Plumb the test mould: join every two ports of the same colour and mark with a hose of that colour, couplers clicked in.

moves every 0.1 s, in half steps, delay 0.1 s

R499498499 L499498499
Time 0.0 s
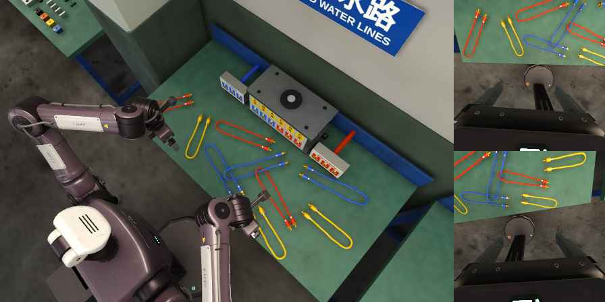C569 R484735271500600500567500426110e472666196 L417731345500600500567500426110e341663337

R499494499 L499494499
R497484497e501484504 L497484497e504484501
R497470497e503468503 L497470497e503468503
R497456497e501458504 L497456497e504458501
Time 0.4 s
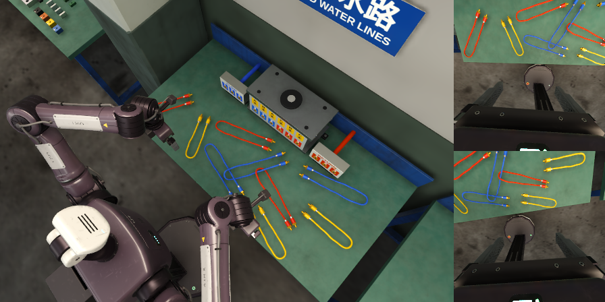C569 R484732271500600500567500426110e472662196 L417727345500600500567500426110e341660337

R497448497e497454506 L496448499e506454494
R497448500e496454507 L499448499e506454494
R499456499e500458506 L499456499e506458500
R499458499e501458504 L499458499e506460500
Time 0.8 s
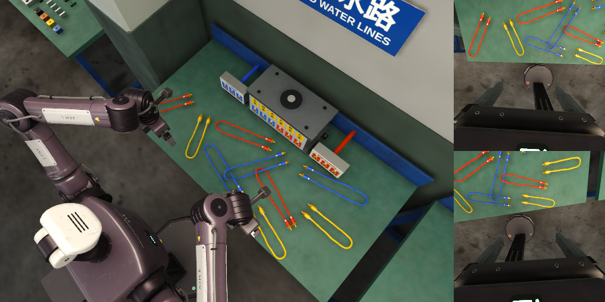C569 R484720271500600500567500426110e471653196 L417715345500600500567500426110e341650336

R499460499e501460504 L499460499e504460501
R499460499e501460504 L499460499e504460501
R497460497e501460504 L497460497e504460501
R497460497e501460504 L497460497e504460501
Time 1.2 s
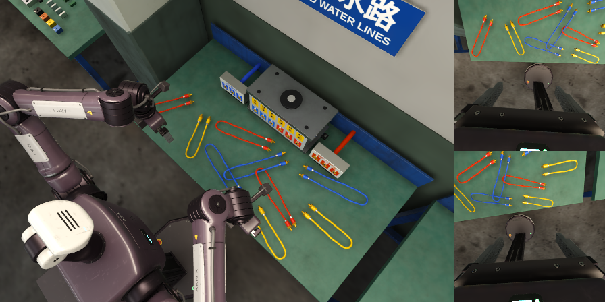C569 R484711271500600500567500426110e471644196 L417706345500600500567500426110e341641336

R496462499e504462504 L496462499e503462503
R497470500e507464504 L497470500e504464507
R499484499e507476504 L499484499e504476507
hold
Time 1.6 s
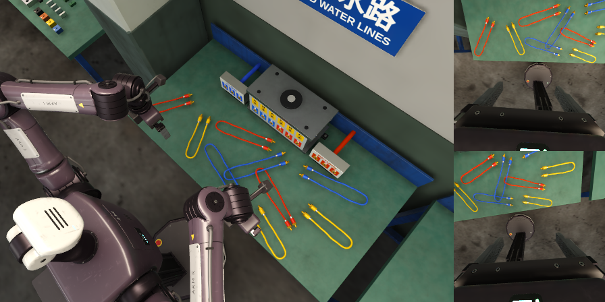C569 R484706271500600500567500426110e472636196 L417701345500600500567500426110e341634337

hold
hold
hold
hold
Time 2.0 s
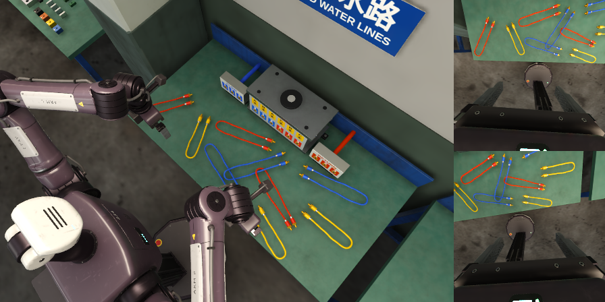C569 R484706271500600500567500426110e472637196 L417701345500600500567500426110e341634337

B502500500
B508501501
B515501502
B523502503
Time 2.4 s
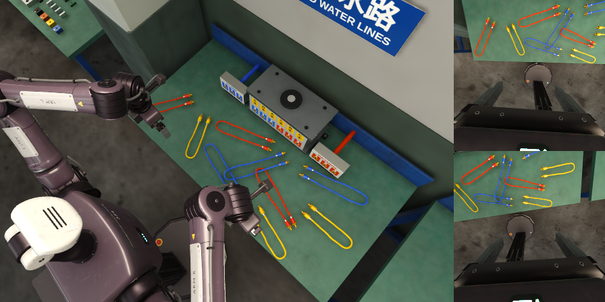C569 R486706274500600500567500426110e474637199 L419701348500600500567500426110e343634339

B530502504
B536503505
B540503506
B543504506
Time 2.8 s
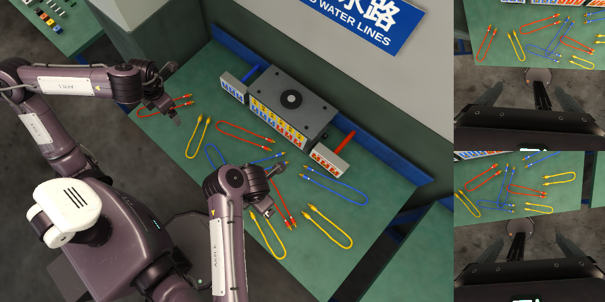C569 R496706287500600500568500427110e485637212 L428702360500600500568500427110e353634350

B546504507
B548504507
B548504507
B546504506
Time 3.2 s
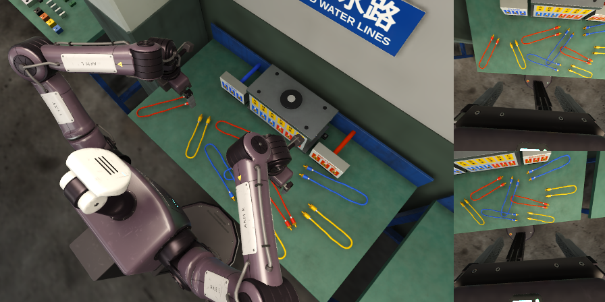C569 R511706306500600500570500428110e500637229 L441701378500600500570500429110e364634364

B544503506
B541503506
B537503505
B531503504
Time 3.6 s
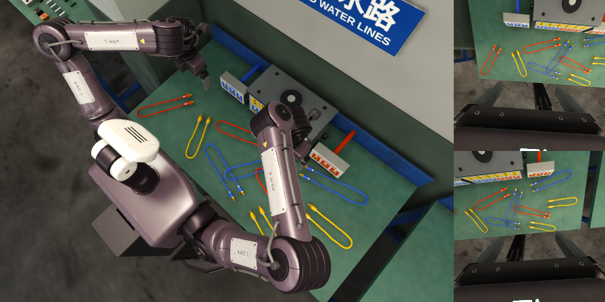C569 R521706320500600500571500429110e513637244 L450702390500600500571500430110e374634378

B525502504
B518501503
B510500501
hold
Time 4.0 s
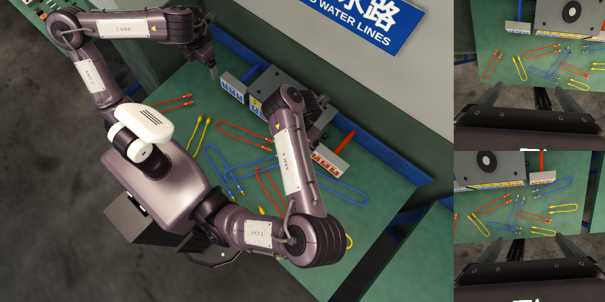C569 R526706328500600500571500430110e518637251 L455702397500600500572500430110e378634384

hold
hold
hold
hold
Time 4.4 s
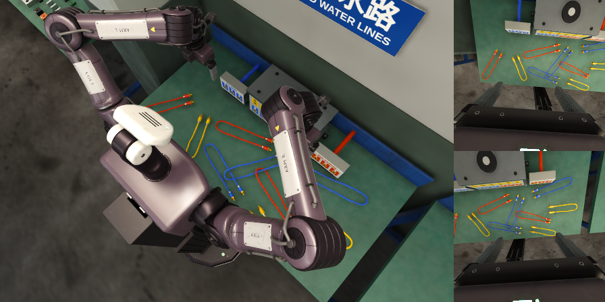C569 R525706326500600500571500430110e518637251 L454701396500600500572500430110e379634383

hold
hold
hold
hold
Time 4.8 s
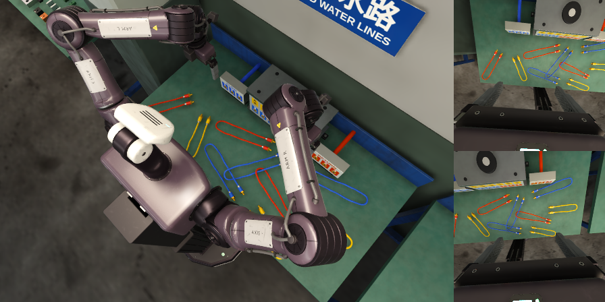C569 R526706328500600500571500430110e519637251 L455702397500600500572500430110e379634384

hold
L497500500
R500500500 L498504510
L498510523500502497500
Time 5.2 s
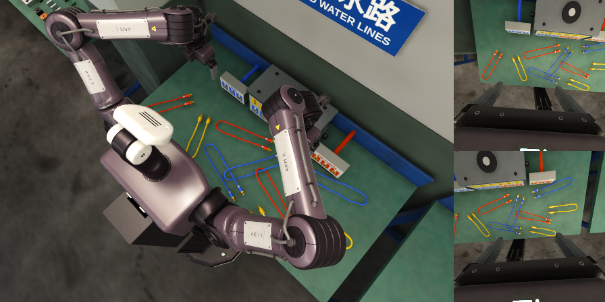C569 R526706327500600500571500430110e519637251 L454702397500600500572500430110e379634384

L494516536500504494500e488508508
L489522549501506492500e482510507
L484528558502508490500e479514513
L482534568502508487500e475520516
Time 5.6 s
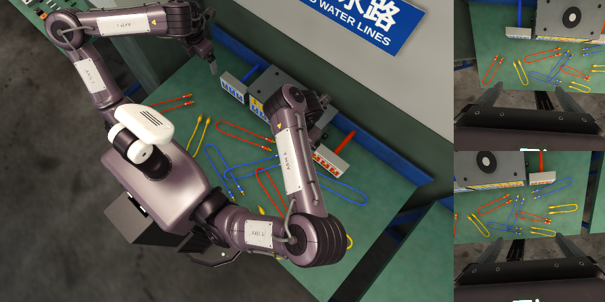C569 R526706327500600500571500430110e519637251 L453707408505600500568496427110e375636386

L478544576504508486500e473524518
L472556584504508486500e470526518
L466566587505508485500e467530520
L459574585507508484500e463536521
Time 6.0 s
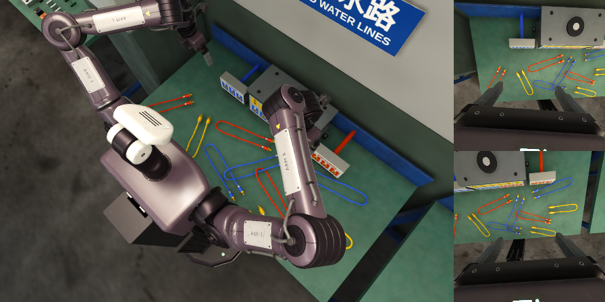C569 R526706327500600500571500430110e519637251 L447719426516599502563491423110e367642390

L452584583507508484500e462540520
L447594577508508485500e463544518
L442604568511508485500e463546518
L439610555512506487500e463548516
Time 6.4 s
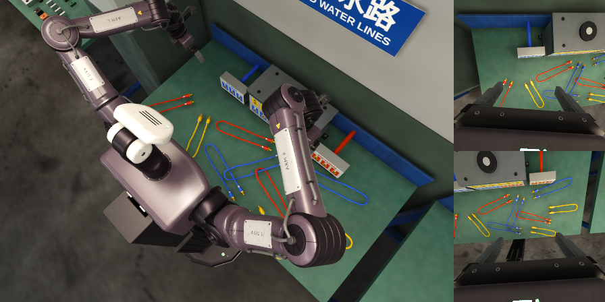C569 R526706327500600500571500430110e519637251 L436740444528596505557488418110e358652394

R499500496 L437616543511504488500e465552514
L438618529512504490500e466554513
L438618516512502492500e467552510
L440614504510502494500e471552509
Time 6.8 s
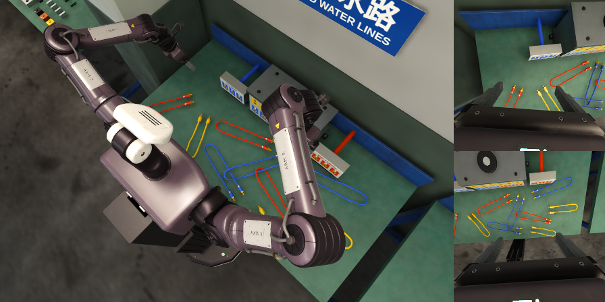C569 R526706327500600500571500430110e519637251 L423766452536593512553490416110e350663396

L443610491510502497500e474550506
L448602482511502498500
L452592475510500499500
L457582471508500501500
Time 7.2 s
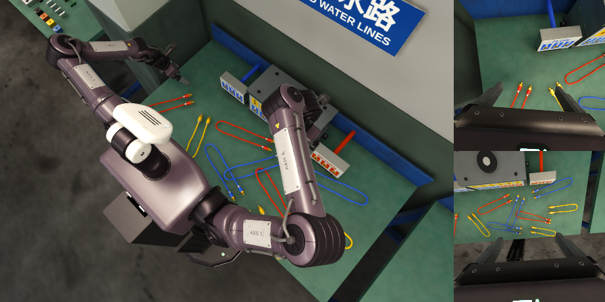C569 R526706327500600500571500430110e519637251 L411789449538591518552495415110e346673397

L464570470e487542503
L470558471504502502500e487536500
L476544475504502502500e489530499
L483530480504500502500
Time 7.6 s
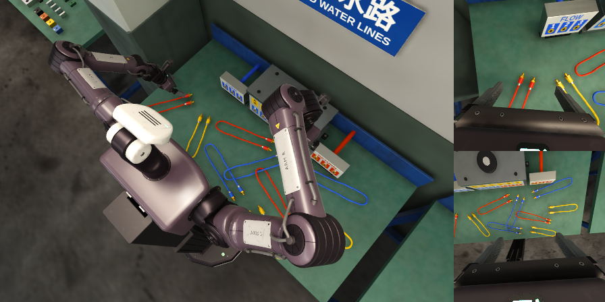C569 R526706327500600500571500430110e519637251 L404804443537591521551499414110e343680397

L491516487
L497506490
hold
hold
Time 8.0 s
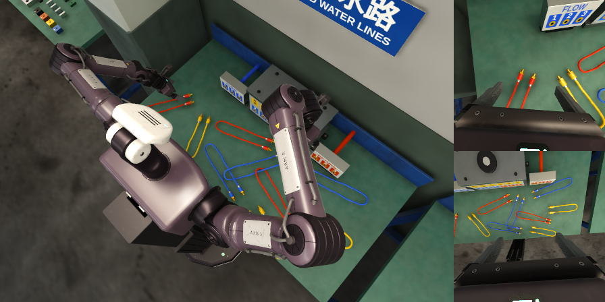C569 R526706327500600500571500430110e519637251 L403806442537590522551500414110e343681397

L499498498
hold
L505498493500500500460
L523500480500502500460
L544504465500502500460
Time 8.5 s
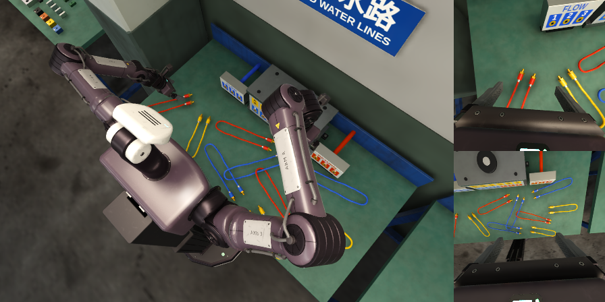C569 R526706327500600500571500430110e519637251 L405806441537591521551500414104e343682397

L569506449500504500460
L586508437500504500460
L593508431500504500460
L596510428501506502500
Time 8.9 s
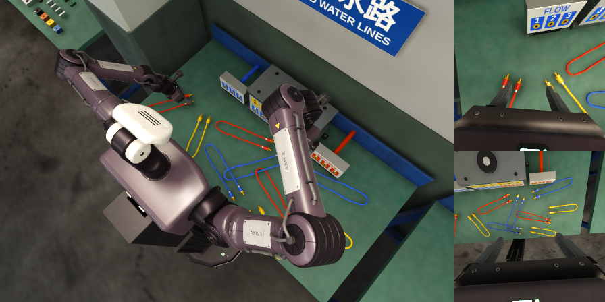C569 R526706327500600500571500430110e519637251 L420808430537591520549500413068e342695398

L598510427500506500500
L598510427500506500500
L598510430500506500500
L599510428500506500500
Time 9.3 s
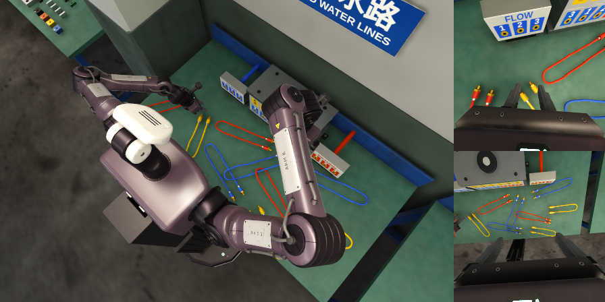C569 R526706327500600500571500430110e519637251 L441811415538591519545500410035e346720396

L598510427500504500500
L599510425500504500500
L599510428500506500500e586586487
L598510427500506500500e590574486
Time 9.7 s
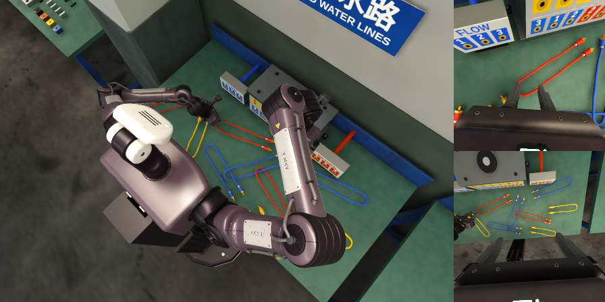C569 R526706327500600500571500430110e519637251 L463813399538591517541500409035e362742392

L596510428500506500500
L598512427500506500500
L598510427500504500500
L596510428500504500500
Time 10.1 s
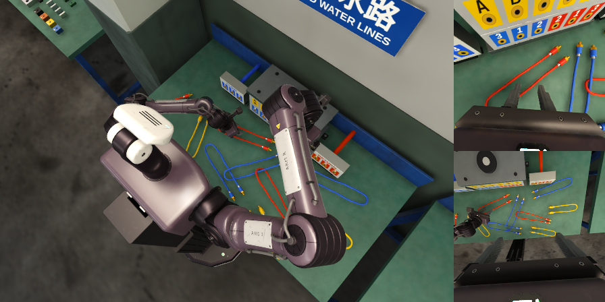C569 R526706327500600500571500430110e519637251 L488816382538591515537500407035e383755387

L596510428502506499500
L595510429500506497500e598514476
L593510431499506498500e600506475
L585514440e593498473
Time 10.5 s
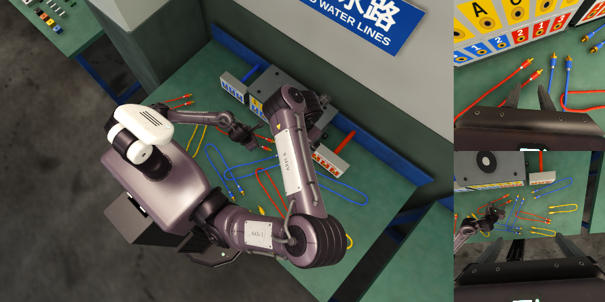C569 R526706327500600500571500430110e518637251 L509819367539591514533500405035e404759381

L570522456500504500500
L552532474
L532536491
L517532501
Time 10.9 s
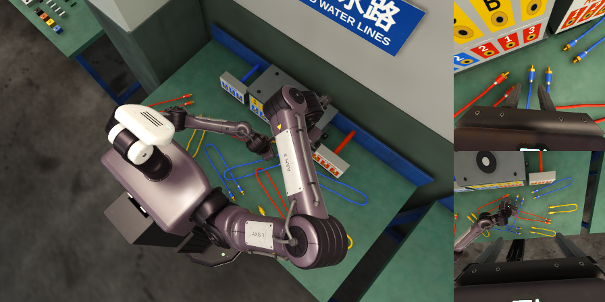C569 R526706327500600500571500430110e519637251 L522826360539591513531501405035e417758376

L505516503
hold
hold
hold
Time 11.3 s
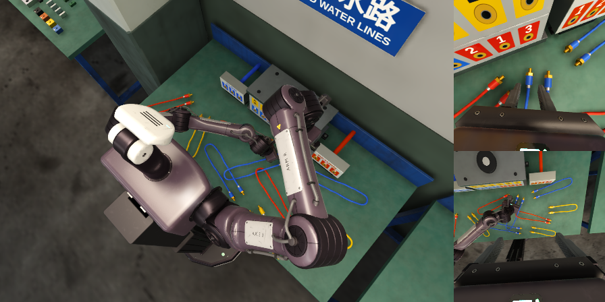C569 R526706327500600500571500430110e519637251 L523828360539591513531500405035e419757376

L497500500
hold
hold
hold
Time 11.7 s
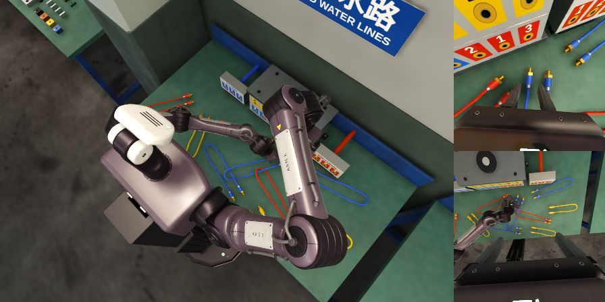C569 R526706327500600500571500430110e519637251 L523828360539591513531500405035e419757376

hold
hold
L494496500
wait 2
L504518502500500497500
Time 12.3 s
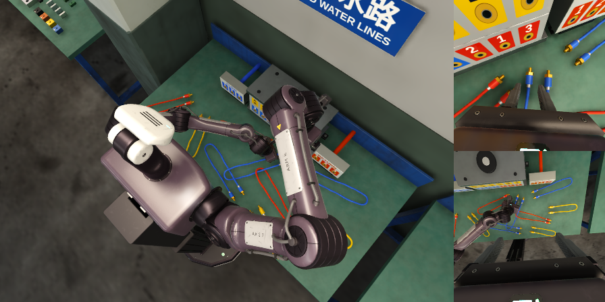C569 R526706327500600500571500430110e519637251 L523828360539591513531500405035e418757376

L510534505500502494500
L511534507500502494500
L510528505
L510524502502500499500
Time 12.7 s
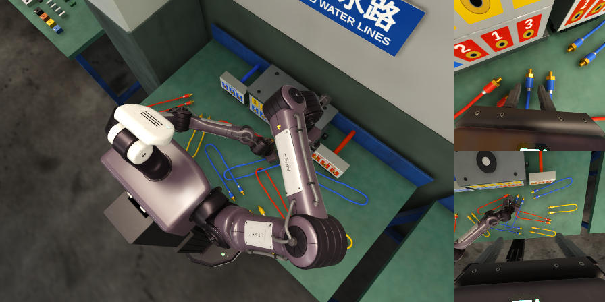C569 R526706327500600500571500430110e519637251 L525834361542590513530500405035e421757376

L508522503
L504512502
hold
hold
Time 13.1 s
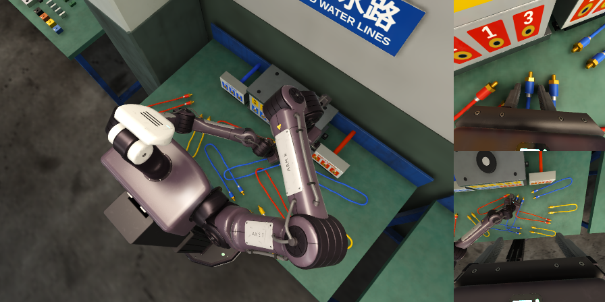C569 R526706327500600500571500430110e519637251 L527838362542590513530500405035e423756374

L496498501500500500464
hold
hold
hold
hold
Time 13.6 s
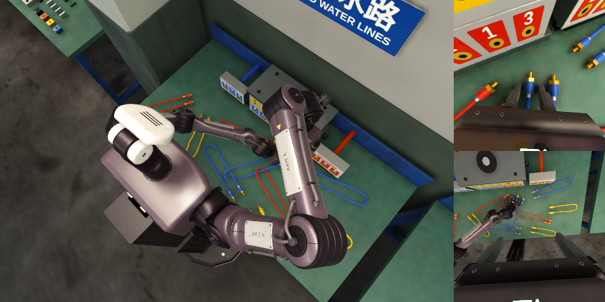C569 R526706327500600500571500430110e519637251 L527838362542590513530500405028e423756374

hold
hold
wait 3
L490476495500500497500
L481448490500500494500
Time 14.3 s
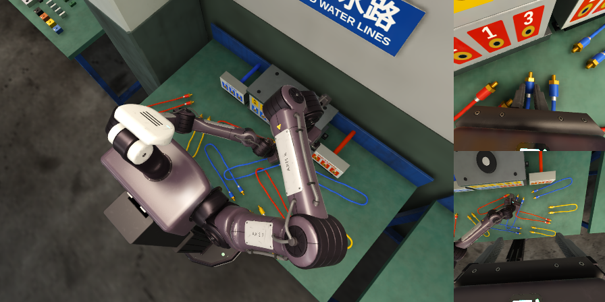C569 R526706327500600500571500430110e519637251 L527838362542590513530500405017e421757375

L474426488502502493500e461500531
L469412485503504492500e459498532
L466406482504508489500e455496531
L465406480502516487500
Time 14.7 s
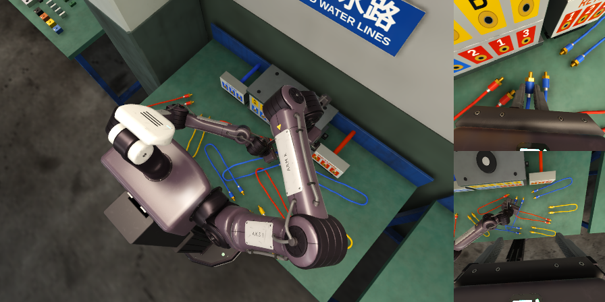C569 R526706327500600500571500430110e518637251 L522821358548587514528500404017e412756382

L461400476503526485500
L457392471503536482500
L454388468502546480500e444478540
L452386462499556477500e448468544
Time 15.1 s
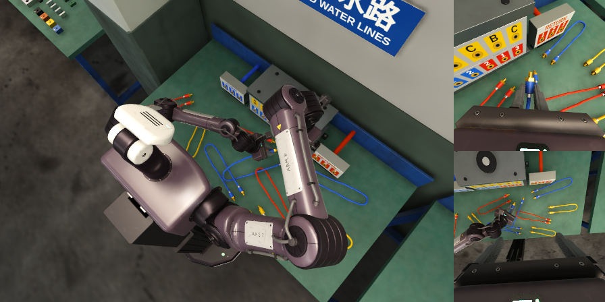C569 R526706327500600500571500430110e519637251 L512795352562578500501500400017e399753390

L451382461495562475500e451462547
L451382461493564477500e458456546
L452380462490564477500
L455378462488564476500
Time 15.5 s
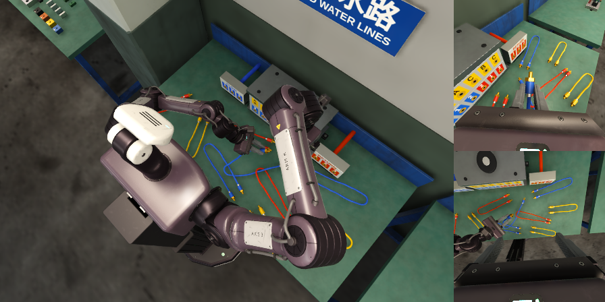C569 R526706327500600500571500430110e519636251 L501770344568565466455500410017e389744399

L459376464483564477500
L463372466479564479500
L466368469475564480500
L470366471473564481500
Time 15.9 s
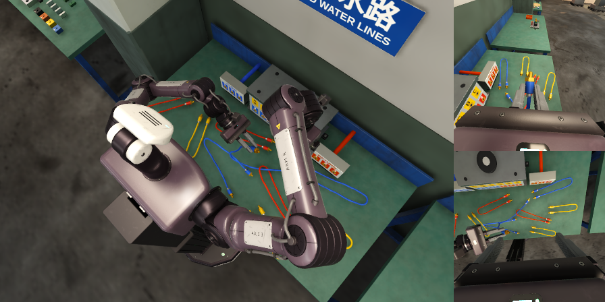C569 R526706327500600500571500430110e519637251 L493743337552547429420500441017e390736405

L474360472471562485500
L476358475468560488500e588458517
L480360477465560490500e589440518
L483362480466558495500e590424515
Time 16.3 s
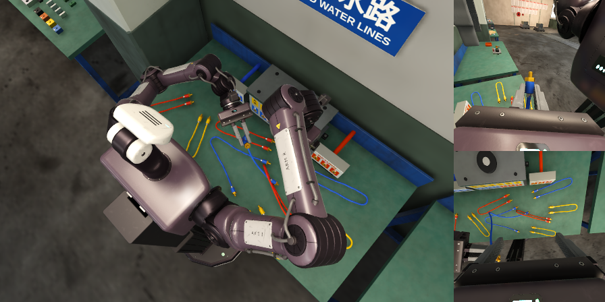C569 R526706327500600500571500430110e519637251 L488717332522528407403500477017e407727409

L483366483467556499500e590422504
L484380485469550500500e584432494
L485408486476538502500e563444494
L488436489484526503500e537456494
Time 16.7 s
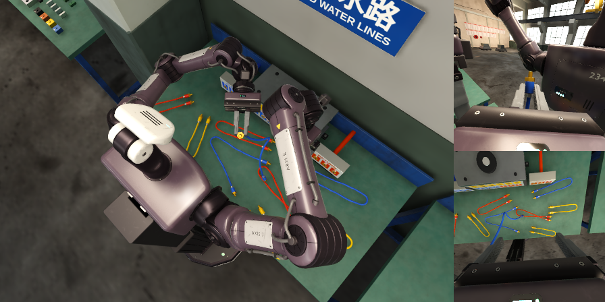C569 R526706327500600500571500430110e518637251 L485688329481504402402500519017e423712409

L490466495493514501500
L493488501497504500500
hold
hold
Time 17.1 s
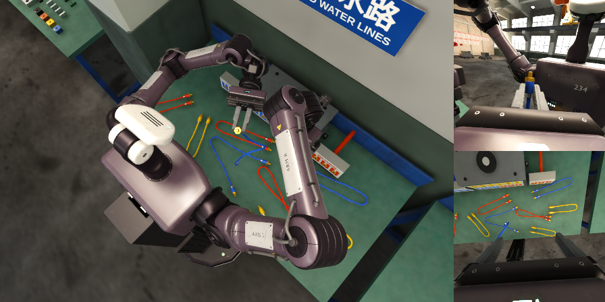C569 R526706327500600500571500430110e518637251 L484684328475500403403500525017e426709409

L496500498
hold
hold
hold
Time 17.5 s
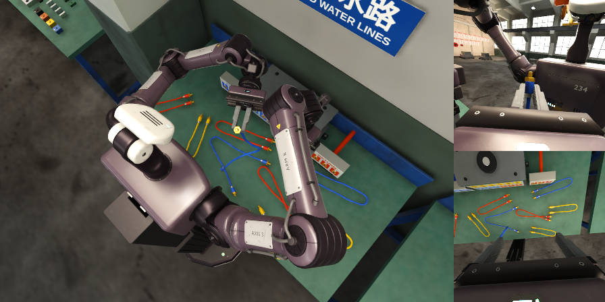C569 R526706327500600500571500430110e518637251 L484684329475500403403500525017e426710409

hold
hold
hold
hold
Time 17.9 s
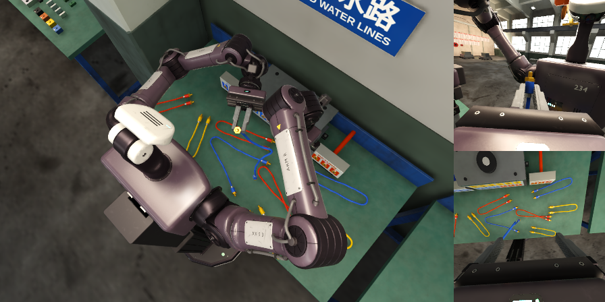C569 R526706327500600500571500430110e518637251 L484684328475500403403500525017e426710409

hold
hold
hold
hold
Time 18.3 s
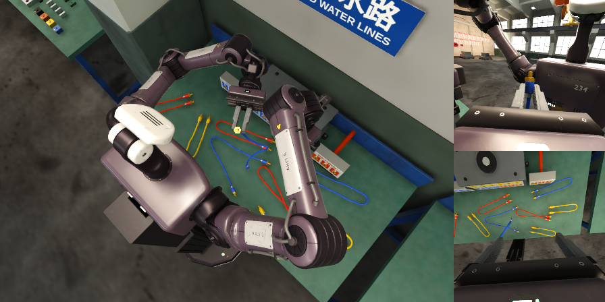C569 R526706327500600500571500430110e518637251 L484684328475500403403500525017e426710409

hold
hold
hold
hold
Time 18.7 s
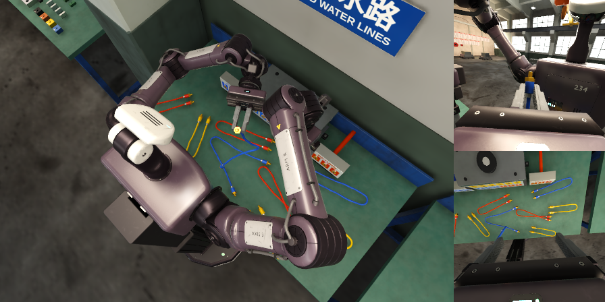C569 R526706327500600500571500430110e518637251 L484684329475500403403500525017e426710409

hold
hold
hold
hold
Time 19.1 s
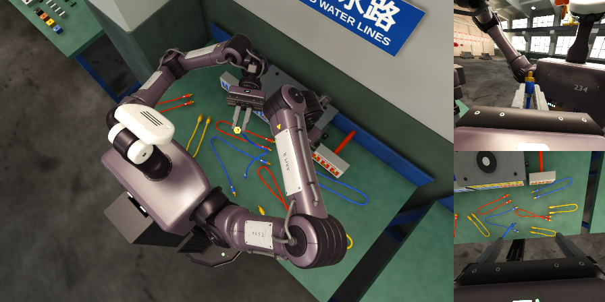C569 R526706327500600500571500430110e518637251 L484684328475500403403500525017e426710409

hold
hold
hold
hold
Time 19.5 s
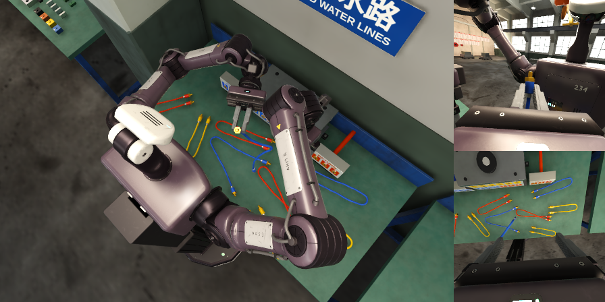C569 R526706327500600500571500430110e518637251 L484684328475500403403500525017e426710409

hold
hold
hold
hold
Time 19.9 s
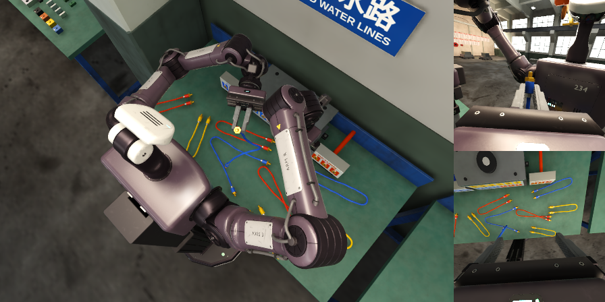C569 R526706327500600500571500430110e518637251 L484684328475500403403500525017e426710409

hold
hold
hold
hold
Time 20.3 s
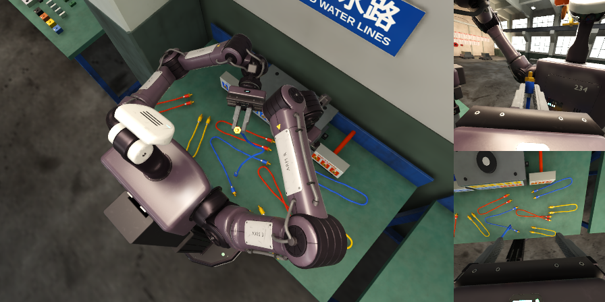C569 R526706327500600500571500430110e518637251 L484684328475500403403500525017e426710409

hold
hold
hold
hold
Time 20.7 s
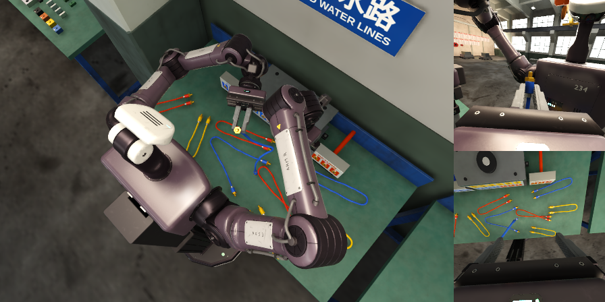C569 R526706327500600500571500430110e518637251 L484684328475500403403500525017e426710409

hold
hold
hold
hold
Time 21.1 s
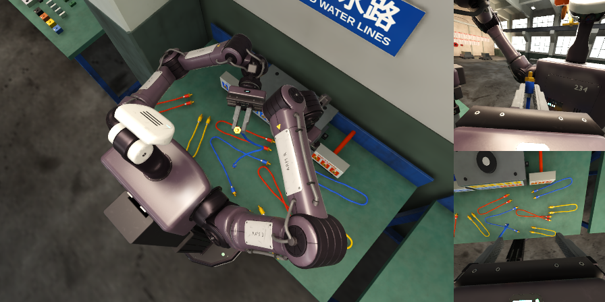C569 R526706327500600500571500430110e518637251 L484684328475500403403500525017e426710409

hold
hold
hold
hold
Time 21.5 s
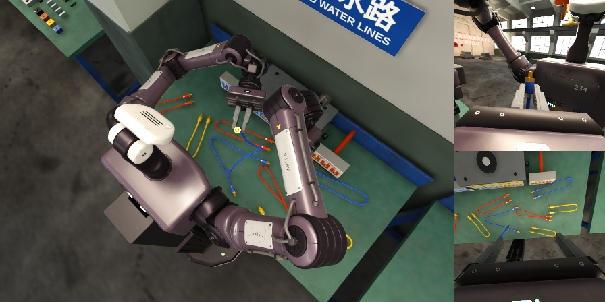C569 R526706327500600500571500430110e518637251 L484684328475500403403500525017e426710409

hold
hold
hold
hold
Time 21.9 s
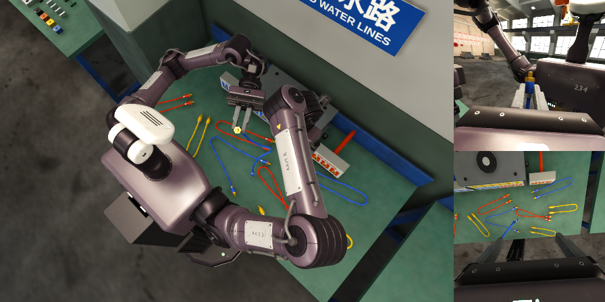C569 R526706327500600500571500430110e518637251 L484684328475500403403500525017e426710409

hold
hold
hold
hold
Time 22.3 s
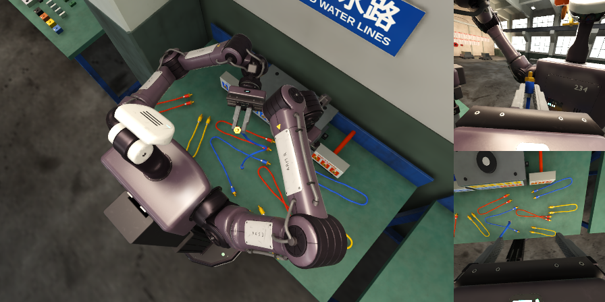C569 R526706327500600500571500430110e518637251 L484684328475500403403500525017e426710409

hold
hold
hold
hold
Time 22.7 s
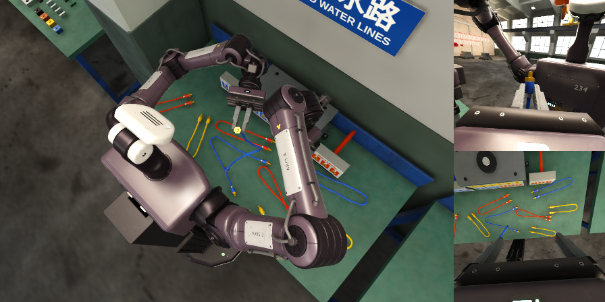C569 R526706327500600500571500430110e518637251 L484684328475500403403500525017e426710409

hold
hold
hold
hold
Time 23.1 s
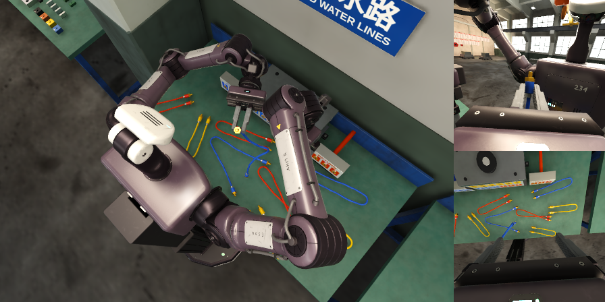C569 R526706327500600500571500430110e518637251 L484684328475500403403500525017e426710409

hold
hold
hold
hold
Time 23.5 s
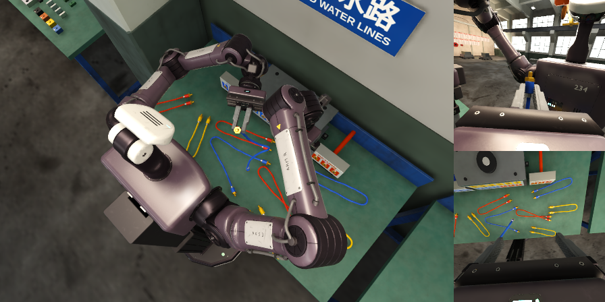C569 R526706327500600500571500430110e518637251 L484684328475500403403500525017e426710409

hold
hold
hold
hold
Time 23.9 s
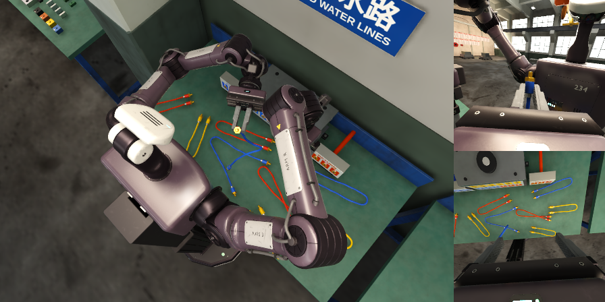C569 R526706327500600500571500430110e518637251 L484684328475500403403500525017e426710409

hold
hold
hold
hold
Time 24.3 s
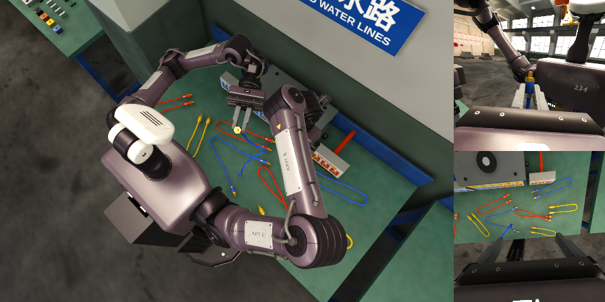C569 R526706327500600500571500430110e518637251 L484684328475500403403500525017e426710409

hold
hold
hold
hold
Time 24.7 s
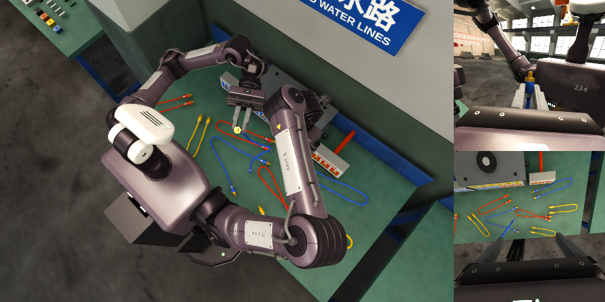C569 R526706327500600500571500430110e518637251 L484684328475500403403500525017e426710409

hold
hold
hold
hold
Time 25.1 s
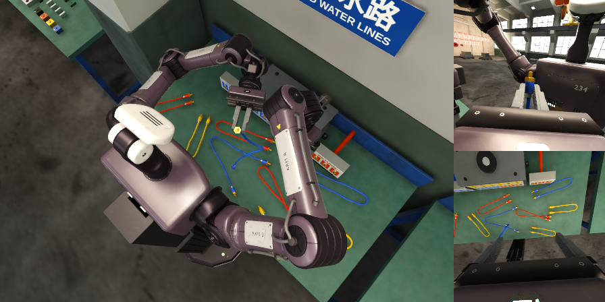C569 R526706327500600500571500430110e518637251 L484684328475500403403500525017e426710409

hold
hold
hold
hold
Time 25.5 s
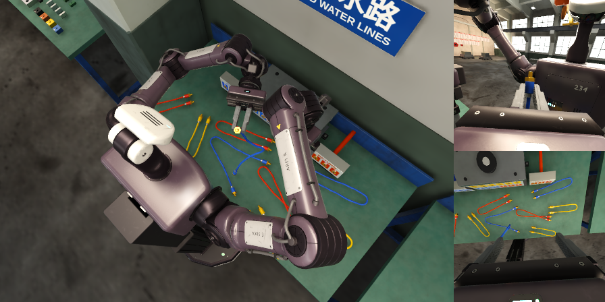C569 R526706327500600500571500430110e518637251 L484684328475500403403500525017e426710409

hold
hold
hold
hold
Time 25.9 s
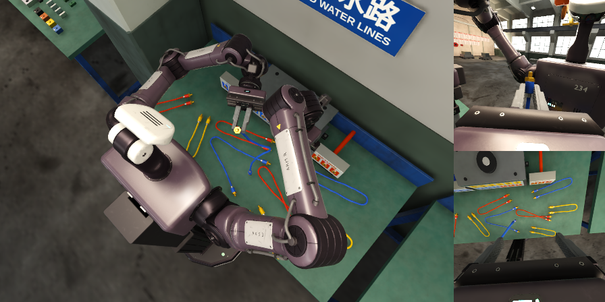C569 R526706327500600500571500430110e518637251 L484684328475500403403500525017e426710409

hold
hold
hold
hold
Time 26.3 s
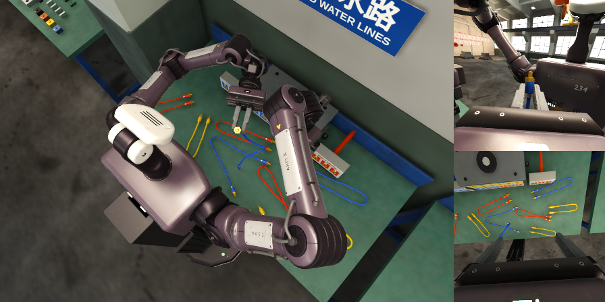C569 R526706327500600500571500430110e518637251 L484684328475500403403500525017e426710409

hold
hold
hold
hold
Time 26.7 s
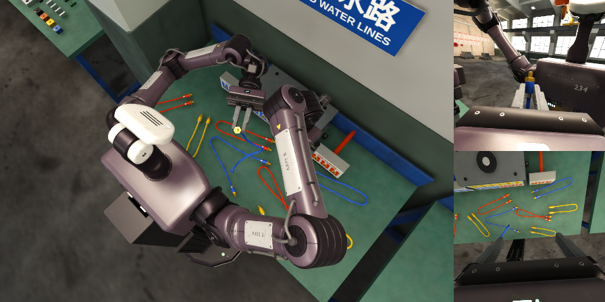C569 R526706327500600500571500430110e518637251 L484684328475500403403500525017e426710409

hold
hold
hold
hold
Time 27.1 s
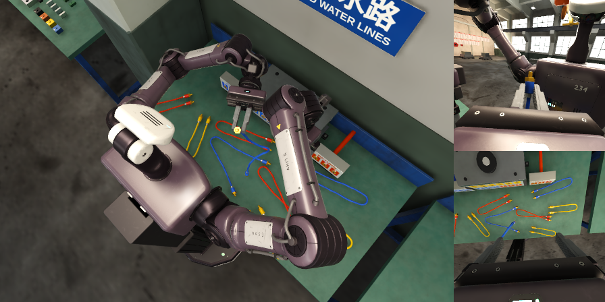C569 R526706327500600500571500430110e518637251 L484684328475500403403500525017e426710409

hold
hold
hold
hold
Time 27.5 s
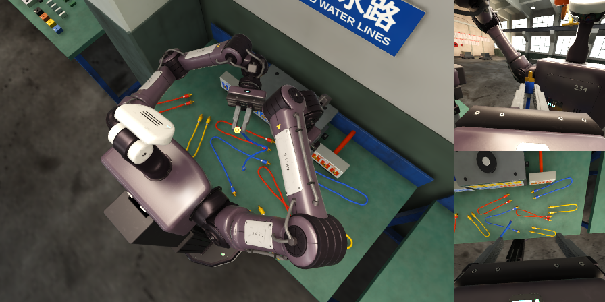C569 R526706327500600500571500430110e518637251 L484684328475500403403500525017e426710409

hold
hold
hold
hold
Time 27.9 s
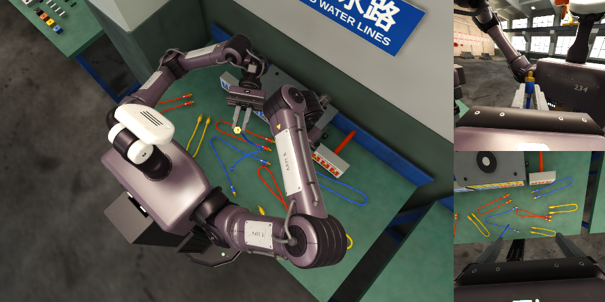C569 R526706327500600500571500430110e518637251 L484684328475500403403500525017e426710409

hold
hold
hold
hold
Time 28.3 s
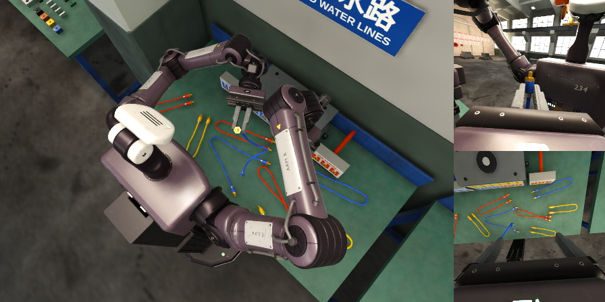C569 R526706327500600500571500430110e518637251 L484684328475500403403500525017e426710409

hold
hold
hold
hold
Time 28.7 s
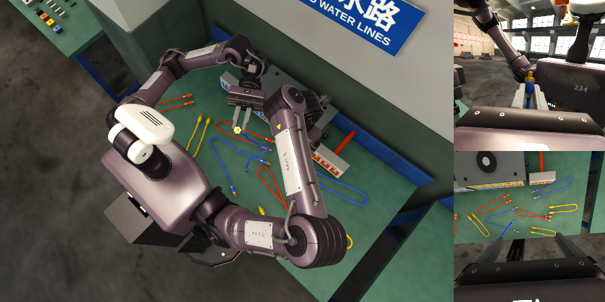C569 R526706327500600500571500430110e518637251 L484684328475500403403500525017e426710409

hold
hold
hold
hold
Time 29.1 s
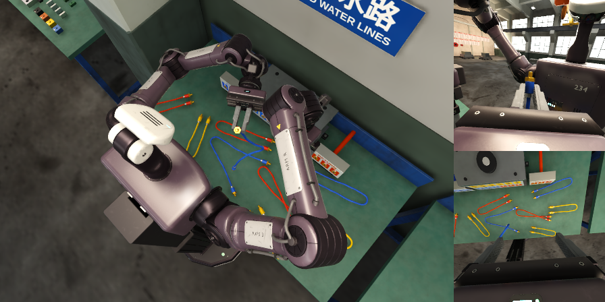C569 R526706327500600500571500430110e518637251 L484684328475500403403500525017e426710409

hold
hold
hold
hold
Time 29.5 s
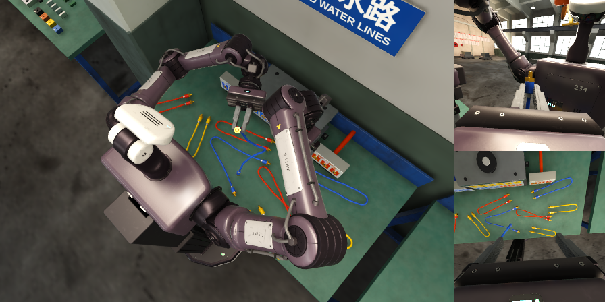C569 R526706327500600500571500430110e518637251 L484684328475500403403500525017e426710409

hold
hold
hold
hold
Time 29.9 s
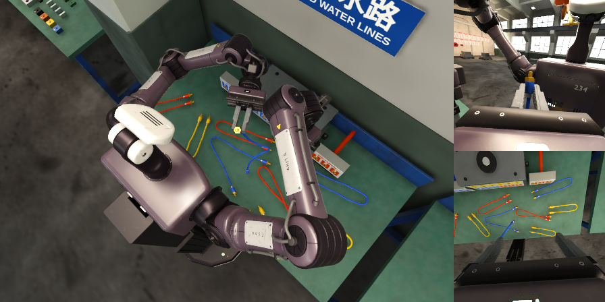C569 R526706327500600500571500430110e518637251 L484684328475500403403500525017e426710409

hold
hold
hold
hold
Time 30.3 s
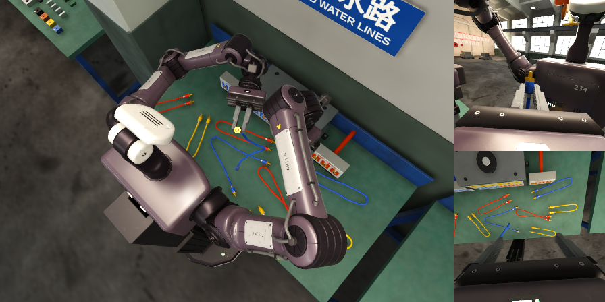C569 R526706327500600500571500430110e518637251 L484684328475500403403500525017e426710409

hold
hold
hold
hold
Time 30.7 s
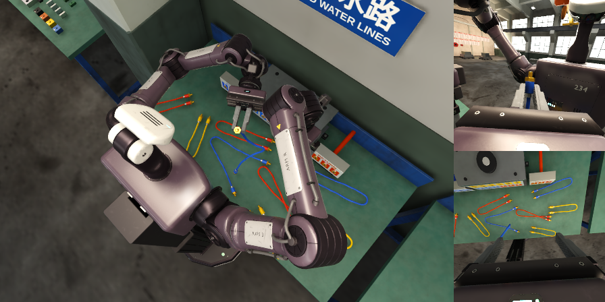C569 R526706327500600500571500430110e518637251 L484684328475500403403500525017e426710409

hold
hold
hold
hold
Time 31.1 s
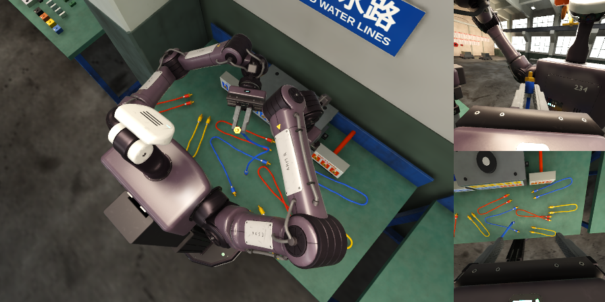C569 R526706327500600500571500430110e518637251 L484684328475500403403500525017e426710409

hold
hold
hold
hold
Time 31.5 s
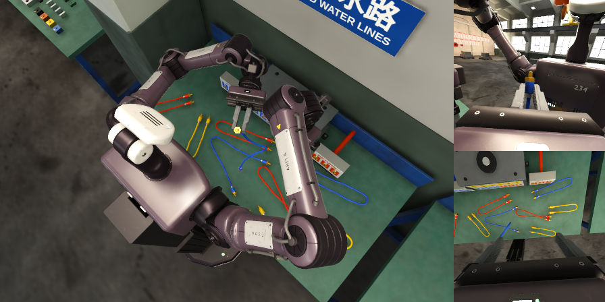C569 R526706327500600500571500430110e518637251 L484684328475500403403500525017e426710409

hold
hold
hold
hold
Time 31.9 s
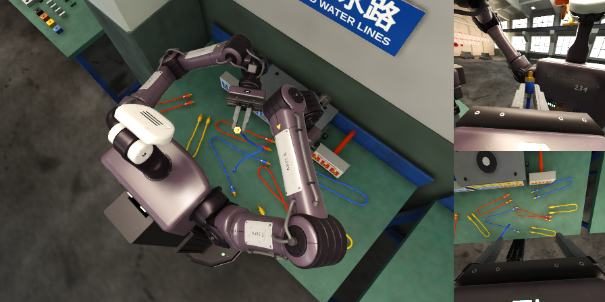C569 R526706327500600500571500430110e518637251 L484684328475500403403500525017e426710409

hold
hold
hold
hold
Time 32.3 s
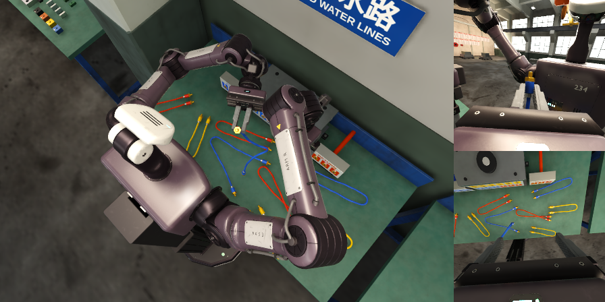C569 R526706327500600500571500430110e518637251 L484684328475500403403500525017e426710409

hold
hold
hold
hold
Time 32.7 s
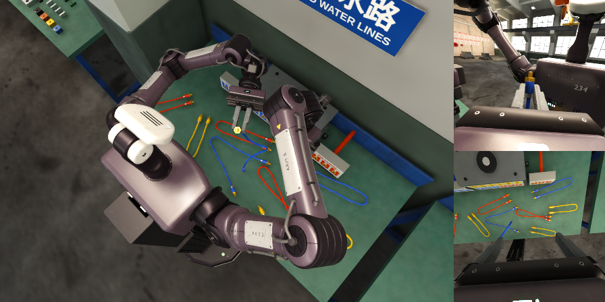C569 R526706327500600500571500430110e518637251 L484684328475500403403500525017e426710409

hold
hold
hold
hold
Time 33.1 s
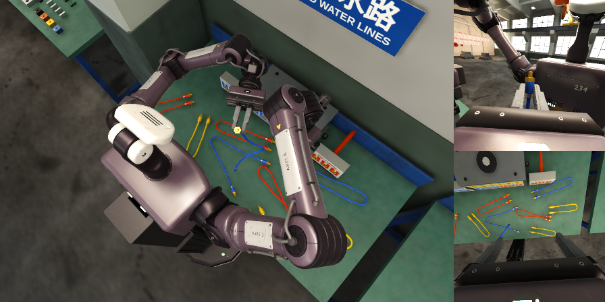C569 R526706327500600500571500430110e518637251 L484684328475500403403500525017e426710409

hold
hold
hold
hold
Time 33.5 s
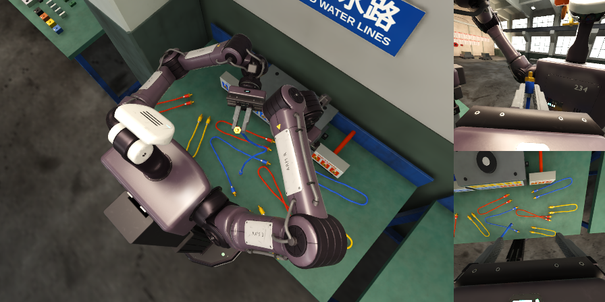C569 R526706327500600500571500430110e518637251 L484684328475500403403500525017e426710409

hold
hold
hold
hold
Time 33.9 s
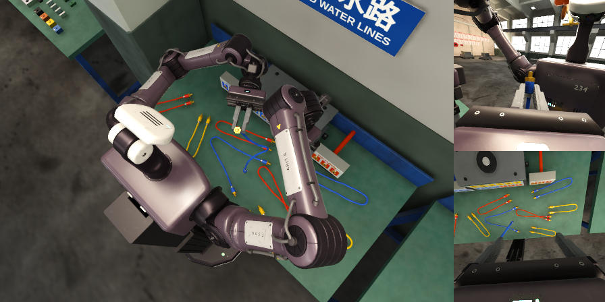C569 R526706327500600500571500430110e518637251 L484684328475500403403500525017e426710409

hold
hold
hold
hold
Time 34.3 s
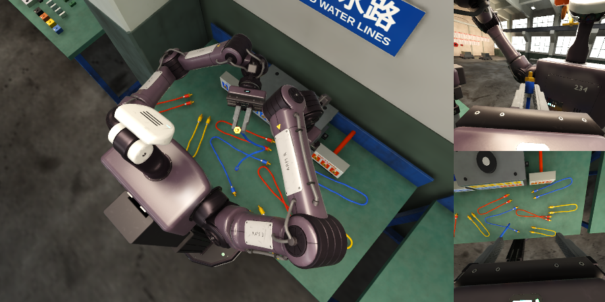C569 R526706327500600500571500430110e518637251 L484684328475500403403500525017e426710409

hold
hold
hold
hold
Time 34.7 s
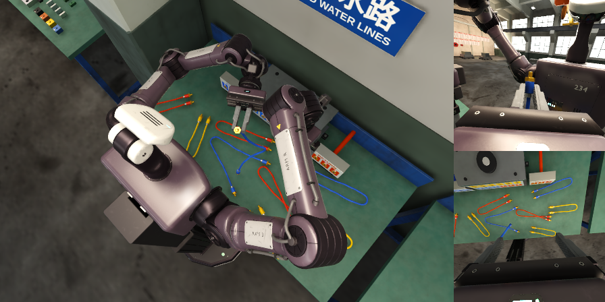C569 R526706327500600500571500430110e518637251 L484684328475500403403500525017e426710409

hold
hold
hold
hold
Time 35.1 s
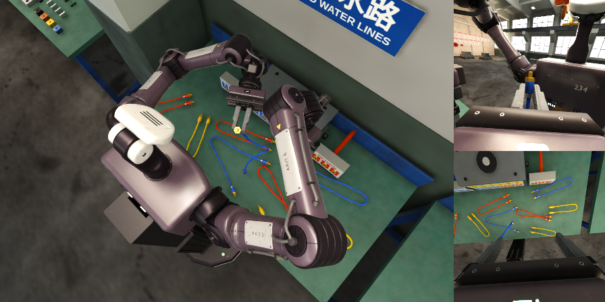C569 R526706327500600500571500430110e518637251 L484684328475500403403500525017e426710409

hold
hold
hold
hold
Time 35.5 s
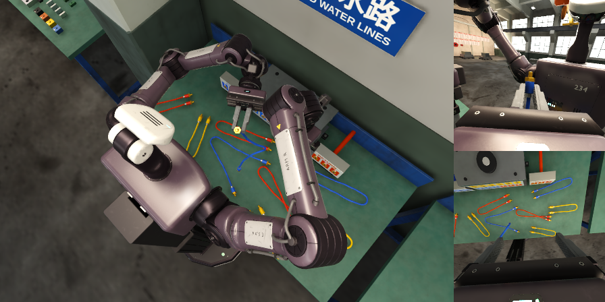C569 R526706327500600500571500430110e518637251 L484684328475500403403500525017e426710409

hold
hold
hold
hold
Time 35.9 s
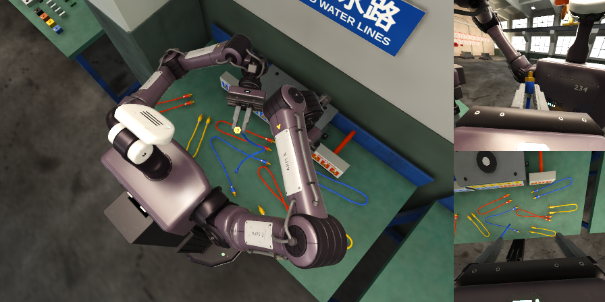C569 R526706327500600500571500430110e518637251 L484684328475500403403500525017e426710409

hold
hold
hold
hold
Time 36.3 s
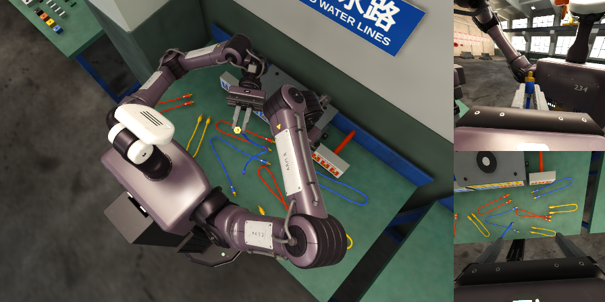C569 R526706327500600500571500430110e518637251 L484684328475500403403500525017e426710409

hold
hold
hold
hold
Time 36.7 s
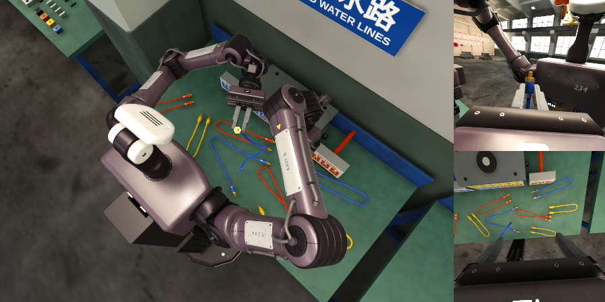C569 R526706327500600500571500430110e518637251 L484684328475500403403500525017e426710409

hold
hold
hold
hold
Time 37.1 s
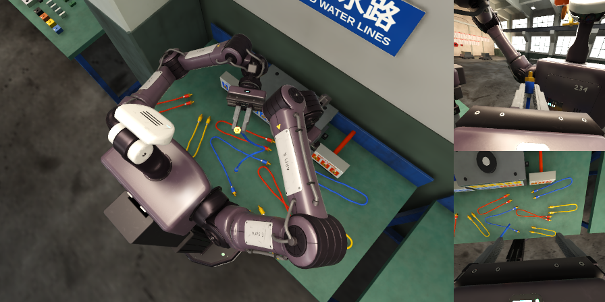C569 R526706327500600500571500430110e518637251 L484684328475500403403500525017e426710409

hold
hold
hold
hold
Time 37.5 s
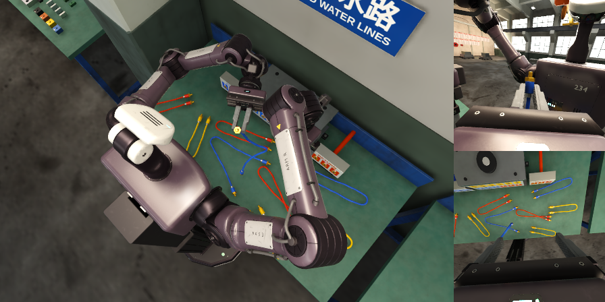C569 R526706327500600500571500430110e518637251 L484684328475500403403500525017e426710409

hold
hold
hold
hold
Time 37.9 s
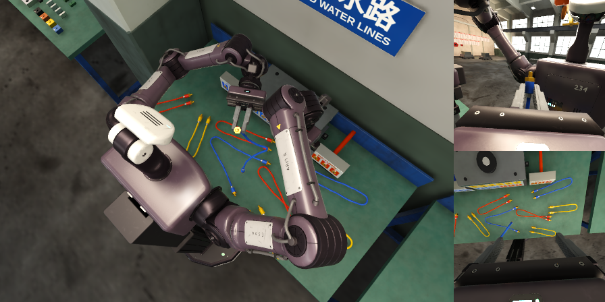C569 R526706327500600500571500430110e518637251 L484684328475500403403500525017e426710409

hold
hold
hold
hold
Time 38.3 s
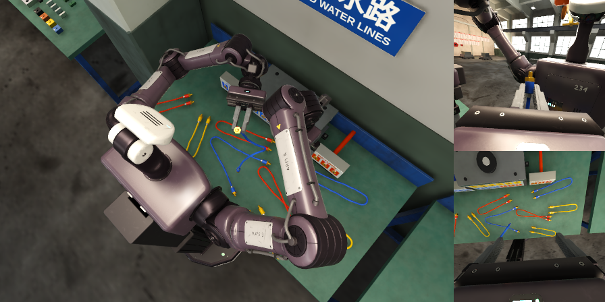C569 R526706327500600500571500430110e518637251 L484684328475500403403500525017e426710409

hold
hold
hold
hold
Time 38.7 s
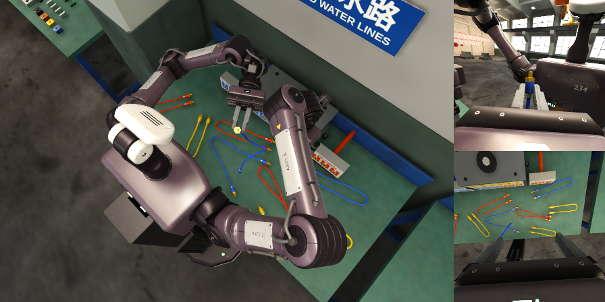C569 R526706327500600500571500430110e518637251 L484684328475500403403500525017e426710409

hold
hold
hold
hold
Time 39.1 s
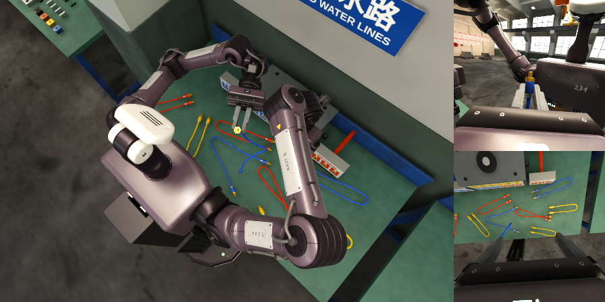C569 R526706327500600500571500430110e518637251 L484684328475500403403500525017e426710409

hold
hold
L496502514502486499500
L499504533503472500500
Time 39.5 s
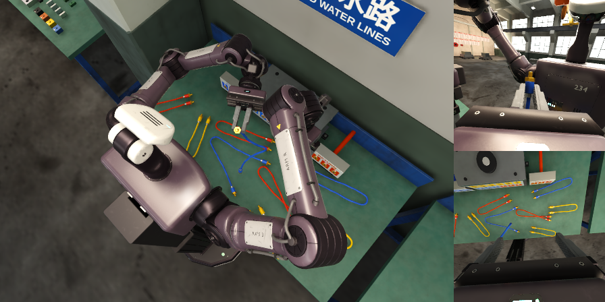C569 R526706327500600500571500430110e518637251 L485685331482501402402500518017e424711409

L499506554503456500500
L498510568504446499500
L498514575506438500500
L500516577507434502500
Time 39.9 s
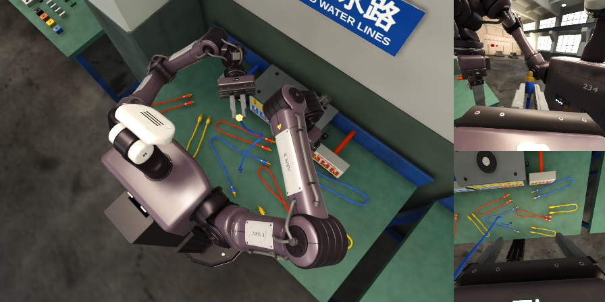C569 R526706327500600500571500430110e518637251 L485688346524504403403500475017e403723412

L500528574510436502500
L502542570512436505500
L501564562516438510500
L500586555520440517500
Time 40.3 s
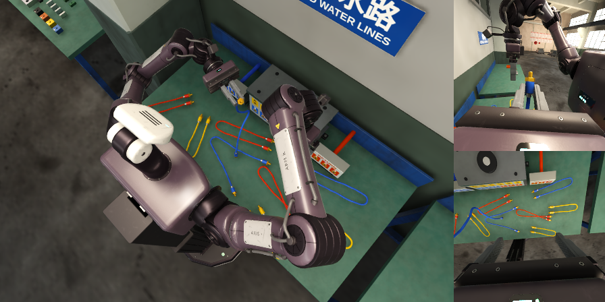C569 R526706327500600500571500430110e518637251 L486697360562514423422500437017e377727409

L497606545521444521500
L494622536521448527500
L493628529519452531500
L492630528517456533500
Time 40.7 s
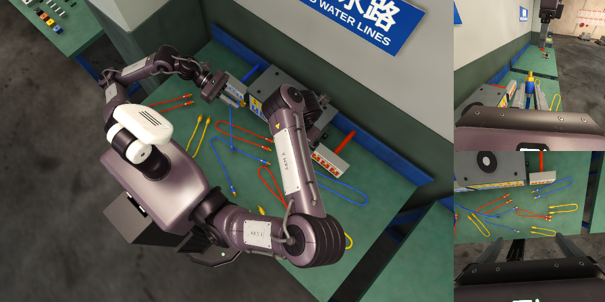C569 R526706327500600500571500430110e518637251 L485726370582541460456499410017e359724403

L491630526516456534500
L492628525511456535500
L492628525509456535500
L491628526507456536500
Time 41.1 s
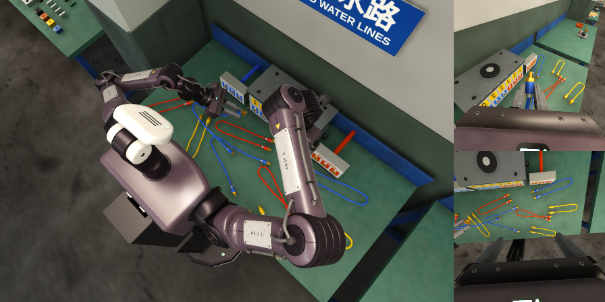C569 R526706327500600500571500430110e519637251 L483751375578562487484499401017e359728402

L489628528504456536500
L491626529500456534500
L493624535498456531500
L494620539495454528500
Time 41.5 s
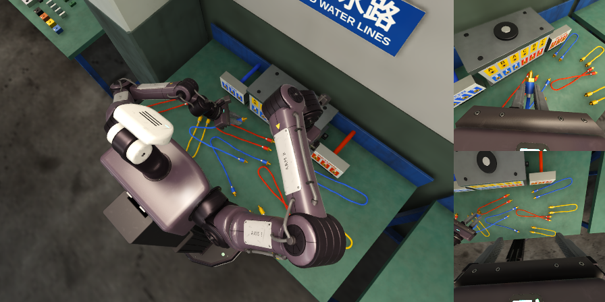C569 R526706327500600500571500430110e518637251 L482780382560579510517499402017e369740398

L497618545494452524500
L499614551493452519500
L501610557493452516500e534530481
L504604563493452511500e537524484
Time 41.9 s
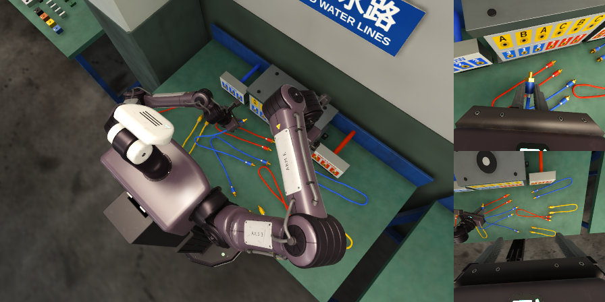C569 R526706327500600500571500430110e519637251 L482806393540589524551500414017e377749393

L508590559495460507500e535518489
L513574552495470504500e536514493
L519554544498480501500e536508498
L523542536500490500500
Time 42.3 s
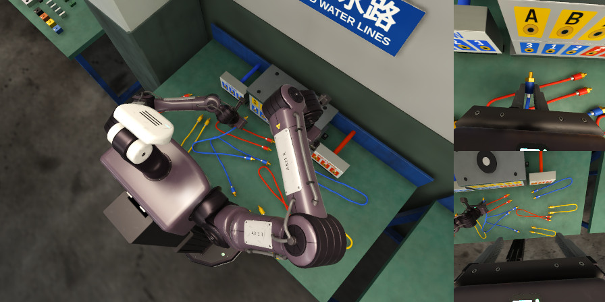C569 R526706327500600500571500430110e519637251 L485823404529591529570500429017e384752391

L522526529
L520510523
L510500512
L503498503
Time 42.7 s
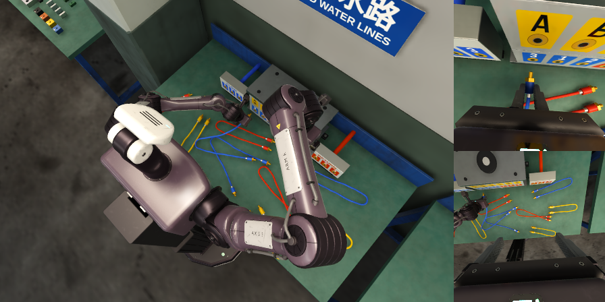C569 R526706327500600500571500430110e518637251 L489827410529591529571500430017e389752392

hold
hold
L499498498500498500500
L499498498
hold
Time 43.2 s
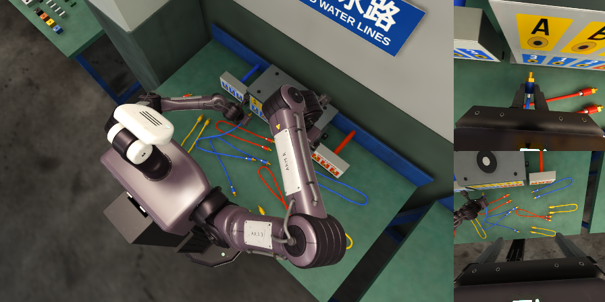C569 R526706327500600500571500430110e518637251 L489827410529591530572500430017e389752392

hold
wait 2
L500498497
hold
L499498498
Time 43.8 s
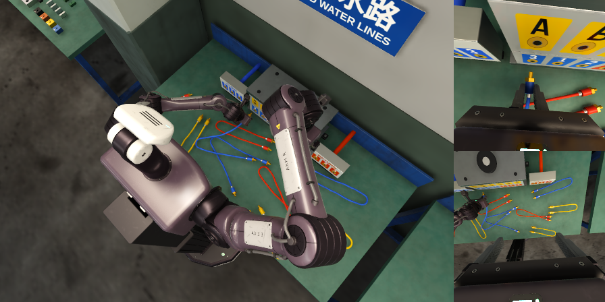C569 R526706327500600500571500430110e518637251 L489827409529591530572500430017e389752392

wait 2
L504498505495500504500
L509496508491500508500
L512496511492500507500
L513498512497500505500
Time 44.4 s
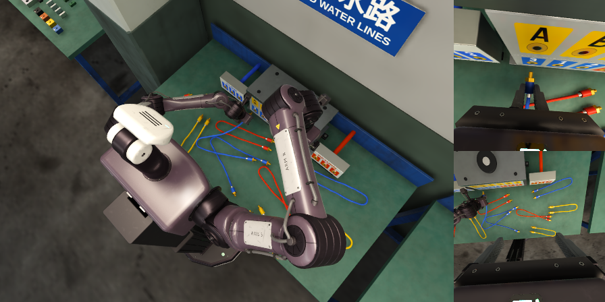C569 R526706327500600500571500430110e518637251 L491827411525593525572500430017e394753391

L515498514
L513496515498500501500
L513496515499500498500
L512494514502500499500
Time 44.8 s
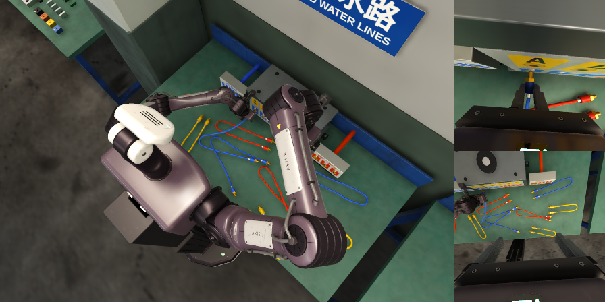C569 R526706327500600500571500430110e518637251 L494827414524594524571500430017e399753391

L509494513503498497500
hold
hold
hold
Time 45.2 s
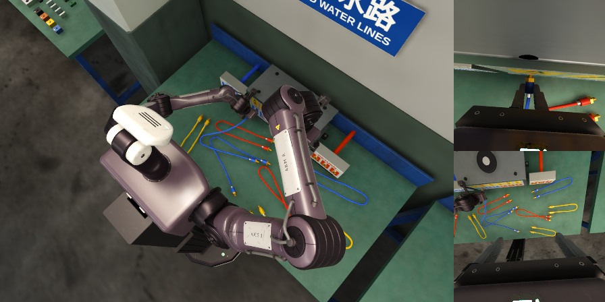C569 R526706327500600500571500430110e518637251 L495827415524594524571500430017e400752391

L513492518503498495500
L521490527506496492500
L524486535508494491500
L529484541509494489500
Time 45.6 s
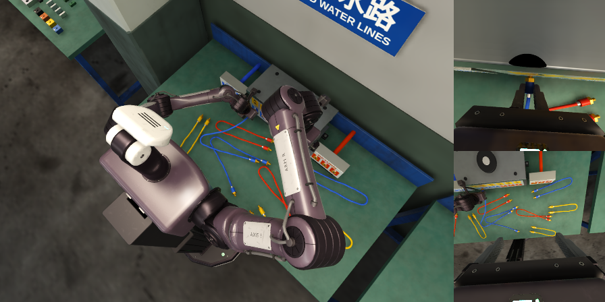C569 R525706326500600500571500430110e518637251 L496827416525594525571500430017e401752391

L526484536
L523484536
L515488524505496493500
L506492513505498496500
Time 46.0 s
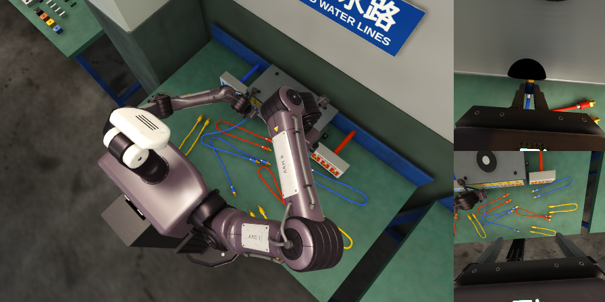C569 R525706326500600500571500430110e519637252 L496827416525594525572500430017e401752391

L498494501502500499500
L492496494500500500500e495496504
L492498494
L492498494
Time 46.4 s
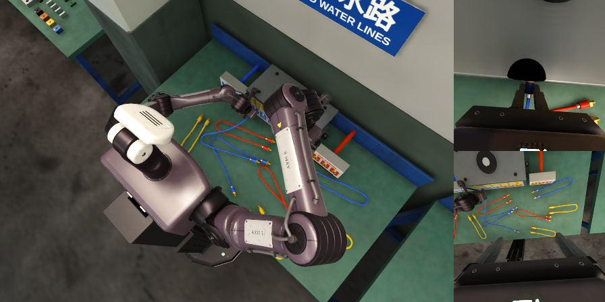C569 R527706328500600500571500430110e519637251 L496827416525594525572500430017e400752392

hold
hold
L492498494500500503519
hold
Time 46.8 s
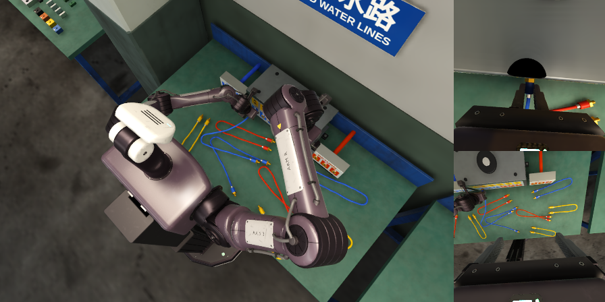C569 R526706327500600500571500430110e519637251 L496827416525594525572500430017e400752392

hold
hold
hold
hold
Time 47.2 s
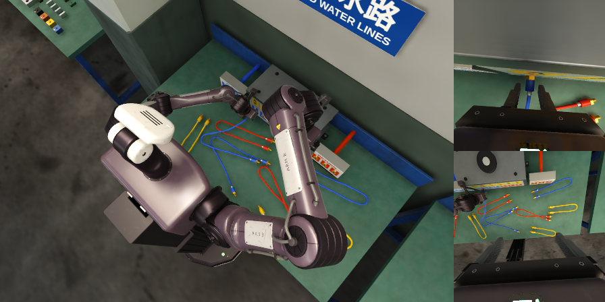C569 R526706327500600500571500430110e519637251 L495827415524594525572500430036e399752391

L500496500
L495478494
L489460484499502498491
L484452469500510500500
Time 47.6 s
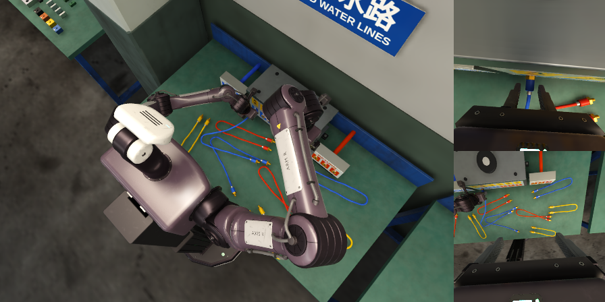C569 R526706327500600500571500430110e519637251 L494823414524594524571500430036e398752391

L481458453500522500500
L485476431500538500500
L491496410500554500500
L492504399502562499500
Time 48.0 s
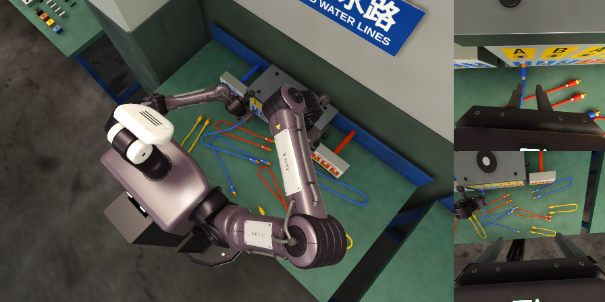C569 R526706327500600500571500430110e519637251 L491817402529594519554500416027e392753391

L491506397502562499500
L491506394499564498500
L491504394499564498500
L491504397500562500500e510496505
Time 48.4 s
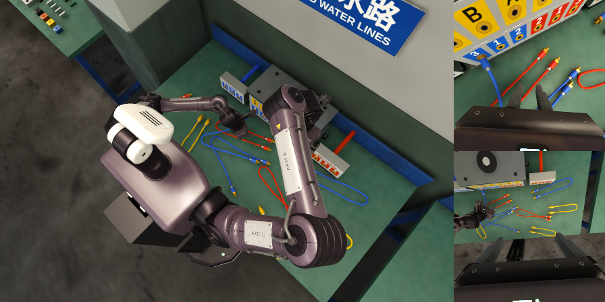C569 R526706327500600500571500430110e519637251 L490818379536593503509500400027e389752391

L493508403500560500500
L499518422499548498500
L505530441499534498500
L508538464500518500500
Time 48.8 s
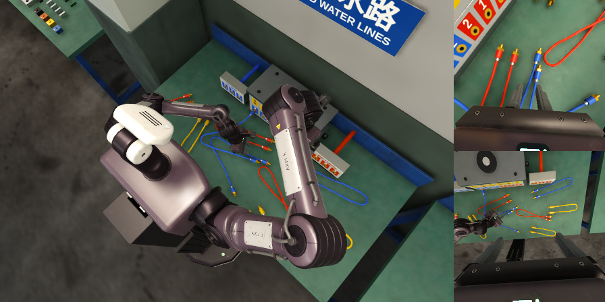C569 R526706327500600500571500430110e519637251 L490823359534593488466500406027e393753391

L511534482500506500500
L505520493
L499506498
hold
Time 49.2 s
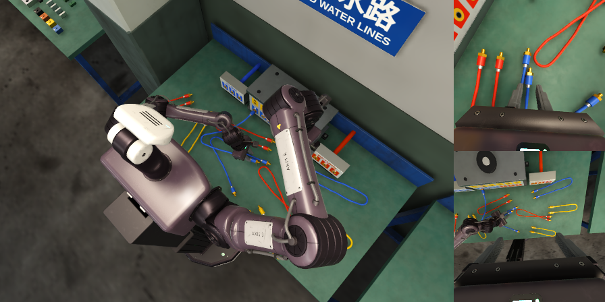C569 R526706327500600500571500430110e519636251 L492828356534593487464500407027e395754389

hold
hold
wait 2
L485506505499502496486
L472514508496504493500
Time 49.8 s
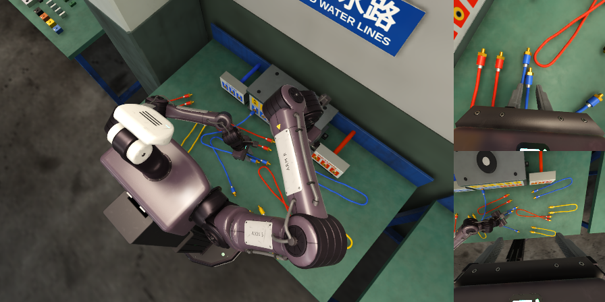C569 R526706327500600500571500430110e519636251 L491828357534593487464500407027e393754389

L467518510495504491500
L471516509497504490500
L481508506
L493504501
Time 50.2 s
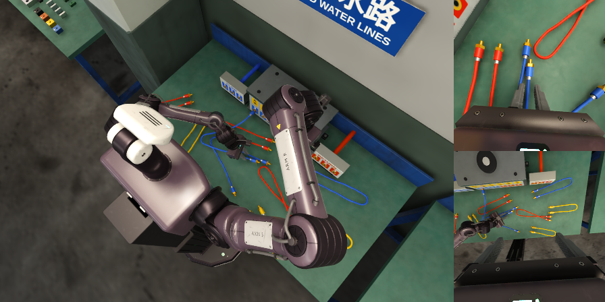C569 R526706327500600500571500430110e519637251 L485832359540590483461500408013e385752391

L506512495
L512526492
L513530494
L510526494500500500521
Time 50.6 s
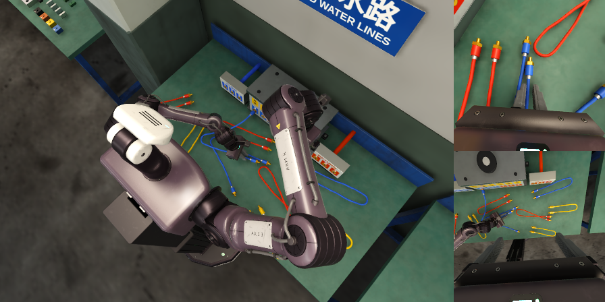C569 R526706327500600500571500430110e519636251 L487837358540590483461500408013e387754389

L505514496
L499504498
hold
hold
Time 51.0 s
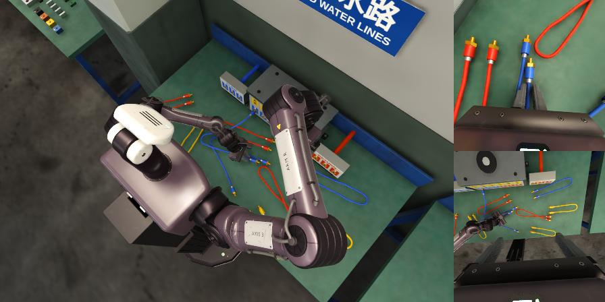C569 R526706327500600500571500430110e519636251 L488839358540590483461500408020e389755388

hold
hold
hold
L502498499
L513498494
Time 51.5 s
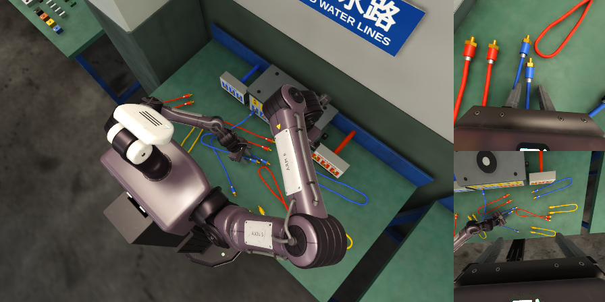C569 R526706327500600500571500430110e519637251 L488839358540590483461500408034e389755388

L528500489
L534500487
L529500488
L518498493
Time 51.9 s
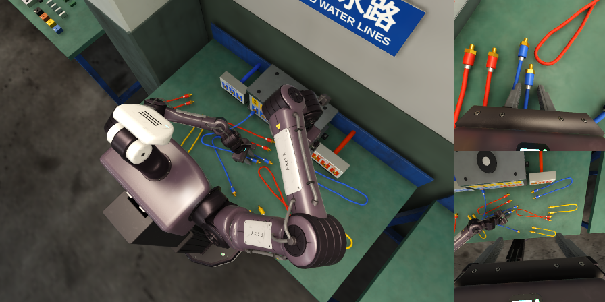C569 R526706327500600500571500430110e519636251 L495839355539590483461500408034e395756386

hold
hold
L497498500500500500466
hold
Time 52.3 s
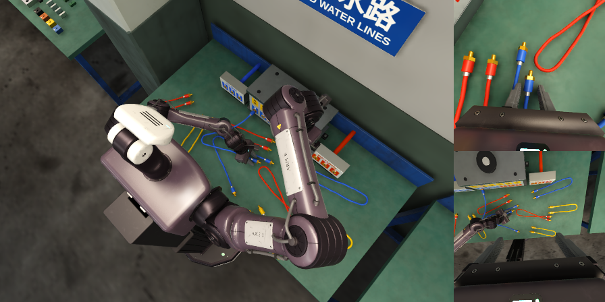C569 R526706327500600500571500430110e519637251 L496839355539590483461500408034e396756386

hold
hold
hold
hold
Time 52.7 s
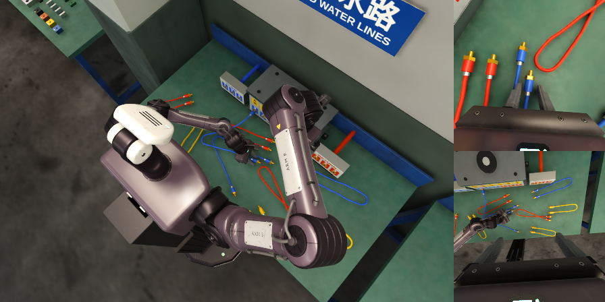C569 R526706327500600500571500430110e519637251 L496839355539590483461500408017e396756386

hold
hold
hold
hold
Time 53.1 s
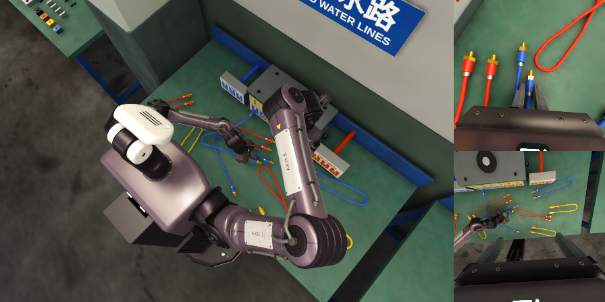C569 R526706327500600500571500430110e519636251 L496838355539590483461500408017e396756386

L497476500
L496450501
L492430509500494500500
L487422525500488500500e484484524
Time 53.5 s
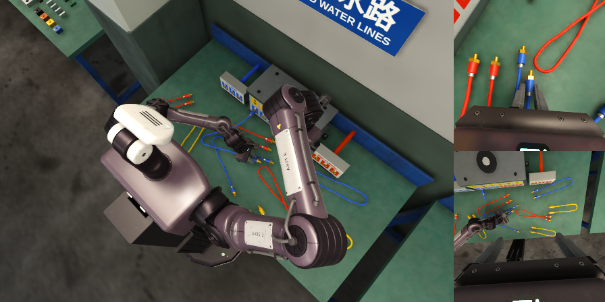C569 R526706327500600500571500430110e519637251 L495831356540590484462500408017e394755388

L475416548500476500500e471478528
L463416571500464500500e460476527
L455428589498454501500e451474523
L450444601500448503500e452472520
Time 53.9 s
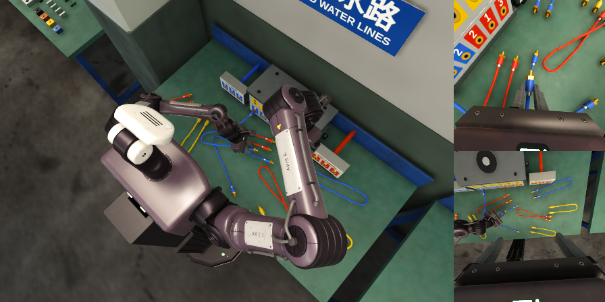C569 R526706327500600500571500430110e519637251 L488812371542590494487500401017e384750394

L446462609500444503500
L443478612500442503500
L444498613501440502500
L444514613501440502500
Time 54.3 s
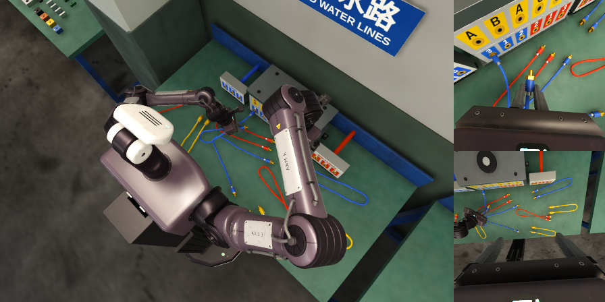C569 R526706327500600500571500430110e519637251 L478806392540591510525500403017e373744396

L443536609498444501500
L450552601498448501500
L464560584501458502500
L478560566501470502500
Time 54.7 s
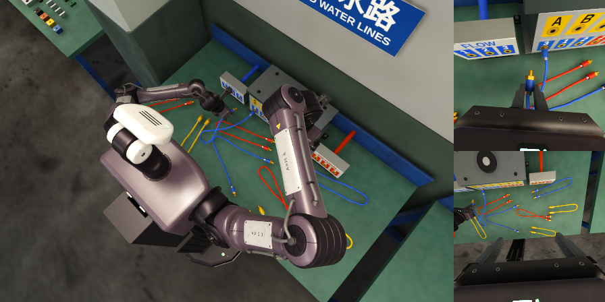C569 R526706327500600500571500430110e519637251 L466817418531592526565499424017e368743395

L496554548500482500500
L515546532502492499500
L522530523
L523512517e533506508
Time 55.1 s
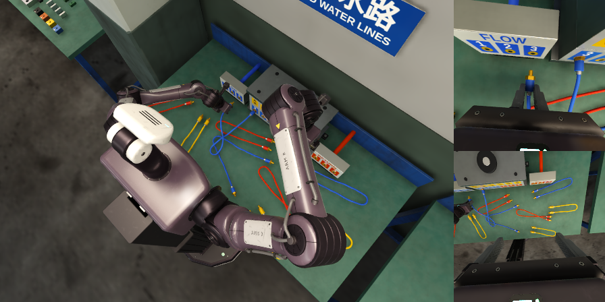C569 R526706327500600500571500430110e519637251 L468827427528591529572500431017e372746394

L515502508500502500500
hold
hold
hold
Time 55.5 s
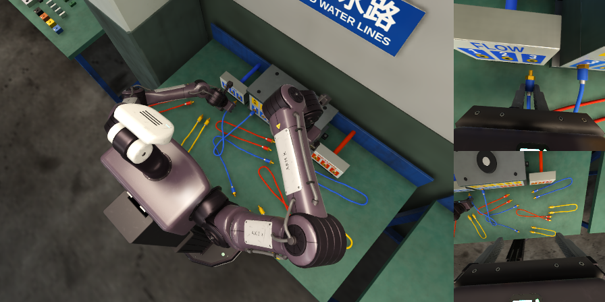C569 R526706327500600500571500430110e518637251 L470828429528592529572500430017e374746395

hold
hold
hold
hold
L507496505
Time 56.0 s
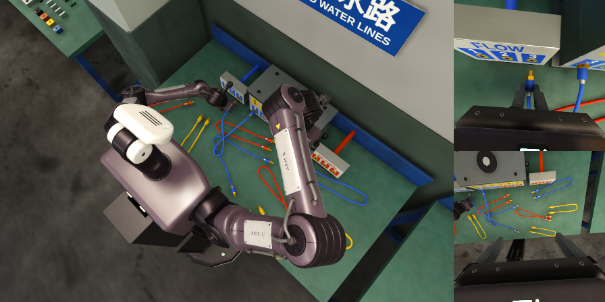C569 R526706327500600500571500430110e519637251 L470828429528592529571500430017e374746395

L513494512
L516494515
L517496514
L515496514
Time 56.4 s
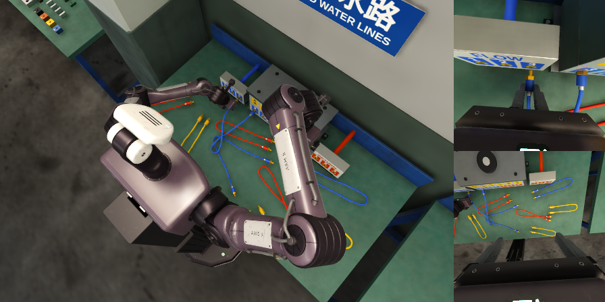C569 R526706327500600500571500430110e519637251 L473827432528592528571500430017e378746396

L516494515502500499500
L520492523505498496500
L525488529506498492500
L530484535508498491500
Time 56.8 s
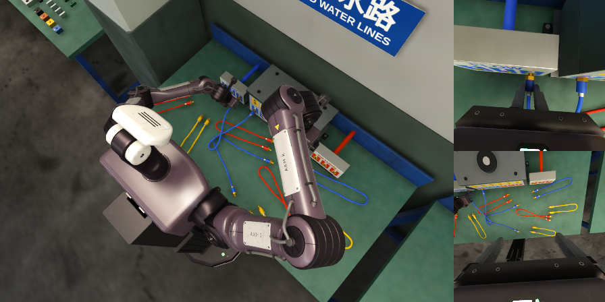C569 R525706326500600500571500430110e518637251 L475827434528592529571500430017e381747396

L536482543509496489500
L534482540
L526486533
L514490520505496493500
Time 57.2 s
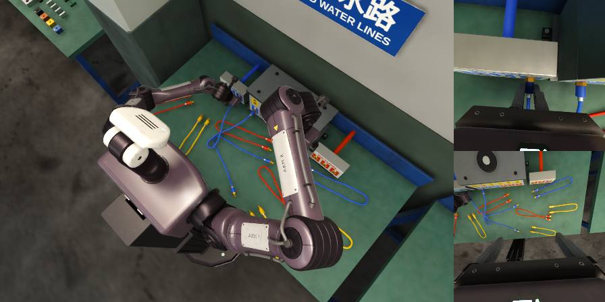C569 R525706326500600500571500430110e519637252 L476827435529591530571500430017e383747396

L505494509502498496500
L496498498500500500500
L491500489498500501500
L491502489
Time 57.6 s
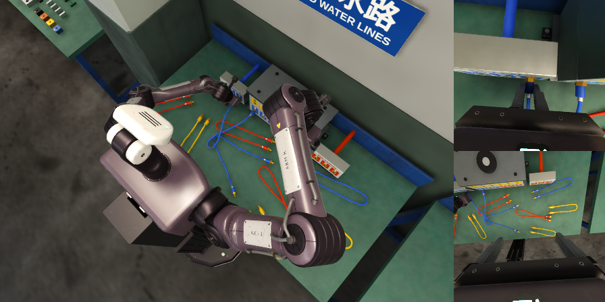C569 R527706328500600500571500430110e519637252 L476827435529591529571500430017e381747396

hold
hold
hold
L491502489498500504519
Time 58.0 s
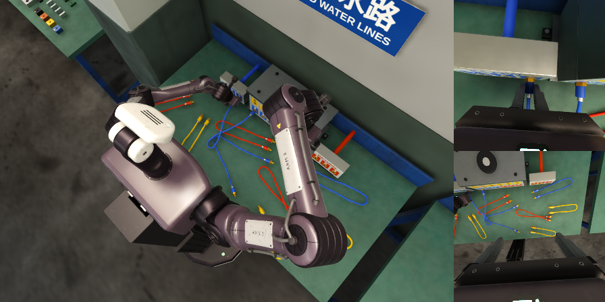C569 R526706327500600500571500430110e519637251 L476827435529591530572499430017e381747396

hold
hold
hold
hold
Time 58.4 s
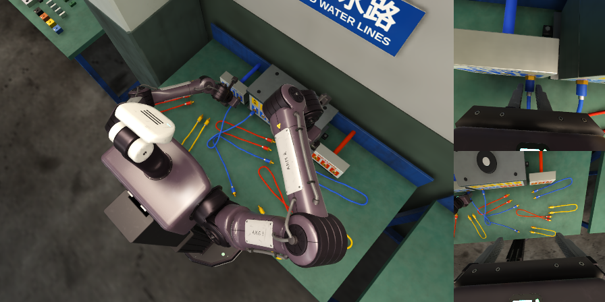C569 R526706327500600500571500430110e518637251 L475827434528591529572500430036e380747396

L499498498
L502496499
L495478494
L489460484500502500500
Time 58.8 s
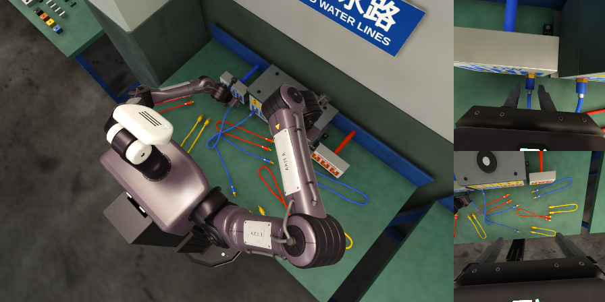C569 R526706327500600500571500430110e518637251 L475825433528592529572500430036e380747396

L490454464500510500500
L503458442500520500500e487488506
L523476420502536499500
L543494400502550499500
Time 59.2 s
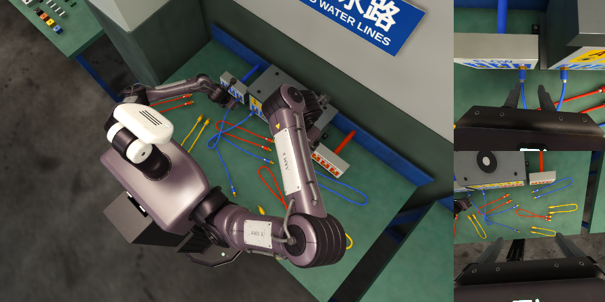C569 R526706327500600500571500430110e519636251 L476817422533591524559500420036e376745397

L553504386500556500500
L556504384499556498500
L553506384499558498500
L552506382500558500500
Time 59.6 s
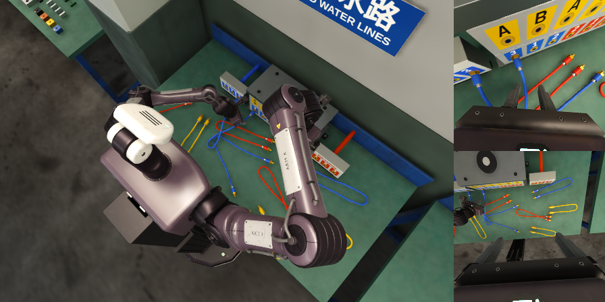C569 R526706327500600500571500430110e519636251 L488819397540591508520500402036e383748395

L552504382502558499500
L552504382500558497500e566512494
L550504386499556498500
L548506393499552498500
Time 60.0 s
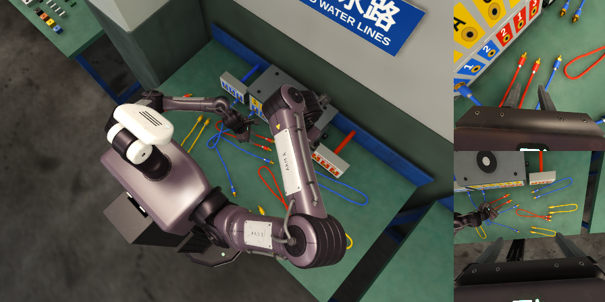C569 R526706327500600500571500430110e518637251 L501820368540591488472500404036e396751393

L542516414499542498500
L535528439500528500500
L525534465500514500500
L516534481
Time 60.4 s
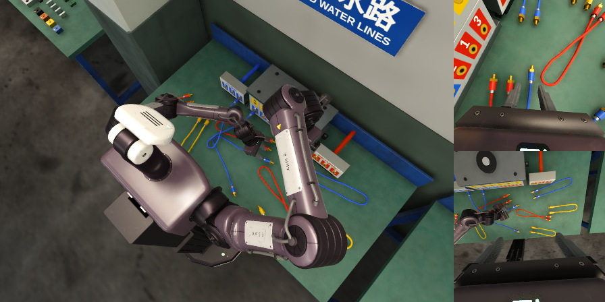C569 R526706327500600500571500430110e518637251 L508826357538591481455500411036e408753388

L506520495
L499506498500500500500
hold
hold
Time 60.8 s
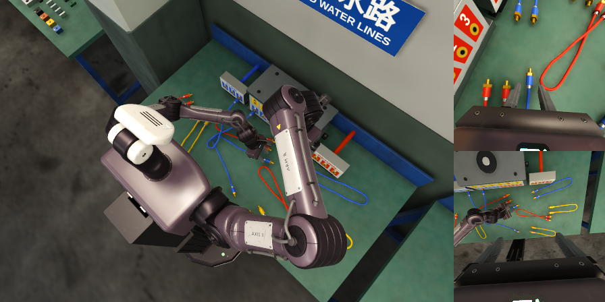C569 R526706327500600500571500430110e518637251 L509829356537591481455500411036e409754387

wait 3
L506514498
L513530497500498500500
L513532494
L509528495
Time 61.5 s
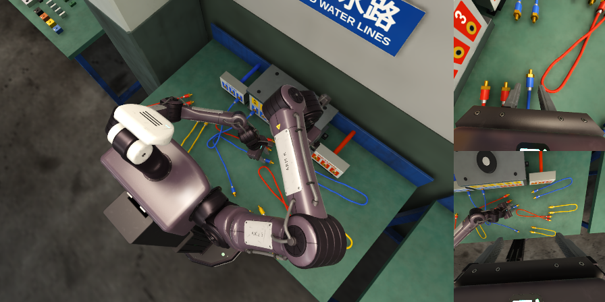C569 R526706327500600500571500430110e518637251 L511834356537591481455500411036e412754385

L509526495
L506522495
L503512497500498497500
hold
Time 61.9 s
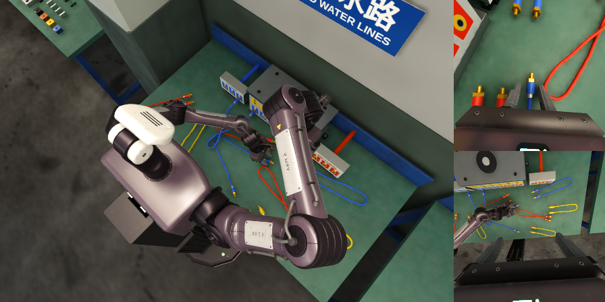C569 R526706327500600500571500430110e518637251 L513839355538591481456500410036e414755383

L497498500500500500500
L497498500500500500464
hold
hold
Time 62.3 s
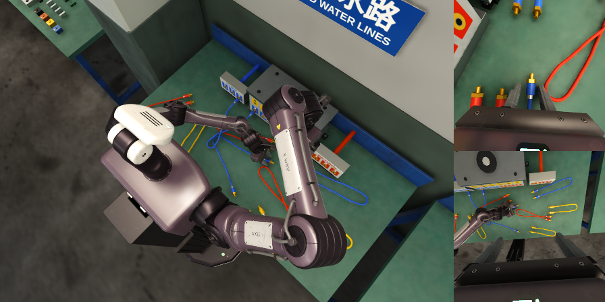C569 R526706327500600500571500430110e518637251 L513839355538590481456500410036e414755383

hold
hold
hold
hold
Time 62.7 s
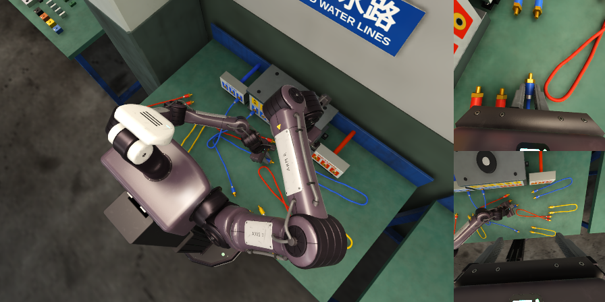C569 R526706327500600500571500430110e518637251 L513839355538590481456500410017e414755383

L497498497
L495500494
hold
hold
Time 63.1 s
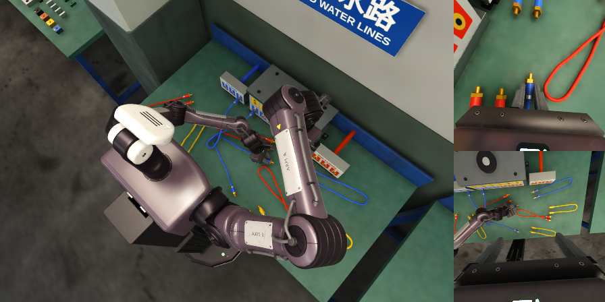C569 R526706327500600500571500430110e518637251 L513838354539590481456500410017e414755383

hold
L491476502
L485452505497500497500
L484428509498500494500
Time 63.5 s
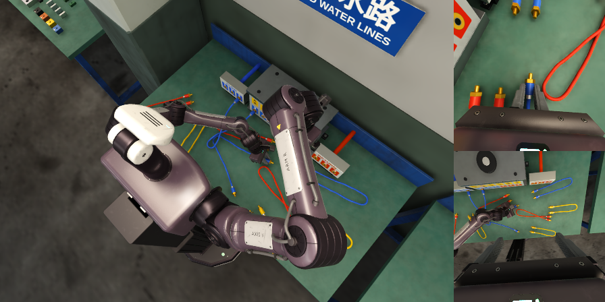C569 R526706327500600500571500430110e518637251 L512835354539590481456500410017e411755384

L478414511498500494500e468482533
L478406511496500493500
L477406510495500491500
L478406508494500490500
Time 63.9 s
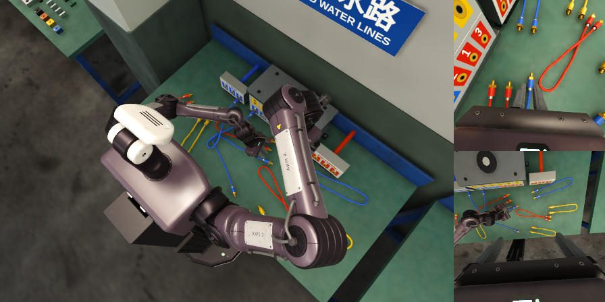C569 R526706327500600500571500430110e519637251 L507814357544587479456500410000e403752391

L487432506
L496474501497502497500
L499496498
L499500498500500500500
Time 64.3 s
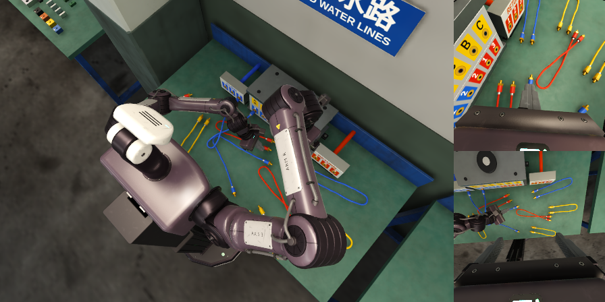C569 R526706327500600500571500430110e519637251 L506805358547585477456500410000e400750393

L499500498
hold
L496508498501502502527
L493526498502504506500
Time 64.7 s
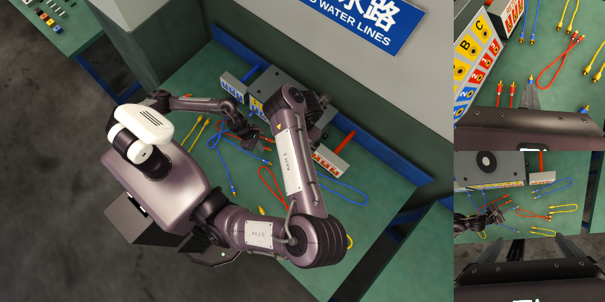C569 R526706327500600500571500430110e519637251 L506806358547585477456500410000e400750393

L493548498505506509500
L493566495508508512500
L496568493506506510500
L502560493504504507500
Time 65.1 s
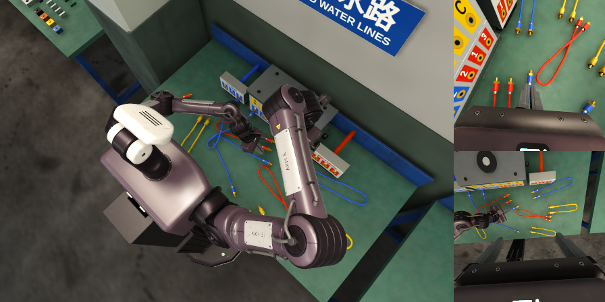C569 R526706327500600500571500430110e519637251 L505819357539590478451500413025e405752391

L506548492
L508538491501502502500
L506524495
L502510496
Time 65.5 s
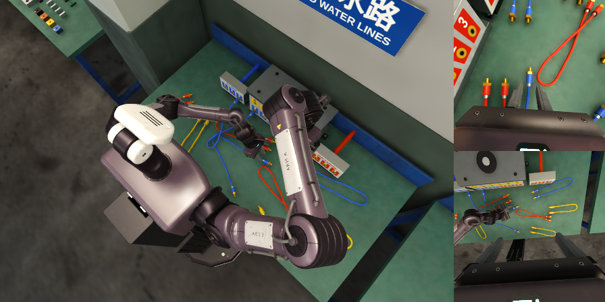C569 R526706327500600500571500430110e519637251 L507828355536591479450500414027e408753388

hold
hold
hold
hold
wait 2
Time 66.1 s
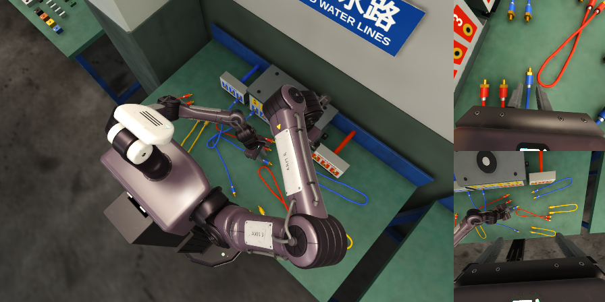C569 R526706327500600500571500430110e519637251 L507829355536591479450500413027e408753387

L503516497500498500496
L508532493
L509534492
L508528493
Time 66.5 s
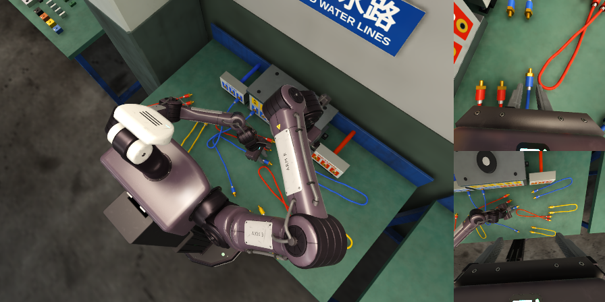C569 R526706327500600500571500430110e519637251 L509835354536591479451500413023e410754385

L506524495
L506520495
L503512497
L500504497502500499500
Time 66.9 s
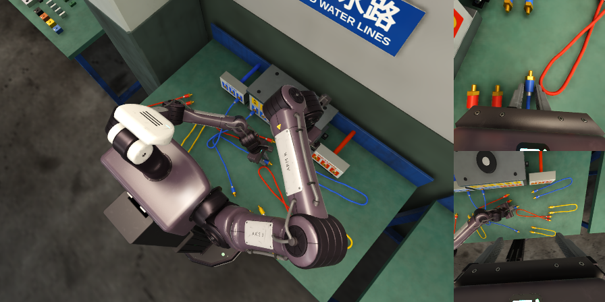C569 R526706327500600500571500430110e519637251 L510839353536591479451500413023e413755383

hold
L497498500500500500477
hold
hold
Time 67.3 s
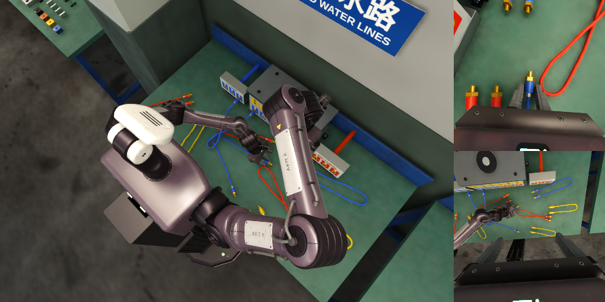C569 R526706327500600500571500430110e519637251 L510839353537591479451500413018e413755383

hold
hold
hold
L491476502499500498500
L487450506499500496500
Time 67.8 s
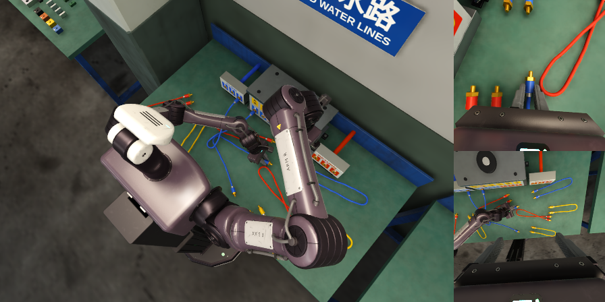C569 R526706327500600500571500430110e519637251 L510837353537591479451500413017e412755384

L481428511498500494500
L475414511495500494500
L475408511495500494500e468480533
L478408511496500493500
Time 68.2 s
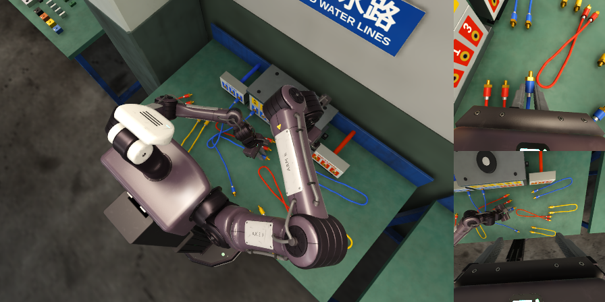C569 R526706327500600500571500430110e519637251 L505817356542588477451500413017e403752390

L481404511495500491500
L479400510492500488500
L481390508490498485500
L481382508490498482500
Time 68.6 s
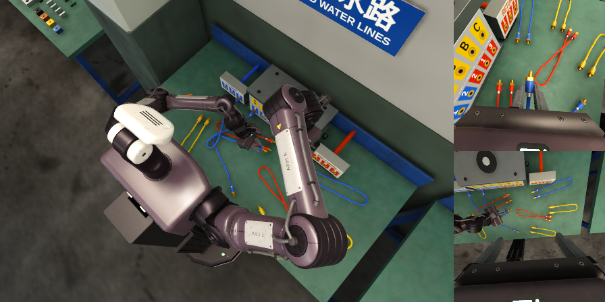C569 R526706327500600500571500430110e519636251 L502797358549583473452500412017e395748396

L482378507490498482500
L482378507489498481500
L484376506489498478500
L487376506489498478500
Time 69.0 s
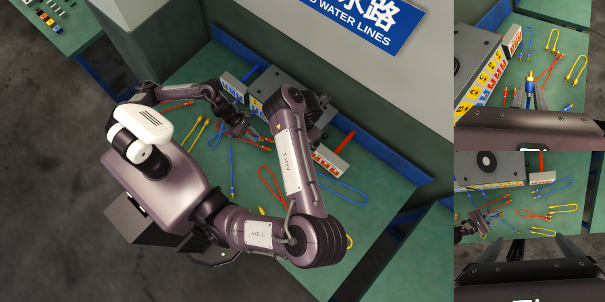C569 R526706327500600500571500430110e519636251 L498767360563570467454501411017e387742401

L488374505487498479500
L490374503487498479500
L491374502489498478500
L493374501488500476500
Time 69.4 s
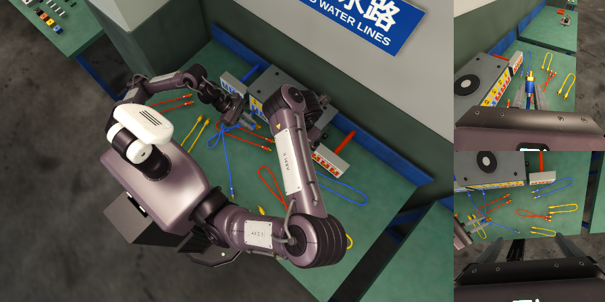C569 R526706327500600500571500430110e519636251 L496739362574556463455500411017e383736404

L497372500489500475500
L499372498489498475500
L500372497488498476500
L505372496488498476500
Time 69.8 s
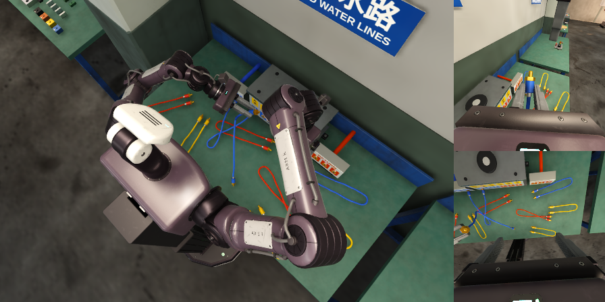C569 R526706327500600500571500430110e519636251 L496711362583538460456500410017e383732407

L508372493489498475500
L506372492488498474500
L506372492488498474500
L506372492489498475500
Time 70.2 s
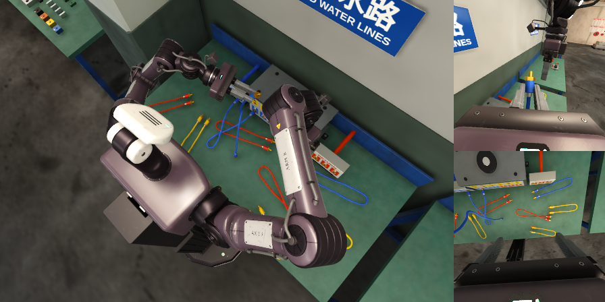C569 R526706327500600500571500430110e519636251 L498683361589518459458500409017e391727410

L508378493488498476500
L505390493489498478500
L503416495493498482500
L502442496495500488500
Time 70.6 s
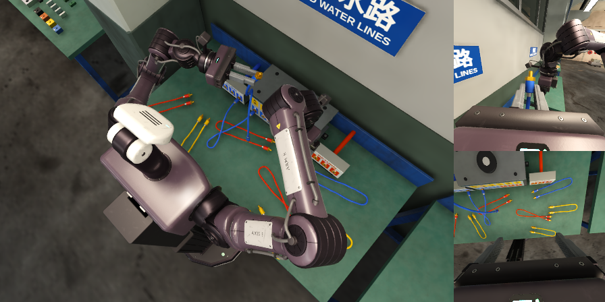C569 R526706327500600500571500430110e519636251 L499664360591503459459500409017e401721412

L499470496498500494500
hold
hold
L497500500
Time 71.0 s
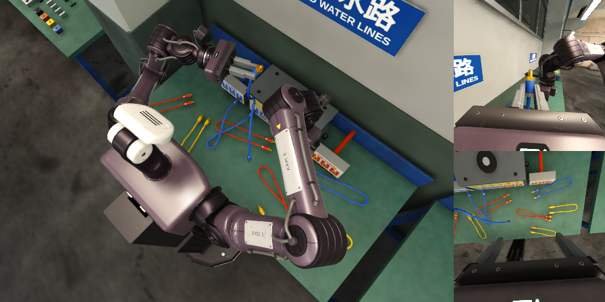C569 R526706327500600500571500430110e519636251 L499660360591500459459500409017e403720413

hold
hold
hold
hold
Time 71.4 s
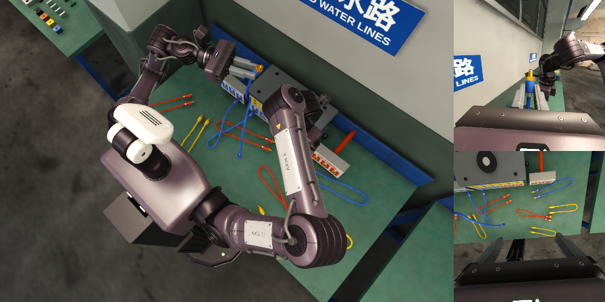C569 R526706327500600500571500430110e519636251 L499660360591500459459500409017e402720413

hold
hold
hold
hold
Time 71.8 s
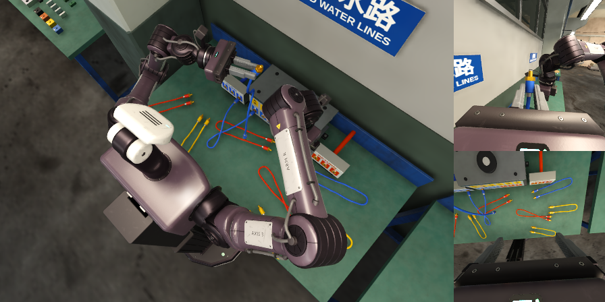C569 R526706327500600500571500430110e519636251 L499660360591500459459500409017e402720413

hold
hold
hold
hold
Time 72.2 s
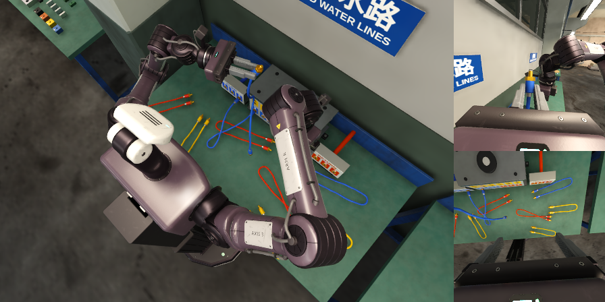C569 R526706327500600500571500430110e519636251 L499660360591500459459500409017e402720413

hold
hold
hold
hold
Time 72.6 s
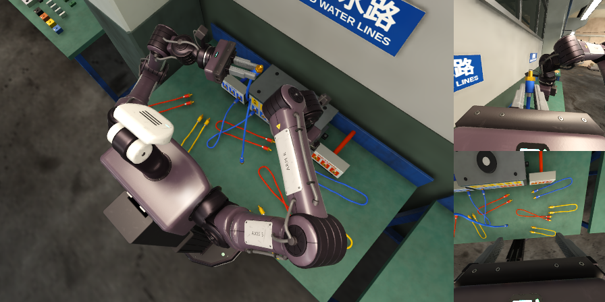C569 R526706327500600500571500430110e519636251 L499660360591500459459500409017e402720413

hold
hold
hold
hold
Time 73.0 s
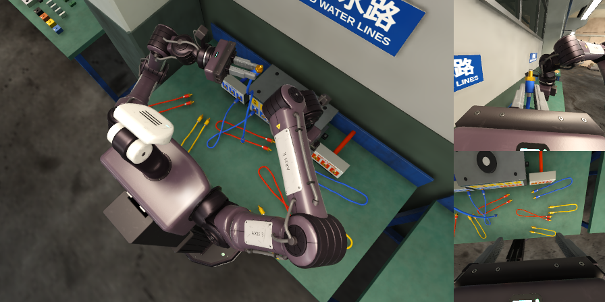C569 R526706327500600500571500430110e519636251 L499660360591500459459500409017e402720413

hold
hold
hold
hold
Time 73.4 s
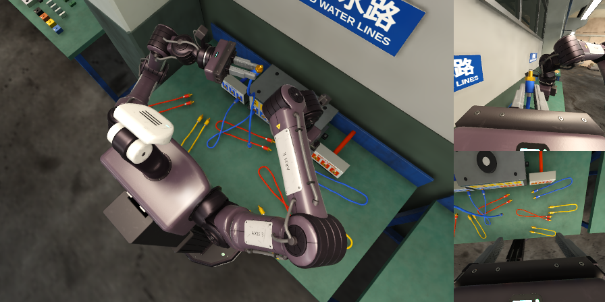C569 R526706327500600500571500430110e519636251 L499660360591500459459500409017e402720413

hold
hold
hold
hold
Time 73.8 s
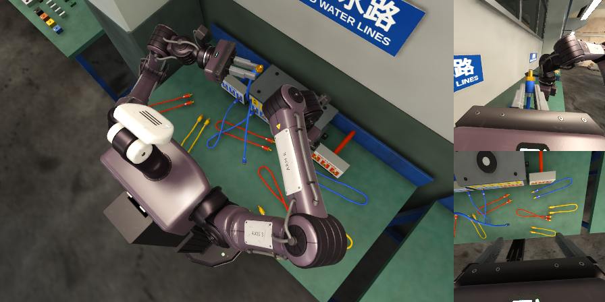C569 R526706327500600500571500430110e519636251 L499660360591500459459500409017e402720413

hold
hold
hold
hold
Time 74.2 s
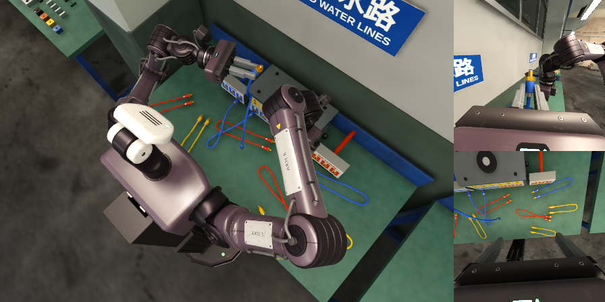C569 R526706327500600500571500430110e519636251 L499660360591500459459500409017e402720413

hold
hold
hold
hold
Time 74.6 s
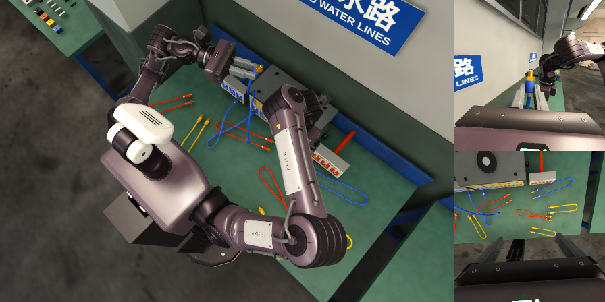C569 R526706327500600500571500430110e519636251 L499660360591500459459500409017e402720413

L490520506501500502500
L480546514501500504500
L470572526504498507500
L462590535505498509500
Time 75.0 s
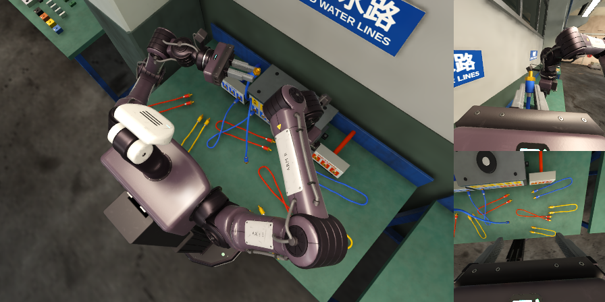C569 R526706327500600500571500430110e519636251 L495672364592505460460500408017e394726411

L459604538505498512500
L460612539506496513500
L465616536507494518500
L470618533507494520500
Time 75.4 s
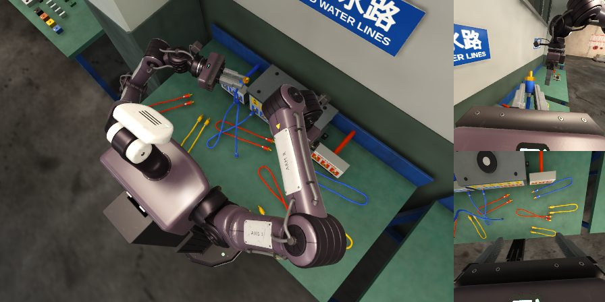C569 R526706327500600500571500430110e519636251 L488694372592515463462500407017e372736402

L478622529508490522500
L484626524509486526500
L490628519510484531500
L493630516510482533500
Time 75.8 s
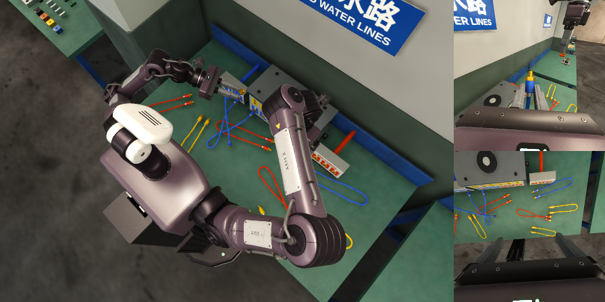C569 R526706327500600500571500430110e519636251 L484725379589537475473500404017e359737395

L496630514509480535500
L499630511507478536500
L502630511506478537500
L502628511506478537500
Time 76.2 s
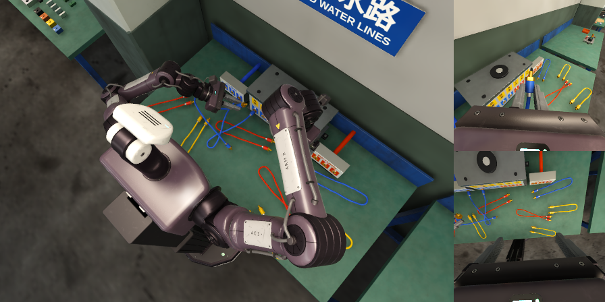C569 R526706327500600500571500430110e519636251 L484751382580559489486500401017e360739394

L502628511504478536500
L502626511502476536500
L503624513499470533500
L507622515499464530500
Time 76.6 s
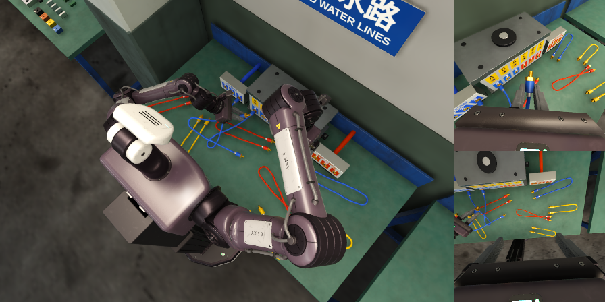C569 R526706327500600500571500430110e519636251 L485783386560580505509499400017e370746393

L511622516497456527500
L517620520494448524500
L521614521493440519500
L522604523493438514500
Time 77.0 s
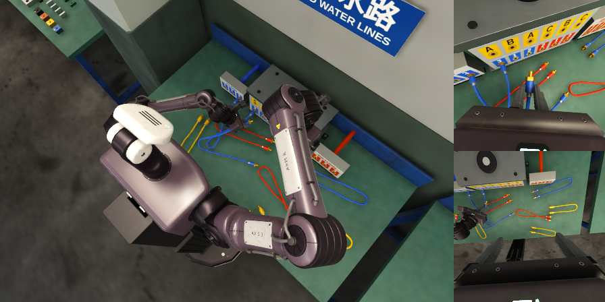C569 R526706327500600500571500430110e519636251 L490809390540589521548500412017e381756385

L522588523495444510500
L524572525497454505500
L526556528498470501500
L528544529499486498500
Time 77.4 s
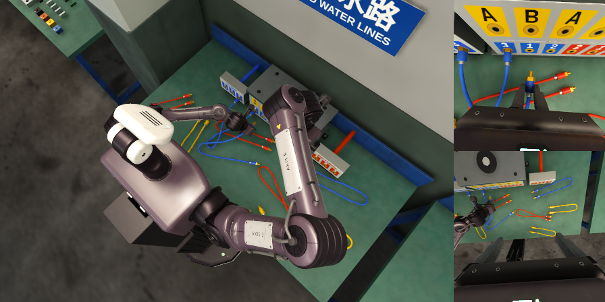C569 R526706327500600500571500430110e519636251 L495823395529591529570501428017e392759382

L525526526500494497500
L520510523
L510502512
L503498503
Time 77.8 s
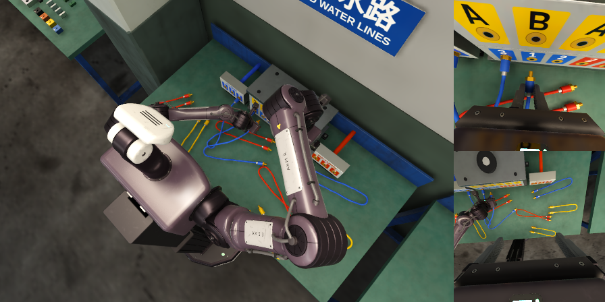C569 R526706327500600500571500430110e519636251 L499828399529591530572500430017e396758383

hold
hold
hold
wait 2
L507498508
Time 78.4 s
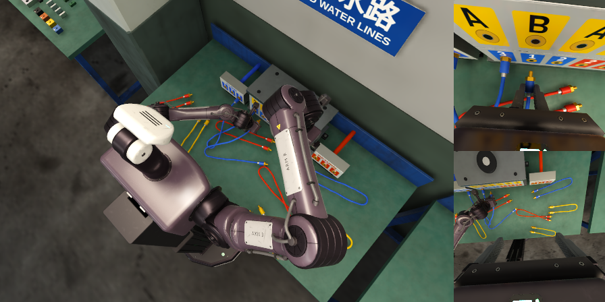C569 R526706327500600500571500430110e519636251 L499828399529591530572500430017e396758383

L513496515
L514496517
L515498514
L515498514
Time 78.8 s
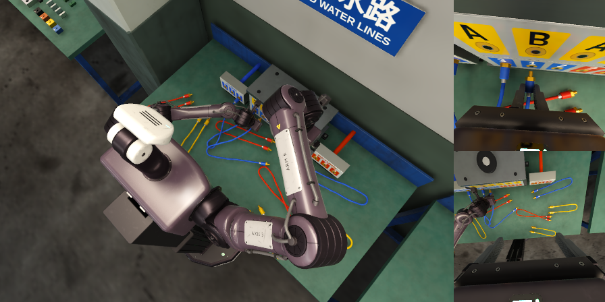C569 R526706327500600500571500430110e519636251 L503827403529591530571500430017e400758383

L513496515
L515494521502498496500e519490513
L522490529505496493500
L526488536506496492500
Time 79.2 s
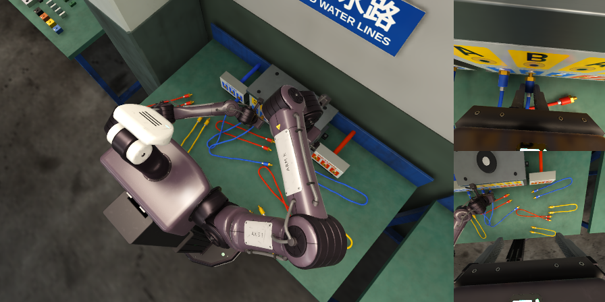C569 R525706326500600500571500430110e519637251 L505828405529591530572500430017e403757384

L532484544507496489500
L529484541
L521486534
L514488522505496493500
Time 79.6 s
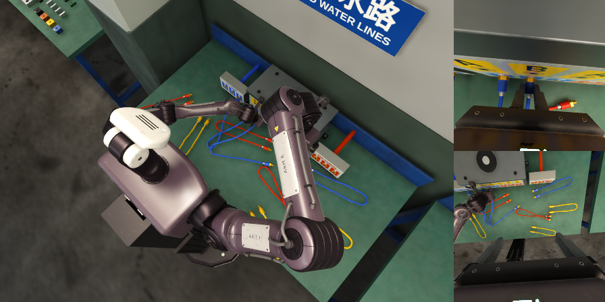C569 R525706326500600500571500430110e519637252 L506827406530591530571500430017e405756385

L505492512502498496500
L497494503500498500500
L492496494498500501500
L491498492
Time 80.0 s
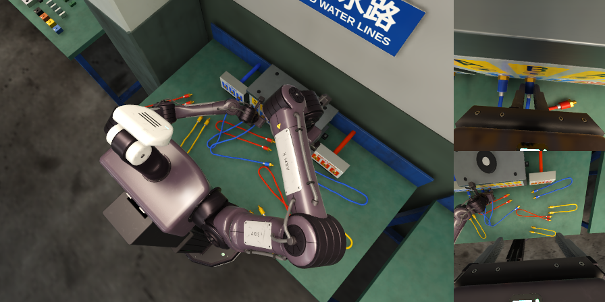C569 R527706328500600500571500430110e519637252 L506827406530591530572500430017e403757384

hold
hold
hold
L492498494501500502519
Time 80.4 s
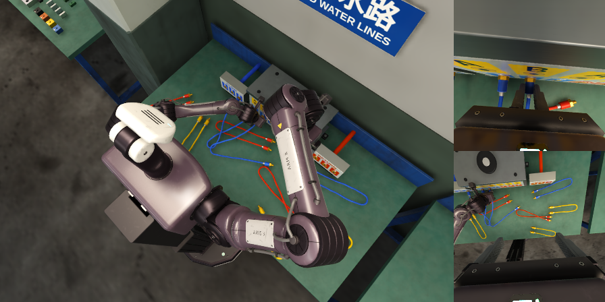C569 R526706327500600500571500430110e519637251 L506827406530591530572499430017e403757384

hold
hold
L491498492498500501500
hold
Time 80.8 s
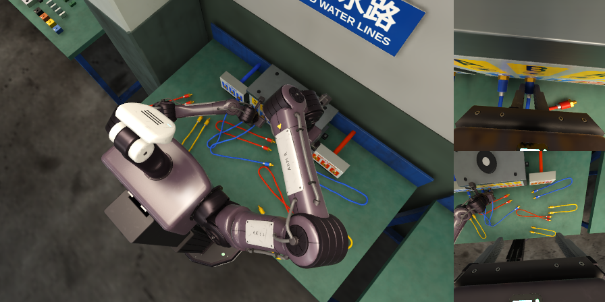C569 R526706327500600500571500430110e519637251 L505827405529591530572500430036e402757384

hold
L500498500
L493482495
L487462485500502500491
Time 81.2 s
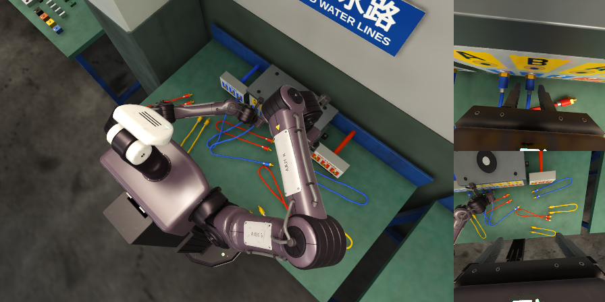C569 R526706327500600500571500430110e519637251 L505827405529591530572500430036e402757384

L484454472500508500500
L484458456500516500500
L489476435500532500500
L499492419500548500500e489496509
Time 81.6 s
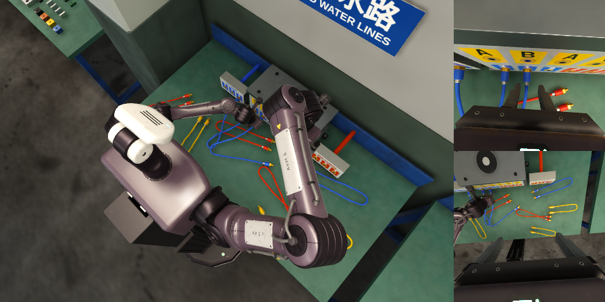C569 R526706327500600500571500430110e519637251 L502818395533591525561500421027e397759382

L503504408500558500500
L505506404500560500500
L504506400500562500500
L502504401500560500500
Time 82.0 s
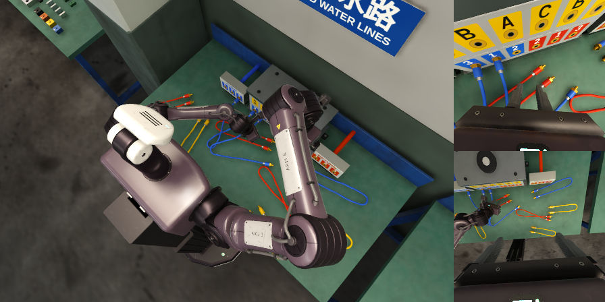C569 R526706327500600500571500430110e519637251 L503819375541591509520500402027e396758384

L502504404499558498500
L504506410499556498500
L507520428500544500500
L514532449500530500500
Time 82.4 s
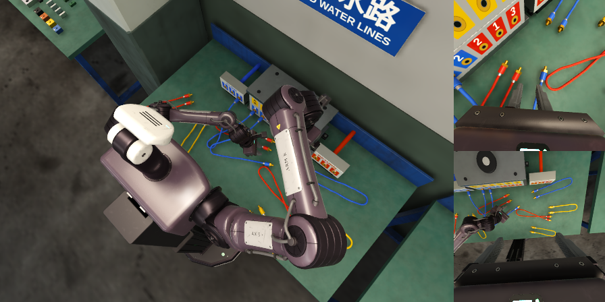C569 R526706327500600500571500430110e519637251 L504820357542591493483500401027e401758384

L515536469500516500500
L512532487
L505518496
L500504500499500498500
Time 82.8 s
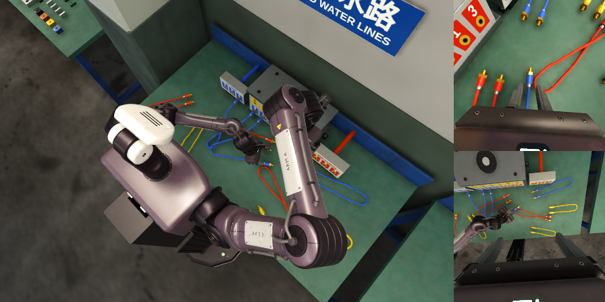C569 R526706327500600500571500430110e519637251 L507828351540591489473500404027e405758382

hold
hold
hold
hold
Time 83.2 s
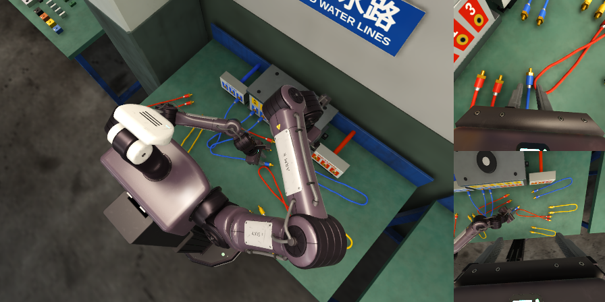C569 R526706327500600500571500430110e519637251 L507828351541591489473500404027e404758382

hold
L512502495500500500487
L523508490
L532510488500500497500
L533510490
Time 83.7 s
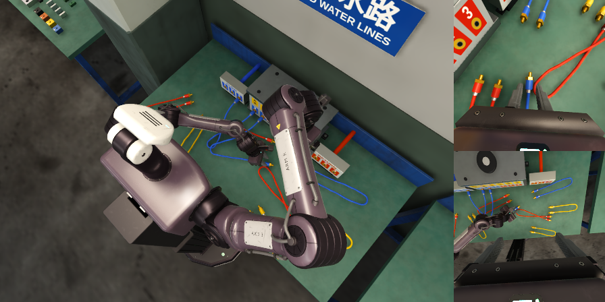C569 R526706327500600500571500430110e519637251 L512830350541590488473500404027e409758380

L529510491
L525508492499502498500
L513502494
L502500499
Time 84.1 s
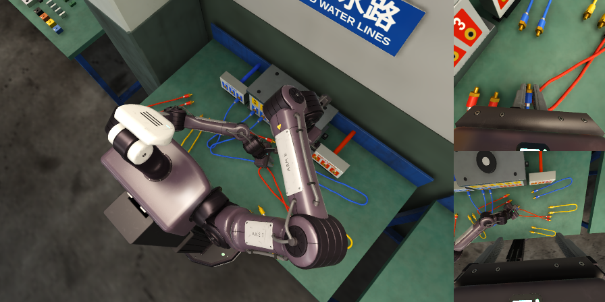C569 R526706327500600500571500430110e519637251 L518832348542590488472500404014e414758378

L502510499
L506522498
L512526495
L511526498
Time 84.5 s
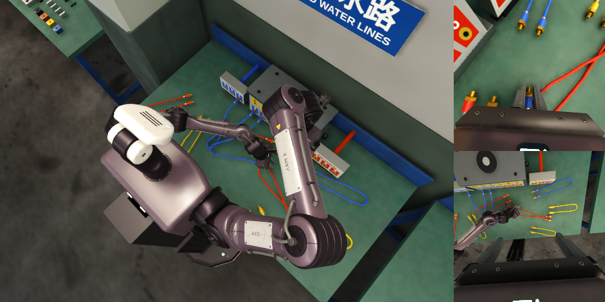C569 R526706327500600500571500430110e519637251 L520837347542590487472500404014e417758376

L511516509
L507506520
L505500527e513488510
L504496526
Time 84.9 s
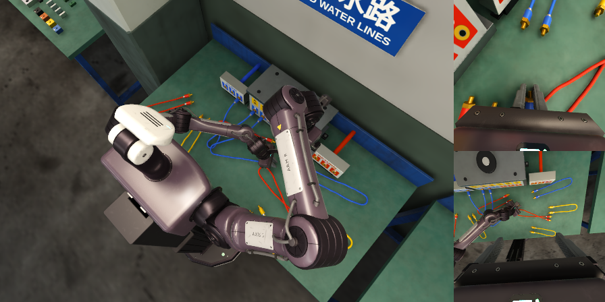C569 R526706327500600500571500430110e519637251 L522839352542590488472500404014e419757376

L502480517
L495466507500498500518
L480462501502492499500
L462470498500486500500
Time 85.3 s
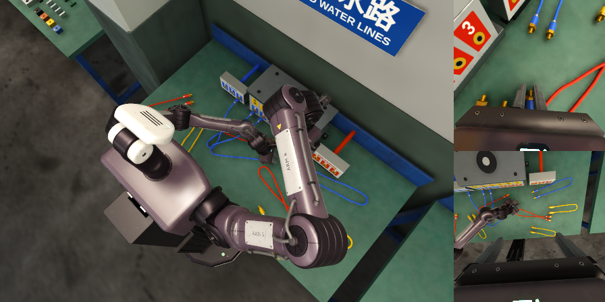C569 R526706327500600500571500430110e519637251 L520832353542590490476500403014e417757378

L450478500500480500500
L447482503500478500500
L452488502500482500500
L460490500500486500500
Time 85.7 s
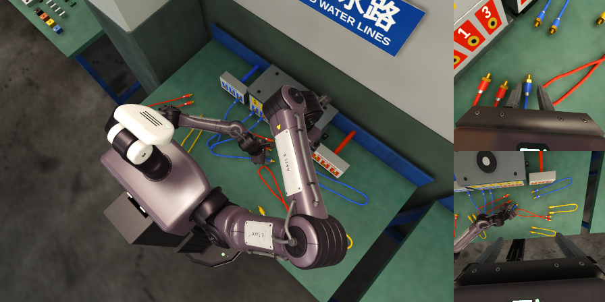C569 R526706327500600500571500430110e519637251 L510829354543590496490500400032e405759380

L476494500500490500500
hold
hold
hold
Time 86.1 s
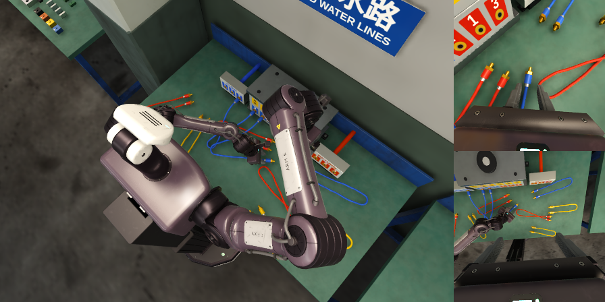C569 R526706327500600500571500430110e519637251 L508828354543590497493500400032e402759380

hold
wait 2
L508514503500510500500
L518530506500518500500
L518532503499516498500
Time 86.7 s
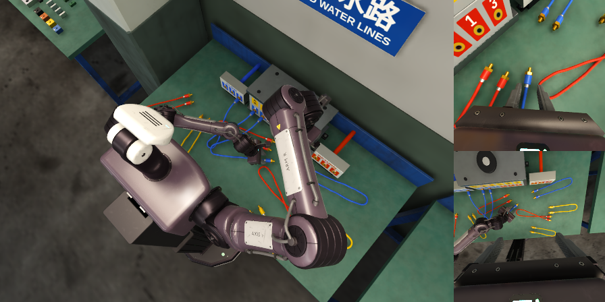C569 R526706327500600500571500430110e519637251 L509831354543590495488500401032e405759380

L514528501500508500500
L513526500
L509522498
L503512497
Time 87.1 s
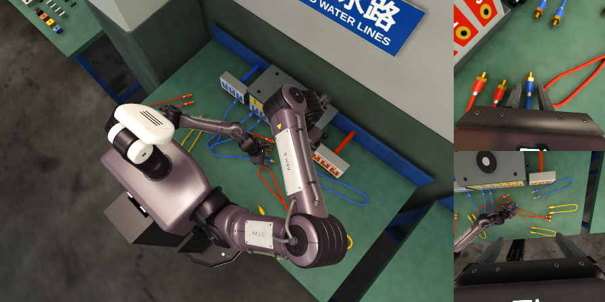C569 R526706327500600500571500430110e519637251 L513838355542590493483500401032e409759379

hold
hold
L497500500499500498468
hold
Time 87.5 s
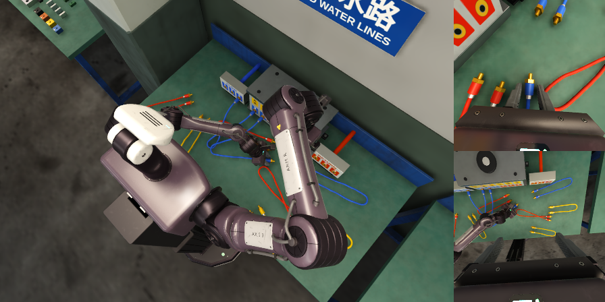C569 R526706327500600500571500430110e519637251 L514838354543590493483500401032e409759378

hold
hold
hold
L497498500
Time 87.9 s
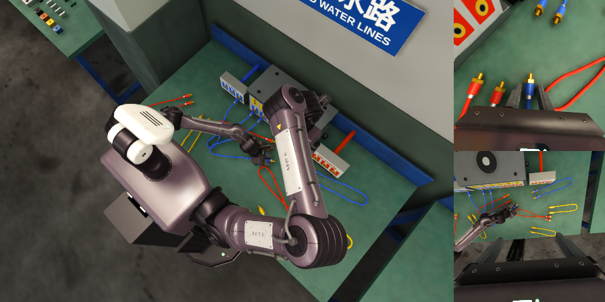C569 R526706327500600500571500430110e519637251 L514839354543590492483499401018e409759378

hold
hold
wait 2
L497472500
L496446501
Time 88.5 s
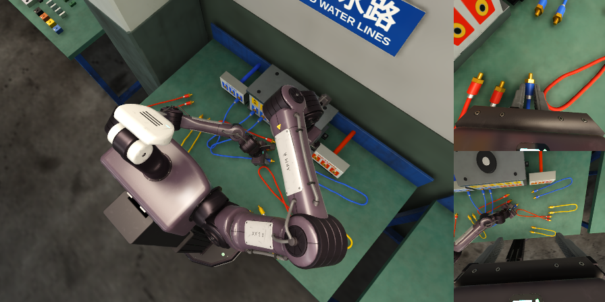C569 R526706327500600500571500430110e519637251 L514836354543590492483499401017e409759379

L491430511500498500500e490492519
L481418521500494500500e484490521
L467408539501488502500e471492522
L453404553501482502500e464494520
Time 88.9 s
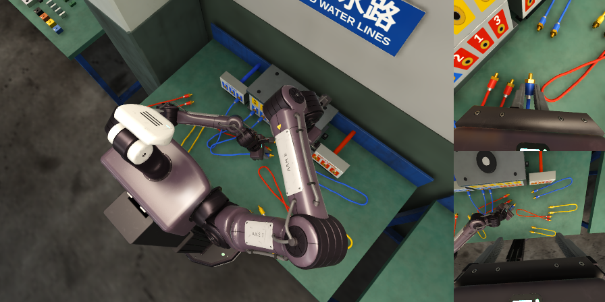C569 R526706327500600500571500430110e519637251 L509816361543590496490500401017e404757383

L444408567500478500500e462492520
L437416577498476501500
L431434585498472501500
L426450592500470503500
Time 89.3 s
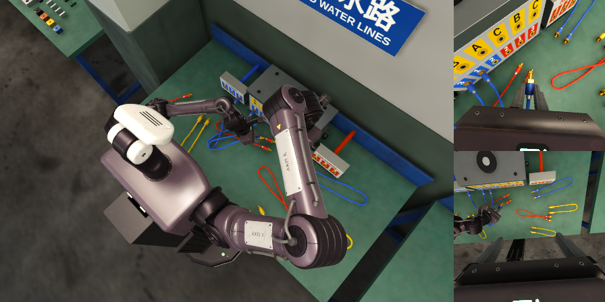C569 R526706327500600500571500430110e519637251 L497801376544590502506500400017e394755388

L420468597500468503500
L417480600501468502500e428462536
L417490600501468502500e422448538
L417494603500466500500e424450525
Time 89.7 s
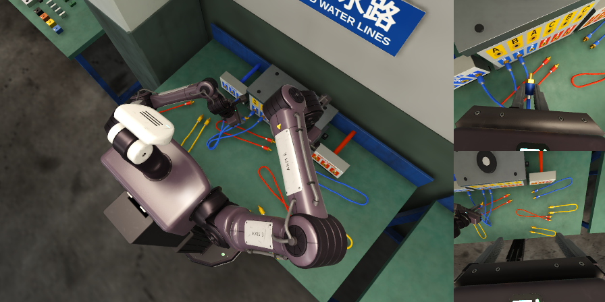C569 R526706327500600500571500430110e519637251 L478796401540590514533500406017e378747395

L418504601498466501500
L420518597498468501500
L423534595500470500500e440476491
L426550589501472502500e450484485
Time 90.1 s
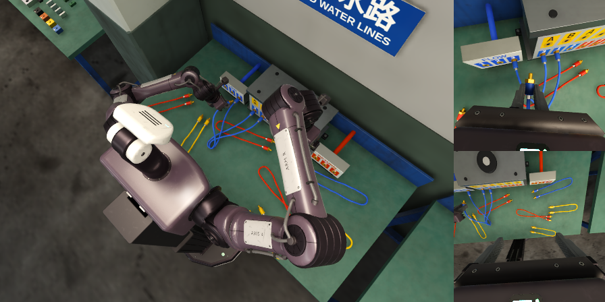C569 R526706327500600500571500430110e519637251 L460801422535591522555499416017e362739395

L433568581501472502500
L439578576501474502500
L451578566500480500500
L466572556502484499500
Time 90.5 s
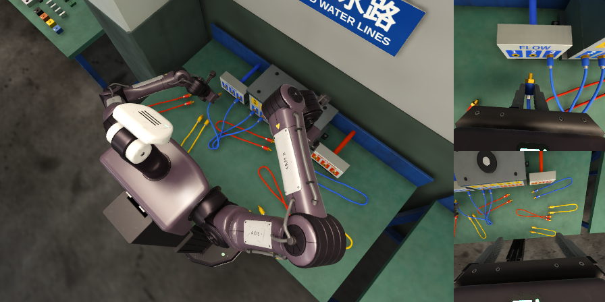C569 R526706327500600500571500430110e519636251 L449816437531591528568499427017e357738392

L490560543503490500500
L510548533501496502500
L521530524
L521512519
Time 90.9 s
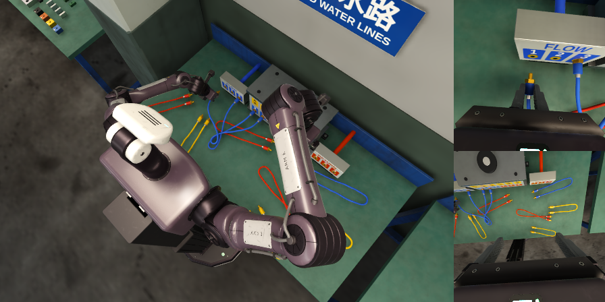C569 R526706327500600500571500430110e519636251 L450827446529591530571500430017e363743392

L513502510
hold
hold
hold
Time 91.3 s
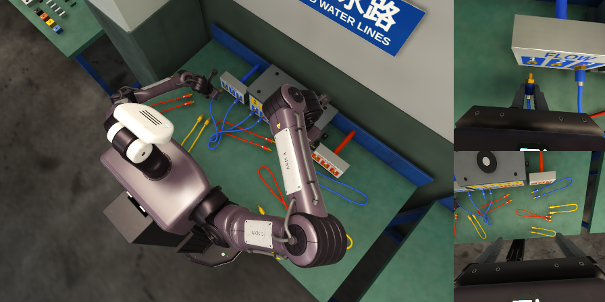C569 R526706327500600500571500430110e519636251 L452828448529591530571500430017e365744392

hold
hold
hold
L500498497
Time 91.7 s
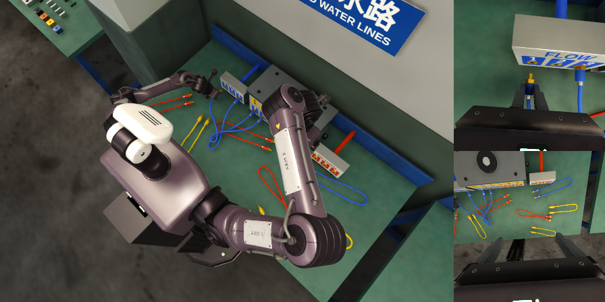C569 R526706327500600500571500430110e519636251 L452828448529591530571500430017e365744392

hold
hold
L500498497
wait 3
L507496505
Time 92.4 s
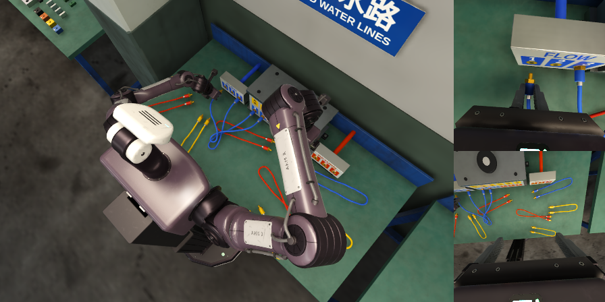C569 R526706327500600500571500430110e519636251 L452828448529591530571500430017e365744392

L516496513
L517498514
L516498513
L515496514
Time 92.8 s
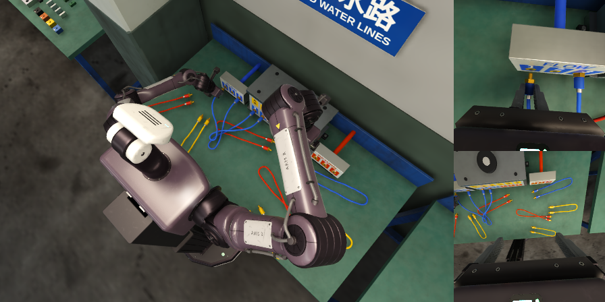C569 R526706327500600500571500430110e519636251 L456828451529591530571500430017e369745393

L515496514502500499500
L518492518503500495500
L525488526506500492500
L530484532508498491500
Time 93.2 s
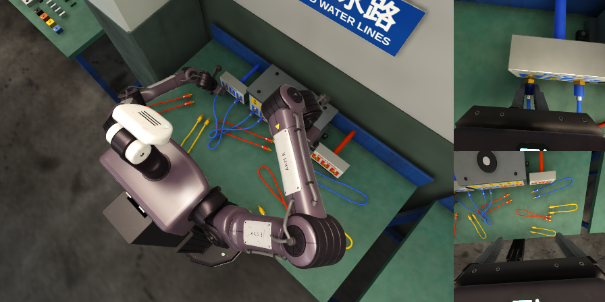C569 R525706327500600500572500430110e519636251 L458828453530590530571500430017e373746394

L535480538509496489500
L531480534
L530480532
L519484523508498494500
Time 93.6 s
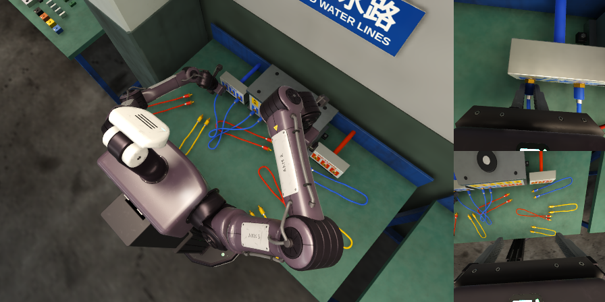C569 R525706326500600500572500430110e519636252 L458828454530591530572500430017e375747394

L510488512505500496500
L503494503503500497500
L498496494500502500500
L498498494
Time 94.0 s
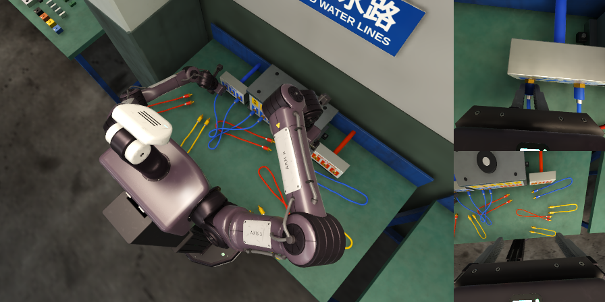C569 R526706328500600500571500430110e519636252 L458828454529591530572500430017e373746394

hold
hold
hold
L499498493500500500519
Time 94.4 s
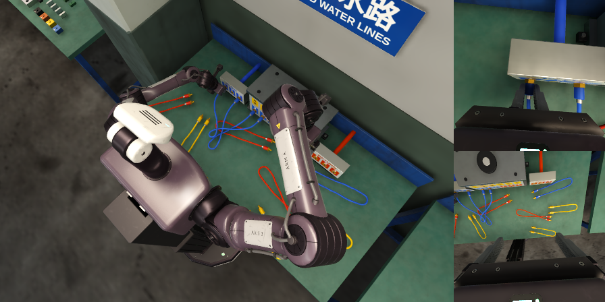C569 R526706327500600500571500430110e519636251 L458828454529591530571500430017e373746394

hold
hold
hold
hold
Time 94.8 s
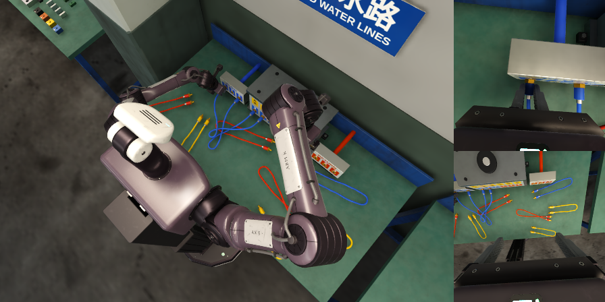C569 R526706327500600500571500430110e519636251 L458828453529591530572500430036e373746394

hold
L497494497
L493478492
L484460485e477484507
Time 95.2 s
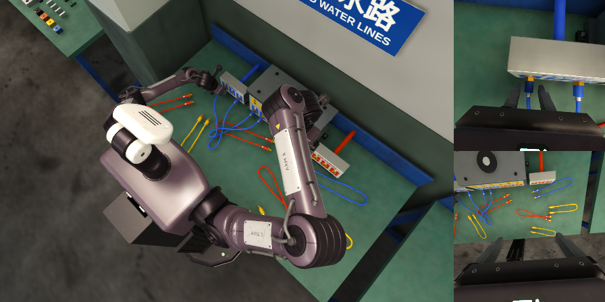C569 R526706327500600500571500430110e519636251 L457824452529591530572500430036e371746394

L472450474
L462448462
L445456442
L430464428
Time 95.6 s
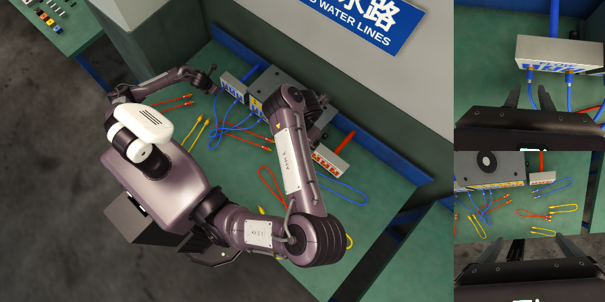C569 R526706327500600500571500430110e519637251 L449815444529591530572500430036e359739393

L425468422
L430472428
L446480443
L463486460
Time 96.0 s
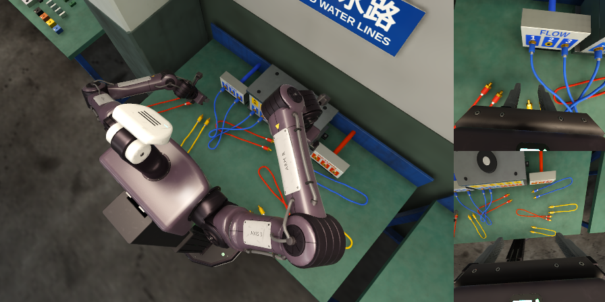C569 R525706327500600500571500430110e519636251 L434809429529591530572500430036e343723391

L483492477
hold
hold
hold
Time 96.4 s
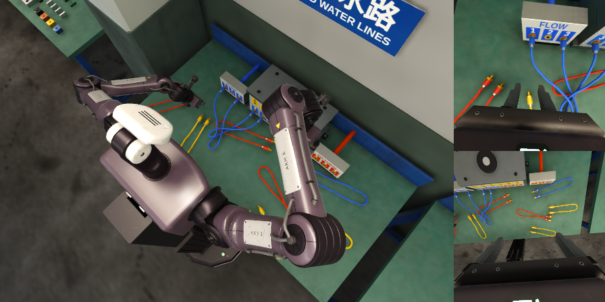C569 R526706327500600500571500430110e519636251 L432809427529591530572500430036e341719392

L497498497
R502500496
R512504495503498500500
R525512495
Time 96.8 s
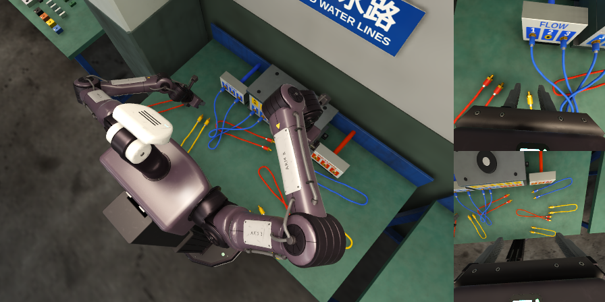C569 R527706327500600501572500430110e519637251 L432809427529591530572500430036e341719392

R537518494506496500500e505508490
R549524492508494501500e506510482
R558530487510494499500e510514478
R568538484511492498500e513518475
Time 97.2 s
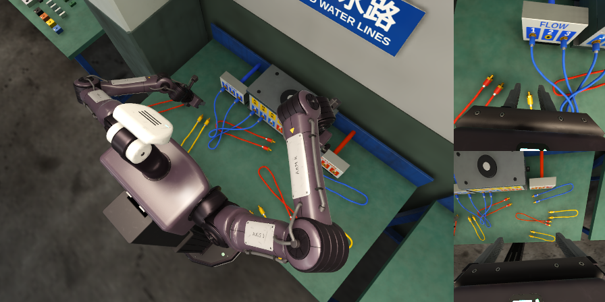C569 R539713326500600507575505434110e521639247 L432809427529591530572500430036e341719392

R575546480514492498500e515522471
R580556476516492497500e517526467
R582566469517492496500e515530466
R581574462516492494500e514534464
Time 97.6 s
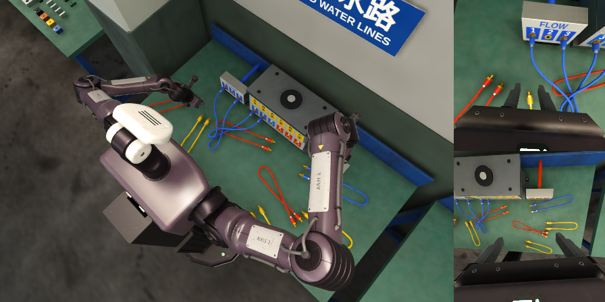C569 R557726321500598519579511440110e524645239 L432809427529591530572500430036e341719392

R579582456516492494500e514538464
R573592450516492491500e516542463
R565600447515494490500e516544463
R556604442515494490500e513546466
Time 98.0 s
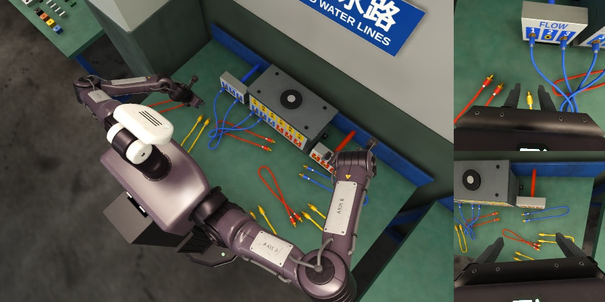C569 R571745312504596529583513445110e527654231 L432809427529591530572500430036e341719392

R544608438512496490500e511548467
R533610437511498488500e510550468
R519612436508498488500e509550471
R506608437505498488500e506548474
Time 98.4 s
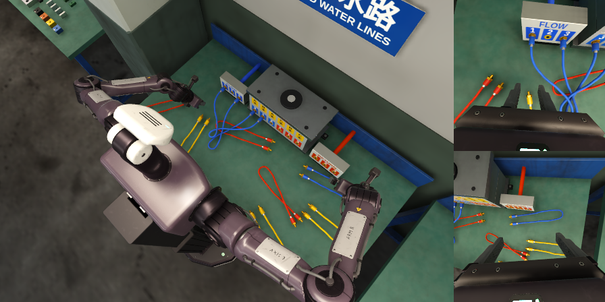C569 R579769298510593536585511449110e529665223 L432809427529591530572500430036e341719392

R496602440504498489500
R489596444502498490500
R483588449501498492500
R477578454501500492500e501540483
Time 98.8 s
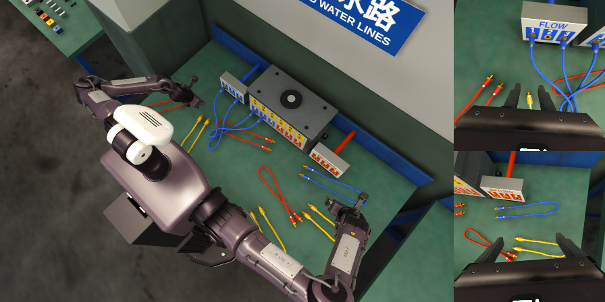C569 R578791286516591538587506450110e530674219 L432808427529591530572500430036e341719392

R473566460499500493500e498536483
R474554467498500494500e498532486
R478542471498500494500
R483530480
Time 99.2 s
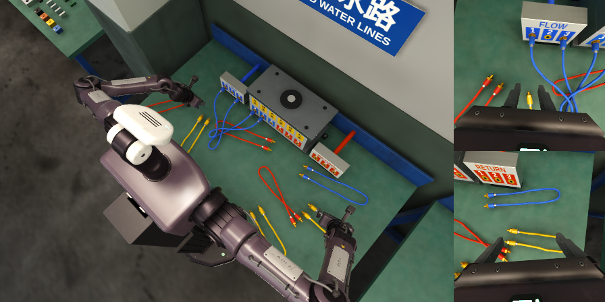C569 R572805278521590537587501451110e530680216 L432808427529591530572500430036e341719392

R487518488
R493506492
R497500497
hold
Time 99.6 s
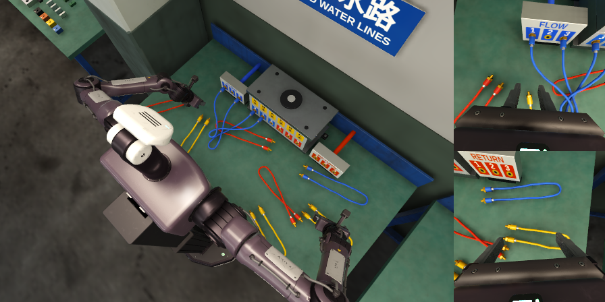C569 R571806277521591537587500451110e530682216 L432809427529591530572500430036e341719392

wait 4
R496496498
hold
hold
R497500500499498498460
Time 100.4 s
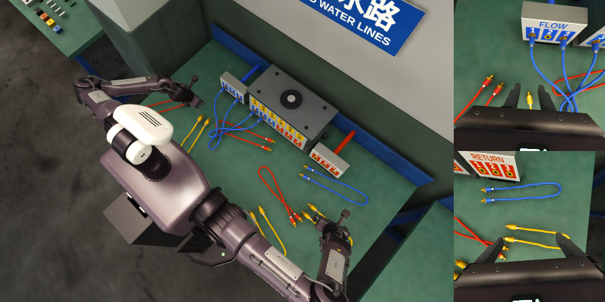C569 R571806277521591537587500450110e530681216 L432809427529591530572500430036e341719392

R496502511499488498460
R494506526500476500460
R491512542500462500500
R490516556500450500460
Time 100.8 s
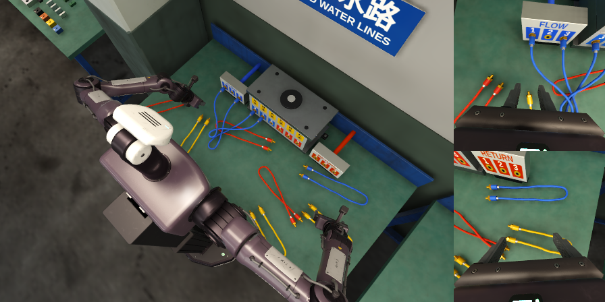C569 R570808284512591540596500471077e530687215 L432809427529591530572500430036e341719392

R491516563500444500460
R491516566500442500466
R488518566499440498500
R485518568499438498500
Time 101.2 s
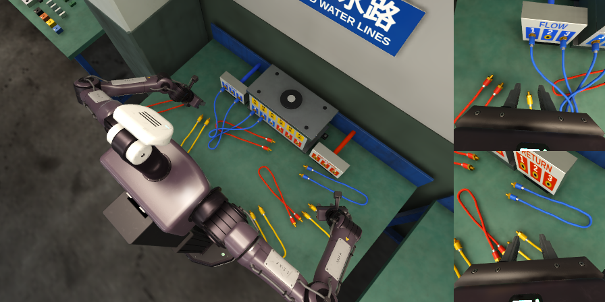C569 R568813299494591542599500515036e529713217 L432808427529591530572500430036e341719392

R485518571498436501500
R486518570498438501500
R485518568499438498500
R485518568499438498500e536522616
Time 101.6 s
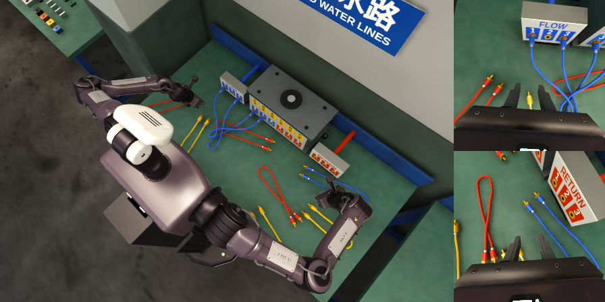C569 R566817312477591535584500554036e534730237 L432809427529591530572500430036e341719392

R486518567500440500500e539500625
R490518562502444499500e533486625
R488526550500456497500e520486609
R484534537499470498500e506492590
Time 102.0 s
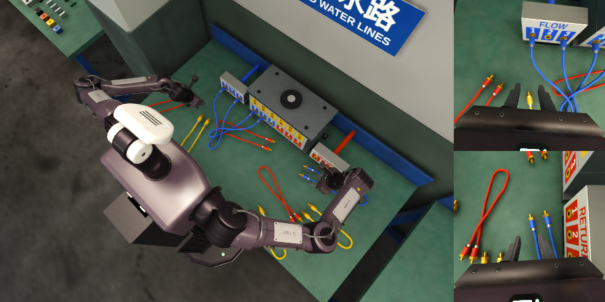C569 R563822326465591523556500583036e541728262 L432809427529591530572500430036e341719392

R481536521500484500500e497504561
R485532510e492512536
R490520501
R496506498
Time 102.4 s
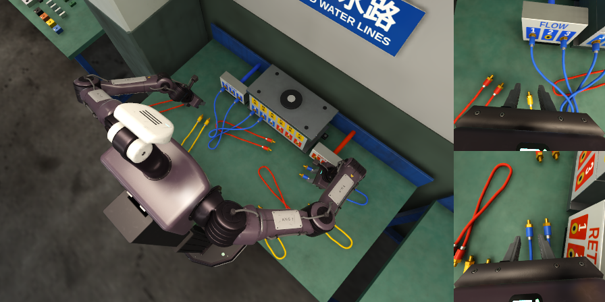C569 R560829330463591520549501587036e540730270 L432809427529591530572500430036e341718392

hold
hold
hold
hold
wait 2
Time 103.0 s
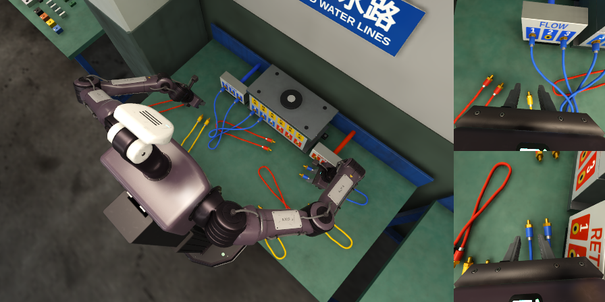C569 R560829330463591521550500587036e540730270 L432809427529591530572500430036e341719392

hold
R497498497
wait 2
R492516499500498500500
R486530502
R485532505
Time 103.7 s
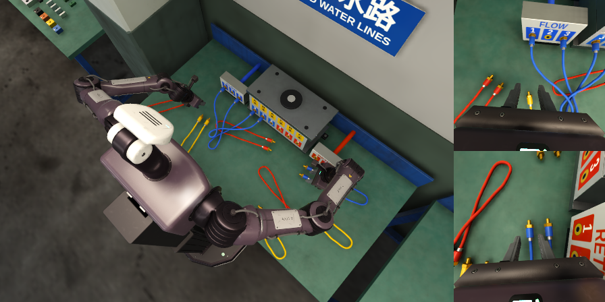C569 R559832330463591520549501587036e539731272 L432809427529591530572500430036e341719392

R487528503
R487524503
R487520503
R493512501
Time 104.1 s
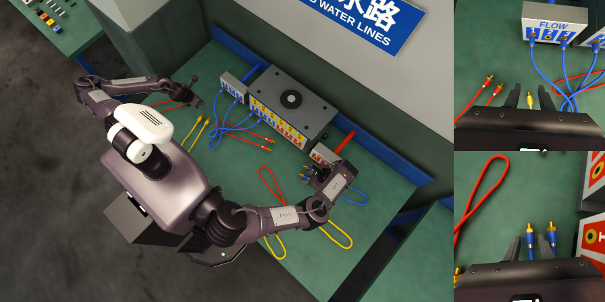C569 R557838332463591520549501587036e537734275 L432809427529591530572500430036e341719392

hold
hold
R499498496500500500464
hold
R497498497
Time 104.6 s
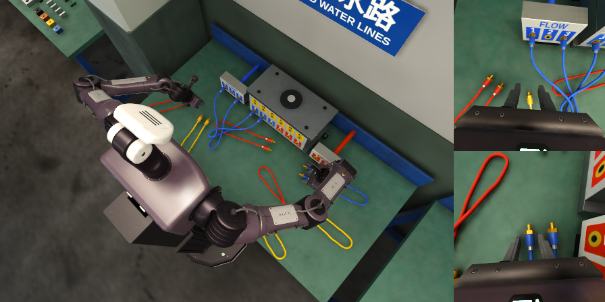C569 R556839332463591520549501587036e536734276 L432809427529591530572500430036e341719392

hold
hold
hold
hold
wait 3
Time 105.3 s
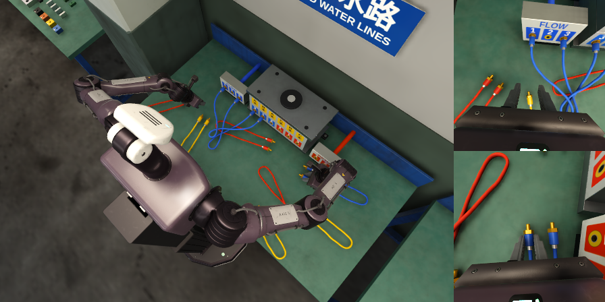C569 R556839332463591520549501587017e536734276 L432809427529591530572500430036e341719392

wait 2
R506476492501500502500
R516452489503500503500
R525428484504500505500
R528414481505500506500
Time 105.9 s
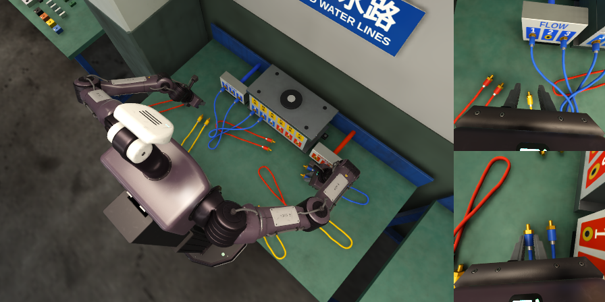C569 R560830330461590522549500587017e539730271 L432809427529591530572500430036e341719392

R531408478504500507500e523450483
R530408480505502509500e524442488
R528406481505508509500e524442482
R527404482506512510500e521440479
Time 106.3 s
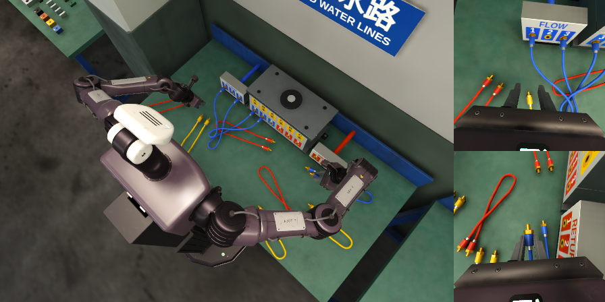C569 R567810326457586526551500586017e545718265 L432809427529591530572500430036e341719392

R527394479509516513500e519436476
R531384478511520516500e512430471
R530380480513526518500e509432461
R527378482514528517500e501438452
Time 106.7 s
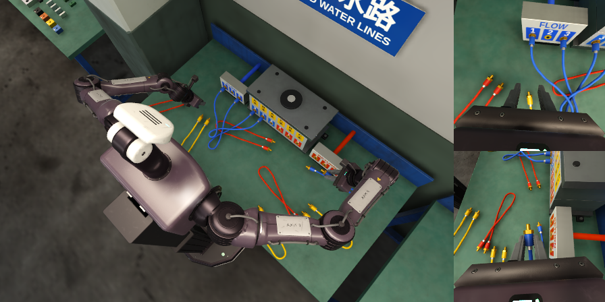C569 R574789322453580537562500579017e548703256 L432809427529591530572500430036e341719392

R527376482516530515500e494442444
R527376482517530517500e491444447
R524376485519530516500e484464445
R521374487520530514500e480482443
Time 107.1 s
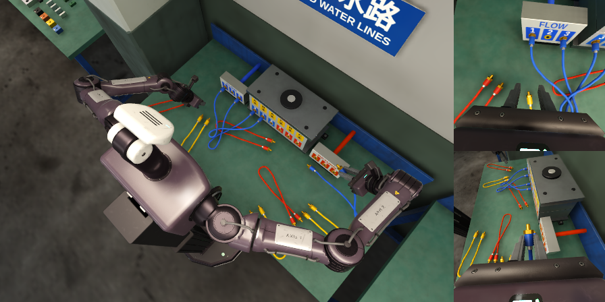C569 R580762319454568558578500562017e545692242 L432809427529591530572500430036e341719392

R518374490522528513500e479488442
R515372490522528513500
R510370494523528512500
R506368498525528510500
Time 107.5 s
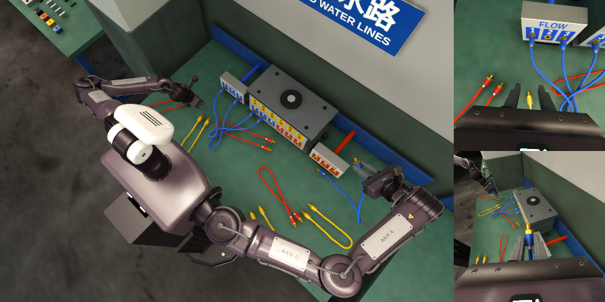C569 R585734316463553577590500543017e539692227 L432809427529591530572500430036e341719392

R502368499526528509500
R497368500528526508500
R494368502528526508500
R493368504528526505500
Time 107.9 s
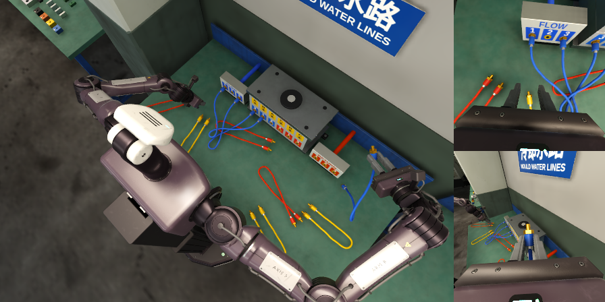C569 R585706316478534591597499524017e529694214 L432808427529591530572500430036e341719392

R491366505528526505500
R488368505530526504500
R488376505528524502500
R490386503525522502500
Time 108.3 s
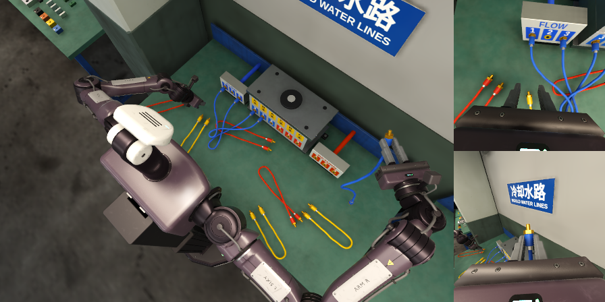C569 R584677318496514599600499504017e522696207 L432809427529591530572500430036e341719392

R493412501518516500500
R496440501514510498500
R497470500507506499500
hold
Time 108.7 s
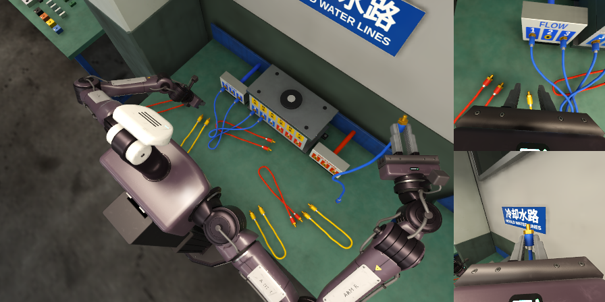C569 R583660318507501600600499493017e521697206 L432809427529591530572500430036e341719392

R496498498
hold
hold
hold
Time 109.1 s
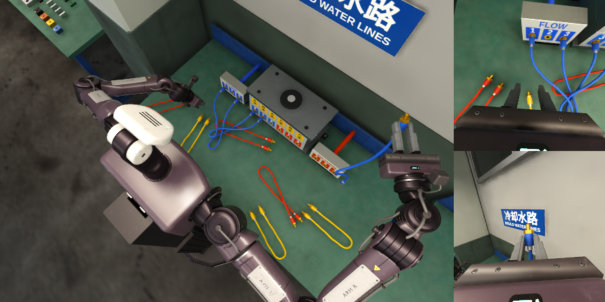C569 R583660318507501600600500493017e521697206 L432809427529591530572500430036e341719392

R497500500
R496500501
hold
hold
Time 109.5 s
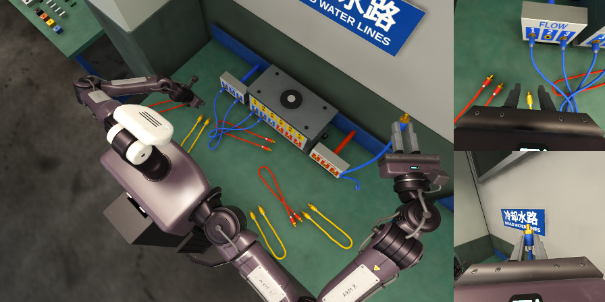C569 R583660318507501600600500493017e521697206 L432809427529591530572500430036e341719392

hold
hold
hold
R479512510500496500500e504508502
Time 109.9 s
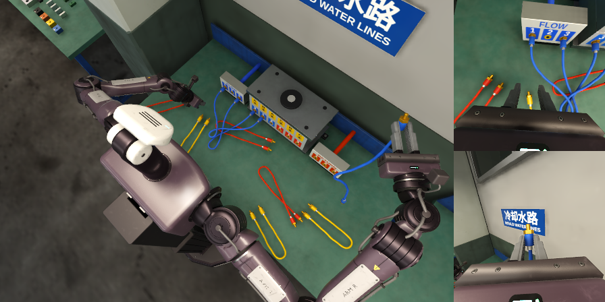C569 R583660318507501600600500493017e521697206 L432809427529591530572500430036e341719392

R457528524497490500500
R433544536494486500500
R416560546492482499500
R405564552492480499500
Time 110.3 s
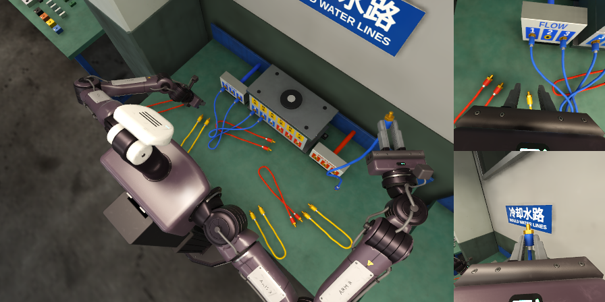C569 R573668325499504600600500501017e520698205 L432809427529591530572500430036e341719392

R401568553492480499500
R399568555492478499500
R402568555490478498500
R404570554490478498500
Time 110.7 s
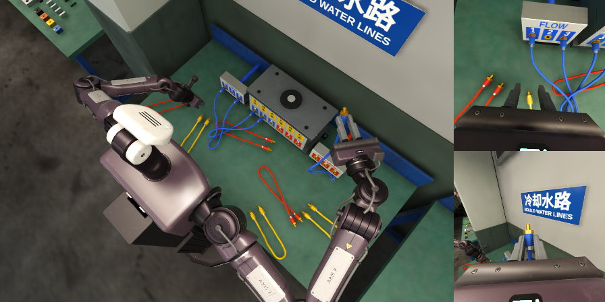C569 R549685339482511598598499518017e520697206 L432809427529591530572500430036e341719392

R404570554490480498500
R404570551490480498500
R404572548490480498500
R407578542488484495500
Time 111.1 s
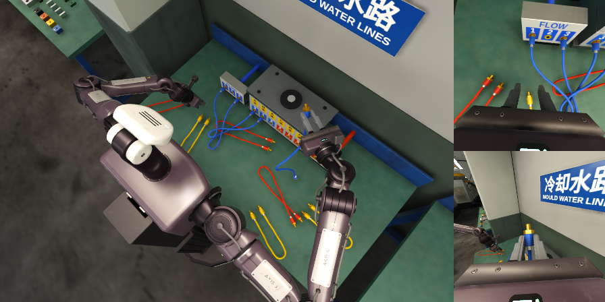C569 R528701351467519593594500533017e527695211 L432809427529591530572500430036e341719392

R412586536484488493500
R417596523481494493500
R425604511479500491500
R433610499475504490500
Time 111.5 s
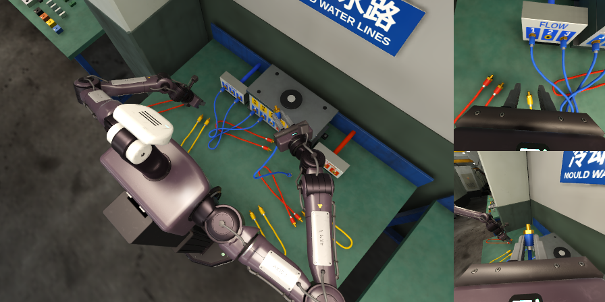C569 R510723357464533587592500538017e534695219 L432809427529591530572500430036e341719392

R440612491472508489500e525498539 Le503504500
R443616486470512489500e529498546
R449616483470514489500e533504556
R448620482470514489500
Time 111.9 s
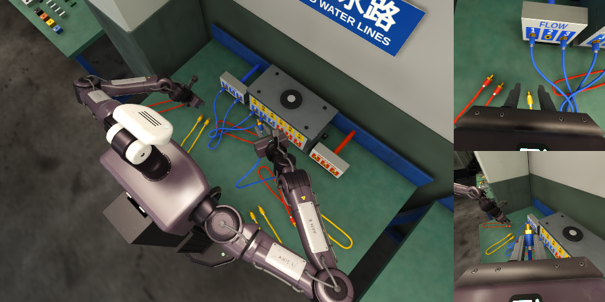C569 R498748355474554580595500530017e540696229 L432809427529591530572500430036e341719392

R449618483470514489500
R450616482469514492500
R452618483468516493500e529536617
R458620491468520493500e518542638
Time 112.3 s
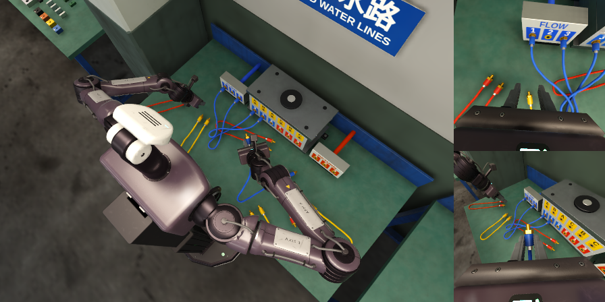C569 R488772352485571569598500521017e547702251 L432809427529591530572500430036e341719392

R469622503469526495500e500554645
R488618523472538498500e479568639
R508610543474548501500e462572628
R531594563480556501500
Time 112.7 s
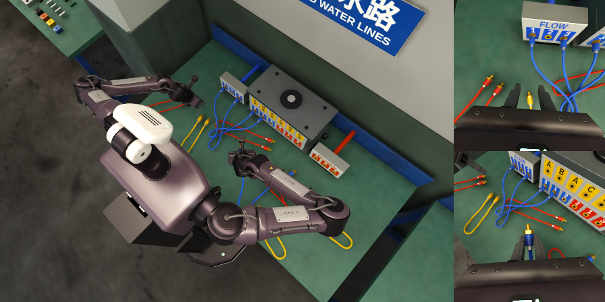C569 R483798356501585553600500497017e543716280 L432809427529591530572500430036e341719392

R548578575484562503500
R560564583490564503500e445558574
R567552585494562502500e445544568
R562544576497554503500e447534558
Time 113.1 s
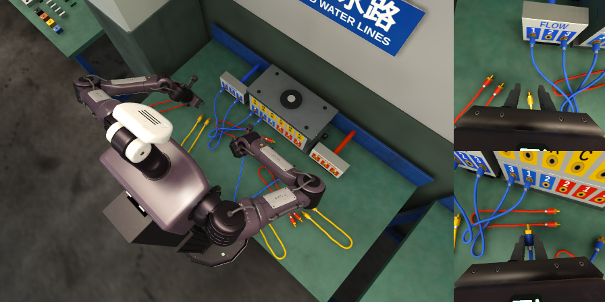C569 R496817376523590537585499448017e531729297 L432809427529591530572500430036e341719392

R553542562497542503500e452524549
R546540548498526501500e463514537
R538534536501512502500e475506526
R532522528
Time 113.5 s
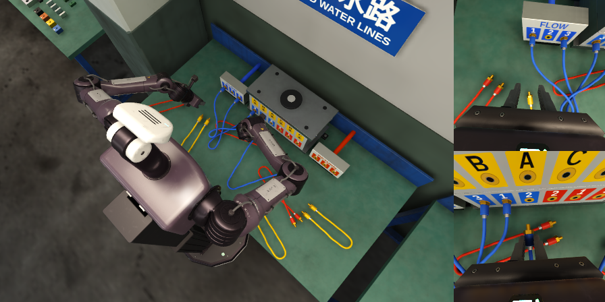C569 R506826387529591529572499431017e523733305 L432809427529591530572500430036e341719392

R525510520
R513502510
hold
hold
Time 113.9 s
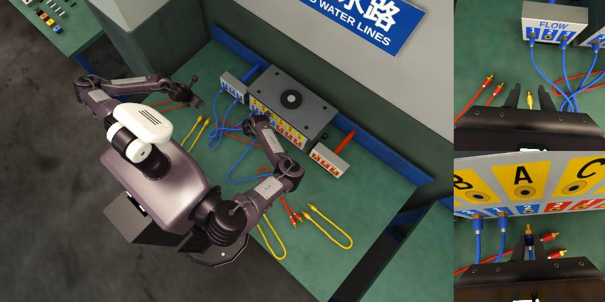C569 R509828390529591530572500431017e522733307 L432809427529591530572500430036e341719392

R500498497500502500500
hold
R500498497
hold
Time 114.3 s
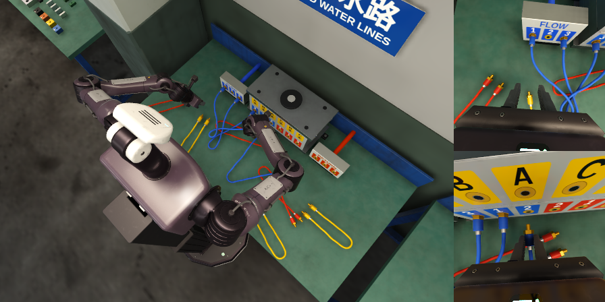C569 R509828390529591529571500430017e522733307 L432809427529591530572500430036e341719392

hold
hold
hold
R503498495
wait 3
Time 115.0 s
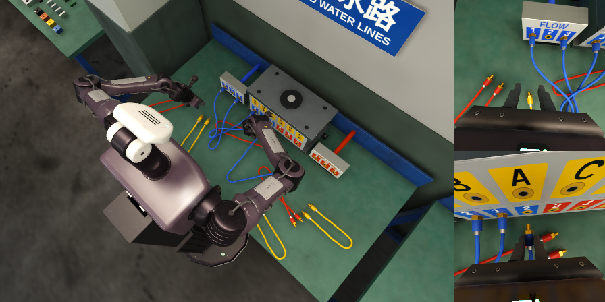C569 R510828390529591529571500430017e522733306 L432809427529591530572500430036e341719392

R508496503
R518494508
R519496513
R515498511
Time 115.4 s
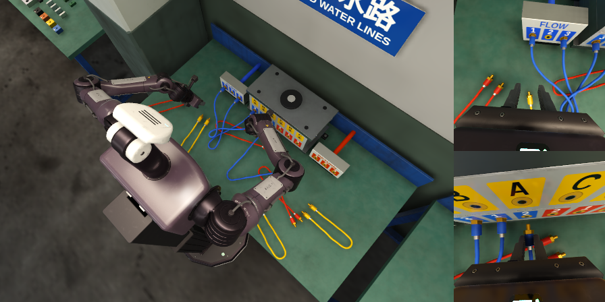C569 R512827392529591529571500430017e522733307 L432809427529591530572500430036e341719392

R515496511502500499500
R513496512
R513498512502500499500
R515496511
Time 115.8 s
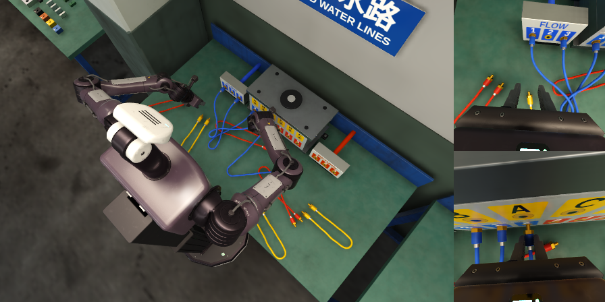C569 R515827395529591529572500430017e521732309 L432809427529591530572500430036e341719392

R515494505503502497500
hold
hold
R523494512506502495500
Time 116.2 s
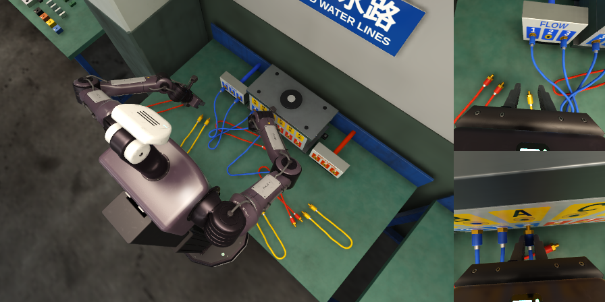C569 R515827395529591530572500430017e521732309 L432809427529591530572500430036e341719392

R531492518506504492500
R537490521508506491500
R542488525511506491500e498490510
R542488525e501486510
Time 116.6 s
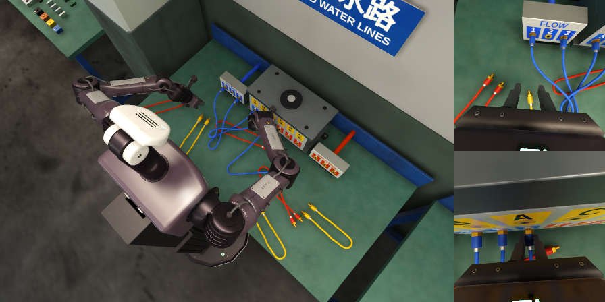C569 R517828397530590531572500430017e520732310 L431808426529591530572500430036e341719392

R537488518e501490507
R525490510505504493500
R514492501503502497500
R503494495502502499500
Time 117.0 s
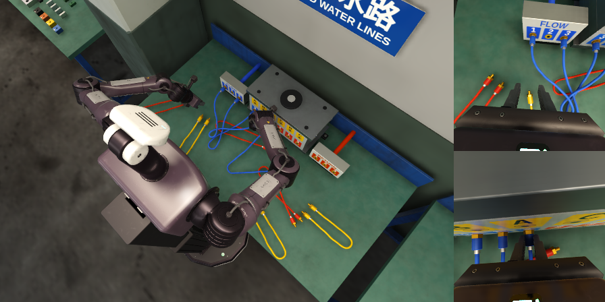C569 R517828397529591530572500430017e520731310 L432809427529591530572500430036e341720392

R495496488500500500500
R494496487
hold
hold
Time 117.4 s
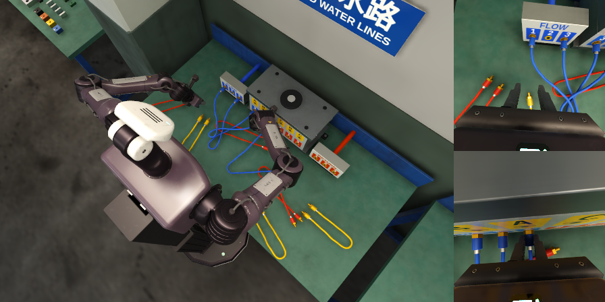C569 R517828397529591530572500430017e521732309 L433809428529591530572500430036e341718392

R494496487499500498519
hold
hold
hold
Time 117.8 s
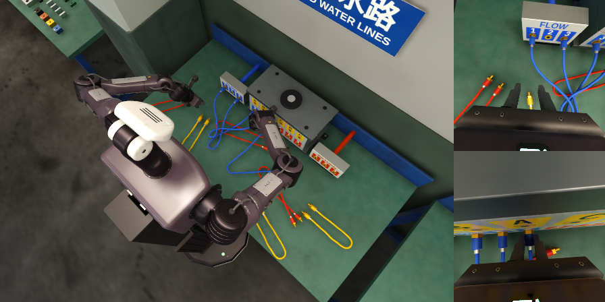C569 R516827395530591530572500430036e521732309 L432809427529591530572500430036e341718392

hold
hold
R497490497
R491468489
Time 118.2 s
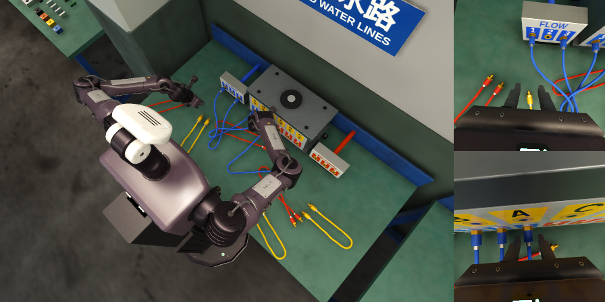C569 R515826395530591530572499430036e521732309 L432809427529591530572500430036e341719392

R482452476
R472448464
R457452450e518494482
R438460434e514502480
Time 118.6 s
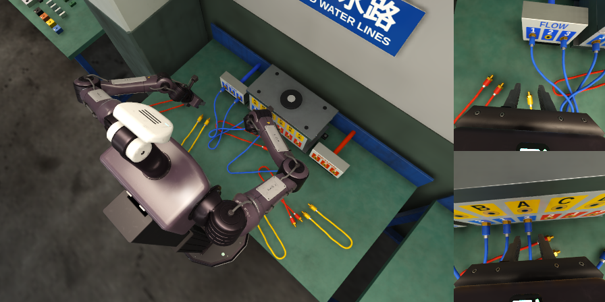C569 R507815386530591530572500430036e526730304 L432809427529591530572500430036e341718392

R429468426e507512481
R428472425e498520486
R438478434e492520491
R454484450e490514498
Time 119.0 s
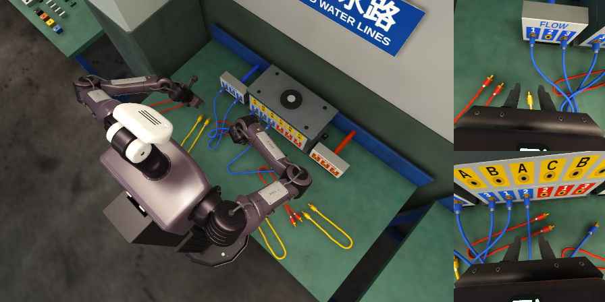C569 R493809372530591530572500431036e527733300 L432809427529591530572500430036e341719392

R471490469
R488496486
hold
hold
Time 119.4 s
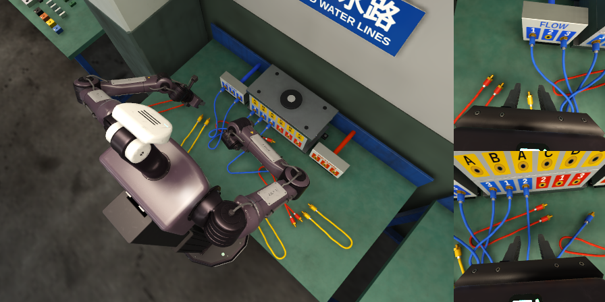C569 R491809370530591530572499430036e526734300 L432809427529591530572500430036e341719392

hold
B500496500
B500485500
R500498494501500502500 B499470500
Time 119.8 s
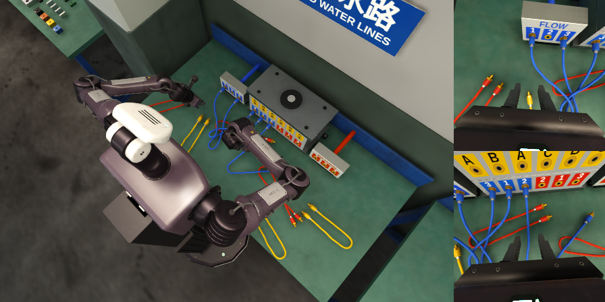C569 R492809368530591530572499430036e528734298 L434809425529591530572500430036e343719390

B498457499
B498447499
B498443499
B498445499
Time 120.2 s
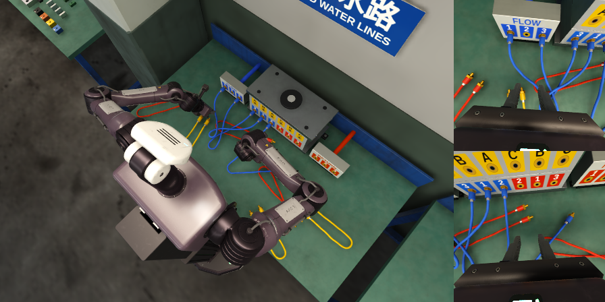C569 R508809351529591530572500430036e544734281 L450808409529591530571500430036e358719374

B499453499
B499464500
B500478500
hold
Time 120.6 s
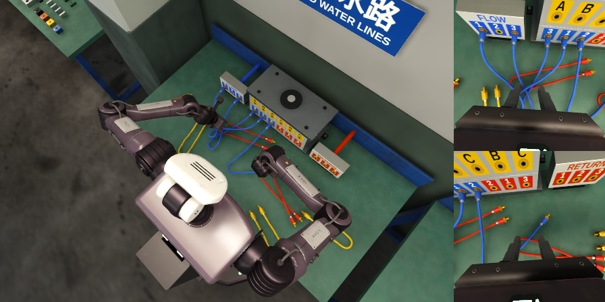C569 R520809339529591530572501430036e554734270 L462808397529591530571501430036e370719362

hold
hold
hold
hold
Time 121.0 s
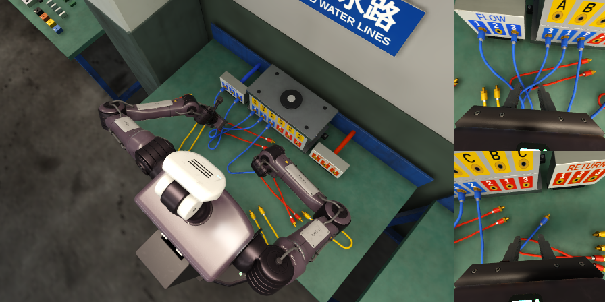C569 R518809341530591530572500430036e554734271 L460809399529591530571500430036e370719363

hold
hold
hold
hold
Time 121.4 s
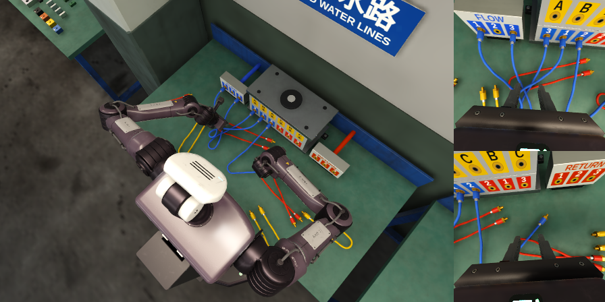C569 R520809340529591530571500430036e555734270 L461809397529591530571500430036e370719363

hold
R514498480500498500500 L517502483500506500500
R533498458 L540504463500512500500
R553498439500496500500 L564506442500518500500
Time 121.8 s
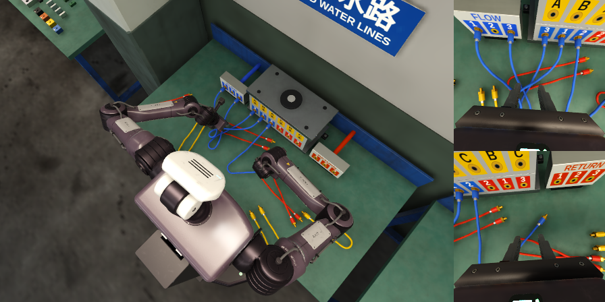C569 R522809336529591530572500431036e558734265 L465810395531591528568500427036e371723362

R567496424500494500500e555472410 L577510431500524500500
R573496416501494502500e558458392 L588512424502526499500
R574498412500492500500e550452380 L591514422502528499500
R574498412500492500500e536448374 L591514422500530500500
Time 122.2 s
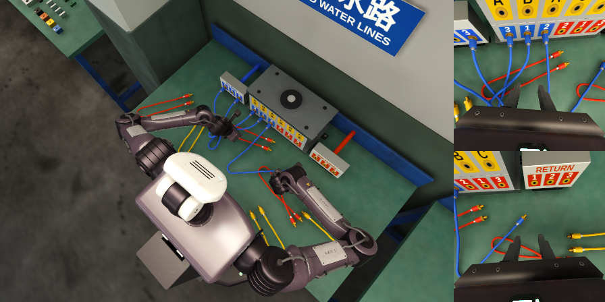C569 R540808316527591532576500435036e570726242 L486813377536591521550500413036e381739359

R574496412500494500500e524442371 L589514423500530500500
R576496411500494500500 L591514422500528500500
R576496411500492500500 L589516420500528500500
R577496412502492499500 L591516419500530500500
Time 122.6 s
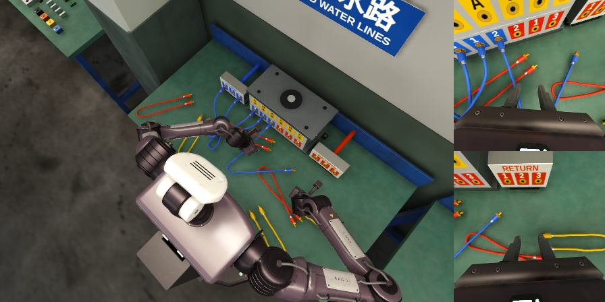C569 R555808300526591533579500438036e571713213 L504816362540591514532500405036e398752356

R577498412502492499500 L591514422500528500500
R576498411500492500500 L586514425499528498500
R576496411500492500500 L582516432499526498500
R576496413500494500500 L566524448500520500500
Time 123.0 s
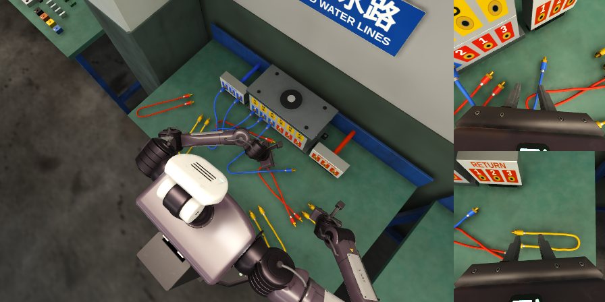C569 R572807280524591535582500443036e562702191 L524820345541591505511500401036e416759352

R576498413500494500500 L551532467502512499500
R574496415499492498500 L532538485500506497500
R571494414499492498500 L517534496499502498500
R568496420502494499500 L506520500
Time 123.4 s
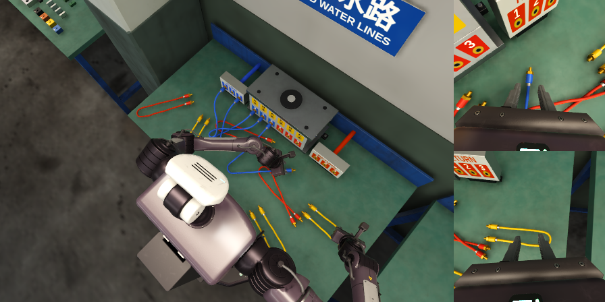C569 R589807261522591536585500448036e554695181 L533828340542591502505500400036e424760351

R562498428502496499500
R547498444500496500500
R531496463e495502494
R513496481e496506495 Le505496506
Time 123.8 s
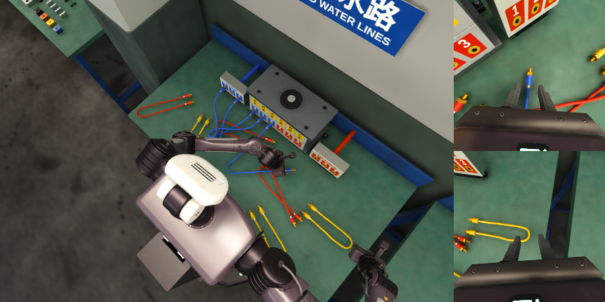C569 R601806248521590537587501451036e551693178 L533829340542591502505500400036e425760351

R502498496499500498500
hold
hold
hold
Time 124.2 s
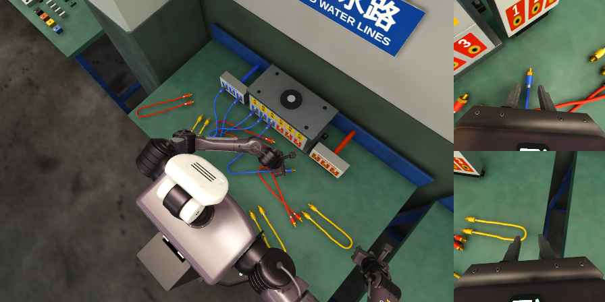C569 R601806248521591537587500451036e550693177 L533829341542591502505500400036e425760351

hold
hold
R496496501
R494496502 L496500501
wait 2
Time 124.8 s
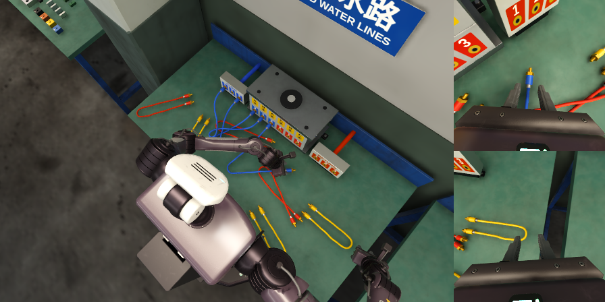C569 R600806248521591537587500451036e550693177 L533829341542591502505500400036e425760351

L497498500
hold
L503506500500502503500
L510522502499504508500
L514530501501504510500
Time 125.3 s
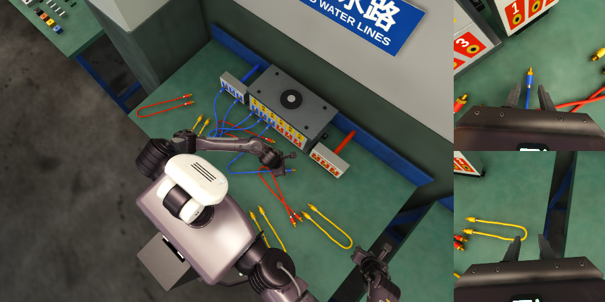C569 R600806248521591537587500451036e550693177 L534831341539592501504500400036e428760351

L513528502
L508526501500500503500
L506524500
L503516500
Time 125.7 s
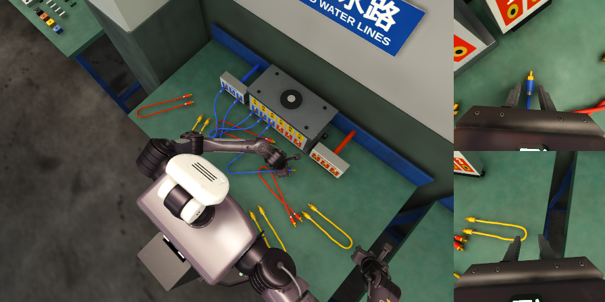C569 R601806248521591537587500451036e550693177 L537837341536593501503500400036e433760349

L500506500
hold
hold
L497498500500500500464
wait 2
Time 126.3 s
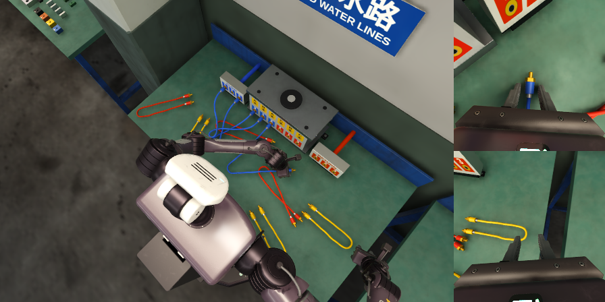C569 R601806248521591537587500451036e550693177 L537838341536593501503500400036e434760349

hold
hold
hold
hold
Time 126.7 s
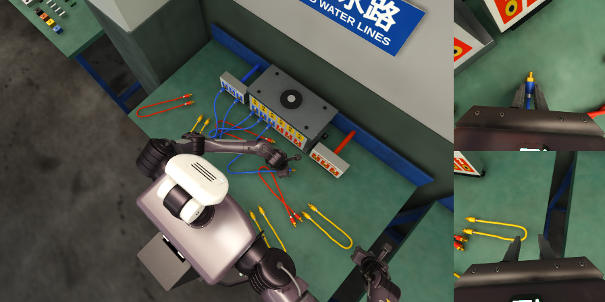C569 R600806248521591537587500451036e550693177 L537838341536593501503500400017e434760349

hold
L497476500
L496450501
L491430511500498500500
L480418520500494500500
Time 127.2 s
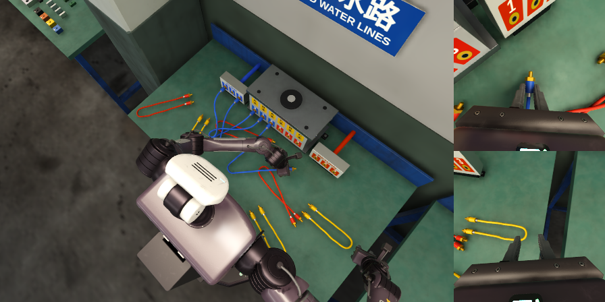C569 R601806248521591537587500451036e550693177 L536829342536593501504500400017e432760350

L463408537499490498500
L449402552499488498500e472498511
L439406564500486500500
L434414570500482500500e480484528
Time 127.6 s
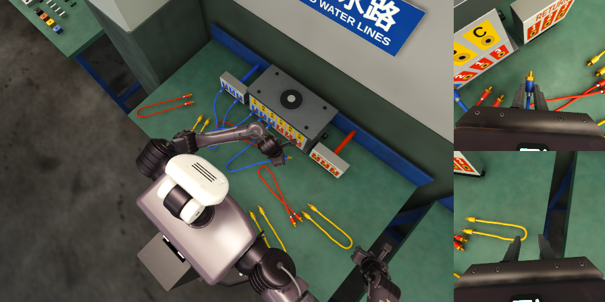C569 R600806248521591537587500451036e550693177 L525806354537593505514500401016e425760352

L428428578500480500500e463458561
L421442586500480500500e443432587
L415460592500478500500e421416586
L411474593500478500500e412406573
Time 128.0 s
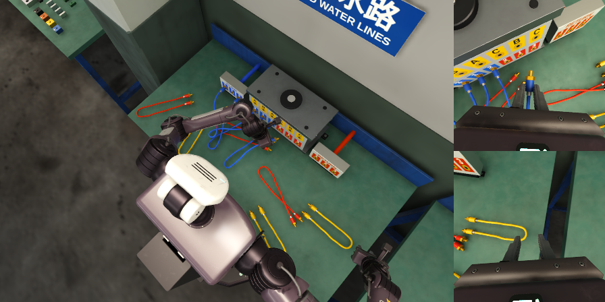C569 R601806248521591537587500451036e550693177 L511796371537592511528500404016e412747367

L408484593500478497500e407412546
L409490594500476497500
L411494593502476499500
L411498593500478500500
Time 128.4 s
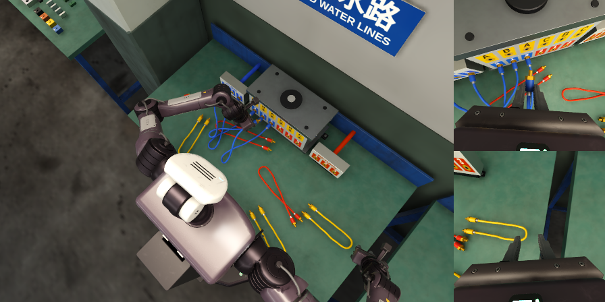C569 R600806248521591537587500451036e550693177 L491794391535592518544500410016e392731373

L412510594500478500500
L414524593502478499500
L417542588502478499500
L420558582502480499500
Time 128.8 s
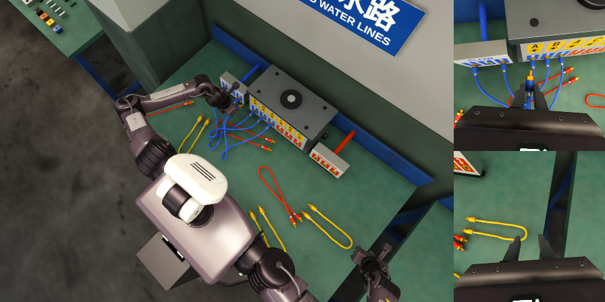C569 R600806248521591537587500451036e550693177 L471801414532592524560500420016e381721371

L426570577502482499500
L434578570502484499500
L447578561503486500500
L461570552503488500500
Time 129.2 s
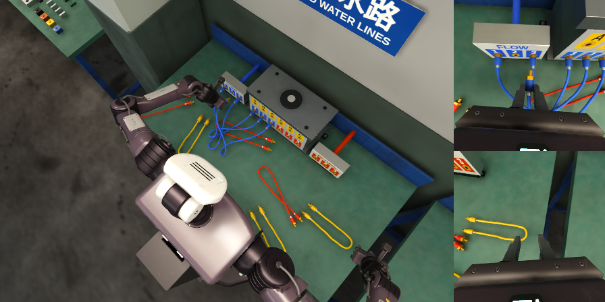C569 R600806248521591537587500451036e550693177 L459816428530591528568500427016e380724369

L484560543500492500500
L509546535500496500500
R499500498 L521530527
L520514520
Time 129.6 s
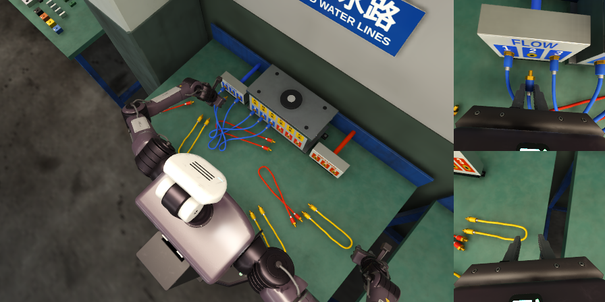C569 R600806248521591537587500451036e550693177 L460827437529591529572500430016e388733369

L511502509
L501498502
hold
hold
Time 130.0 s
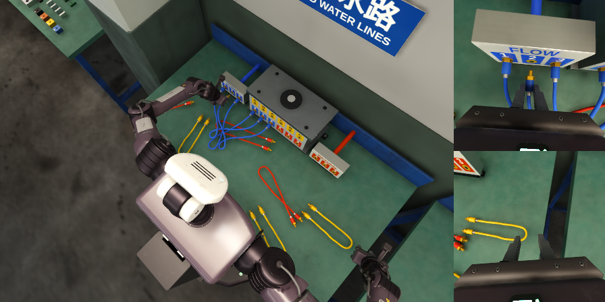C569 R600806248521591537587500451036e550693177 L461827438529591530572500430016e390734369

hold
hold
hold
L505496506498500501500
L512494514497500503500
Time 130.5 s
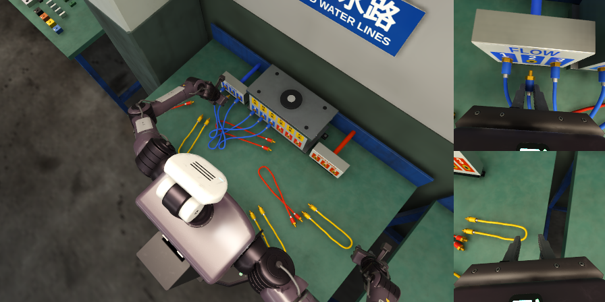C569 R600806248521591537587500451036e551693177 L461827438528591529572500430016e391734370

L513494515
L515496514
L515496514
L514496517502502499500
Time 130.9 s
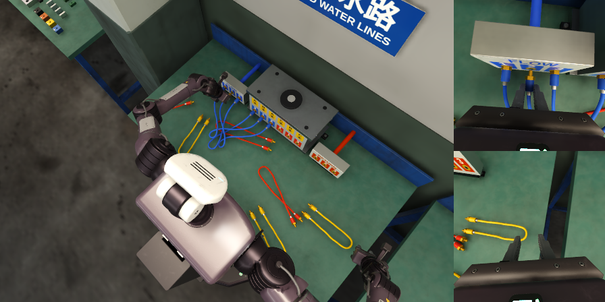C569 R600806248521591537587500451036e550693177 L464827441527592528572500430016e396735371

L521490521505500496500
L530486529508500491500
L534484534509500489500
L540482540511498488500
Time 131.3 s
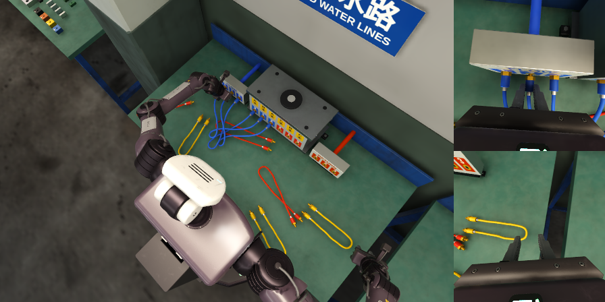C569 R600806248521590537587500451036e551693178 L466826443528592528571500430017e399736372

L537484537
L528488529
L515492514505500493500
L503498503503500497500
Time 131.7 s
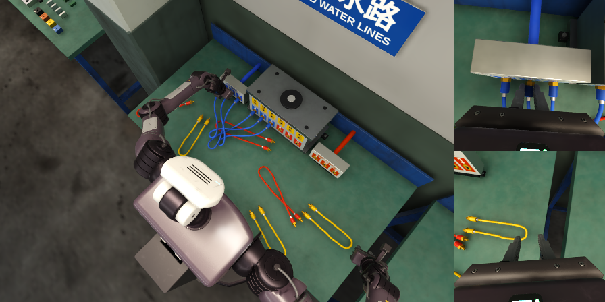C569 R600806248521590537587500451036e551693178 L468825445529591529571500430017e401736372

L495502494500500500500
L488506486497500503500
L487506485
hold
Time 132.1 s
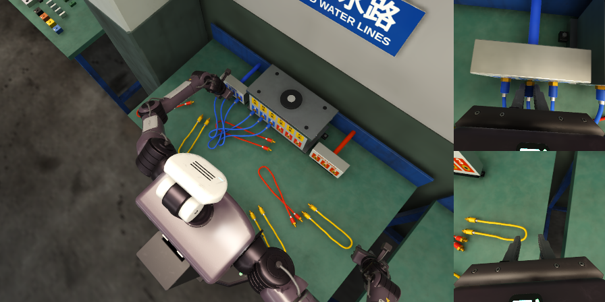C569 R601806248521591537587500450036e551693177 L468826445528591529572500430017e399736372

hold
L488504486497502503519
hold
hold
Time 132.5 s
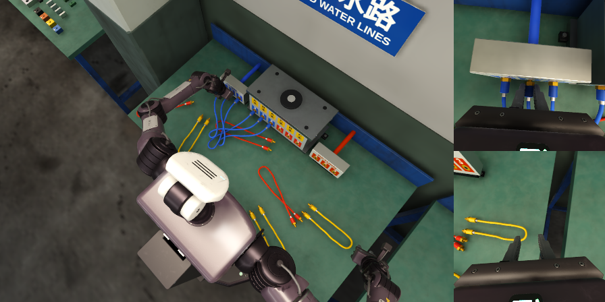C569 R601806248521591537587500451036e550693177 L468826445529591530572500430017e398736372

hold
hold
hold
hold
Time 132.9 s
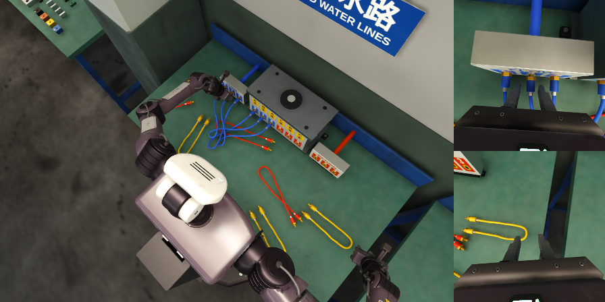C569 R600806248521591537587500451036e550693177 L465826443528592529571500430036e398736372

hold
hold
hold
hold
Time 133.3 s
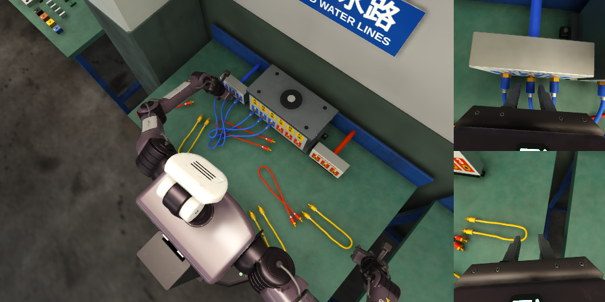C569 R600806248521591537587500451036e550693177 L466826443527592528571500430036e398736372

hold
hold
hold
hold
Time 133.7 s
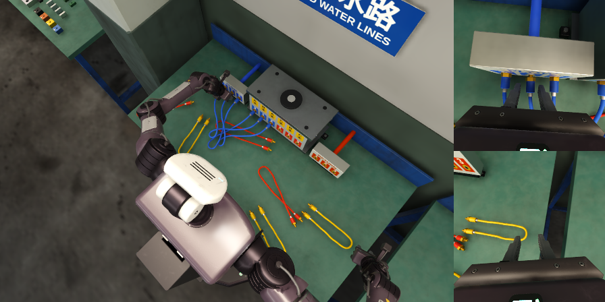C569 R600806248521591537587500451036e550693177 L466826443527592528571500430036e398736372

L503506500502494499500
L505510503503488497500
hold
L498500501
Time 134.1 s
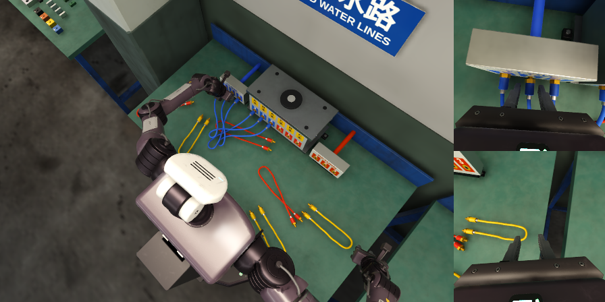C569 R600806248521591537587500451036e550693177 L467828444527591531575500434036e399737371

hold
L499498498500500500464
hold
hold
hold
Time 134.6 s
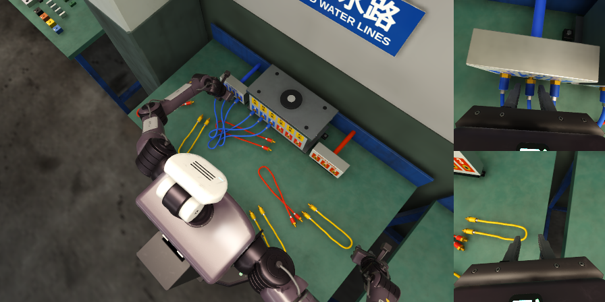C569 R600806248521591537587500451036e550693177 L467828444527591531575500434026e399737371

hold
hold
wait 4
L498500501502504499500
L498500501503508497500
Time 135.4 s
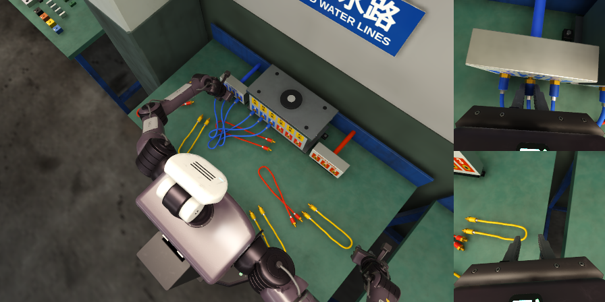C569 R600806248521591537587500451036e550693177 L467828444527591531575500434017e399737371

L501498504503508497500
L505496509502506496500
L514492517503504495500
L525488526506500492500
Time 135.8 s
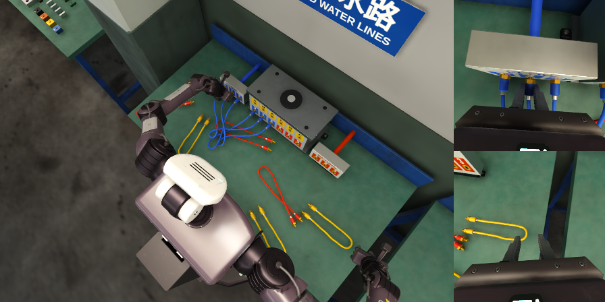C569 R600806248521591537587500451036e551693178 L467828444530591530571500430017e399737371

L534484534509498489500
L540480540511498488500
L538480541
L534480537
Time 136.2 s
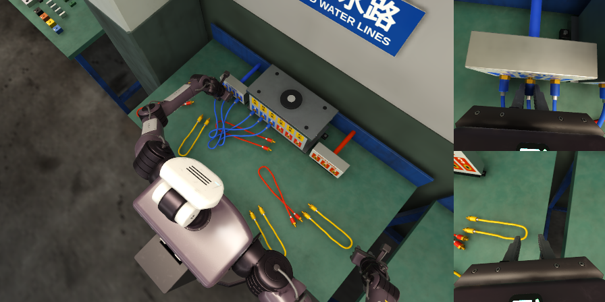C569 R600806248521590537587500451036e551693178 L468828445531590530571499430017e402738372

L521484524508498493500
L512490514505500496500
L501494504502500499500
L496498498501500502500
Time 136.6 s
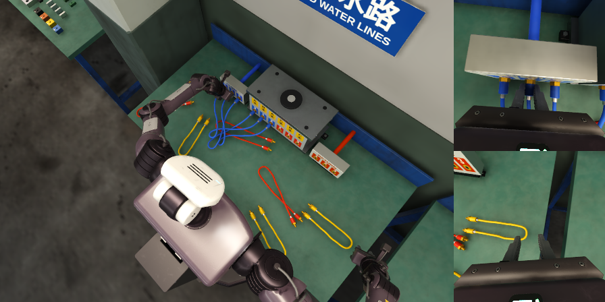C569 R600806248521591537587500451036e551693178 L468828445530590530571499430017e400737372

L496498495
hold
hold
L497498497500500500519
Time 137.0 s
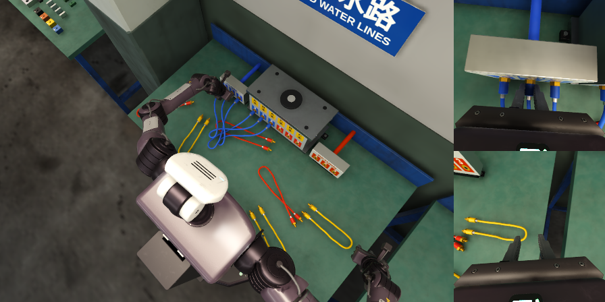C569 R600806248521591537587500450036e550693177 L468828445530590531571500430017e399737371

hold
hold
hold
hold
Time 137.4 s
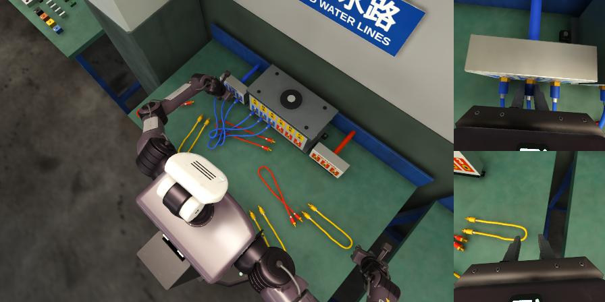C569 R600806248521591537587500451036e550693177 L467828445530590531572500430036e399737371

hold
L497496497
L492480491
L488462484500502500500
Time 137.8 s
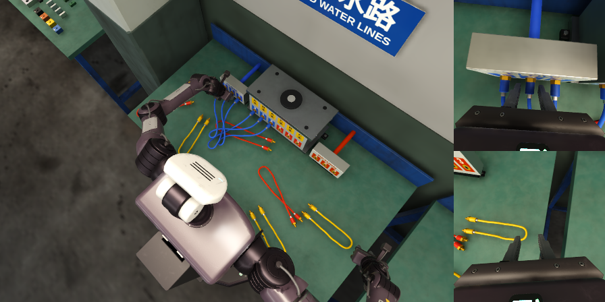C569 R600806248521591537587500451036e550693177 L467827444530590531572500430036e397736371

L492454467500510500500
L504456449500520500500
L528476425500534500500
L552494407500548500500
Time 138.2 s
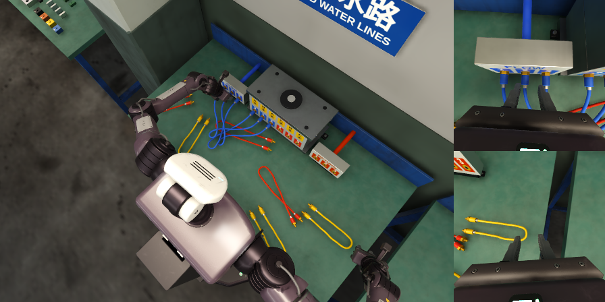C569 R600806248521591537587500451036e550693177 L468818433534590526560501420036e389732370

L564504397498556501500
L566504393497560500500
L565504391499560498500e521508506
L563502393500560500500
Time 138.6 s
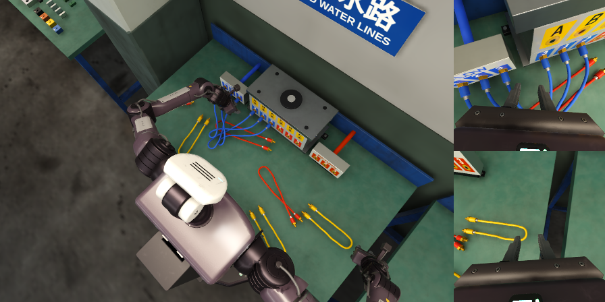C569 R600806248521591537587500451036e551693177 L481819413541591511526500403036e391733370

L563502393500560500500
L562504394500558500500
L560504395499556498500
L557506403499552498500
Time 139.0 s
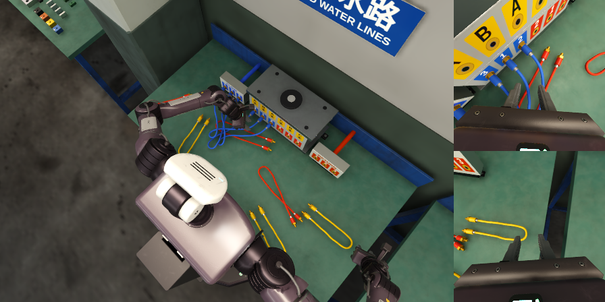C569 R600806248521591537587500451036e551693177 L495820390541591492481500402036e400737371

L548516424500540500500
L538528449500526500500
L526534469500514500500
L517534483
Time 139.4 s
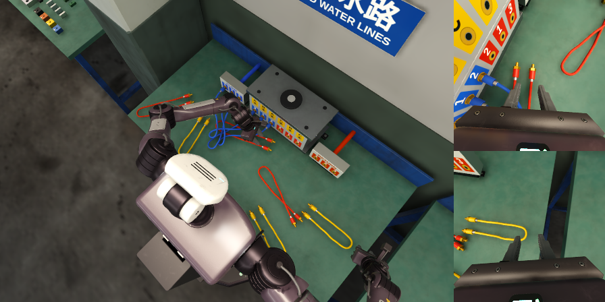C569 R601806248521591537587500451036e550693177 L506826374537591481455500411036e410742370

L506520492
hold
hold
hold
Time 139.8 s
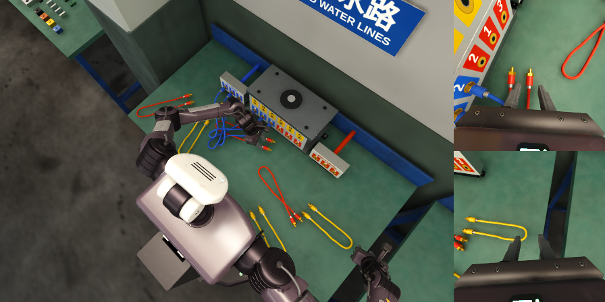C569 R600806248521591537587500451036e550693177 L507828373538591481455500411036e412744370

hold
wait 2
L503516497
L509532492499498498500
L511534491
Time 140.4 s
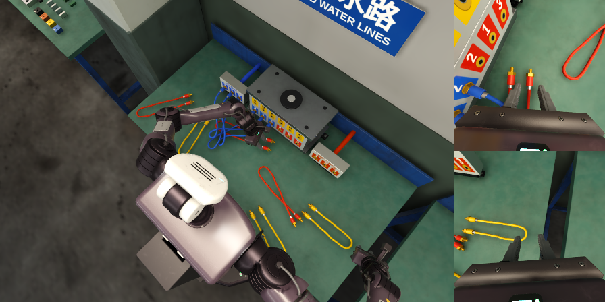C569 R600806248521591537587500451036e550693177 L509832373538591481455500411036e413745369

L508530493
L507526496
L508522493
L503512497
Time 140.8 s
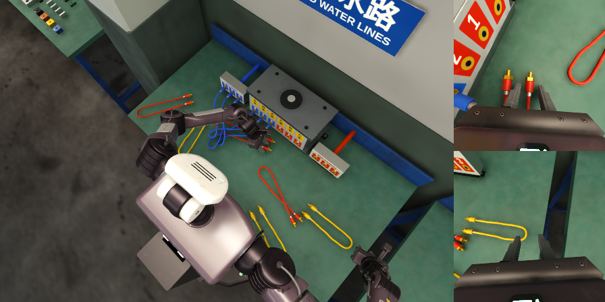C569 R600806248521591537587500451036e550693177 L511839371538590481455500410036e417747367

L499504498
hold
L496498498500500500464
L497498500
hold
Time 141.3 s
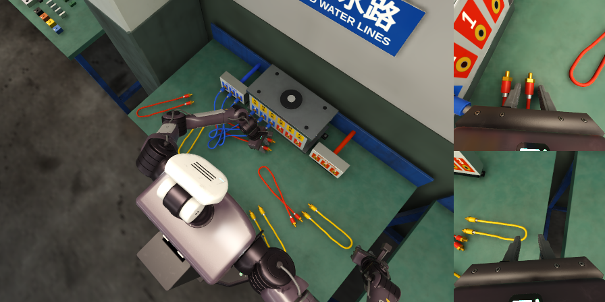C569 R600806248521591537587500451036e550693177 L511839371538591481455500410032e417748367

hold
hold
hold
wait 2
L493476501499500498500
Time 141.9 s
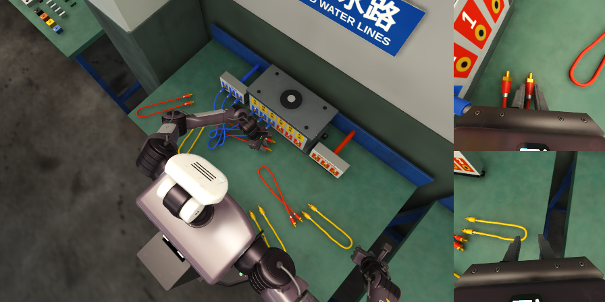C569 R600806248521591537587500451036e550693177 L511839371538591481455500410017e417748367

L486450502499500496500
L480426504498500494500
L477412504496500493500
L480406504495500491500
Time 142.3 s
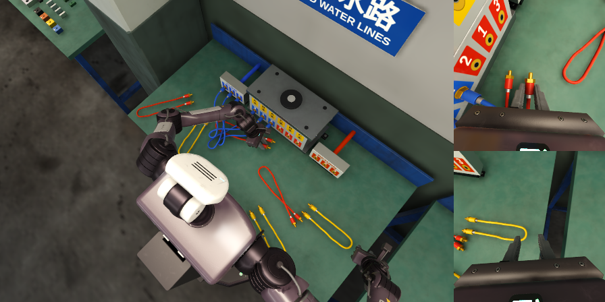C569 R600806248521591537587500451036e550693177 L508824372542589480456500410014e408743370

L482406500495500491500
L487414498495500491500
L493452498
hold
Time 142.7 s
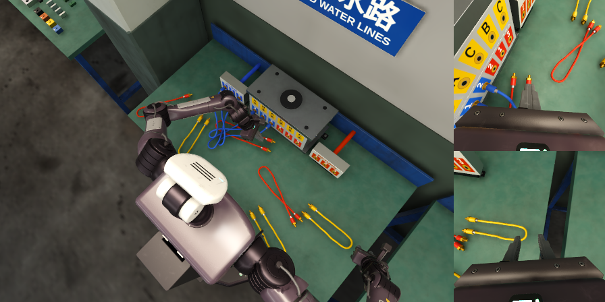C569 R600806248521591537587500451036e551693177 L505808372547586478456500410000e401737372

L500500500
L497502500500500500536
L491516502503500503500
L488534505504500507500
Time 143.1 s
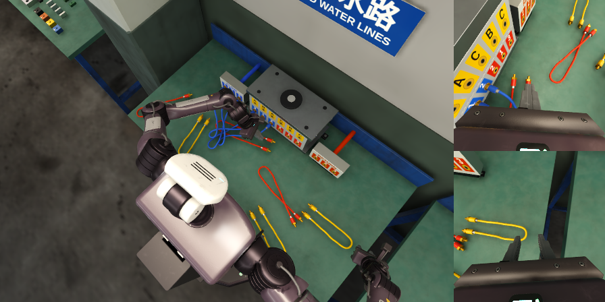C569 R601806248521591537587500451036e551693177 L505808372546586478456500410000e401738372

L490550504504502510500
L491562505506502510500
L498560501505500509500
L503550497502500506500
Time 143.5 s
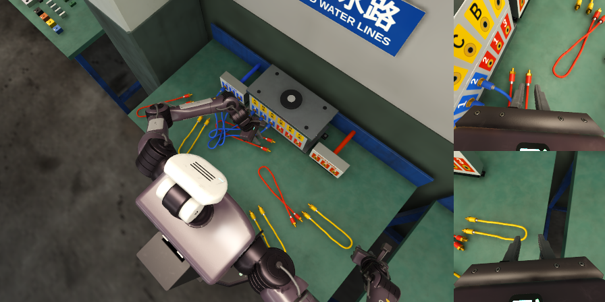C569 R600806248521591537587500451036e551693177 L504820373539590480455500411034e406741370

L507538496
L506530495
L503516497
hold
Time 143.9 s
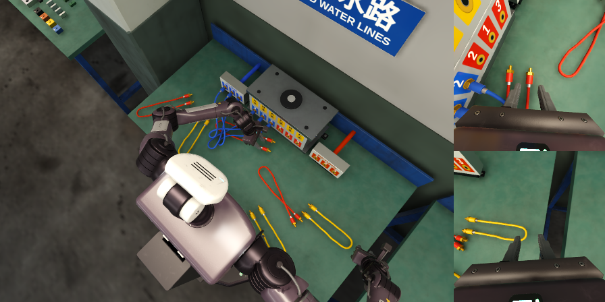C569 R601806248521591537587500451036e550693177 L506828372538591481455500411036e410744369

L497500500
hold
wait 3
L505514496500502500500
L509532492
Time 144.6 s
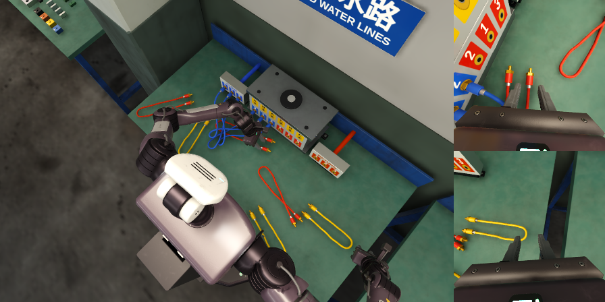C569 R600806248521591537587500451036e550693177 L506830372538591481455500411036e411745369

L511534491
L510528494
L509524495
L506522495
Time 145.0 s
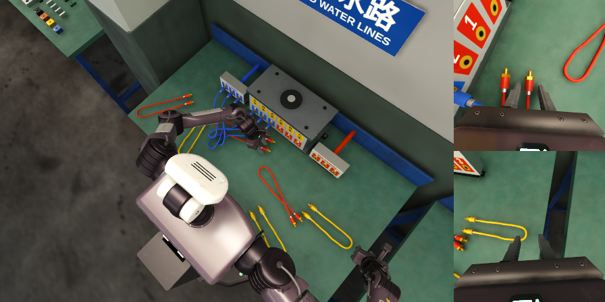C569 R601806248521591537587500451036e550693177 L509837370537591480454500411036e415747367

L503512497
hold
hold
L497498500502500499464
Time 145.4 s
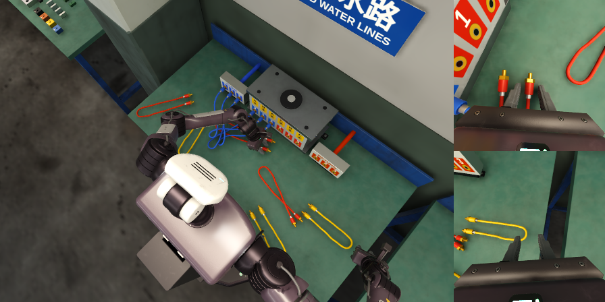C569 R600806248521591537587500451036e550693177 L510839370538591480454500411036e416748366

hold
hold
L497500500
hold
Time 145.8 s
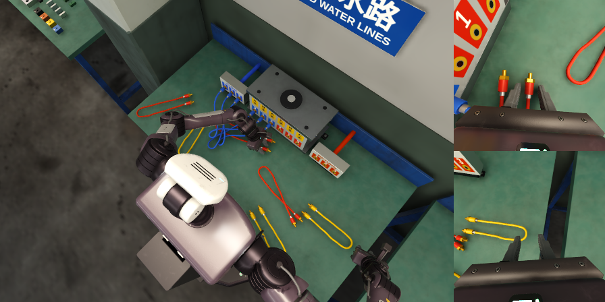C569 R600806248521591537587500451036e550693177 L510839370538591481454501411020e416748366

hold
hold
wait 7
L496476501499500498500
L494450500497500497500
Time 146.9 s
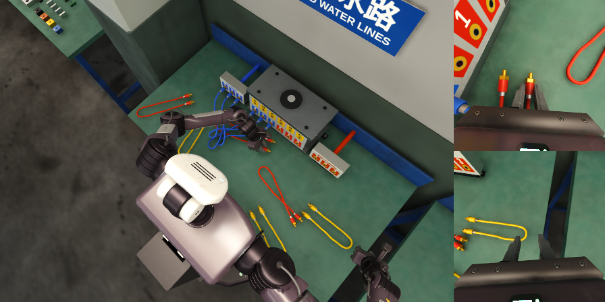C569 R600806248521591537587500451036e550693177 L510838370538591481454500411017e415748367

L493426501498500494500
L492412497496500493500
L492404497495500491500
L495402494495502491500
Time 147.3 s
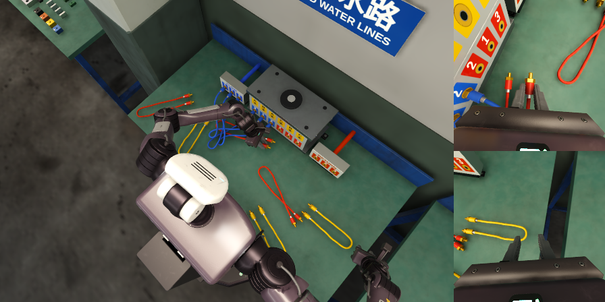C569 R600806248521591537587500451036e550693177 L509821370542588479454501411017e407743370

L498400491494502490500
L499396490492500488500
L501388486490498485500
L506380482490500482500
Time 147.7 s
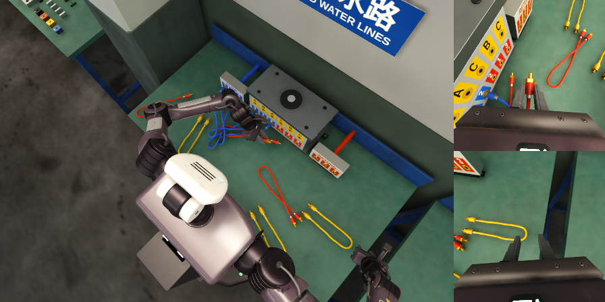C569 R601806248521591537587500451036e550693177 L509796368551582474455500411017e401736372

L506378479490500479500
L506376479489500478500
L506378479487498479500
L509378479490498479500
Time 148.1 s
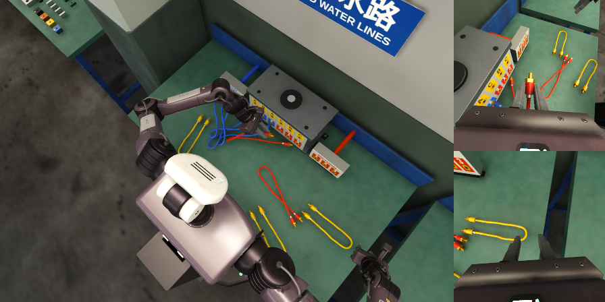C569 R600806248521591537587500451036e550693177 L511772364562573469455500411017e395731374

L509376479489500478500e487474509
L509376479489500478500
L508374482489500478500
L508374482488500476500
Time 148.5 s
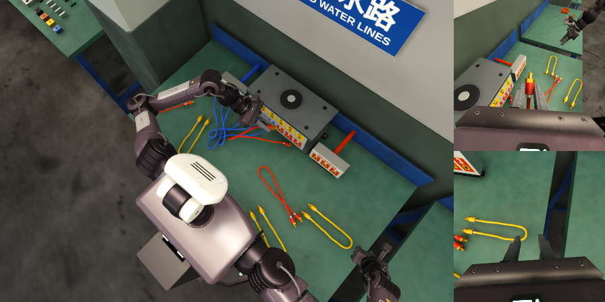C569 R600806248521591537587500451036e550693177 L513745359572559465456500410017e392726376

L508376482489498475500
L508376482489498475500
L510374484489500475500
L508374485489500475500
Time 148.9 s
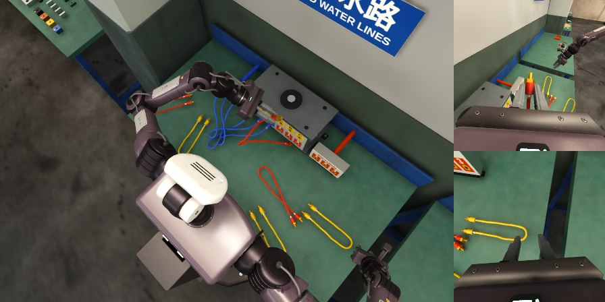C569 R600806248521591537587500451036e550693177 L516718355582542461457500410017e394724377

L508372485488498476500
L508372485488498476500
L508372485488500474500
L508374485488500474500
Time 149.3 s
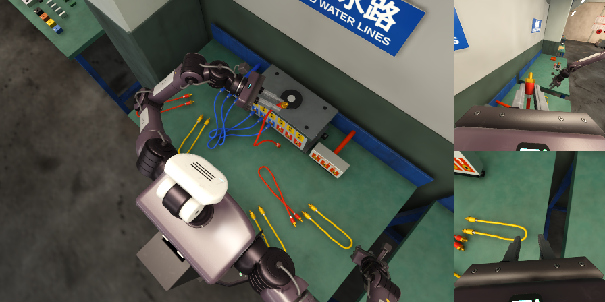C569 R600806248521591537587500451036e550693177 L519686352589520459458500409017e403724380

L508382488489498475500
L506394489492498478500
L504416489493500482500
L501442492495500488500
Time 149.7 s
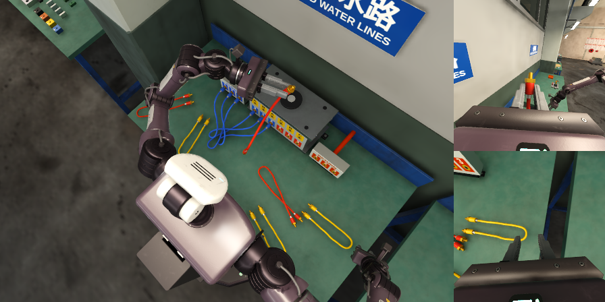C569 R600806248521591537587500451036e550693177 L521664349591503458458500409017e413721383

L497472497498500494500
L496492501
L496498501499500498500
hold
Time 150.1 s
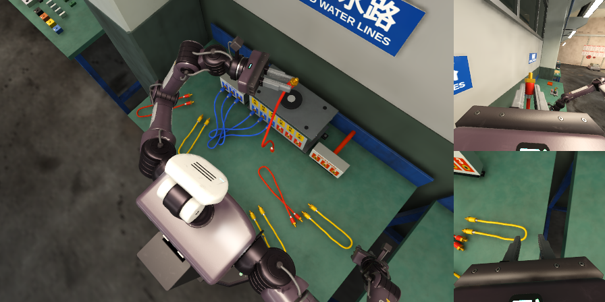C569 R600806248521591537587500451036e550693177 L521660349591500458458500409017e414720384

hold
hold
hold
hold
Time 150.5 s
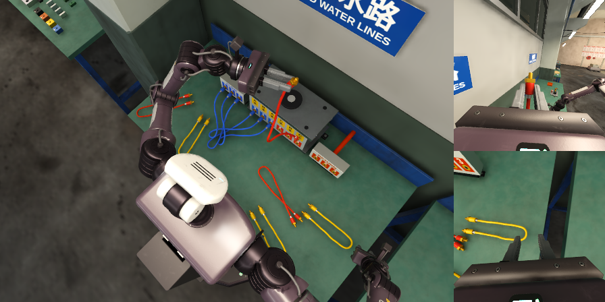C569 R601806248521591537587500451036e550693177 L522660349591500459459500409017e415720384

hold
hold
hold
hold
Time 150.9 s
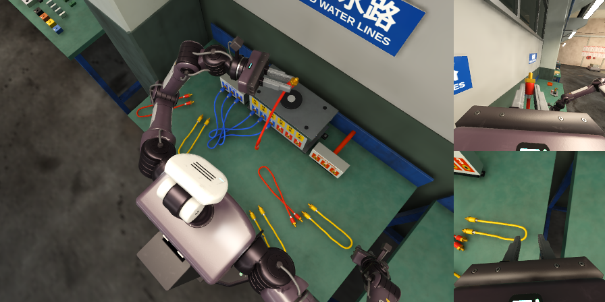C569 R600806248521591537587500451036e550693177 L521660349591500459459500409017e414720384

hold
hold
hold
B500501500
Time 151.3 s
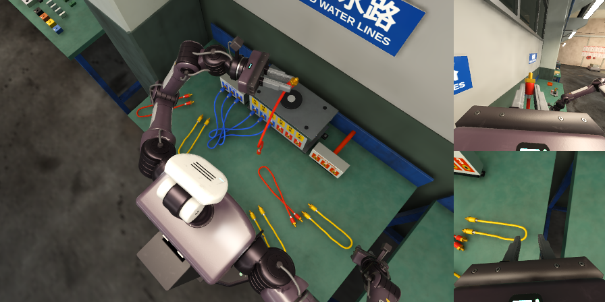C569 R600806248521591537587500451036e550693177 L521660349591500459459500409017e414720384

B500509500
B500523500
B500536501
B500542501
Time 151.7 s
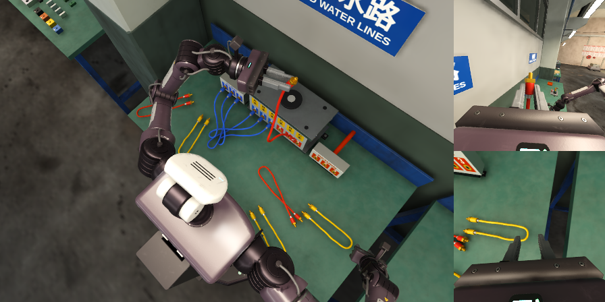C569 R597807251520591537587501451036e544693183 L519660351591501458458500409017e407721390

B500538501
L493500501 B500525501
B500509501
hold
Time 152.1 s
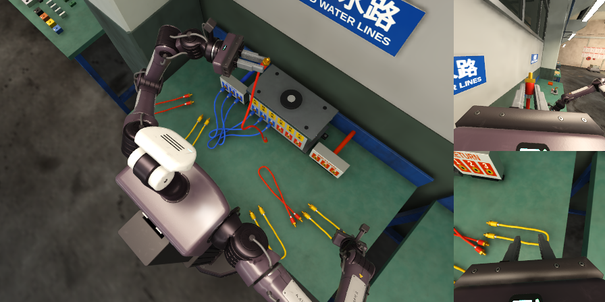C569 R584805265522591536587499451036e536693192 L503660367591499459459499409017e399720398

hold
hold
hold
hold
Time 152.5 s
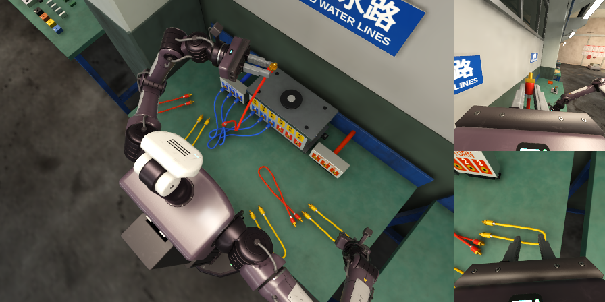C569 R588807261520591537587501451036e537693191 L509660361591501459459500409017e400720397

hold
hold
hold
hold
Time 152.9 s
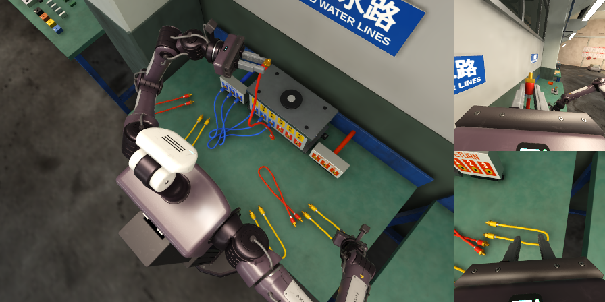C569 R586806263521591537587500451036e537693192 L506660364591500459459500409017e400720398

L500498494
hold
hold
L506498482
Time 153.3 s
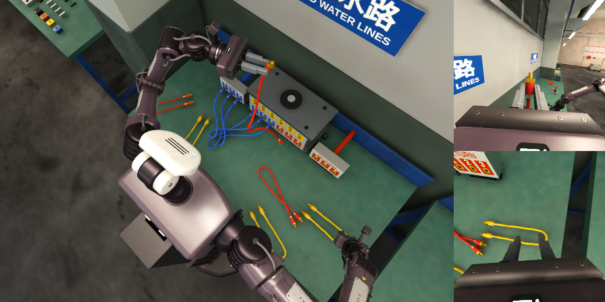C569 R586806262521591537587500451036e537693192 L507660363591500459459500409017e400720397

L526496457501502502500
L547494428503504503500
L561500411501506504500
L566514402503506503500
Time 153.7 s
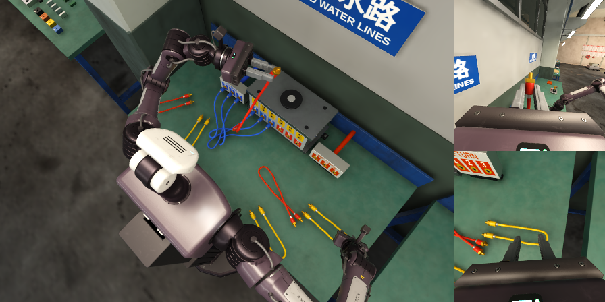C569 R586806263521591537587500451036e537693192 L517660349590502456456500410017e413717399

L564532403503506503500
L553558415503506503500
L542582429501504504500
L528604447504500507500
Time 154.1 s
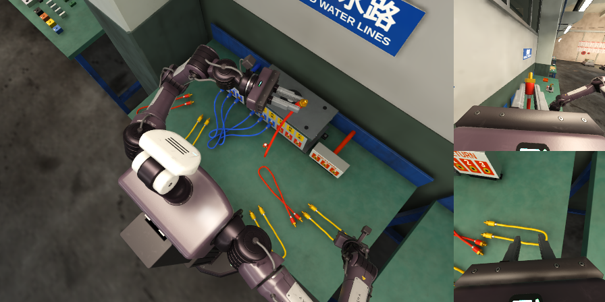C569 R587806262521591537587500451036e537693192 L529670332588506453453500412017e427721395

L516616460506498510500
L505624472509492516500
L494628481511488522500
L484630490513484528500
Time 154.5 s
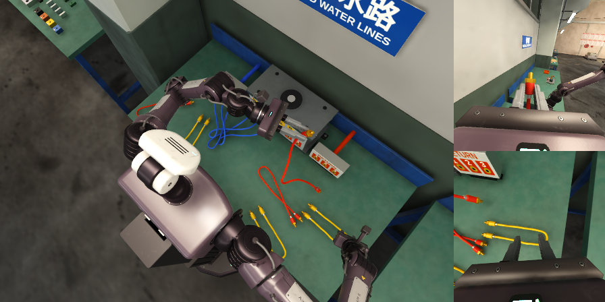C569 R586806262521591537587500451036e537693192 L533699323589519458457500410017e424730391

L476630497513482534500
L473632502513480536500
L470632505513480536500e507500496
L470630505511478538500e519500494
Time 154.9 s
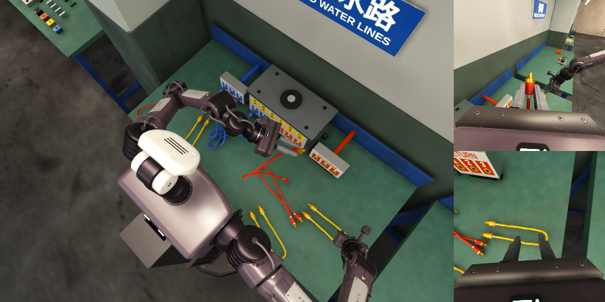C569 R586806262521591537587500451036e537693192 L528729323585546474471500404017e423733390

L470630505510478539500
L470630505508478538500
R497498500 L468628506507478539500
L469628513504476536500e532500488
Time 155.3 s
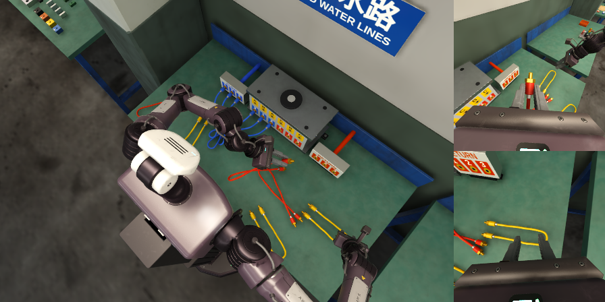C569 R586806262521591537587500451036e537693192 L523754324574567489486500401017e429736386

L473626523503472534500e525496495
L475620542500468531500e509510489
L476614555499464527500e494522487
L479608568497460521500e481522493
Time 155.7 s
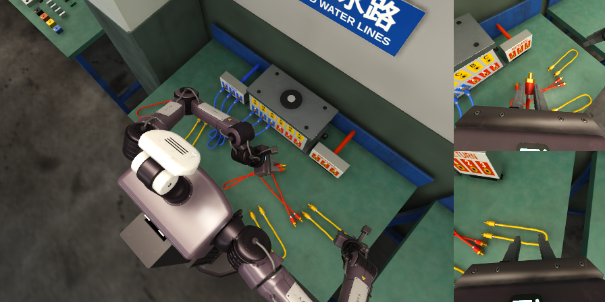C569 R586806262521591537587500451036e537693192 L517785333553584507512500401017e430738384

L484598580496458517500e474522494
L489588591496456511500e466524495
L490582598498454507500e469516498
L491576603498454504500
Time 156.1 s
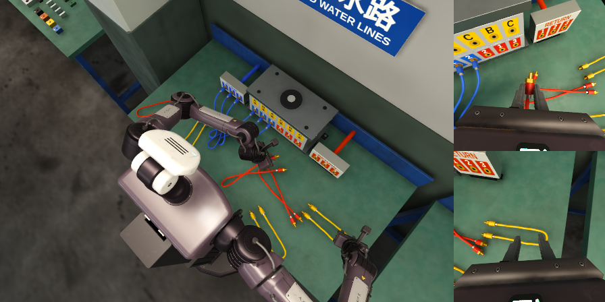C569 R586806262521591537587500451036e537693192 L515805352540589520544500410017e423742383

L492572602497454503500
L497564589497462503500
L504556573498470501500
L513548555500482500500
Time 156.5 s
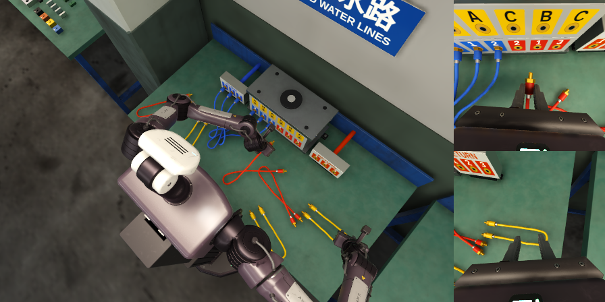C569 R586806263521591537587500451036e537693192 L515821372530591529568500427017e422743383

L518540540500492500500e526496496
L522524531e529492497
L518510524e523494496
L509502511
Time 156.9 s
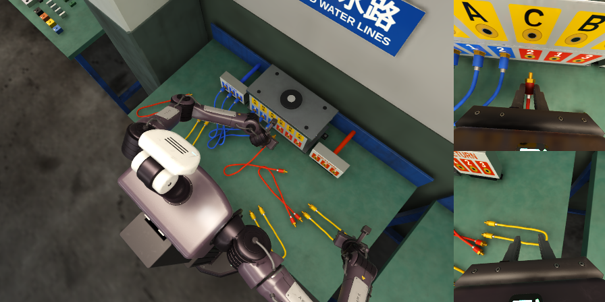C569 R587806262521591537587500451036e537693192 L520827380529591530571500430017e426742382

L500500503
hold
hold
hold
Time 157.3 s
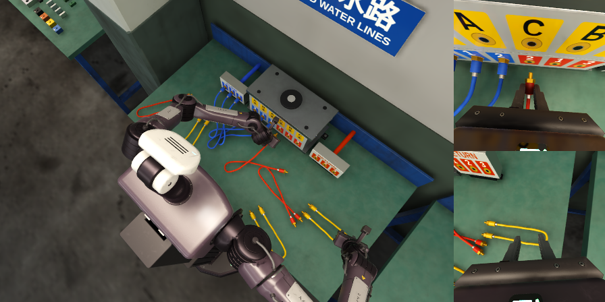C569 R586806262521591537587500451036e537693192 L520827380529591530571500430017e427742382

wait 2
L502498509495498504500
L507498518491498508500
L511498519
L512498516497500503500
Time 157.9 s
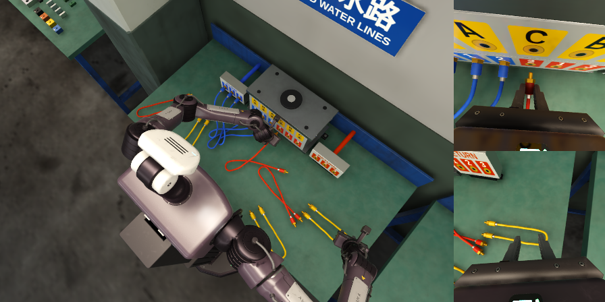C569 R586806262521591537587500451036e537693192 L522827383526593526572500430017e430742381

L512496516
L513494518
L515494521503498497500
L521492527505496493500
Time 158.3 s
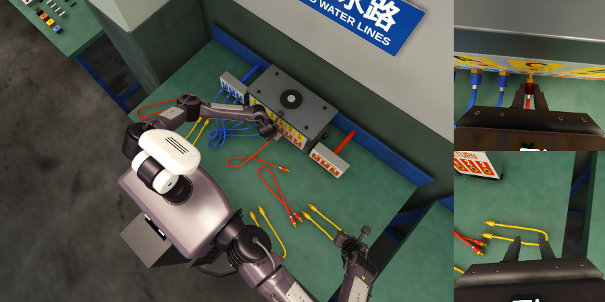C569 R586806262521591537587500451036e537693192 L524827386525593526571500430017e433741380

L524488534508496491500
L531486542508496491500
L527484538508496491500
L524486534
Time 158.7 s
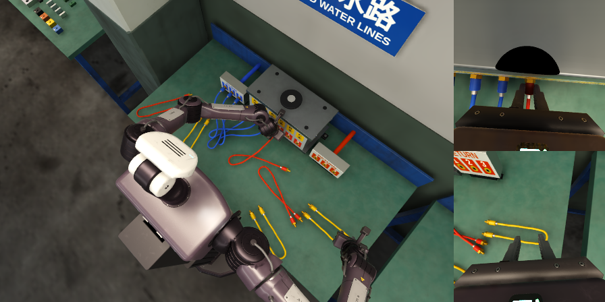C569 R586806262521590537587500451036e537693192 L526827387525593526571500430017e435741379

L516488525505496493500
L506492513502498496500
L498494501502498499500e498496507
L492496494500500500500
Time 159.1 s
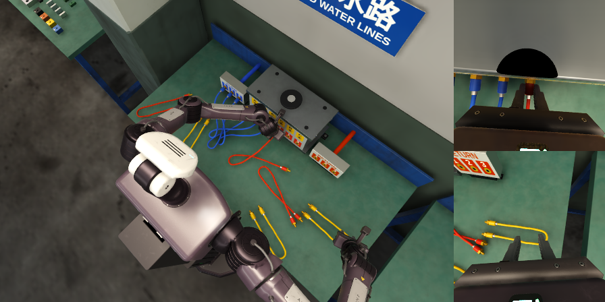C569 R586806263521591537587500451036e537693192 L526827387526593526572500430017e434741380

L492496494498500501500
hold
hold
hold
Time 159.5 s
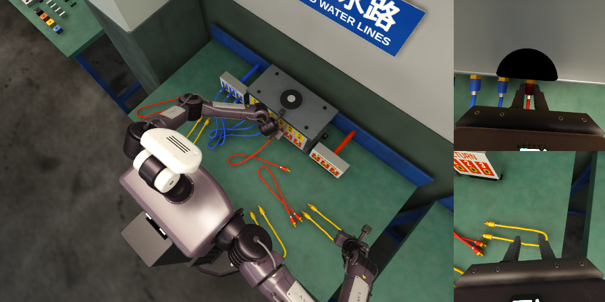C569 R587806263521591537587500451036e536693191 L526827387525593526572500430017e433741381

L492498494500500500519
hold
hold
hold
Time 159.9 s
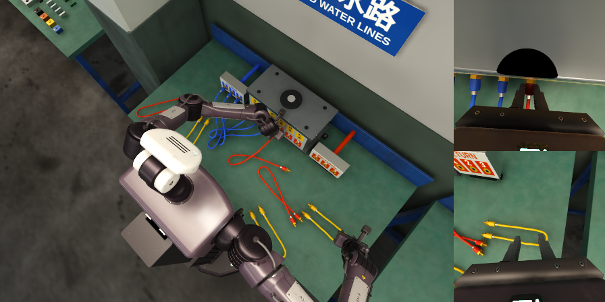C569 R587806263521591537587500451036e536693191 L526827387526593527572500430017e433741381

hold
L496496498
hold
hold
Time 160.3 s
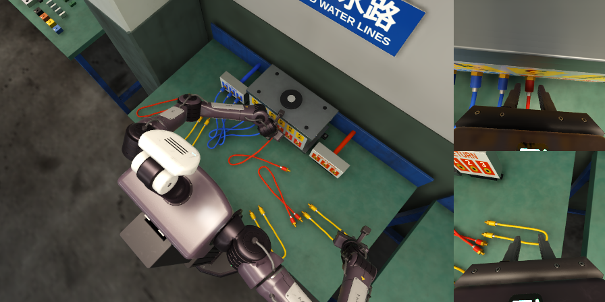C569 R586806262521591537587500451036e536693191 L525827386525593526572500430036e433741381

Re509494508 Le505500496
hold
Re511490509 Le503500497
hold
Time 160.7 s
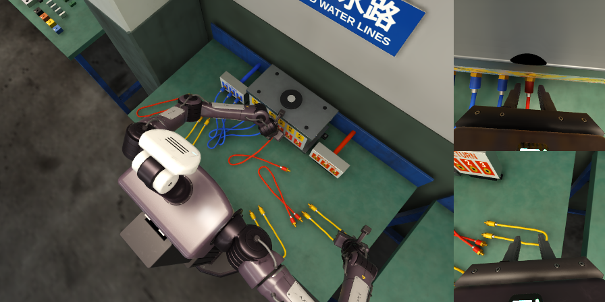C569 R587806263521591537587500451036e538691193 L525827386525593526572500430036e433741380

Re508494509
hold
Re509492511 Le507498499
hold
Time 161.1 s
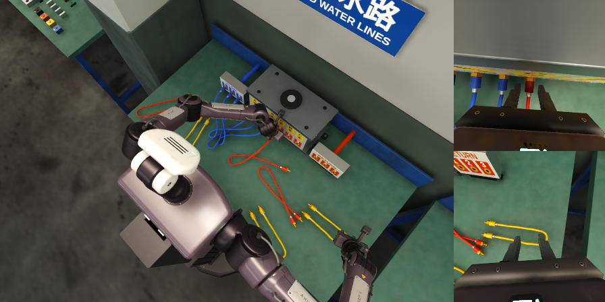C569 R587806263521590537587500451036e539689194 L525827386525593526572500430036e433741380

Re508494509
hold
Re510494512
hold
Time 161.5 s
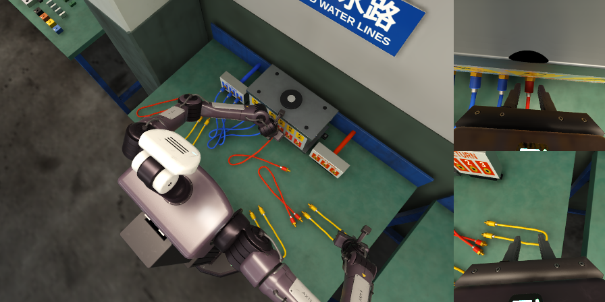C569 R587806263521591537587500451036e540687196 L525827386525593526572500430036e433741381

Re510492512
hold
Re509492511
Re510490512
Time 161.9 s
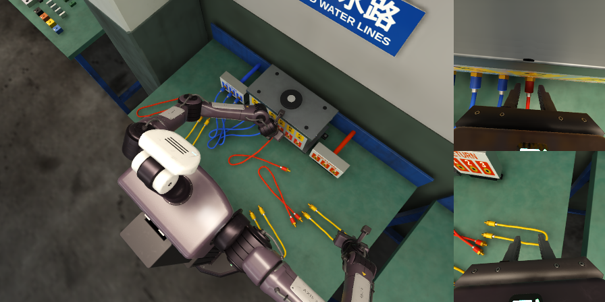C569 R587806263521591537587500451036e542685198 L525827386525593526572500430036e433741381

Re513488518
Re512488516
Re513488518
Re513488518
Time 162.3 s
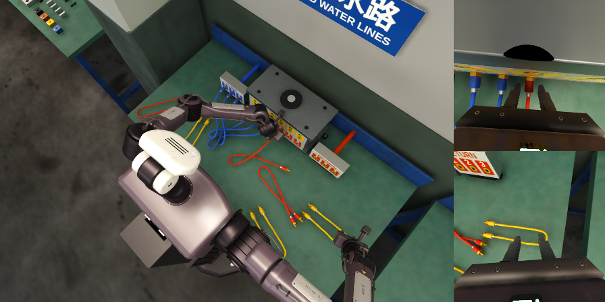C569 R587806263521591537587500451036e545681202 L525827386525593526572500430036e433741381

R496498498e514486522
Re516484528
Re517484533 L497496500
R486500515500508500500 L492482497
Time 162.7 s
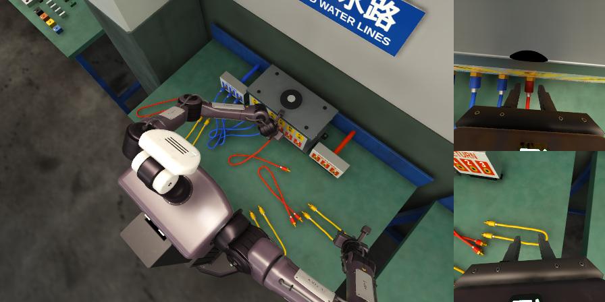C569 R587806263521591537587500451036e548676208 L525827386525593526572500430036e433741381

R472504535500518500500e506520500 L485462492
R458506552500528500500 L472454492
R447510564500534500500 L462456498500502500500
R448508563500534500500 L454466505
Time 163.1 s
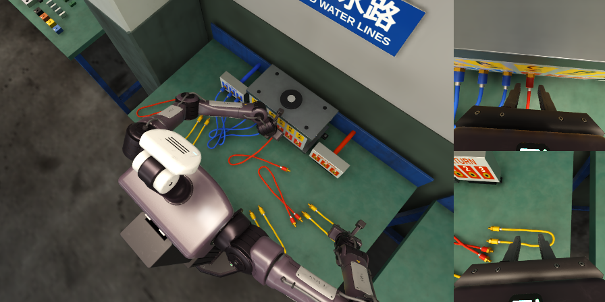C569 R580808272526591533578500438036e548686205 L521820385525593526571500430036e427740384

R459504551499530498500 L451480513500504500500
R467502541499524498500e437656454 L449490517
R466504543500522500500e454628489 L449492517502504499500
R461506552500524500500e463620516 L444494521
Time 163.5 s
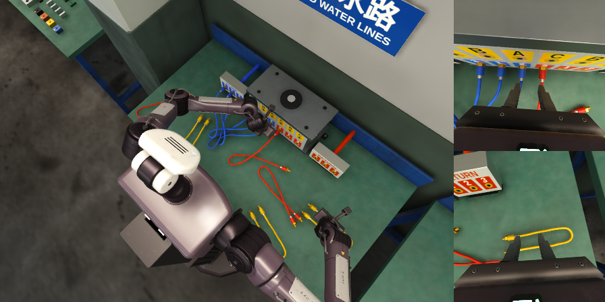C569 R572810282533591526563499422036e537715196 L511815388526593526570500428036e417738388

R446512570500536500500e456646543 L421494534500506500500
R435514587500546500500 L397490543499508498500
R427512597502550499500 L384488546500508497500
R426512598502550499500 L384488546502508499500
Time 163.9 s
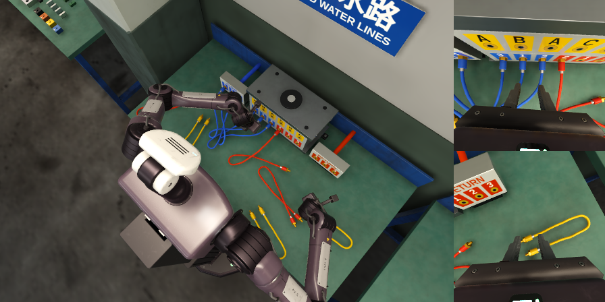C569 R558813302540591514534500406036e526747211 L490813397529592525566500424036e395732392

R426514595500550500500 L387488544502508499500e399440502
R428514594500550500500 L392488543502508499500e404432495
R429516592500550500500 L390488544502508499500
R431516591500550500500 L389488543502508499500
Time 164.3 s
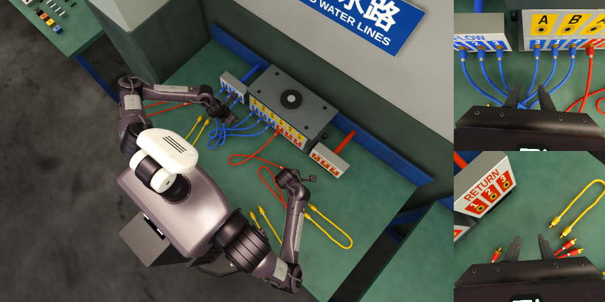C569 R543817323542591498496500400036e516763237 L465811407531592524561500421036e373717390

R429516592501548502500 L389488543502508499500
R432516587501546502500 L390488544502508499500
R449526570500540500500 L389488543500508497500
R469536547502530499500 L392488540500508497500
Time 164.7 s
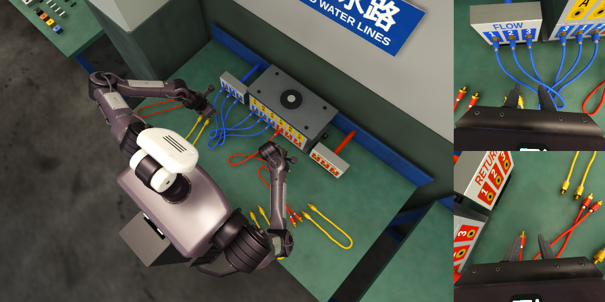C569 R530820341539591485465499406036e511765262 L444809416534591523556500417036e358701384

R493540522503518500500 L399486539502508499500
R508538501 L411486534502506499500
R509522492 L431490525502504499500
R503506495 L455494515
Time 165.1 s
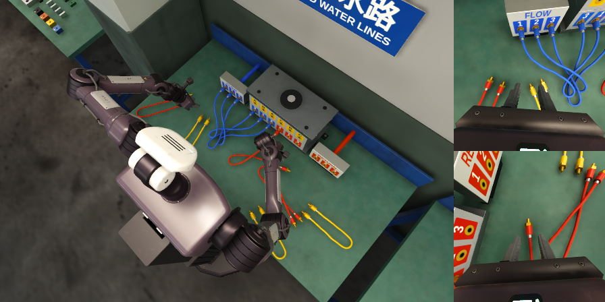C569 R528828345538590480454500411036e512763267 L422806425536591521552500415036e352689378

L478496505
hold
L499500498
hold
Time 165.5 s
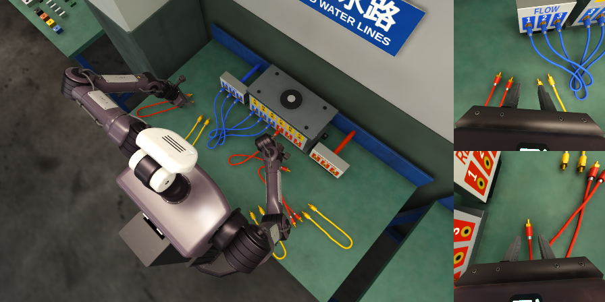C569 R528829345538591481455500411036e512763267 L418806426537591521551500414036e352688378

hold
hold
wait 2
R502500496 L502498496
hold
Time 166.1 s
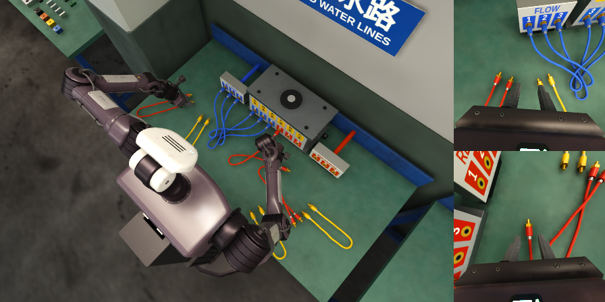C569 R528829345538591481455500411036e512763267 L418806426536591522552500414036e352688378

hold
R500500497
R506514495 L499496496
R512530492
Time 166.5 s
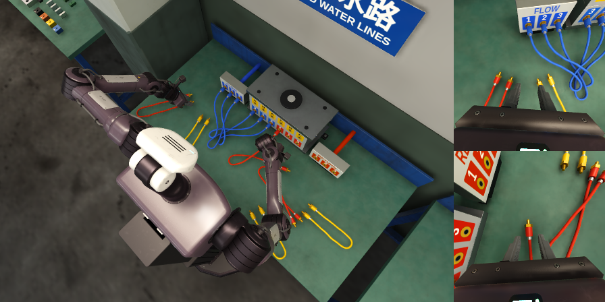C569 R529830345538591481455500411036e512763267 L418806426536591522551500414036e352688378

R513532491 L500498497
R512528492500498500500
R512524492
R509522492
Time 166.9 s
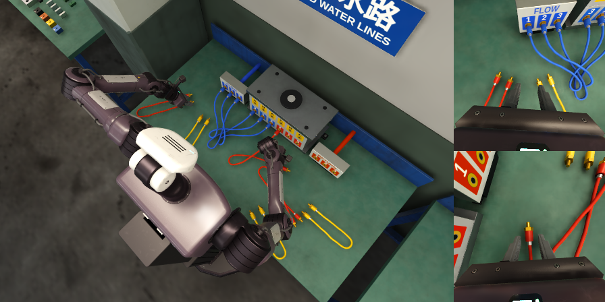C569 R531836344538591481455500410036e514763267 L418806426536591522551500414036e352688378

R506512495
R502502496
hold
R500500497500500500464
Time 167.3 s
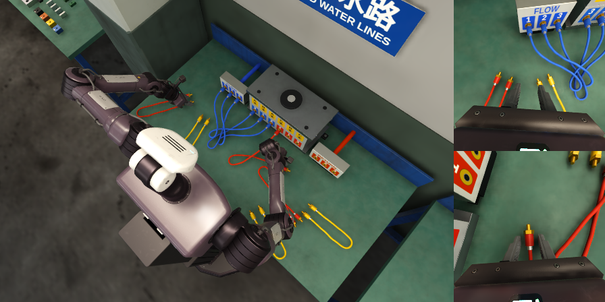C569 R533839343538591481456500410036e514763267 L418806426536591522551500414036e352688378

hold
hold
hold
hold
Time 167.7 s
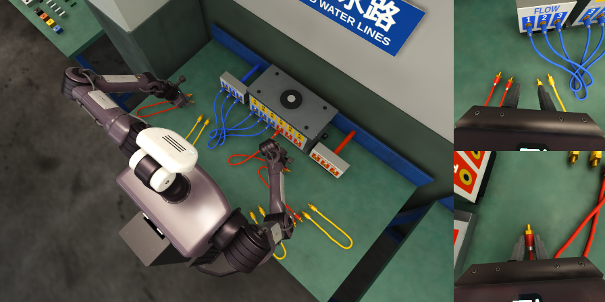C569 R533839343538591481456500410017e514762267 L418806426536591522552500414036e352688378

hold
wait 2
R499476498
R500452497
R508436491500492500500
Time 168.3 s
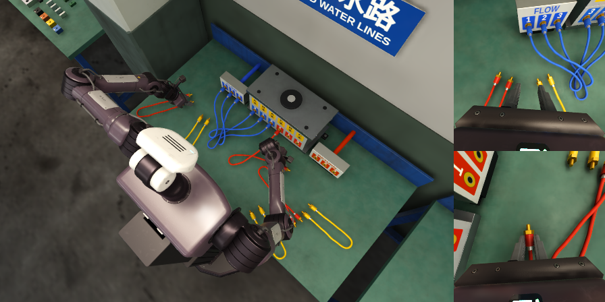C569 R533832343538591482456500410017e514763266 L418806426536591522551500414036e352688378

R518432484500480500500
R531440478500460500500e516502460
R545454472500444500500e527498448
R553468470500438500500e536492440
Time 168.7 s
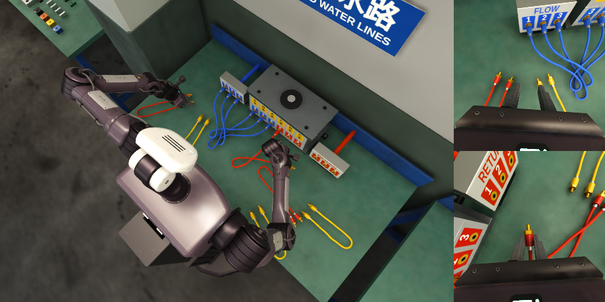C569 R541820339542591496489500401017e517764256 L418806426536591522551500414036e352688378

R554478467500438500500e542484438
R552484469500438500500
R551492470500436500500
R551500470500436500500
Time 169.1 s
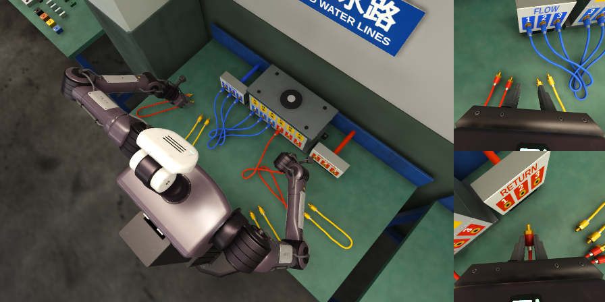C569 R551818333541590513531500405017e529757241 L418806426536591522551500414036e352688378

R551506470498438501500
R547518475498444501500
R544526484501454502500
R540532500501472502500
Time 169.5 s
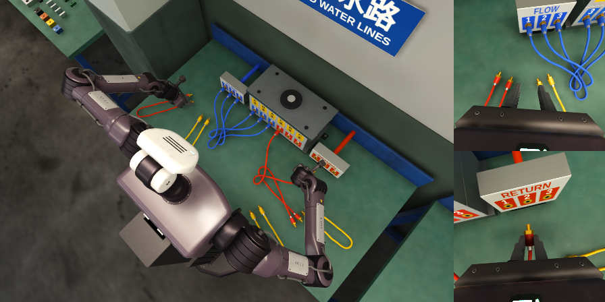C569 R561822328531591528567500425017e541745230 L418806426536591522551500414036e352688378

R534534515500486500500
R525524523
R518512518
R511502509
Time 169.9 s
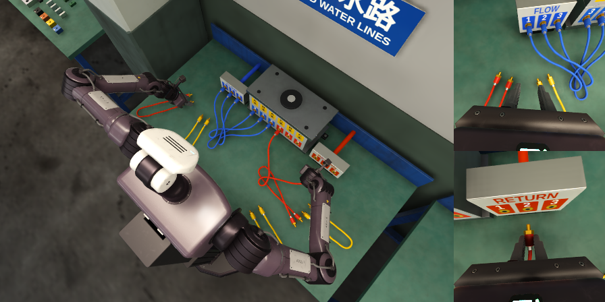C569 R567827333529591530571500430017e541746235 L418806426536591522552500414036e352688378

R503500500
hold
hold
hold
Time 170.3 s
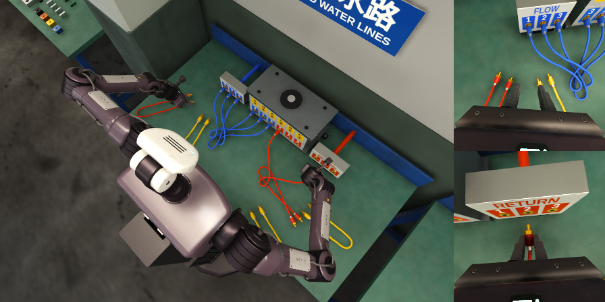C569 R568827333529591530571500430017e541746236 L418806426536591522551500414036e352688378

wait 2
R510498505
R518500511
R519500513
R516498513
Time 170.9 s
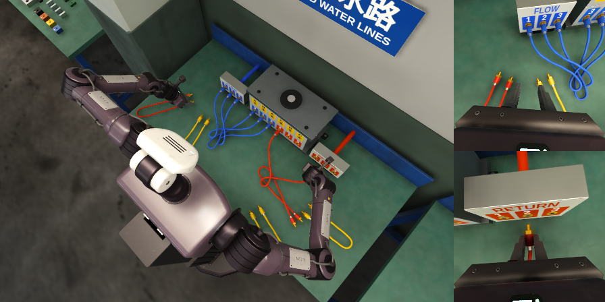C569 R571828335529591529571500429017e541746238 L418806426536591522551500414036e352688378

R516496513
R517496514502500499500
R520494517505500496500
R527488522508502493500
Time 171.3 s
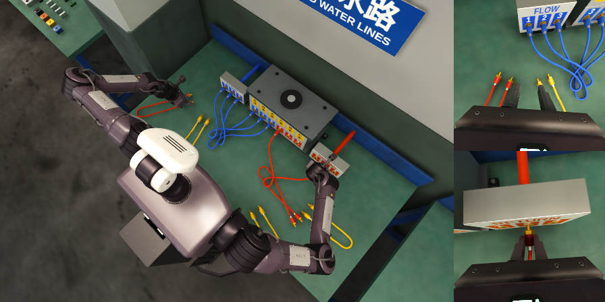C569 R573828338529591529571500430017e542747242 L418806426536591522551500414036e352688378

R538484528510502494500
R541482533510504494500
R541480533511504491500
R538482528511504491500
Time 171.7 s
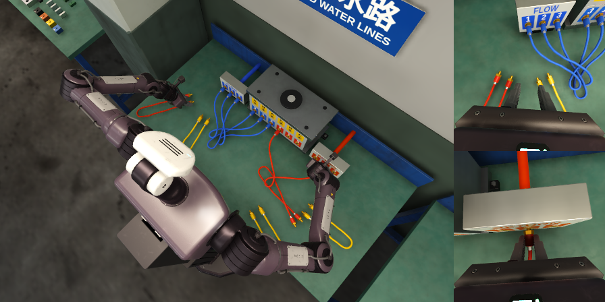C569 R575828339530591530571500430017e541747244 L417806425537590522551500414036e352689378

R523486515509502495500e507490496
R512490505505502496500
R502494499502502499500
R493496492500500500500
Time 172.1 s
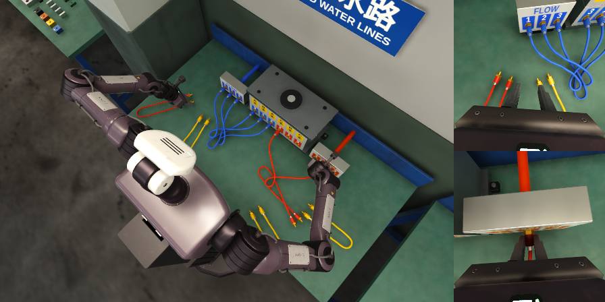C569 R575828340530591530571500430017e542746243 L418806426536591522552500414036e352689378

R492498491500500500500
hold
hold
R493498492498500501519
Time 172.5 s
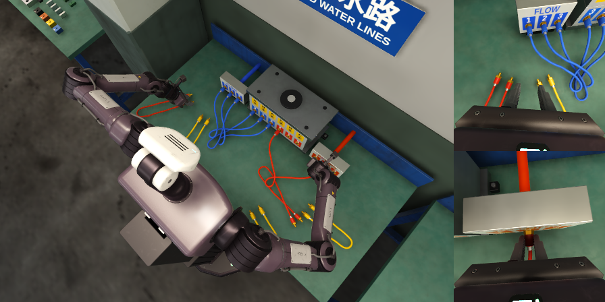C569 R575828340530591530571500430017e542746242 L419806426536591522552500414036e352688378

hold
hold
hold
hold
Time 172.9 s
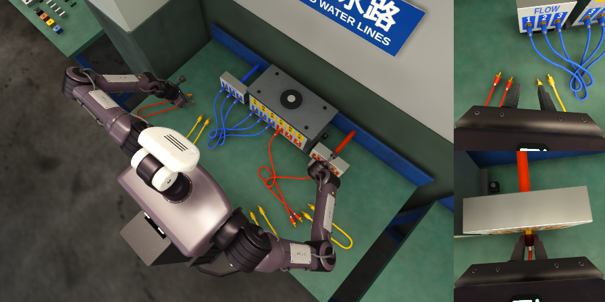C569 R574828339529591529571500430026e542746242 L418806426536591521551500414036e352688378

hold
R498490494
R491470489
R483456477500506500491
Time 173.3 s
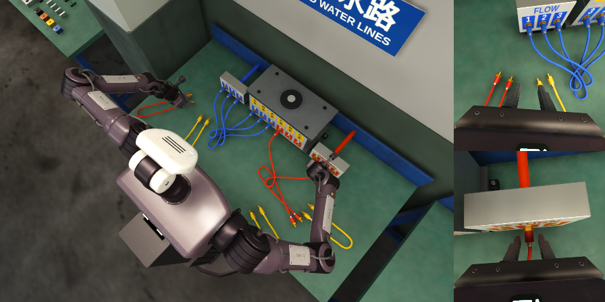C569 R573824338529591529571500430036e542746241 L418806426536591522551500414036e352688378

R474454467502518499500
R466468458500532500500
R463486450500550500500
R461500449500560500500e468532493
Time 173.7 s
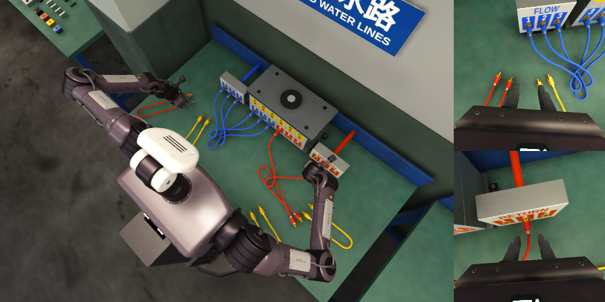C569 R567817331534591524557500418034e539748235 L418806426536591522551500414036e352688378

R460504447500564500500e455540499
R462504446500566500500e434552503
R457504444500566500500e416558506
R459504443500566500500e409556507
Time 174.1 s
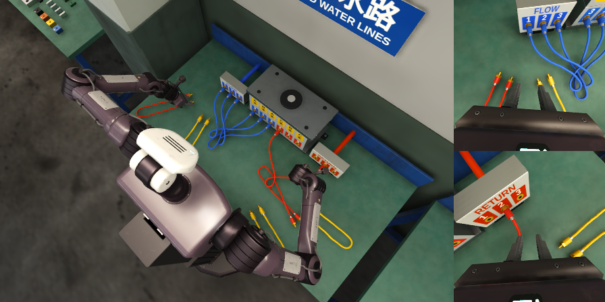C569 R559818320542591505512500401027e525758234 L418806426536591522552500414036e352688378

R459504443500568500500
R459504443500566500500
R459504443500566500500
R459504443500566500500
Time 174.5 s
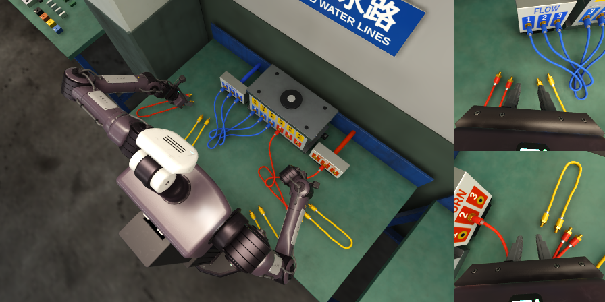C569 R549819308539591485462501407027e507766233 L418806426536591522551500414036e352688378

R457504444500566500500
R457504444497564500500e459504485
R459504446498564501500e469500479
R464510449500558500500e476496475
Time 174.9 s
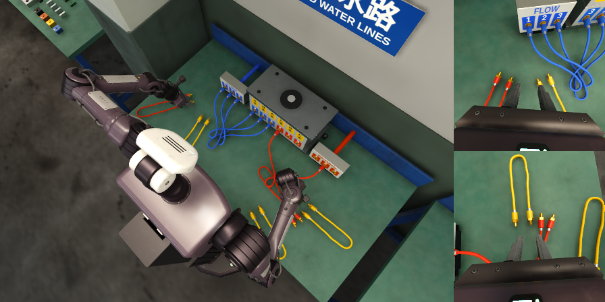C569 R540820296526591467422500437027e497767230 L418806426536591522551500414036e352688378

R474522451500546500500e486494475
R486534459500530500500e498492476
R498538470500514500500e507494481
R503530482e508496491
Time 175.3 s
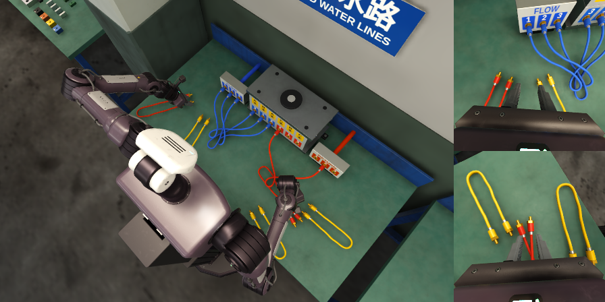C569 R535826287515591461407500464027e495766224 L418806426536591522551500414036e352689378

hold
hold
L499498496500502500500
L499498496
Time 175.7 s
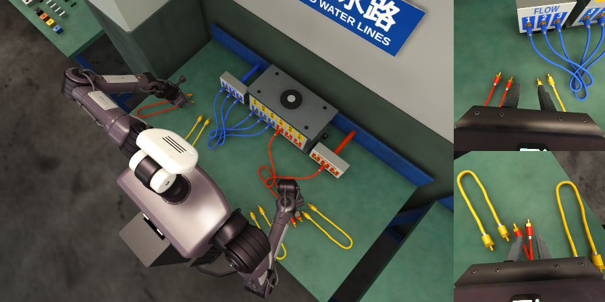C569 R536829285515591461407500464027e495765224 L418806426536591521551500414036e352688378

hold
R502500496
hold
hold
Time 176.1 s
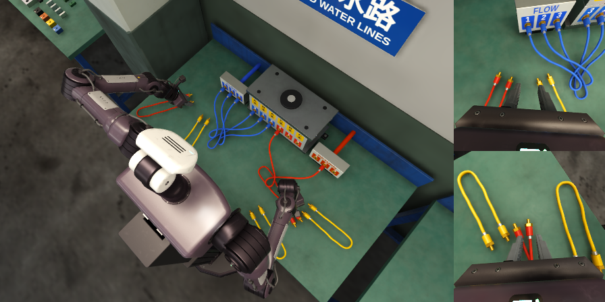C569 R536829285515591461407500464027e495765224 L418806426537591521551500414036e352688378

hold
R505504485500500500487
R509508471
R513510463500498500500
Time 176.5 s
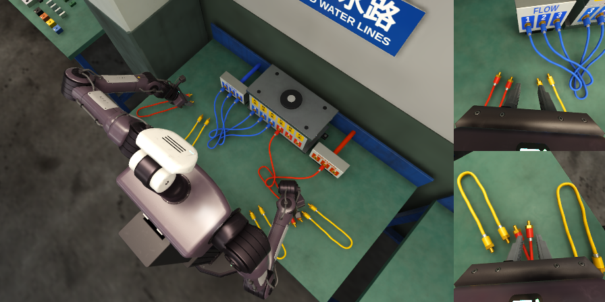C569 R537830282515591461407500464027e495765222 L418806426537591521551500414036e352688378

R516510463
R513510466499498498500
R511508472
R506504482
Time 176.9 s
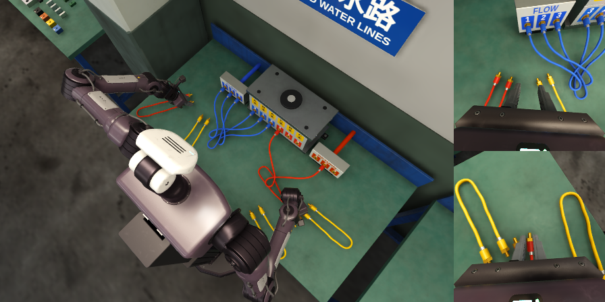C569 R540832276516590460407500463014e495763217 L418806426537591521551500414036e352688378

R503504492
R502512493
R504522489
R505528485
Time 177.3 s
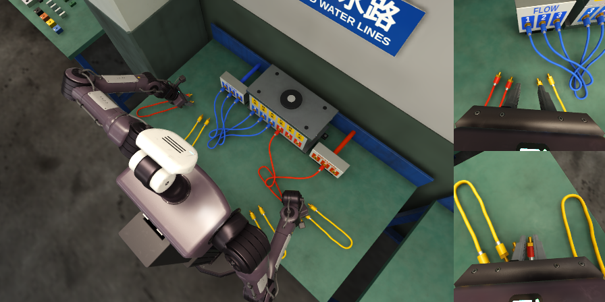C569 R540834274516590460407500463014e496762216 L418806426537591521551500414036e352689378

R504526483
R493518485
R480508486
R473502487
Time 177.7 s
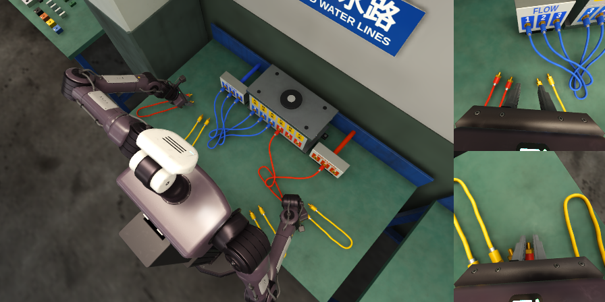C569 R539839271516590460407500463014e496761214 L418806426537591521551500414036e352688378

R473498487
R485482492
R496468498500502500518
R497466515500508500500
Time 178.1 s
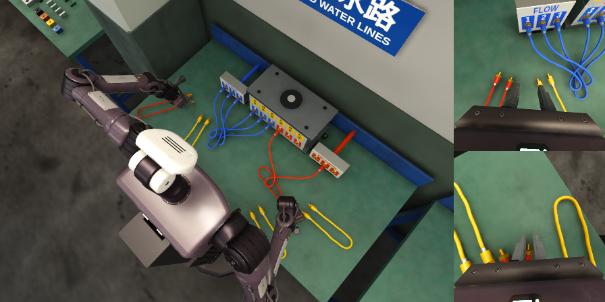C569 R535835270516590460407500463014e494760211 L418806426537591521551500414036e352688378

R493470532501514502500
R494478545500518500500
R494484548500520500500e497524552
R494488542500520500500
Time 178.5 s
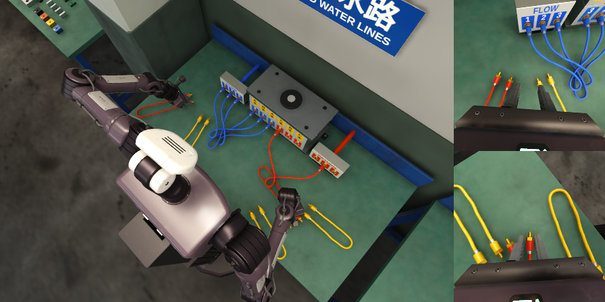C569 R534830280510590459403500477032e493764220 L418806426537591521551500414036e352689378

R495490534500516500500
R497494518
hold
hold
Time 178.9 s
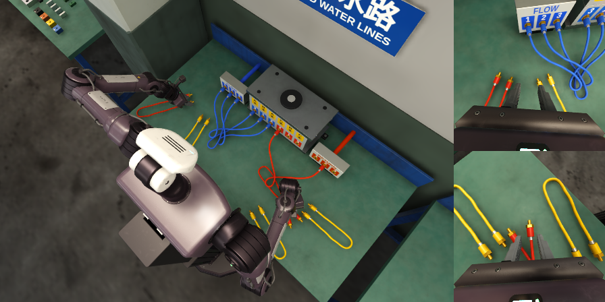C569 R533829284508590458402500482032e493766225 L418806426537591521551500414036e352688378

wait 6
R500500497 L500498497
hold
hold
R499518490500500500504
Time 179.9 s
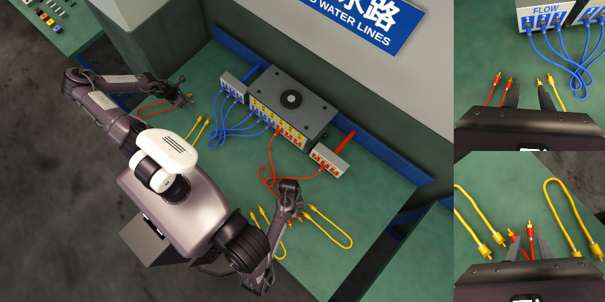C569 R533829284508590458402500482032e493766225 L418806426537591521551500414036e352689378

R497534484500498500500
R497534481500496500500
R500528484e511494488
R501526486
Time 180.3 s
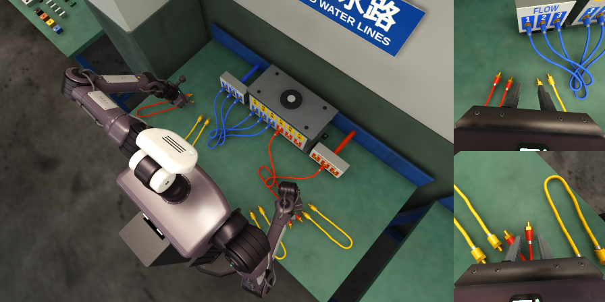C569 R533835281508590458402500480036e494765223 L418806426537591521551500414036e352688378

R502524487
R501514492
hold
hold
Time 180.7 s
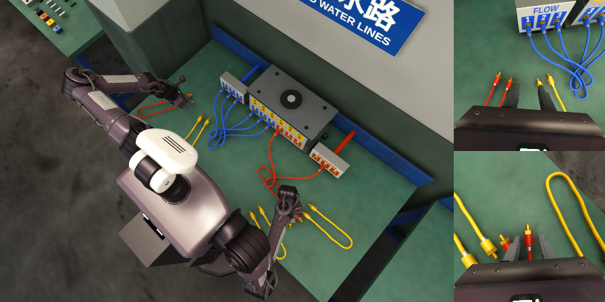C569 R533839280509590458402500480036e495765222 L418806426537591521551500414036e352689378

R500500497502500499464
hold
hold
hold
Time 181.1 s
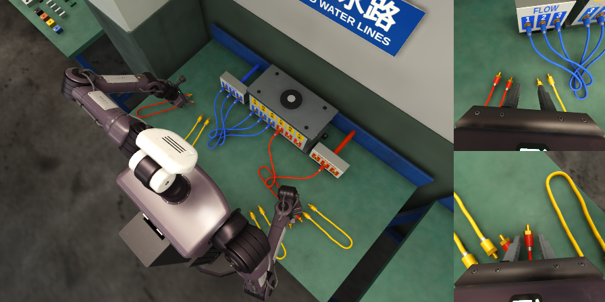C569 R533839279509590458402501480024e495765222 L418806426537591521551500414036e352689378

hold
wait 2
R502498499
hold
R502500499
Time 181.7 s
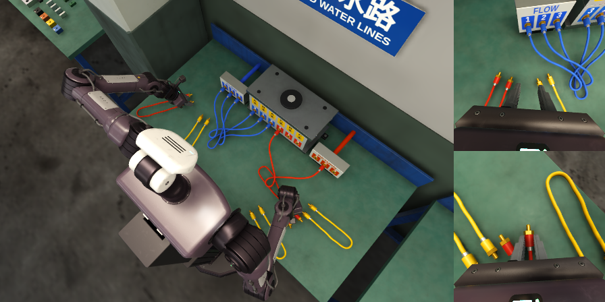C569 R533839280509590458402501480017e495765222 L418806426537591521551500414036e352689378

hold
hold
hold
R500476497
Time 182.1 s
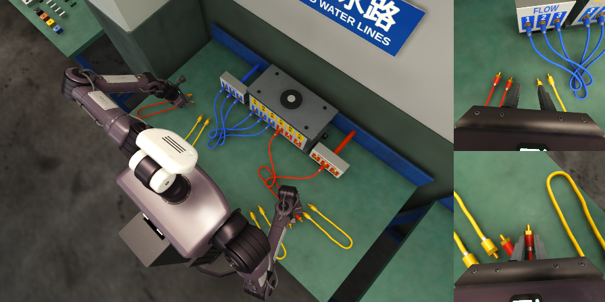C569 R533839280509590458402501480017e495765222 L418806426537591521551500414036e352689378

R502450499
R511434509
R525428520
R548422535498494501500
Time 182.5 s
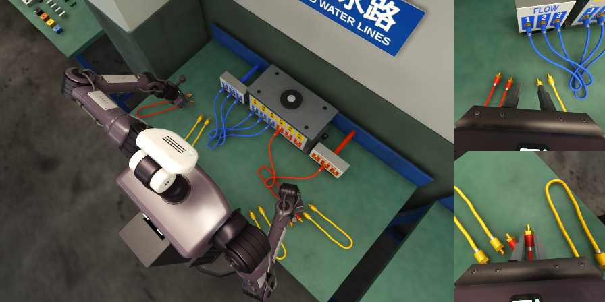C569 R536826282509591458402501480017e495765223 L418806426537591521551500414036e352689378

R568420542498486501500
R577412529500474500500
R579408503502462499500
R575404477502450499500
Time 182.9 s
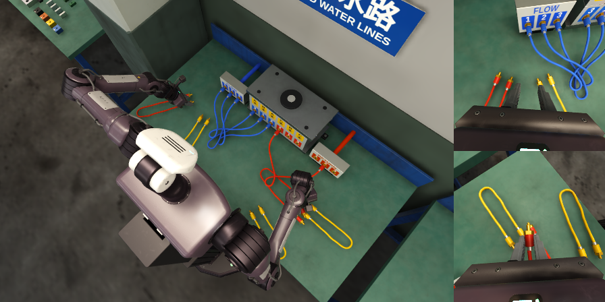C569 R552807289517590461408500462017e501766230 L419806426537591521551500414036e352689378

R568406460500442500500
R561418458500436500500
R556432467500434500500
R547456484500434500500
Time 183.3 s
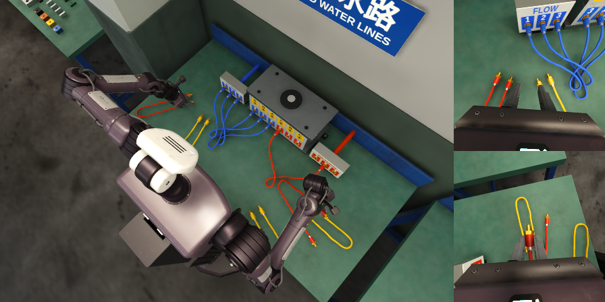C569 R565790282531591471430501428017e498766227 L418806426537591521551500414036e352688378

R537480503499434498500
R527506522499434498500
R517530538500434500500
R507554554500434500500
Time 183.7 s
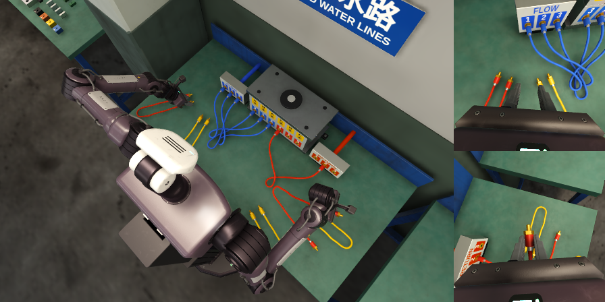C569 R572788284541590489474500404017e493767227 L418806426537591521551500414036e352689378

R499566567500434500500
R497574574501434502500
R497576576501432502500
R496576575500432500500
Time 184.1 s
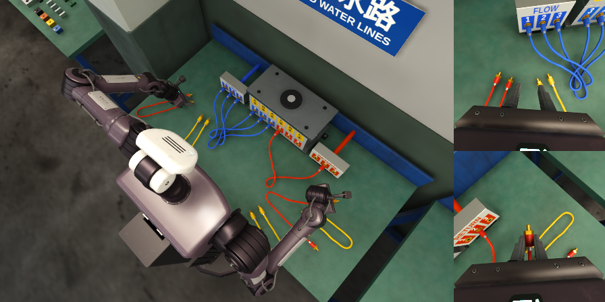C569 R572803299541591510524500403017e497766225 L418806426537591521551500414036e352688378

R494574573500436500500
R499568567501444502500
R506562556501456502500
R515552545500472500500
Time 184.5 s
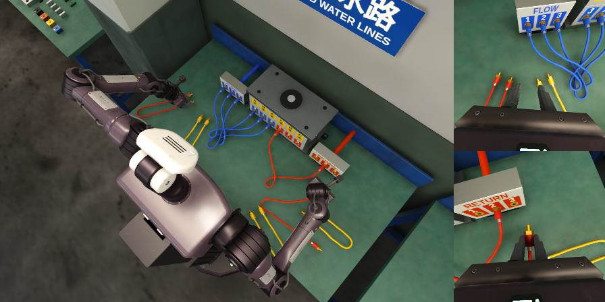C569 R572819315532591527564500423017e508764227 L418806426537591521551500414036e352688378

R521542534500486500500
R522528526
R521514519
R513502510
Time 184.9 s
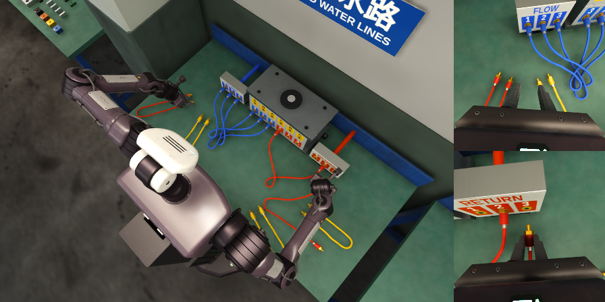C569 R576827323529591529571500430017e514763233 L418806426537591521551500414036e352688378

hold
hold
hold
hold
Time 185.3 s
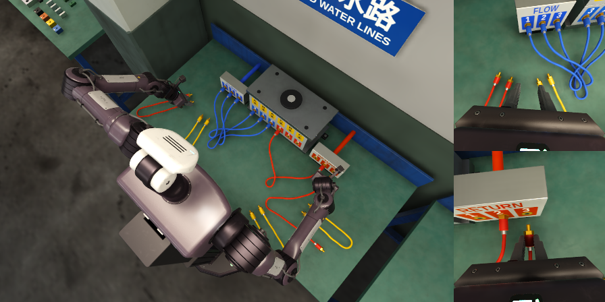C569 R578827324530591529571500429017e514763234 L418806426537591521551500414036e352688378

hold
hold
R507500505498500501500
R513500512497500505500
R514500517497498505500
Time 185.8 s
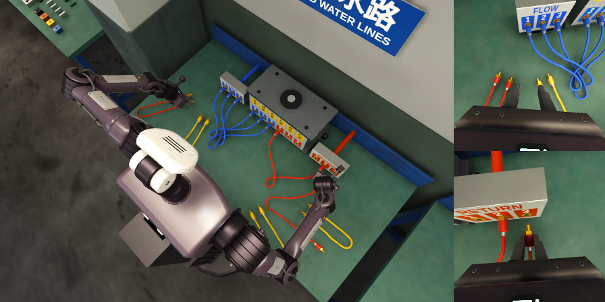C569 R579828326527592528571500430017e516764237 L418806426537591521551500414036e352688378

R515498514
R515498511
R515498511
R519494516503500497500
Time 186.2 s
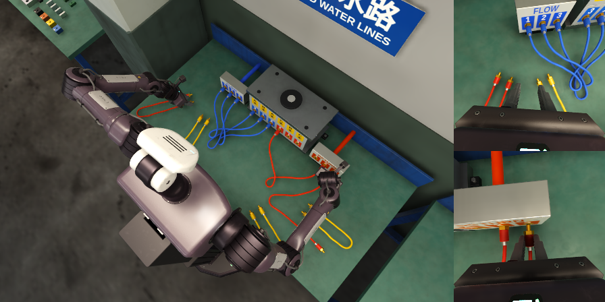C569 R582828329527592527571500430017e518763242 L418806426537591521551500414036e352688378

R524490522506502495500
R532488528509502492500
R536484530512502492500
R536484530512502492500
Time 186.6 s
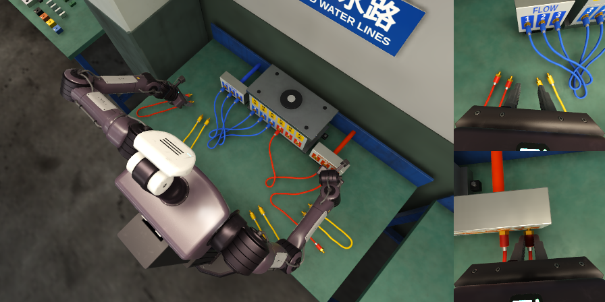C569 R584828330528592529571500430017e520763244 L418806425537590521551500414036e352689378

R532484525
R520486514506502495500
R510490505503502497500
R502494499502500499500
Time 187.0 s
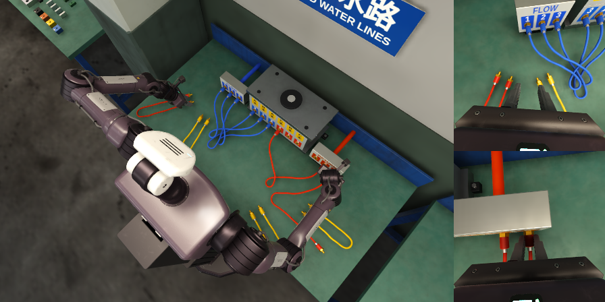C569 R584828331527592528571500430017e520763245 L418806426537591521551500414036e352689378

R495496494500500500500
R493498492
hold
hold
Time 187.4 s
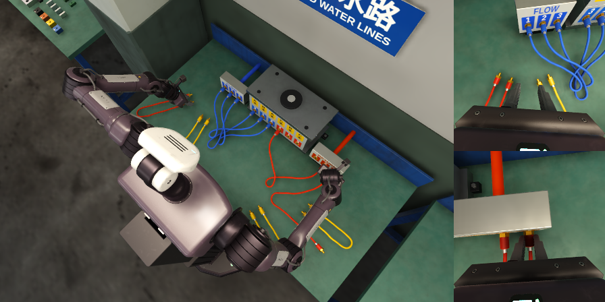C569 R584828331527592528571500429017e519763244 L419806426536591521551500414036e352688378

R493498492500500500519
hold
hold
hold
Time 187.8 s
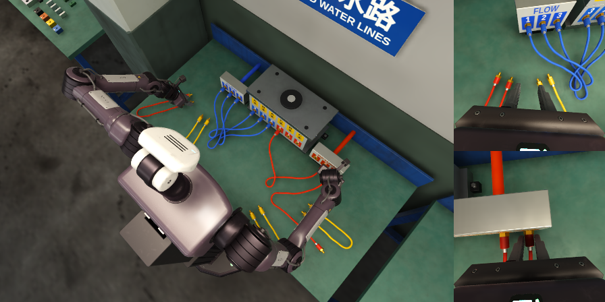C569 R583828330527592528571500429036e518763243 L418806426537591521551500414036e352688378

hold
hold
R499488496
R492468491
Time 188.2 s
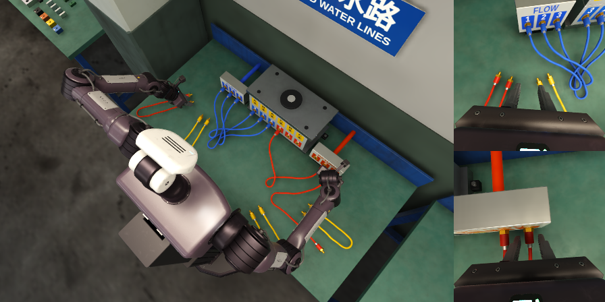C569 R583827329527592528571500429036e518763243 L418806426537591521551500414036e352688378

R485456476500506500500e487504485
R478454459500516500500
R475466440500530500500
R473486426502548499500
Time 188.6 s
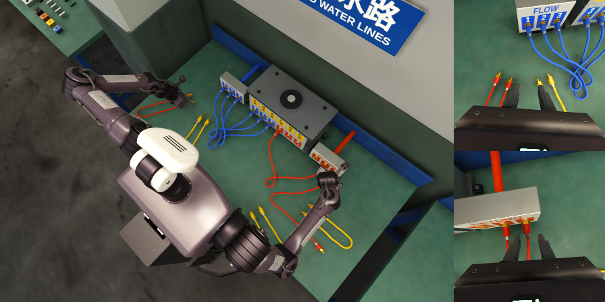C569 R578818320532592523558500418036e512765237 L418806426537591521551500414036e352688378

R471502414502560499500
R472506408502564499500
R472506408500566497500
R472506408500566497500
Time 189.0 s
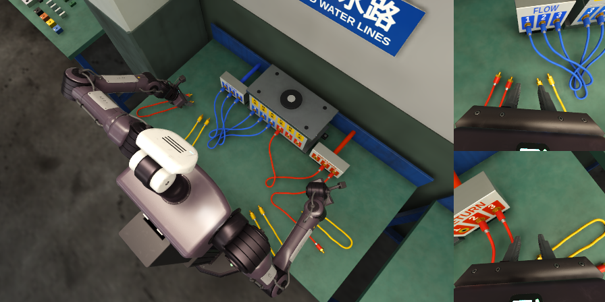C569 R572818303540591508518500402036e504763221 L418806426537591521551500414036e352688378

R472504408500564497500
R470504407500564497500
R470506407499566498500
R470506407499566498500
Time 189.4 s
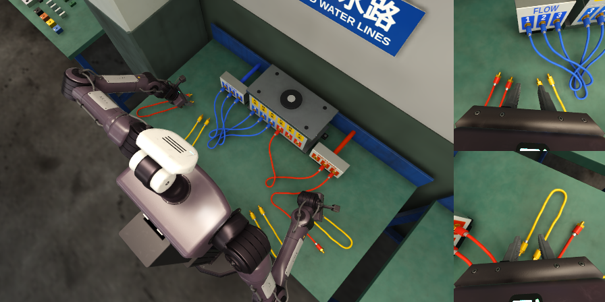C569 R566820283540591487469500405036e502757210 L418806426537591521551500414036e352689378

R470504410499564498500
R471504411497562497500
R477512417497556497500
R487524430497544500500
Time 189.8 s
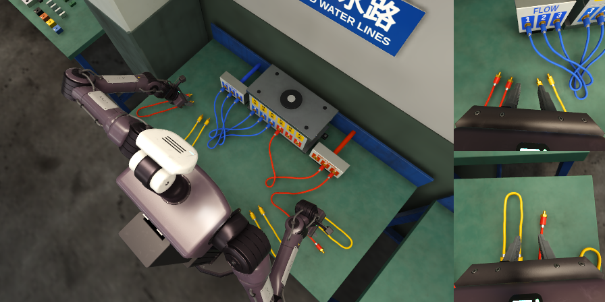C569 R559822262531589468426501432036e499754204 L418806426537591521551500414036e352689378

R497532447498528501500
R505536466500512500500
R507530481
R505514490
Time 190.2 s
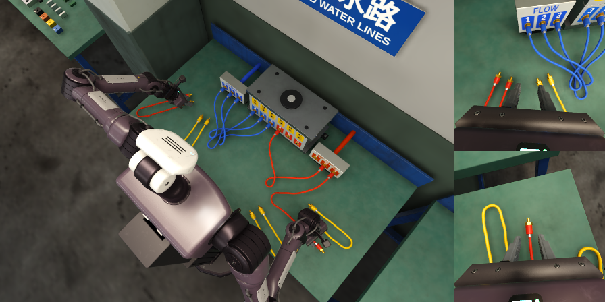C569 R560829256527589465421500439036e495755204 L418806426537591521551500414036e352689378

hold
R499500498500500500500
R499500498
hold
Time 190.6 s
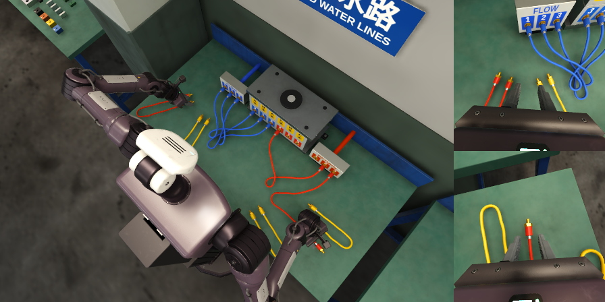C569 R560829256527589465421500439036e495755204 L418806426537591521551500414036e352689378

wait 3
R508516491
R513532484499500498500
R513534484
R511530485
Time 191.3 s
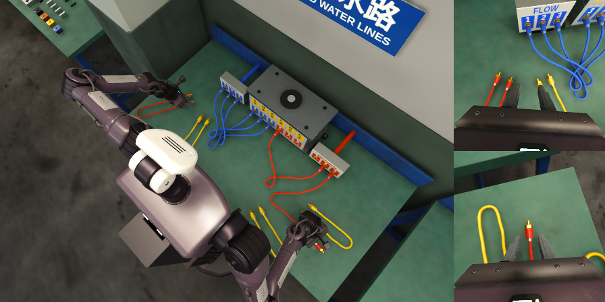C569 R562834254528589464421500439036e495756206 L418806426537591521551500414036e352689378

R508528488
R507522489
R503512492
R500504494
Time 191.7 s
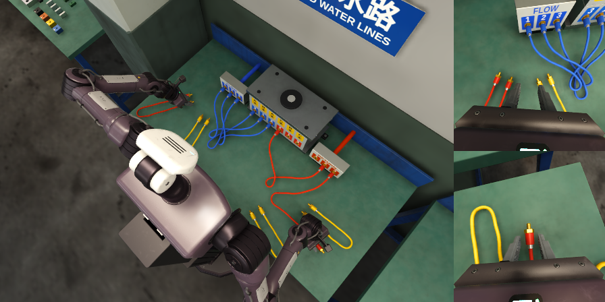C569 R564839252528589464421500439036e495757207 L418806426537591521551500414036e352689378

R500500497
R500500497500500500464
hold
hold
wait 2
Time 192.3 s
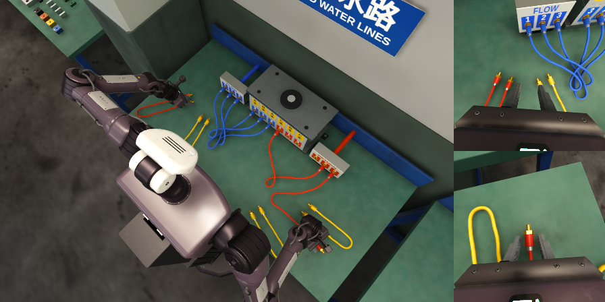C569 R564839251528589464421500439028e495757207 L418806426537591521551500414036e352689378

hold
hold
hold
R502474499
R500448500
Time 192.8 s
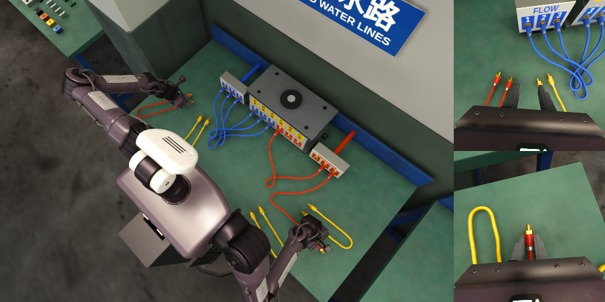C569 R564838251528589464421500439017e494757206 L418806426537591521551500414036e352689378

R495432507500494500500
R491422521500488500500
R487410543500480500500
R480404562501470502500e516492491
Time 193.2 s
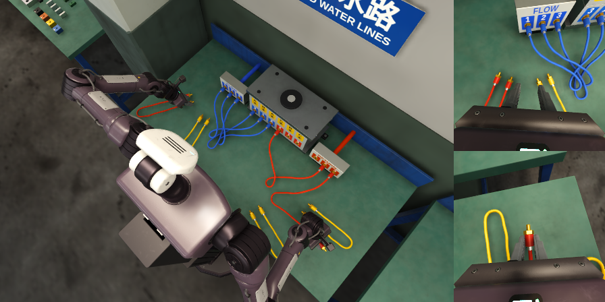C569 R562820257531589467427501432017e496753202 L418806426537591521551500414036e352689378

R476408576501462502500e520498502
R474416586501458502500e527506513
R471432598501452502500e535512528
R469446608501448502500e537520540
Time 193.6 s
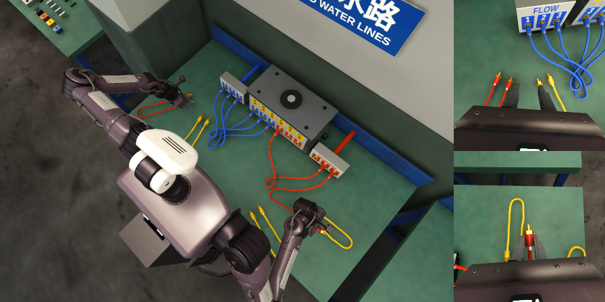C569 R557803274538589477448500415017e502754204 L418806426537591521551500414036e352689378

R466464616501444502500e534526552
R464480621501442502500
R462488622501440502500
R461494623501440502500
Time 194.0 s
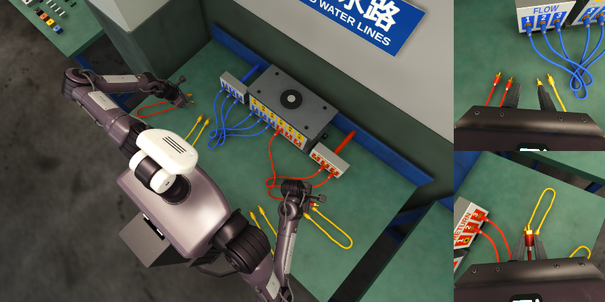C569 R549796303544590497494500400017e510759216 L418806426537591521551500414036e352689378

R461506623500440503500
R463520619501442504500
R464538615503444503500
R466554608501448502500
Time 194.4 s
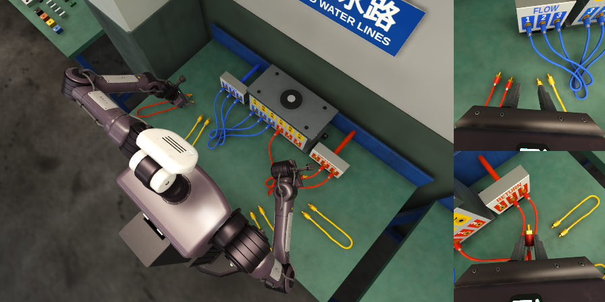C569 R542799327541590513532499405017e512764233 L418806426537591521551500414036e352688378

R468570598501452502500
R472582590503456503500
R480580575501464502500
R490570559501474502500
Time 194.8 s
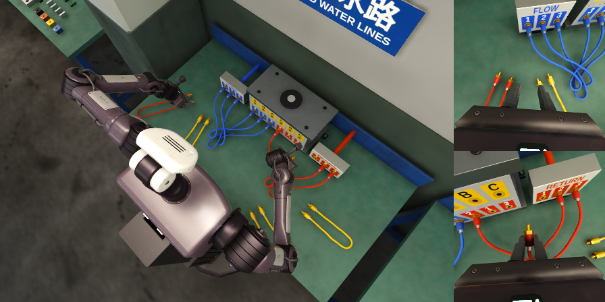C569 R535816351532591527566499425017e518764246 L418806426536591521551500414036e352688378

R507558544501486502500
R517546533501494502500e512492542
R521530524
R521514519
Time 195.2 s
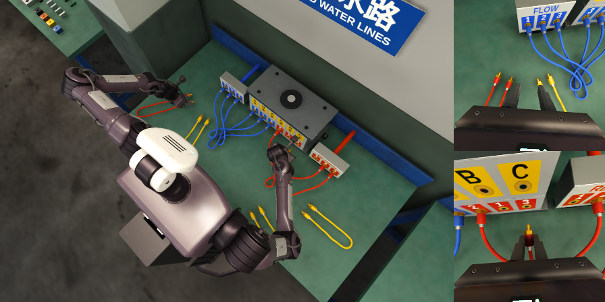C569 R537826359530591530571499430017e520762254 L418806426537591521551500414036e352688378

R512504511
hold
hold
hold
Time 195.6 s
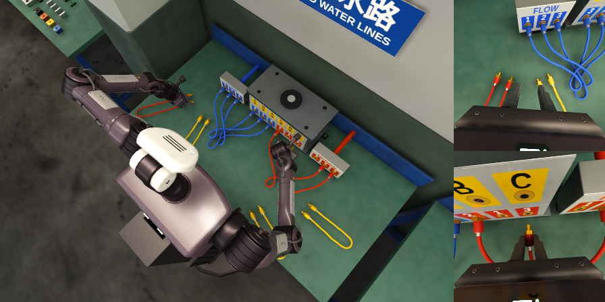C569 R539827362530591530571500430017e520762256 L418806426537591521551500414036e352688378

hold
hold
hold
R508500503
R516500513
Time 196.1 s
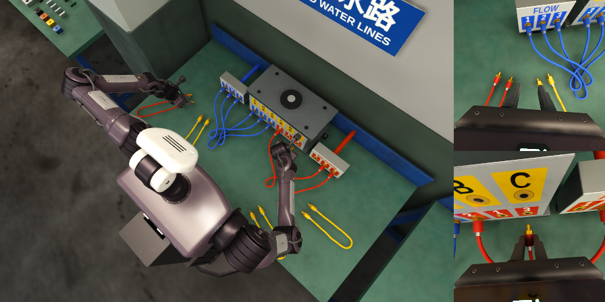C569 R540828362530591530571500430017e520762257 L418806426537591521551500414036e352688378

R519498516500500503500
R517498514
R515498511
R516496513502502499500
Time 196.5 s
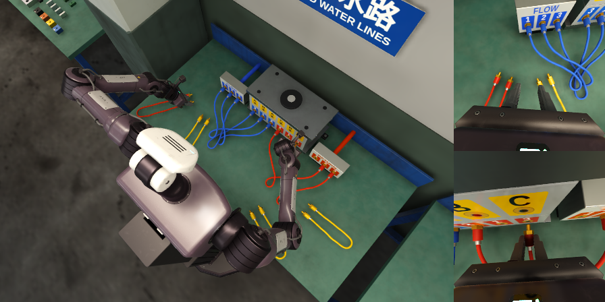C569 R544828366528591529571500430017e520761261 L418806426537591521551500414036e352688378

R521494516505502496500
R528492521507502496500
R534490524509504495500
R542488530510506494500
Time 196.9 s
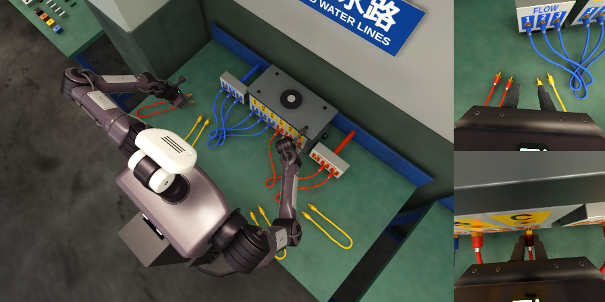C569 R545828367529591530571500430017e521760264 L418806426537591521551500414036e352688378

R540486529
R535486523
R524490516506504495500
R514492507505502496500
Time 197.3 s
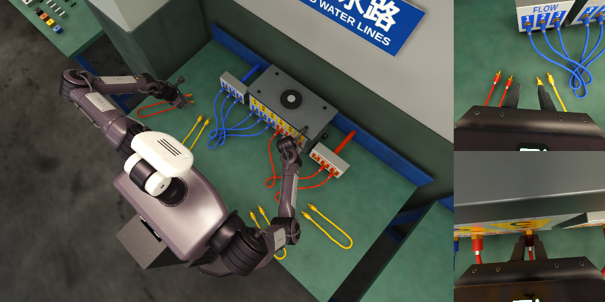C569 R546828368529591530571500430017e521760265 L417806425537590521551500414036e352689378

R504496499502502499500
R496496493500500500500
R496498493500500500500
R496498493
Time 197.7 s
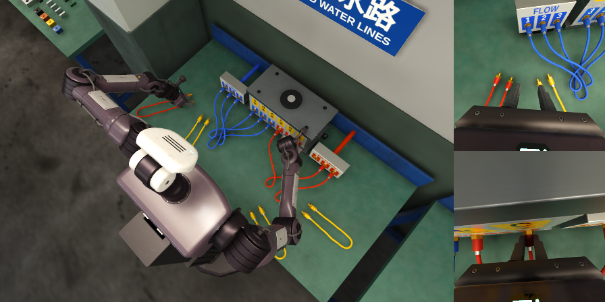C569 R546828368529591530571500430017e521761263 L419806427536591521551500414036e352688378

hold
hold
R496498493500500500519
hold
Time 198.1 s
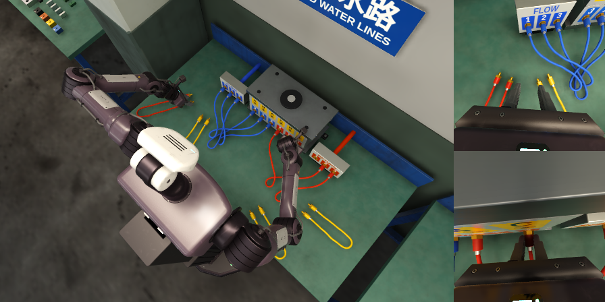C569 R546828368529591530571500430017e521761263 L418806426536591521551500414036e352688378

hold
hold
hold
hold
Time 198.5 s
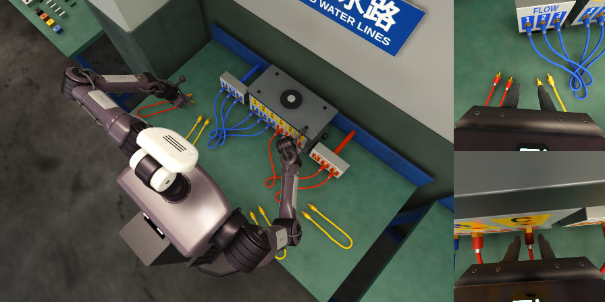C569 R545827367529591530571500430036e520761263 L418806426537591521551500414036e352688378

R500496497 L498500501
R495478491 L489508515500504500500
R489460481 L475516529500510500500
R491452465 L457528548500518500500
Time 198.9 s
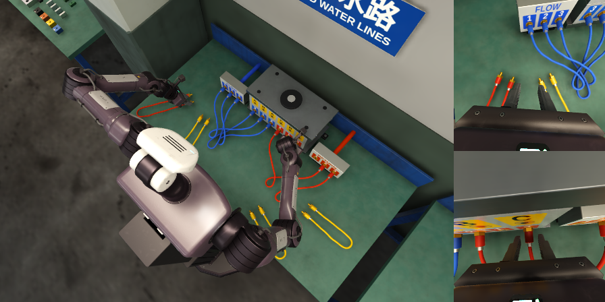C569 R544823366529591530571500430036e520762260 L416808430537591520548500412036e352690378

R501454449500498500500 L443536562500524500500
R518468426500496500500e496508440 L438540572500526500500
R537482405500494500500 L441542572503524500500
R547488392500492500500 L460546558503520500500
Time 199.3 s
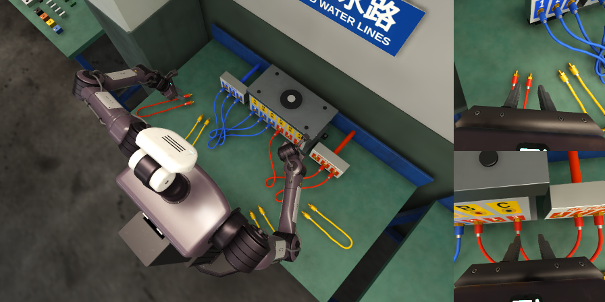C569 R548816351528591531573500432036e518764246 L403818445541590512530499405036e357701383

R550488386500492500500 L479548539501514502500
R548488387500492500500 L497544521
R547488389500492500500e488486431 L506536510
R547490389500492500500 L505520503501500502500
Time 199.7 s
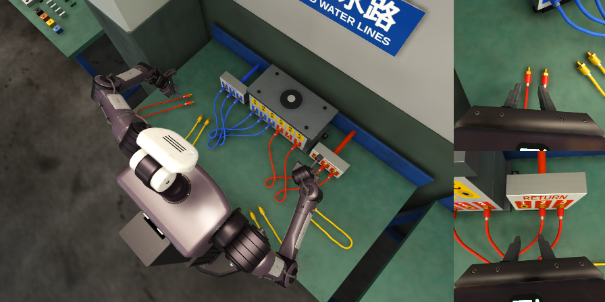C569 R559813323526591533578500438036e514762228 L401828452541591510524500403036e364713386

R548490387500492500500
R547488389500492500500 L500498497
R547488389500492500500
R547488389500492500500 L500498497
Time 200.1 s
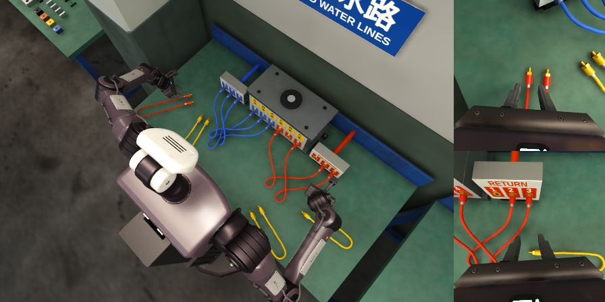C569 R570810299524591535582501443036e513755211 L401828452541591510524500403036e365714386

R547490389497492500500
R547490389497492500500
R547488392500494500500
R543488397502494499500
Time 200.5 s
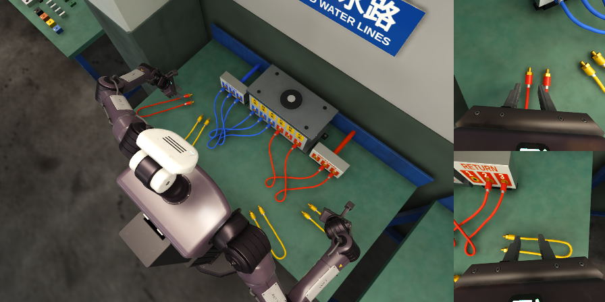C569 R579808278522591536585500447036e512746199 L401828452541591510524500403036e365714387

R540490405500494500500
R530494427500494500500
R521496451
R509498474
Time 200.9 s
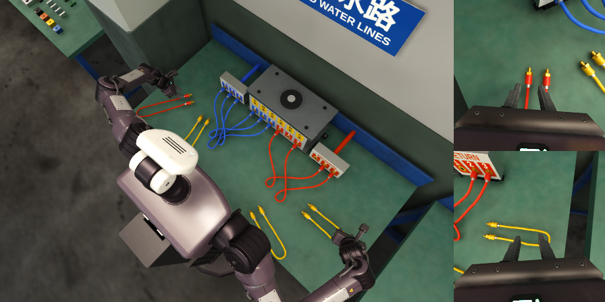C569 R586806261521590537587500450036e511741194 L402828452541591510524500403036e365714387

R503498492
hold
hold
hold
hold
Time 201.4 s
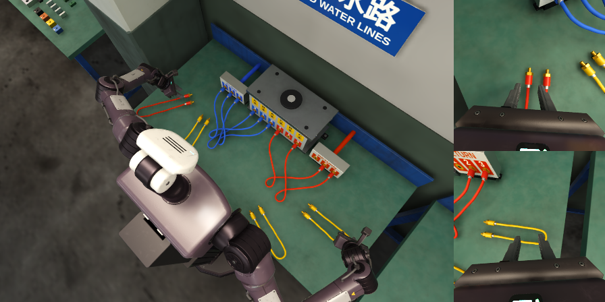C569 R586806261521591537587500450036e511741194 L402828452541591510524500403036e365714387

R499500498
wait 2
L507516502
L514532504
L517534504
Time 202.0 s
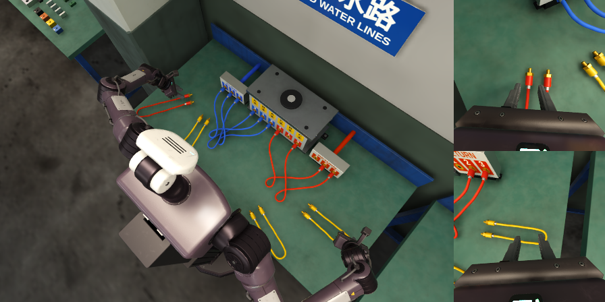C569 R586806261521591537587500450036e511741194 L403832452541591510524500403036e368718387

L514528504500502500500
L511524501
L508522501
L504512499
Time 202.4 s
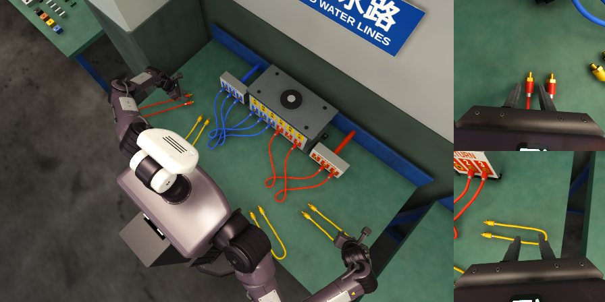C569 R586806261521591537587500450036e511741194 L406839453541591509523500403036e374723388

hold
hold
L499498498502500499464
hold
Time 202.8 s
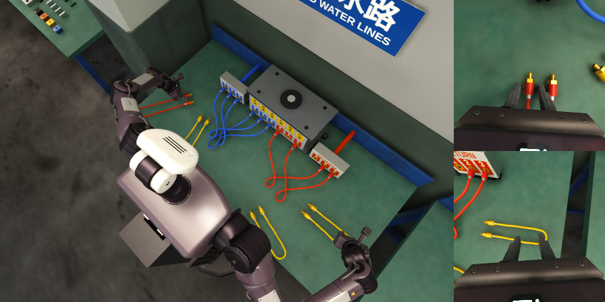C569 R586806261521591537587500450036e511741194 L406839453541590510523500403036e374724388

hold
hold
hold
hold
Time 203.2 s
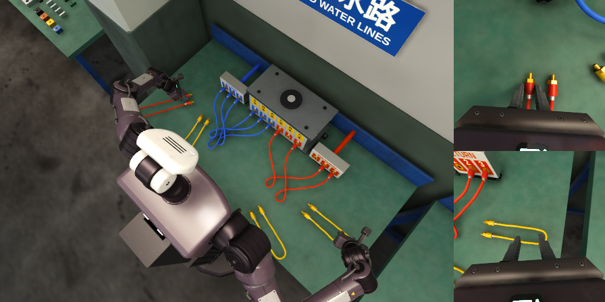C569 R586806261521591537587500450036e511741194 L406839453541590510523500403017e374724388

hold
hold
L488476492
L473454487500500497500e456452495
R497498497 L459432483500500494500
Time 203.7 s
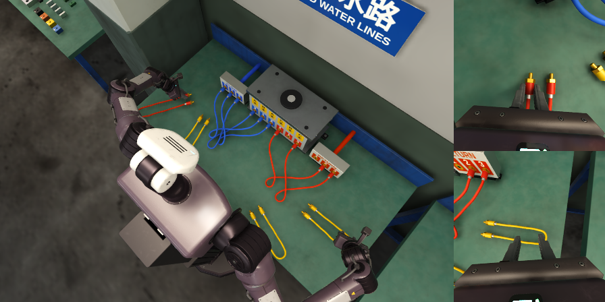C569 R586806262521591537587500450036e511741194 L402832452542590510523500403017e369719387

L455418478501500492500
L454412477501500492500
L457410474502502490500
L461410476502504490500
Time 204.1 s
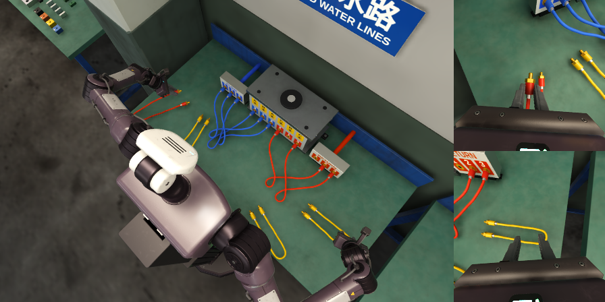C569 R586806261521591537587500450036e511741194 L393816448547587511523500403017e356701382

L464406473502506487500
L467396468503510485500
L470386465503512482500
L473380462503516479500
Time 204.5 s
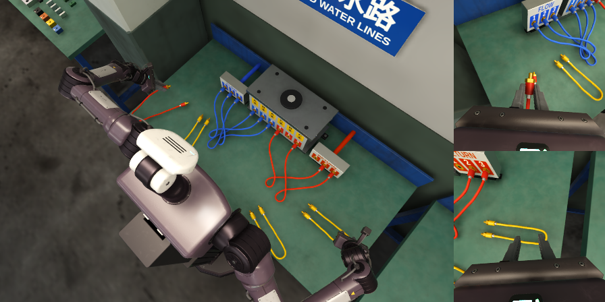C569 R586806262521591537587500450036e511741194 L386794442557582510517500401017e351682375

L476376460503518476500
L480374459502518475500
L482374460500520476500
L483374462500520476500
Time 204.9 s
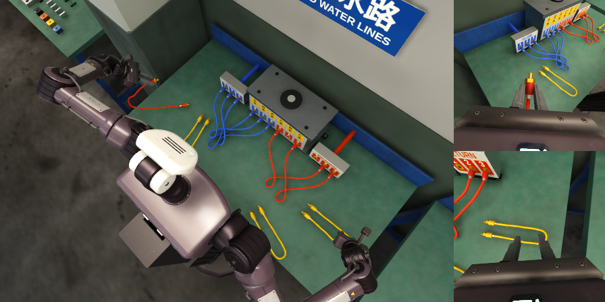C569 R586806261521591537587500450036e511741194 L381763432573569501501500400017e347668364

L488372465499518474500
L494370466498518473500
L500368469498518473500
L503368473498518473500
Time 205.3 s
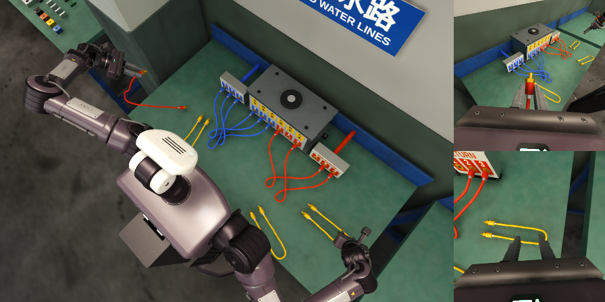C569 R586806261521591537587500450036e511741194 L380738426583555492490500401017e343664352

L509368477497518471500
L516368479494518471500
L520366480494516471500
L524368485494516471500
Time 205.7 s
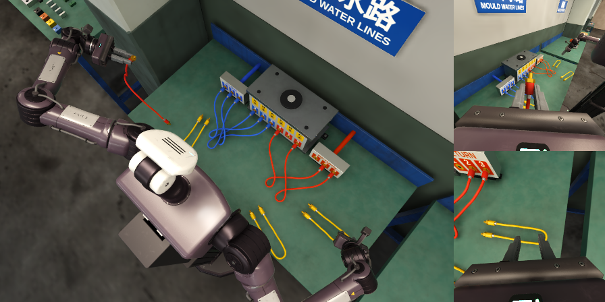C569 R586806261521591537587500450036e511741194 L383709422591536479477500403017e339668345

L528368487492516472500
L532368488492516472500
L532370488492514472500
L529376488491514474500
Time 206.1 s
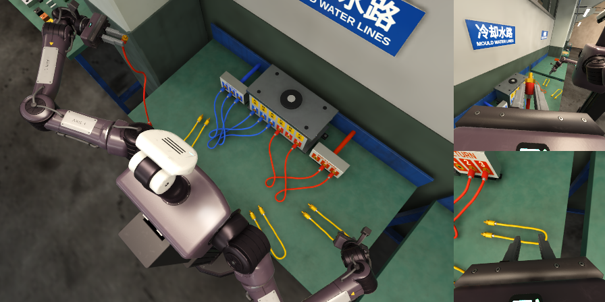C569 R586806261521591537587500450036e511741194 L390681420593516467466500406017e337678348

L526388488490514477500
L519412489493510482500
L512440492495506488500
L505468493496502493500
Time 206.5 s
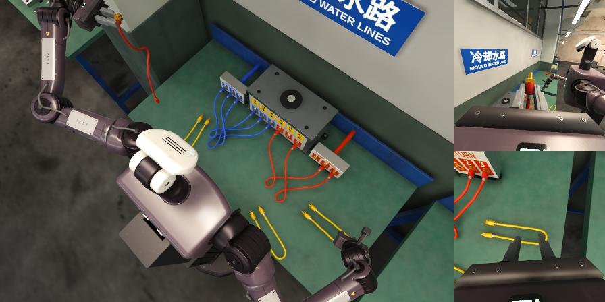C569 R586806262521591537587500450036e511741194 L394661418591501459459500409017e338685355

hold
L499498496
hold
hold
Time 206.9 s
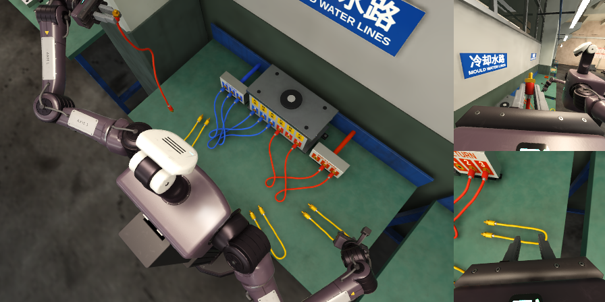C569 R586806261521591537587500450036e511741194 L395660418591499459459500409017e338686356

hold
B500495500
B499482500
B498467500
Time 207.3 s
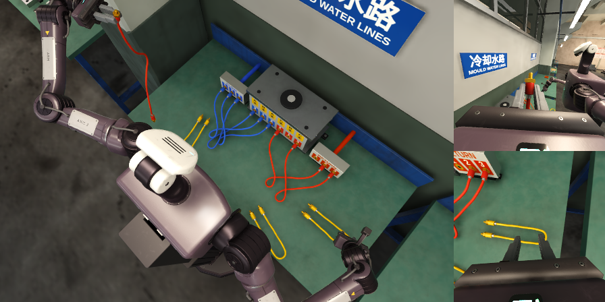C569 R587806260521591536587500450036e513741191 L395661418591499459459499409017e340686353

B497460499
B497462499
B498472499
B499487499
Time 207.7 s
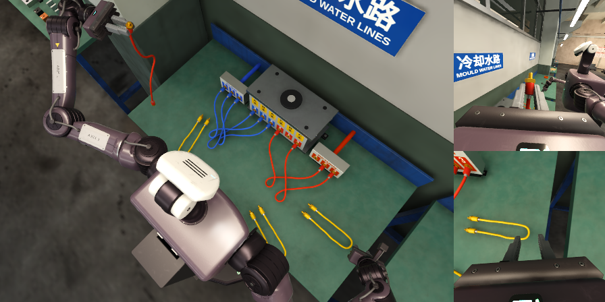C569 R600807245521590537587501450036e523741179 L410659401591501458458500409017e351686341

L480510523499500498500
hold
hold
hold
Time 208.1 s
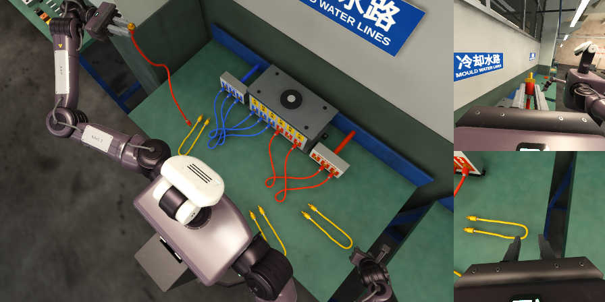C569 R597806248521591536587499450036e523741179 L406661406591499458458499409017e351685342

hold
hold
hold
L493502504
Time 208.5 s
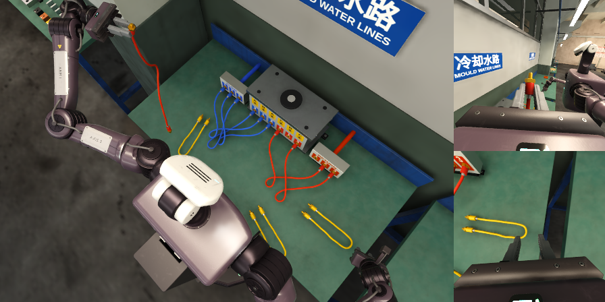C569 R599807246521591537587500450036e523741179 L409659403591500458458500409017e351685341

hold
L494500502
hold
hold
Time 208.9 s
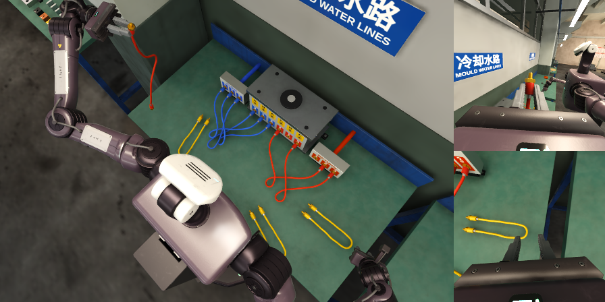C569 R598806247521591537587500450036e523741179 L408660404591500458458500409017e351685342

L524496482501502502500
L549496471501504502500
R500500497 L574496460500506500500
L591494453500508500500
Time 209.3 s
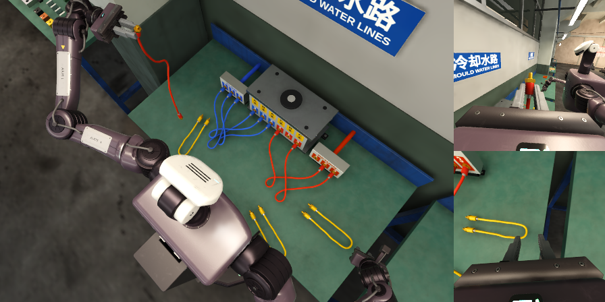C569 R599806246521591537587500450036e523741179 L420660398589500455455500411017e351688342

L603494445501510502500
L608496441501510502500
L606498443503508503500e523552541
L605500444503508503500e524544537
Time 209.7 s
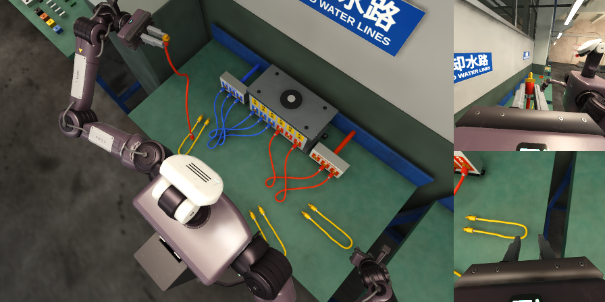C569 R599806247521591537587500450036e523741179 L444659386586503449449500414017e354699350

L605510444503510503500e524528534
L605522444503510503500
L602538446502508506500
L599550449504508507500
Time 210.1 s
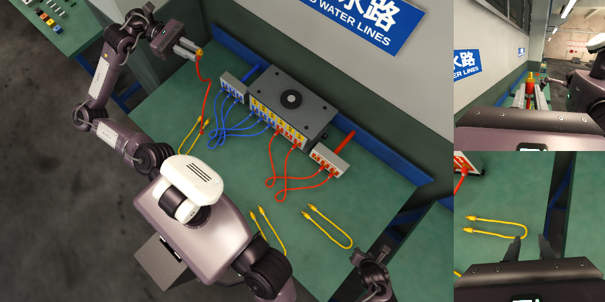C569 R599806246521591537587500450036e523741179 L464664376582506443443500418017e359702356

L593564451505508506500
L587572454507506508500
L584578457505506509500
L582582458505508509500
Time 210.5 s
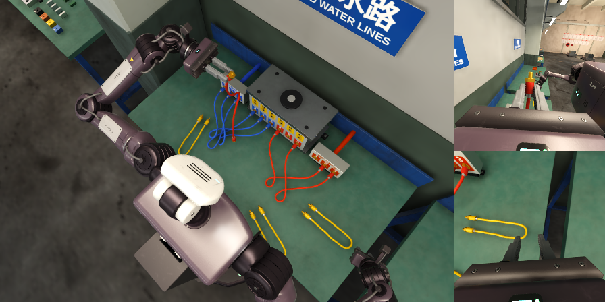C569 R599806246521591537587500450036e523741179 L487682365577515438438500422017e364697363

L582584458508508509500
L584584459508506509500
L582584458508506509500
L582582458508506509500e573470551
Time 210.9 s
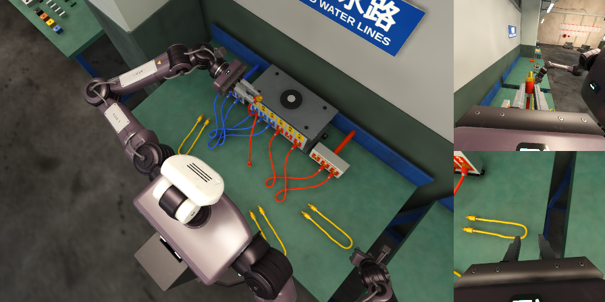C569 R599806246521591537587500450036e523741179 L503698357573523436434500425016e375692373

L582582458508506509500
L582582461508506506500
L582584461507506508500
L582582458508506509500
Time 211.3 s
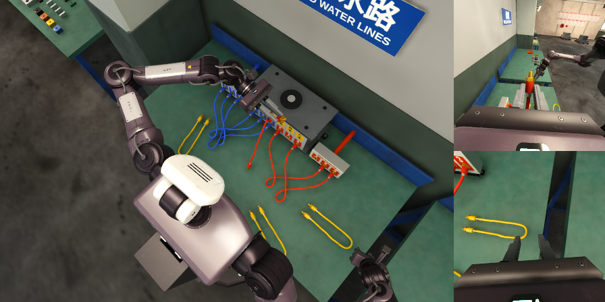C569 R599806246521591537587500450036e523741179 L522716348568531433430500429016e395688383

L581584456509504508500
L578586456511500509500e611500518
L570590453510492512500e604504508
L563594448513484515500e595508503
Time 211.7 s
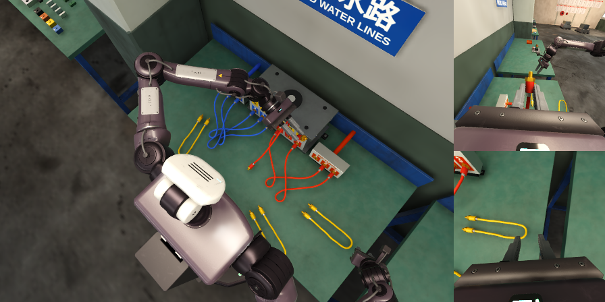C569 R599807246521591537587500450036e523741179 L541738336565543437430500428016e418687388

L551598446517472520500e585510498
L540600442519460526500e590510491
L527598440519452528500e599512483
L516596439516446531500e613514471
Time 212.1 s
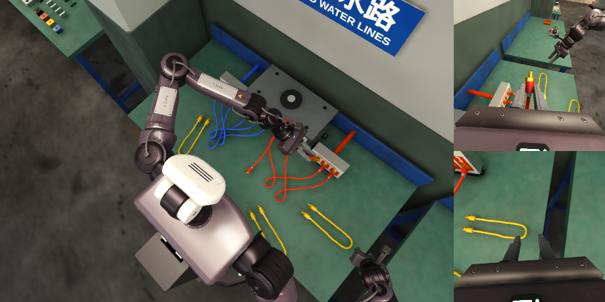C569 R599806246521591537587500450036e523740179 L549756325569561461450500413016e437689386

L505596445512442532500e622516458
L499596456510440533500e628526443
L493592477506440532500e611538439
L482596497502438530500e589550441
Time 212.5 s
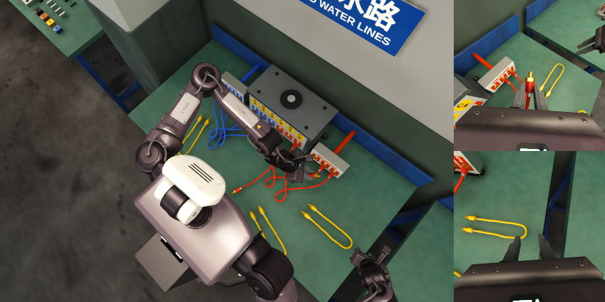C569 R599806246521591537587500450036e523741179 L550780316559581499498500400016e462695375

L467596529498440525500e551556456
L455592558496444520500e514556483
L449582581496452514500e485548505
L445572595497460508500e466532522
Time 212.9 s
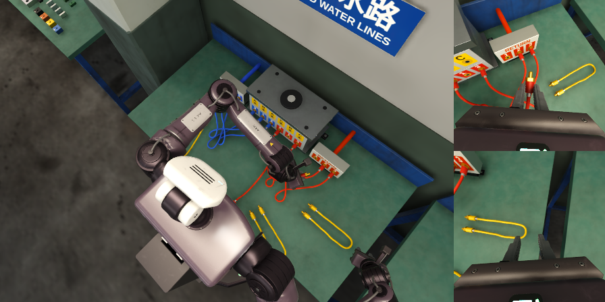C569 R599807246521591537587500450036e523741179 L541800330544588518537500407016e467706371

L446564600497464505500e455526528
L449558600498466504500e454524526
L447560598498466504500e454522524
L449558597497468503500e455520521
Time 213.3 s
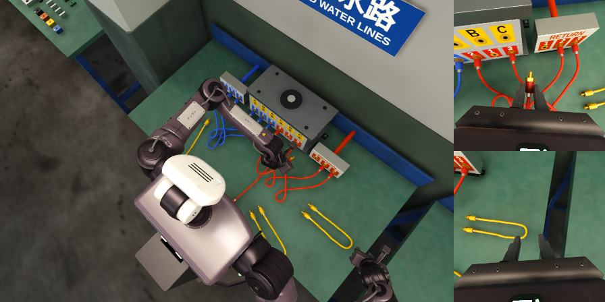C569 R599806246521591537587500450036e523741179 L531812349536590526557500418016e456711377

L458554589497472503500e462520514
L470552576498478501500e477518507
L491546560500486500500
L508542543500492500500
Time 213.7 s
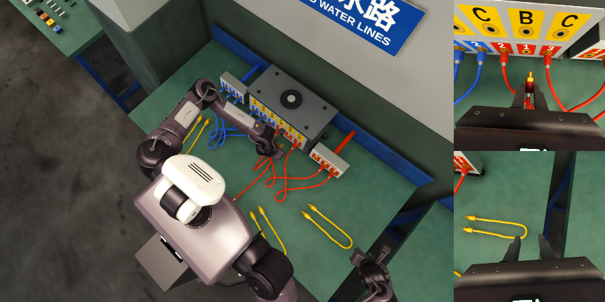C569 R599806246521591537587500450036e523741179 L525824367530591530571500429016e451715378

L518526530
L518514521
L512504514
hold
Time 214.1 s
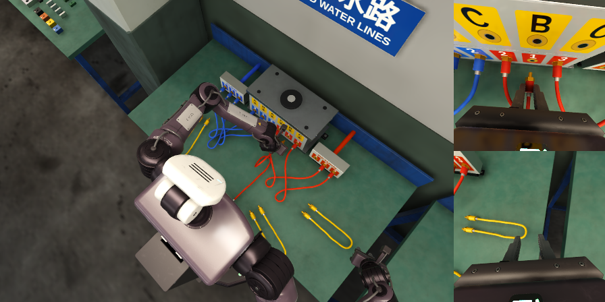C569 R599807246521591537587500450036e523741179 L529828371530591530571500430017e453718376

hold
hold
hold
hold
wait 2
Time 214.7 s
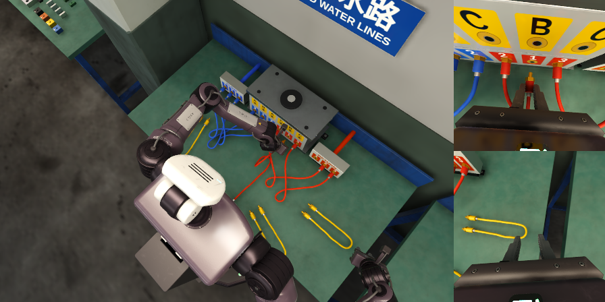C569 R599806246521591537587500450036e523741179 L529828371530590530571500430017e453718376

hold
L496498501
hold
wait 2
L500496503505500496500
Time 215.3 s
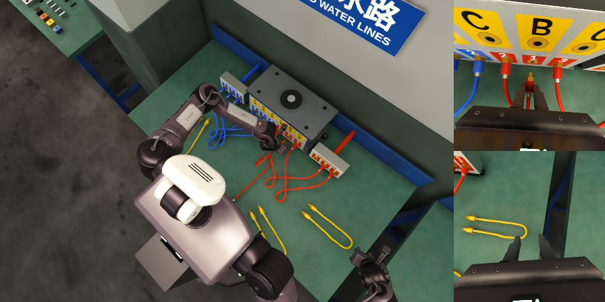C569 R599806246521591537587500450036e523741179 L529827372530590531571500430017e453718377

L504494505509500489500
L505494506511500488500
L504494505511500488500
L507494508511500491500e494510500
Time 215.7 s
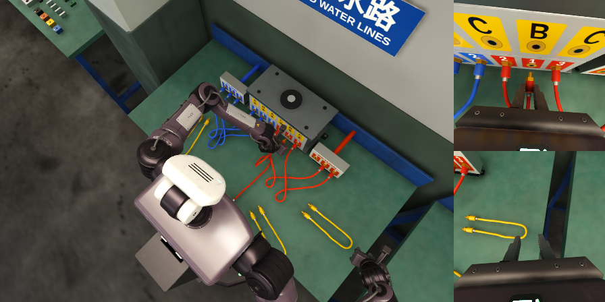C569 R599806246521591537587500450036e523741179 L530826373537585538571500430017e452718377

L509494513508500493500e493514498
L513496518e500506497
L514498519502500496500
L521494521503500495500
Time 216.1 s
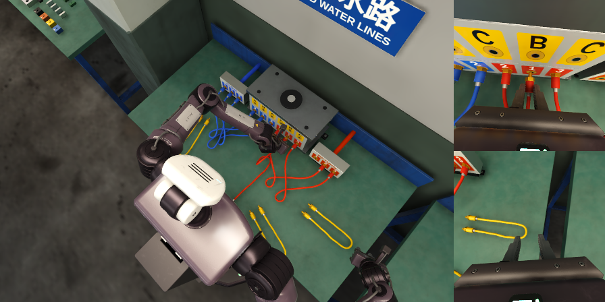C569 R599806246521591537587500450036e523741179 L534826376540583540571500430017e451720377

L523492530506498495500
L527490537506496492500
L534488545509496489500
L531490542
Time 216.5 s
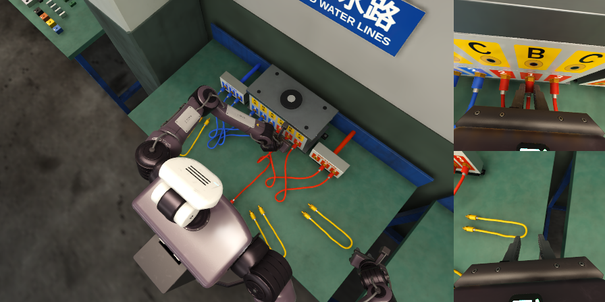C569 R598806245521590537587500450036e523741179 L536825378541582541571500430018e452721376

L524490534
L511492522503496495500
L499496508500498497500e501494502
L492498497498500501500e500494503
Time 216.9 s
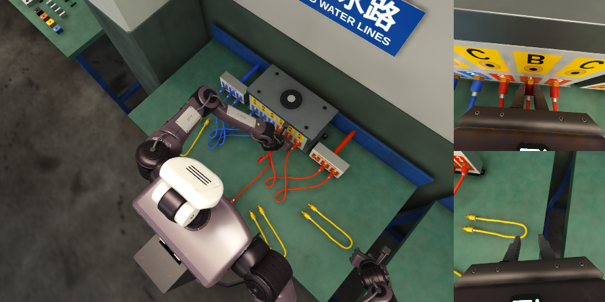C569 R599806246521591537587500450036e523741179 L536825378540582541572499430017e452720376

L484500487498502504500e498500501
L483502486e498500501
hold
hold
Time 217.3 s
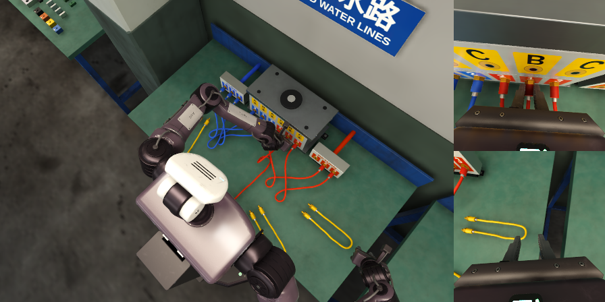C569 R600807247521591537587500450036e523741179 L536825378540582541571500430017e452720377

hold
L484502487497500503519
hold
hold
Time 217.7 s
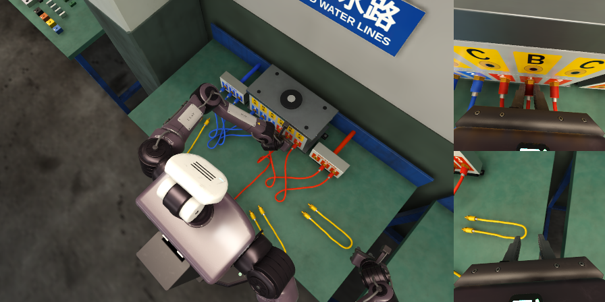C569 R599807246521591537587500450036e522741179 L535826377540583540571500430031e451720377

hold
R494498502500498500500 L496494498
R479502513500486500500 L491480492
R457504524500472500500 L480462486
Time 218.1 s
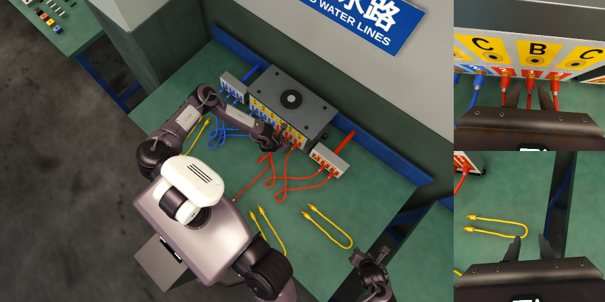C569 R596807248518591538590500456036e522741178 L533823375539583540571500430036e450719377

R428506536500456500500 L458456488498502501500
R406506544500444500500 L438458498498504501500e451466529
R393508550499436498500 L415468521498506501500e432458532
R390510553499432498500 L394482539497508503500e411454532
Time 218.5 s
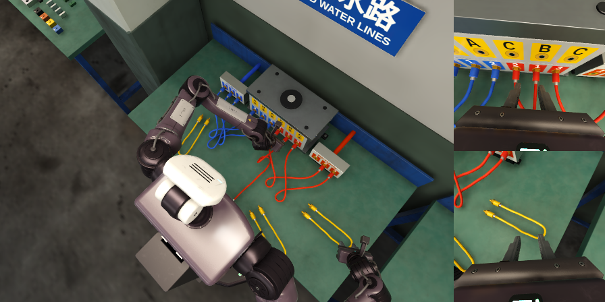C569 R579809256503591542600500492036e522739177 L521815376540584538569500428036e439712384

R391510554500430500500e543476500 L385490547495508504500e389464525
R393508553501432502500e558472506 L383490548495508504500e370478512
R391510552501432502500 L383488548495508504500e357488497
R391510552500432500500e560500536 L383488548497510505500e361488483
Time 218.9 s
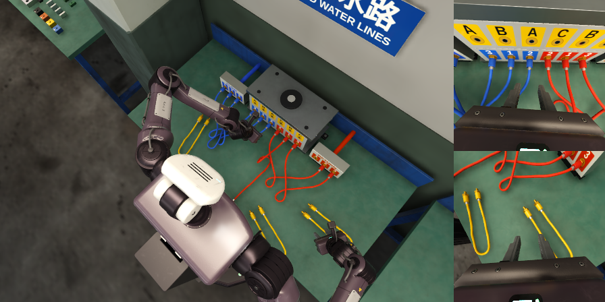C569 R555811268482591538590500543036e532735179 L496813386539586532565499424036e410706387

R391508552500432500500e562510550 L382488549498510504500e366486468
R394510549500432500500e561518564 L382488549498508504500
R394510552500432500500e561526580 L380488548498508504500
R393510550500432500500e555532595 L383486548497510503500
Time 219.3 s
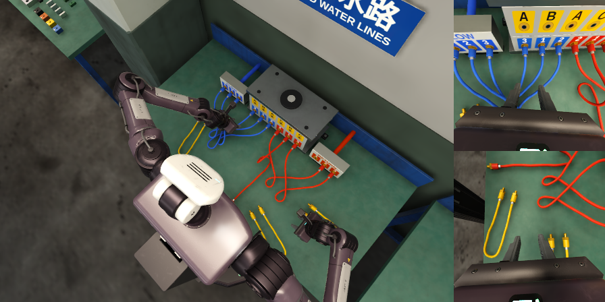C569 R532814280466591524557500582036e545738192 L470810397539588528559500419036e383701378

R393510550501432502500e547536610 L383488548497510505500
R392510549501432502500e540532626 L385488547497508505500
R392510549500432500500e534526643 L390488544497508505500
R393510550500432500500e524516659 L401488541498508504500
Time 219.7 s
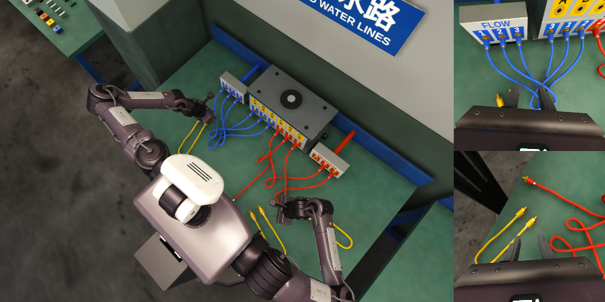C569 R508816292458591504508500600036e554745219 L445808408537590523553500415036e366698365

R394512549500432500500e512502672 L423492530
R396510548500432500500e497486683 L448494519498502501500
R397510546500432500500e476470687 L474496509
R402512542500434500500e453456681
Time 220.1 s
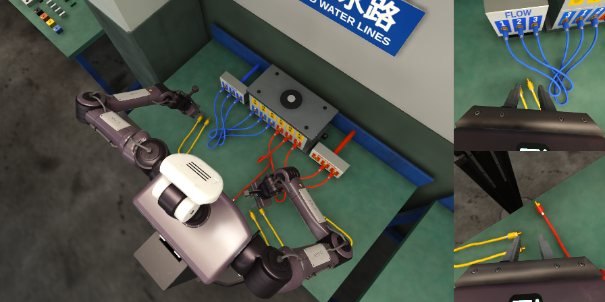C569 R485819303462591482457500590036e553743258 L432807413537590521551499414036e361697360

R416522531500448500500e440458647
R434530515500462500500e440470602
R456536498500478500500e454494553 L500496494
R475536490503492500500e470510518
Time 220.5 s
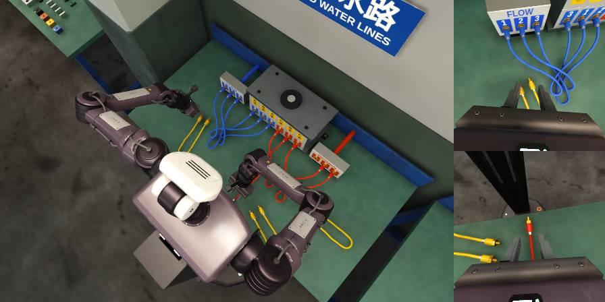C569 R470827308470591470431501573036e542737281 L432807413537590521551499414036e361697359

R488522489
hold
R500500497500500500500
hold
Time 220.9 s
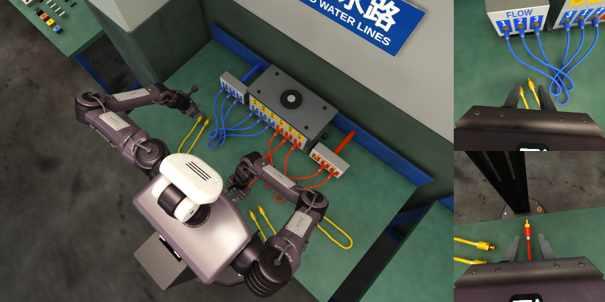C569 R469829307470591471431500573036e540738281 L433807413537590521551500414036e361697360

hold
hold
hold
hold
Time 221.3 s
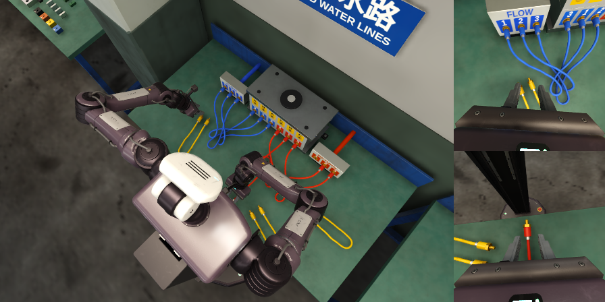C569 R469829307470591471431500573036e540738281 L432807413537590521551499414036e361697360

hold
hold
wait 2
L502498496
R502498496 L503496495
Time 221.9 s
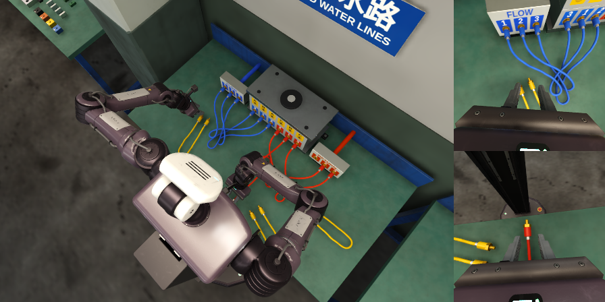C569 R469829307470591471431500573036e540738281 L433807413537590521551499414036e361697360

hold
hold
hold
R495516488
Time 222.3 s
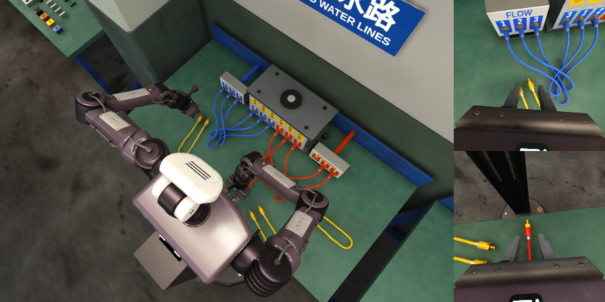C569 R469829307470591471431500573036e540738281 L433806413537590521551499414036e361697360

R494532481498500501500
R493534480
R493528485500500503500
R491526487
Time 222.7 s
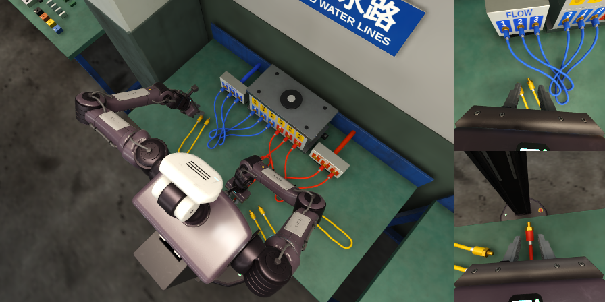C569 R468835304469590470431500573036e538741279 L433806413537590521551499414036e361697360

R492524488
R495514494
hold
R500498497
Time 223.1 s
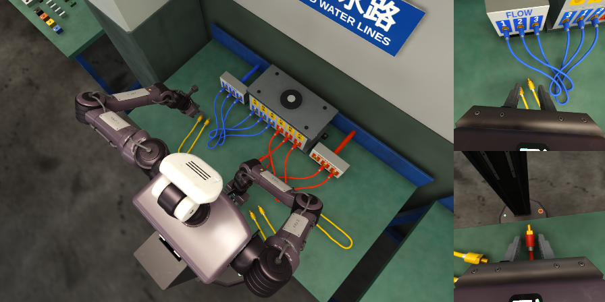C569 R467839303468590470431500573036e537743279 L433806413537590521551499414036e361697360

R500498497502500499464
hold
R500500497500500500500
hold
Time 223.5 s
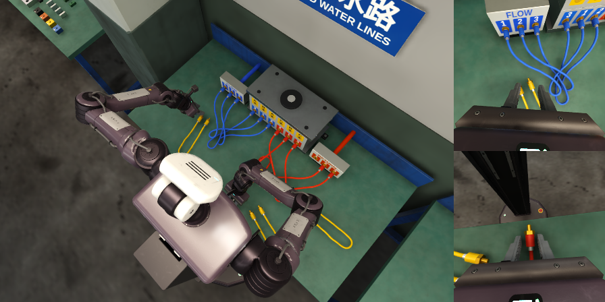C569 R467839303469590470431500573018e537743279 L433806413537590521551499414036e361697360

R500498497
hold
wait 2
R500476497
R503450497500502500500
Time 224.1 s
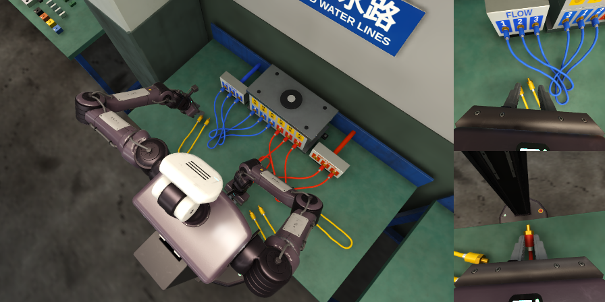C569 R467837303469590470431500573017e538742279 L433807413537590521551499414036e361697360

R511430501500510500500
R522420504500522500500
R540414513500542500500
R555412518500558500500e576460445
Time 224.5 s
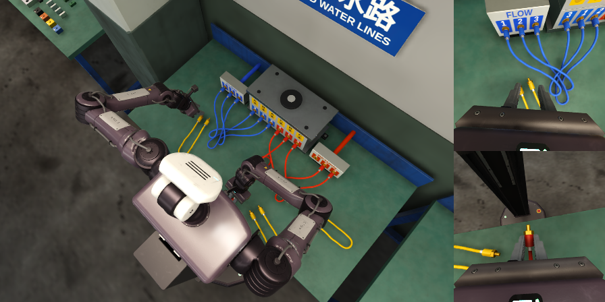C569 R472820305464590477446500584017e549737273 L433807413537590521551499414036e361697360

R562418520498566501500e575452440
R562428523498568501500e563460432
R562444523500568500500
R562458523500566500500
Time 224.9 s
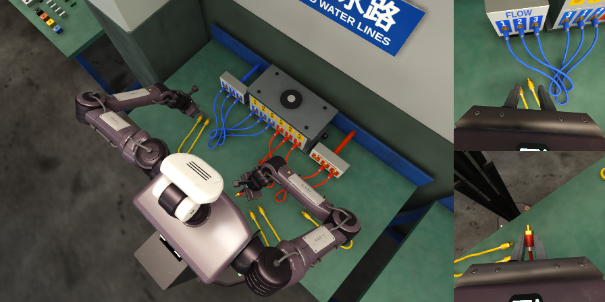C569 R484805310457590494487500599017e563729258 L433806413537590521551500414036e361697360

R562474523500566500500
R563484524500568500500
R563490524502568499500
R564494522502566499500
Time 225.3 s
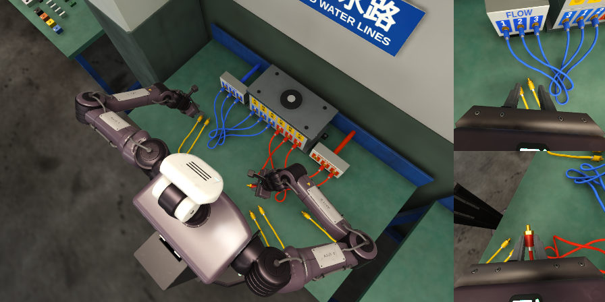C569 R498800315460590516537500593017e567727242 L433806413537590521551499414036e361697360

R565494523500566500500
R565496523500568500500
R564496522500568500500
R564494522500566500500
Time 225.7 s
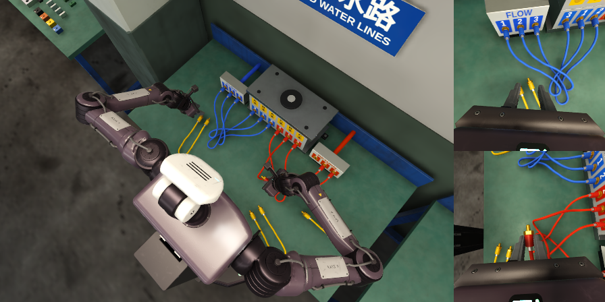C569 R514799321475590535582500557017e568727232 L433806413537590521551499414036e361697360

R566498522499566498500
R565504520499568498500
R564512522502568499500
R564524522502566499500
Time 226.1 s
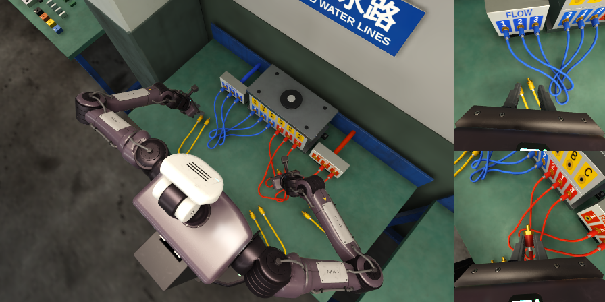C569 R528800327496590543600500510017e567729231 L433806413537590521551499414036e361697360

R566536522500566500500
R565544520500566500500
R564554522500568500500e482530534
R562562520500566500500e478532542
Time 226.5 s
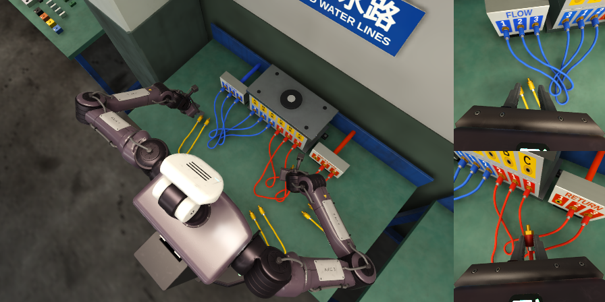C569 R541808331514590540594500466017e564735235 L433806413537590521551500414036e361697360

R558562521499556498500
R552560521500544500500
R542550522500528500500
R534540524500514500500
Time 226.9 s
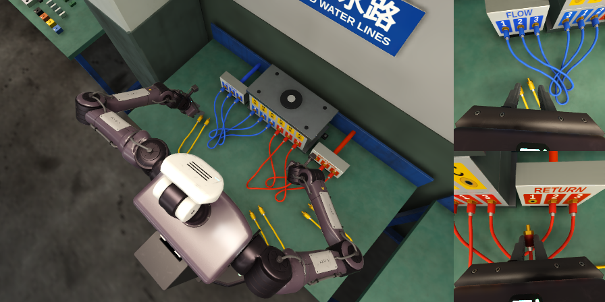C569 R554822337529591531573500432017e559741243 L433807413537590521551499414036e361697359

R525526523
R521512519
R513502509
hold
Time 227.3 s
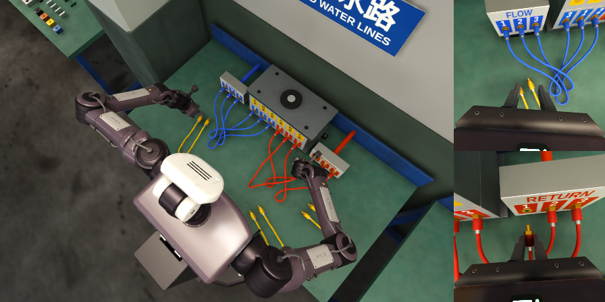C569 R559827342530591530571500429017e557742247 L433806413537590521551499414036e361697359

hold
hold
hold
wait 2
R508500506
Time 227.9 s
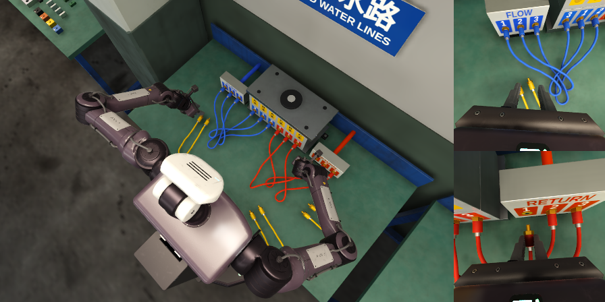C569 R559827342530591530571500429017e557742247 L433806413537590521551499414036e361697359

R516500513
R517498514
R517498514e500492521
R516498513
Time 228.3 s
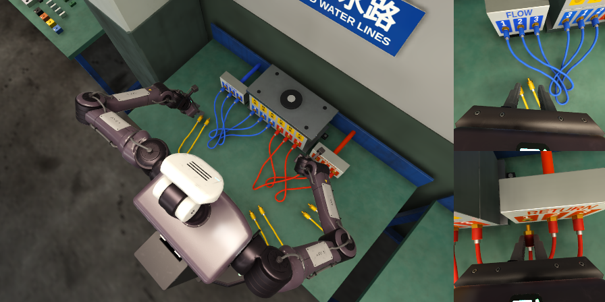C569 R563827346530591530571500430017e557741251 L433806413537590521551499414036e361697359

R518496511502500499500
R522494516503502497500
R530490522506504495500
R535488525508504493500
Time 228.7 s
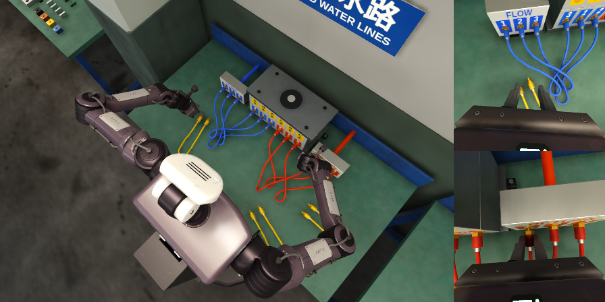C569 R565827348530590530571500429017e557741253 L432806412537590521551500414036e361697360

R543486531509504492500
R542484530511506491500
R537484524511506491500
R527488516508504493500
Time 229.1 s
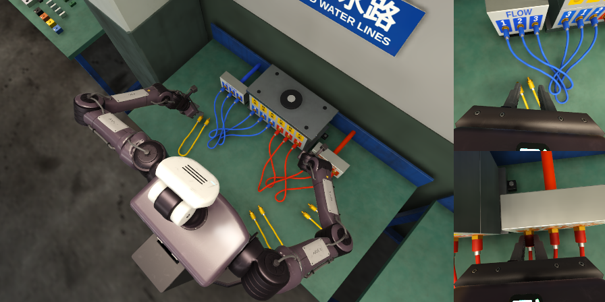C569 R566827349530590530571500430017e556741255 L432806412537590521551500414036e361697360

R515492505505504496500
R504494499502502499500
R496496493500500500500
R495498491e501496502
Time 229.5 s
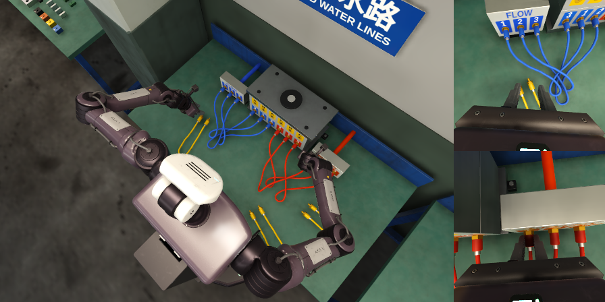C569 R566827349530590530571500430017e557741253 L433807413537591521551499414036e361697360

hold
hold
hold
R495498491498500501519
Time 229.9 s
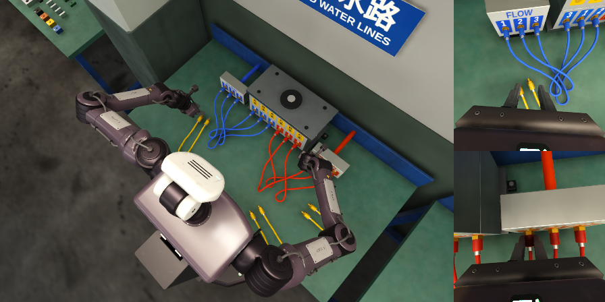C569 R566827349530590530571500430017e557740253 L433807413537591521551499414036e361697360

hold
R495498491
hold
L499498496
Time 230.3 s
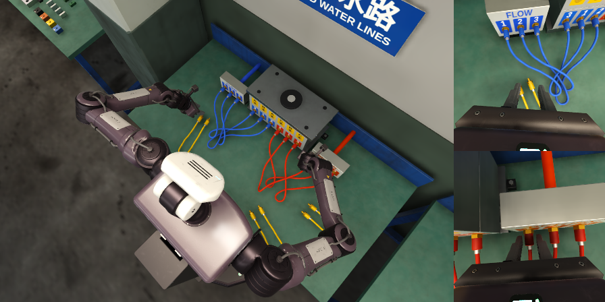C569 R565827348530591530571500430036e557740253 L433806413537590521551500414036e361697359

hold
R499496498 L502502499
R493478492 L499512490500488500500
R489458481 L494526478501474502500
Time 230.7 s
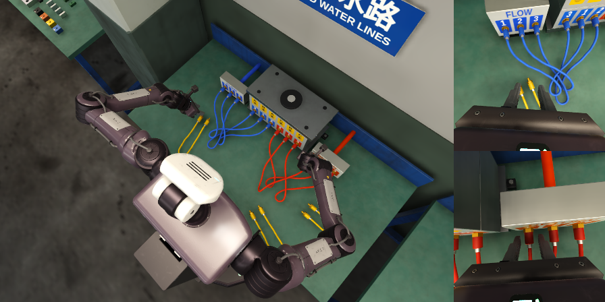C569 R564824347530591530571500430036e557740252 L433809412535591524556500417036e361697360

R492450460 L491540465501460502500
R503454439502498499500 L489552459500450500500
R522468415500494500500 L494558468500454500500
R537482396500492500500e530464406 L501560483500466500500
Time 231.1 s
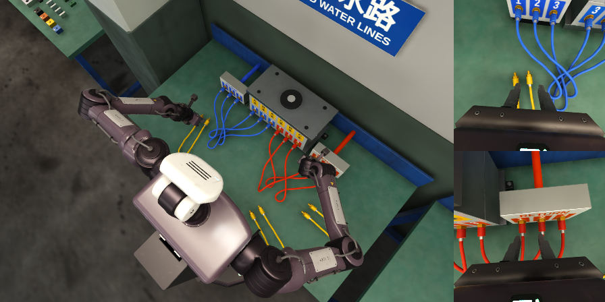C569 R566816332529591531573500432036e562737239 L431821406525591534580500440036e366698365

R545488387500490500500e526454396 L507554499500480500500e547524542
R547486386500490500500e516450391 L507542508e535526528
R544486383500492500500e507444391 L501524502500498500500
R543486381500492500500
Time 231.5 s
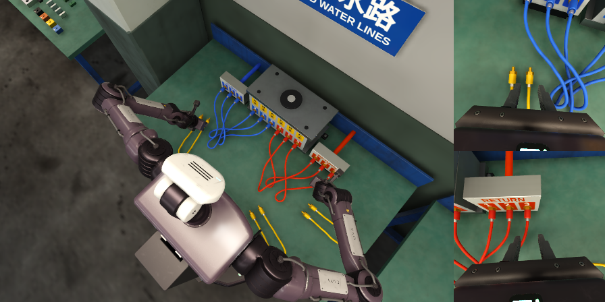C569 R577813307527590533577500437036e566726215 L432829407523591535584500446036e373702371

R543486381500490500500
R546486381500490500500
R547488383500490500500 L502498499
R547488383500492500500
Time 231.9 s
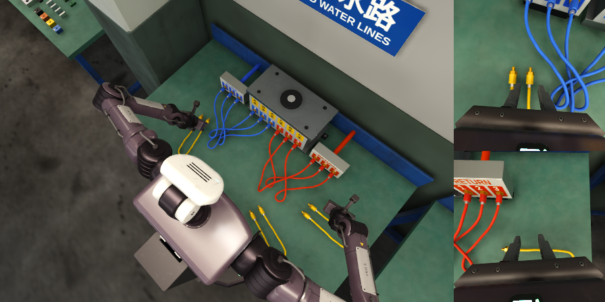C569 R587810282525590535582500443036e562711194 L432829406523591535584500445036e373702371

R544488383500492500500
R545486384500490500500
R542486390500492500500
R537488399500492500500
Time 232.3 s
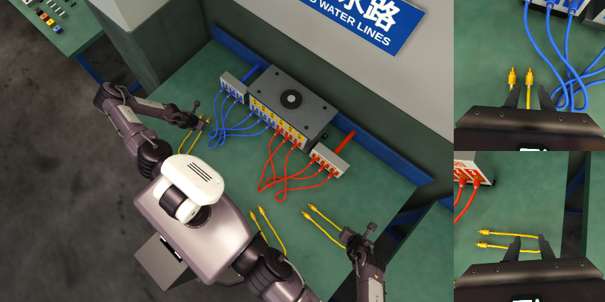C569 R596807257522590536586500448036e555695182 L432828406523591535584500445036e373702371

R528492423500494500500
R521494445500496500500
R511496472
hold
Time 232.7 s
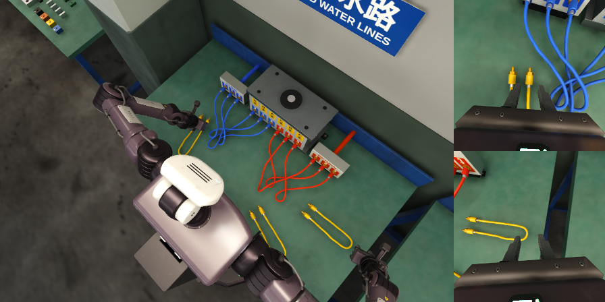C569 R600806247521590537587500451036e552689180 L432828406523591535584500445036e373702371

hold
hold
hold
R497498500 L496500498
R496498501
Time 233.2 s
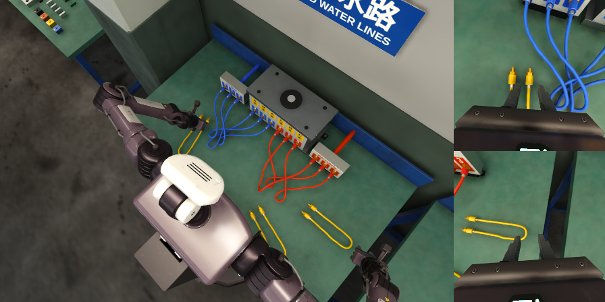C569 R600806247521591537587500451036e552689180 L432829406523591535584500445036e373702371

hold
hold
R499500498
hold
L500508503
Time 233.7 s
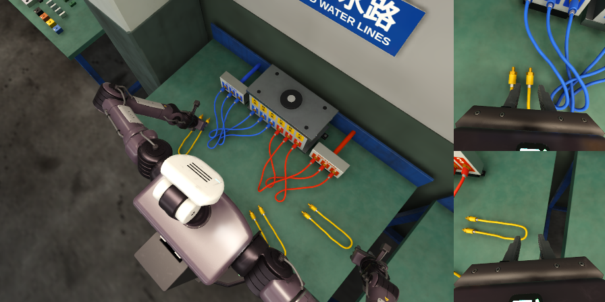C569 R600806248521591537587500451036e552689180 L432829406523591535584500445036e373702371

L505524509
L508532512
L509530513
L506526510500498500500
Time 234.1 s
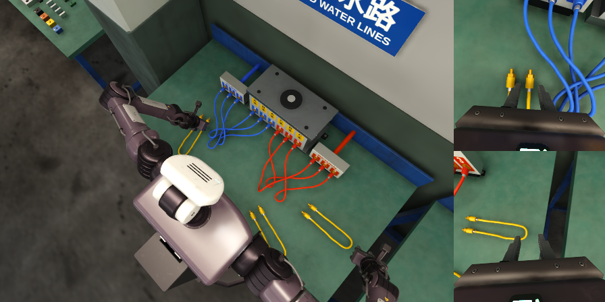C569 R600806248521591537587500451036e552690180 L434835409523591535584500446036e379706375

L507524508
L504518505500500500500
hold
hold
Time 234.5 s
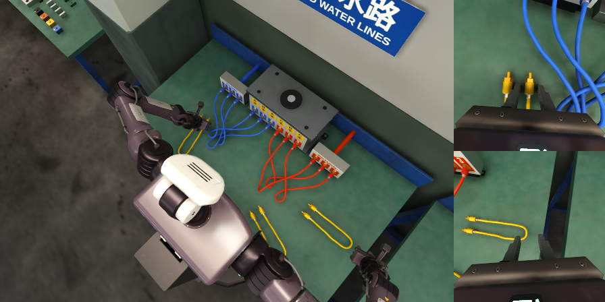C569 R600806248521591537587500451036e552689180 L435839410523591535584500446036e382709376

L499498498500500500464
hold
hold
hold
hold
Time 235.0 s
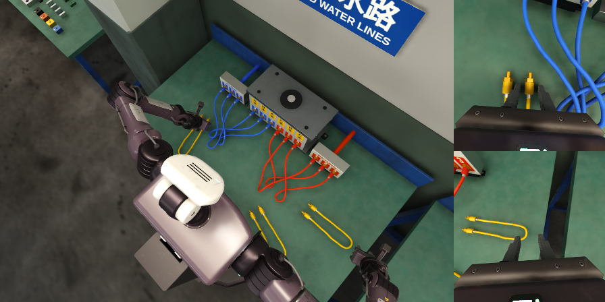C569 R600806248521591537587500451036e552689180 L435839410523591535584500446020e382709376

hold
hold
L497500500
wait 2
L497476500
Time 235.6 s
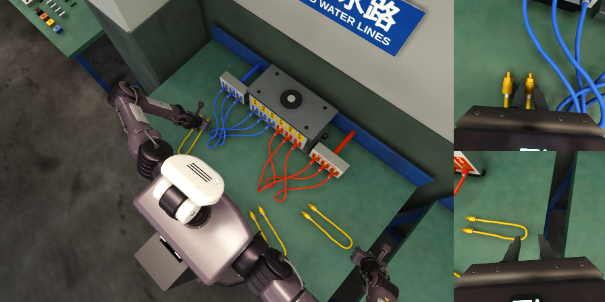C569 R600806247521591537587500451036e552689180 L435839410523591535584500446017e382709376

L497452497
L494436487
L484428469500502500500
L474424446500504500500
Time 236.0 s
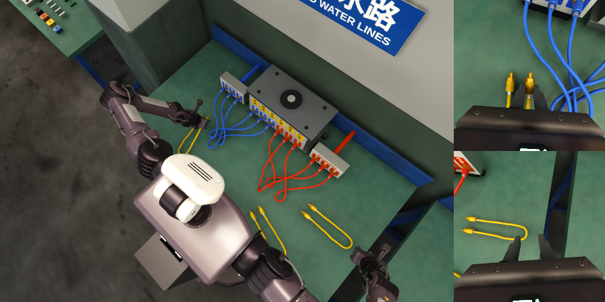C569 R600806248521591537587500451036e552689180 L434828408523591535584500446017e372702371

L470422425500504500500
L482418418500506500500
L504416420500510500500
L543422439500512500500e473486463
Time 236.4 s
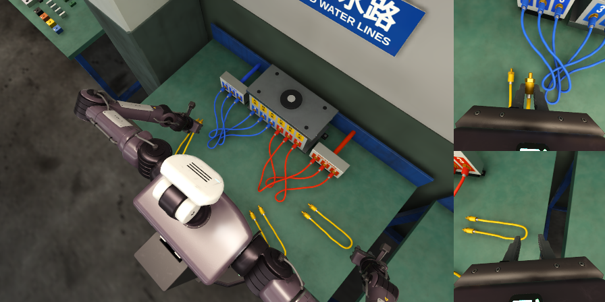C569 R600806247521591537587500451036e552690180 L430810393524591534582500442017e358691356

L578432462500512500500
L603452491500512500500
L614474513500512500500
L614492531500510500500
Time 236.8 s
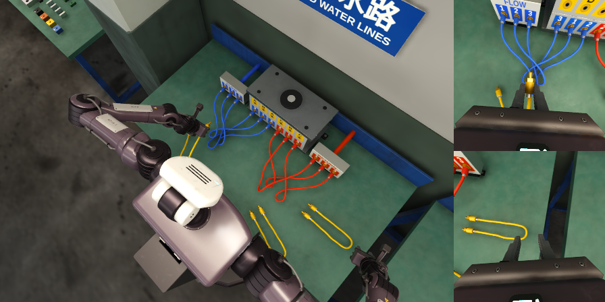C569 R600806247521591537587500451036e552690180 L451797387528591532575500434017e365696364

L610504542500506500500
L606514549499506498500
L598522553e602522560
L582524549500504500500
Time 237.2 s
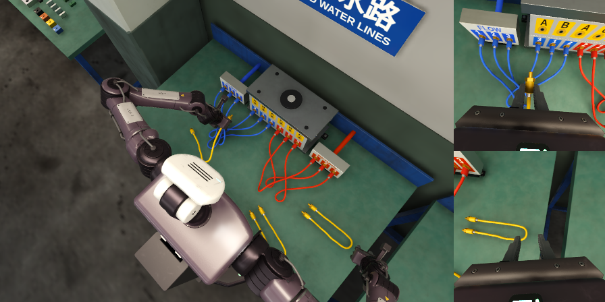C569 R600806248521591537587500451036e552689180 L472800396529591530572500431016e386703379

L566524543
L549532535
L535532531
L525522526
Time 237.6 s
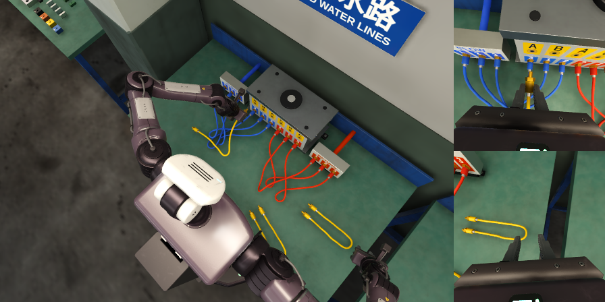C569 R600806247521591537587500451036e552689180 L487807406529591530571500430016e400707384

L518510521
L509502511
hold
L497498500
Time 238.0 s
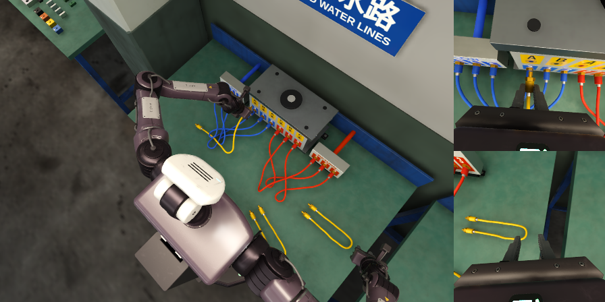C569 R600806247521591537587500451036e552689180 L490809409529591530571500430016e403708385

hold
hold
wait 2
L504494507497502503500
L510492515494502505500
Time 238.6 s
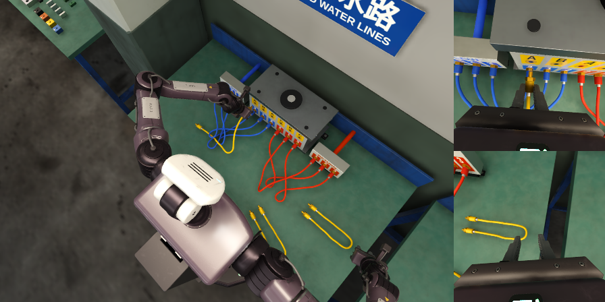C569 R600806247521591537587500451036e552689180 L490809409529591529571500430016e404708385

L514492517495500504500
L513496515
L513496515
L514496517
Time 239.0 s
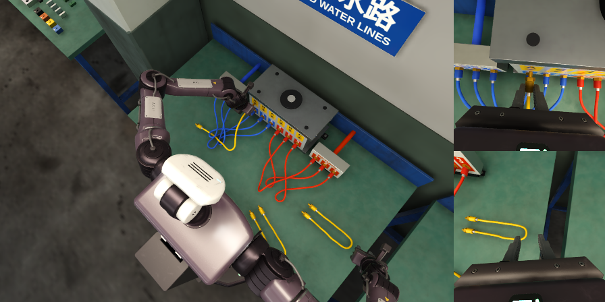C569 R600806248521591537587500451036e552689180 L494808413527593527571500430016e408708386

L521492521505500496500e524500503
L526488527506498492500e521498503
L533484535508498491500e518498503
L538482541511498488500
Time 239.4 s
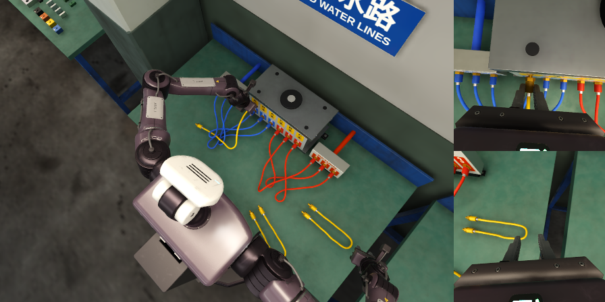C569 R599806247521590537587500451036e552690180 L496807416527592527571500430017e412708386

L534484537
L528488529508498491500
L513494515503498495500
L500500503500500497500
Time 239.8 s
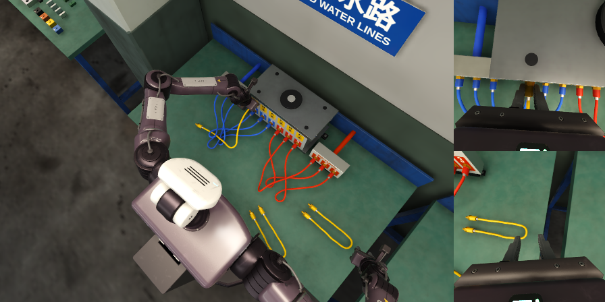C569 R600806247521590537587500451036e552690180 L497807417527592528571500430016e413708386

L491504492500500500500
L484506485497502503500
L483508483
hold
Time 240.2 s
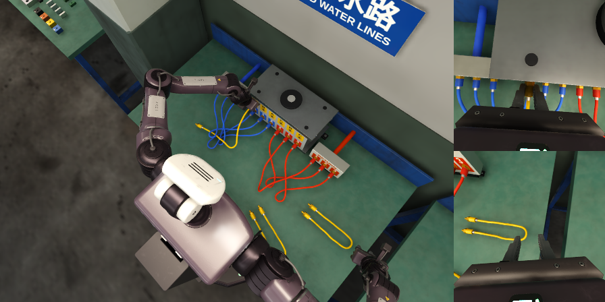C569 R601807248521591537587500450036e552689180 L497807417528592528571500430016e411708387

hold
hold
L484506485495502504519
L483506483
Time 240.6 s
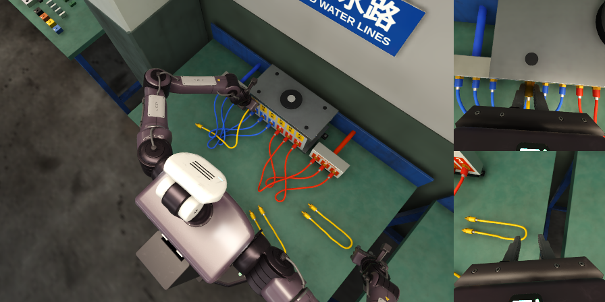C569 R600806248521591537587500451036e552689180 L497807417528592528571500430016e410708386

L483506483
hold
hold
hold
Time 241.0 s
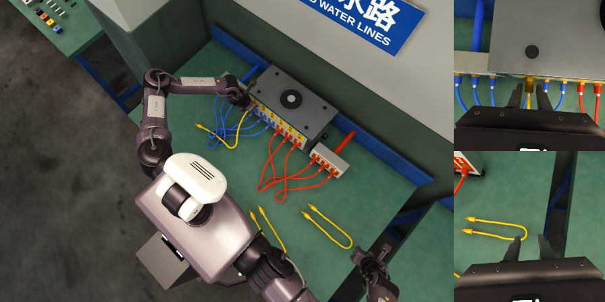C569 R600806247521590537587500451036e552689180 L495807415527592527571500429035e409708386

hold
Le500514497
L500500500e493530492
Le488538489
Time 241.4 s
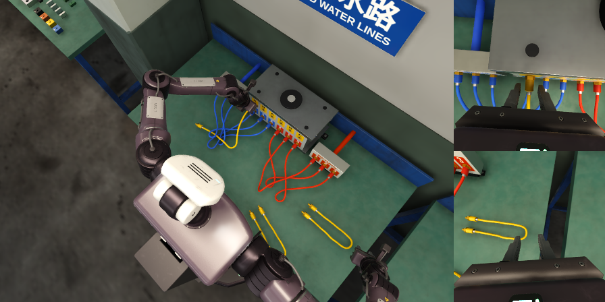C569 R600806248521591537587500451036e552689180 L496808415527593526571500429035e409711385

Le490540488
Le491540487
Le494538487
Le495540485
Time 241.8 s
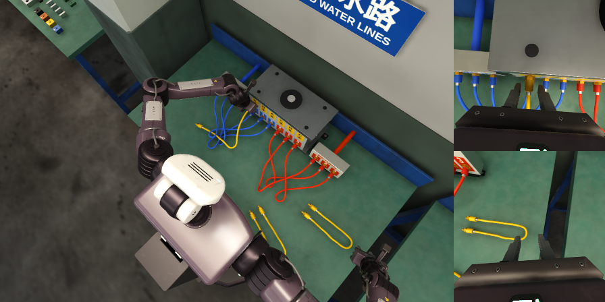C569 R600806247521591537587500451036e552689180 L495808415527593526571500429035e406720383

Le496542483
Le497540481
Le499540480
Le500542479
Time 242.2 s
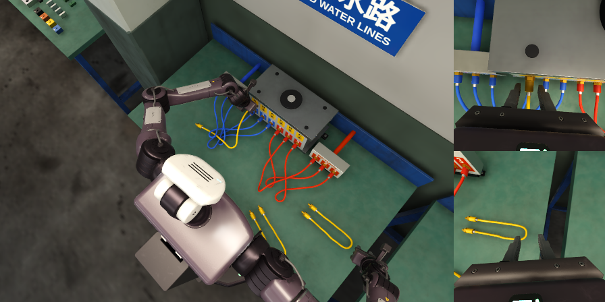C569 R600806248521591537587500451036e552689180 L495808415526593526571500429035e405728379

Le503544476
Le505544475
Le508544472
Le508546469
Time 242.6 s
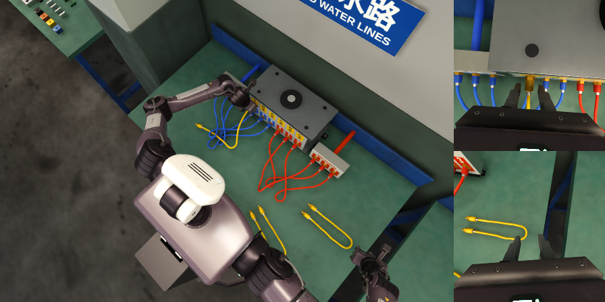C569 R600806247521591537587500451036e552689180 L495808415527593526571500429035e405738373

Le511546467
L497498500e515544466
Le517544464
Le520544462
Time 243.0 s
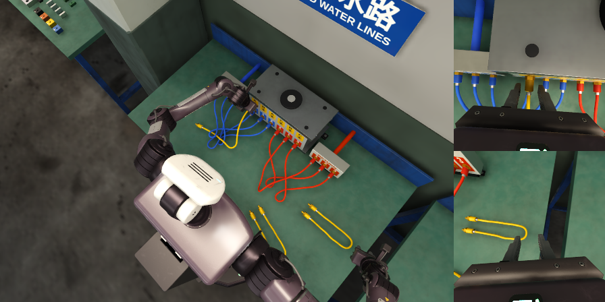C569 R600806247521591537587500451036e552689180 L495808415527593526571500429035e407747365

Le523542459
Le526538459
Le527536458
Le529534457
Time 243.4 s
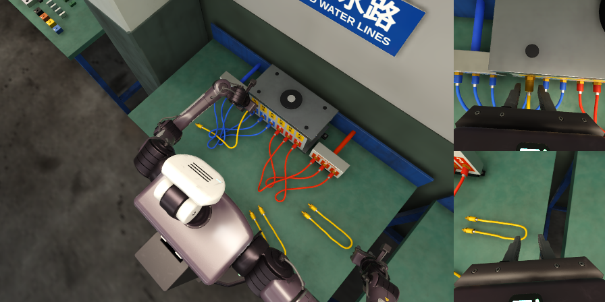C569 R600806247521591537587500451036e552689180 L495808415527593526571500429035e412756356

Le530532455
Le530528455
Le529524457
Le528520460
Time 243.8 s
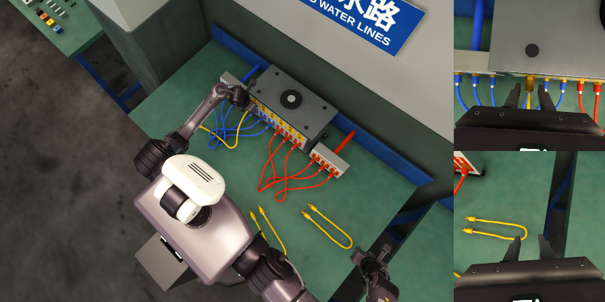C569 R600806247521591537587500451036e552689180 L495808415527593526571500429035e417762347

L496496501e535524449
L492480491e531518460
L487456488e533510471
L485440486e555506469
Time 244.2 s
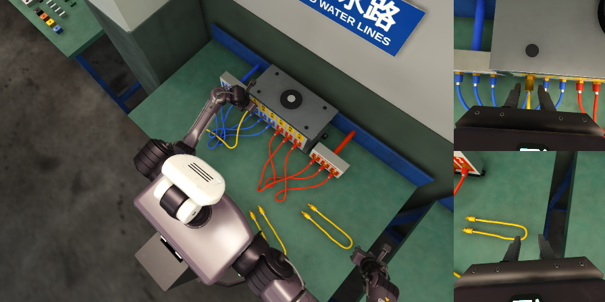C569 R600806247521591537587500451036e552689180 L494803413527593526571500429035e425766337

L485430489500498500500e581500462
L478420493500488500500e597494456
L468420493500476500500e581492456
L447462490498458501500e505506469
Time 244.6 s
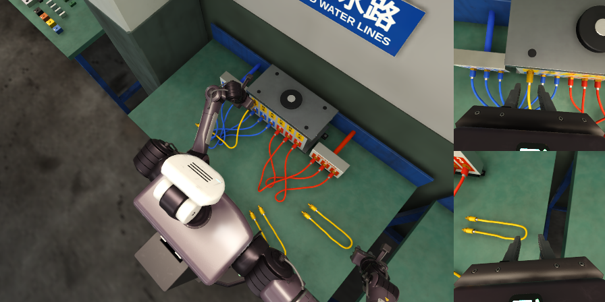C569 R600806247521591537587500451036e552689180 L490789412525593528575500434035e443765327

L424512489497440503500
L413542491497434503500
L413548491497434500500
L417550490497432500500
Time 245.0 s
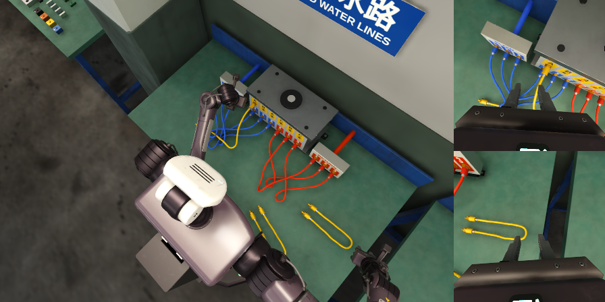C569 R600806247521591537587500451036e552689180 L472793409508594534598500478035e425769323

L420550487497432500500
L422548486497434500500
L420548487497434500500
L416550488499432498500
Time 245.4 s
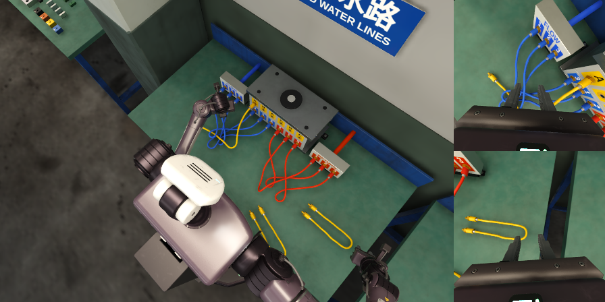C569 R600806247521591537587500451036e552689180 L457803407492594533597500523035e407769322

L416550488499434498500
L417550487499434498500
L422550486497436497500
L434550491499450498500
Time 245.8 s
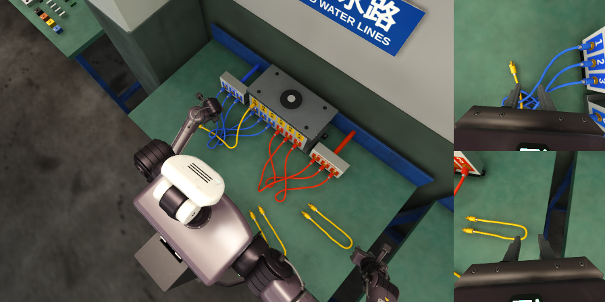C569 R600806247521591537587500451036e552689180 L438816404478595522569500572035e399767319

L448552498499464498500
L464550504500480500500
L478544506500492500500
L487526503
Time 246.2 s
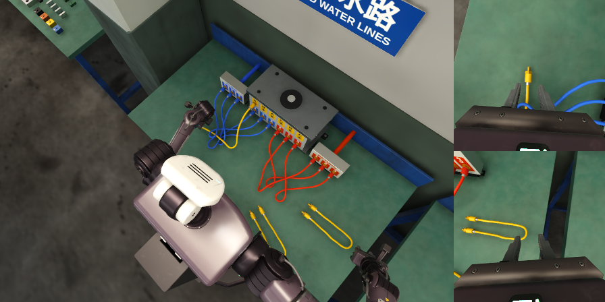C569 R600806247521591537587500451036e552690180 L430825404474595517556500583035e396766319

hold
hold
hold
L500500500
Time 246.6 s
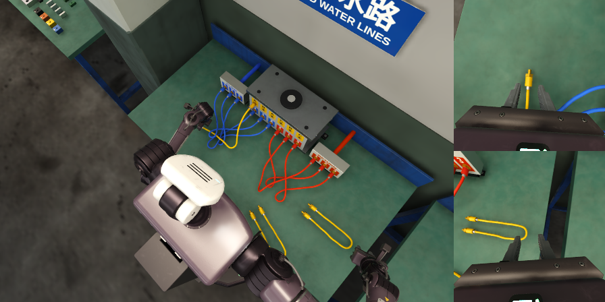C569 R600806247521591537587500451036e552689180 L429827404474595517555500583035e395766319

hold
hold
L497500500
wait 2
L493518501499500498500
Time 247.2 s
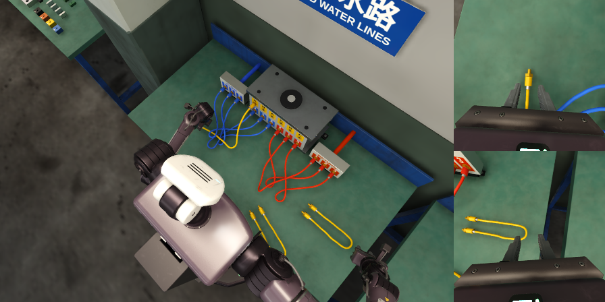C569 R600806247521591537587500451036e552689180 L429828404474595517555500583035e395766319

L487534503497502497500
L488536505
L490530506
L491528505e492496518
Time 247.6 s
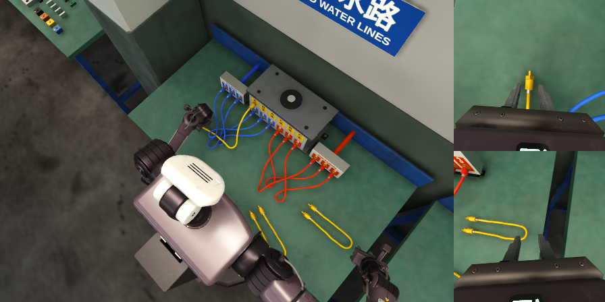C569 R600806247521591537587500451036e552689180 L428834405476596516556500583035e395765321

L493524504
L494514502
hold
hold
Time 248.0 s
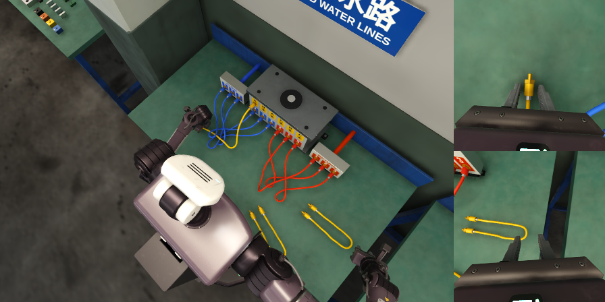C569 R600806247521591537587500451036e552690180 L426838406476596516556500583035e394765323

L497498500500500500464
L497500500
hold
hold
hold
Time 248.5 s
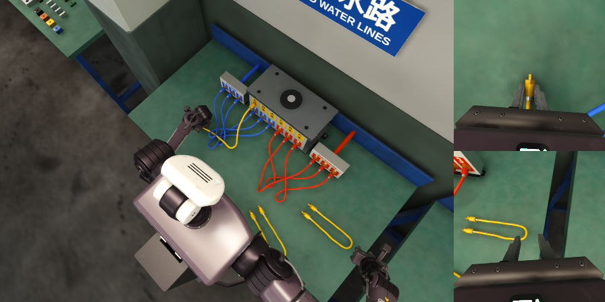C569 R600806247521591537587500451036e552690180 L426838406475596516556500583017e394765323

hold
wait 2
L494478490
L487458479
L476456460
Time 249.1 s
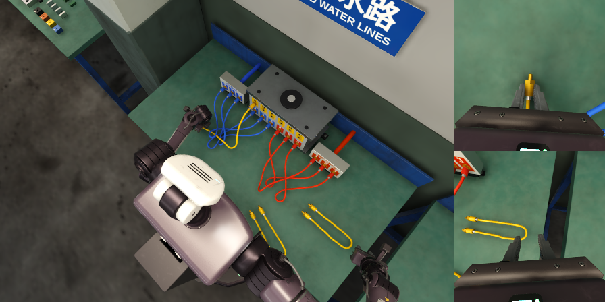C569 R600806248521591537587500451036e552690180 L426835405476596517556500583017e393765319

L467462444
L461470428
L462476422500502500500
L482458433500512500500
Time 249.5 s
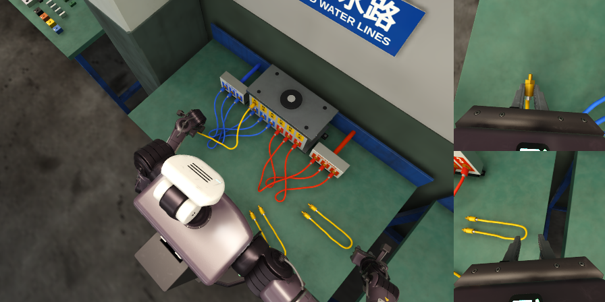C569 R600806247521591537587500451036e552690180 L418827389476596517557500582017e388762303

L510432454500522503500
L540414476500530503500
L561408495501538502500e550518488
L576410503501544502500
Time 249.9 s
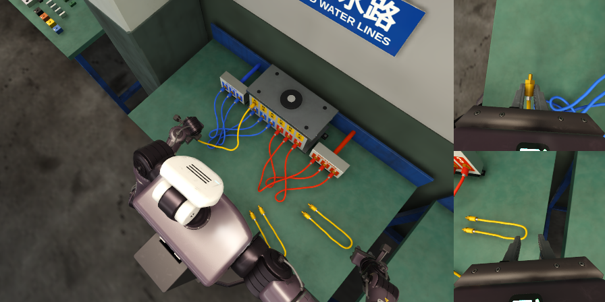C569 R600806247521591537587500451036e552690180 L426809383479595523574500568017e393763295

L585420503503550503500
L595432503504556502500
L602442502504560502500
L606456501503562500500
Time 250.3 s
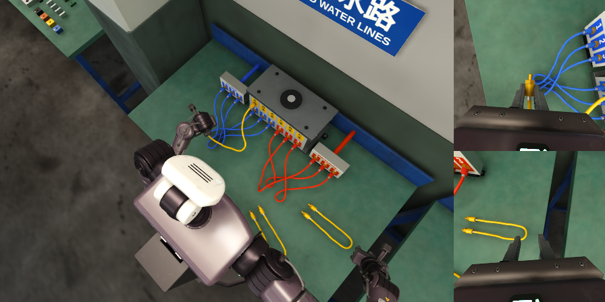C569 R600806248521591537587500451036e552690180 L444795383487594531593500538017e403767300

L608466502504564499500
L610478502504564499500e553514534
L610488502504564499500e553510534
L609504501503562497500e541506538
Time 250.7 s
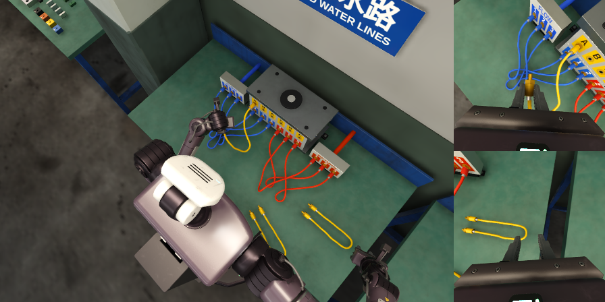C569 R600806247521591537587500451036e552690180 L472789384505593537599501484017e413770307

L609520501503562497500e528504547
L606540501505562496500e508500567
L599556502503558495500
L579560503502544496500
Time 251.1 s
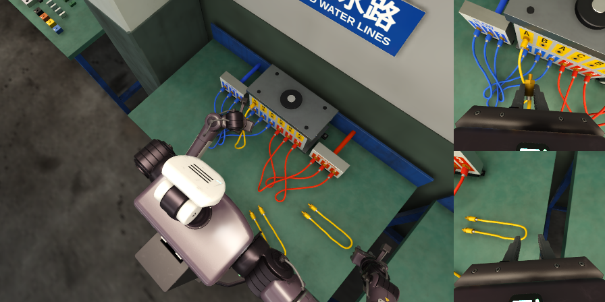C569 R600806247521591537587500451036e552689180 L496796384523591534581501442017e415769322

L559556510500530497500
L541550517499516498500
L531542521499506498500
L521526521
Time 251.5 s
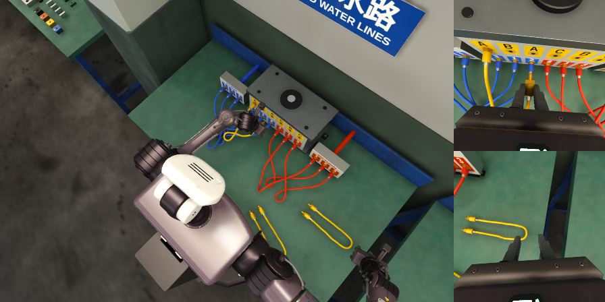C569 R600806248521591537587500451036e552689180 L507807388529591530571501429017e412765338

L514512519
L506504513
hold
hold
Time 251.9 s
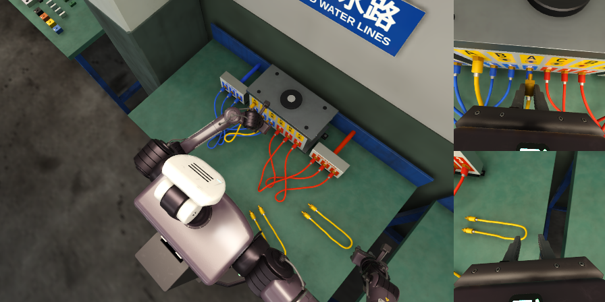C569 R600806247521591537587500451036e552689180 L510809390529591530571500430017e414765341

hold
hold
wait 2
L507498508
L515498514500500497500
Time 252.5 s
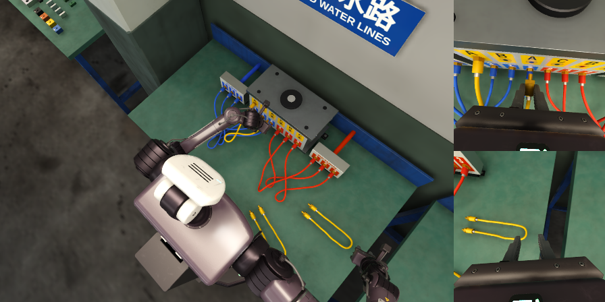C569 R600806247521591537587500451036e552689180 L511809392529591530571500430017e415764341

L516498515
L512500516
L512498514
L512498514
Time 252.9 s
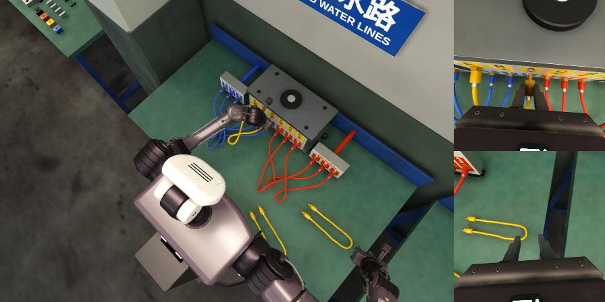C569 R600806248521591537587500451036e552689180 L514809395530591530571500430017e418764344

L514496519502500499500
L520494523503498495500
L525492529505498490500
L527490535506498489500
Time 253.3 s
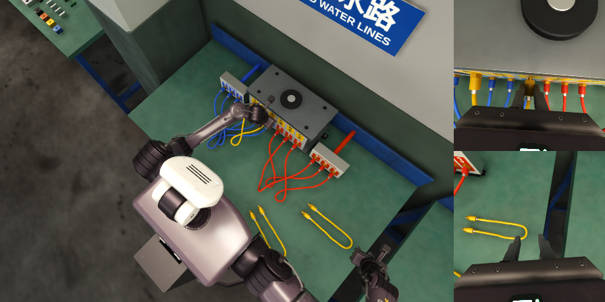C569 R599806247521590537587500451036e552690180 L516809397531590531571500430017e420763346

L527490535
L521490527
L514492519503496495500
L506494510502498496500
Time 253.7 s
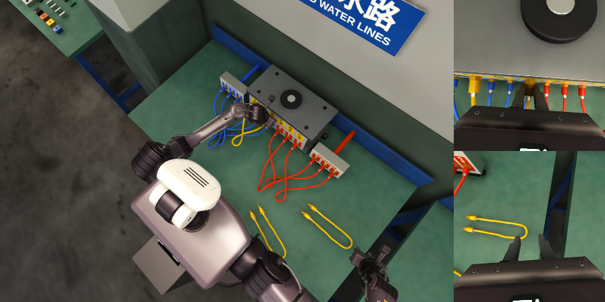C569 R599806247521590537587500451036e552690180 L516809397530590531571500430017e421762346

L500496500500500497500
L495498494498500501500
L495498494
hold
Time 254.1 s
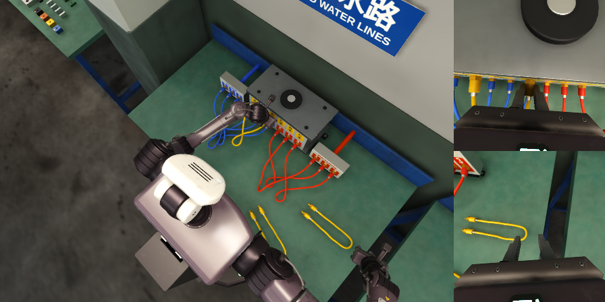C569 R600806248521591537587500451036e552690180 L516809397530591530571500430017e421763345

hold
L496498495500500500519
hold
L495498494
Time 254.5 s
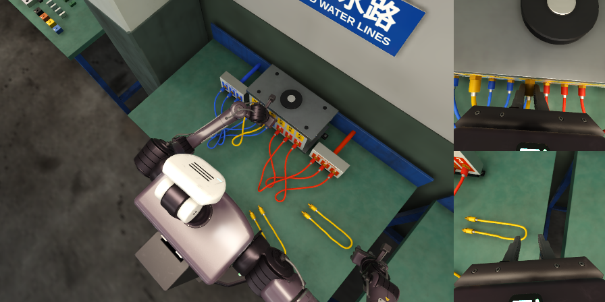C569 R600806248521591537587500451036e552689180 L516809397529591530571500430017e421763345

hold
hold
hold
hold
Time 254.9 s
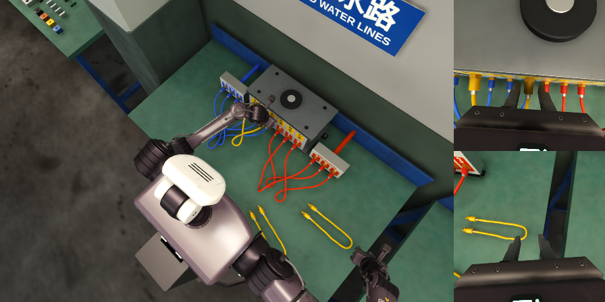C569 R600806247521591537587500451036e552689180 L516809396529591530571500430036e420763345

hold
Le499492517
Le496482535
L497498500e494476545
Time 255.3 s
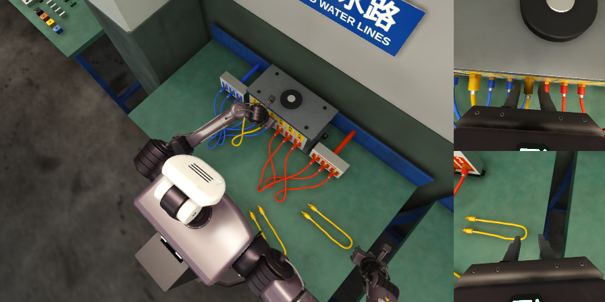C569 R600806247521591537587500451036e552689180 L516809396529591530571500430036e420761348

Le494472548
Le495468549
Le496466548
Le497466545
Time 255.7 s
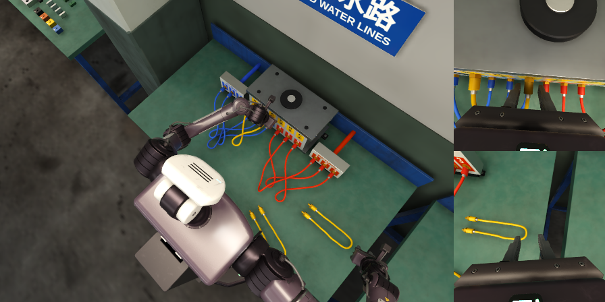C569 R600806247521591537587500451036e552689180 L516809396530591530571500430036e418755359

R481500506500496500500 L490482495e498478528
R456504514502488499500 L484460485e497484521
R430508523502480499500 L481440484e504494507
R410512533504474499500 L480432486e512496505
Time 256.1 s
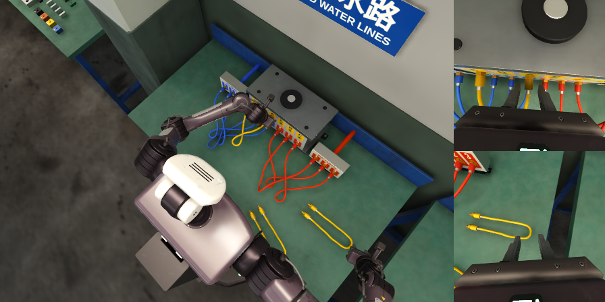C569 R589808251517590540592500461036e552689180 L513800394530591530571500430036e417752362

R398514541504470499500 L453442501500504500500e484492509
R391516542504466499500 L417466517500508500500e442494500
R386516543504466499500 L390494526500510500500e404490493
R382516541504466499500 L380512530500512500500e385476489
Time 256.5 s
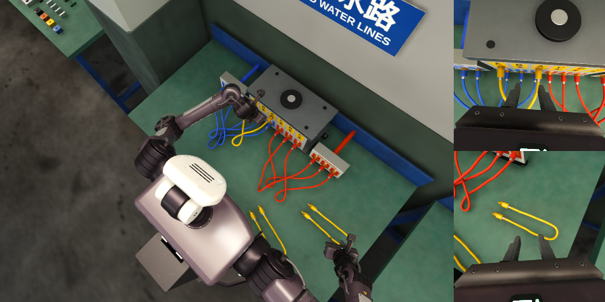C569 R569812259508589545598500481036e553691180 L498794396531590529568500427036e405750362

R385516541504466499500 L377520529500512500500
R389516540504466499500 L380522529499510498500
R391518542506466500500 L382522528500510500500
R391518542504466502500 L382522528500512500500
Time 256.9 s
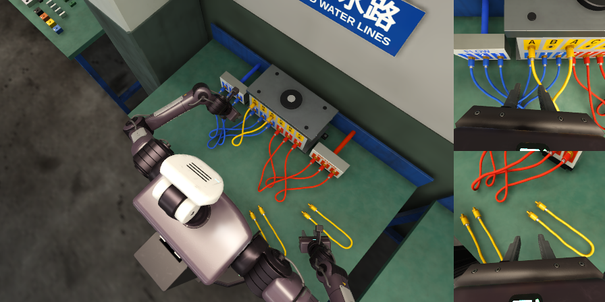C569 R541816270495587549599500511036e555700183 L469800404534590526560500420036e378739358

R389518540504466502500 L382522528500512500500e419438467
R386518540504466502500 L382522528500510500500e433452460
R389516540504468502500e510566536 L385522526500510500500e448466458
R398518538503470500500 L392520522501510502500
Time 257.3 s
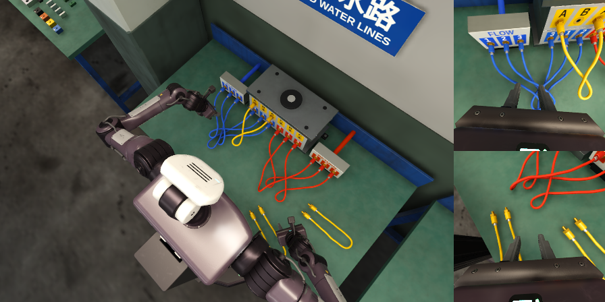C569 R520820278483586549595500533036e558714189 L447804410536590523554499416036e363727349

R419524535503476500500 L414516516501508502500
R441532530501484502500 L440512513
R467534523501492502500 L468506506500502500500
R482532519
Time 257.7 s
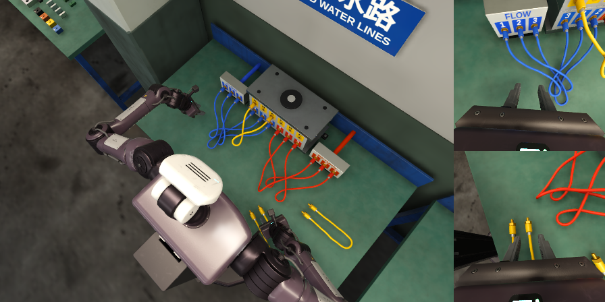C569 R506826286476585547589500545036e557727197 L432807413537590521550500414036e359726344

R492522509
R497508500500500500500
R500500497
hold
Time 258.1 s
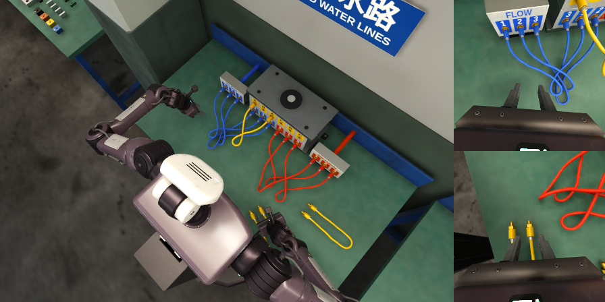C569 R505829287476585547589500545036e557730199 L433807413537590521550500414036e359726344

hold
hold
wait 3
R502500496 L500496497
R503500495 L502496496
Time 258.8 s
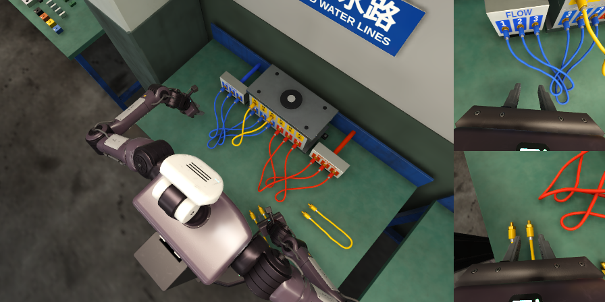C569 R505829287476585547589500545036e557730199 L433807413537590521550500414036e359726344

hold
hold
hold
R494516505500496500500
R492530512
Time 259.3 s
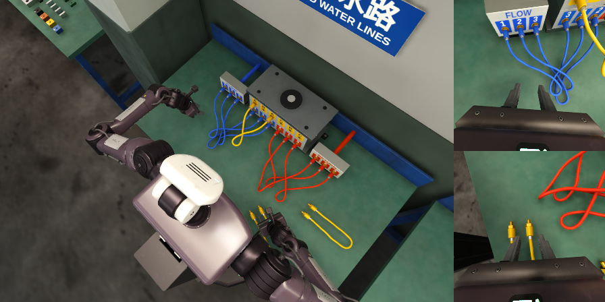C569 R505830287476585547589500545036e557731200 L433806413537590521550500414036e359726344

R492532515502496499500
R492528512
R492524509
R494520508
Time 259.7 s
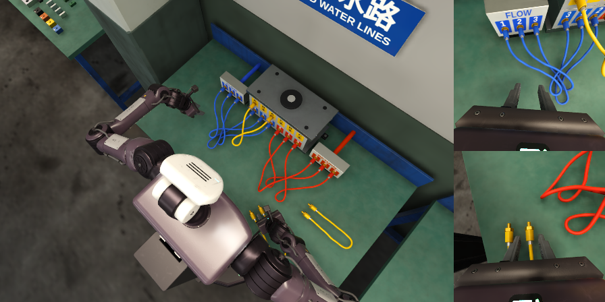C569 R503836290475585547588500548036e555736204 L433806413537590521550500414036e359726344

R497512505
hold
hold
R500498497500500500464
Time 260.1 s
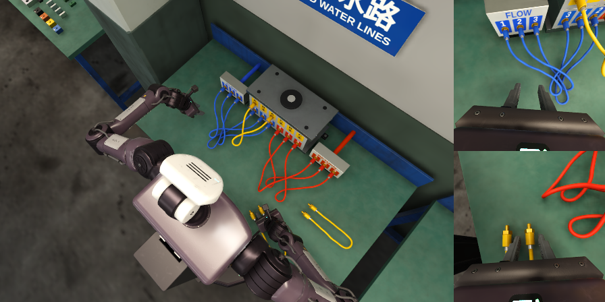C569 R503839292475585547588500548036e555738205 L433806413537590521550500414036e359726344

hold
hold
hold
hold
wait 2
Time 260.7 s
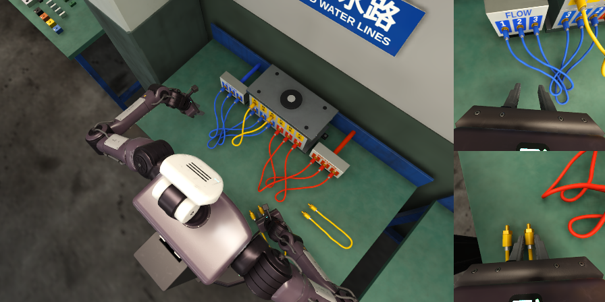C569 R503839292475585547588500548017e555738205 L433806413537590521550500414036e359726344

hold
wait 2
R503478495503500503500
R508452491505500503500
R514428488507498502500
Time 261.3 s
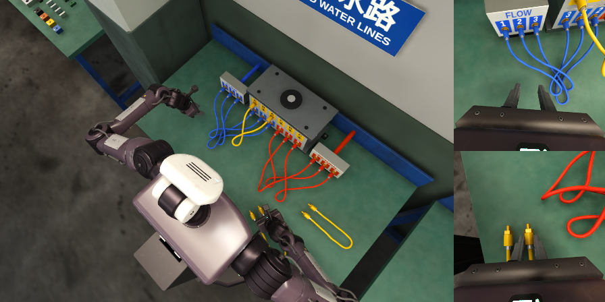C569 R504832291474583549588500548017e556734202 L433806413537590521550500414036e359726344

R515414487508496503500
R515406487511494506500
R516404488512490508500
R521396490515484511500
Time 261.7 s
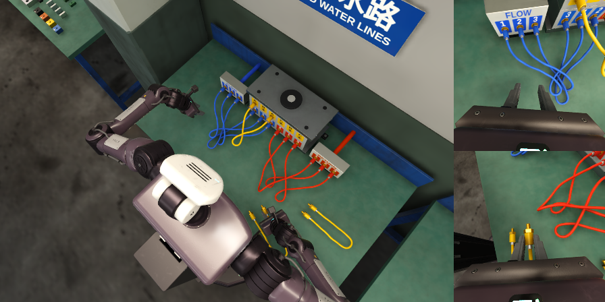C569 R508811288467578553585500553017e559720194 L433806413537590521550500414036e359726344

R522386492516480513500
R523382493519474513500
R523380493520470517500
R524378495520470520500
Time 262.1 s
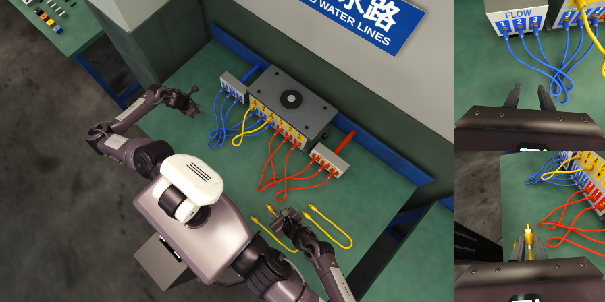C569 R513785287448565555573500569017e557701185 L433806413537590521550500414036e359726344

R523378496520470520500
R521378497520470523500
R520376499518470524500
R518376503517470525500
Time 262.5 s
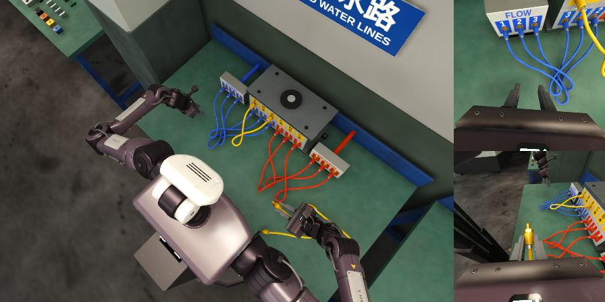C569 R518758287427548549556500583017e554693182 L433806413537590521550500414036e359726344

R517374504517470525500
R514372504516472528500
R512372505515472529500
R511372506513472531500
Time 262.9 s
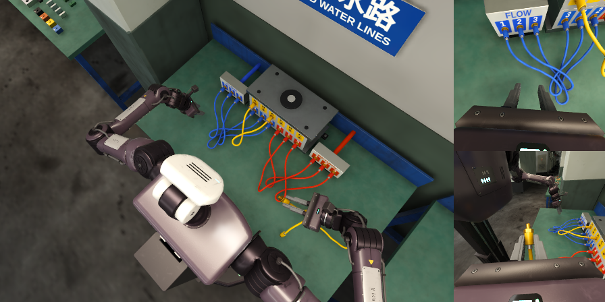C569 R521730288410527536537500593017e557695185 L433806413537590521550500414036e359726344

R509372508512474532500e531524536
R508378506509476529500e526516536
R505392503507478526500
R503416503506482522500
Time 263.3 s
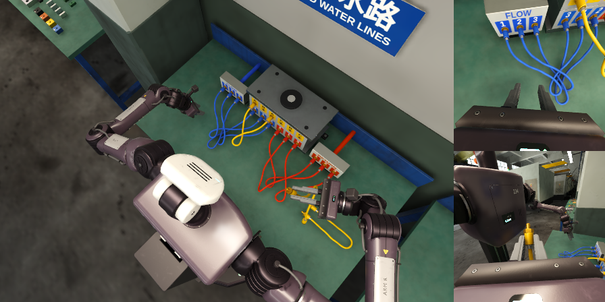C569 R522708290403508522522500598017e562699192 L433806413537590521550500414036e359726344

R501442502505488515500
R502472499502496509500
R500492497
hold
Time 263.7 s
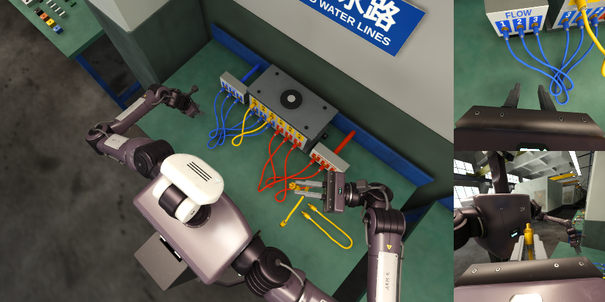C569 R523700290401500517517500599017e563702193 L433806413537590521550500414036e359726344

R499498498
hold
hold
hold
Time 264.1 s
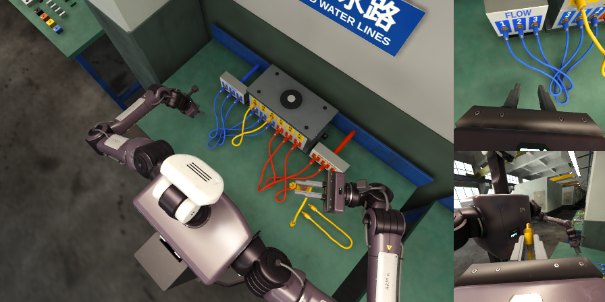C569 R523700290401500517517500599017e563702194 L433806413537590521550500414036e359726344

hold
hold
hold
hold
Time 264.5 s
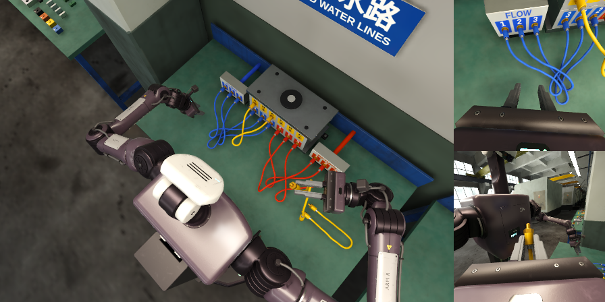C569 R523700290401500517517500599017e563702194 L433806413537590521550500414036e359726344

hold
hold
R482496516500504500500
R462494536502510499500
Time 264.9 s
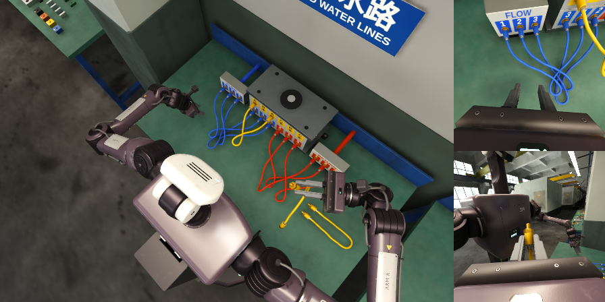C569 R520700293402500519519500598017e563703194 L433806413537590521550500414036e359726344

R442496558500516497500
R428498578499520496500
R418504589499522496500e521538558
R415514592499524496500e521538567
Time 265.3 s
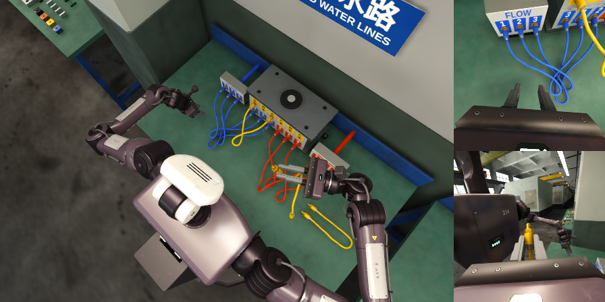C569 R505701311406503533533500595017e567710203 L433806413537590521550500414036e359726344

R417526590497526497500e517542575
R418536589497526497500e512546582
R420546585499524496500e506548587
R425554581499522496500e498548589
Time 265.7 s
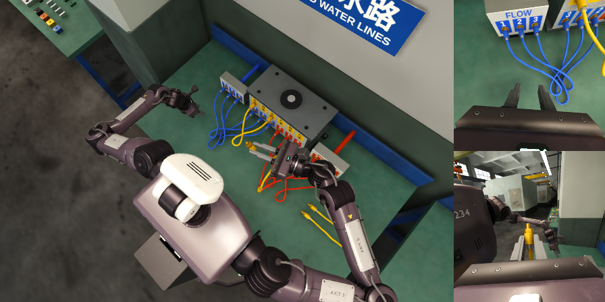C569 R487709331413506548549500587017e570720221 L433806413537590521550500414036e359726344

R427558581498522494500e489550591
R427560581498522494500e480550594
R425560581496522495500e473550592
R426562580496524495500
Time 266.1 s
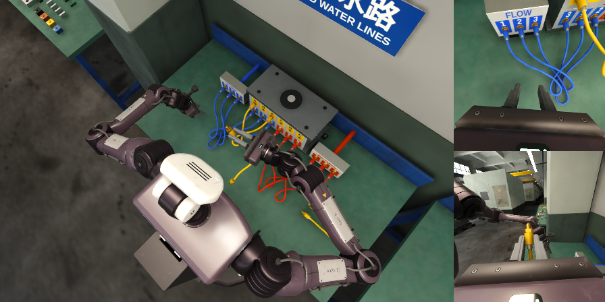C569 R471722349422510562562500579017e566731241 L433806413537590521550500414036e359726344

R432568580495526494500
R442576577491530489500
R469590569481538482500
R499600557471544475500e462516557
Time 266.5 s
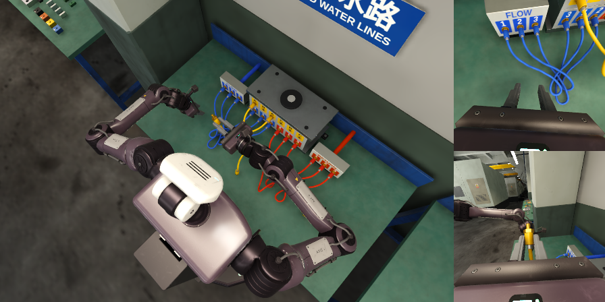C569 R461737365437520575577500564017e555741257 L433807413537590521550500414036e359726344

R533600535462546475500e477502547
R558596516455546475500e483498538
R576588506453546480500
R585582498454548484500
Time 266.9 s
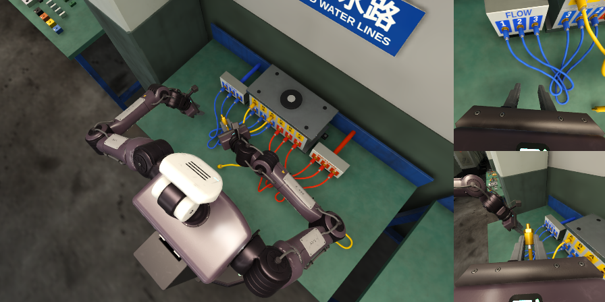C569 R472758370471553579594501534017e550742265 L433806413537590521550500414036e359726344

R590578494458552488500
R593574491462556493500
R593570488466558498500
R596566486470560502500
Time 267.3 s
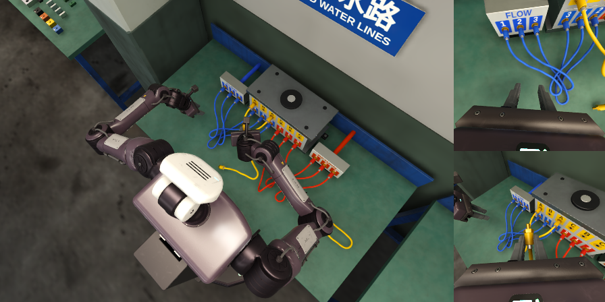C569 R493775369504575565600500493017e540748268 L433806413537590521550500414036e359726344

R599560483477564504500
R599556480483566504500e461524497
R596556480488566505500e482512494
R589560481494562505500e502502496
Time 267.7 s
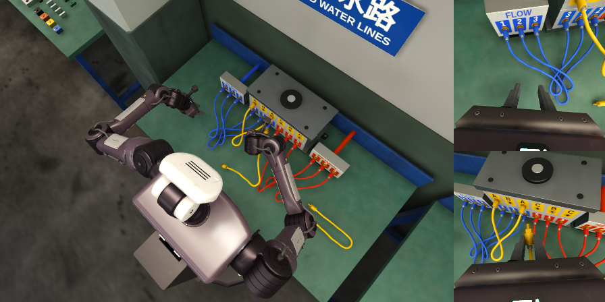C569 R516789366531584544581500442017e532754267 L433806413537590521550500414036e359726344

R563574488495544504500e527486501
R538580499498522501500
R528570511
R525550520
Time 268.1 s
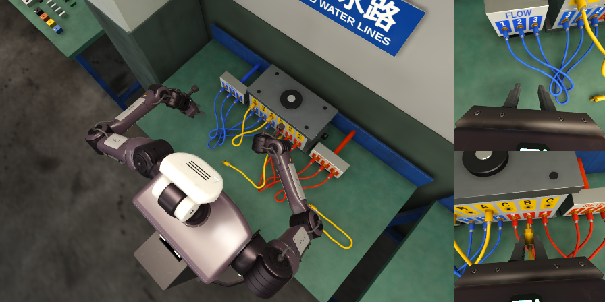C569 R525804366537585537571500429017e539750268 L433806413537590521550500414036e359726344

R524528522
R519512518
R511502509
R503498500
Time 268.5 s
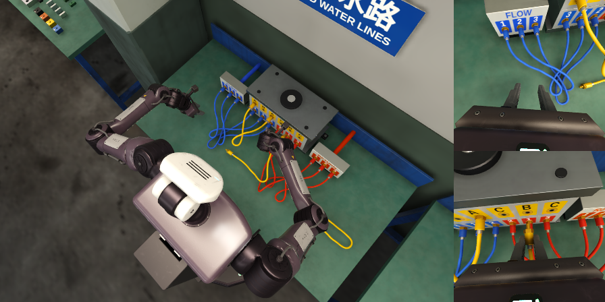C569 R529808371537585537571500430017e540747271 L433807413537590521550500414036e359726344

hold
hold
hold
hold
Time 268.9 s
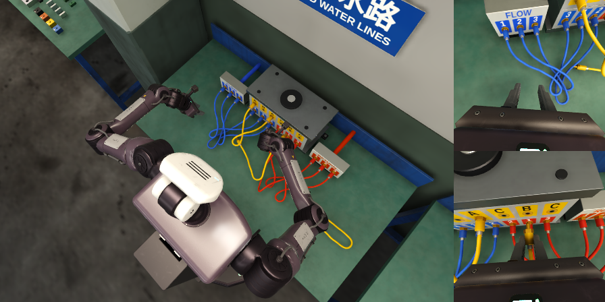C569 R529808371537585537571500430017e540747270 L433806413537590521550500414036e359726344

hold
hold
hold
R508498503498500501500
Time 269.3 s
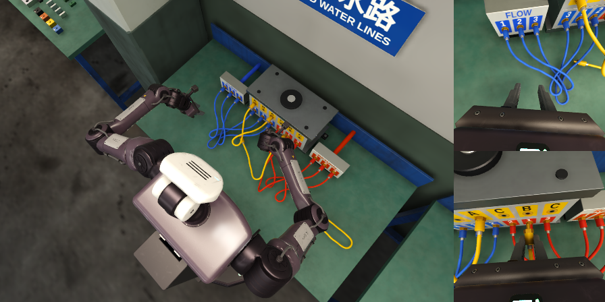C569 R529808371537585537571500430017e540747270 L433806413537590521550500414036e359726344

R515500511
R517500514
R517498514
R516496513
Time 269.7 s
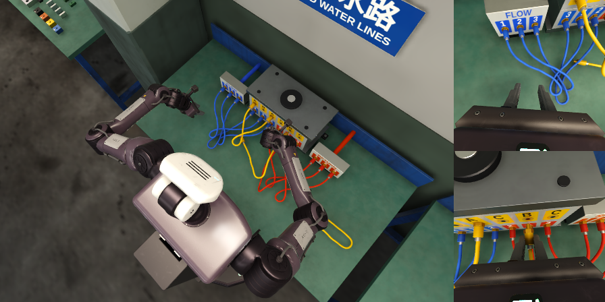C569 R533809374536586537571500430017e540745273 L433807413537590521550500414036e359726344

R516496513
R520496514502502499500
R530496519506504498500
R537494524507504496500
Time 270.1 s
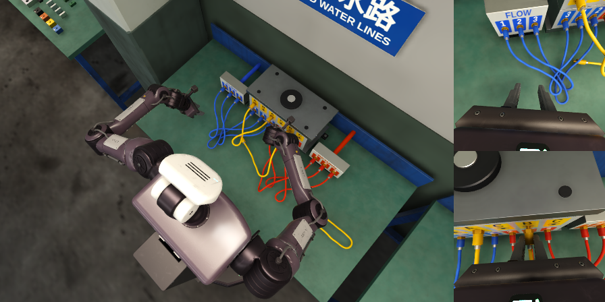C569 R535809376536586537571500430017e540744275 L432806412537590521550500414036e359726344

R543494529508506493500e509476519
R545494527
R538494523 L507502505498500501500
R525496513505502496500
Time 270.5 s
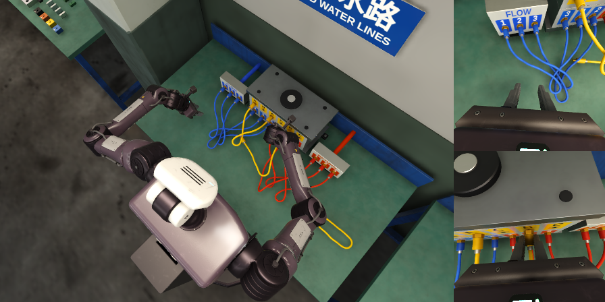C569 R536808378537585537571500429017e540742277 L432806412537590521550500414036e359726344

R513496502503502500500
R502496496501500502500
R495498491500500500500
R494498490
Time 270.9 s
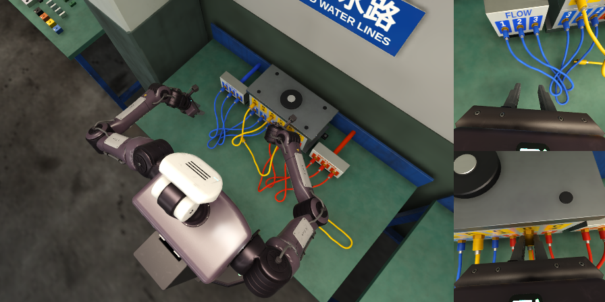C569 R536808378536586537571500430017e540743275 L433807414537591521550499414036e359725345

hold
hold
hold
R494498490498500501519
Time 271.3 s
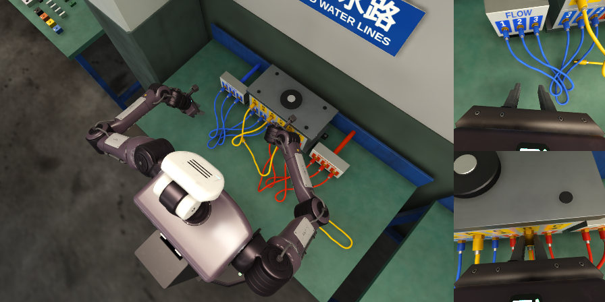C569 R536808378536585537571500430017e541743275 L433807413537591521550499414036e359726344

R494498490
hold
hold
hold
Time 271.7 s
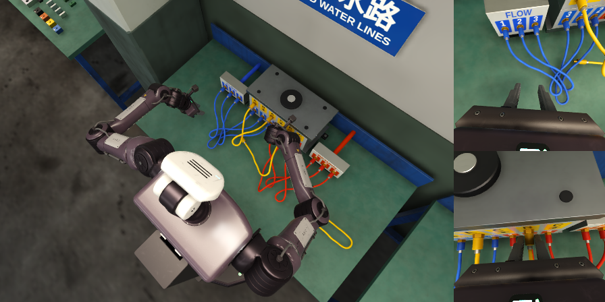C569 R535808377536586537571500430036e540744275 L433806413537591521550499414036e358726343

hold
R496490495
R491474489
R484458482
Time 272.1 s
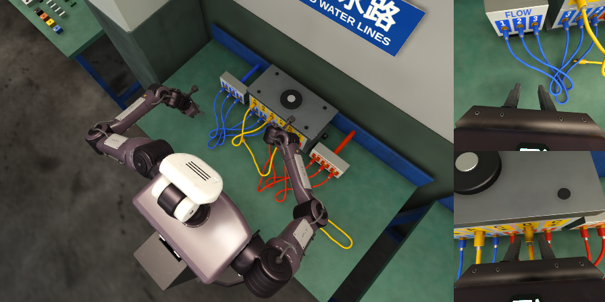C569 R534806376536586537571500430036e540745274 L433807413537591521550499414036e359726344

R483446478
R486432481e483512502
R488416486e468514512
R478416477e441532508
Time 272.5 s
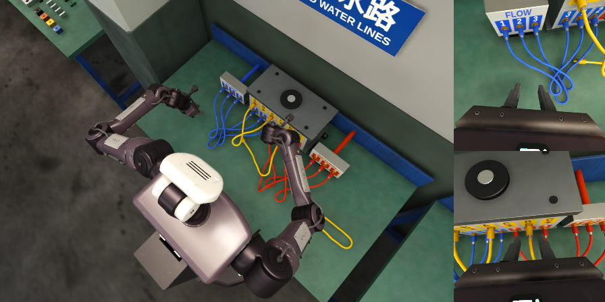C569 R531789372536586537571501430036e536748273 L433806413537591521550499414036e359726344

R456432456e407558488
R439456436e399566463
R428480420
R429506421
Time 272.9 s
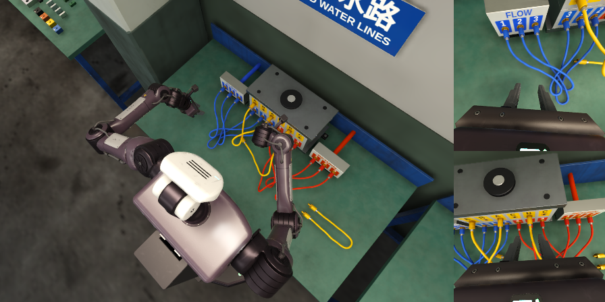C569 R517781358535586537571501430036e516762265 L433806413537591521550499414036e359726344

R442532436
R462546459
R480546480
R493532492
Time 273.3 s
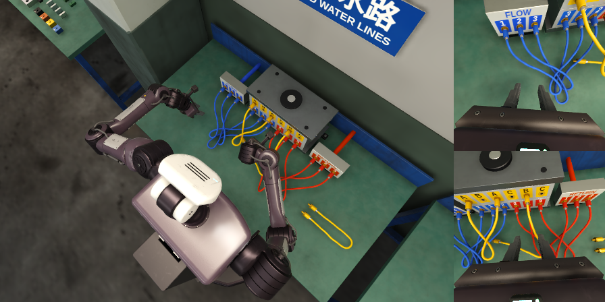C569 R510789351536586537571500430036e519764257 L433806413537591521550499414036e359726344

hold
hold
hold
hold
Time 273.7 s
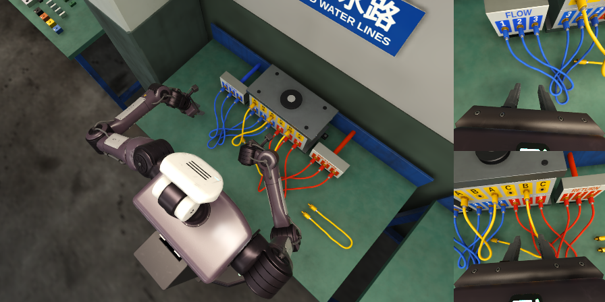C569 R510791351536586537571500430036e520764257 L433806413537591521550499414036e359726344

R500500497
hold
B500506500
B500516500
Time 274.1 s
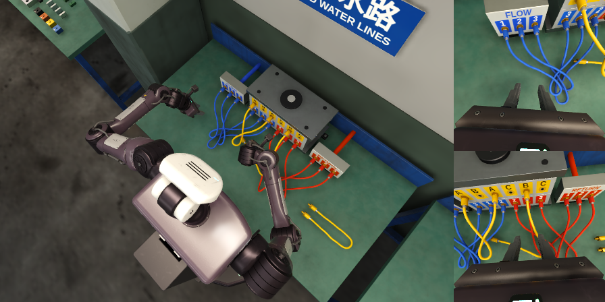C569 R509791351536586537571501430036e519764258 L432806413537591521550500414036e358726345

B501527500
B501536500
B501542500
B501546500
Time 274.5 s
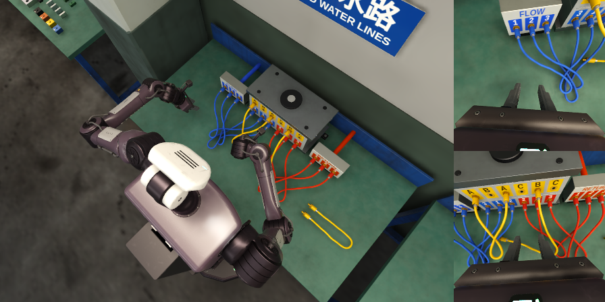C569 R497791364536586537571500430036e509764268 L420807426537591521550499414036e348726355

R500498497 B502547500
B502544500
B501538500
B501531500
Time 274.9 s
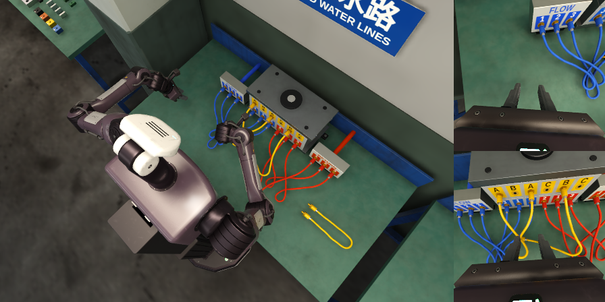C569 R484791378536586536571500430036e496764282 L407807440537591521550499414036e335726369

B501521500
B500510501
hold
hold
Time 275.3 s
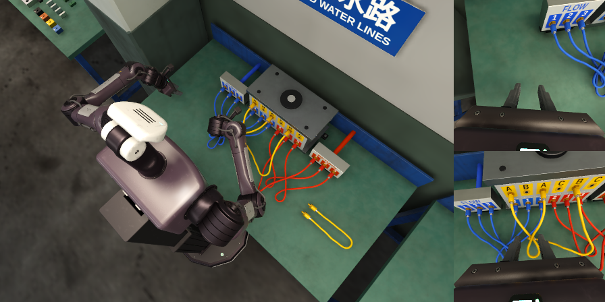C569 R482791380536586537571500430036e492764286 L404806442537591521550499414036e330726373

hold
hold
hold
hold
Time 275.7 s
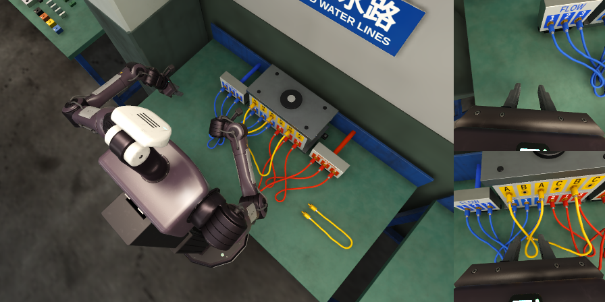C569 R482791380536586537571500430036e492764286 L405806442537591521551499414036e331726373

hold
hold
hold
hold
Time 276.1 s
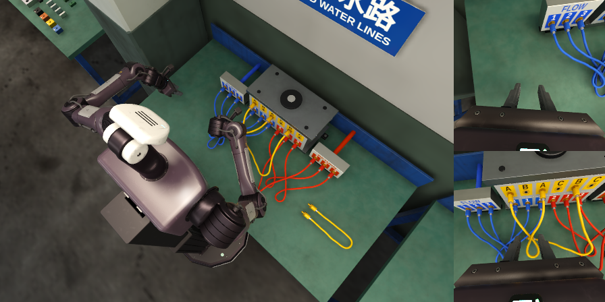C569 R482791380536586537571500430036e492764286 L405806442537591521551500414036e331726373

hold
R506498498500498500500
R516498494500496497500 L499498498
R528500489500492497500
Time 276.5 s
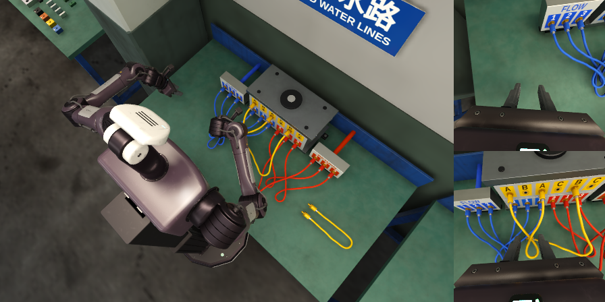C569 R483791380536586537572500431036e493764286 L404807442537591521551499414036e331726373

R538500486500488497500
R547500484499488496500
R554500480499486496500
R559504473497486497500e543492461
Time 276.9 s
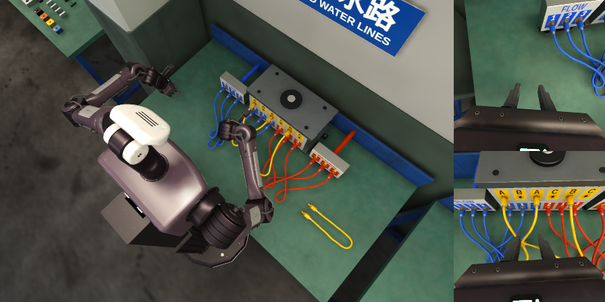C569 R493792377534585540579497438036e500763280 L405806442537591521550499414036e331726373

R562514465496488498500e545490451
R562526455496492501500e545488445
R565536447495498504500e544484438
R564550437494502508500e541480431
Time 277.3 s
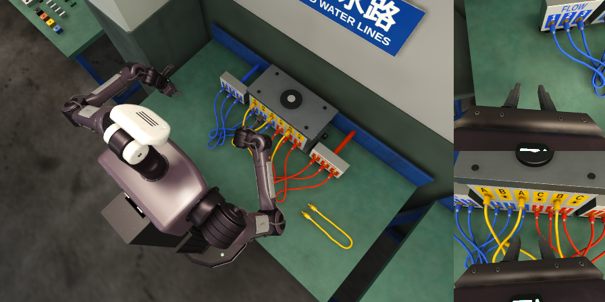C569 R507797368532587539582496443036e510760268 L404806442537591521550499414036e331726373

R565560428494508511500e537476423
R568562420495512512500e536470419
R573560413498514513500e533464416
R579552411501514510500e532456414
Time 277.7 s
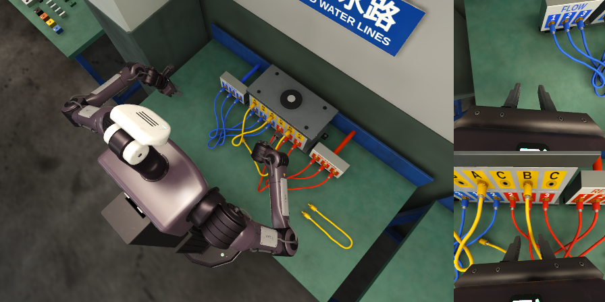C569 R524812349526591533577501436036e518753249 L404806442537591521551499414036e331726373

R583542410502512506500e529446417
R586530410503510503500e527438421
R589520410506508500500e524430427
R589508410506506498500e521426429
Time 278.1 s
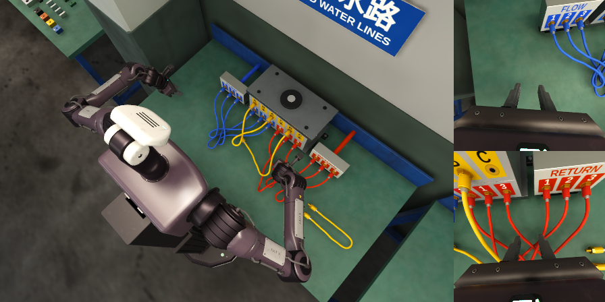C569 R541818332526590533572504431036e524740231 L404806442537591521550499414036e331725373

R587498412506504495500e517422437
R582490414506500495500e515416444
R572484415505496493500
R560482414503494495500
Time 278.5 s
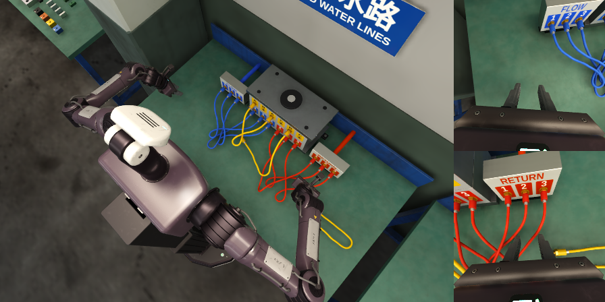C569 R559816313530588537572504431036e527721219 L405806442537591521550499414036e331726373

R549482416500490494500
R539482419499488496500
R527484421496488498500
R520484425494486500500
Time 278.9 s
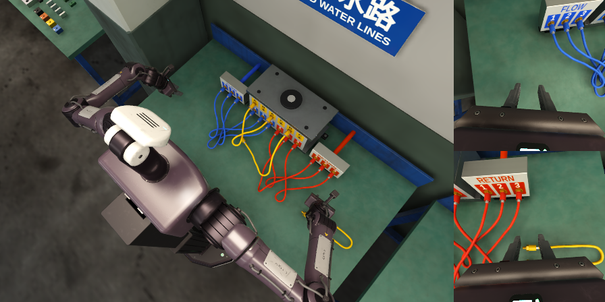C569 R568812295529587539578502437036e528703214 L405806442537591521550500414036e331726373

R514484433496486501500
R509484440494488502500
R505484448494488502500
R502486456494490502500
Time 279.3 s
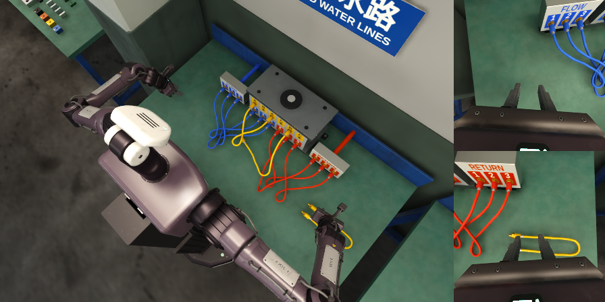C569 R571809282524589538584501445036e528689214 L405806442537591521551500414036e331726373

R501486465496492501500
R501488473497492500500e502470509
R501490480498494501500e505476512
R498494489e501490504
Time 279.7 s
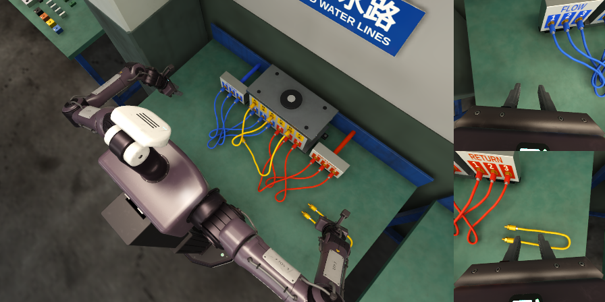C569 R572806276521591537587500450036e529682215 L405806442537591521551500414036e331726373

hold
R499498498
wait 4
R497500500
R496498501
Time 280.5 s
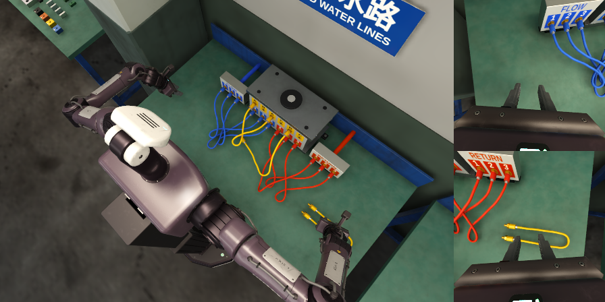C569 R572806276521591537587500450036e529682215 L405806442537591521551500414036e331726373

hold
hold
hold
hold
Re495510491
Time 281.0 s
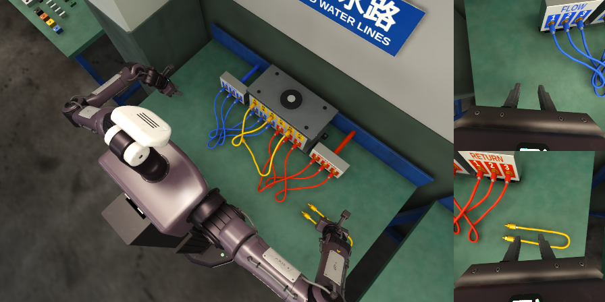C569 R571806276521591537587500450036e529682215 L405806442537591521551500414036e331726373

Re492516488
Re492518488
Re491516487
hold
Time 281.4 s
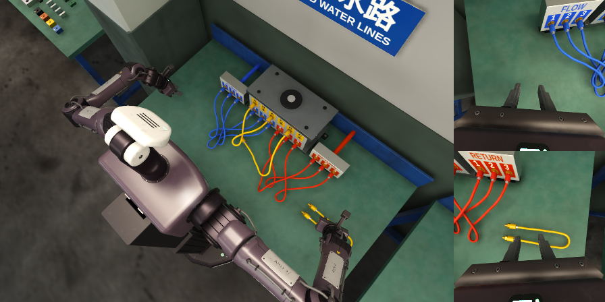C569 R571806276521590537587500450036e527685212 L405806442537591521551500414036e331726373

Re494514490
hold
Re495514494
hold
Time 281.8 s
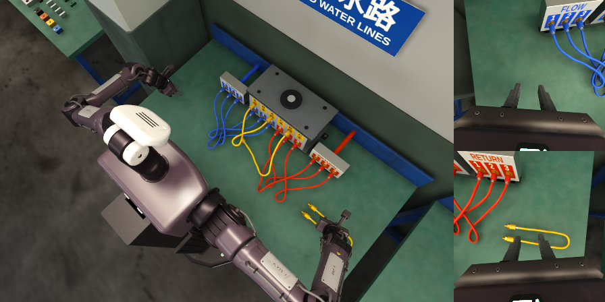C569 R571806276521591537587500450036e525687211 L405807442537591521551500414036e331725373

Re493514492
R499492498500500500491
R500472500
R496448498e482474489
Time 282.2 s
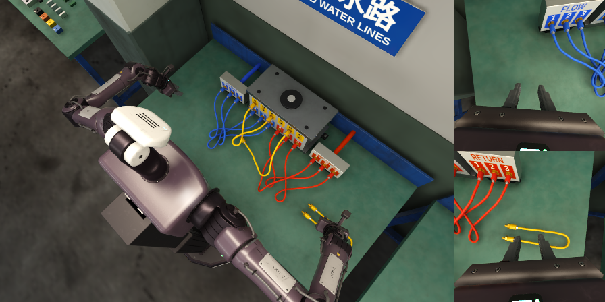C569 R571804276521591537587500450036e524687209 L405806442537591521551500414036e331726373

R497414500499498498500e470456481
R489398509499496498500e465452480
R463414537500488500500
R438442566500478503500
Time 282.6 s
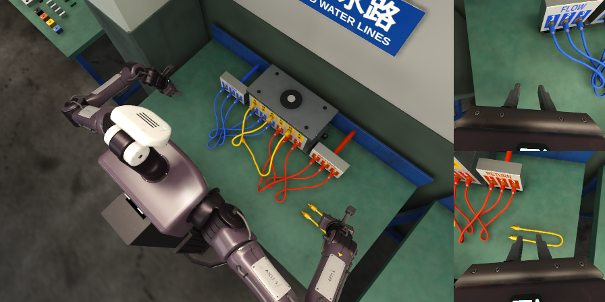C569 R568785280520591537589500454027e517678205 L404806442537591521551500414036e331725373

R426470585498472501500
R416492593498470501500
R413500596498470501500
R414500593498470501500
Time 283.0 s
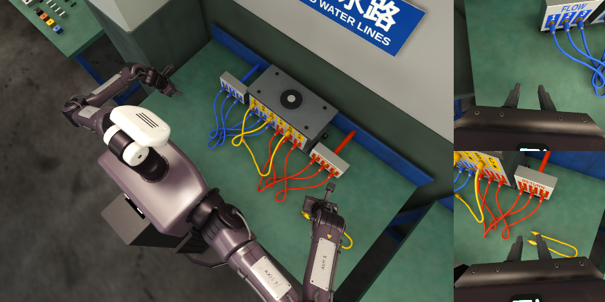C569 R551781300510591539597500474027e522685208 L405806442537591521551500414036e331725373

R414500593500468500500
R414500593500468500500
R414500593497470500500
R415498592497470500500
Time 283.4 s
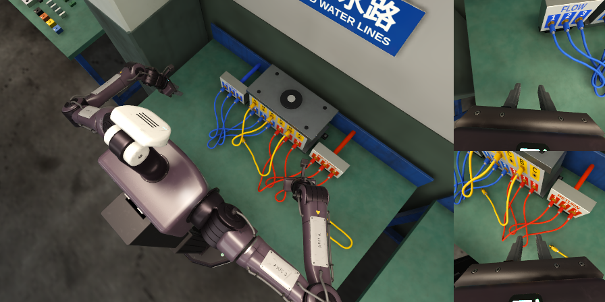C569 R532782320501592539600500498027e533705220 L404806442537591521551500414036e331725373

R416498593500470500500e538590605
R415500594500470500500e532576620
R414498593499470498500e528552634
R414498593497470500500e530516636
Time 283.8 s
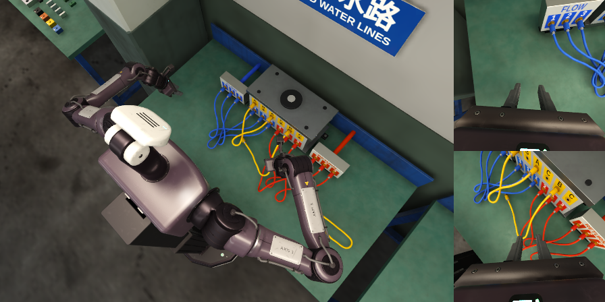C569 R511782344491592537597500524027e540721245 L405806442537591521551500414036e331726373

R414498593498468501500e521492638
R417506587500470500500e506494629
R426530577499474498500e489512613
R442560561500478500500e477530583
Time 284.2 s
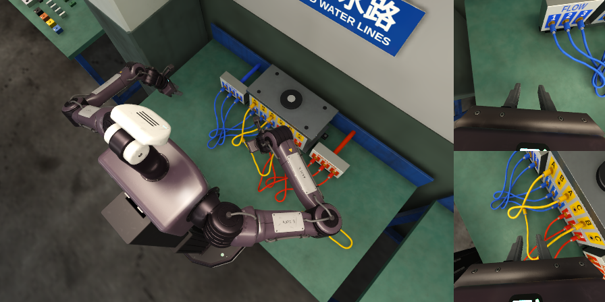C569 R494786364484593533590500544027e542722274 L404807442537591521551499414036e331725373

R466590532e473544536
R490614506e473558499
R500620494
R503614495
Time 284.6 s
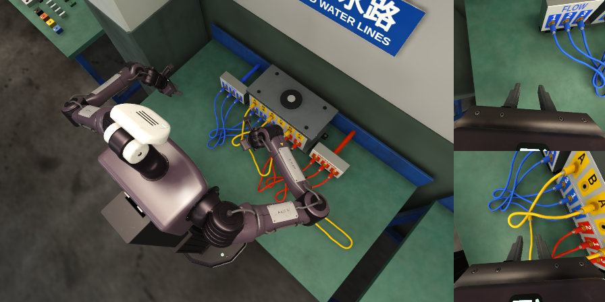C569 R491811366483593532588500547027e536732277 L404806442537591521551500414036e330726373

R498596501500500500500
R495576507
R495558510
R495542507
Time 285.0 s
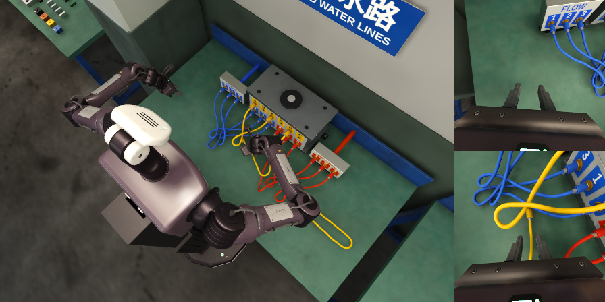C569 R490827369482593532588500547027e531739279 L404807442537591521551499414036e330726373

R497522503
hold
hold
hold
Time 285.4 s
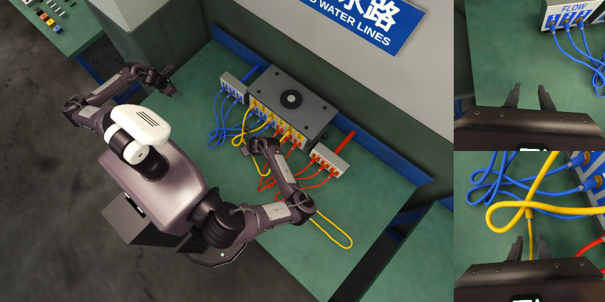C569 R490828369483593532588500547027e530740280 L404806442537591521551499414036e330726373

hold
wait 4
R500498494
hold
hold
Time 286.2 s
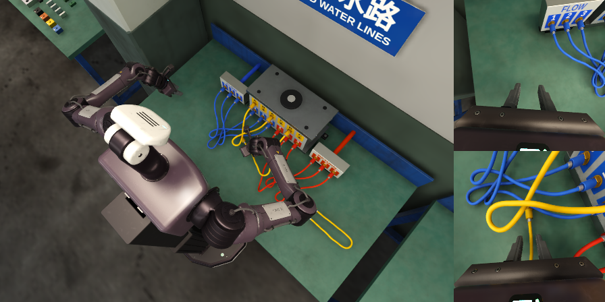C569 R490828369483593532588500547027e530740280 L404806442537591521551499414036e330726373

R500500497502500499505
R497508505503498500500
R495514512504498502500
R495510510
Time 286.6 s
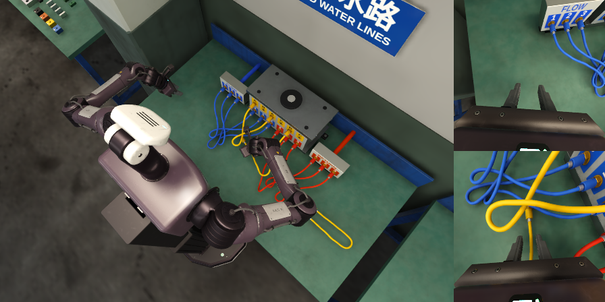C569 R490830370482593533588500548027e529741280 L404806442537591521551499414036e330726373

R497504503
R498512504
R497524505
R494528508
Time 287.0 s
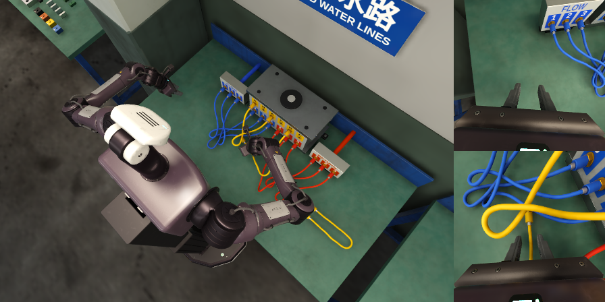C569 R489833372482592534588500548032e528742282 L404806442537591521551499414036e330726373

R494526508
R495516504500500500503
R498506501
R495500510
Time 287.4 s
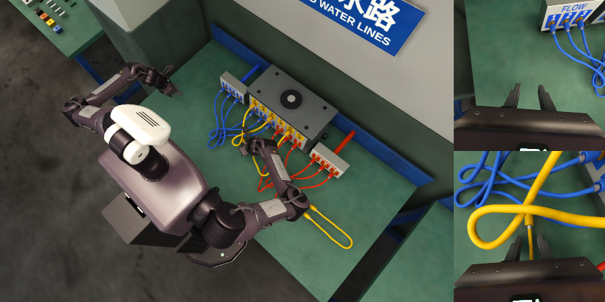C569 R488837374482592534588500548032e525744284 L404807442537591521551499414036e330726373

R487500519
R484500524
R485502526e483498533
R485502526e485496531
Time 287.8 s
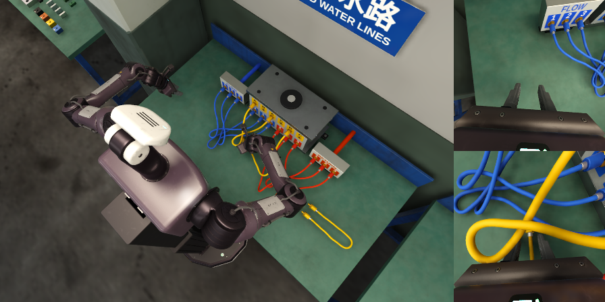C569 R485838378482592534588500548035e522744290 L404806442537591521551499414036e330726373

R487500522
R494498511
R498498501
hold
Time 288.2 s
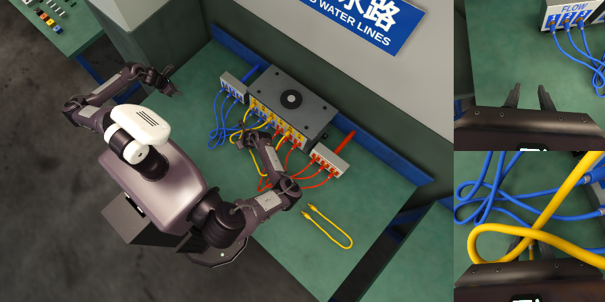C569 R483838382482592534588500548035e520745293 L404806442537591521551499414036e330726373

R499498498500500500465
hold
hold
hold
hold
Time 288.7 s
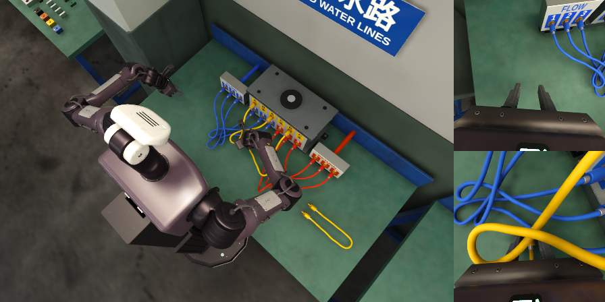C569 R483838382482592534588500548027e520745293 L404806442537591521551499414036e330726373

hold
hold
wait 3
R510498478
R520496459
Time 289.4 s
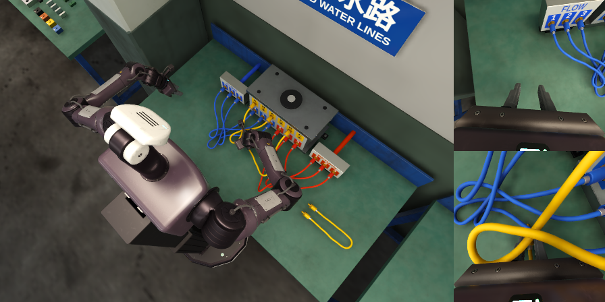C569 R483838382482592534588500548017e521744291 L404806442537591521551499414036e330726373

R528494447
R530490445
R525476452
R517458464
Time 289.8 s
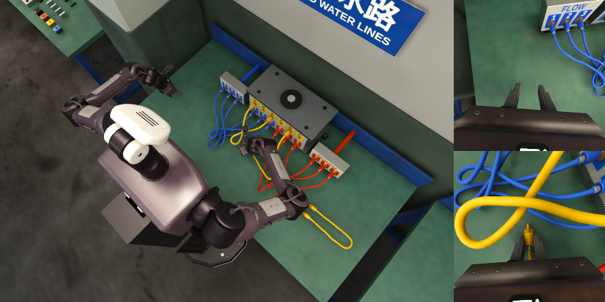C569 R490835370482592534588500548019e528743281 L405806442537591521551499414036e330726373

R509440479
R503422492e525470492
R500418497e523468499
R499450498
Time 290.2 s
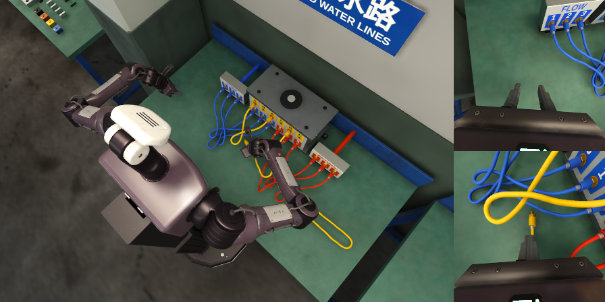C569 R491822368482592534588500548000e533737277 L404806442537591521551499414036e331725373

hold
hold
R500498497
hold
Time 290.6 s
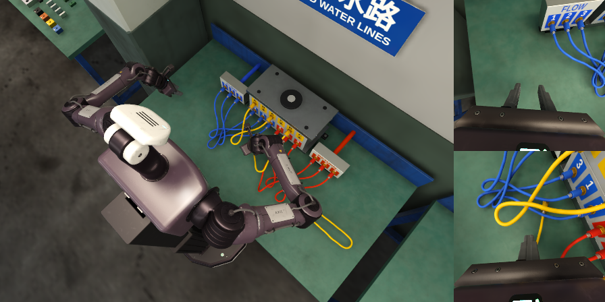C569 R491818368482592534588500548000e533736277 L404806442537591521550499414036e331725373

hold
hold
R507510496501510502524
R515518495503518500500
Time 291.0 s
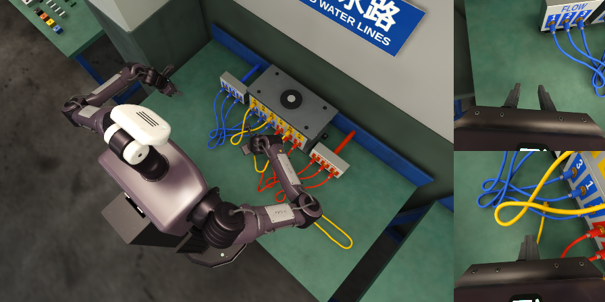C569 R491818368482592534588500547000e533737277 L404806442537591521551499414036e331725373

R518524493503524500500
R519524491503526500500
R520524493504524502500
R519524494504524502500
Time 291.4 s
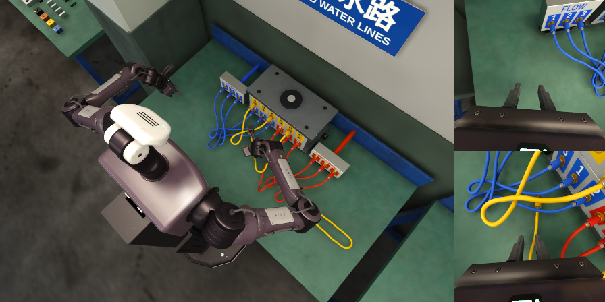C569 R495824367488592538595500530024e532739272 L404806442537591521551499414036e331725373

R517522496503522500500
R515518495503520500500
R509510495
R503502497
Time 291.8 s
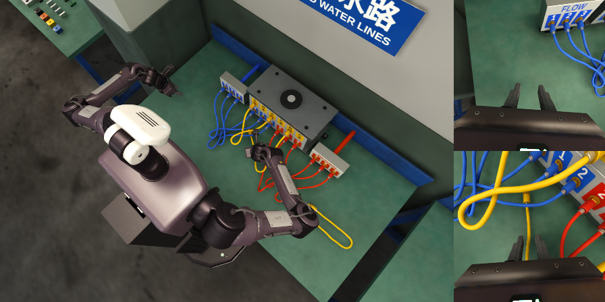C569 R498829366494591542599500515024e531742269 L404806442537591521551499414036e331725373

hold
hold
hold
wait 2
R494516505
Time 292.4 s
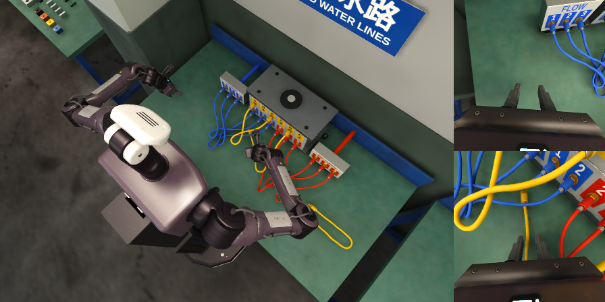C569 R498829367494591542599500515024e531742270 L404806442537591521551499414036e331725373

R489530512500502500500
R489534512
R494528511
R495526510
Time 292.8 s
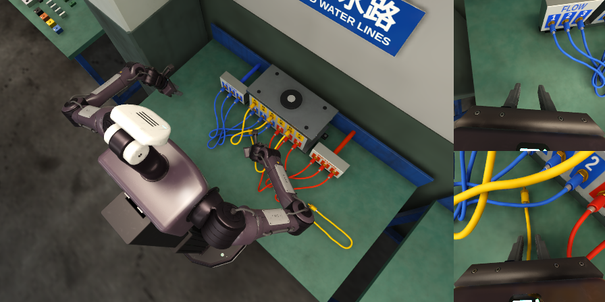C569 R496835370494591542599500514024e527745274 L404807442537591521551499414036e331725373

R498522507
R500512503
hold
hold
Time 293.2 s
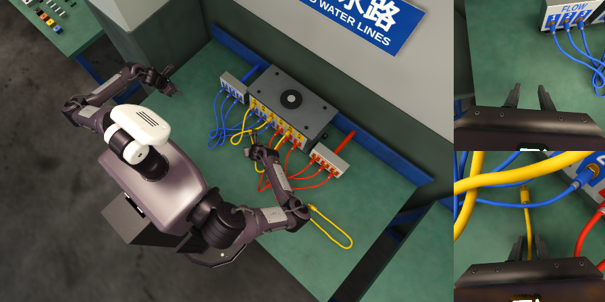C569 R496839371494591542599500514024e526746275 L404806442537591521551499414036e331725373

R499498498500500500482
hold
hold
hold
hold
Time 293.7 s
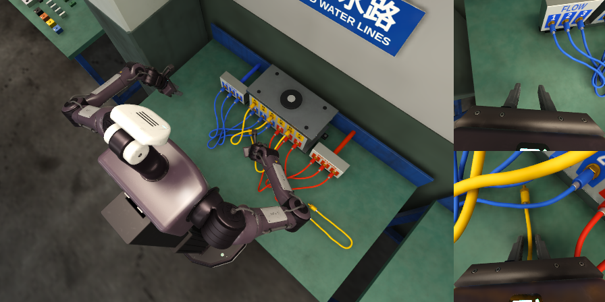C569 R496839371494591541599500514008e526746276 L404806442537591521551499414036e331725373

hold
hold
hold
R499500496500500500497
hold
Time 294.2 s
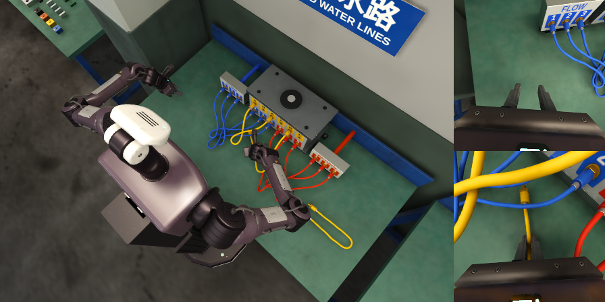C569 R496839371494591541599500514007e526746276 L404806442537591521551499414036e331725373

R500498497
hold
hold
hold
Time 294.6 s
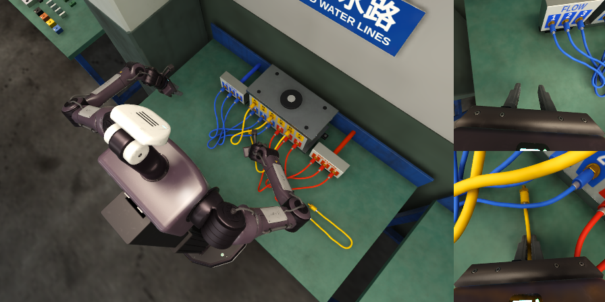C569 R496839371494591541599500514007e526746276 L404806442537591521551499414036e331725373

R505498475501498502500e511490485
R509496452e520486465
R514494440502496499500
R512494434502492499500
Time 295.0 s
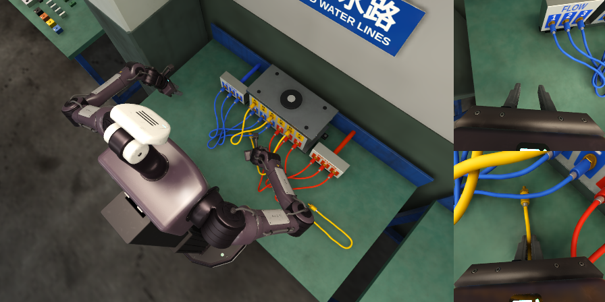C569 R498838362493590542599500517007e529744269 L404806442537591521551499414036e331725373

R505492432501486502500
R494494431501478502500
R481494435503468500500
R472494440506460500500
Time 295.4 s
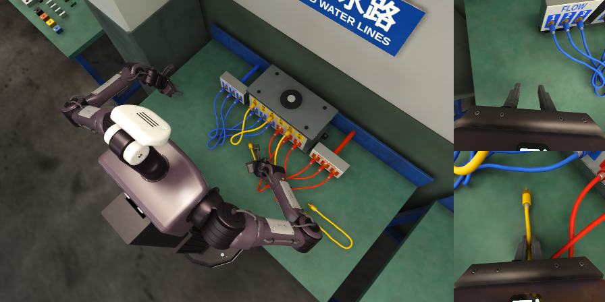C569 R497837349486590541595500532007e533739257 L404806442537591521551499414036e331725373

R470496444507458502500
R471500448505460503500
R472504453504466505500e508484491
R475508461504470505500
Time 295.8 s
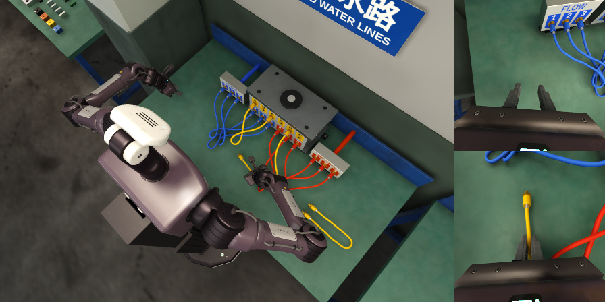C569 R490837338472588539581500559007e535735252 L404806442537591521550499414036e331725373

R477510467503474503500
R478510471503478503500
R487506482503488503500
R495502491501496502500
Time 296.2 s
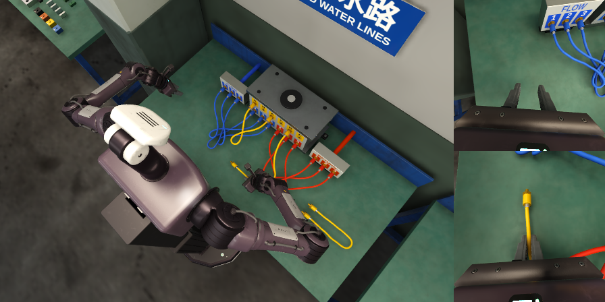C569 R486839333464586535571500571007e535734251 L404806442537591521550499414036e331725373

hold
R500498497
R500498497500500500525
hold
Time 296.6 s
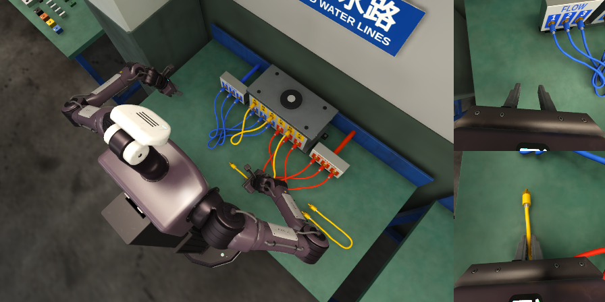C569 R486839333464587535570500571007e535734251 L404806442537591521551499414036e331725373

hold
hold
hold
R502500499
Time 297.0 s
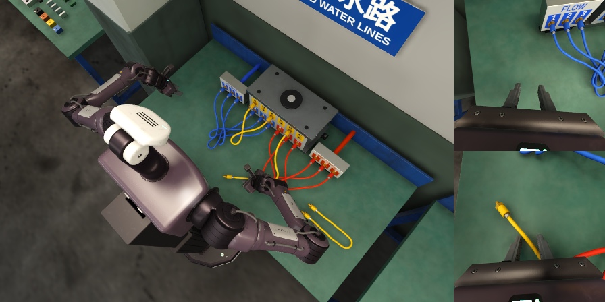C569 R486839333464587535570500571032e535734251 L404806442537591521551499414036e331725373

hold
R502498499502500499500
hold
hold
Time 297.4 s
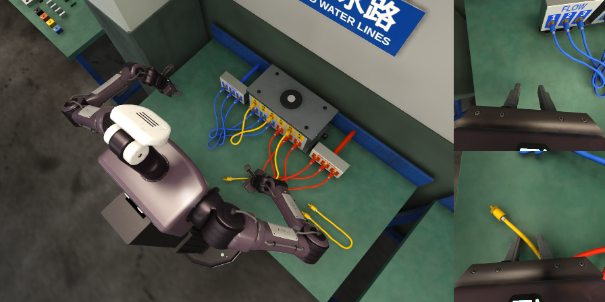C569 R486839333464587535570500571032e535734251 L404806442537591521551499414036e331725373

hold
R495500497500490500500
R489500496500478500500
R485498497500472500500
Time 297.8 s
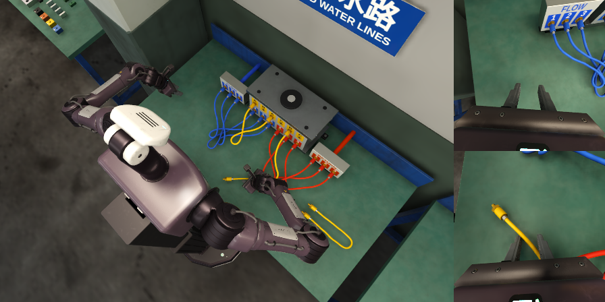C569 R485839333462587532564500577032e535734253 L404806442537591521551499414036e331725373

R483498496500472500500
R485498497500472500500
R485498495500470500500
R486498496500470500500
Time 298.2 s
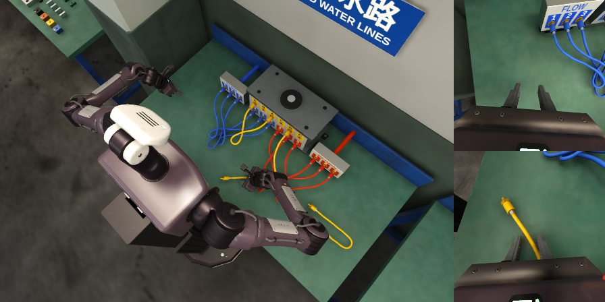C569 R482838333456586523546500589032e536735259 L404806442537591521551499414036e331725373

R486500496500472500500
R485498497500470500500
R485498495500470500500
R486498496500472500500
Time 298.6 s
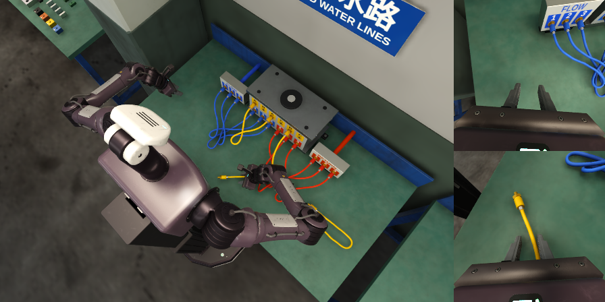C569 R478838332451587511522500597032e536735267 L404806442537591521551499414036e331725373

R485500495500472500500e500496543
R486498496500474500500
R489498496500478500500
R493498495500486500500
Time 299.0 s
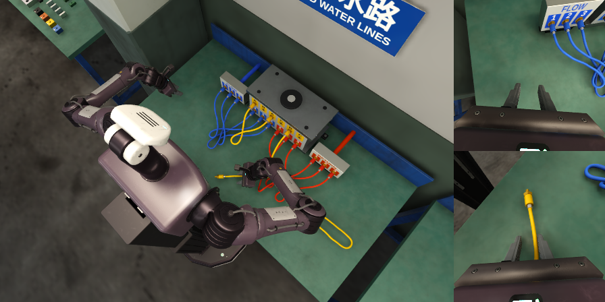C569 R476838332450586502504500600032e536734275 L404806442537591521551499414036e331726373

hold
R500500497
hold
hold
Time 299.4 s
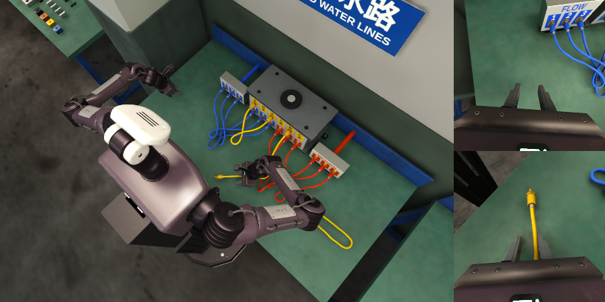C569 R476838332450587502503500600032e535734275 L404806442537591521551499414036e330726373

hold
hold
R483498502500500497500
R468498506
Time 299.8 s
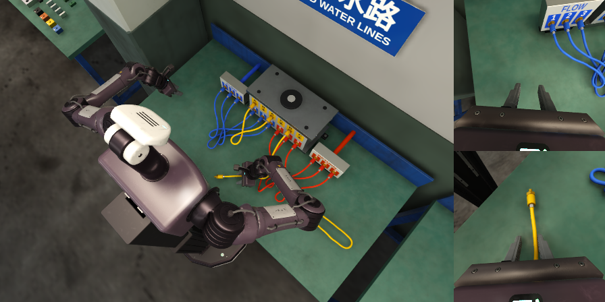C569 R473838333451587502503500600032e535734276 L405806442537591521551499414036e331726373

R461498507500502497500
R463500506
R463500506500502497500
R468498506500502497500
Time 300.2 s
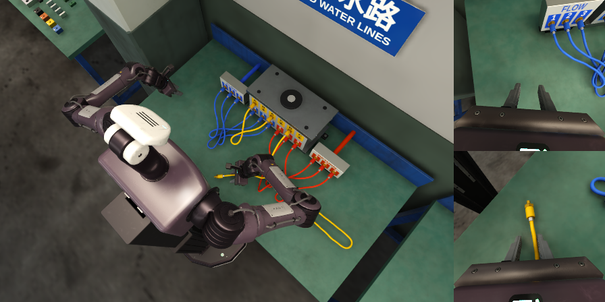C569 R466838334452588502505500600032e532737279 L404806442537591521551499414036e331726373

R481498503
hold
hold
hold
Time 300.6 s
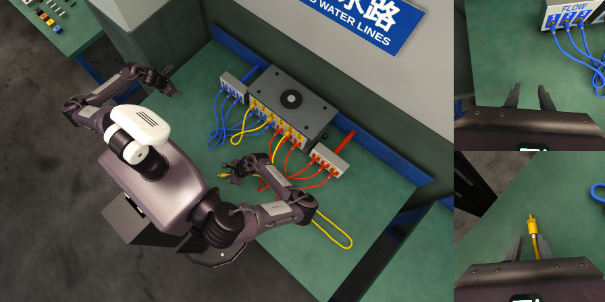C569 R464838335453588502505500600032e532738280 L404806442537591521551499414036e331726373

hold
hold
hold
R498498504500494494500
R498496510501490492500
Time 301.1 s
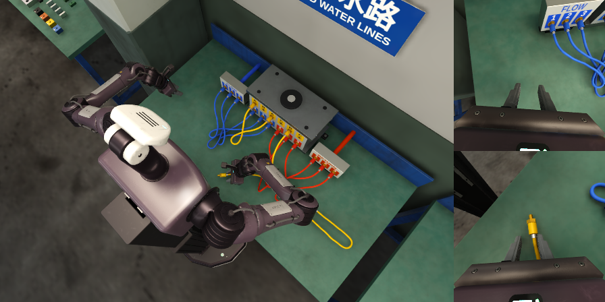C569 R464838335453588502505500600032e531738281 L404806442537591521550499414036e331726373

R488498510499490493500
R478500505499494496500
R473502499
R475502495502498499500
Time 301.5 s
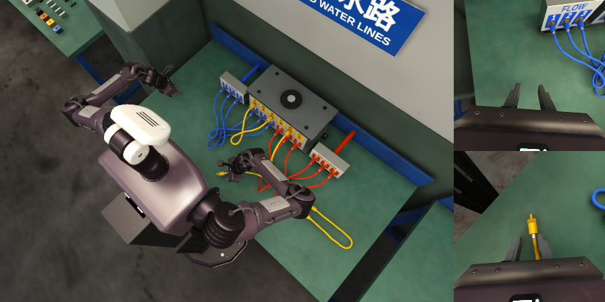C569 R460838337458591499499500600032e529739286 L404807442537591521551499414036e331726373

R486500496
hold
hold
R499500498500500500468
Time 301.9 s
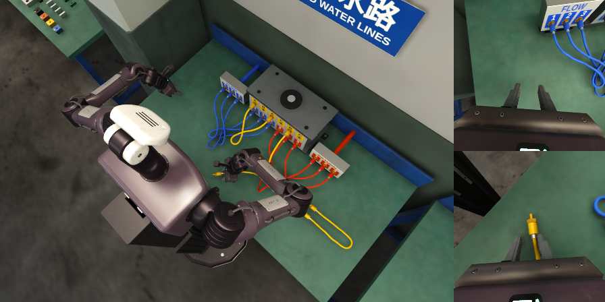C569 R458838337458591499498500600032e528739287 L404806442537591521551499414036e331726373

hold
hold
hold
hold
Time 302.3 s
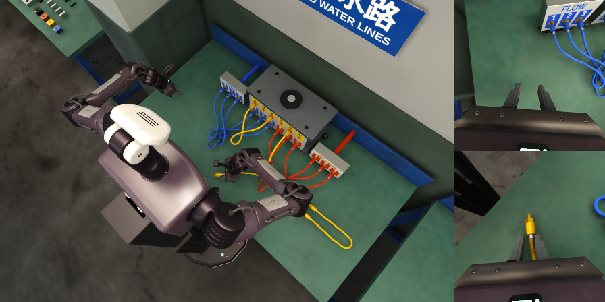C569 R458838337458591499498500600010e528739287 L404806442537591521551499414036e331726373

hold
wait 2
R500498497501500502525
hold
hold
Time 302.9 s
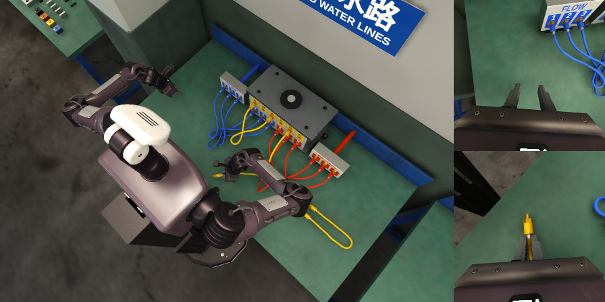C569 R458838337458591499498500600009e528739286 L404806442537591521551499414036e331726373

hold
hold
hold
hold
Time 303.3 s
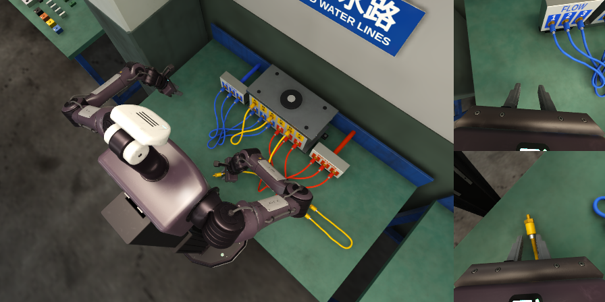C569 R458838337457590500498500600034e528739286 L404806442537591521551499414036e331726373

hold
R503494497
R509482498
R514470498
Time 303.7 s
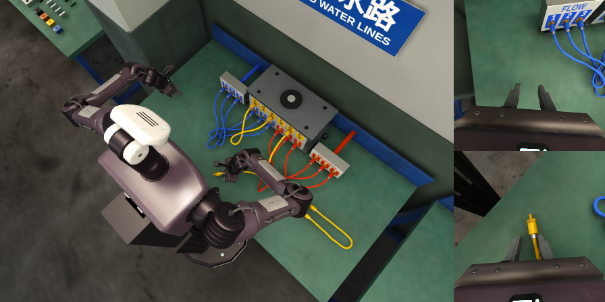C569 R458837337457591499498500600034e529738286 L404806442537591521551499414036e331726373

R517462498
R516464497
R514470498
R509480498
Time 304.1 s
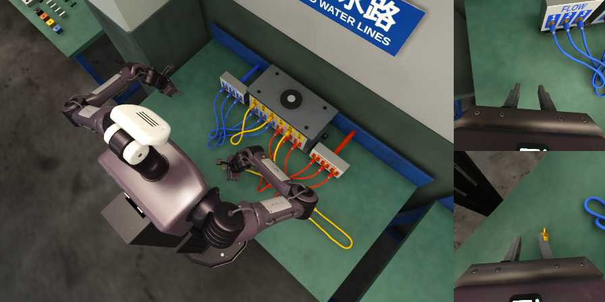C569 R462829337458591500498500600034e533735284 L404806442537591521550499414036e331726373

R503490497
hold
hold
hold
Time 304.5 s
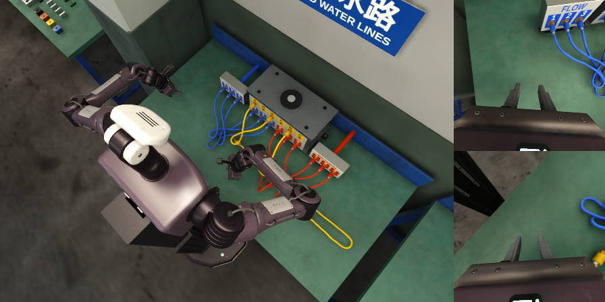C569 R462828337457590500498500600034e533734284 L404806442537591521551499414036e331726373

hold
hold
hold
hold
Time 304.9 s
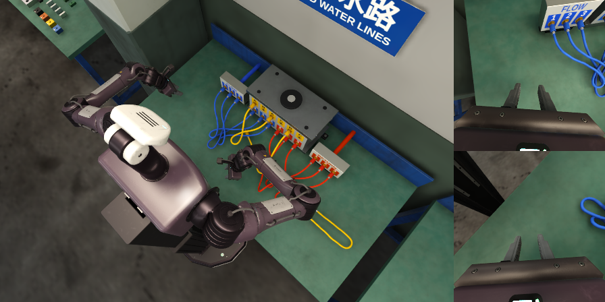C569 R462828337457590499498500600034e533734284 L404806442537591521551499414036e331726373

hold
hold
R514492504500512500490e507490496
R528484511500524500500
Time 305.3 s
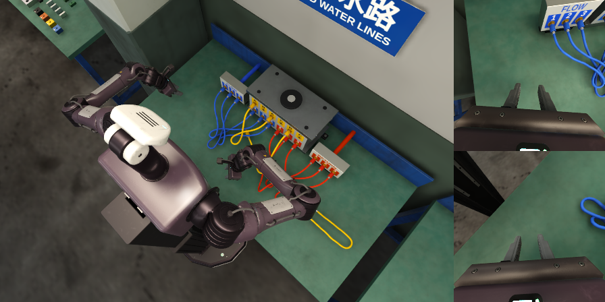C569 R463828337457590500499500600034e534733283 L404806442537591521551499414036e331726373

R540476516500536500500
R548470519500546500500
R552472524500550500500
R550478528500552500500
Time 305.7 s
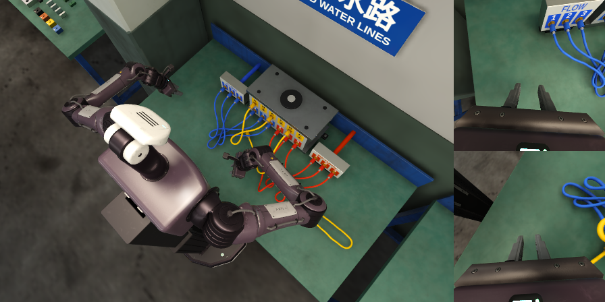C569 R472823342460591512529500596024e538731274 L404806442537591521550499414036e331726373

R547484530500552500500
R544490533500552500500
R540496534500552500500
R540498534500552500500
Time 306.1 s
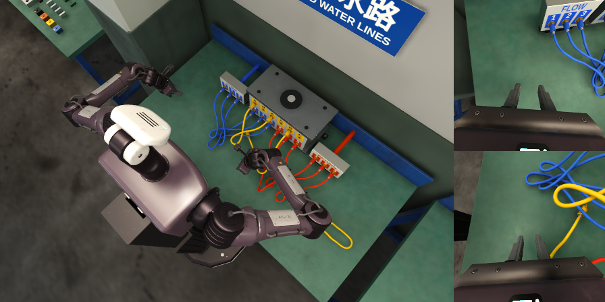C569 R483820350469591528567500574024e538731268 L404806442537591521551499414036e331726373

R540498531500552500500
R542498533502552499500e496506498
R540500531502552499500e495506504
R537502534500548500500
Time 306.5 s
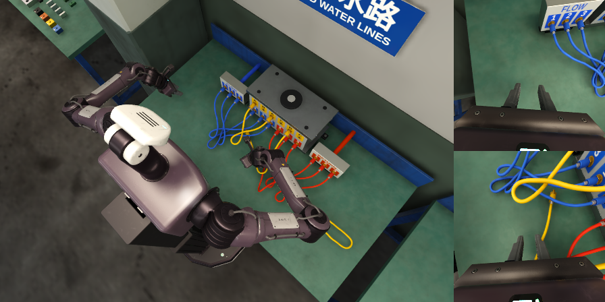C569 R493820358483591538591500542024e537733267 L404806442537591521550499414036e331725373

R527518532500538500500
R516534531502526499500
R505538525502512499500
R500532516500504500500
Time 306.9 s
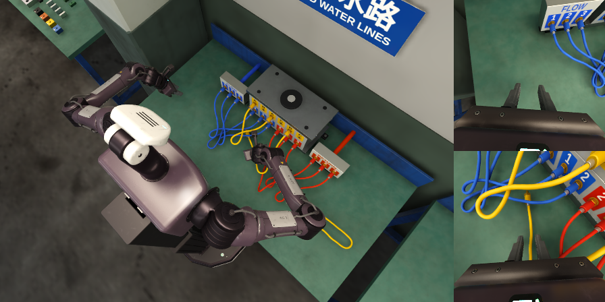C569 R497826365491591541598500522024e534737271 L404806442537591521551499414036e331725373

R500520506
hold
R500498497
hold
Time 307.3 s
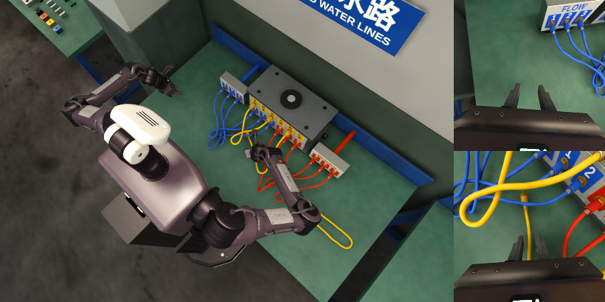C569 R496829366491591541598500521024e533739272 L404806442537591521551499414036e331725373

hold
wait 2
R497516505
R495532512
R495534512
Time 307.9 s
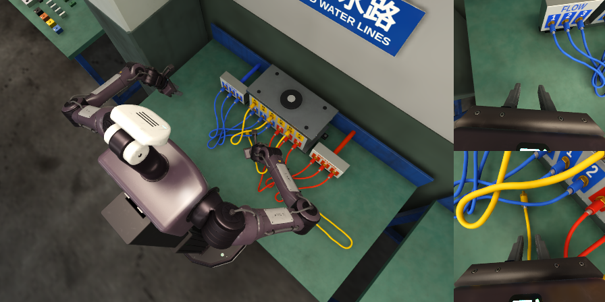C569 R496833368491591541598500521024e531740274 L404806442537591521551499414036e331725373

R496528511
R495526507
R498522507
R498512504
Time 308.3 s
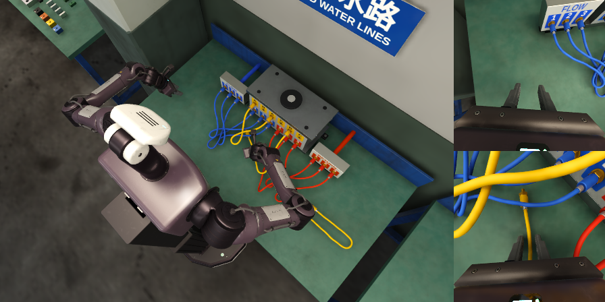C569 R495839371491591541598500521024e528743277 L404806442537591521551499414036e331725373

hold
hold
R500498497502500499483
R500498497
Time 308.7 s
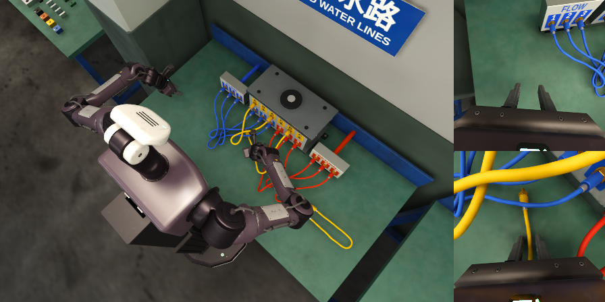C569 R495839371491591541598499522024e528743278 L404806442537591521551499414036e331725373

hold
hold
hold
hold
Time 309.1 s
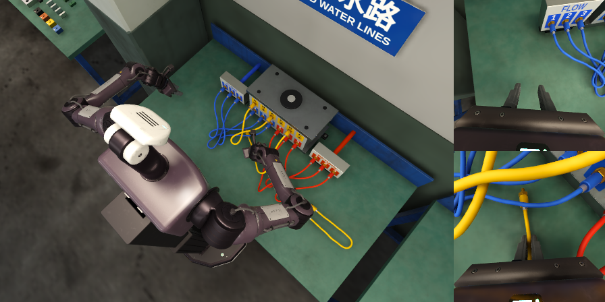C569 R495839371491591541598499522007e528743278 L404806442537591521551499414036e331725373

R500498497500500500497
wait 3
R503498479
R509496458e518488472
R513494444
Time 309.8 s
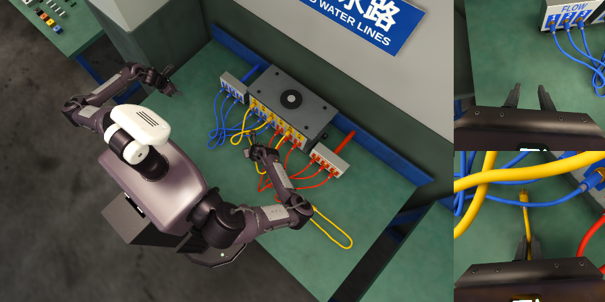C569 R496838368492591541598499522007e530742274 L404807442537591521551499414036e330726373

R511492443501498502500
R506494439501492502500
R500494439501484502500
R490494440503474500500
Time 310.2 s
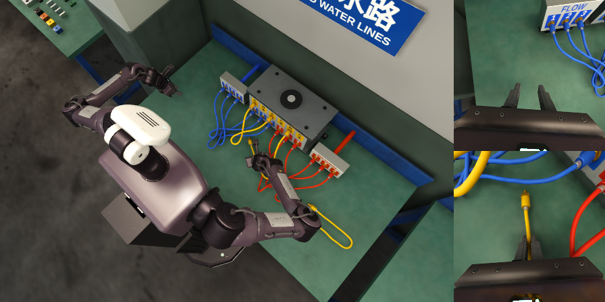C569 R497837354488590541596500528007e534738264 L404806442537591521551499414036e331726373

R483494443504466502500
R478496447505462503500
R480496452504460502500
R480498459504464502500e509482492
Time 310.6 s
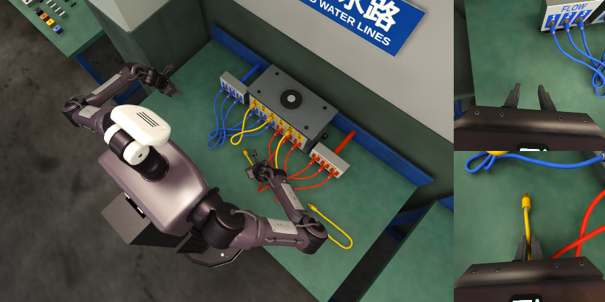C569 R493836343476589539585500553007e536734257 L404806442537591521550499414036e331726373

R481500466503468503500
R485504471503472503500
R486506475503474503500
R485506476503474503500
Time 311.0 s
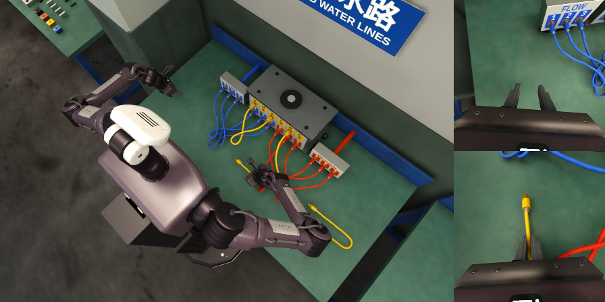C569 R490837337467588535572500569007e537732256 L404807442537591521550499414036e331725373

R483506477503474503500
R485508479501476502500
R487506482501480502500
R494502490
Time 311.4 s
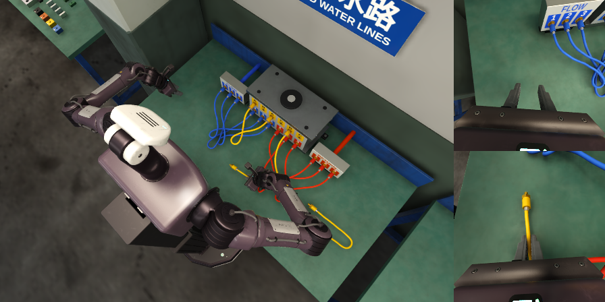C569 R487838333460587529558500582007e537732258 L404806442537591521551499414036e331725373

R499500496500496500531
hold
hold
hold
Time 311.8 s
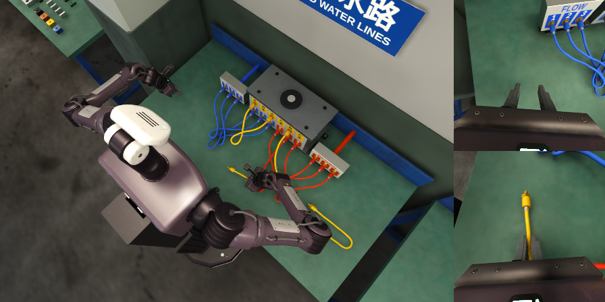C569 R486839333459587527555500584021e537732258 L404806442537591521551499414036e331725373

hold
hold
hold
hold
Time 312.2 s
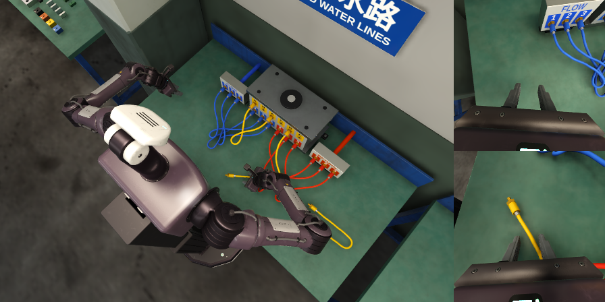C569 R486839333459587527555500583038e537732258 L404806442537591521551499414036e331725373

R484498500500504500500
R469498501500508500500
R462498501500508497500
R463500500500508497500
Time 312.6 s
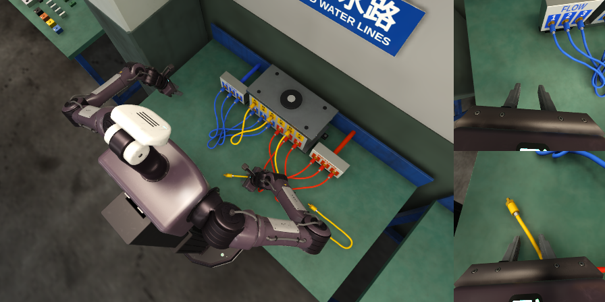C569 R482839333460587529558500581038e536734258 L404806442537591521551499414036e331725373

R464498502500508500500
R470498502500508500500
R482500500
R495500497500502500500
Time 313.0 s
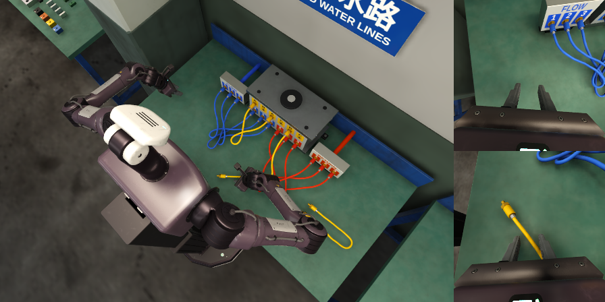C569 R475839334462587531563500578038e535736259 L404806442537591521551499414036e331725373

hold
hold
hold
hold
hold
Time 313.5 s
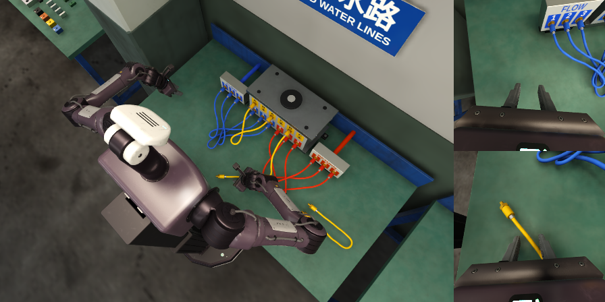C569 R475839334462587531563500578038e535736259 L404806442537591521550499414036e331725373

R487500498e500500513
R475500498500498500500e499504517
R469498501
R469498498
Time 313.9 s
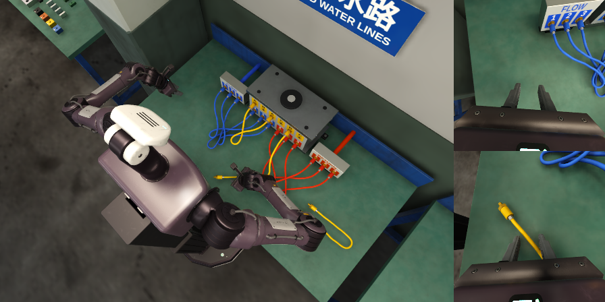C569 R470839334462588530562500578038e534737261 L404806442537591521551499414036e331725373

R469498498500498500500
R469500498
R469500498500498500500
R469498498
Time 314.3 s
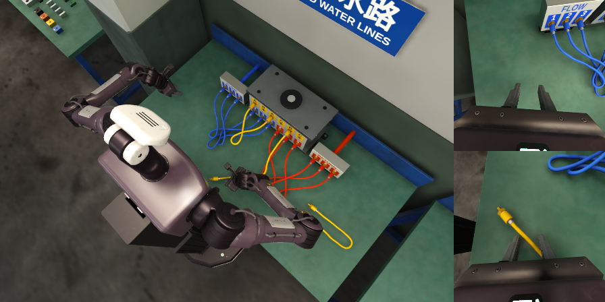C569 R463839334462588529561500579038e533740263 L404806442537591521551499414036e331725373

R470498499500498500500
R472500498
R472500498
R475498498500498500500
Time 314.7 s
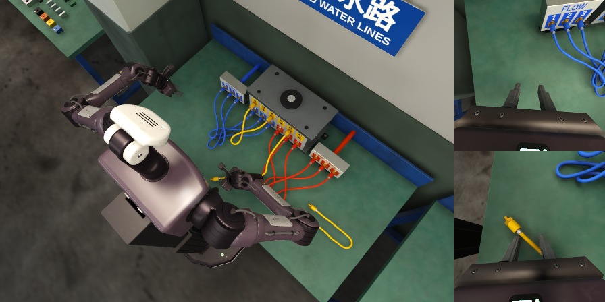C569 R457839335462588529560500580038e531742265 L404806442537591521551499414036e331725373

R485498497
hold
hold
R500500497
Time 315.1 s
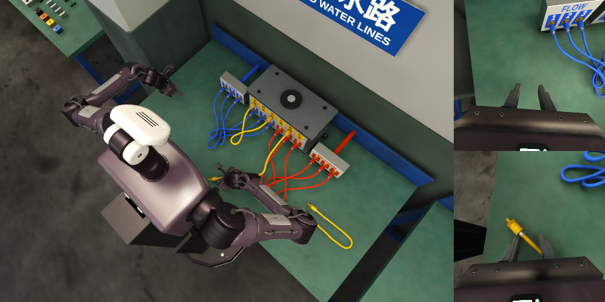C569 R455839334461588528560500580038e530743266 L404806442537591521551499414036e331725373

hold
hold
hold
R488498495501494502500
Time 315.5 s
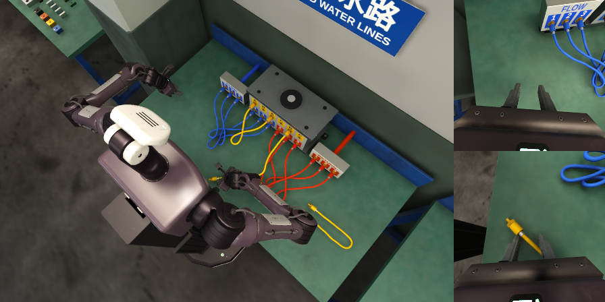C569 R455839334461588528559500580038e530743266 L404806442537591521550499414036e331725373

R475498490501486502500
R471500488500482500500
R472500489500482500500
R472500489500484500500
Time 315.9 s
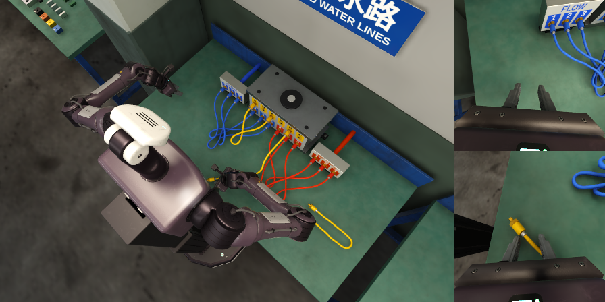C569 R449839333458587523549500587038e529744269 L404806442537591521551499414036e331725373

R474500488500486500500
R483498493500490500500
hold
hold
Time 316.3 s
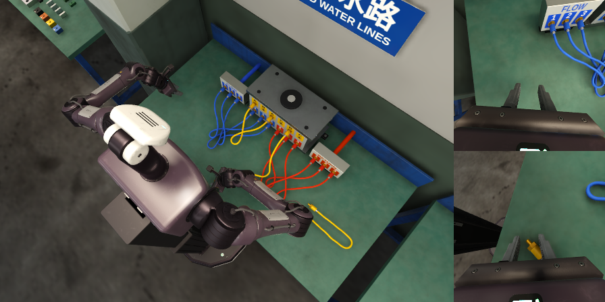C569 R446838332456588521543500590038e528745271 L404806442537591521551499414036e331725373

R500500497
hold
hold
hold
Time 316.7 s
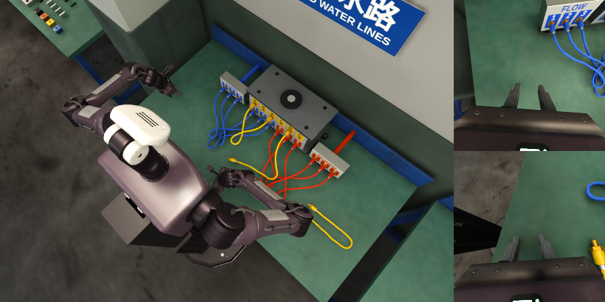C569 R446839332456588521543500590038e528745271 L404806442537591521551499414036e331725373

hold
hold
hold
hold
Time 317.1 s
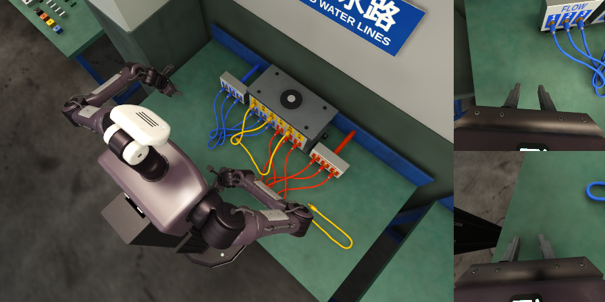C569 R446839332456588521543500590038e528745271 L404806442537591521551499414036e331725373

hold
hold
hold
hold
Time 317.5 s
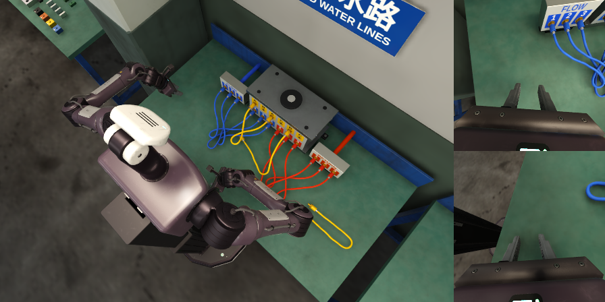C569 R446839332456588521543500590038e528745271 L404806442537591521551499414036e331725373

R511482501502506499494
R524462506502510499500e519478491
R536444514499516498500
R547438521499520498500
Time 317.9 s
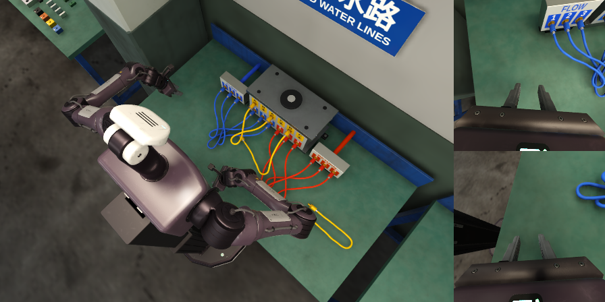C569 R452829335460588525552500585032e531741269 L404806442537591521550499414036e331725373

R558444534499524498500
R569456546499528498500
R576472558499530498500
R579486564500530500500e509484511
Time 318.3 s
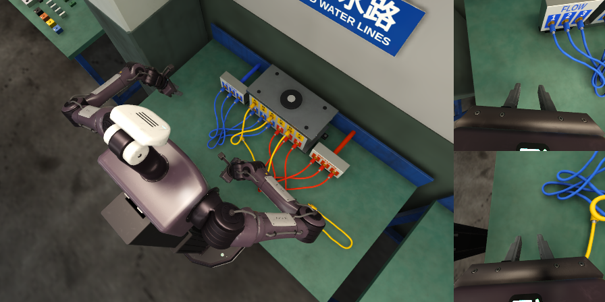C569 R468821346466589532569500572032e535736267 L404806442537591521550499414036e331725373

R583492569500532500500e507486518
R583494569499532498500
R579494567499530498500
R571498561500528500500
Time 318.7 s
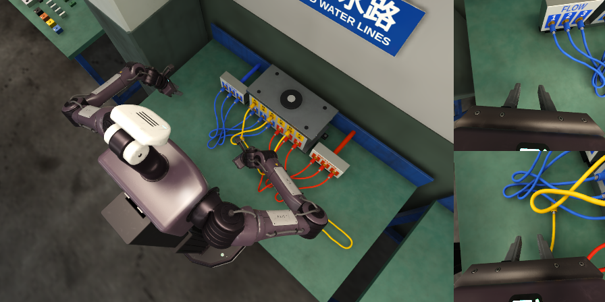C569 R486820361475589538584500554032e536734271 L404806442537591521551499414036e331725373

R549514550502522499500
R525530539502514499500
R506536529
R496532517
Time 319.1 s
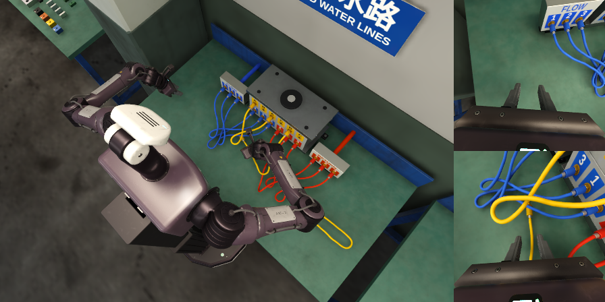C569 R491826369479589540588500547032e533736276 L404806442537591521551499414036e331725373

R495518507
hold
hold
hold
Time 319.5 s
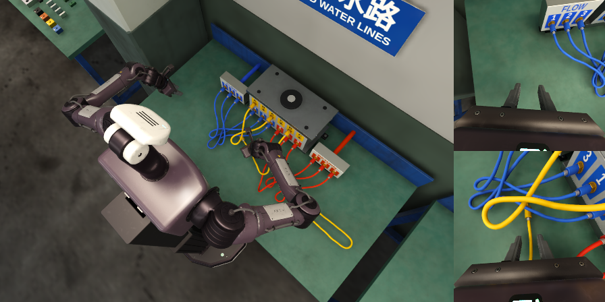C569 R490828370479589540588500547032e532738277 L404806442537591521551499414036e330725373

hold
hold
hold
R495506504
R491510511499500498500e492502525
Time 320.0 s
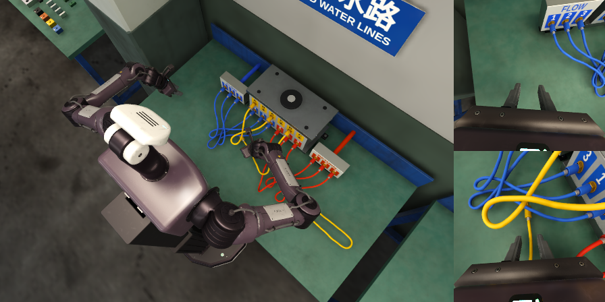C569 R489829371479589540588500547032e532738278 L404806442537591521551499414036e331725373

R489512512
R492510512
R495506507
R498502501
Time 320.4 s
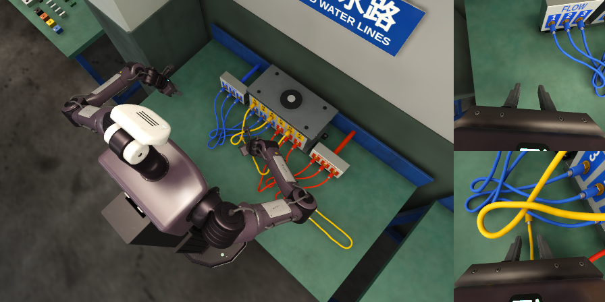C569 R488831374479589540588499547032e530739282 L404807442537591521551499414036e330725373

R498510501
R495522507
R491530511498500501500
R491528511498500501503
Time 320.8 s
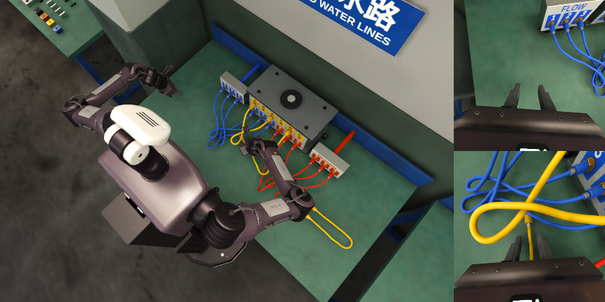C569 R487836376479590539588500547032e528741285 L404806442537591521551499414036e330725373

R497514505
R498504501
R494500508
R489500518
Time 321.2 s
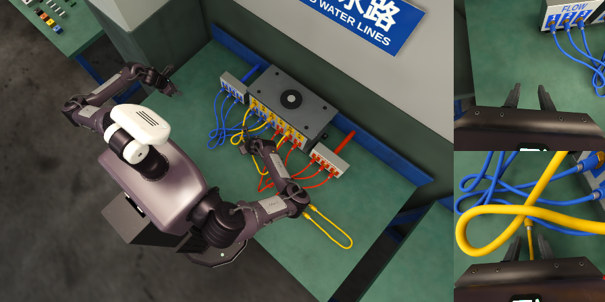C569 R485838378479590539588500547035e526742287 L404806442537591521551500414036e330725373

R487498525
R484498527
R485500526
R488500523
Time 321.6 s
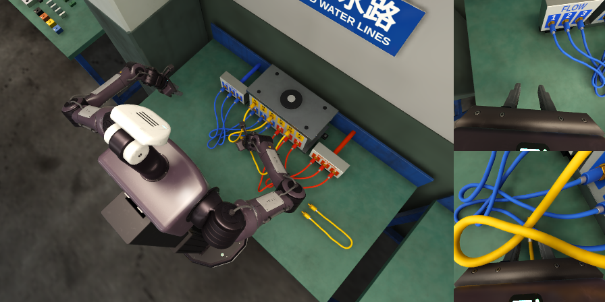C569 R483838384479590539588500547035e522743292 L404807442537591521551499414036e331725373

R490498513
hold
hold
R499498498500500500465
hold
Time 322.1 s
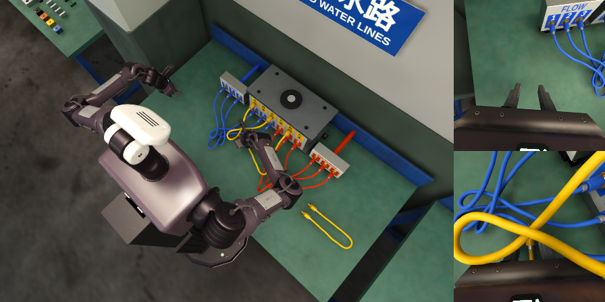C569 R482838385479589539588500547035e521743294 L405806442537591521550499414036e331725373

hold
hold
hold
R500498497
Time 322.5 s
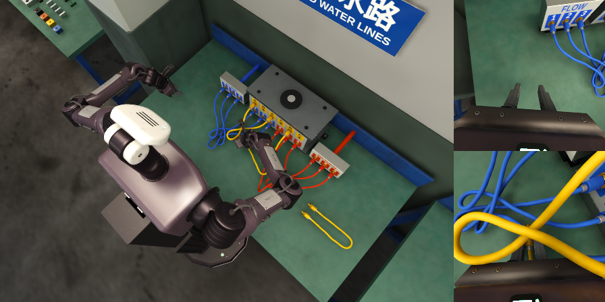C569 R482838386479589539588500547017e521743294 L404806442537591521551499414036e330725373

hold
hold
R510496478
R520496459e525490471
R528496447
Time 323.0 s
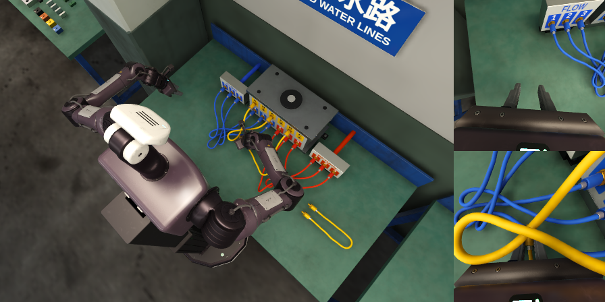C569 R484838380479590539588500547017e524742290 L404807442537591521551499414036e330725373

R530494443
R529486441
R524474451
R514452470
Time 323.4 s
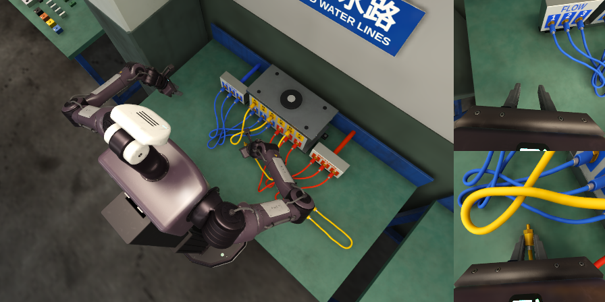C569 R490835370479589539588500547017e530740279 L404806442537591521551499414036e330725373

R505428488
R500408497e527462495
R499396498
R502384499
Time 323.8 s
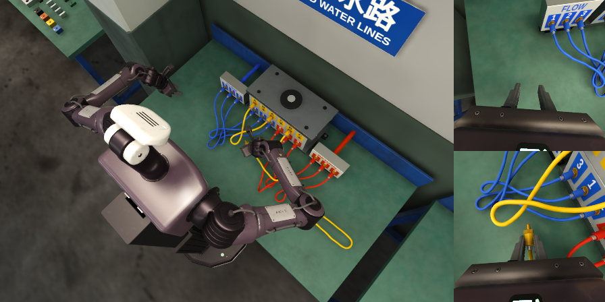C569 R490816369479589539588500547017e536732276 L404807442537591521551499414036e331725373

R502380499500504500500
R501392510501520502500
R502416524503538500500e505478527
R504452536503554500500e494494539
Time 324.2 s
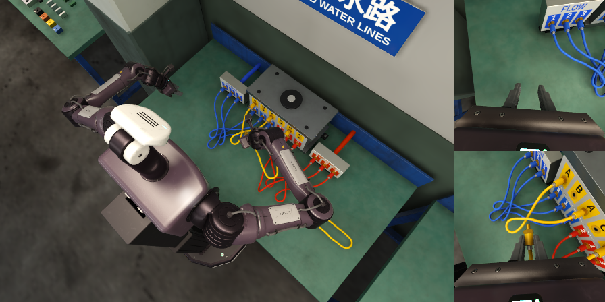C569 R491792373488589544596499528017e539725278 L404806442537591521551500414036e330726373

R505482543504564502500e481514545
R507498544506568500500e472524553
R507500542507568499500e466522561
R507498542507568499500
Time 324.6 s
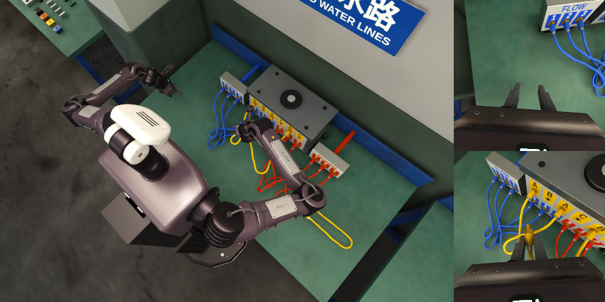C569 R493791383511587548597500478017e534729289 L404806442537591521551499414036e330726373

R506498540504568499500
R506504540503568497500
R506514540505564496500
R506546529503546497500
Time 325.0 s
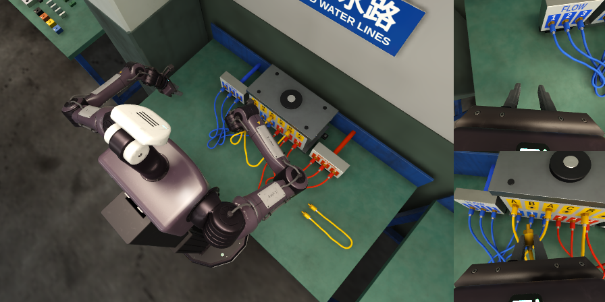C569 R494794393535585540576500435017e520735305 L404807442537591521551499414036e330725373

R510574518502524499500e476506521
R519572516503510500500e497494508
R527552519e501488510
R527532519
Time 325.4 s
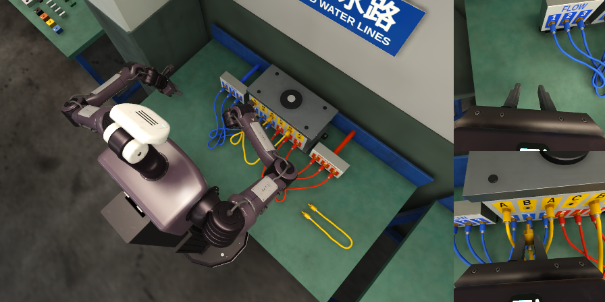C569 R497807397538584538571500429017e517735308 L404806442537591521551500414036e330726373

R521516519
R511504509
hold
R500498497
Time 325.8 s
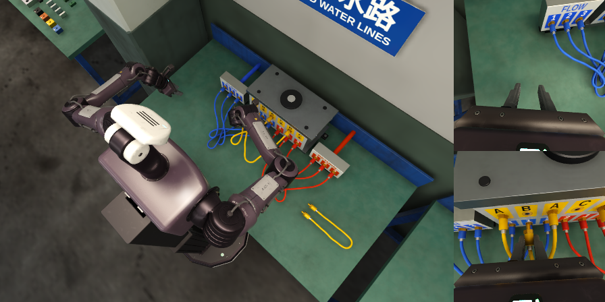C569 R500809400538584538571500430017e517734309 L404807442537591521551499414036e330726373

hold
hold
hold
hold
R507498505498502501500
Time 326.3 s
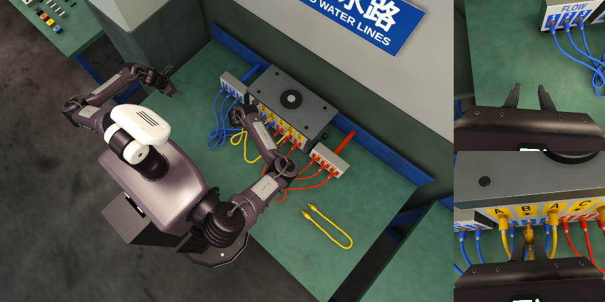C569 R500809400538584538571500430017e517734309 L404806442537591521551499414036e330726373

R516496513
R519496516
R516498513
R515498511
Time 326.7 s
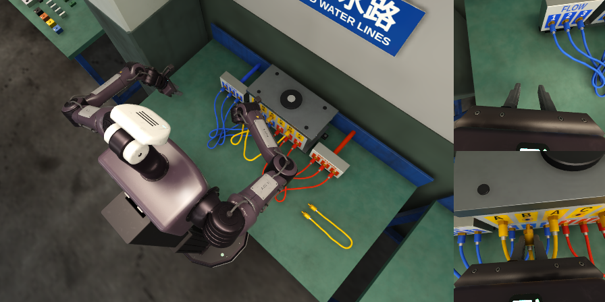C569 R504809403537585537571500429017e517733311 L404807442537591521551499414036e330726373

R516498513502500499500
R522498516503502497500
R531496521505502496500
R541496526506504495500e496482514
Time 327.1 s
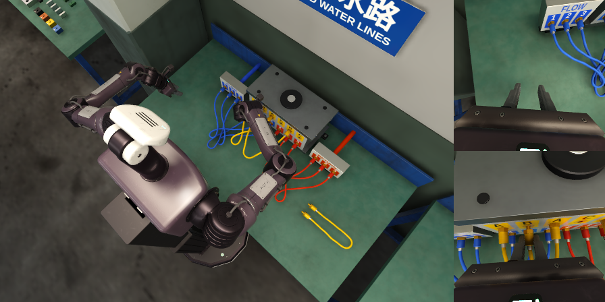C569 R506809406537585538571500430017e516732312 L404806441537590521551500414036e330726373

R547496530509506492500
R547496530
R542496524
R527496513505504496500
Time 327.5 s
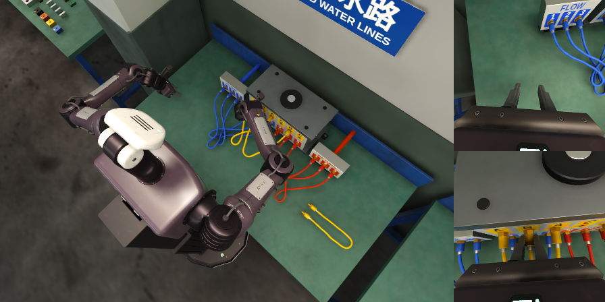C569 R507809407538584538571500430017e515731313 L403806441537590521551500414036e331725373

R515496505502502499500
R504498499500502500500
R498498494500500500500
R496498493498500501500
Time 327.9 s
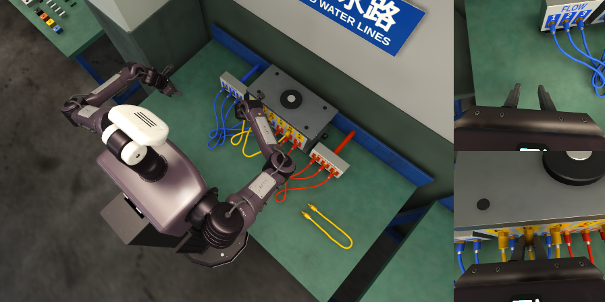C569 R507809407538584538571500430017e516731312 L405806442537591521550499414036e331725374

hold
hold
hold
R496498493498500501519
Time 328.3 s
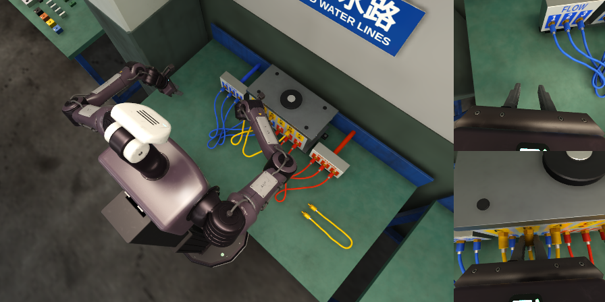C569 R507809407538584538571500430017e516731312 L405807442537591521551499414036e331725373

hold
R496498493
hold
hold
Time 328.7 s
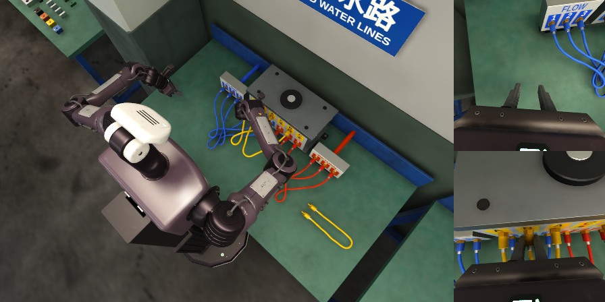C569 R507809406538585538571499430026e516731312 L404807442537591521551499414036e330725373

hold
R499496496
R491482489
R484462482
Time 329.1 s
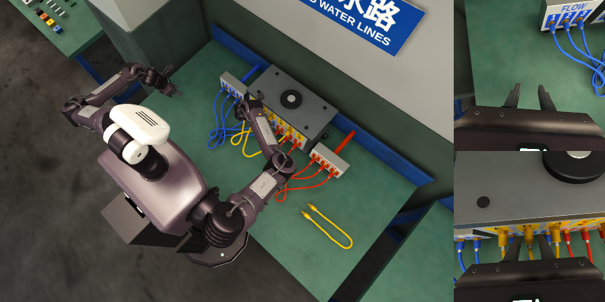C569 R506808406537585537571499430036e516732312 L404806442537591521550499414036e330725373

R483444477e507494499
R486432478e507492502
R493414480500498500500e505488503
R503408476500494500500e514484498
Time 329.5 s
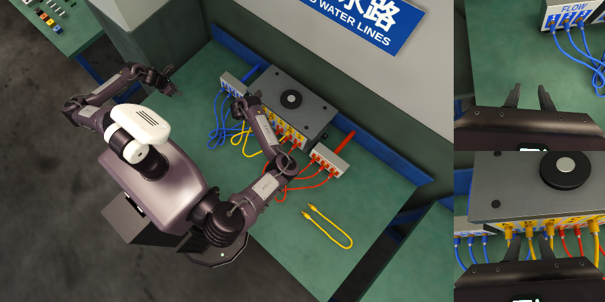C569 R502793401537585538572500431036e519730310 L404806442537591521551499414036e330725373

R524440445498482501500
R542482411498470501500
R551512393497464503500
R551528390497462503500
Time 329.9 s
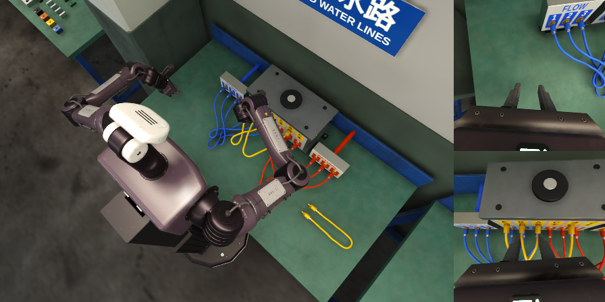C569 R508786389530585543582500443036e532730292 L404807442537591521550499414036e330725373

R548534393496462501500
R545532396497462500500e537472360
R544532398498462501500
R546532397497462503500
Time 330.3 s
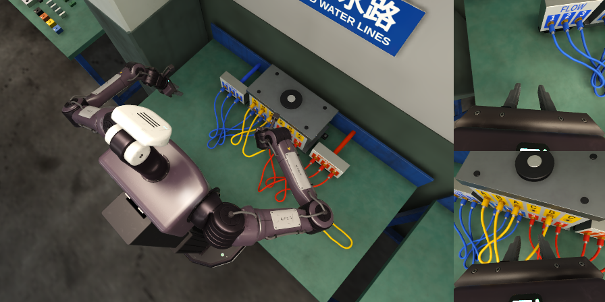C569 R520794363514587548596500472036e541725260 L404806442537591521550499414036e331725373

R548532393496462501500
R551532393497462500500
R551534393497460500500
R548534393497460500500
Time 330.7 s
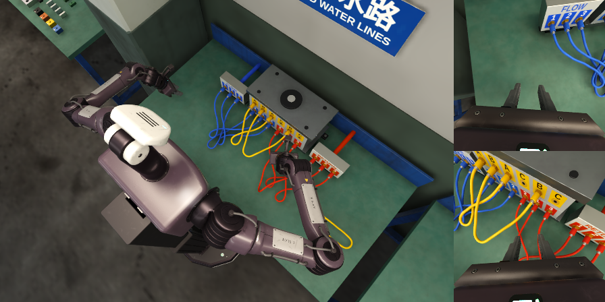C569 R531801340500588547600500501036e539716236 L404806442537591521550499414036e331725373

R549532394497462500500
R549532394497462500500
R548534393497460500500
R548534393497460500500
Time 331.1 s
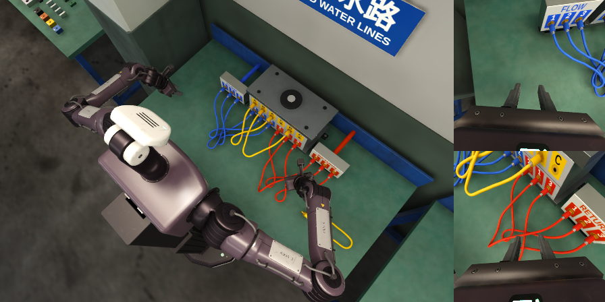C569 R541807320488589544596500526036e535708224 L404806442537591521550499414036e331725373

R548534393499462498500
R548534393497462497500
R548532393496462498500
R546532400496462498500
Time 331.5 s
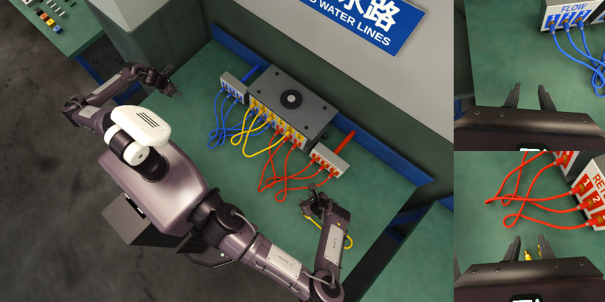C569 R551815296477590537585500553036e533706221 L405806442537591521550500414036e331725373

R533540422499468498500
R518546447499478498500e514518525
R503546476499486498500
R494536500
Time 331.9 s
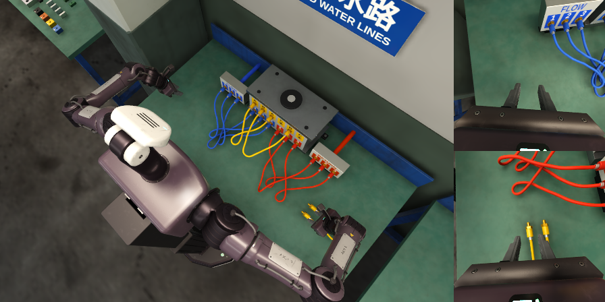C569 R558824281470590530572501570036e535710226 L405806442537591521551500414036e331725373

R490522503
hold
hold
hold
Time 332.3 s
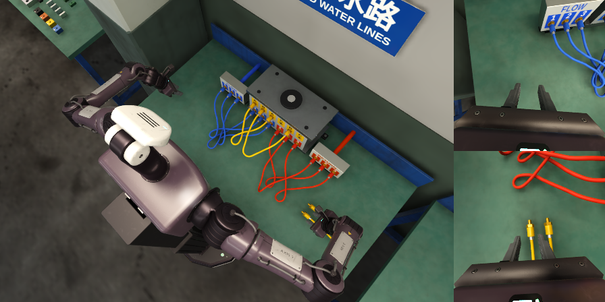C569 R557828282470591530571500571036e536711227 L405806442537591521551500414036e331725373

R499500498
R499500498
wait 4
R497498500
hold
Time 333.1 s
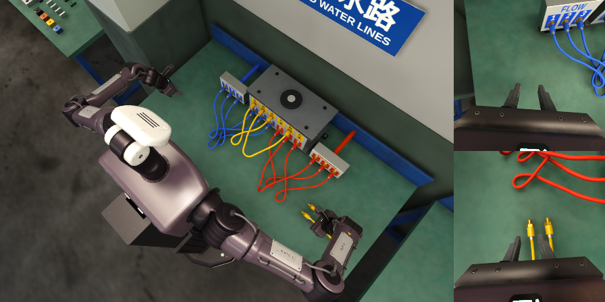C569 R557828282470591530571500571036e536711227 L405806442537591521551500414036e331725373

hold
hold
R494516505500498500500
R491534511500496500500
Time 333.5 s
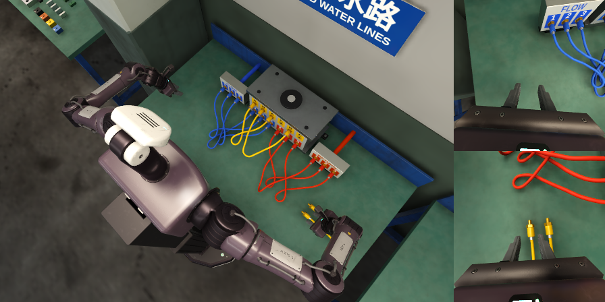C569 R556829283470591530571500571036e536712227 L405806442537591521551500414036e331725373

R489536512500496500500
R492530509502498499500
R491526508
R490522506
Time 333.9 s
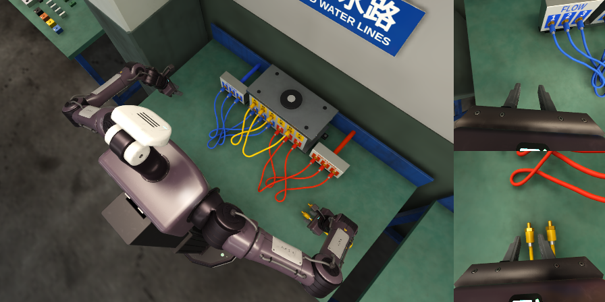C569 R554837285469590529569500572036e537717231 L405806442537591521551500414036e331725373

R493512504500500500500
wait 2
R499500498500500500464
hold
R499498498
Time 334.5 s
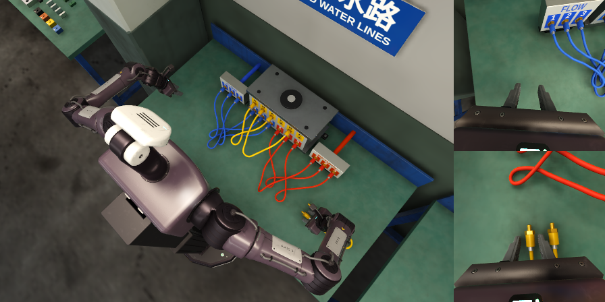C569 R554839286469590529569500572036e537718232 L405806442537591521551500414036e331725373

hold
hold
hold
hold
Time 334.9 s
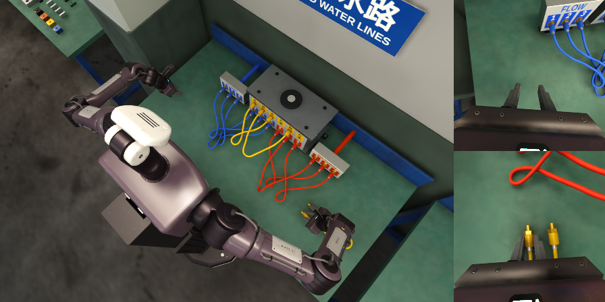C569 R554839286469590529569500572017e537718232 L405806442537591521551500414036e331725373

hold
R500478500500512500500
R499458498500526500500
R499440493500534500500
R501426489502536499500
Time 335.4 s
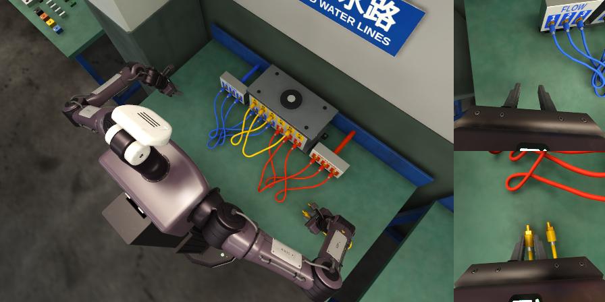C569 R554831285474591534580500560017e535712225 L405806442537591521551500414036e331725373

R502410475500536500500
R504400462501536502500
R506394458501534502500
R506390455500534500500
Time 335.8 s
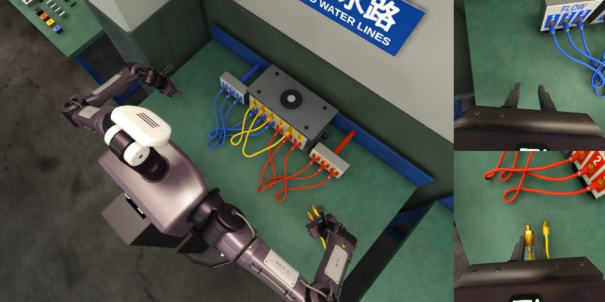C569 R555807277486591540594500533017e526695211 L405806442537591521550500414036e331725373

R506388452500534500500
R506388452500534500500e427432452
R505390454500536500500e419438459
R506390455500536500500e419444467
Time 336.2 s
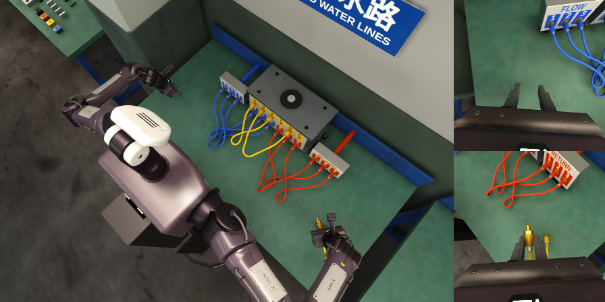C569 R557782267498591542600500506017e510678200 L405806442537591521551500414036e331725373

R504388459500536500500e416452472
R502386475500540500500
R489402515500542503500
R479422558498542501500
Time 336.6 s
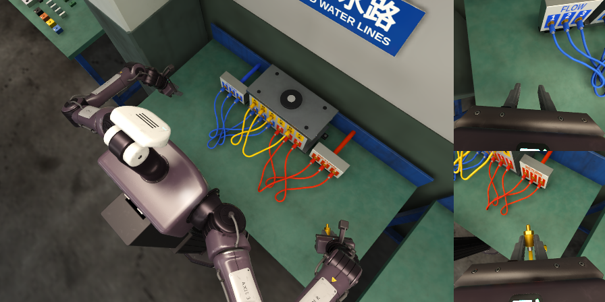C569 R557761264509591541598500479017e493670195 L404806442537591521550500414036e331725373

R475456590500536500500
R472486609500528500500
R472502614500524500500
R470506613501522502500
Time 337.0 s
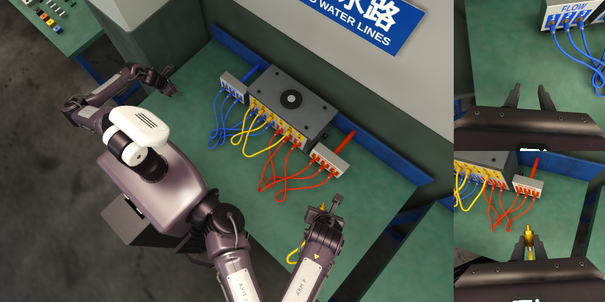C569 R550756290519591537589499455017e503675197 L404806442537591521551500414036e331725374

R470504613501520502500
R469504611500520500500
R469504605500520500500
R470504600500520500500e605604626
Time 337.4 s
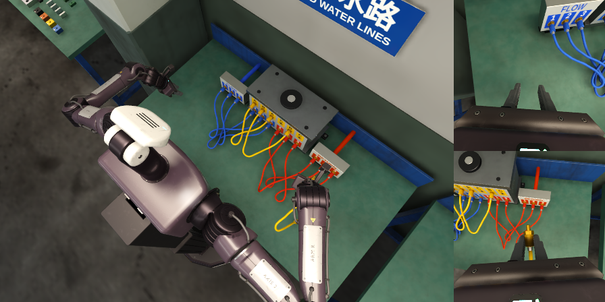C569 R545758311523591535583500444017e529694214 L405806442537591521551500414036e331725373

R474508589500518500500e580562627
R477514578500514500500e559516608
R478518566500510500500e541492597
R477532568500510500500e534488600
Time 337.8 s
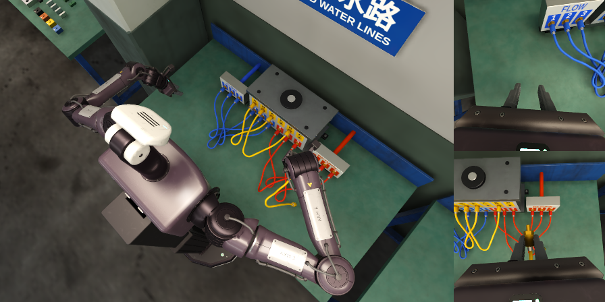C569 R539762332528591532575500434017e543701238 L404806442537591521551500414036e331725373

R477556575500512500500e527496608
R480580572500510500500e517516599
R484598561
R486608549
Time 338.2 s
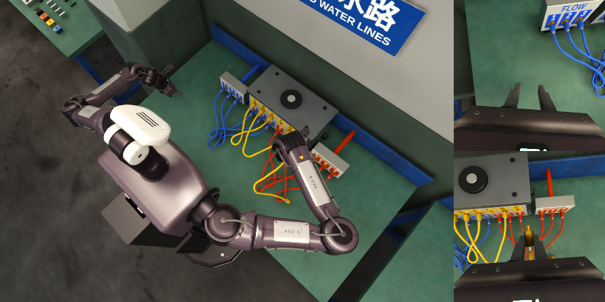C569 R536780347530591529571499430017e547704259 L404807442537591521551499414036e330725373

R486610539501500502500
R491602532
R498588528e489536533
R507572526
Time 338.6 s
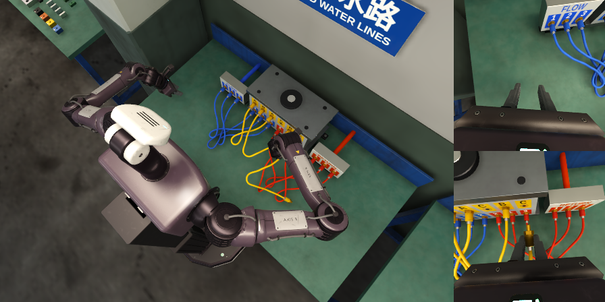C569 R535801355530591529571499430017e545714268 L404806442537591521551499414036e330725373

R517556525
R520538523
R523520520
R516508513
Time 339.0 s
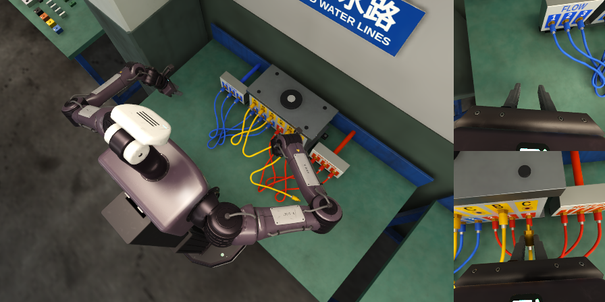C569 R539809361529591529571500430017e543718273 L404806442537591521551499414036e330725373

R505500503
hold
hold
R500498497
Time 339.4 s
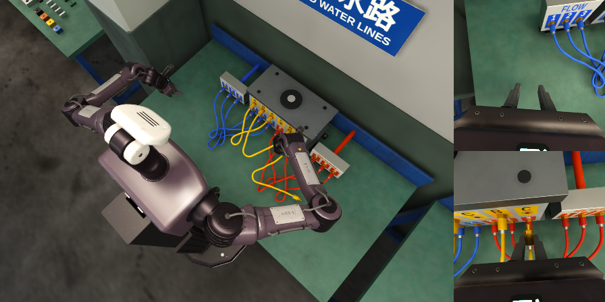C569 R539809361529591530571500430017e543718273 L404806442537591521551499414036e330725373

hold
hold
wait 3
R500498494
hold
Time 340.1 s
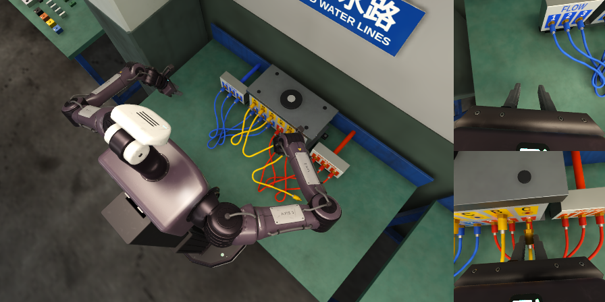C569 R539809361529591530571500430017e543718273 L404806442537591521551499414036e330725373

hold
hold
R507494505497500503500
R513490512494500505500
R517490514
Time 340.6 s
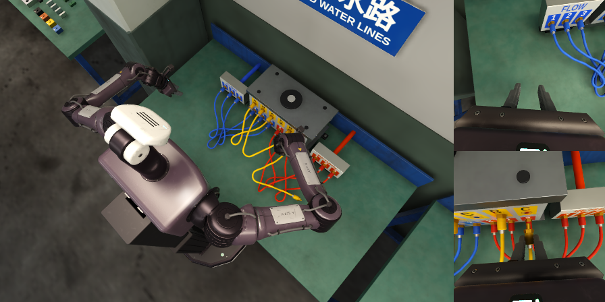C569 R540808362528592528571500430017e543718275 L404806442537591521551499414036e330725373

R517496514498500501500
R516498513
R516496513
R523494517503502497500
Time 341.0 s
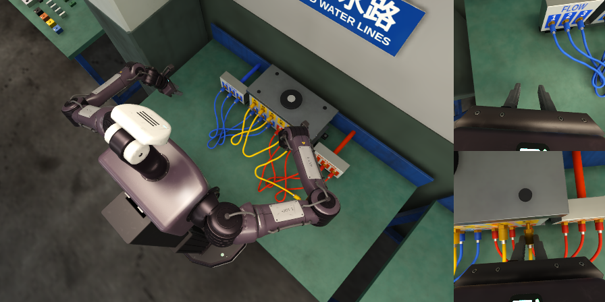C569 R544807366526593526572500430017e542718278 L404806442537591521551499414036e330725373

R532490525508504493500
R537488531509504492500e499492514
R544486536512506490500e500490513
R542488533
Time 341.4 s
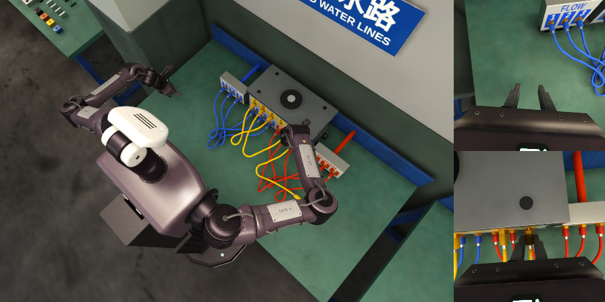C569 R547806369528592528571500429017e542717280 L404806441537590521550500414036e331725374

R530496519
R514512504502502499500
R505514493498502501500
R503514492
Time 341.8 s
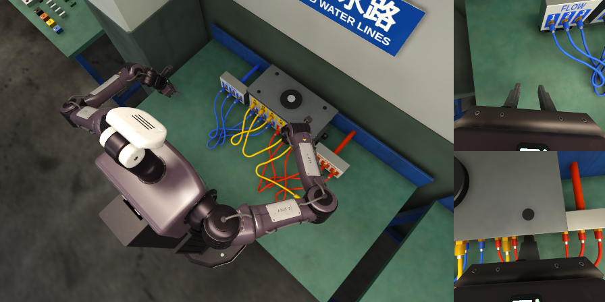C569 R547805370529591529571500429000e542716280 L404806442537590521551499414036e331725374

hold
R505514493
R499498496500500500500
hold
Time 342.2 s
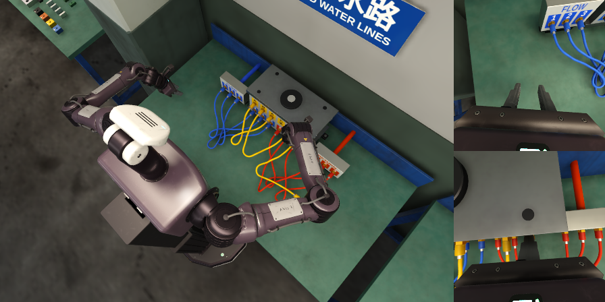C569 R547805370528591529571500429000e542717280 L404807442537591521551499414036e331725373

hold
hold
hold
R492498488502500499536
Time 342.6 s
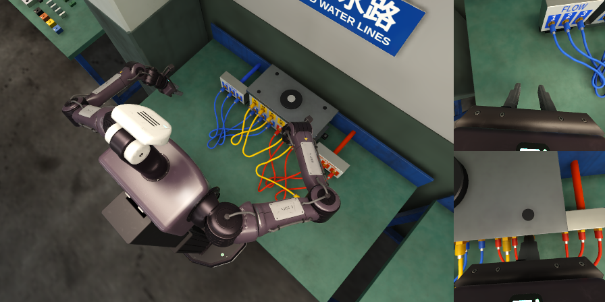C569 R547805370528591529571500429000e542716279 L404806442537591521551499414036e330725373

R487498482
R483496480502498499500
R484496482503498497500
R491498487
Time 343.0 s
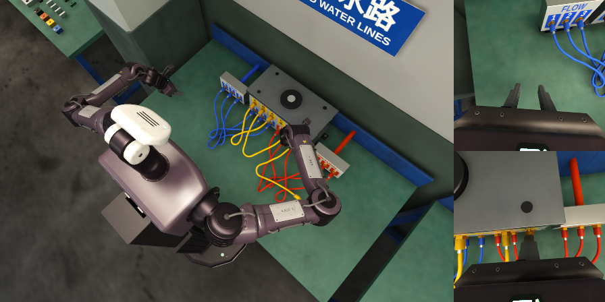C569 R544804366530591530571500430014e543717276 L404806442537591521551499414036e330725373

hold
hold
hold
hold
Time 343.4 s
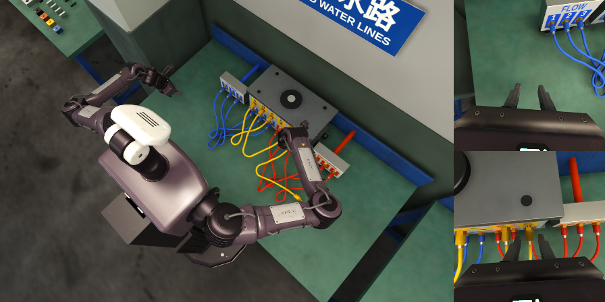C569 R544804366530590531571500430036e543717275 L404806442537591521550499414036e330725373

R500498497
hold
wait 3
R502500499
L500498497
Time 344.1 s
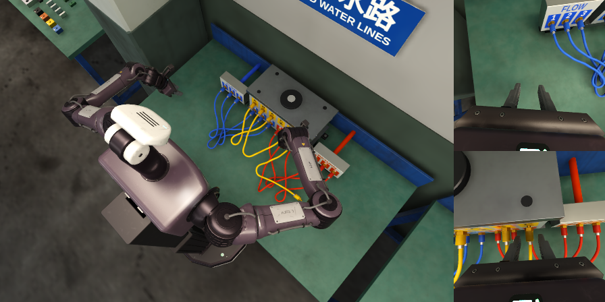C569 R544804366530590531571500430036e543717275 L404806442537591521551499414036e330725373

hold
hold
R503510500502500496500
R505522503505502493500
R507526505508502493500
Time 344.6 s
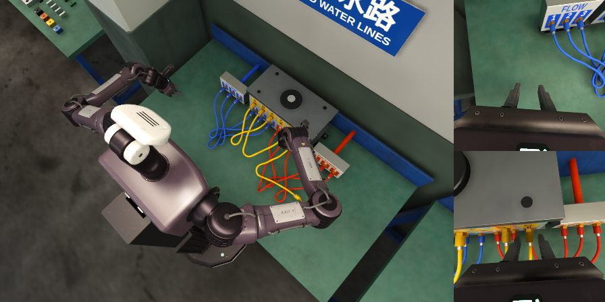C569 R545807367532589532571499429036e543718276 L404806442537591521551499414036e330725373

R507522505508502493500
R504514499
hold
R500498497
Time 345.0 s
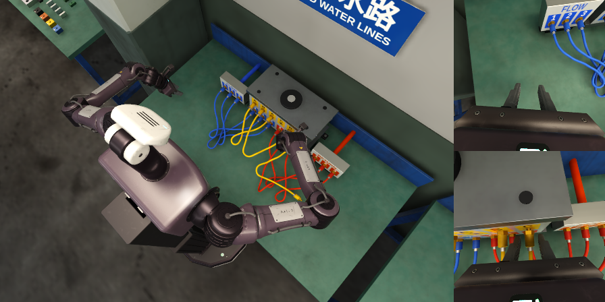C569 R546810368535587534570500429036e542720275 L404806442537591521551499414036e330725373

R499498498500500500464
hold
hold
hold
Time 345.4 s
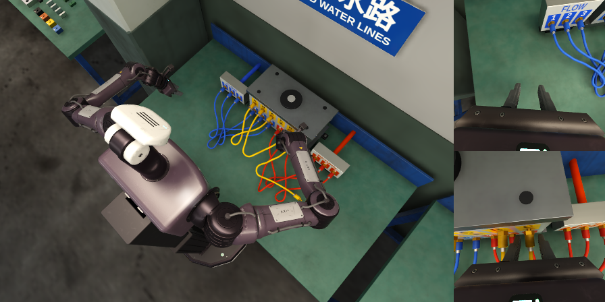C569 R545810368535587534570499429023e542720276 L404807442537591521551499414036e330725373

hold
hold
hold
hold
R499498496498498504500
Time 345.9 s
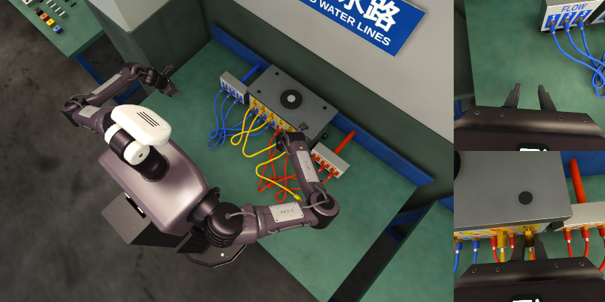C569 R546810368535587534570499429017e542720276 L405806442537591521550499414036e330725373

R498498494495498507500
R499496496494498505500
R504496499494498505500
R512494508500500503500
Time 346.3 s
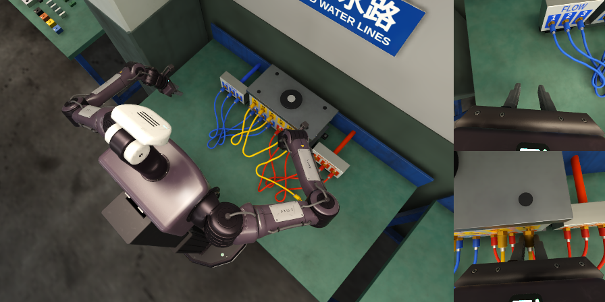C569 R546810368531590531571500430017e542719277 L404806442537591521551499414036e330725373

R524492519506502498500e499492514
R535490528508504493500
R543486534509504492500
R544486536
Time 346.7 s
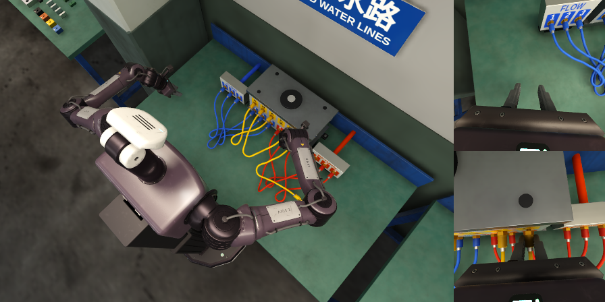C569 R546810368530590531571500430017e541719279 L404806441537590521550500414036e331725374

R538486528
R527490519508504493500
R516494510505502496500
R506496500503502497500
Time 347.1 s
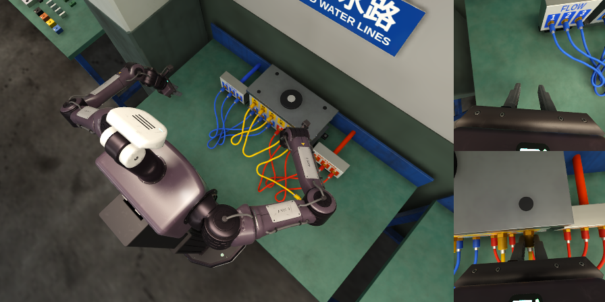C569 R546810368530591530571500430017e542719279 L404806442537591521551499414036e331725374

R498498494500500500500
R498500494
R498500494
hold
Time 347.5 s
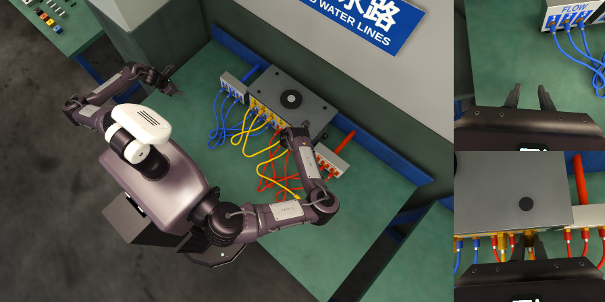C569 R546810368530591530571500430017e542719278 L405807442537591521551499414036e331725373

hold
R498500494500500500519
hold
hold
hold
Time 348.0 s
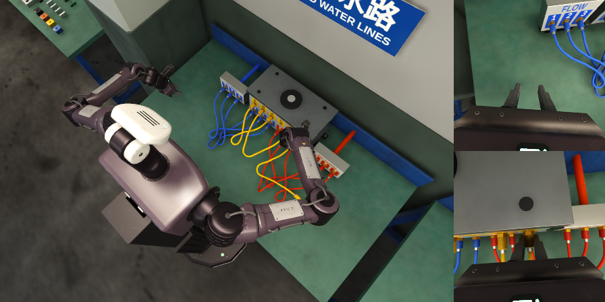C569 R546810368530591530571500430017e542719278 L405807442537591521551499414036e330725373

hold
hold
hold
R500498500e495518497
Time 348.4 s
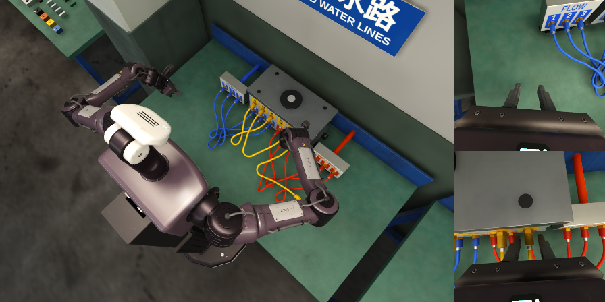C569 R546810368530591530571500430036e542719277 L404806442537591521550499414036e330725373

Re488540486
Re483552480
Re479552481
Re476550484
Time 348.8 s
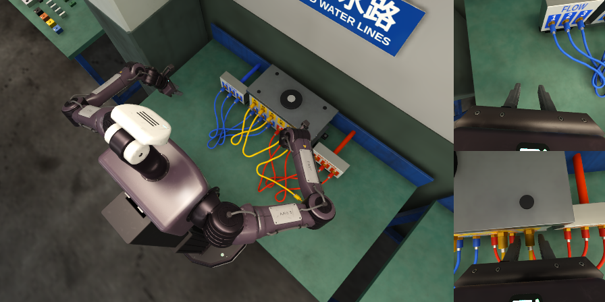C569 R546810368530591530571500430036e539729273 L404806442537591521551499414036e330725373

R500498497e474550485
Re471550488
Re467550489
Re465548490
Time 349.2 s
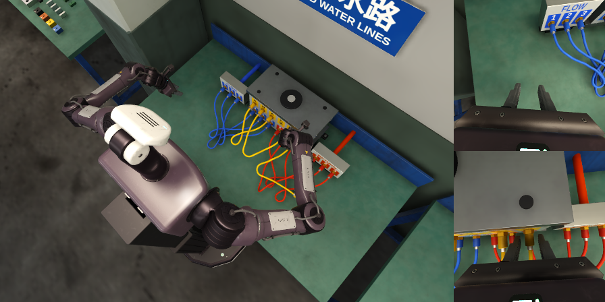C569 R546810368530591530571500430036e532740270 L404806442537591521551499414036e330725373

Re462546493
Re461544494
R500498497e458544497
Re455542497
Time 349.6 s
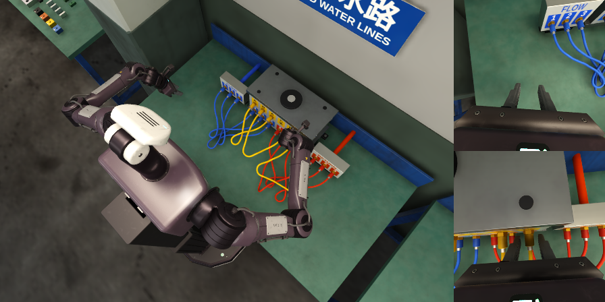C569 R546810368530591530571500430036e523750268 L404806442537591521550499414036e330725373

Re455538499
Re455536499
Re453532501
Re454528502
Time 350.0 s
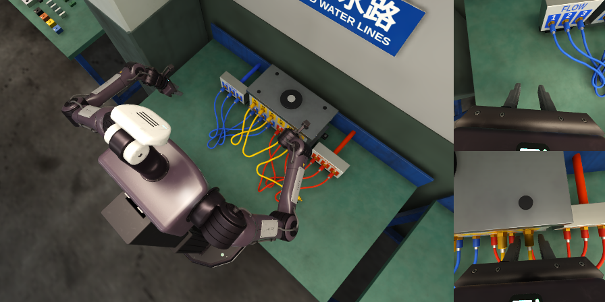C569 R546810368529591530571500430036e513758267 L404807442537591521551499414036e330725373

R500498497e457526502
Re459524504
Re459520504
Re461516504
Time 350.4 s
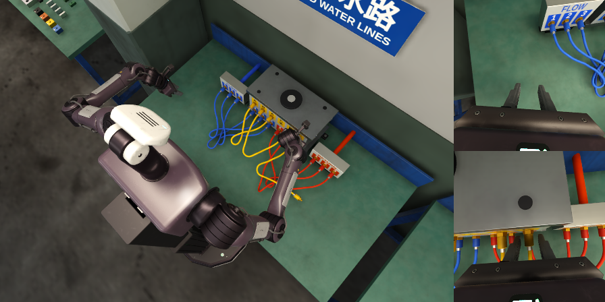C569 R546810368529591530571500430036e503763268 L404806442537591521551499414036e330725373

Re466514506
Re468512506
R496488493
R491466487
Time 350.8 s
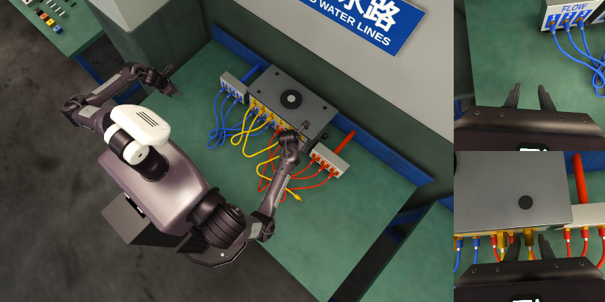C569 R546810368529591530571500430036e496766268 L404807442537591521551499414036e331725373

R487446482
R487434482
R489422481500506500500
R493406477497512503500
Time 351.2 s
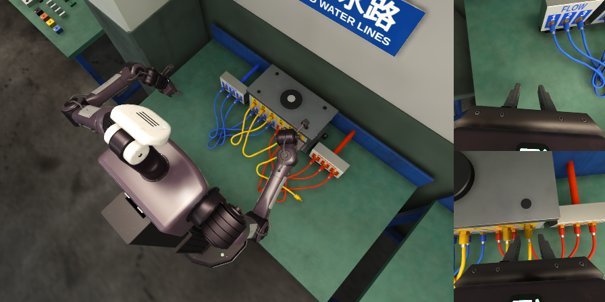C569 R543795364530591530570500429036e490768270 L404806442537591521550499414036e331725373

R499432459495528507500
R502490432494550511500
R501538412492562515500
R501554406492564515500
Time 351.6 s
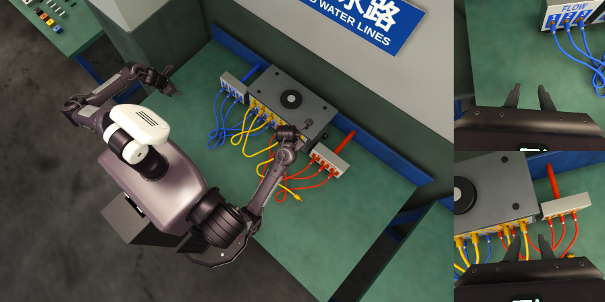C569 R543790351530594515544501410036e486769268 L404807442537591521550499414036e331725373

R503558408495566515500
R501558409497566515500
R498558412499564517500
R498556412502564517500
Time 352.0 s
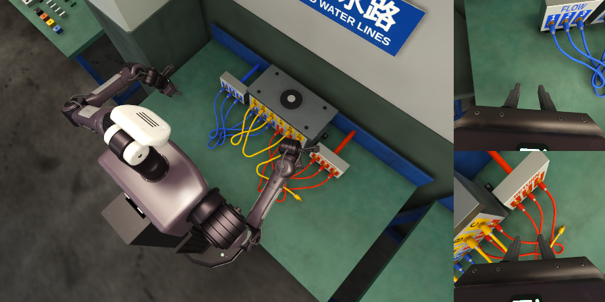C569 R543801334524597501501501400036e482769258 L405806442537591521551499414036e331725373

R501558412503566516500
R501556412505564515500
R502556422506554513500
R503558442505540509500
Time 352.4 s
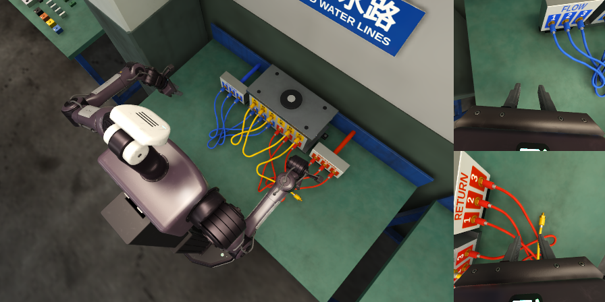C569 R543814315510599495454500411036e472770254 L404806442537591521551499414036e331725373

R503556463502526506500
R503550482501512502500
R502536493
R502516496500500500500
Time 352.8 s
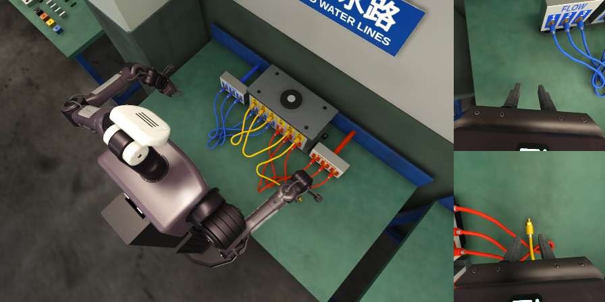C569 R543827309506600496440500420036e469770255 L404807442537591521550499414036e331725373

hold
hold
hold
hold
hold
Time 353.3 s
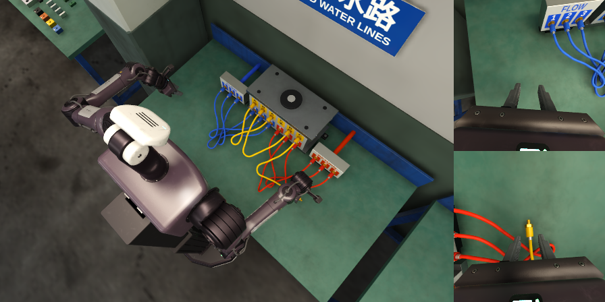C569 R543827309506600496440500420036e469770255 L404807442537591521551499414036e331725373

hold
R500518497
R502534496
R502536496
R502530496
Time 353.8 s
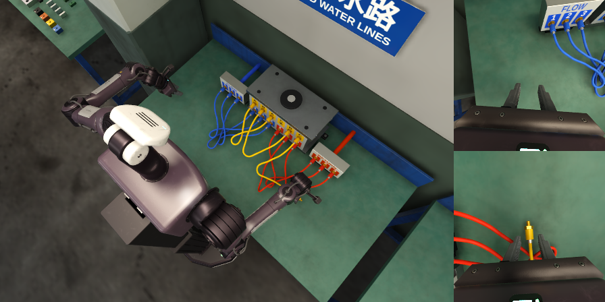C569 R544833308506600496440500420036e470770255 L404806442537591521551499414036e331725373

R500528497501498502500
R500526497
R500514497
hold
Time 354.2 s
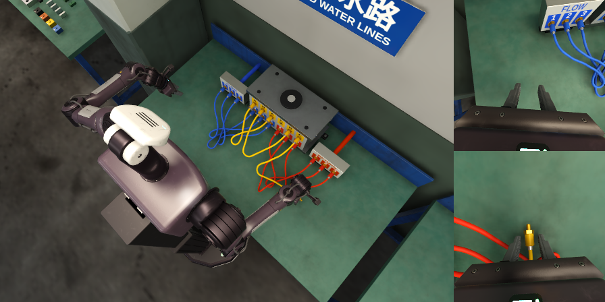C569 R544838308505600496441500420036e470770256 L404806442537591521550499414036e331725373

R500500497
R500500497500500500464
hold
hold
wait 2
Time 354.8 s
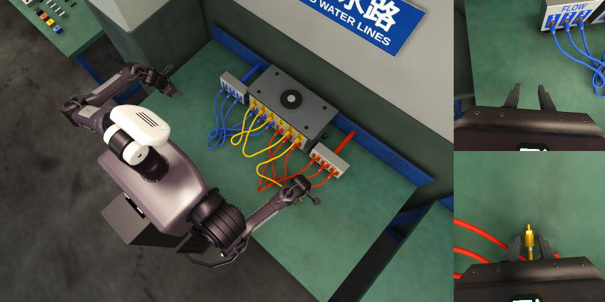C569 R544838308505600496441500420020e470770256 L404807442537591521551499414036e331725373

hold
hold
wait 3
R500476497
R499452498
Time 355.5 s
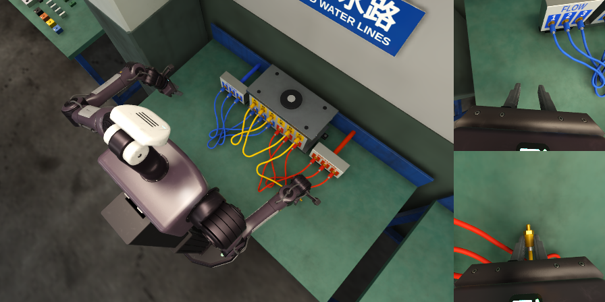C569 R544837308505600496441500420017e470770256 L404806442537591521551499414036e331725373

R497434503500498497500
R492422509499492498500
R489408520497484497500
R485398534496478495500
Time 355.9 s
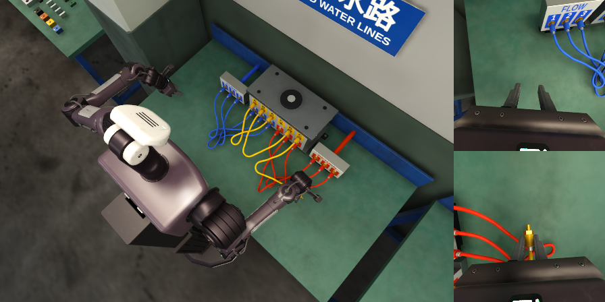C569 R542819311507600496446500416017e470769254 L404806442537591521551499414036e331725373

R480396544498472494500
R475400553496466493500
R467414568497456490500e535502525
R461430581497448487500
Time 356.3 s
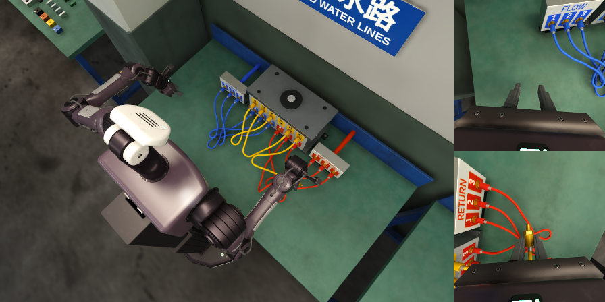C569 R537798324515599496470500405017e478770255 L404806442537591521551499414036e331725373

R456454590498442486500
R456476596498438486500
R453490599501438486500
R453496599504438486500
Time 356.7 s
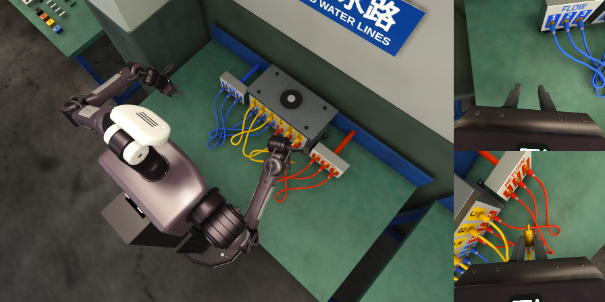C569 R528791342526597502509499400017e486769262 L404807442537591521551499414036e331725373

R453498599507436486500
R453500599510436487500
R453510596511440488500
R458526586509446489500
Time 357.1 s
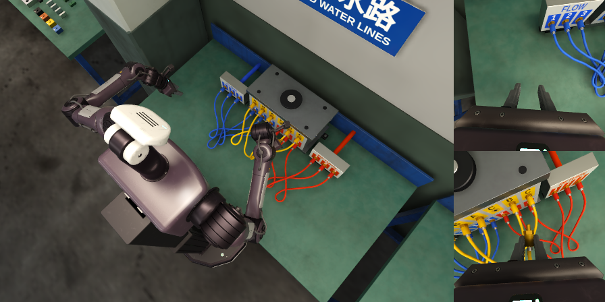C569 R518791364532593520554499416017e491768269 L404806442537591521551499414036e331725373

R477550559506464495500
R499570530504486499500
R514568517
R523550517
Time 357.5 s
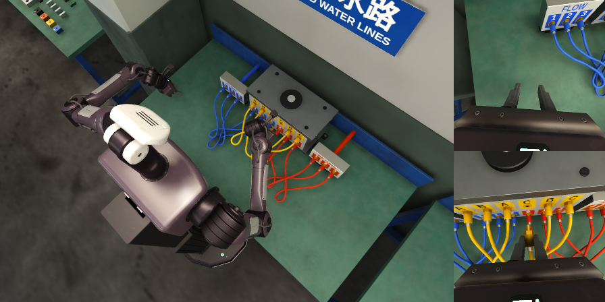C569 R515803376530591530571499430017e498765271 L404807442537591521551499414036e331725373

R524530519
R518514518501500502500
R512502511
hold
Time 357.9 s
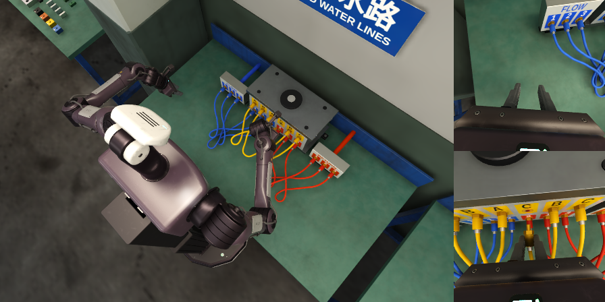C569 R519809381530591530572500430017e499764275 L404807442537591521551499414036e330725373

hold
hold
hold
hold
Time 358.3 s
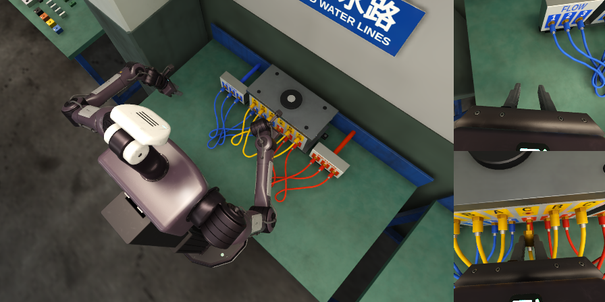C569 R520809381530591530572500430017e499764274 L404806442537591521551499414036e330725373

hold
R508500503
R516500510500502500500
R519500513
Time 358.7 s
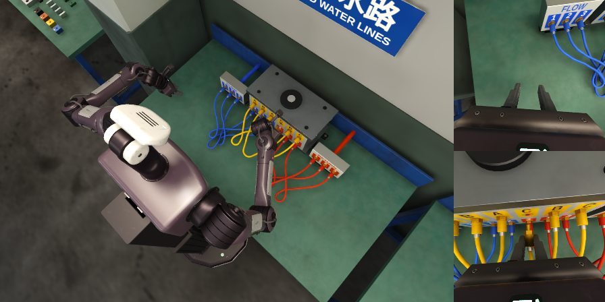C569 R522810383530591530571500430017e500764276 L404806442537591521551499414036e330725373

R517498514
R516498513
R516498513
R519496516504502499500
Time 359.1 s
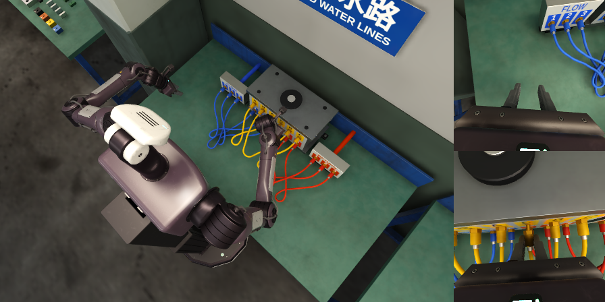C569 R525809386530591530571500430017e500763280 L404806442537591521551499414036e330725373

R528496521507504496500e523486517
R535494522507504496500e524484516
R541494526509504495500
R538492523
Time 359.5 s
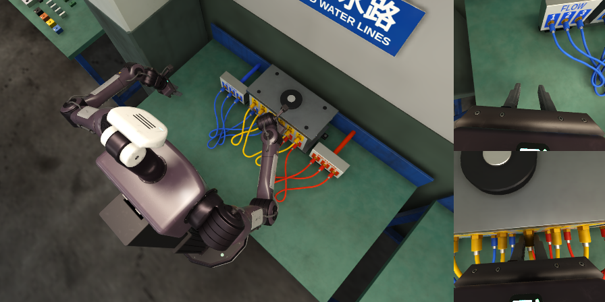C569 R526809387530590531571500430017e502761282 L403806441537590521550500414036e331725374

R537492521
R526494515506504498500
R515496505503502497500
R507498499502502499500
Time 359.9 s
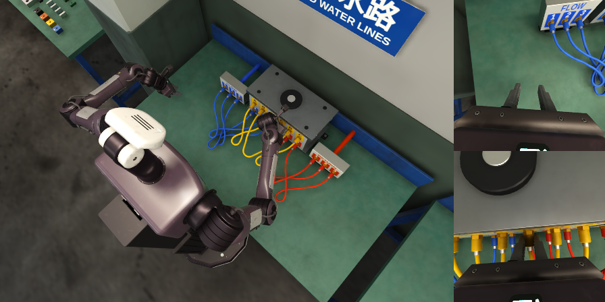C569 R526809387530590531571500430017e502762282 L404806442537590521550500414036e331725374

R500500494500502500500
R499500493
hold
hold
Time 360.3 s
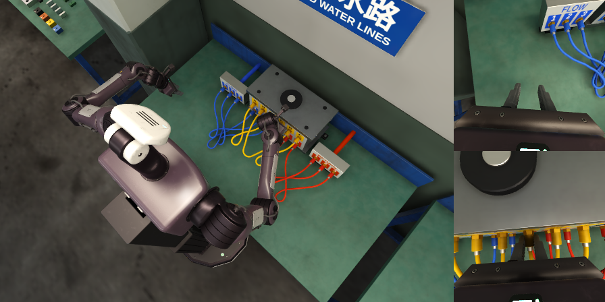C569 R526809387530591531571500430017e501762281 L405807442537591521551499414036e331725374

hold
R510498502503502497500
R522498510505502496500
R533496519507504496500
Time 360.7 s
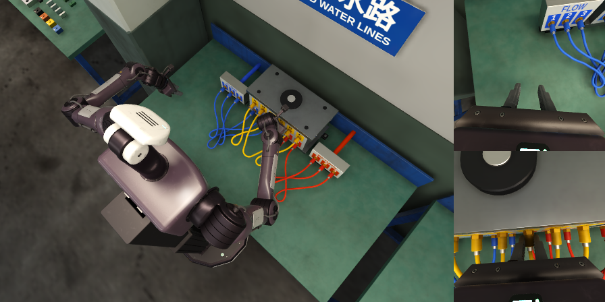C569 R526809387530590531571500430017e502762281 L404806442537590521551499414036e330725373

R541494526510506494500
R542494524
R539494524
R530496516506504498500
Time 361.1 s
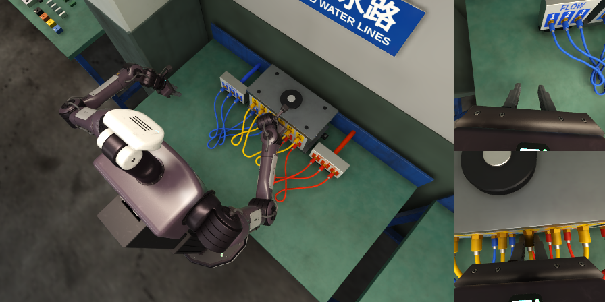C569 R526809387530590531571500430017e502761282 L403806441537590521550500414036e331725374

R518498508503502497500
R508500501502502499500
R500502494498502501500
R500502494
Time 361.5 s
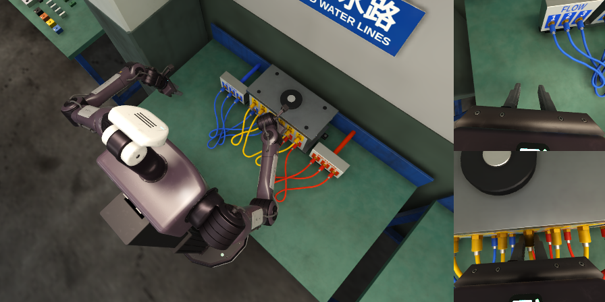C569 R526809387530590531571501430017e502762281 L405807442537591521550499414036e331725374

hold
hold
R502502493497500500519
hold
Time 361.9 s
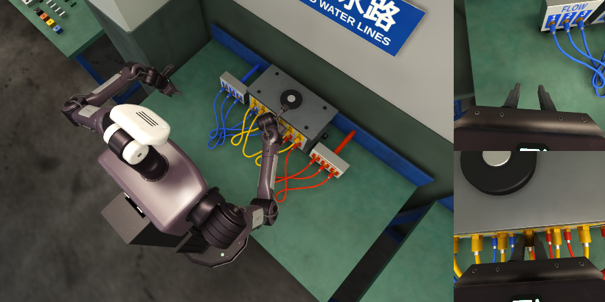C569 R526809387530590531571500430017e502762281 L404807442537591521551499414036e331725373

R500502494
hold
hold
hold
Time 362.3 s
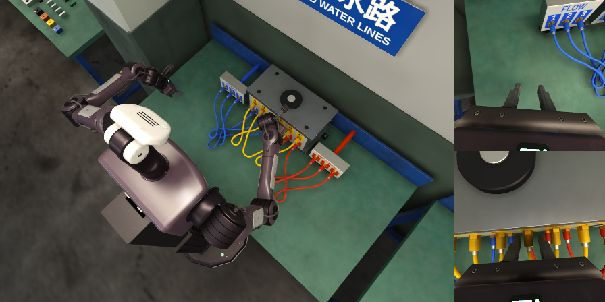C569 R527810387530591530571500430036e501762281 L405806442537591521550499414036e331725373

Re510494505
Re522486507
Re530482511
R500500497501500502500e535480513
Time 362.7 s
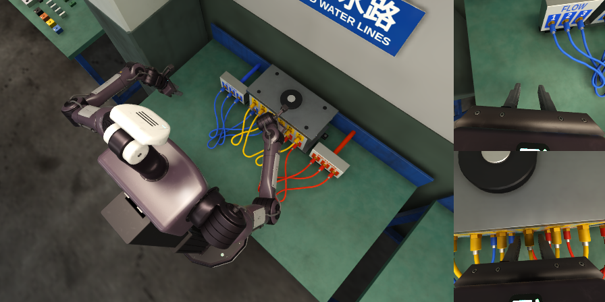C569 R526810387530591530571500430036e505760282 L404807442537591521551499414036e330725373

R500500497e534476515
Re536472517
Re537470518
Re535468520
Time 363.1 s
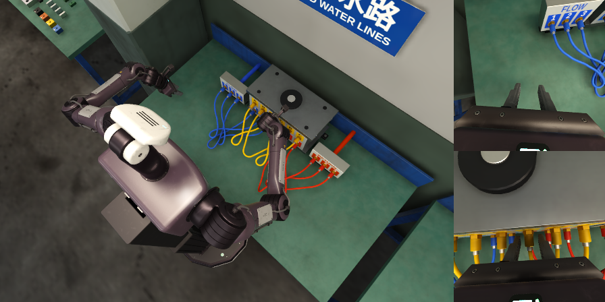C569 R526810387530591530571500430036e513754284 L404807442537591521551499414036e330725373

Re537464521
Re537460521
R499498496e535458522
Re534454524
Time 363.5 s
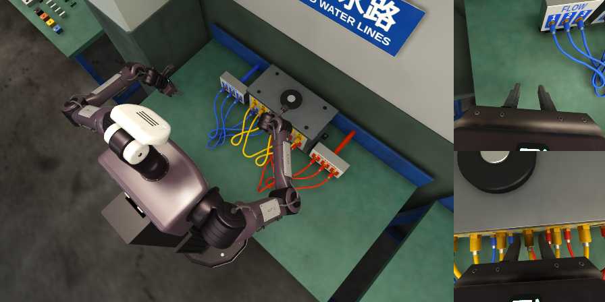C569 R526810387530591530571500430036e522746288 L404806442537591521551499414036e330725373

Re532452525
Re529450528
R500500497e526448527
Re522446529
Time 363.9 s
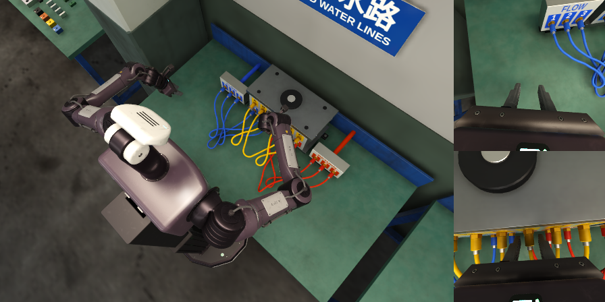C569 R526810387530591530571500430036e529735293 L404806442537591521551499414036e330725373

Re518446530
Re513446531
R495484491e513454521
R488464486e511470506
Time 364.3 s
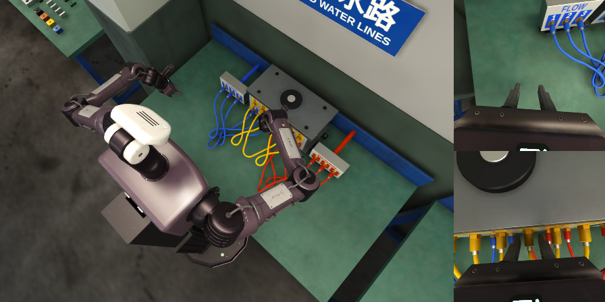C569 R526809387530590530571500430036e533724298 L404807442537591521551499414036e330725373

R484448482
R486436481
R490418482e511468501
R500402484e515452503
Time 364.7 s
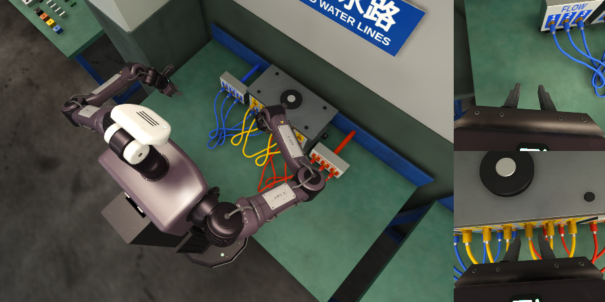C569 R523795383530590531571501430036e536718296 L404806442537591521551499414036e330725373

R514414461500498500500e526456475
R533442424500494500500e536470432
R546472394500492500500e540462402
R551488385498492501500e536468385
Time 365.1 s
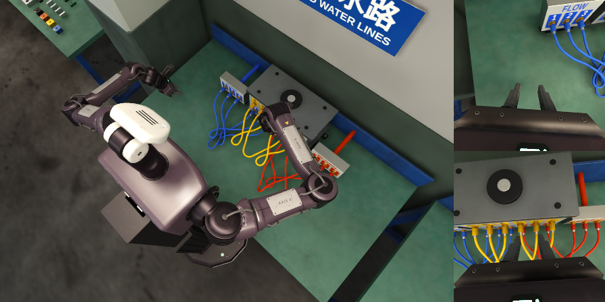C569 R529781369529590532574500432036e544709282 L404807442537591521550499414036e330725373

R550498383498492501500e521482377
R547502386500492500500
R545502390500492500500
R548500390500492500500
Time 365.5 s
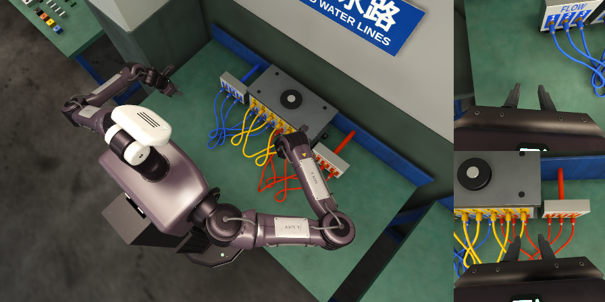C569 R541781342526591533578500438036e546706252 L405806442537591521550499414036e330725373

R550498386500492500500
R550498386500494500500
R550500386500494500500
R551500388500492500500
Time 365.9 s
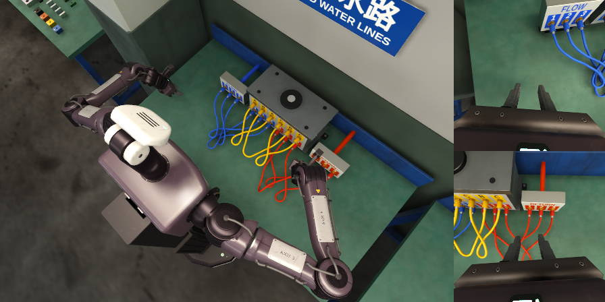C569 R551781320525591534581500441036e536700223 L405806442537591521550499414036e330725373

R551500388500492500500
R549500389500492500500
R548500387500492500500
R548500387500492500500
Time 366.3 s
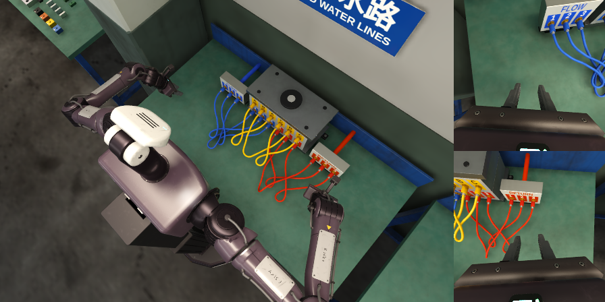C569 R563781293522591536585501447036e520692206 L405806442537591521550499414036e331725373

R543520397500494500500e453482464
R536552416500494500500
R525578444
R509596474499498498500
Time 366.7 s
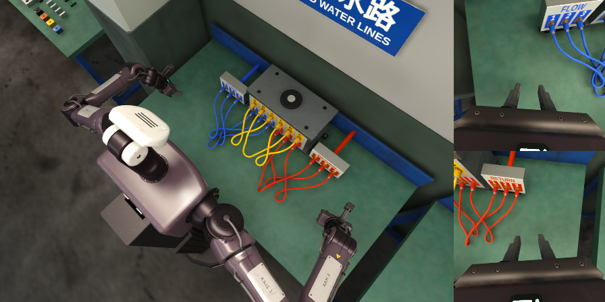C569 R570794277520591537587501450036e515689202 L405806442537591521551500414036e331725374

R502586496
R497564500
R494536500
R496512498
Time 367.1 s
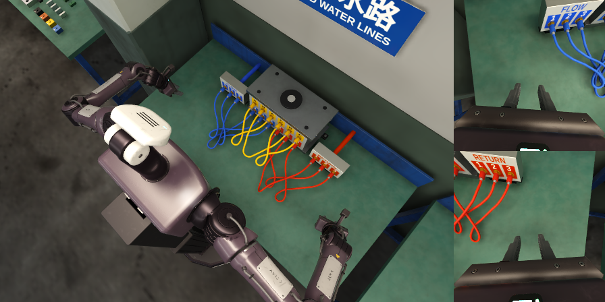C569 R570807277521591537587500451036e521693206 L405806442537591521551500414036e331725374

hold
hold
hold
hold
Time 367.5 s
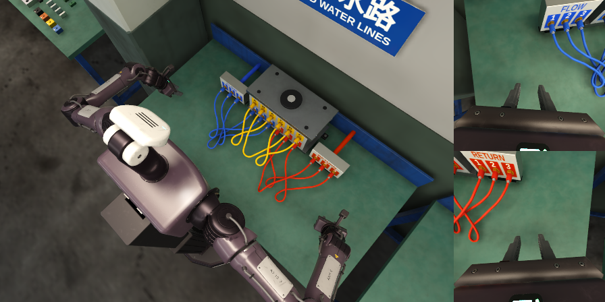C569 R570807277521591537587500451036e522693207 L405806442537591521550500414036e331725374

hold
R498498501
hold
R497498500
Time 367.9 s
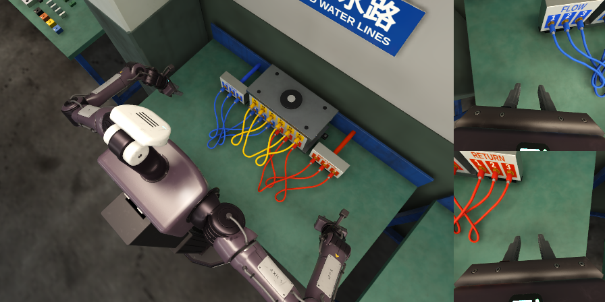C569 R570806277521591537587500451036e522693207 L405806442537591521551500414036e331725374

hold
hold
hold
hold
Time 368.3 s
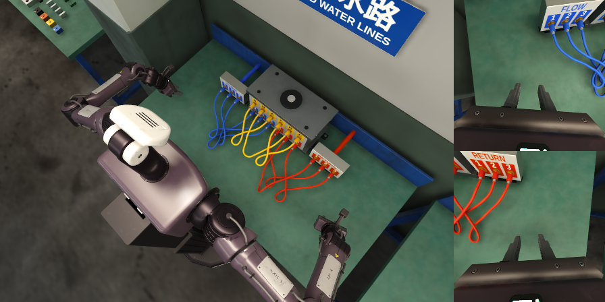C569 R570806277521591537587500451036e522693207 L405806442537591521551500414036e331725374

hold
hold
hold
hold
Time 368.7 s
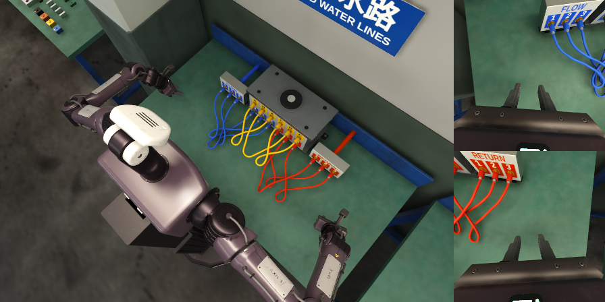C569 R570806277521591537587500451036e522693207 L405806442537591521551500414036e331725374

done
